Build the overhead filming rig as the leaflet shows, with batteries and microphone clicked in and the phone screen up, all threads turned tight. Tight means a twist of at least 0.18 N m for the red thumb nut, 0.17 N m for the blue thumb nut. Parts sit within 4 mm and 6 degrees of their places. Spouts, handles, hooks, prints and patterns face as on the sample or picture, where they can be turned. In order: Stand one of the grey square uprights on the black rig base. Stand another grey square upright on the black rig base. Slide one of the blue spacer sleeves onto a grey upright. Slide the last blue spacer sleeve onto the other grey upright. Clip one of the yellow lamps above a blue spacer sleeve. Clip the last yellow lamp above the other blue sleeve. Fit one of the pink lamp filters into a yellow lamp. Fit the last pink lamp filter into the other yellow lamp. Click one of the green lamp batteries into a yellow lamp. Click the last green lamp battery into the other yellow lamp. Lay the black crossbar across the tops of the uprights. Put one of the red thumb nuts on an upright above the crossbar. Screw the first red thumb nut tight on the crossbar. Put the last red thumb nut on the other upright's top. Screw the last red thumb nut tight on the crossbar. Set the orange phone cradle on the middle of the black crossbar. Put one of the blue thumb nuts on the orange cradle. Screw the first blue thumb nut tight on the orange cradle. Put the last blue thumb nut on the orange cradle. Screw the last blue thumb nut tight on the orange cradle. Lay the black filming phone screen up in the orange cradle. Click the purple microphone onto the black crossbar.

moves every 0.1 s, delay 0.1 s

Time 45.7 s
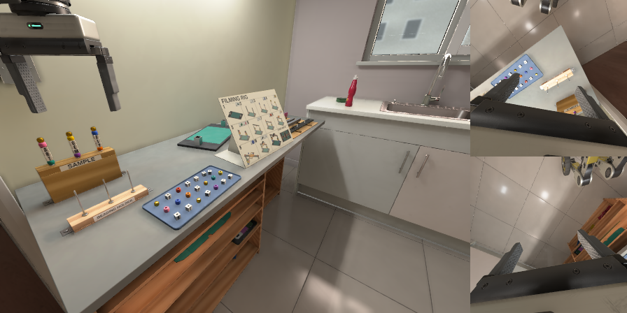C526 R606530307500600500401500489110e541478277 L433519333500600500401500489110e414485267 E494526

hold
R500498500 L500498500
R500494500e500494500 L500494500e500494500
R500488500e500487500 L500489500e499488500
R500483500e500482500 L500483500e499482500
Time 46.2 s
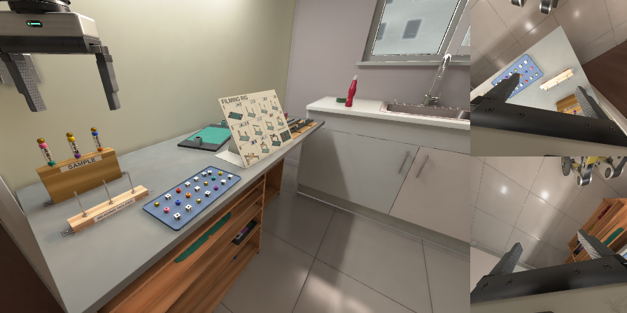C526 R606530307500600500401500489110e541479277 L433519333500600500401500489110e414486266 E494526

R500479500e500480500 L500478500e501480500
R500474500e501479499 L500474500e503478501
R500476500e500479500 L500476500e502479500
R500478500e500479500 L500478500e500479500
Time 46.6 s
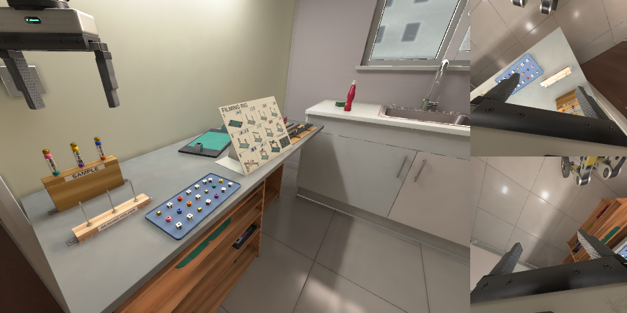C526 R606529307500600500401500489110e541478277 L433517333500600500401500489110e414485267 E494526

R500479500e500479500 L500479500e500479500
R500479500e500479500 L500479500e500479500
R500481500e500479500 L500481500e499479500
R500480500e500479500 L500480500e499479500
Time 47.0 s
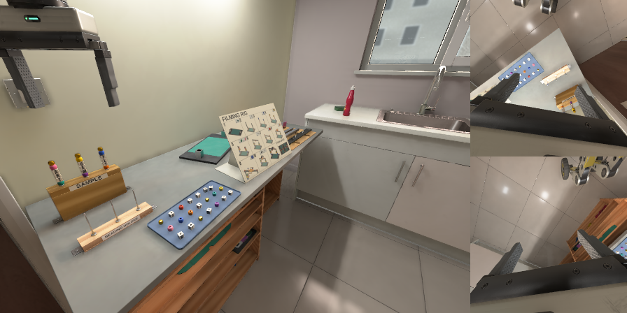C526 R606529307500600500401500489110e541479277 L433517333500600500401500489110e415486267 E494526

R500479500e500479500 L500480500e500479500
R500479500e500479500 L500479500e500479500
R500479500e500479500 L500478500e500479500
R500479500e500479500 L500479500e500479500
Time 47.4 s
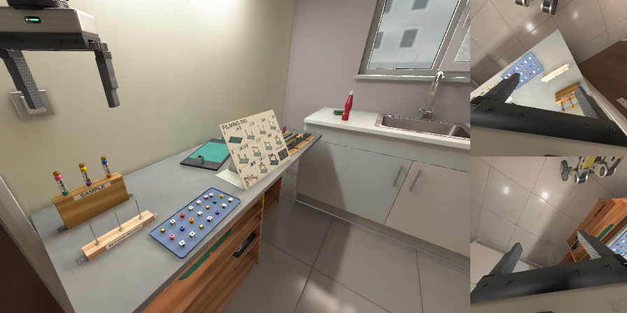C526 R606529307500600500401500489110e541479277 L433517333500600500401500489110e414486267 E494526

R500479500e500479500 L500480500e500479500
R500479500e500479500 L500479500e500479500
R500480500e500479500 L500480500e500479500
R500481500e500480500 L500481500e500480500
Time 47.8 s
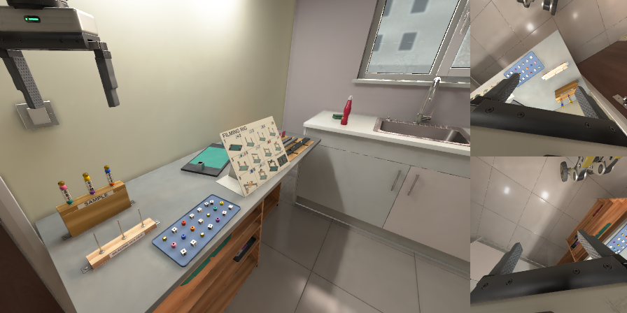C526 R606529307500600500401500489110e541478277 L433517333500600500401500489110e414485267 E494526

R500484500e499481501 L500483500e498481500
R500488500e499483501 L500488500e497483499
R500494500e499490501 L500495500e498490499
hold
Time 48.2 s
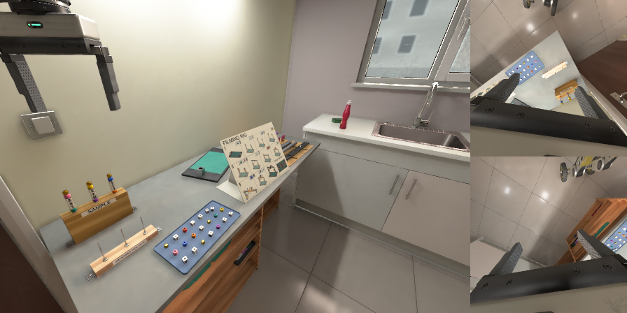C526 R606530307500600500401500489110e541479277 L433519333500600500401500489110e414486267 E494526

hold
hold
hold
L500499500 B500500498
B500500491
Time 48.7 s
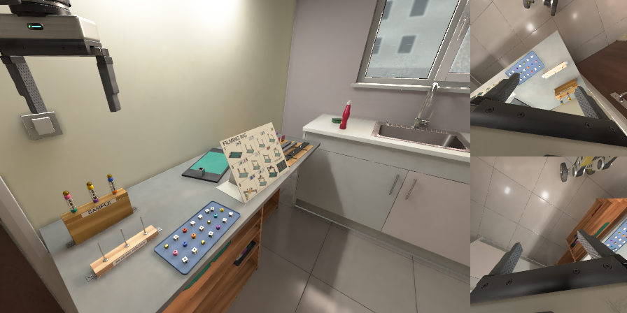C526 R607531307500600500401500489110e541478277 L433519333500600500401500489110e414485266 E494526

B500500479
B500500465
R501500499 L502500501 B500500453
R501500499 B500500443
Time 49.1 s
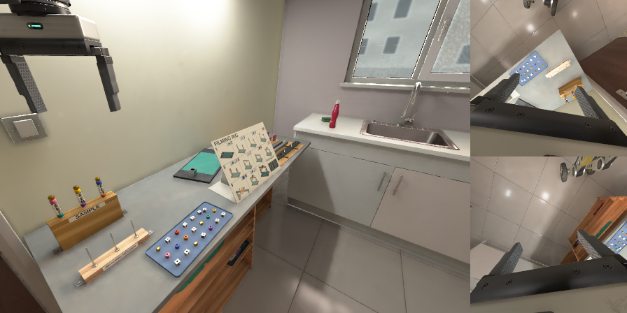C526 R607530307500600500401500489110e541478277 L433519333500600500401500489110e414485266 E494526

R501500499 B500500435
L501499500 B500500429
B500500425
B500500425
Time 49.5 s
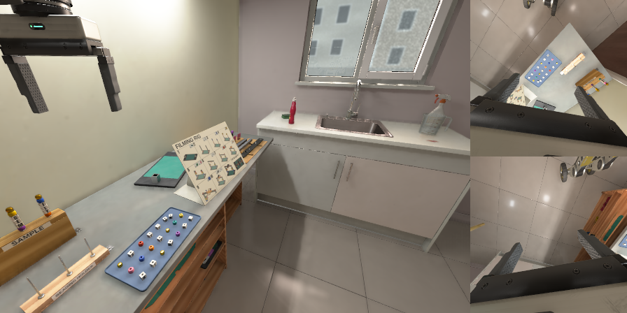C526 R607530306500600500401500489110e541478277 L433519333500600500401500489110e414485267 E494526

B500500427
B500500432
B500500438
B500500448
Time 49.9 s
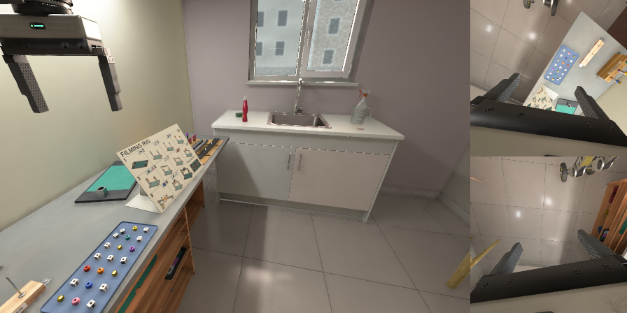C526 R607531306500600500401500489110e542478276 L433519333500600500401500489110e415485269 E494526

L499500500 B500500459
B500500471
R499500501 L498500499 B500500484
L498500499 B501500496
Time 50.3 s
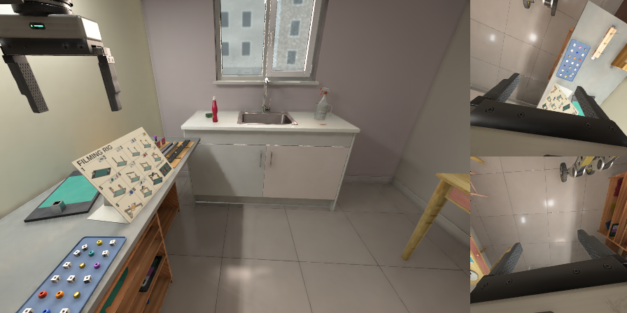C526 R607531306500600500401500489110e541478277 L433519333500600500401500489110e414485268 E494526

B504500501
R499499501 B507500501
B512500500
B516500500
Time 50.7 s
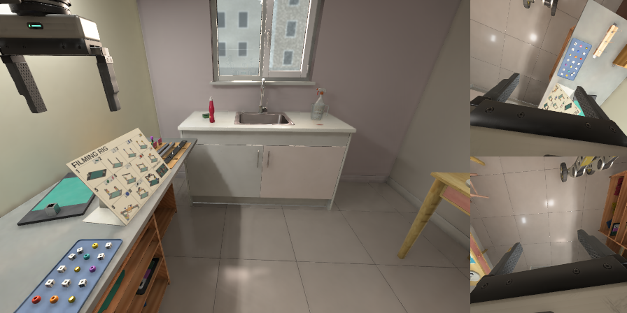C526 R607530307500600500401500489110e541478278 L433519333500600500401500489110e414485267 E494526

B520500500
B524500500
B528500500
B531500500
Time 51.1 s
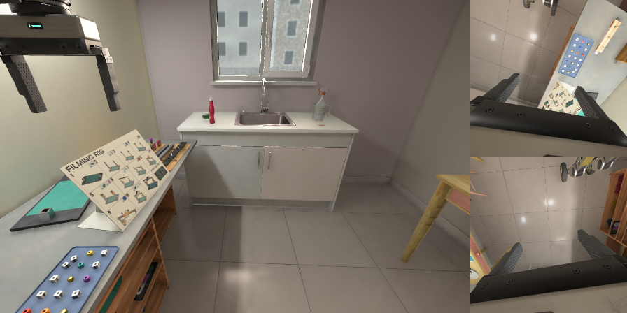C526 R607530307500600500401500489110e541478278 L433519333500600500401500489110e414485267 E494526

B535500500
B538500500
B542500500
B545500500
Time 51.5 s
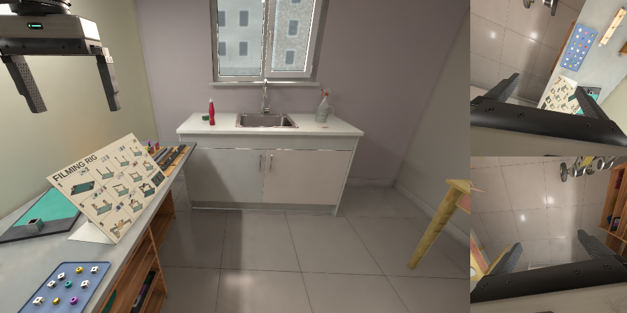C526 R607530307500600500401500489110e541478278 L433519333500600500401500489110e414485267 E494526

B549500500
B552500500
B554500500
B557500500
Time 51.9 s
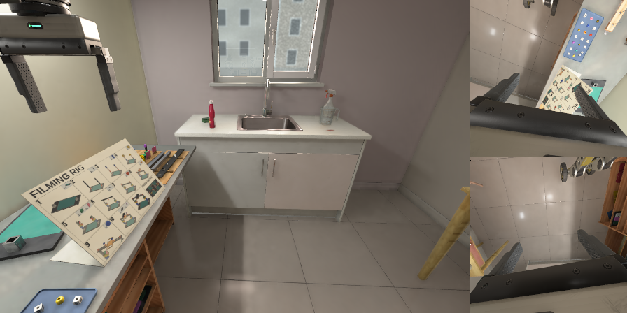C526 R607530307500600500401500489110e541478277 L433519333500600500401500489110e414485267 E494526

B560500500
B562500500
B564500500
B567500500
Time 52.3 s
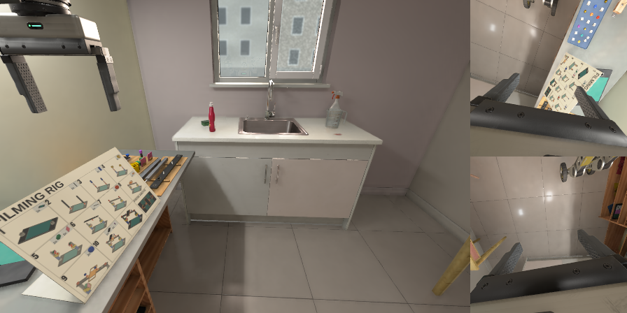C526 R607530307500600500401500489110e541478277 L433519333500600500401500489110e414485267 E494526

B569500500
B570500500
B571500500
B573500501
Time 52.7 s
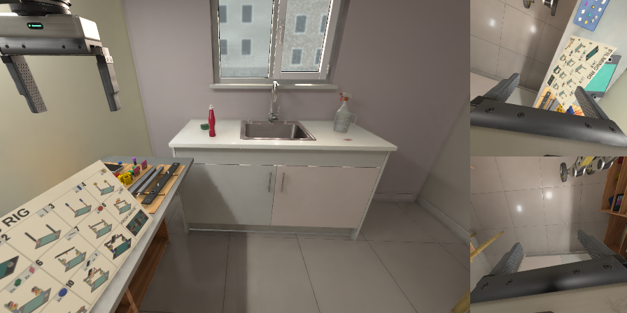C526 R607530307500600500401500489110e541478277 L433519333500600500401500489110e414485266 E494526

B574500501
B575500500
B575500500
B576500500
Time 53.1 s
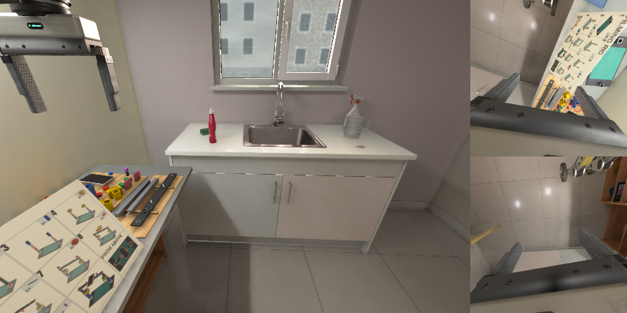C526 R607530307500600500401500489110e541478277 L433519333500600500401500489110e414485266 E494526

B576500500
B576500500
B576500500
B575500500
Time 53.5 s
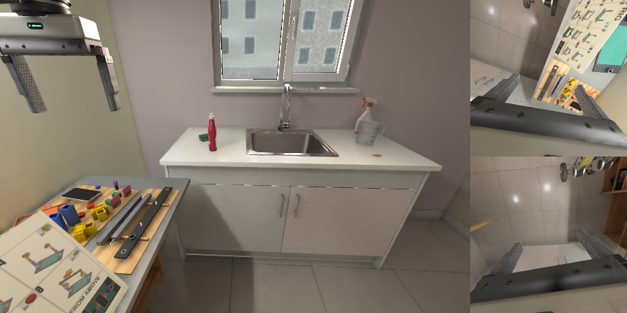C526 R607530307500600500401500489110e541478277 L433519333500600500401500489110e414485266 E494526

B575500500
B574500500
B573500500
B571500501
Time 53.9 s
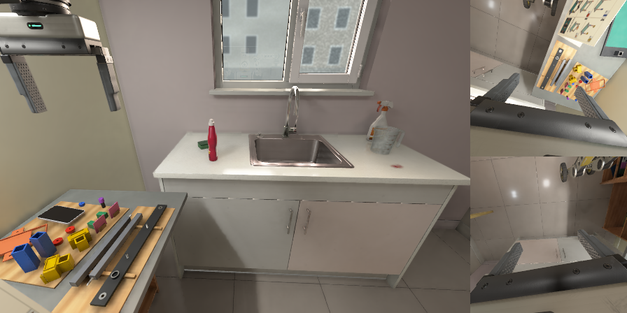C526 R607530307500600500401500489110e541478277 L433519333500600500401500489110e414485267 E494526

B570500501
B568500500
B566500500
B564500500
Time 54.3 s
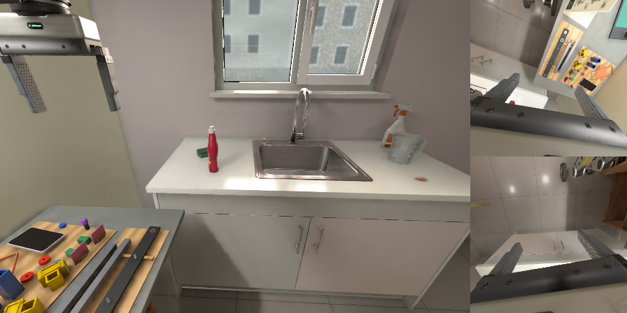C526 R607530307500600500401500489110e541478277 L433519333500600500401500489110e414485266 E494526

B562500500
B560500500
B557500500
B554500500
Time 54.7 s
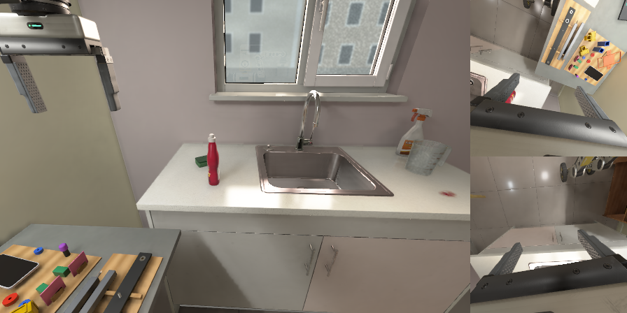C526 R607530307500600500401500489110e541478277 L433519333500600500401500489110e414485266 E494526

R500500499 B551500500
B548500500
B545500500
B542500500
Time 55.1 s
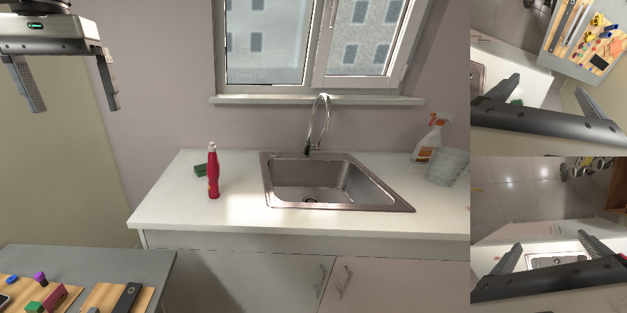C526 R607530306500600500401500489110e540478280 L433519333500600500401500489110e414485269 E494526

B538500500
B534500500
B531500500
B527500500
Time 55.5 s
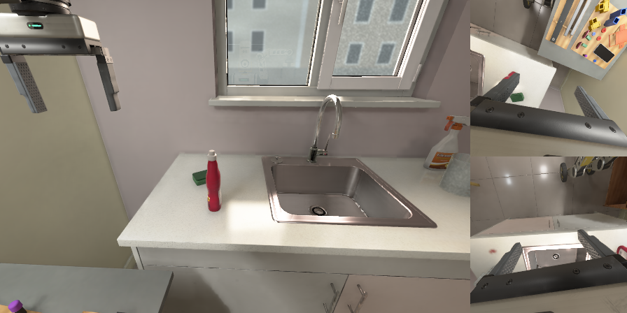C526 R607530306500600500401500489110e541478277 L433519333500600500401500489110e414485266 E494526

B523500500
B519500500
B515500500
B511500500
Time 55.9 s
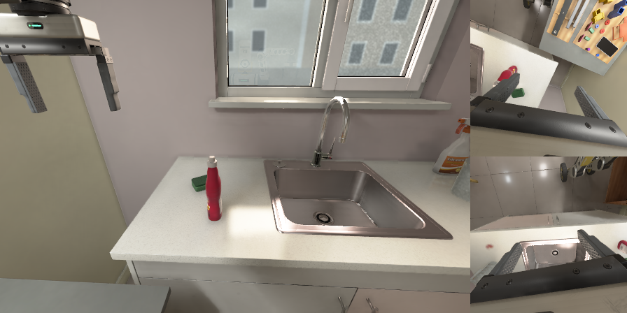C526 R607530306500600500401500489110e541478277 L433519333500600500401500489110e414485266 E494526

B508500500
hold
B501500505
B500500516
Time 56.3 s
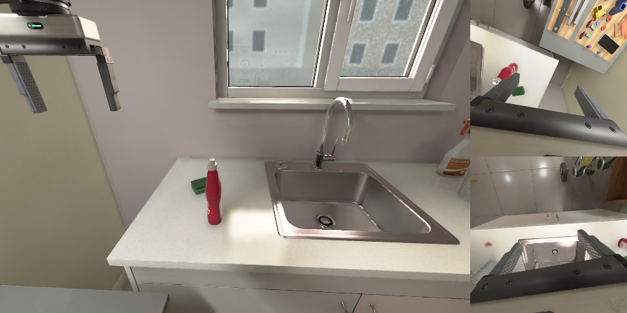C526 R607530306500600500401500489110e541478277 L433519333500600500401500489110e414485266 E494526

B500500530
R498500501 L498501500 B500500542
B500500553
R499500501 L499500499 B500500561
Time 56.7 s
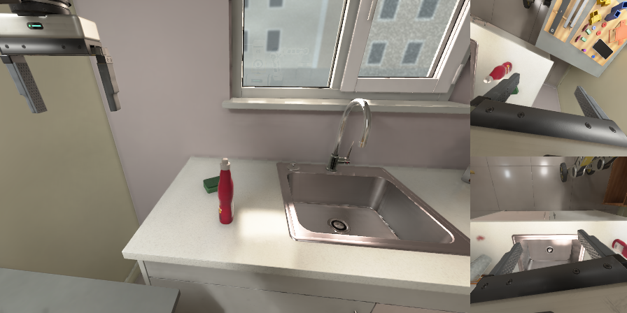C526 R606530307500600500401500489110e540478277 L433519333500600500401500489110e413485266 E494526

B500500568
B500500573
L499500500 B500500576
B500500575
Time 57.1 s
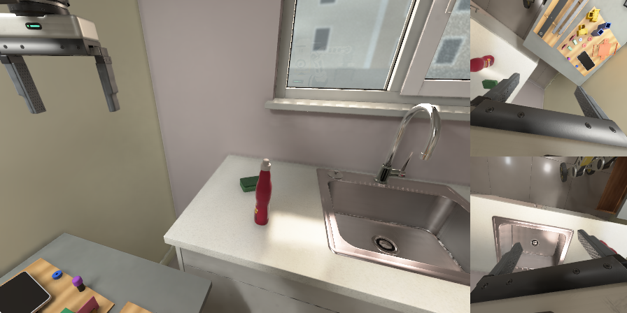C526 R606531307500600500401500489110e540479277 L432519333500600500401500489110e413485266 E494526

B500500572
B500500567
B500500560
B500500550
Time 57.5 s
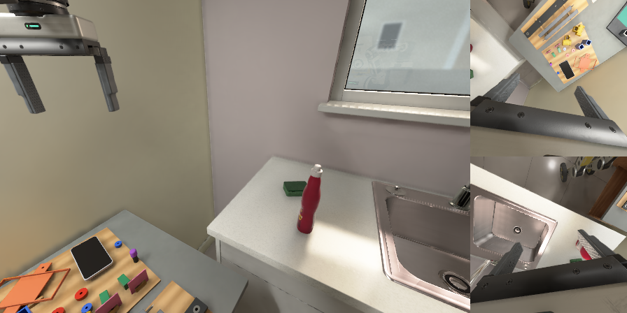C526 R606530307500600500401500489110e540479278 L432519333500600500401500489110e413485266 E494526

L501500500 B500500539
R501500499 B500500527
L502500500 B500500514
R501500499 L502500501
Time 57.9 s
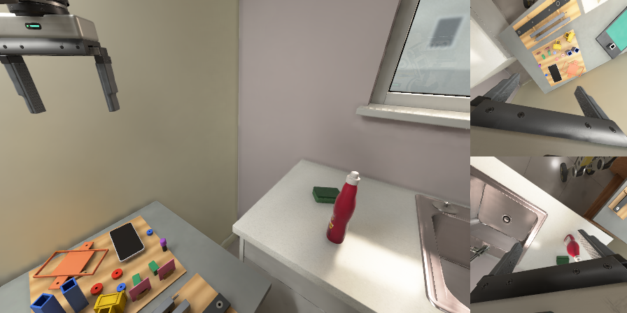C526 R606530307500600500401500489110e540479278 L432519333500600500401500489110e413485266 E494526

hold
hold
R500500500
hold
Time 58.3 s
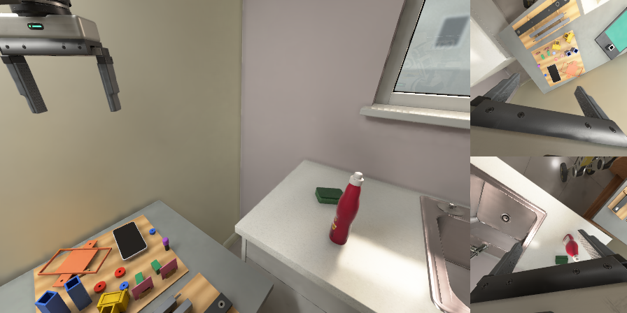C526 R606530307500600500401500489110e540478277 L433519333500600500401500489110e414486267 E494526

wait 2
E509502
E531506
E563513
E596519
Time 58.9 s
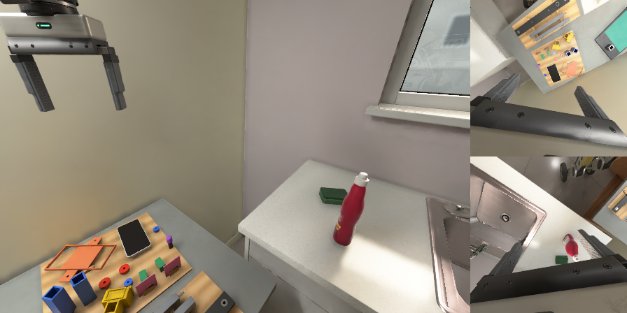C526 R609530302500600500400500493110e542478276 L437519336500600500400500493110e415485270 E496526

E623525
E641528
E646530
E639528
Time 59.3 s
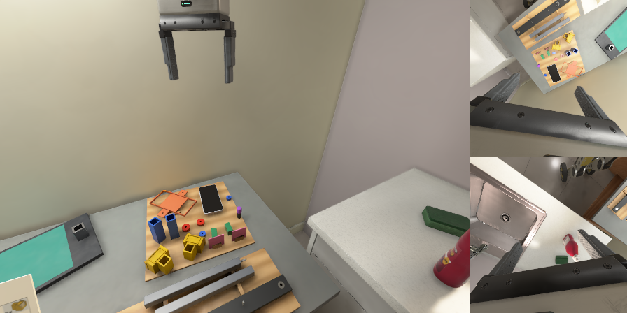C532 R631528244500600500408500539110e559476251 L493517353500600500408500539110e443483304 E523532

E619524
E590518
E554511
hold
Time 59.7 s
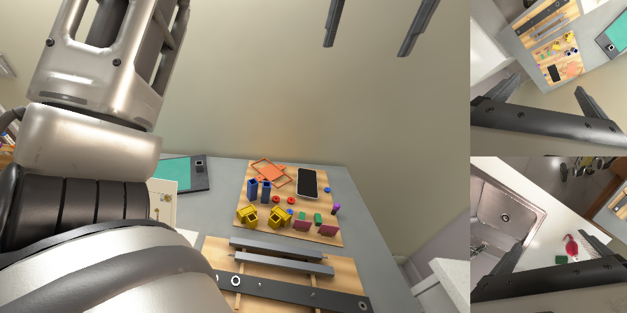C538 R623526180500600500438500579110e563474220 L553515341500600500438500579110e487481322 E552538

hold
hold
hold
hold
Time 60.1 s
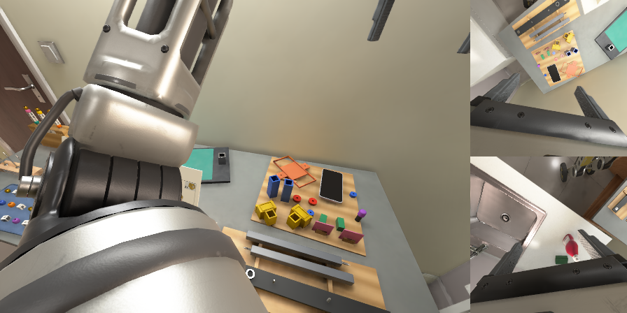C539 R615525164500600500449500586110e561473212 L568514333500600500449500586110e499481323 E559539

hold
L497514497500491501500e494504508
L493529493501482502460e488506513
L489543490501473502460e484507515
L487552488502466502460e485511518
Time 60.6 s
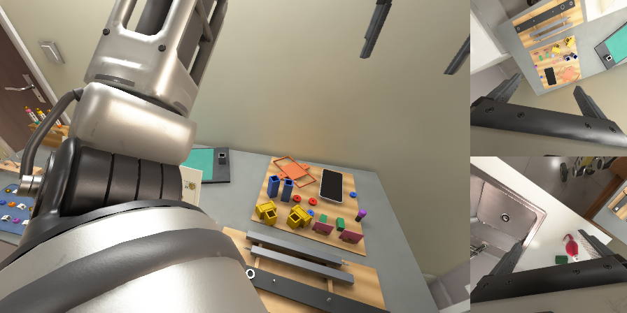C539 R615526164500600500449500586110e561473212 L566520332499600501439499579105e497482326 E559539

L485558486502462503460e489519523
L485559486503461503464e493524523
L486559486503461502500e497525520
L486558486504461502500e500525517
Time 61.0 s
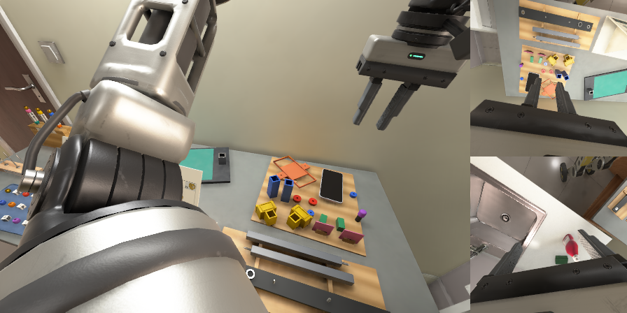C539 R615526164500600500449500586110e561473212 L559548325494600503405493529029e492489335 E559539

L485558486504461502500e504523514
L485559486504461502500e507523512
L485559486505462502500e510526511
L486559486506462502500e512527509
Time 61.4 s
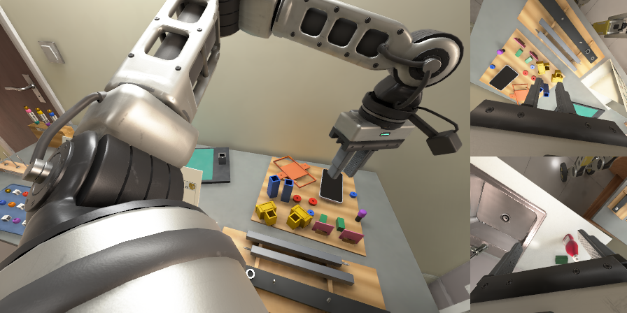C539 R615526164500600500449500586110e561473212 L553573319489599504404490472029e493499341 E559539

L486558486506461501500e514529507
L485558486507461501500e515533507
L485558487507462501500e516534505
L487555487507465501500e517534502
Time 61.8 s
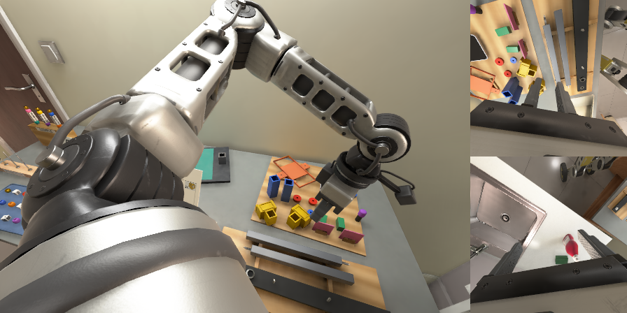C539 R615525164500600500449500586110e561474212 L547599313483598506435493424029e499512345 E559539

L489544489506471501500e511531502
L492530492505479500500e508521500
L496515497503489500500e505510499
hold
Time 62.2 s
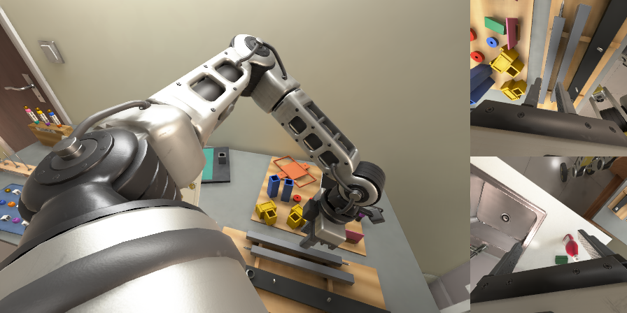C539 R615525164500600500449500586110e561473212 L542616309480598507468500405029e505525345 E559539

L500500500
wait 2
L499508501
L497517503
L496523504e499517502
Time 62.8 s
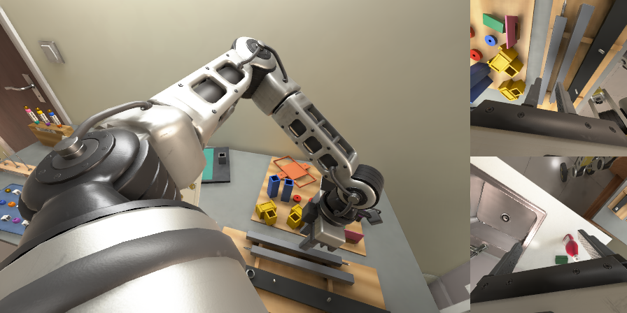C539 R615525164500600500449500586110e561473212 L542616309480598507469500405029e506526345 E559539

L496523503e495523504
L496522502e497520503
L496521502e500513500
L497519502500500499500
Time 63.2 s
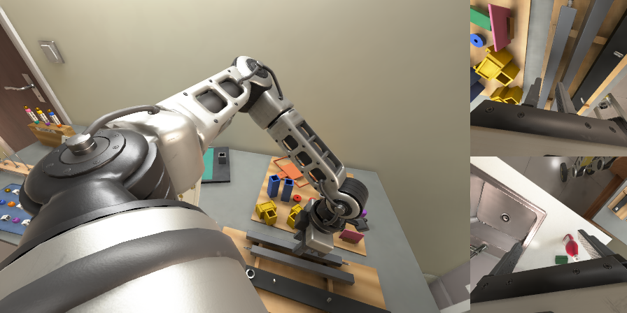C539 R615525164500600500449500586110e561473212 L540627311480598506469500405029e505534346 E559539

L497516501
L498509501
hold
hold
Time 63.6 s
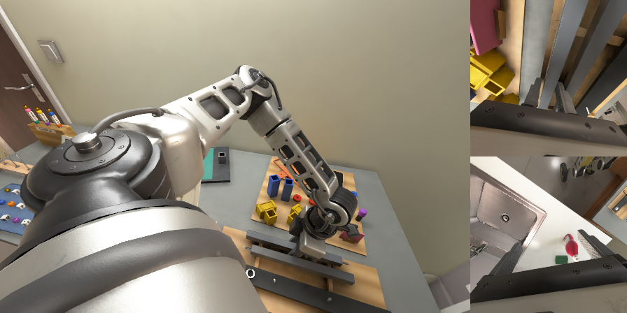C539 R615525164500600500449500586110e561473212 L539633311480598506469500405029e505538346 E559539

L500500500500500500471
hold
hold
hold
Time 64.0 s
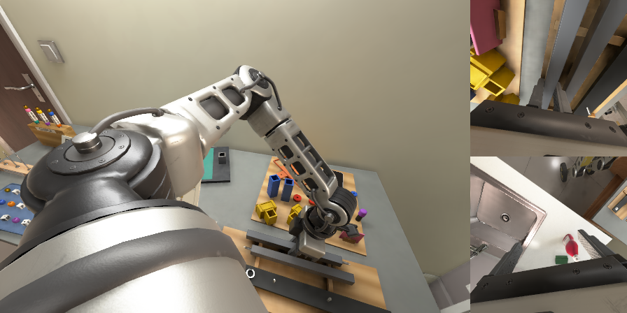C539 R615525164500600500449500586110e561473212 L539633311480598506469500405019e505538346 E559539

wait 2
L500488500
L500476503500500499500
L501472517500499496500
L501474532500498494500
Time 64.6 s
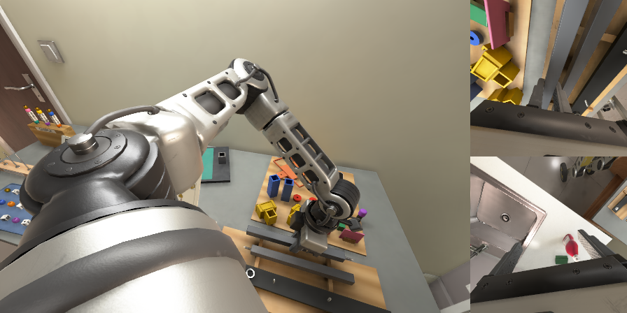C539 R615525164500600500449500586110e561473212 L539627313482598506469500405019e503535347 E559539

L502474545500498491500e451490514
L502474553501498488500e446495511
L500476557501497487500
L499477558501497486500
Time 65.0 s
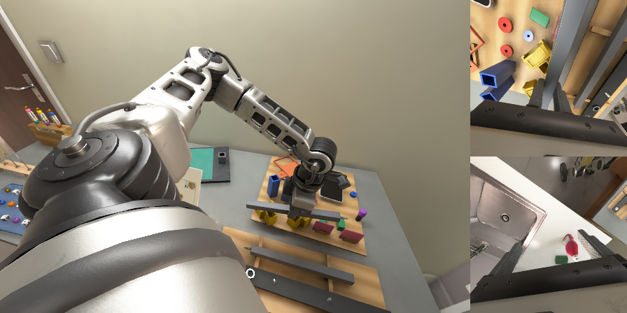C539 R615525164500600500449500586110e561473212 L540616333497600506473505404019e484530352 E559539

L498477558501497485500
L497477557501497484500
L494481557500497483500
L492485559500496482500
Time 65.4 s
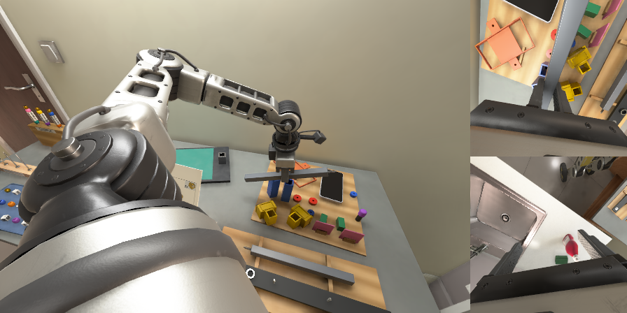C539 R615525164500600500449500586110e561473212 L539606358520598507479511403019e462531352 E559539

L488488559499496481500
L485488557499496479500
L480487554498496477500
L475486551498496476500
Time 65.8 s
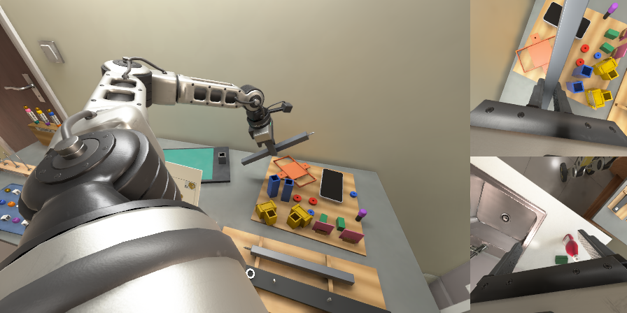C539 R615525164500600500449500586110e561473212 L534601380544590507488514402019e446534348 E559539

L471486544498497475500
L468485536497497475500
L462484527496497475500
L455482520495498474500
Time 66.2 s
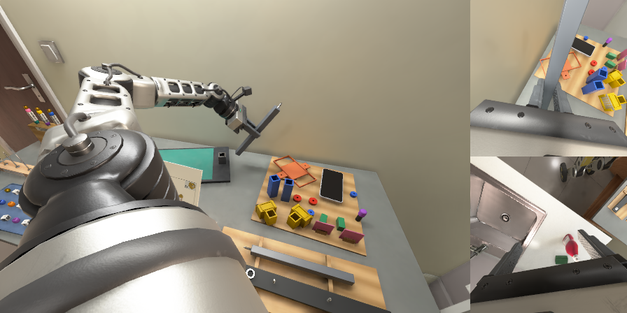C539 R615525164500600500449500586110e561473212 L520595401576565507499511401019e437536344 E559539

L450482512495498472500
L448485503495499473500
L454492497496499477500
L466500495498499484500e507499506
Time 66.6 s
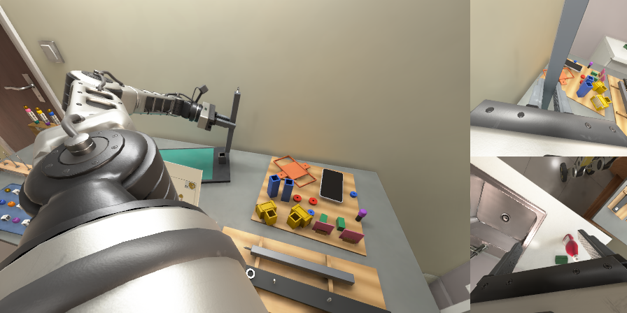C539 R615525164500600500449500586110e561473212 L498589405594532505504502400019e431537340 E559539

L480504497499500490500e512498508
L493503499e508500505
Le502501501
hold
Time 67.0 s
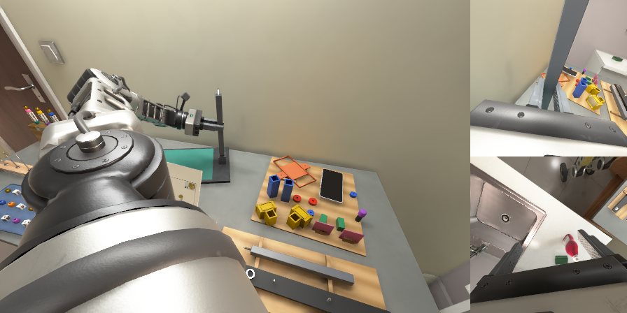C539 R615525164500600500449500586110e561473212 L490590404598521505505500400019e434538342 E559539

hold
hold
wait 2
L499502499
L499505499
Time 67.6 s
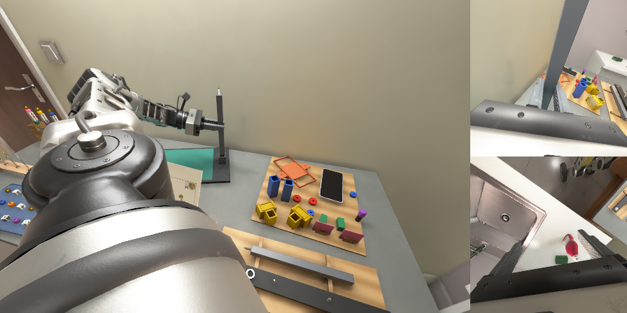C539 R615525164500600500449500586110e561473212 L490590404598521505505500400019e434538342 E559539

L499506500
L500504501
L500503500
hold
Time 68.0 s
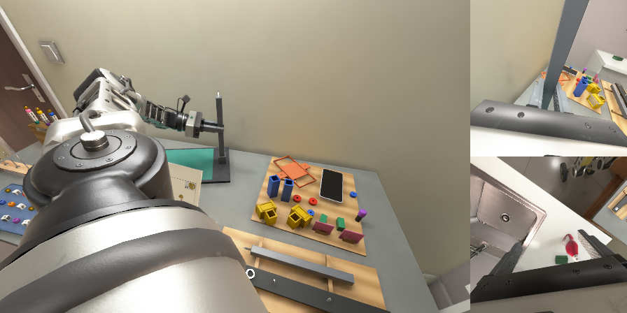C539 R615525164500600500449500586110e561473212 L490592404598521505505500400019e436538343 E559539

hold
hold
L500511500
L500521500
L501522500e519512507
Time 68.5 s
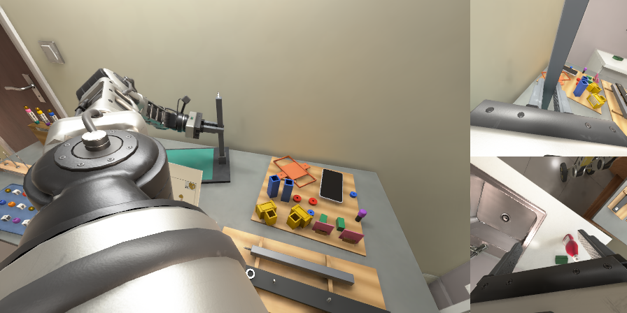C539 R615525164500600500449500586110e561473212 L490594404598520505505500400019e439539345 E559539

L501517500e510512502
Re500498500 L500508499e504507501
hold
L500501500
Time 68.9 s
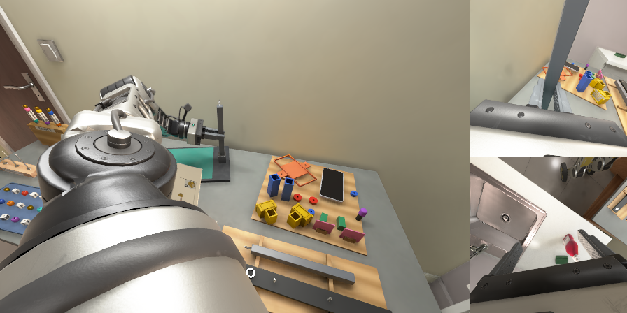C539 R615524164500600500449500586110e561473212 L490601404598521505505500400019e445543347 E559539

hold
hold
L500501500500500501510
hold
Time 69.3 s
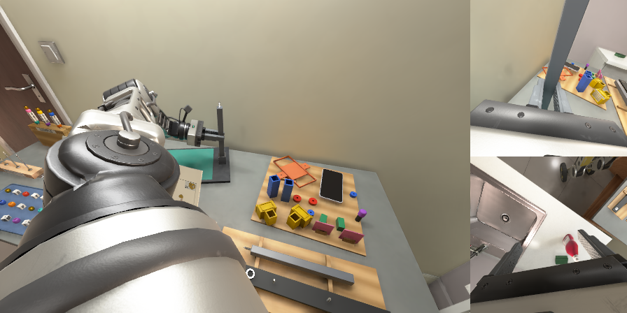C539 R615525164500600500449500586110e561473212 L490601404598520505505500400019e445544347 E559539

hold
hold
hold
hold
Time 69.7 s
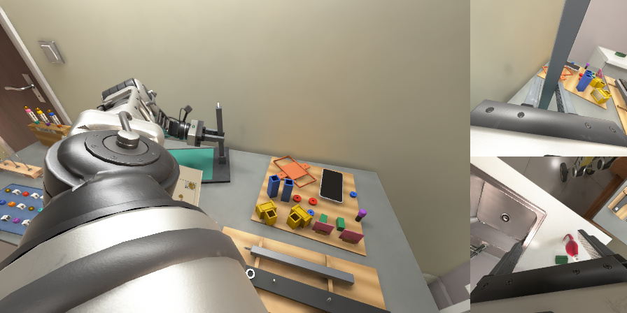C539 R615525164500600500449500586110e561473212 L490602404598521505505500400029e445543347 E559539

hold
hold
L491498499
L483496499
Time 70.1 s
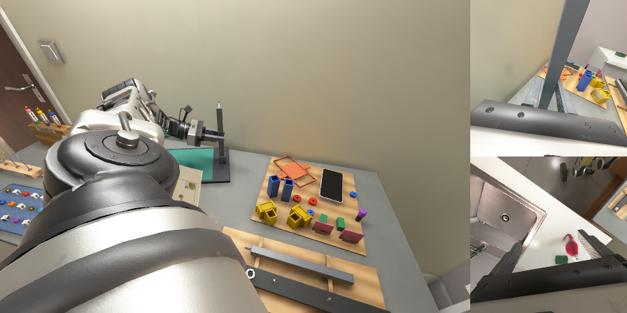C539 R615525164500600500449500586110e561473212 L490602404598521505505500400029e445543347 E559539

L479495499
L482496499
L489498499
hold
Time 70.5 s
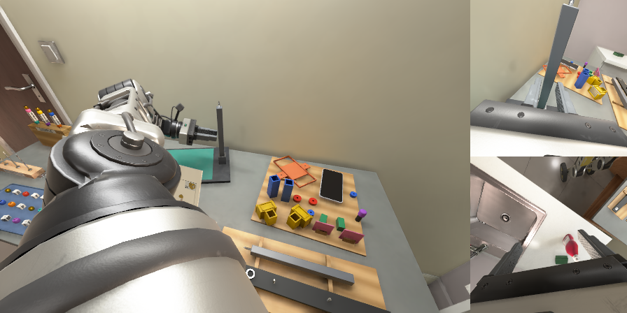C539 R615525164500600500449500586110e561473212 L482600403598521505505500400029e443543346 E559539

L500500500
hold
hold
B500500507
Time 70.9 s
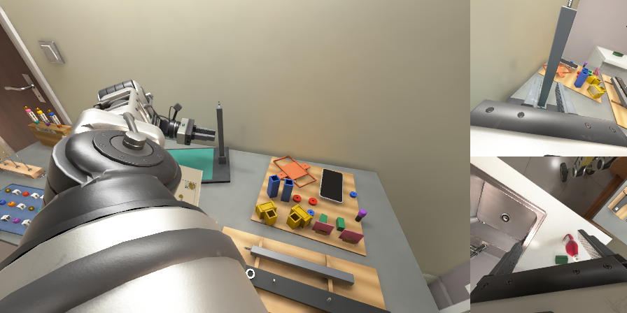C539 R615525164500600500449500586110e561473212 L481600403598521505505500400029e443544346 E559539

B500500522
R500500501 L499500500 B500500537
L498500500 B500500542
B500500534
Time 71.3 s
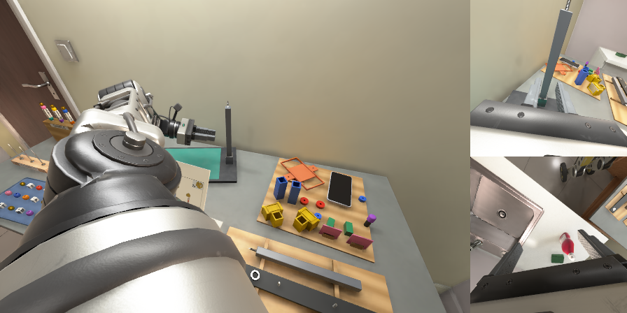C539 R615525164500600500449500586110e561473212 L481600403598521505505500400029e443544346 E559539

B500500516
L502500500
R500500499
hold
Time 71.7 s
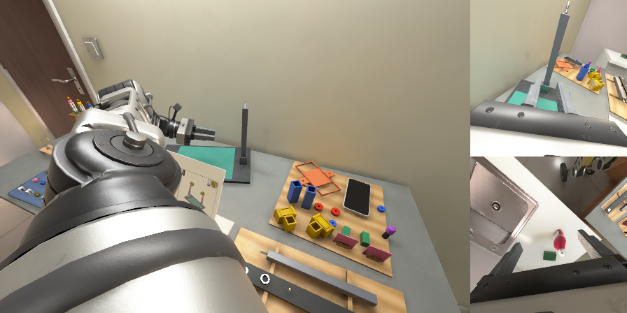C539 R615525164500600500449500586110e561473212 L481600403598521505505500400029e443544346 E559539

hold
hold
hold
L508489503498502502500
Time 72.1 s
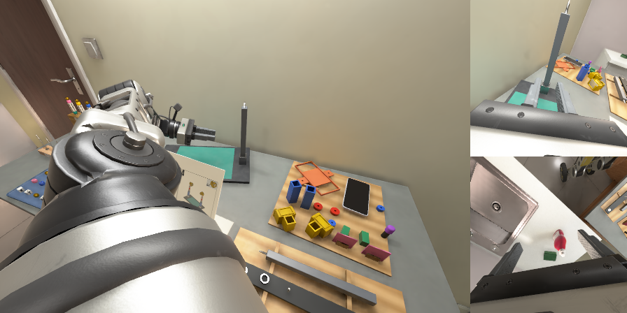C539 R615525164500600500449500586110e561473212 L481600403598521505505500400029e443544346 E559539

L517477506495505504500
L526465509493507506500
L532458510492509507500
L536454507491511509500
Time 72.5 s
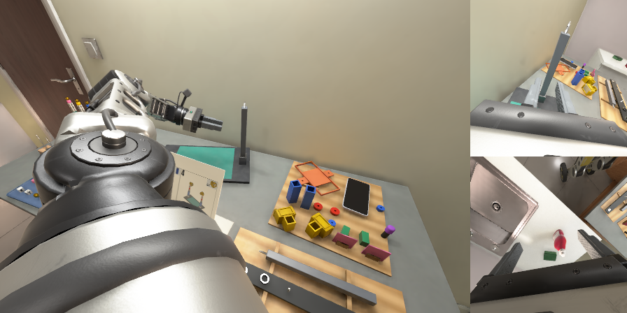C539 R615525164500600500449500586110e561473212 L490588406596527495497493400029e441540346 E559539

L537455501489512512513
L538455495489512514500
L537455490491511515500
L533453485494511516500
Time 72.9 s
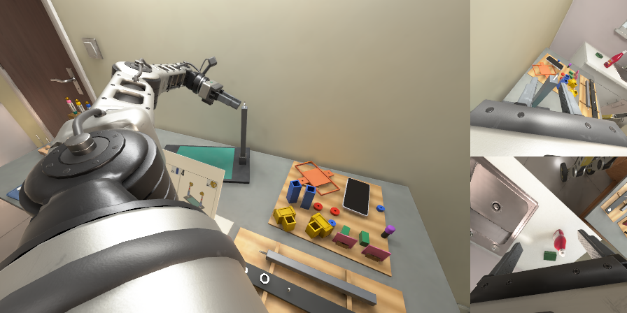C539 R615525164500600500449500586110e561473212 L506568406587542474483476405042e449536349 E559539

L528456481496511517500
L526481474494512523500
L525511467491514529500
L520535464493514533500
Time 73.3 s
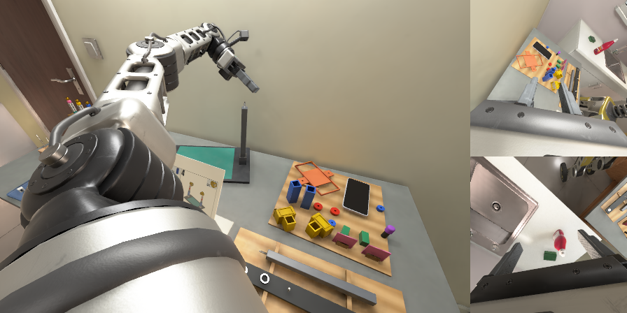C539 R615525164500600500449500586110e561473212 L519556396564562456476461411042e460527352 E559539

L514548464497514535500
L509553465505514533500
L508554468512514529500
L510552470517513522500
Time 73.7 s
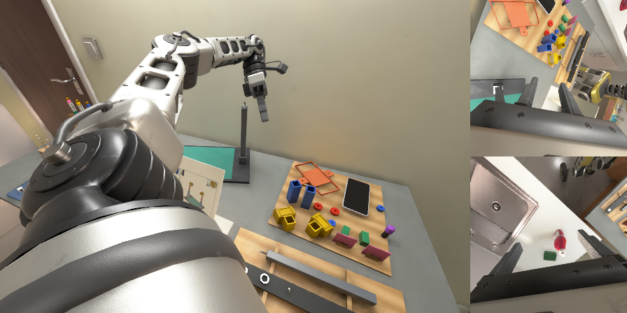C539 R615525164500600500449500586110e561473212 L524576381517584448481451415042e471525352 E559539

L514550470519512514500
L520546467519510505500e497507501
L526541463518509498500e496510501
L530533458515508492500
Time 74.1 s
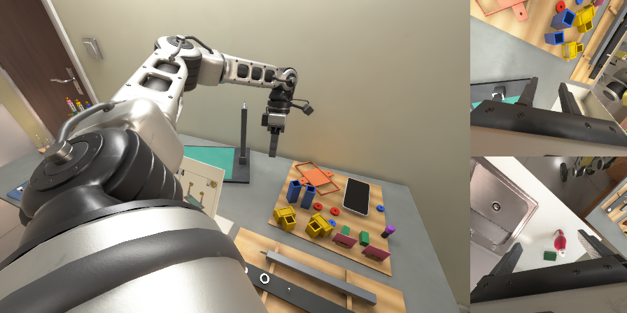C539 R615525164500600500449500586110e561473212 L532597367494596473473473408042e471526353 E559539

L532527454512506488500
L530523450508504486500
L525522446505504485500
L518523444502503487500
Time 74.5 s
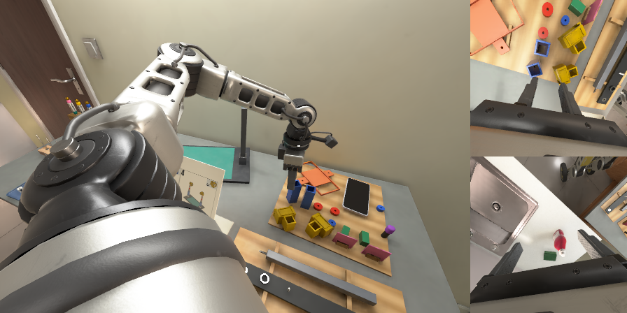C539 R615525164500600500449500586110e561473212 L543608349507599489463492407042e472528353 E559539

L510524442499502489500e510507500
L504523441497501490500e508510501
Re500498500 L500520440497501490500e506519500
L497516440497500490500
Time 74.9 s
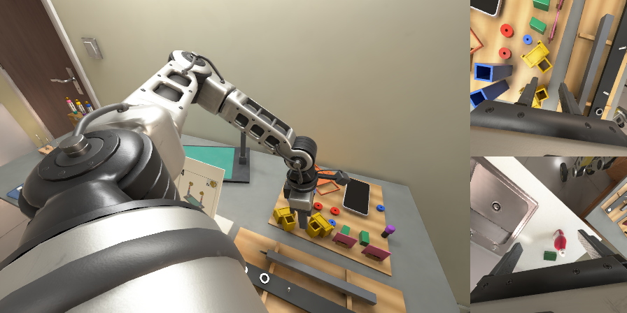C539 R615525164500600500449500586110e561474212 L548619321526596488459499409042e475532353 E559539

L494512443496500491500
L494507454497500492500
L496505467498499494500
L498502483
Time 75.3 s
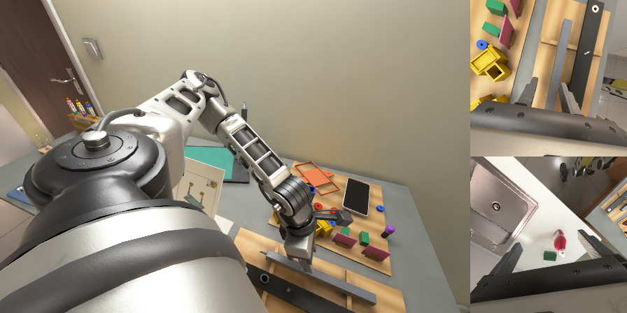C539 R615525164500600500449500586110e561473212 L546624300536592484459500409042e478541353 E559539

L499501496499500499500
hold
hold
hold
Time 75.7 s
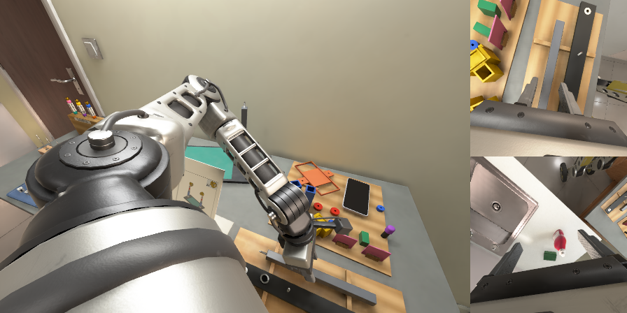C539 R615525164500600500449500586110e561473212 L546624296539590483459500409042e479544352 E559539

hold
L503507499
L506514498
L507516497
L507515498
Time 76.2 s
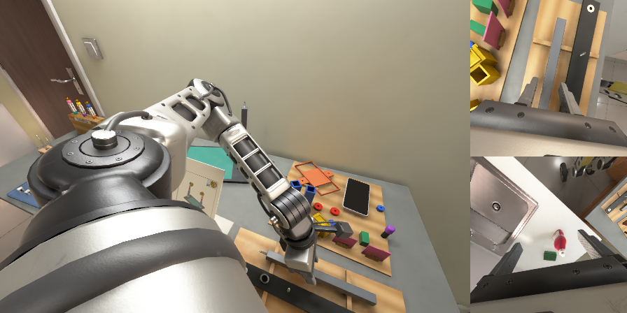C539 R615525164500600500449500586110e561473212 L547627296539591483459500409042e481546352 E559539

L506514498e512506497
L505512498
L503507498
hold
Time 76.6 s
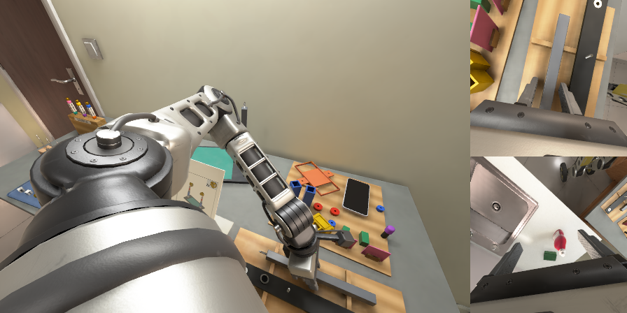C539 R615526164500600500449500586110e561473212 L550634295539591483459500409042e485549351 E559539

hold
L499500500500500501460
L499500500500500501460
L500500500500500500478
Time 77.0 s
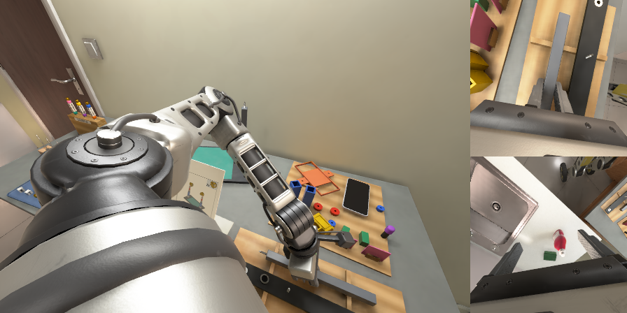C539 R615526164500600500449500586110e561473212 L550634294538591483459500409019e486549350 E559539

hold
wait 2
L500492501
L500483501
L501477500
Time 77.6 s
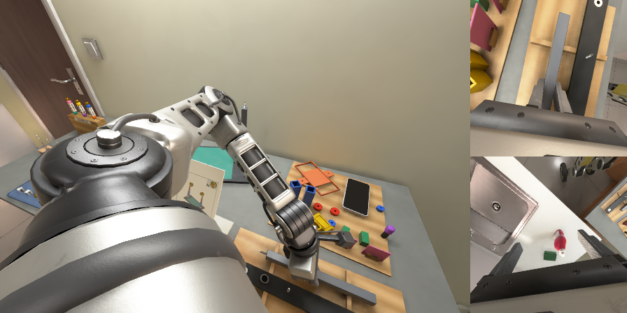C539 R615526164500600500449500586110e561473212 L549634294538591483459500409019e485549351 E559539

L500475499
L500477500
L500482500
L500490500
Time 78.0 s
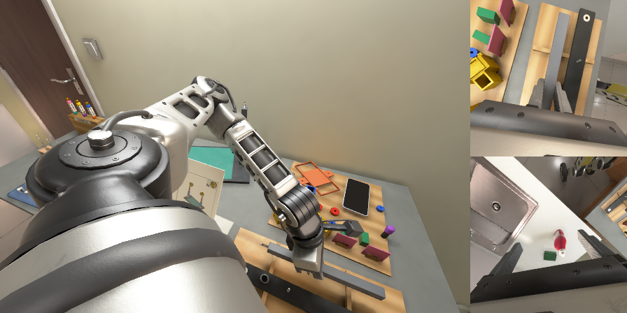C539 R615526164500600500449500586110e561473212 L549623295538591483459500409019e483544352 E559539

L500496500
hold
hold
B500500499
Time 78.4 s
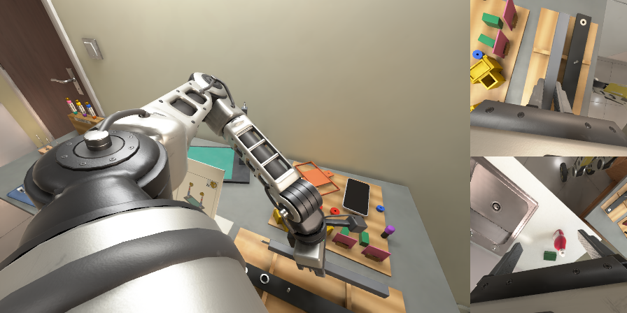C539 R615526164500600500449500586110e561473212 L550620294538591483459500409019e482542352 E559539

B500500490
B500500473
R500500499 L501500500 B500500456
R500500498 L501500499 B500500444
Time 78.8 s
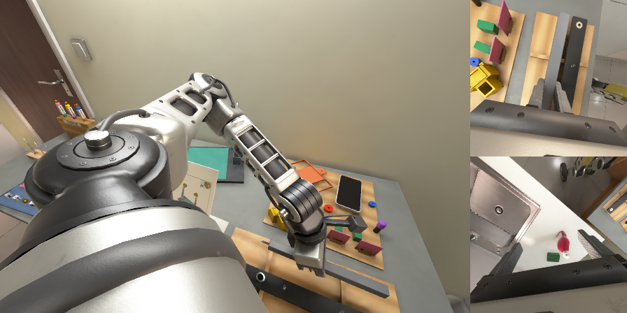C539 R615525164500600500449500586110e561473213 L550620294538591482459500409019e480542352 E559539

B500500440
R499500499 B500500443
B500500454
R500500500 B500500470
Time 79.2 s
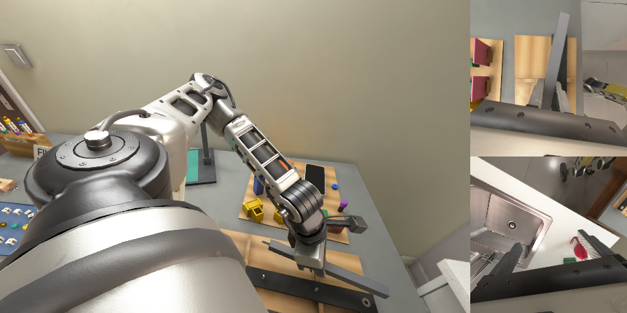C539 R614526164500600500449500586110e561473213 L550620294538591483459500409019e480542352 E559539

B500500488
R501500502 L499500501
hold
R500500501
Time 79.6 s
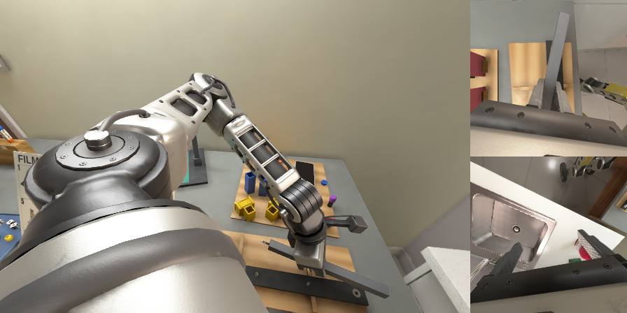C539 R615526164500600500449500586110e561473212 L550620294538591483459500409019e483542352 E559539

hold
hold
L487498506499499503500
L472496514498498507500
L458494522498497511500
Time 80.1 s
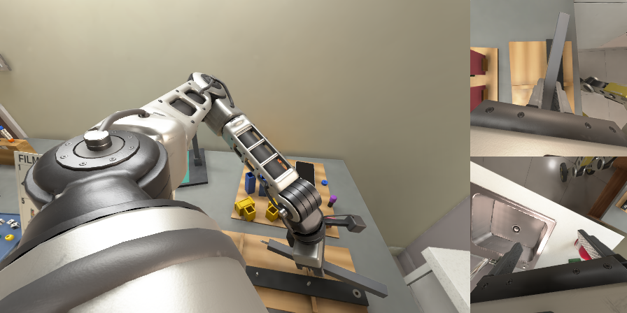C539 R615526164500600500449500586110e561473212 L547620295537591482460499408019e480542352 E559539

L448492526497497514500
L443491528497496515500
L442491528497496516500
L441491529497496516500
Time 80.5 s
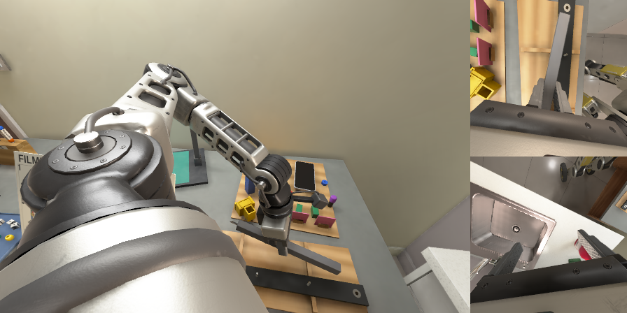C539 R615526164500600500449500586110e561473212 L527617306521596480466488407019e458537351 E559539

L441491529498496516500
L441491530499496516500
L441490530499496517500e460505473
L441490530499496517500
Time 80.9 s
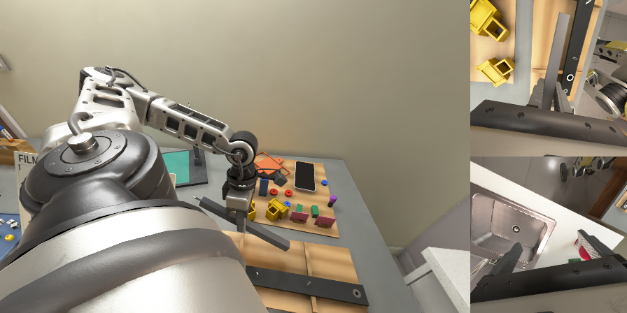C539 R615526164500600500449500586110e561473212 L502613319500597478476478406019e434537342 E559539

L441490530500496517500
L440490530501496517500
L441490530501496517500e481500480
L441489531501497517500e485499483
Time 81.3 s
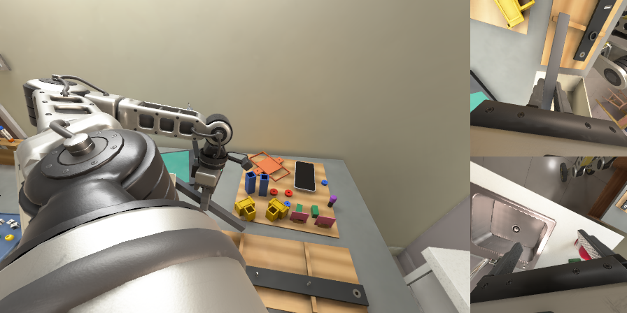C539 R615526164500600500449500586110e561473212 L476609332478595476487473404019e420538331 E559539

L441489531502497517500e488488488
Re499500500 L440489531502496517500e493478492
L441488531503496517500e498475496
L441488532503497517500e501474499
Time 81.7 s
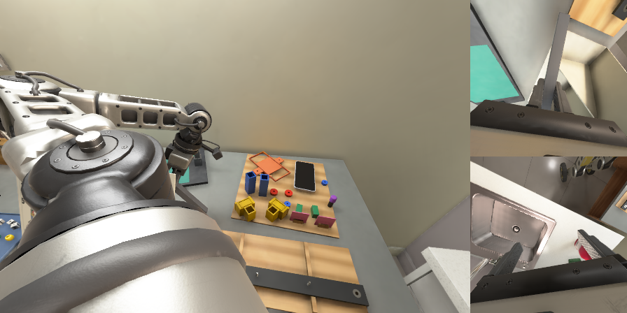C539 R615526164500600500449500586110e561473212 L451604344458587476499473404019e415533325 E559539

L441488532503498517500e502479500
L442487532504498517500
L442487532505498517500
L441487532505498516500
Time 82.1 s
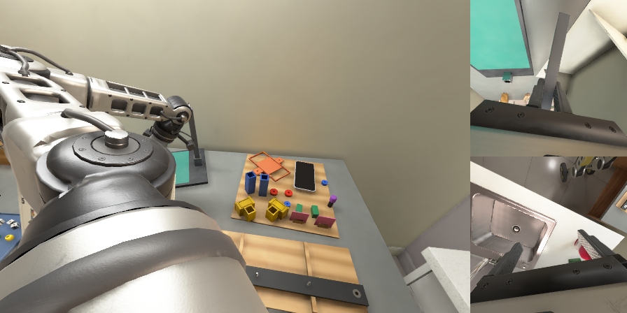C539 R615526164500600500449500586110e561473212 L426599358439576477509478403019e415525324 E559539

L441487531504498516500e505499506
L442487531505499517500e506502508
L443487532505500517500e509502511
L444487531505500516500e510504512
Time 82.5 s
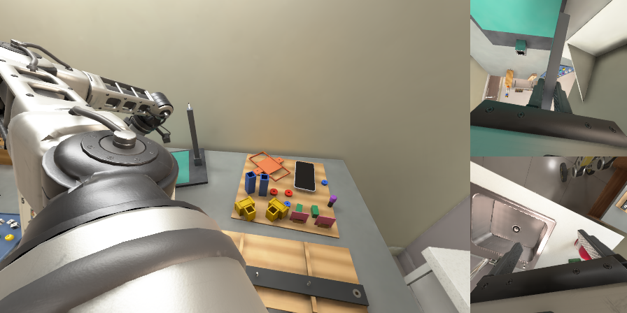C539 R615526164500600500449500586110e561473212 L402594371424562479517487402019e417524326 E559539

L447489530505500515500
L457494524505500513500
L470499517504501509500
L485500510502501505500
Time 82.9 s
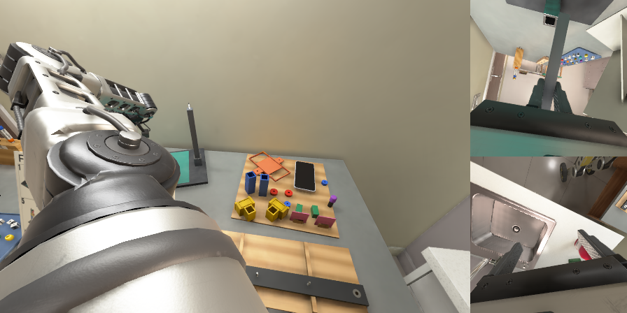C539 R615525164500600500449500586110e561473212 L380590382413546481520498402019e422526332 E559539

hold
hold
hold
hold
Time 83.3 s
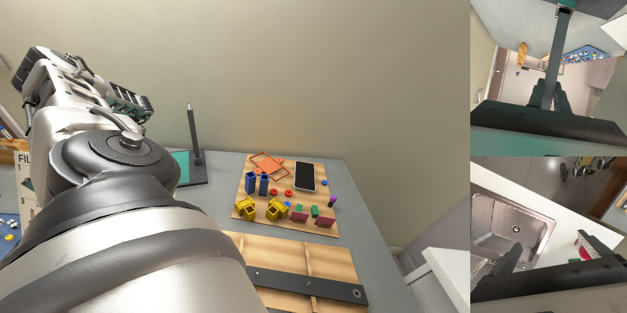C539 R615526164500600500449500586110e561473212 L376591385411543483519500402019e424528334 E559539

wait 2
L500504501
L500507501
L500507500
L500506500
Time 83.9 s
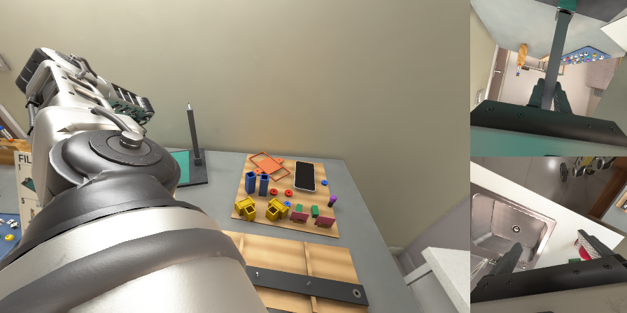C539 R615526164500600500449500586110e561473212 L376592385411542483519500402019e425528335 E559539

L501504500
hold
hold
hold
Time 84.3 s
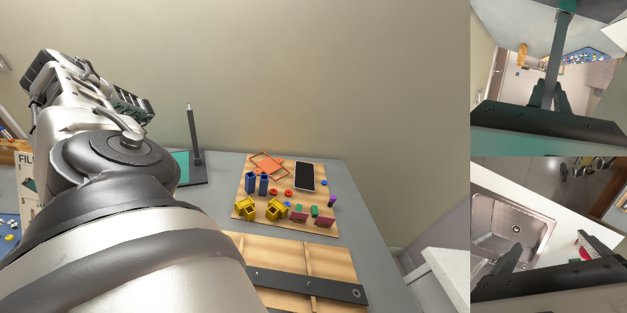C539 R615526164500600500449500586110e561473212 L376593385411542483519500402019e425529335 E559539

L500498500
L500494501
L500493500
hold
hold
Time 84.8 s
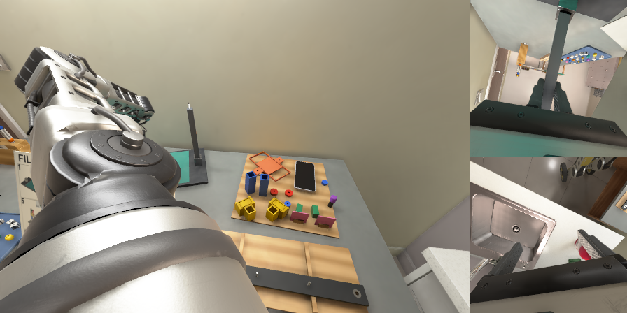C539 R615525164500600500449500586110e561473212 L376591385411543483519500402019e424528334 E559539

hold
hold
L500499500
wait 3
L500504500500500501500
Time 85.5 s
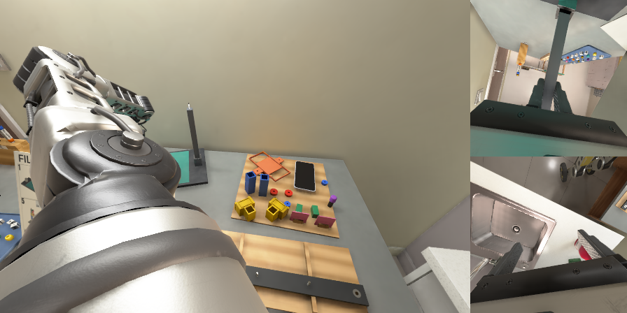C539 R615525164500600500449500586110e561473212 L376591385411542483519500402019e424528334 E559539

L500507500
L500507500
L500505500
L501503500
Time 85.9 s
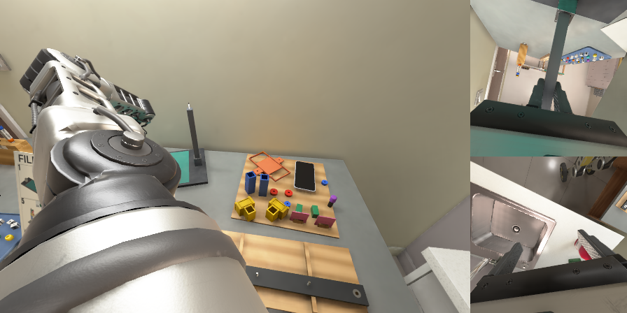C539 R615525164500600500449500586110e561473212 L376593385411541482519500402019e425529335 E559539

L501502500
hold
hold
hold
L501511500
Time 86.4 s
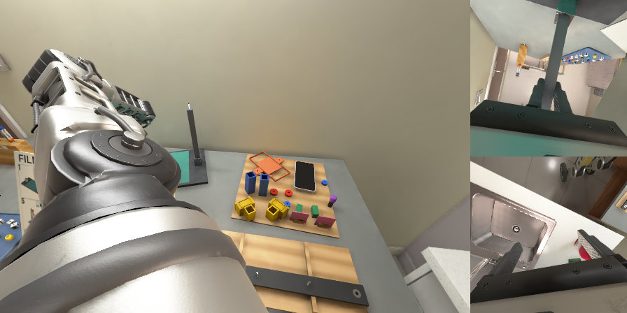C539 R615526164500600500449500586110e561473212 L376594385411541483519500402019e426529336 E559539

L501522500
L501522501
L501516501
L501509500
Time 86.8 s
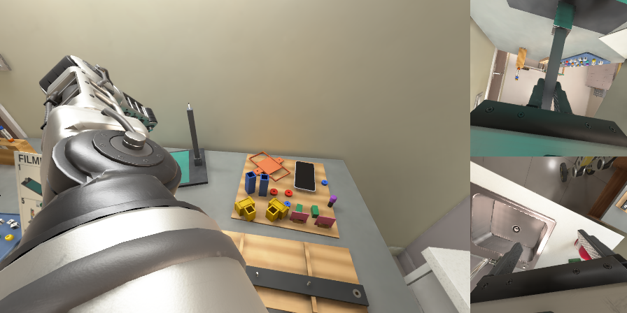C539 R615525164500600500449500586110e561473212 L376601385410541482519500402019e430532339 E559539

hold
hold
hold
L501501501500500499510
hold
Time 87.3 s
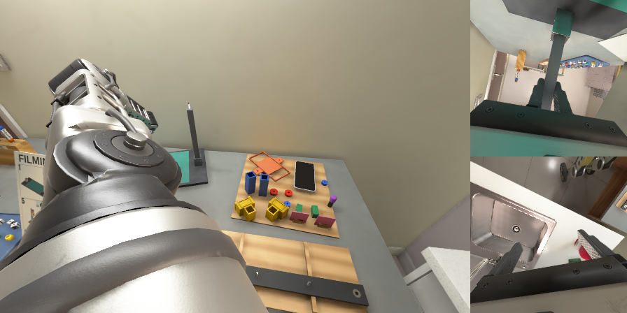C539 R615526164500600500449500586110e561473212 L376603385410541483519500402019e431533340 E559539

hold
hold
hold
hold
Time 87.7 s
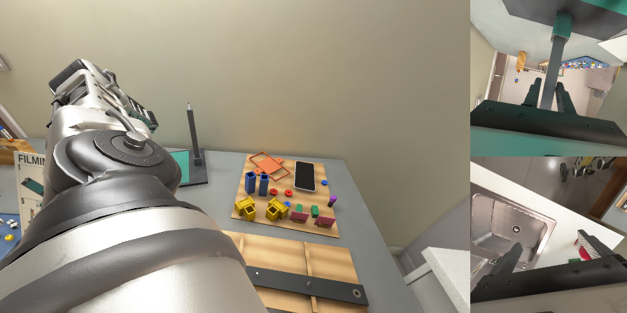C539 R615526164500600500449500586110e561473212 L376603385411542483519500402029e431533340 E559539

hold
L509496501
L519490502
L524484497
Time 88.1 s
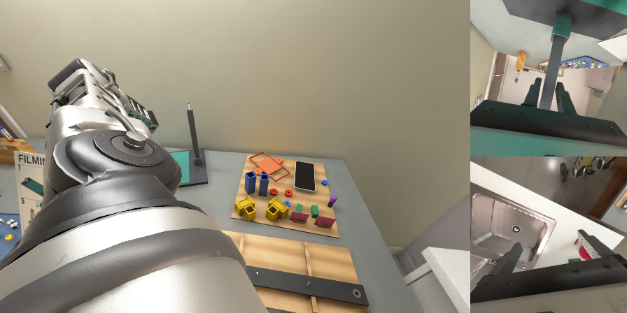C539 R615526164500600500449500586110e561473212 L376603385411542482519500402029e430533339 E559539

L524478489e482489486
L524472478e476484478
L524469472e476481475
L519472475e482484479
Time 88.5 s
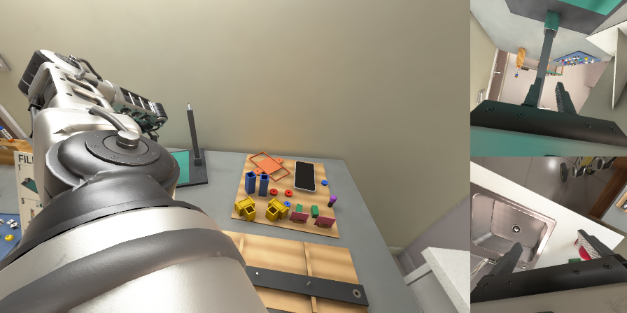C539 R615525164500600500449500586110e561473212 L388593381411542483519500402029e423528333 E559539

L513480482e490486486
L506490490
hold
hold
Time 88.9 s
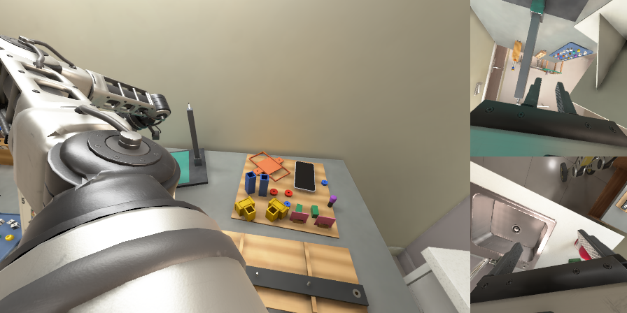C539 R615526164500600500449500586110e561473212 L394584373411542483519501402029e418522327 E559539

hold
hold
hold
B500500503
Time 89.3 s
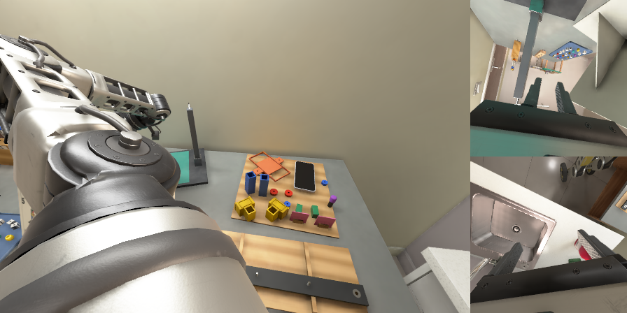C539 R615526164500600500449500586110e561473212 L394584373411542483519500402029e418522327 E559539

B500500515
L500500500 B500500531
R500500501 L499500499 B500500543
B500500542
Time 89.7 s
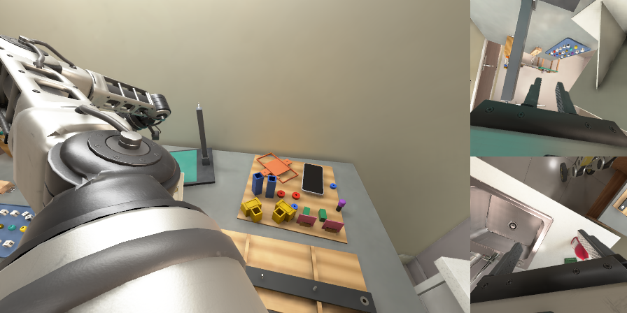C539 R615526164500600500449500586110e561473211 L394584372411542483519500402029e420522328 E559539

B500500529
hold
R500500499 L502500501
hold
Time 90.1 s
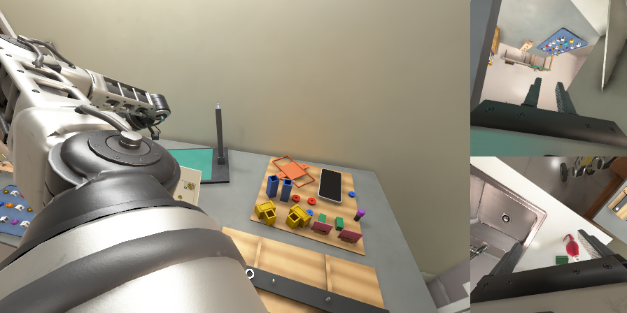C539 R615526164500600500449500586110e561473212 L394584372411542483519500402029e418522327 E559539

hold
hold
hold
L503487505502499498500e500493498
L506473511505499496500e502483497
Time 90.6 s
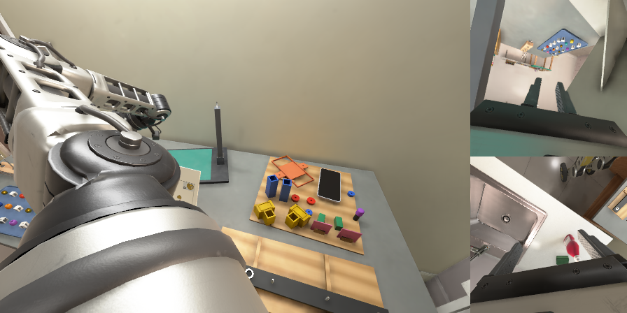C539 R615526164500600500449500586110e561473212 L394584373411542483519500402029e418522327 E559539

L509460517509498493500e504474496
L515454524513497490500e508470497
L523460532517494487500e512477503
L531473538520492483508e514489510
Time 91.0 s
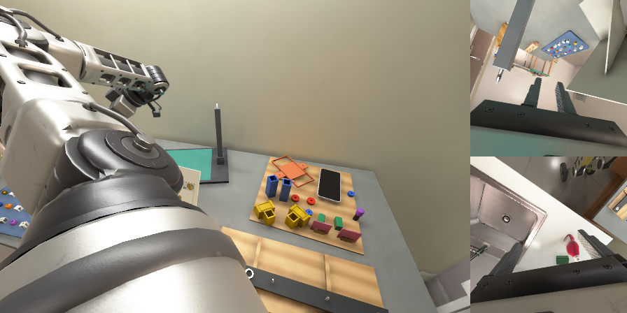C539 R615526164500600500449500586110e561473212 L399569380416553486523511403029e420512326 E559539

L540493540523488479500e512506515
L547508536523483477500
L552513530521479476500
L555510523519477476500
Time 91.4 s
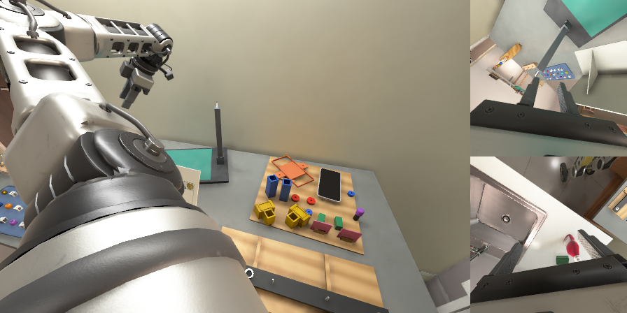C539 R615526164500600500449500586110e561473212 L415563396438578493546530417037e425513332 E559539

L557505515516475476500
L558499509513473476500
L558494504509471476500
L558490500506469477500
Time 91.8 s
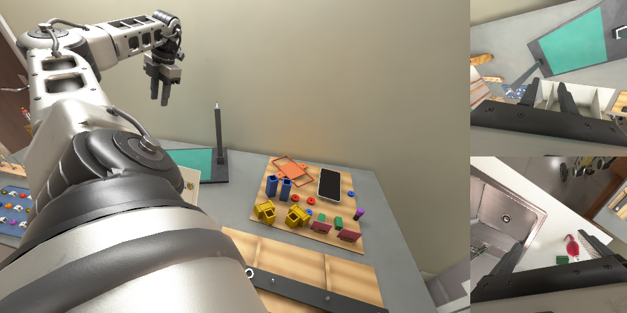C539 R615525164500600500449500586110e561473212 L440566403472596498583523448037e429521337 E559539

L558485495503468478500
L557483491501468478500
L555488488498468479500e496503497
L552496486496468479500e491502494
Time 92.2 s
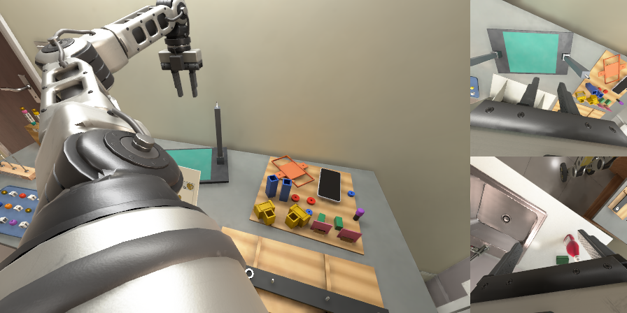C539 R615526164500600500449500586110e561473212 L465560401507600498599493493037e431525339 E559539

L550516483494468480500e485495488
L547534481492469481500
L544542479489469482500
L543542477488469481500
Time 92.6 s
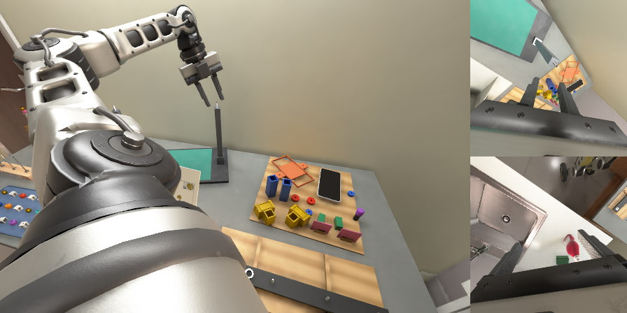C539 R615526164500600500449500586110e561473212 L487565394536593501585466539037e426523335 E559539

L541542474486469481500
L539541472484469482500
L537540471483470482500
L535539470482471482500
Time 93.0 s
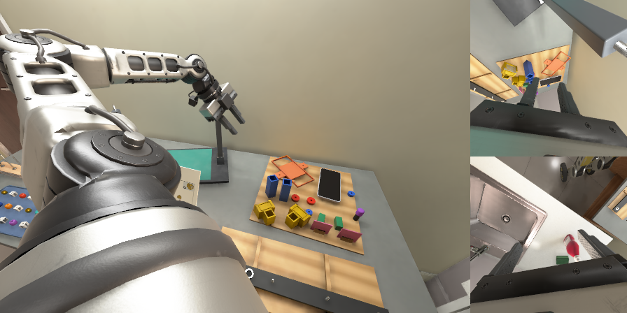C539 R615526164500600500449500586110e561473212 L504580385557582504553459575037e422522332 E559539

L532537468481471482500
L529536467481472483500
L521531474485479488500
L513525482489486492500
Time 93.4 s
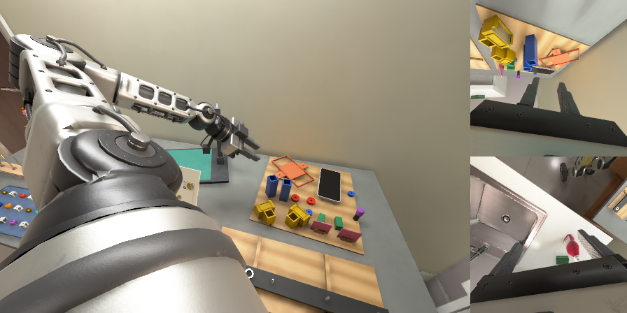C539 R615526164500600500449500586110e561473212 L520598369575564514500480598037e425524334 E559539

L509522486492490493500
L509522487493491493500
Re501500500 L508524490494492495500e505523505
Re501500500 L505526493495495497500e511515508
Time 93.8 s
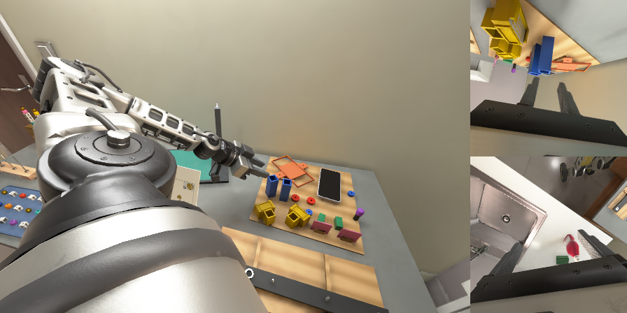C539 R615526164500600500449500586110e561473212 L525608363579558519480495598037e426533336 E559539

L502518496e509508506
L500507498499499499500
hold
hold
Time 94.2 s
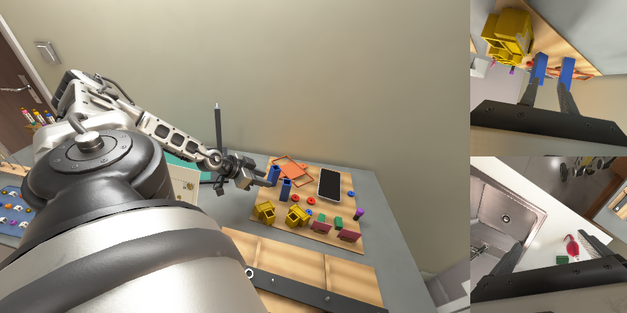C539 R615526164500600500449500586110e561473212 L527616360580556521475500597037e429538339 E559539

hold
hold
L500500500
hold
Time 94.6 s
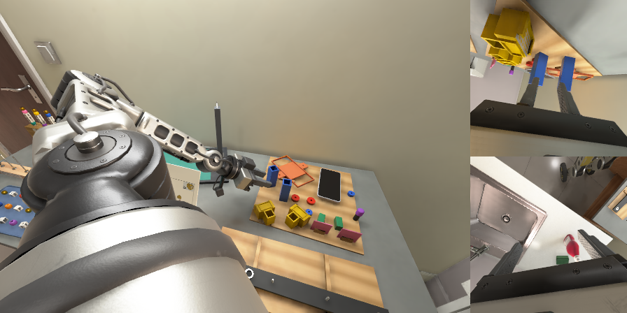C539 R615526164500600500449500586110e561473212 L527616360580556521475500597037e429538338 E559539

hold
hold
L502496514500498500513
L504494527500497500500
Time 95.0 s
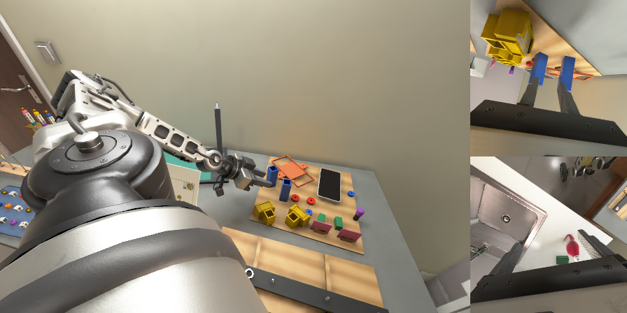C539 R615526164500600500449500586110e561473212 L527616361580556521475500597037e429538339 E559539

L505498529500497500500e509500507
L504504525500497501500e514499509
L502505514
L501502505500499500500
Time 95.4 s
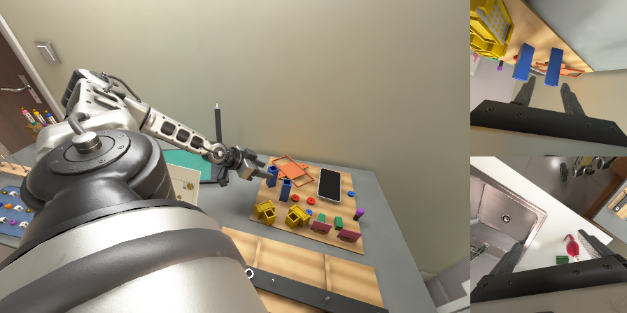C539 R615526164500600500449500586110e561473212 L529615372579556524471500596050e433538341 E559539

hold
hold
hold
L508506502
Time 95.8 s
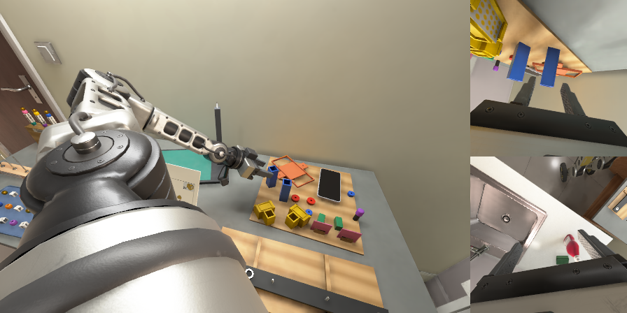C539 R615526164500600500449500586110e561473212 L529616373579556525470500595050e434538342 E559539

L516512504500499500500
L520514505
L517512505e523506509
L509507503
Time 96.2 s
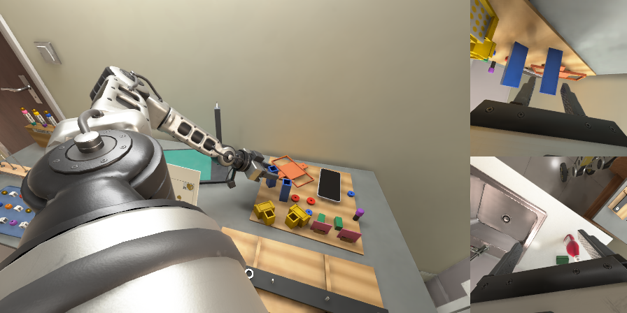C539 R615526164500600500449500586110e561473212 L535620374579556525469500595050e442538346 E559539

L502503501
hold
L500500500
L500500500500500500460
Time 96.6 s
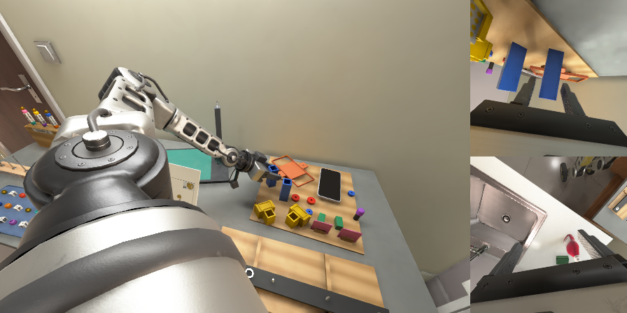C539 R615525164500600500449500586110e561473212 L537621375579556526469500595050e445539347 E559539

L500500500500500500460
L500500500500500500464
hold
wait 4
L500489501500499499500
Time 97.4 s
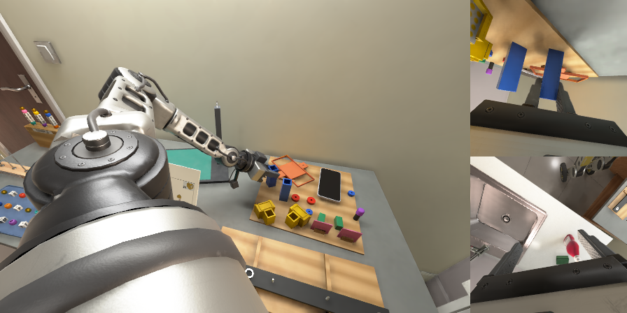C539 R615525164500600500449500586110e561473212 L537621375579556526469500595027e445539347 E559539

L501475504501498498500
L506463514504495494500
L510456523506491490500
L509449532508487487500
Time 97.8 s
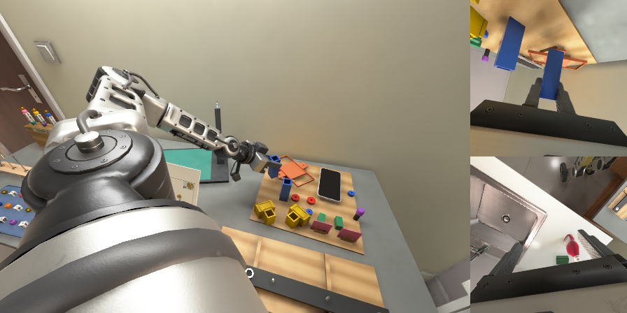C539 R615525164500600500449500586110e561473212 L539609379580550532464499593027e440538345 E559539

L505445536510485486500
L500444537510483486500
L494444538509481487500
L487445537508479488500
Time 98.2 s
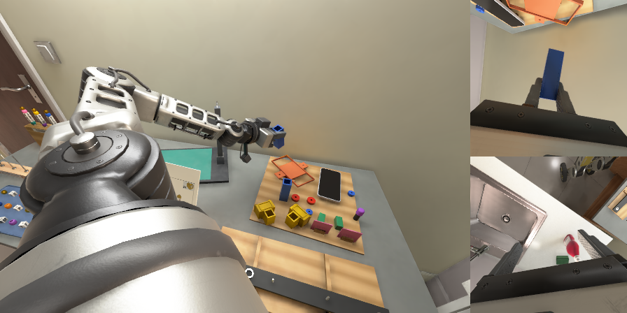C539 R615525164500600500449500586110e561473212 L540586395578528556442496582027e437537343 E559539

L480447536506478489500
L472450534505477491500
L465452531503475493500
L457457527500473494500
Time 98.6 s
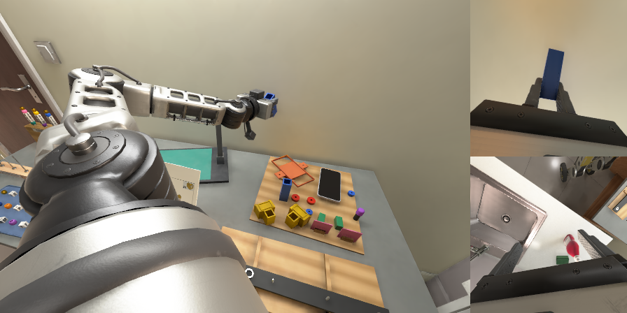C539 R615525164500600500449500586110e561473212 L530563410557512581418501558027e434536342 E559539

L450462522496472496500
L443470513490472499500
L439478503484473501500
L440488489478476504500
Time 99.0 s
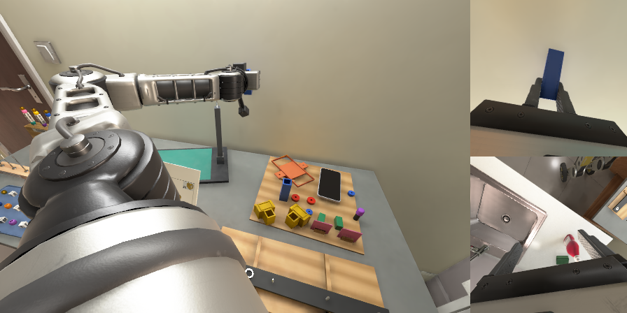C539 R615525164500600500449500586110e561473212 L507548418521520596402508519027e429536339 E559539

L445498477474481506500
L461506474476489506500
L476510478482495505500
L489508488491499503500
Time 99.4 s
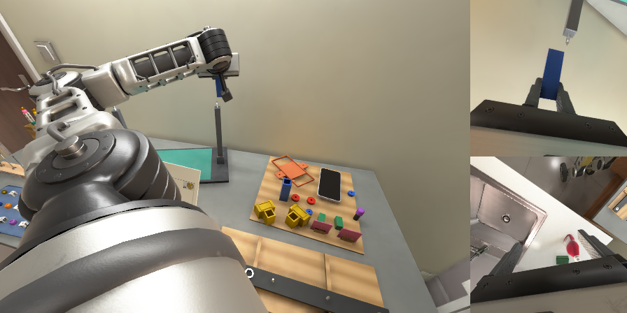C539 R615525164500600500449500586110e561473212 L487548409496552585400502495027e425536335 E559539

L497503497497500501500
hold
hold
hold
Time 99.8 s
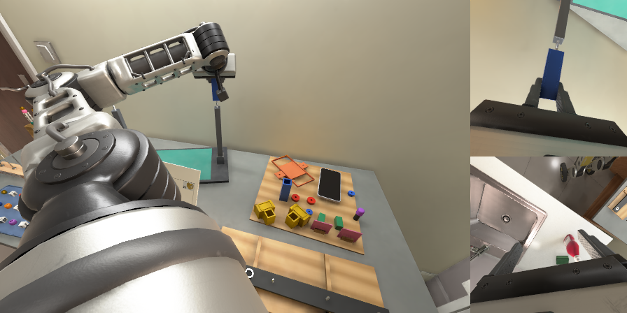C539 R615525164500600500449500586110e561473212 L485549407495556583400500494027e424537334 E559539

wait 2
L499507500
L499513500
L499516500
L500515499
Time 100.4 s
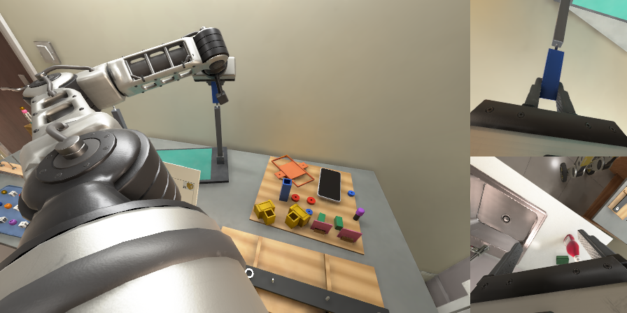C539 R615525164500600500449500586110e561473212 L485552407495556583400500494027e423537333 E559539

L500512499
L500508500
hold
L500501500
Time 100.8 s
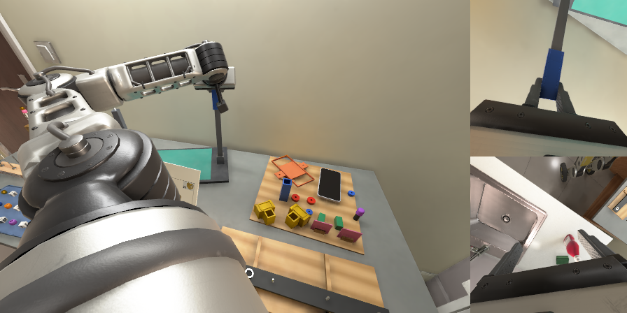C539 R615525164500600500449500586110e561473212 L485557407495556583400500494027e422536333 E559539

hold
hold
L500512500
L500524500
L499533500
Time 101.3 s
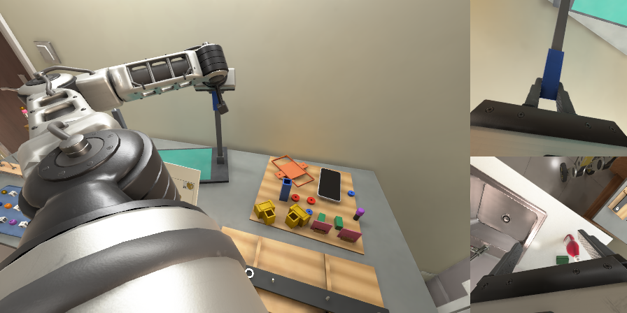C539 R615525164500600500449500586110e561473212 L485559407495556583400500494027e422536333 E559539

L500538500
L500540500
L500541500
L500541500
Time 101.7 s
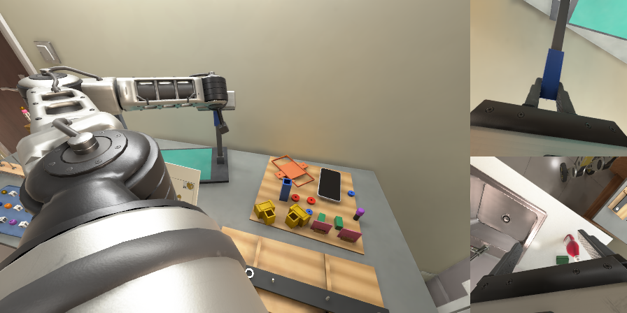C539 R615525164500600500449500586110e561473212 L485575407495556583400500494027e422535333 E559539

L500540499
L500540499
L500539500
L500537500
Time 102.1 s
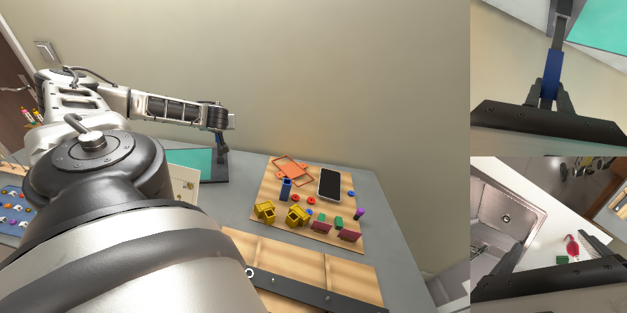C539 R615525164500600500449500586110e561473212 L485593407495556583400500494027e426535336 E559539

L499534500
L499525500
L500516500
L500508500
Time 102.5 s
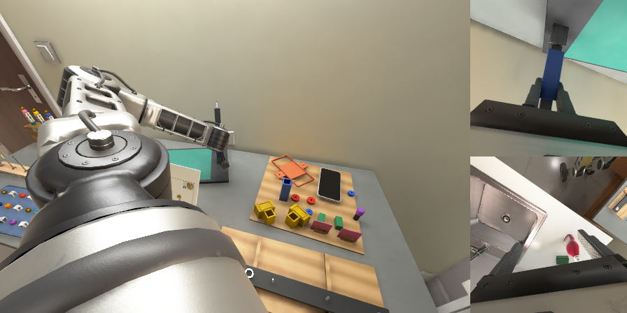C539 R615525164500600500449500586110e561473212 L485607407495556583400500495027e431536340 E559539

hold
hold
hold
L500502500500500500510
hold
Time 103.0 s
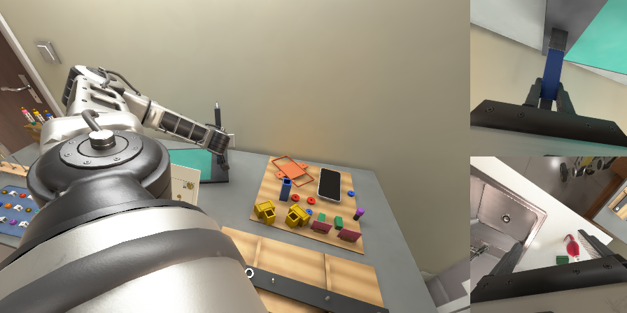C539 R615525164500600500449500586110e561473212 L485608407495556583400500494027e432536341 E559539

hold
hold
hold
hold
L500493491
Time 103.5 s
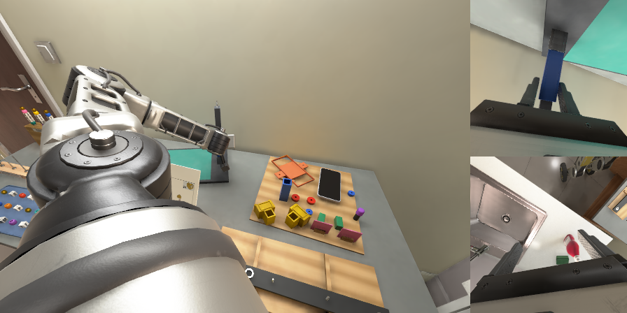C539 R615525164500600500449500586110e561473212 L485609407495556583400500494037e433536341 E559539

L501487482
L502483477
Re500499500 L507484477e491501493
L521489479500502501500
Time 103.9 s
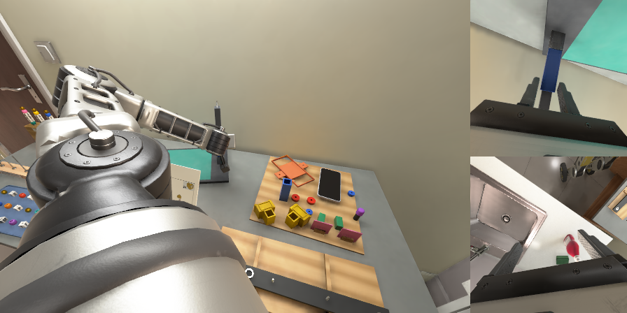C539 R615525164500600500449500586110e561473212 L485604401495556583400500494037e429535339 E559539

L537495482501504503513
L547502479502506504500
L550507475503506503500
L549509471503506501500
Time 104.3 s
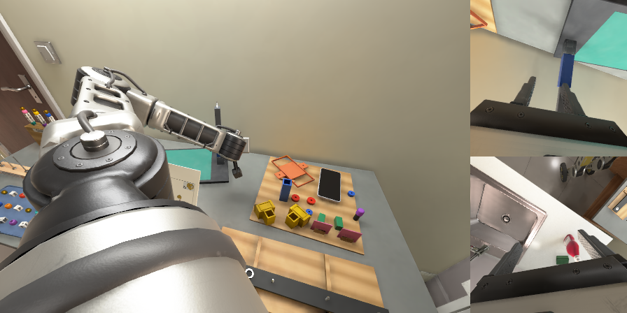C539 R615525164500600500449500586110e561473212 L499602391498554584400497500050e437537344 E559539

L548508468503507500500e551505518
L546506465504508500500
L544505462504508499500
L541506458503507498500
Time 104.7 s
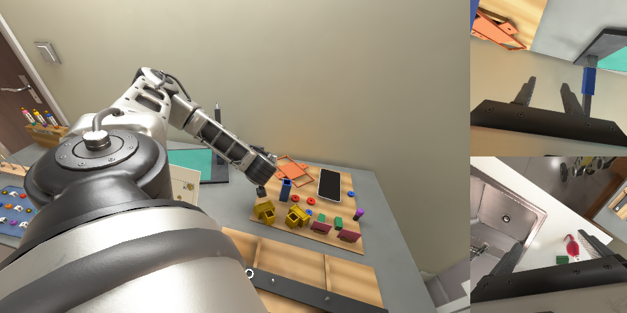C539 R615526164500600500449500586110e561473212 L517605380505551586400495508050e459540351 E559539

L538505457503507498500e548514501
L533511459502507497500e546515497
L527517463502506497500e542519493
L517521474502504498500e529519493
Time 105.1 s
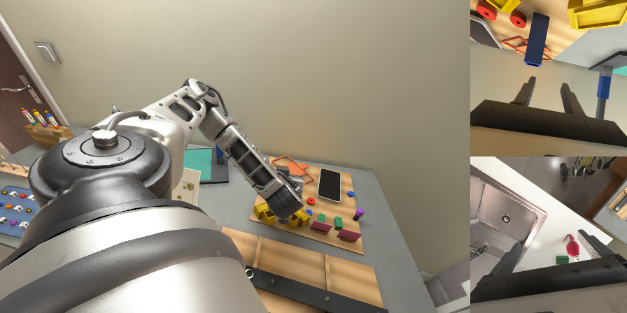C539 R615526164500600500449500586110e561473212 L536609359517546587402498520050e480546352 E559539

L508521486e518516493
L503514495500501499500e509508496
Le502502499
hold
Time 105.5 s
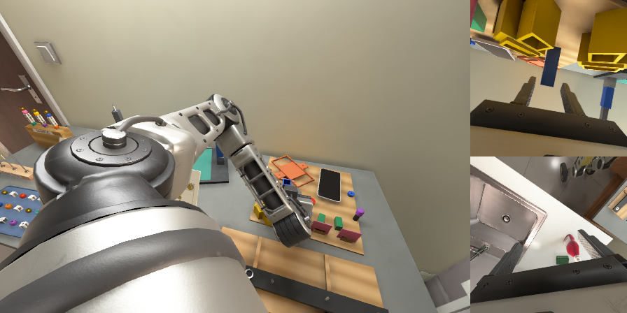C539 R615526164500600500449500586110e561473212 L541617351522543587403500524050e490553349 E559539

hold
hold
L502504510500499501500
L505509519
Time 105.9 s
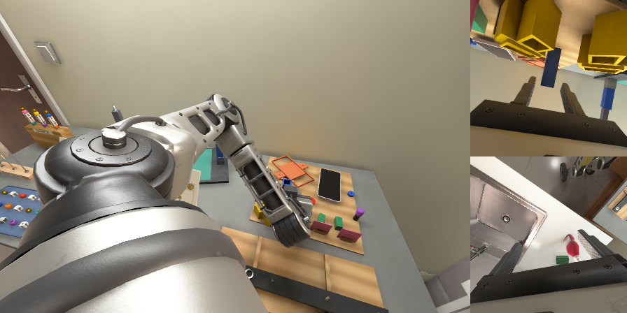C539 R615526164500600500449500586110e561473212 L541617352522544587403500524050e489553349 E559539

L506511521500499500500
L505509518
L502505511
hold
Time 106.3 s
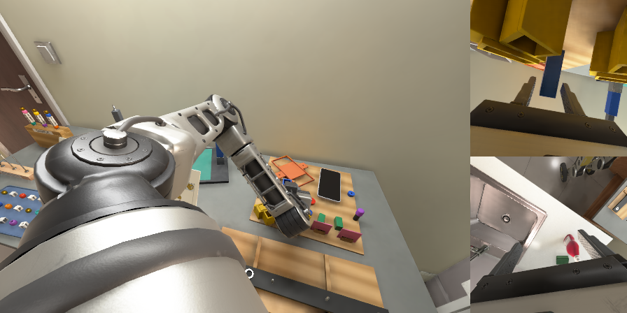C539 R615526164500600500449500586110e561473212 L543621360521544588403500523050e488553349 E559539

L500500500
L500500500500500500460
L500500500500500500460
L500500500500500500467
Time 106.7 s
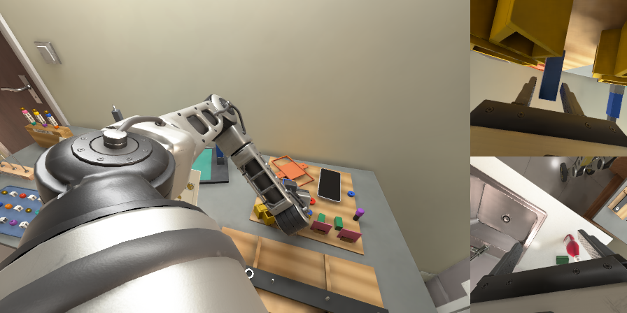C539 R615526164500600500449500586110e561473212 L543621361521544588403500523033e488553349 E559539

hold
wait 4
L499489500499499500500
L494478502499498500500
L479474506497493499500e480482507
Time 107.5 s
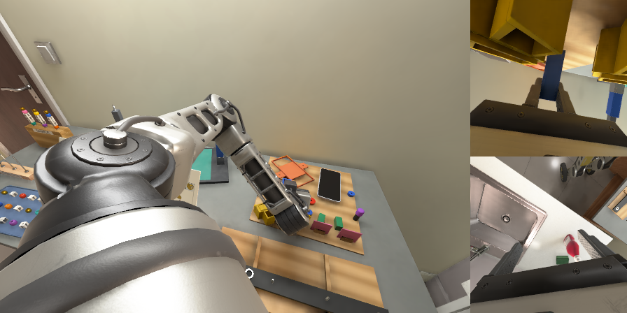C539 R615526164500600500449500586110e561473212 L543619361520544587403500523027e487552349 E559539

L463476511495488499500
L452476514493484499500
L447476516493481499500
L444476515493480499500
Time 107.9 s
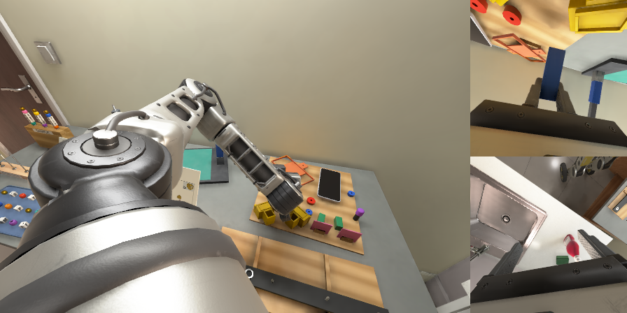C539 R615526164500600500449500586110e561473212 L529608365507550586400502507027e473545352 E559539

L444475515494480499500
L444475515495479499500
L444475515496479499500
L444475515496480500500
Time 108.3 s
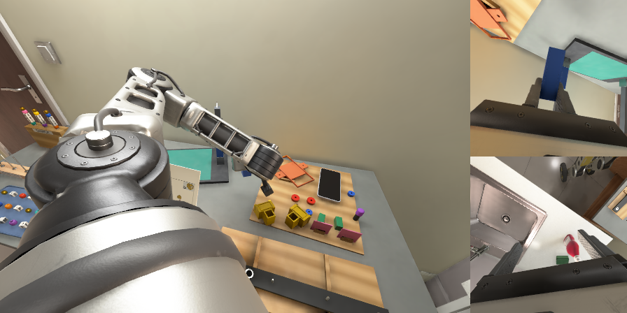C539 R615526164500600500449500586110e561473212 L508599371486558580402503481027e451538350 E559539

L444475514496480501500
L445474514497479501500
L445474514498479501500
L445474514499479501500e473503478
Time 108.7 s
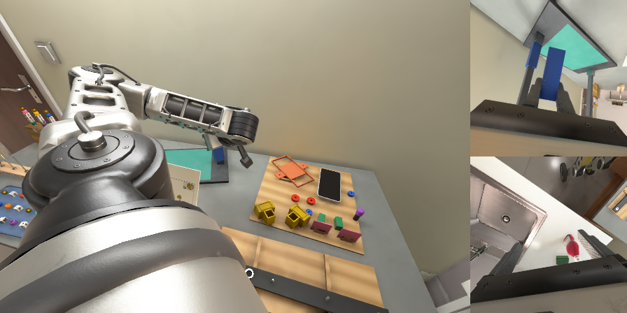C539 R615526164500600500449500586110e561473212 L481587378460563567415501448027e432535341 E559539

L445474514499479502500e478505481
L445474513500479503500
L446474513500480503500e486494487
Re500499501 L446474513501480504500e490483490
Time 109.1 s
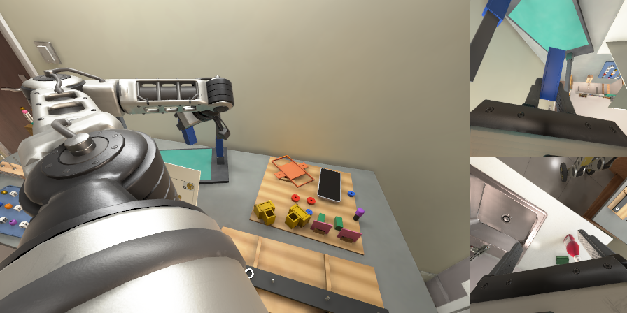C539 R615525164500600500449500586110e561473212 L457575384440563550435498424027e422536332 E559539

L446473513501480505500e494477492
L446472513502480505500e496480494
L446472513502480505500e499483497
L447472513503480506500e503484501
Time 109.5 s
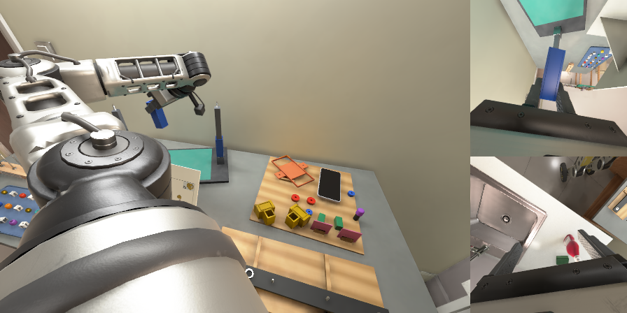C539 R615526164500600500449500586110e561473212 L436565389426559532458496410027e418528328 E559539

L447473513503481507500e505486503
L448474512503482508500e508487506
L451477512503483508500e512485509
L461487510502486507500e512493510
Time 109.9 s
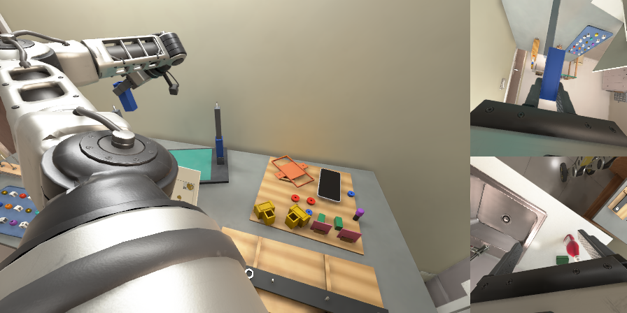C539 R615526164500600500449500586110e561473212 L410552395414551507490497400027e420522329 E559539

L473498507502491505500e509499509
L486502504501496503500e504502504
hold
L500500500
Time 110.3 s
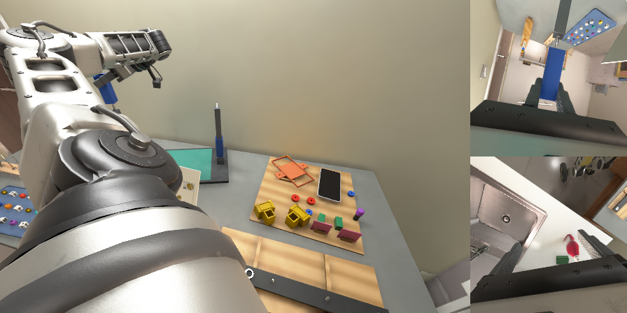C539 R615526164500600500449500586110e561473212 L397549398410544494506500400027e424520332 E559539

hold
hold
hold
hold
L500507501
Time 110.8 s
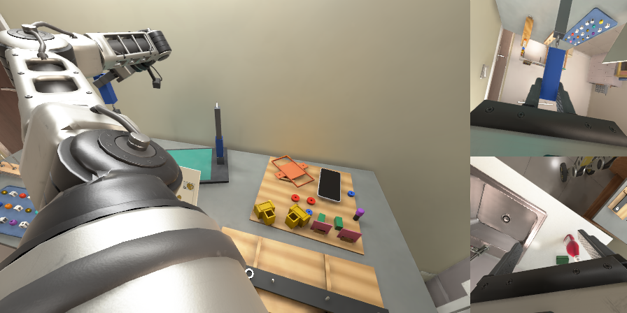C539 R615526164500600500449500586110e561473212 L397549398410544495506500400027e424521332 E559539

L500514501
L500516501
L500515500
L500512500
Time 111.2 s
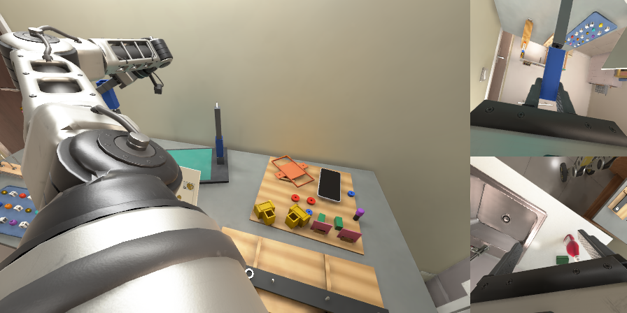C539 R615526164500600500449500586110e561473212 L397554398410544495506500400027e424521333 E559539

L500508500
hold
hold
L500500500
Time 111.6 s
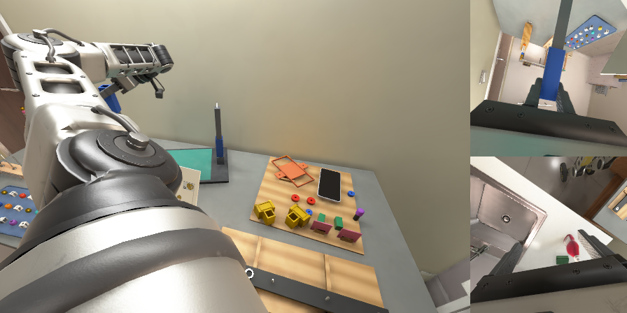C539 R615526164500600500449500586110e561473212 L397557398410544495506500400027e424522333 E559539

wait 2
L500512500
L500524500
L501533500
L500538500
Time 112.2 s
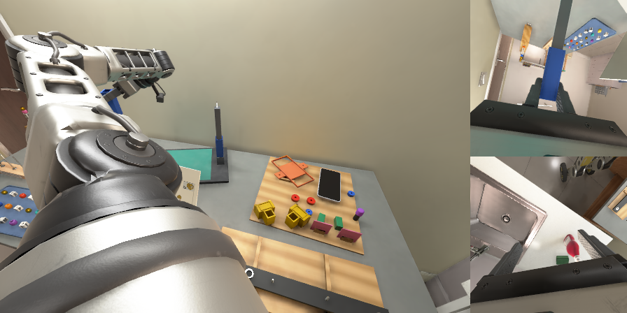C539 R615526164500600500449500586110e561473212 L397562398410544495506500400027e425523334 E559539

L500540500
L500540500
L501540500
L501540500
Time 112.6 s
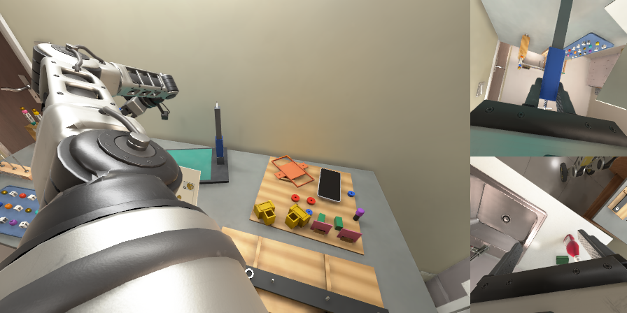C539 R615526164500600500449500586110e561473212 L397579398410544495506500400027e428527337 E559539

L500540500
L500540500
L500538500
L500534500
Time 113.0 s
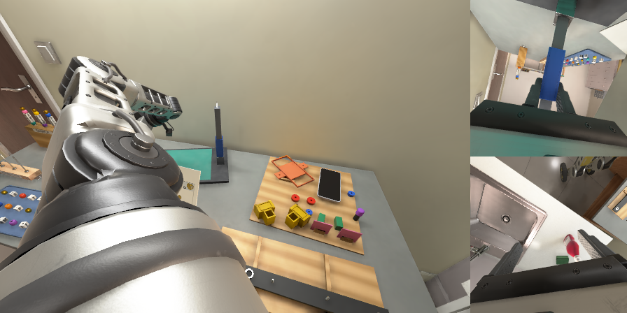C539 R615526164500600500449500586110e561473212 L397597398410544495506500400027e434534342 E559539

L500525500
L500515500
L500507499
hold
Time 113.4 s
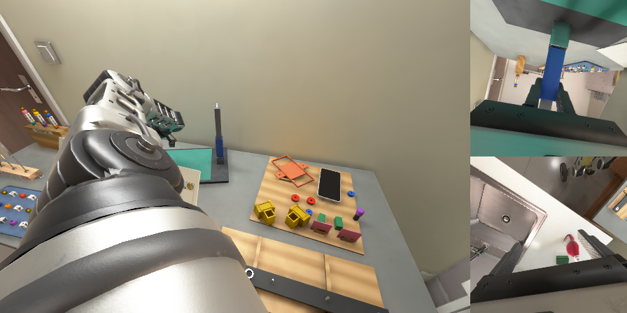C539 R615526164500600500449500586110e561473212 L397608398410544495506500400027e440540345 E559539

hold
hold
L500501500500500500510
hold
hold
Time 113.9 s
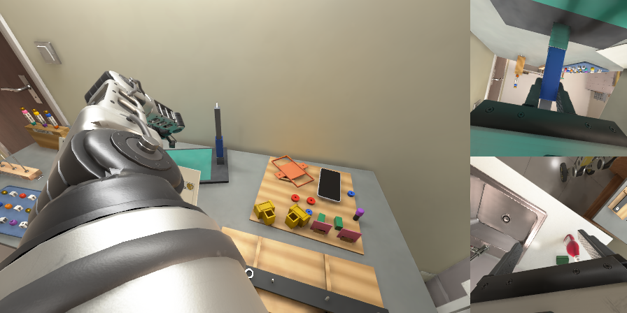C539 R615526164500600500449500586110e561473212 L397609398410544495506500400035e440540345 E559539

hold
hold
hold
L511495501
L522490501
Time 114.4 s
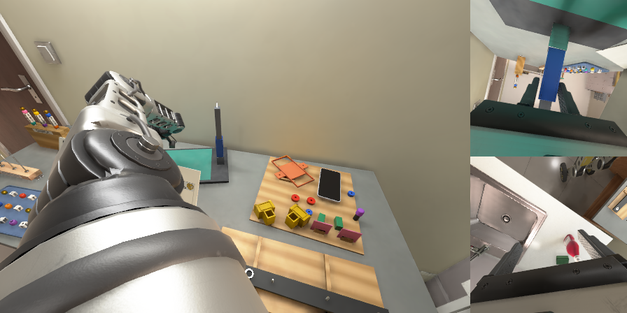C539 R615526164500600500449500586110e561473212 L397609398410544495506500400037e440540345 E559539

L528488499499500499500
L530488494497500497500
L534492480493501493500
L539497467488503489540
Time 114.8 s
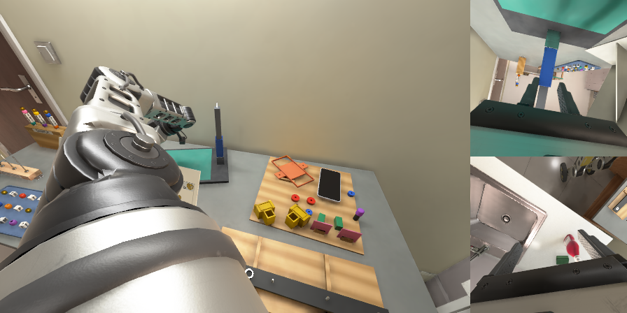C539 R615526164500600500449500586110e561473212 L410604396412547494505496400037e438537344 E559539

L543500459485504487540
L546502457484505485526
L548505457484506484500
L549508458484506483500
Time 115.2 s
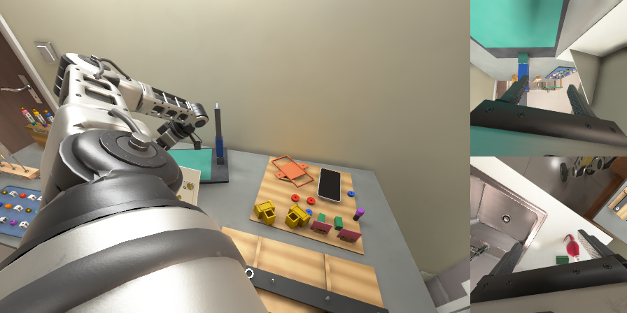C539 R615526164500600500449500586110e561473212 L429604379422562489495475403078e432531340 E559539

L551511461485507482500e497503499
L553512463485508481500
L556513465485510480500
L557513466485511479500
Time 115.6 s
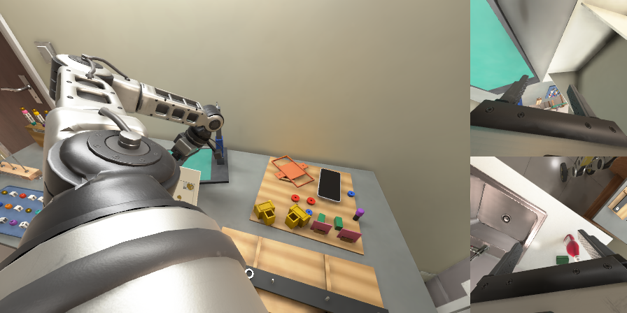C539 R615526164500600500449500586110e561473212 L451608363439577482474459413078e430531339 E559539

L559513469486512478500
L560512473488513477500
L562512477489514476500
L564512480490514475500
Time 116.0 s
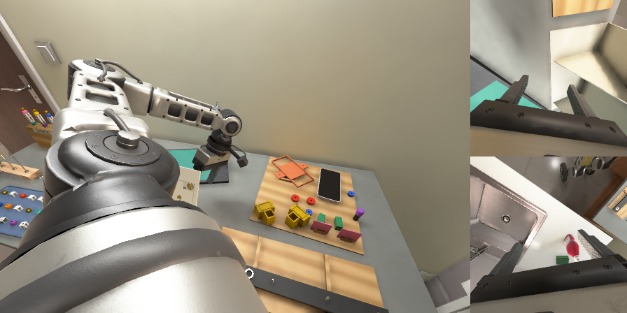C539 R615526164500600500449500586110e561473212 L476613350462589476444457429078e434533342 E559539

L565512485491515474500
L565512490493516474500
L564512495495517474500
L562511499497516474500
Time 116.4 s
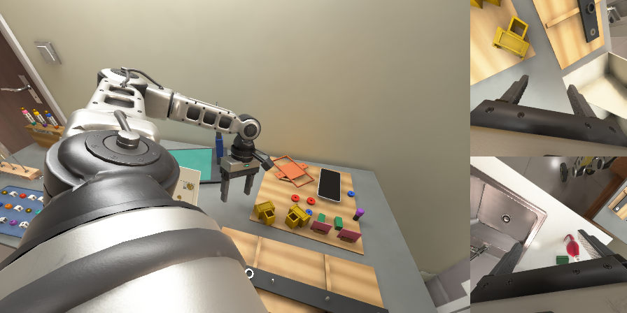C539 R615526164500600500449500586110e561473212 L504618344490595470417476450078e443538346 E559539

L550508502499512479500
L534506502500508485500
L517504502500505492500
hold
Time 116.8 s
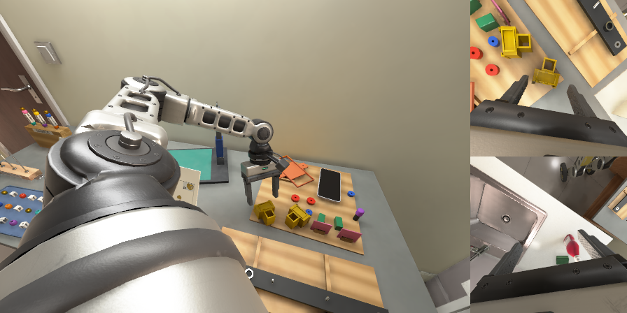C539 R615526164500600500449500586110e561473212 L523621344511594468406499466078e450543349 E559539

L501500501
hold
L500500500
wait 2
L500507497
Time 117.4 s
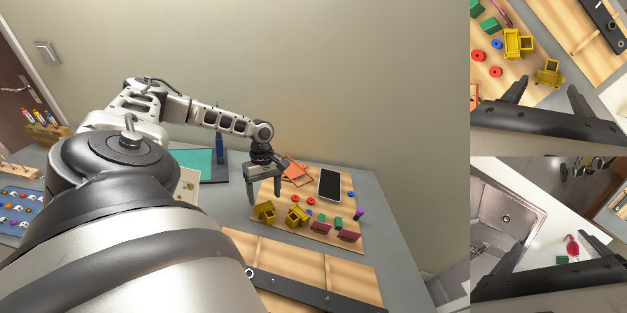C539 R615526164500600500449500586110e561473212 L523621344511594468406500466078e451543349 E559539

L501514495
L502516494
L502516494e507501502
L502515495e508502502
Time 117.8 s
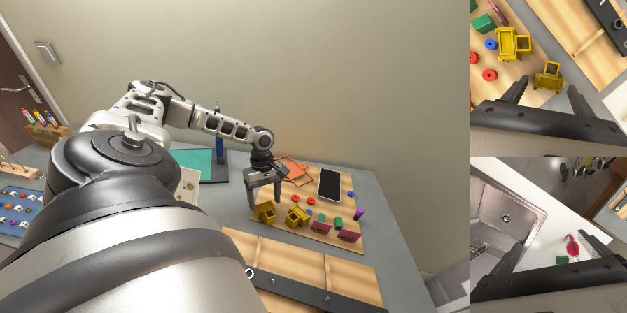C539 R615526164500600500449500586110e561473212 L524627342511594468406500466078e453545349 E559539

L502512496
L500507497
L500502499
hold
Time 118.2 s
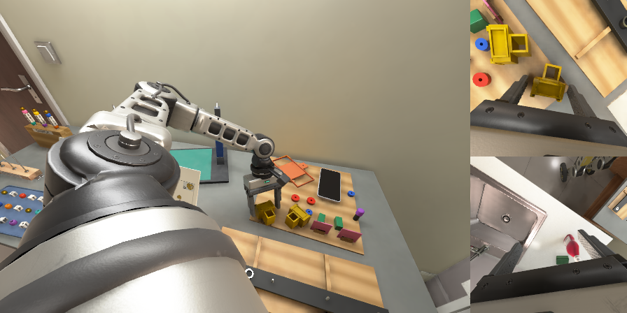C539 R615526164500600500449500586110e561473212 L524631341511594468406500466078e455546350 E559539

L500500500500500500460
L500500500500500500460
L500500500500500500460
L500500500500500500460
L500500500500500500490
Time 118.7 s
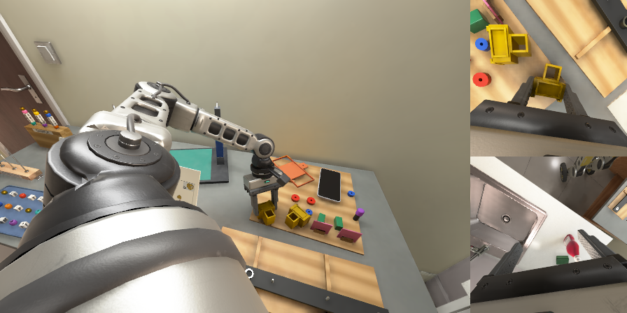C539 R615526164500600500449500586110e561473212 L524631341511594468406500466055e455546350 E559539

L500500500500500500490
L500500500500500500490
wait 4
L499489502500499500500
L497478505500497500500
L490469514501492501500
L483464523502487502500
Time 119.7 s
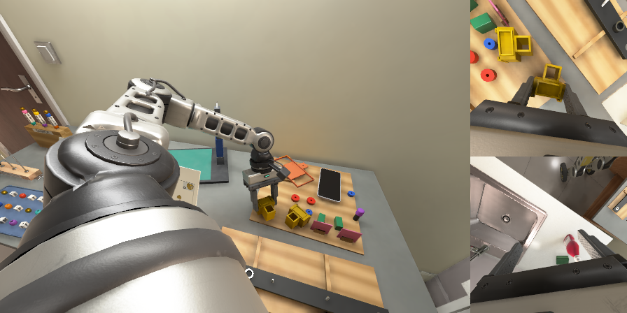C539 R615526164500600500449500586110e561473212 L523625342512594468407500463055e453544350 E559539

L479460530502483502500
L477458532502481501500
L476458533502480501500
L476458532501480501500
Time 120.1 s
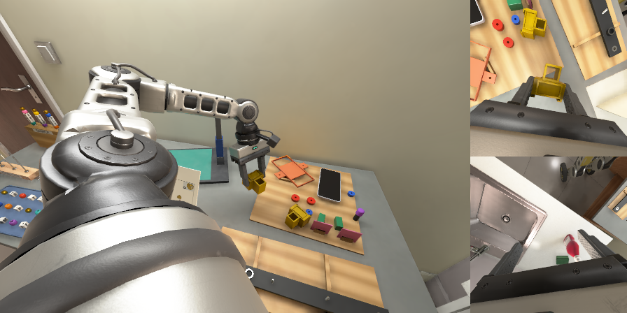C539 R615526164500600500449500586110e561473212 L514607355518595476420500440055e441536345 E559539

L476458533501481501500
L476458533501481501500
L477458533501480501500
L477458533501480500500
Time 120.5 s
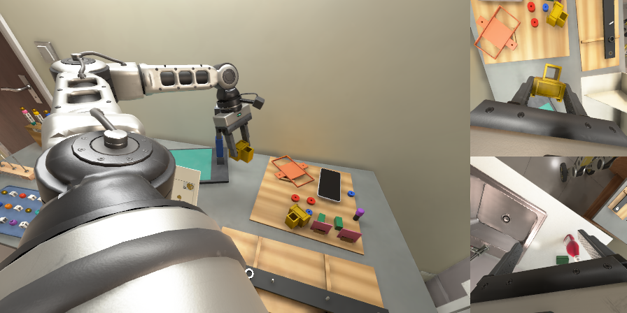C539 R615526164500600500449500586110e561473212 L504589370523596483441500419055e431531340 E559539

L476458533501481499500
L476458533500481499500
L477458533500481499500
L477460533500480498500
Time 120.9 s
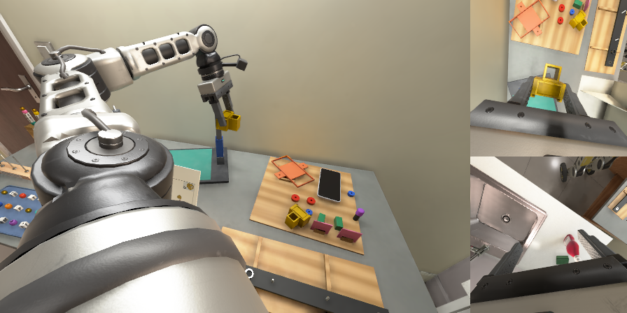C539 R615526164500600500449500586110e561473212 L493570384528596491467500406055e428530338 E559539

L475467535500479498500
L473476536499479498500
L478492531499482498500
L485504523500487498500
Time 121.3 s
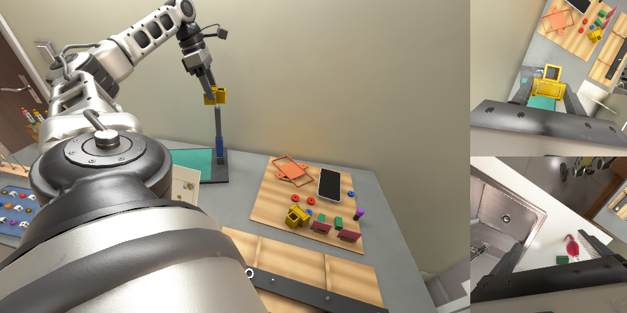C539 R615526164500600500449500586110e561473212 L482557399533594499497500400055e431530340 E559539

L492507512501493499500
hold
hold
hold
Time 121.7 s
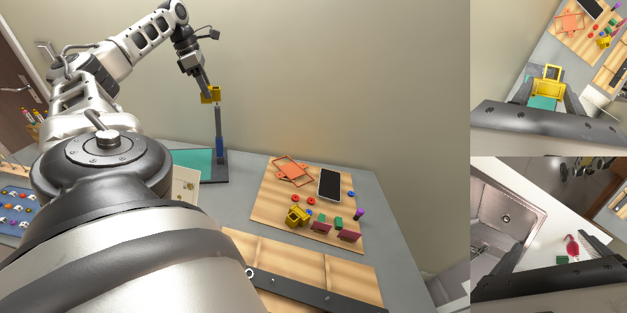C539 R615526164500600500449500586110e561473212 L479559403534594502506500400055e431530340 E559539

hold
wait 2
L500506500
L500513500
L500515500
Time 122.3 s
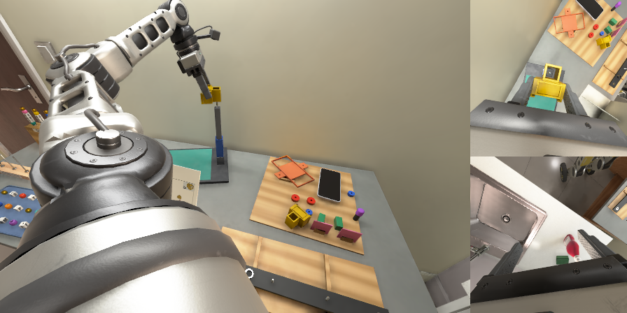C539 R615526164500600500449500586110e561473212 L479560403534594502506500400055e431530340 E559539

L500513500e497503499
L500511500
L500507500
L500504500
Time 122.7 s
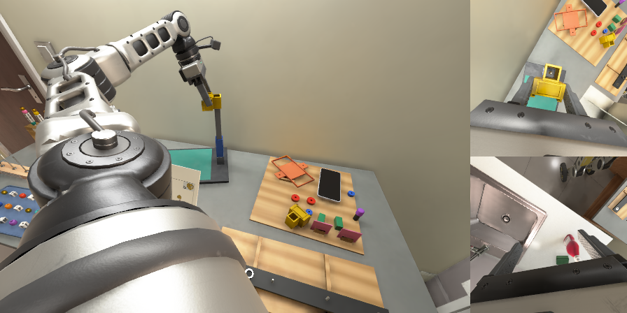C539 R615526164500600500449500586110e561473212 L479566403534594502506500400055e430531339 E559539

hold
hold
hold
L500510500
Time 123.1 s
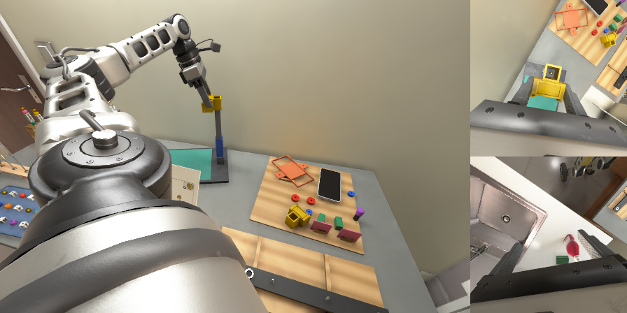C539 R615525164500600500449500586110e561473212 L479567403534594502506500400055e430531339 E559539

L500521500
L500530500
L500534500
L500537500
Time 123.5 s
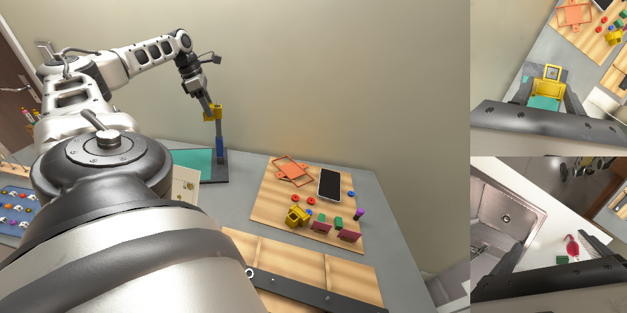C539 R615525164500600500449500586110e561473212 L480577403534594502506500400055e429530338 E559539

L500536500
L499533500
L500529500
L500521500
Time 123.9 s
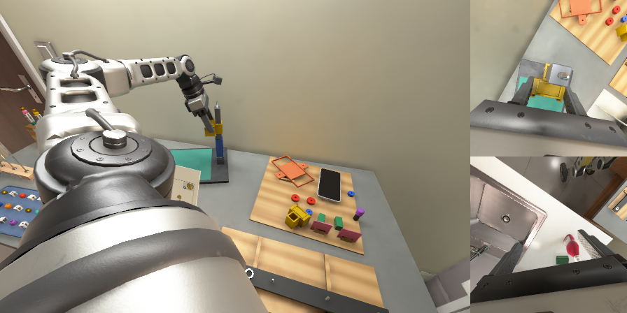C539 R615525164500600500449500586110e561473212 L479591403534594502506500400055e429531338 E559539

L500513500
L499506500
hold
L500501500
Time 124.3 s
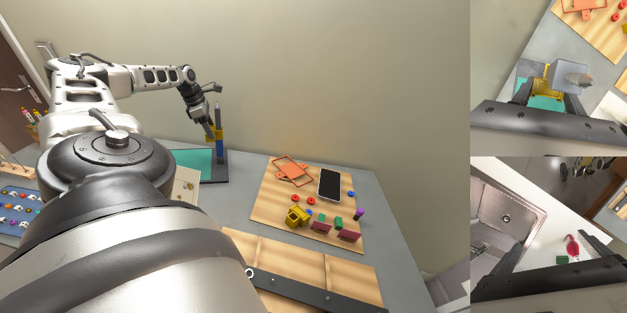C539 R615526164500600500449500586110e561473212 L479597404534594502506500400055e430531339 E559539

hold
hold
L500501500500500500510
hold
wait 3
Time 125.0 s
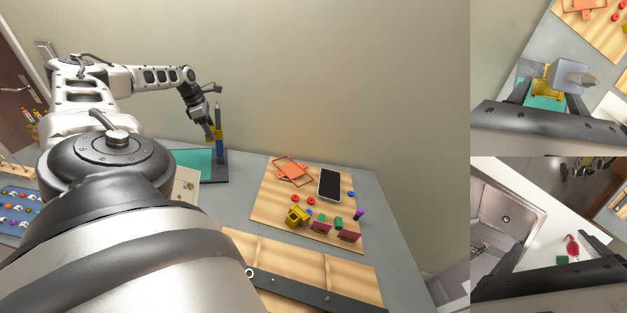C539 R615526164500600500449500586110e561473212 L479598403534594502506500400065e430531339 E559539

hold
L496489500
L494478499500501500500
L499470499501505501500
L510468498503511503500
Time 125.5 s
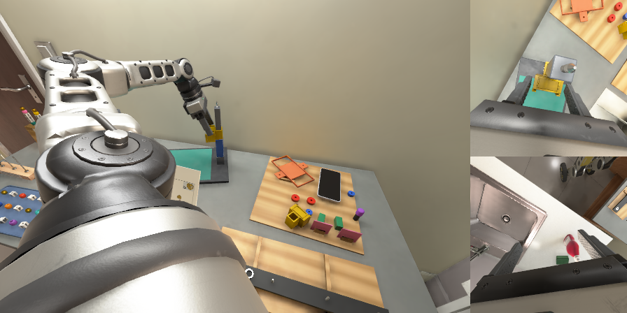C539 R615525164500600500449500586110e561473212 L478591403534594502505500400065e428530338 E559539

L528474497505521505500
L541483495507530506500
L546490491508535507500
L545496488508536507500
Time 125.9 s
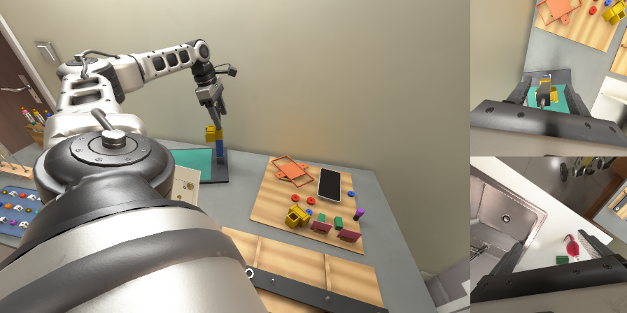C539 R615526164500600500449500586110e561473212 L488582402529596500476507403065e433532341 E559539

L544507484506536507500
L542518481505536506500
L540525478504536506500
L539527475503536506500e526506510
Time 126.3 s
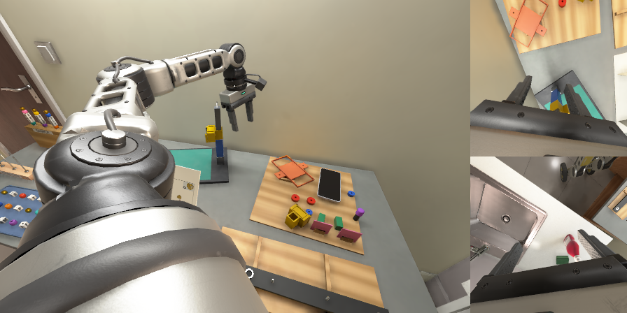C539 R615526164500600500449500586110e561473212 L509586394516599497424510436065e445536348 E559539

L538527471502536505500
L536526468501536505500
L534527464500536505500
L533527462499536504500
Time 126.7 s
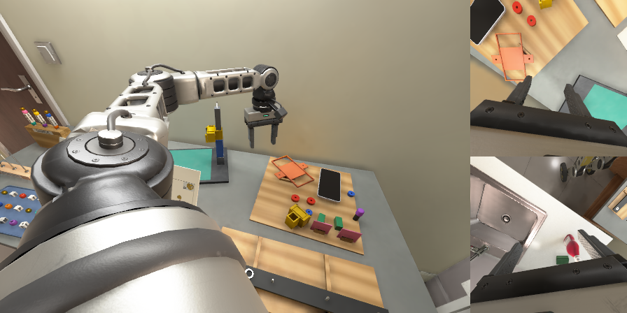C539 R615526164500600500449500586110e561473212 L526598381505600494401504485065e457539351 E559539

L532527459498536504500
L530526456497535504500
L528525453496534504500
L526524452496534503500e533510498
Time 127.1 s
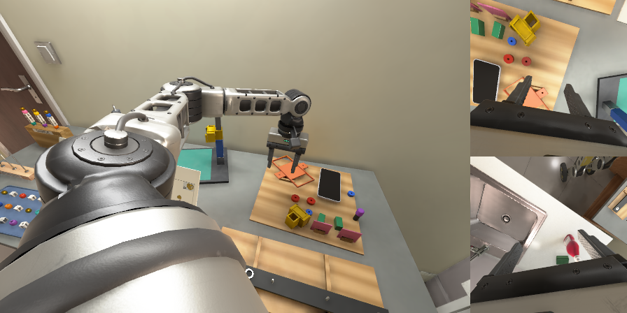C539 R615526164500600500449500586110e561473212 L538608365496599491405499532065e471545352 E559539

L523523452495532503500e532511496
L521521454495529502500e531513494
L515517463496523502500
L510511474497516501500
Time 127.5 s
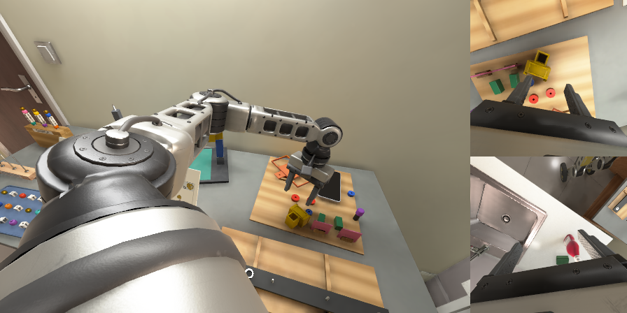C539 R615526164500600500449500586110e561473212 L549619342485598489435499576065e485551350 E559539

L505505487498508500500
L502502496499502500500
hold
hold
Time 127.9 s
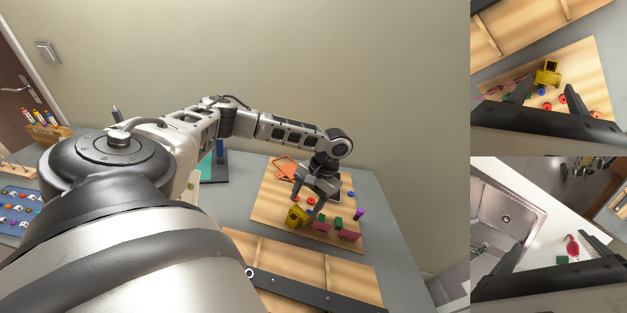C539 R615526164500600500449500586110e561473212 L551621337483598488443500582065e490553349 E559539

L500500500
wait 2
L498507500
L496514499
L496517499
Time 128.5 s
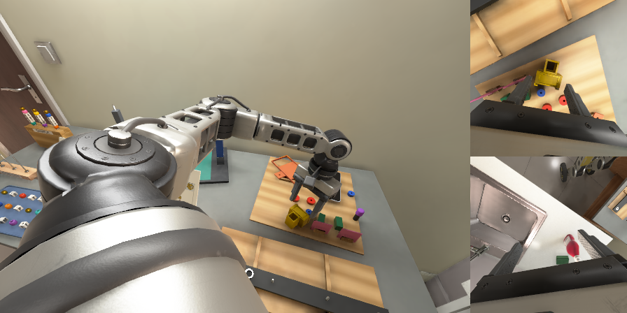C539 R615526164500600500449500586110e561473212 L550623337483598488443500582065e489553349 E559539

L497516499
L497516499
L497513499
L498508499
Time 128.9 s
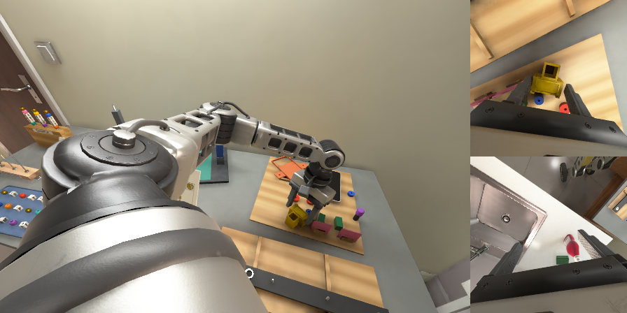C539 R615526164500600500449500586110e561473212 L549630337483598488443500582065e489556348 E559539

hold
hold
L501499500500500500460
L501499500500500500460
L500500500500500500460
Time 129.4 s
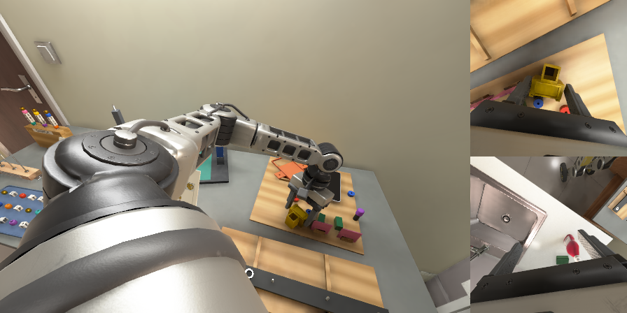C539 R615526164500600500449500586110e561473212 L548631336483598488443500582065e489557348 E559539

hold
hold
hold
L500500500500500500460
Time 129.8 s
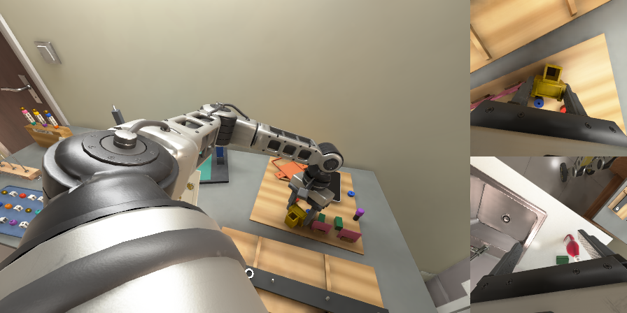C539 R615526164500600500449500586110e561473212 L548631336483598488443500582055e489557348 E559539

L500500500500500500490
L500499500500500500490
L500499500500500500490
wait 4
L497489502
L490478504500501500500
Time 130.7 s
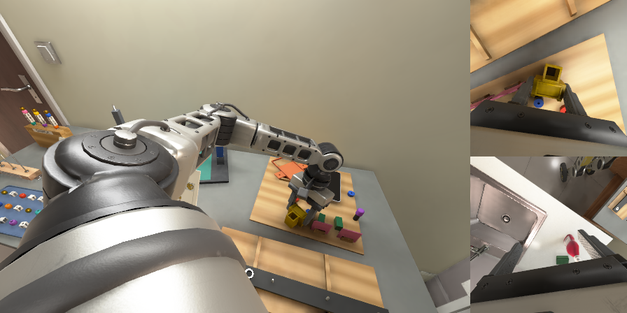C539 R615526164500600500449500586110e561473212 L548631336483598488443500582055e489557348 E559539

L475474511500503500500
L460475517500505500500
L451474521500505500500
L448474522500505500500
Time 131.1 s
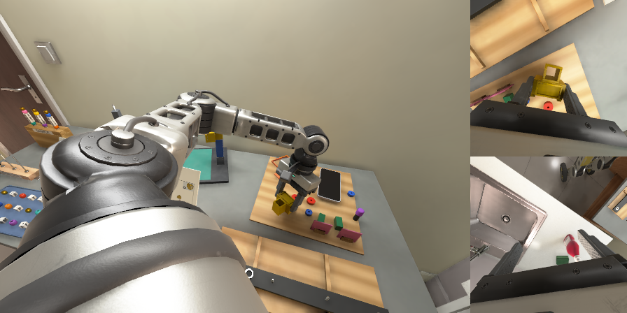C539 R615526164500600500449500586110e561473212 L536620342483598489447500585055e477551351 E559539

L448474523500506500500
L448474523500506501500
L448474523500506501500
L448474522499506500500
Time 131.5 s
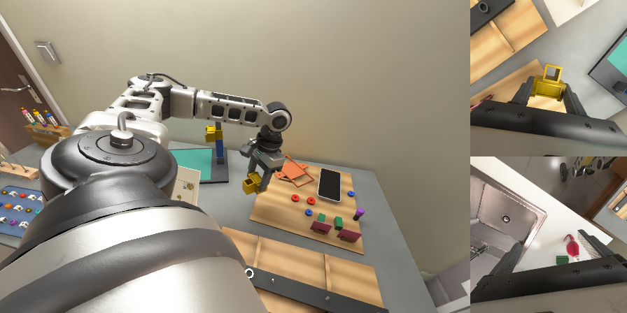C539 R615526164500600500449500586110e561473212 L513608352482598491455500589055e455542350 E559539

L448474522500505500500
L448474523500505501500
L448474523500506501500
L448474523500506500500e465489476
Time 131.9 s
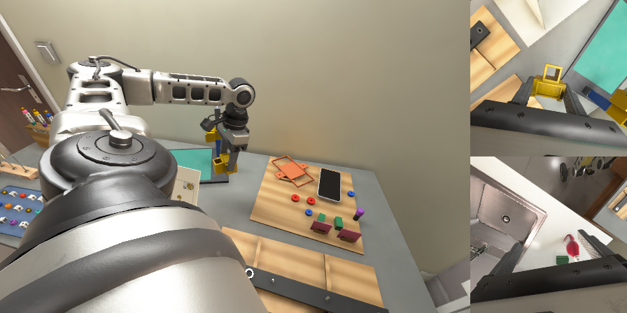C539 R615526164500600500449500586110e561473212 L490597362481598492463500593055e435533343 E559539

L448474523500506500500e469491475
L448474523500506501500e474493477
L447474523500506501500e479493479
L448474523500506500500
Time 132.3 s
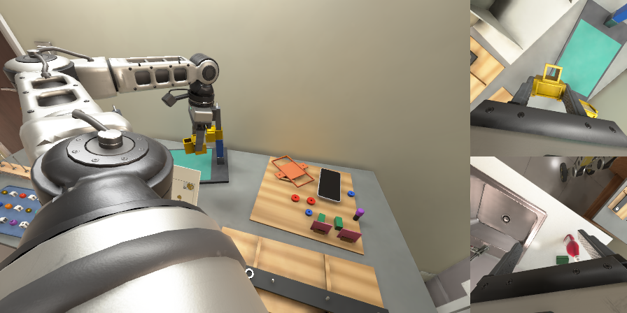C539 R615526164500600500449500586110e561474212 L468586372481598494471500596055e422529332 E559539

L448474522500506501500
L448474523501506501500
L448475523500506501500e494488490
L448474523500506501500e497485492
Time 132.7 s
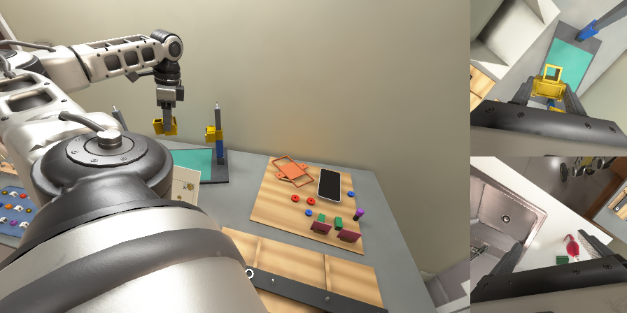C539 R615526164500600500449500586110e561473212 L445574382481598496479500598055e416526325 E559539

L448474523500506501500e501486497
L448474523501506500500e504486502
L449475523501506501500
L451477522501506501500
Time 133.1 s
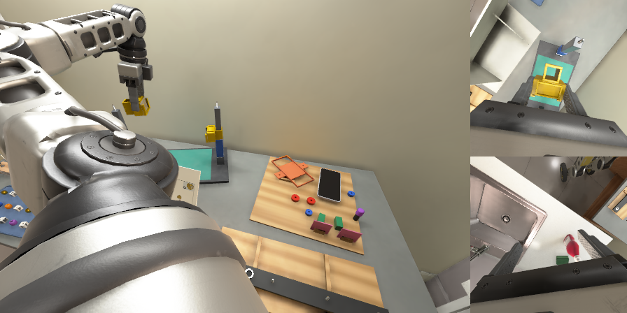C539 R615526164500600500449500586110e561473212 L422563392480598497488500599055e416520324 E559539

L461489518500505501500
L472501513500503501500
L486504508
hold
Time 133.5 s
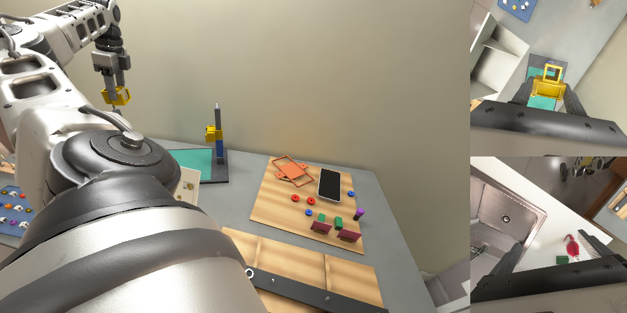C539 R615526164500600500449500586110e561473212 L406559398480598498493501600055e420519328 E559539

hold
hold
L500500500
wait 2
L499506500
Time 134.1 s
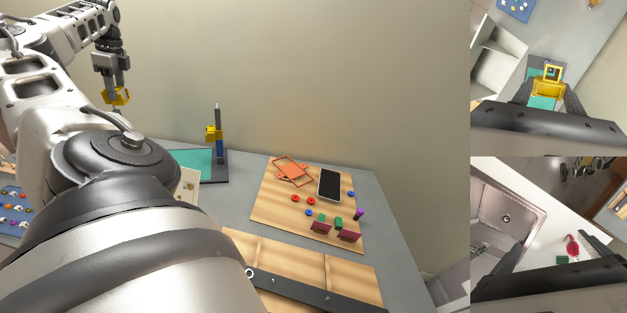C539 R615526164500600500449500586110e561473212 L406559399479598498494500600055e421519329 E559539

L499513500
L499516500
L500514499
L500511499
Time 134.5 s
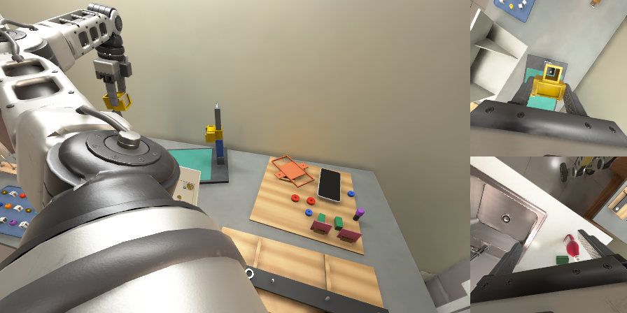C539 R615526164500600500449500586110e561473212 L406565399479598498493500600055e420520328 E559539

L500507500
L500504500
hold
hold
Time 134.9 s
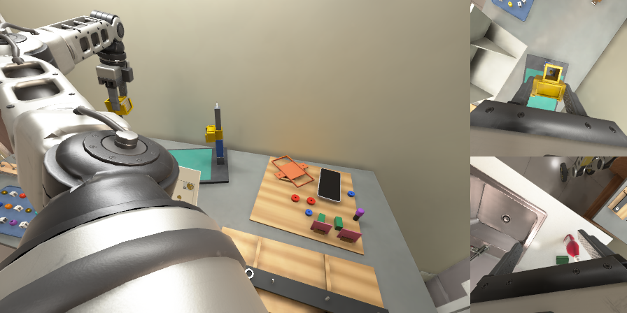C539 R615526164500600500449500586110e561473212 L406568399479598498493500600055e419521328 E559539

hold
L500510500
L500521500
L501530501
L500534500
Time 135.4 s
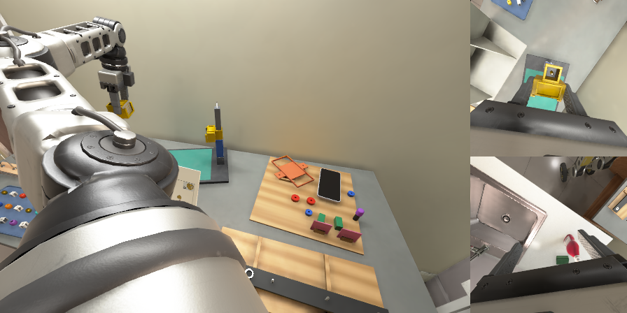C539 R615526164500600500449500586110e561473212 L406572399479598498493500600055e418522328 E559539

L500536500
L500536500
L500533500
L500529500
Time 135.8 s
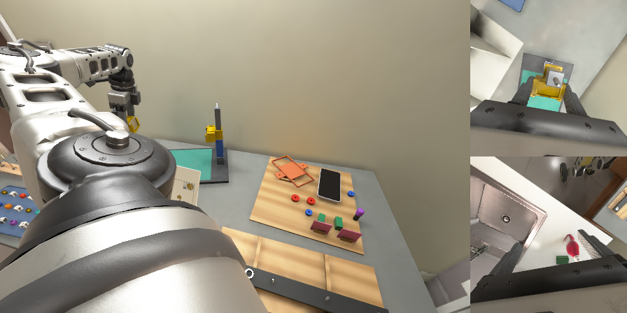C539 R615526164500600500449500586110e561473212 L406588399479598498494500600055e418526328 E559539

L500521500
L500513500
L500506500
hold
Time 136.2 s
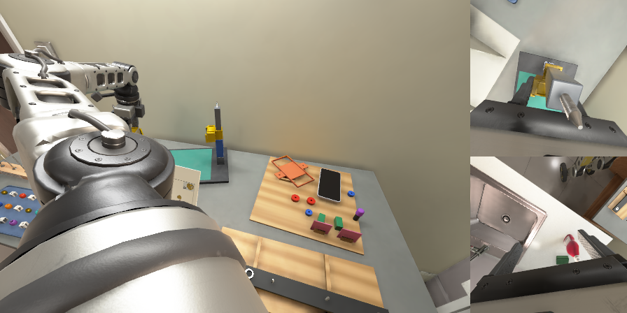C539 R615526164500600500449500586110e561473212 L406597399479598498493500600055e419528329 E559539

hold
L500500499500501500510
hold
L499500500500500500500
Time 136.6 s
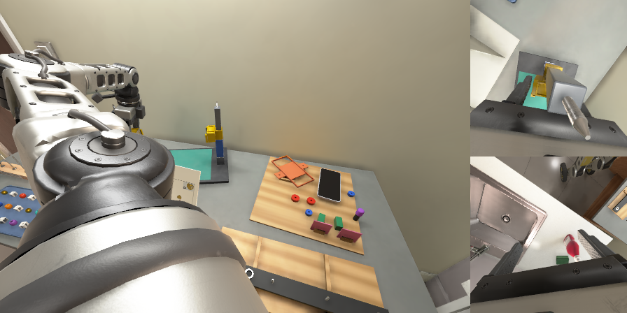C539 R615526164500600500449500586110e561473212 L406598399479598499494500600065e419528329 E559539

hold
hold
hold
L503488500
L507477500
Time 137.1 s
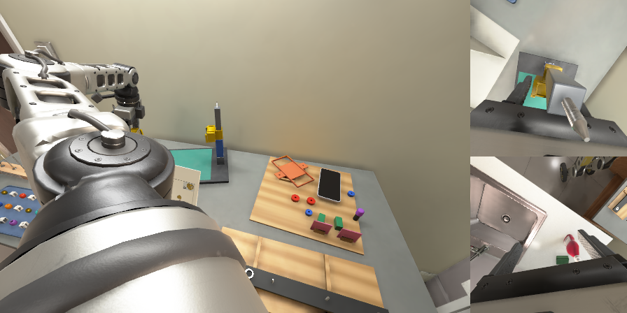C539 R615526164500600500449500586110e561473212 L406598399479598499494500600065e419528329 E559539

L513472496500498500500
L523475491501496499500
L537489483502492499500
L550503477502489498507
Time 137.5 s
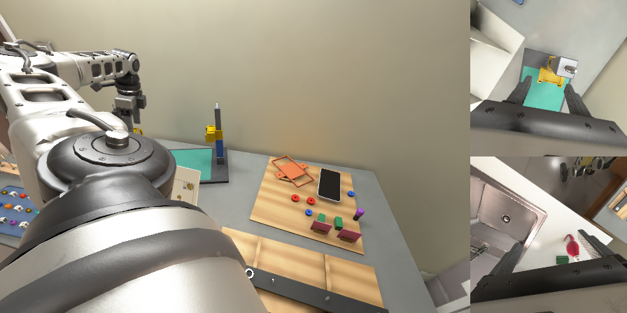C539 R615526164500600500449500586110e561473212 L412587397480598499491499600065e417525326 E559539

L556510474502488498500
L556512473502488497500
L556513473502488497500
L556513473502488497500e502505504
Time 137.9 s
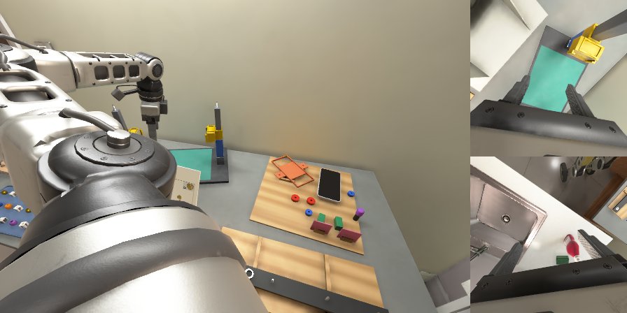C539 R615526164500600500449500586110e561473212 L434590386482598500475496597072e414523322 E559539

L557512474502488497500
L557512474502488497500
L556512474501488497500
L556512474501488497500
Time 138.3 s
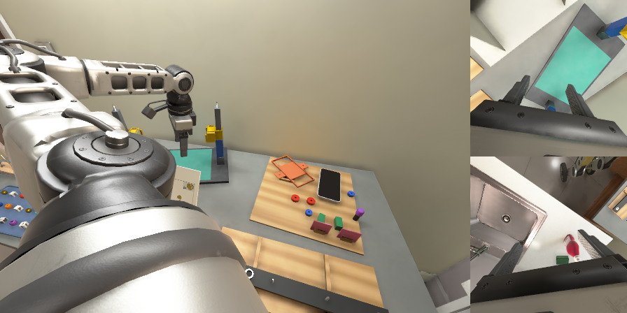C539 R615526164500600500449500586110e561473212 L459595375486599500458493590072e416524325 E559539

L556512474502488497500
L556511474502488497500
L556511474501488497500
L556511474501488497500
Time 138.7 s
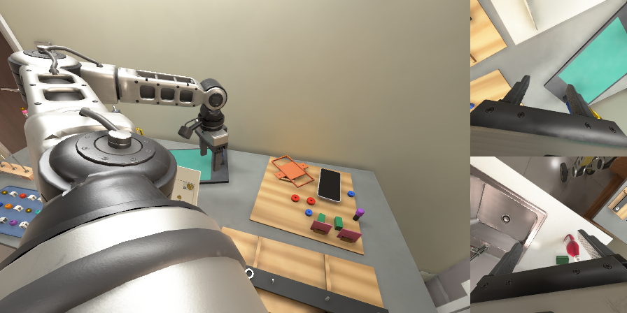C539 R615526164500600500449500586110e561473212 L483600363490599501442493581072e425528335 E559539

L555512474501488497500
L555511474501487497500
L556511474501487497500
L556511474501488498500
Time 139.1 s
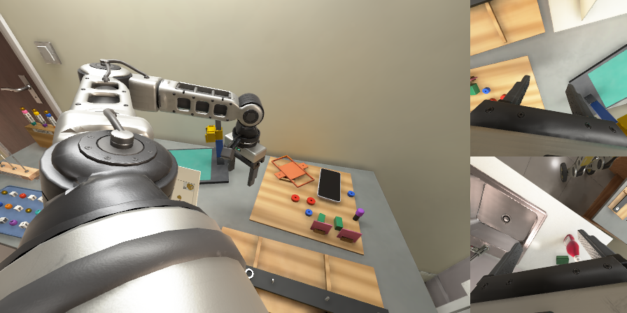C539 R615526164500600500449500586110e561473212 L507605352493600501428494570072e440536345 E559539

L556512474501488498500e553517515
L556511474501488497500
L556510474501488496500
L555511474501488497500
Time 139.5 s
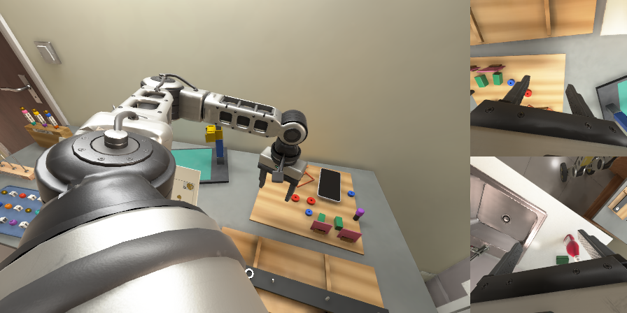C539 R615526164500600500449500586110e561473212 L532610340496600502417496556072e463544352 E559539

L554511475501488497500
L552511476501489497500
L541509480500491497500
L529505486500494498500
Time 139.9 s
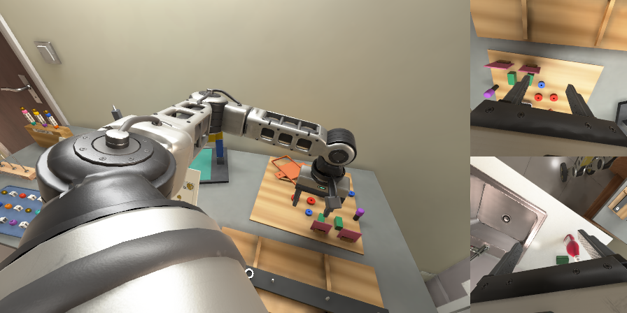C539 R615525164500600500449500586110e561473212 L555614329500600503408499540072e487551350 E559539

L515502493500497499500
hold
hold
hold
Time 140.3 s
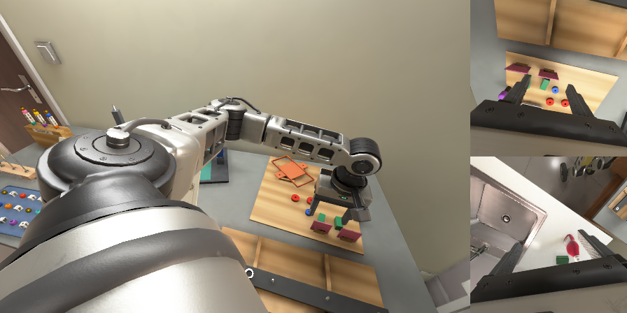C539 R615526164500600500449500586110e561473212 L563616325501600503406500534072e495553347 E559539

hold
hold
L500508501
L500515502
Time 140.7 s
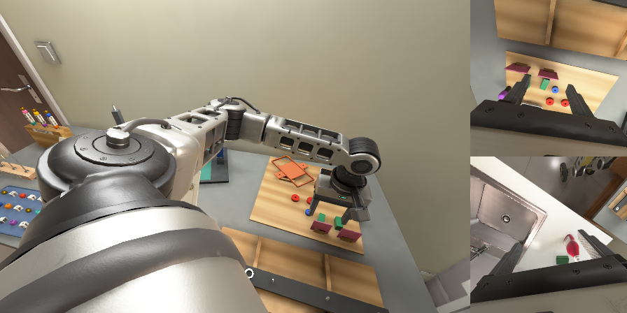C539 R615526164500600500449500586110e561473212 L563616325501600503406500535072e494553347 E559539

L500518501
L500517500
L501516501
L500514500e502501499
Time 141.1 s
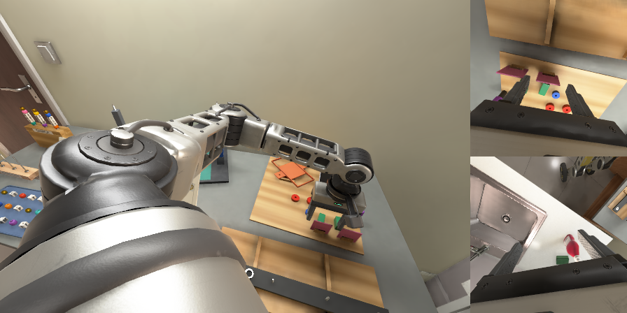C539 R615526164500600500449500586110e561473212 L563624326501600503406500535072e495556346 E559539

L500508500e501499500
hold
hold
L500500500501500500460
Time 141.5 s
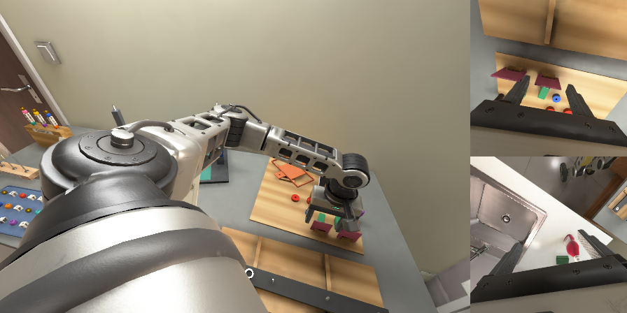C539 R615526164500600500449500586110e561473212 L563627326501600503406500535072e495557346 E559539

L500500500501500500460
L500499500500500500460
L500500500500500500490
L500500500500500500490
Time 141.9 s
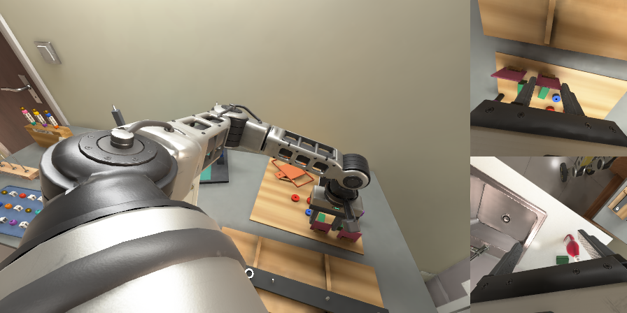C539 R615526164500600500449500586110e561473212 L563627326501600503406500535049e495557346 E559539

L500500500500500500490
L500500500
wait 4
L498488500500499500500
L493476501500496500500
L477472504499489499500
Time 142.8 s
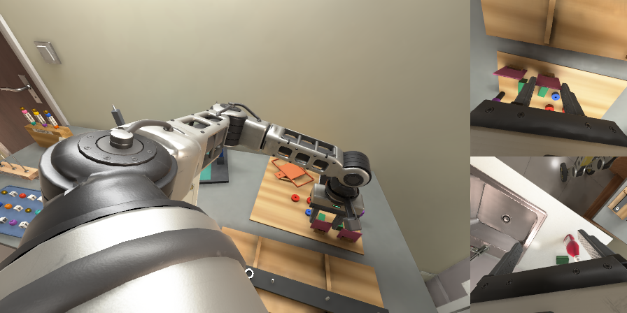C539 R615526164500600500449500586110e561473212 L562623326501600504406500533049e495556346 E559539

L461473508499481499500
L450472512499476500500
L446471515499473500500
L446471519499472500500
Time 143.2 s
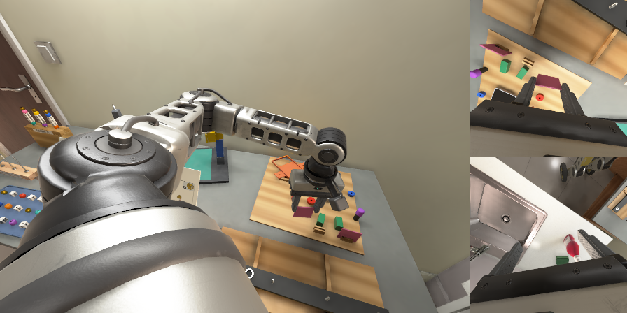C539 R615525164500600500449500586110e561473212 L545611330502600503400502505049e479550351 E559539

L447471522499472500500
L449471525499472500500
L451471528499472500500
L453471532499472500500
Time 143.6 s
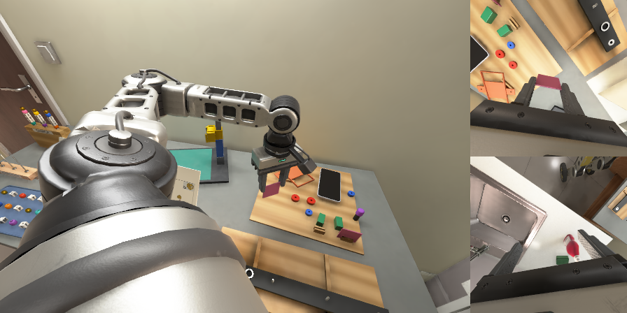C539 R615525164500600500449500586110e561473212 L525600338502600502405503468049e453540350 E559539

L455471535499472500500
L457472538499473500500
L459472540499473500500
L461472543499473500500e477494484
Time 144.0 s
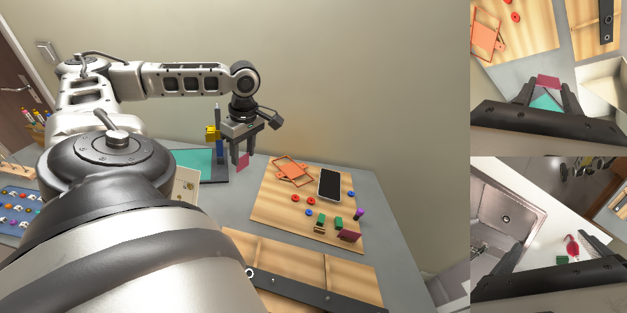C539 R615526164500600500449500586110e561473212 L503586356502600501430502429049e433531341 E559539

L463473545500474500500
L465474547500475500500
L467474548499475500500
L469476550499475500500
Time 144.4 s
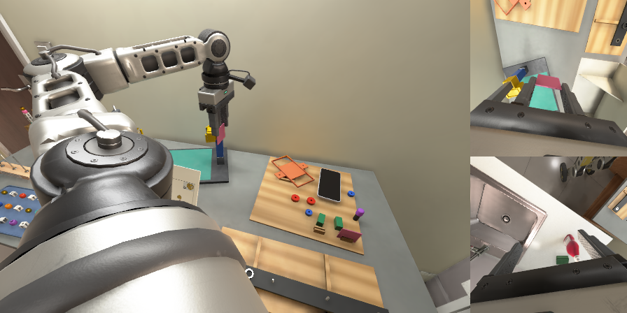C539 R615526164500600500449500586110e561473212 L487574375502600500463501407049e426529336 E559539

L472482551500476501500
L477505547500479501500
L482528540500483501500
L487534530501488501500
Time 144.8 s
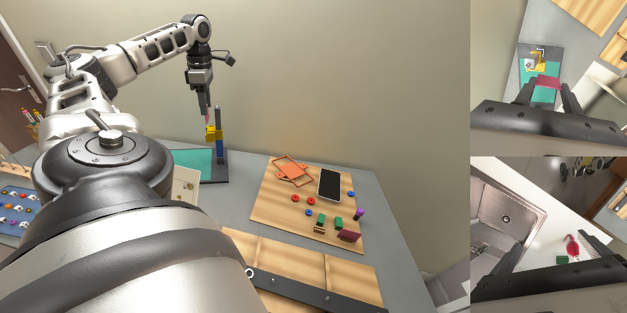C539 R615526164500600500449500586110e561473212 L476571396503600499496499400049e431530340 E559539

L492528520501492501500
L496516510
hold
hold
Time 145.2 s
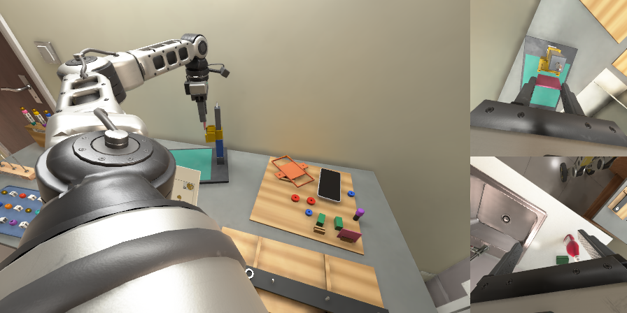C539 R615526164500600500449500586110e561473212 L472581403502600500506500400049e434531342 E559539

hold
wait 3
L501504501500500499500
L502508501
L502508501500501499500
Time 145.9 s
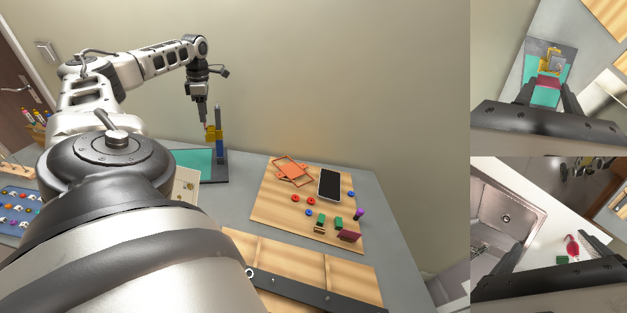C539 R615526164500600500449500586110e561473212 L473581403502600500506500400049e434531342 E559539

L501505500
L502503500
L502502500
L502502500
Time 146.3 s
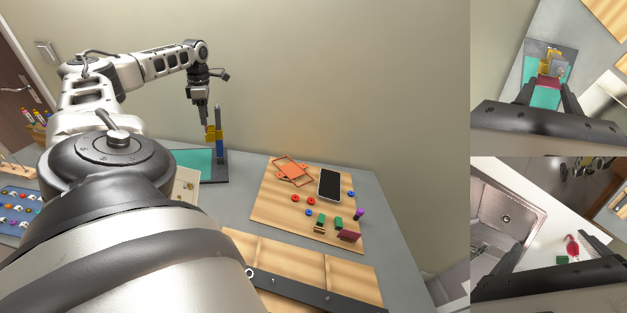C539 R615526164500600500449500586110e561473212 L473584403503600500505500400049e434532342 E559539

L501503500
L500504500
L500504500
hold
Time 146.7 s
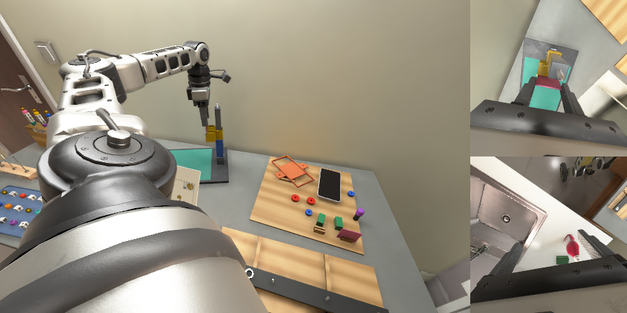C539 R615526164500600500449500586110e561473212 L474585403503600500505500400049e434532342 E559539

L500501500
hold
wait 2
L500504500
L500508500
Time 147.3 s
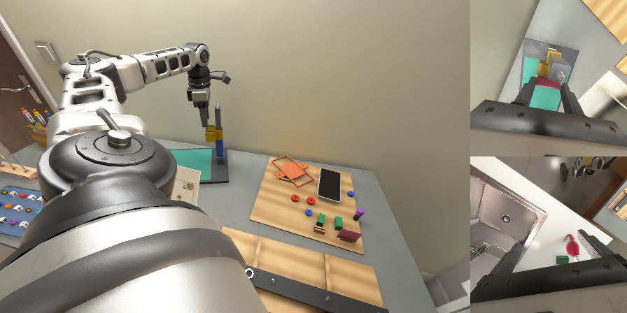C539 R615526164500600500449500586110e561473212 L474586403503600500505500400049e434532342 E559539

L500510500
L501510500
L501510500
L501509500
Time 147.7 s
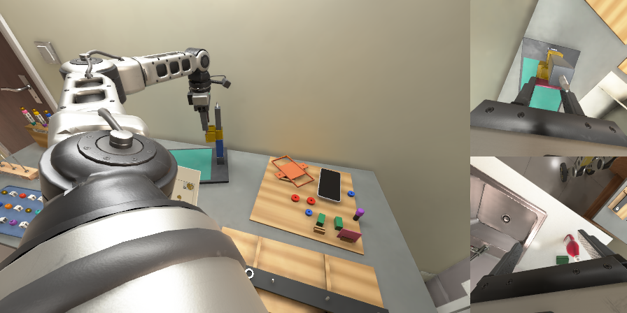C539 R615526164500600500449500586110e561473212 L474590403503600500505500400049e434532342 E559539

L500505500
hold
hold
L500500500500500500510
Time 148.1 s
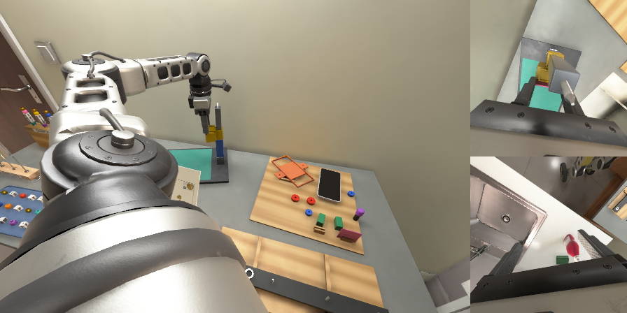C539 R615526164500600500449500586110e561473212 L474592403503600500505500400049e434532342 E559539

hold
hold
hold
hold
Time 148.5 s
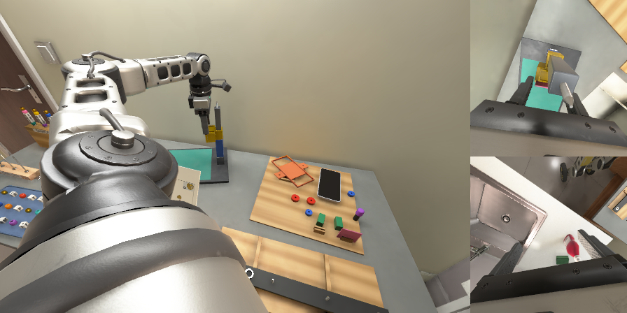C539 R615526164500600500449500586110e561473212 L474592403503600500505500400059e434532342 E559539

L500488500
L501474499
L505461496500502500500
L510453493500505500500
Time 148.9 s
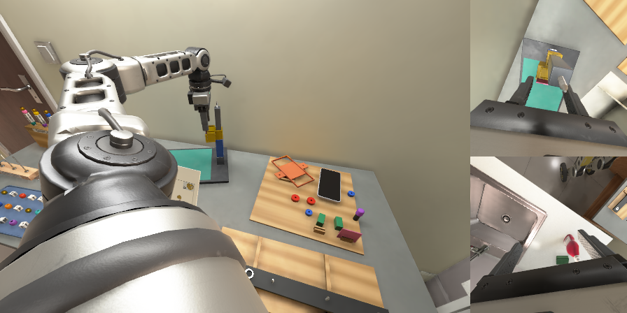C539 R615526164500600500449500586110e561473212 L474587403503600500505500400059e434532342 E559539

L513446490500507500500
L517446487500509500500
L527465479500514501500
L537489471501520501513
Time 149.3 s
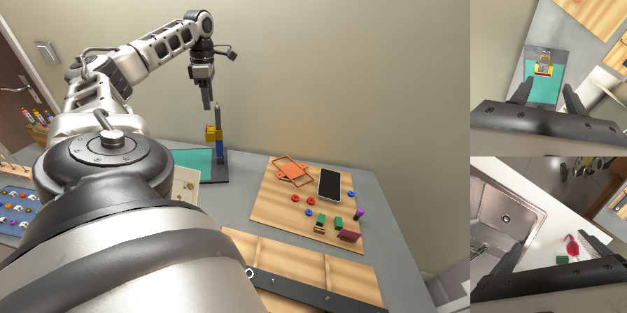C539 R615526164500600500449500586110e561473212 L480565399504600500495500400059e437532344 E559539

L544510466501523500500
L545522465500524500500
L545528464500524500500
L546528464500524500500
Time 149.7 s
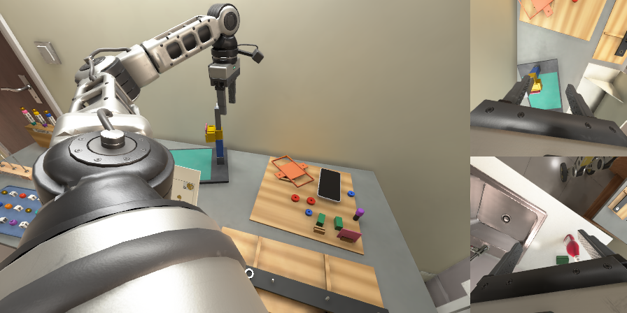C539 R615526164500600500449500586110e561473212 L495564387503600501468502405072e440533345 E559539

L545527465500524500500
Re501500500 L545527465501524500500e523507509
L545527465501524500500e527507510
L545526465501523500500
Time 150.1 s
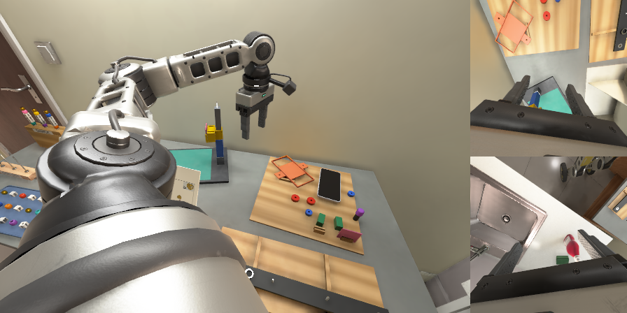C539 R615526164500600500449500586110e561473212 L517578370502600501433502426072e448536348 E559539

L545527465500523500500
L545527465500524500500
L544527465501524500500
L544527465501523500500
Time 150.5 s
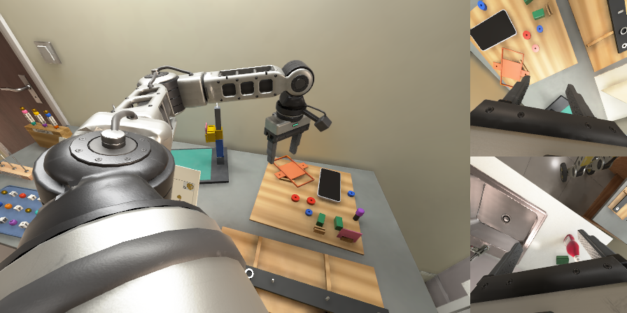C539 R615525164500600500449500586110e561473212 L536589354502600502411503454072e463541352 E559539

L545526465500523500500
L545526465500524501500
L545527465501524501500e549513490
L544526466501523500500
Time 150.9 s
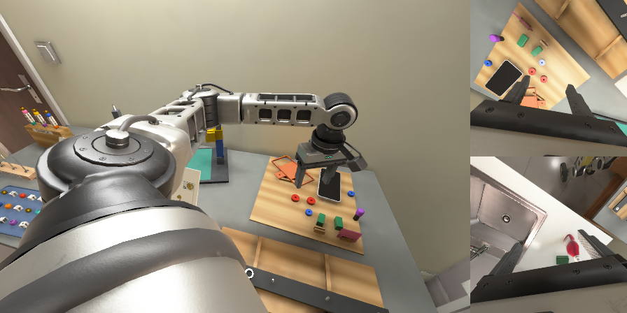C539 R615525164500600500449500586110e561473212 L556601339501600502401502488072e484549351 E559539

L544525467501523499500
L541525467501522500500
L533520473501518500500
L523513482500512500500
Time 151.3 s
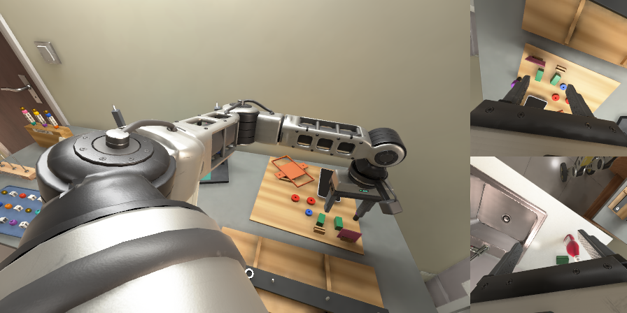C539 R615526164500600500449500586110e561473212 L574612324501600503403501523072e504555343 E559539

L512507492500506500500
L504502498
L500500500
hold
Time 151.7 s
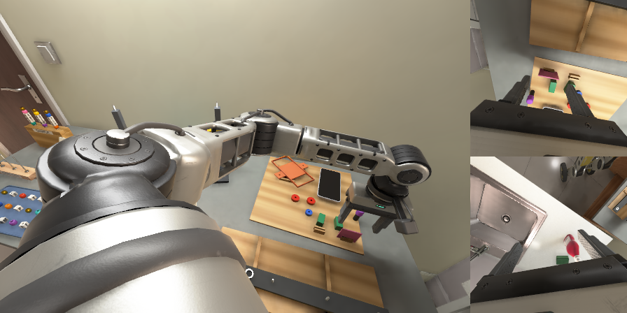C539 R615526164500600500449500586110e561473212 L581616319501600503406500534072e511557339 E559539

hold
L500511501
L500522501
L500525500
L501521500e500505497
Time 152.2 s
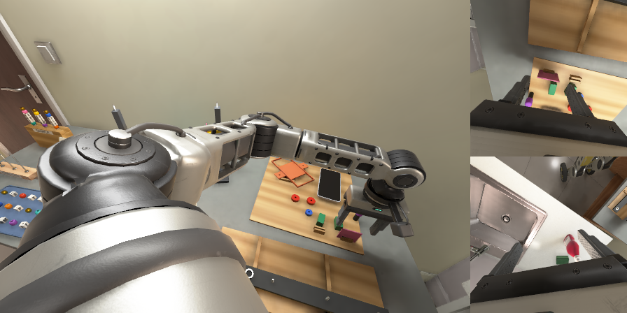C539 R615526164500600500449500586110e561473212 L581619319501600503406500534072e511559338 E559539

L500512500
L500504500
hold
L500500500500500499460
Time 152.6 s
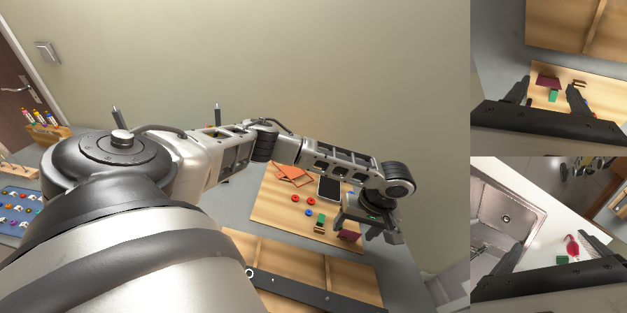C539 R615526164500600500449500586110e561473212 L581627319501600503406500534072e511561337 E559539

L500499500500500499460
L500500500500500500460
L500500500500500500490
L500500500500500500490
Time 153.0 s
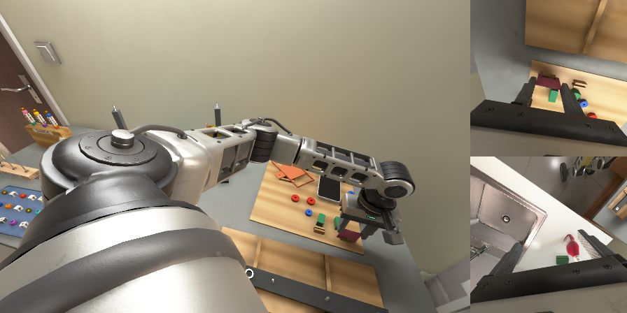C539 R615526164500600500449500586110e561473212 L581627319502600503406501534049e511561337 E559539

L500500500500500500490
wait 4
L498489501500501500500
L494478503
L479478510500504500500
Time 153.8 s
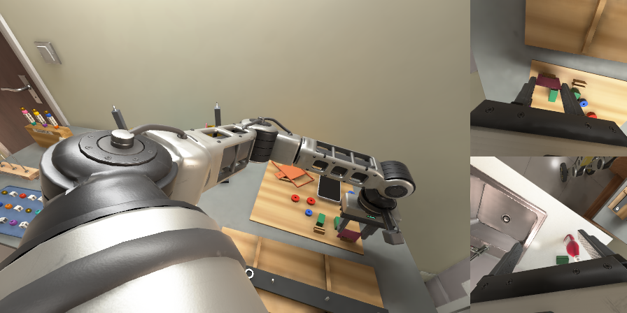C539 R615526164500600500449500586110e561473212 L581626319502600503406501534049e511560338 E559539

L462484518500508501500
L452487523500510501500
L447487525499510501500
L445487525499510501500
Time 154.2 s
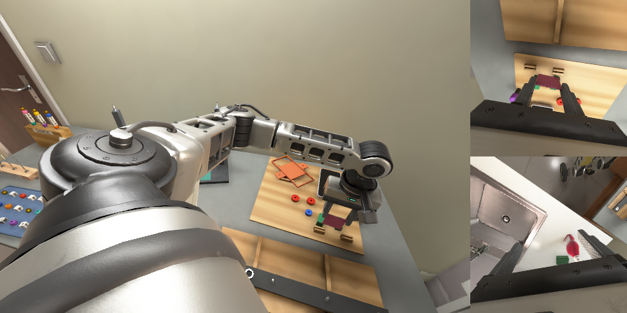C539 R615526164500600500449500586110e561473212 L567617326502600503410501544049e497556346 E559539

L445488525500511502500
L446488525500511502500e445478508
L446488526500510501500
L446487526499510501500
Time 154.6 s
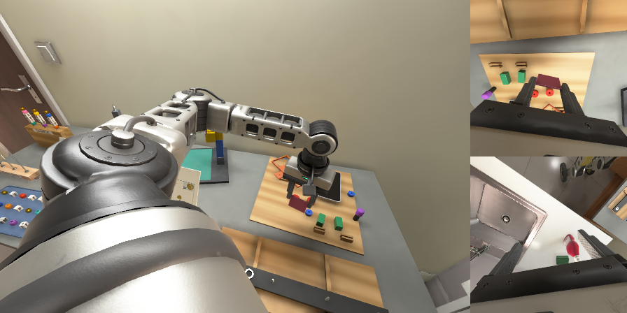C539 R615526164500600500449500586110e561473212 L543611337501600503418500558049e472548352 E559539

L445487525499511501500
L446488525500511501500
L446488525500511501500
L446487526500511501500
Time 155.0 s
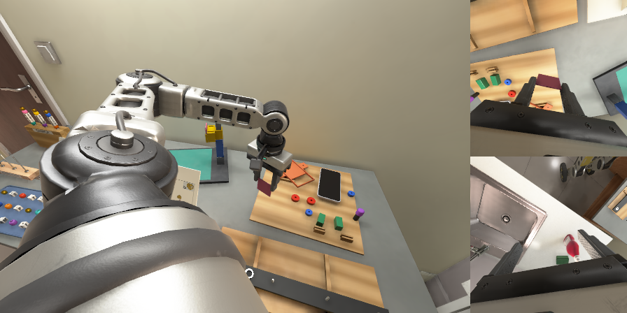C539 R615525164500600500449500586110e561473212 L519606349501600502428499570049e448539348 E559539

L446487526500510501500
L446488526500510501500
L445488526500511501500
L445488526500511501500e471486473
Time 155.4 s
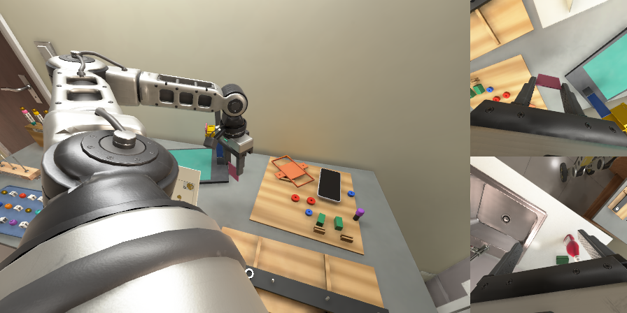C539 R615526164500600500449500586110e561473212 L496600360500600502440499580049e429529338 E559539

L446487525500511501500
L446487525499511501500
L446488526499511501500
L446488526500511501500
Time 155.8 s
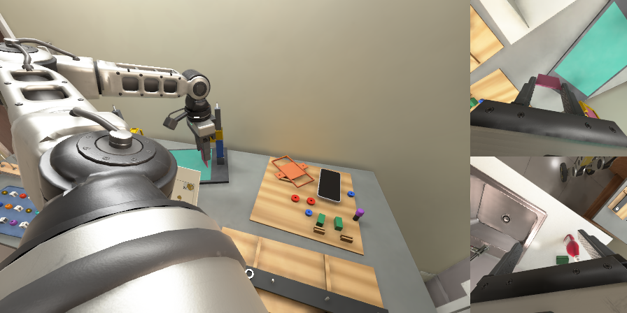C539 R615526164500600500449500586110e561473212 L472595371500600501454499589049e417524327 E559539

L446487525500511501500
L446487525500511501500e493500490
L446487526500511501500e496503495
L446488526500511501500
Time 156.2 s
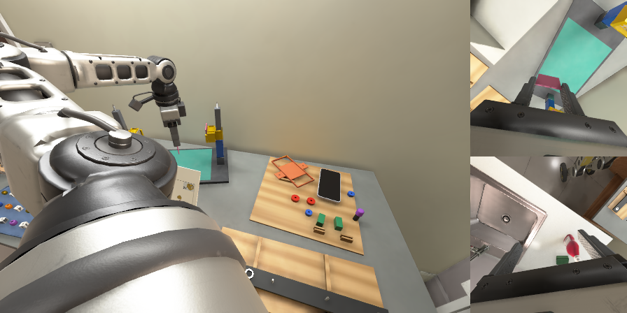C539 R615526164500600500449500586110e561474212 L449589382499600500469500595049e413522321 E559539

L446488526500512501500
L447488525500511501500
L450488524500510501500
L461490519500509501500
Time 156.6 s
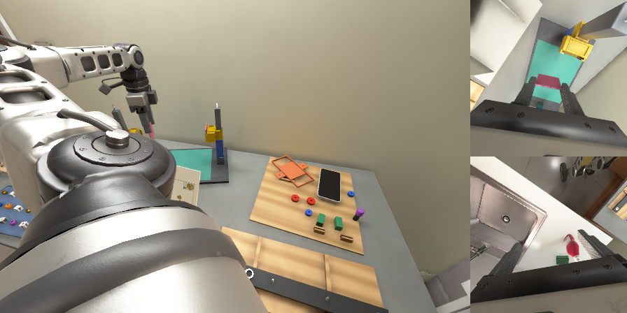C539 R615526164500600500449500586110e561473212 L425584393499600500484500599049e414523322 E559539

L473494514500506501500
L486497508500503501500
hold
hold
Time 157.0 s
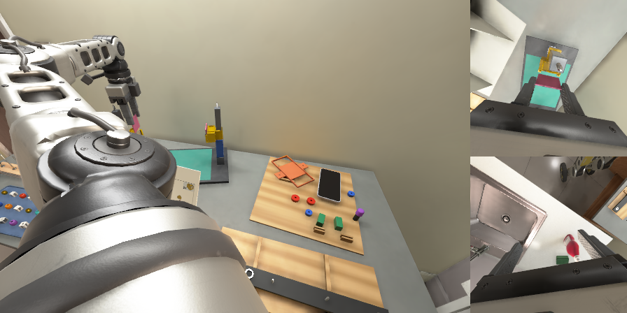C539 R615526164500600500449500586110e561473212 L412581399498600499493501600049e418525328 E559539

hold
hold
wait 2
L500504500
L500507499
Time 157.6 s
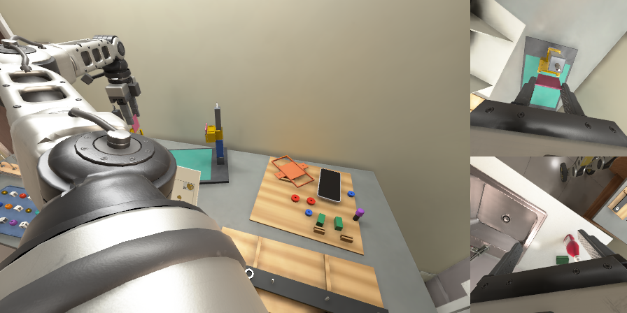C539 R615526164500600500449500586110e561473212 L412581399498600499493500600049e418525328 E559539

L500507500501500500500
L499505500
L499503500
L498502500
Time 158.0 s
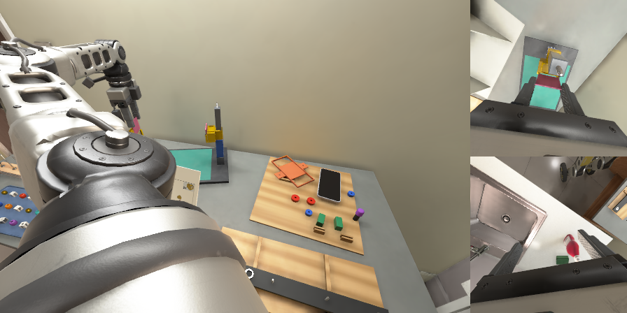C539 R615526164500600500449500586110e561473212 L412584399498600500493500600049e418525327 E559539

L498502500
L499503500
L500504500
L500504500
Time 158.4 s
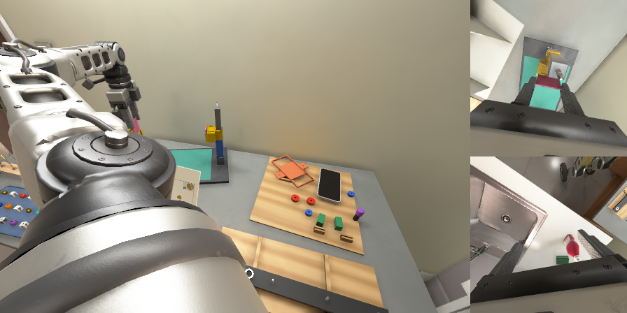C539 R615526164500600500449500586110e561473212 L411585399498600500493500600049e418525327 E559539

hold
L500501500
hold
hold
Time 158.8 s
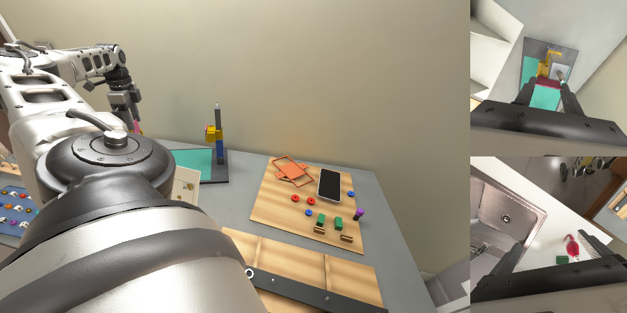C539 R615526164500600500449500586110e561473212 L411586399498600500493500600049e418526327 E559539

hold
L500504500
L500508500
L500511500
L500511500
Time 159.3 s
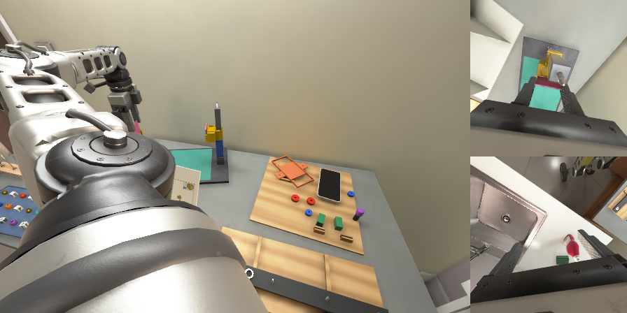C539 R615526164500600500449500586110e561473212 L411588399498600500493500600049e418526327 E559539

L500510500
L500508500
hold
L499501500
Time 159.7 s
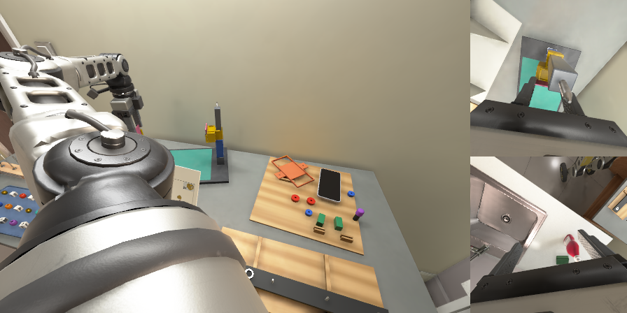C539 R615526164500600500449500586110e561473212 L411592399498600500493500600049e418527328 E559539

hold
L500500500
hold
hold
L500500500500500500510
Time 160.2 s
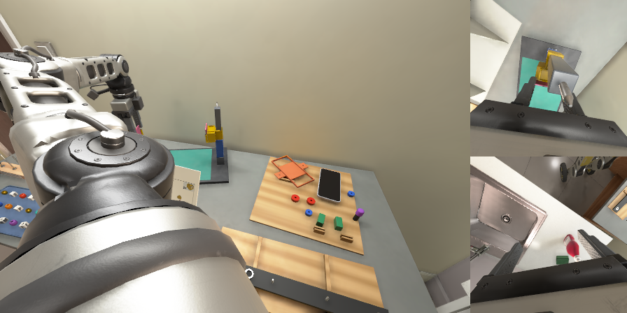C539 R615526164500600500449500586110e561473212 L411592399498600500493500600049e418527328 E559539

hold
hold
hold
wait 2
L501489499
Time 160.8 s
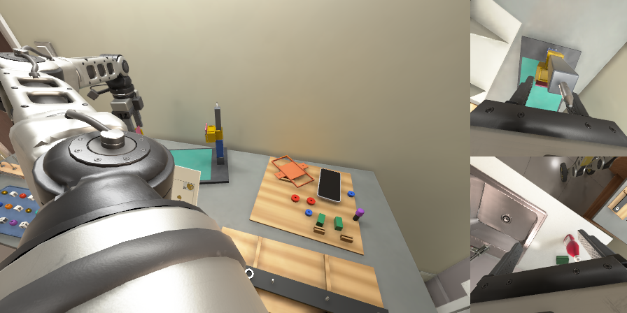C539 R615526164500600500449500586110e561473212 L411592399498600500493500600059e418527328 E559539

L506480497
L522485491500501501500
L539497485500502501500
L549506481500503501500
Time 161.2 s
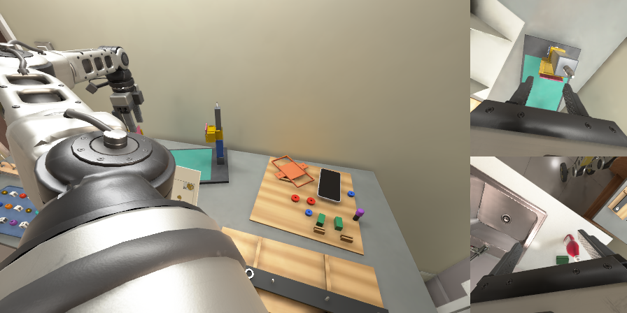C539 R615526164500600500449500586110e561473212 L415587398497600500494499600059e416525325 E559539

L553511479500504501486
L555513478500504501500
L555513478500503500500
L555513478500504500500
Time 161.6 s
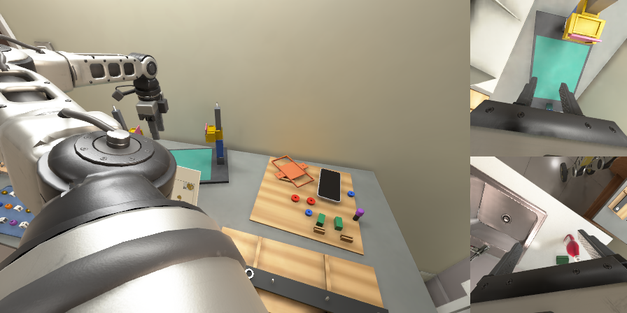C539 R615526164500600500449500586110e561474212 L438591389495600501499499600045e414523322 E559539

L555513478499504500500e508507512
L555513478499504501500
L555513479500503501500
L554513478500503501500
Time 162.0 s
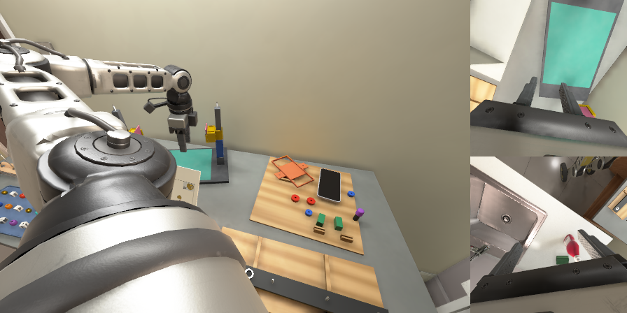C539 R615526164500600500449500586110e561473212 L462596379494600501505499600045e417524327 E559539

L554513478500504500500
L554513479500504500500
L554513479500503501500
L555512478500503501500
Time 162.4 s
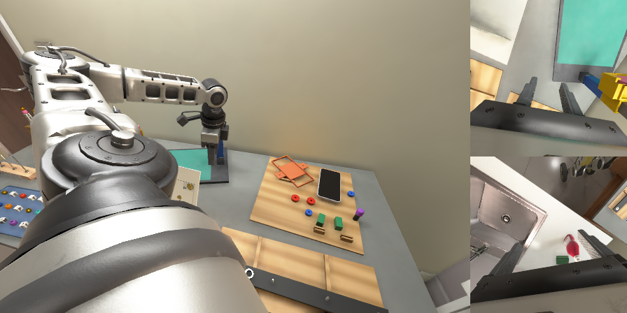C539 R615526164500600500449500586110e561473212 L482601371493600502510499600045e427529337 E559539

L555512478500504501500
L554513478500504501500
L554513479500504501500
L554513479500504501500
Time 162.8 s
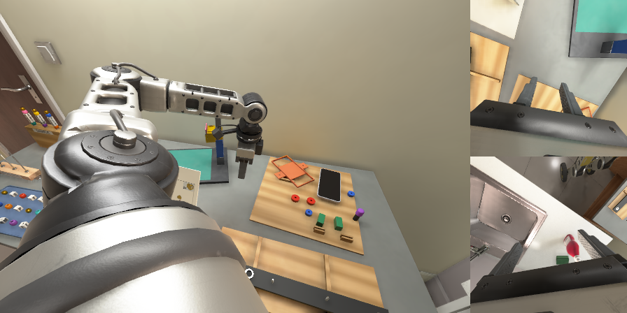C539 R615526164500600500449500586110e561473212 L506606361491600503515499599045e444538347 E559539

L554513479500503500500e553517511
L555513478500503500500e554515507
L555512479500504501500e555516502
L554513478500504501500
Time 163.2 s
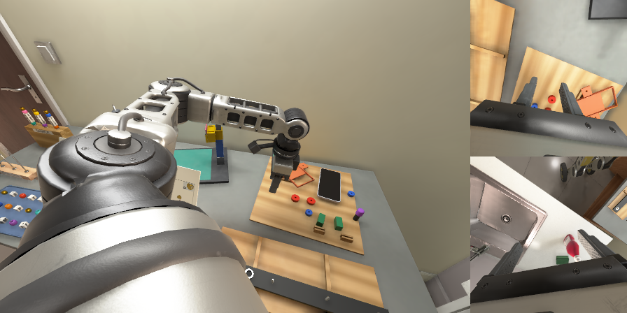C539 R615525164500600500449500586110e561473212 L533613350490599503520499598045e467546352 E559539

L554513478500504501500
L554513478500504501500
L555512479500504500500
L554512479500503500500
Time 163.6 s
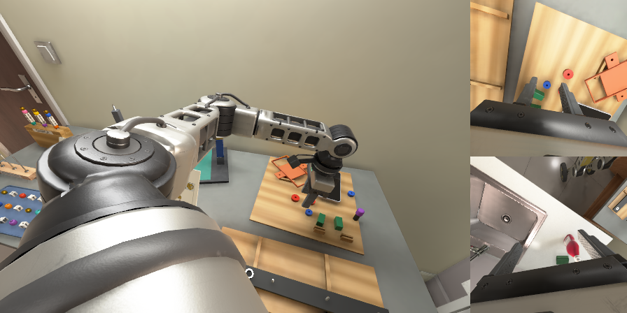C539 R615525164500600500449500586110e561473212 L556618341487599503526500597045e492553348 E559539

L550511480501503500500
L540509484501503500500
L528507489500502500500
L514504495
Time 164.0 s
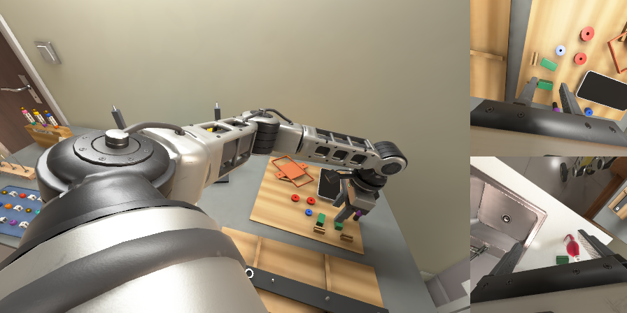C539 R615526164500600500449500586110e561473212 L577623332487599504530500595045e513557337 E559539

hold
hold
hold
L500500500
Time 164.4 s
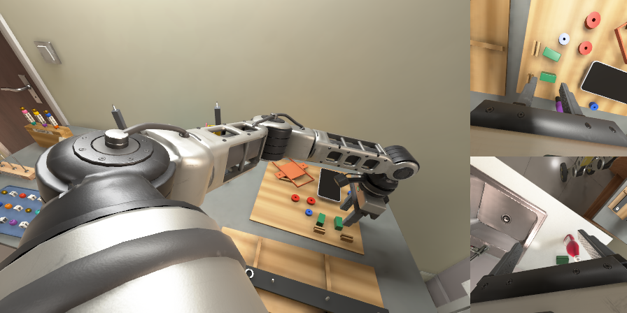C539 R615525164500600500449500586110e561473212 L581624331487599504531500595045e517557334 E559539

hold
hold
L499507500
L498514500
L498518500
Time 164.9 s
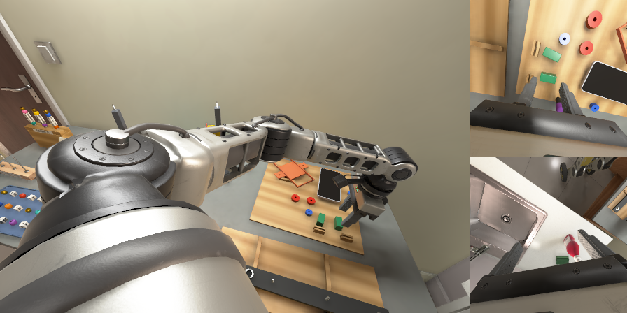C539 R615525164500600500449500586110e561473212 L580626331487599504531500595045e517558334 E559539

L498517500
L498516500
L499513500
L499507500
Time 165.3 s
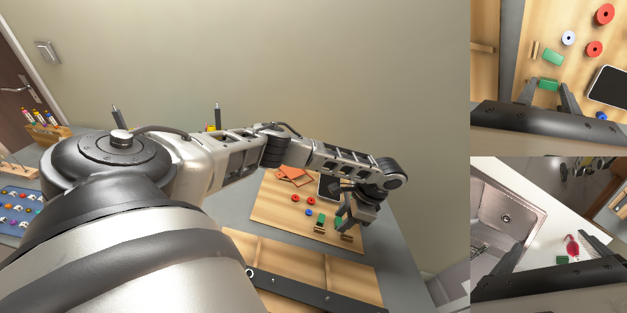C539 R615525164500600500449500586110e561473212 L579633331487599504531500595045e517561333 E559539

hold
L500500501
L500500501500500500460
L500500500500500500460
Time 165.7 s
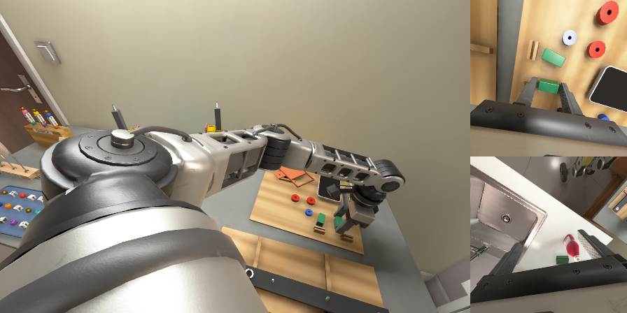C539 R615525164500600500449500586110e561473212 L579634331487599504531500595045e517562333 E559539

L500500499500500500460
hold
L500500500
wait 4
L497489501e496493506
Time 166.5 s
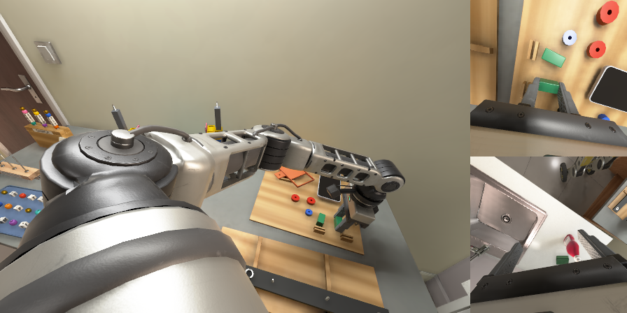C539 R615525164500600500449500586110e561473212 L579634331487599504531500595035e517562332 E559539

L491478504500499500500e491488513
L475476510499498501500e475487522
L459479516499497502500e461490527
L449482520498497502500e452489528
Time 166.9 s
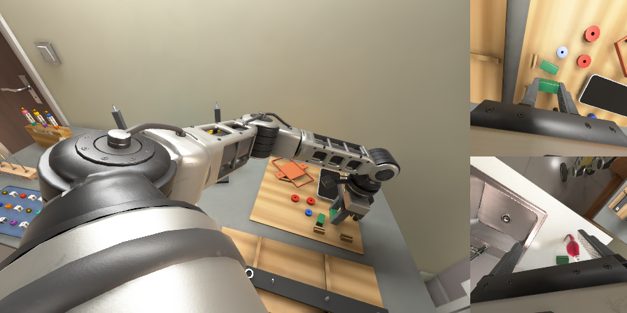C539 R615526164500600500449500586110e561474212 L572627334486599504529500596035e511558338 E559539

L445484520498496502500
L444485521498496502500
L444486521498496502500
L444486522498496503500
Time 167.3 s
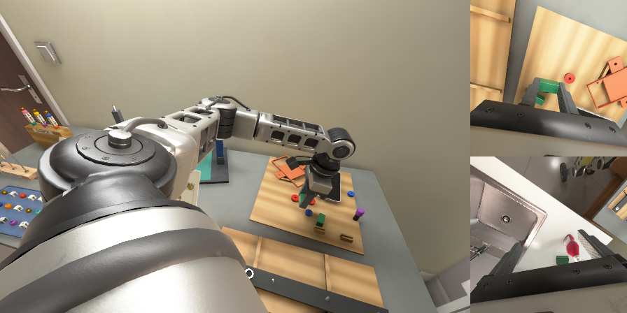C539 R615526164500600500449500586110e561473212 L548619343484599501524503597035e489553349 E559539

L444485522498497503500
L444486522499497502500
L444486521499496502500
L445485521498496502500
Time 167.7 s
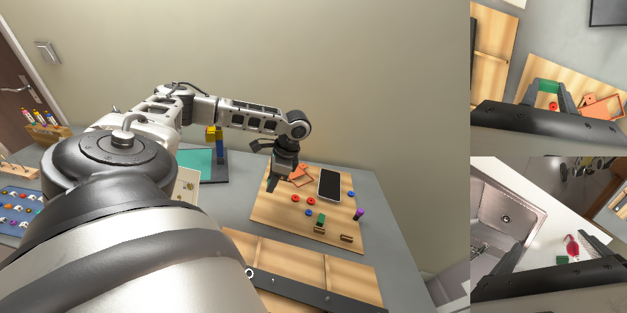C539 R615526164500600500449500586110e561473212 L524613353481598498519506598035e466547352 E559539

L445485521498496503500
L445486522499496503500
L445486522499497502500
L445485521499497502500
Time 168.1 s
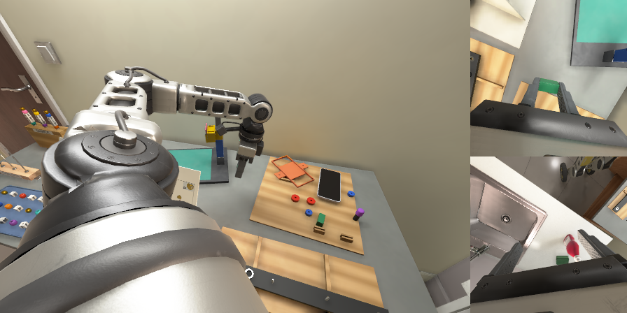C539 R615526164500600500449500586110e561473212 L500607362478597495513508599035e446539348 E559539

L444485521499496502500
L444485522499496503500
L445485522498496503500e476489483
L445485522499496502500e479491483
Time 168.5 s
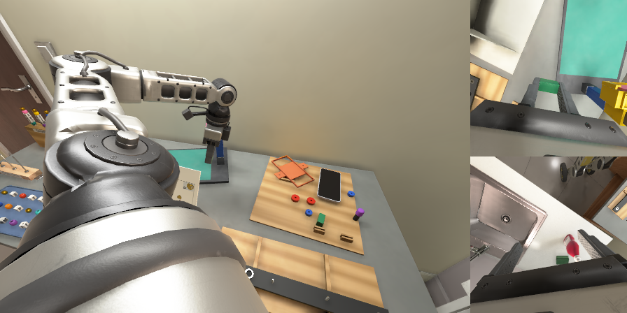C539 R615526164500600500449500586110e561473212 L479601370476597492508510599035e431530340 E559539

L445486521499497502500e481493484
L445485521499497503500
L445485522499496503500
L444486522499496503500
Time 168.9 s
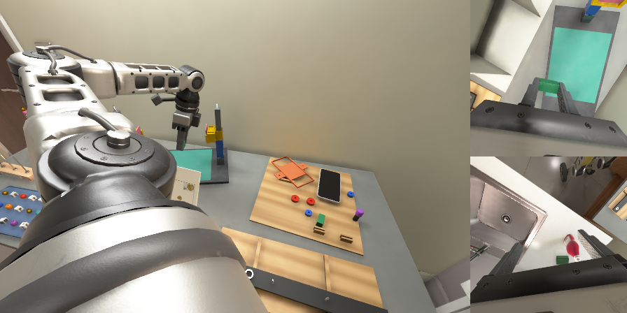C539 R615526164500600500449500586110e561474212 L452594381473596488501513599035e423528333 E559539

L445485522500497502500
L445485521500497503500
L445485521499497503500
L446486522499497503500
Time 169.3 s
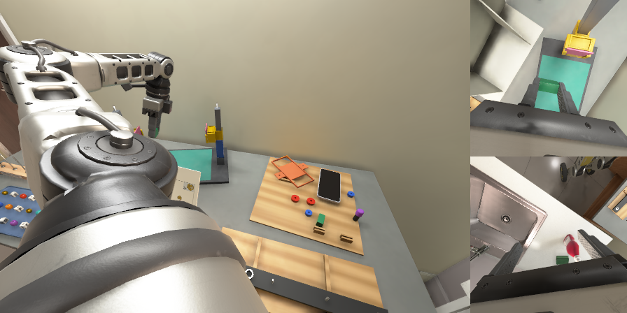C539 R615526164500600500449500586110e561474212 L428588390471595485495514599035e421525331 E559539

L450489521500497503500
L462500515500498503500
L476509510500499502500
L490509505
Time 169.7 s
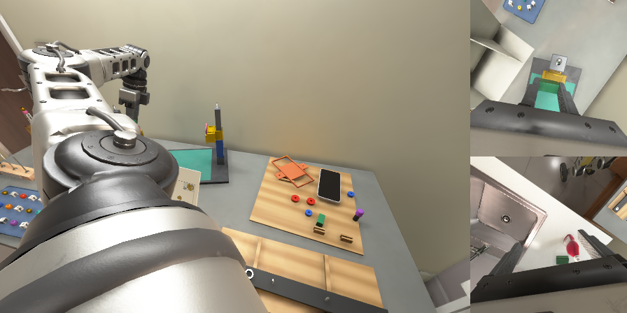C539 R615526164500600500449500586110e561474212 L409586398469593483491515598035e425527335 E559539

L498504502
hold
hold
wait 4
L500503500
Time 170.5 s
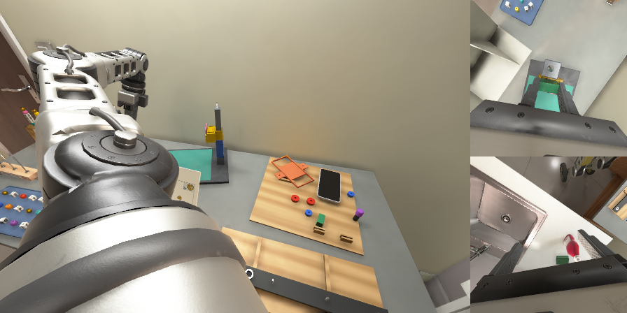C539 R615526164500600500449500586110e561474212 L407587399468593483491515598035e427528336 E559539

L500506500
L500507500
L500505500
L501503501500499499500
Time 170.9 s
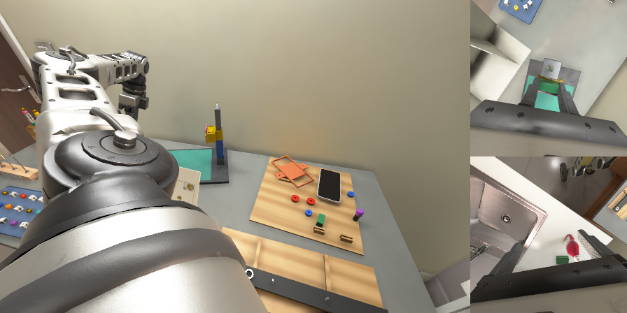C539 R615526164500600500449500586110e561474212 L407589399468593483491515598035e427529337 E559539

L502501502
L502500502500500496500
L501500502501501493500
L500501501501500489500
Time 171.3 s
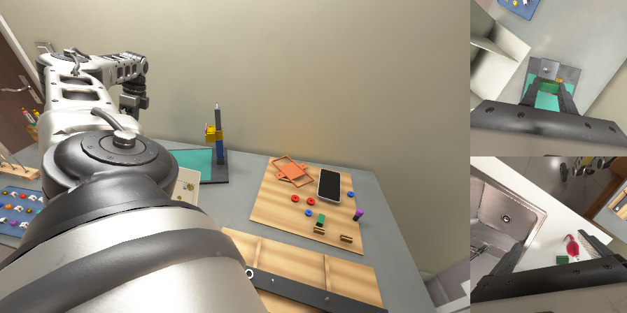C539 R615526164500600500449500586110e561474212 L408590399473595483491515598035e428529337 E559539

L499501501502500488500
L499501501504500492500
L499501500506500498500
L499501500507500500500
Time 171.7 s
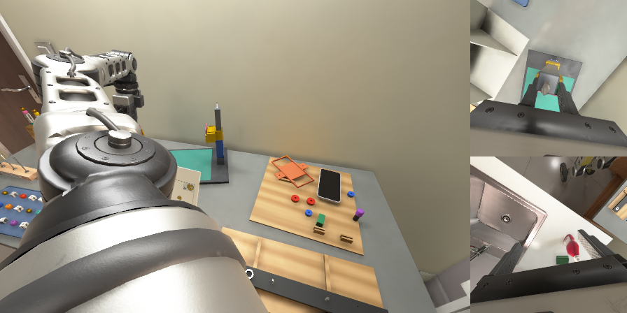C539 R615526164500600500449500586110e561474212 L407591400485598487493512599035e427530336 E559539

L499502500507500500500
L499502500507500501500
L500502500506500501500
L500502499
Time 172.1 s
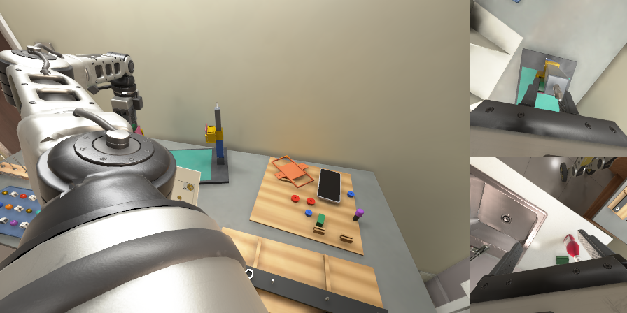C539 R615526164500600500449500586110e561474212 L407591400485599496493503600035e420527331 E559539

L500502498
hold
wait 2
L500505500
L500509500
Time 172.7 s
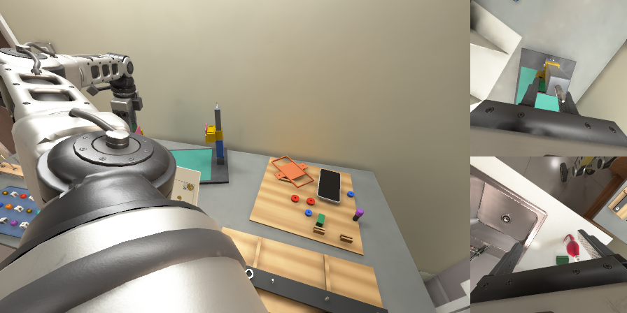C539 R615526164500600500449500586110e561474212 L407591399484599499493500600035e418526329 E559539

L499513500
L499515500
L499516501
L499515501499501499500
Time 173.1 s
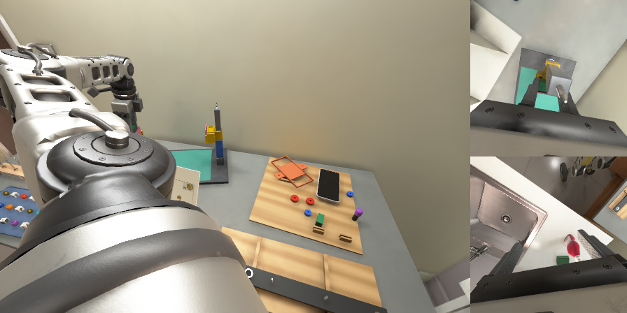C539 R615527164500600500449500586110e561474213 L407592400484599500493499600035e418527329 E559539

L499512501
L499508501
L498504501
L498502500
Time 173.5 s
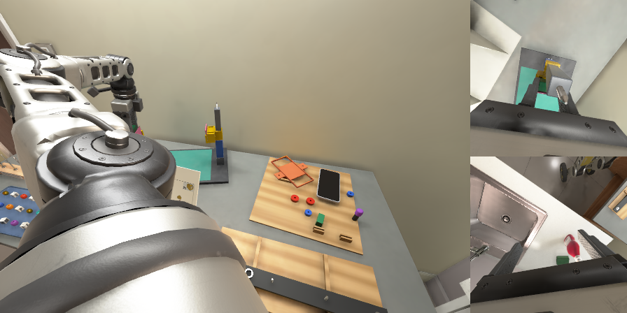C539 R615527164500600500449500586110e561474213 L407592400484599500493499600035e418526329 E559539

L499501500
hold
hold
L499501500500500501510
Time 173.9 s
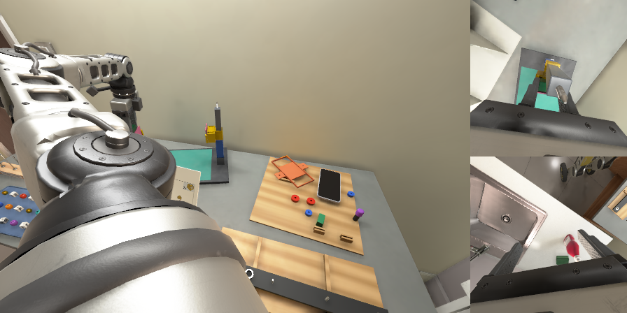C539 R615526164500600500449500586110e561474212 L407592399485599500493499600035e418526328 E559539

hold
hold
hold
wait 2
L503489500
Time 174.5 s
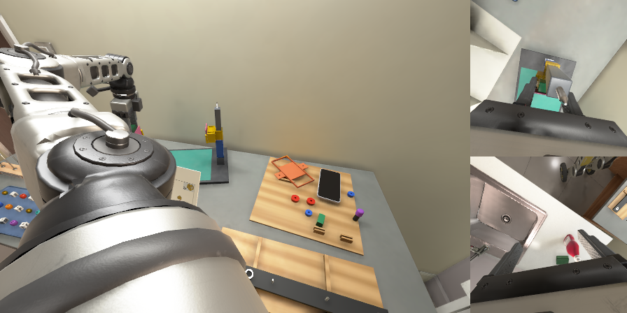C539 R615526164500600500449500586110e561474212 L407592399484599500493499600045e418526328 E559539

L508480499500502499500
L522485492500508499500
L538497484499514498500
L549507479499519498500e489498485
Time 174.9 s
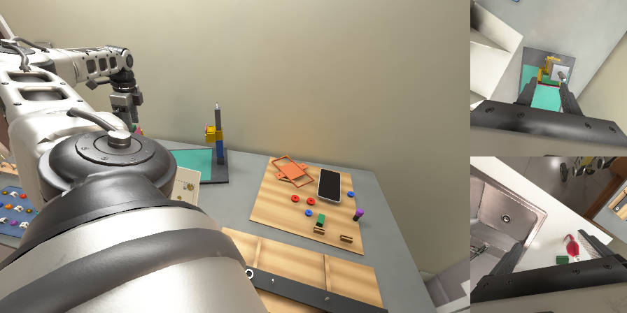C539 R615526164500600500449500586110e561474212 L412586398485599500499499600045e417524326 E559539

L554513478499521497482
L555515477499522497500
L555515477500522497500
L555515477500522497500
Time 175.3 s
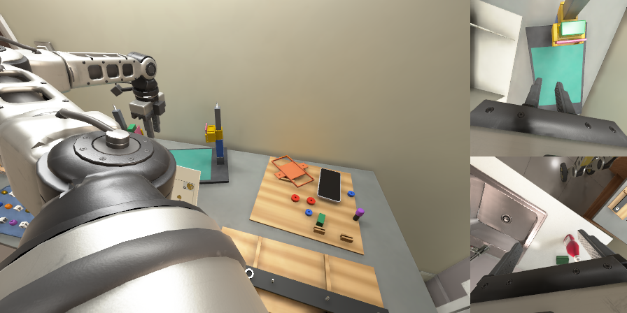C539 R615526164500600500449500586110e561473212 L431589390488599503524500597027e413523321 E559539

L556514477500521498500
L556514477500521498500
L555515477500522498500e508509513
L554515477501522498500
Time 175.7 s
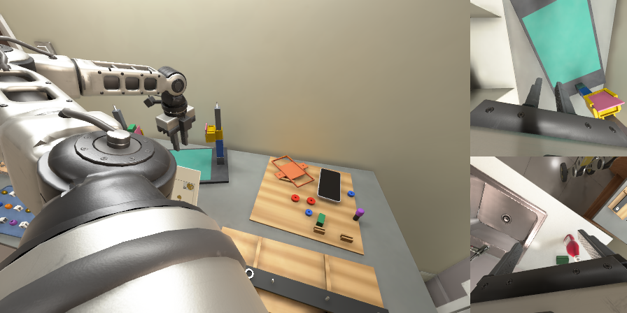C539 R615526164500600500449500586110e561473212 L458596378493600507558498582027e414523323 E559539

L555514477502522498500
L555514477501522499500
L555514477501521500500
L555514477502521499500
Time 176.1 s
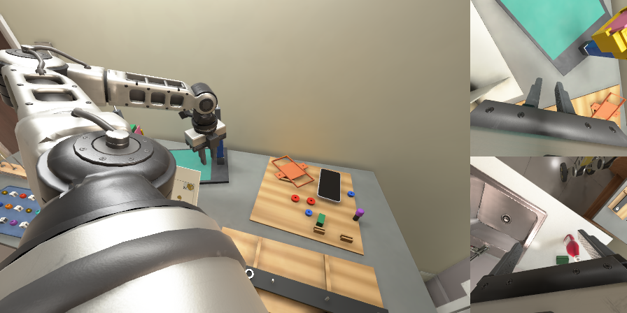C539 R615526164500600500449500586110e561474212 L482603368498599510581496558027e421527331 E559539

L555514477502522499500
L555514477503522500500
L555514478503521500500
L554514477503521500500
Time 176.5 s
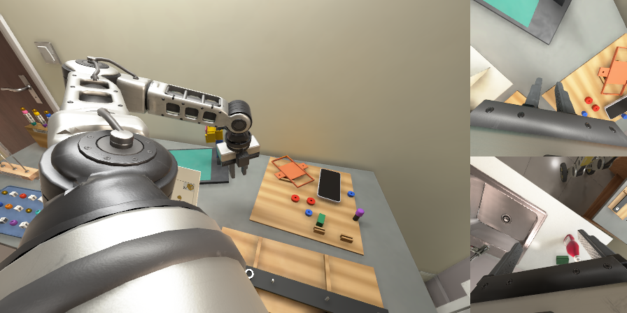C539 R615526164500600500449500586110e561474212 L506609358502599514596494529027e436534343 E559539

L554514477503522500500
L555514477503522500500
L555514478504521500500e553518510
L554514478504521501500
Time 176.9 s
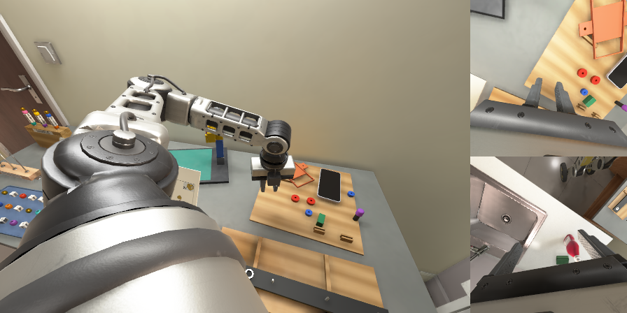C539 R615526164500600500449500586110e561474212 L529615348506598517600494496027e457544351 E559539

L555513478504521501500
L553513477504521501500
L550512478504520501500
L540510483504516501500
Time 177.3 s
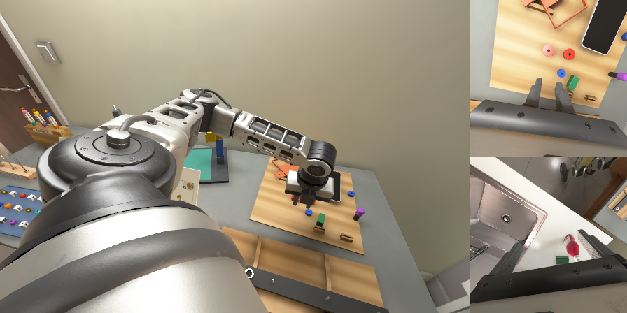C539 R615525164500600500449500586110e561473212 L553621338510597520594497465027e481551351 E559539

L528507488503511500500
L515503494
hold
L500500500500500500500
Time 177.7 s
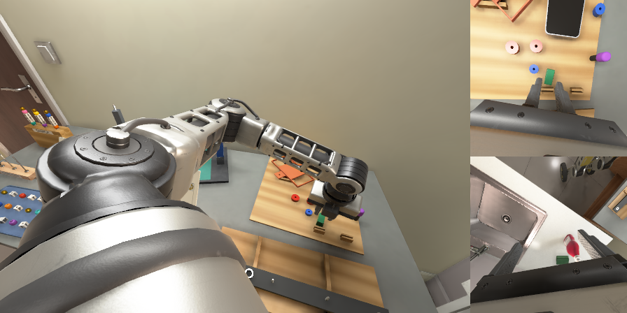C539 R615525164500600500449500586110e561473212 L566624332513597522586500449027e494554347 E559539

hold
hold
L501507502
L502514504
L502517505
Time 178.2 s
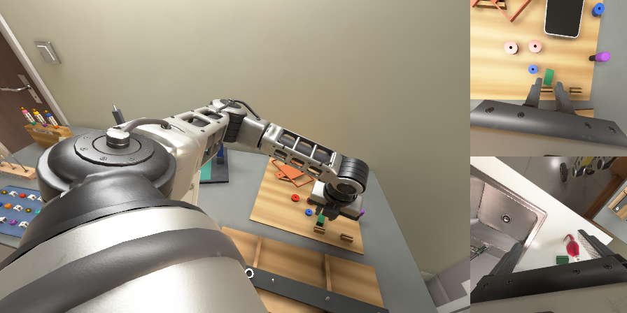C539 R615525164500600500449500586110e561473212 L566625332513597523586500449027e494554347 E559539

L502517504
L502515503
L502513503
L501508502
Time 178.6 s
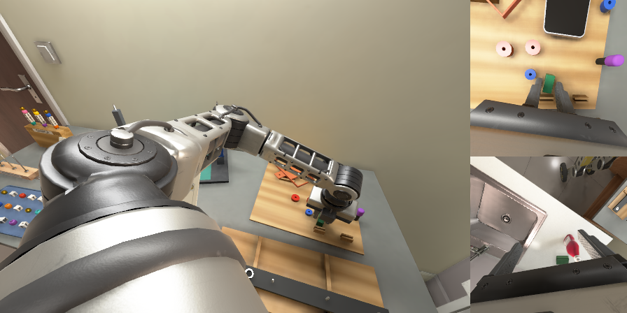C539 R615525164500600500449500586110e561473212 L567632334513597522586500449027e495557346 E559539

hold
hold
L500500500500500500473
hold
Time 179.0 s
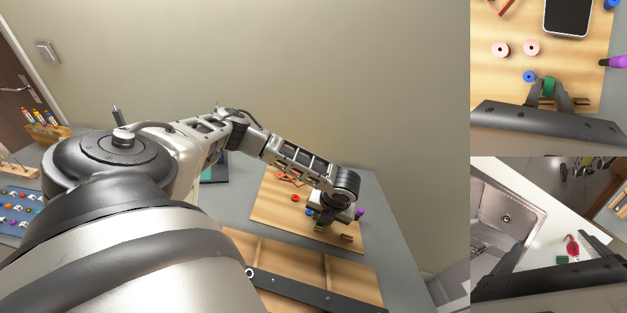C539 R615525164500600500449500586110e561473212 L567634334513597522586500449027e496558345 E559539

hold
hold
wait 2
L499490501
L496481501500499500500
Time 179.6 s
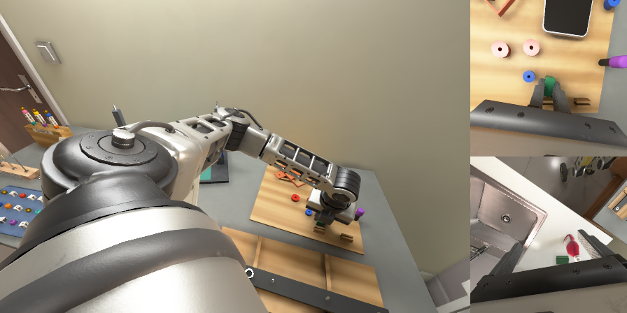C539 R615525164500600500449500586110e561473212 L567634334513597522586500449017e496558345 E559539

L485478503500494500500
L471482506499489500500
L462493508499486500500
L461505507500486500500
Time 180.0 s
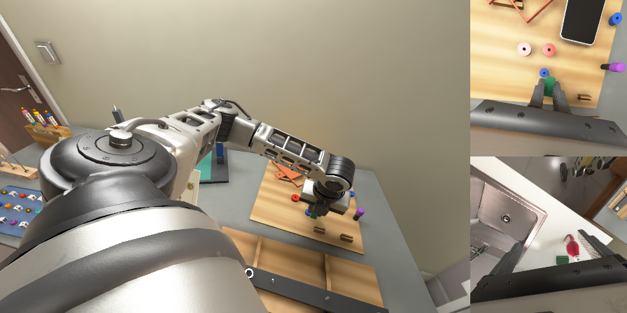C539 R615525164500600500449500586110e561473212 L559625337511597523591499459017e489554348 E559539

L469512504501489500500
L480512502500493500500
L490508501500496501500
hold
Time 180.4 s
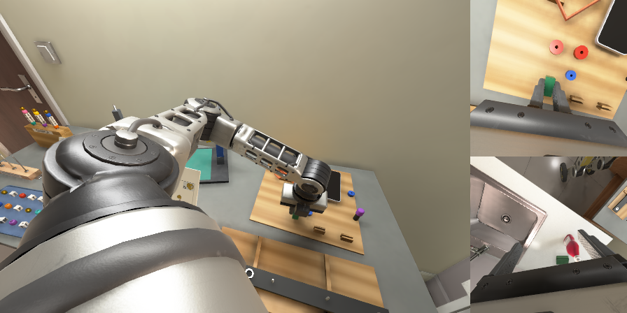C539 R615525164500600500449500586110e561473212 L547630338507597525596500473017e479555350 E559539

hold
hold
L500504500
L500509500
L500510499e502502499
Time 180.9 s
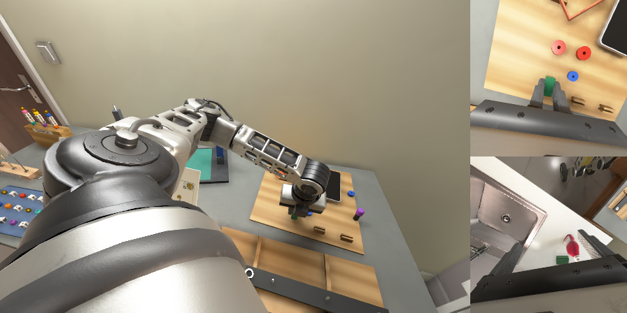C539 R615525164500600500449500586110e561473212 L547630338507597525596500473017e479555350 E559539

L500508500e502499500
L500505500
L500502500
hold
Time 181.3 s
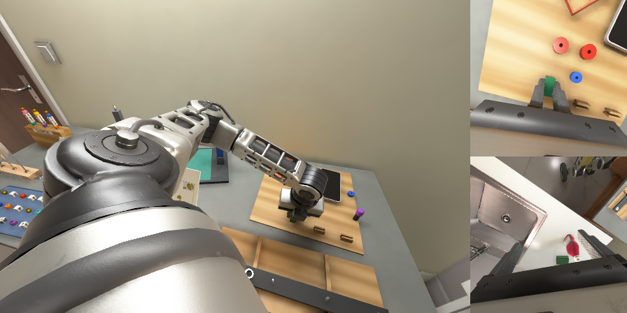C539 R615526164500600500449500586110e561473212 L547634338507597525596500473017e480556350 E559539

hold
L500501500500500500513
hold
hold
hold
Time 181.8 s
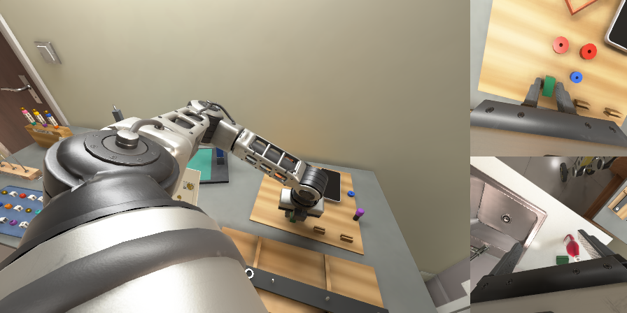C539 R615526164500600500449500586110e561473212 L547634338507597525596500473030e480556349 E559539

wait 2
L499489497
L498478494
L493475490499495499500
L487479486497489498528
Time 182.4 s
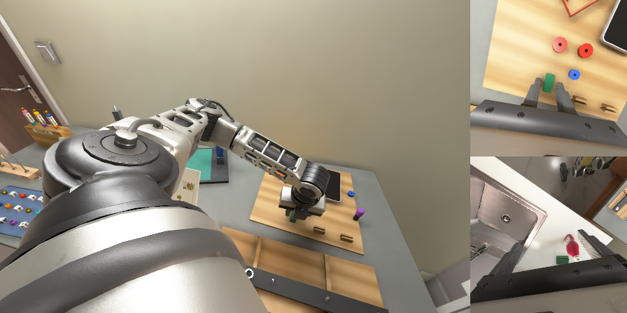C539 R615526164500600500449500586110e561473212 L546630337507597525596500473030e479554350 E559539

L479488482495479496500
L474496479493470495500
L476500482492466495500
L483500487493465495500
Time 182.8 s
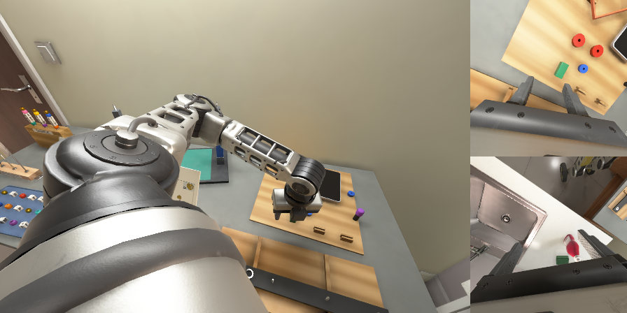C539 R615526164500600500449500586110e561473212 L538624330505598520600494503058e473553351 E559539

L490501494493464496500
L497501499493464497500
L506500506493464498500
L512500511493464498500
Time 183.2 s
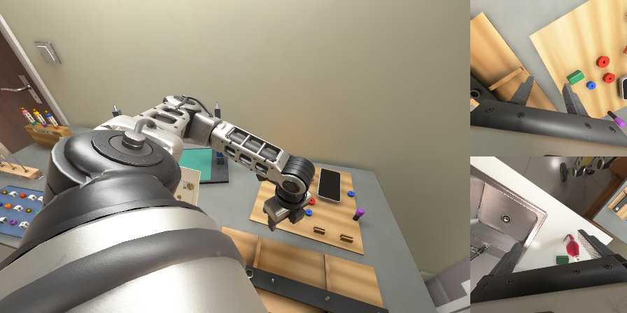C539 R615526164500600500449500586110e561473212 L533624326503599512584491554058e468553350 E559539

L520500517493465499500e512502500
L525500521494466500500e518502500
L526499521496472500500e519504499
L521500517497480500500e516503499
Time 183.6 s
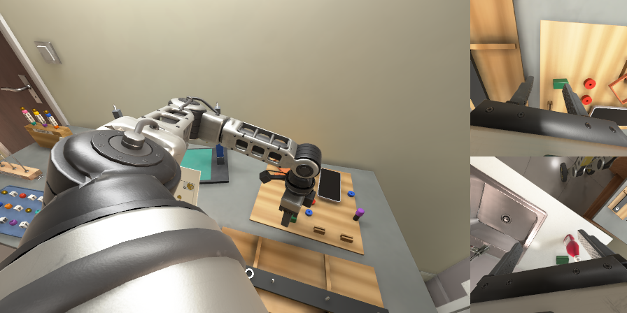C539 R615526164500600500449500586110e561473212 L541624333501600503545497590058e472555350 E559539

L511500510498490500500
L503500503500497500500
hold
hold
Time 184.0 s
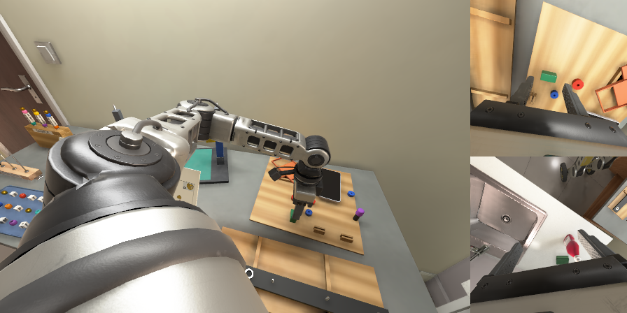C539 R615526164500600500449500586110e561473212 L546624338500600500527500596058e477555350 E559539

hold
L500508501
L500515500
L500518499
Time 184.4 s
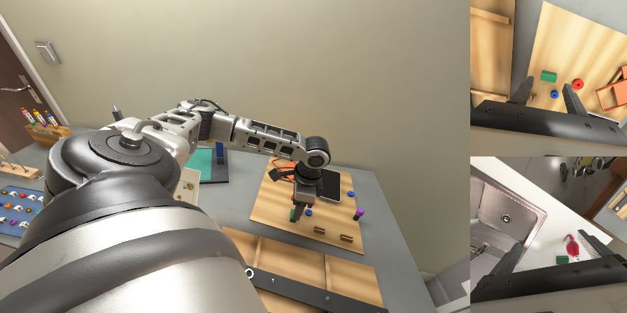C539 R615526164500600500449500586110e561473212 L547625338500600500527500596058e477556350 E559539

L500517500
L500516500
L500513500
L500508500
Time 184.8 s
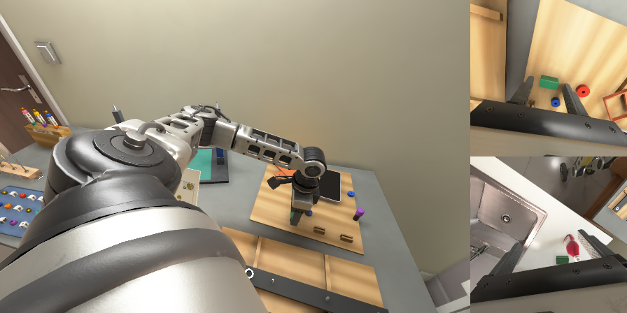C539 R615526164500600500449500586110e561473212 L547633338500600500527500596058e478559349 E559539

hold
L499500500
L499499500500500500460
L500500500500500500460
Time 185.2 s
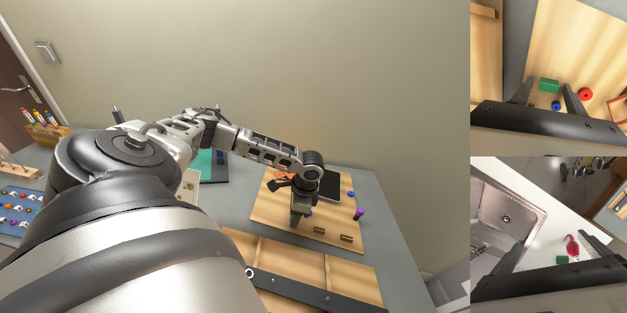C539 R615526164500600500449500586110e561473212 L546635338500600500527500596058e478560348 E559539

L500500500500500500460
L500500500500500500490
L500500500500500500490
L500500500500500500490
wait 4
L500489500
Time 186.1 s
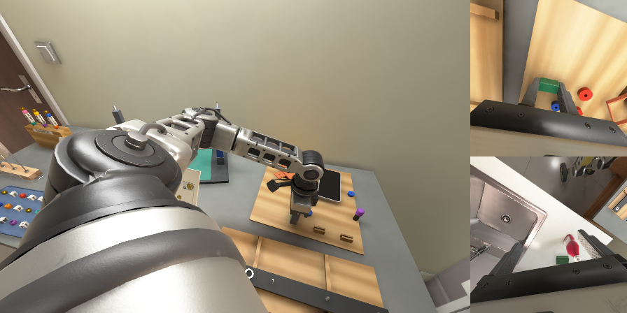C539 R615526164500600500449500586110e561473212 L546635338500600500527500596035e478560349 E559539

L500478500
L500473500
L501476500
L500485501
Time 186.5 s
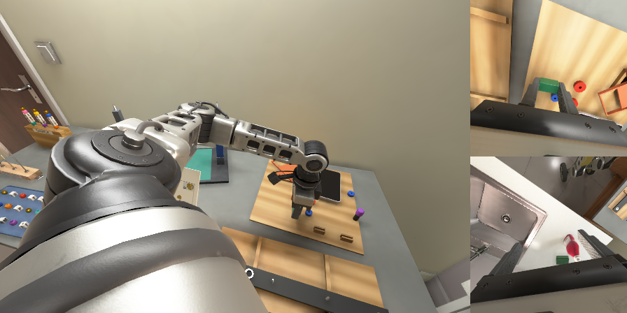C539 R615526164500600500449500586110e561473212 L546626338500600500527499596035e477557350 E559539

hold
L500500500
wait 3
B500500505
B500500519
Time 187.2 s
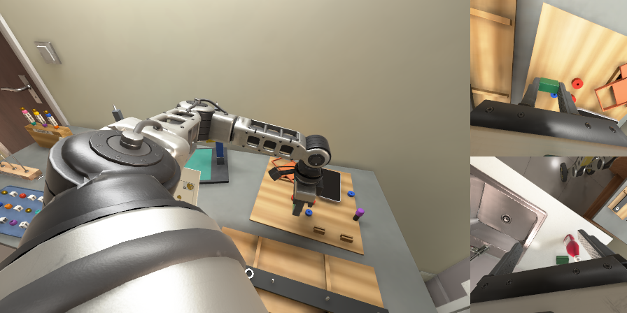C539 R615526164500600500449500586110e561473212 L546623338500600500527500596035e476556350 E559539

R500500501 B500500535
L499500501 B500500544
B500500540
B500500525
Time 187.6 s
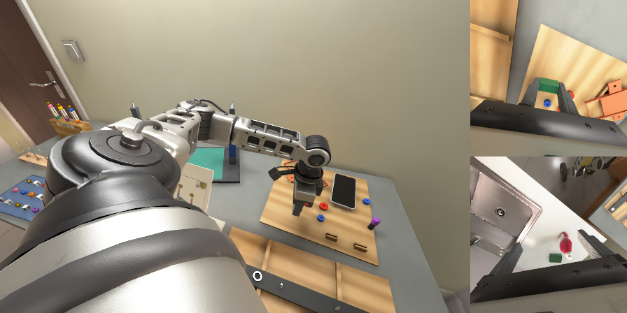C539 R615526164500600500449500586110e561473212 L546623338500600500527500596035e476556350 E559539

hold
R500500498 L501500499
hold
R500500500
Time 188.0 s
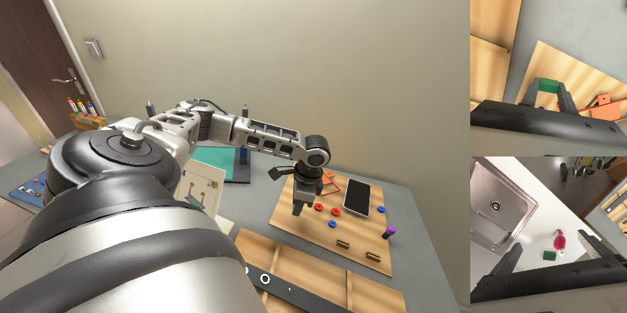C539 R615526164500600500449500586110e561474212 L546623338500600500527500596035e476556350 E559539

hold
hold
hold
L491490501500488499500
L481479503501475498500
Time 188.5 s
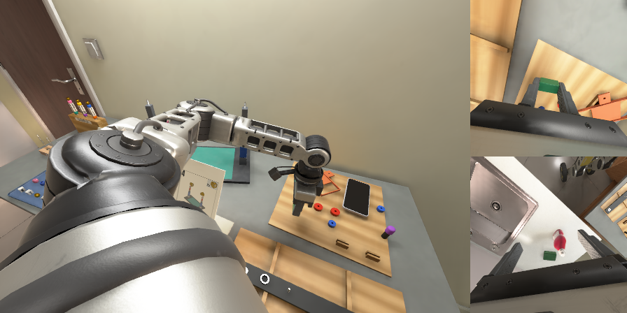C539 R615526164500600500449500586110e561473212 L546623338500600500527500596035e476556350 E559539

L474473505501467498500
L472472506500463498500
L472471508500461497500
L473471511500461497500
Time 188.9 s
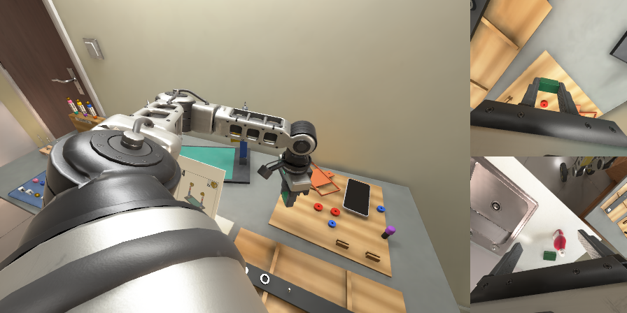C539 R615526164500600500449500586110e561474212 L538614339503600502489498599035e464550351 E559539

L475471513499461497500
L476471515499461496500
L477471518499461496500
L478471520498461496500
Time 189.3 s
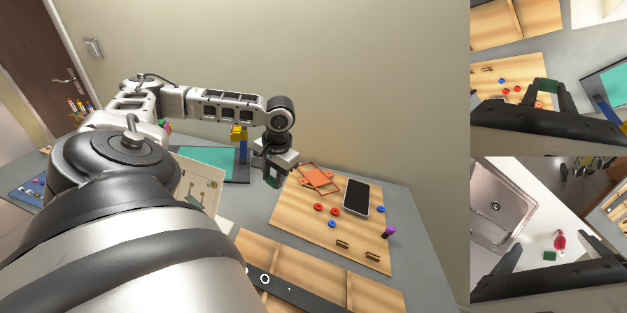C539 R615526164500600500449500586110e561473212 L525600345507600505430502572035e450541349 E559539

L480471522498461496500
L481471524498461496500
L482471526498461495500
L483472528497461495500
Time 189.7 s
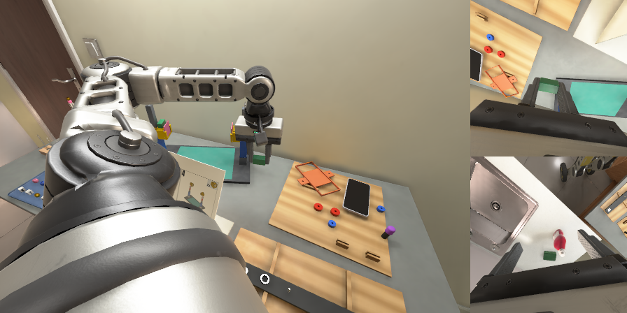C539 R615526164500600500449500586110e561473212 L516587355510599507403508521035e439534345 E559539

L484472531497461495500
L486471533497462495500
L487471535497462494500
L487471537496462494500
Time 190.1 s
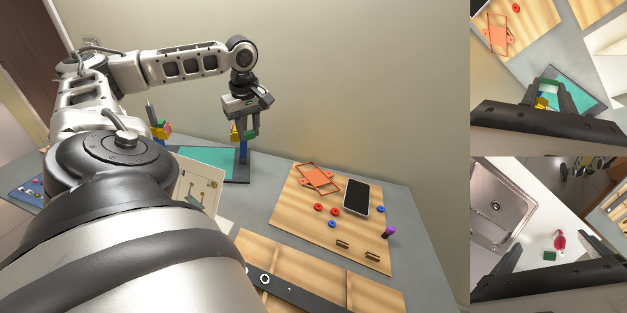C539 R615526164500600500449500586110e561473212 L509575368513599509408516463035e434530342 E559539

L488471540496462494500
L491472542496462494500
L492472544496462493500
L493478543495463493500
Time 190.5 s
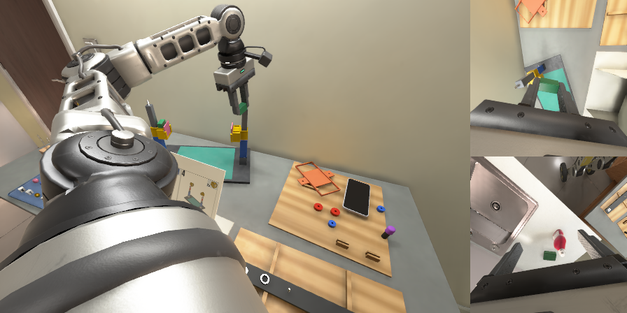C539 R615526164500600500449500586110e561474212 L504562385517598511445519418035e437531343 E559539

L495507536496471495500
L497539526498480497500
L497557517499487498500
L498559510500492498500
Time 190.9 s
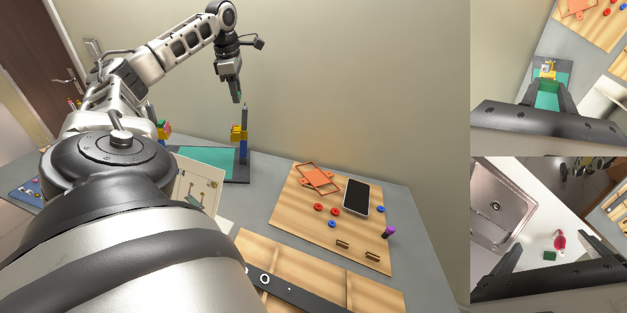C539 R615526164500600500449500586110e561473212 L502564400519597513487515402035e442534346 E559539

L499549505500496499500
L500534502500498500500
L500518501500499500500
hold
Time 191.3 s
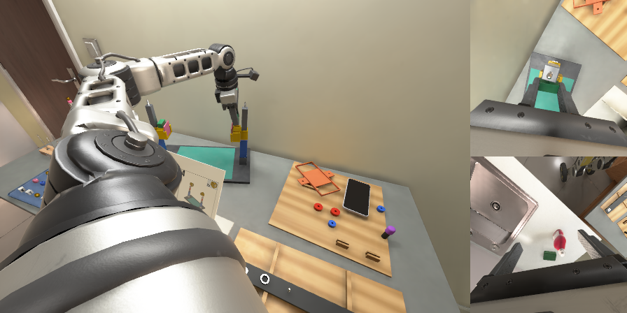C539 R615526164500600500449500586110e561473212 L502585404520597514496515401035e440534345 E559539

hold
hold
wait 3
L500503500
L501506501500501500500
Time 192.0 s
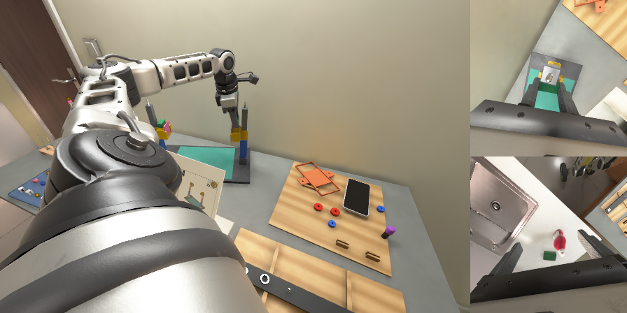C539 R615526164500600500449500586110e561473212 L502587404520597514496515401035e440534345 E559539

L501507501
L500506500
L499504499
L498501498
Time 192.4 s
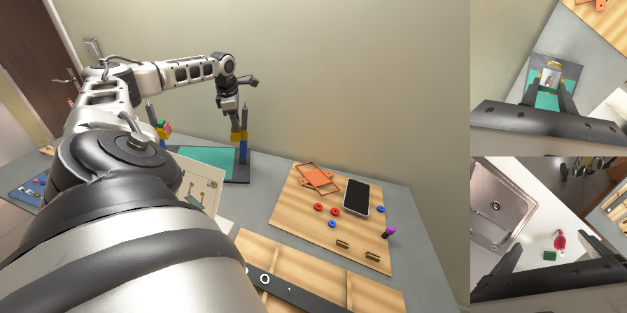C539 R615526164500600500449500586110e561473212 L502589404520597514495515401035e440534345 E559539

L498500498501500504500
L498501498501500508500
L500501499501500511500
L500501500500500512500
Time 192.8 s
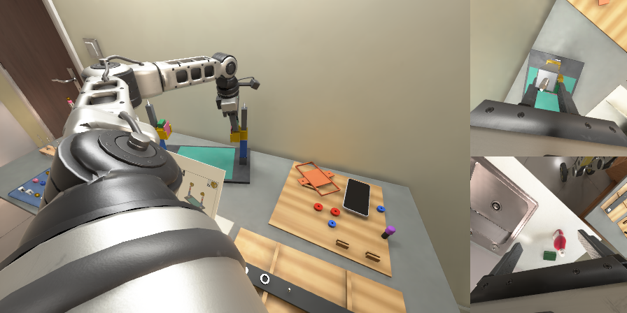C539 R615526164500600500449500586110e561474212 L501590403515598515494515401035e441535345 E559539

L501501500497500508500
L501501499495500503500
L501501499493500501500
L501501500493500501500
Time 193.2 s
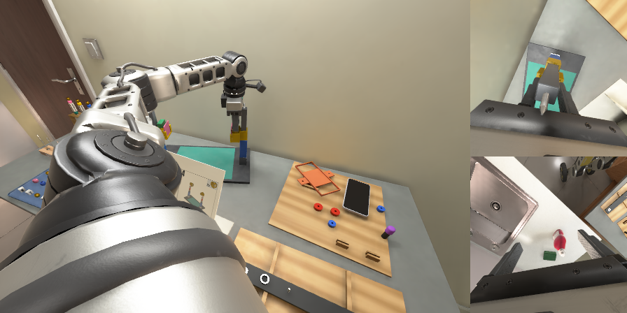C539 R615526164500600500449500586110e561473212 L501590403503599512493512401035e446539348 E559539

L501502500493500501500
L500502500494500500500
L500502501
L501502502499500500500
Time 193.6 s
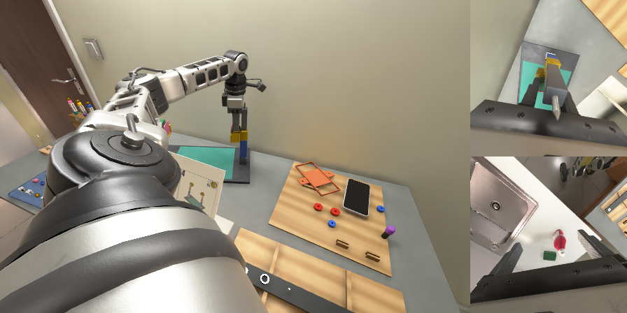C539 R615526164500600500449500586110e561473212 L501591403502600501493501400035e451541350 E559539

hold
hold
hold
L500506500
L500509500
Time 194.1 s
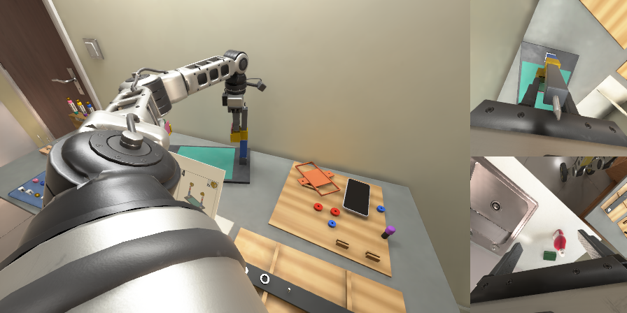C539 R615526164500600500449500586110e561474212 L502591403502600500493500400035e453541350 E559539

L500512500
L500515500
hold
L501514501
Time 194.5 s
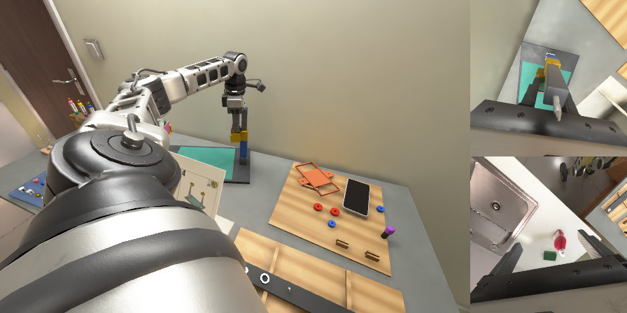C539 R615526164500600500449500586110e561474213 L502591404503600500493501400035e452542350 E559539

L501509501
L501503500
L501502500
L500502500
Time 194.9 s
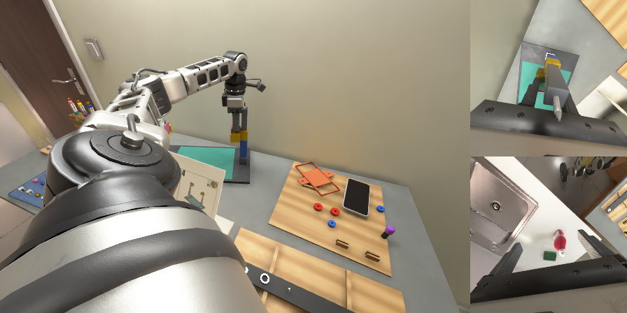C539 R615526164500600500449500586110e561474212 L502591404502600500493500400035e453541350 E559539

L500502500
hold
hold
L500502500500500500510
hold
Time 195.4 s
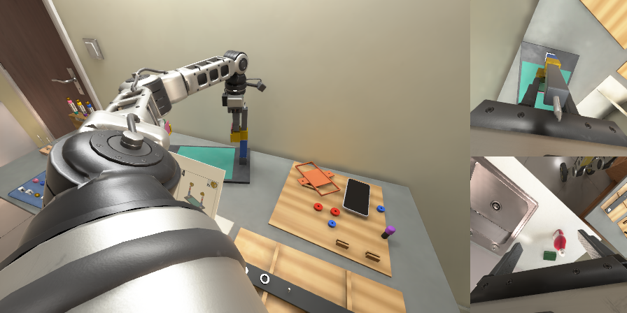C539 R615526164500600500449500586110e561474212 L502591403502600500493500400035e453541350 E559539

hold
hold
hold
hold
L500494500
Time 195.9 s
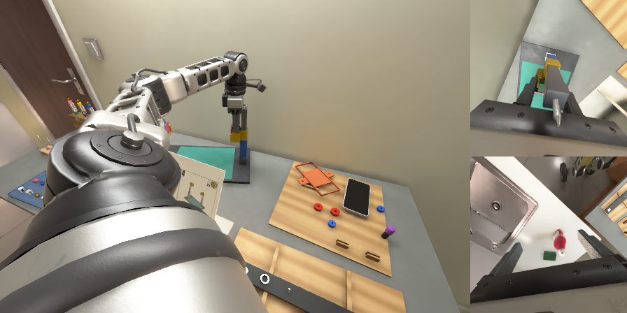C539 R615526164500600500449500586110e561473212 L502591403502600500493500400045e452541350 E559539

L500488500
L500485500
L500487500
L500493500
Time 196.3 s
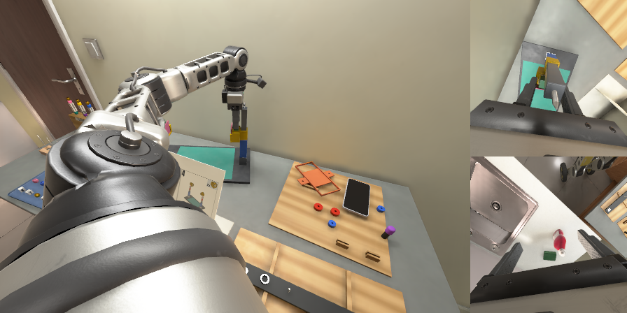C539 R615526164500600500449500586110e561473212 L501588403502600500493500400045e453541350 E559539

hold
hold
B500500495
B500500482
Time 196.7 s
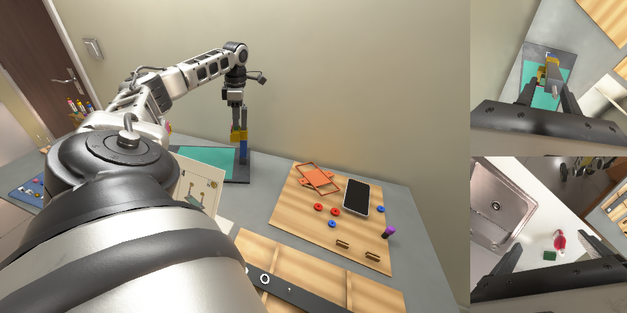C539 R615526164500600500449500586110e561473212 L502585403502600500493500400045e453541350 E559539

R500500499 L501500500 B500500464
L502500499 B500500448
R500501498 L502499499500501500500 B500500440
B500500440
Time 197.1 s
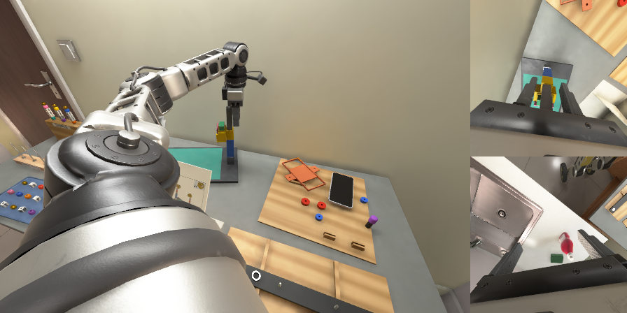C539 R615526164500600500449500586110e561473212 L502585403502600500493500400045e453541350 E559539

L500500500 B500500448
B500500462
R500499501 B500500481
L498500501
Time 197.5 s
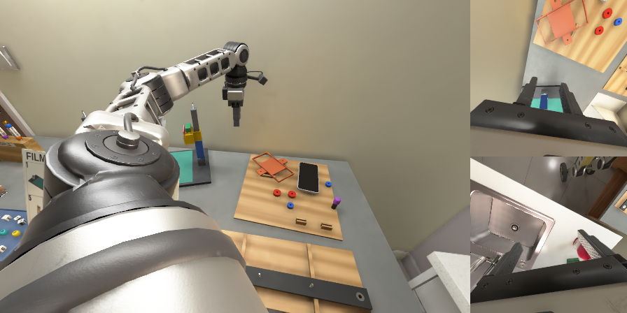C539 R615526164500600500449500586110e561473212 L502585403502600500492500400045e453541350 E559539

R500499502
hold
hold
hold
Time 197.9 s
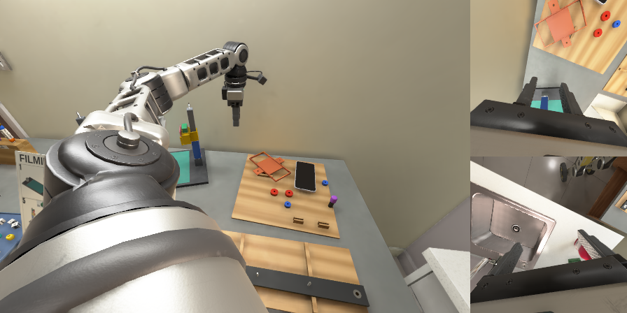C539 R615525164500600500449500586110e561473212 L502585403502600500492500400045e453541350 E559539

hold
L510506493500509501500
L522513484499518503500
L533520474499528504500
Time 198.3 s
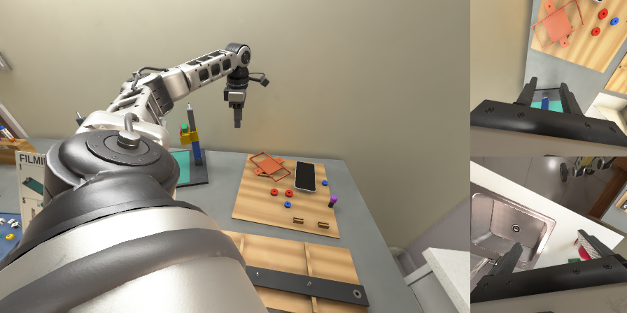C539 R615525164500600500449500586110e561474212 L505587401501600499483500401045e454541350 E559539

L538523468499534504517
L539524463498537504500
L538524460497538504500
L535524458497539504500
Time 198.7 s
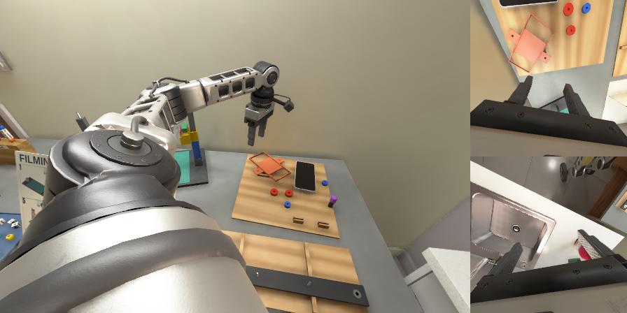C539 R615525164500600500449500586110e561473212 L521597387494600498437495422062e461546351 E559539

L532523455497538504500
L528521453496538503500
L525520452496538503500e518511498
L522519451496538503500e518509498
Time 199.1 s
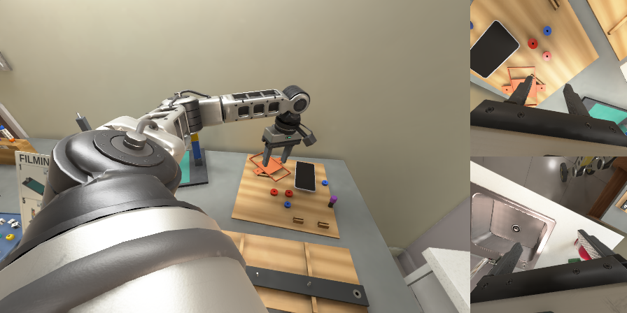C539 R615525164500600500449500586110e561474212 L534607367487599499405488470062e469552351 E559539

L519518449495538502500
L514517449494537502500
L510516448494537503500
L507515448494538503500
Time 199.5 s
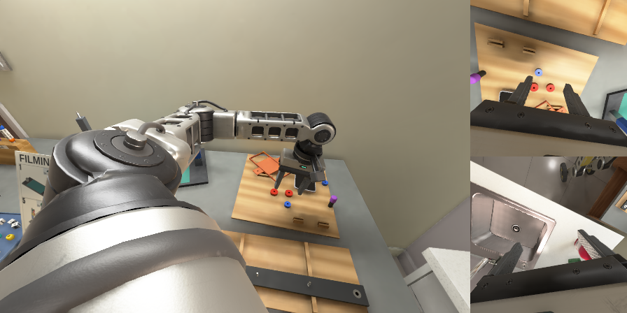C539 R615525164500600500449500586110e561474212 L541614345483599500405484527062e477557349 E559539

L503514448494538503500
L498512449493537503500
L495511450493537503500
L491510451493537503500e514508494
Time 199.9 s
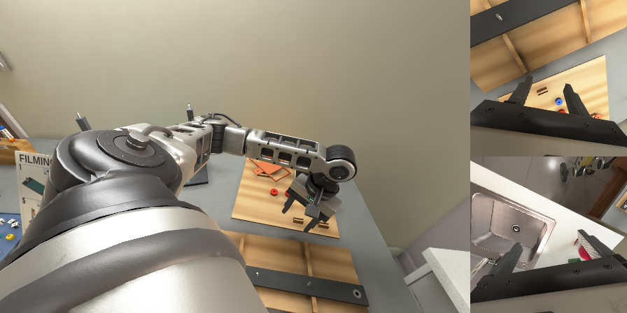C539 R615525164500600500449500586110e561474212 L541620322479598502436485575062e484563346 E559539

L488509451492537503500e514507494
L484507453491537503500
L482506456492536503500
L482505464493531503500
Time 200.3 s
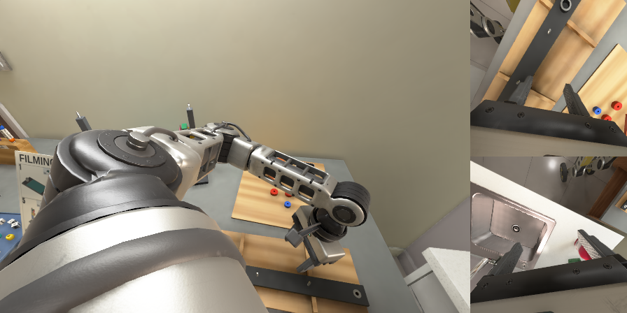C539 R615525164500600500449500586110e561474212 L536624302477597504487493599062e490567344 E559539

L485503474494524503500
L491501486497513502500
hold
hold
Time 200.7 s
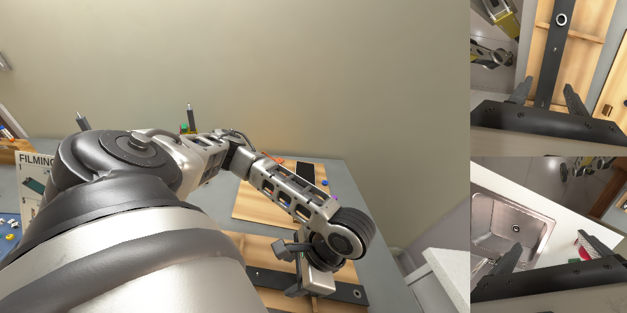C539 R615525164500600500449500586110e561473212 L530625292475597505517500599062e494570341 E559539

hold
hold
L499507500
L497514500
L495517500
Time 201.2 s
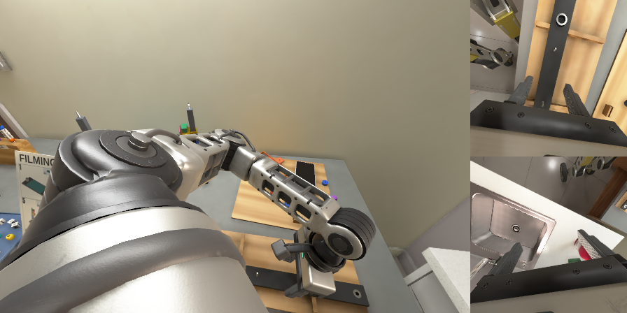C539 R615525164500600500449500586110e561473212 L530626292475597505517500599062e493570341 E559539

L495517500
L496515501
L497513501
L498508500
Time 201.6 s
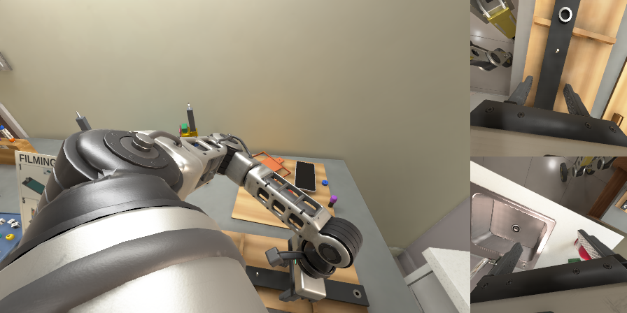C539 R615525164500600500449500586110e561473212 L528633292474597505517500599062e491572340 E559539

hold
hold
L500500500499500500460
L500500500499500500460
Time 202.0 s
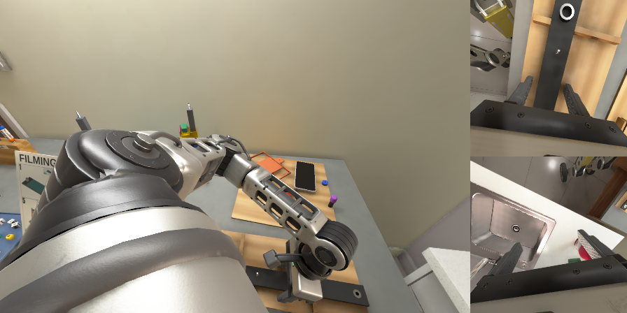C539 R615525164500600500449500586110e561473212 L528635292474597505516500599062e491573340 E559539

L500500500500500500460
L500500500501500500490
L500500500500500500490
L500500500500500500490
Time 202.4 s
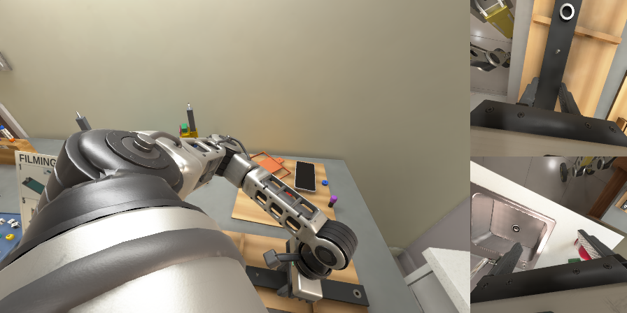C539 R615525164500600500449500586110e561473212 L528635292474597504516500599039e491573340 E559539

hold
hold
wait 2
L500488503501498500500
L500477508502495501500
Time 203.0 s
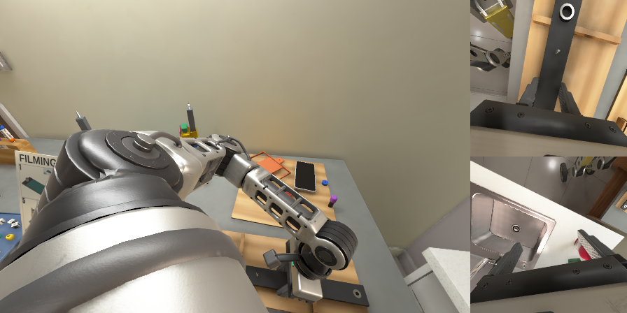C539 R615525164500600500449500586110e561473212 L528635292474597504516500599039e490573340 E559539

L499476524506484502500
L498480540511473503500
L495480550514466504500e482479514
L491478553514464503500e479470517
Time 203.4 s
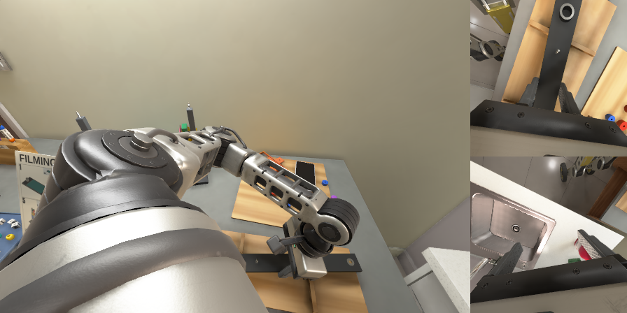C539 R615525164500600500449500586110e561473212 L527626302471595507493491599039e487568344 E559539

L486475554513464502500e474468516
L483472553512464501500
L479470551511465500500
L476468549511466500500
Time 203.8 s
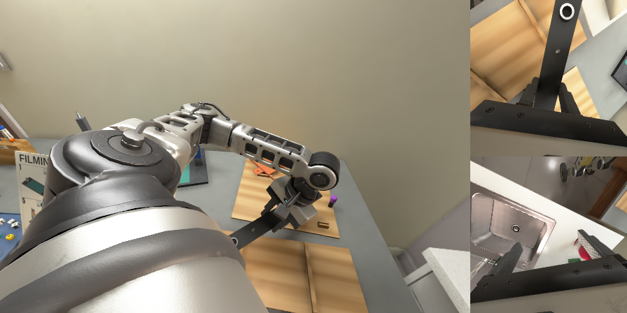C539 R615525164500600500449500586110e561473212 L522615325464593507444473578039e476556350 E559539

L473467546510466499500
L472466544509467499500
L469465542508468498500
L467465540508469497500
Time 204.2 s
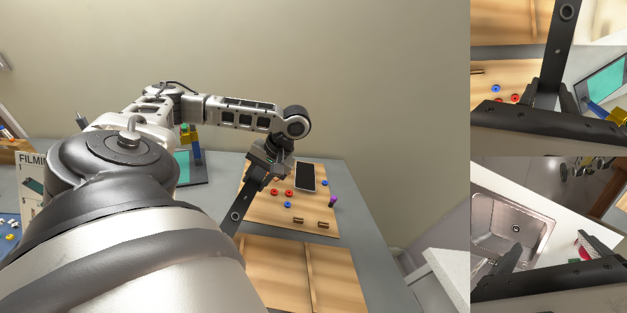C539 R615525164500600500449500586110e561473212 L511601346463593501413465535039e459545351 E559539

L464465538508469497500
L463465536507469496500
L462465533506470495500
L460465531506470495500
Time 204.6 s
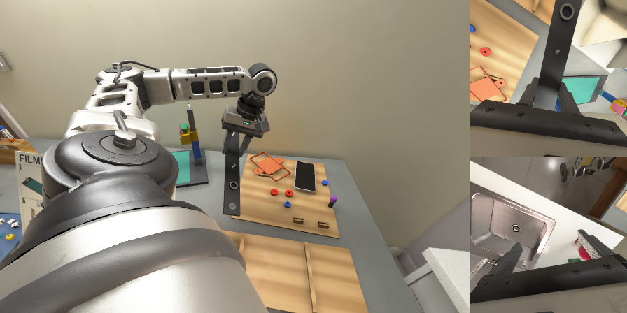C539 R615525164500600500449500586110e561473212 L495586362470595495406469487039e442535346 E559539

L457467530506469495500
L455469529505469494500
L452475527505468493500
L448482525505467492500
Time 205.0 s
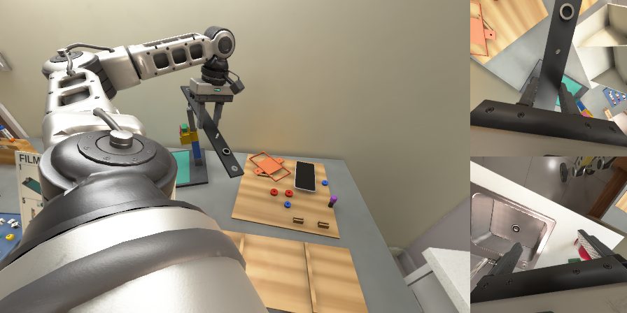C539 R615525164500600500449500586110e561473212 L479573374480598491417478448039e429528338 E559539

L445486523504467491500e476483475
L445487521504467491500
L444488519504467490500
L443491517503467489500
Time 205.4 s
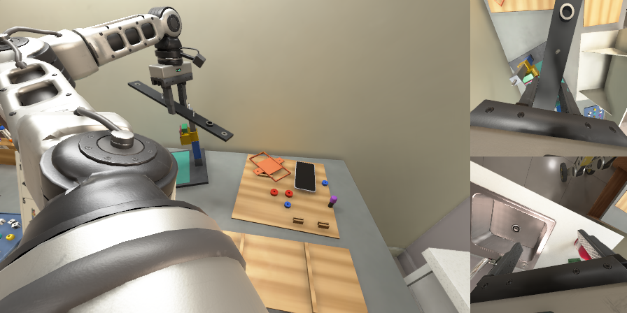C539 R615526164500600500449500586110e561474212 L454565386500600492456493410039e419522328 E559539

L442495513502467488500
L445499511502469489500
L456504507502476491500
L471508505501484494500
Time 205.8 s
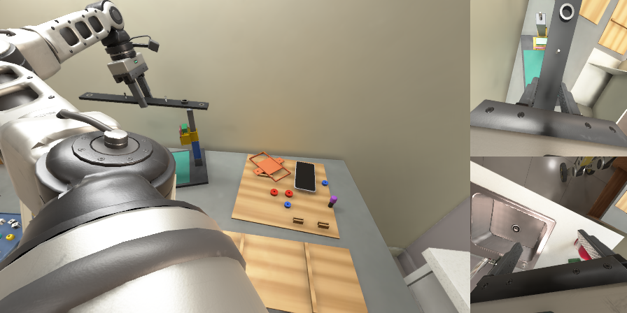C539 R615526164500600500449500586110e561474212 L429563392520598500503500400039e414522321 E559539

L486506502501491497500
L496502501
hold
hold
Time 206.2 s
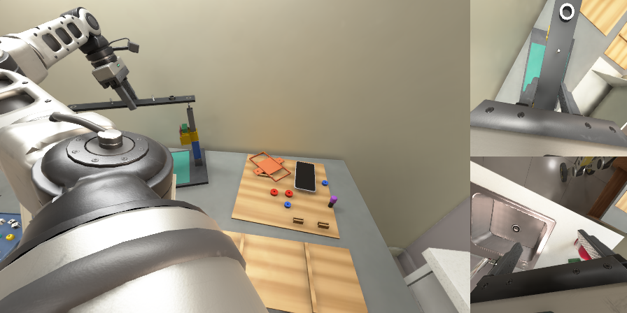C539 R615526164500600500449500586110e561474212 L421565394526596505520500402039e412524319 E559539

hold
hold
hold
L500503499
L500507499
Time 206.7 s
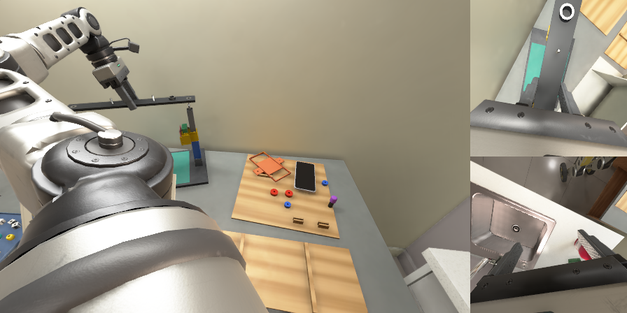C539 R615526164500600500449500586110e561474212 L421565394525597505519500402039e412524320 E559539

L500508500
L500506500
L500503500
hold
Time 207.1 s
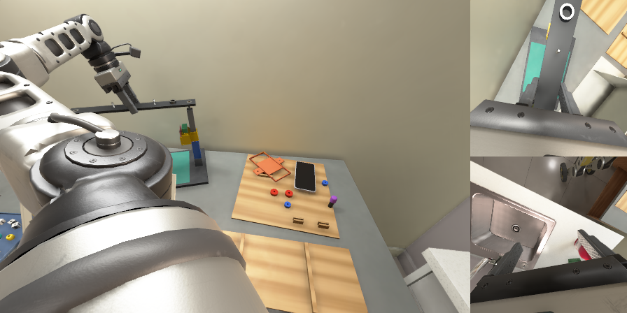C539 R615526164500600500449500586110e561474212 L421569394525597505519500402039e412525319 E559539

hold
hold
L500504500
L500508500
L500509500
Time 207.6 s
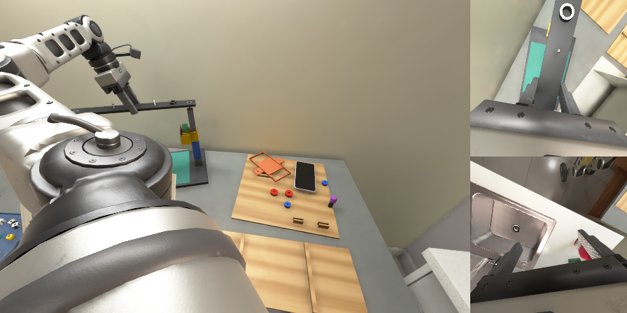C539 R615526164500600500449500586110e561474212 L421570394525597505519500402039e412525319 E559539

L500507499
L500504500
L500501500
hold
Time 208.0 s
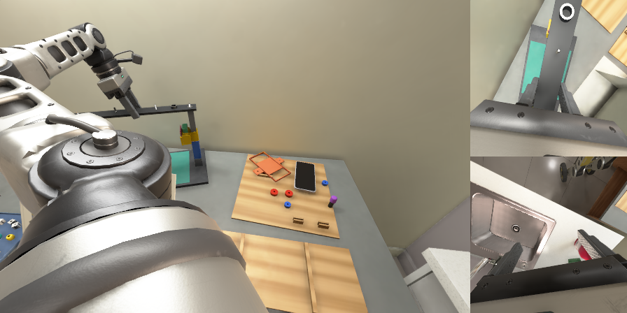C539 R615526164500600500449500586110e561474212 L421573394526597505519500402039e411526319 E559539

hold
L500500500499500500510
hold
hold
hold
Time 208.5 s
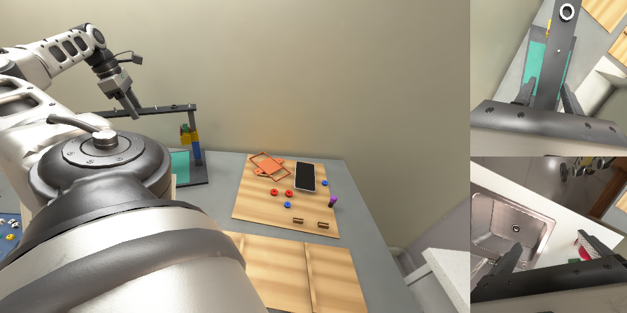C539 R615526164500600500449500586110e561474212 L421573394526597505519500402049e411526319 E559539

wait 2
L499489499500501501500
L502477497501502501500
L519475493502506502500
L539479489502511503500
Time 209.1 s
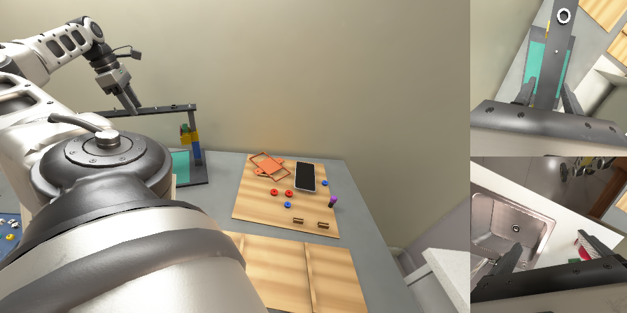C539 R615526164500600500449500586110e561474212 L421568393525597505518500402049e412525319 E559539

L552487486502514504500
L557495485502515504500
L558506485502516504500
L558516485502516503500
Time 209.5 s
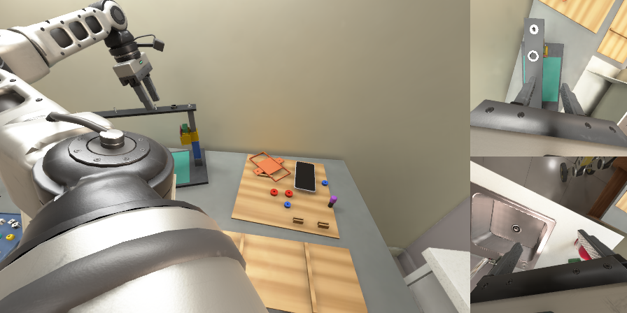C539 R615526164500600500449500586110e561474212 L441562387520598504499504400049e411522317 E559539

L555525486502515503500
L552531487501514503500
L550535487501513503500
L549537487501513503500
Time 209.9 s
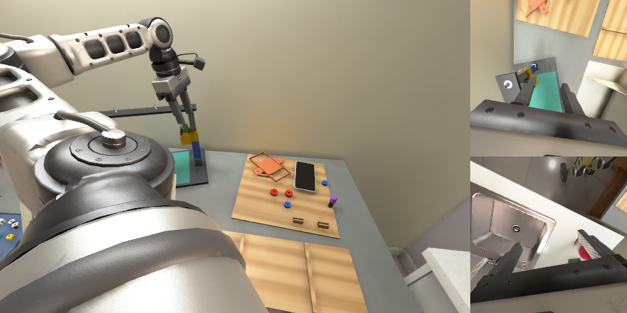C539 R615526164500600500449500586110e561474212 L465572381515599503476506403049e414523322 E559539

L549536487501514503500
L549536488501514503500
L549537488501513503500
L549537487501513503500
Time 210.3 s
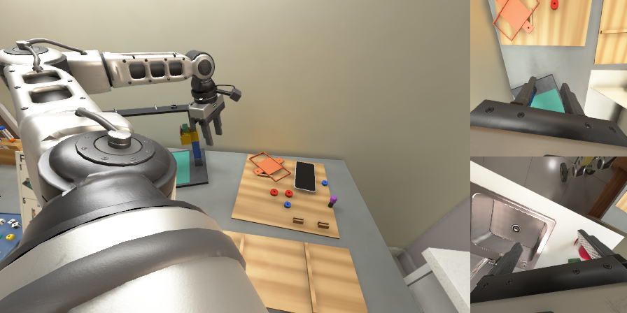C539 R615526164500600500449500586110e561474212 L487588376510599502456506410049e423526333 E559539

L548536487501513503500
L548536487500514503500
L549536488500514502500
L549536488500513502500
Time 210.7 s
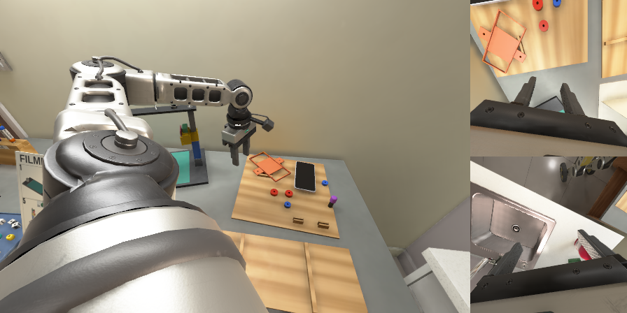C539 R615526164500600500449500586110e561474212 L508604370505600501439504421049e439535345 E559539

L548536488500513503500
L545534488500513503500e548523510
L536527490500510502500
L526518493501507501500
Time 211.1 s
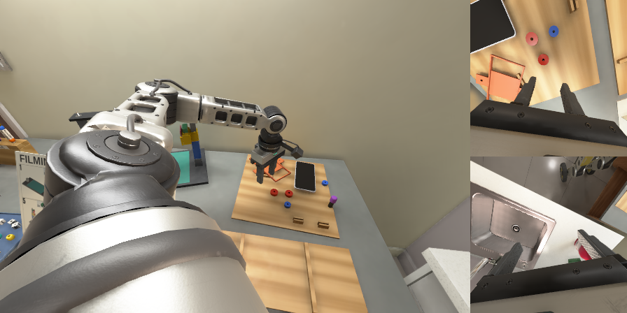C539 R615526164500600500449500586110e561474212 L528619364501600499424500435049e459546351 E559539

L512510496
L503503499500501500500
hold
L500499500
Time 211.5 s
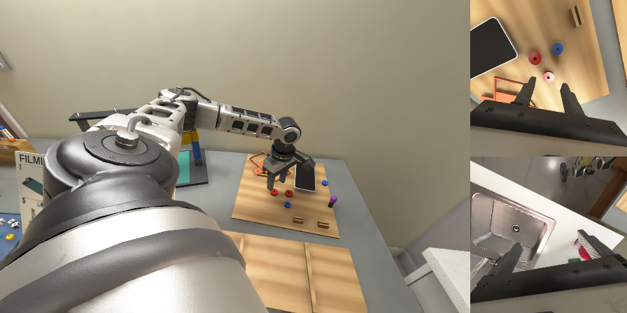C539 R615525164500600500449500586110e561473212 L535624362500600500420500440049e467549351 E559539

hold
hold
hold
L500511500
L500521500
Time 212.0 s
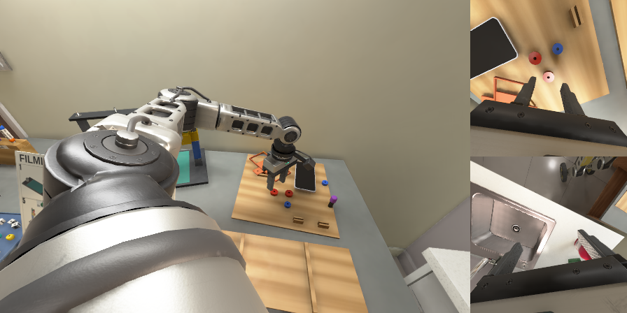C539 R615525164500600500449500586110e561473212 L536624362500600500420500440049e467549351 E559539

L500525500
L500521500
L500512501
L500504500
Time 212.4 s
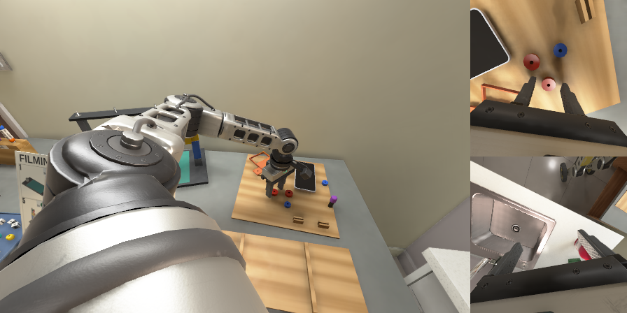C539 R615525164500600500449500586110e561473212 L535634362500600500420500440049e469553351 E559539

hold
L500500500500500500460
L500500500500500500460
L500500500500500500460
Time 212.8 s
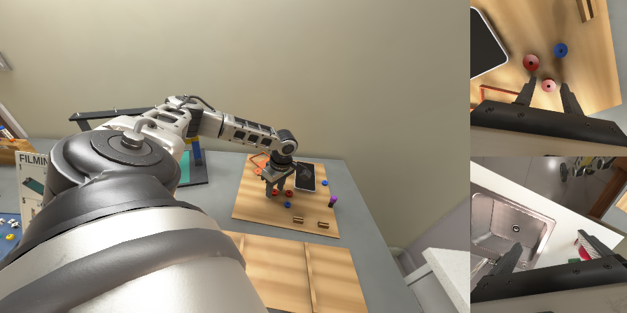C539 R615525164500600500449500586110e561473212 L535635363500600500420500440032e469553350 E559539

L500500500500500500490
L500500500500500500490
L500500500500500500490
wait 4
L499488503500498500500
L496477508500496500500
L487470521500490500500
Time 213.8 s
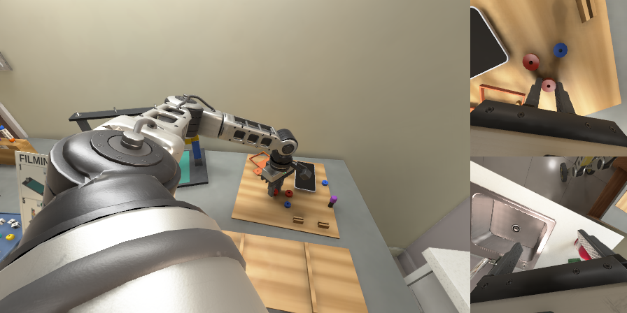C539 R615525164500600500449500586110e561473212 L535633363500600500421500439027e469553351 E559539

L478469534500484500500
L473467542500479500500
L470466542500477500500
L469464539500477500500
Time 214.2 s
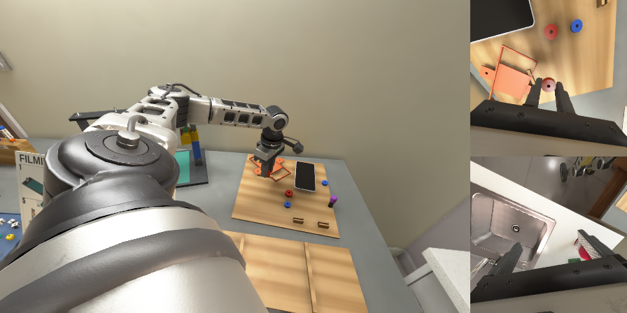C539 R615525164500600500449500586110e561473212 L527619376500600500436500423027e462547351 E559539

L467463537500476500500
L464461534500475500500
L462461531500474501500
L461460526500474501500
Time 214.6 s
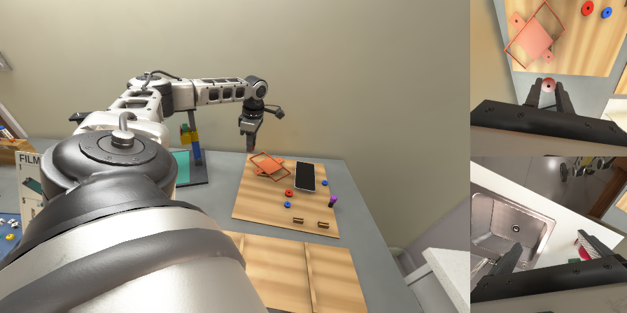C539 R615525164500600500449500586110e561473212 L513603392501600500467500405027e454541350 E559539

L459459522500474501500
L457458518501474500500
L456458514501473500500
L455459508500473501500
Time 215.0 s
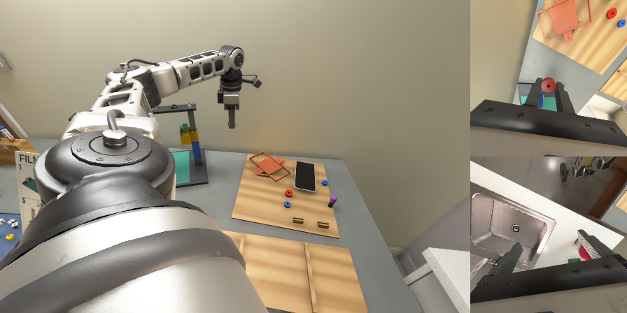C539 R615525164500600500449500586110e561473212 L495585402500600500507500400027e447536348 E559539

L454459503500473501500
L454461499500474500500
L455465495500475500500
L462479493500479500500
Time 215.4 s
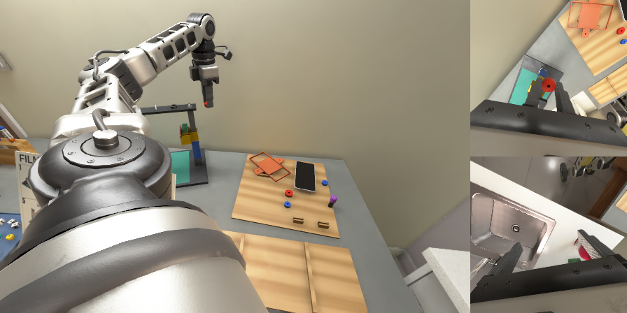C539 R615525164500600500449500586110e561473212 L475567404500600500546500411027e439533345 E559539

L471493493500485501500
L485500496499492501500e491502496
L496501499
hold
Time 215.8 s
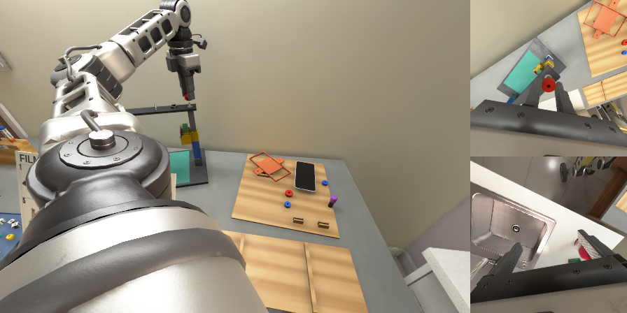C539 R615525164500600500449500586110e561474212 L462562402500600500565500424027e432531341 E559539

hold
hold
hold
hold
L500504500
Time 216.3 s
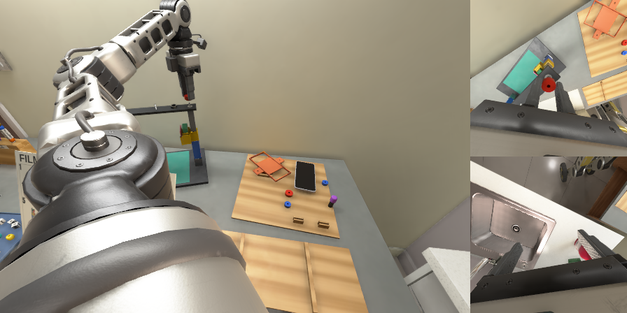C539 R615525164500600500449500586110e561473212 L462562402500600500565500424027e433532341 E559539

L499508500
L499508501
L500505501
L501503500
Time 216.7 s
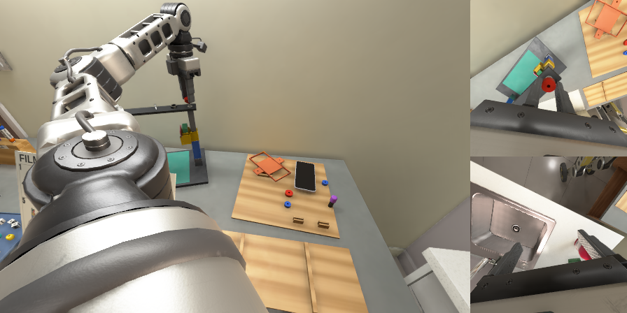C539 R615525164500600500449500586110e561473212 L462564402500600500565500424027e432532340 E559539

hold
hold
hold
L500504500
L500507500501504500500
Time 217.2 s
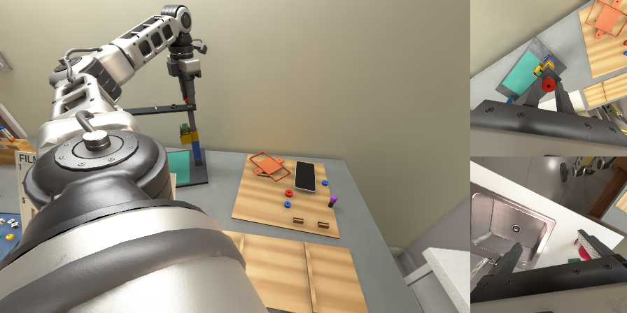C539 R615525164500600500449500586110e561473212 L462565402500600500565500424027e432532340 E559539

L500505500500524500500
L500502500500546499500
L500501500500556500500
L500501500500558500500
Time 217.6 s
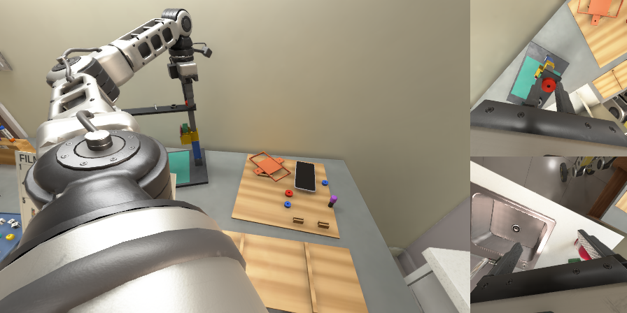C539 R615525164500600500449500586110e561473212 L462567402500600500535500406027e431531340 E559539

L500501501500559500500
L499501501500559500500
L500501501500559500500
L500501500500559500500
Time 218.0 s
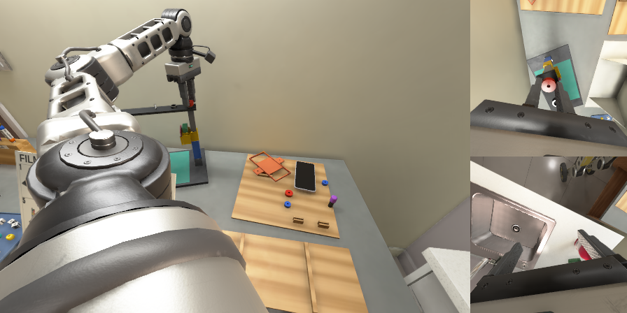C539 R615525164500600500449500586110e561473212 L462567402500600500451500413027e431531340 E559539

L500501500500559500500
L500501501500559500500e499503500
L500501501500559500500
L500501501500559500500
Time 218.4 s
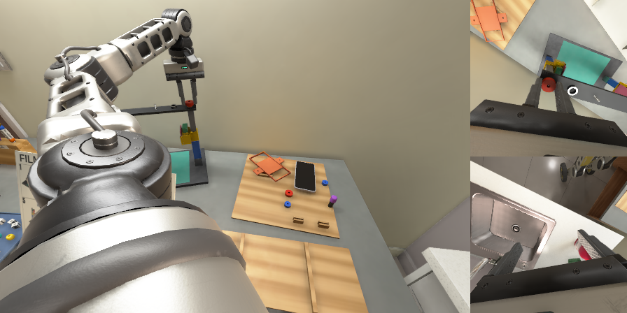C539 R615525164500600500449500586110e561473212 L462567402500600500402500482027e431531340 E559539

L500501500500559500500
L500501500500558499500
L500501501500558500500
L500501501500559500500
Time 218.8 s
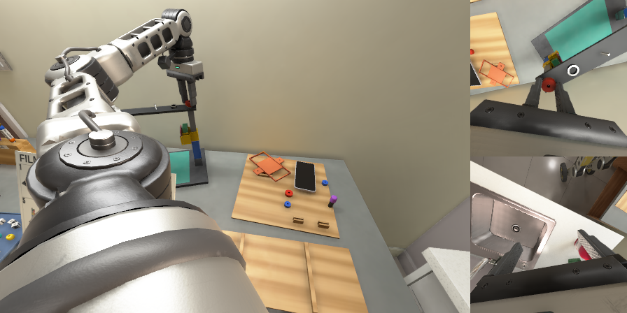C539 R615525164500600500449500586110e561473212 L462567402500600500423500564027e431531340 E559539

L500501500500559500500
L500501500500559500500
L500501500500559500500
L500501500500559500500e499503501
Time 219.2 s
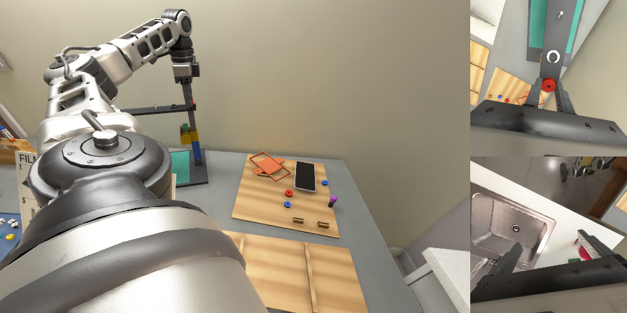C539 R615525164500600500449500586110e561473212 L462567402500600500500500600027e431531340 E559539

L500501500500559500500
L500501501500559500500
L500501501500559500500
L500501500500559500500
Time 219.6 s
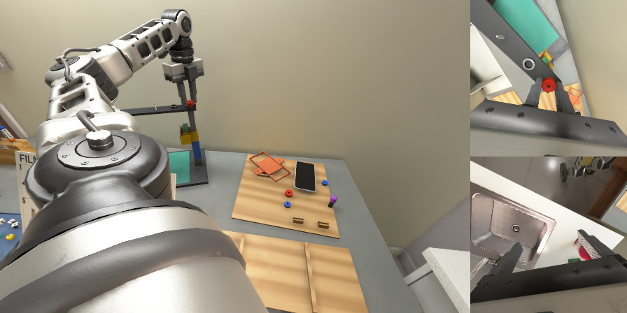C539 R615525164500600500449500586110e561473212 L462567402500600500577500564027e431531340 E559539

L500501500500559500500
L500501500500555500500
L500501501500534500500
L500501501500512500510
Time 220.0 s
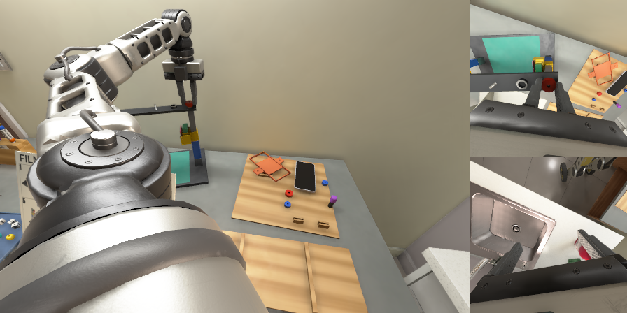C539 R615525164500600500449500586110e561474212 L462567402500600500599500484027e431531340 E559539

L500501500500502500500
hold
hold
L500500500500496500500
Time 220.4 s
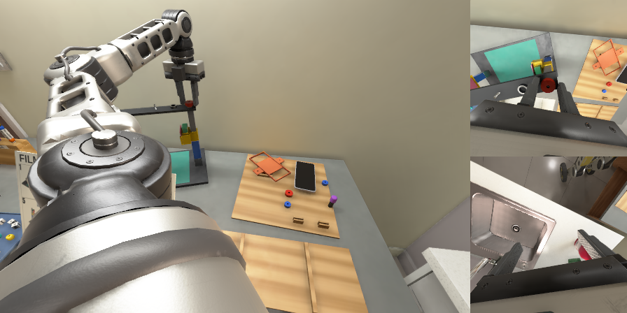C539 R615525164500600500449500586110e561473212 L462567402500600500596500473037e431531339 E559539

L500500500500475500500
L500500500500453500500
L500500500500443500500
L500500500500441500500e499503500
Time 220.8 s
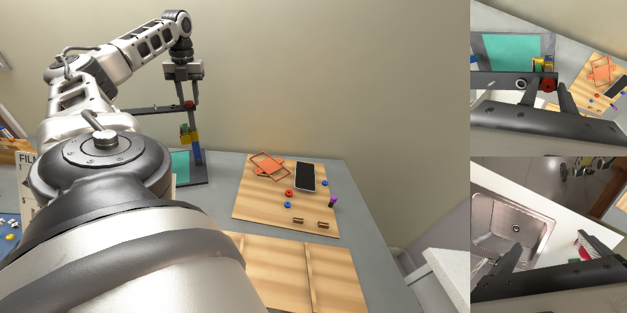C539 R615525164500600500449500586110e561473212 L462567402500600500600500509037e431531339 E559539

L500500500500441500500
L500500500500441500500
L500500500500440500500
L500499500500440500500
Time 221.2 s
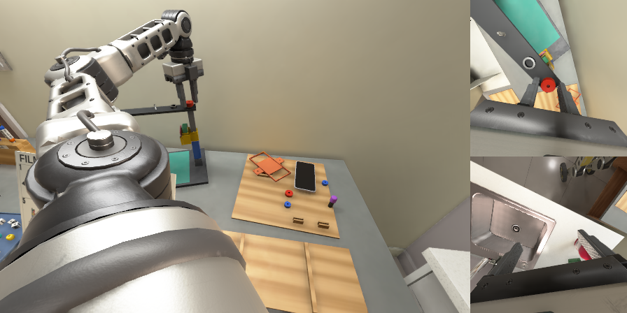C539 R615525164500600500449500586110e561474212 L462568402500600500557500582037e431531339 E559539

L500500500500441500500
L500500500500441500500
L500500500500441500500
L500500500500441500500
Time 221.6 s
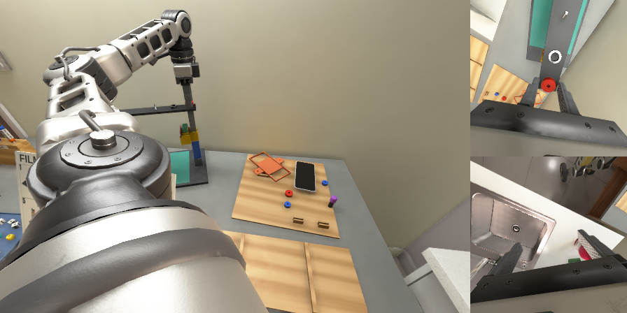C539 R615526164500600500449500586110e561473212 L462567402500600500472500596037e430531339 E559539

L500500500500440500500e500502501
L500500500500440500500
L500500500500441500500
L500500500500441500500
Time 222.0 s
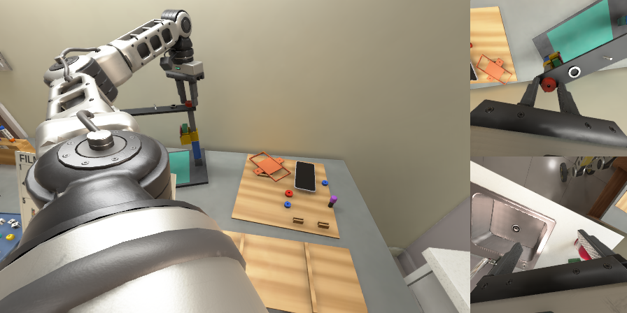C539 R615525164500600500449500586110e561474212 L462567402500600500408500539037e430531339 E559539

L500500500500440500500
L500500500500440500500
L500500500500441500500
L500500500500441500500e500503501
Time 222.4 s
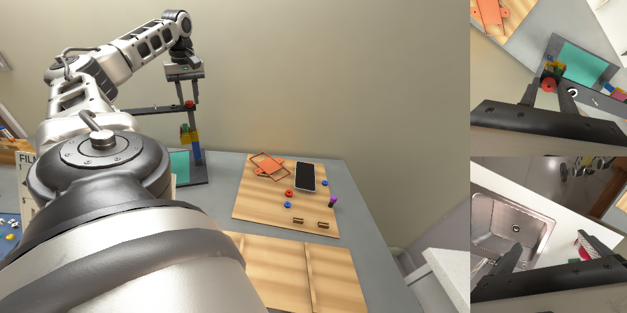C539 R615526164500600500449500586110e561474212 L462567402500600500412500453037e431531339 E559539

L500500500500441500500
L500500500500441500500
L500500500500440500500
L500500500501440500500
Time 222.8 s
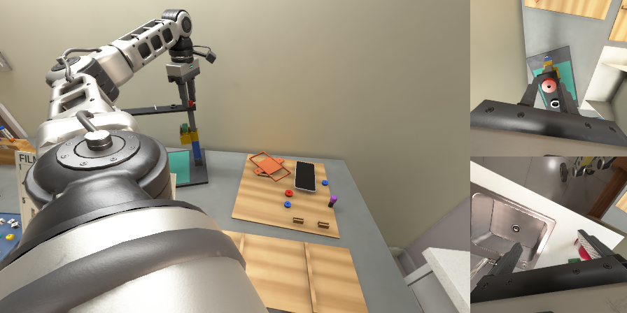C539 R615525164500600500449500586110e561473212 L462567402500600500480500402037e431531340 E559539

L500500500501441500500
L500500500500445500500
L500500500500465500500
L500500500500487500500
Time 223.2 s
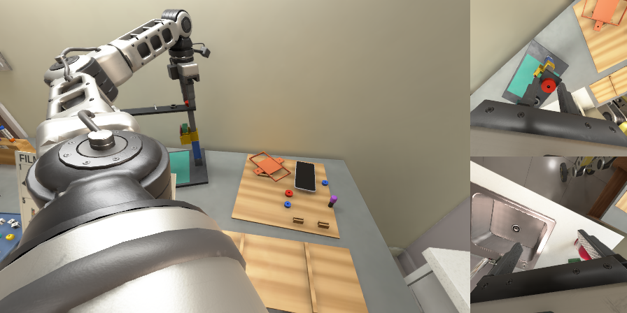C539 R615525164500600500449500586110e561473212 L462567402500600500561500421037e431531340 E559539

hold
hold
L500500500500501500463
hold
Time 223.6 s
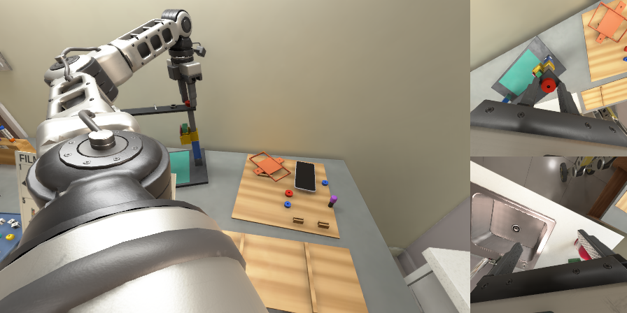C539 R615525164500600500449500586110e561473212 L462567402500600500570500429037e431531340 E559539

L500500500500500500500
hold
L500499500500504500500
L500500500500525500500
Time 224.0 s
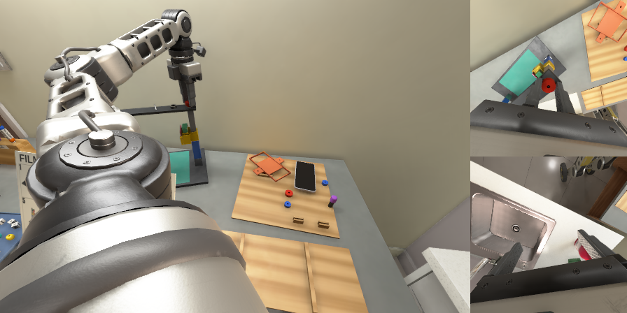C539 R615525164500600500449500586110e561473212 L462567402500600500570500429027e431531340 E559539

L500500500500547500500
L500500500500557500500
L500500500500559500500e500503502
L500500500500559500500
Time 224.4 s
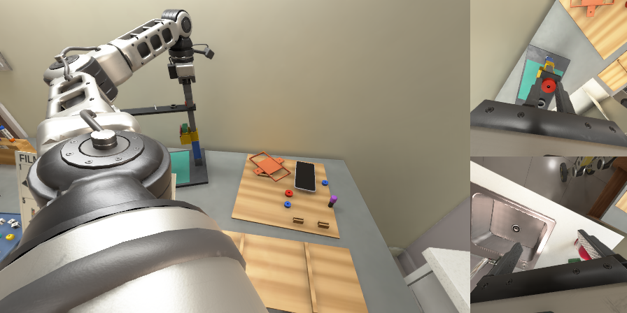C539 R615525164500600500449500586110e561473212 L462567402500600500520500402027e430531339 E559539

L500500501500560500500
L500500500500560500500
L500500500500560500500
L500500500500560500500
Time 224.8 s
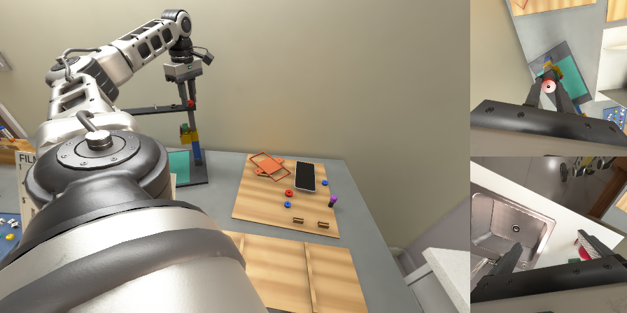C539 R615525164500600500449500586110e561473212 L462567402500600500436500423027e431531340 E559539

L500500501500559500500
L500500501500559500500
L500500500500560500500
L500500500500560500500
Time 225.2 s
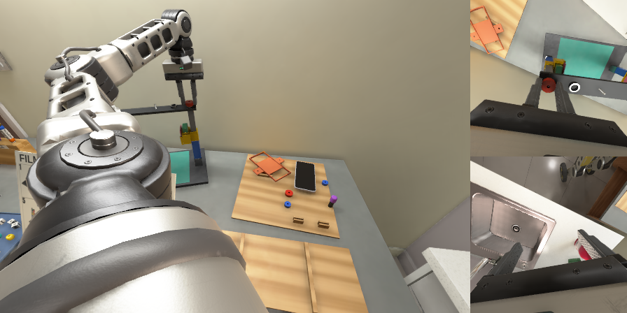C539 R615525164500600500449500586110e561473212 L462567402500600500400500500027e431531340 E559539

L500500500500560500500
L500500500500560500500e499502500
L500500500500559500500
L500500500500559500500
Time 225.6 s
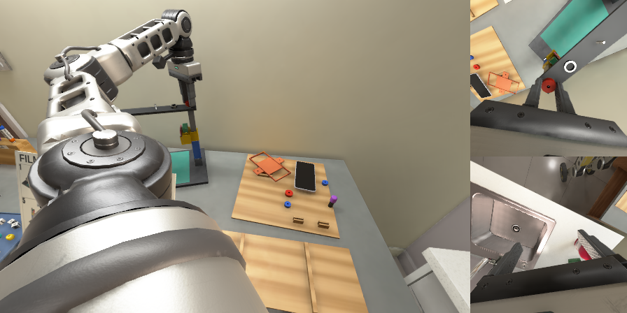C539 R615525164500600500449500586110e561473212 L462567402500600500438500578027e431531340 E559539

L500500500500560500500
L500500500500560500500
L500500500500560500500
L500500500500560500500
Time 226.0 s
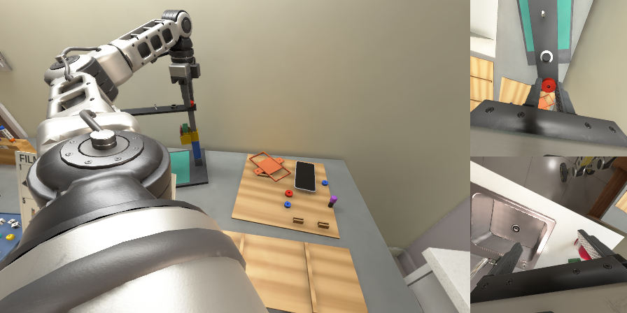C539 R615526164500600500449500586110e561473212 L462567402500600500510500599027e431531340 E559539

L500500500500559500500
L500500500500559500500e499503500
L500500500500560500500
L500500500500560500500
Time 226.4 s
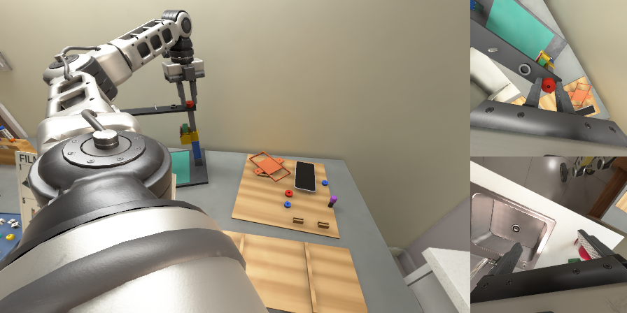C539 R615526164500600500449500586110e561474212 L462567402500600500589500546027e430531339 E559539

L500500500500556500500
L500500500500535500500
L500500500500513500510
hold
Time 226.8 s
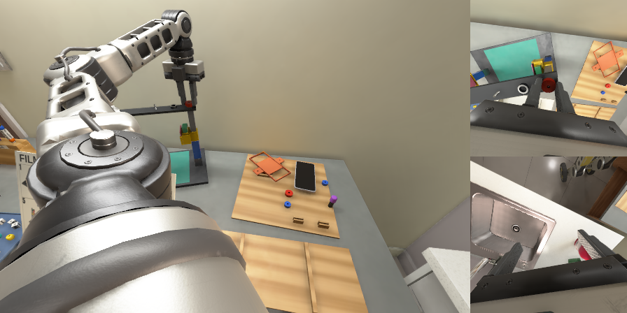C539 R615525164500600500449500586110e561474212 L462567402500600500596500473027e430531339 E559539

hold
hold
L500500500500495500500
L500500500500475500500
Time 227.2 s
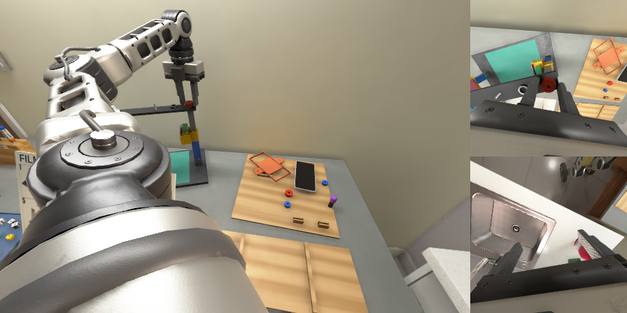C539 R615525164500600500449500586110e561473212 L462567402500600500596500472037e430531339 E559539

L500500500500453500500
L500500500500443500500
L500500500500441500500
L500500500500441500500
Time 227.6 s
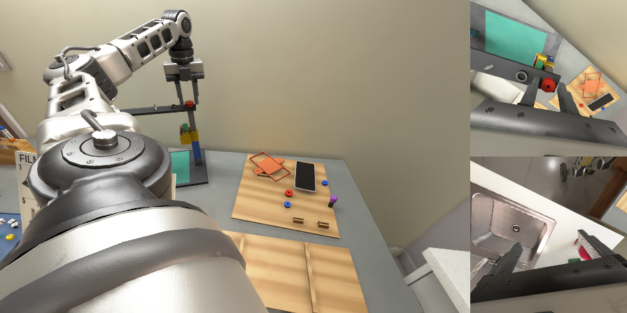C539 R615525164500600500449500586110e561473212 L462567402500600500596500528037e430531339 E559539

L500500500500441500500
L500500500500440500500e500502501
L500500500500440500500
L501500500500441500500
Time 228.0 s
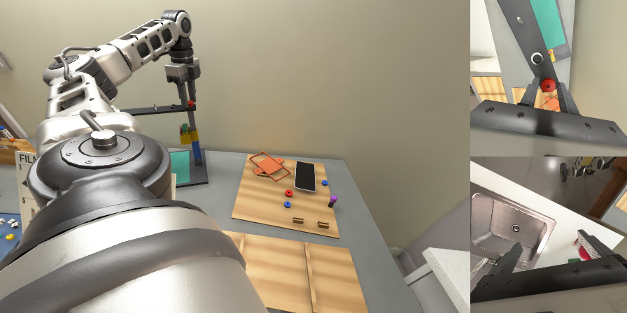C539 R615525164500600500449500586110e561473212 L462567402500600500528500596037e430531339 E559539

L500500500500441500500
L500500500500441500500
L500500500500440500500
L500500500500440500500
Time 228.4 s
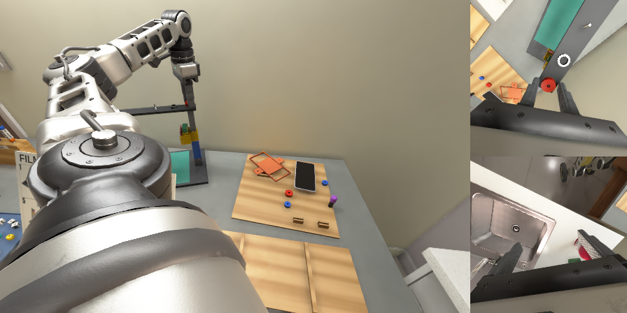C539 R615525164500600500449500586110e561473212 L462567402500600500444500583037e430531339 E559539

L500500500500441500500e500502501
L500500500500441500500
L500500500500441500500
L500500500500441500500
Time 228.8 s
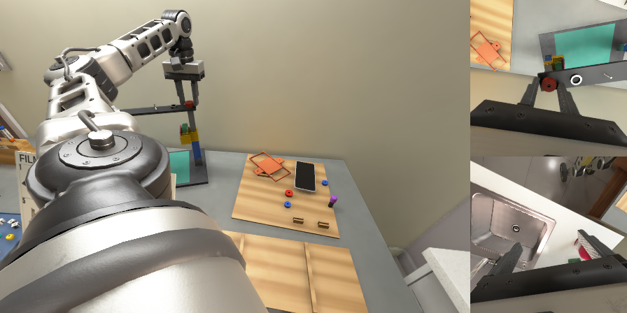C539 R615525164500600500449500586110e561473212 L462567402500600500400500509037e430531339 E559539

L500500500500440500500
L500500500500440500500
L500500500500441500500
L500500500500441500500e500502501
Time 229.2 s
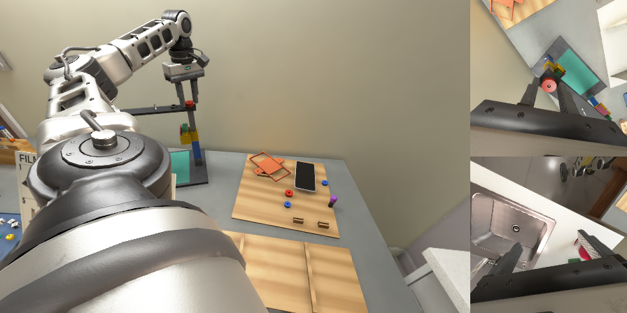C539 R615525164500600500449500586110e561473212 L462567402500600500430500428037e430531339 E559539

L500500500500440500500
L500500500500440500500
L500500500500441500500
L500500500501441500500
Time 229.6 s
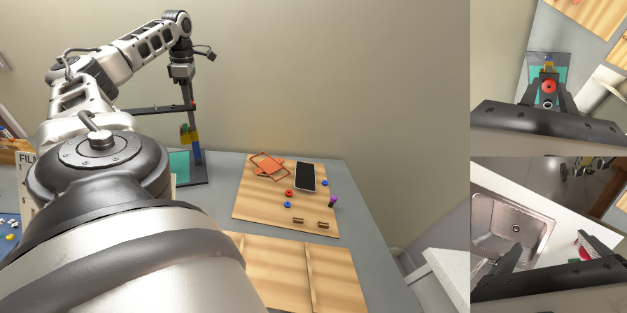C539 R615525164500600500449500586110e561473212 L462568402500600500512500401037e431531340 E559539

L500500500500445500500
L500500500500465500500
L500500500500487500500
hold
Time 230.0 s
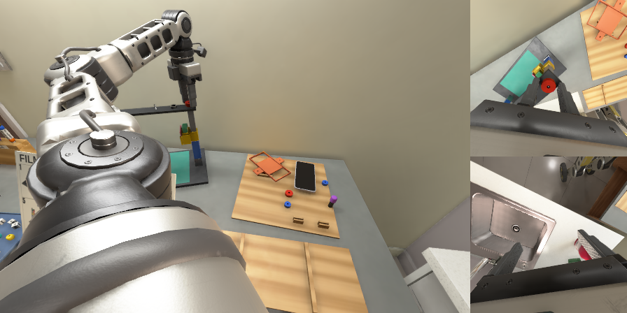C539 R615525164500600500449500586110e561473212 L462568402500600500569500427037e431531340 E559539

hold
L500500500500500500463
hold
L500499500
hold
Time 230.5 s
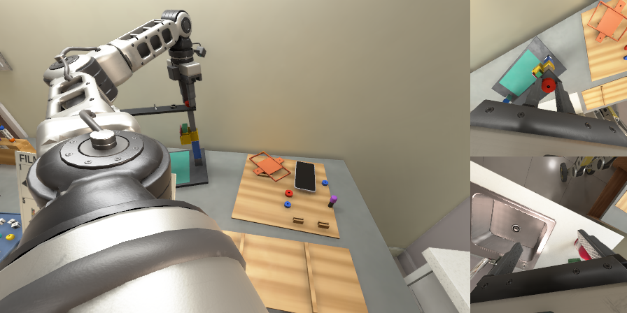C539 R615525164500600500449500586110e561473212 L462567402500600500569500428027e430531339 E559539

L500499500500505500500
L500499500500525500500
L500499500500547500500e500502501
L500499500500557500500
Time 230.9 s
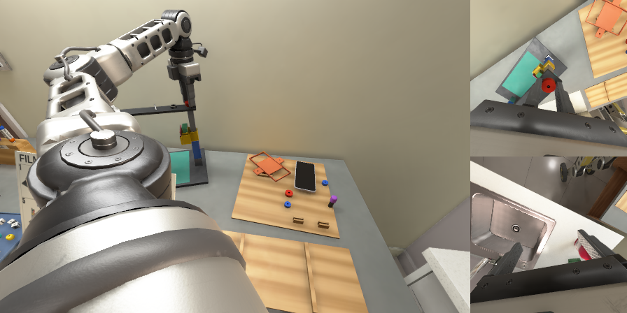C539 R615525164500600500449500586110e561473212 L462567402500600500557500418027e431531339 E559539

L500499500500559500500
L500499500500559500500
L500499500500559500500
L500499500500559500500
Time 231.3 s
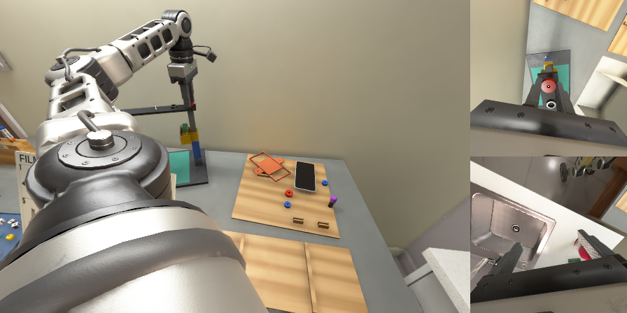C539 R615525164500600500449500586110e561473212 L462568402500600500485500401027e431531340 E559539

L500499500500560500500
L500499500500560500500e499503500
L500499500500559500500
L500499500500559500500
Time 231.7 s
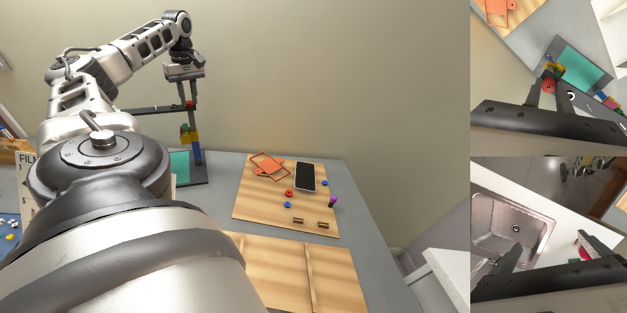C539 R615526164500600500449500586110e561474212 L462568402500600500409500458027e431531340 E559539

L500500500500560500500
L500500500501560500500
L500500500501560500500
L500500500500559500500
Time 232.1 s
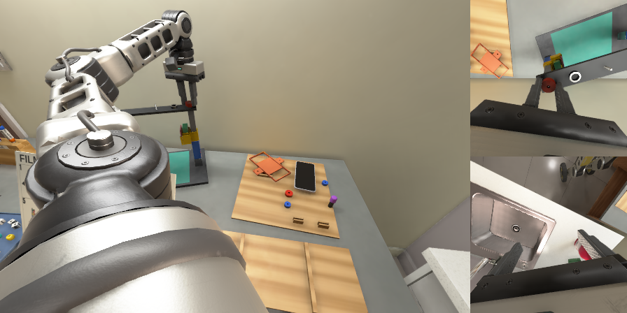C539 R615526164500600500449500586110e561474212 L462568402500600500410500544027e431531340 E559539

L500500500500559500500
L500500500500560500500
L500500500500560500500
L500500500500559500500e500502501
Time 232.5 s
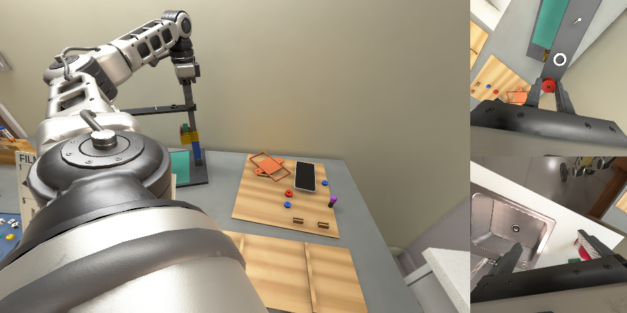C539 R615526164500600500449500586110e561474212 L462568402500600500478500597027e430531339 E559539

L500500500500559500500
L500500500500560500500
L500500500500560500500
L500500500500559500500
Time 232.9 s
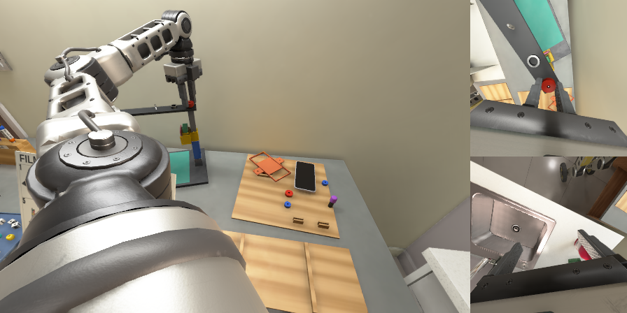C539 R615526164500600500449500586110e561474212 L462568402500600500561500579027e431531340 E559539

L500500500500559500500
L500500500500559500500
L500500500500556500500
L500500500500535500500
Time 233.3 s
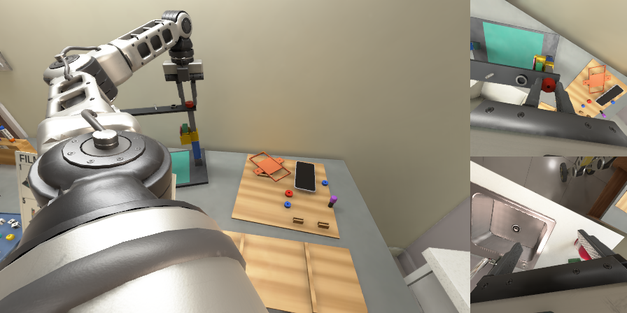C539 R615526164500600500449500586110e561473212 L462568402500600500600500503027e431531339 E559539

L500500500500513500510
hold
hold
hold
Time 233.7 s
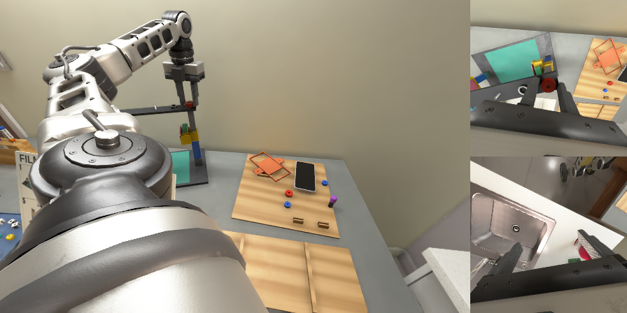C539 R615526164500600500449500586110e561474212 L462568402500600500596500472037e430530339 E559539

L500500500500496500500
L500500500500476500500e500503501
L500500500500454500500
L500500500500444500500
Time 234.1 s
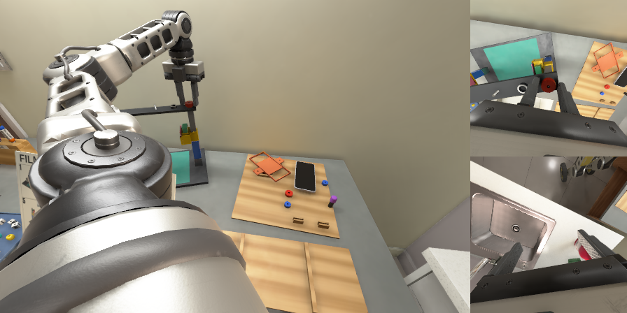C539 R615526164500600500449500586110e561473212 L462568402500600500599500486037e430531339 E559539

L500500500500442500500
L500500500500441500500
L500500500500441500500
L500499500500442500500
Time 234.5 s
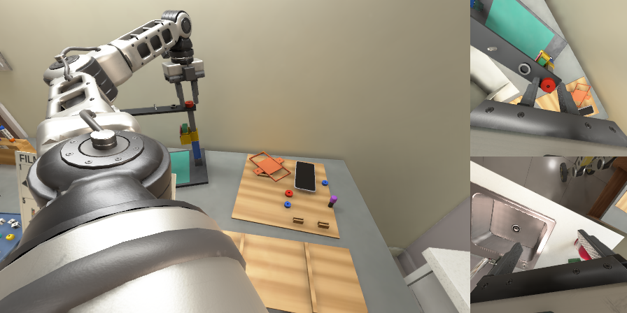C539 R615525164500600500449500586110e561473212 L462568402500600500576500565037e430531339 E559539

L500500500500442500500
L500500500500442500500e500503502
L500500500500442500500
L501500500500442500500
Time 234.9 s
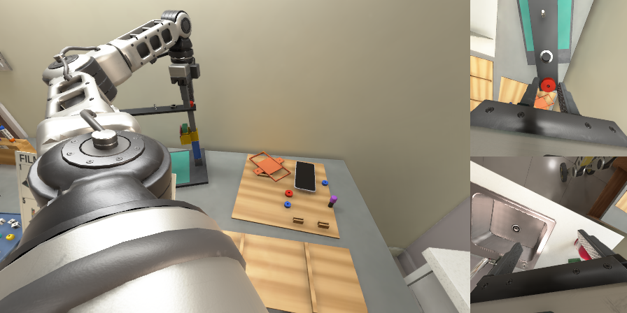C539 R615525164500600500449500586110e561474212 L462568402500600500499500600037e430531339 E559539

L500500500500442501500
L500500500500442500500
L500500500500441500500
L499500500500441500500
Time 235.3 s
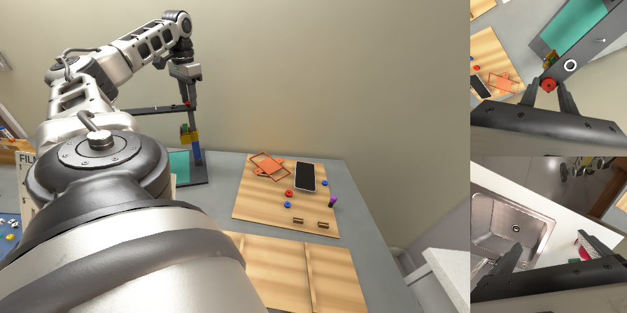C539 R615526164500600500449500586110e561474212 L462568402500600500423500564037e430531339 E559539

L500500500500442500500
L500500500500442500500
L500500500500446500500
L500500500500466500500
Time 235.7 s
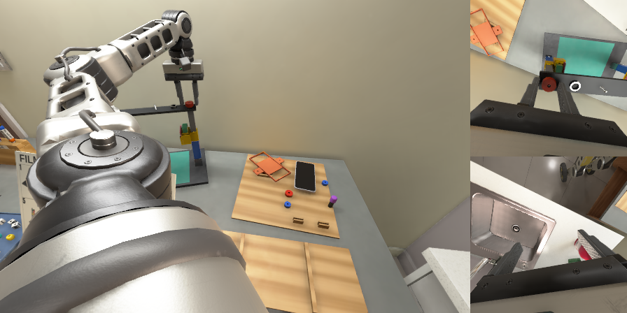C539 R615526164500600500449500586110e561474212 L462568402500600500400500493037e430531339 E559539

L500500500500487499500
hold
hold
hold
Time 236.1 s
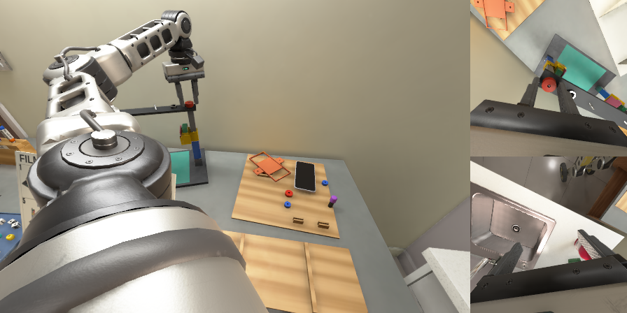C539 R615526164500600500449500586110e561474212 L462568402500600500412500453037e430531339 E559539

L500500500500501500463
L500499500
hold
hold
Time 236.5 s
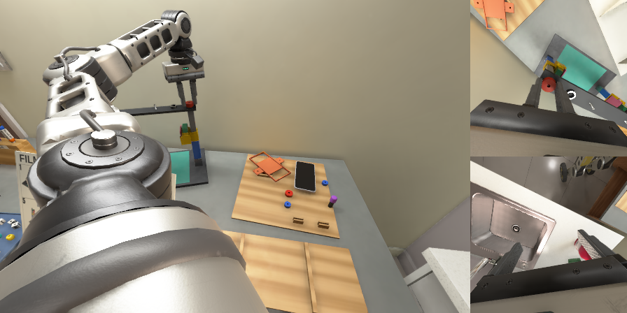C539 R615526164500600500449500586110e561473212 L462568402500600500411500454026e430531339 E559539

L501499500500512500500
L501499500500534500500e501503502
L500499500500550500500
L500499500500555500500
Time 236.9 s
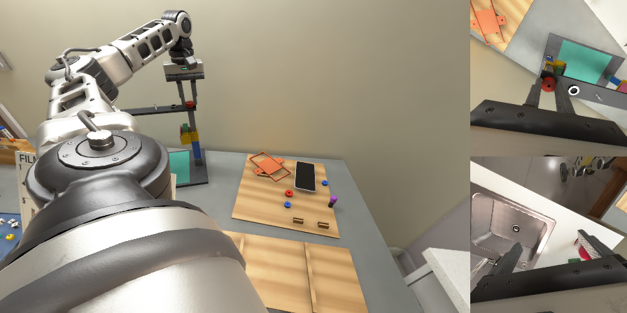C539 R615525164500600500449500586110e561473212 L462568402500600500401500485026e431531340 E559539

L500499500501555500500
L500499500501555500500
L500499500500555500500
L500499500500555500500
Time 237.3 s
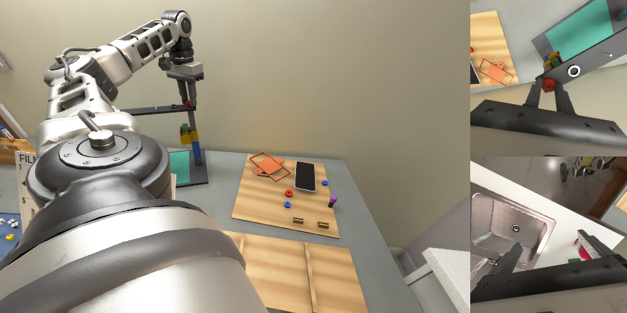C539 R615525164500600500449500586110e561473212 L462568402500600500422500562026e430531339 E559539

L500499500500556500500
L500499500501556500500
L500500500501556500500
L500500500500556500500e500503501
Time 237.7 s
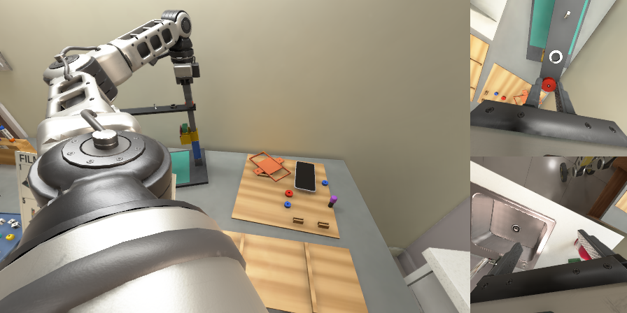C539 R615525164500600500449500586110e561473212 L462568402500600500492500600026e430531339 E559539

L500500500500556500500
L500500500500557500500
L500500500501557500500
L501500500501557500500
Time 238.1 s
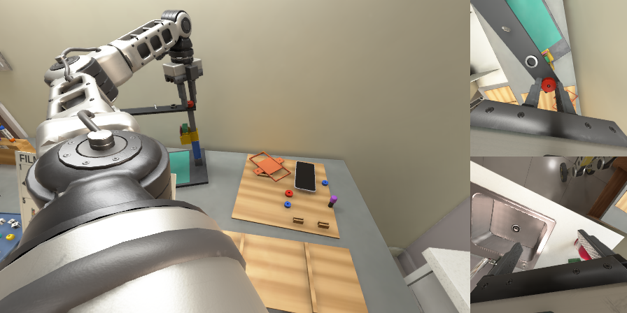C539 R615525164500600500449500586110e561473212 L462568402500600500568500574027e431531340 E559539

L500500500500556500500
L501500501500558500500
L501500501500545500500
L501500500500522500500
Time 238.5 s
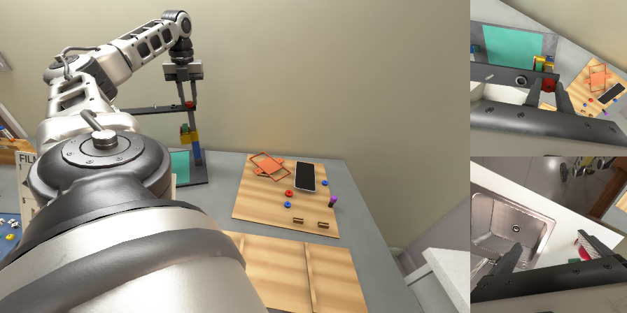C539 R615525164500600500449500586110e561473212 L462568402500600500600500502027e430531339 E559539

L500500500500507500500
hold
L500500500
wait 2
L500500500500501500510
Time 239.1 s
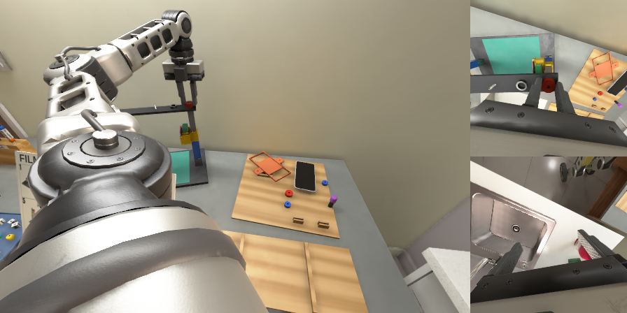C539 R615525164500600500449500586110e561473212 L462568402500600500600500492027e431531339 E559539

hold
hold
hold
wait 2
L503489498500496500500
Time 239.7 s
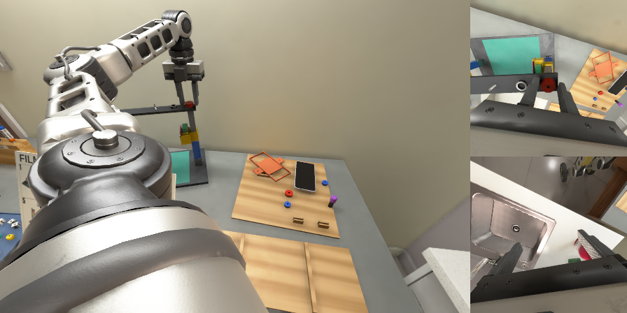C539 R615525164500600500449500586110e561473212 L462568402500600500600500491037e431531339 E559539

L508480496500490499500
L523485488501480498500
L538499481502470496513
L545517478502465495500
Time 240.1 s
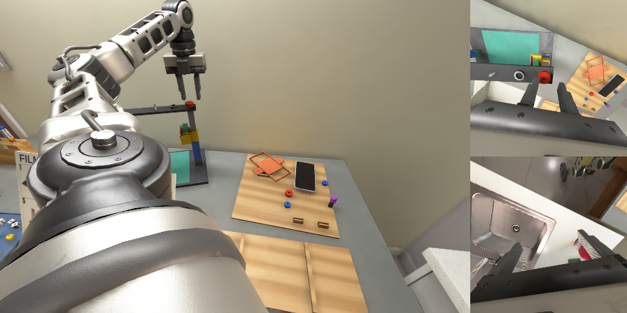C539 R615525164500600500449500586110e561473212 L467562399501600501600498507037e431531340 E559539

L546530477501464495500e495503498
L546537476500464495500
L546539477500464494500
L545540477500465493500
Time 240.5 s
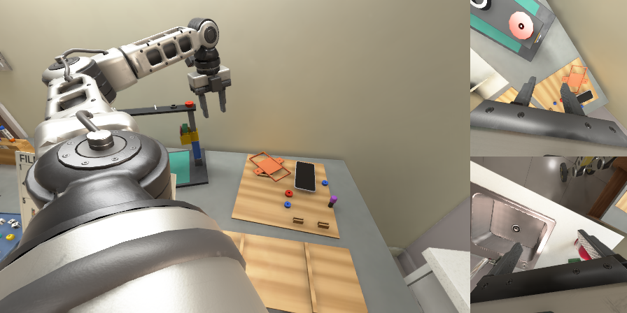C539 R615525164500600500449500586110e561474212 L486573389507600506583491556050e430531339 E559539

L545540477499465493500
L545539477498465492500
L545539477498465492500
L545539477498465492500
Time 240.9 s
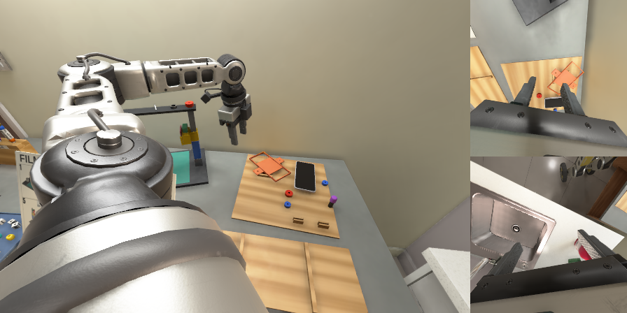C539 R615526164500600500449500586110e561474212 L506590379513599510543486589050e434533342 E559539

L545539477497465492500
L544538477496465491500
L544538477496465490500
L544538477496466491500
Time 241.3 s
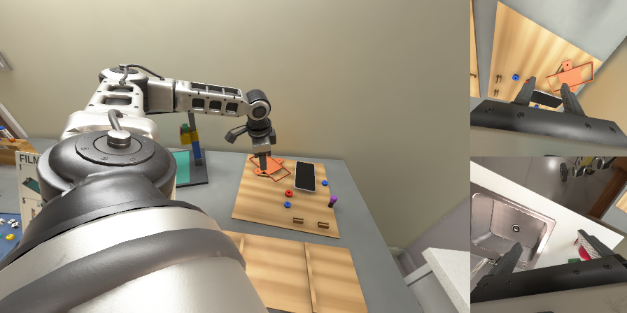C539 R615526164500600500449500586110e561474212 L525607369519597514491488599050e446538348 E559539

L542535479496468491500e538519508
L533528483496474492500
L523519489497482494500
L511510494498490497500
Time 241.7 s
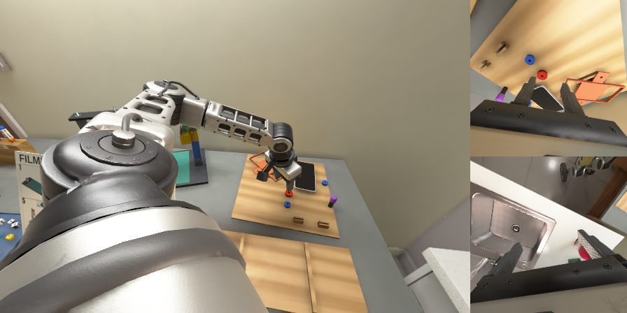C539 R615526164500600500449500586110e561473212 L541621361523596517451496587050e461546351 E559539

L504503498
hold
hold
hold
L502506502
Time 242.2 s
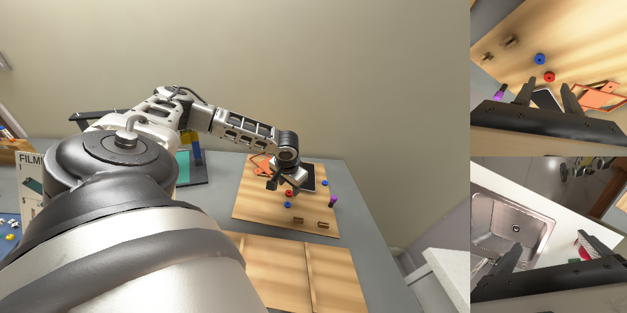C539 R615525164500600500449500586110e561473212 L546625359525595518440500580050e464548351 E559539

L503513504
L504517504501500500500
L504516504
L504515503
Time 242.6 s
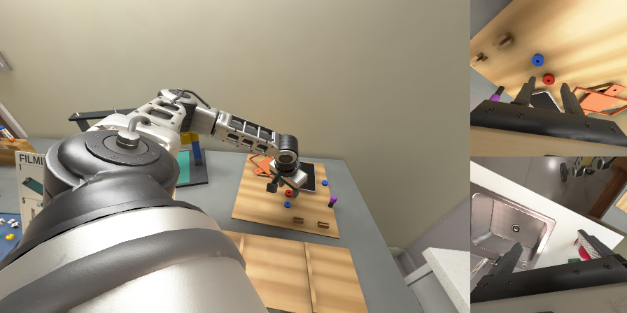C539 R615525164500600500449500586110e561473212 L547629360525595519440500580050e466550351 E559539

L503513503
L502508501
hold
hold
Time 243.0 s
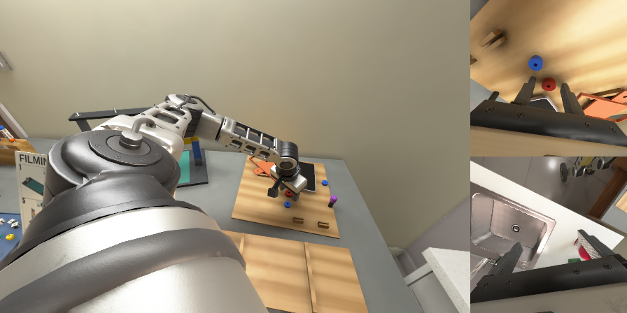C539 R615525164500600500449500586110e561473212 L548634361525595519440500580050e469553351 E559539

L500499500500500500460
L500499500500500500460
L500500500500500500460
L500500500500500500490
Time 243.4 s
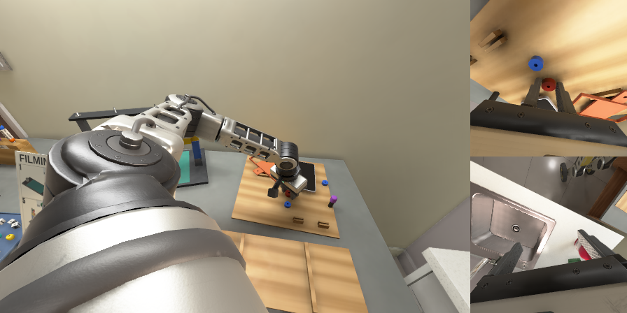C539 R615525164500600500449500586110e561473212 L548634361525595519440500580027e469553351 E559539

L500500500500500500490
L500500500500500500490
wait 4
L497489502499499500500
L492477504499497500500
L479470511497491500500
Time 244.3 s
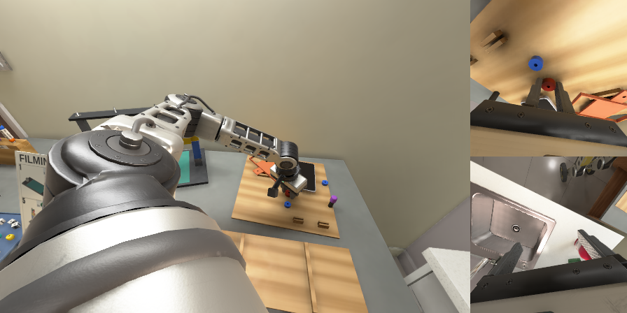C539 R615525164500600500449500586110e561473212 L548633361525595519440500580027e468552351 E559539

L465468517495485500500
L457467521494482501500
L454466522494480501500
L453465521494480501500
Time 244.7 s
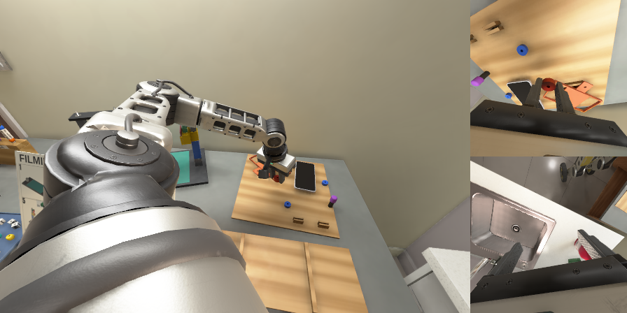C539 R615525164500600500449500586110e561473212 L535619368521596517426504567027e455544350 E559539

L453464520494480502500
L453464519495479502500
L453464518495479502500
L453464517495479502500
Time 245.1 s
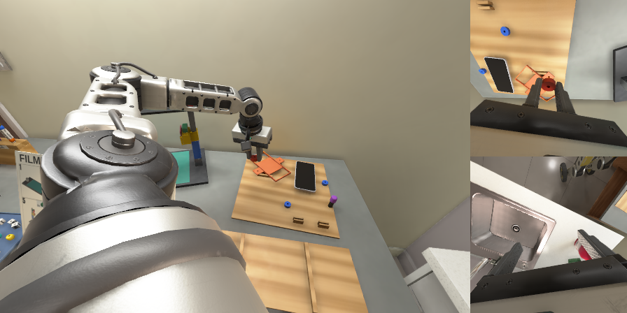C539 R615525164500600500449500586110e561473212 L514603377514598514409507540027e440535345 E559539

L452464516496479502500
L452463515497479502500
L452463514497478502500e480496485
L451463513497478503500
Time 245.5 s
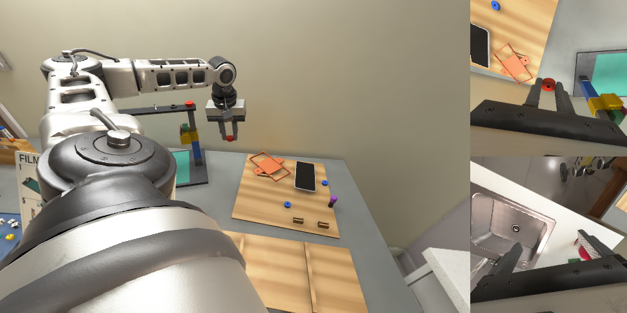C539 R615525164500600500449500586110e561473212 L493587384508599512401507509027e429529338 E559539

L451463512497478503500
L451463511497478503500
L451464510498478503500
L447470508498476504500
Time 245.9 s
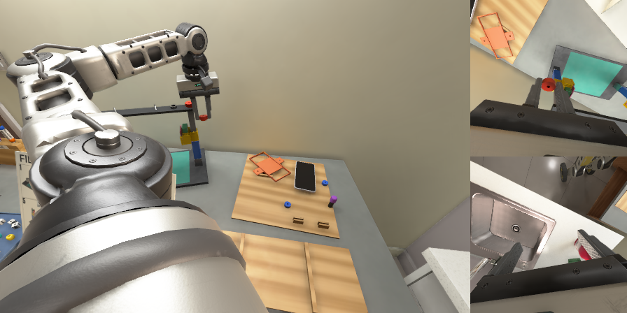C539 R615526164500600500449500586110e561474212 L472571389501600509403503475027e422528333 E559539

L442478507498474504500
L440485506499472505500e491481487
L438489505500472505500e491477485
L438492502501472505500e492477485
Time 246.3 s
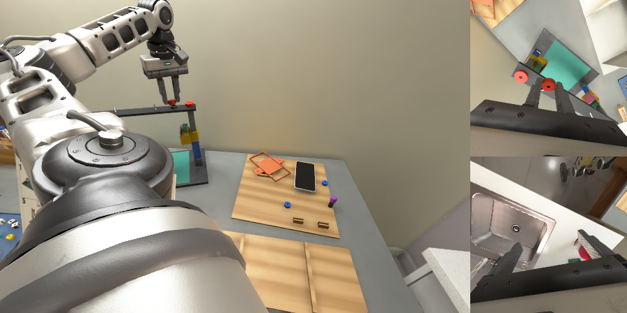C539 R615526164500600500449500586110e561474212 L448561392493600504420497440027e419524328 E559539

L437496500501471506500e494482486
L437499499502471506500
L437500497503471506500
L437502494503471507500
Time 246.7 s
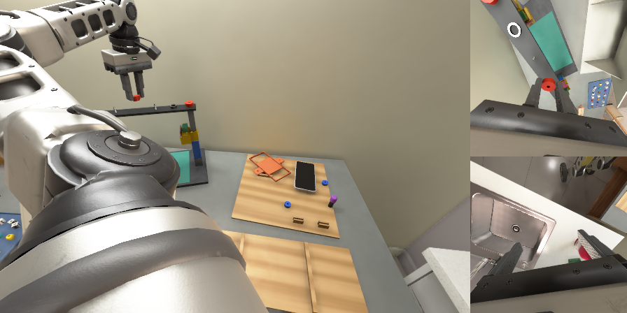C539 R615525164500600500449500586110e561473212 L420558393484599501453493412027e416516322 E559539

L437504491503471507500
L439506489504472507500
L443507489505474507500
L454506490504480506500
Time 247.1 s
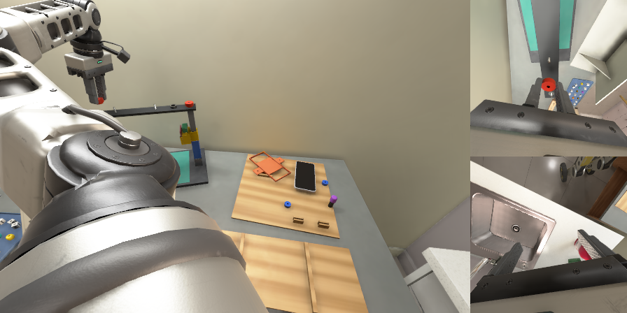C539 R615525164500600500449500586110e561473212 L393560389475597496495495400027e414516320 E559539

L469504492503486505500
L484502496501493503500
L495500499500498501500
L501500501500500500500
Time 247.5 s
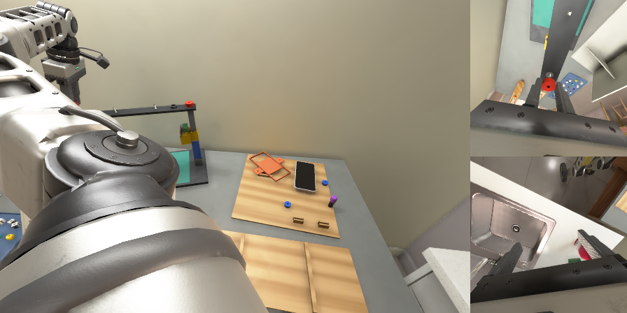C539 R615525164500600500449500586110e561473212 L378562386470595495518500402027e413517319 E559539

hold
hold
hold
hold
L500504500
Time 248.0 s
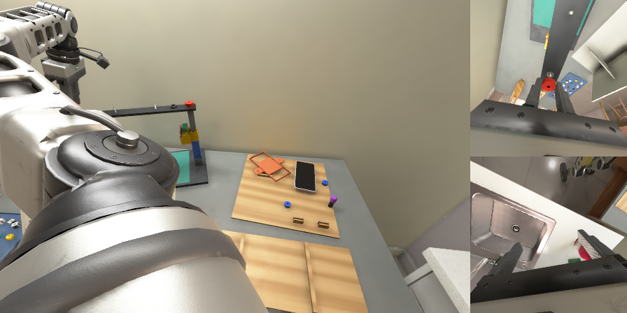C539 R615525164500600500449500586110e561473212 L378562386470595495518500402027e414517320 E559539

L501507499
L501508500
L500506500
hold
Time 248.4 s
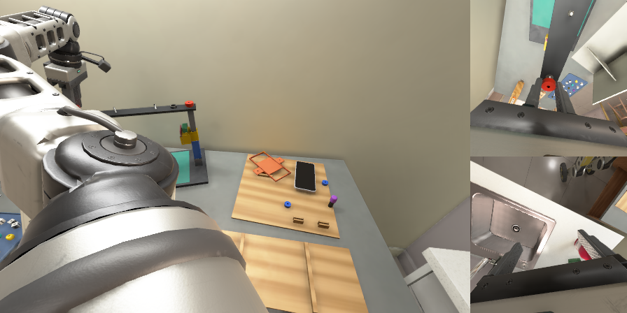C539 R615525164500600500449500586110e561473212 L379565386470595494518500402027e413518319 E559539

hold
hold
L500503500
L500506500
L500505500
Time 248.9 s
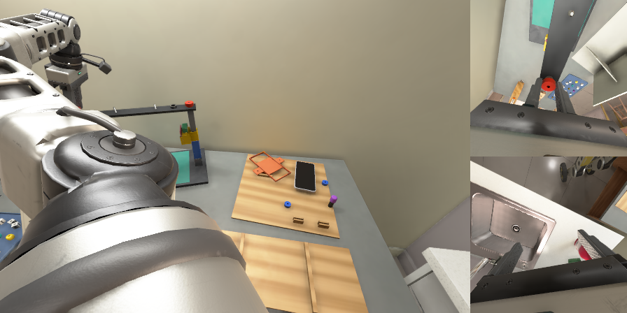C539 R615525164500600500449500586110e561473212 L379566386470595495518500402027e413518319 E559539

L500502500500500500510
hold
hold
hold
hold
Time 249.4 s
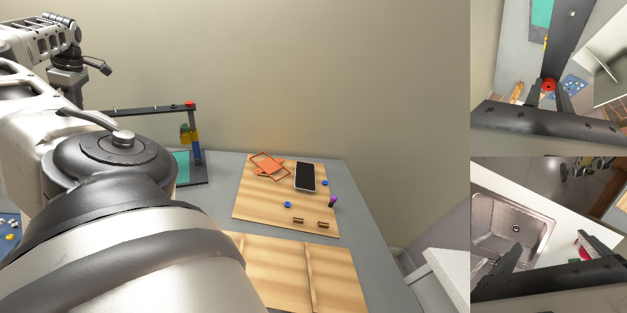C539 R615525164500600500449500586110e561473212 L378567386470595494518500402027e413519319 E559539

hold
L500500500500500498500
L500500500502500491500
L500500500503500483500
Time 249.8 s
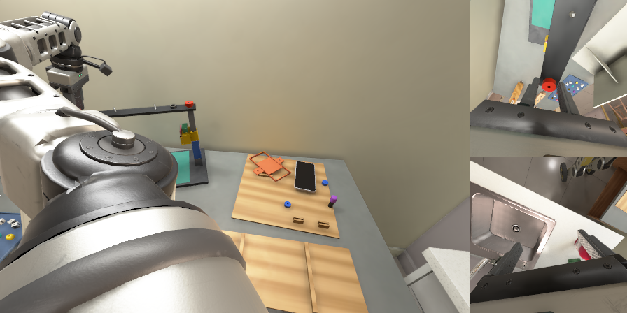C539 R615525164500600500449500586110e561473212 L379567386471595494518500402037e413519319 E559539

L500500500504500480500
L501500501504497482500
L500500500503480489500
L500500500501461496500
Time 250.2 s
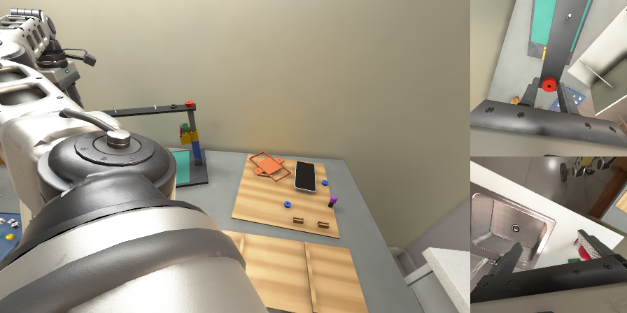C539 R615525164500600500449500586110e561473212 L379567386497600500520500402037e415522324 E559539

L500500500500453500500
L500500500500452501500
L499500499500451501500
L500500500500451500500
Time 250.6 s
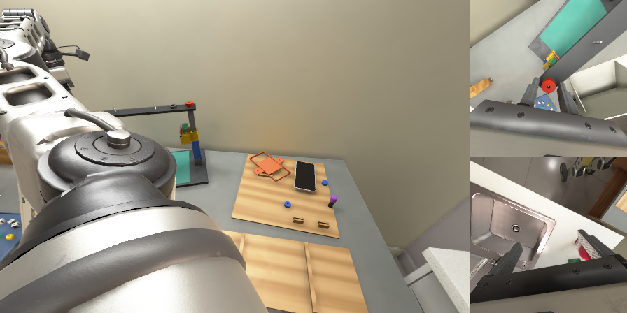C539 R615525164500600500449500586110e561473212 L379567386500600500574500433037e416523325 E559539

L500500500500451500500e501496500
L500500500500454500500
L499500500500471500500
L500500500
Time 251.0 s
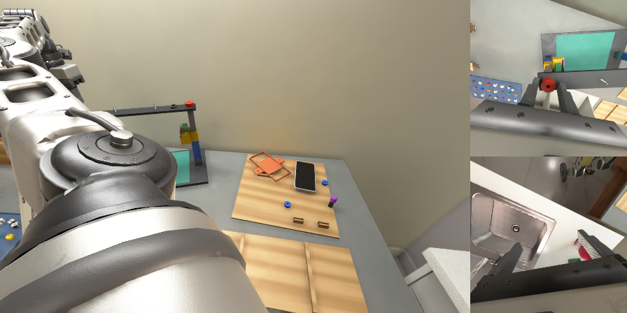C539 R615525164500600500449500586110e561473212 L379567386500600500600500499037e416522325 E559539

hold
hold
L499500500500500500500
hold
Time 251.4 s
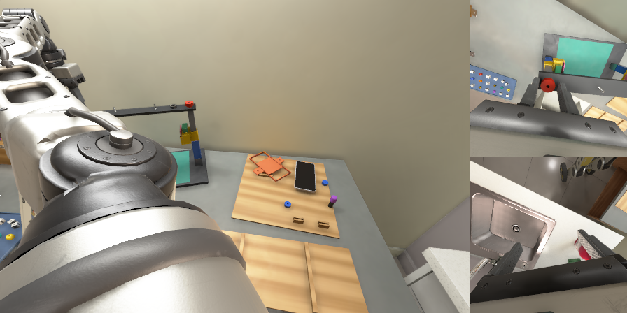C539 R615525164500600500449500586110e561473212 L379567386500600500600500507037e416522325 E559539

hold
L501500500500500500463
hold
hold
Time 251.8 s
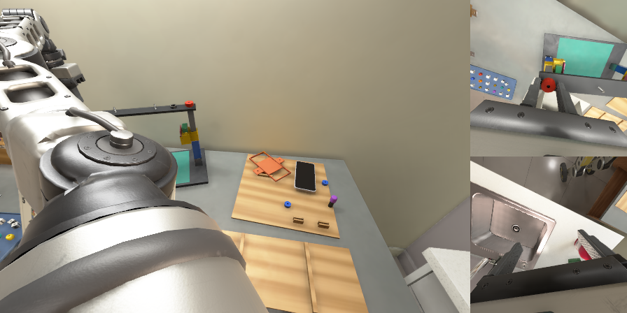C539 R615525164500600500449500586110e561473212 L379567386500600500600500508026e416522325 E559539

hold
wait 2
L500501500500504500500
L500501500500524500500
L500501500500546500500
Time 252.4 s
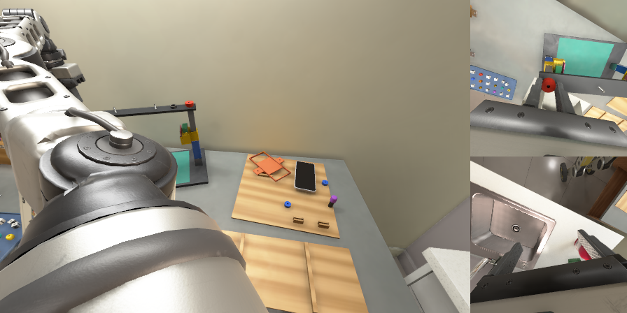C539 R615525164500600500449500586110e561473212 L379567386500600500600500506026e416522325 E559539

L500501501500556500500
L500501500500557500500
L500501500500558500500
L500501500500558500500
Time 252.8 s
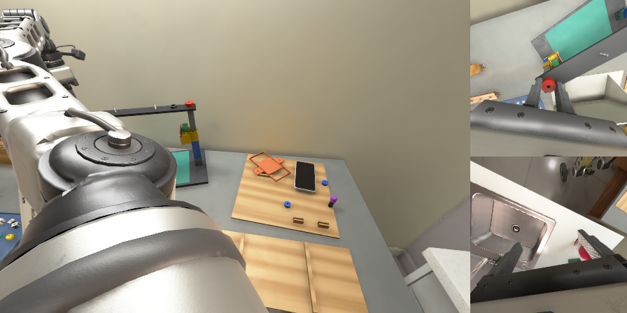C539 R615525164500600500449500586110e561473212 L379567386500600500577500436026e416523325 E559539

L500501501500558500500
L500501501500558500500
L500501501500558500500
L500501501500558500500e500498499
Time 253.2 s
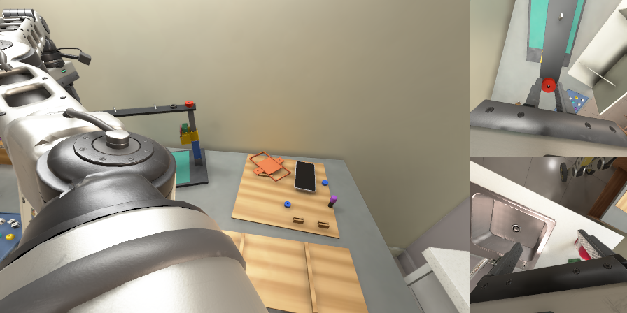C539 R615525164500600500449500586110e561473212 L379567386500600500501500400026e416523325 E559539

L500501501501558500500
L499501501501558500500
L500501501500558500500
L500501501500558500500
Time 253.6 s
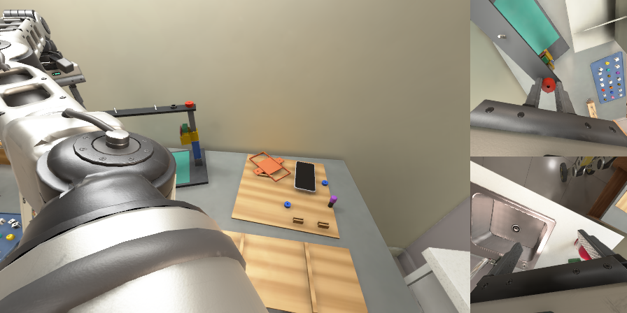C539 R615526164500600500449500586110e561474212 L379567386500600500425500434026e416523325 E559539

L500501501500558499500
L500501501500558499500
L501501501500558500500
L501501501500558500500
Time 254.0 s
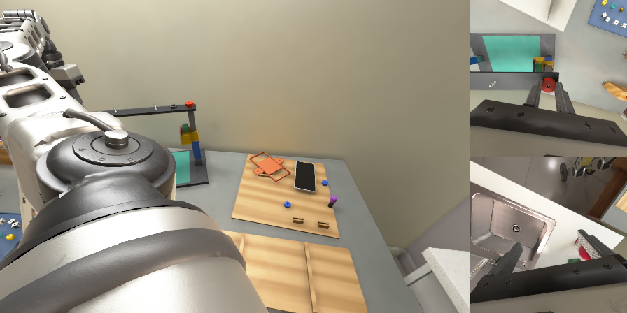C539 R615526164500600500449500586110e561474212 L379567386500600500401500514026e416523325 E559539

L501501501500558500500e500497499
L501501501500558500500
L501501501500558500500
L501501501500558500500
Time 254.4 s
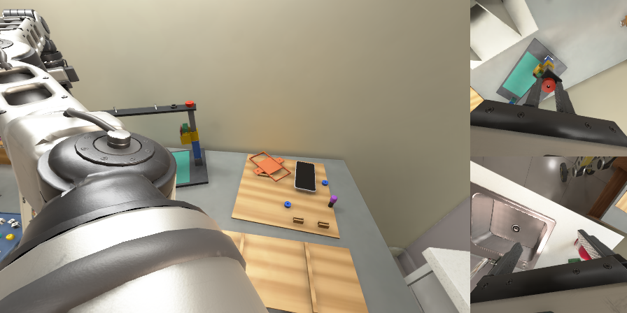C539 R615525164500600500449500586110e561473212 L379567386500600500446500584026e416523325 E559539

L501501501500558500500
L501501501500558500500
L501501501500558500500
L501501501500554500500
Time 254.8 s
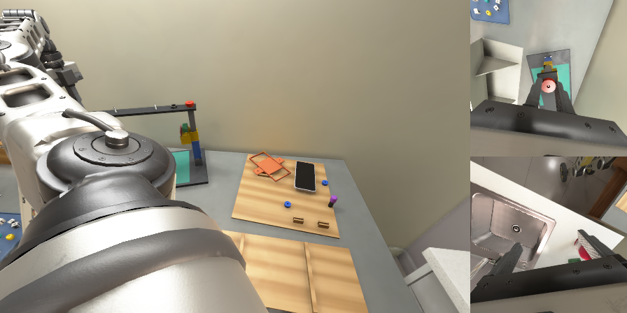C539 R615525164500600500449500586110e561473212 L379567386500600500529500596026e416523325 E559539

L501501501500534500500
L501501501500513500511
hold
hold
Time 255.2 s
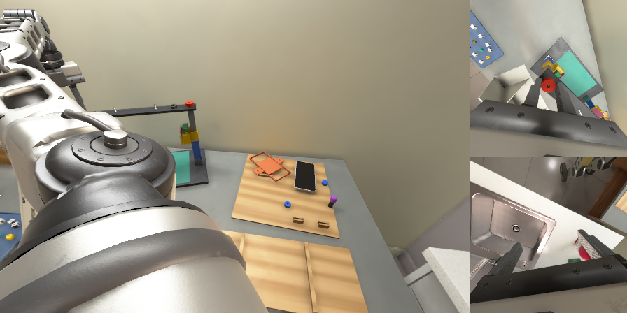C539 R615525164500600500449500586110e561473212 L379567386500600500573500568037e416524325 E559539

hold
L499500499500495500500
L499500500500475500500
L500500500500453500500
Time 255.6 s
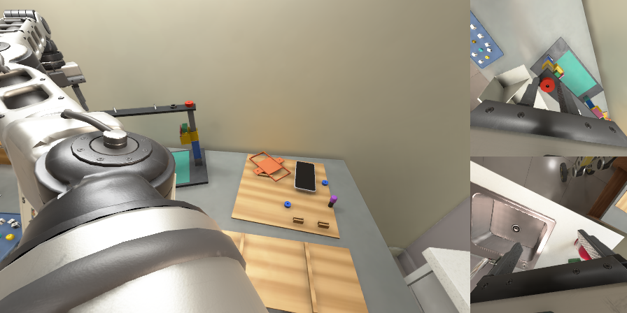C539 R615525164500600500449500586110e561473212 L379567386500600500571500570037e416524325 E559539

L500500500500443500500e501496500
L500500500500441500500
L500500500500441500500
L501500500500441500500
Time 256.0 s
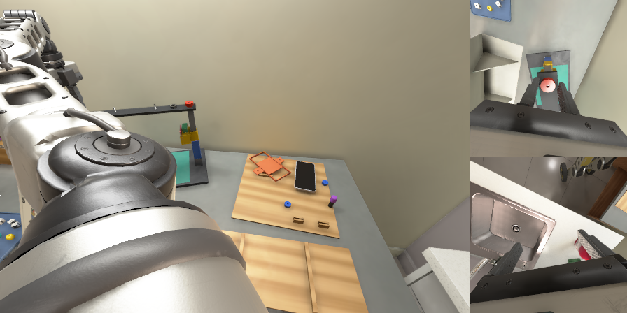C539 R615525164500600500449500586110e561473212 L379567386500600500502500600037e416523325 E559539

L500500500500440500500
L500500500500440500500
L500500500500441500500
L500500500500441500500
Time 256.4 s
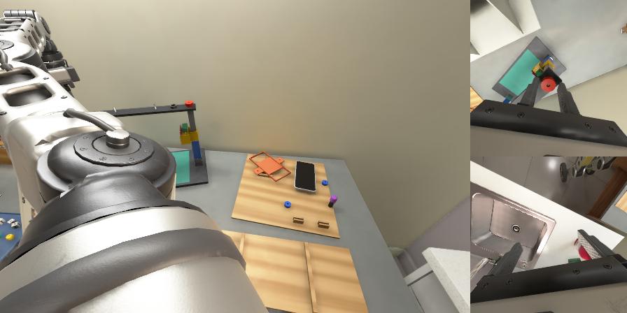C539 R615525164500600500449500586110e561473212 L379567386500600500424500565037e416523325 E559539

L500500500501441500500
L500500500501440500500
L500500499500440500500e499496499
L500500500500441500500
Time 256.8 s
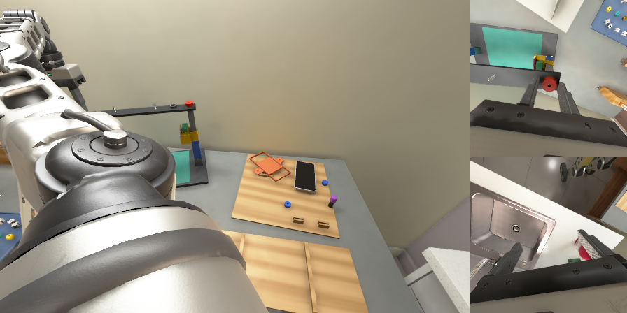C539 R615525164500600500449500586110e561473212 L379567386500600500402500482037e416524325 E559539

L500500500500441500500
L500500500500441499500
L500500500500440499500
L500500500500440500500
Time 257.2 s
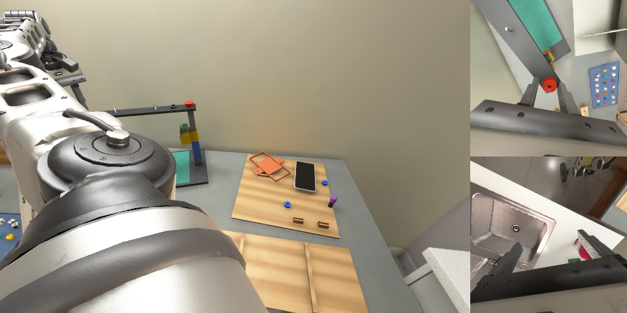C539 R615525164500600500449500586110e561474212 L379567386500600500451500413037e416523325 E559539

L500500500500441500500
L500500500500441500500
L500500500500441500500
L500500500500441500500e500496498
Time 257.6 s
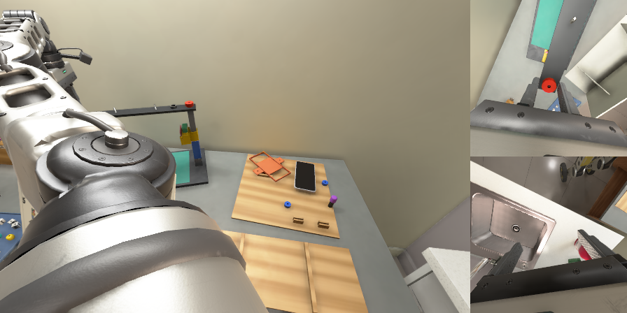C539 R615525164500600500449500586110e561474212 L379567386500600500537500407037e416523325 E559539

L500500500500440500500
L500500500500440500500
L500500500500441500500
L500500500500445500500
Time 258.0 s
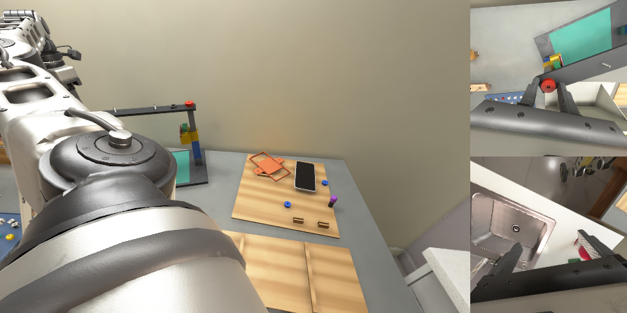C539 R615525164500600500449500586110e561473212 L379567386500600500595500470037e416522325 E559539

L500500500500465500500
L500500500500487500500
hold
hold
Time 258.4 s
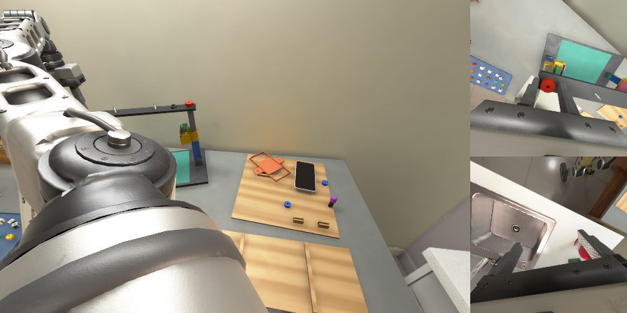C539 R615525164500600500449500586110e561473212 L379567386500600500597500522037e416523325 E559539

L500499500500501500463
L500499500500504500500
L500499500500525500500
L500499500500547500500
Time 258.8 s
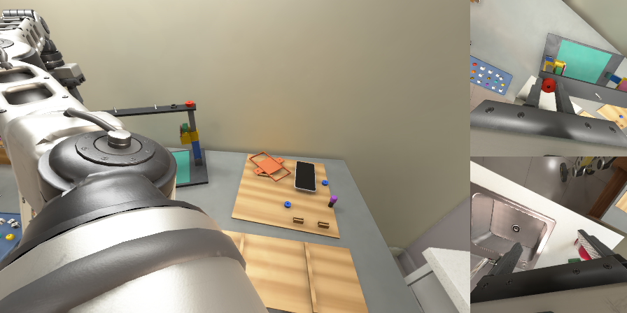C539 R615525164500600500449500586110e561473212 L379567386500600500598500521026e416522325 E559539

L500500500500557500500
L500500500500559500500
L500499500500560500500
L500499500501560500500
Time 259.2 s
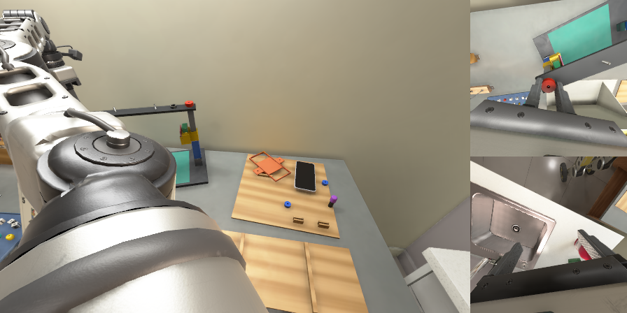C539 R615525164500600500449500586110e561473212 L379567386501600500590499456026e417523326 E559539

L500499500501560500500e498497496
L499499500501559500500
L499499500501559500500
L500499501501560501500
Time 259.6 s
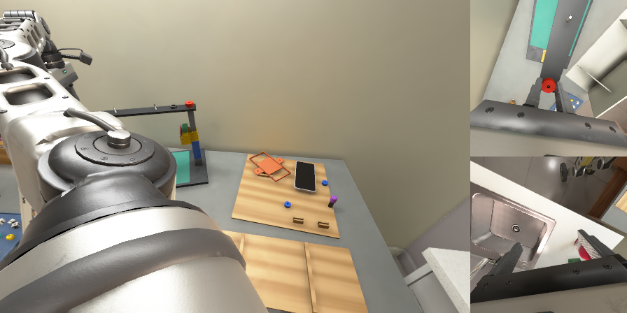C539 R615525164500600500449500586110e561473212 L379567386501600500512500401026e416523325 E559539

L500499501501560501500
L500499501501560500500
L500499500500560500500
L500499500500559500500
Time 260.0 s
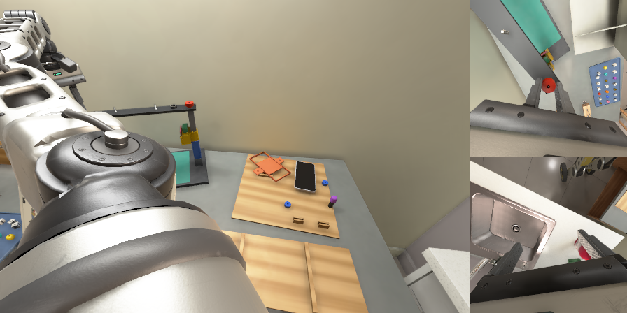C539 R615525164500600500449500586110e561473212 L379567386500600500438500421026e416523325 E559539

L500500500500559499500
L500500501500560500500
L500500501501560500500e499497499
L500500500500560499500
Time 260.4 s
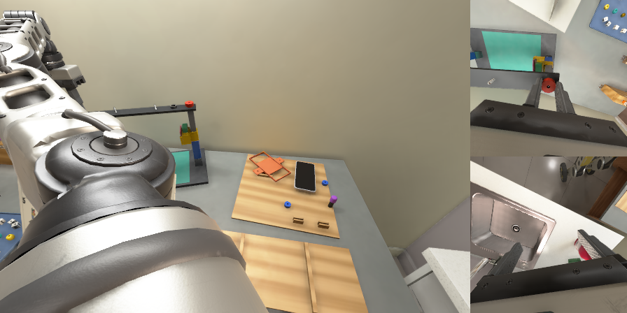C539 R615525164500600500449500586110e561474212 L379567386500600500400500509026e416524325 E559539

L501499500500560500500
L501499500500560500500
L501500500500559500500
L501500500500559500500
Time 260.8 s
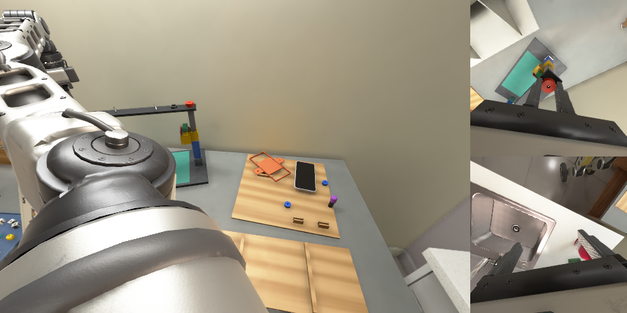C539 R615525164500600500449500586110e561474212 L379567386500600500445500583026e416523325 E559539

L501500501500560500500
L501500501500560500500
L501500500500560500500
L501500500500556500500
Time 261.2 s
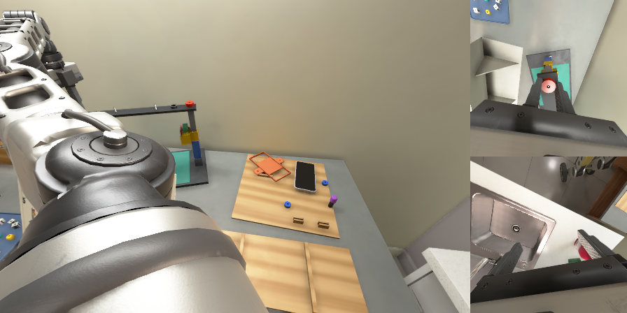C539 R615525164500600500449500586110e561474212 L379567386500600500529500596026e416524325 E559539

L501500501500535500500
L500500501500513500511
hold
hold
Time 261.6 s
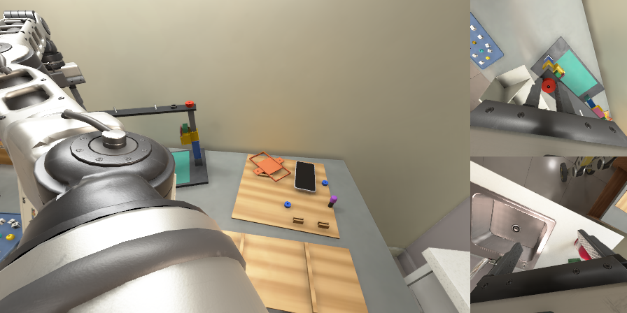C539 R615525164500600500449500586110e561474212 L379568386500600500574500568026e416524325 E559539

hold
L500500499500495500500
L500500500500475500500e499497497
L500500500500453500500
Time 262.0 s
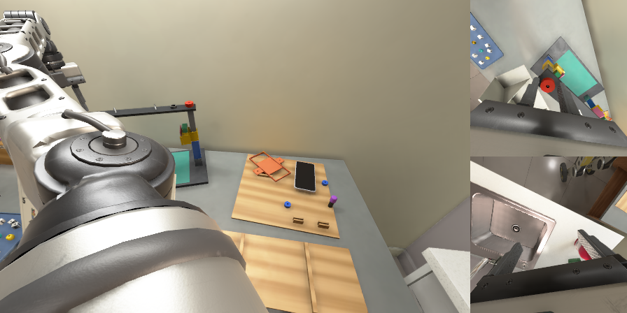C539 R615525164500600500449500586110e561474212 L379568386500600500572500569037e416524325 E559539

L500500500500443500500
L500500500500441500500
L500500500500441500500
L500500500500441500500
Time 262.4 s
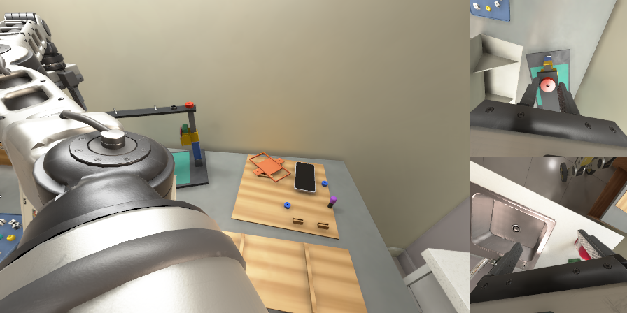C539 R615526164500600500449500586110e561474212 L379568386500600500504500600037e416524325 E559539

L500500500500441500500e501497500
L500500500500440500500
L500499499500440500500
L500499499500441500500
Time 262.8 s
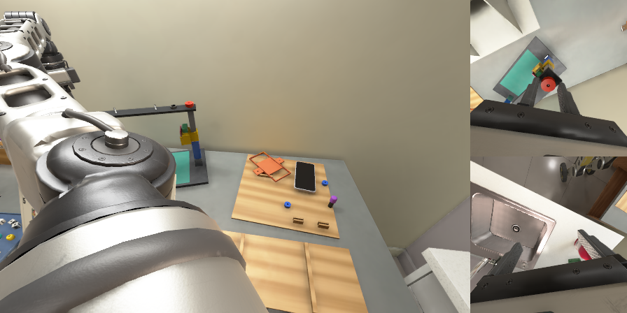C539 R615526164500600500449500586110e561474212 L379568386500600500425500566037e416523325 E559539

L500500500500441500500
L500501500500440500500
L500501500500440500500
L500500500500441500500
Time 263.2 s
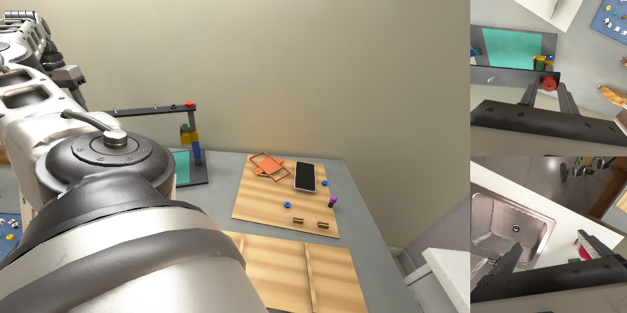C539 R615526164500600500449500586110e561474212 L379568386500600500400500495037e416524324 E559539

L500500500500441499500
L500500500500441500500e501498500
L500500500500441500500
L500499500500440500500
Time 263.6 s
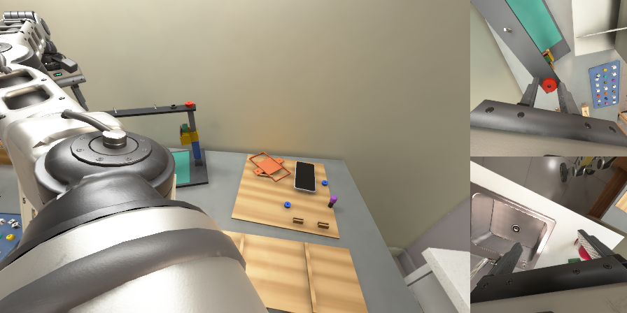C539 R615526164500600500449500586110e561474212 L379568386500600500450500413037e416524325 E559539

L500500500500440500500
L500500500500441500500
L500500500501441500500e498496498
L500500500500440500500
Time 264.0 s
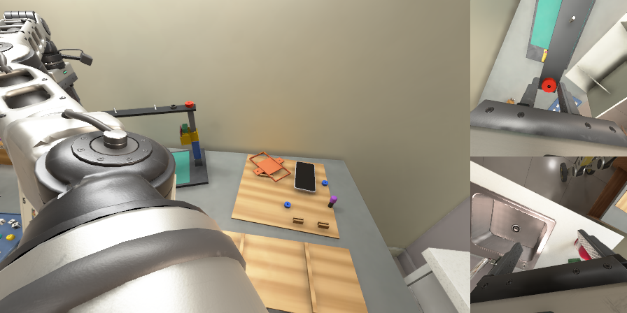C539 R615526164500600500449500586110e561474212 L379568386500600500536500407037e416524325 E559539

L500500500500440500500
L500500501500441500500
L500500500500441500500
L500500500500445500500
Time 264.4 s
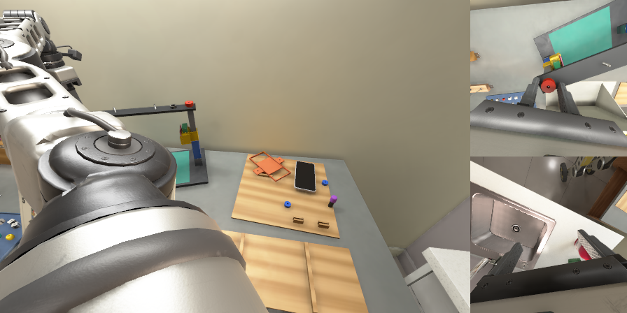C539 R615525164500600500449500586110e561473212 L379567386500600500595500469037e416522325 E559539

L500500500500465500500
L500500500500487500500
hold
hold
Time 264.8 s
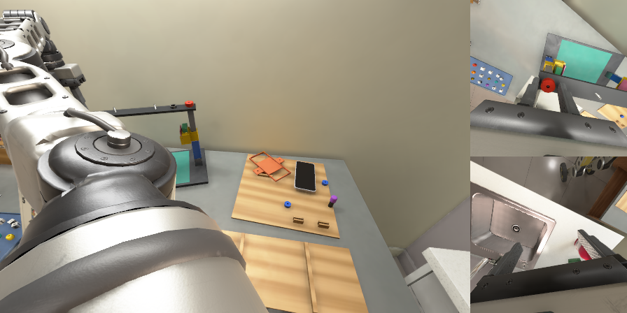C539 R615525164500600500449500586110e561473212 L379567386500600500598500521037e416523325 E559539

L500500500500500500463
hold
L500500499
hold
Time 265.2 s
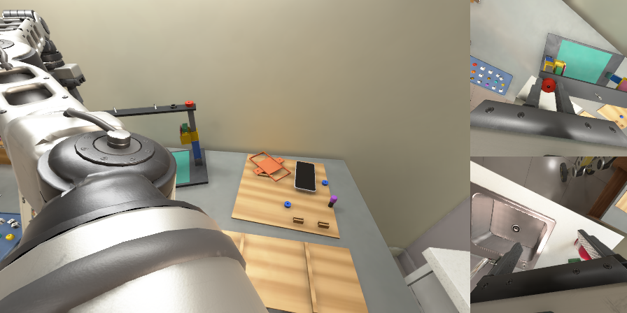C539 R615525164500600500449500586110e561473212 L379567386500600500598500522026e416523325 E559539

L500500500500505500500
L500500500500525500500
L500500500500547500500
L500500500500557500500
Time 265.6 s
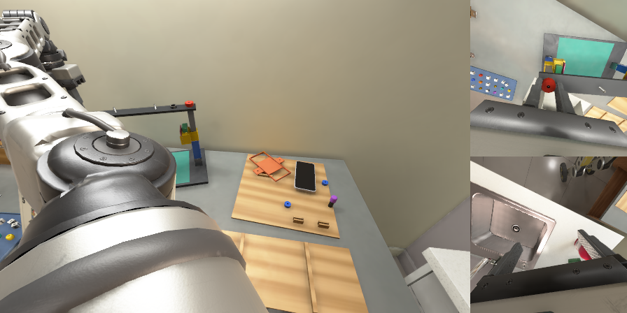C539 R615525164500600500449500586110e561473212 L379567386500600500600500496026e416523325 E559539

L500500500500559500500
L500500500500559500500
L500500500500559500500e500498499
L500500500500560500500
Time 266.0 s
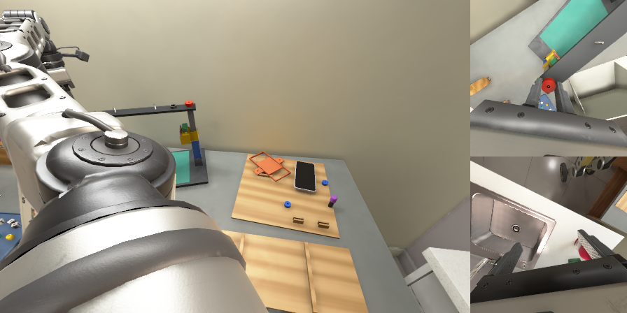C539 R615525164500600500449500586110e561473212 L379567386500600500561500421026e416523325 E559539

L499500500500560500500
L499500500501559500500
L500500500501559500500
L500500501500560500500
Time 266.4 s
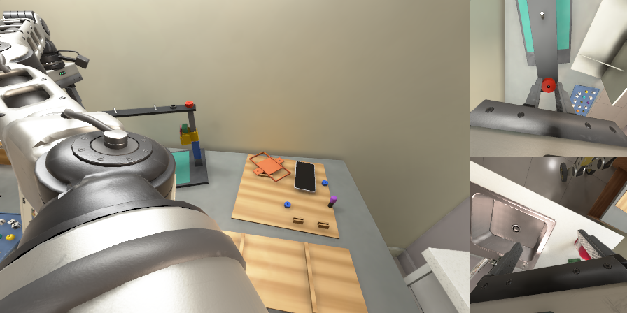C539 R615526164500600500449500586110e561474212 L379568385500600500478500403026e416523325 E559539

L500500501500560500500
L500500501501559500500
L500500500501559500500e498496498
L500500501500560500500
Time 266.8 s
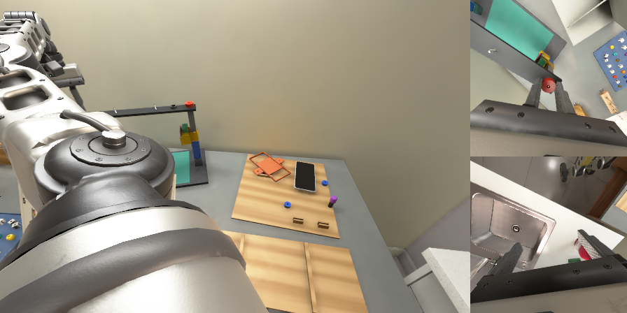C539 R615526164500600500449500586110e561473212 L379568385500600500410500456026e416524325 E559539

L500500501500560500500
L500500501500559500500
L500500500500559500500
L501500500500560500500
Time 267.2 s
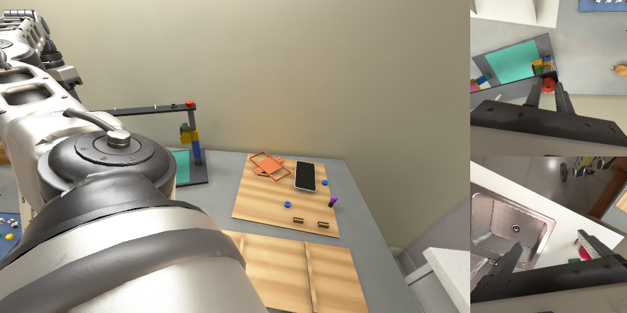C539 R615525164500600500449500586110e561473212 L379567386500600500405500531026e416523325 E559539

L501500500500560500500
L501500501500559500500
L501500501500559500500
L501500501500560500500
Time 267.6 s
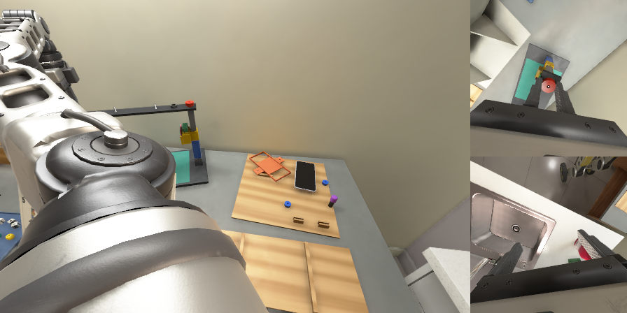C539 R615525164500600500449500586110e561473212 L379567386500600500464500593026e416523324 E559539

L501500500500560500500
L501500500500560500500e499496500
L501500501500555500500
L501500500500535500500
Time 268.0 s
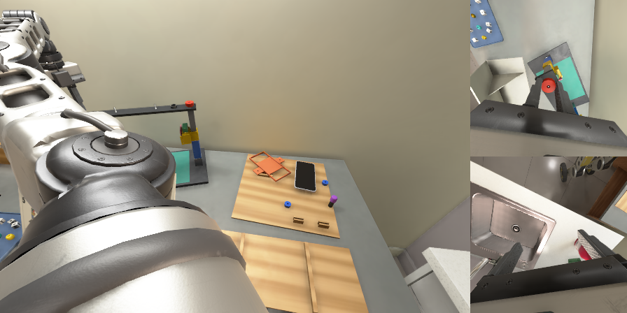C539 R615525164500600500449500586110e561474212 L379568386500600500558500581026e416523324 E559539

L501500500500513500511
hold
hold
hold
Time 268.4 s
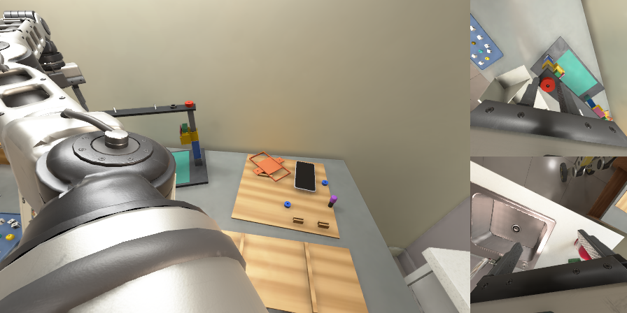C539 R615525164500600500449500586110e561473212 L379568386500600500574500567037e415523324 E559539

L499500500500496500500
L499500500500475500500
L500500500500453500500
L500500500500443500500
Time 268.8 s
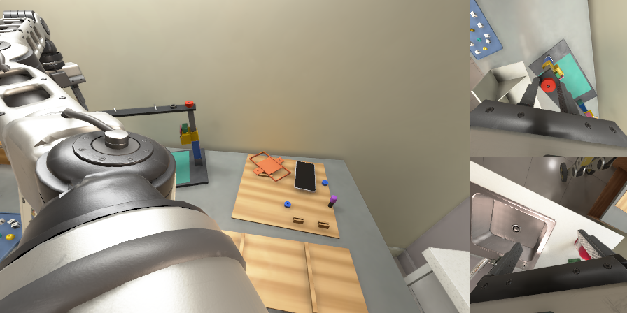C539 R615525164500600500449500586110e561473212 L379568386500600500555500584037e416523324 E559539

L500500500500441500500
L500500500500440500500
L500500500500440500500
L500500500500440500500
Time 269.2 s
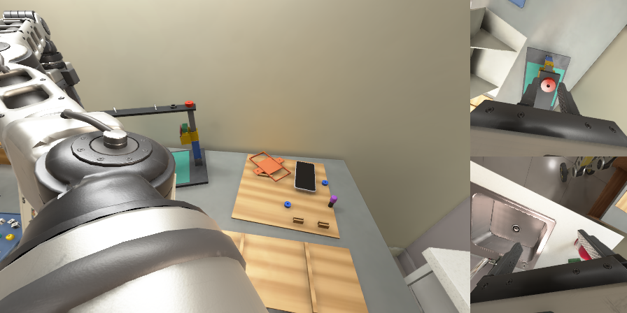C539 R615525164500600500449500586110e561473212 L379568386500600500470500595037e416524325 E559539

L500500500500441500500
L500500500500441500500e501496499
L500500500500440500500
L500500500500440500500
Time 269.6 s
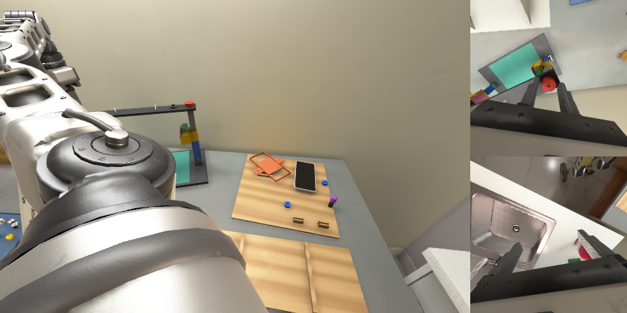C539 R615525164500600500449500586110e561473212 L379568386500600500407500537037e416523325 E559539

L501500500501440500500
L500500500500440500500
L499500499500441499500
L501500500500441500500
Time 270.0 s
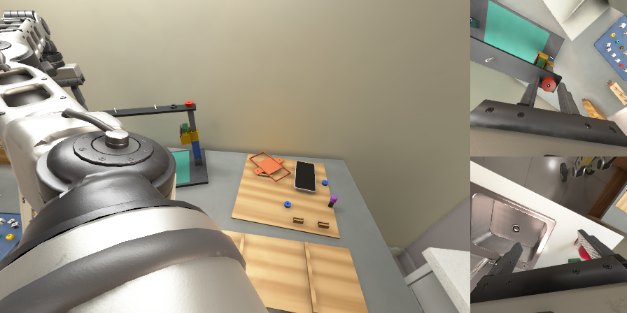C539 R615525164500600500449500586110e561473212 L379568386500600500413500451037e416523325 E559539

L500500500500440500500
L500500500500440500500
L500500500500445500500
L500500500500465500500e500498498
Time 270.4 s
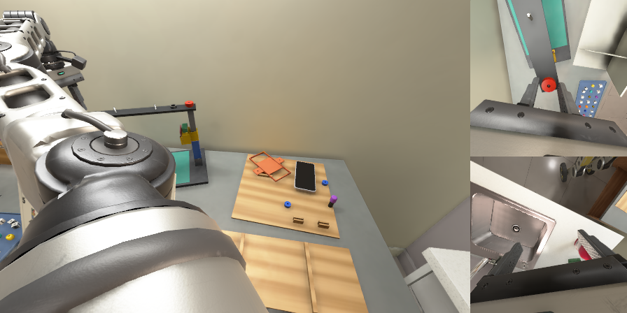C539 R615525164500600500449500586110e561473212 L379568386500600500472500404037e416524325 E559539

hold
L500500500
hold
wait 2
L500500500500500500463
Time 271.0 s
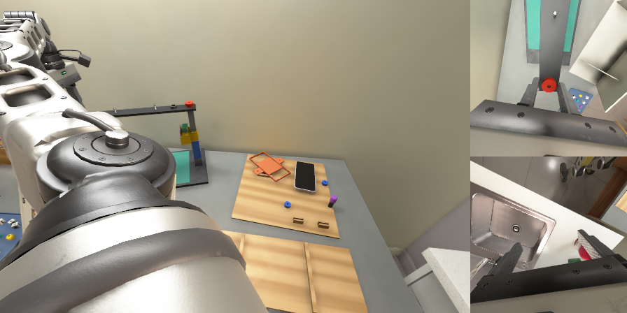C539 R615526164500600500449500586110e561473212 L379568386500600500503500400037e416523325 E559539

L500499500
hold
hold
L500499500500512500500
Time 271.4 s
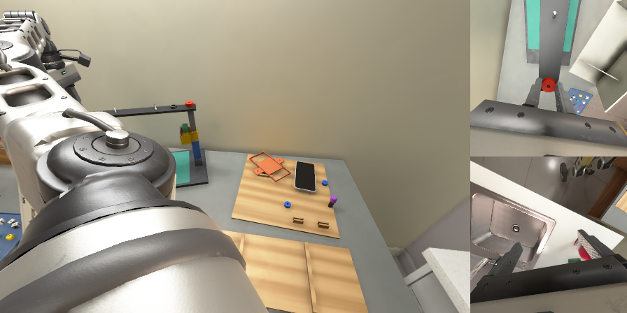C539 R615525164500600500449500586110e561473212 L379568386500600500503500400027e416523325 E559539

L500499500500535500500
L500499500500551500500
L500499500501556500500
L500499500501557500500
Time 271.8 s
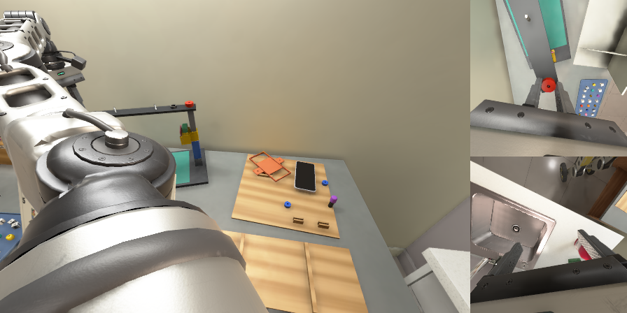C539 R615525164500600500449500586110e561473212 L379568386500600500460500408027e416523325 E559539

L500499500500557500500
L500499500500557500500
L500499500500557500500e500498499
L500500500500557500500
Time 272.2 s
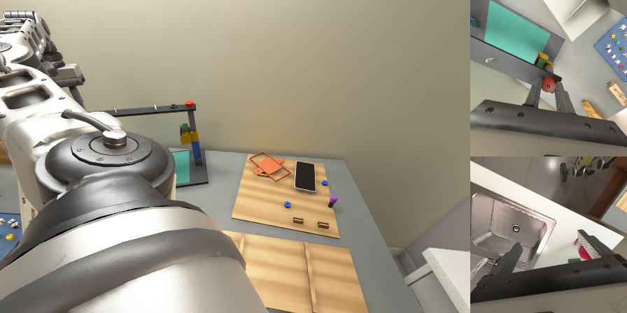C539 R615525164500600500449500586110e561473212 L379568386500600500405500470027e416524325 E559539

L500500500500557500500
L500500500500557500500
L501499501500557500500
L501499500501557500500
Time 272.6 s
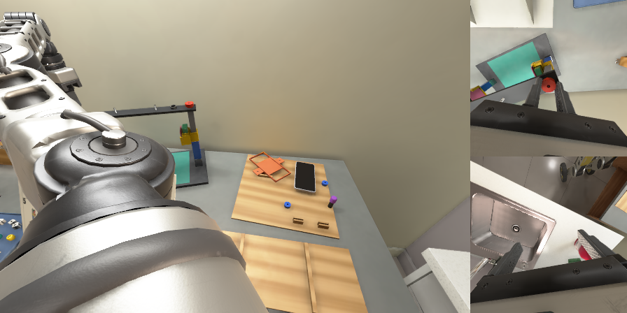C539 R615526164500600500449500586110e561474212 L379568385500600500414500550027e416524325 E559539

L500500500500558500500
L499500500500558500500
L500500500500558500500e501497499
L500500500500559500500
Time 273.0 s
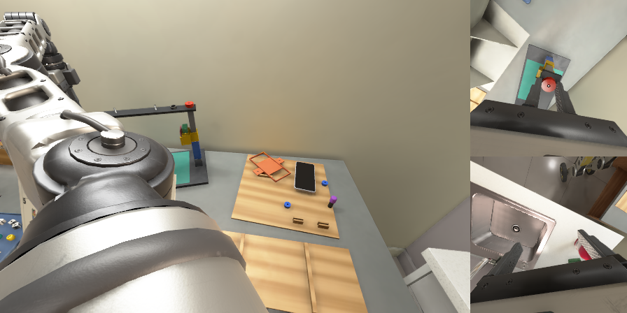C539 R615526164500600500449500586110e561474212 L379568386500600500480500598028e416525325 E559539

L500500500500558500500
L500500500500546500500
L500500500500523500500
hold
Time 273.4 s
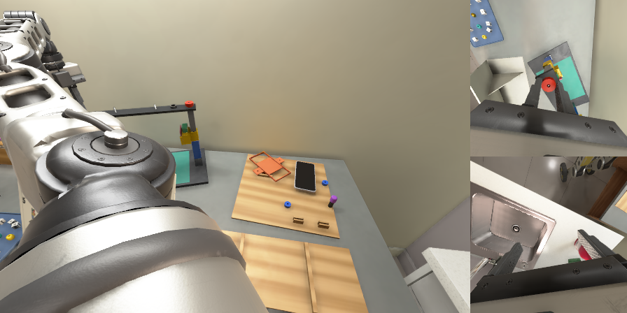C539 R615525164500600500449500586110e561473212 L379568386500600500555500584027e416523325 E559539

L500500500500501500500
hold
hold
L500500500500501500511
hold
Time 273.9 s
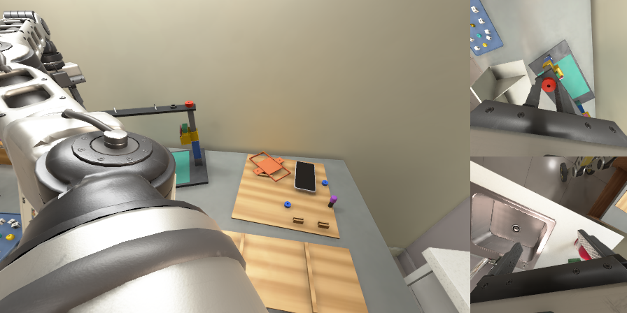C539 R615525164500600500449500586110e561473212 L379568386500600500559500581026e416524325 E559539

hold
hold
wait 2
L503489500500499500500
L509480501500497500500
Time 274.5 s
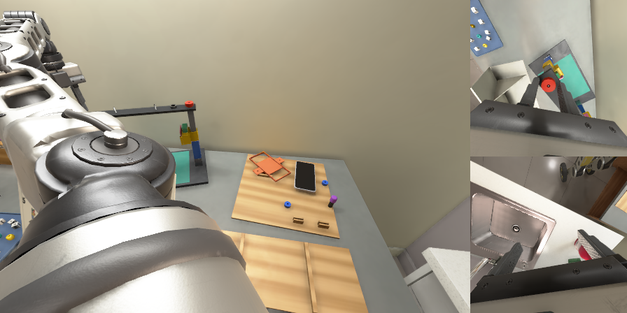C539 R615525164500600500449500586110e561473212 L379568386500600500559500580037e416524325 E559539

L521484501500498500500
L533493501500501500500
L543499501500503500540e486500479
L553500501500504500540e490498484
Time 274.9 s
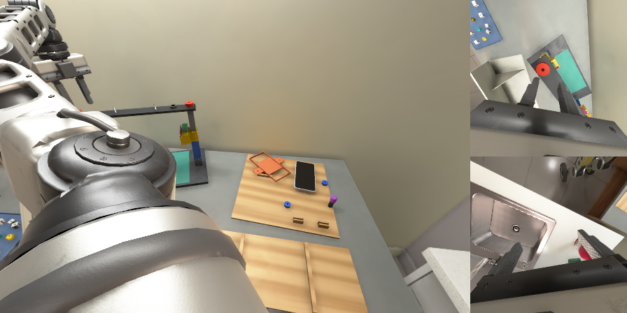C539 R615525164500600500449500586110e561473212 L387562386500600500558500581037e413521320 E559539

L561500502500504499540
L564500502500504499535
L564500502500504499500
L564500503500504499500
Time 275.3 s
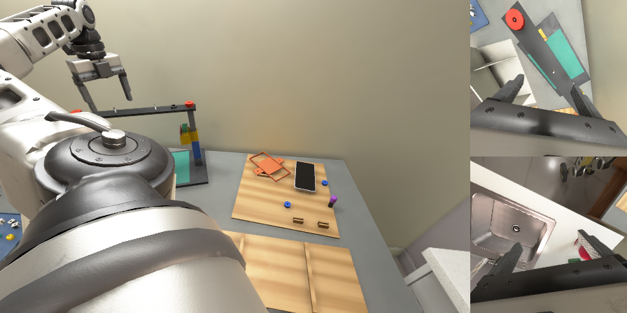C539 R615526164500600500449500586110e561474212 L412562386499600500563500578105e410521316 E559539

L563500503500504499500
L563500502500505500500
L563501502500505500500
L562503502500504499500
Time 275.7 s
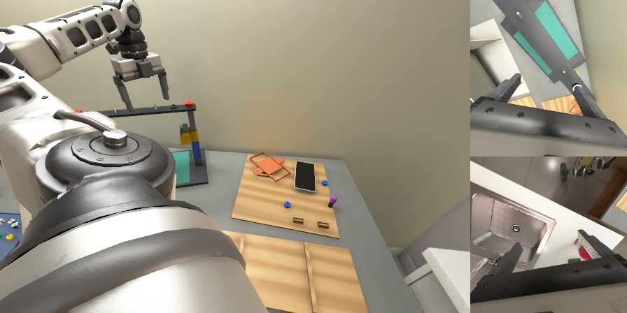C539 R615525164500600500449500586110e561474212 L439561387499600501568500574105e414522321 E559539

L560509502499504499500
L556521502499504500500
L553532502500504500500
L551537502501503499500
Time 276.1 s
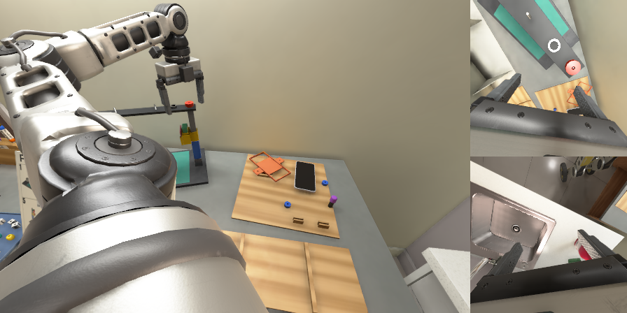C539 R615526164500600500449500586110e561474212 L465566388499600500572501569105e422525332 E559539

L550538501500503499500
L549537502500503500500
L549538502500504500500
L549538502500504500500
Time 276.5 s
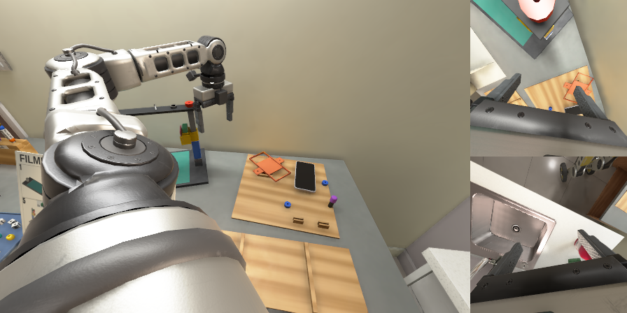C539 R615525164500600500449500586110e561474212 L487582389500600500575500566105e433530341 E559539

L549538502500503500500
L550537502501503499500
L550537501501503499500
L549537501500504500500
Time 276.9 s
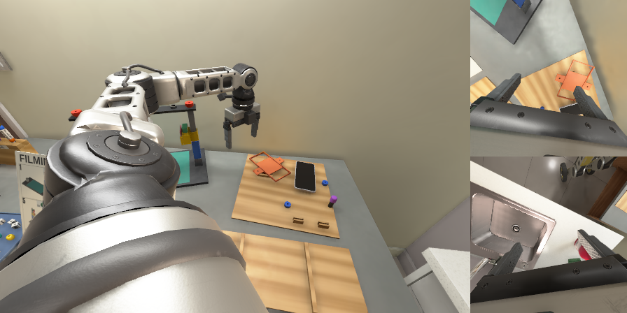C539 R615525164500600500449500586110e561474212 L506597389499600499578501563105e449540349 E559539

L549537502500504500500e548521506
L549537502501503500500
L544532502501503499500
L533525501
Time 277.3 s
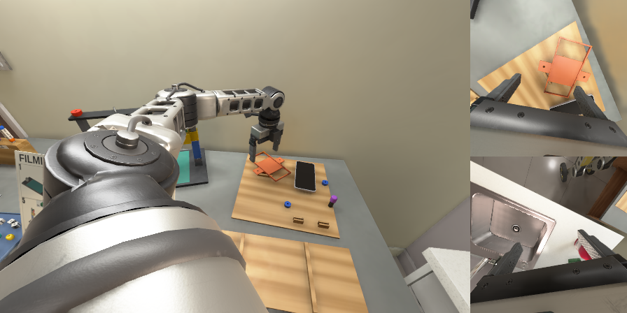C539 R615525164500600500449500586110e561473212 L530615390499600500582501558105e470550351 E559539

L521516501501501500500
L510507501501501500500
hold
hold
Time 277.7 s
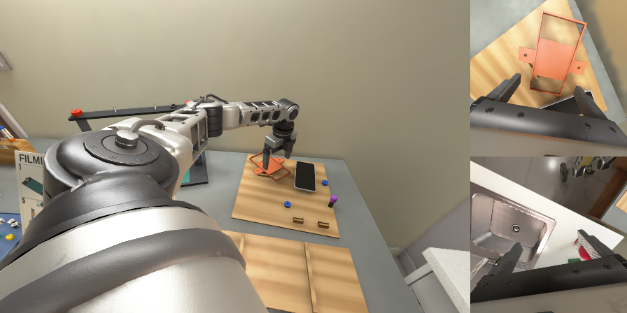C539 R615525164500600500449500586110e561473212 L541623390500600500583500556105e482554350 E559539

hold
hold
L500508501
L499515502
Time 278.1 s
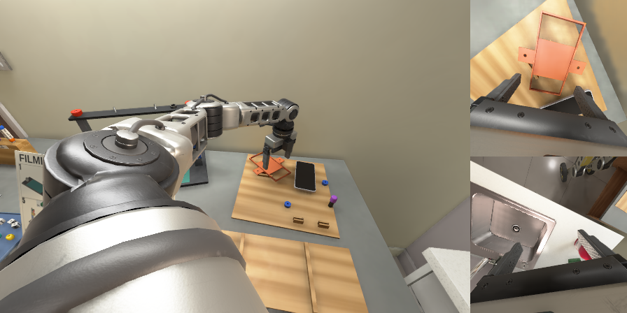C539 R615525164500600500449500586110e561473212 L540623390500600500583500556105e482554350 E559539

L499518501
L500516501
L501515500
L500513500
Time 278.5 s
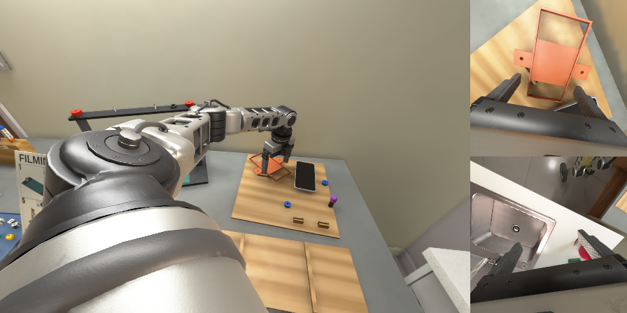C539 R615525164500600500449500586110e561473212 L540629391500600500583500556105e484557349 E559539

L500508500
hold
hold
L500500500500500500460
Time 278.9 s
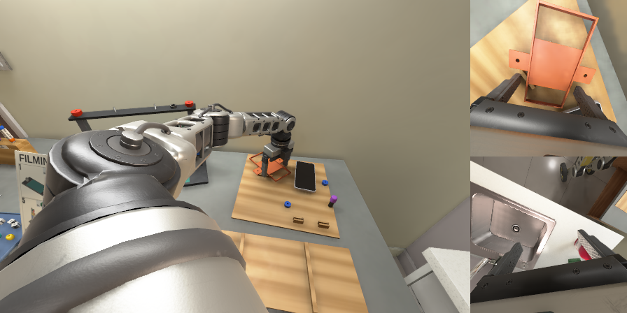C539 R615525164500600500449500586110e561473212 L540633391500600500583500556105e485559348 E559539

L500500500500500500460
L500500500500500500460
L500500500500500500490
L499500500500500500490
L499500500500500500490
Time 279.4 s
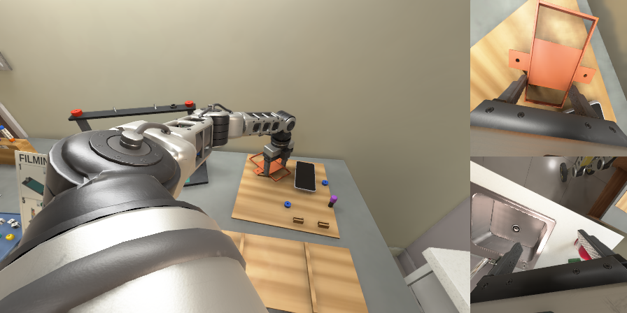C539 R615525164500600500449500586110e561473212 L540633391500600500583500556082e485559348 E559539

L500500500
hold
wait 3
L499488501500499499500
L496475503501496499500
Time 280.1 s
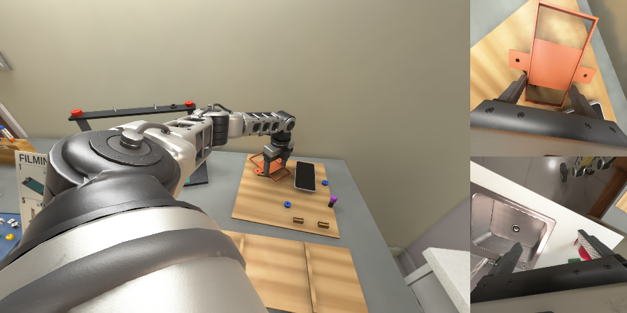C539 R615525164500600500449500586110e561473212 L540633391500600500583500556082e485559348 E559539

L488463509502490499500
L480456513503484498500
L474451516504480497500
L471449516505478496500
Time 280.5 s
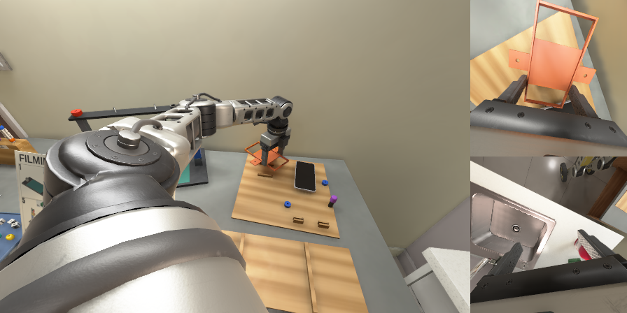C539 R615525164500600500449500586110e561473212 L535619394502600504574496567082e476553351 E559539

L470448516505478496500e467476502
L469449514505478497500e469477499
L468449513505478496500
L467450512505478496500
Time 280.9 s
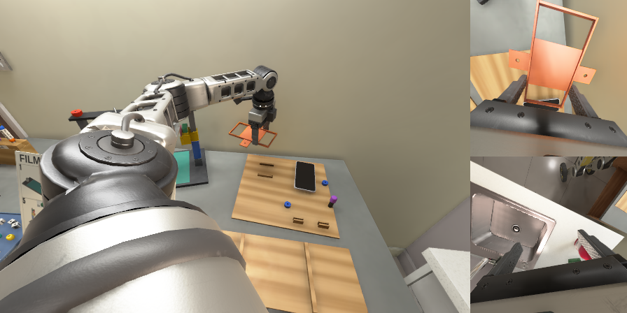C539 R615526164500600500449500586110e561474212 L522596401505599513548486587082e461543352 E559539

L465450510504479496500
L464450508504479496500
L464450507505478496500
L463452505505478496500
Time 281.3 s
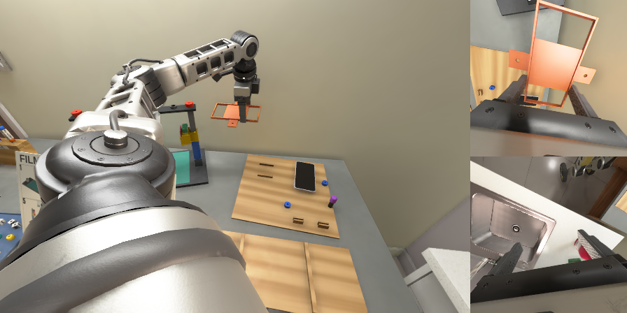C539 R615526164500600500449500586110e561474212 L507575405506598521517478596082e449536349 E559539

L459457503504476495500
L453464501502473495500
L446481498498469495500
L441498496494466495500
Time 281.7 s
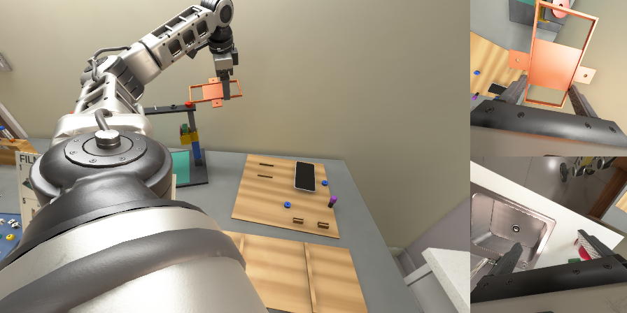C539 R615526164500600500449500586110e561474212 L489556407504596529479473594082e440532345 E559539

L439506495493465495500e473496483
L439506495493464495500e476497482
L440506495493463495500e480498484
L442505495493463495500e484498486
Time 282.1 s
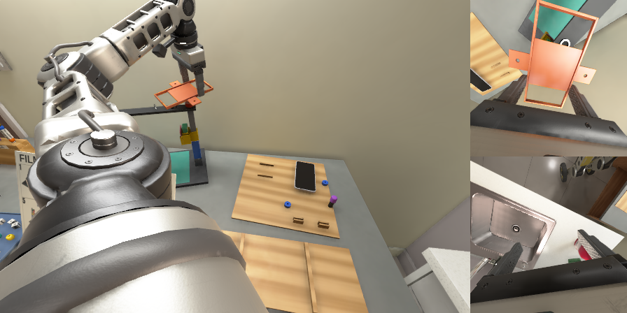C539 R615525164500600500449500586110e561473212 L463556405499598520432484572082e428530337 E559539

L443505496494463496500e488499489
L443505496494464496500
L444505497494464496500
L448506498495465497500
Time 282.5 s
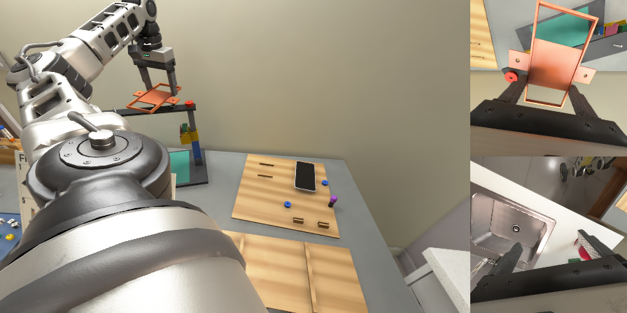C539 R615525164500600500449500586110e561473212 L441558403497599510405494532082e422529333 E559539

L459510498495472498500
L472511498496481499500
L486507499497490500500
L496502499499497500500
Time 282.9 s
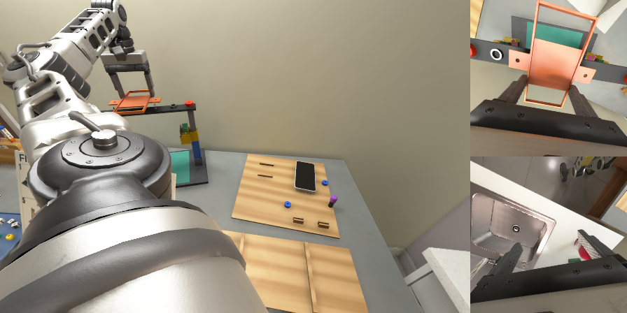C539 R615525164500600500449500586110e561473212 L420562402500600501401500484082e422528333 E559539

hold
hold
hold
hold
hold
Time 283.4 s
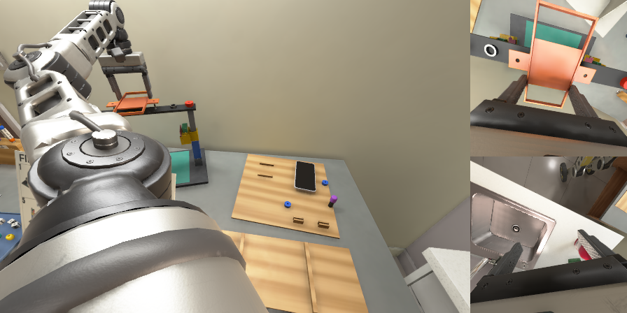C539 R615525164500600500449500586110e561473212 L419563402500600500402500481082e422528333 E559539

L500503500
L500507500
L500507500
L500505500
L500503500
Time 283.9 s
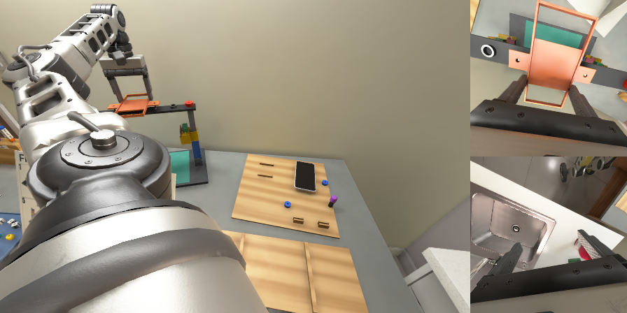C539 R615525164500600500449500586110e561473212 L419565402500600500402500481082e422529332 E559539

hold
hold
L500503500
L500507500
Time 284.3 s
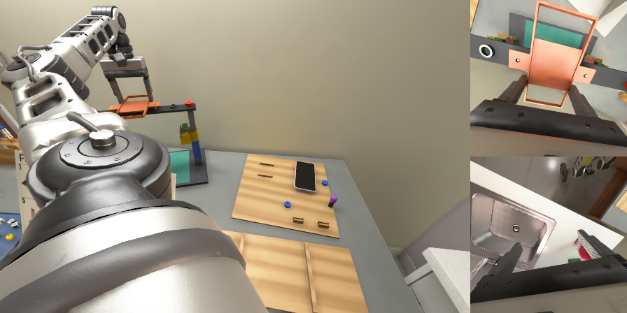C539 R615525164500600500449500586110e561473212 L419566402500600500402500481082e422529332 E559539

L500508500
L500507500
hold
L500501500
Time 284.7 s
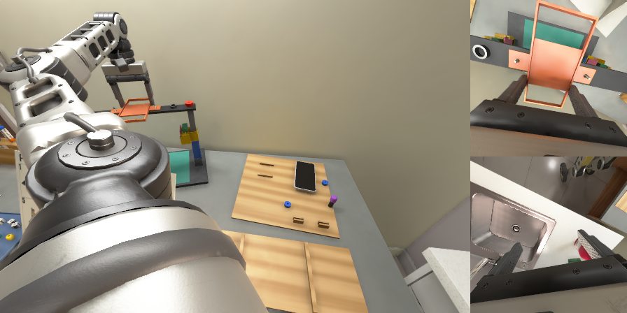C539 R615525164500600500449500586110e561473212 L419569402500600500402500481082e421529331 E559539

hold
hold
L500501500500500500510
hold
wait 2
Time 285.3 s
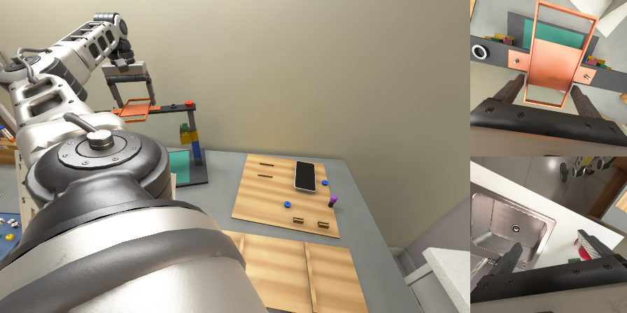C539 R615525164500600500449500586110e561473212 L419569402500600500402500481092e421529331 E559539

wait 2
L502489499500501500500
L508479497500502500500
L525482491500506500500
L541491483500511500460e489491488
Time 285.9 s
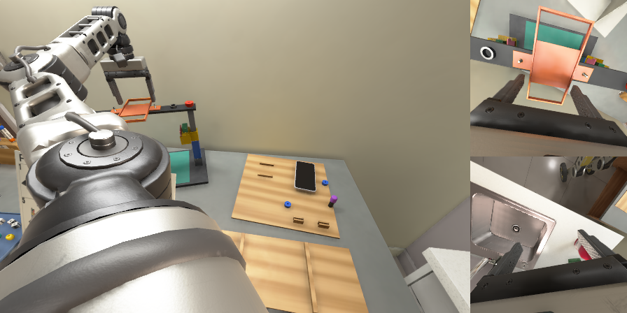C539 R615525164500600500449500586110e561473212 L420564401500600500402500482092e421529332 E559539

L551497478500513500460e488485485
L555502476499514500470e493489490
L557509476499514499500
L556516477499514499500
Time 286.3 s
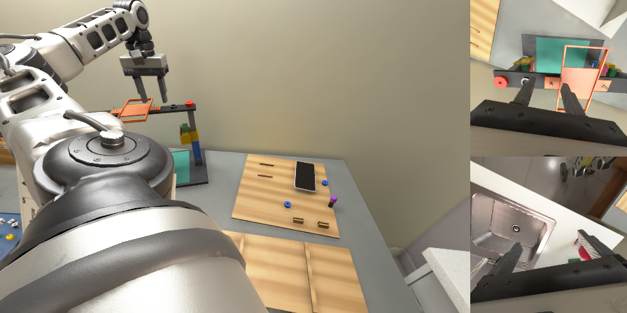C539 R615525164500600500449500586110e561473212 L440562393499600500400499501044e417525327 E559539

L553523478500513499500
L551529478500513499500
L550532479500513500500
L549532480499513500500
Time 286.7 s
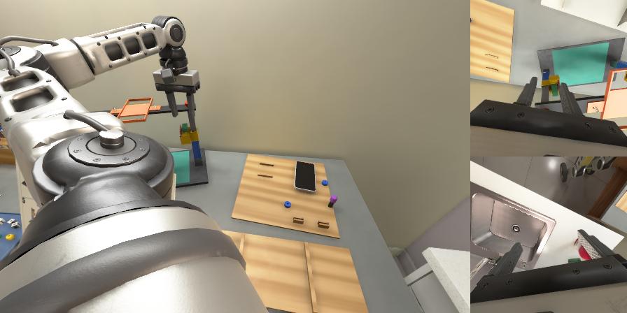C539 R615525164500600500449500586110e561473212 L463572383500600501402500521044e418526328 E559539

L549532480499512499500
L549532479500512499500
L550531479500513499500
L549531480500513500500
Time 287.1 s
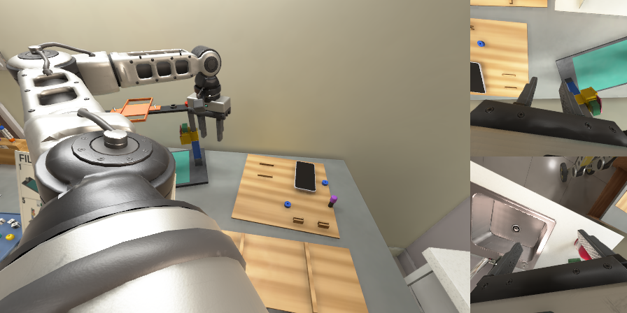C539 R615525164500600500449500586110e561473212 L485586374500600500408500539044e424528334 E559539

L549531480500512500500
L549532479500512500500
L549531479500513499500
L549531480500513499500
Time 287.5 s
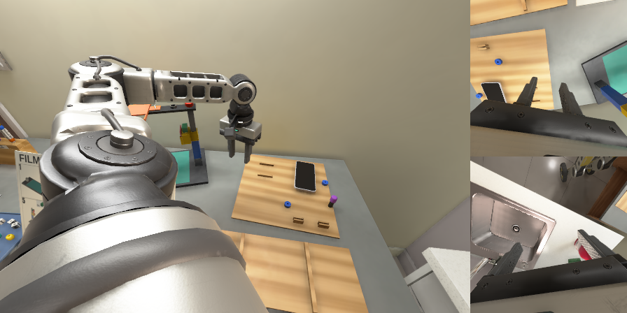C539 R615525164500600500449500586110e561473212 L506599365499600500417499555044e438534344 E559539

L549531480500512500500e543520515
L549531480500512500500e547519512
L548530481500512499500
L545529481500512499500
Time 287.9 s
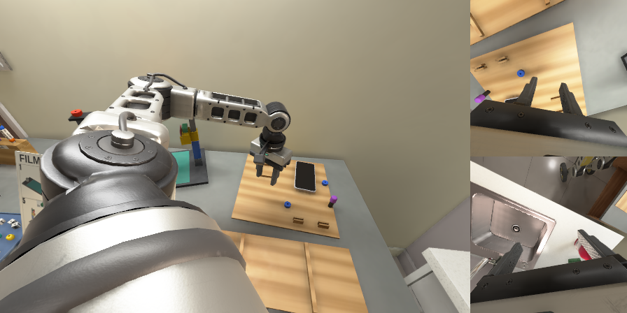C539 R615525164500600500449500586110e561473212 L528613356499600500429500570044e457543351 E559539

L536523484500509500500
L525516489500506500500
L512508495
L504503499500501499500
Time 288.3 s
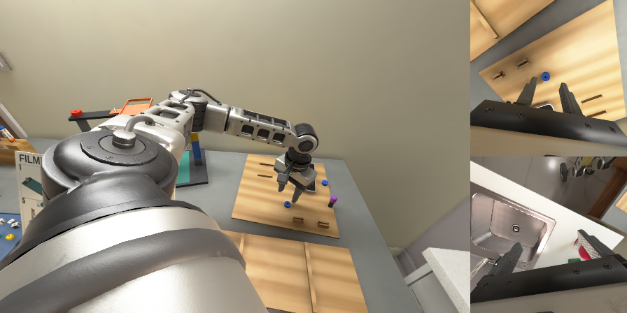C539 R615525164500600500449500586110e561473212 L542623349499600500438500579044e474551351 E559539

hold
hold
hold
L499510500
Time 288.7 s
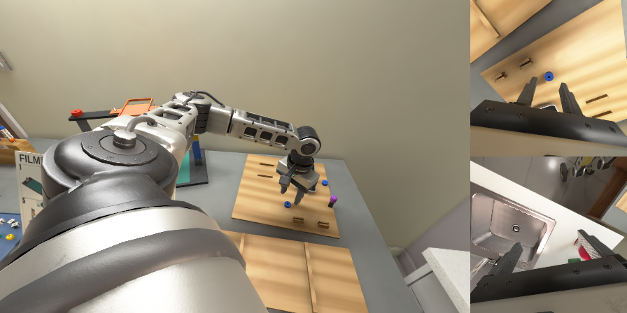C539 R615525164500600500449500586110e561473212 L544624349500600500440500580044e474551351 E559539

L499521500
L500525500
L500521500
L500512501
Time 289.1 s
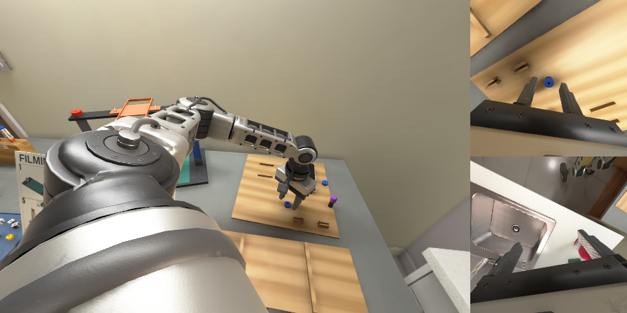C539 R615525164500600500449500586110e561473212 L544632349500600500440500580044e476554350 E559539

hold
hold
L500500499500500500460
L500500500500500500460
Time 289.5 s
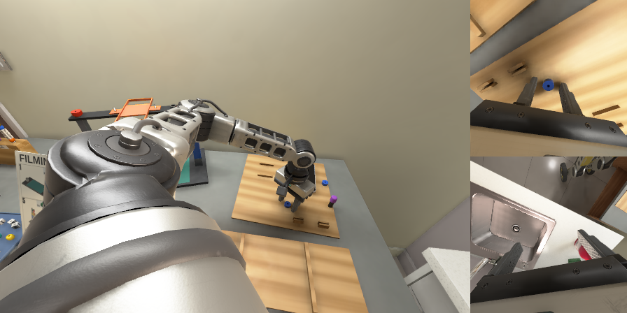C539 R615525164500600500449500586110e561473212 L544634349500600500440500580044e476555350 E559539

L500500500500500500461
hold
hold
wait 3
L498488503501498500500
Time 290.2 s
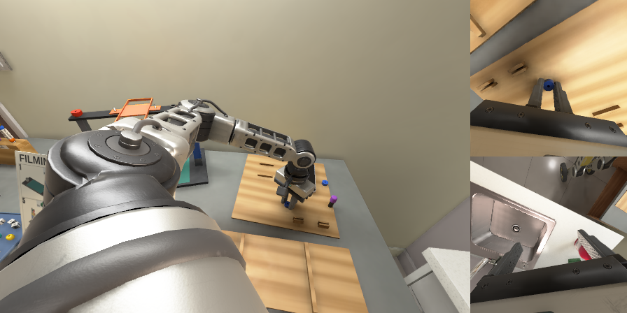C539 R615525164500600500449500586110e561473212 L544634349500600500440500580020e476555350 E559539

L495477509501494501500
L486472523502483502500
L476472536502473503500
L469470543503467502500
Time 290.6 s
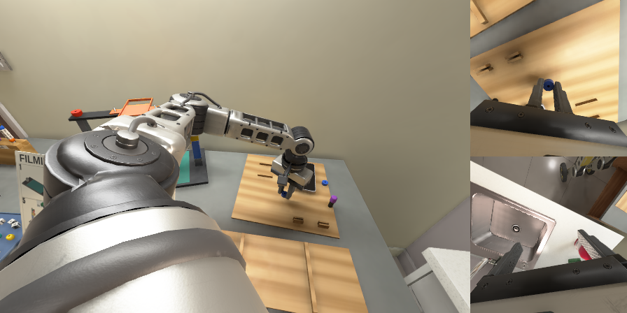C539 R615525164500600500449500586110e561473212 L540625356498600502427497568020e473552351 E559539

L466469543503465502500
L464467540503464502500
L462465538503464503500e478481499
L461465536503464502500
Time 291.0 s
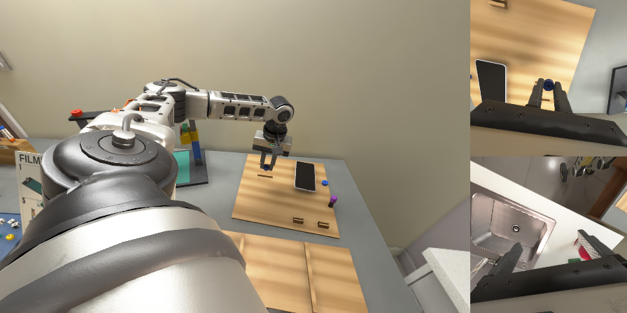C539 R615525164500600500449500586110e561474212 L525611374494600504403493521020e462545351 E559539

L460464533504465501500
L458463530504465501500
L457463528503464501500
L457462524503464500500
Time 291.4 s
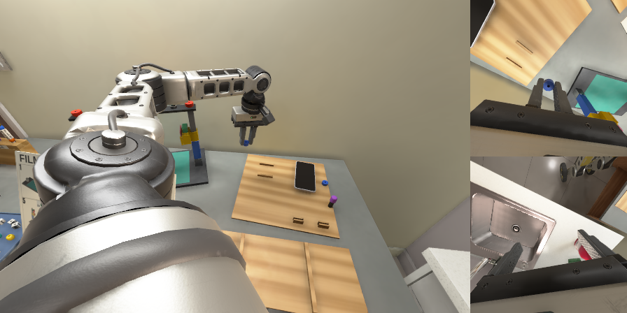C539 R615526164500600500449500586110e561473212 L507595388490599504406492468020e452538350 E559539

L456461521503465500500
L455461518503465500500
L455460516503465499500
L454460513503465499500
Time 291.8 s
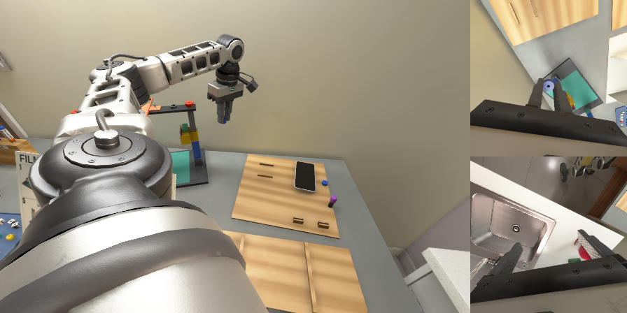C539 R615526164500600500449500586110e561473212 L488578397489599503436495424020e443534347 E559539

L453461510503464499500
L453466507502464498500
L453472504502464498500
L452483501502463498500
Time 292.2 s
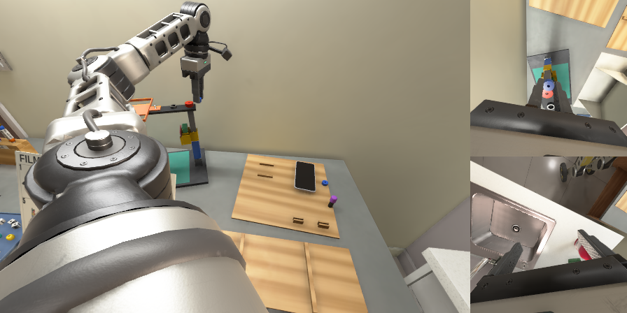C539 R615526164500600500449500586110e561473212 L468562401491600500485499401020e437532344 E559539

L451494498502463497500
L450501494502463496500
L451503491502463496500e471490476
L460504490501468497500e476486478
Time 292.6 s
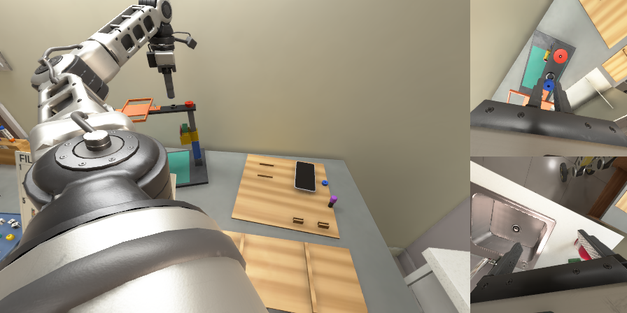C539 R615525164500600500449500586110e561474212 L446560399497600500540501408020e427531337 E559539

L470503492501476497500e482486481
L484502495500487498500e490491488
hold
L500501500
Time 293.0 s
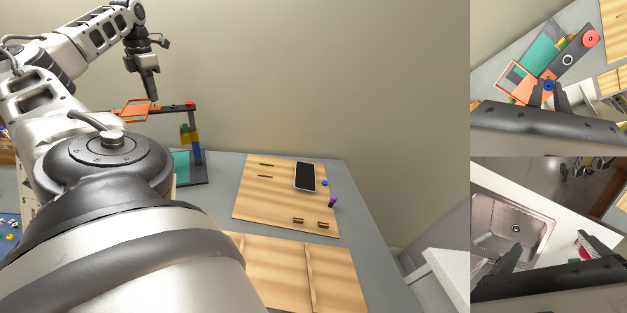C539 R615525164500600500449500586110e561474212 L435561396500600500565500424020e419526329 E559539

L501501501500500500500
hold
L500500500
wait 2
L500504500
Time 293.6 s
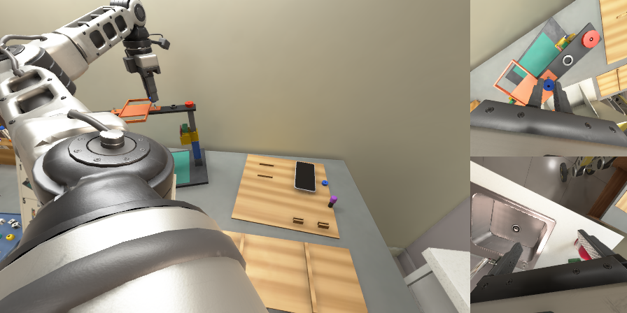C539 R615526164500600500449500586110e561474212 L435561397500600500565500424020e419525329 E559539

L500507500
L500508500
L500506500501500500500
L500503500
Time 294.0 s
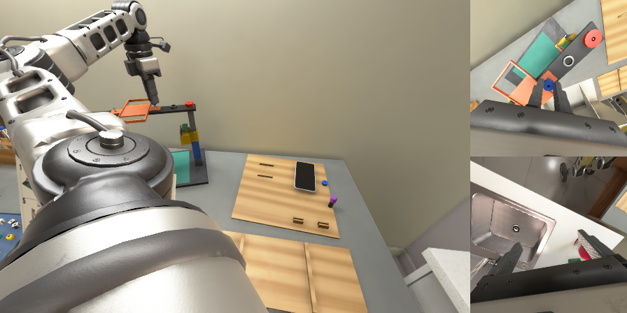C539 R615526164500600500449500586110e561474212 L435563397500600500565500424020e419526329 E559539

hold
hold
L500504500
L500507500500504500500
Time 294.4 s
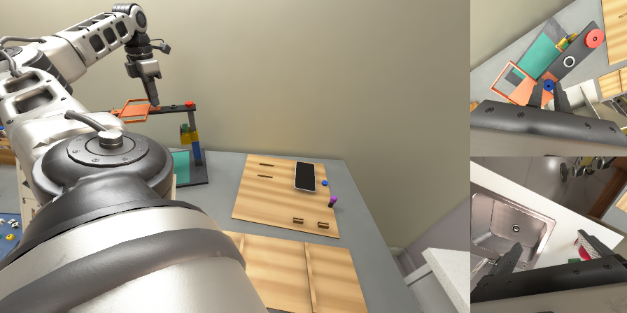C539 R615526164500600500449500586110e561474212 L435564396500600501565500424020e418526328 E559539

L500505500500524500500
L500501500500545500500
L500500500500554501500
L500500501500556501500
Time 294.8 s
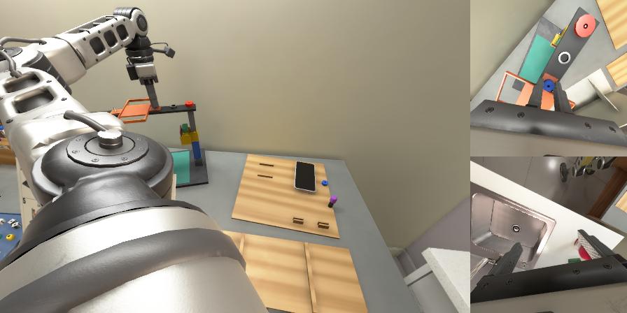C539 R615526164500600500449500586110e561474212 L435566396500600500536500407020e418526328 E559539

L500500501500556500500
L500500500500556500500
L501500500500557500500
L501501500500557500500
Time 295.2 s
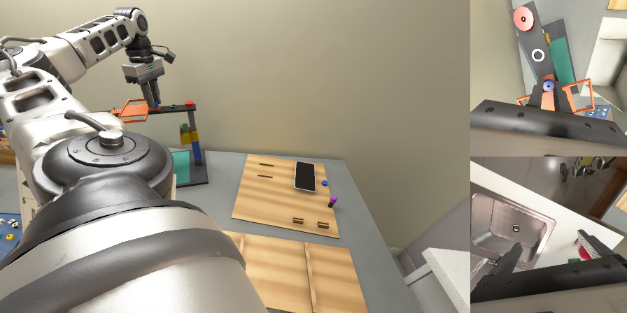C539 R615526164500600500449500586110e561474212 L435566397500600500455500411020e418526328 E559539

L501501501500556500500
L501501501500556501500e501505502
L501501501500557501500
L501501501500557500500
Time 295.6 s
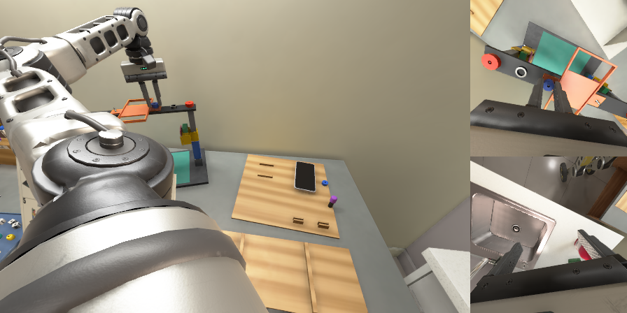C539 R615526164500600500449500586110e561474212 L435566397500600500403500474020e418526328 E559539

L501501501500557500500
L501501501500557500500
L501501501500557500500
L501501501500556501500
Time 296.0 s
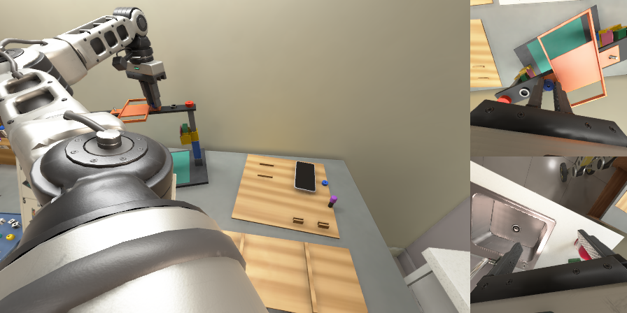C539 R615526164500600500449500586110e561474212 L435566397500600500417500555020e418526328 E559539

L502501500500556501500
L502501500500557500500
L502501501500557500500
L502501501500557500500
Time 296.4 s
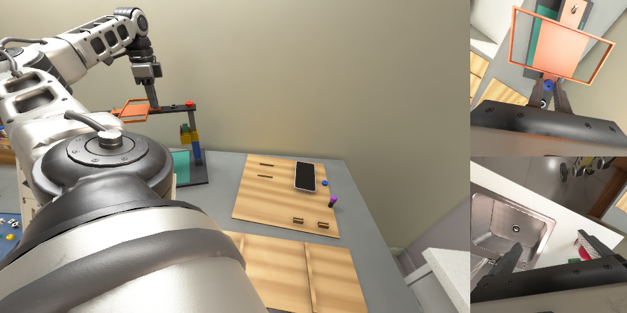C539 R615526164500600500449500586110e561474212 L435566396500600500485500599020e418526328 E559539

L502501501500557500500
L502501500500557500500
L501501500500557500500e500503501
L501501500500557500500
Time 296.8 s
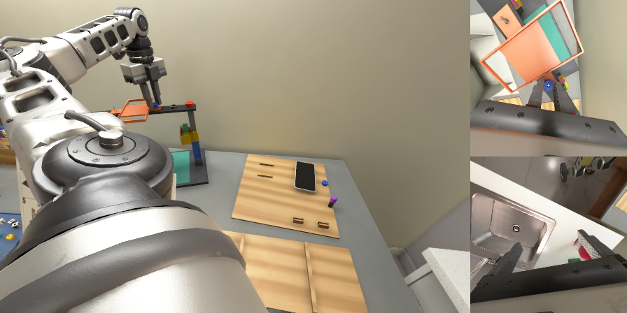C539 R615526164500600500449500586110e561474212 L435566397500600501564500577020e418526328 E559539

L501501501499556500500
L501501500499552500500
L501501500500533500500
L501501500500513500511
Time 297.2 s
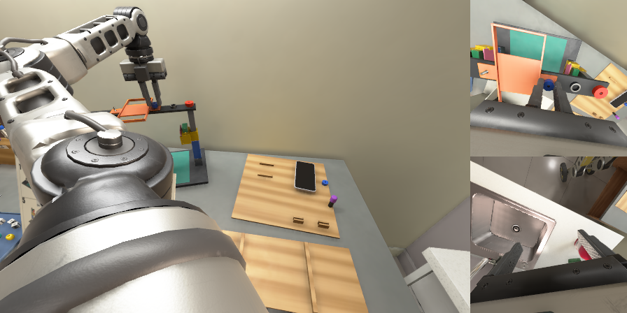C539 R615525164500600500449500586110e561473212 L435566397500600500600500506020e418526328 E559539

hold
hold
hold
L500500500500496500500
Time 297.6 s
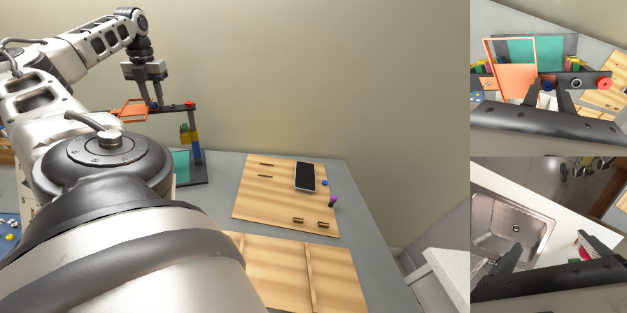C539 R615525164500600500449500586110e561473212 L435566397500600500600500494031e418526328 E559539

L500500500500475500500
L500500500500453500500
L500499500500443500500
L500500500500441500500
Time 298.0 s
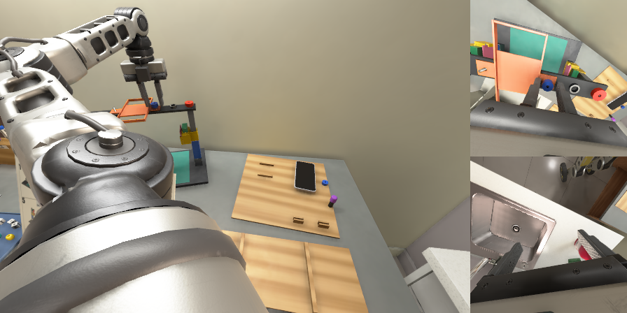C539 R615525164500600500449500586110e561473212 L435566397500600500596500530031e418526328 E559539

L500500500500440500500e500504501
L500500500500440500500
L500500500500441500500
L499500500500441500500
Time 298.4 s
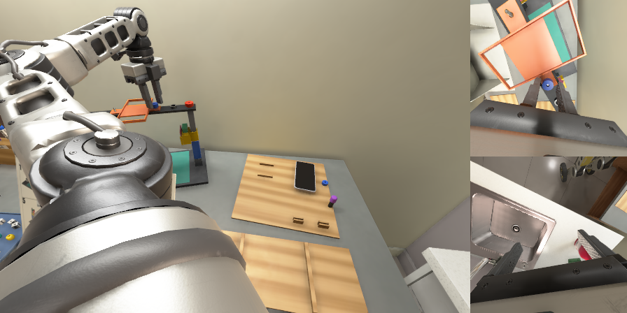C539 R615525164500600500449500586110e561473212 L435566397500600500537500593031e418527328 E559539

L500500500500441500500
L500500500500440500500
L500500500500440500500
L500500500500441500500
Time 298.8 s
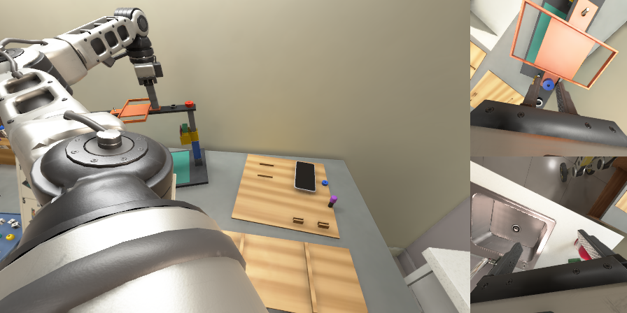C539 R615525164500600500449500586110e561473212 L435566397500600500452500588031e418526328 E559539

L500500500500441500500
L500500500500441499500
L500500500500440499500e500503501
L500500500500440500500
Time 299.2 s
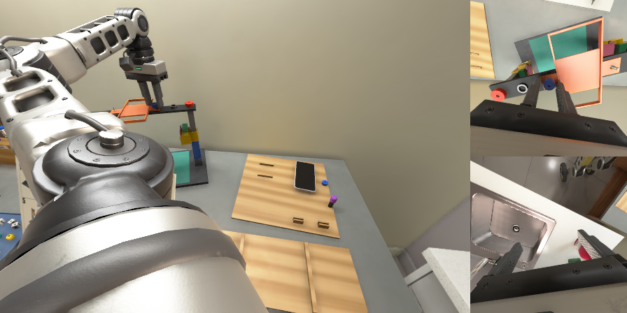C539 R615525164500600500449500586110e561473212 L435566397500600500402500519031e418526328 E559539

L500500500500441500500
L500500500500441500500
L500500500500441500500
L500500500500441500500
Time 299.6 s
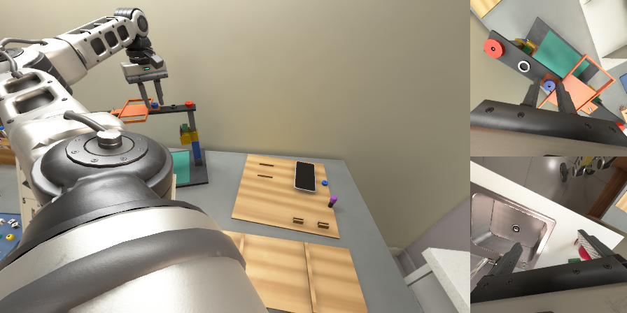C539 R615526164500600500449500586110e561474212 L435566397500600500423500436031e418526328 E559539

L500500500500440500500
L500500500500440500500
L500500500500441500500
L500500500501441500500e499502499
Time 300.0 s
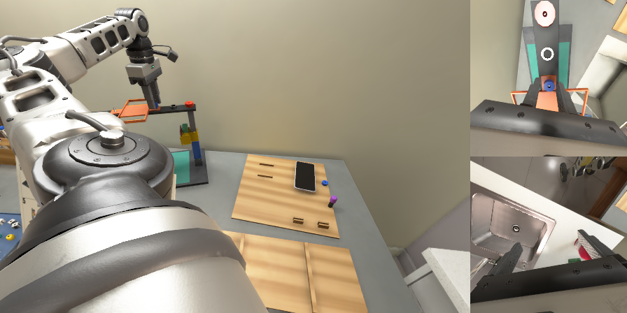C539 R615526164500600500449500586110e561474212 L435566397500600500502500400031e418525328 E559539

L500500500501440500500
L500500500500444499500
L500500500500465499500
L500500500500488500500
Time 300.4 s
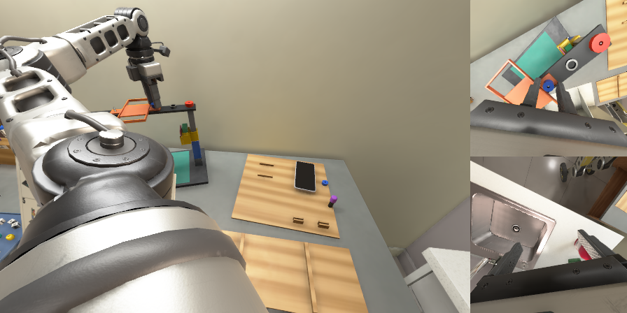C539 R615525164500600500449500586110e561473212 L435566397500600500577500436031e418525328 E559539

hold
hold
L500500500500500500469
hold
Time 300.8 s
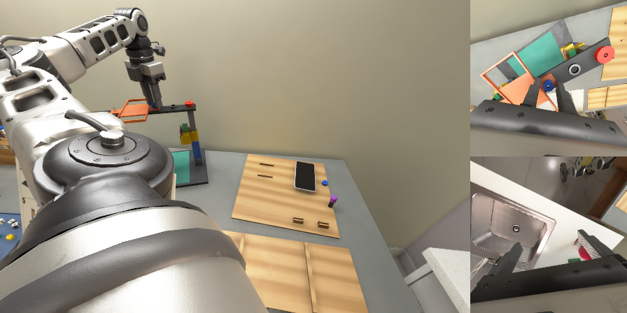C539 R615525164500600500449500586110e561473212 L435566397500600500584500445031e418525328 E559539

L500499500
hold
L500499500500513500500
L500499500500537500500
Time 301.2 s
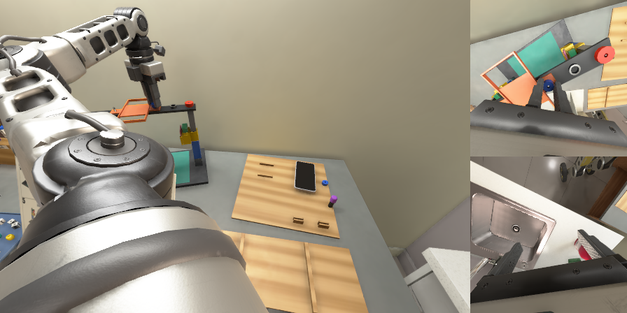C539 R615525164500600500449500586110e561473212 L435566397500600500584500445020e418525328 E559539

L500499500500553500500
L500499500500558500500
L500499500500560500500
L500499500501560500500
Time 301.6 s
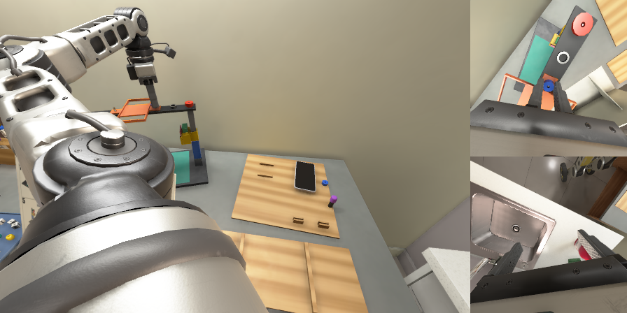C539 R615525164500600500449500586110e561473212 L435566397500600500531500405020e418525328 E559539

L500500500501559500500
L500500500501559500500e499505500
L500500501501560500500
L500500501500560500500
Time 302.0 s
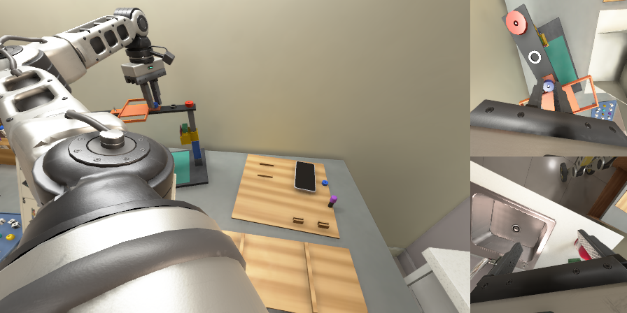C539 R615526164500600500449500586110e561474212 L435566396500600500446500416020e418526328 E559539

L500500501500559500500
L501500501501559500500
L501500501501560500500
L501500501501560501500
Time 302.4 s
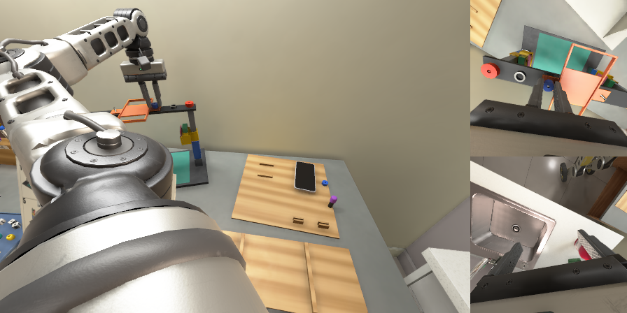C539 R615526164500600500449500586110e561474212 L435567397501600500401500489020e418526328 E559539

L501500501500560501500
L502500501500560500500
L502500501500560500500
L502500500501560500500
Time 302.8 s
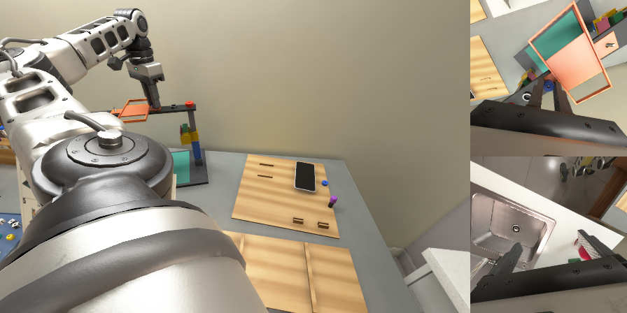C539 R615526164500600500449500586110e561474212 L435567397500600500429500570020e418526328 E559539

L502500500500560500500
L502500501500559500500e501504502
L502500501500559500500
L503500500500560500500
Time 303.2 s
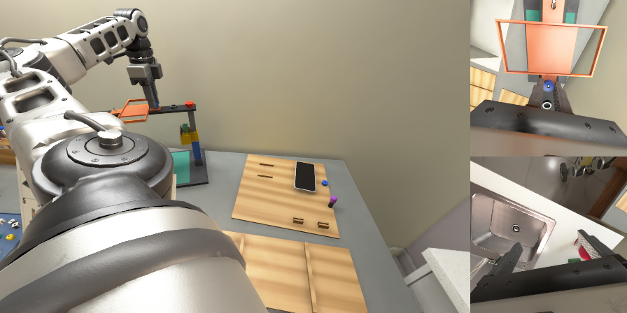C539 R615526164500600500449500586110e561474212 L435567397500600500509500600020e418526328 E559539

L502500500500560500500
L502500500500560500500
L502500500500560500500
L502500500500560500500
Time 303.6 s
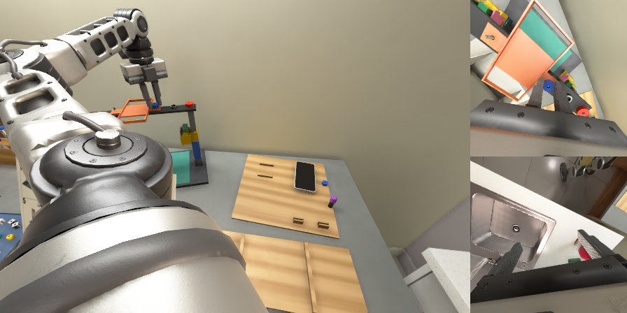C539 R615526164500600500449500586110e561474212 L435567397500600501583500556020e418527328 E559539

L501500500500546500500
L501500500500523500500
L501500500500506500511
hold
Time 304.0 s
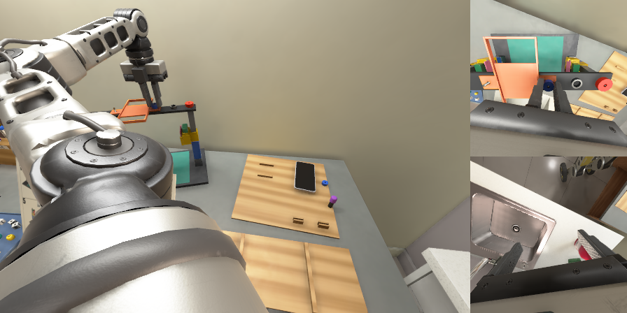C539 R615526164500600500449500586110e561474212 L435567397500600501600500495020e418526328 E559539

hold
hold
L500500500500487500500
L500500500500463500500
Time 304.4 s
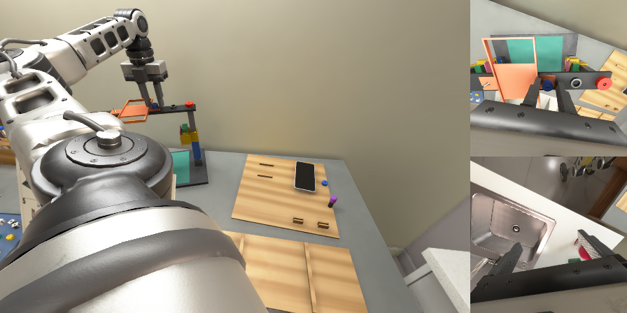C539 R615526164500600500449500586110e561474212 L435567397500600501600500494031e418526328 E559539

L500500500500446500500e500502500
L499500500500441500500
L500500500499441500500
L500500500499441500500
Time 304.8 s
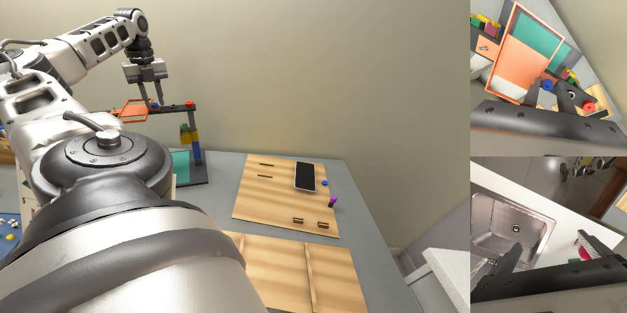C539 R615526164500600500449500586110e561473212 L435566397500600501581499559031e418526328 E559539

L500500500500441500500
L500500500500441500500
L500500500500440500500
L500500500500440500500e500503500
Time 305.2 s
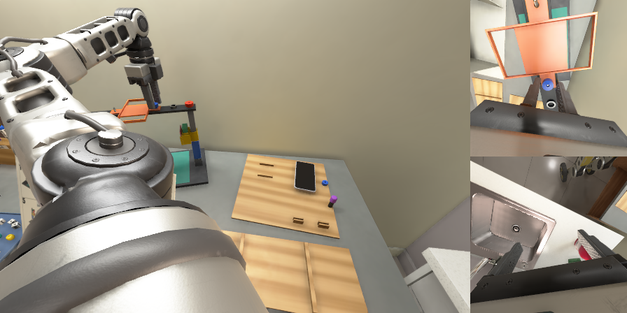C539 R615525164500600500449500586110e561473212 L435566397500600500506500600031e418526328 E559539

L500500500500441500500
L500500500500441500500
L500500500500440500500
L500500500500440500500
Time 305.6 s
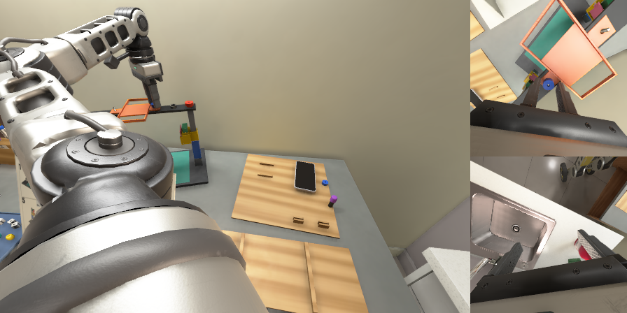C539 R615525164500600500449500586110e561473212 L435566397500600500426500567031e418526328 E559539

L500500500500441500500
L500500500500441500500
L500500500500441500500
L500500500500441500500e500501500
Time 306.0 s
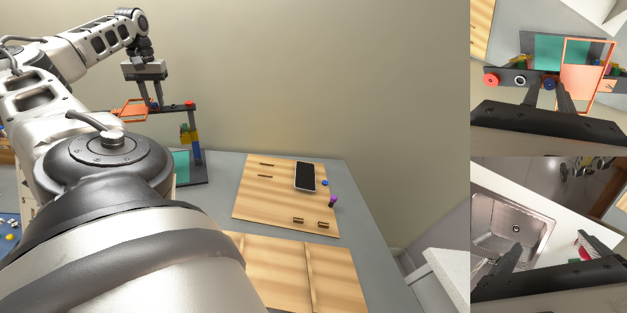C539 R615525164500600500449500586110e561473212 L435566397500600500400500496031e418525328 E559539

L500500500501440500500
L500500500501440500500
L500500499500441499500
L500500500500441499500
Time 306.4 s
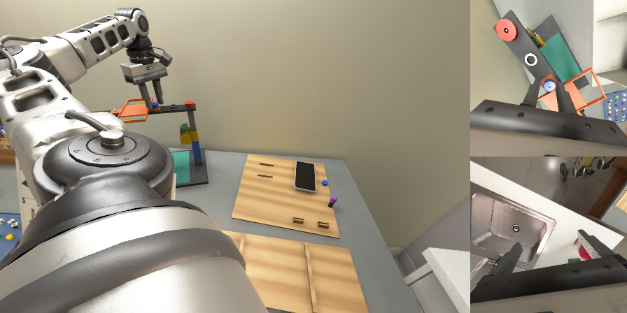C539 R615525164500600500449500586110e561473212 L435566397500600500449500414031e418525328 E559539

L500500500500440500500e500504501
L500500500500440500500
L500500500500441500500
L499500500500441500500
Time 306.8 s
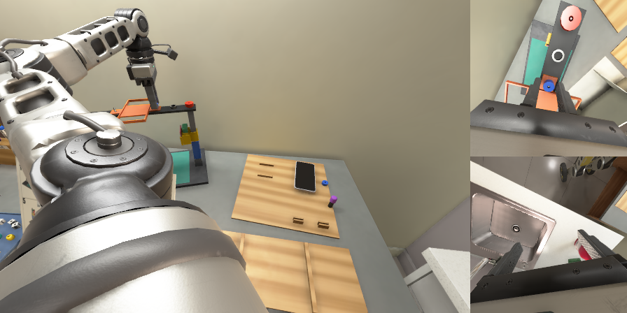C539 R615526164500600500449500586110e561473212 L435567397500600500524500403031e418526328 E559539

L500500500500454500500
L500500500500477500500
hold
hold
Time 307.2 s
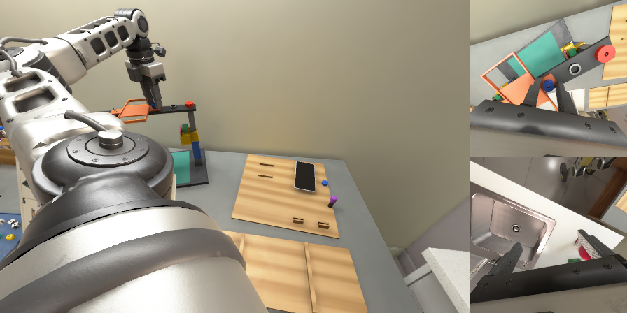C539 R615526164500600500449500586110e561474212 L435567397500600500583500444031e418526328 E559539

L500500500500500500469
L500499500
hold
hold
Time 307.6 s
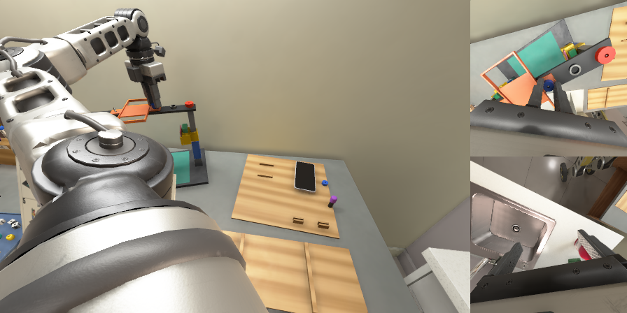C539 R615526164500600500449500586110e561474212 L435567397500600500584500446021e418526328 E559539

L501499500500505500500
L501499500500525500500
L500499500500547500500
L500499500500557500500
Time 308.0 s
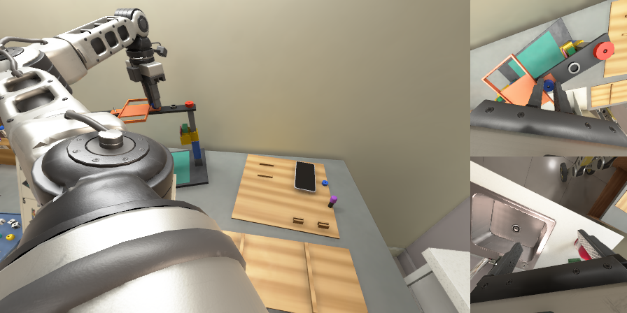C539 R615526164500600500449500586110e561474212 L435567397500600500580500440020e418526328 E559539

L500499500500559500500
L500499500500560500500
L500499500500560500500
L500499500500559500500
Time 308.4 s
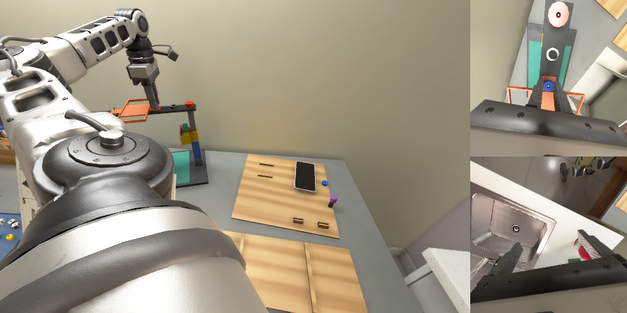C539 R615526164500600500449500586110e561474212 L435567397500600500497500400020e418526328 E559539

L500499500501559500500
L500499500501559500500e499503499
L500499501501560500500
L501499501500560500500
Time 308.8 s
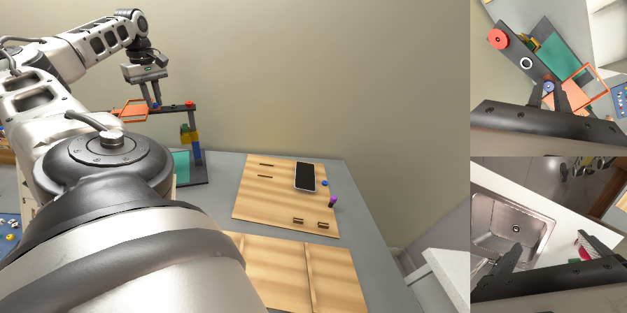C539 R615526164500600500449500586110e561474212 L435567396500600500428500430020e418526328 E559539

L501499501500560500500
L501499500501560500500
L501499500501559501500
L502499501501559501500
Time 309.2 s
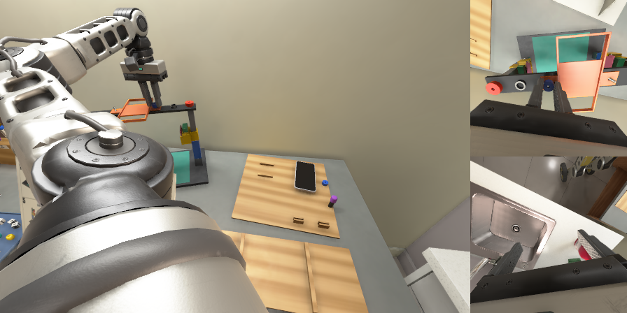C539 R615525164500600500449500586110e561473212 L435566396501600500403501523020e418526328 E559539

L502499501500560500500
L502499501500560500500
L502499500500560500500
L502500500500560500500e500503500
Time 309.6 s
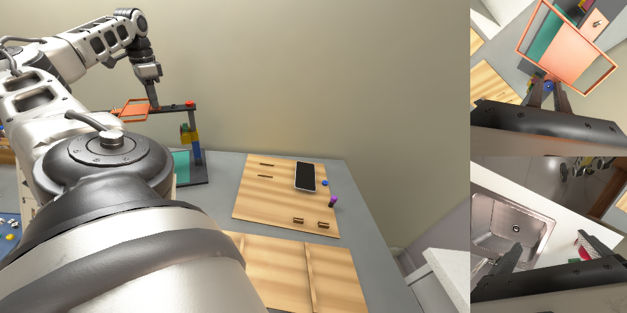C539 R615525164500600500449500586110e561473212 L435567396500600500456500590020e418526328 E559539

L503500500500560500500
L503500500500560500500
L502500500500560500500
L502500500500560500500
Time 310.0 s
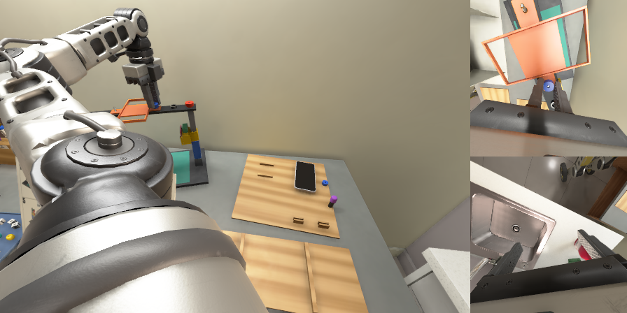C539 R615525164500600500449500586110e561473212 L435567397500600500542500591020e418526328 E559539

L502500500500560500500
L502500500500559500500
L502500500500555500500
L501500500500535500500
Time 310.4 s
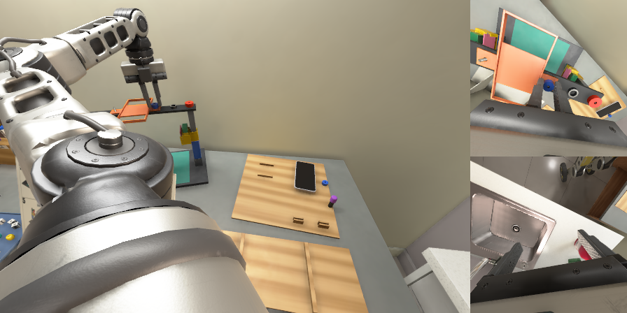C539 R615525164500600500449500586110e561473212 L435567397500600501597500525020e418526328 E559539

L501500500500513500511
hold
hold
hold
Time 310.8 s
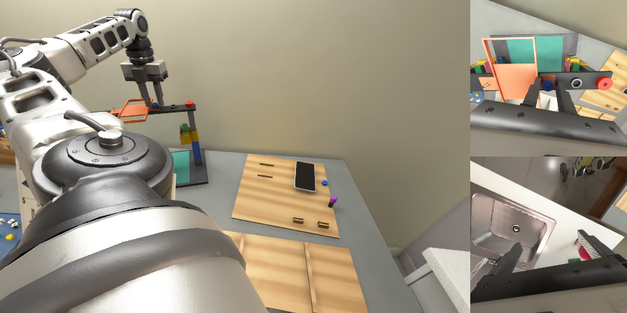C539 R615525164500600500449500586110e561473212 L435567397500600501600500494031e418526328 E559539

L500500500500496500500
L500500500500477500500e500503500
L500500500500456500500
L500500500500446500500
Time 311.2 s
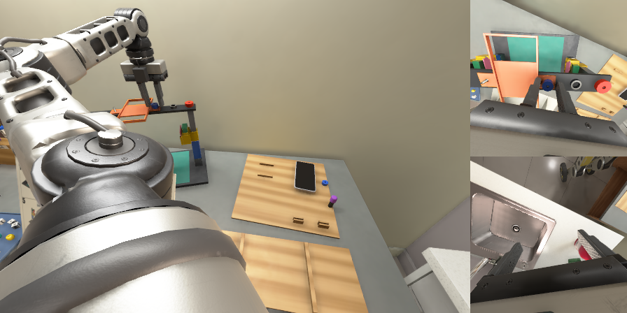C539 R615525164500600500449500586110e561474212 L435567397500600501600500501031e418526328 E559539

L500499500500444500500
L500500500500443500500
L500500500500443500500
L500500500500444500500
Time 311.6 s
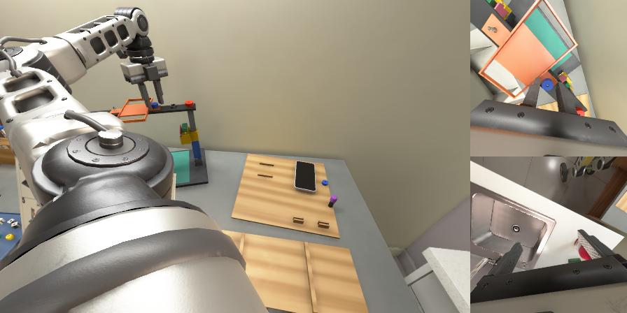C539 R615525164500600500449500586110e561473212 L436566397500600501562499579031e418526328 E559539

L500500500500444499500e500503501
L500500500500443499500
L500500500500443500500
L500500500499444500500
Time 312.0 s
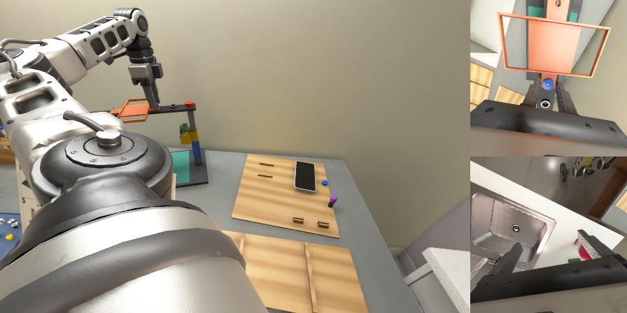C539 R615525164500600500449500586110e561473212 L435566397500600501482499598031e418526328 E559539

L500500500500444500500
L500500500500444500500
L500500499500444500500
L500500500500443500500
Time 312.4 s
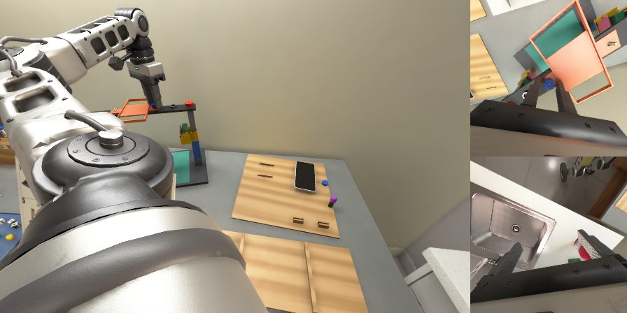C539 R615525164500600500449500586110e561473212 L435566397500600500421500561031e418526328 E559539

L500500500500443500500e500502500
L500500500500444499500
L500500500500448499500
L499500500500467500500
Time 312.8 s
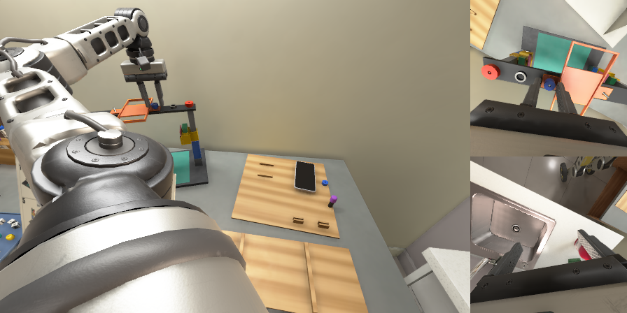C539 R615525164500600500449500586110e561473212 L436566397500600500404500471031e418526328 E559539

L500500500500488500500
L500500500500498500500
hold
hold
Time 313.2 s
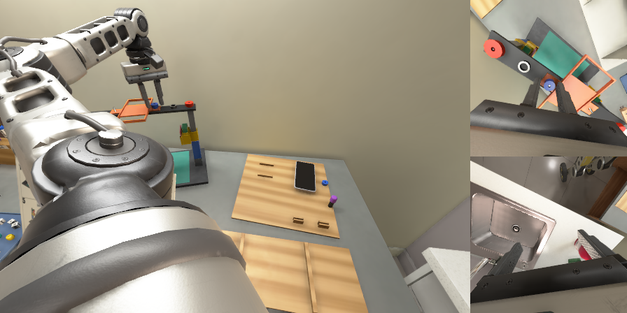C539 R615525164500600500449500586110e561473212 L435566397500600500417500444031e418526328 E559539

L500500500500500500469
hold
L500499500
hold
L501499500500512500500
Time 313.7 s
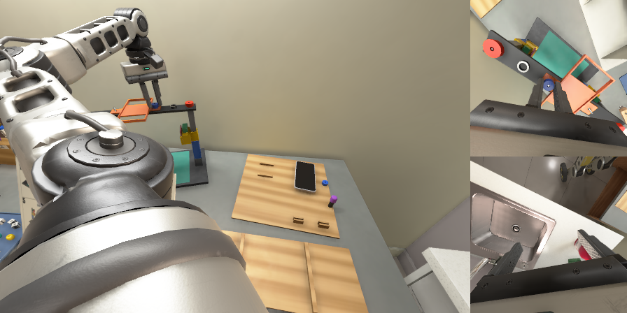C539 R615525164500600500449500586110e561473212 L435566396500600500417500444020e418526328 E559539

L501499500500533500500
L501499500500548500500
L501499500500553500500
L501500500500554500500
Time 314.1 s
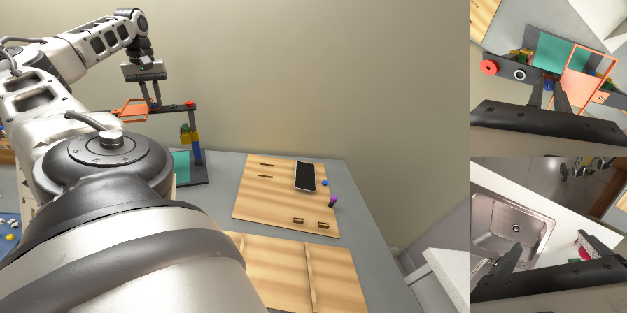C539 R615525164500600500449500586110e561473212 L435566396500600500402500483020e418526328 E559539

L501500500500554500500
L501500500500554500500
L501500500500554500500
L501500500500554500500e500503500
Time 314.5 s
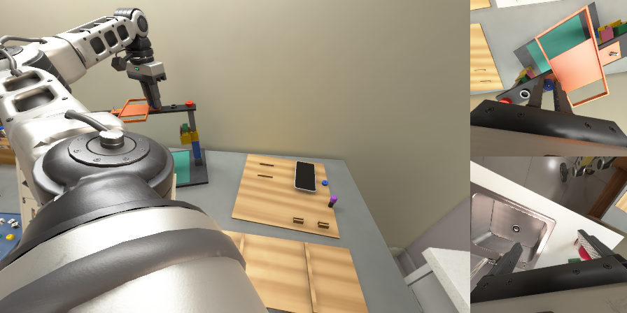C539 R615525164500600500449500586110e561473212 L435567396500600500419500559020e418525328 E559539

L501500501500554500500
L501500501500553500500
L501500500501554500500
L501500500501555500500
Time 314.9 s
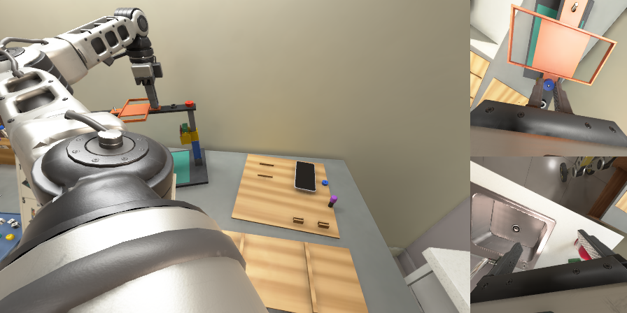C539 R615525164500600500449500586110e561473212 L435566397500600500485500599020e418526328 E559539

L500500500500555500500
L500500500500555500500
L500500501500554500500
L500500501500554500500
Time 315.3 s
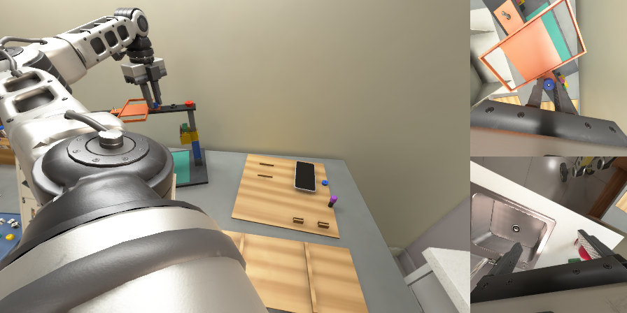C539 R615525164500600500449500586110e561473212 L435566396500600500561500580021e418526328 E559539

L500500501500555500500
L501500500501543500500e499503500
L501500500501521500500
L501500500500507500500
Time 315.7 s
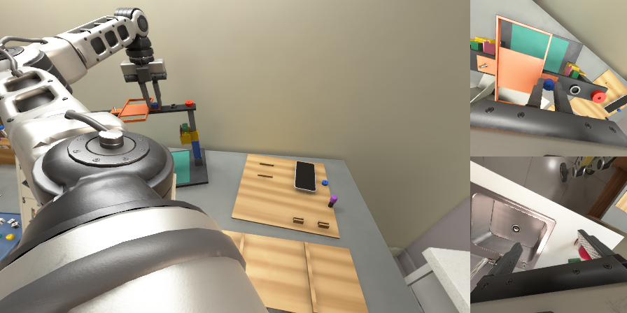C539 R615525164500600500449500586110e561473212 L435566396500600500598500520021e418526328 E559539

hold
hold
L501500501500501500510
hold
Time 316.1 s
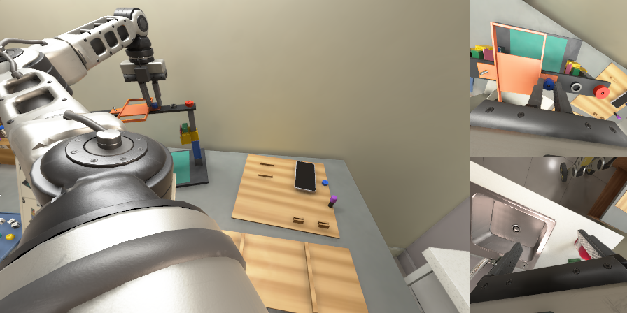C539 R615525164500600500449500586110e561473212 L435566396500600500599500514021e418526328 E559539

L500500500500500500500
hold
hold
hold
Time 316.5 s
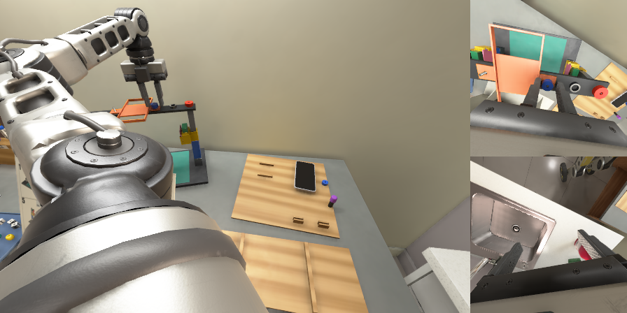C539 R615525164500600500449500586110e561473212 L435566397500600500599500514031e418526328 E559539

L500494500500499500500
L500488500500498500500
L500486500500498500500
L500488500500498500500
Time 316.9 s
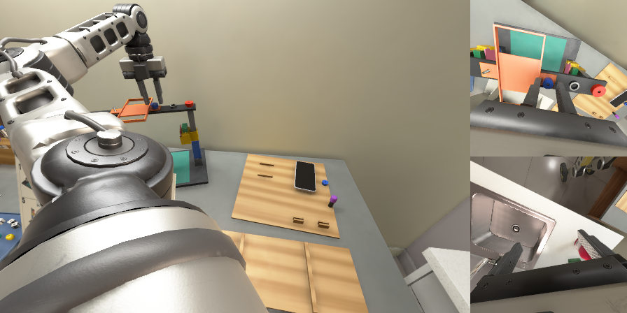C539 R615525164500600500449500586110e561473212 L435564397500600500599500515031e418526328 E559539

L500493500
hold
L500500500
hold
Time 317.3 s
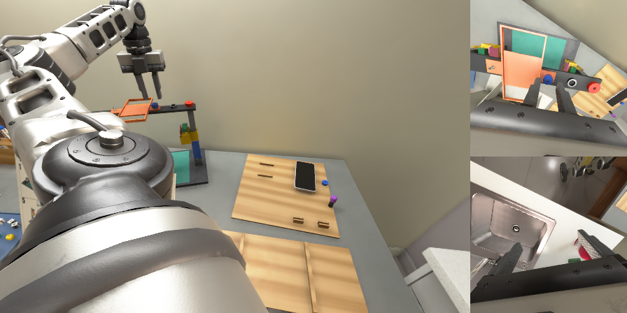C539 R615525164500600500449500586110e561473212 L435560396500600500599500517031e419526329 E559539

B500500499
B500500489
B500500472
R500500499 L502500500 B500500459
B500500456
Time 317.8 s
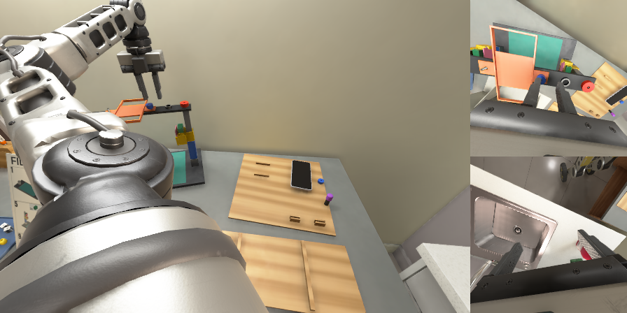C539 R615525164500600500449500586110e561473212 L435561396500600500599500517031e419526329 E559539

B500500466
B500500484
R500500501 L497500500
hold
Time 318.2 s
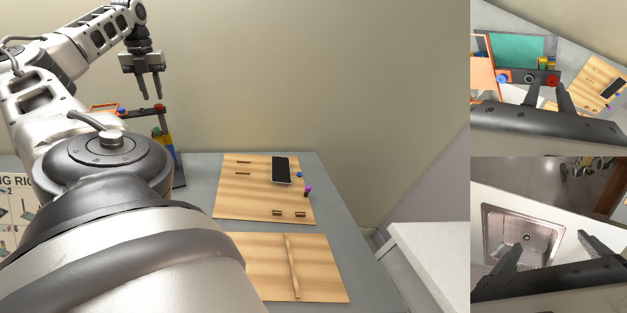C539 R615525164500600500449500586110e561473212 L436560397500600500599500517031e419526329 E559539

hold
hold
hold
hold
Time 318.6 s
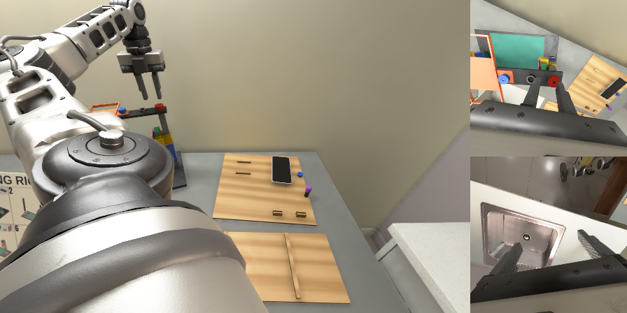C539 R615525164500600500449500586110e561473212 L435560396500600500599500517031e419526329 E559539

L513499499500495499500e501495500
L528499497500490498500e502495501
L542506496500485497500e503499502
L551515496501481496513e505503506
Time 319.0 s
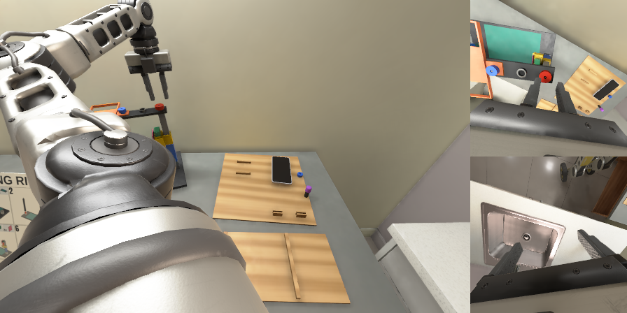C539 R615525164500600500449500586110e561474212 L443561396502600501596498527031e419524329 E559539

L554523495500479496500
L554527494500480496500
L553529495499480496500
L553530495499480495500
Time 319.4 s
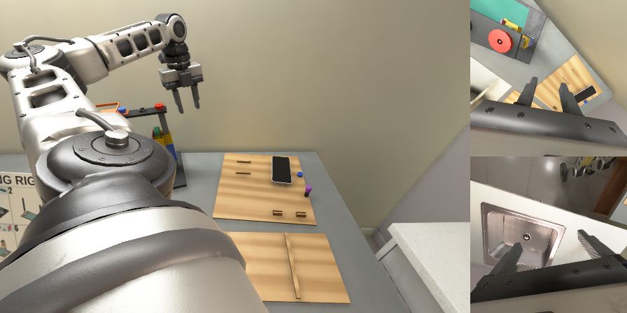C539 R615525164500600500449500586110e561473212 L466570393507600502584493554044e422526332 E559539

L553530495499480495500
L552529495499480495500
L552529495499480495500
L553529495498480495500
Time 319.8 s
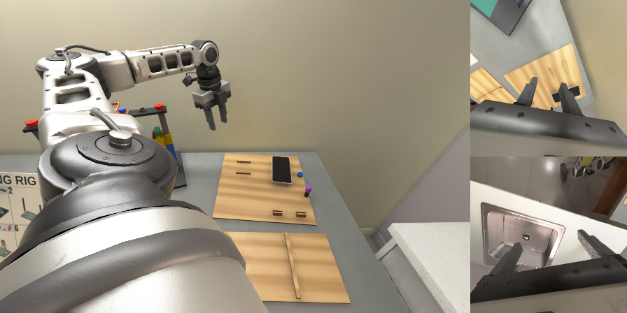C539 R615525164500600500449500586110e561473212 L489583391513599504564489576044e429529338 E559539

L552529495498480496500
L552529496498480496500
L552529496497480495500
L552529495497480495500
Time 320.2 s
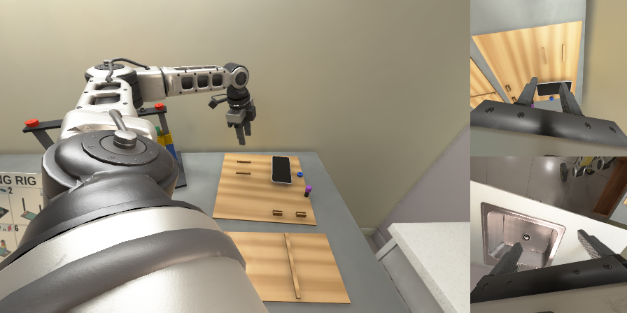C539 R615525164500600500449500586110e561473212 L512596389518598505538489592044e441535346 E559539

L553529495497480495500
L553530495497480495500e538518509
L552529495497480495500e540517507
L552528495497481495500e542519504
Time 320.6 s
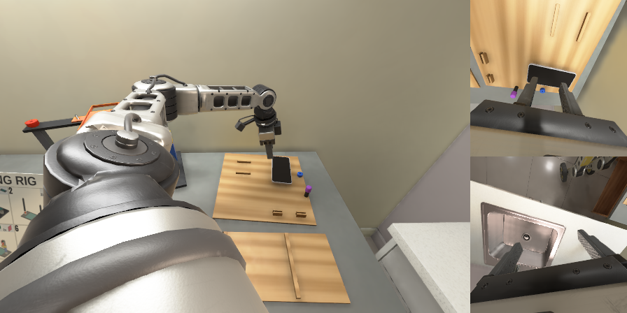C539 R615525164500600500449500586110e561473212 L532608387523597506512492599044e457544351 E559539

L551528496496482495500e542520500
L548527496496482495500e541518497
L538522496497486496500
L527515497498490497500
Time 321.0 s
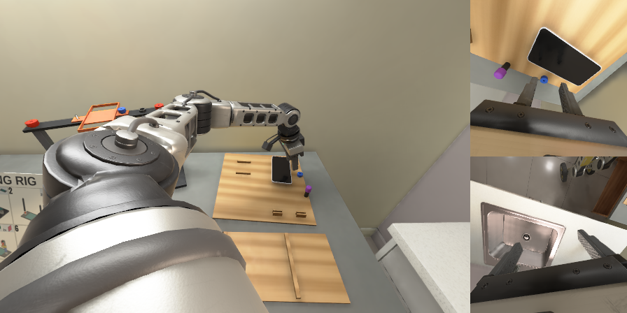C539 R615525164500600500449500586110e561473212 L557621384528596507481498598044e475552351 E559539

L513507499
L504501500500498499500
hold
hold
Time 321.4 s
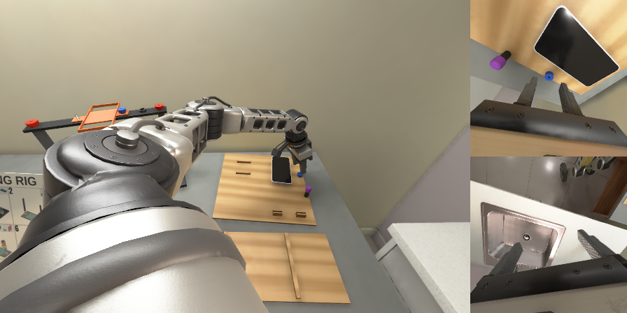C539 R615525164500600500449500586110e561473212 L562624384530595508474500597044e482555350 E559539

hold
L502507501
L504514502
L505517502
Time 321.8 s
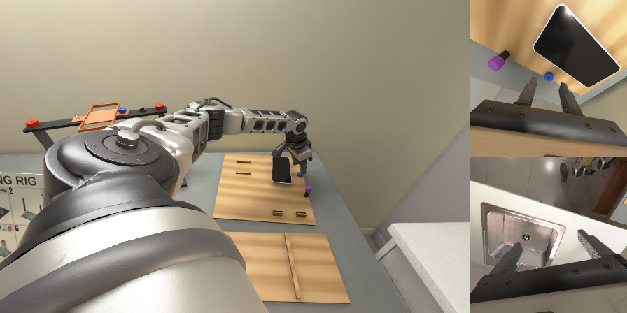C539 R615525164500600500449500586110e561473212 L562626384530595508475500597044e483555349 E559539

L505516502
L504515502
L503513501
L502508501
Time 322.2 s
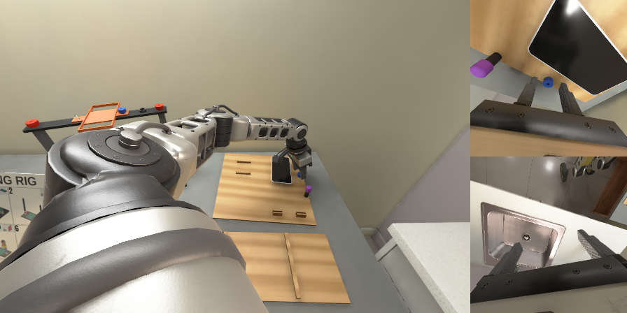C539 R615525164500600500449500586110e561473212 L564633385530595508475500597044e487559347 E559539

hold
L500500500
L500500499500500500460
L500500500500500500460
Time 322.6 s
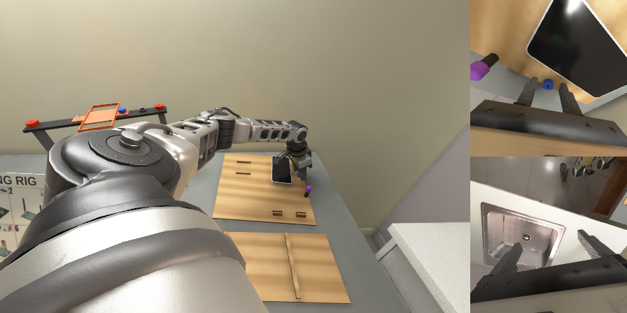C539 R615525164500600500449500586110e561473212 L565634385530595508475500597044e488560347 E559539

L500500500500500500468
hold
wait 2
L496489502500498501500
L489477504500495501500
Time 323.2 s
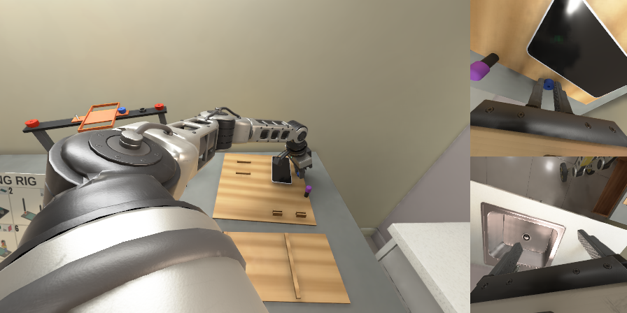C539 R615525164500600500449500586110e561473212 L565634385530595508475500597020e488560347 E559539

L472473508498488502500
L456474512497481504500
L446474515496476505500
L443473514496474505500
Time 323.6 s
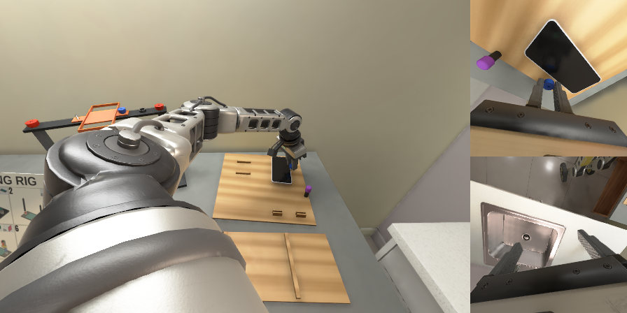C539 R615525164500600500449500586110e561474212 L553624388525596511458501591020e477554350 E559539

L442472512496474505500
L442472511497475505500
L443471510497475504500
L444470508498475504500
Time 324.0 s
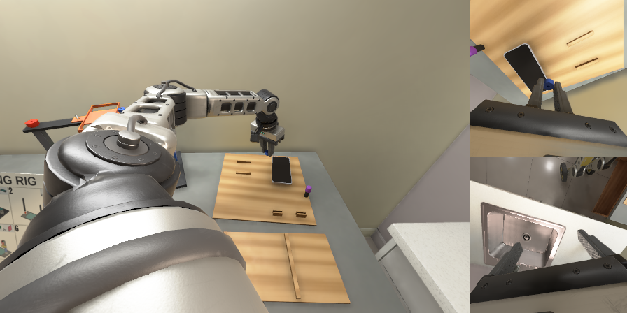C539 R615525164500600500449500586110e561474212 L528612394513598513427501568020e460546351 E559539

L444469507498475504500
L444468506499475503500
L444467505499475503500
L444467503499476504500
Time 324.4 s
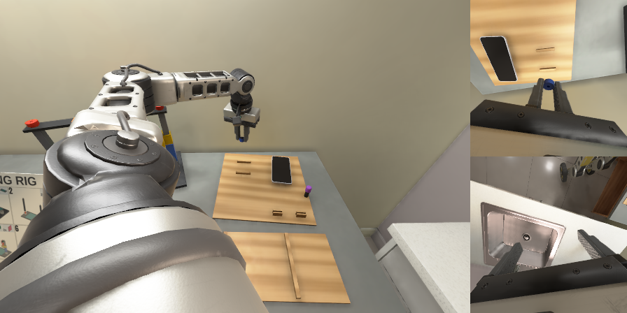C539 R615525164500600500449500586110e561473212 L504598397503599514407498536020e444537347 E559539

L445466501499476503500
L445466501500475503500e475489485
L446465500500475503500e478493485
L447464499500475503500
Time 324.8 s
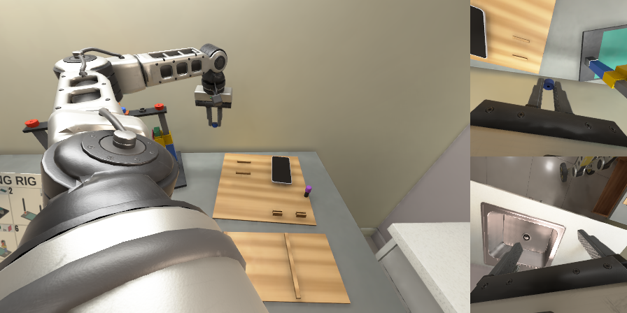C539 R615525164500600500449500586110e561473212 L480583398494599513400494500020e432530340 E559539

L447463497500476503500
L447463496501475503500
L446467494502474503500
L443473493502472503500e485485483
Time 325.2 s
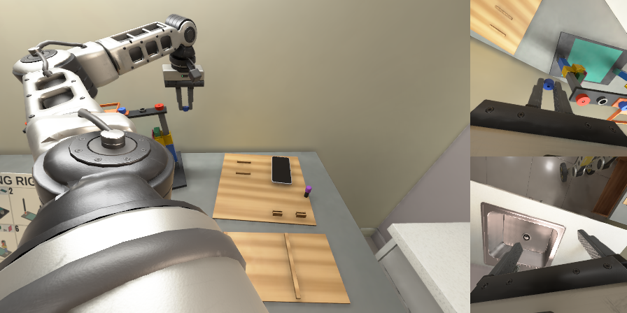C539 R615526164500600500449500586110e561474212 L456567397486599510408490463020e424527334 E559539

L440483491502470503500e484477478
L438490489503468504500e486472477
L437494487504466504500e487477476
L437497485504465503500
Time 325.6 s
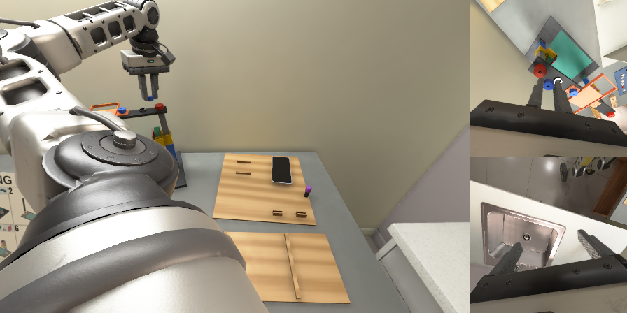C539 R615525164500600500449500586110e561474212 L430559394478597505434489426020e417519325 E559539

L438500483504464503500
L440502481505463504500
L443503479505462504500
L447503478505464504500
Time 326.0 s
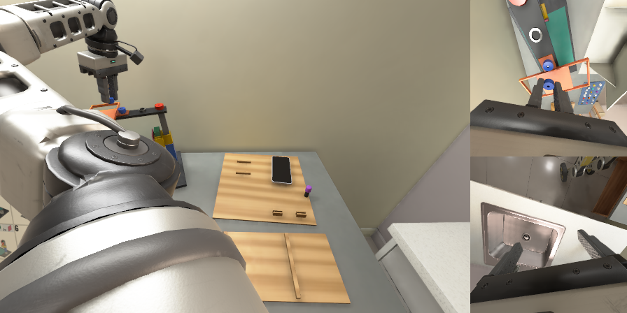C539 R615525164500600500449500586110e561473212 L403558386473596497483492402020e412515316 E559539

L458504482505470504500
L470505487504478503500
L485503493502488502500
hold
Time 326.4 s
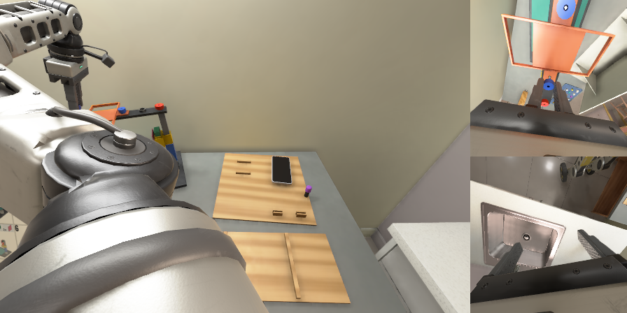C539 R615525164500600500449500586110e561473212 L385560379471595491528500404020e410515312 E559539

hold
hold
L500500500
hold
hold
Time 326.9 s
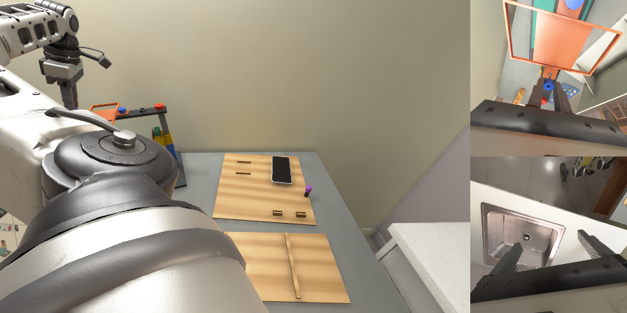C539 R615525164500600500449500586110e561473212 L384560378470595491531500405020e409515312 E559539

L501504500
L501508500500500499500
L501509500
L500507500
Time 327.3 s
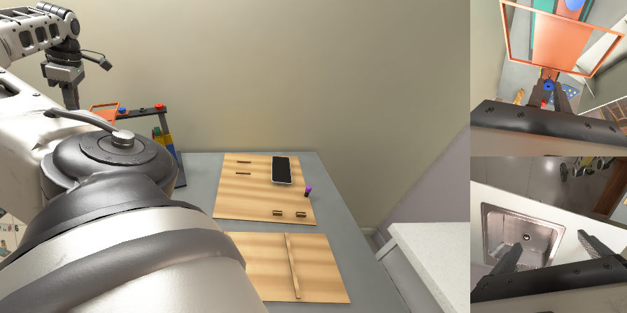C539 R615525164500600500449500586110e561473212 L384562378471595491531500405020e409516312 E559539

hold
hold
hold
L501503500
L501506500
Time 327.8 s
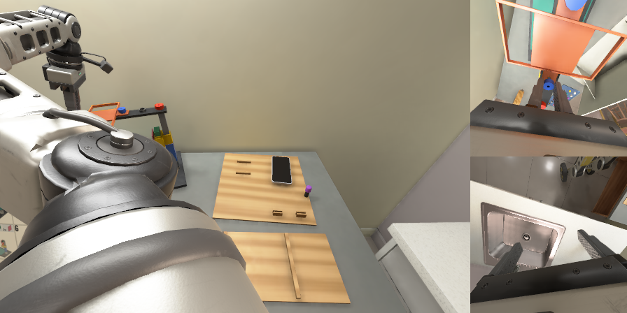C539 R615525164500600500449500586110e561473212 L384564378471595491531500405020e409516312 E559539

hold
L500502500500500500511
hold
hold
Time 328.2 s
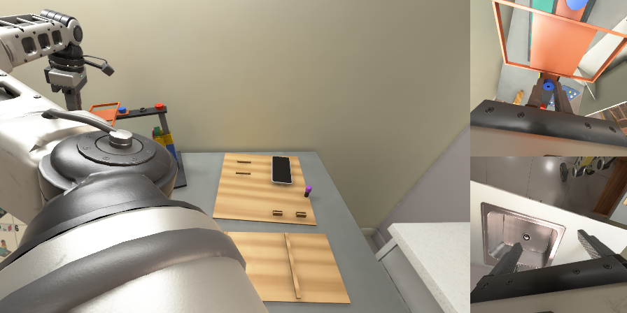C539 R615525164500600500449500586110e561473212 L384566378471595490531500405021e409517312 E559539

hold
L500500500501500499500
L500500500503500491500
L500500500505500483500
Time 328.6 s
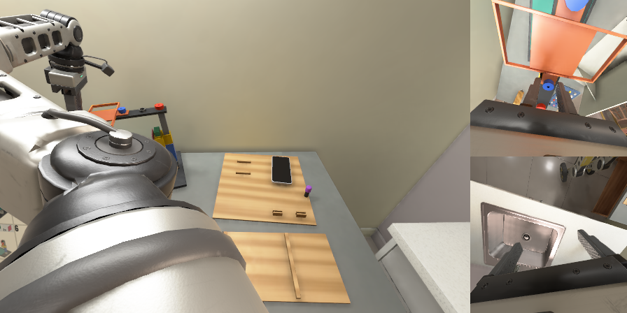C539 R615525164500600500449500586110e561473212 L384566378471595491531500405031e409517311 E559539

L500500500506500480500
L500500500506496482500
L500500500505479490500
L501500501502461497500
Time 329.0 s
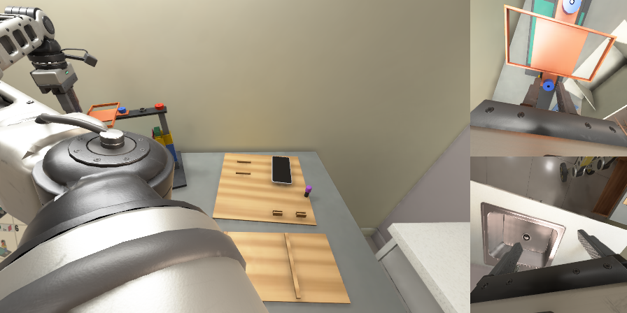C539 R615525164500600500449500586110e561473212 L384566378497600499533500406031e407521311 E559539

L500499501500453500500
L500500500500451500500
L500500500500450500500
L500500500500454500500
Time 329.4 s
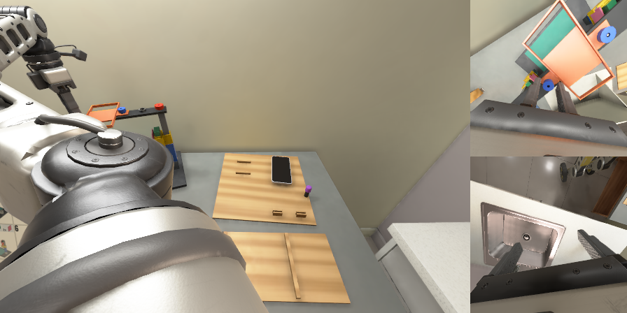C539 R615525164500600500449500586110e561473212 L384566378500600500583500444031e407522311 E559539

L500500500500471500500
hold
hold
hold
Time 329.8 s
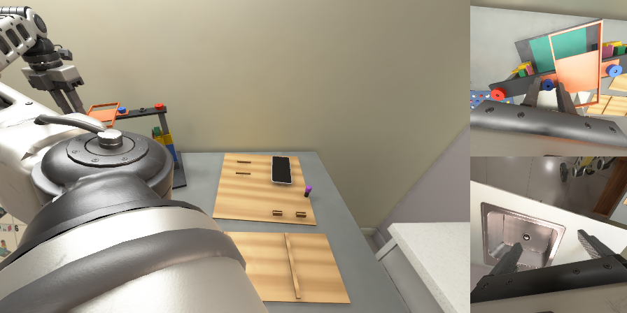C539 R615525164500600500449500586110e561473212 L384566378501600500599500486031e407522310 E559539

L500500500500500500469
hold
hold
hold
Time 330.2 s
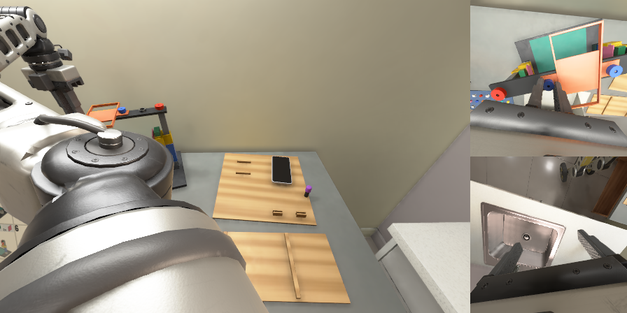C539 R615525164500600500449500586110e561473212 L384566378501600500599500486021e407522310 E559539

hold
L501501500
L501501500500513500500
L501501500500536500500
L500501500500552500500e500498500
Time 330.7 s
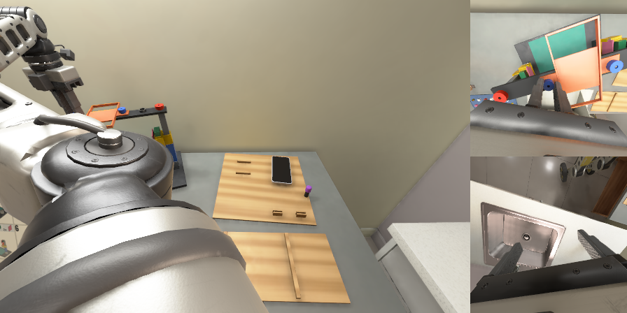C539 R615525164500600500449500586110e561473212 L384566378500600500596500472021e407522310 E559539

L500501500500557500500
L500501500500558500500
L500501500500558500500
L500501501500558500500
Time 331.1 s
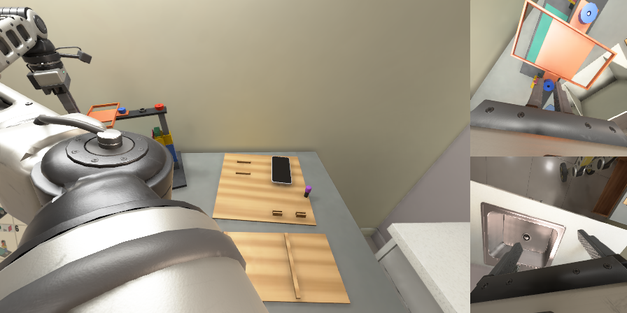C539 R615525164500600500449500586110e561474212 L384566378500600500542500409021e407522310 E559539

L500501501500558500500
L500501501500558500500
L500501500501558500500
L500501500501558500500
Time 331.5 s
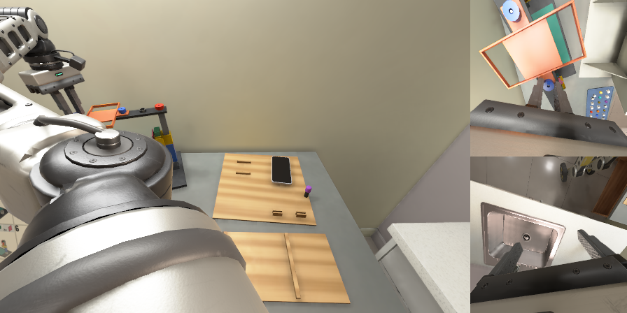C539 R615525164500600500449500586110e561474212 L384566378500600500459500409021e407523311 E559539

L500501501500558500500
L500501501500558500500
L501501501500558500500
L501501501500558500500
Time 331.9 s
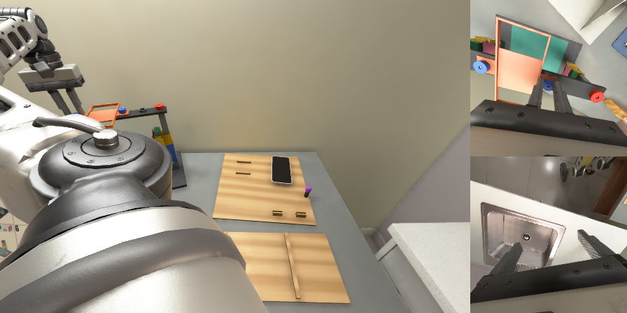C539 R615525164500600500449500586110e561474212 L384566378500600500404500472020e407524311 E559539

L501501501500558500500
L501501501500558500500e500499500
L501501501500559500500
L501501501500559500500
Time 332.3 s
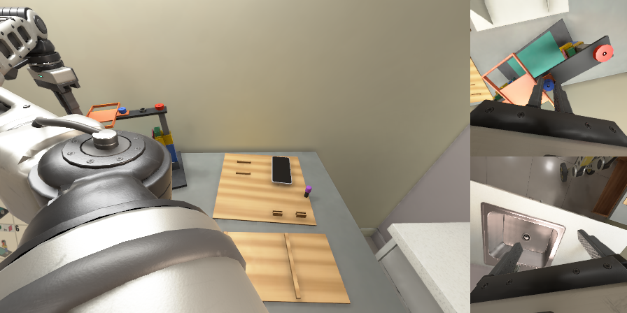C539 R615525164500600500449500586110e561474212 L384566378500600500416500555020e407524311 E559539

L502501501500558500500
L502501501500558500500
L502502501500558500500
L502502501500558500500
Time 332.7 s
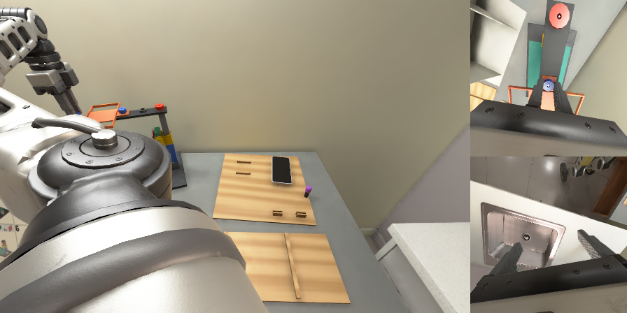C539 R615525164500600500449500586110e561474212 L384566378500600500488500599020e407524311 E559539

L502502501500558500500
L502502501500559499500
L502502501499559499500
L501502501499545500500
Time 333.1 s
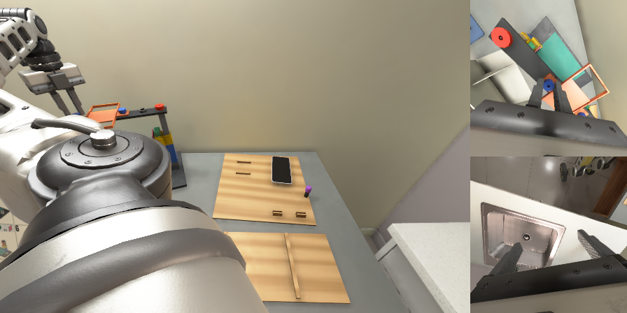C539 R615526164500600500449500586110e561474212 L384566378500600500568500574020e407525311 E559539

L501502501500522500500
L501502500500506500511
hold
hold
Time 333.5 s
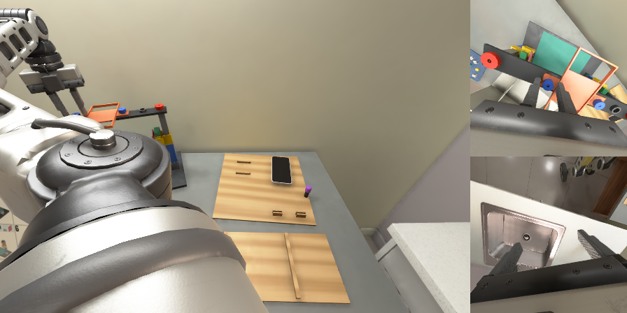C539 R615525164500600500449500586110e561473212 L384566378500600500587500550031e407525311 E559539

L500499500
L500499500500487500500e501495499
L500500500500463500500
L500500500500446500500
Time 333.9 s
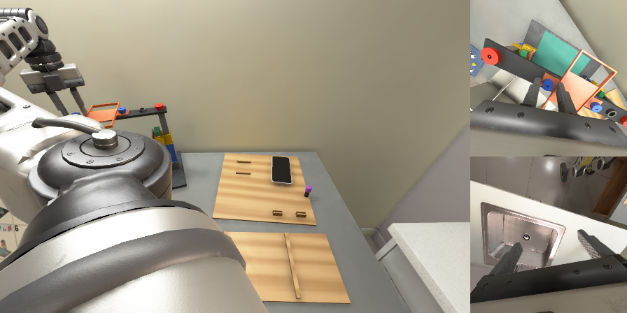C539 R615525164500600500449500586110e561473212 L384566378500600500578500562031e407524311 E559539

L500500500500441500500
L500500500500441500500
L500500500500441500500
L500500500500441500500
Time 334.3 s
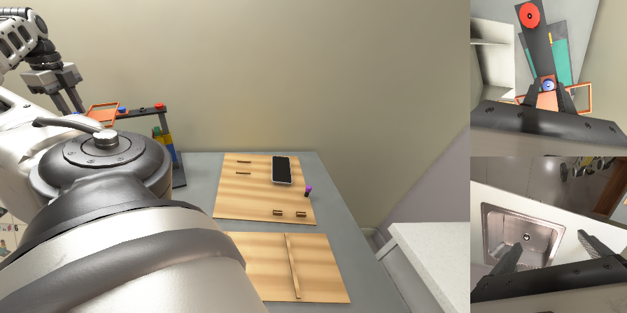C539 R615525164500600500449500586110e561473212 L384566378500600500503500600031e407524310 E559539

L500500500500440500500
L500500500500440500500
L500500500500441500500
L500500500500441500500e500497500
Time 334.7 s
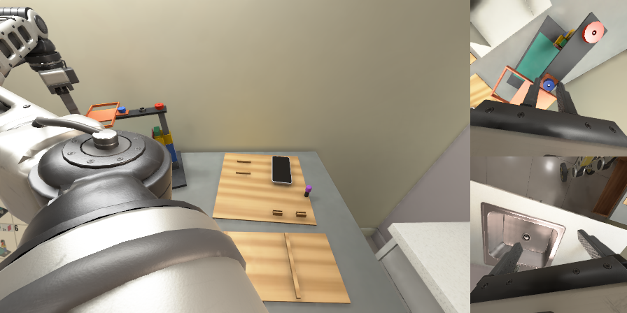C539 R615525164500600500449500586110e561473212 L384566378500600500424500565031e407524311 E559539

L500500500500441500500
L500500500500441500500
L500500500500440500500
L500500500500440500500
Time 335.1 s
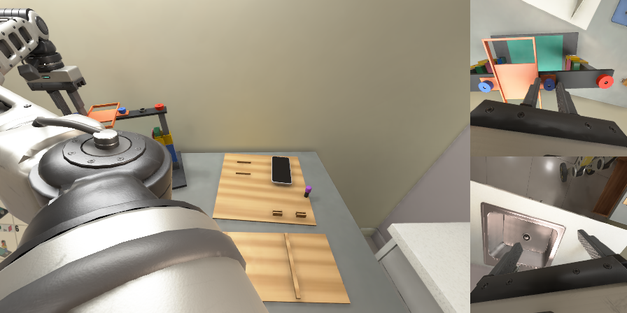C539 R615526164500600500449500586110e561473212 L384566378500600500401500483031e407524311 E559539

L500500500500441500500
L500500500500441500500e501497498
L500500500500441500500
L500500500500440500500
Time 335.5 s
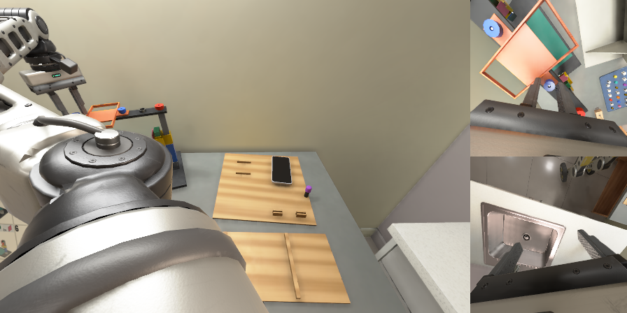C539 R615525164500600500449500586110e561473212 L384566378500600500451500413031e407523311 E559539

L500500500501440500500
L500500500501441500500
L500500500500441500500
L500500500500441500500
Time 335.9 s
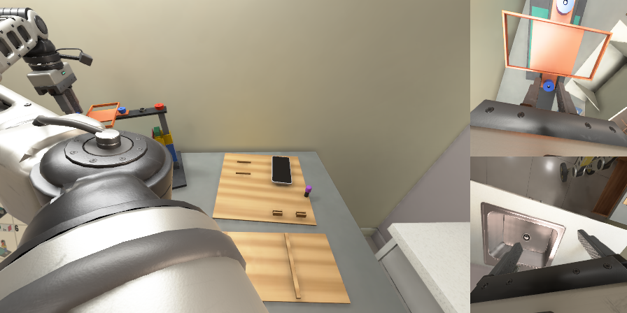C539 R615525164500600500449500586110e561473212 L384566378500600500536500407031e407523310 E559539

L500500500500440500500e500497500
L500500500500440500500
L500500500500441500500
L500500500500454500500
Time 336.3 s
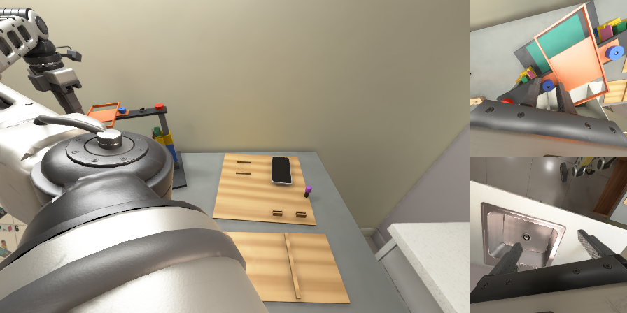C539 R615525164500600500449500586110e561473212 L384566378500600500595500469031e407522310 E559539

L500500500500477500500
hold
hold
hold
L500500500500500500469
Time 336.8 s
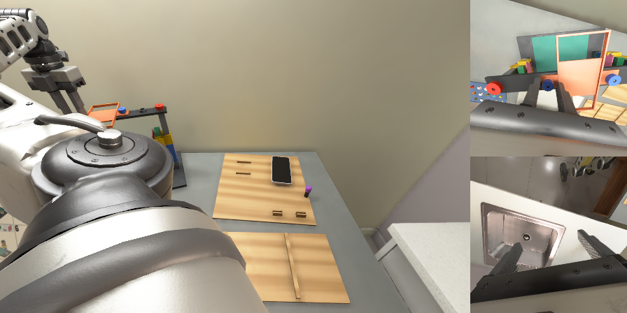C539 R615525164500600500449500586110e561474212 L384566378500600500600500500031e407522310 E559539

L500499499500504500500
L501499500500525500500
L501499500500547500500
L500499500500557500500
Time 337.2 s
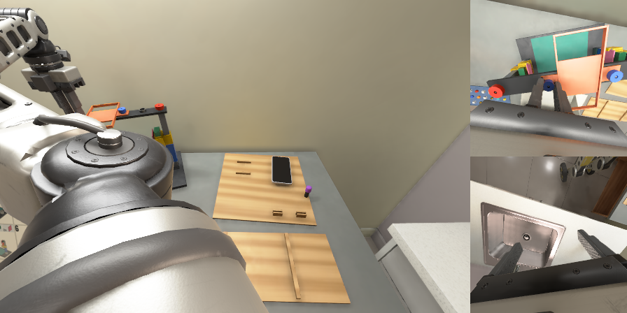C539 R615525164500600500449500586110e561474212 L384566378500600500599500485021e407522310 E559539

L500499500500559500500
L500499500500560500500e500498501
L500499500500560500500
L500499500500559500500
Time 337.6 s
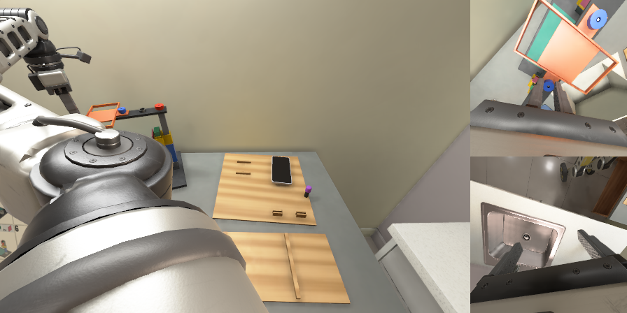C539 R615525164500600500449500586110e561473212 L384566378500600500552500415020e407523310 E559539

L500499500500559500500
L500499500500560500500
L500499500500560500500
L500499500500560500500
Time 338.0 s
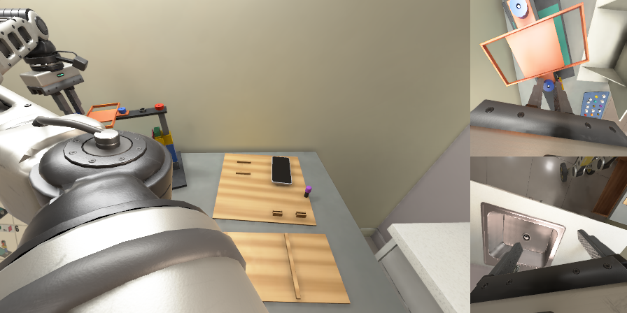C539 R615526164500600500449500586110e561474212 L384567378500600500478500402020e407523310 E559539

L500499500500560500500
L500500500500559500500
L501500500500559500500
L501500500500560500500
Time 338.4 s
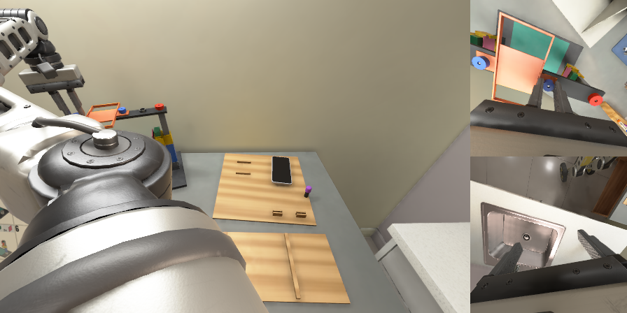C539 R615526164500600500449500586110e561474212 L384567378500600500406500466020e407524311 E559539

L501500501500560500500
L501500501500560500500
L501500501500560500500e501497500
L501500501500560500500
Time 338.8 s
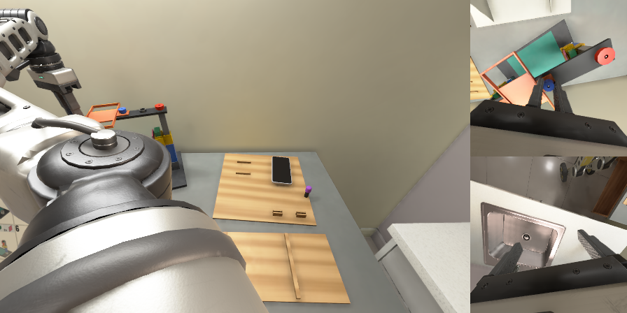C539 R615526164500600500449500586110e561474212 L384567378500600500414500551020e407525311 E559539

L501500500500559500500
L502500500500559500500
L502500500500560500500
L502500501500560500500
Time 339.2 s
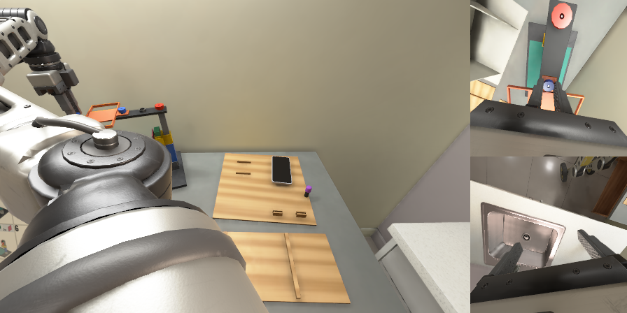C539 R615525164500600500449500586110e561473212 L384566378500600500485500599020e407524310 E559539

L502500501500560500500
L502500500500560500500
L502500500500556499500
L501500500500535499500
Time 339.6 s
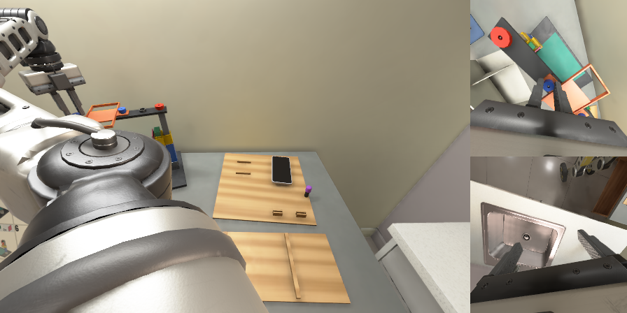C539 R615525164500600500449500586110e561473212 L384566378500600500568500574020e407525310 E559539

L501500500500513500511
hold
hold
L500500500
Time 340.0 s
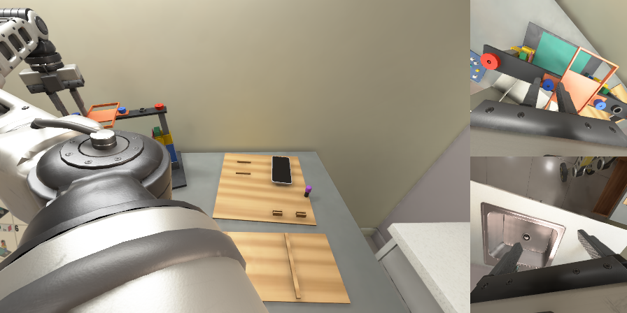C539 R615525164500600500449500586110e561473212 L384566378500600500587500549032e407525310 E559539

L500500500500495500500
L500500500500475500500
L500500500500454500500
L500500500500443499500e501495500
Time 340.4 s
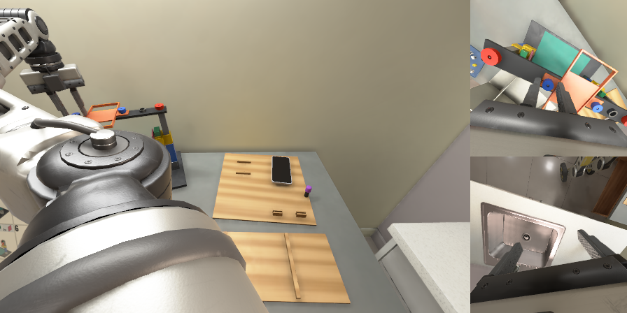C539 R615525164500600500449500586110e561473212 L384566378500600500578500562031e406525310 E559539

L500500500500441499500
L499499500500440500500
L500500500500440500500
L500500500499441500500
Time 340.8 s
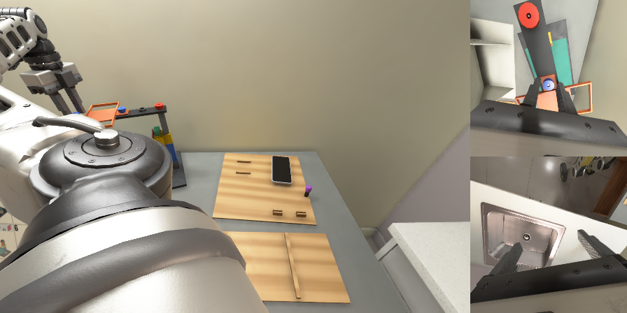C539 R615525164500600500449500586110e561473212 L384566378500600500504500600031e407523310 E559539

L500500500499441500500
L500500500500441500500
L500500500500441500500
L500500500500440500500
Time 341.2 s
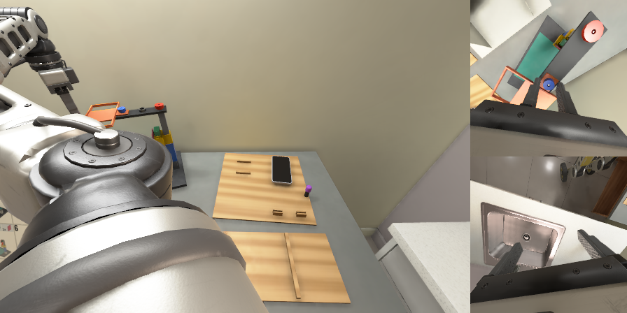C539 R615525164500600500449500586110e561473212 L384566378500600500425500566031e407523310 E559539

L500500500500440500500
L500500500500441500500
L500500500500441500500
L500500500500441500500
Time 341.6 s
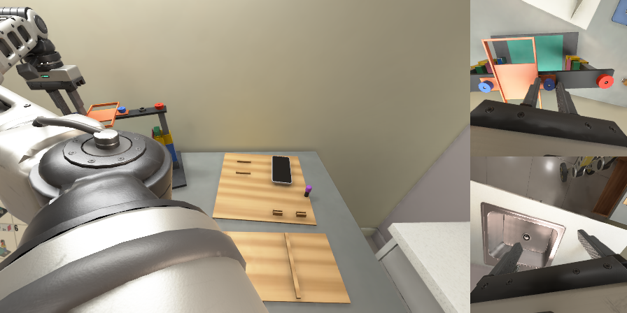C539 R615525164500600500449500586110e561473212 L384566378500600500401500484031e407523311 E559539

L500500500500441500500e500496499
L500500500500440500500
L500500500500440500500
L501500500500441500500
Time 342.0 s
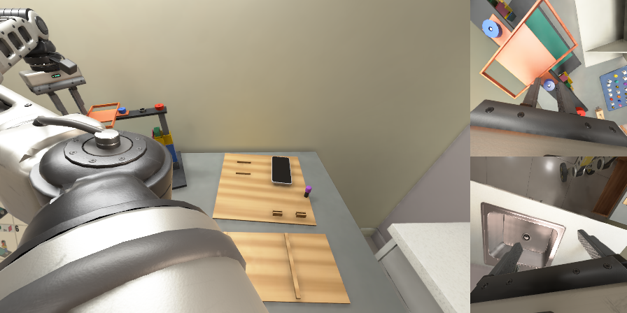C539 R615526164500600500449500586110e561474212 L384566378500600500450500413031e407523310 E559539

L500500500500441500500
L500500500500440500500
L500500500501440500500
L500500500501441500500e500495497
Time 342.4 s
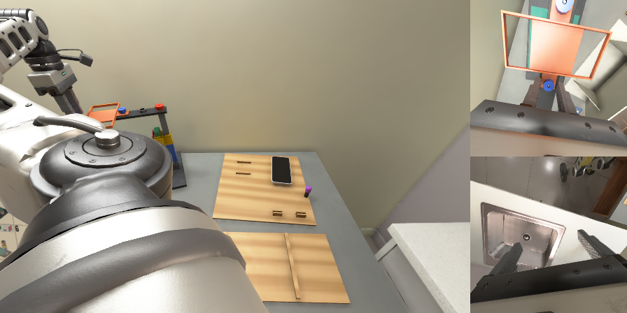C539 R615526164500600500449500586110e561474212 L384566378500600500536500407031e407523311 E559539

L500500500500441500500
L500500500499440500500
L500500500500445500500
L500500500500465500500
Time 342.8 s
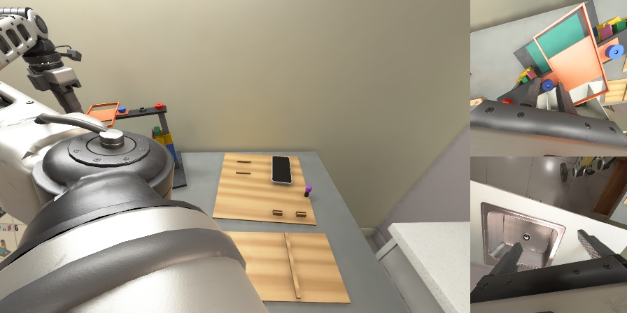C539 R615525164500600500449500586110e561473212 L384566378500600500595500469031e407521310 E559539

hold
L500500500500498500500
hold
hold
L500500500500501500469
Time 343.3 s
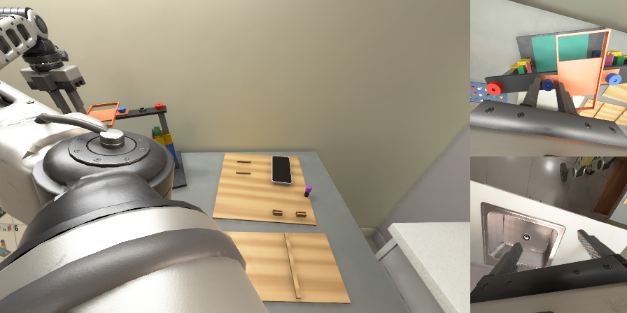C539 R615525164500600500449500586110e561473212 L384566378500600500600500500031e407521310 E559539

hold
L500500500500500500500
hold
L501500500500513500500
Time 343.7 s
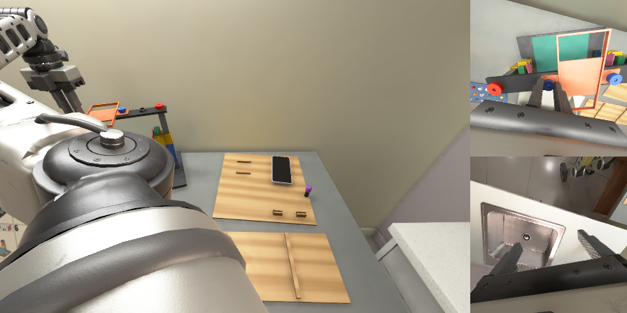C539 R615525164500600500449500586110e561473212 L384566378500600500600500499020e407521310 E559539

L501500500500537500500
L500500500500553500500
L500500500500558500500
L500500500500559500500
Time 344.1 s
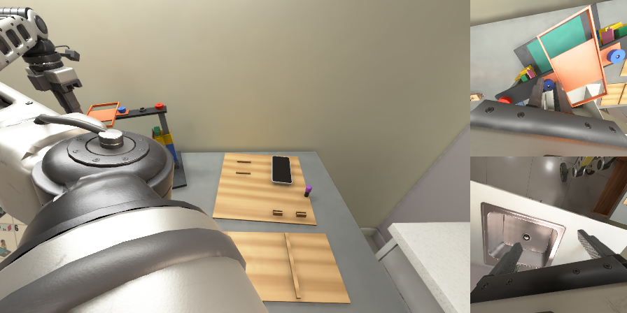C539 R615525164500600500449500586110e561473212 L384566378500600500589500454020e407521310 E559539

L500500500500560500500
L500500500500560500500
L500500500500559500500
L500500500500559500500
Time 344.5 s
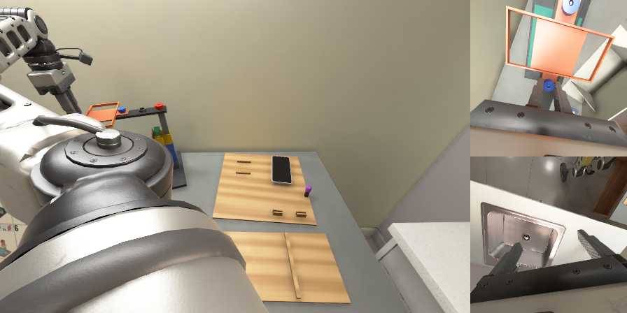C539 R615525164500600500449500586110e561473212 L384566378500600500521500402020e407523310 E559539

L500500500500560500500
L500500500500560500500
L500500500500559500500e500498500
L500500501500559500500
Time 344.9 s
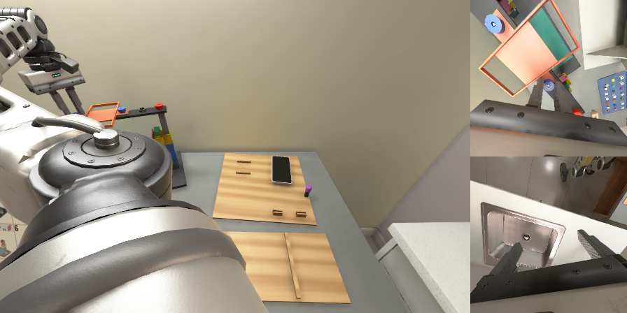C539 R615525164500600500449500586110e561473212 L384566378500600500438500422020e407524310 E559539

L500500500500559500500
L501500500500560500500
L501500500500560500500
L501500501500559500500
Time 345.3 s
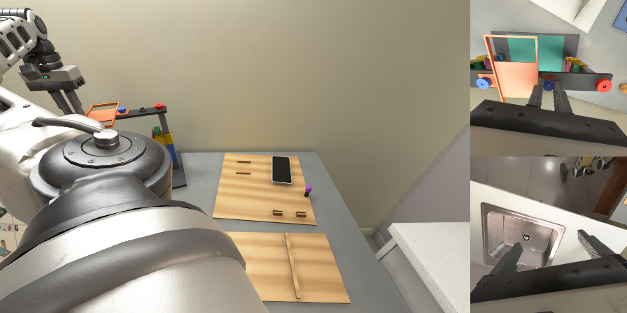C539 R615525164500600500449500586110e561473212 L384566378500600500401500487020e407524310 E559539

L501500501500559500500
L501500501500560500500
L501500500500560500500
L501500500500559500500
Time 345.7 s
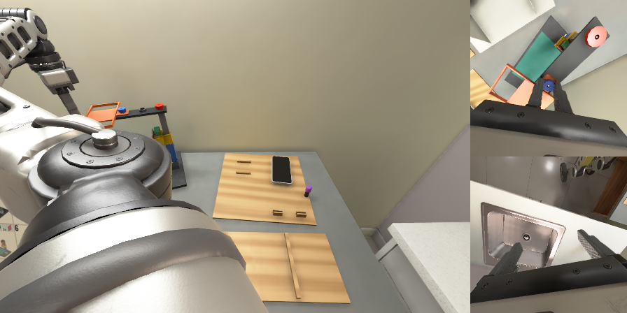C539 R615525164500600500449500586110e561473212 L384566378500600500436500576020e407524311 E559539

L501500500500559500500
L501500501500560500500e501497499
L501500501500560500500
L501500500500560500500
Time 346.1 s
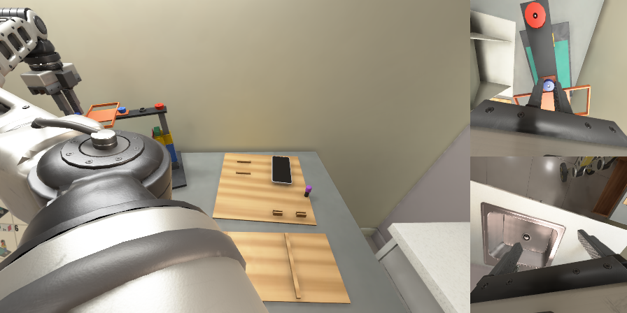C539 R615525164500600500449500586110e561473212 L384566378500600500518500598020e407524311 E559539

L501500500500559500500
L501500500500546500500
L501500500500523500500
L501500500500506500511
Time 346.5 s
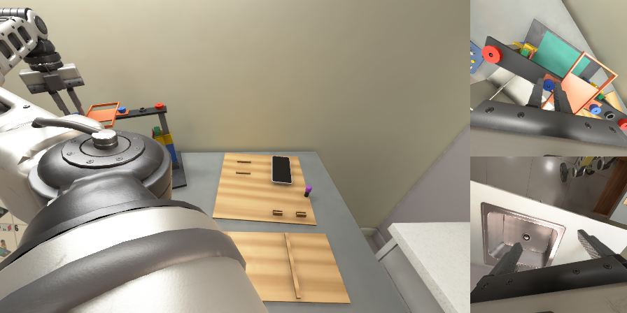C539 R615525164500600500449500586110e561473212 L384566378500600500584500554020e407524310 E559539

hold
hold
L499500500500500500500
L499500500500488500500
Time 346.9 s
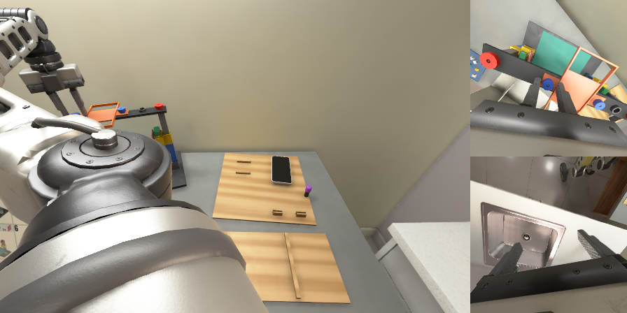C539 R615525164500600500449500586110e561473212 L384566378500600500587500550031e407524310 E559539

L500500500500466500500
L500500500500451500500
L500500500500446500500
L500500500500446500500
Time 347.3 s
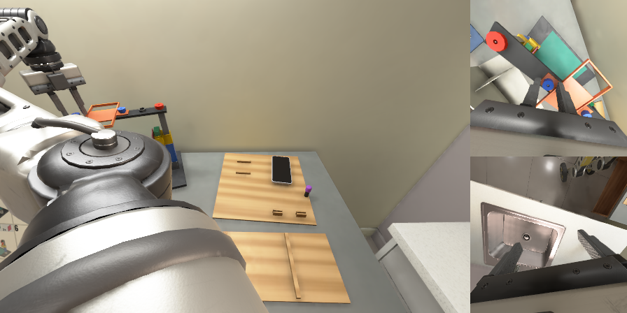C539 R615525164500600500449500586110e561473212 L384566378500600500559500581031e407524310 E559539

L500500500500446500500e500497500
L500500500500446500500
L500500500500445500500
L500500500500445500500
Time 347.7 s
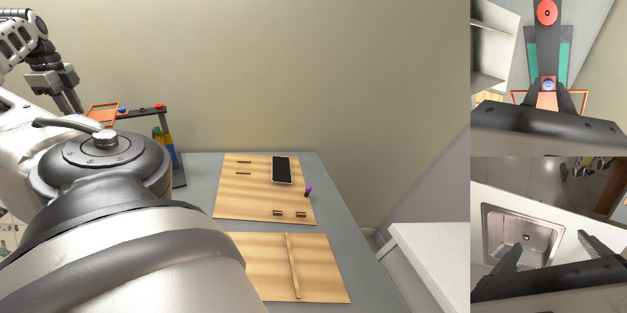C539 R615525164500600500449500586110e561473212 L384566378500600500482500598031e407524310 E559539

L500500500500446500500
L500500500500446500500
L500500500500446500500
L500500500500446500500
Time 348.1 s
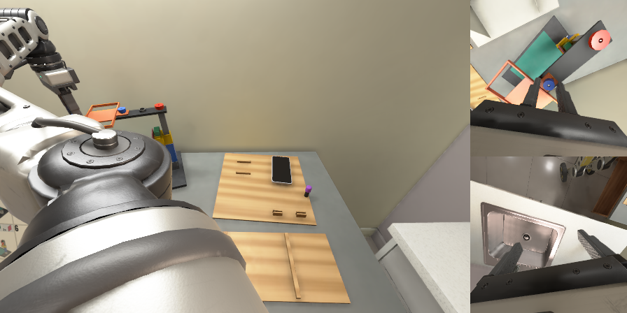C539 R615525164500600500449500586110e561473212 L384566378500600500416500554031e407524310 E559539

L500500500500446500500e500498501
L500500500500445500500
L500500500500445500500
L500501500500446500500
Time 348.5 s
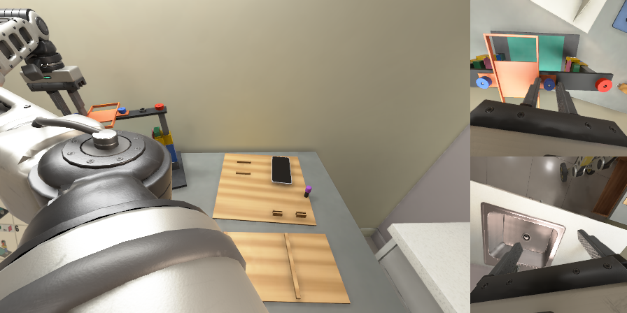C539 R615525164500600500449500586110e561473212 L384567378500600500403500477031e407524310 E559539

L500500500500446500500e501497498
L500500500500458500500
L500500499500479500500
L500500500
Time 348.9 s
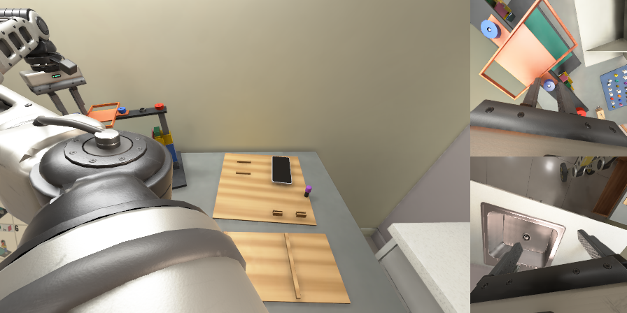C539 R615525164500600500449500586110e561473212 L384566378500600500444499417031e407523311 E559539

hold
hold
hold
L501499500501500500469
L501499500501504500500
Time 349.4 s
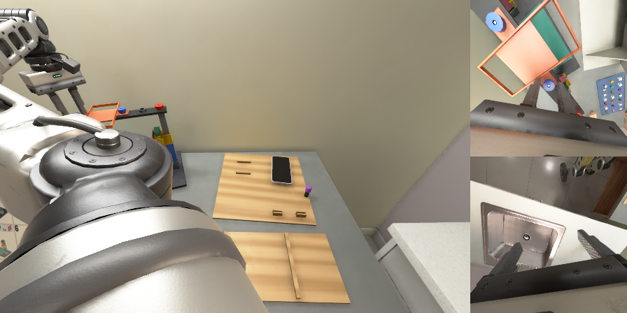C539 R615525164500600500449500586110e561473212 L384566378500600500448500414031e407523311 E559539

L500499500500524500500
L500499501500546500500
L500499500500556500500
L500499500500558500500
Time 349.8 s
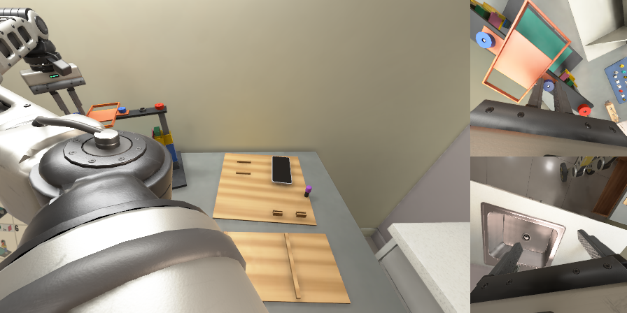C539 R615525164500600500449500586110e561473212 L384566378500600500422500437020e407523310 E559539

L501499500500558500500
L501500501500558500500
L501500501500558500500
L501500501500558500500
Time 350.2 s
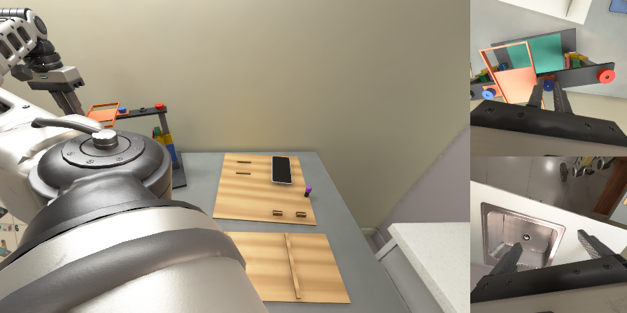C539 R615525164500600500449500586110e561473212 L384566378500600500402500518020e407524310 E559539

L502500501500558501500
L502500501500559501500
L502500501500559500500e500498501
L502500501500559499500
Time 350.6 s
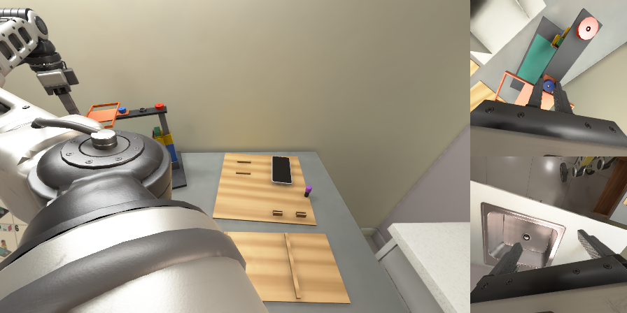C539 R615525164500600500449500586110e561473212 L384566378500600500449500586021e407525311 E559539

L501500500500560500500
L500500500500559500500
L499500500500559500500
L500500500500556500500
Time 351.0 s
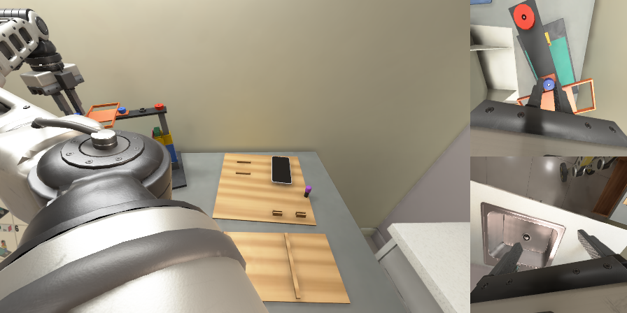C539 R615525164500600500449500586110e561474212 L384566378500600500532500595022e407525311 E559539

L500500500500535500500
L500500500500513500500
hold
hold
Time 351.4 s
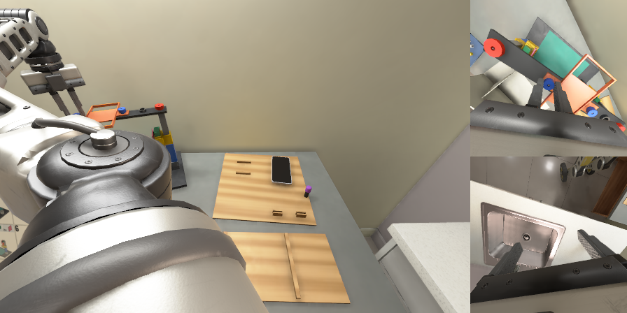C539 R615525164500600500449500586110e561474212 L384566378500600500575500566021e407525311 E559539

L501500501501501500510
hold
L500500500500501500500
hold
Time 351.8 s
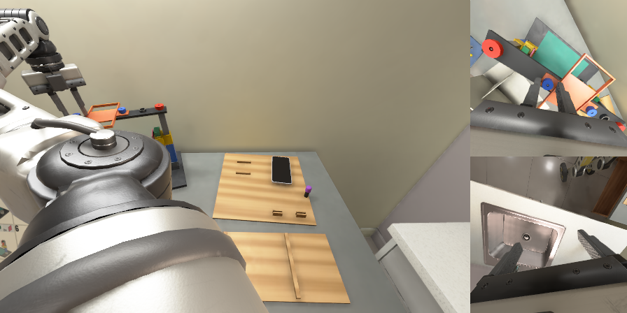C539 R615525164500600500449500586110e561474212 L384567378500600500575500566031e407525310 E559539

hold
L500500500
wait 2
L503489500500499500500
L509480501
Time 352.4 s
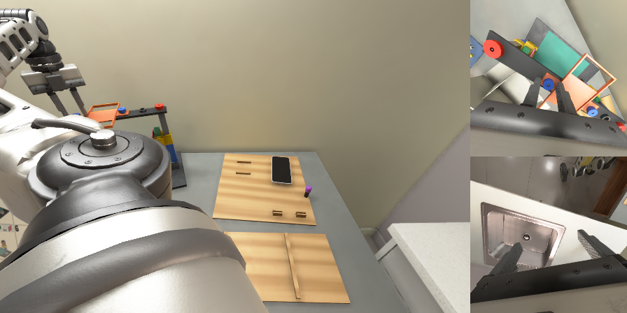C539 R615525164500600500449500586110e561473212 L384566378500600500576500565031e407525310 E559539

L526484502500502500500
L543493502500506500500e497497493
L554499502500508500500e497499494
L559501503500509499540e500497498
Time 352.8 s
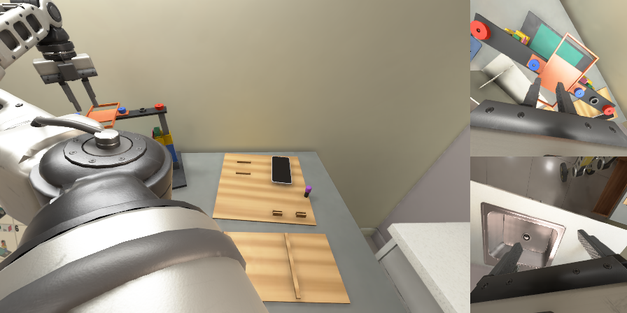C539 R615525164500600500449500586110e561473212 L398560378500600500579500562031e406522309 E559539

L561503504500509499540e502498503
L561505503500509499540e504500509
L559512503500510499526
L557520503500509499500
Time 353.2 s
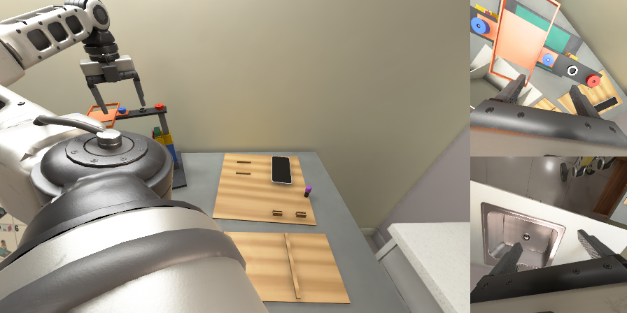C539 R615525164500600500449500586110e561473212 L424562380500600501587500550097e407521310 E559539

L556525504500509499500
L554527503500509500500
L554527503500509500500
L554527503500508499500
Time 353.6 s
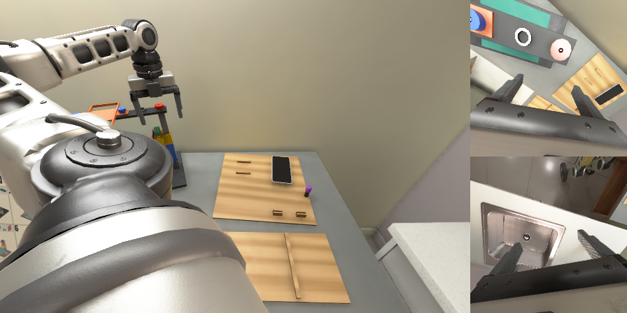C539 R615525164500600500449500586110e561473212 L448573381500600501593500538097e411524318 E559539

L554527503500508499500
L554527503500509500500
L554527503500509500500
L554527503500508499500
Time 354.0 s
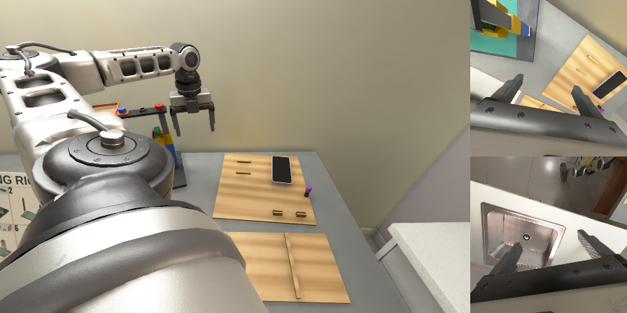C539 R615525164500600500449500586110e561473212 L472584382500600500597500525097e419527329 E559539

L553527503500508499500
L554527503500509500500
L554527503501509500500
L554527503501509499500
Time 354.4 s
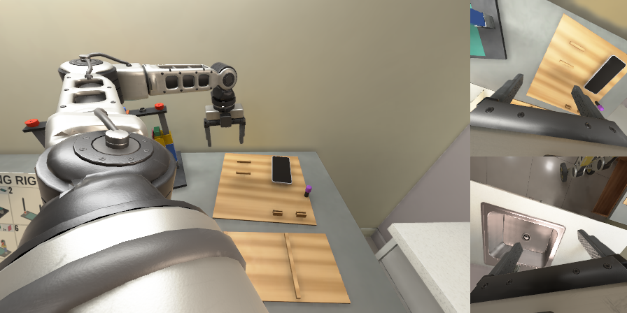C539 R615525164500600500449500586110e561473212 L492595383501600500599500514097e434532342 E559539

L554526503501508499500
L554527503500508500500e547517516
L554527503500509500500e551516513
L554526504501509499500e550517508
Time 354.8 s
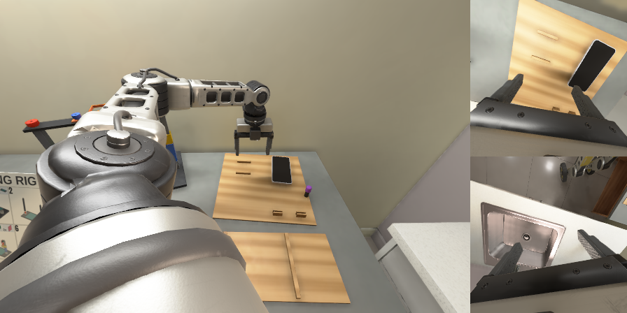C539 R615525164500600500449500586110e561474212 L519609384501600500600499500097e453540350 E559539

L553526503501508499500e552517504
L549525503501508500500
L540519503501507500500
L527514501500505500500
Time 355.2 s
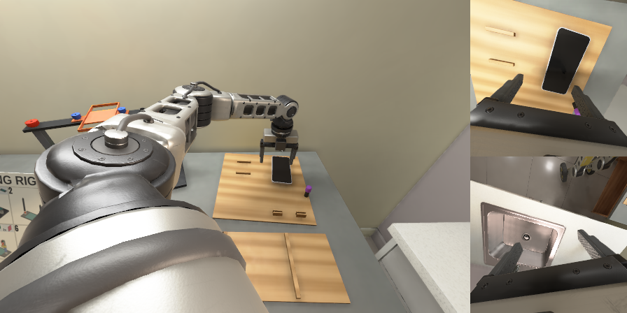C539 R615525164500600500449500586110e561473212 L541619385501600500599499487097e476547352 E559539

L513507501
hold
hold
L500500500
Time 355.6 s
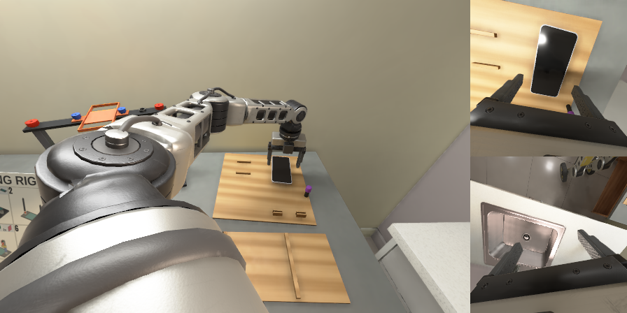C539 R615525164500600500449500586110e561473212 L546622386501600500599499484097e485550350 E559539

hold
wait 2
L500511501
L500521502
L501524501
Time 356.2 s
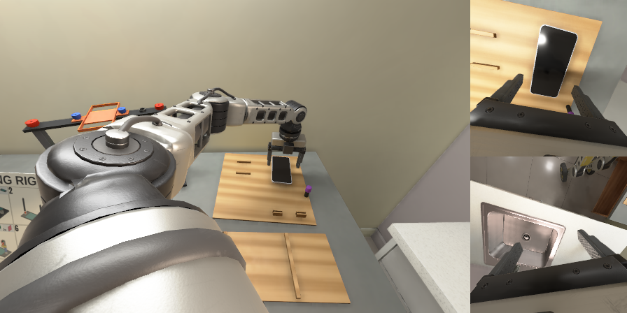C539 R615525164500600500449500586110e561473212 L546624386501600500599499485097e485551350 E559539

L501521501
L501513500
hold
hold
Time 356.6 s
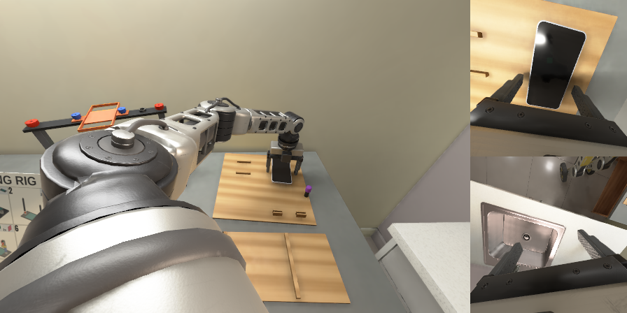C539 R615525164500600500449500586110e561473212 L546632386501600500599499484097e488555348 E559539

L500499500500500500460
L500500500500500500460
L500500500500500500460
L500500500500500500490
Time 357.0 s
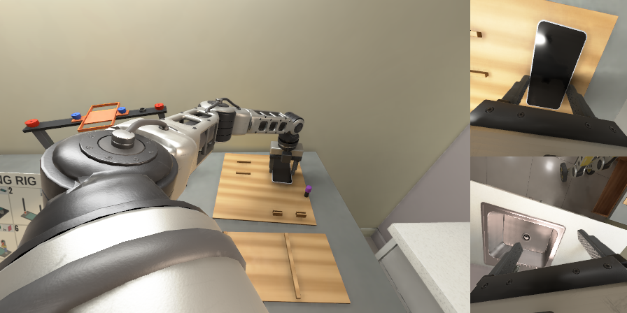C539 R615525164500600500449500586110e561473212 L546632386501600500599499484074e488555348 E559539

L500500500500500500490
L500500500500500500490
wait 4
L497488501500498500500
L491476502500494501500
L476467505500484501500
L462464507500474502500
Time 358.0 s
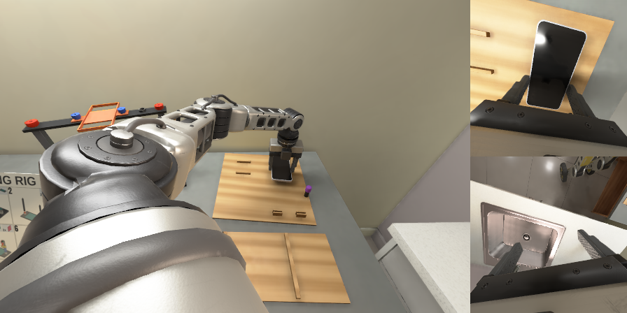C539 R615525164500600500449500586110e561473212 L545627387500600500599500488074e485553350 E559539

L453461509500468503500
L450460508500466503500
L449460508501466503500
L449459507501467503500
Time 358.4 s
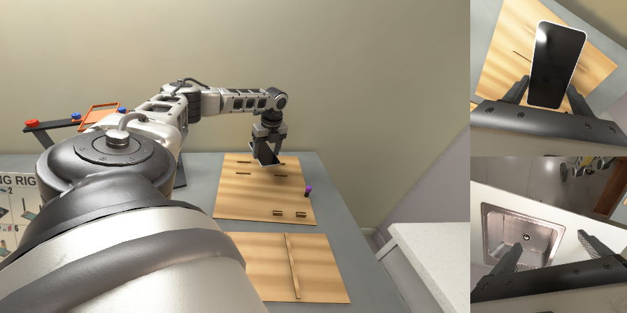C539 R615525164500600500449500586110e561473212 L526611390497600500595503532074e467545352 E559539

L450459505501467503500
L450459505501467502500
L450459504501468502500
L451458503501468502500
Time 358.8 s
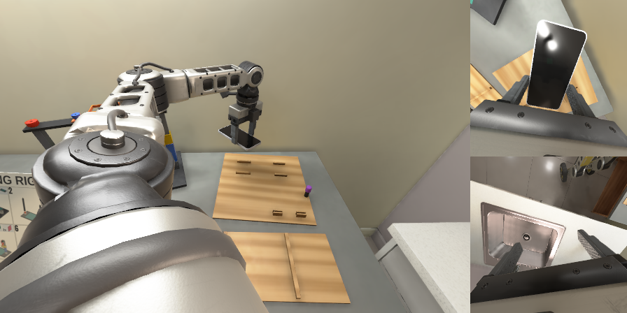C539 R615525164500600500449500586110e561473212 L504594393494600500568505573074e450538349 E559539

L451458502501469502500
L451458502501469502500
L452458501501469502500
L452460501502469502500
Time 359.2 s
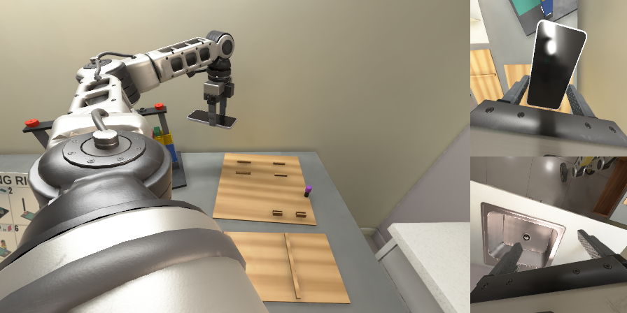C539 R615525164500600500449500586110e561473212 L483576394492600498527504596074e438533344 E559539

L454469500502470502500
L457479499501472502500
L456484499502471502500
L450488498502466502500e481490484
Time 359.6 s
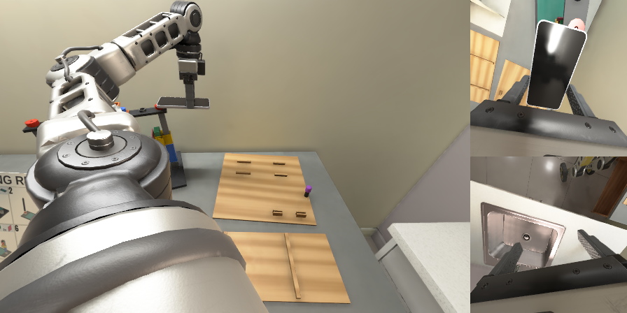C539 R615525164500600500449500586110e561473212 L463562394491600496482502598074e430531339 E559539

L445492497502463502500e478481479
L444494496503462502500e478473475
L445494495503462502500e482469474
L446495494503462502500e488468477
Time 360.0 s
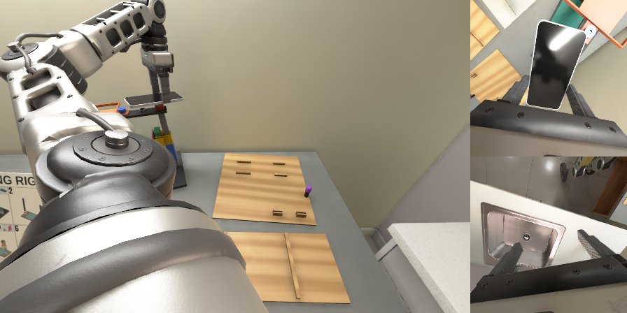C539 R615525164500600500449500586110e561473212 L440559393491599495434498575074e421524331 E559539

L448497494503462502500e492475481
L449499493503462501500
L450502493503462501500
L452504492503461501500
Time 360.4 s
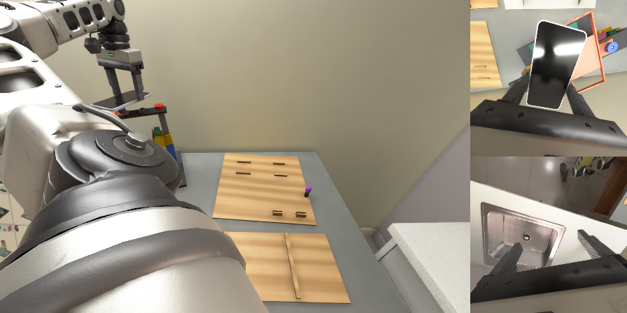C539 R615525164500600500449500586110e561473212 L420557391492599494406494533074e417514323 E559539

L458507492503465501500
L468513494502473501500
L480514496501483501500
L491508499500492501500
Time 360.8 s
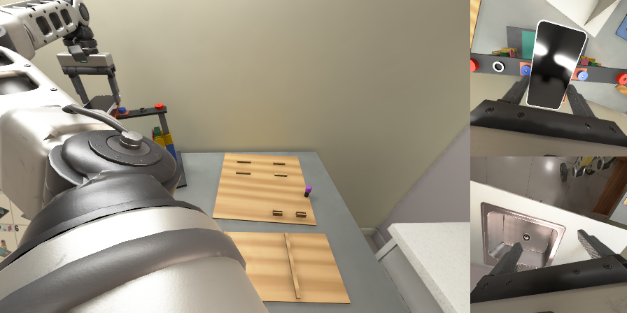C539 R615525164500600500449500586110e561473212 L399561387495600495403493475074e414515320 E559539

hold
hold
hold
hold
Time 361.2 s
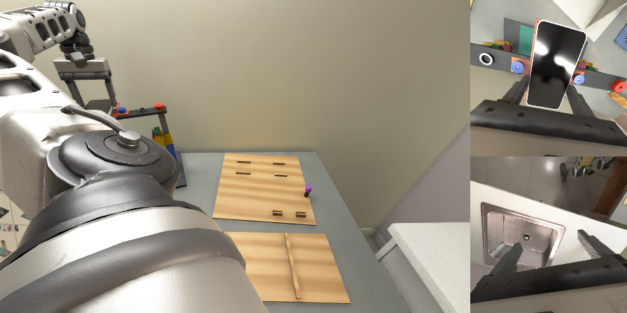C539 R615525164500600500449500586110e561473212 L397563387494600495406493468074e414516320 E559539

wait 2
L500502499
L500505499
L500505500
L500504501500500499500
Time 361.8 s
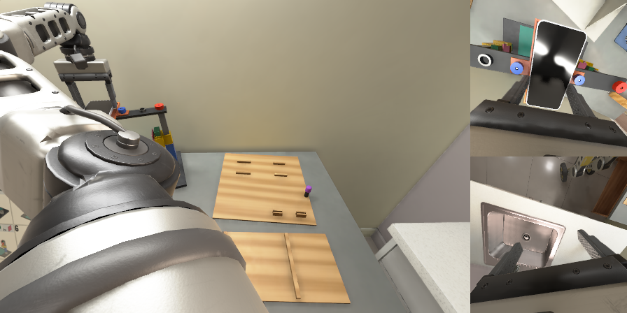C539 R615525164500600500449500586110e561473212 L397564387494600494405493468074e414516319 E559539

L500502501
L499501502500500500500
L499500501501500501500
L500500500502500501500
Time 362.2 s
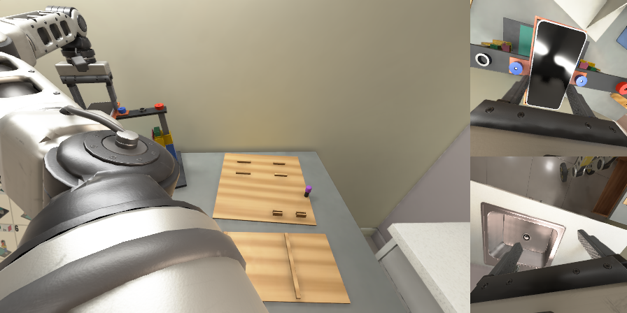C539 R615525164500600500449500586110e561473212 L396566388495600495405493468074e414517320 E559539

L501500500502500501500
hold
L501500500501500499500
L502500500
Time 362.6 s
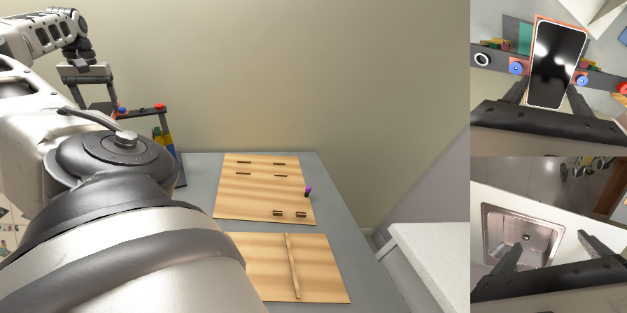C539 R615525164500600500449500586110e561473212 L397566388493600497405493468074e413517319 E559539

L502501500501500497500
L501501500501500496500
L500501500501500496500
L500502499501500497500
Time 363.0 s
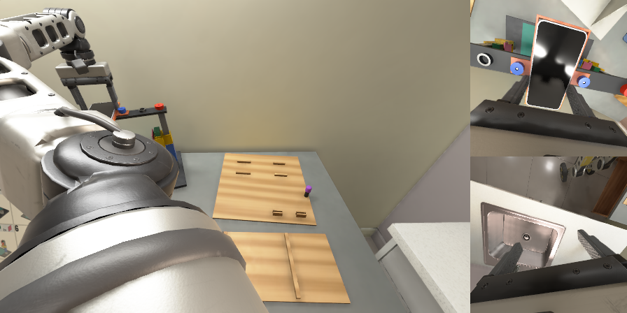C539 R615525164500600500449500586110e561473212 L397566388497600499405497468074e412518318 E559539

hold
L499500499
hold
hold
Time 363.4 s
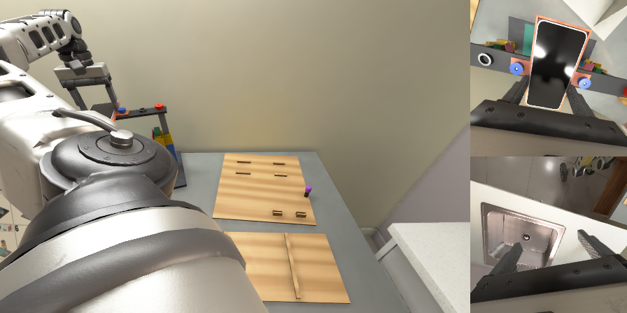C539 R615525164500600500449500586110e561473212 L397567388500600500405500468074e412519317 E559539

hold
L500501500500500500510
hold
hold
hold
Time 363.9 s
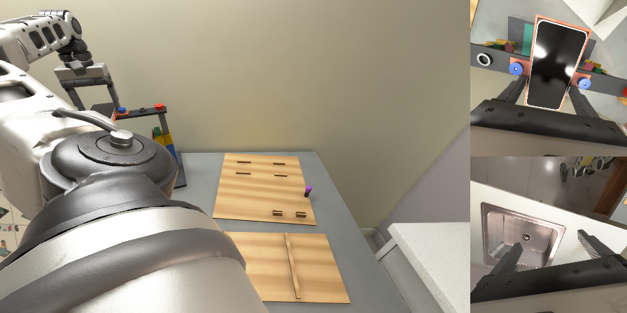C539 R615525164500600500449500586110e561473212 L397567388500600500405500468084e412519317 E559539

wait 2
L501488499500501500500
L506477499500504500500
L523479496500515500500
L543487493500527500500
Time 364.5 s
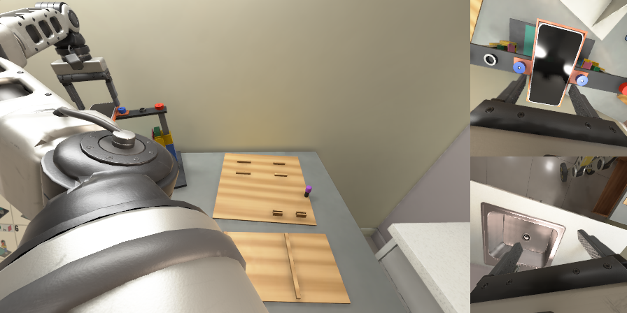C539 R615525164500600500449500586110e561473212 L398562387500600500404500470084e412517317 E559539

L555494491500535499500
L559498490500538499460
L560503490500538500460e499499498
L560508491500538500461
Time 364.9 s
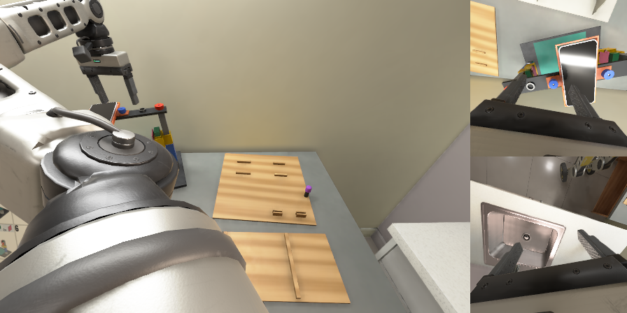C539 R615525164500600500449500586110e561473212 L419559384500600500402500518079e410516313 E559539

L561513490499539499500
L561517491499539499500
L559521491500538499500
L558523491500537499500
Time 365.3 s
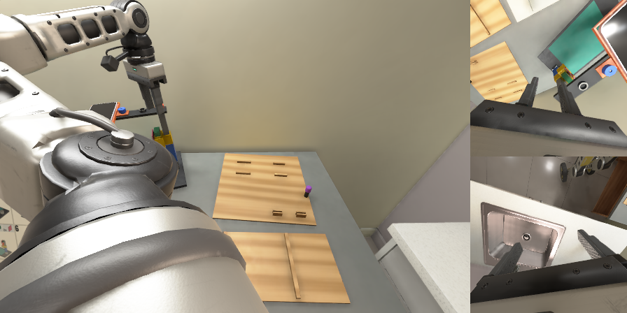C539 R615525164500600500449500586110e561473212 L442563380499600500423500563040e411517316 E559539

L557525490500536499500
L557526491500536500500
L557526491500536500500
L556526491500536500500
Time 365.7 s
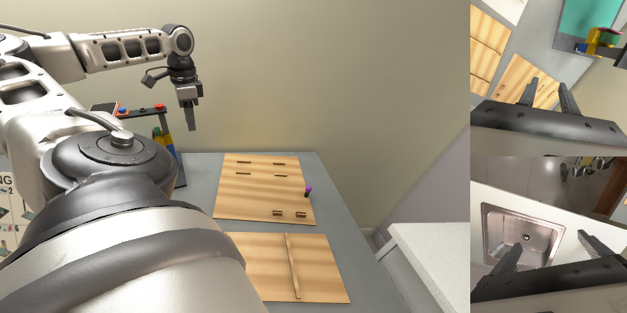C539 R615525164500600500449500586110e561473212 L470574375500600500475500597040e417521326 E559539

L556526491499536499500
L556526491499536499500
L557526491500536500500
L557527491501536500500
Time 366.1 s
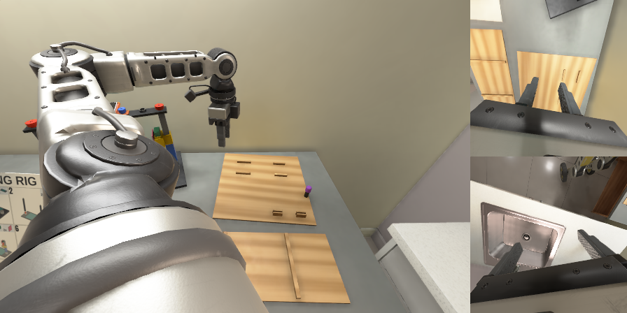C539 R615525164500600500449500586110e561473212 L495586371500600499529501596040e430529339 E559539

L556526491501536499500
L556526491500536499500
L556526491500537500500
L557526491500537500500e552522510
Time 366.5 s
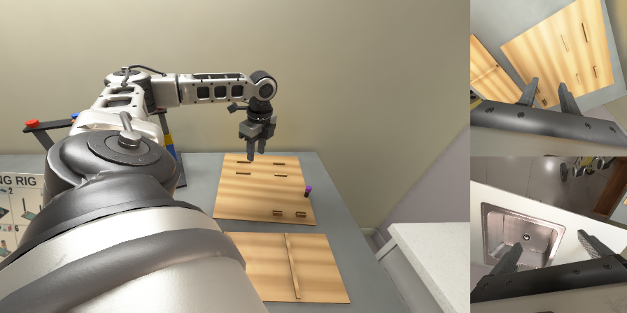C539 R615525164500600500449500586110e561473212 L516596367500600500570500571040e450540349 E559539

L557526491500536499500
L556525491501536499500
L555526491501536500500
L553524492501534500500
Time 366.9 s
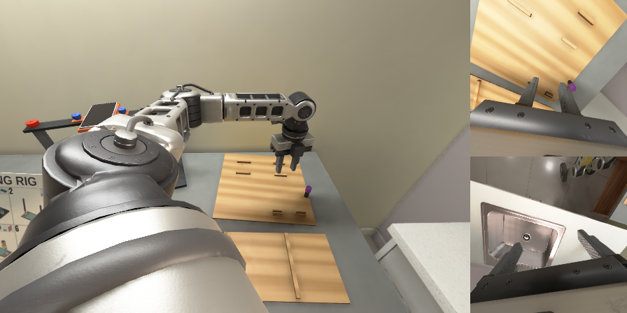C539 R615525164500600500449500586110e561474212 L544609363500600500599500517040e473550351 E559539

L542519494500527499500
L529513496500519499500
L515507499501510499500
hold
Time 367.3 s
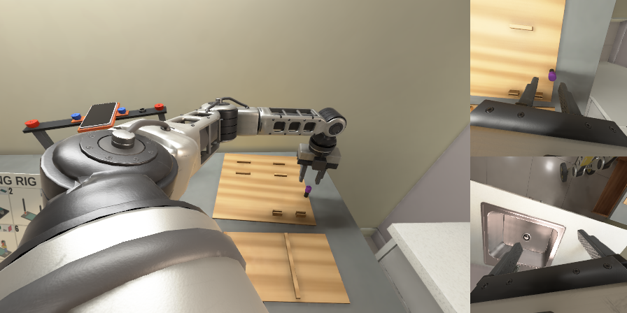C539 R615526164500600500449500586110e561473212 L562617360500600500597500476040e492555348 E559539

L500500500500500500500
hold
hold
hold
L499507501
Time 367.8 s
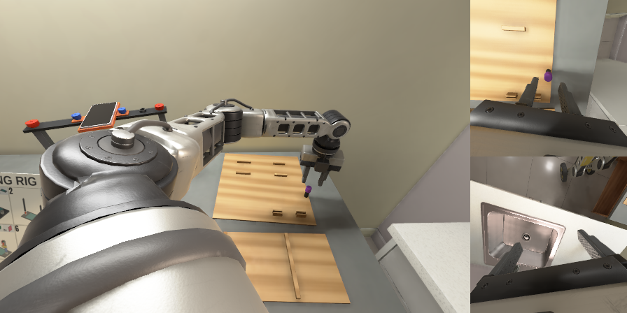C539 R615525164500600500449500586110e561473212 L564618359500600500596500473040e493556347 E559539

L499515501
L499518501
L500517501
L500515500
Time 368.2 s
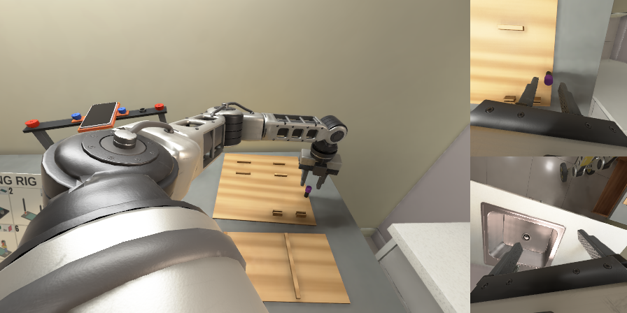C539 R615525164500600500449500586110e561473212 L563623360500600500596500473040e493558346 E559539

L500514499
L500508500
hold
hold
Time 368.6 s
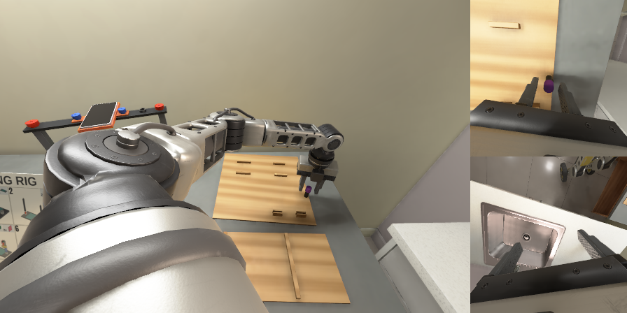C539 R615525164500600500449500586110e561473212 L563628360500600500596500473040e494560345 E559539

L500500500500500500460
hold
hold
hold
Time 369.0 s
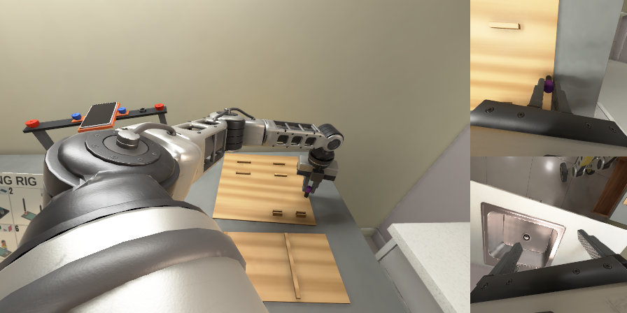C539 R615525164500600500449500586110e561474212 L564628360500600500596500473017e494560345 E559539

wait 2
L496489501500499499500
L489477502500498499500
L473471507500497499500e468483513
L458472510500495499500
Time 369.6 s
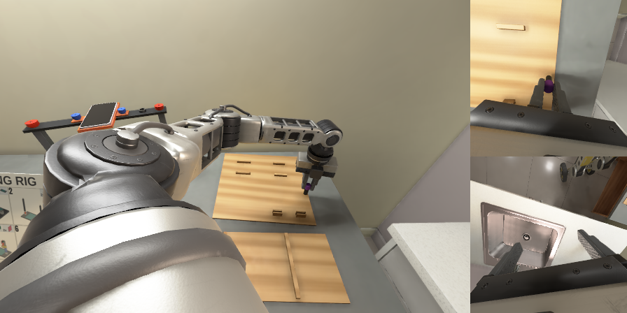C539 R615526164500600500449500586110e561473212 L561624360501600501597499475017e491558347 E559539

L448472511500493498500
L445470512500493497500
L444470512500494498500
L445470512500494498500
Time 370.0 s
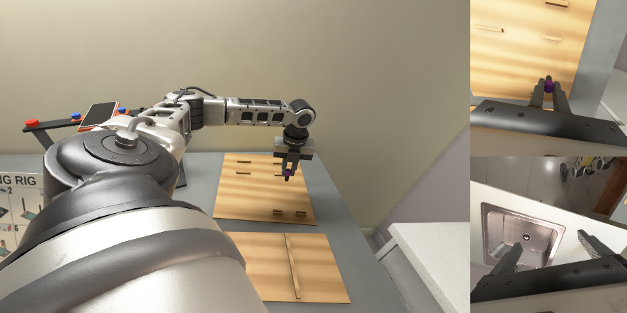C539 R615525164500600500449500586110e561473212 L544612364503600502598497482017e468549351 E559539

L445470513500493498500
L444470513500493498500
L445470512500493498500
L445471512500493498500
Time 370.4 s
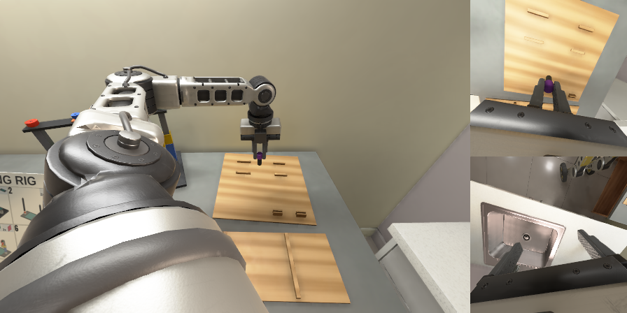C539 R615525164500600500449500586110e561473212 L517598370508600503599493493017e444537347 E559539

L445470513500493497500
L445470513500494497500
L446470512500494498500e467485470
L446471512500493498500e472490471
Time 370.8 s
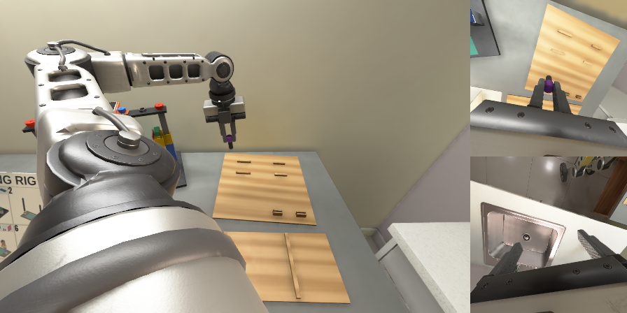C539 R615525164500600500449500586110e561473212 L493584376512599504599488503017e426525335 E559539

L445471513499493498500e477490473
L445470513500493498500
L445470513500493497500
L445470512500494497500
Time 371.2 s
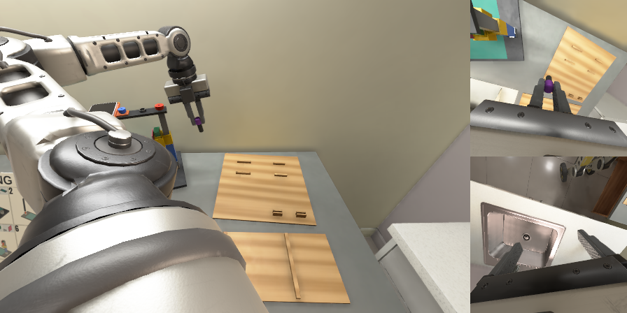C539 R615525164500600500449500586110e561474212 L469572381515599505598485513017e415521323 E559539

L445470512500494498500
L446471513500493498500
L445478513499493498500
L446486512499494498500
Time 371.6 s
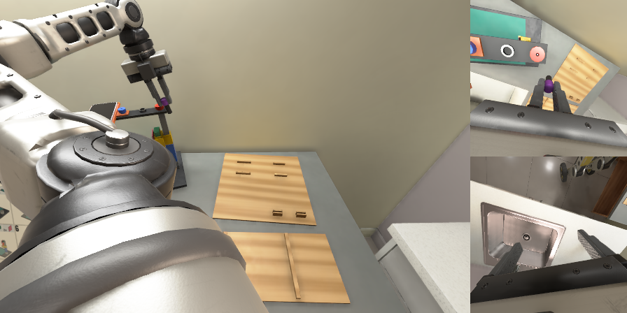C539 R615525164500600500449500586110e561473212 L445559387519598507595480523017e411519317 E559539

L456498510500495498500
L469506507500496499500
L484506504
hold
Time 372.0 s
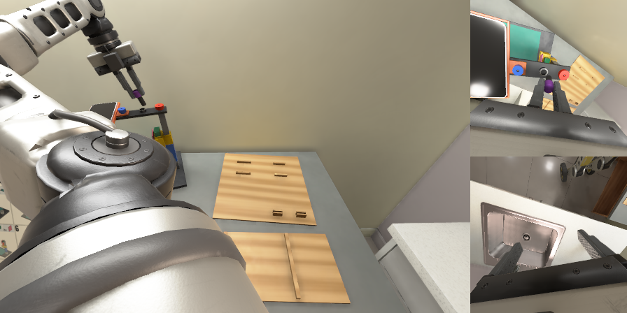C539 R615525164500600500449500586110e561473212 L426557391522597507593477530017e411520317 E559539

hold
hold
hold
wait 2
L500504501
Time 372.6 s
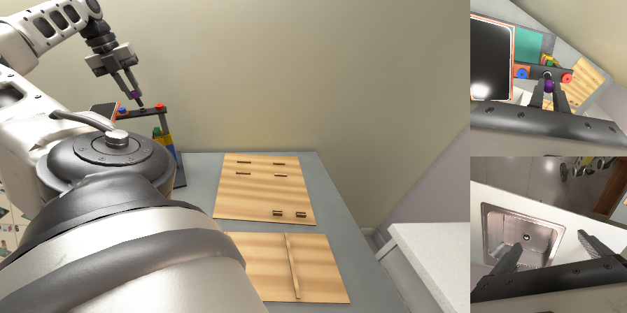C539 R615525164500600500449500586110e561473212 L425557391521597507593478531017e411520317 E559539

L500507501
L500507501
L500505500
L500503500
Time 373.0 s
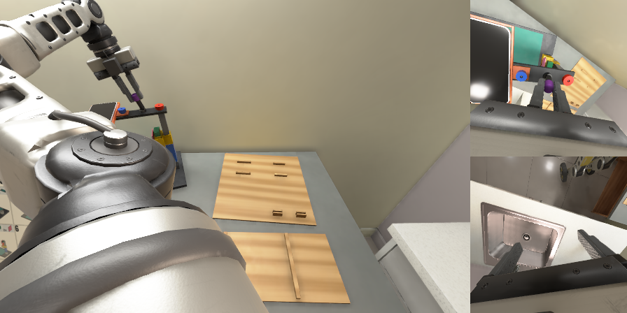C539 R615525164500600500449500586110e561473212 L425560392521597507593478531017e411521317 E559539

hold
L499501500500500502500
L499501500499500504500
L500500500498500506500
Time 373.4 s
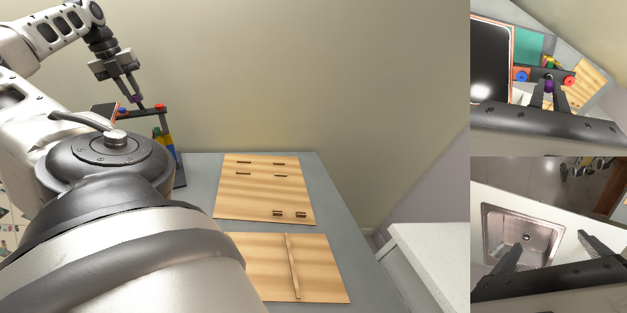C539 R615525164500600500449500586110e561473212 L425560392519598507593479531017e411521317 E559539

L502500500497499508500
L502501500497499509500
L502501501497500509500
L502501501497501508500
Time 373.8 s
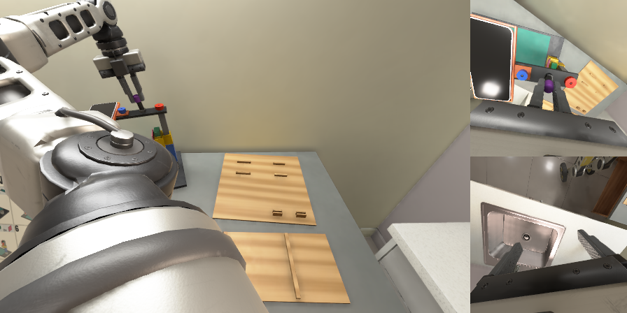C539 R615525164500600500449500586110e561473212 L425560392508600503594492532017e413518319 E559539

L502502501498500506500
L501503500499500503500
L501503500
hold
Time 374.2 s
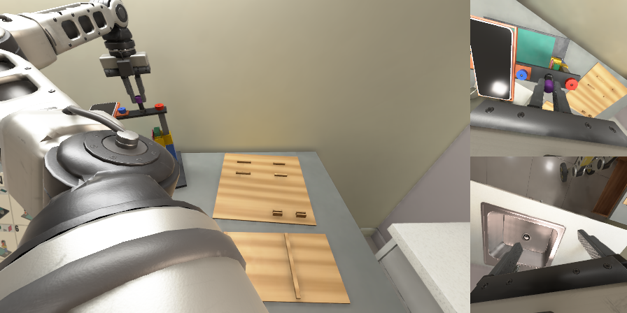C539 R615525164500600500449500586110e561474212 L426561392500600501595500532017e415517321 E559539

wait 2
L500506500500500500500
L500509500
L500513501
L500516501
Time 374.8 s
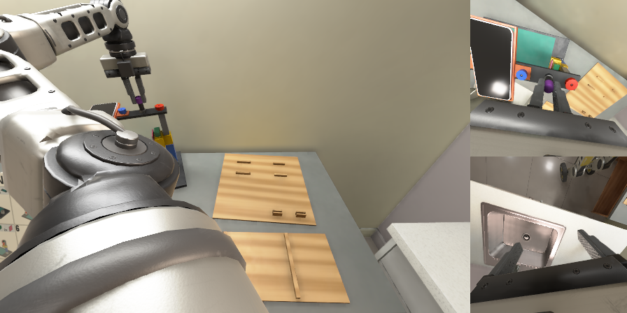C539 R615526164500600500449500586110e561474213 L426561392500600502595499532017e414517322 E559539

L500516501
L500515502
L500511502
L500508502
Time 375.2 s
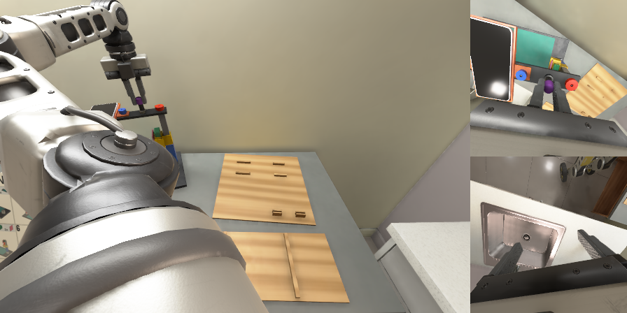C539 R615526164500600500449500586110e561474213 L426562393500600502595499532017e414518322 E559539

L500504501
L500501501
hold
L500501500
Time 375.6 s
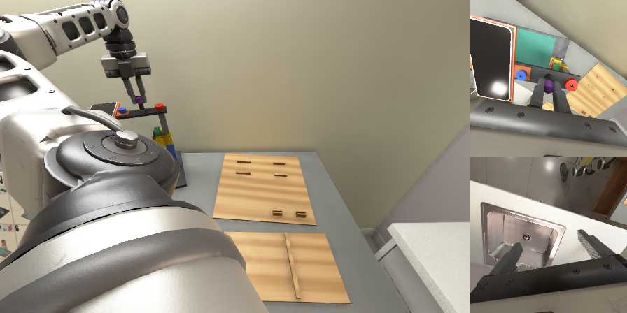C539 R615525164500600500449500586110e561474212 L426562392500600501595500532017e415517321 E559539

hold
hold
L500501500499500500510
hold
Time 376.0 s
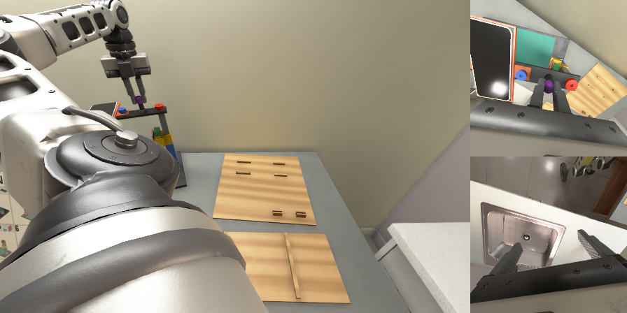C539 R615525164500600500449500586110e561473212 L426562392500600501595500532017e415517321 E559539

hold
hold
hold
hold
L500489500
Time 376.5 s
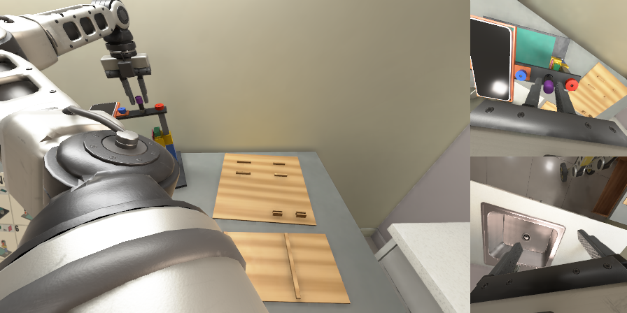C539 R615525164500600500449500586110e561473212 L426562392500600500595500532027e415517321 E559539

L501479497500500500540
L506475484500500500540
L511476471500500500540e490487478
L514475463500500500540e489479470
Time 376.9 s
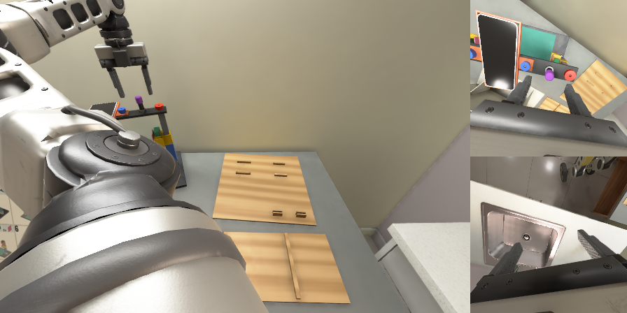C539 R615525164500600500449500586110e561473212 L428554387500600500595500532076e414515320 E559539

L515476461500500500534e491479469
L513481467
L509488477
L505494489
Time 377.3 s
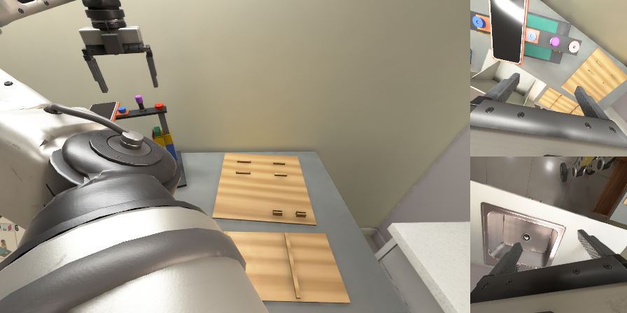C539 R615525164500600500449500586110e561473212 L433544373499600501595500532110e410508308 E559539

hold
hold
L500500500
hold
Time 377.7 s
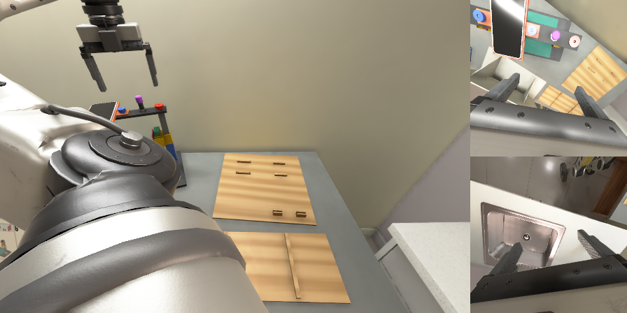C539 R615525164500600500449500586110e561473212 L434543371500600501595500532110e409507306 E559539

hold
hold
hold
hold
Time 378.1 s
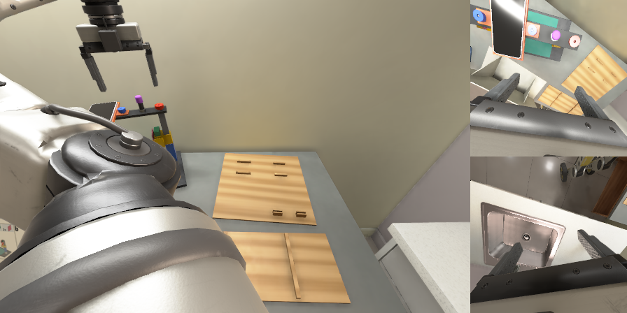C539 R615525164500600500449500586110e561473212 L434543371500600500595500532110e409507306 E559539

hold
hold
hold
hold
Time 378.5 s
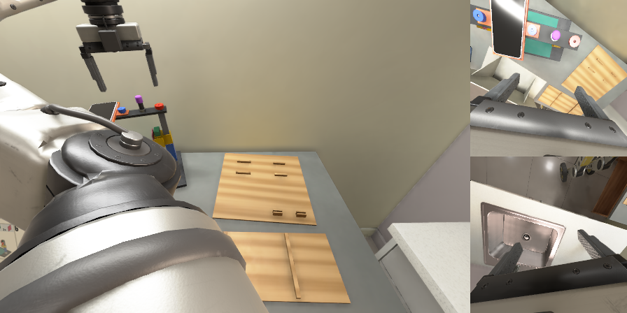C539 R615525164500600500449500586110e561473212 L434543371500600500595500532110e409507306 E559539

done
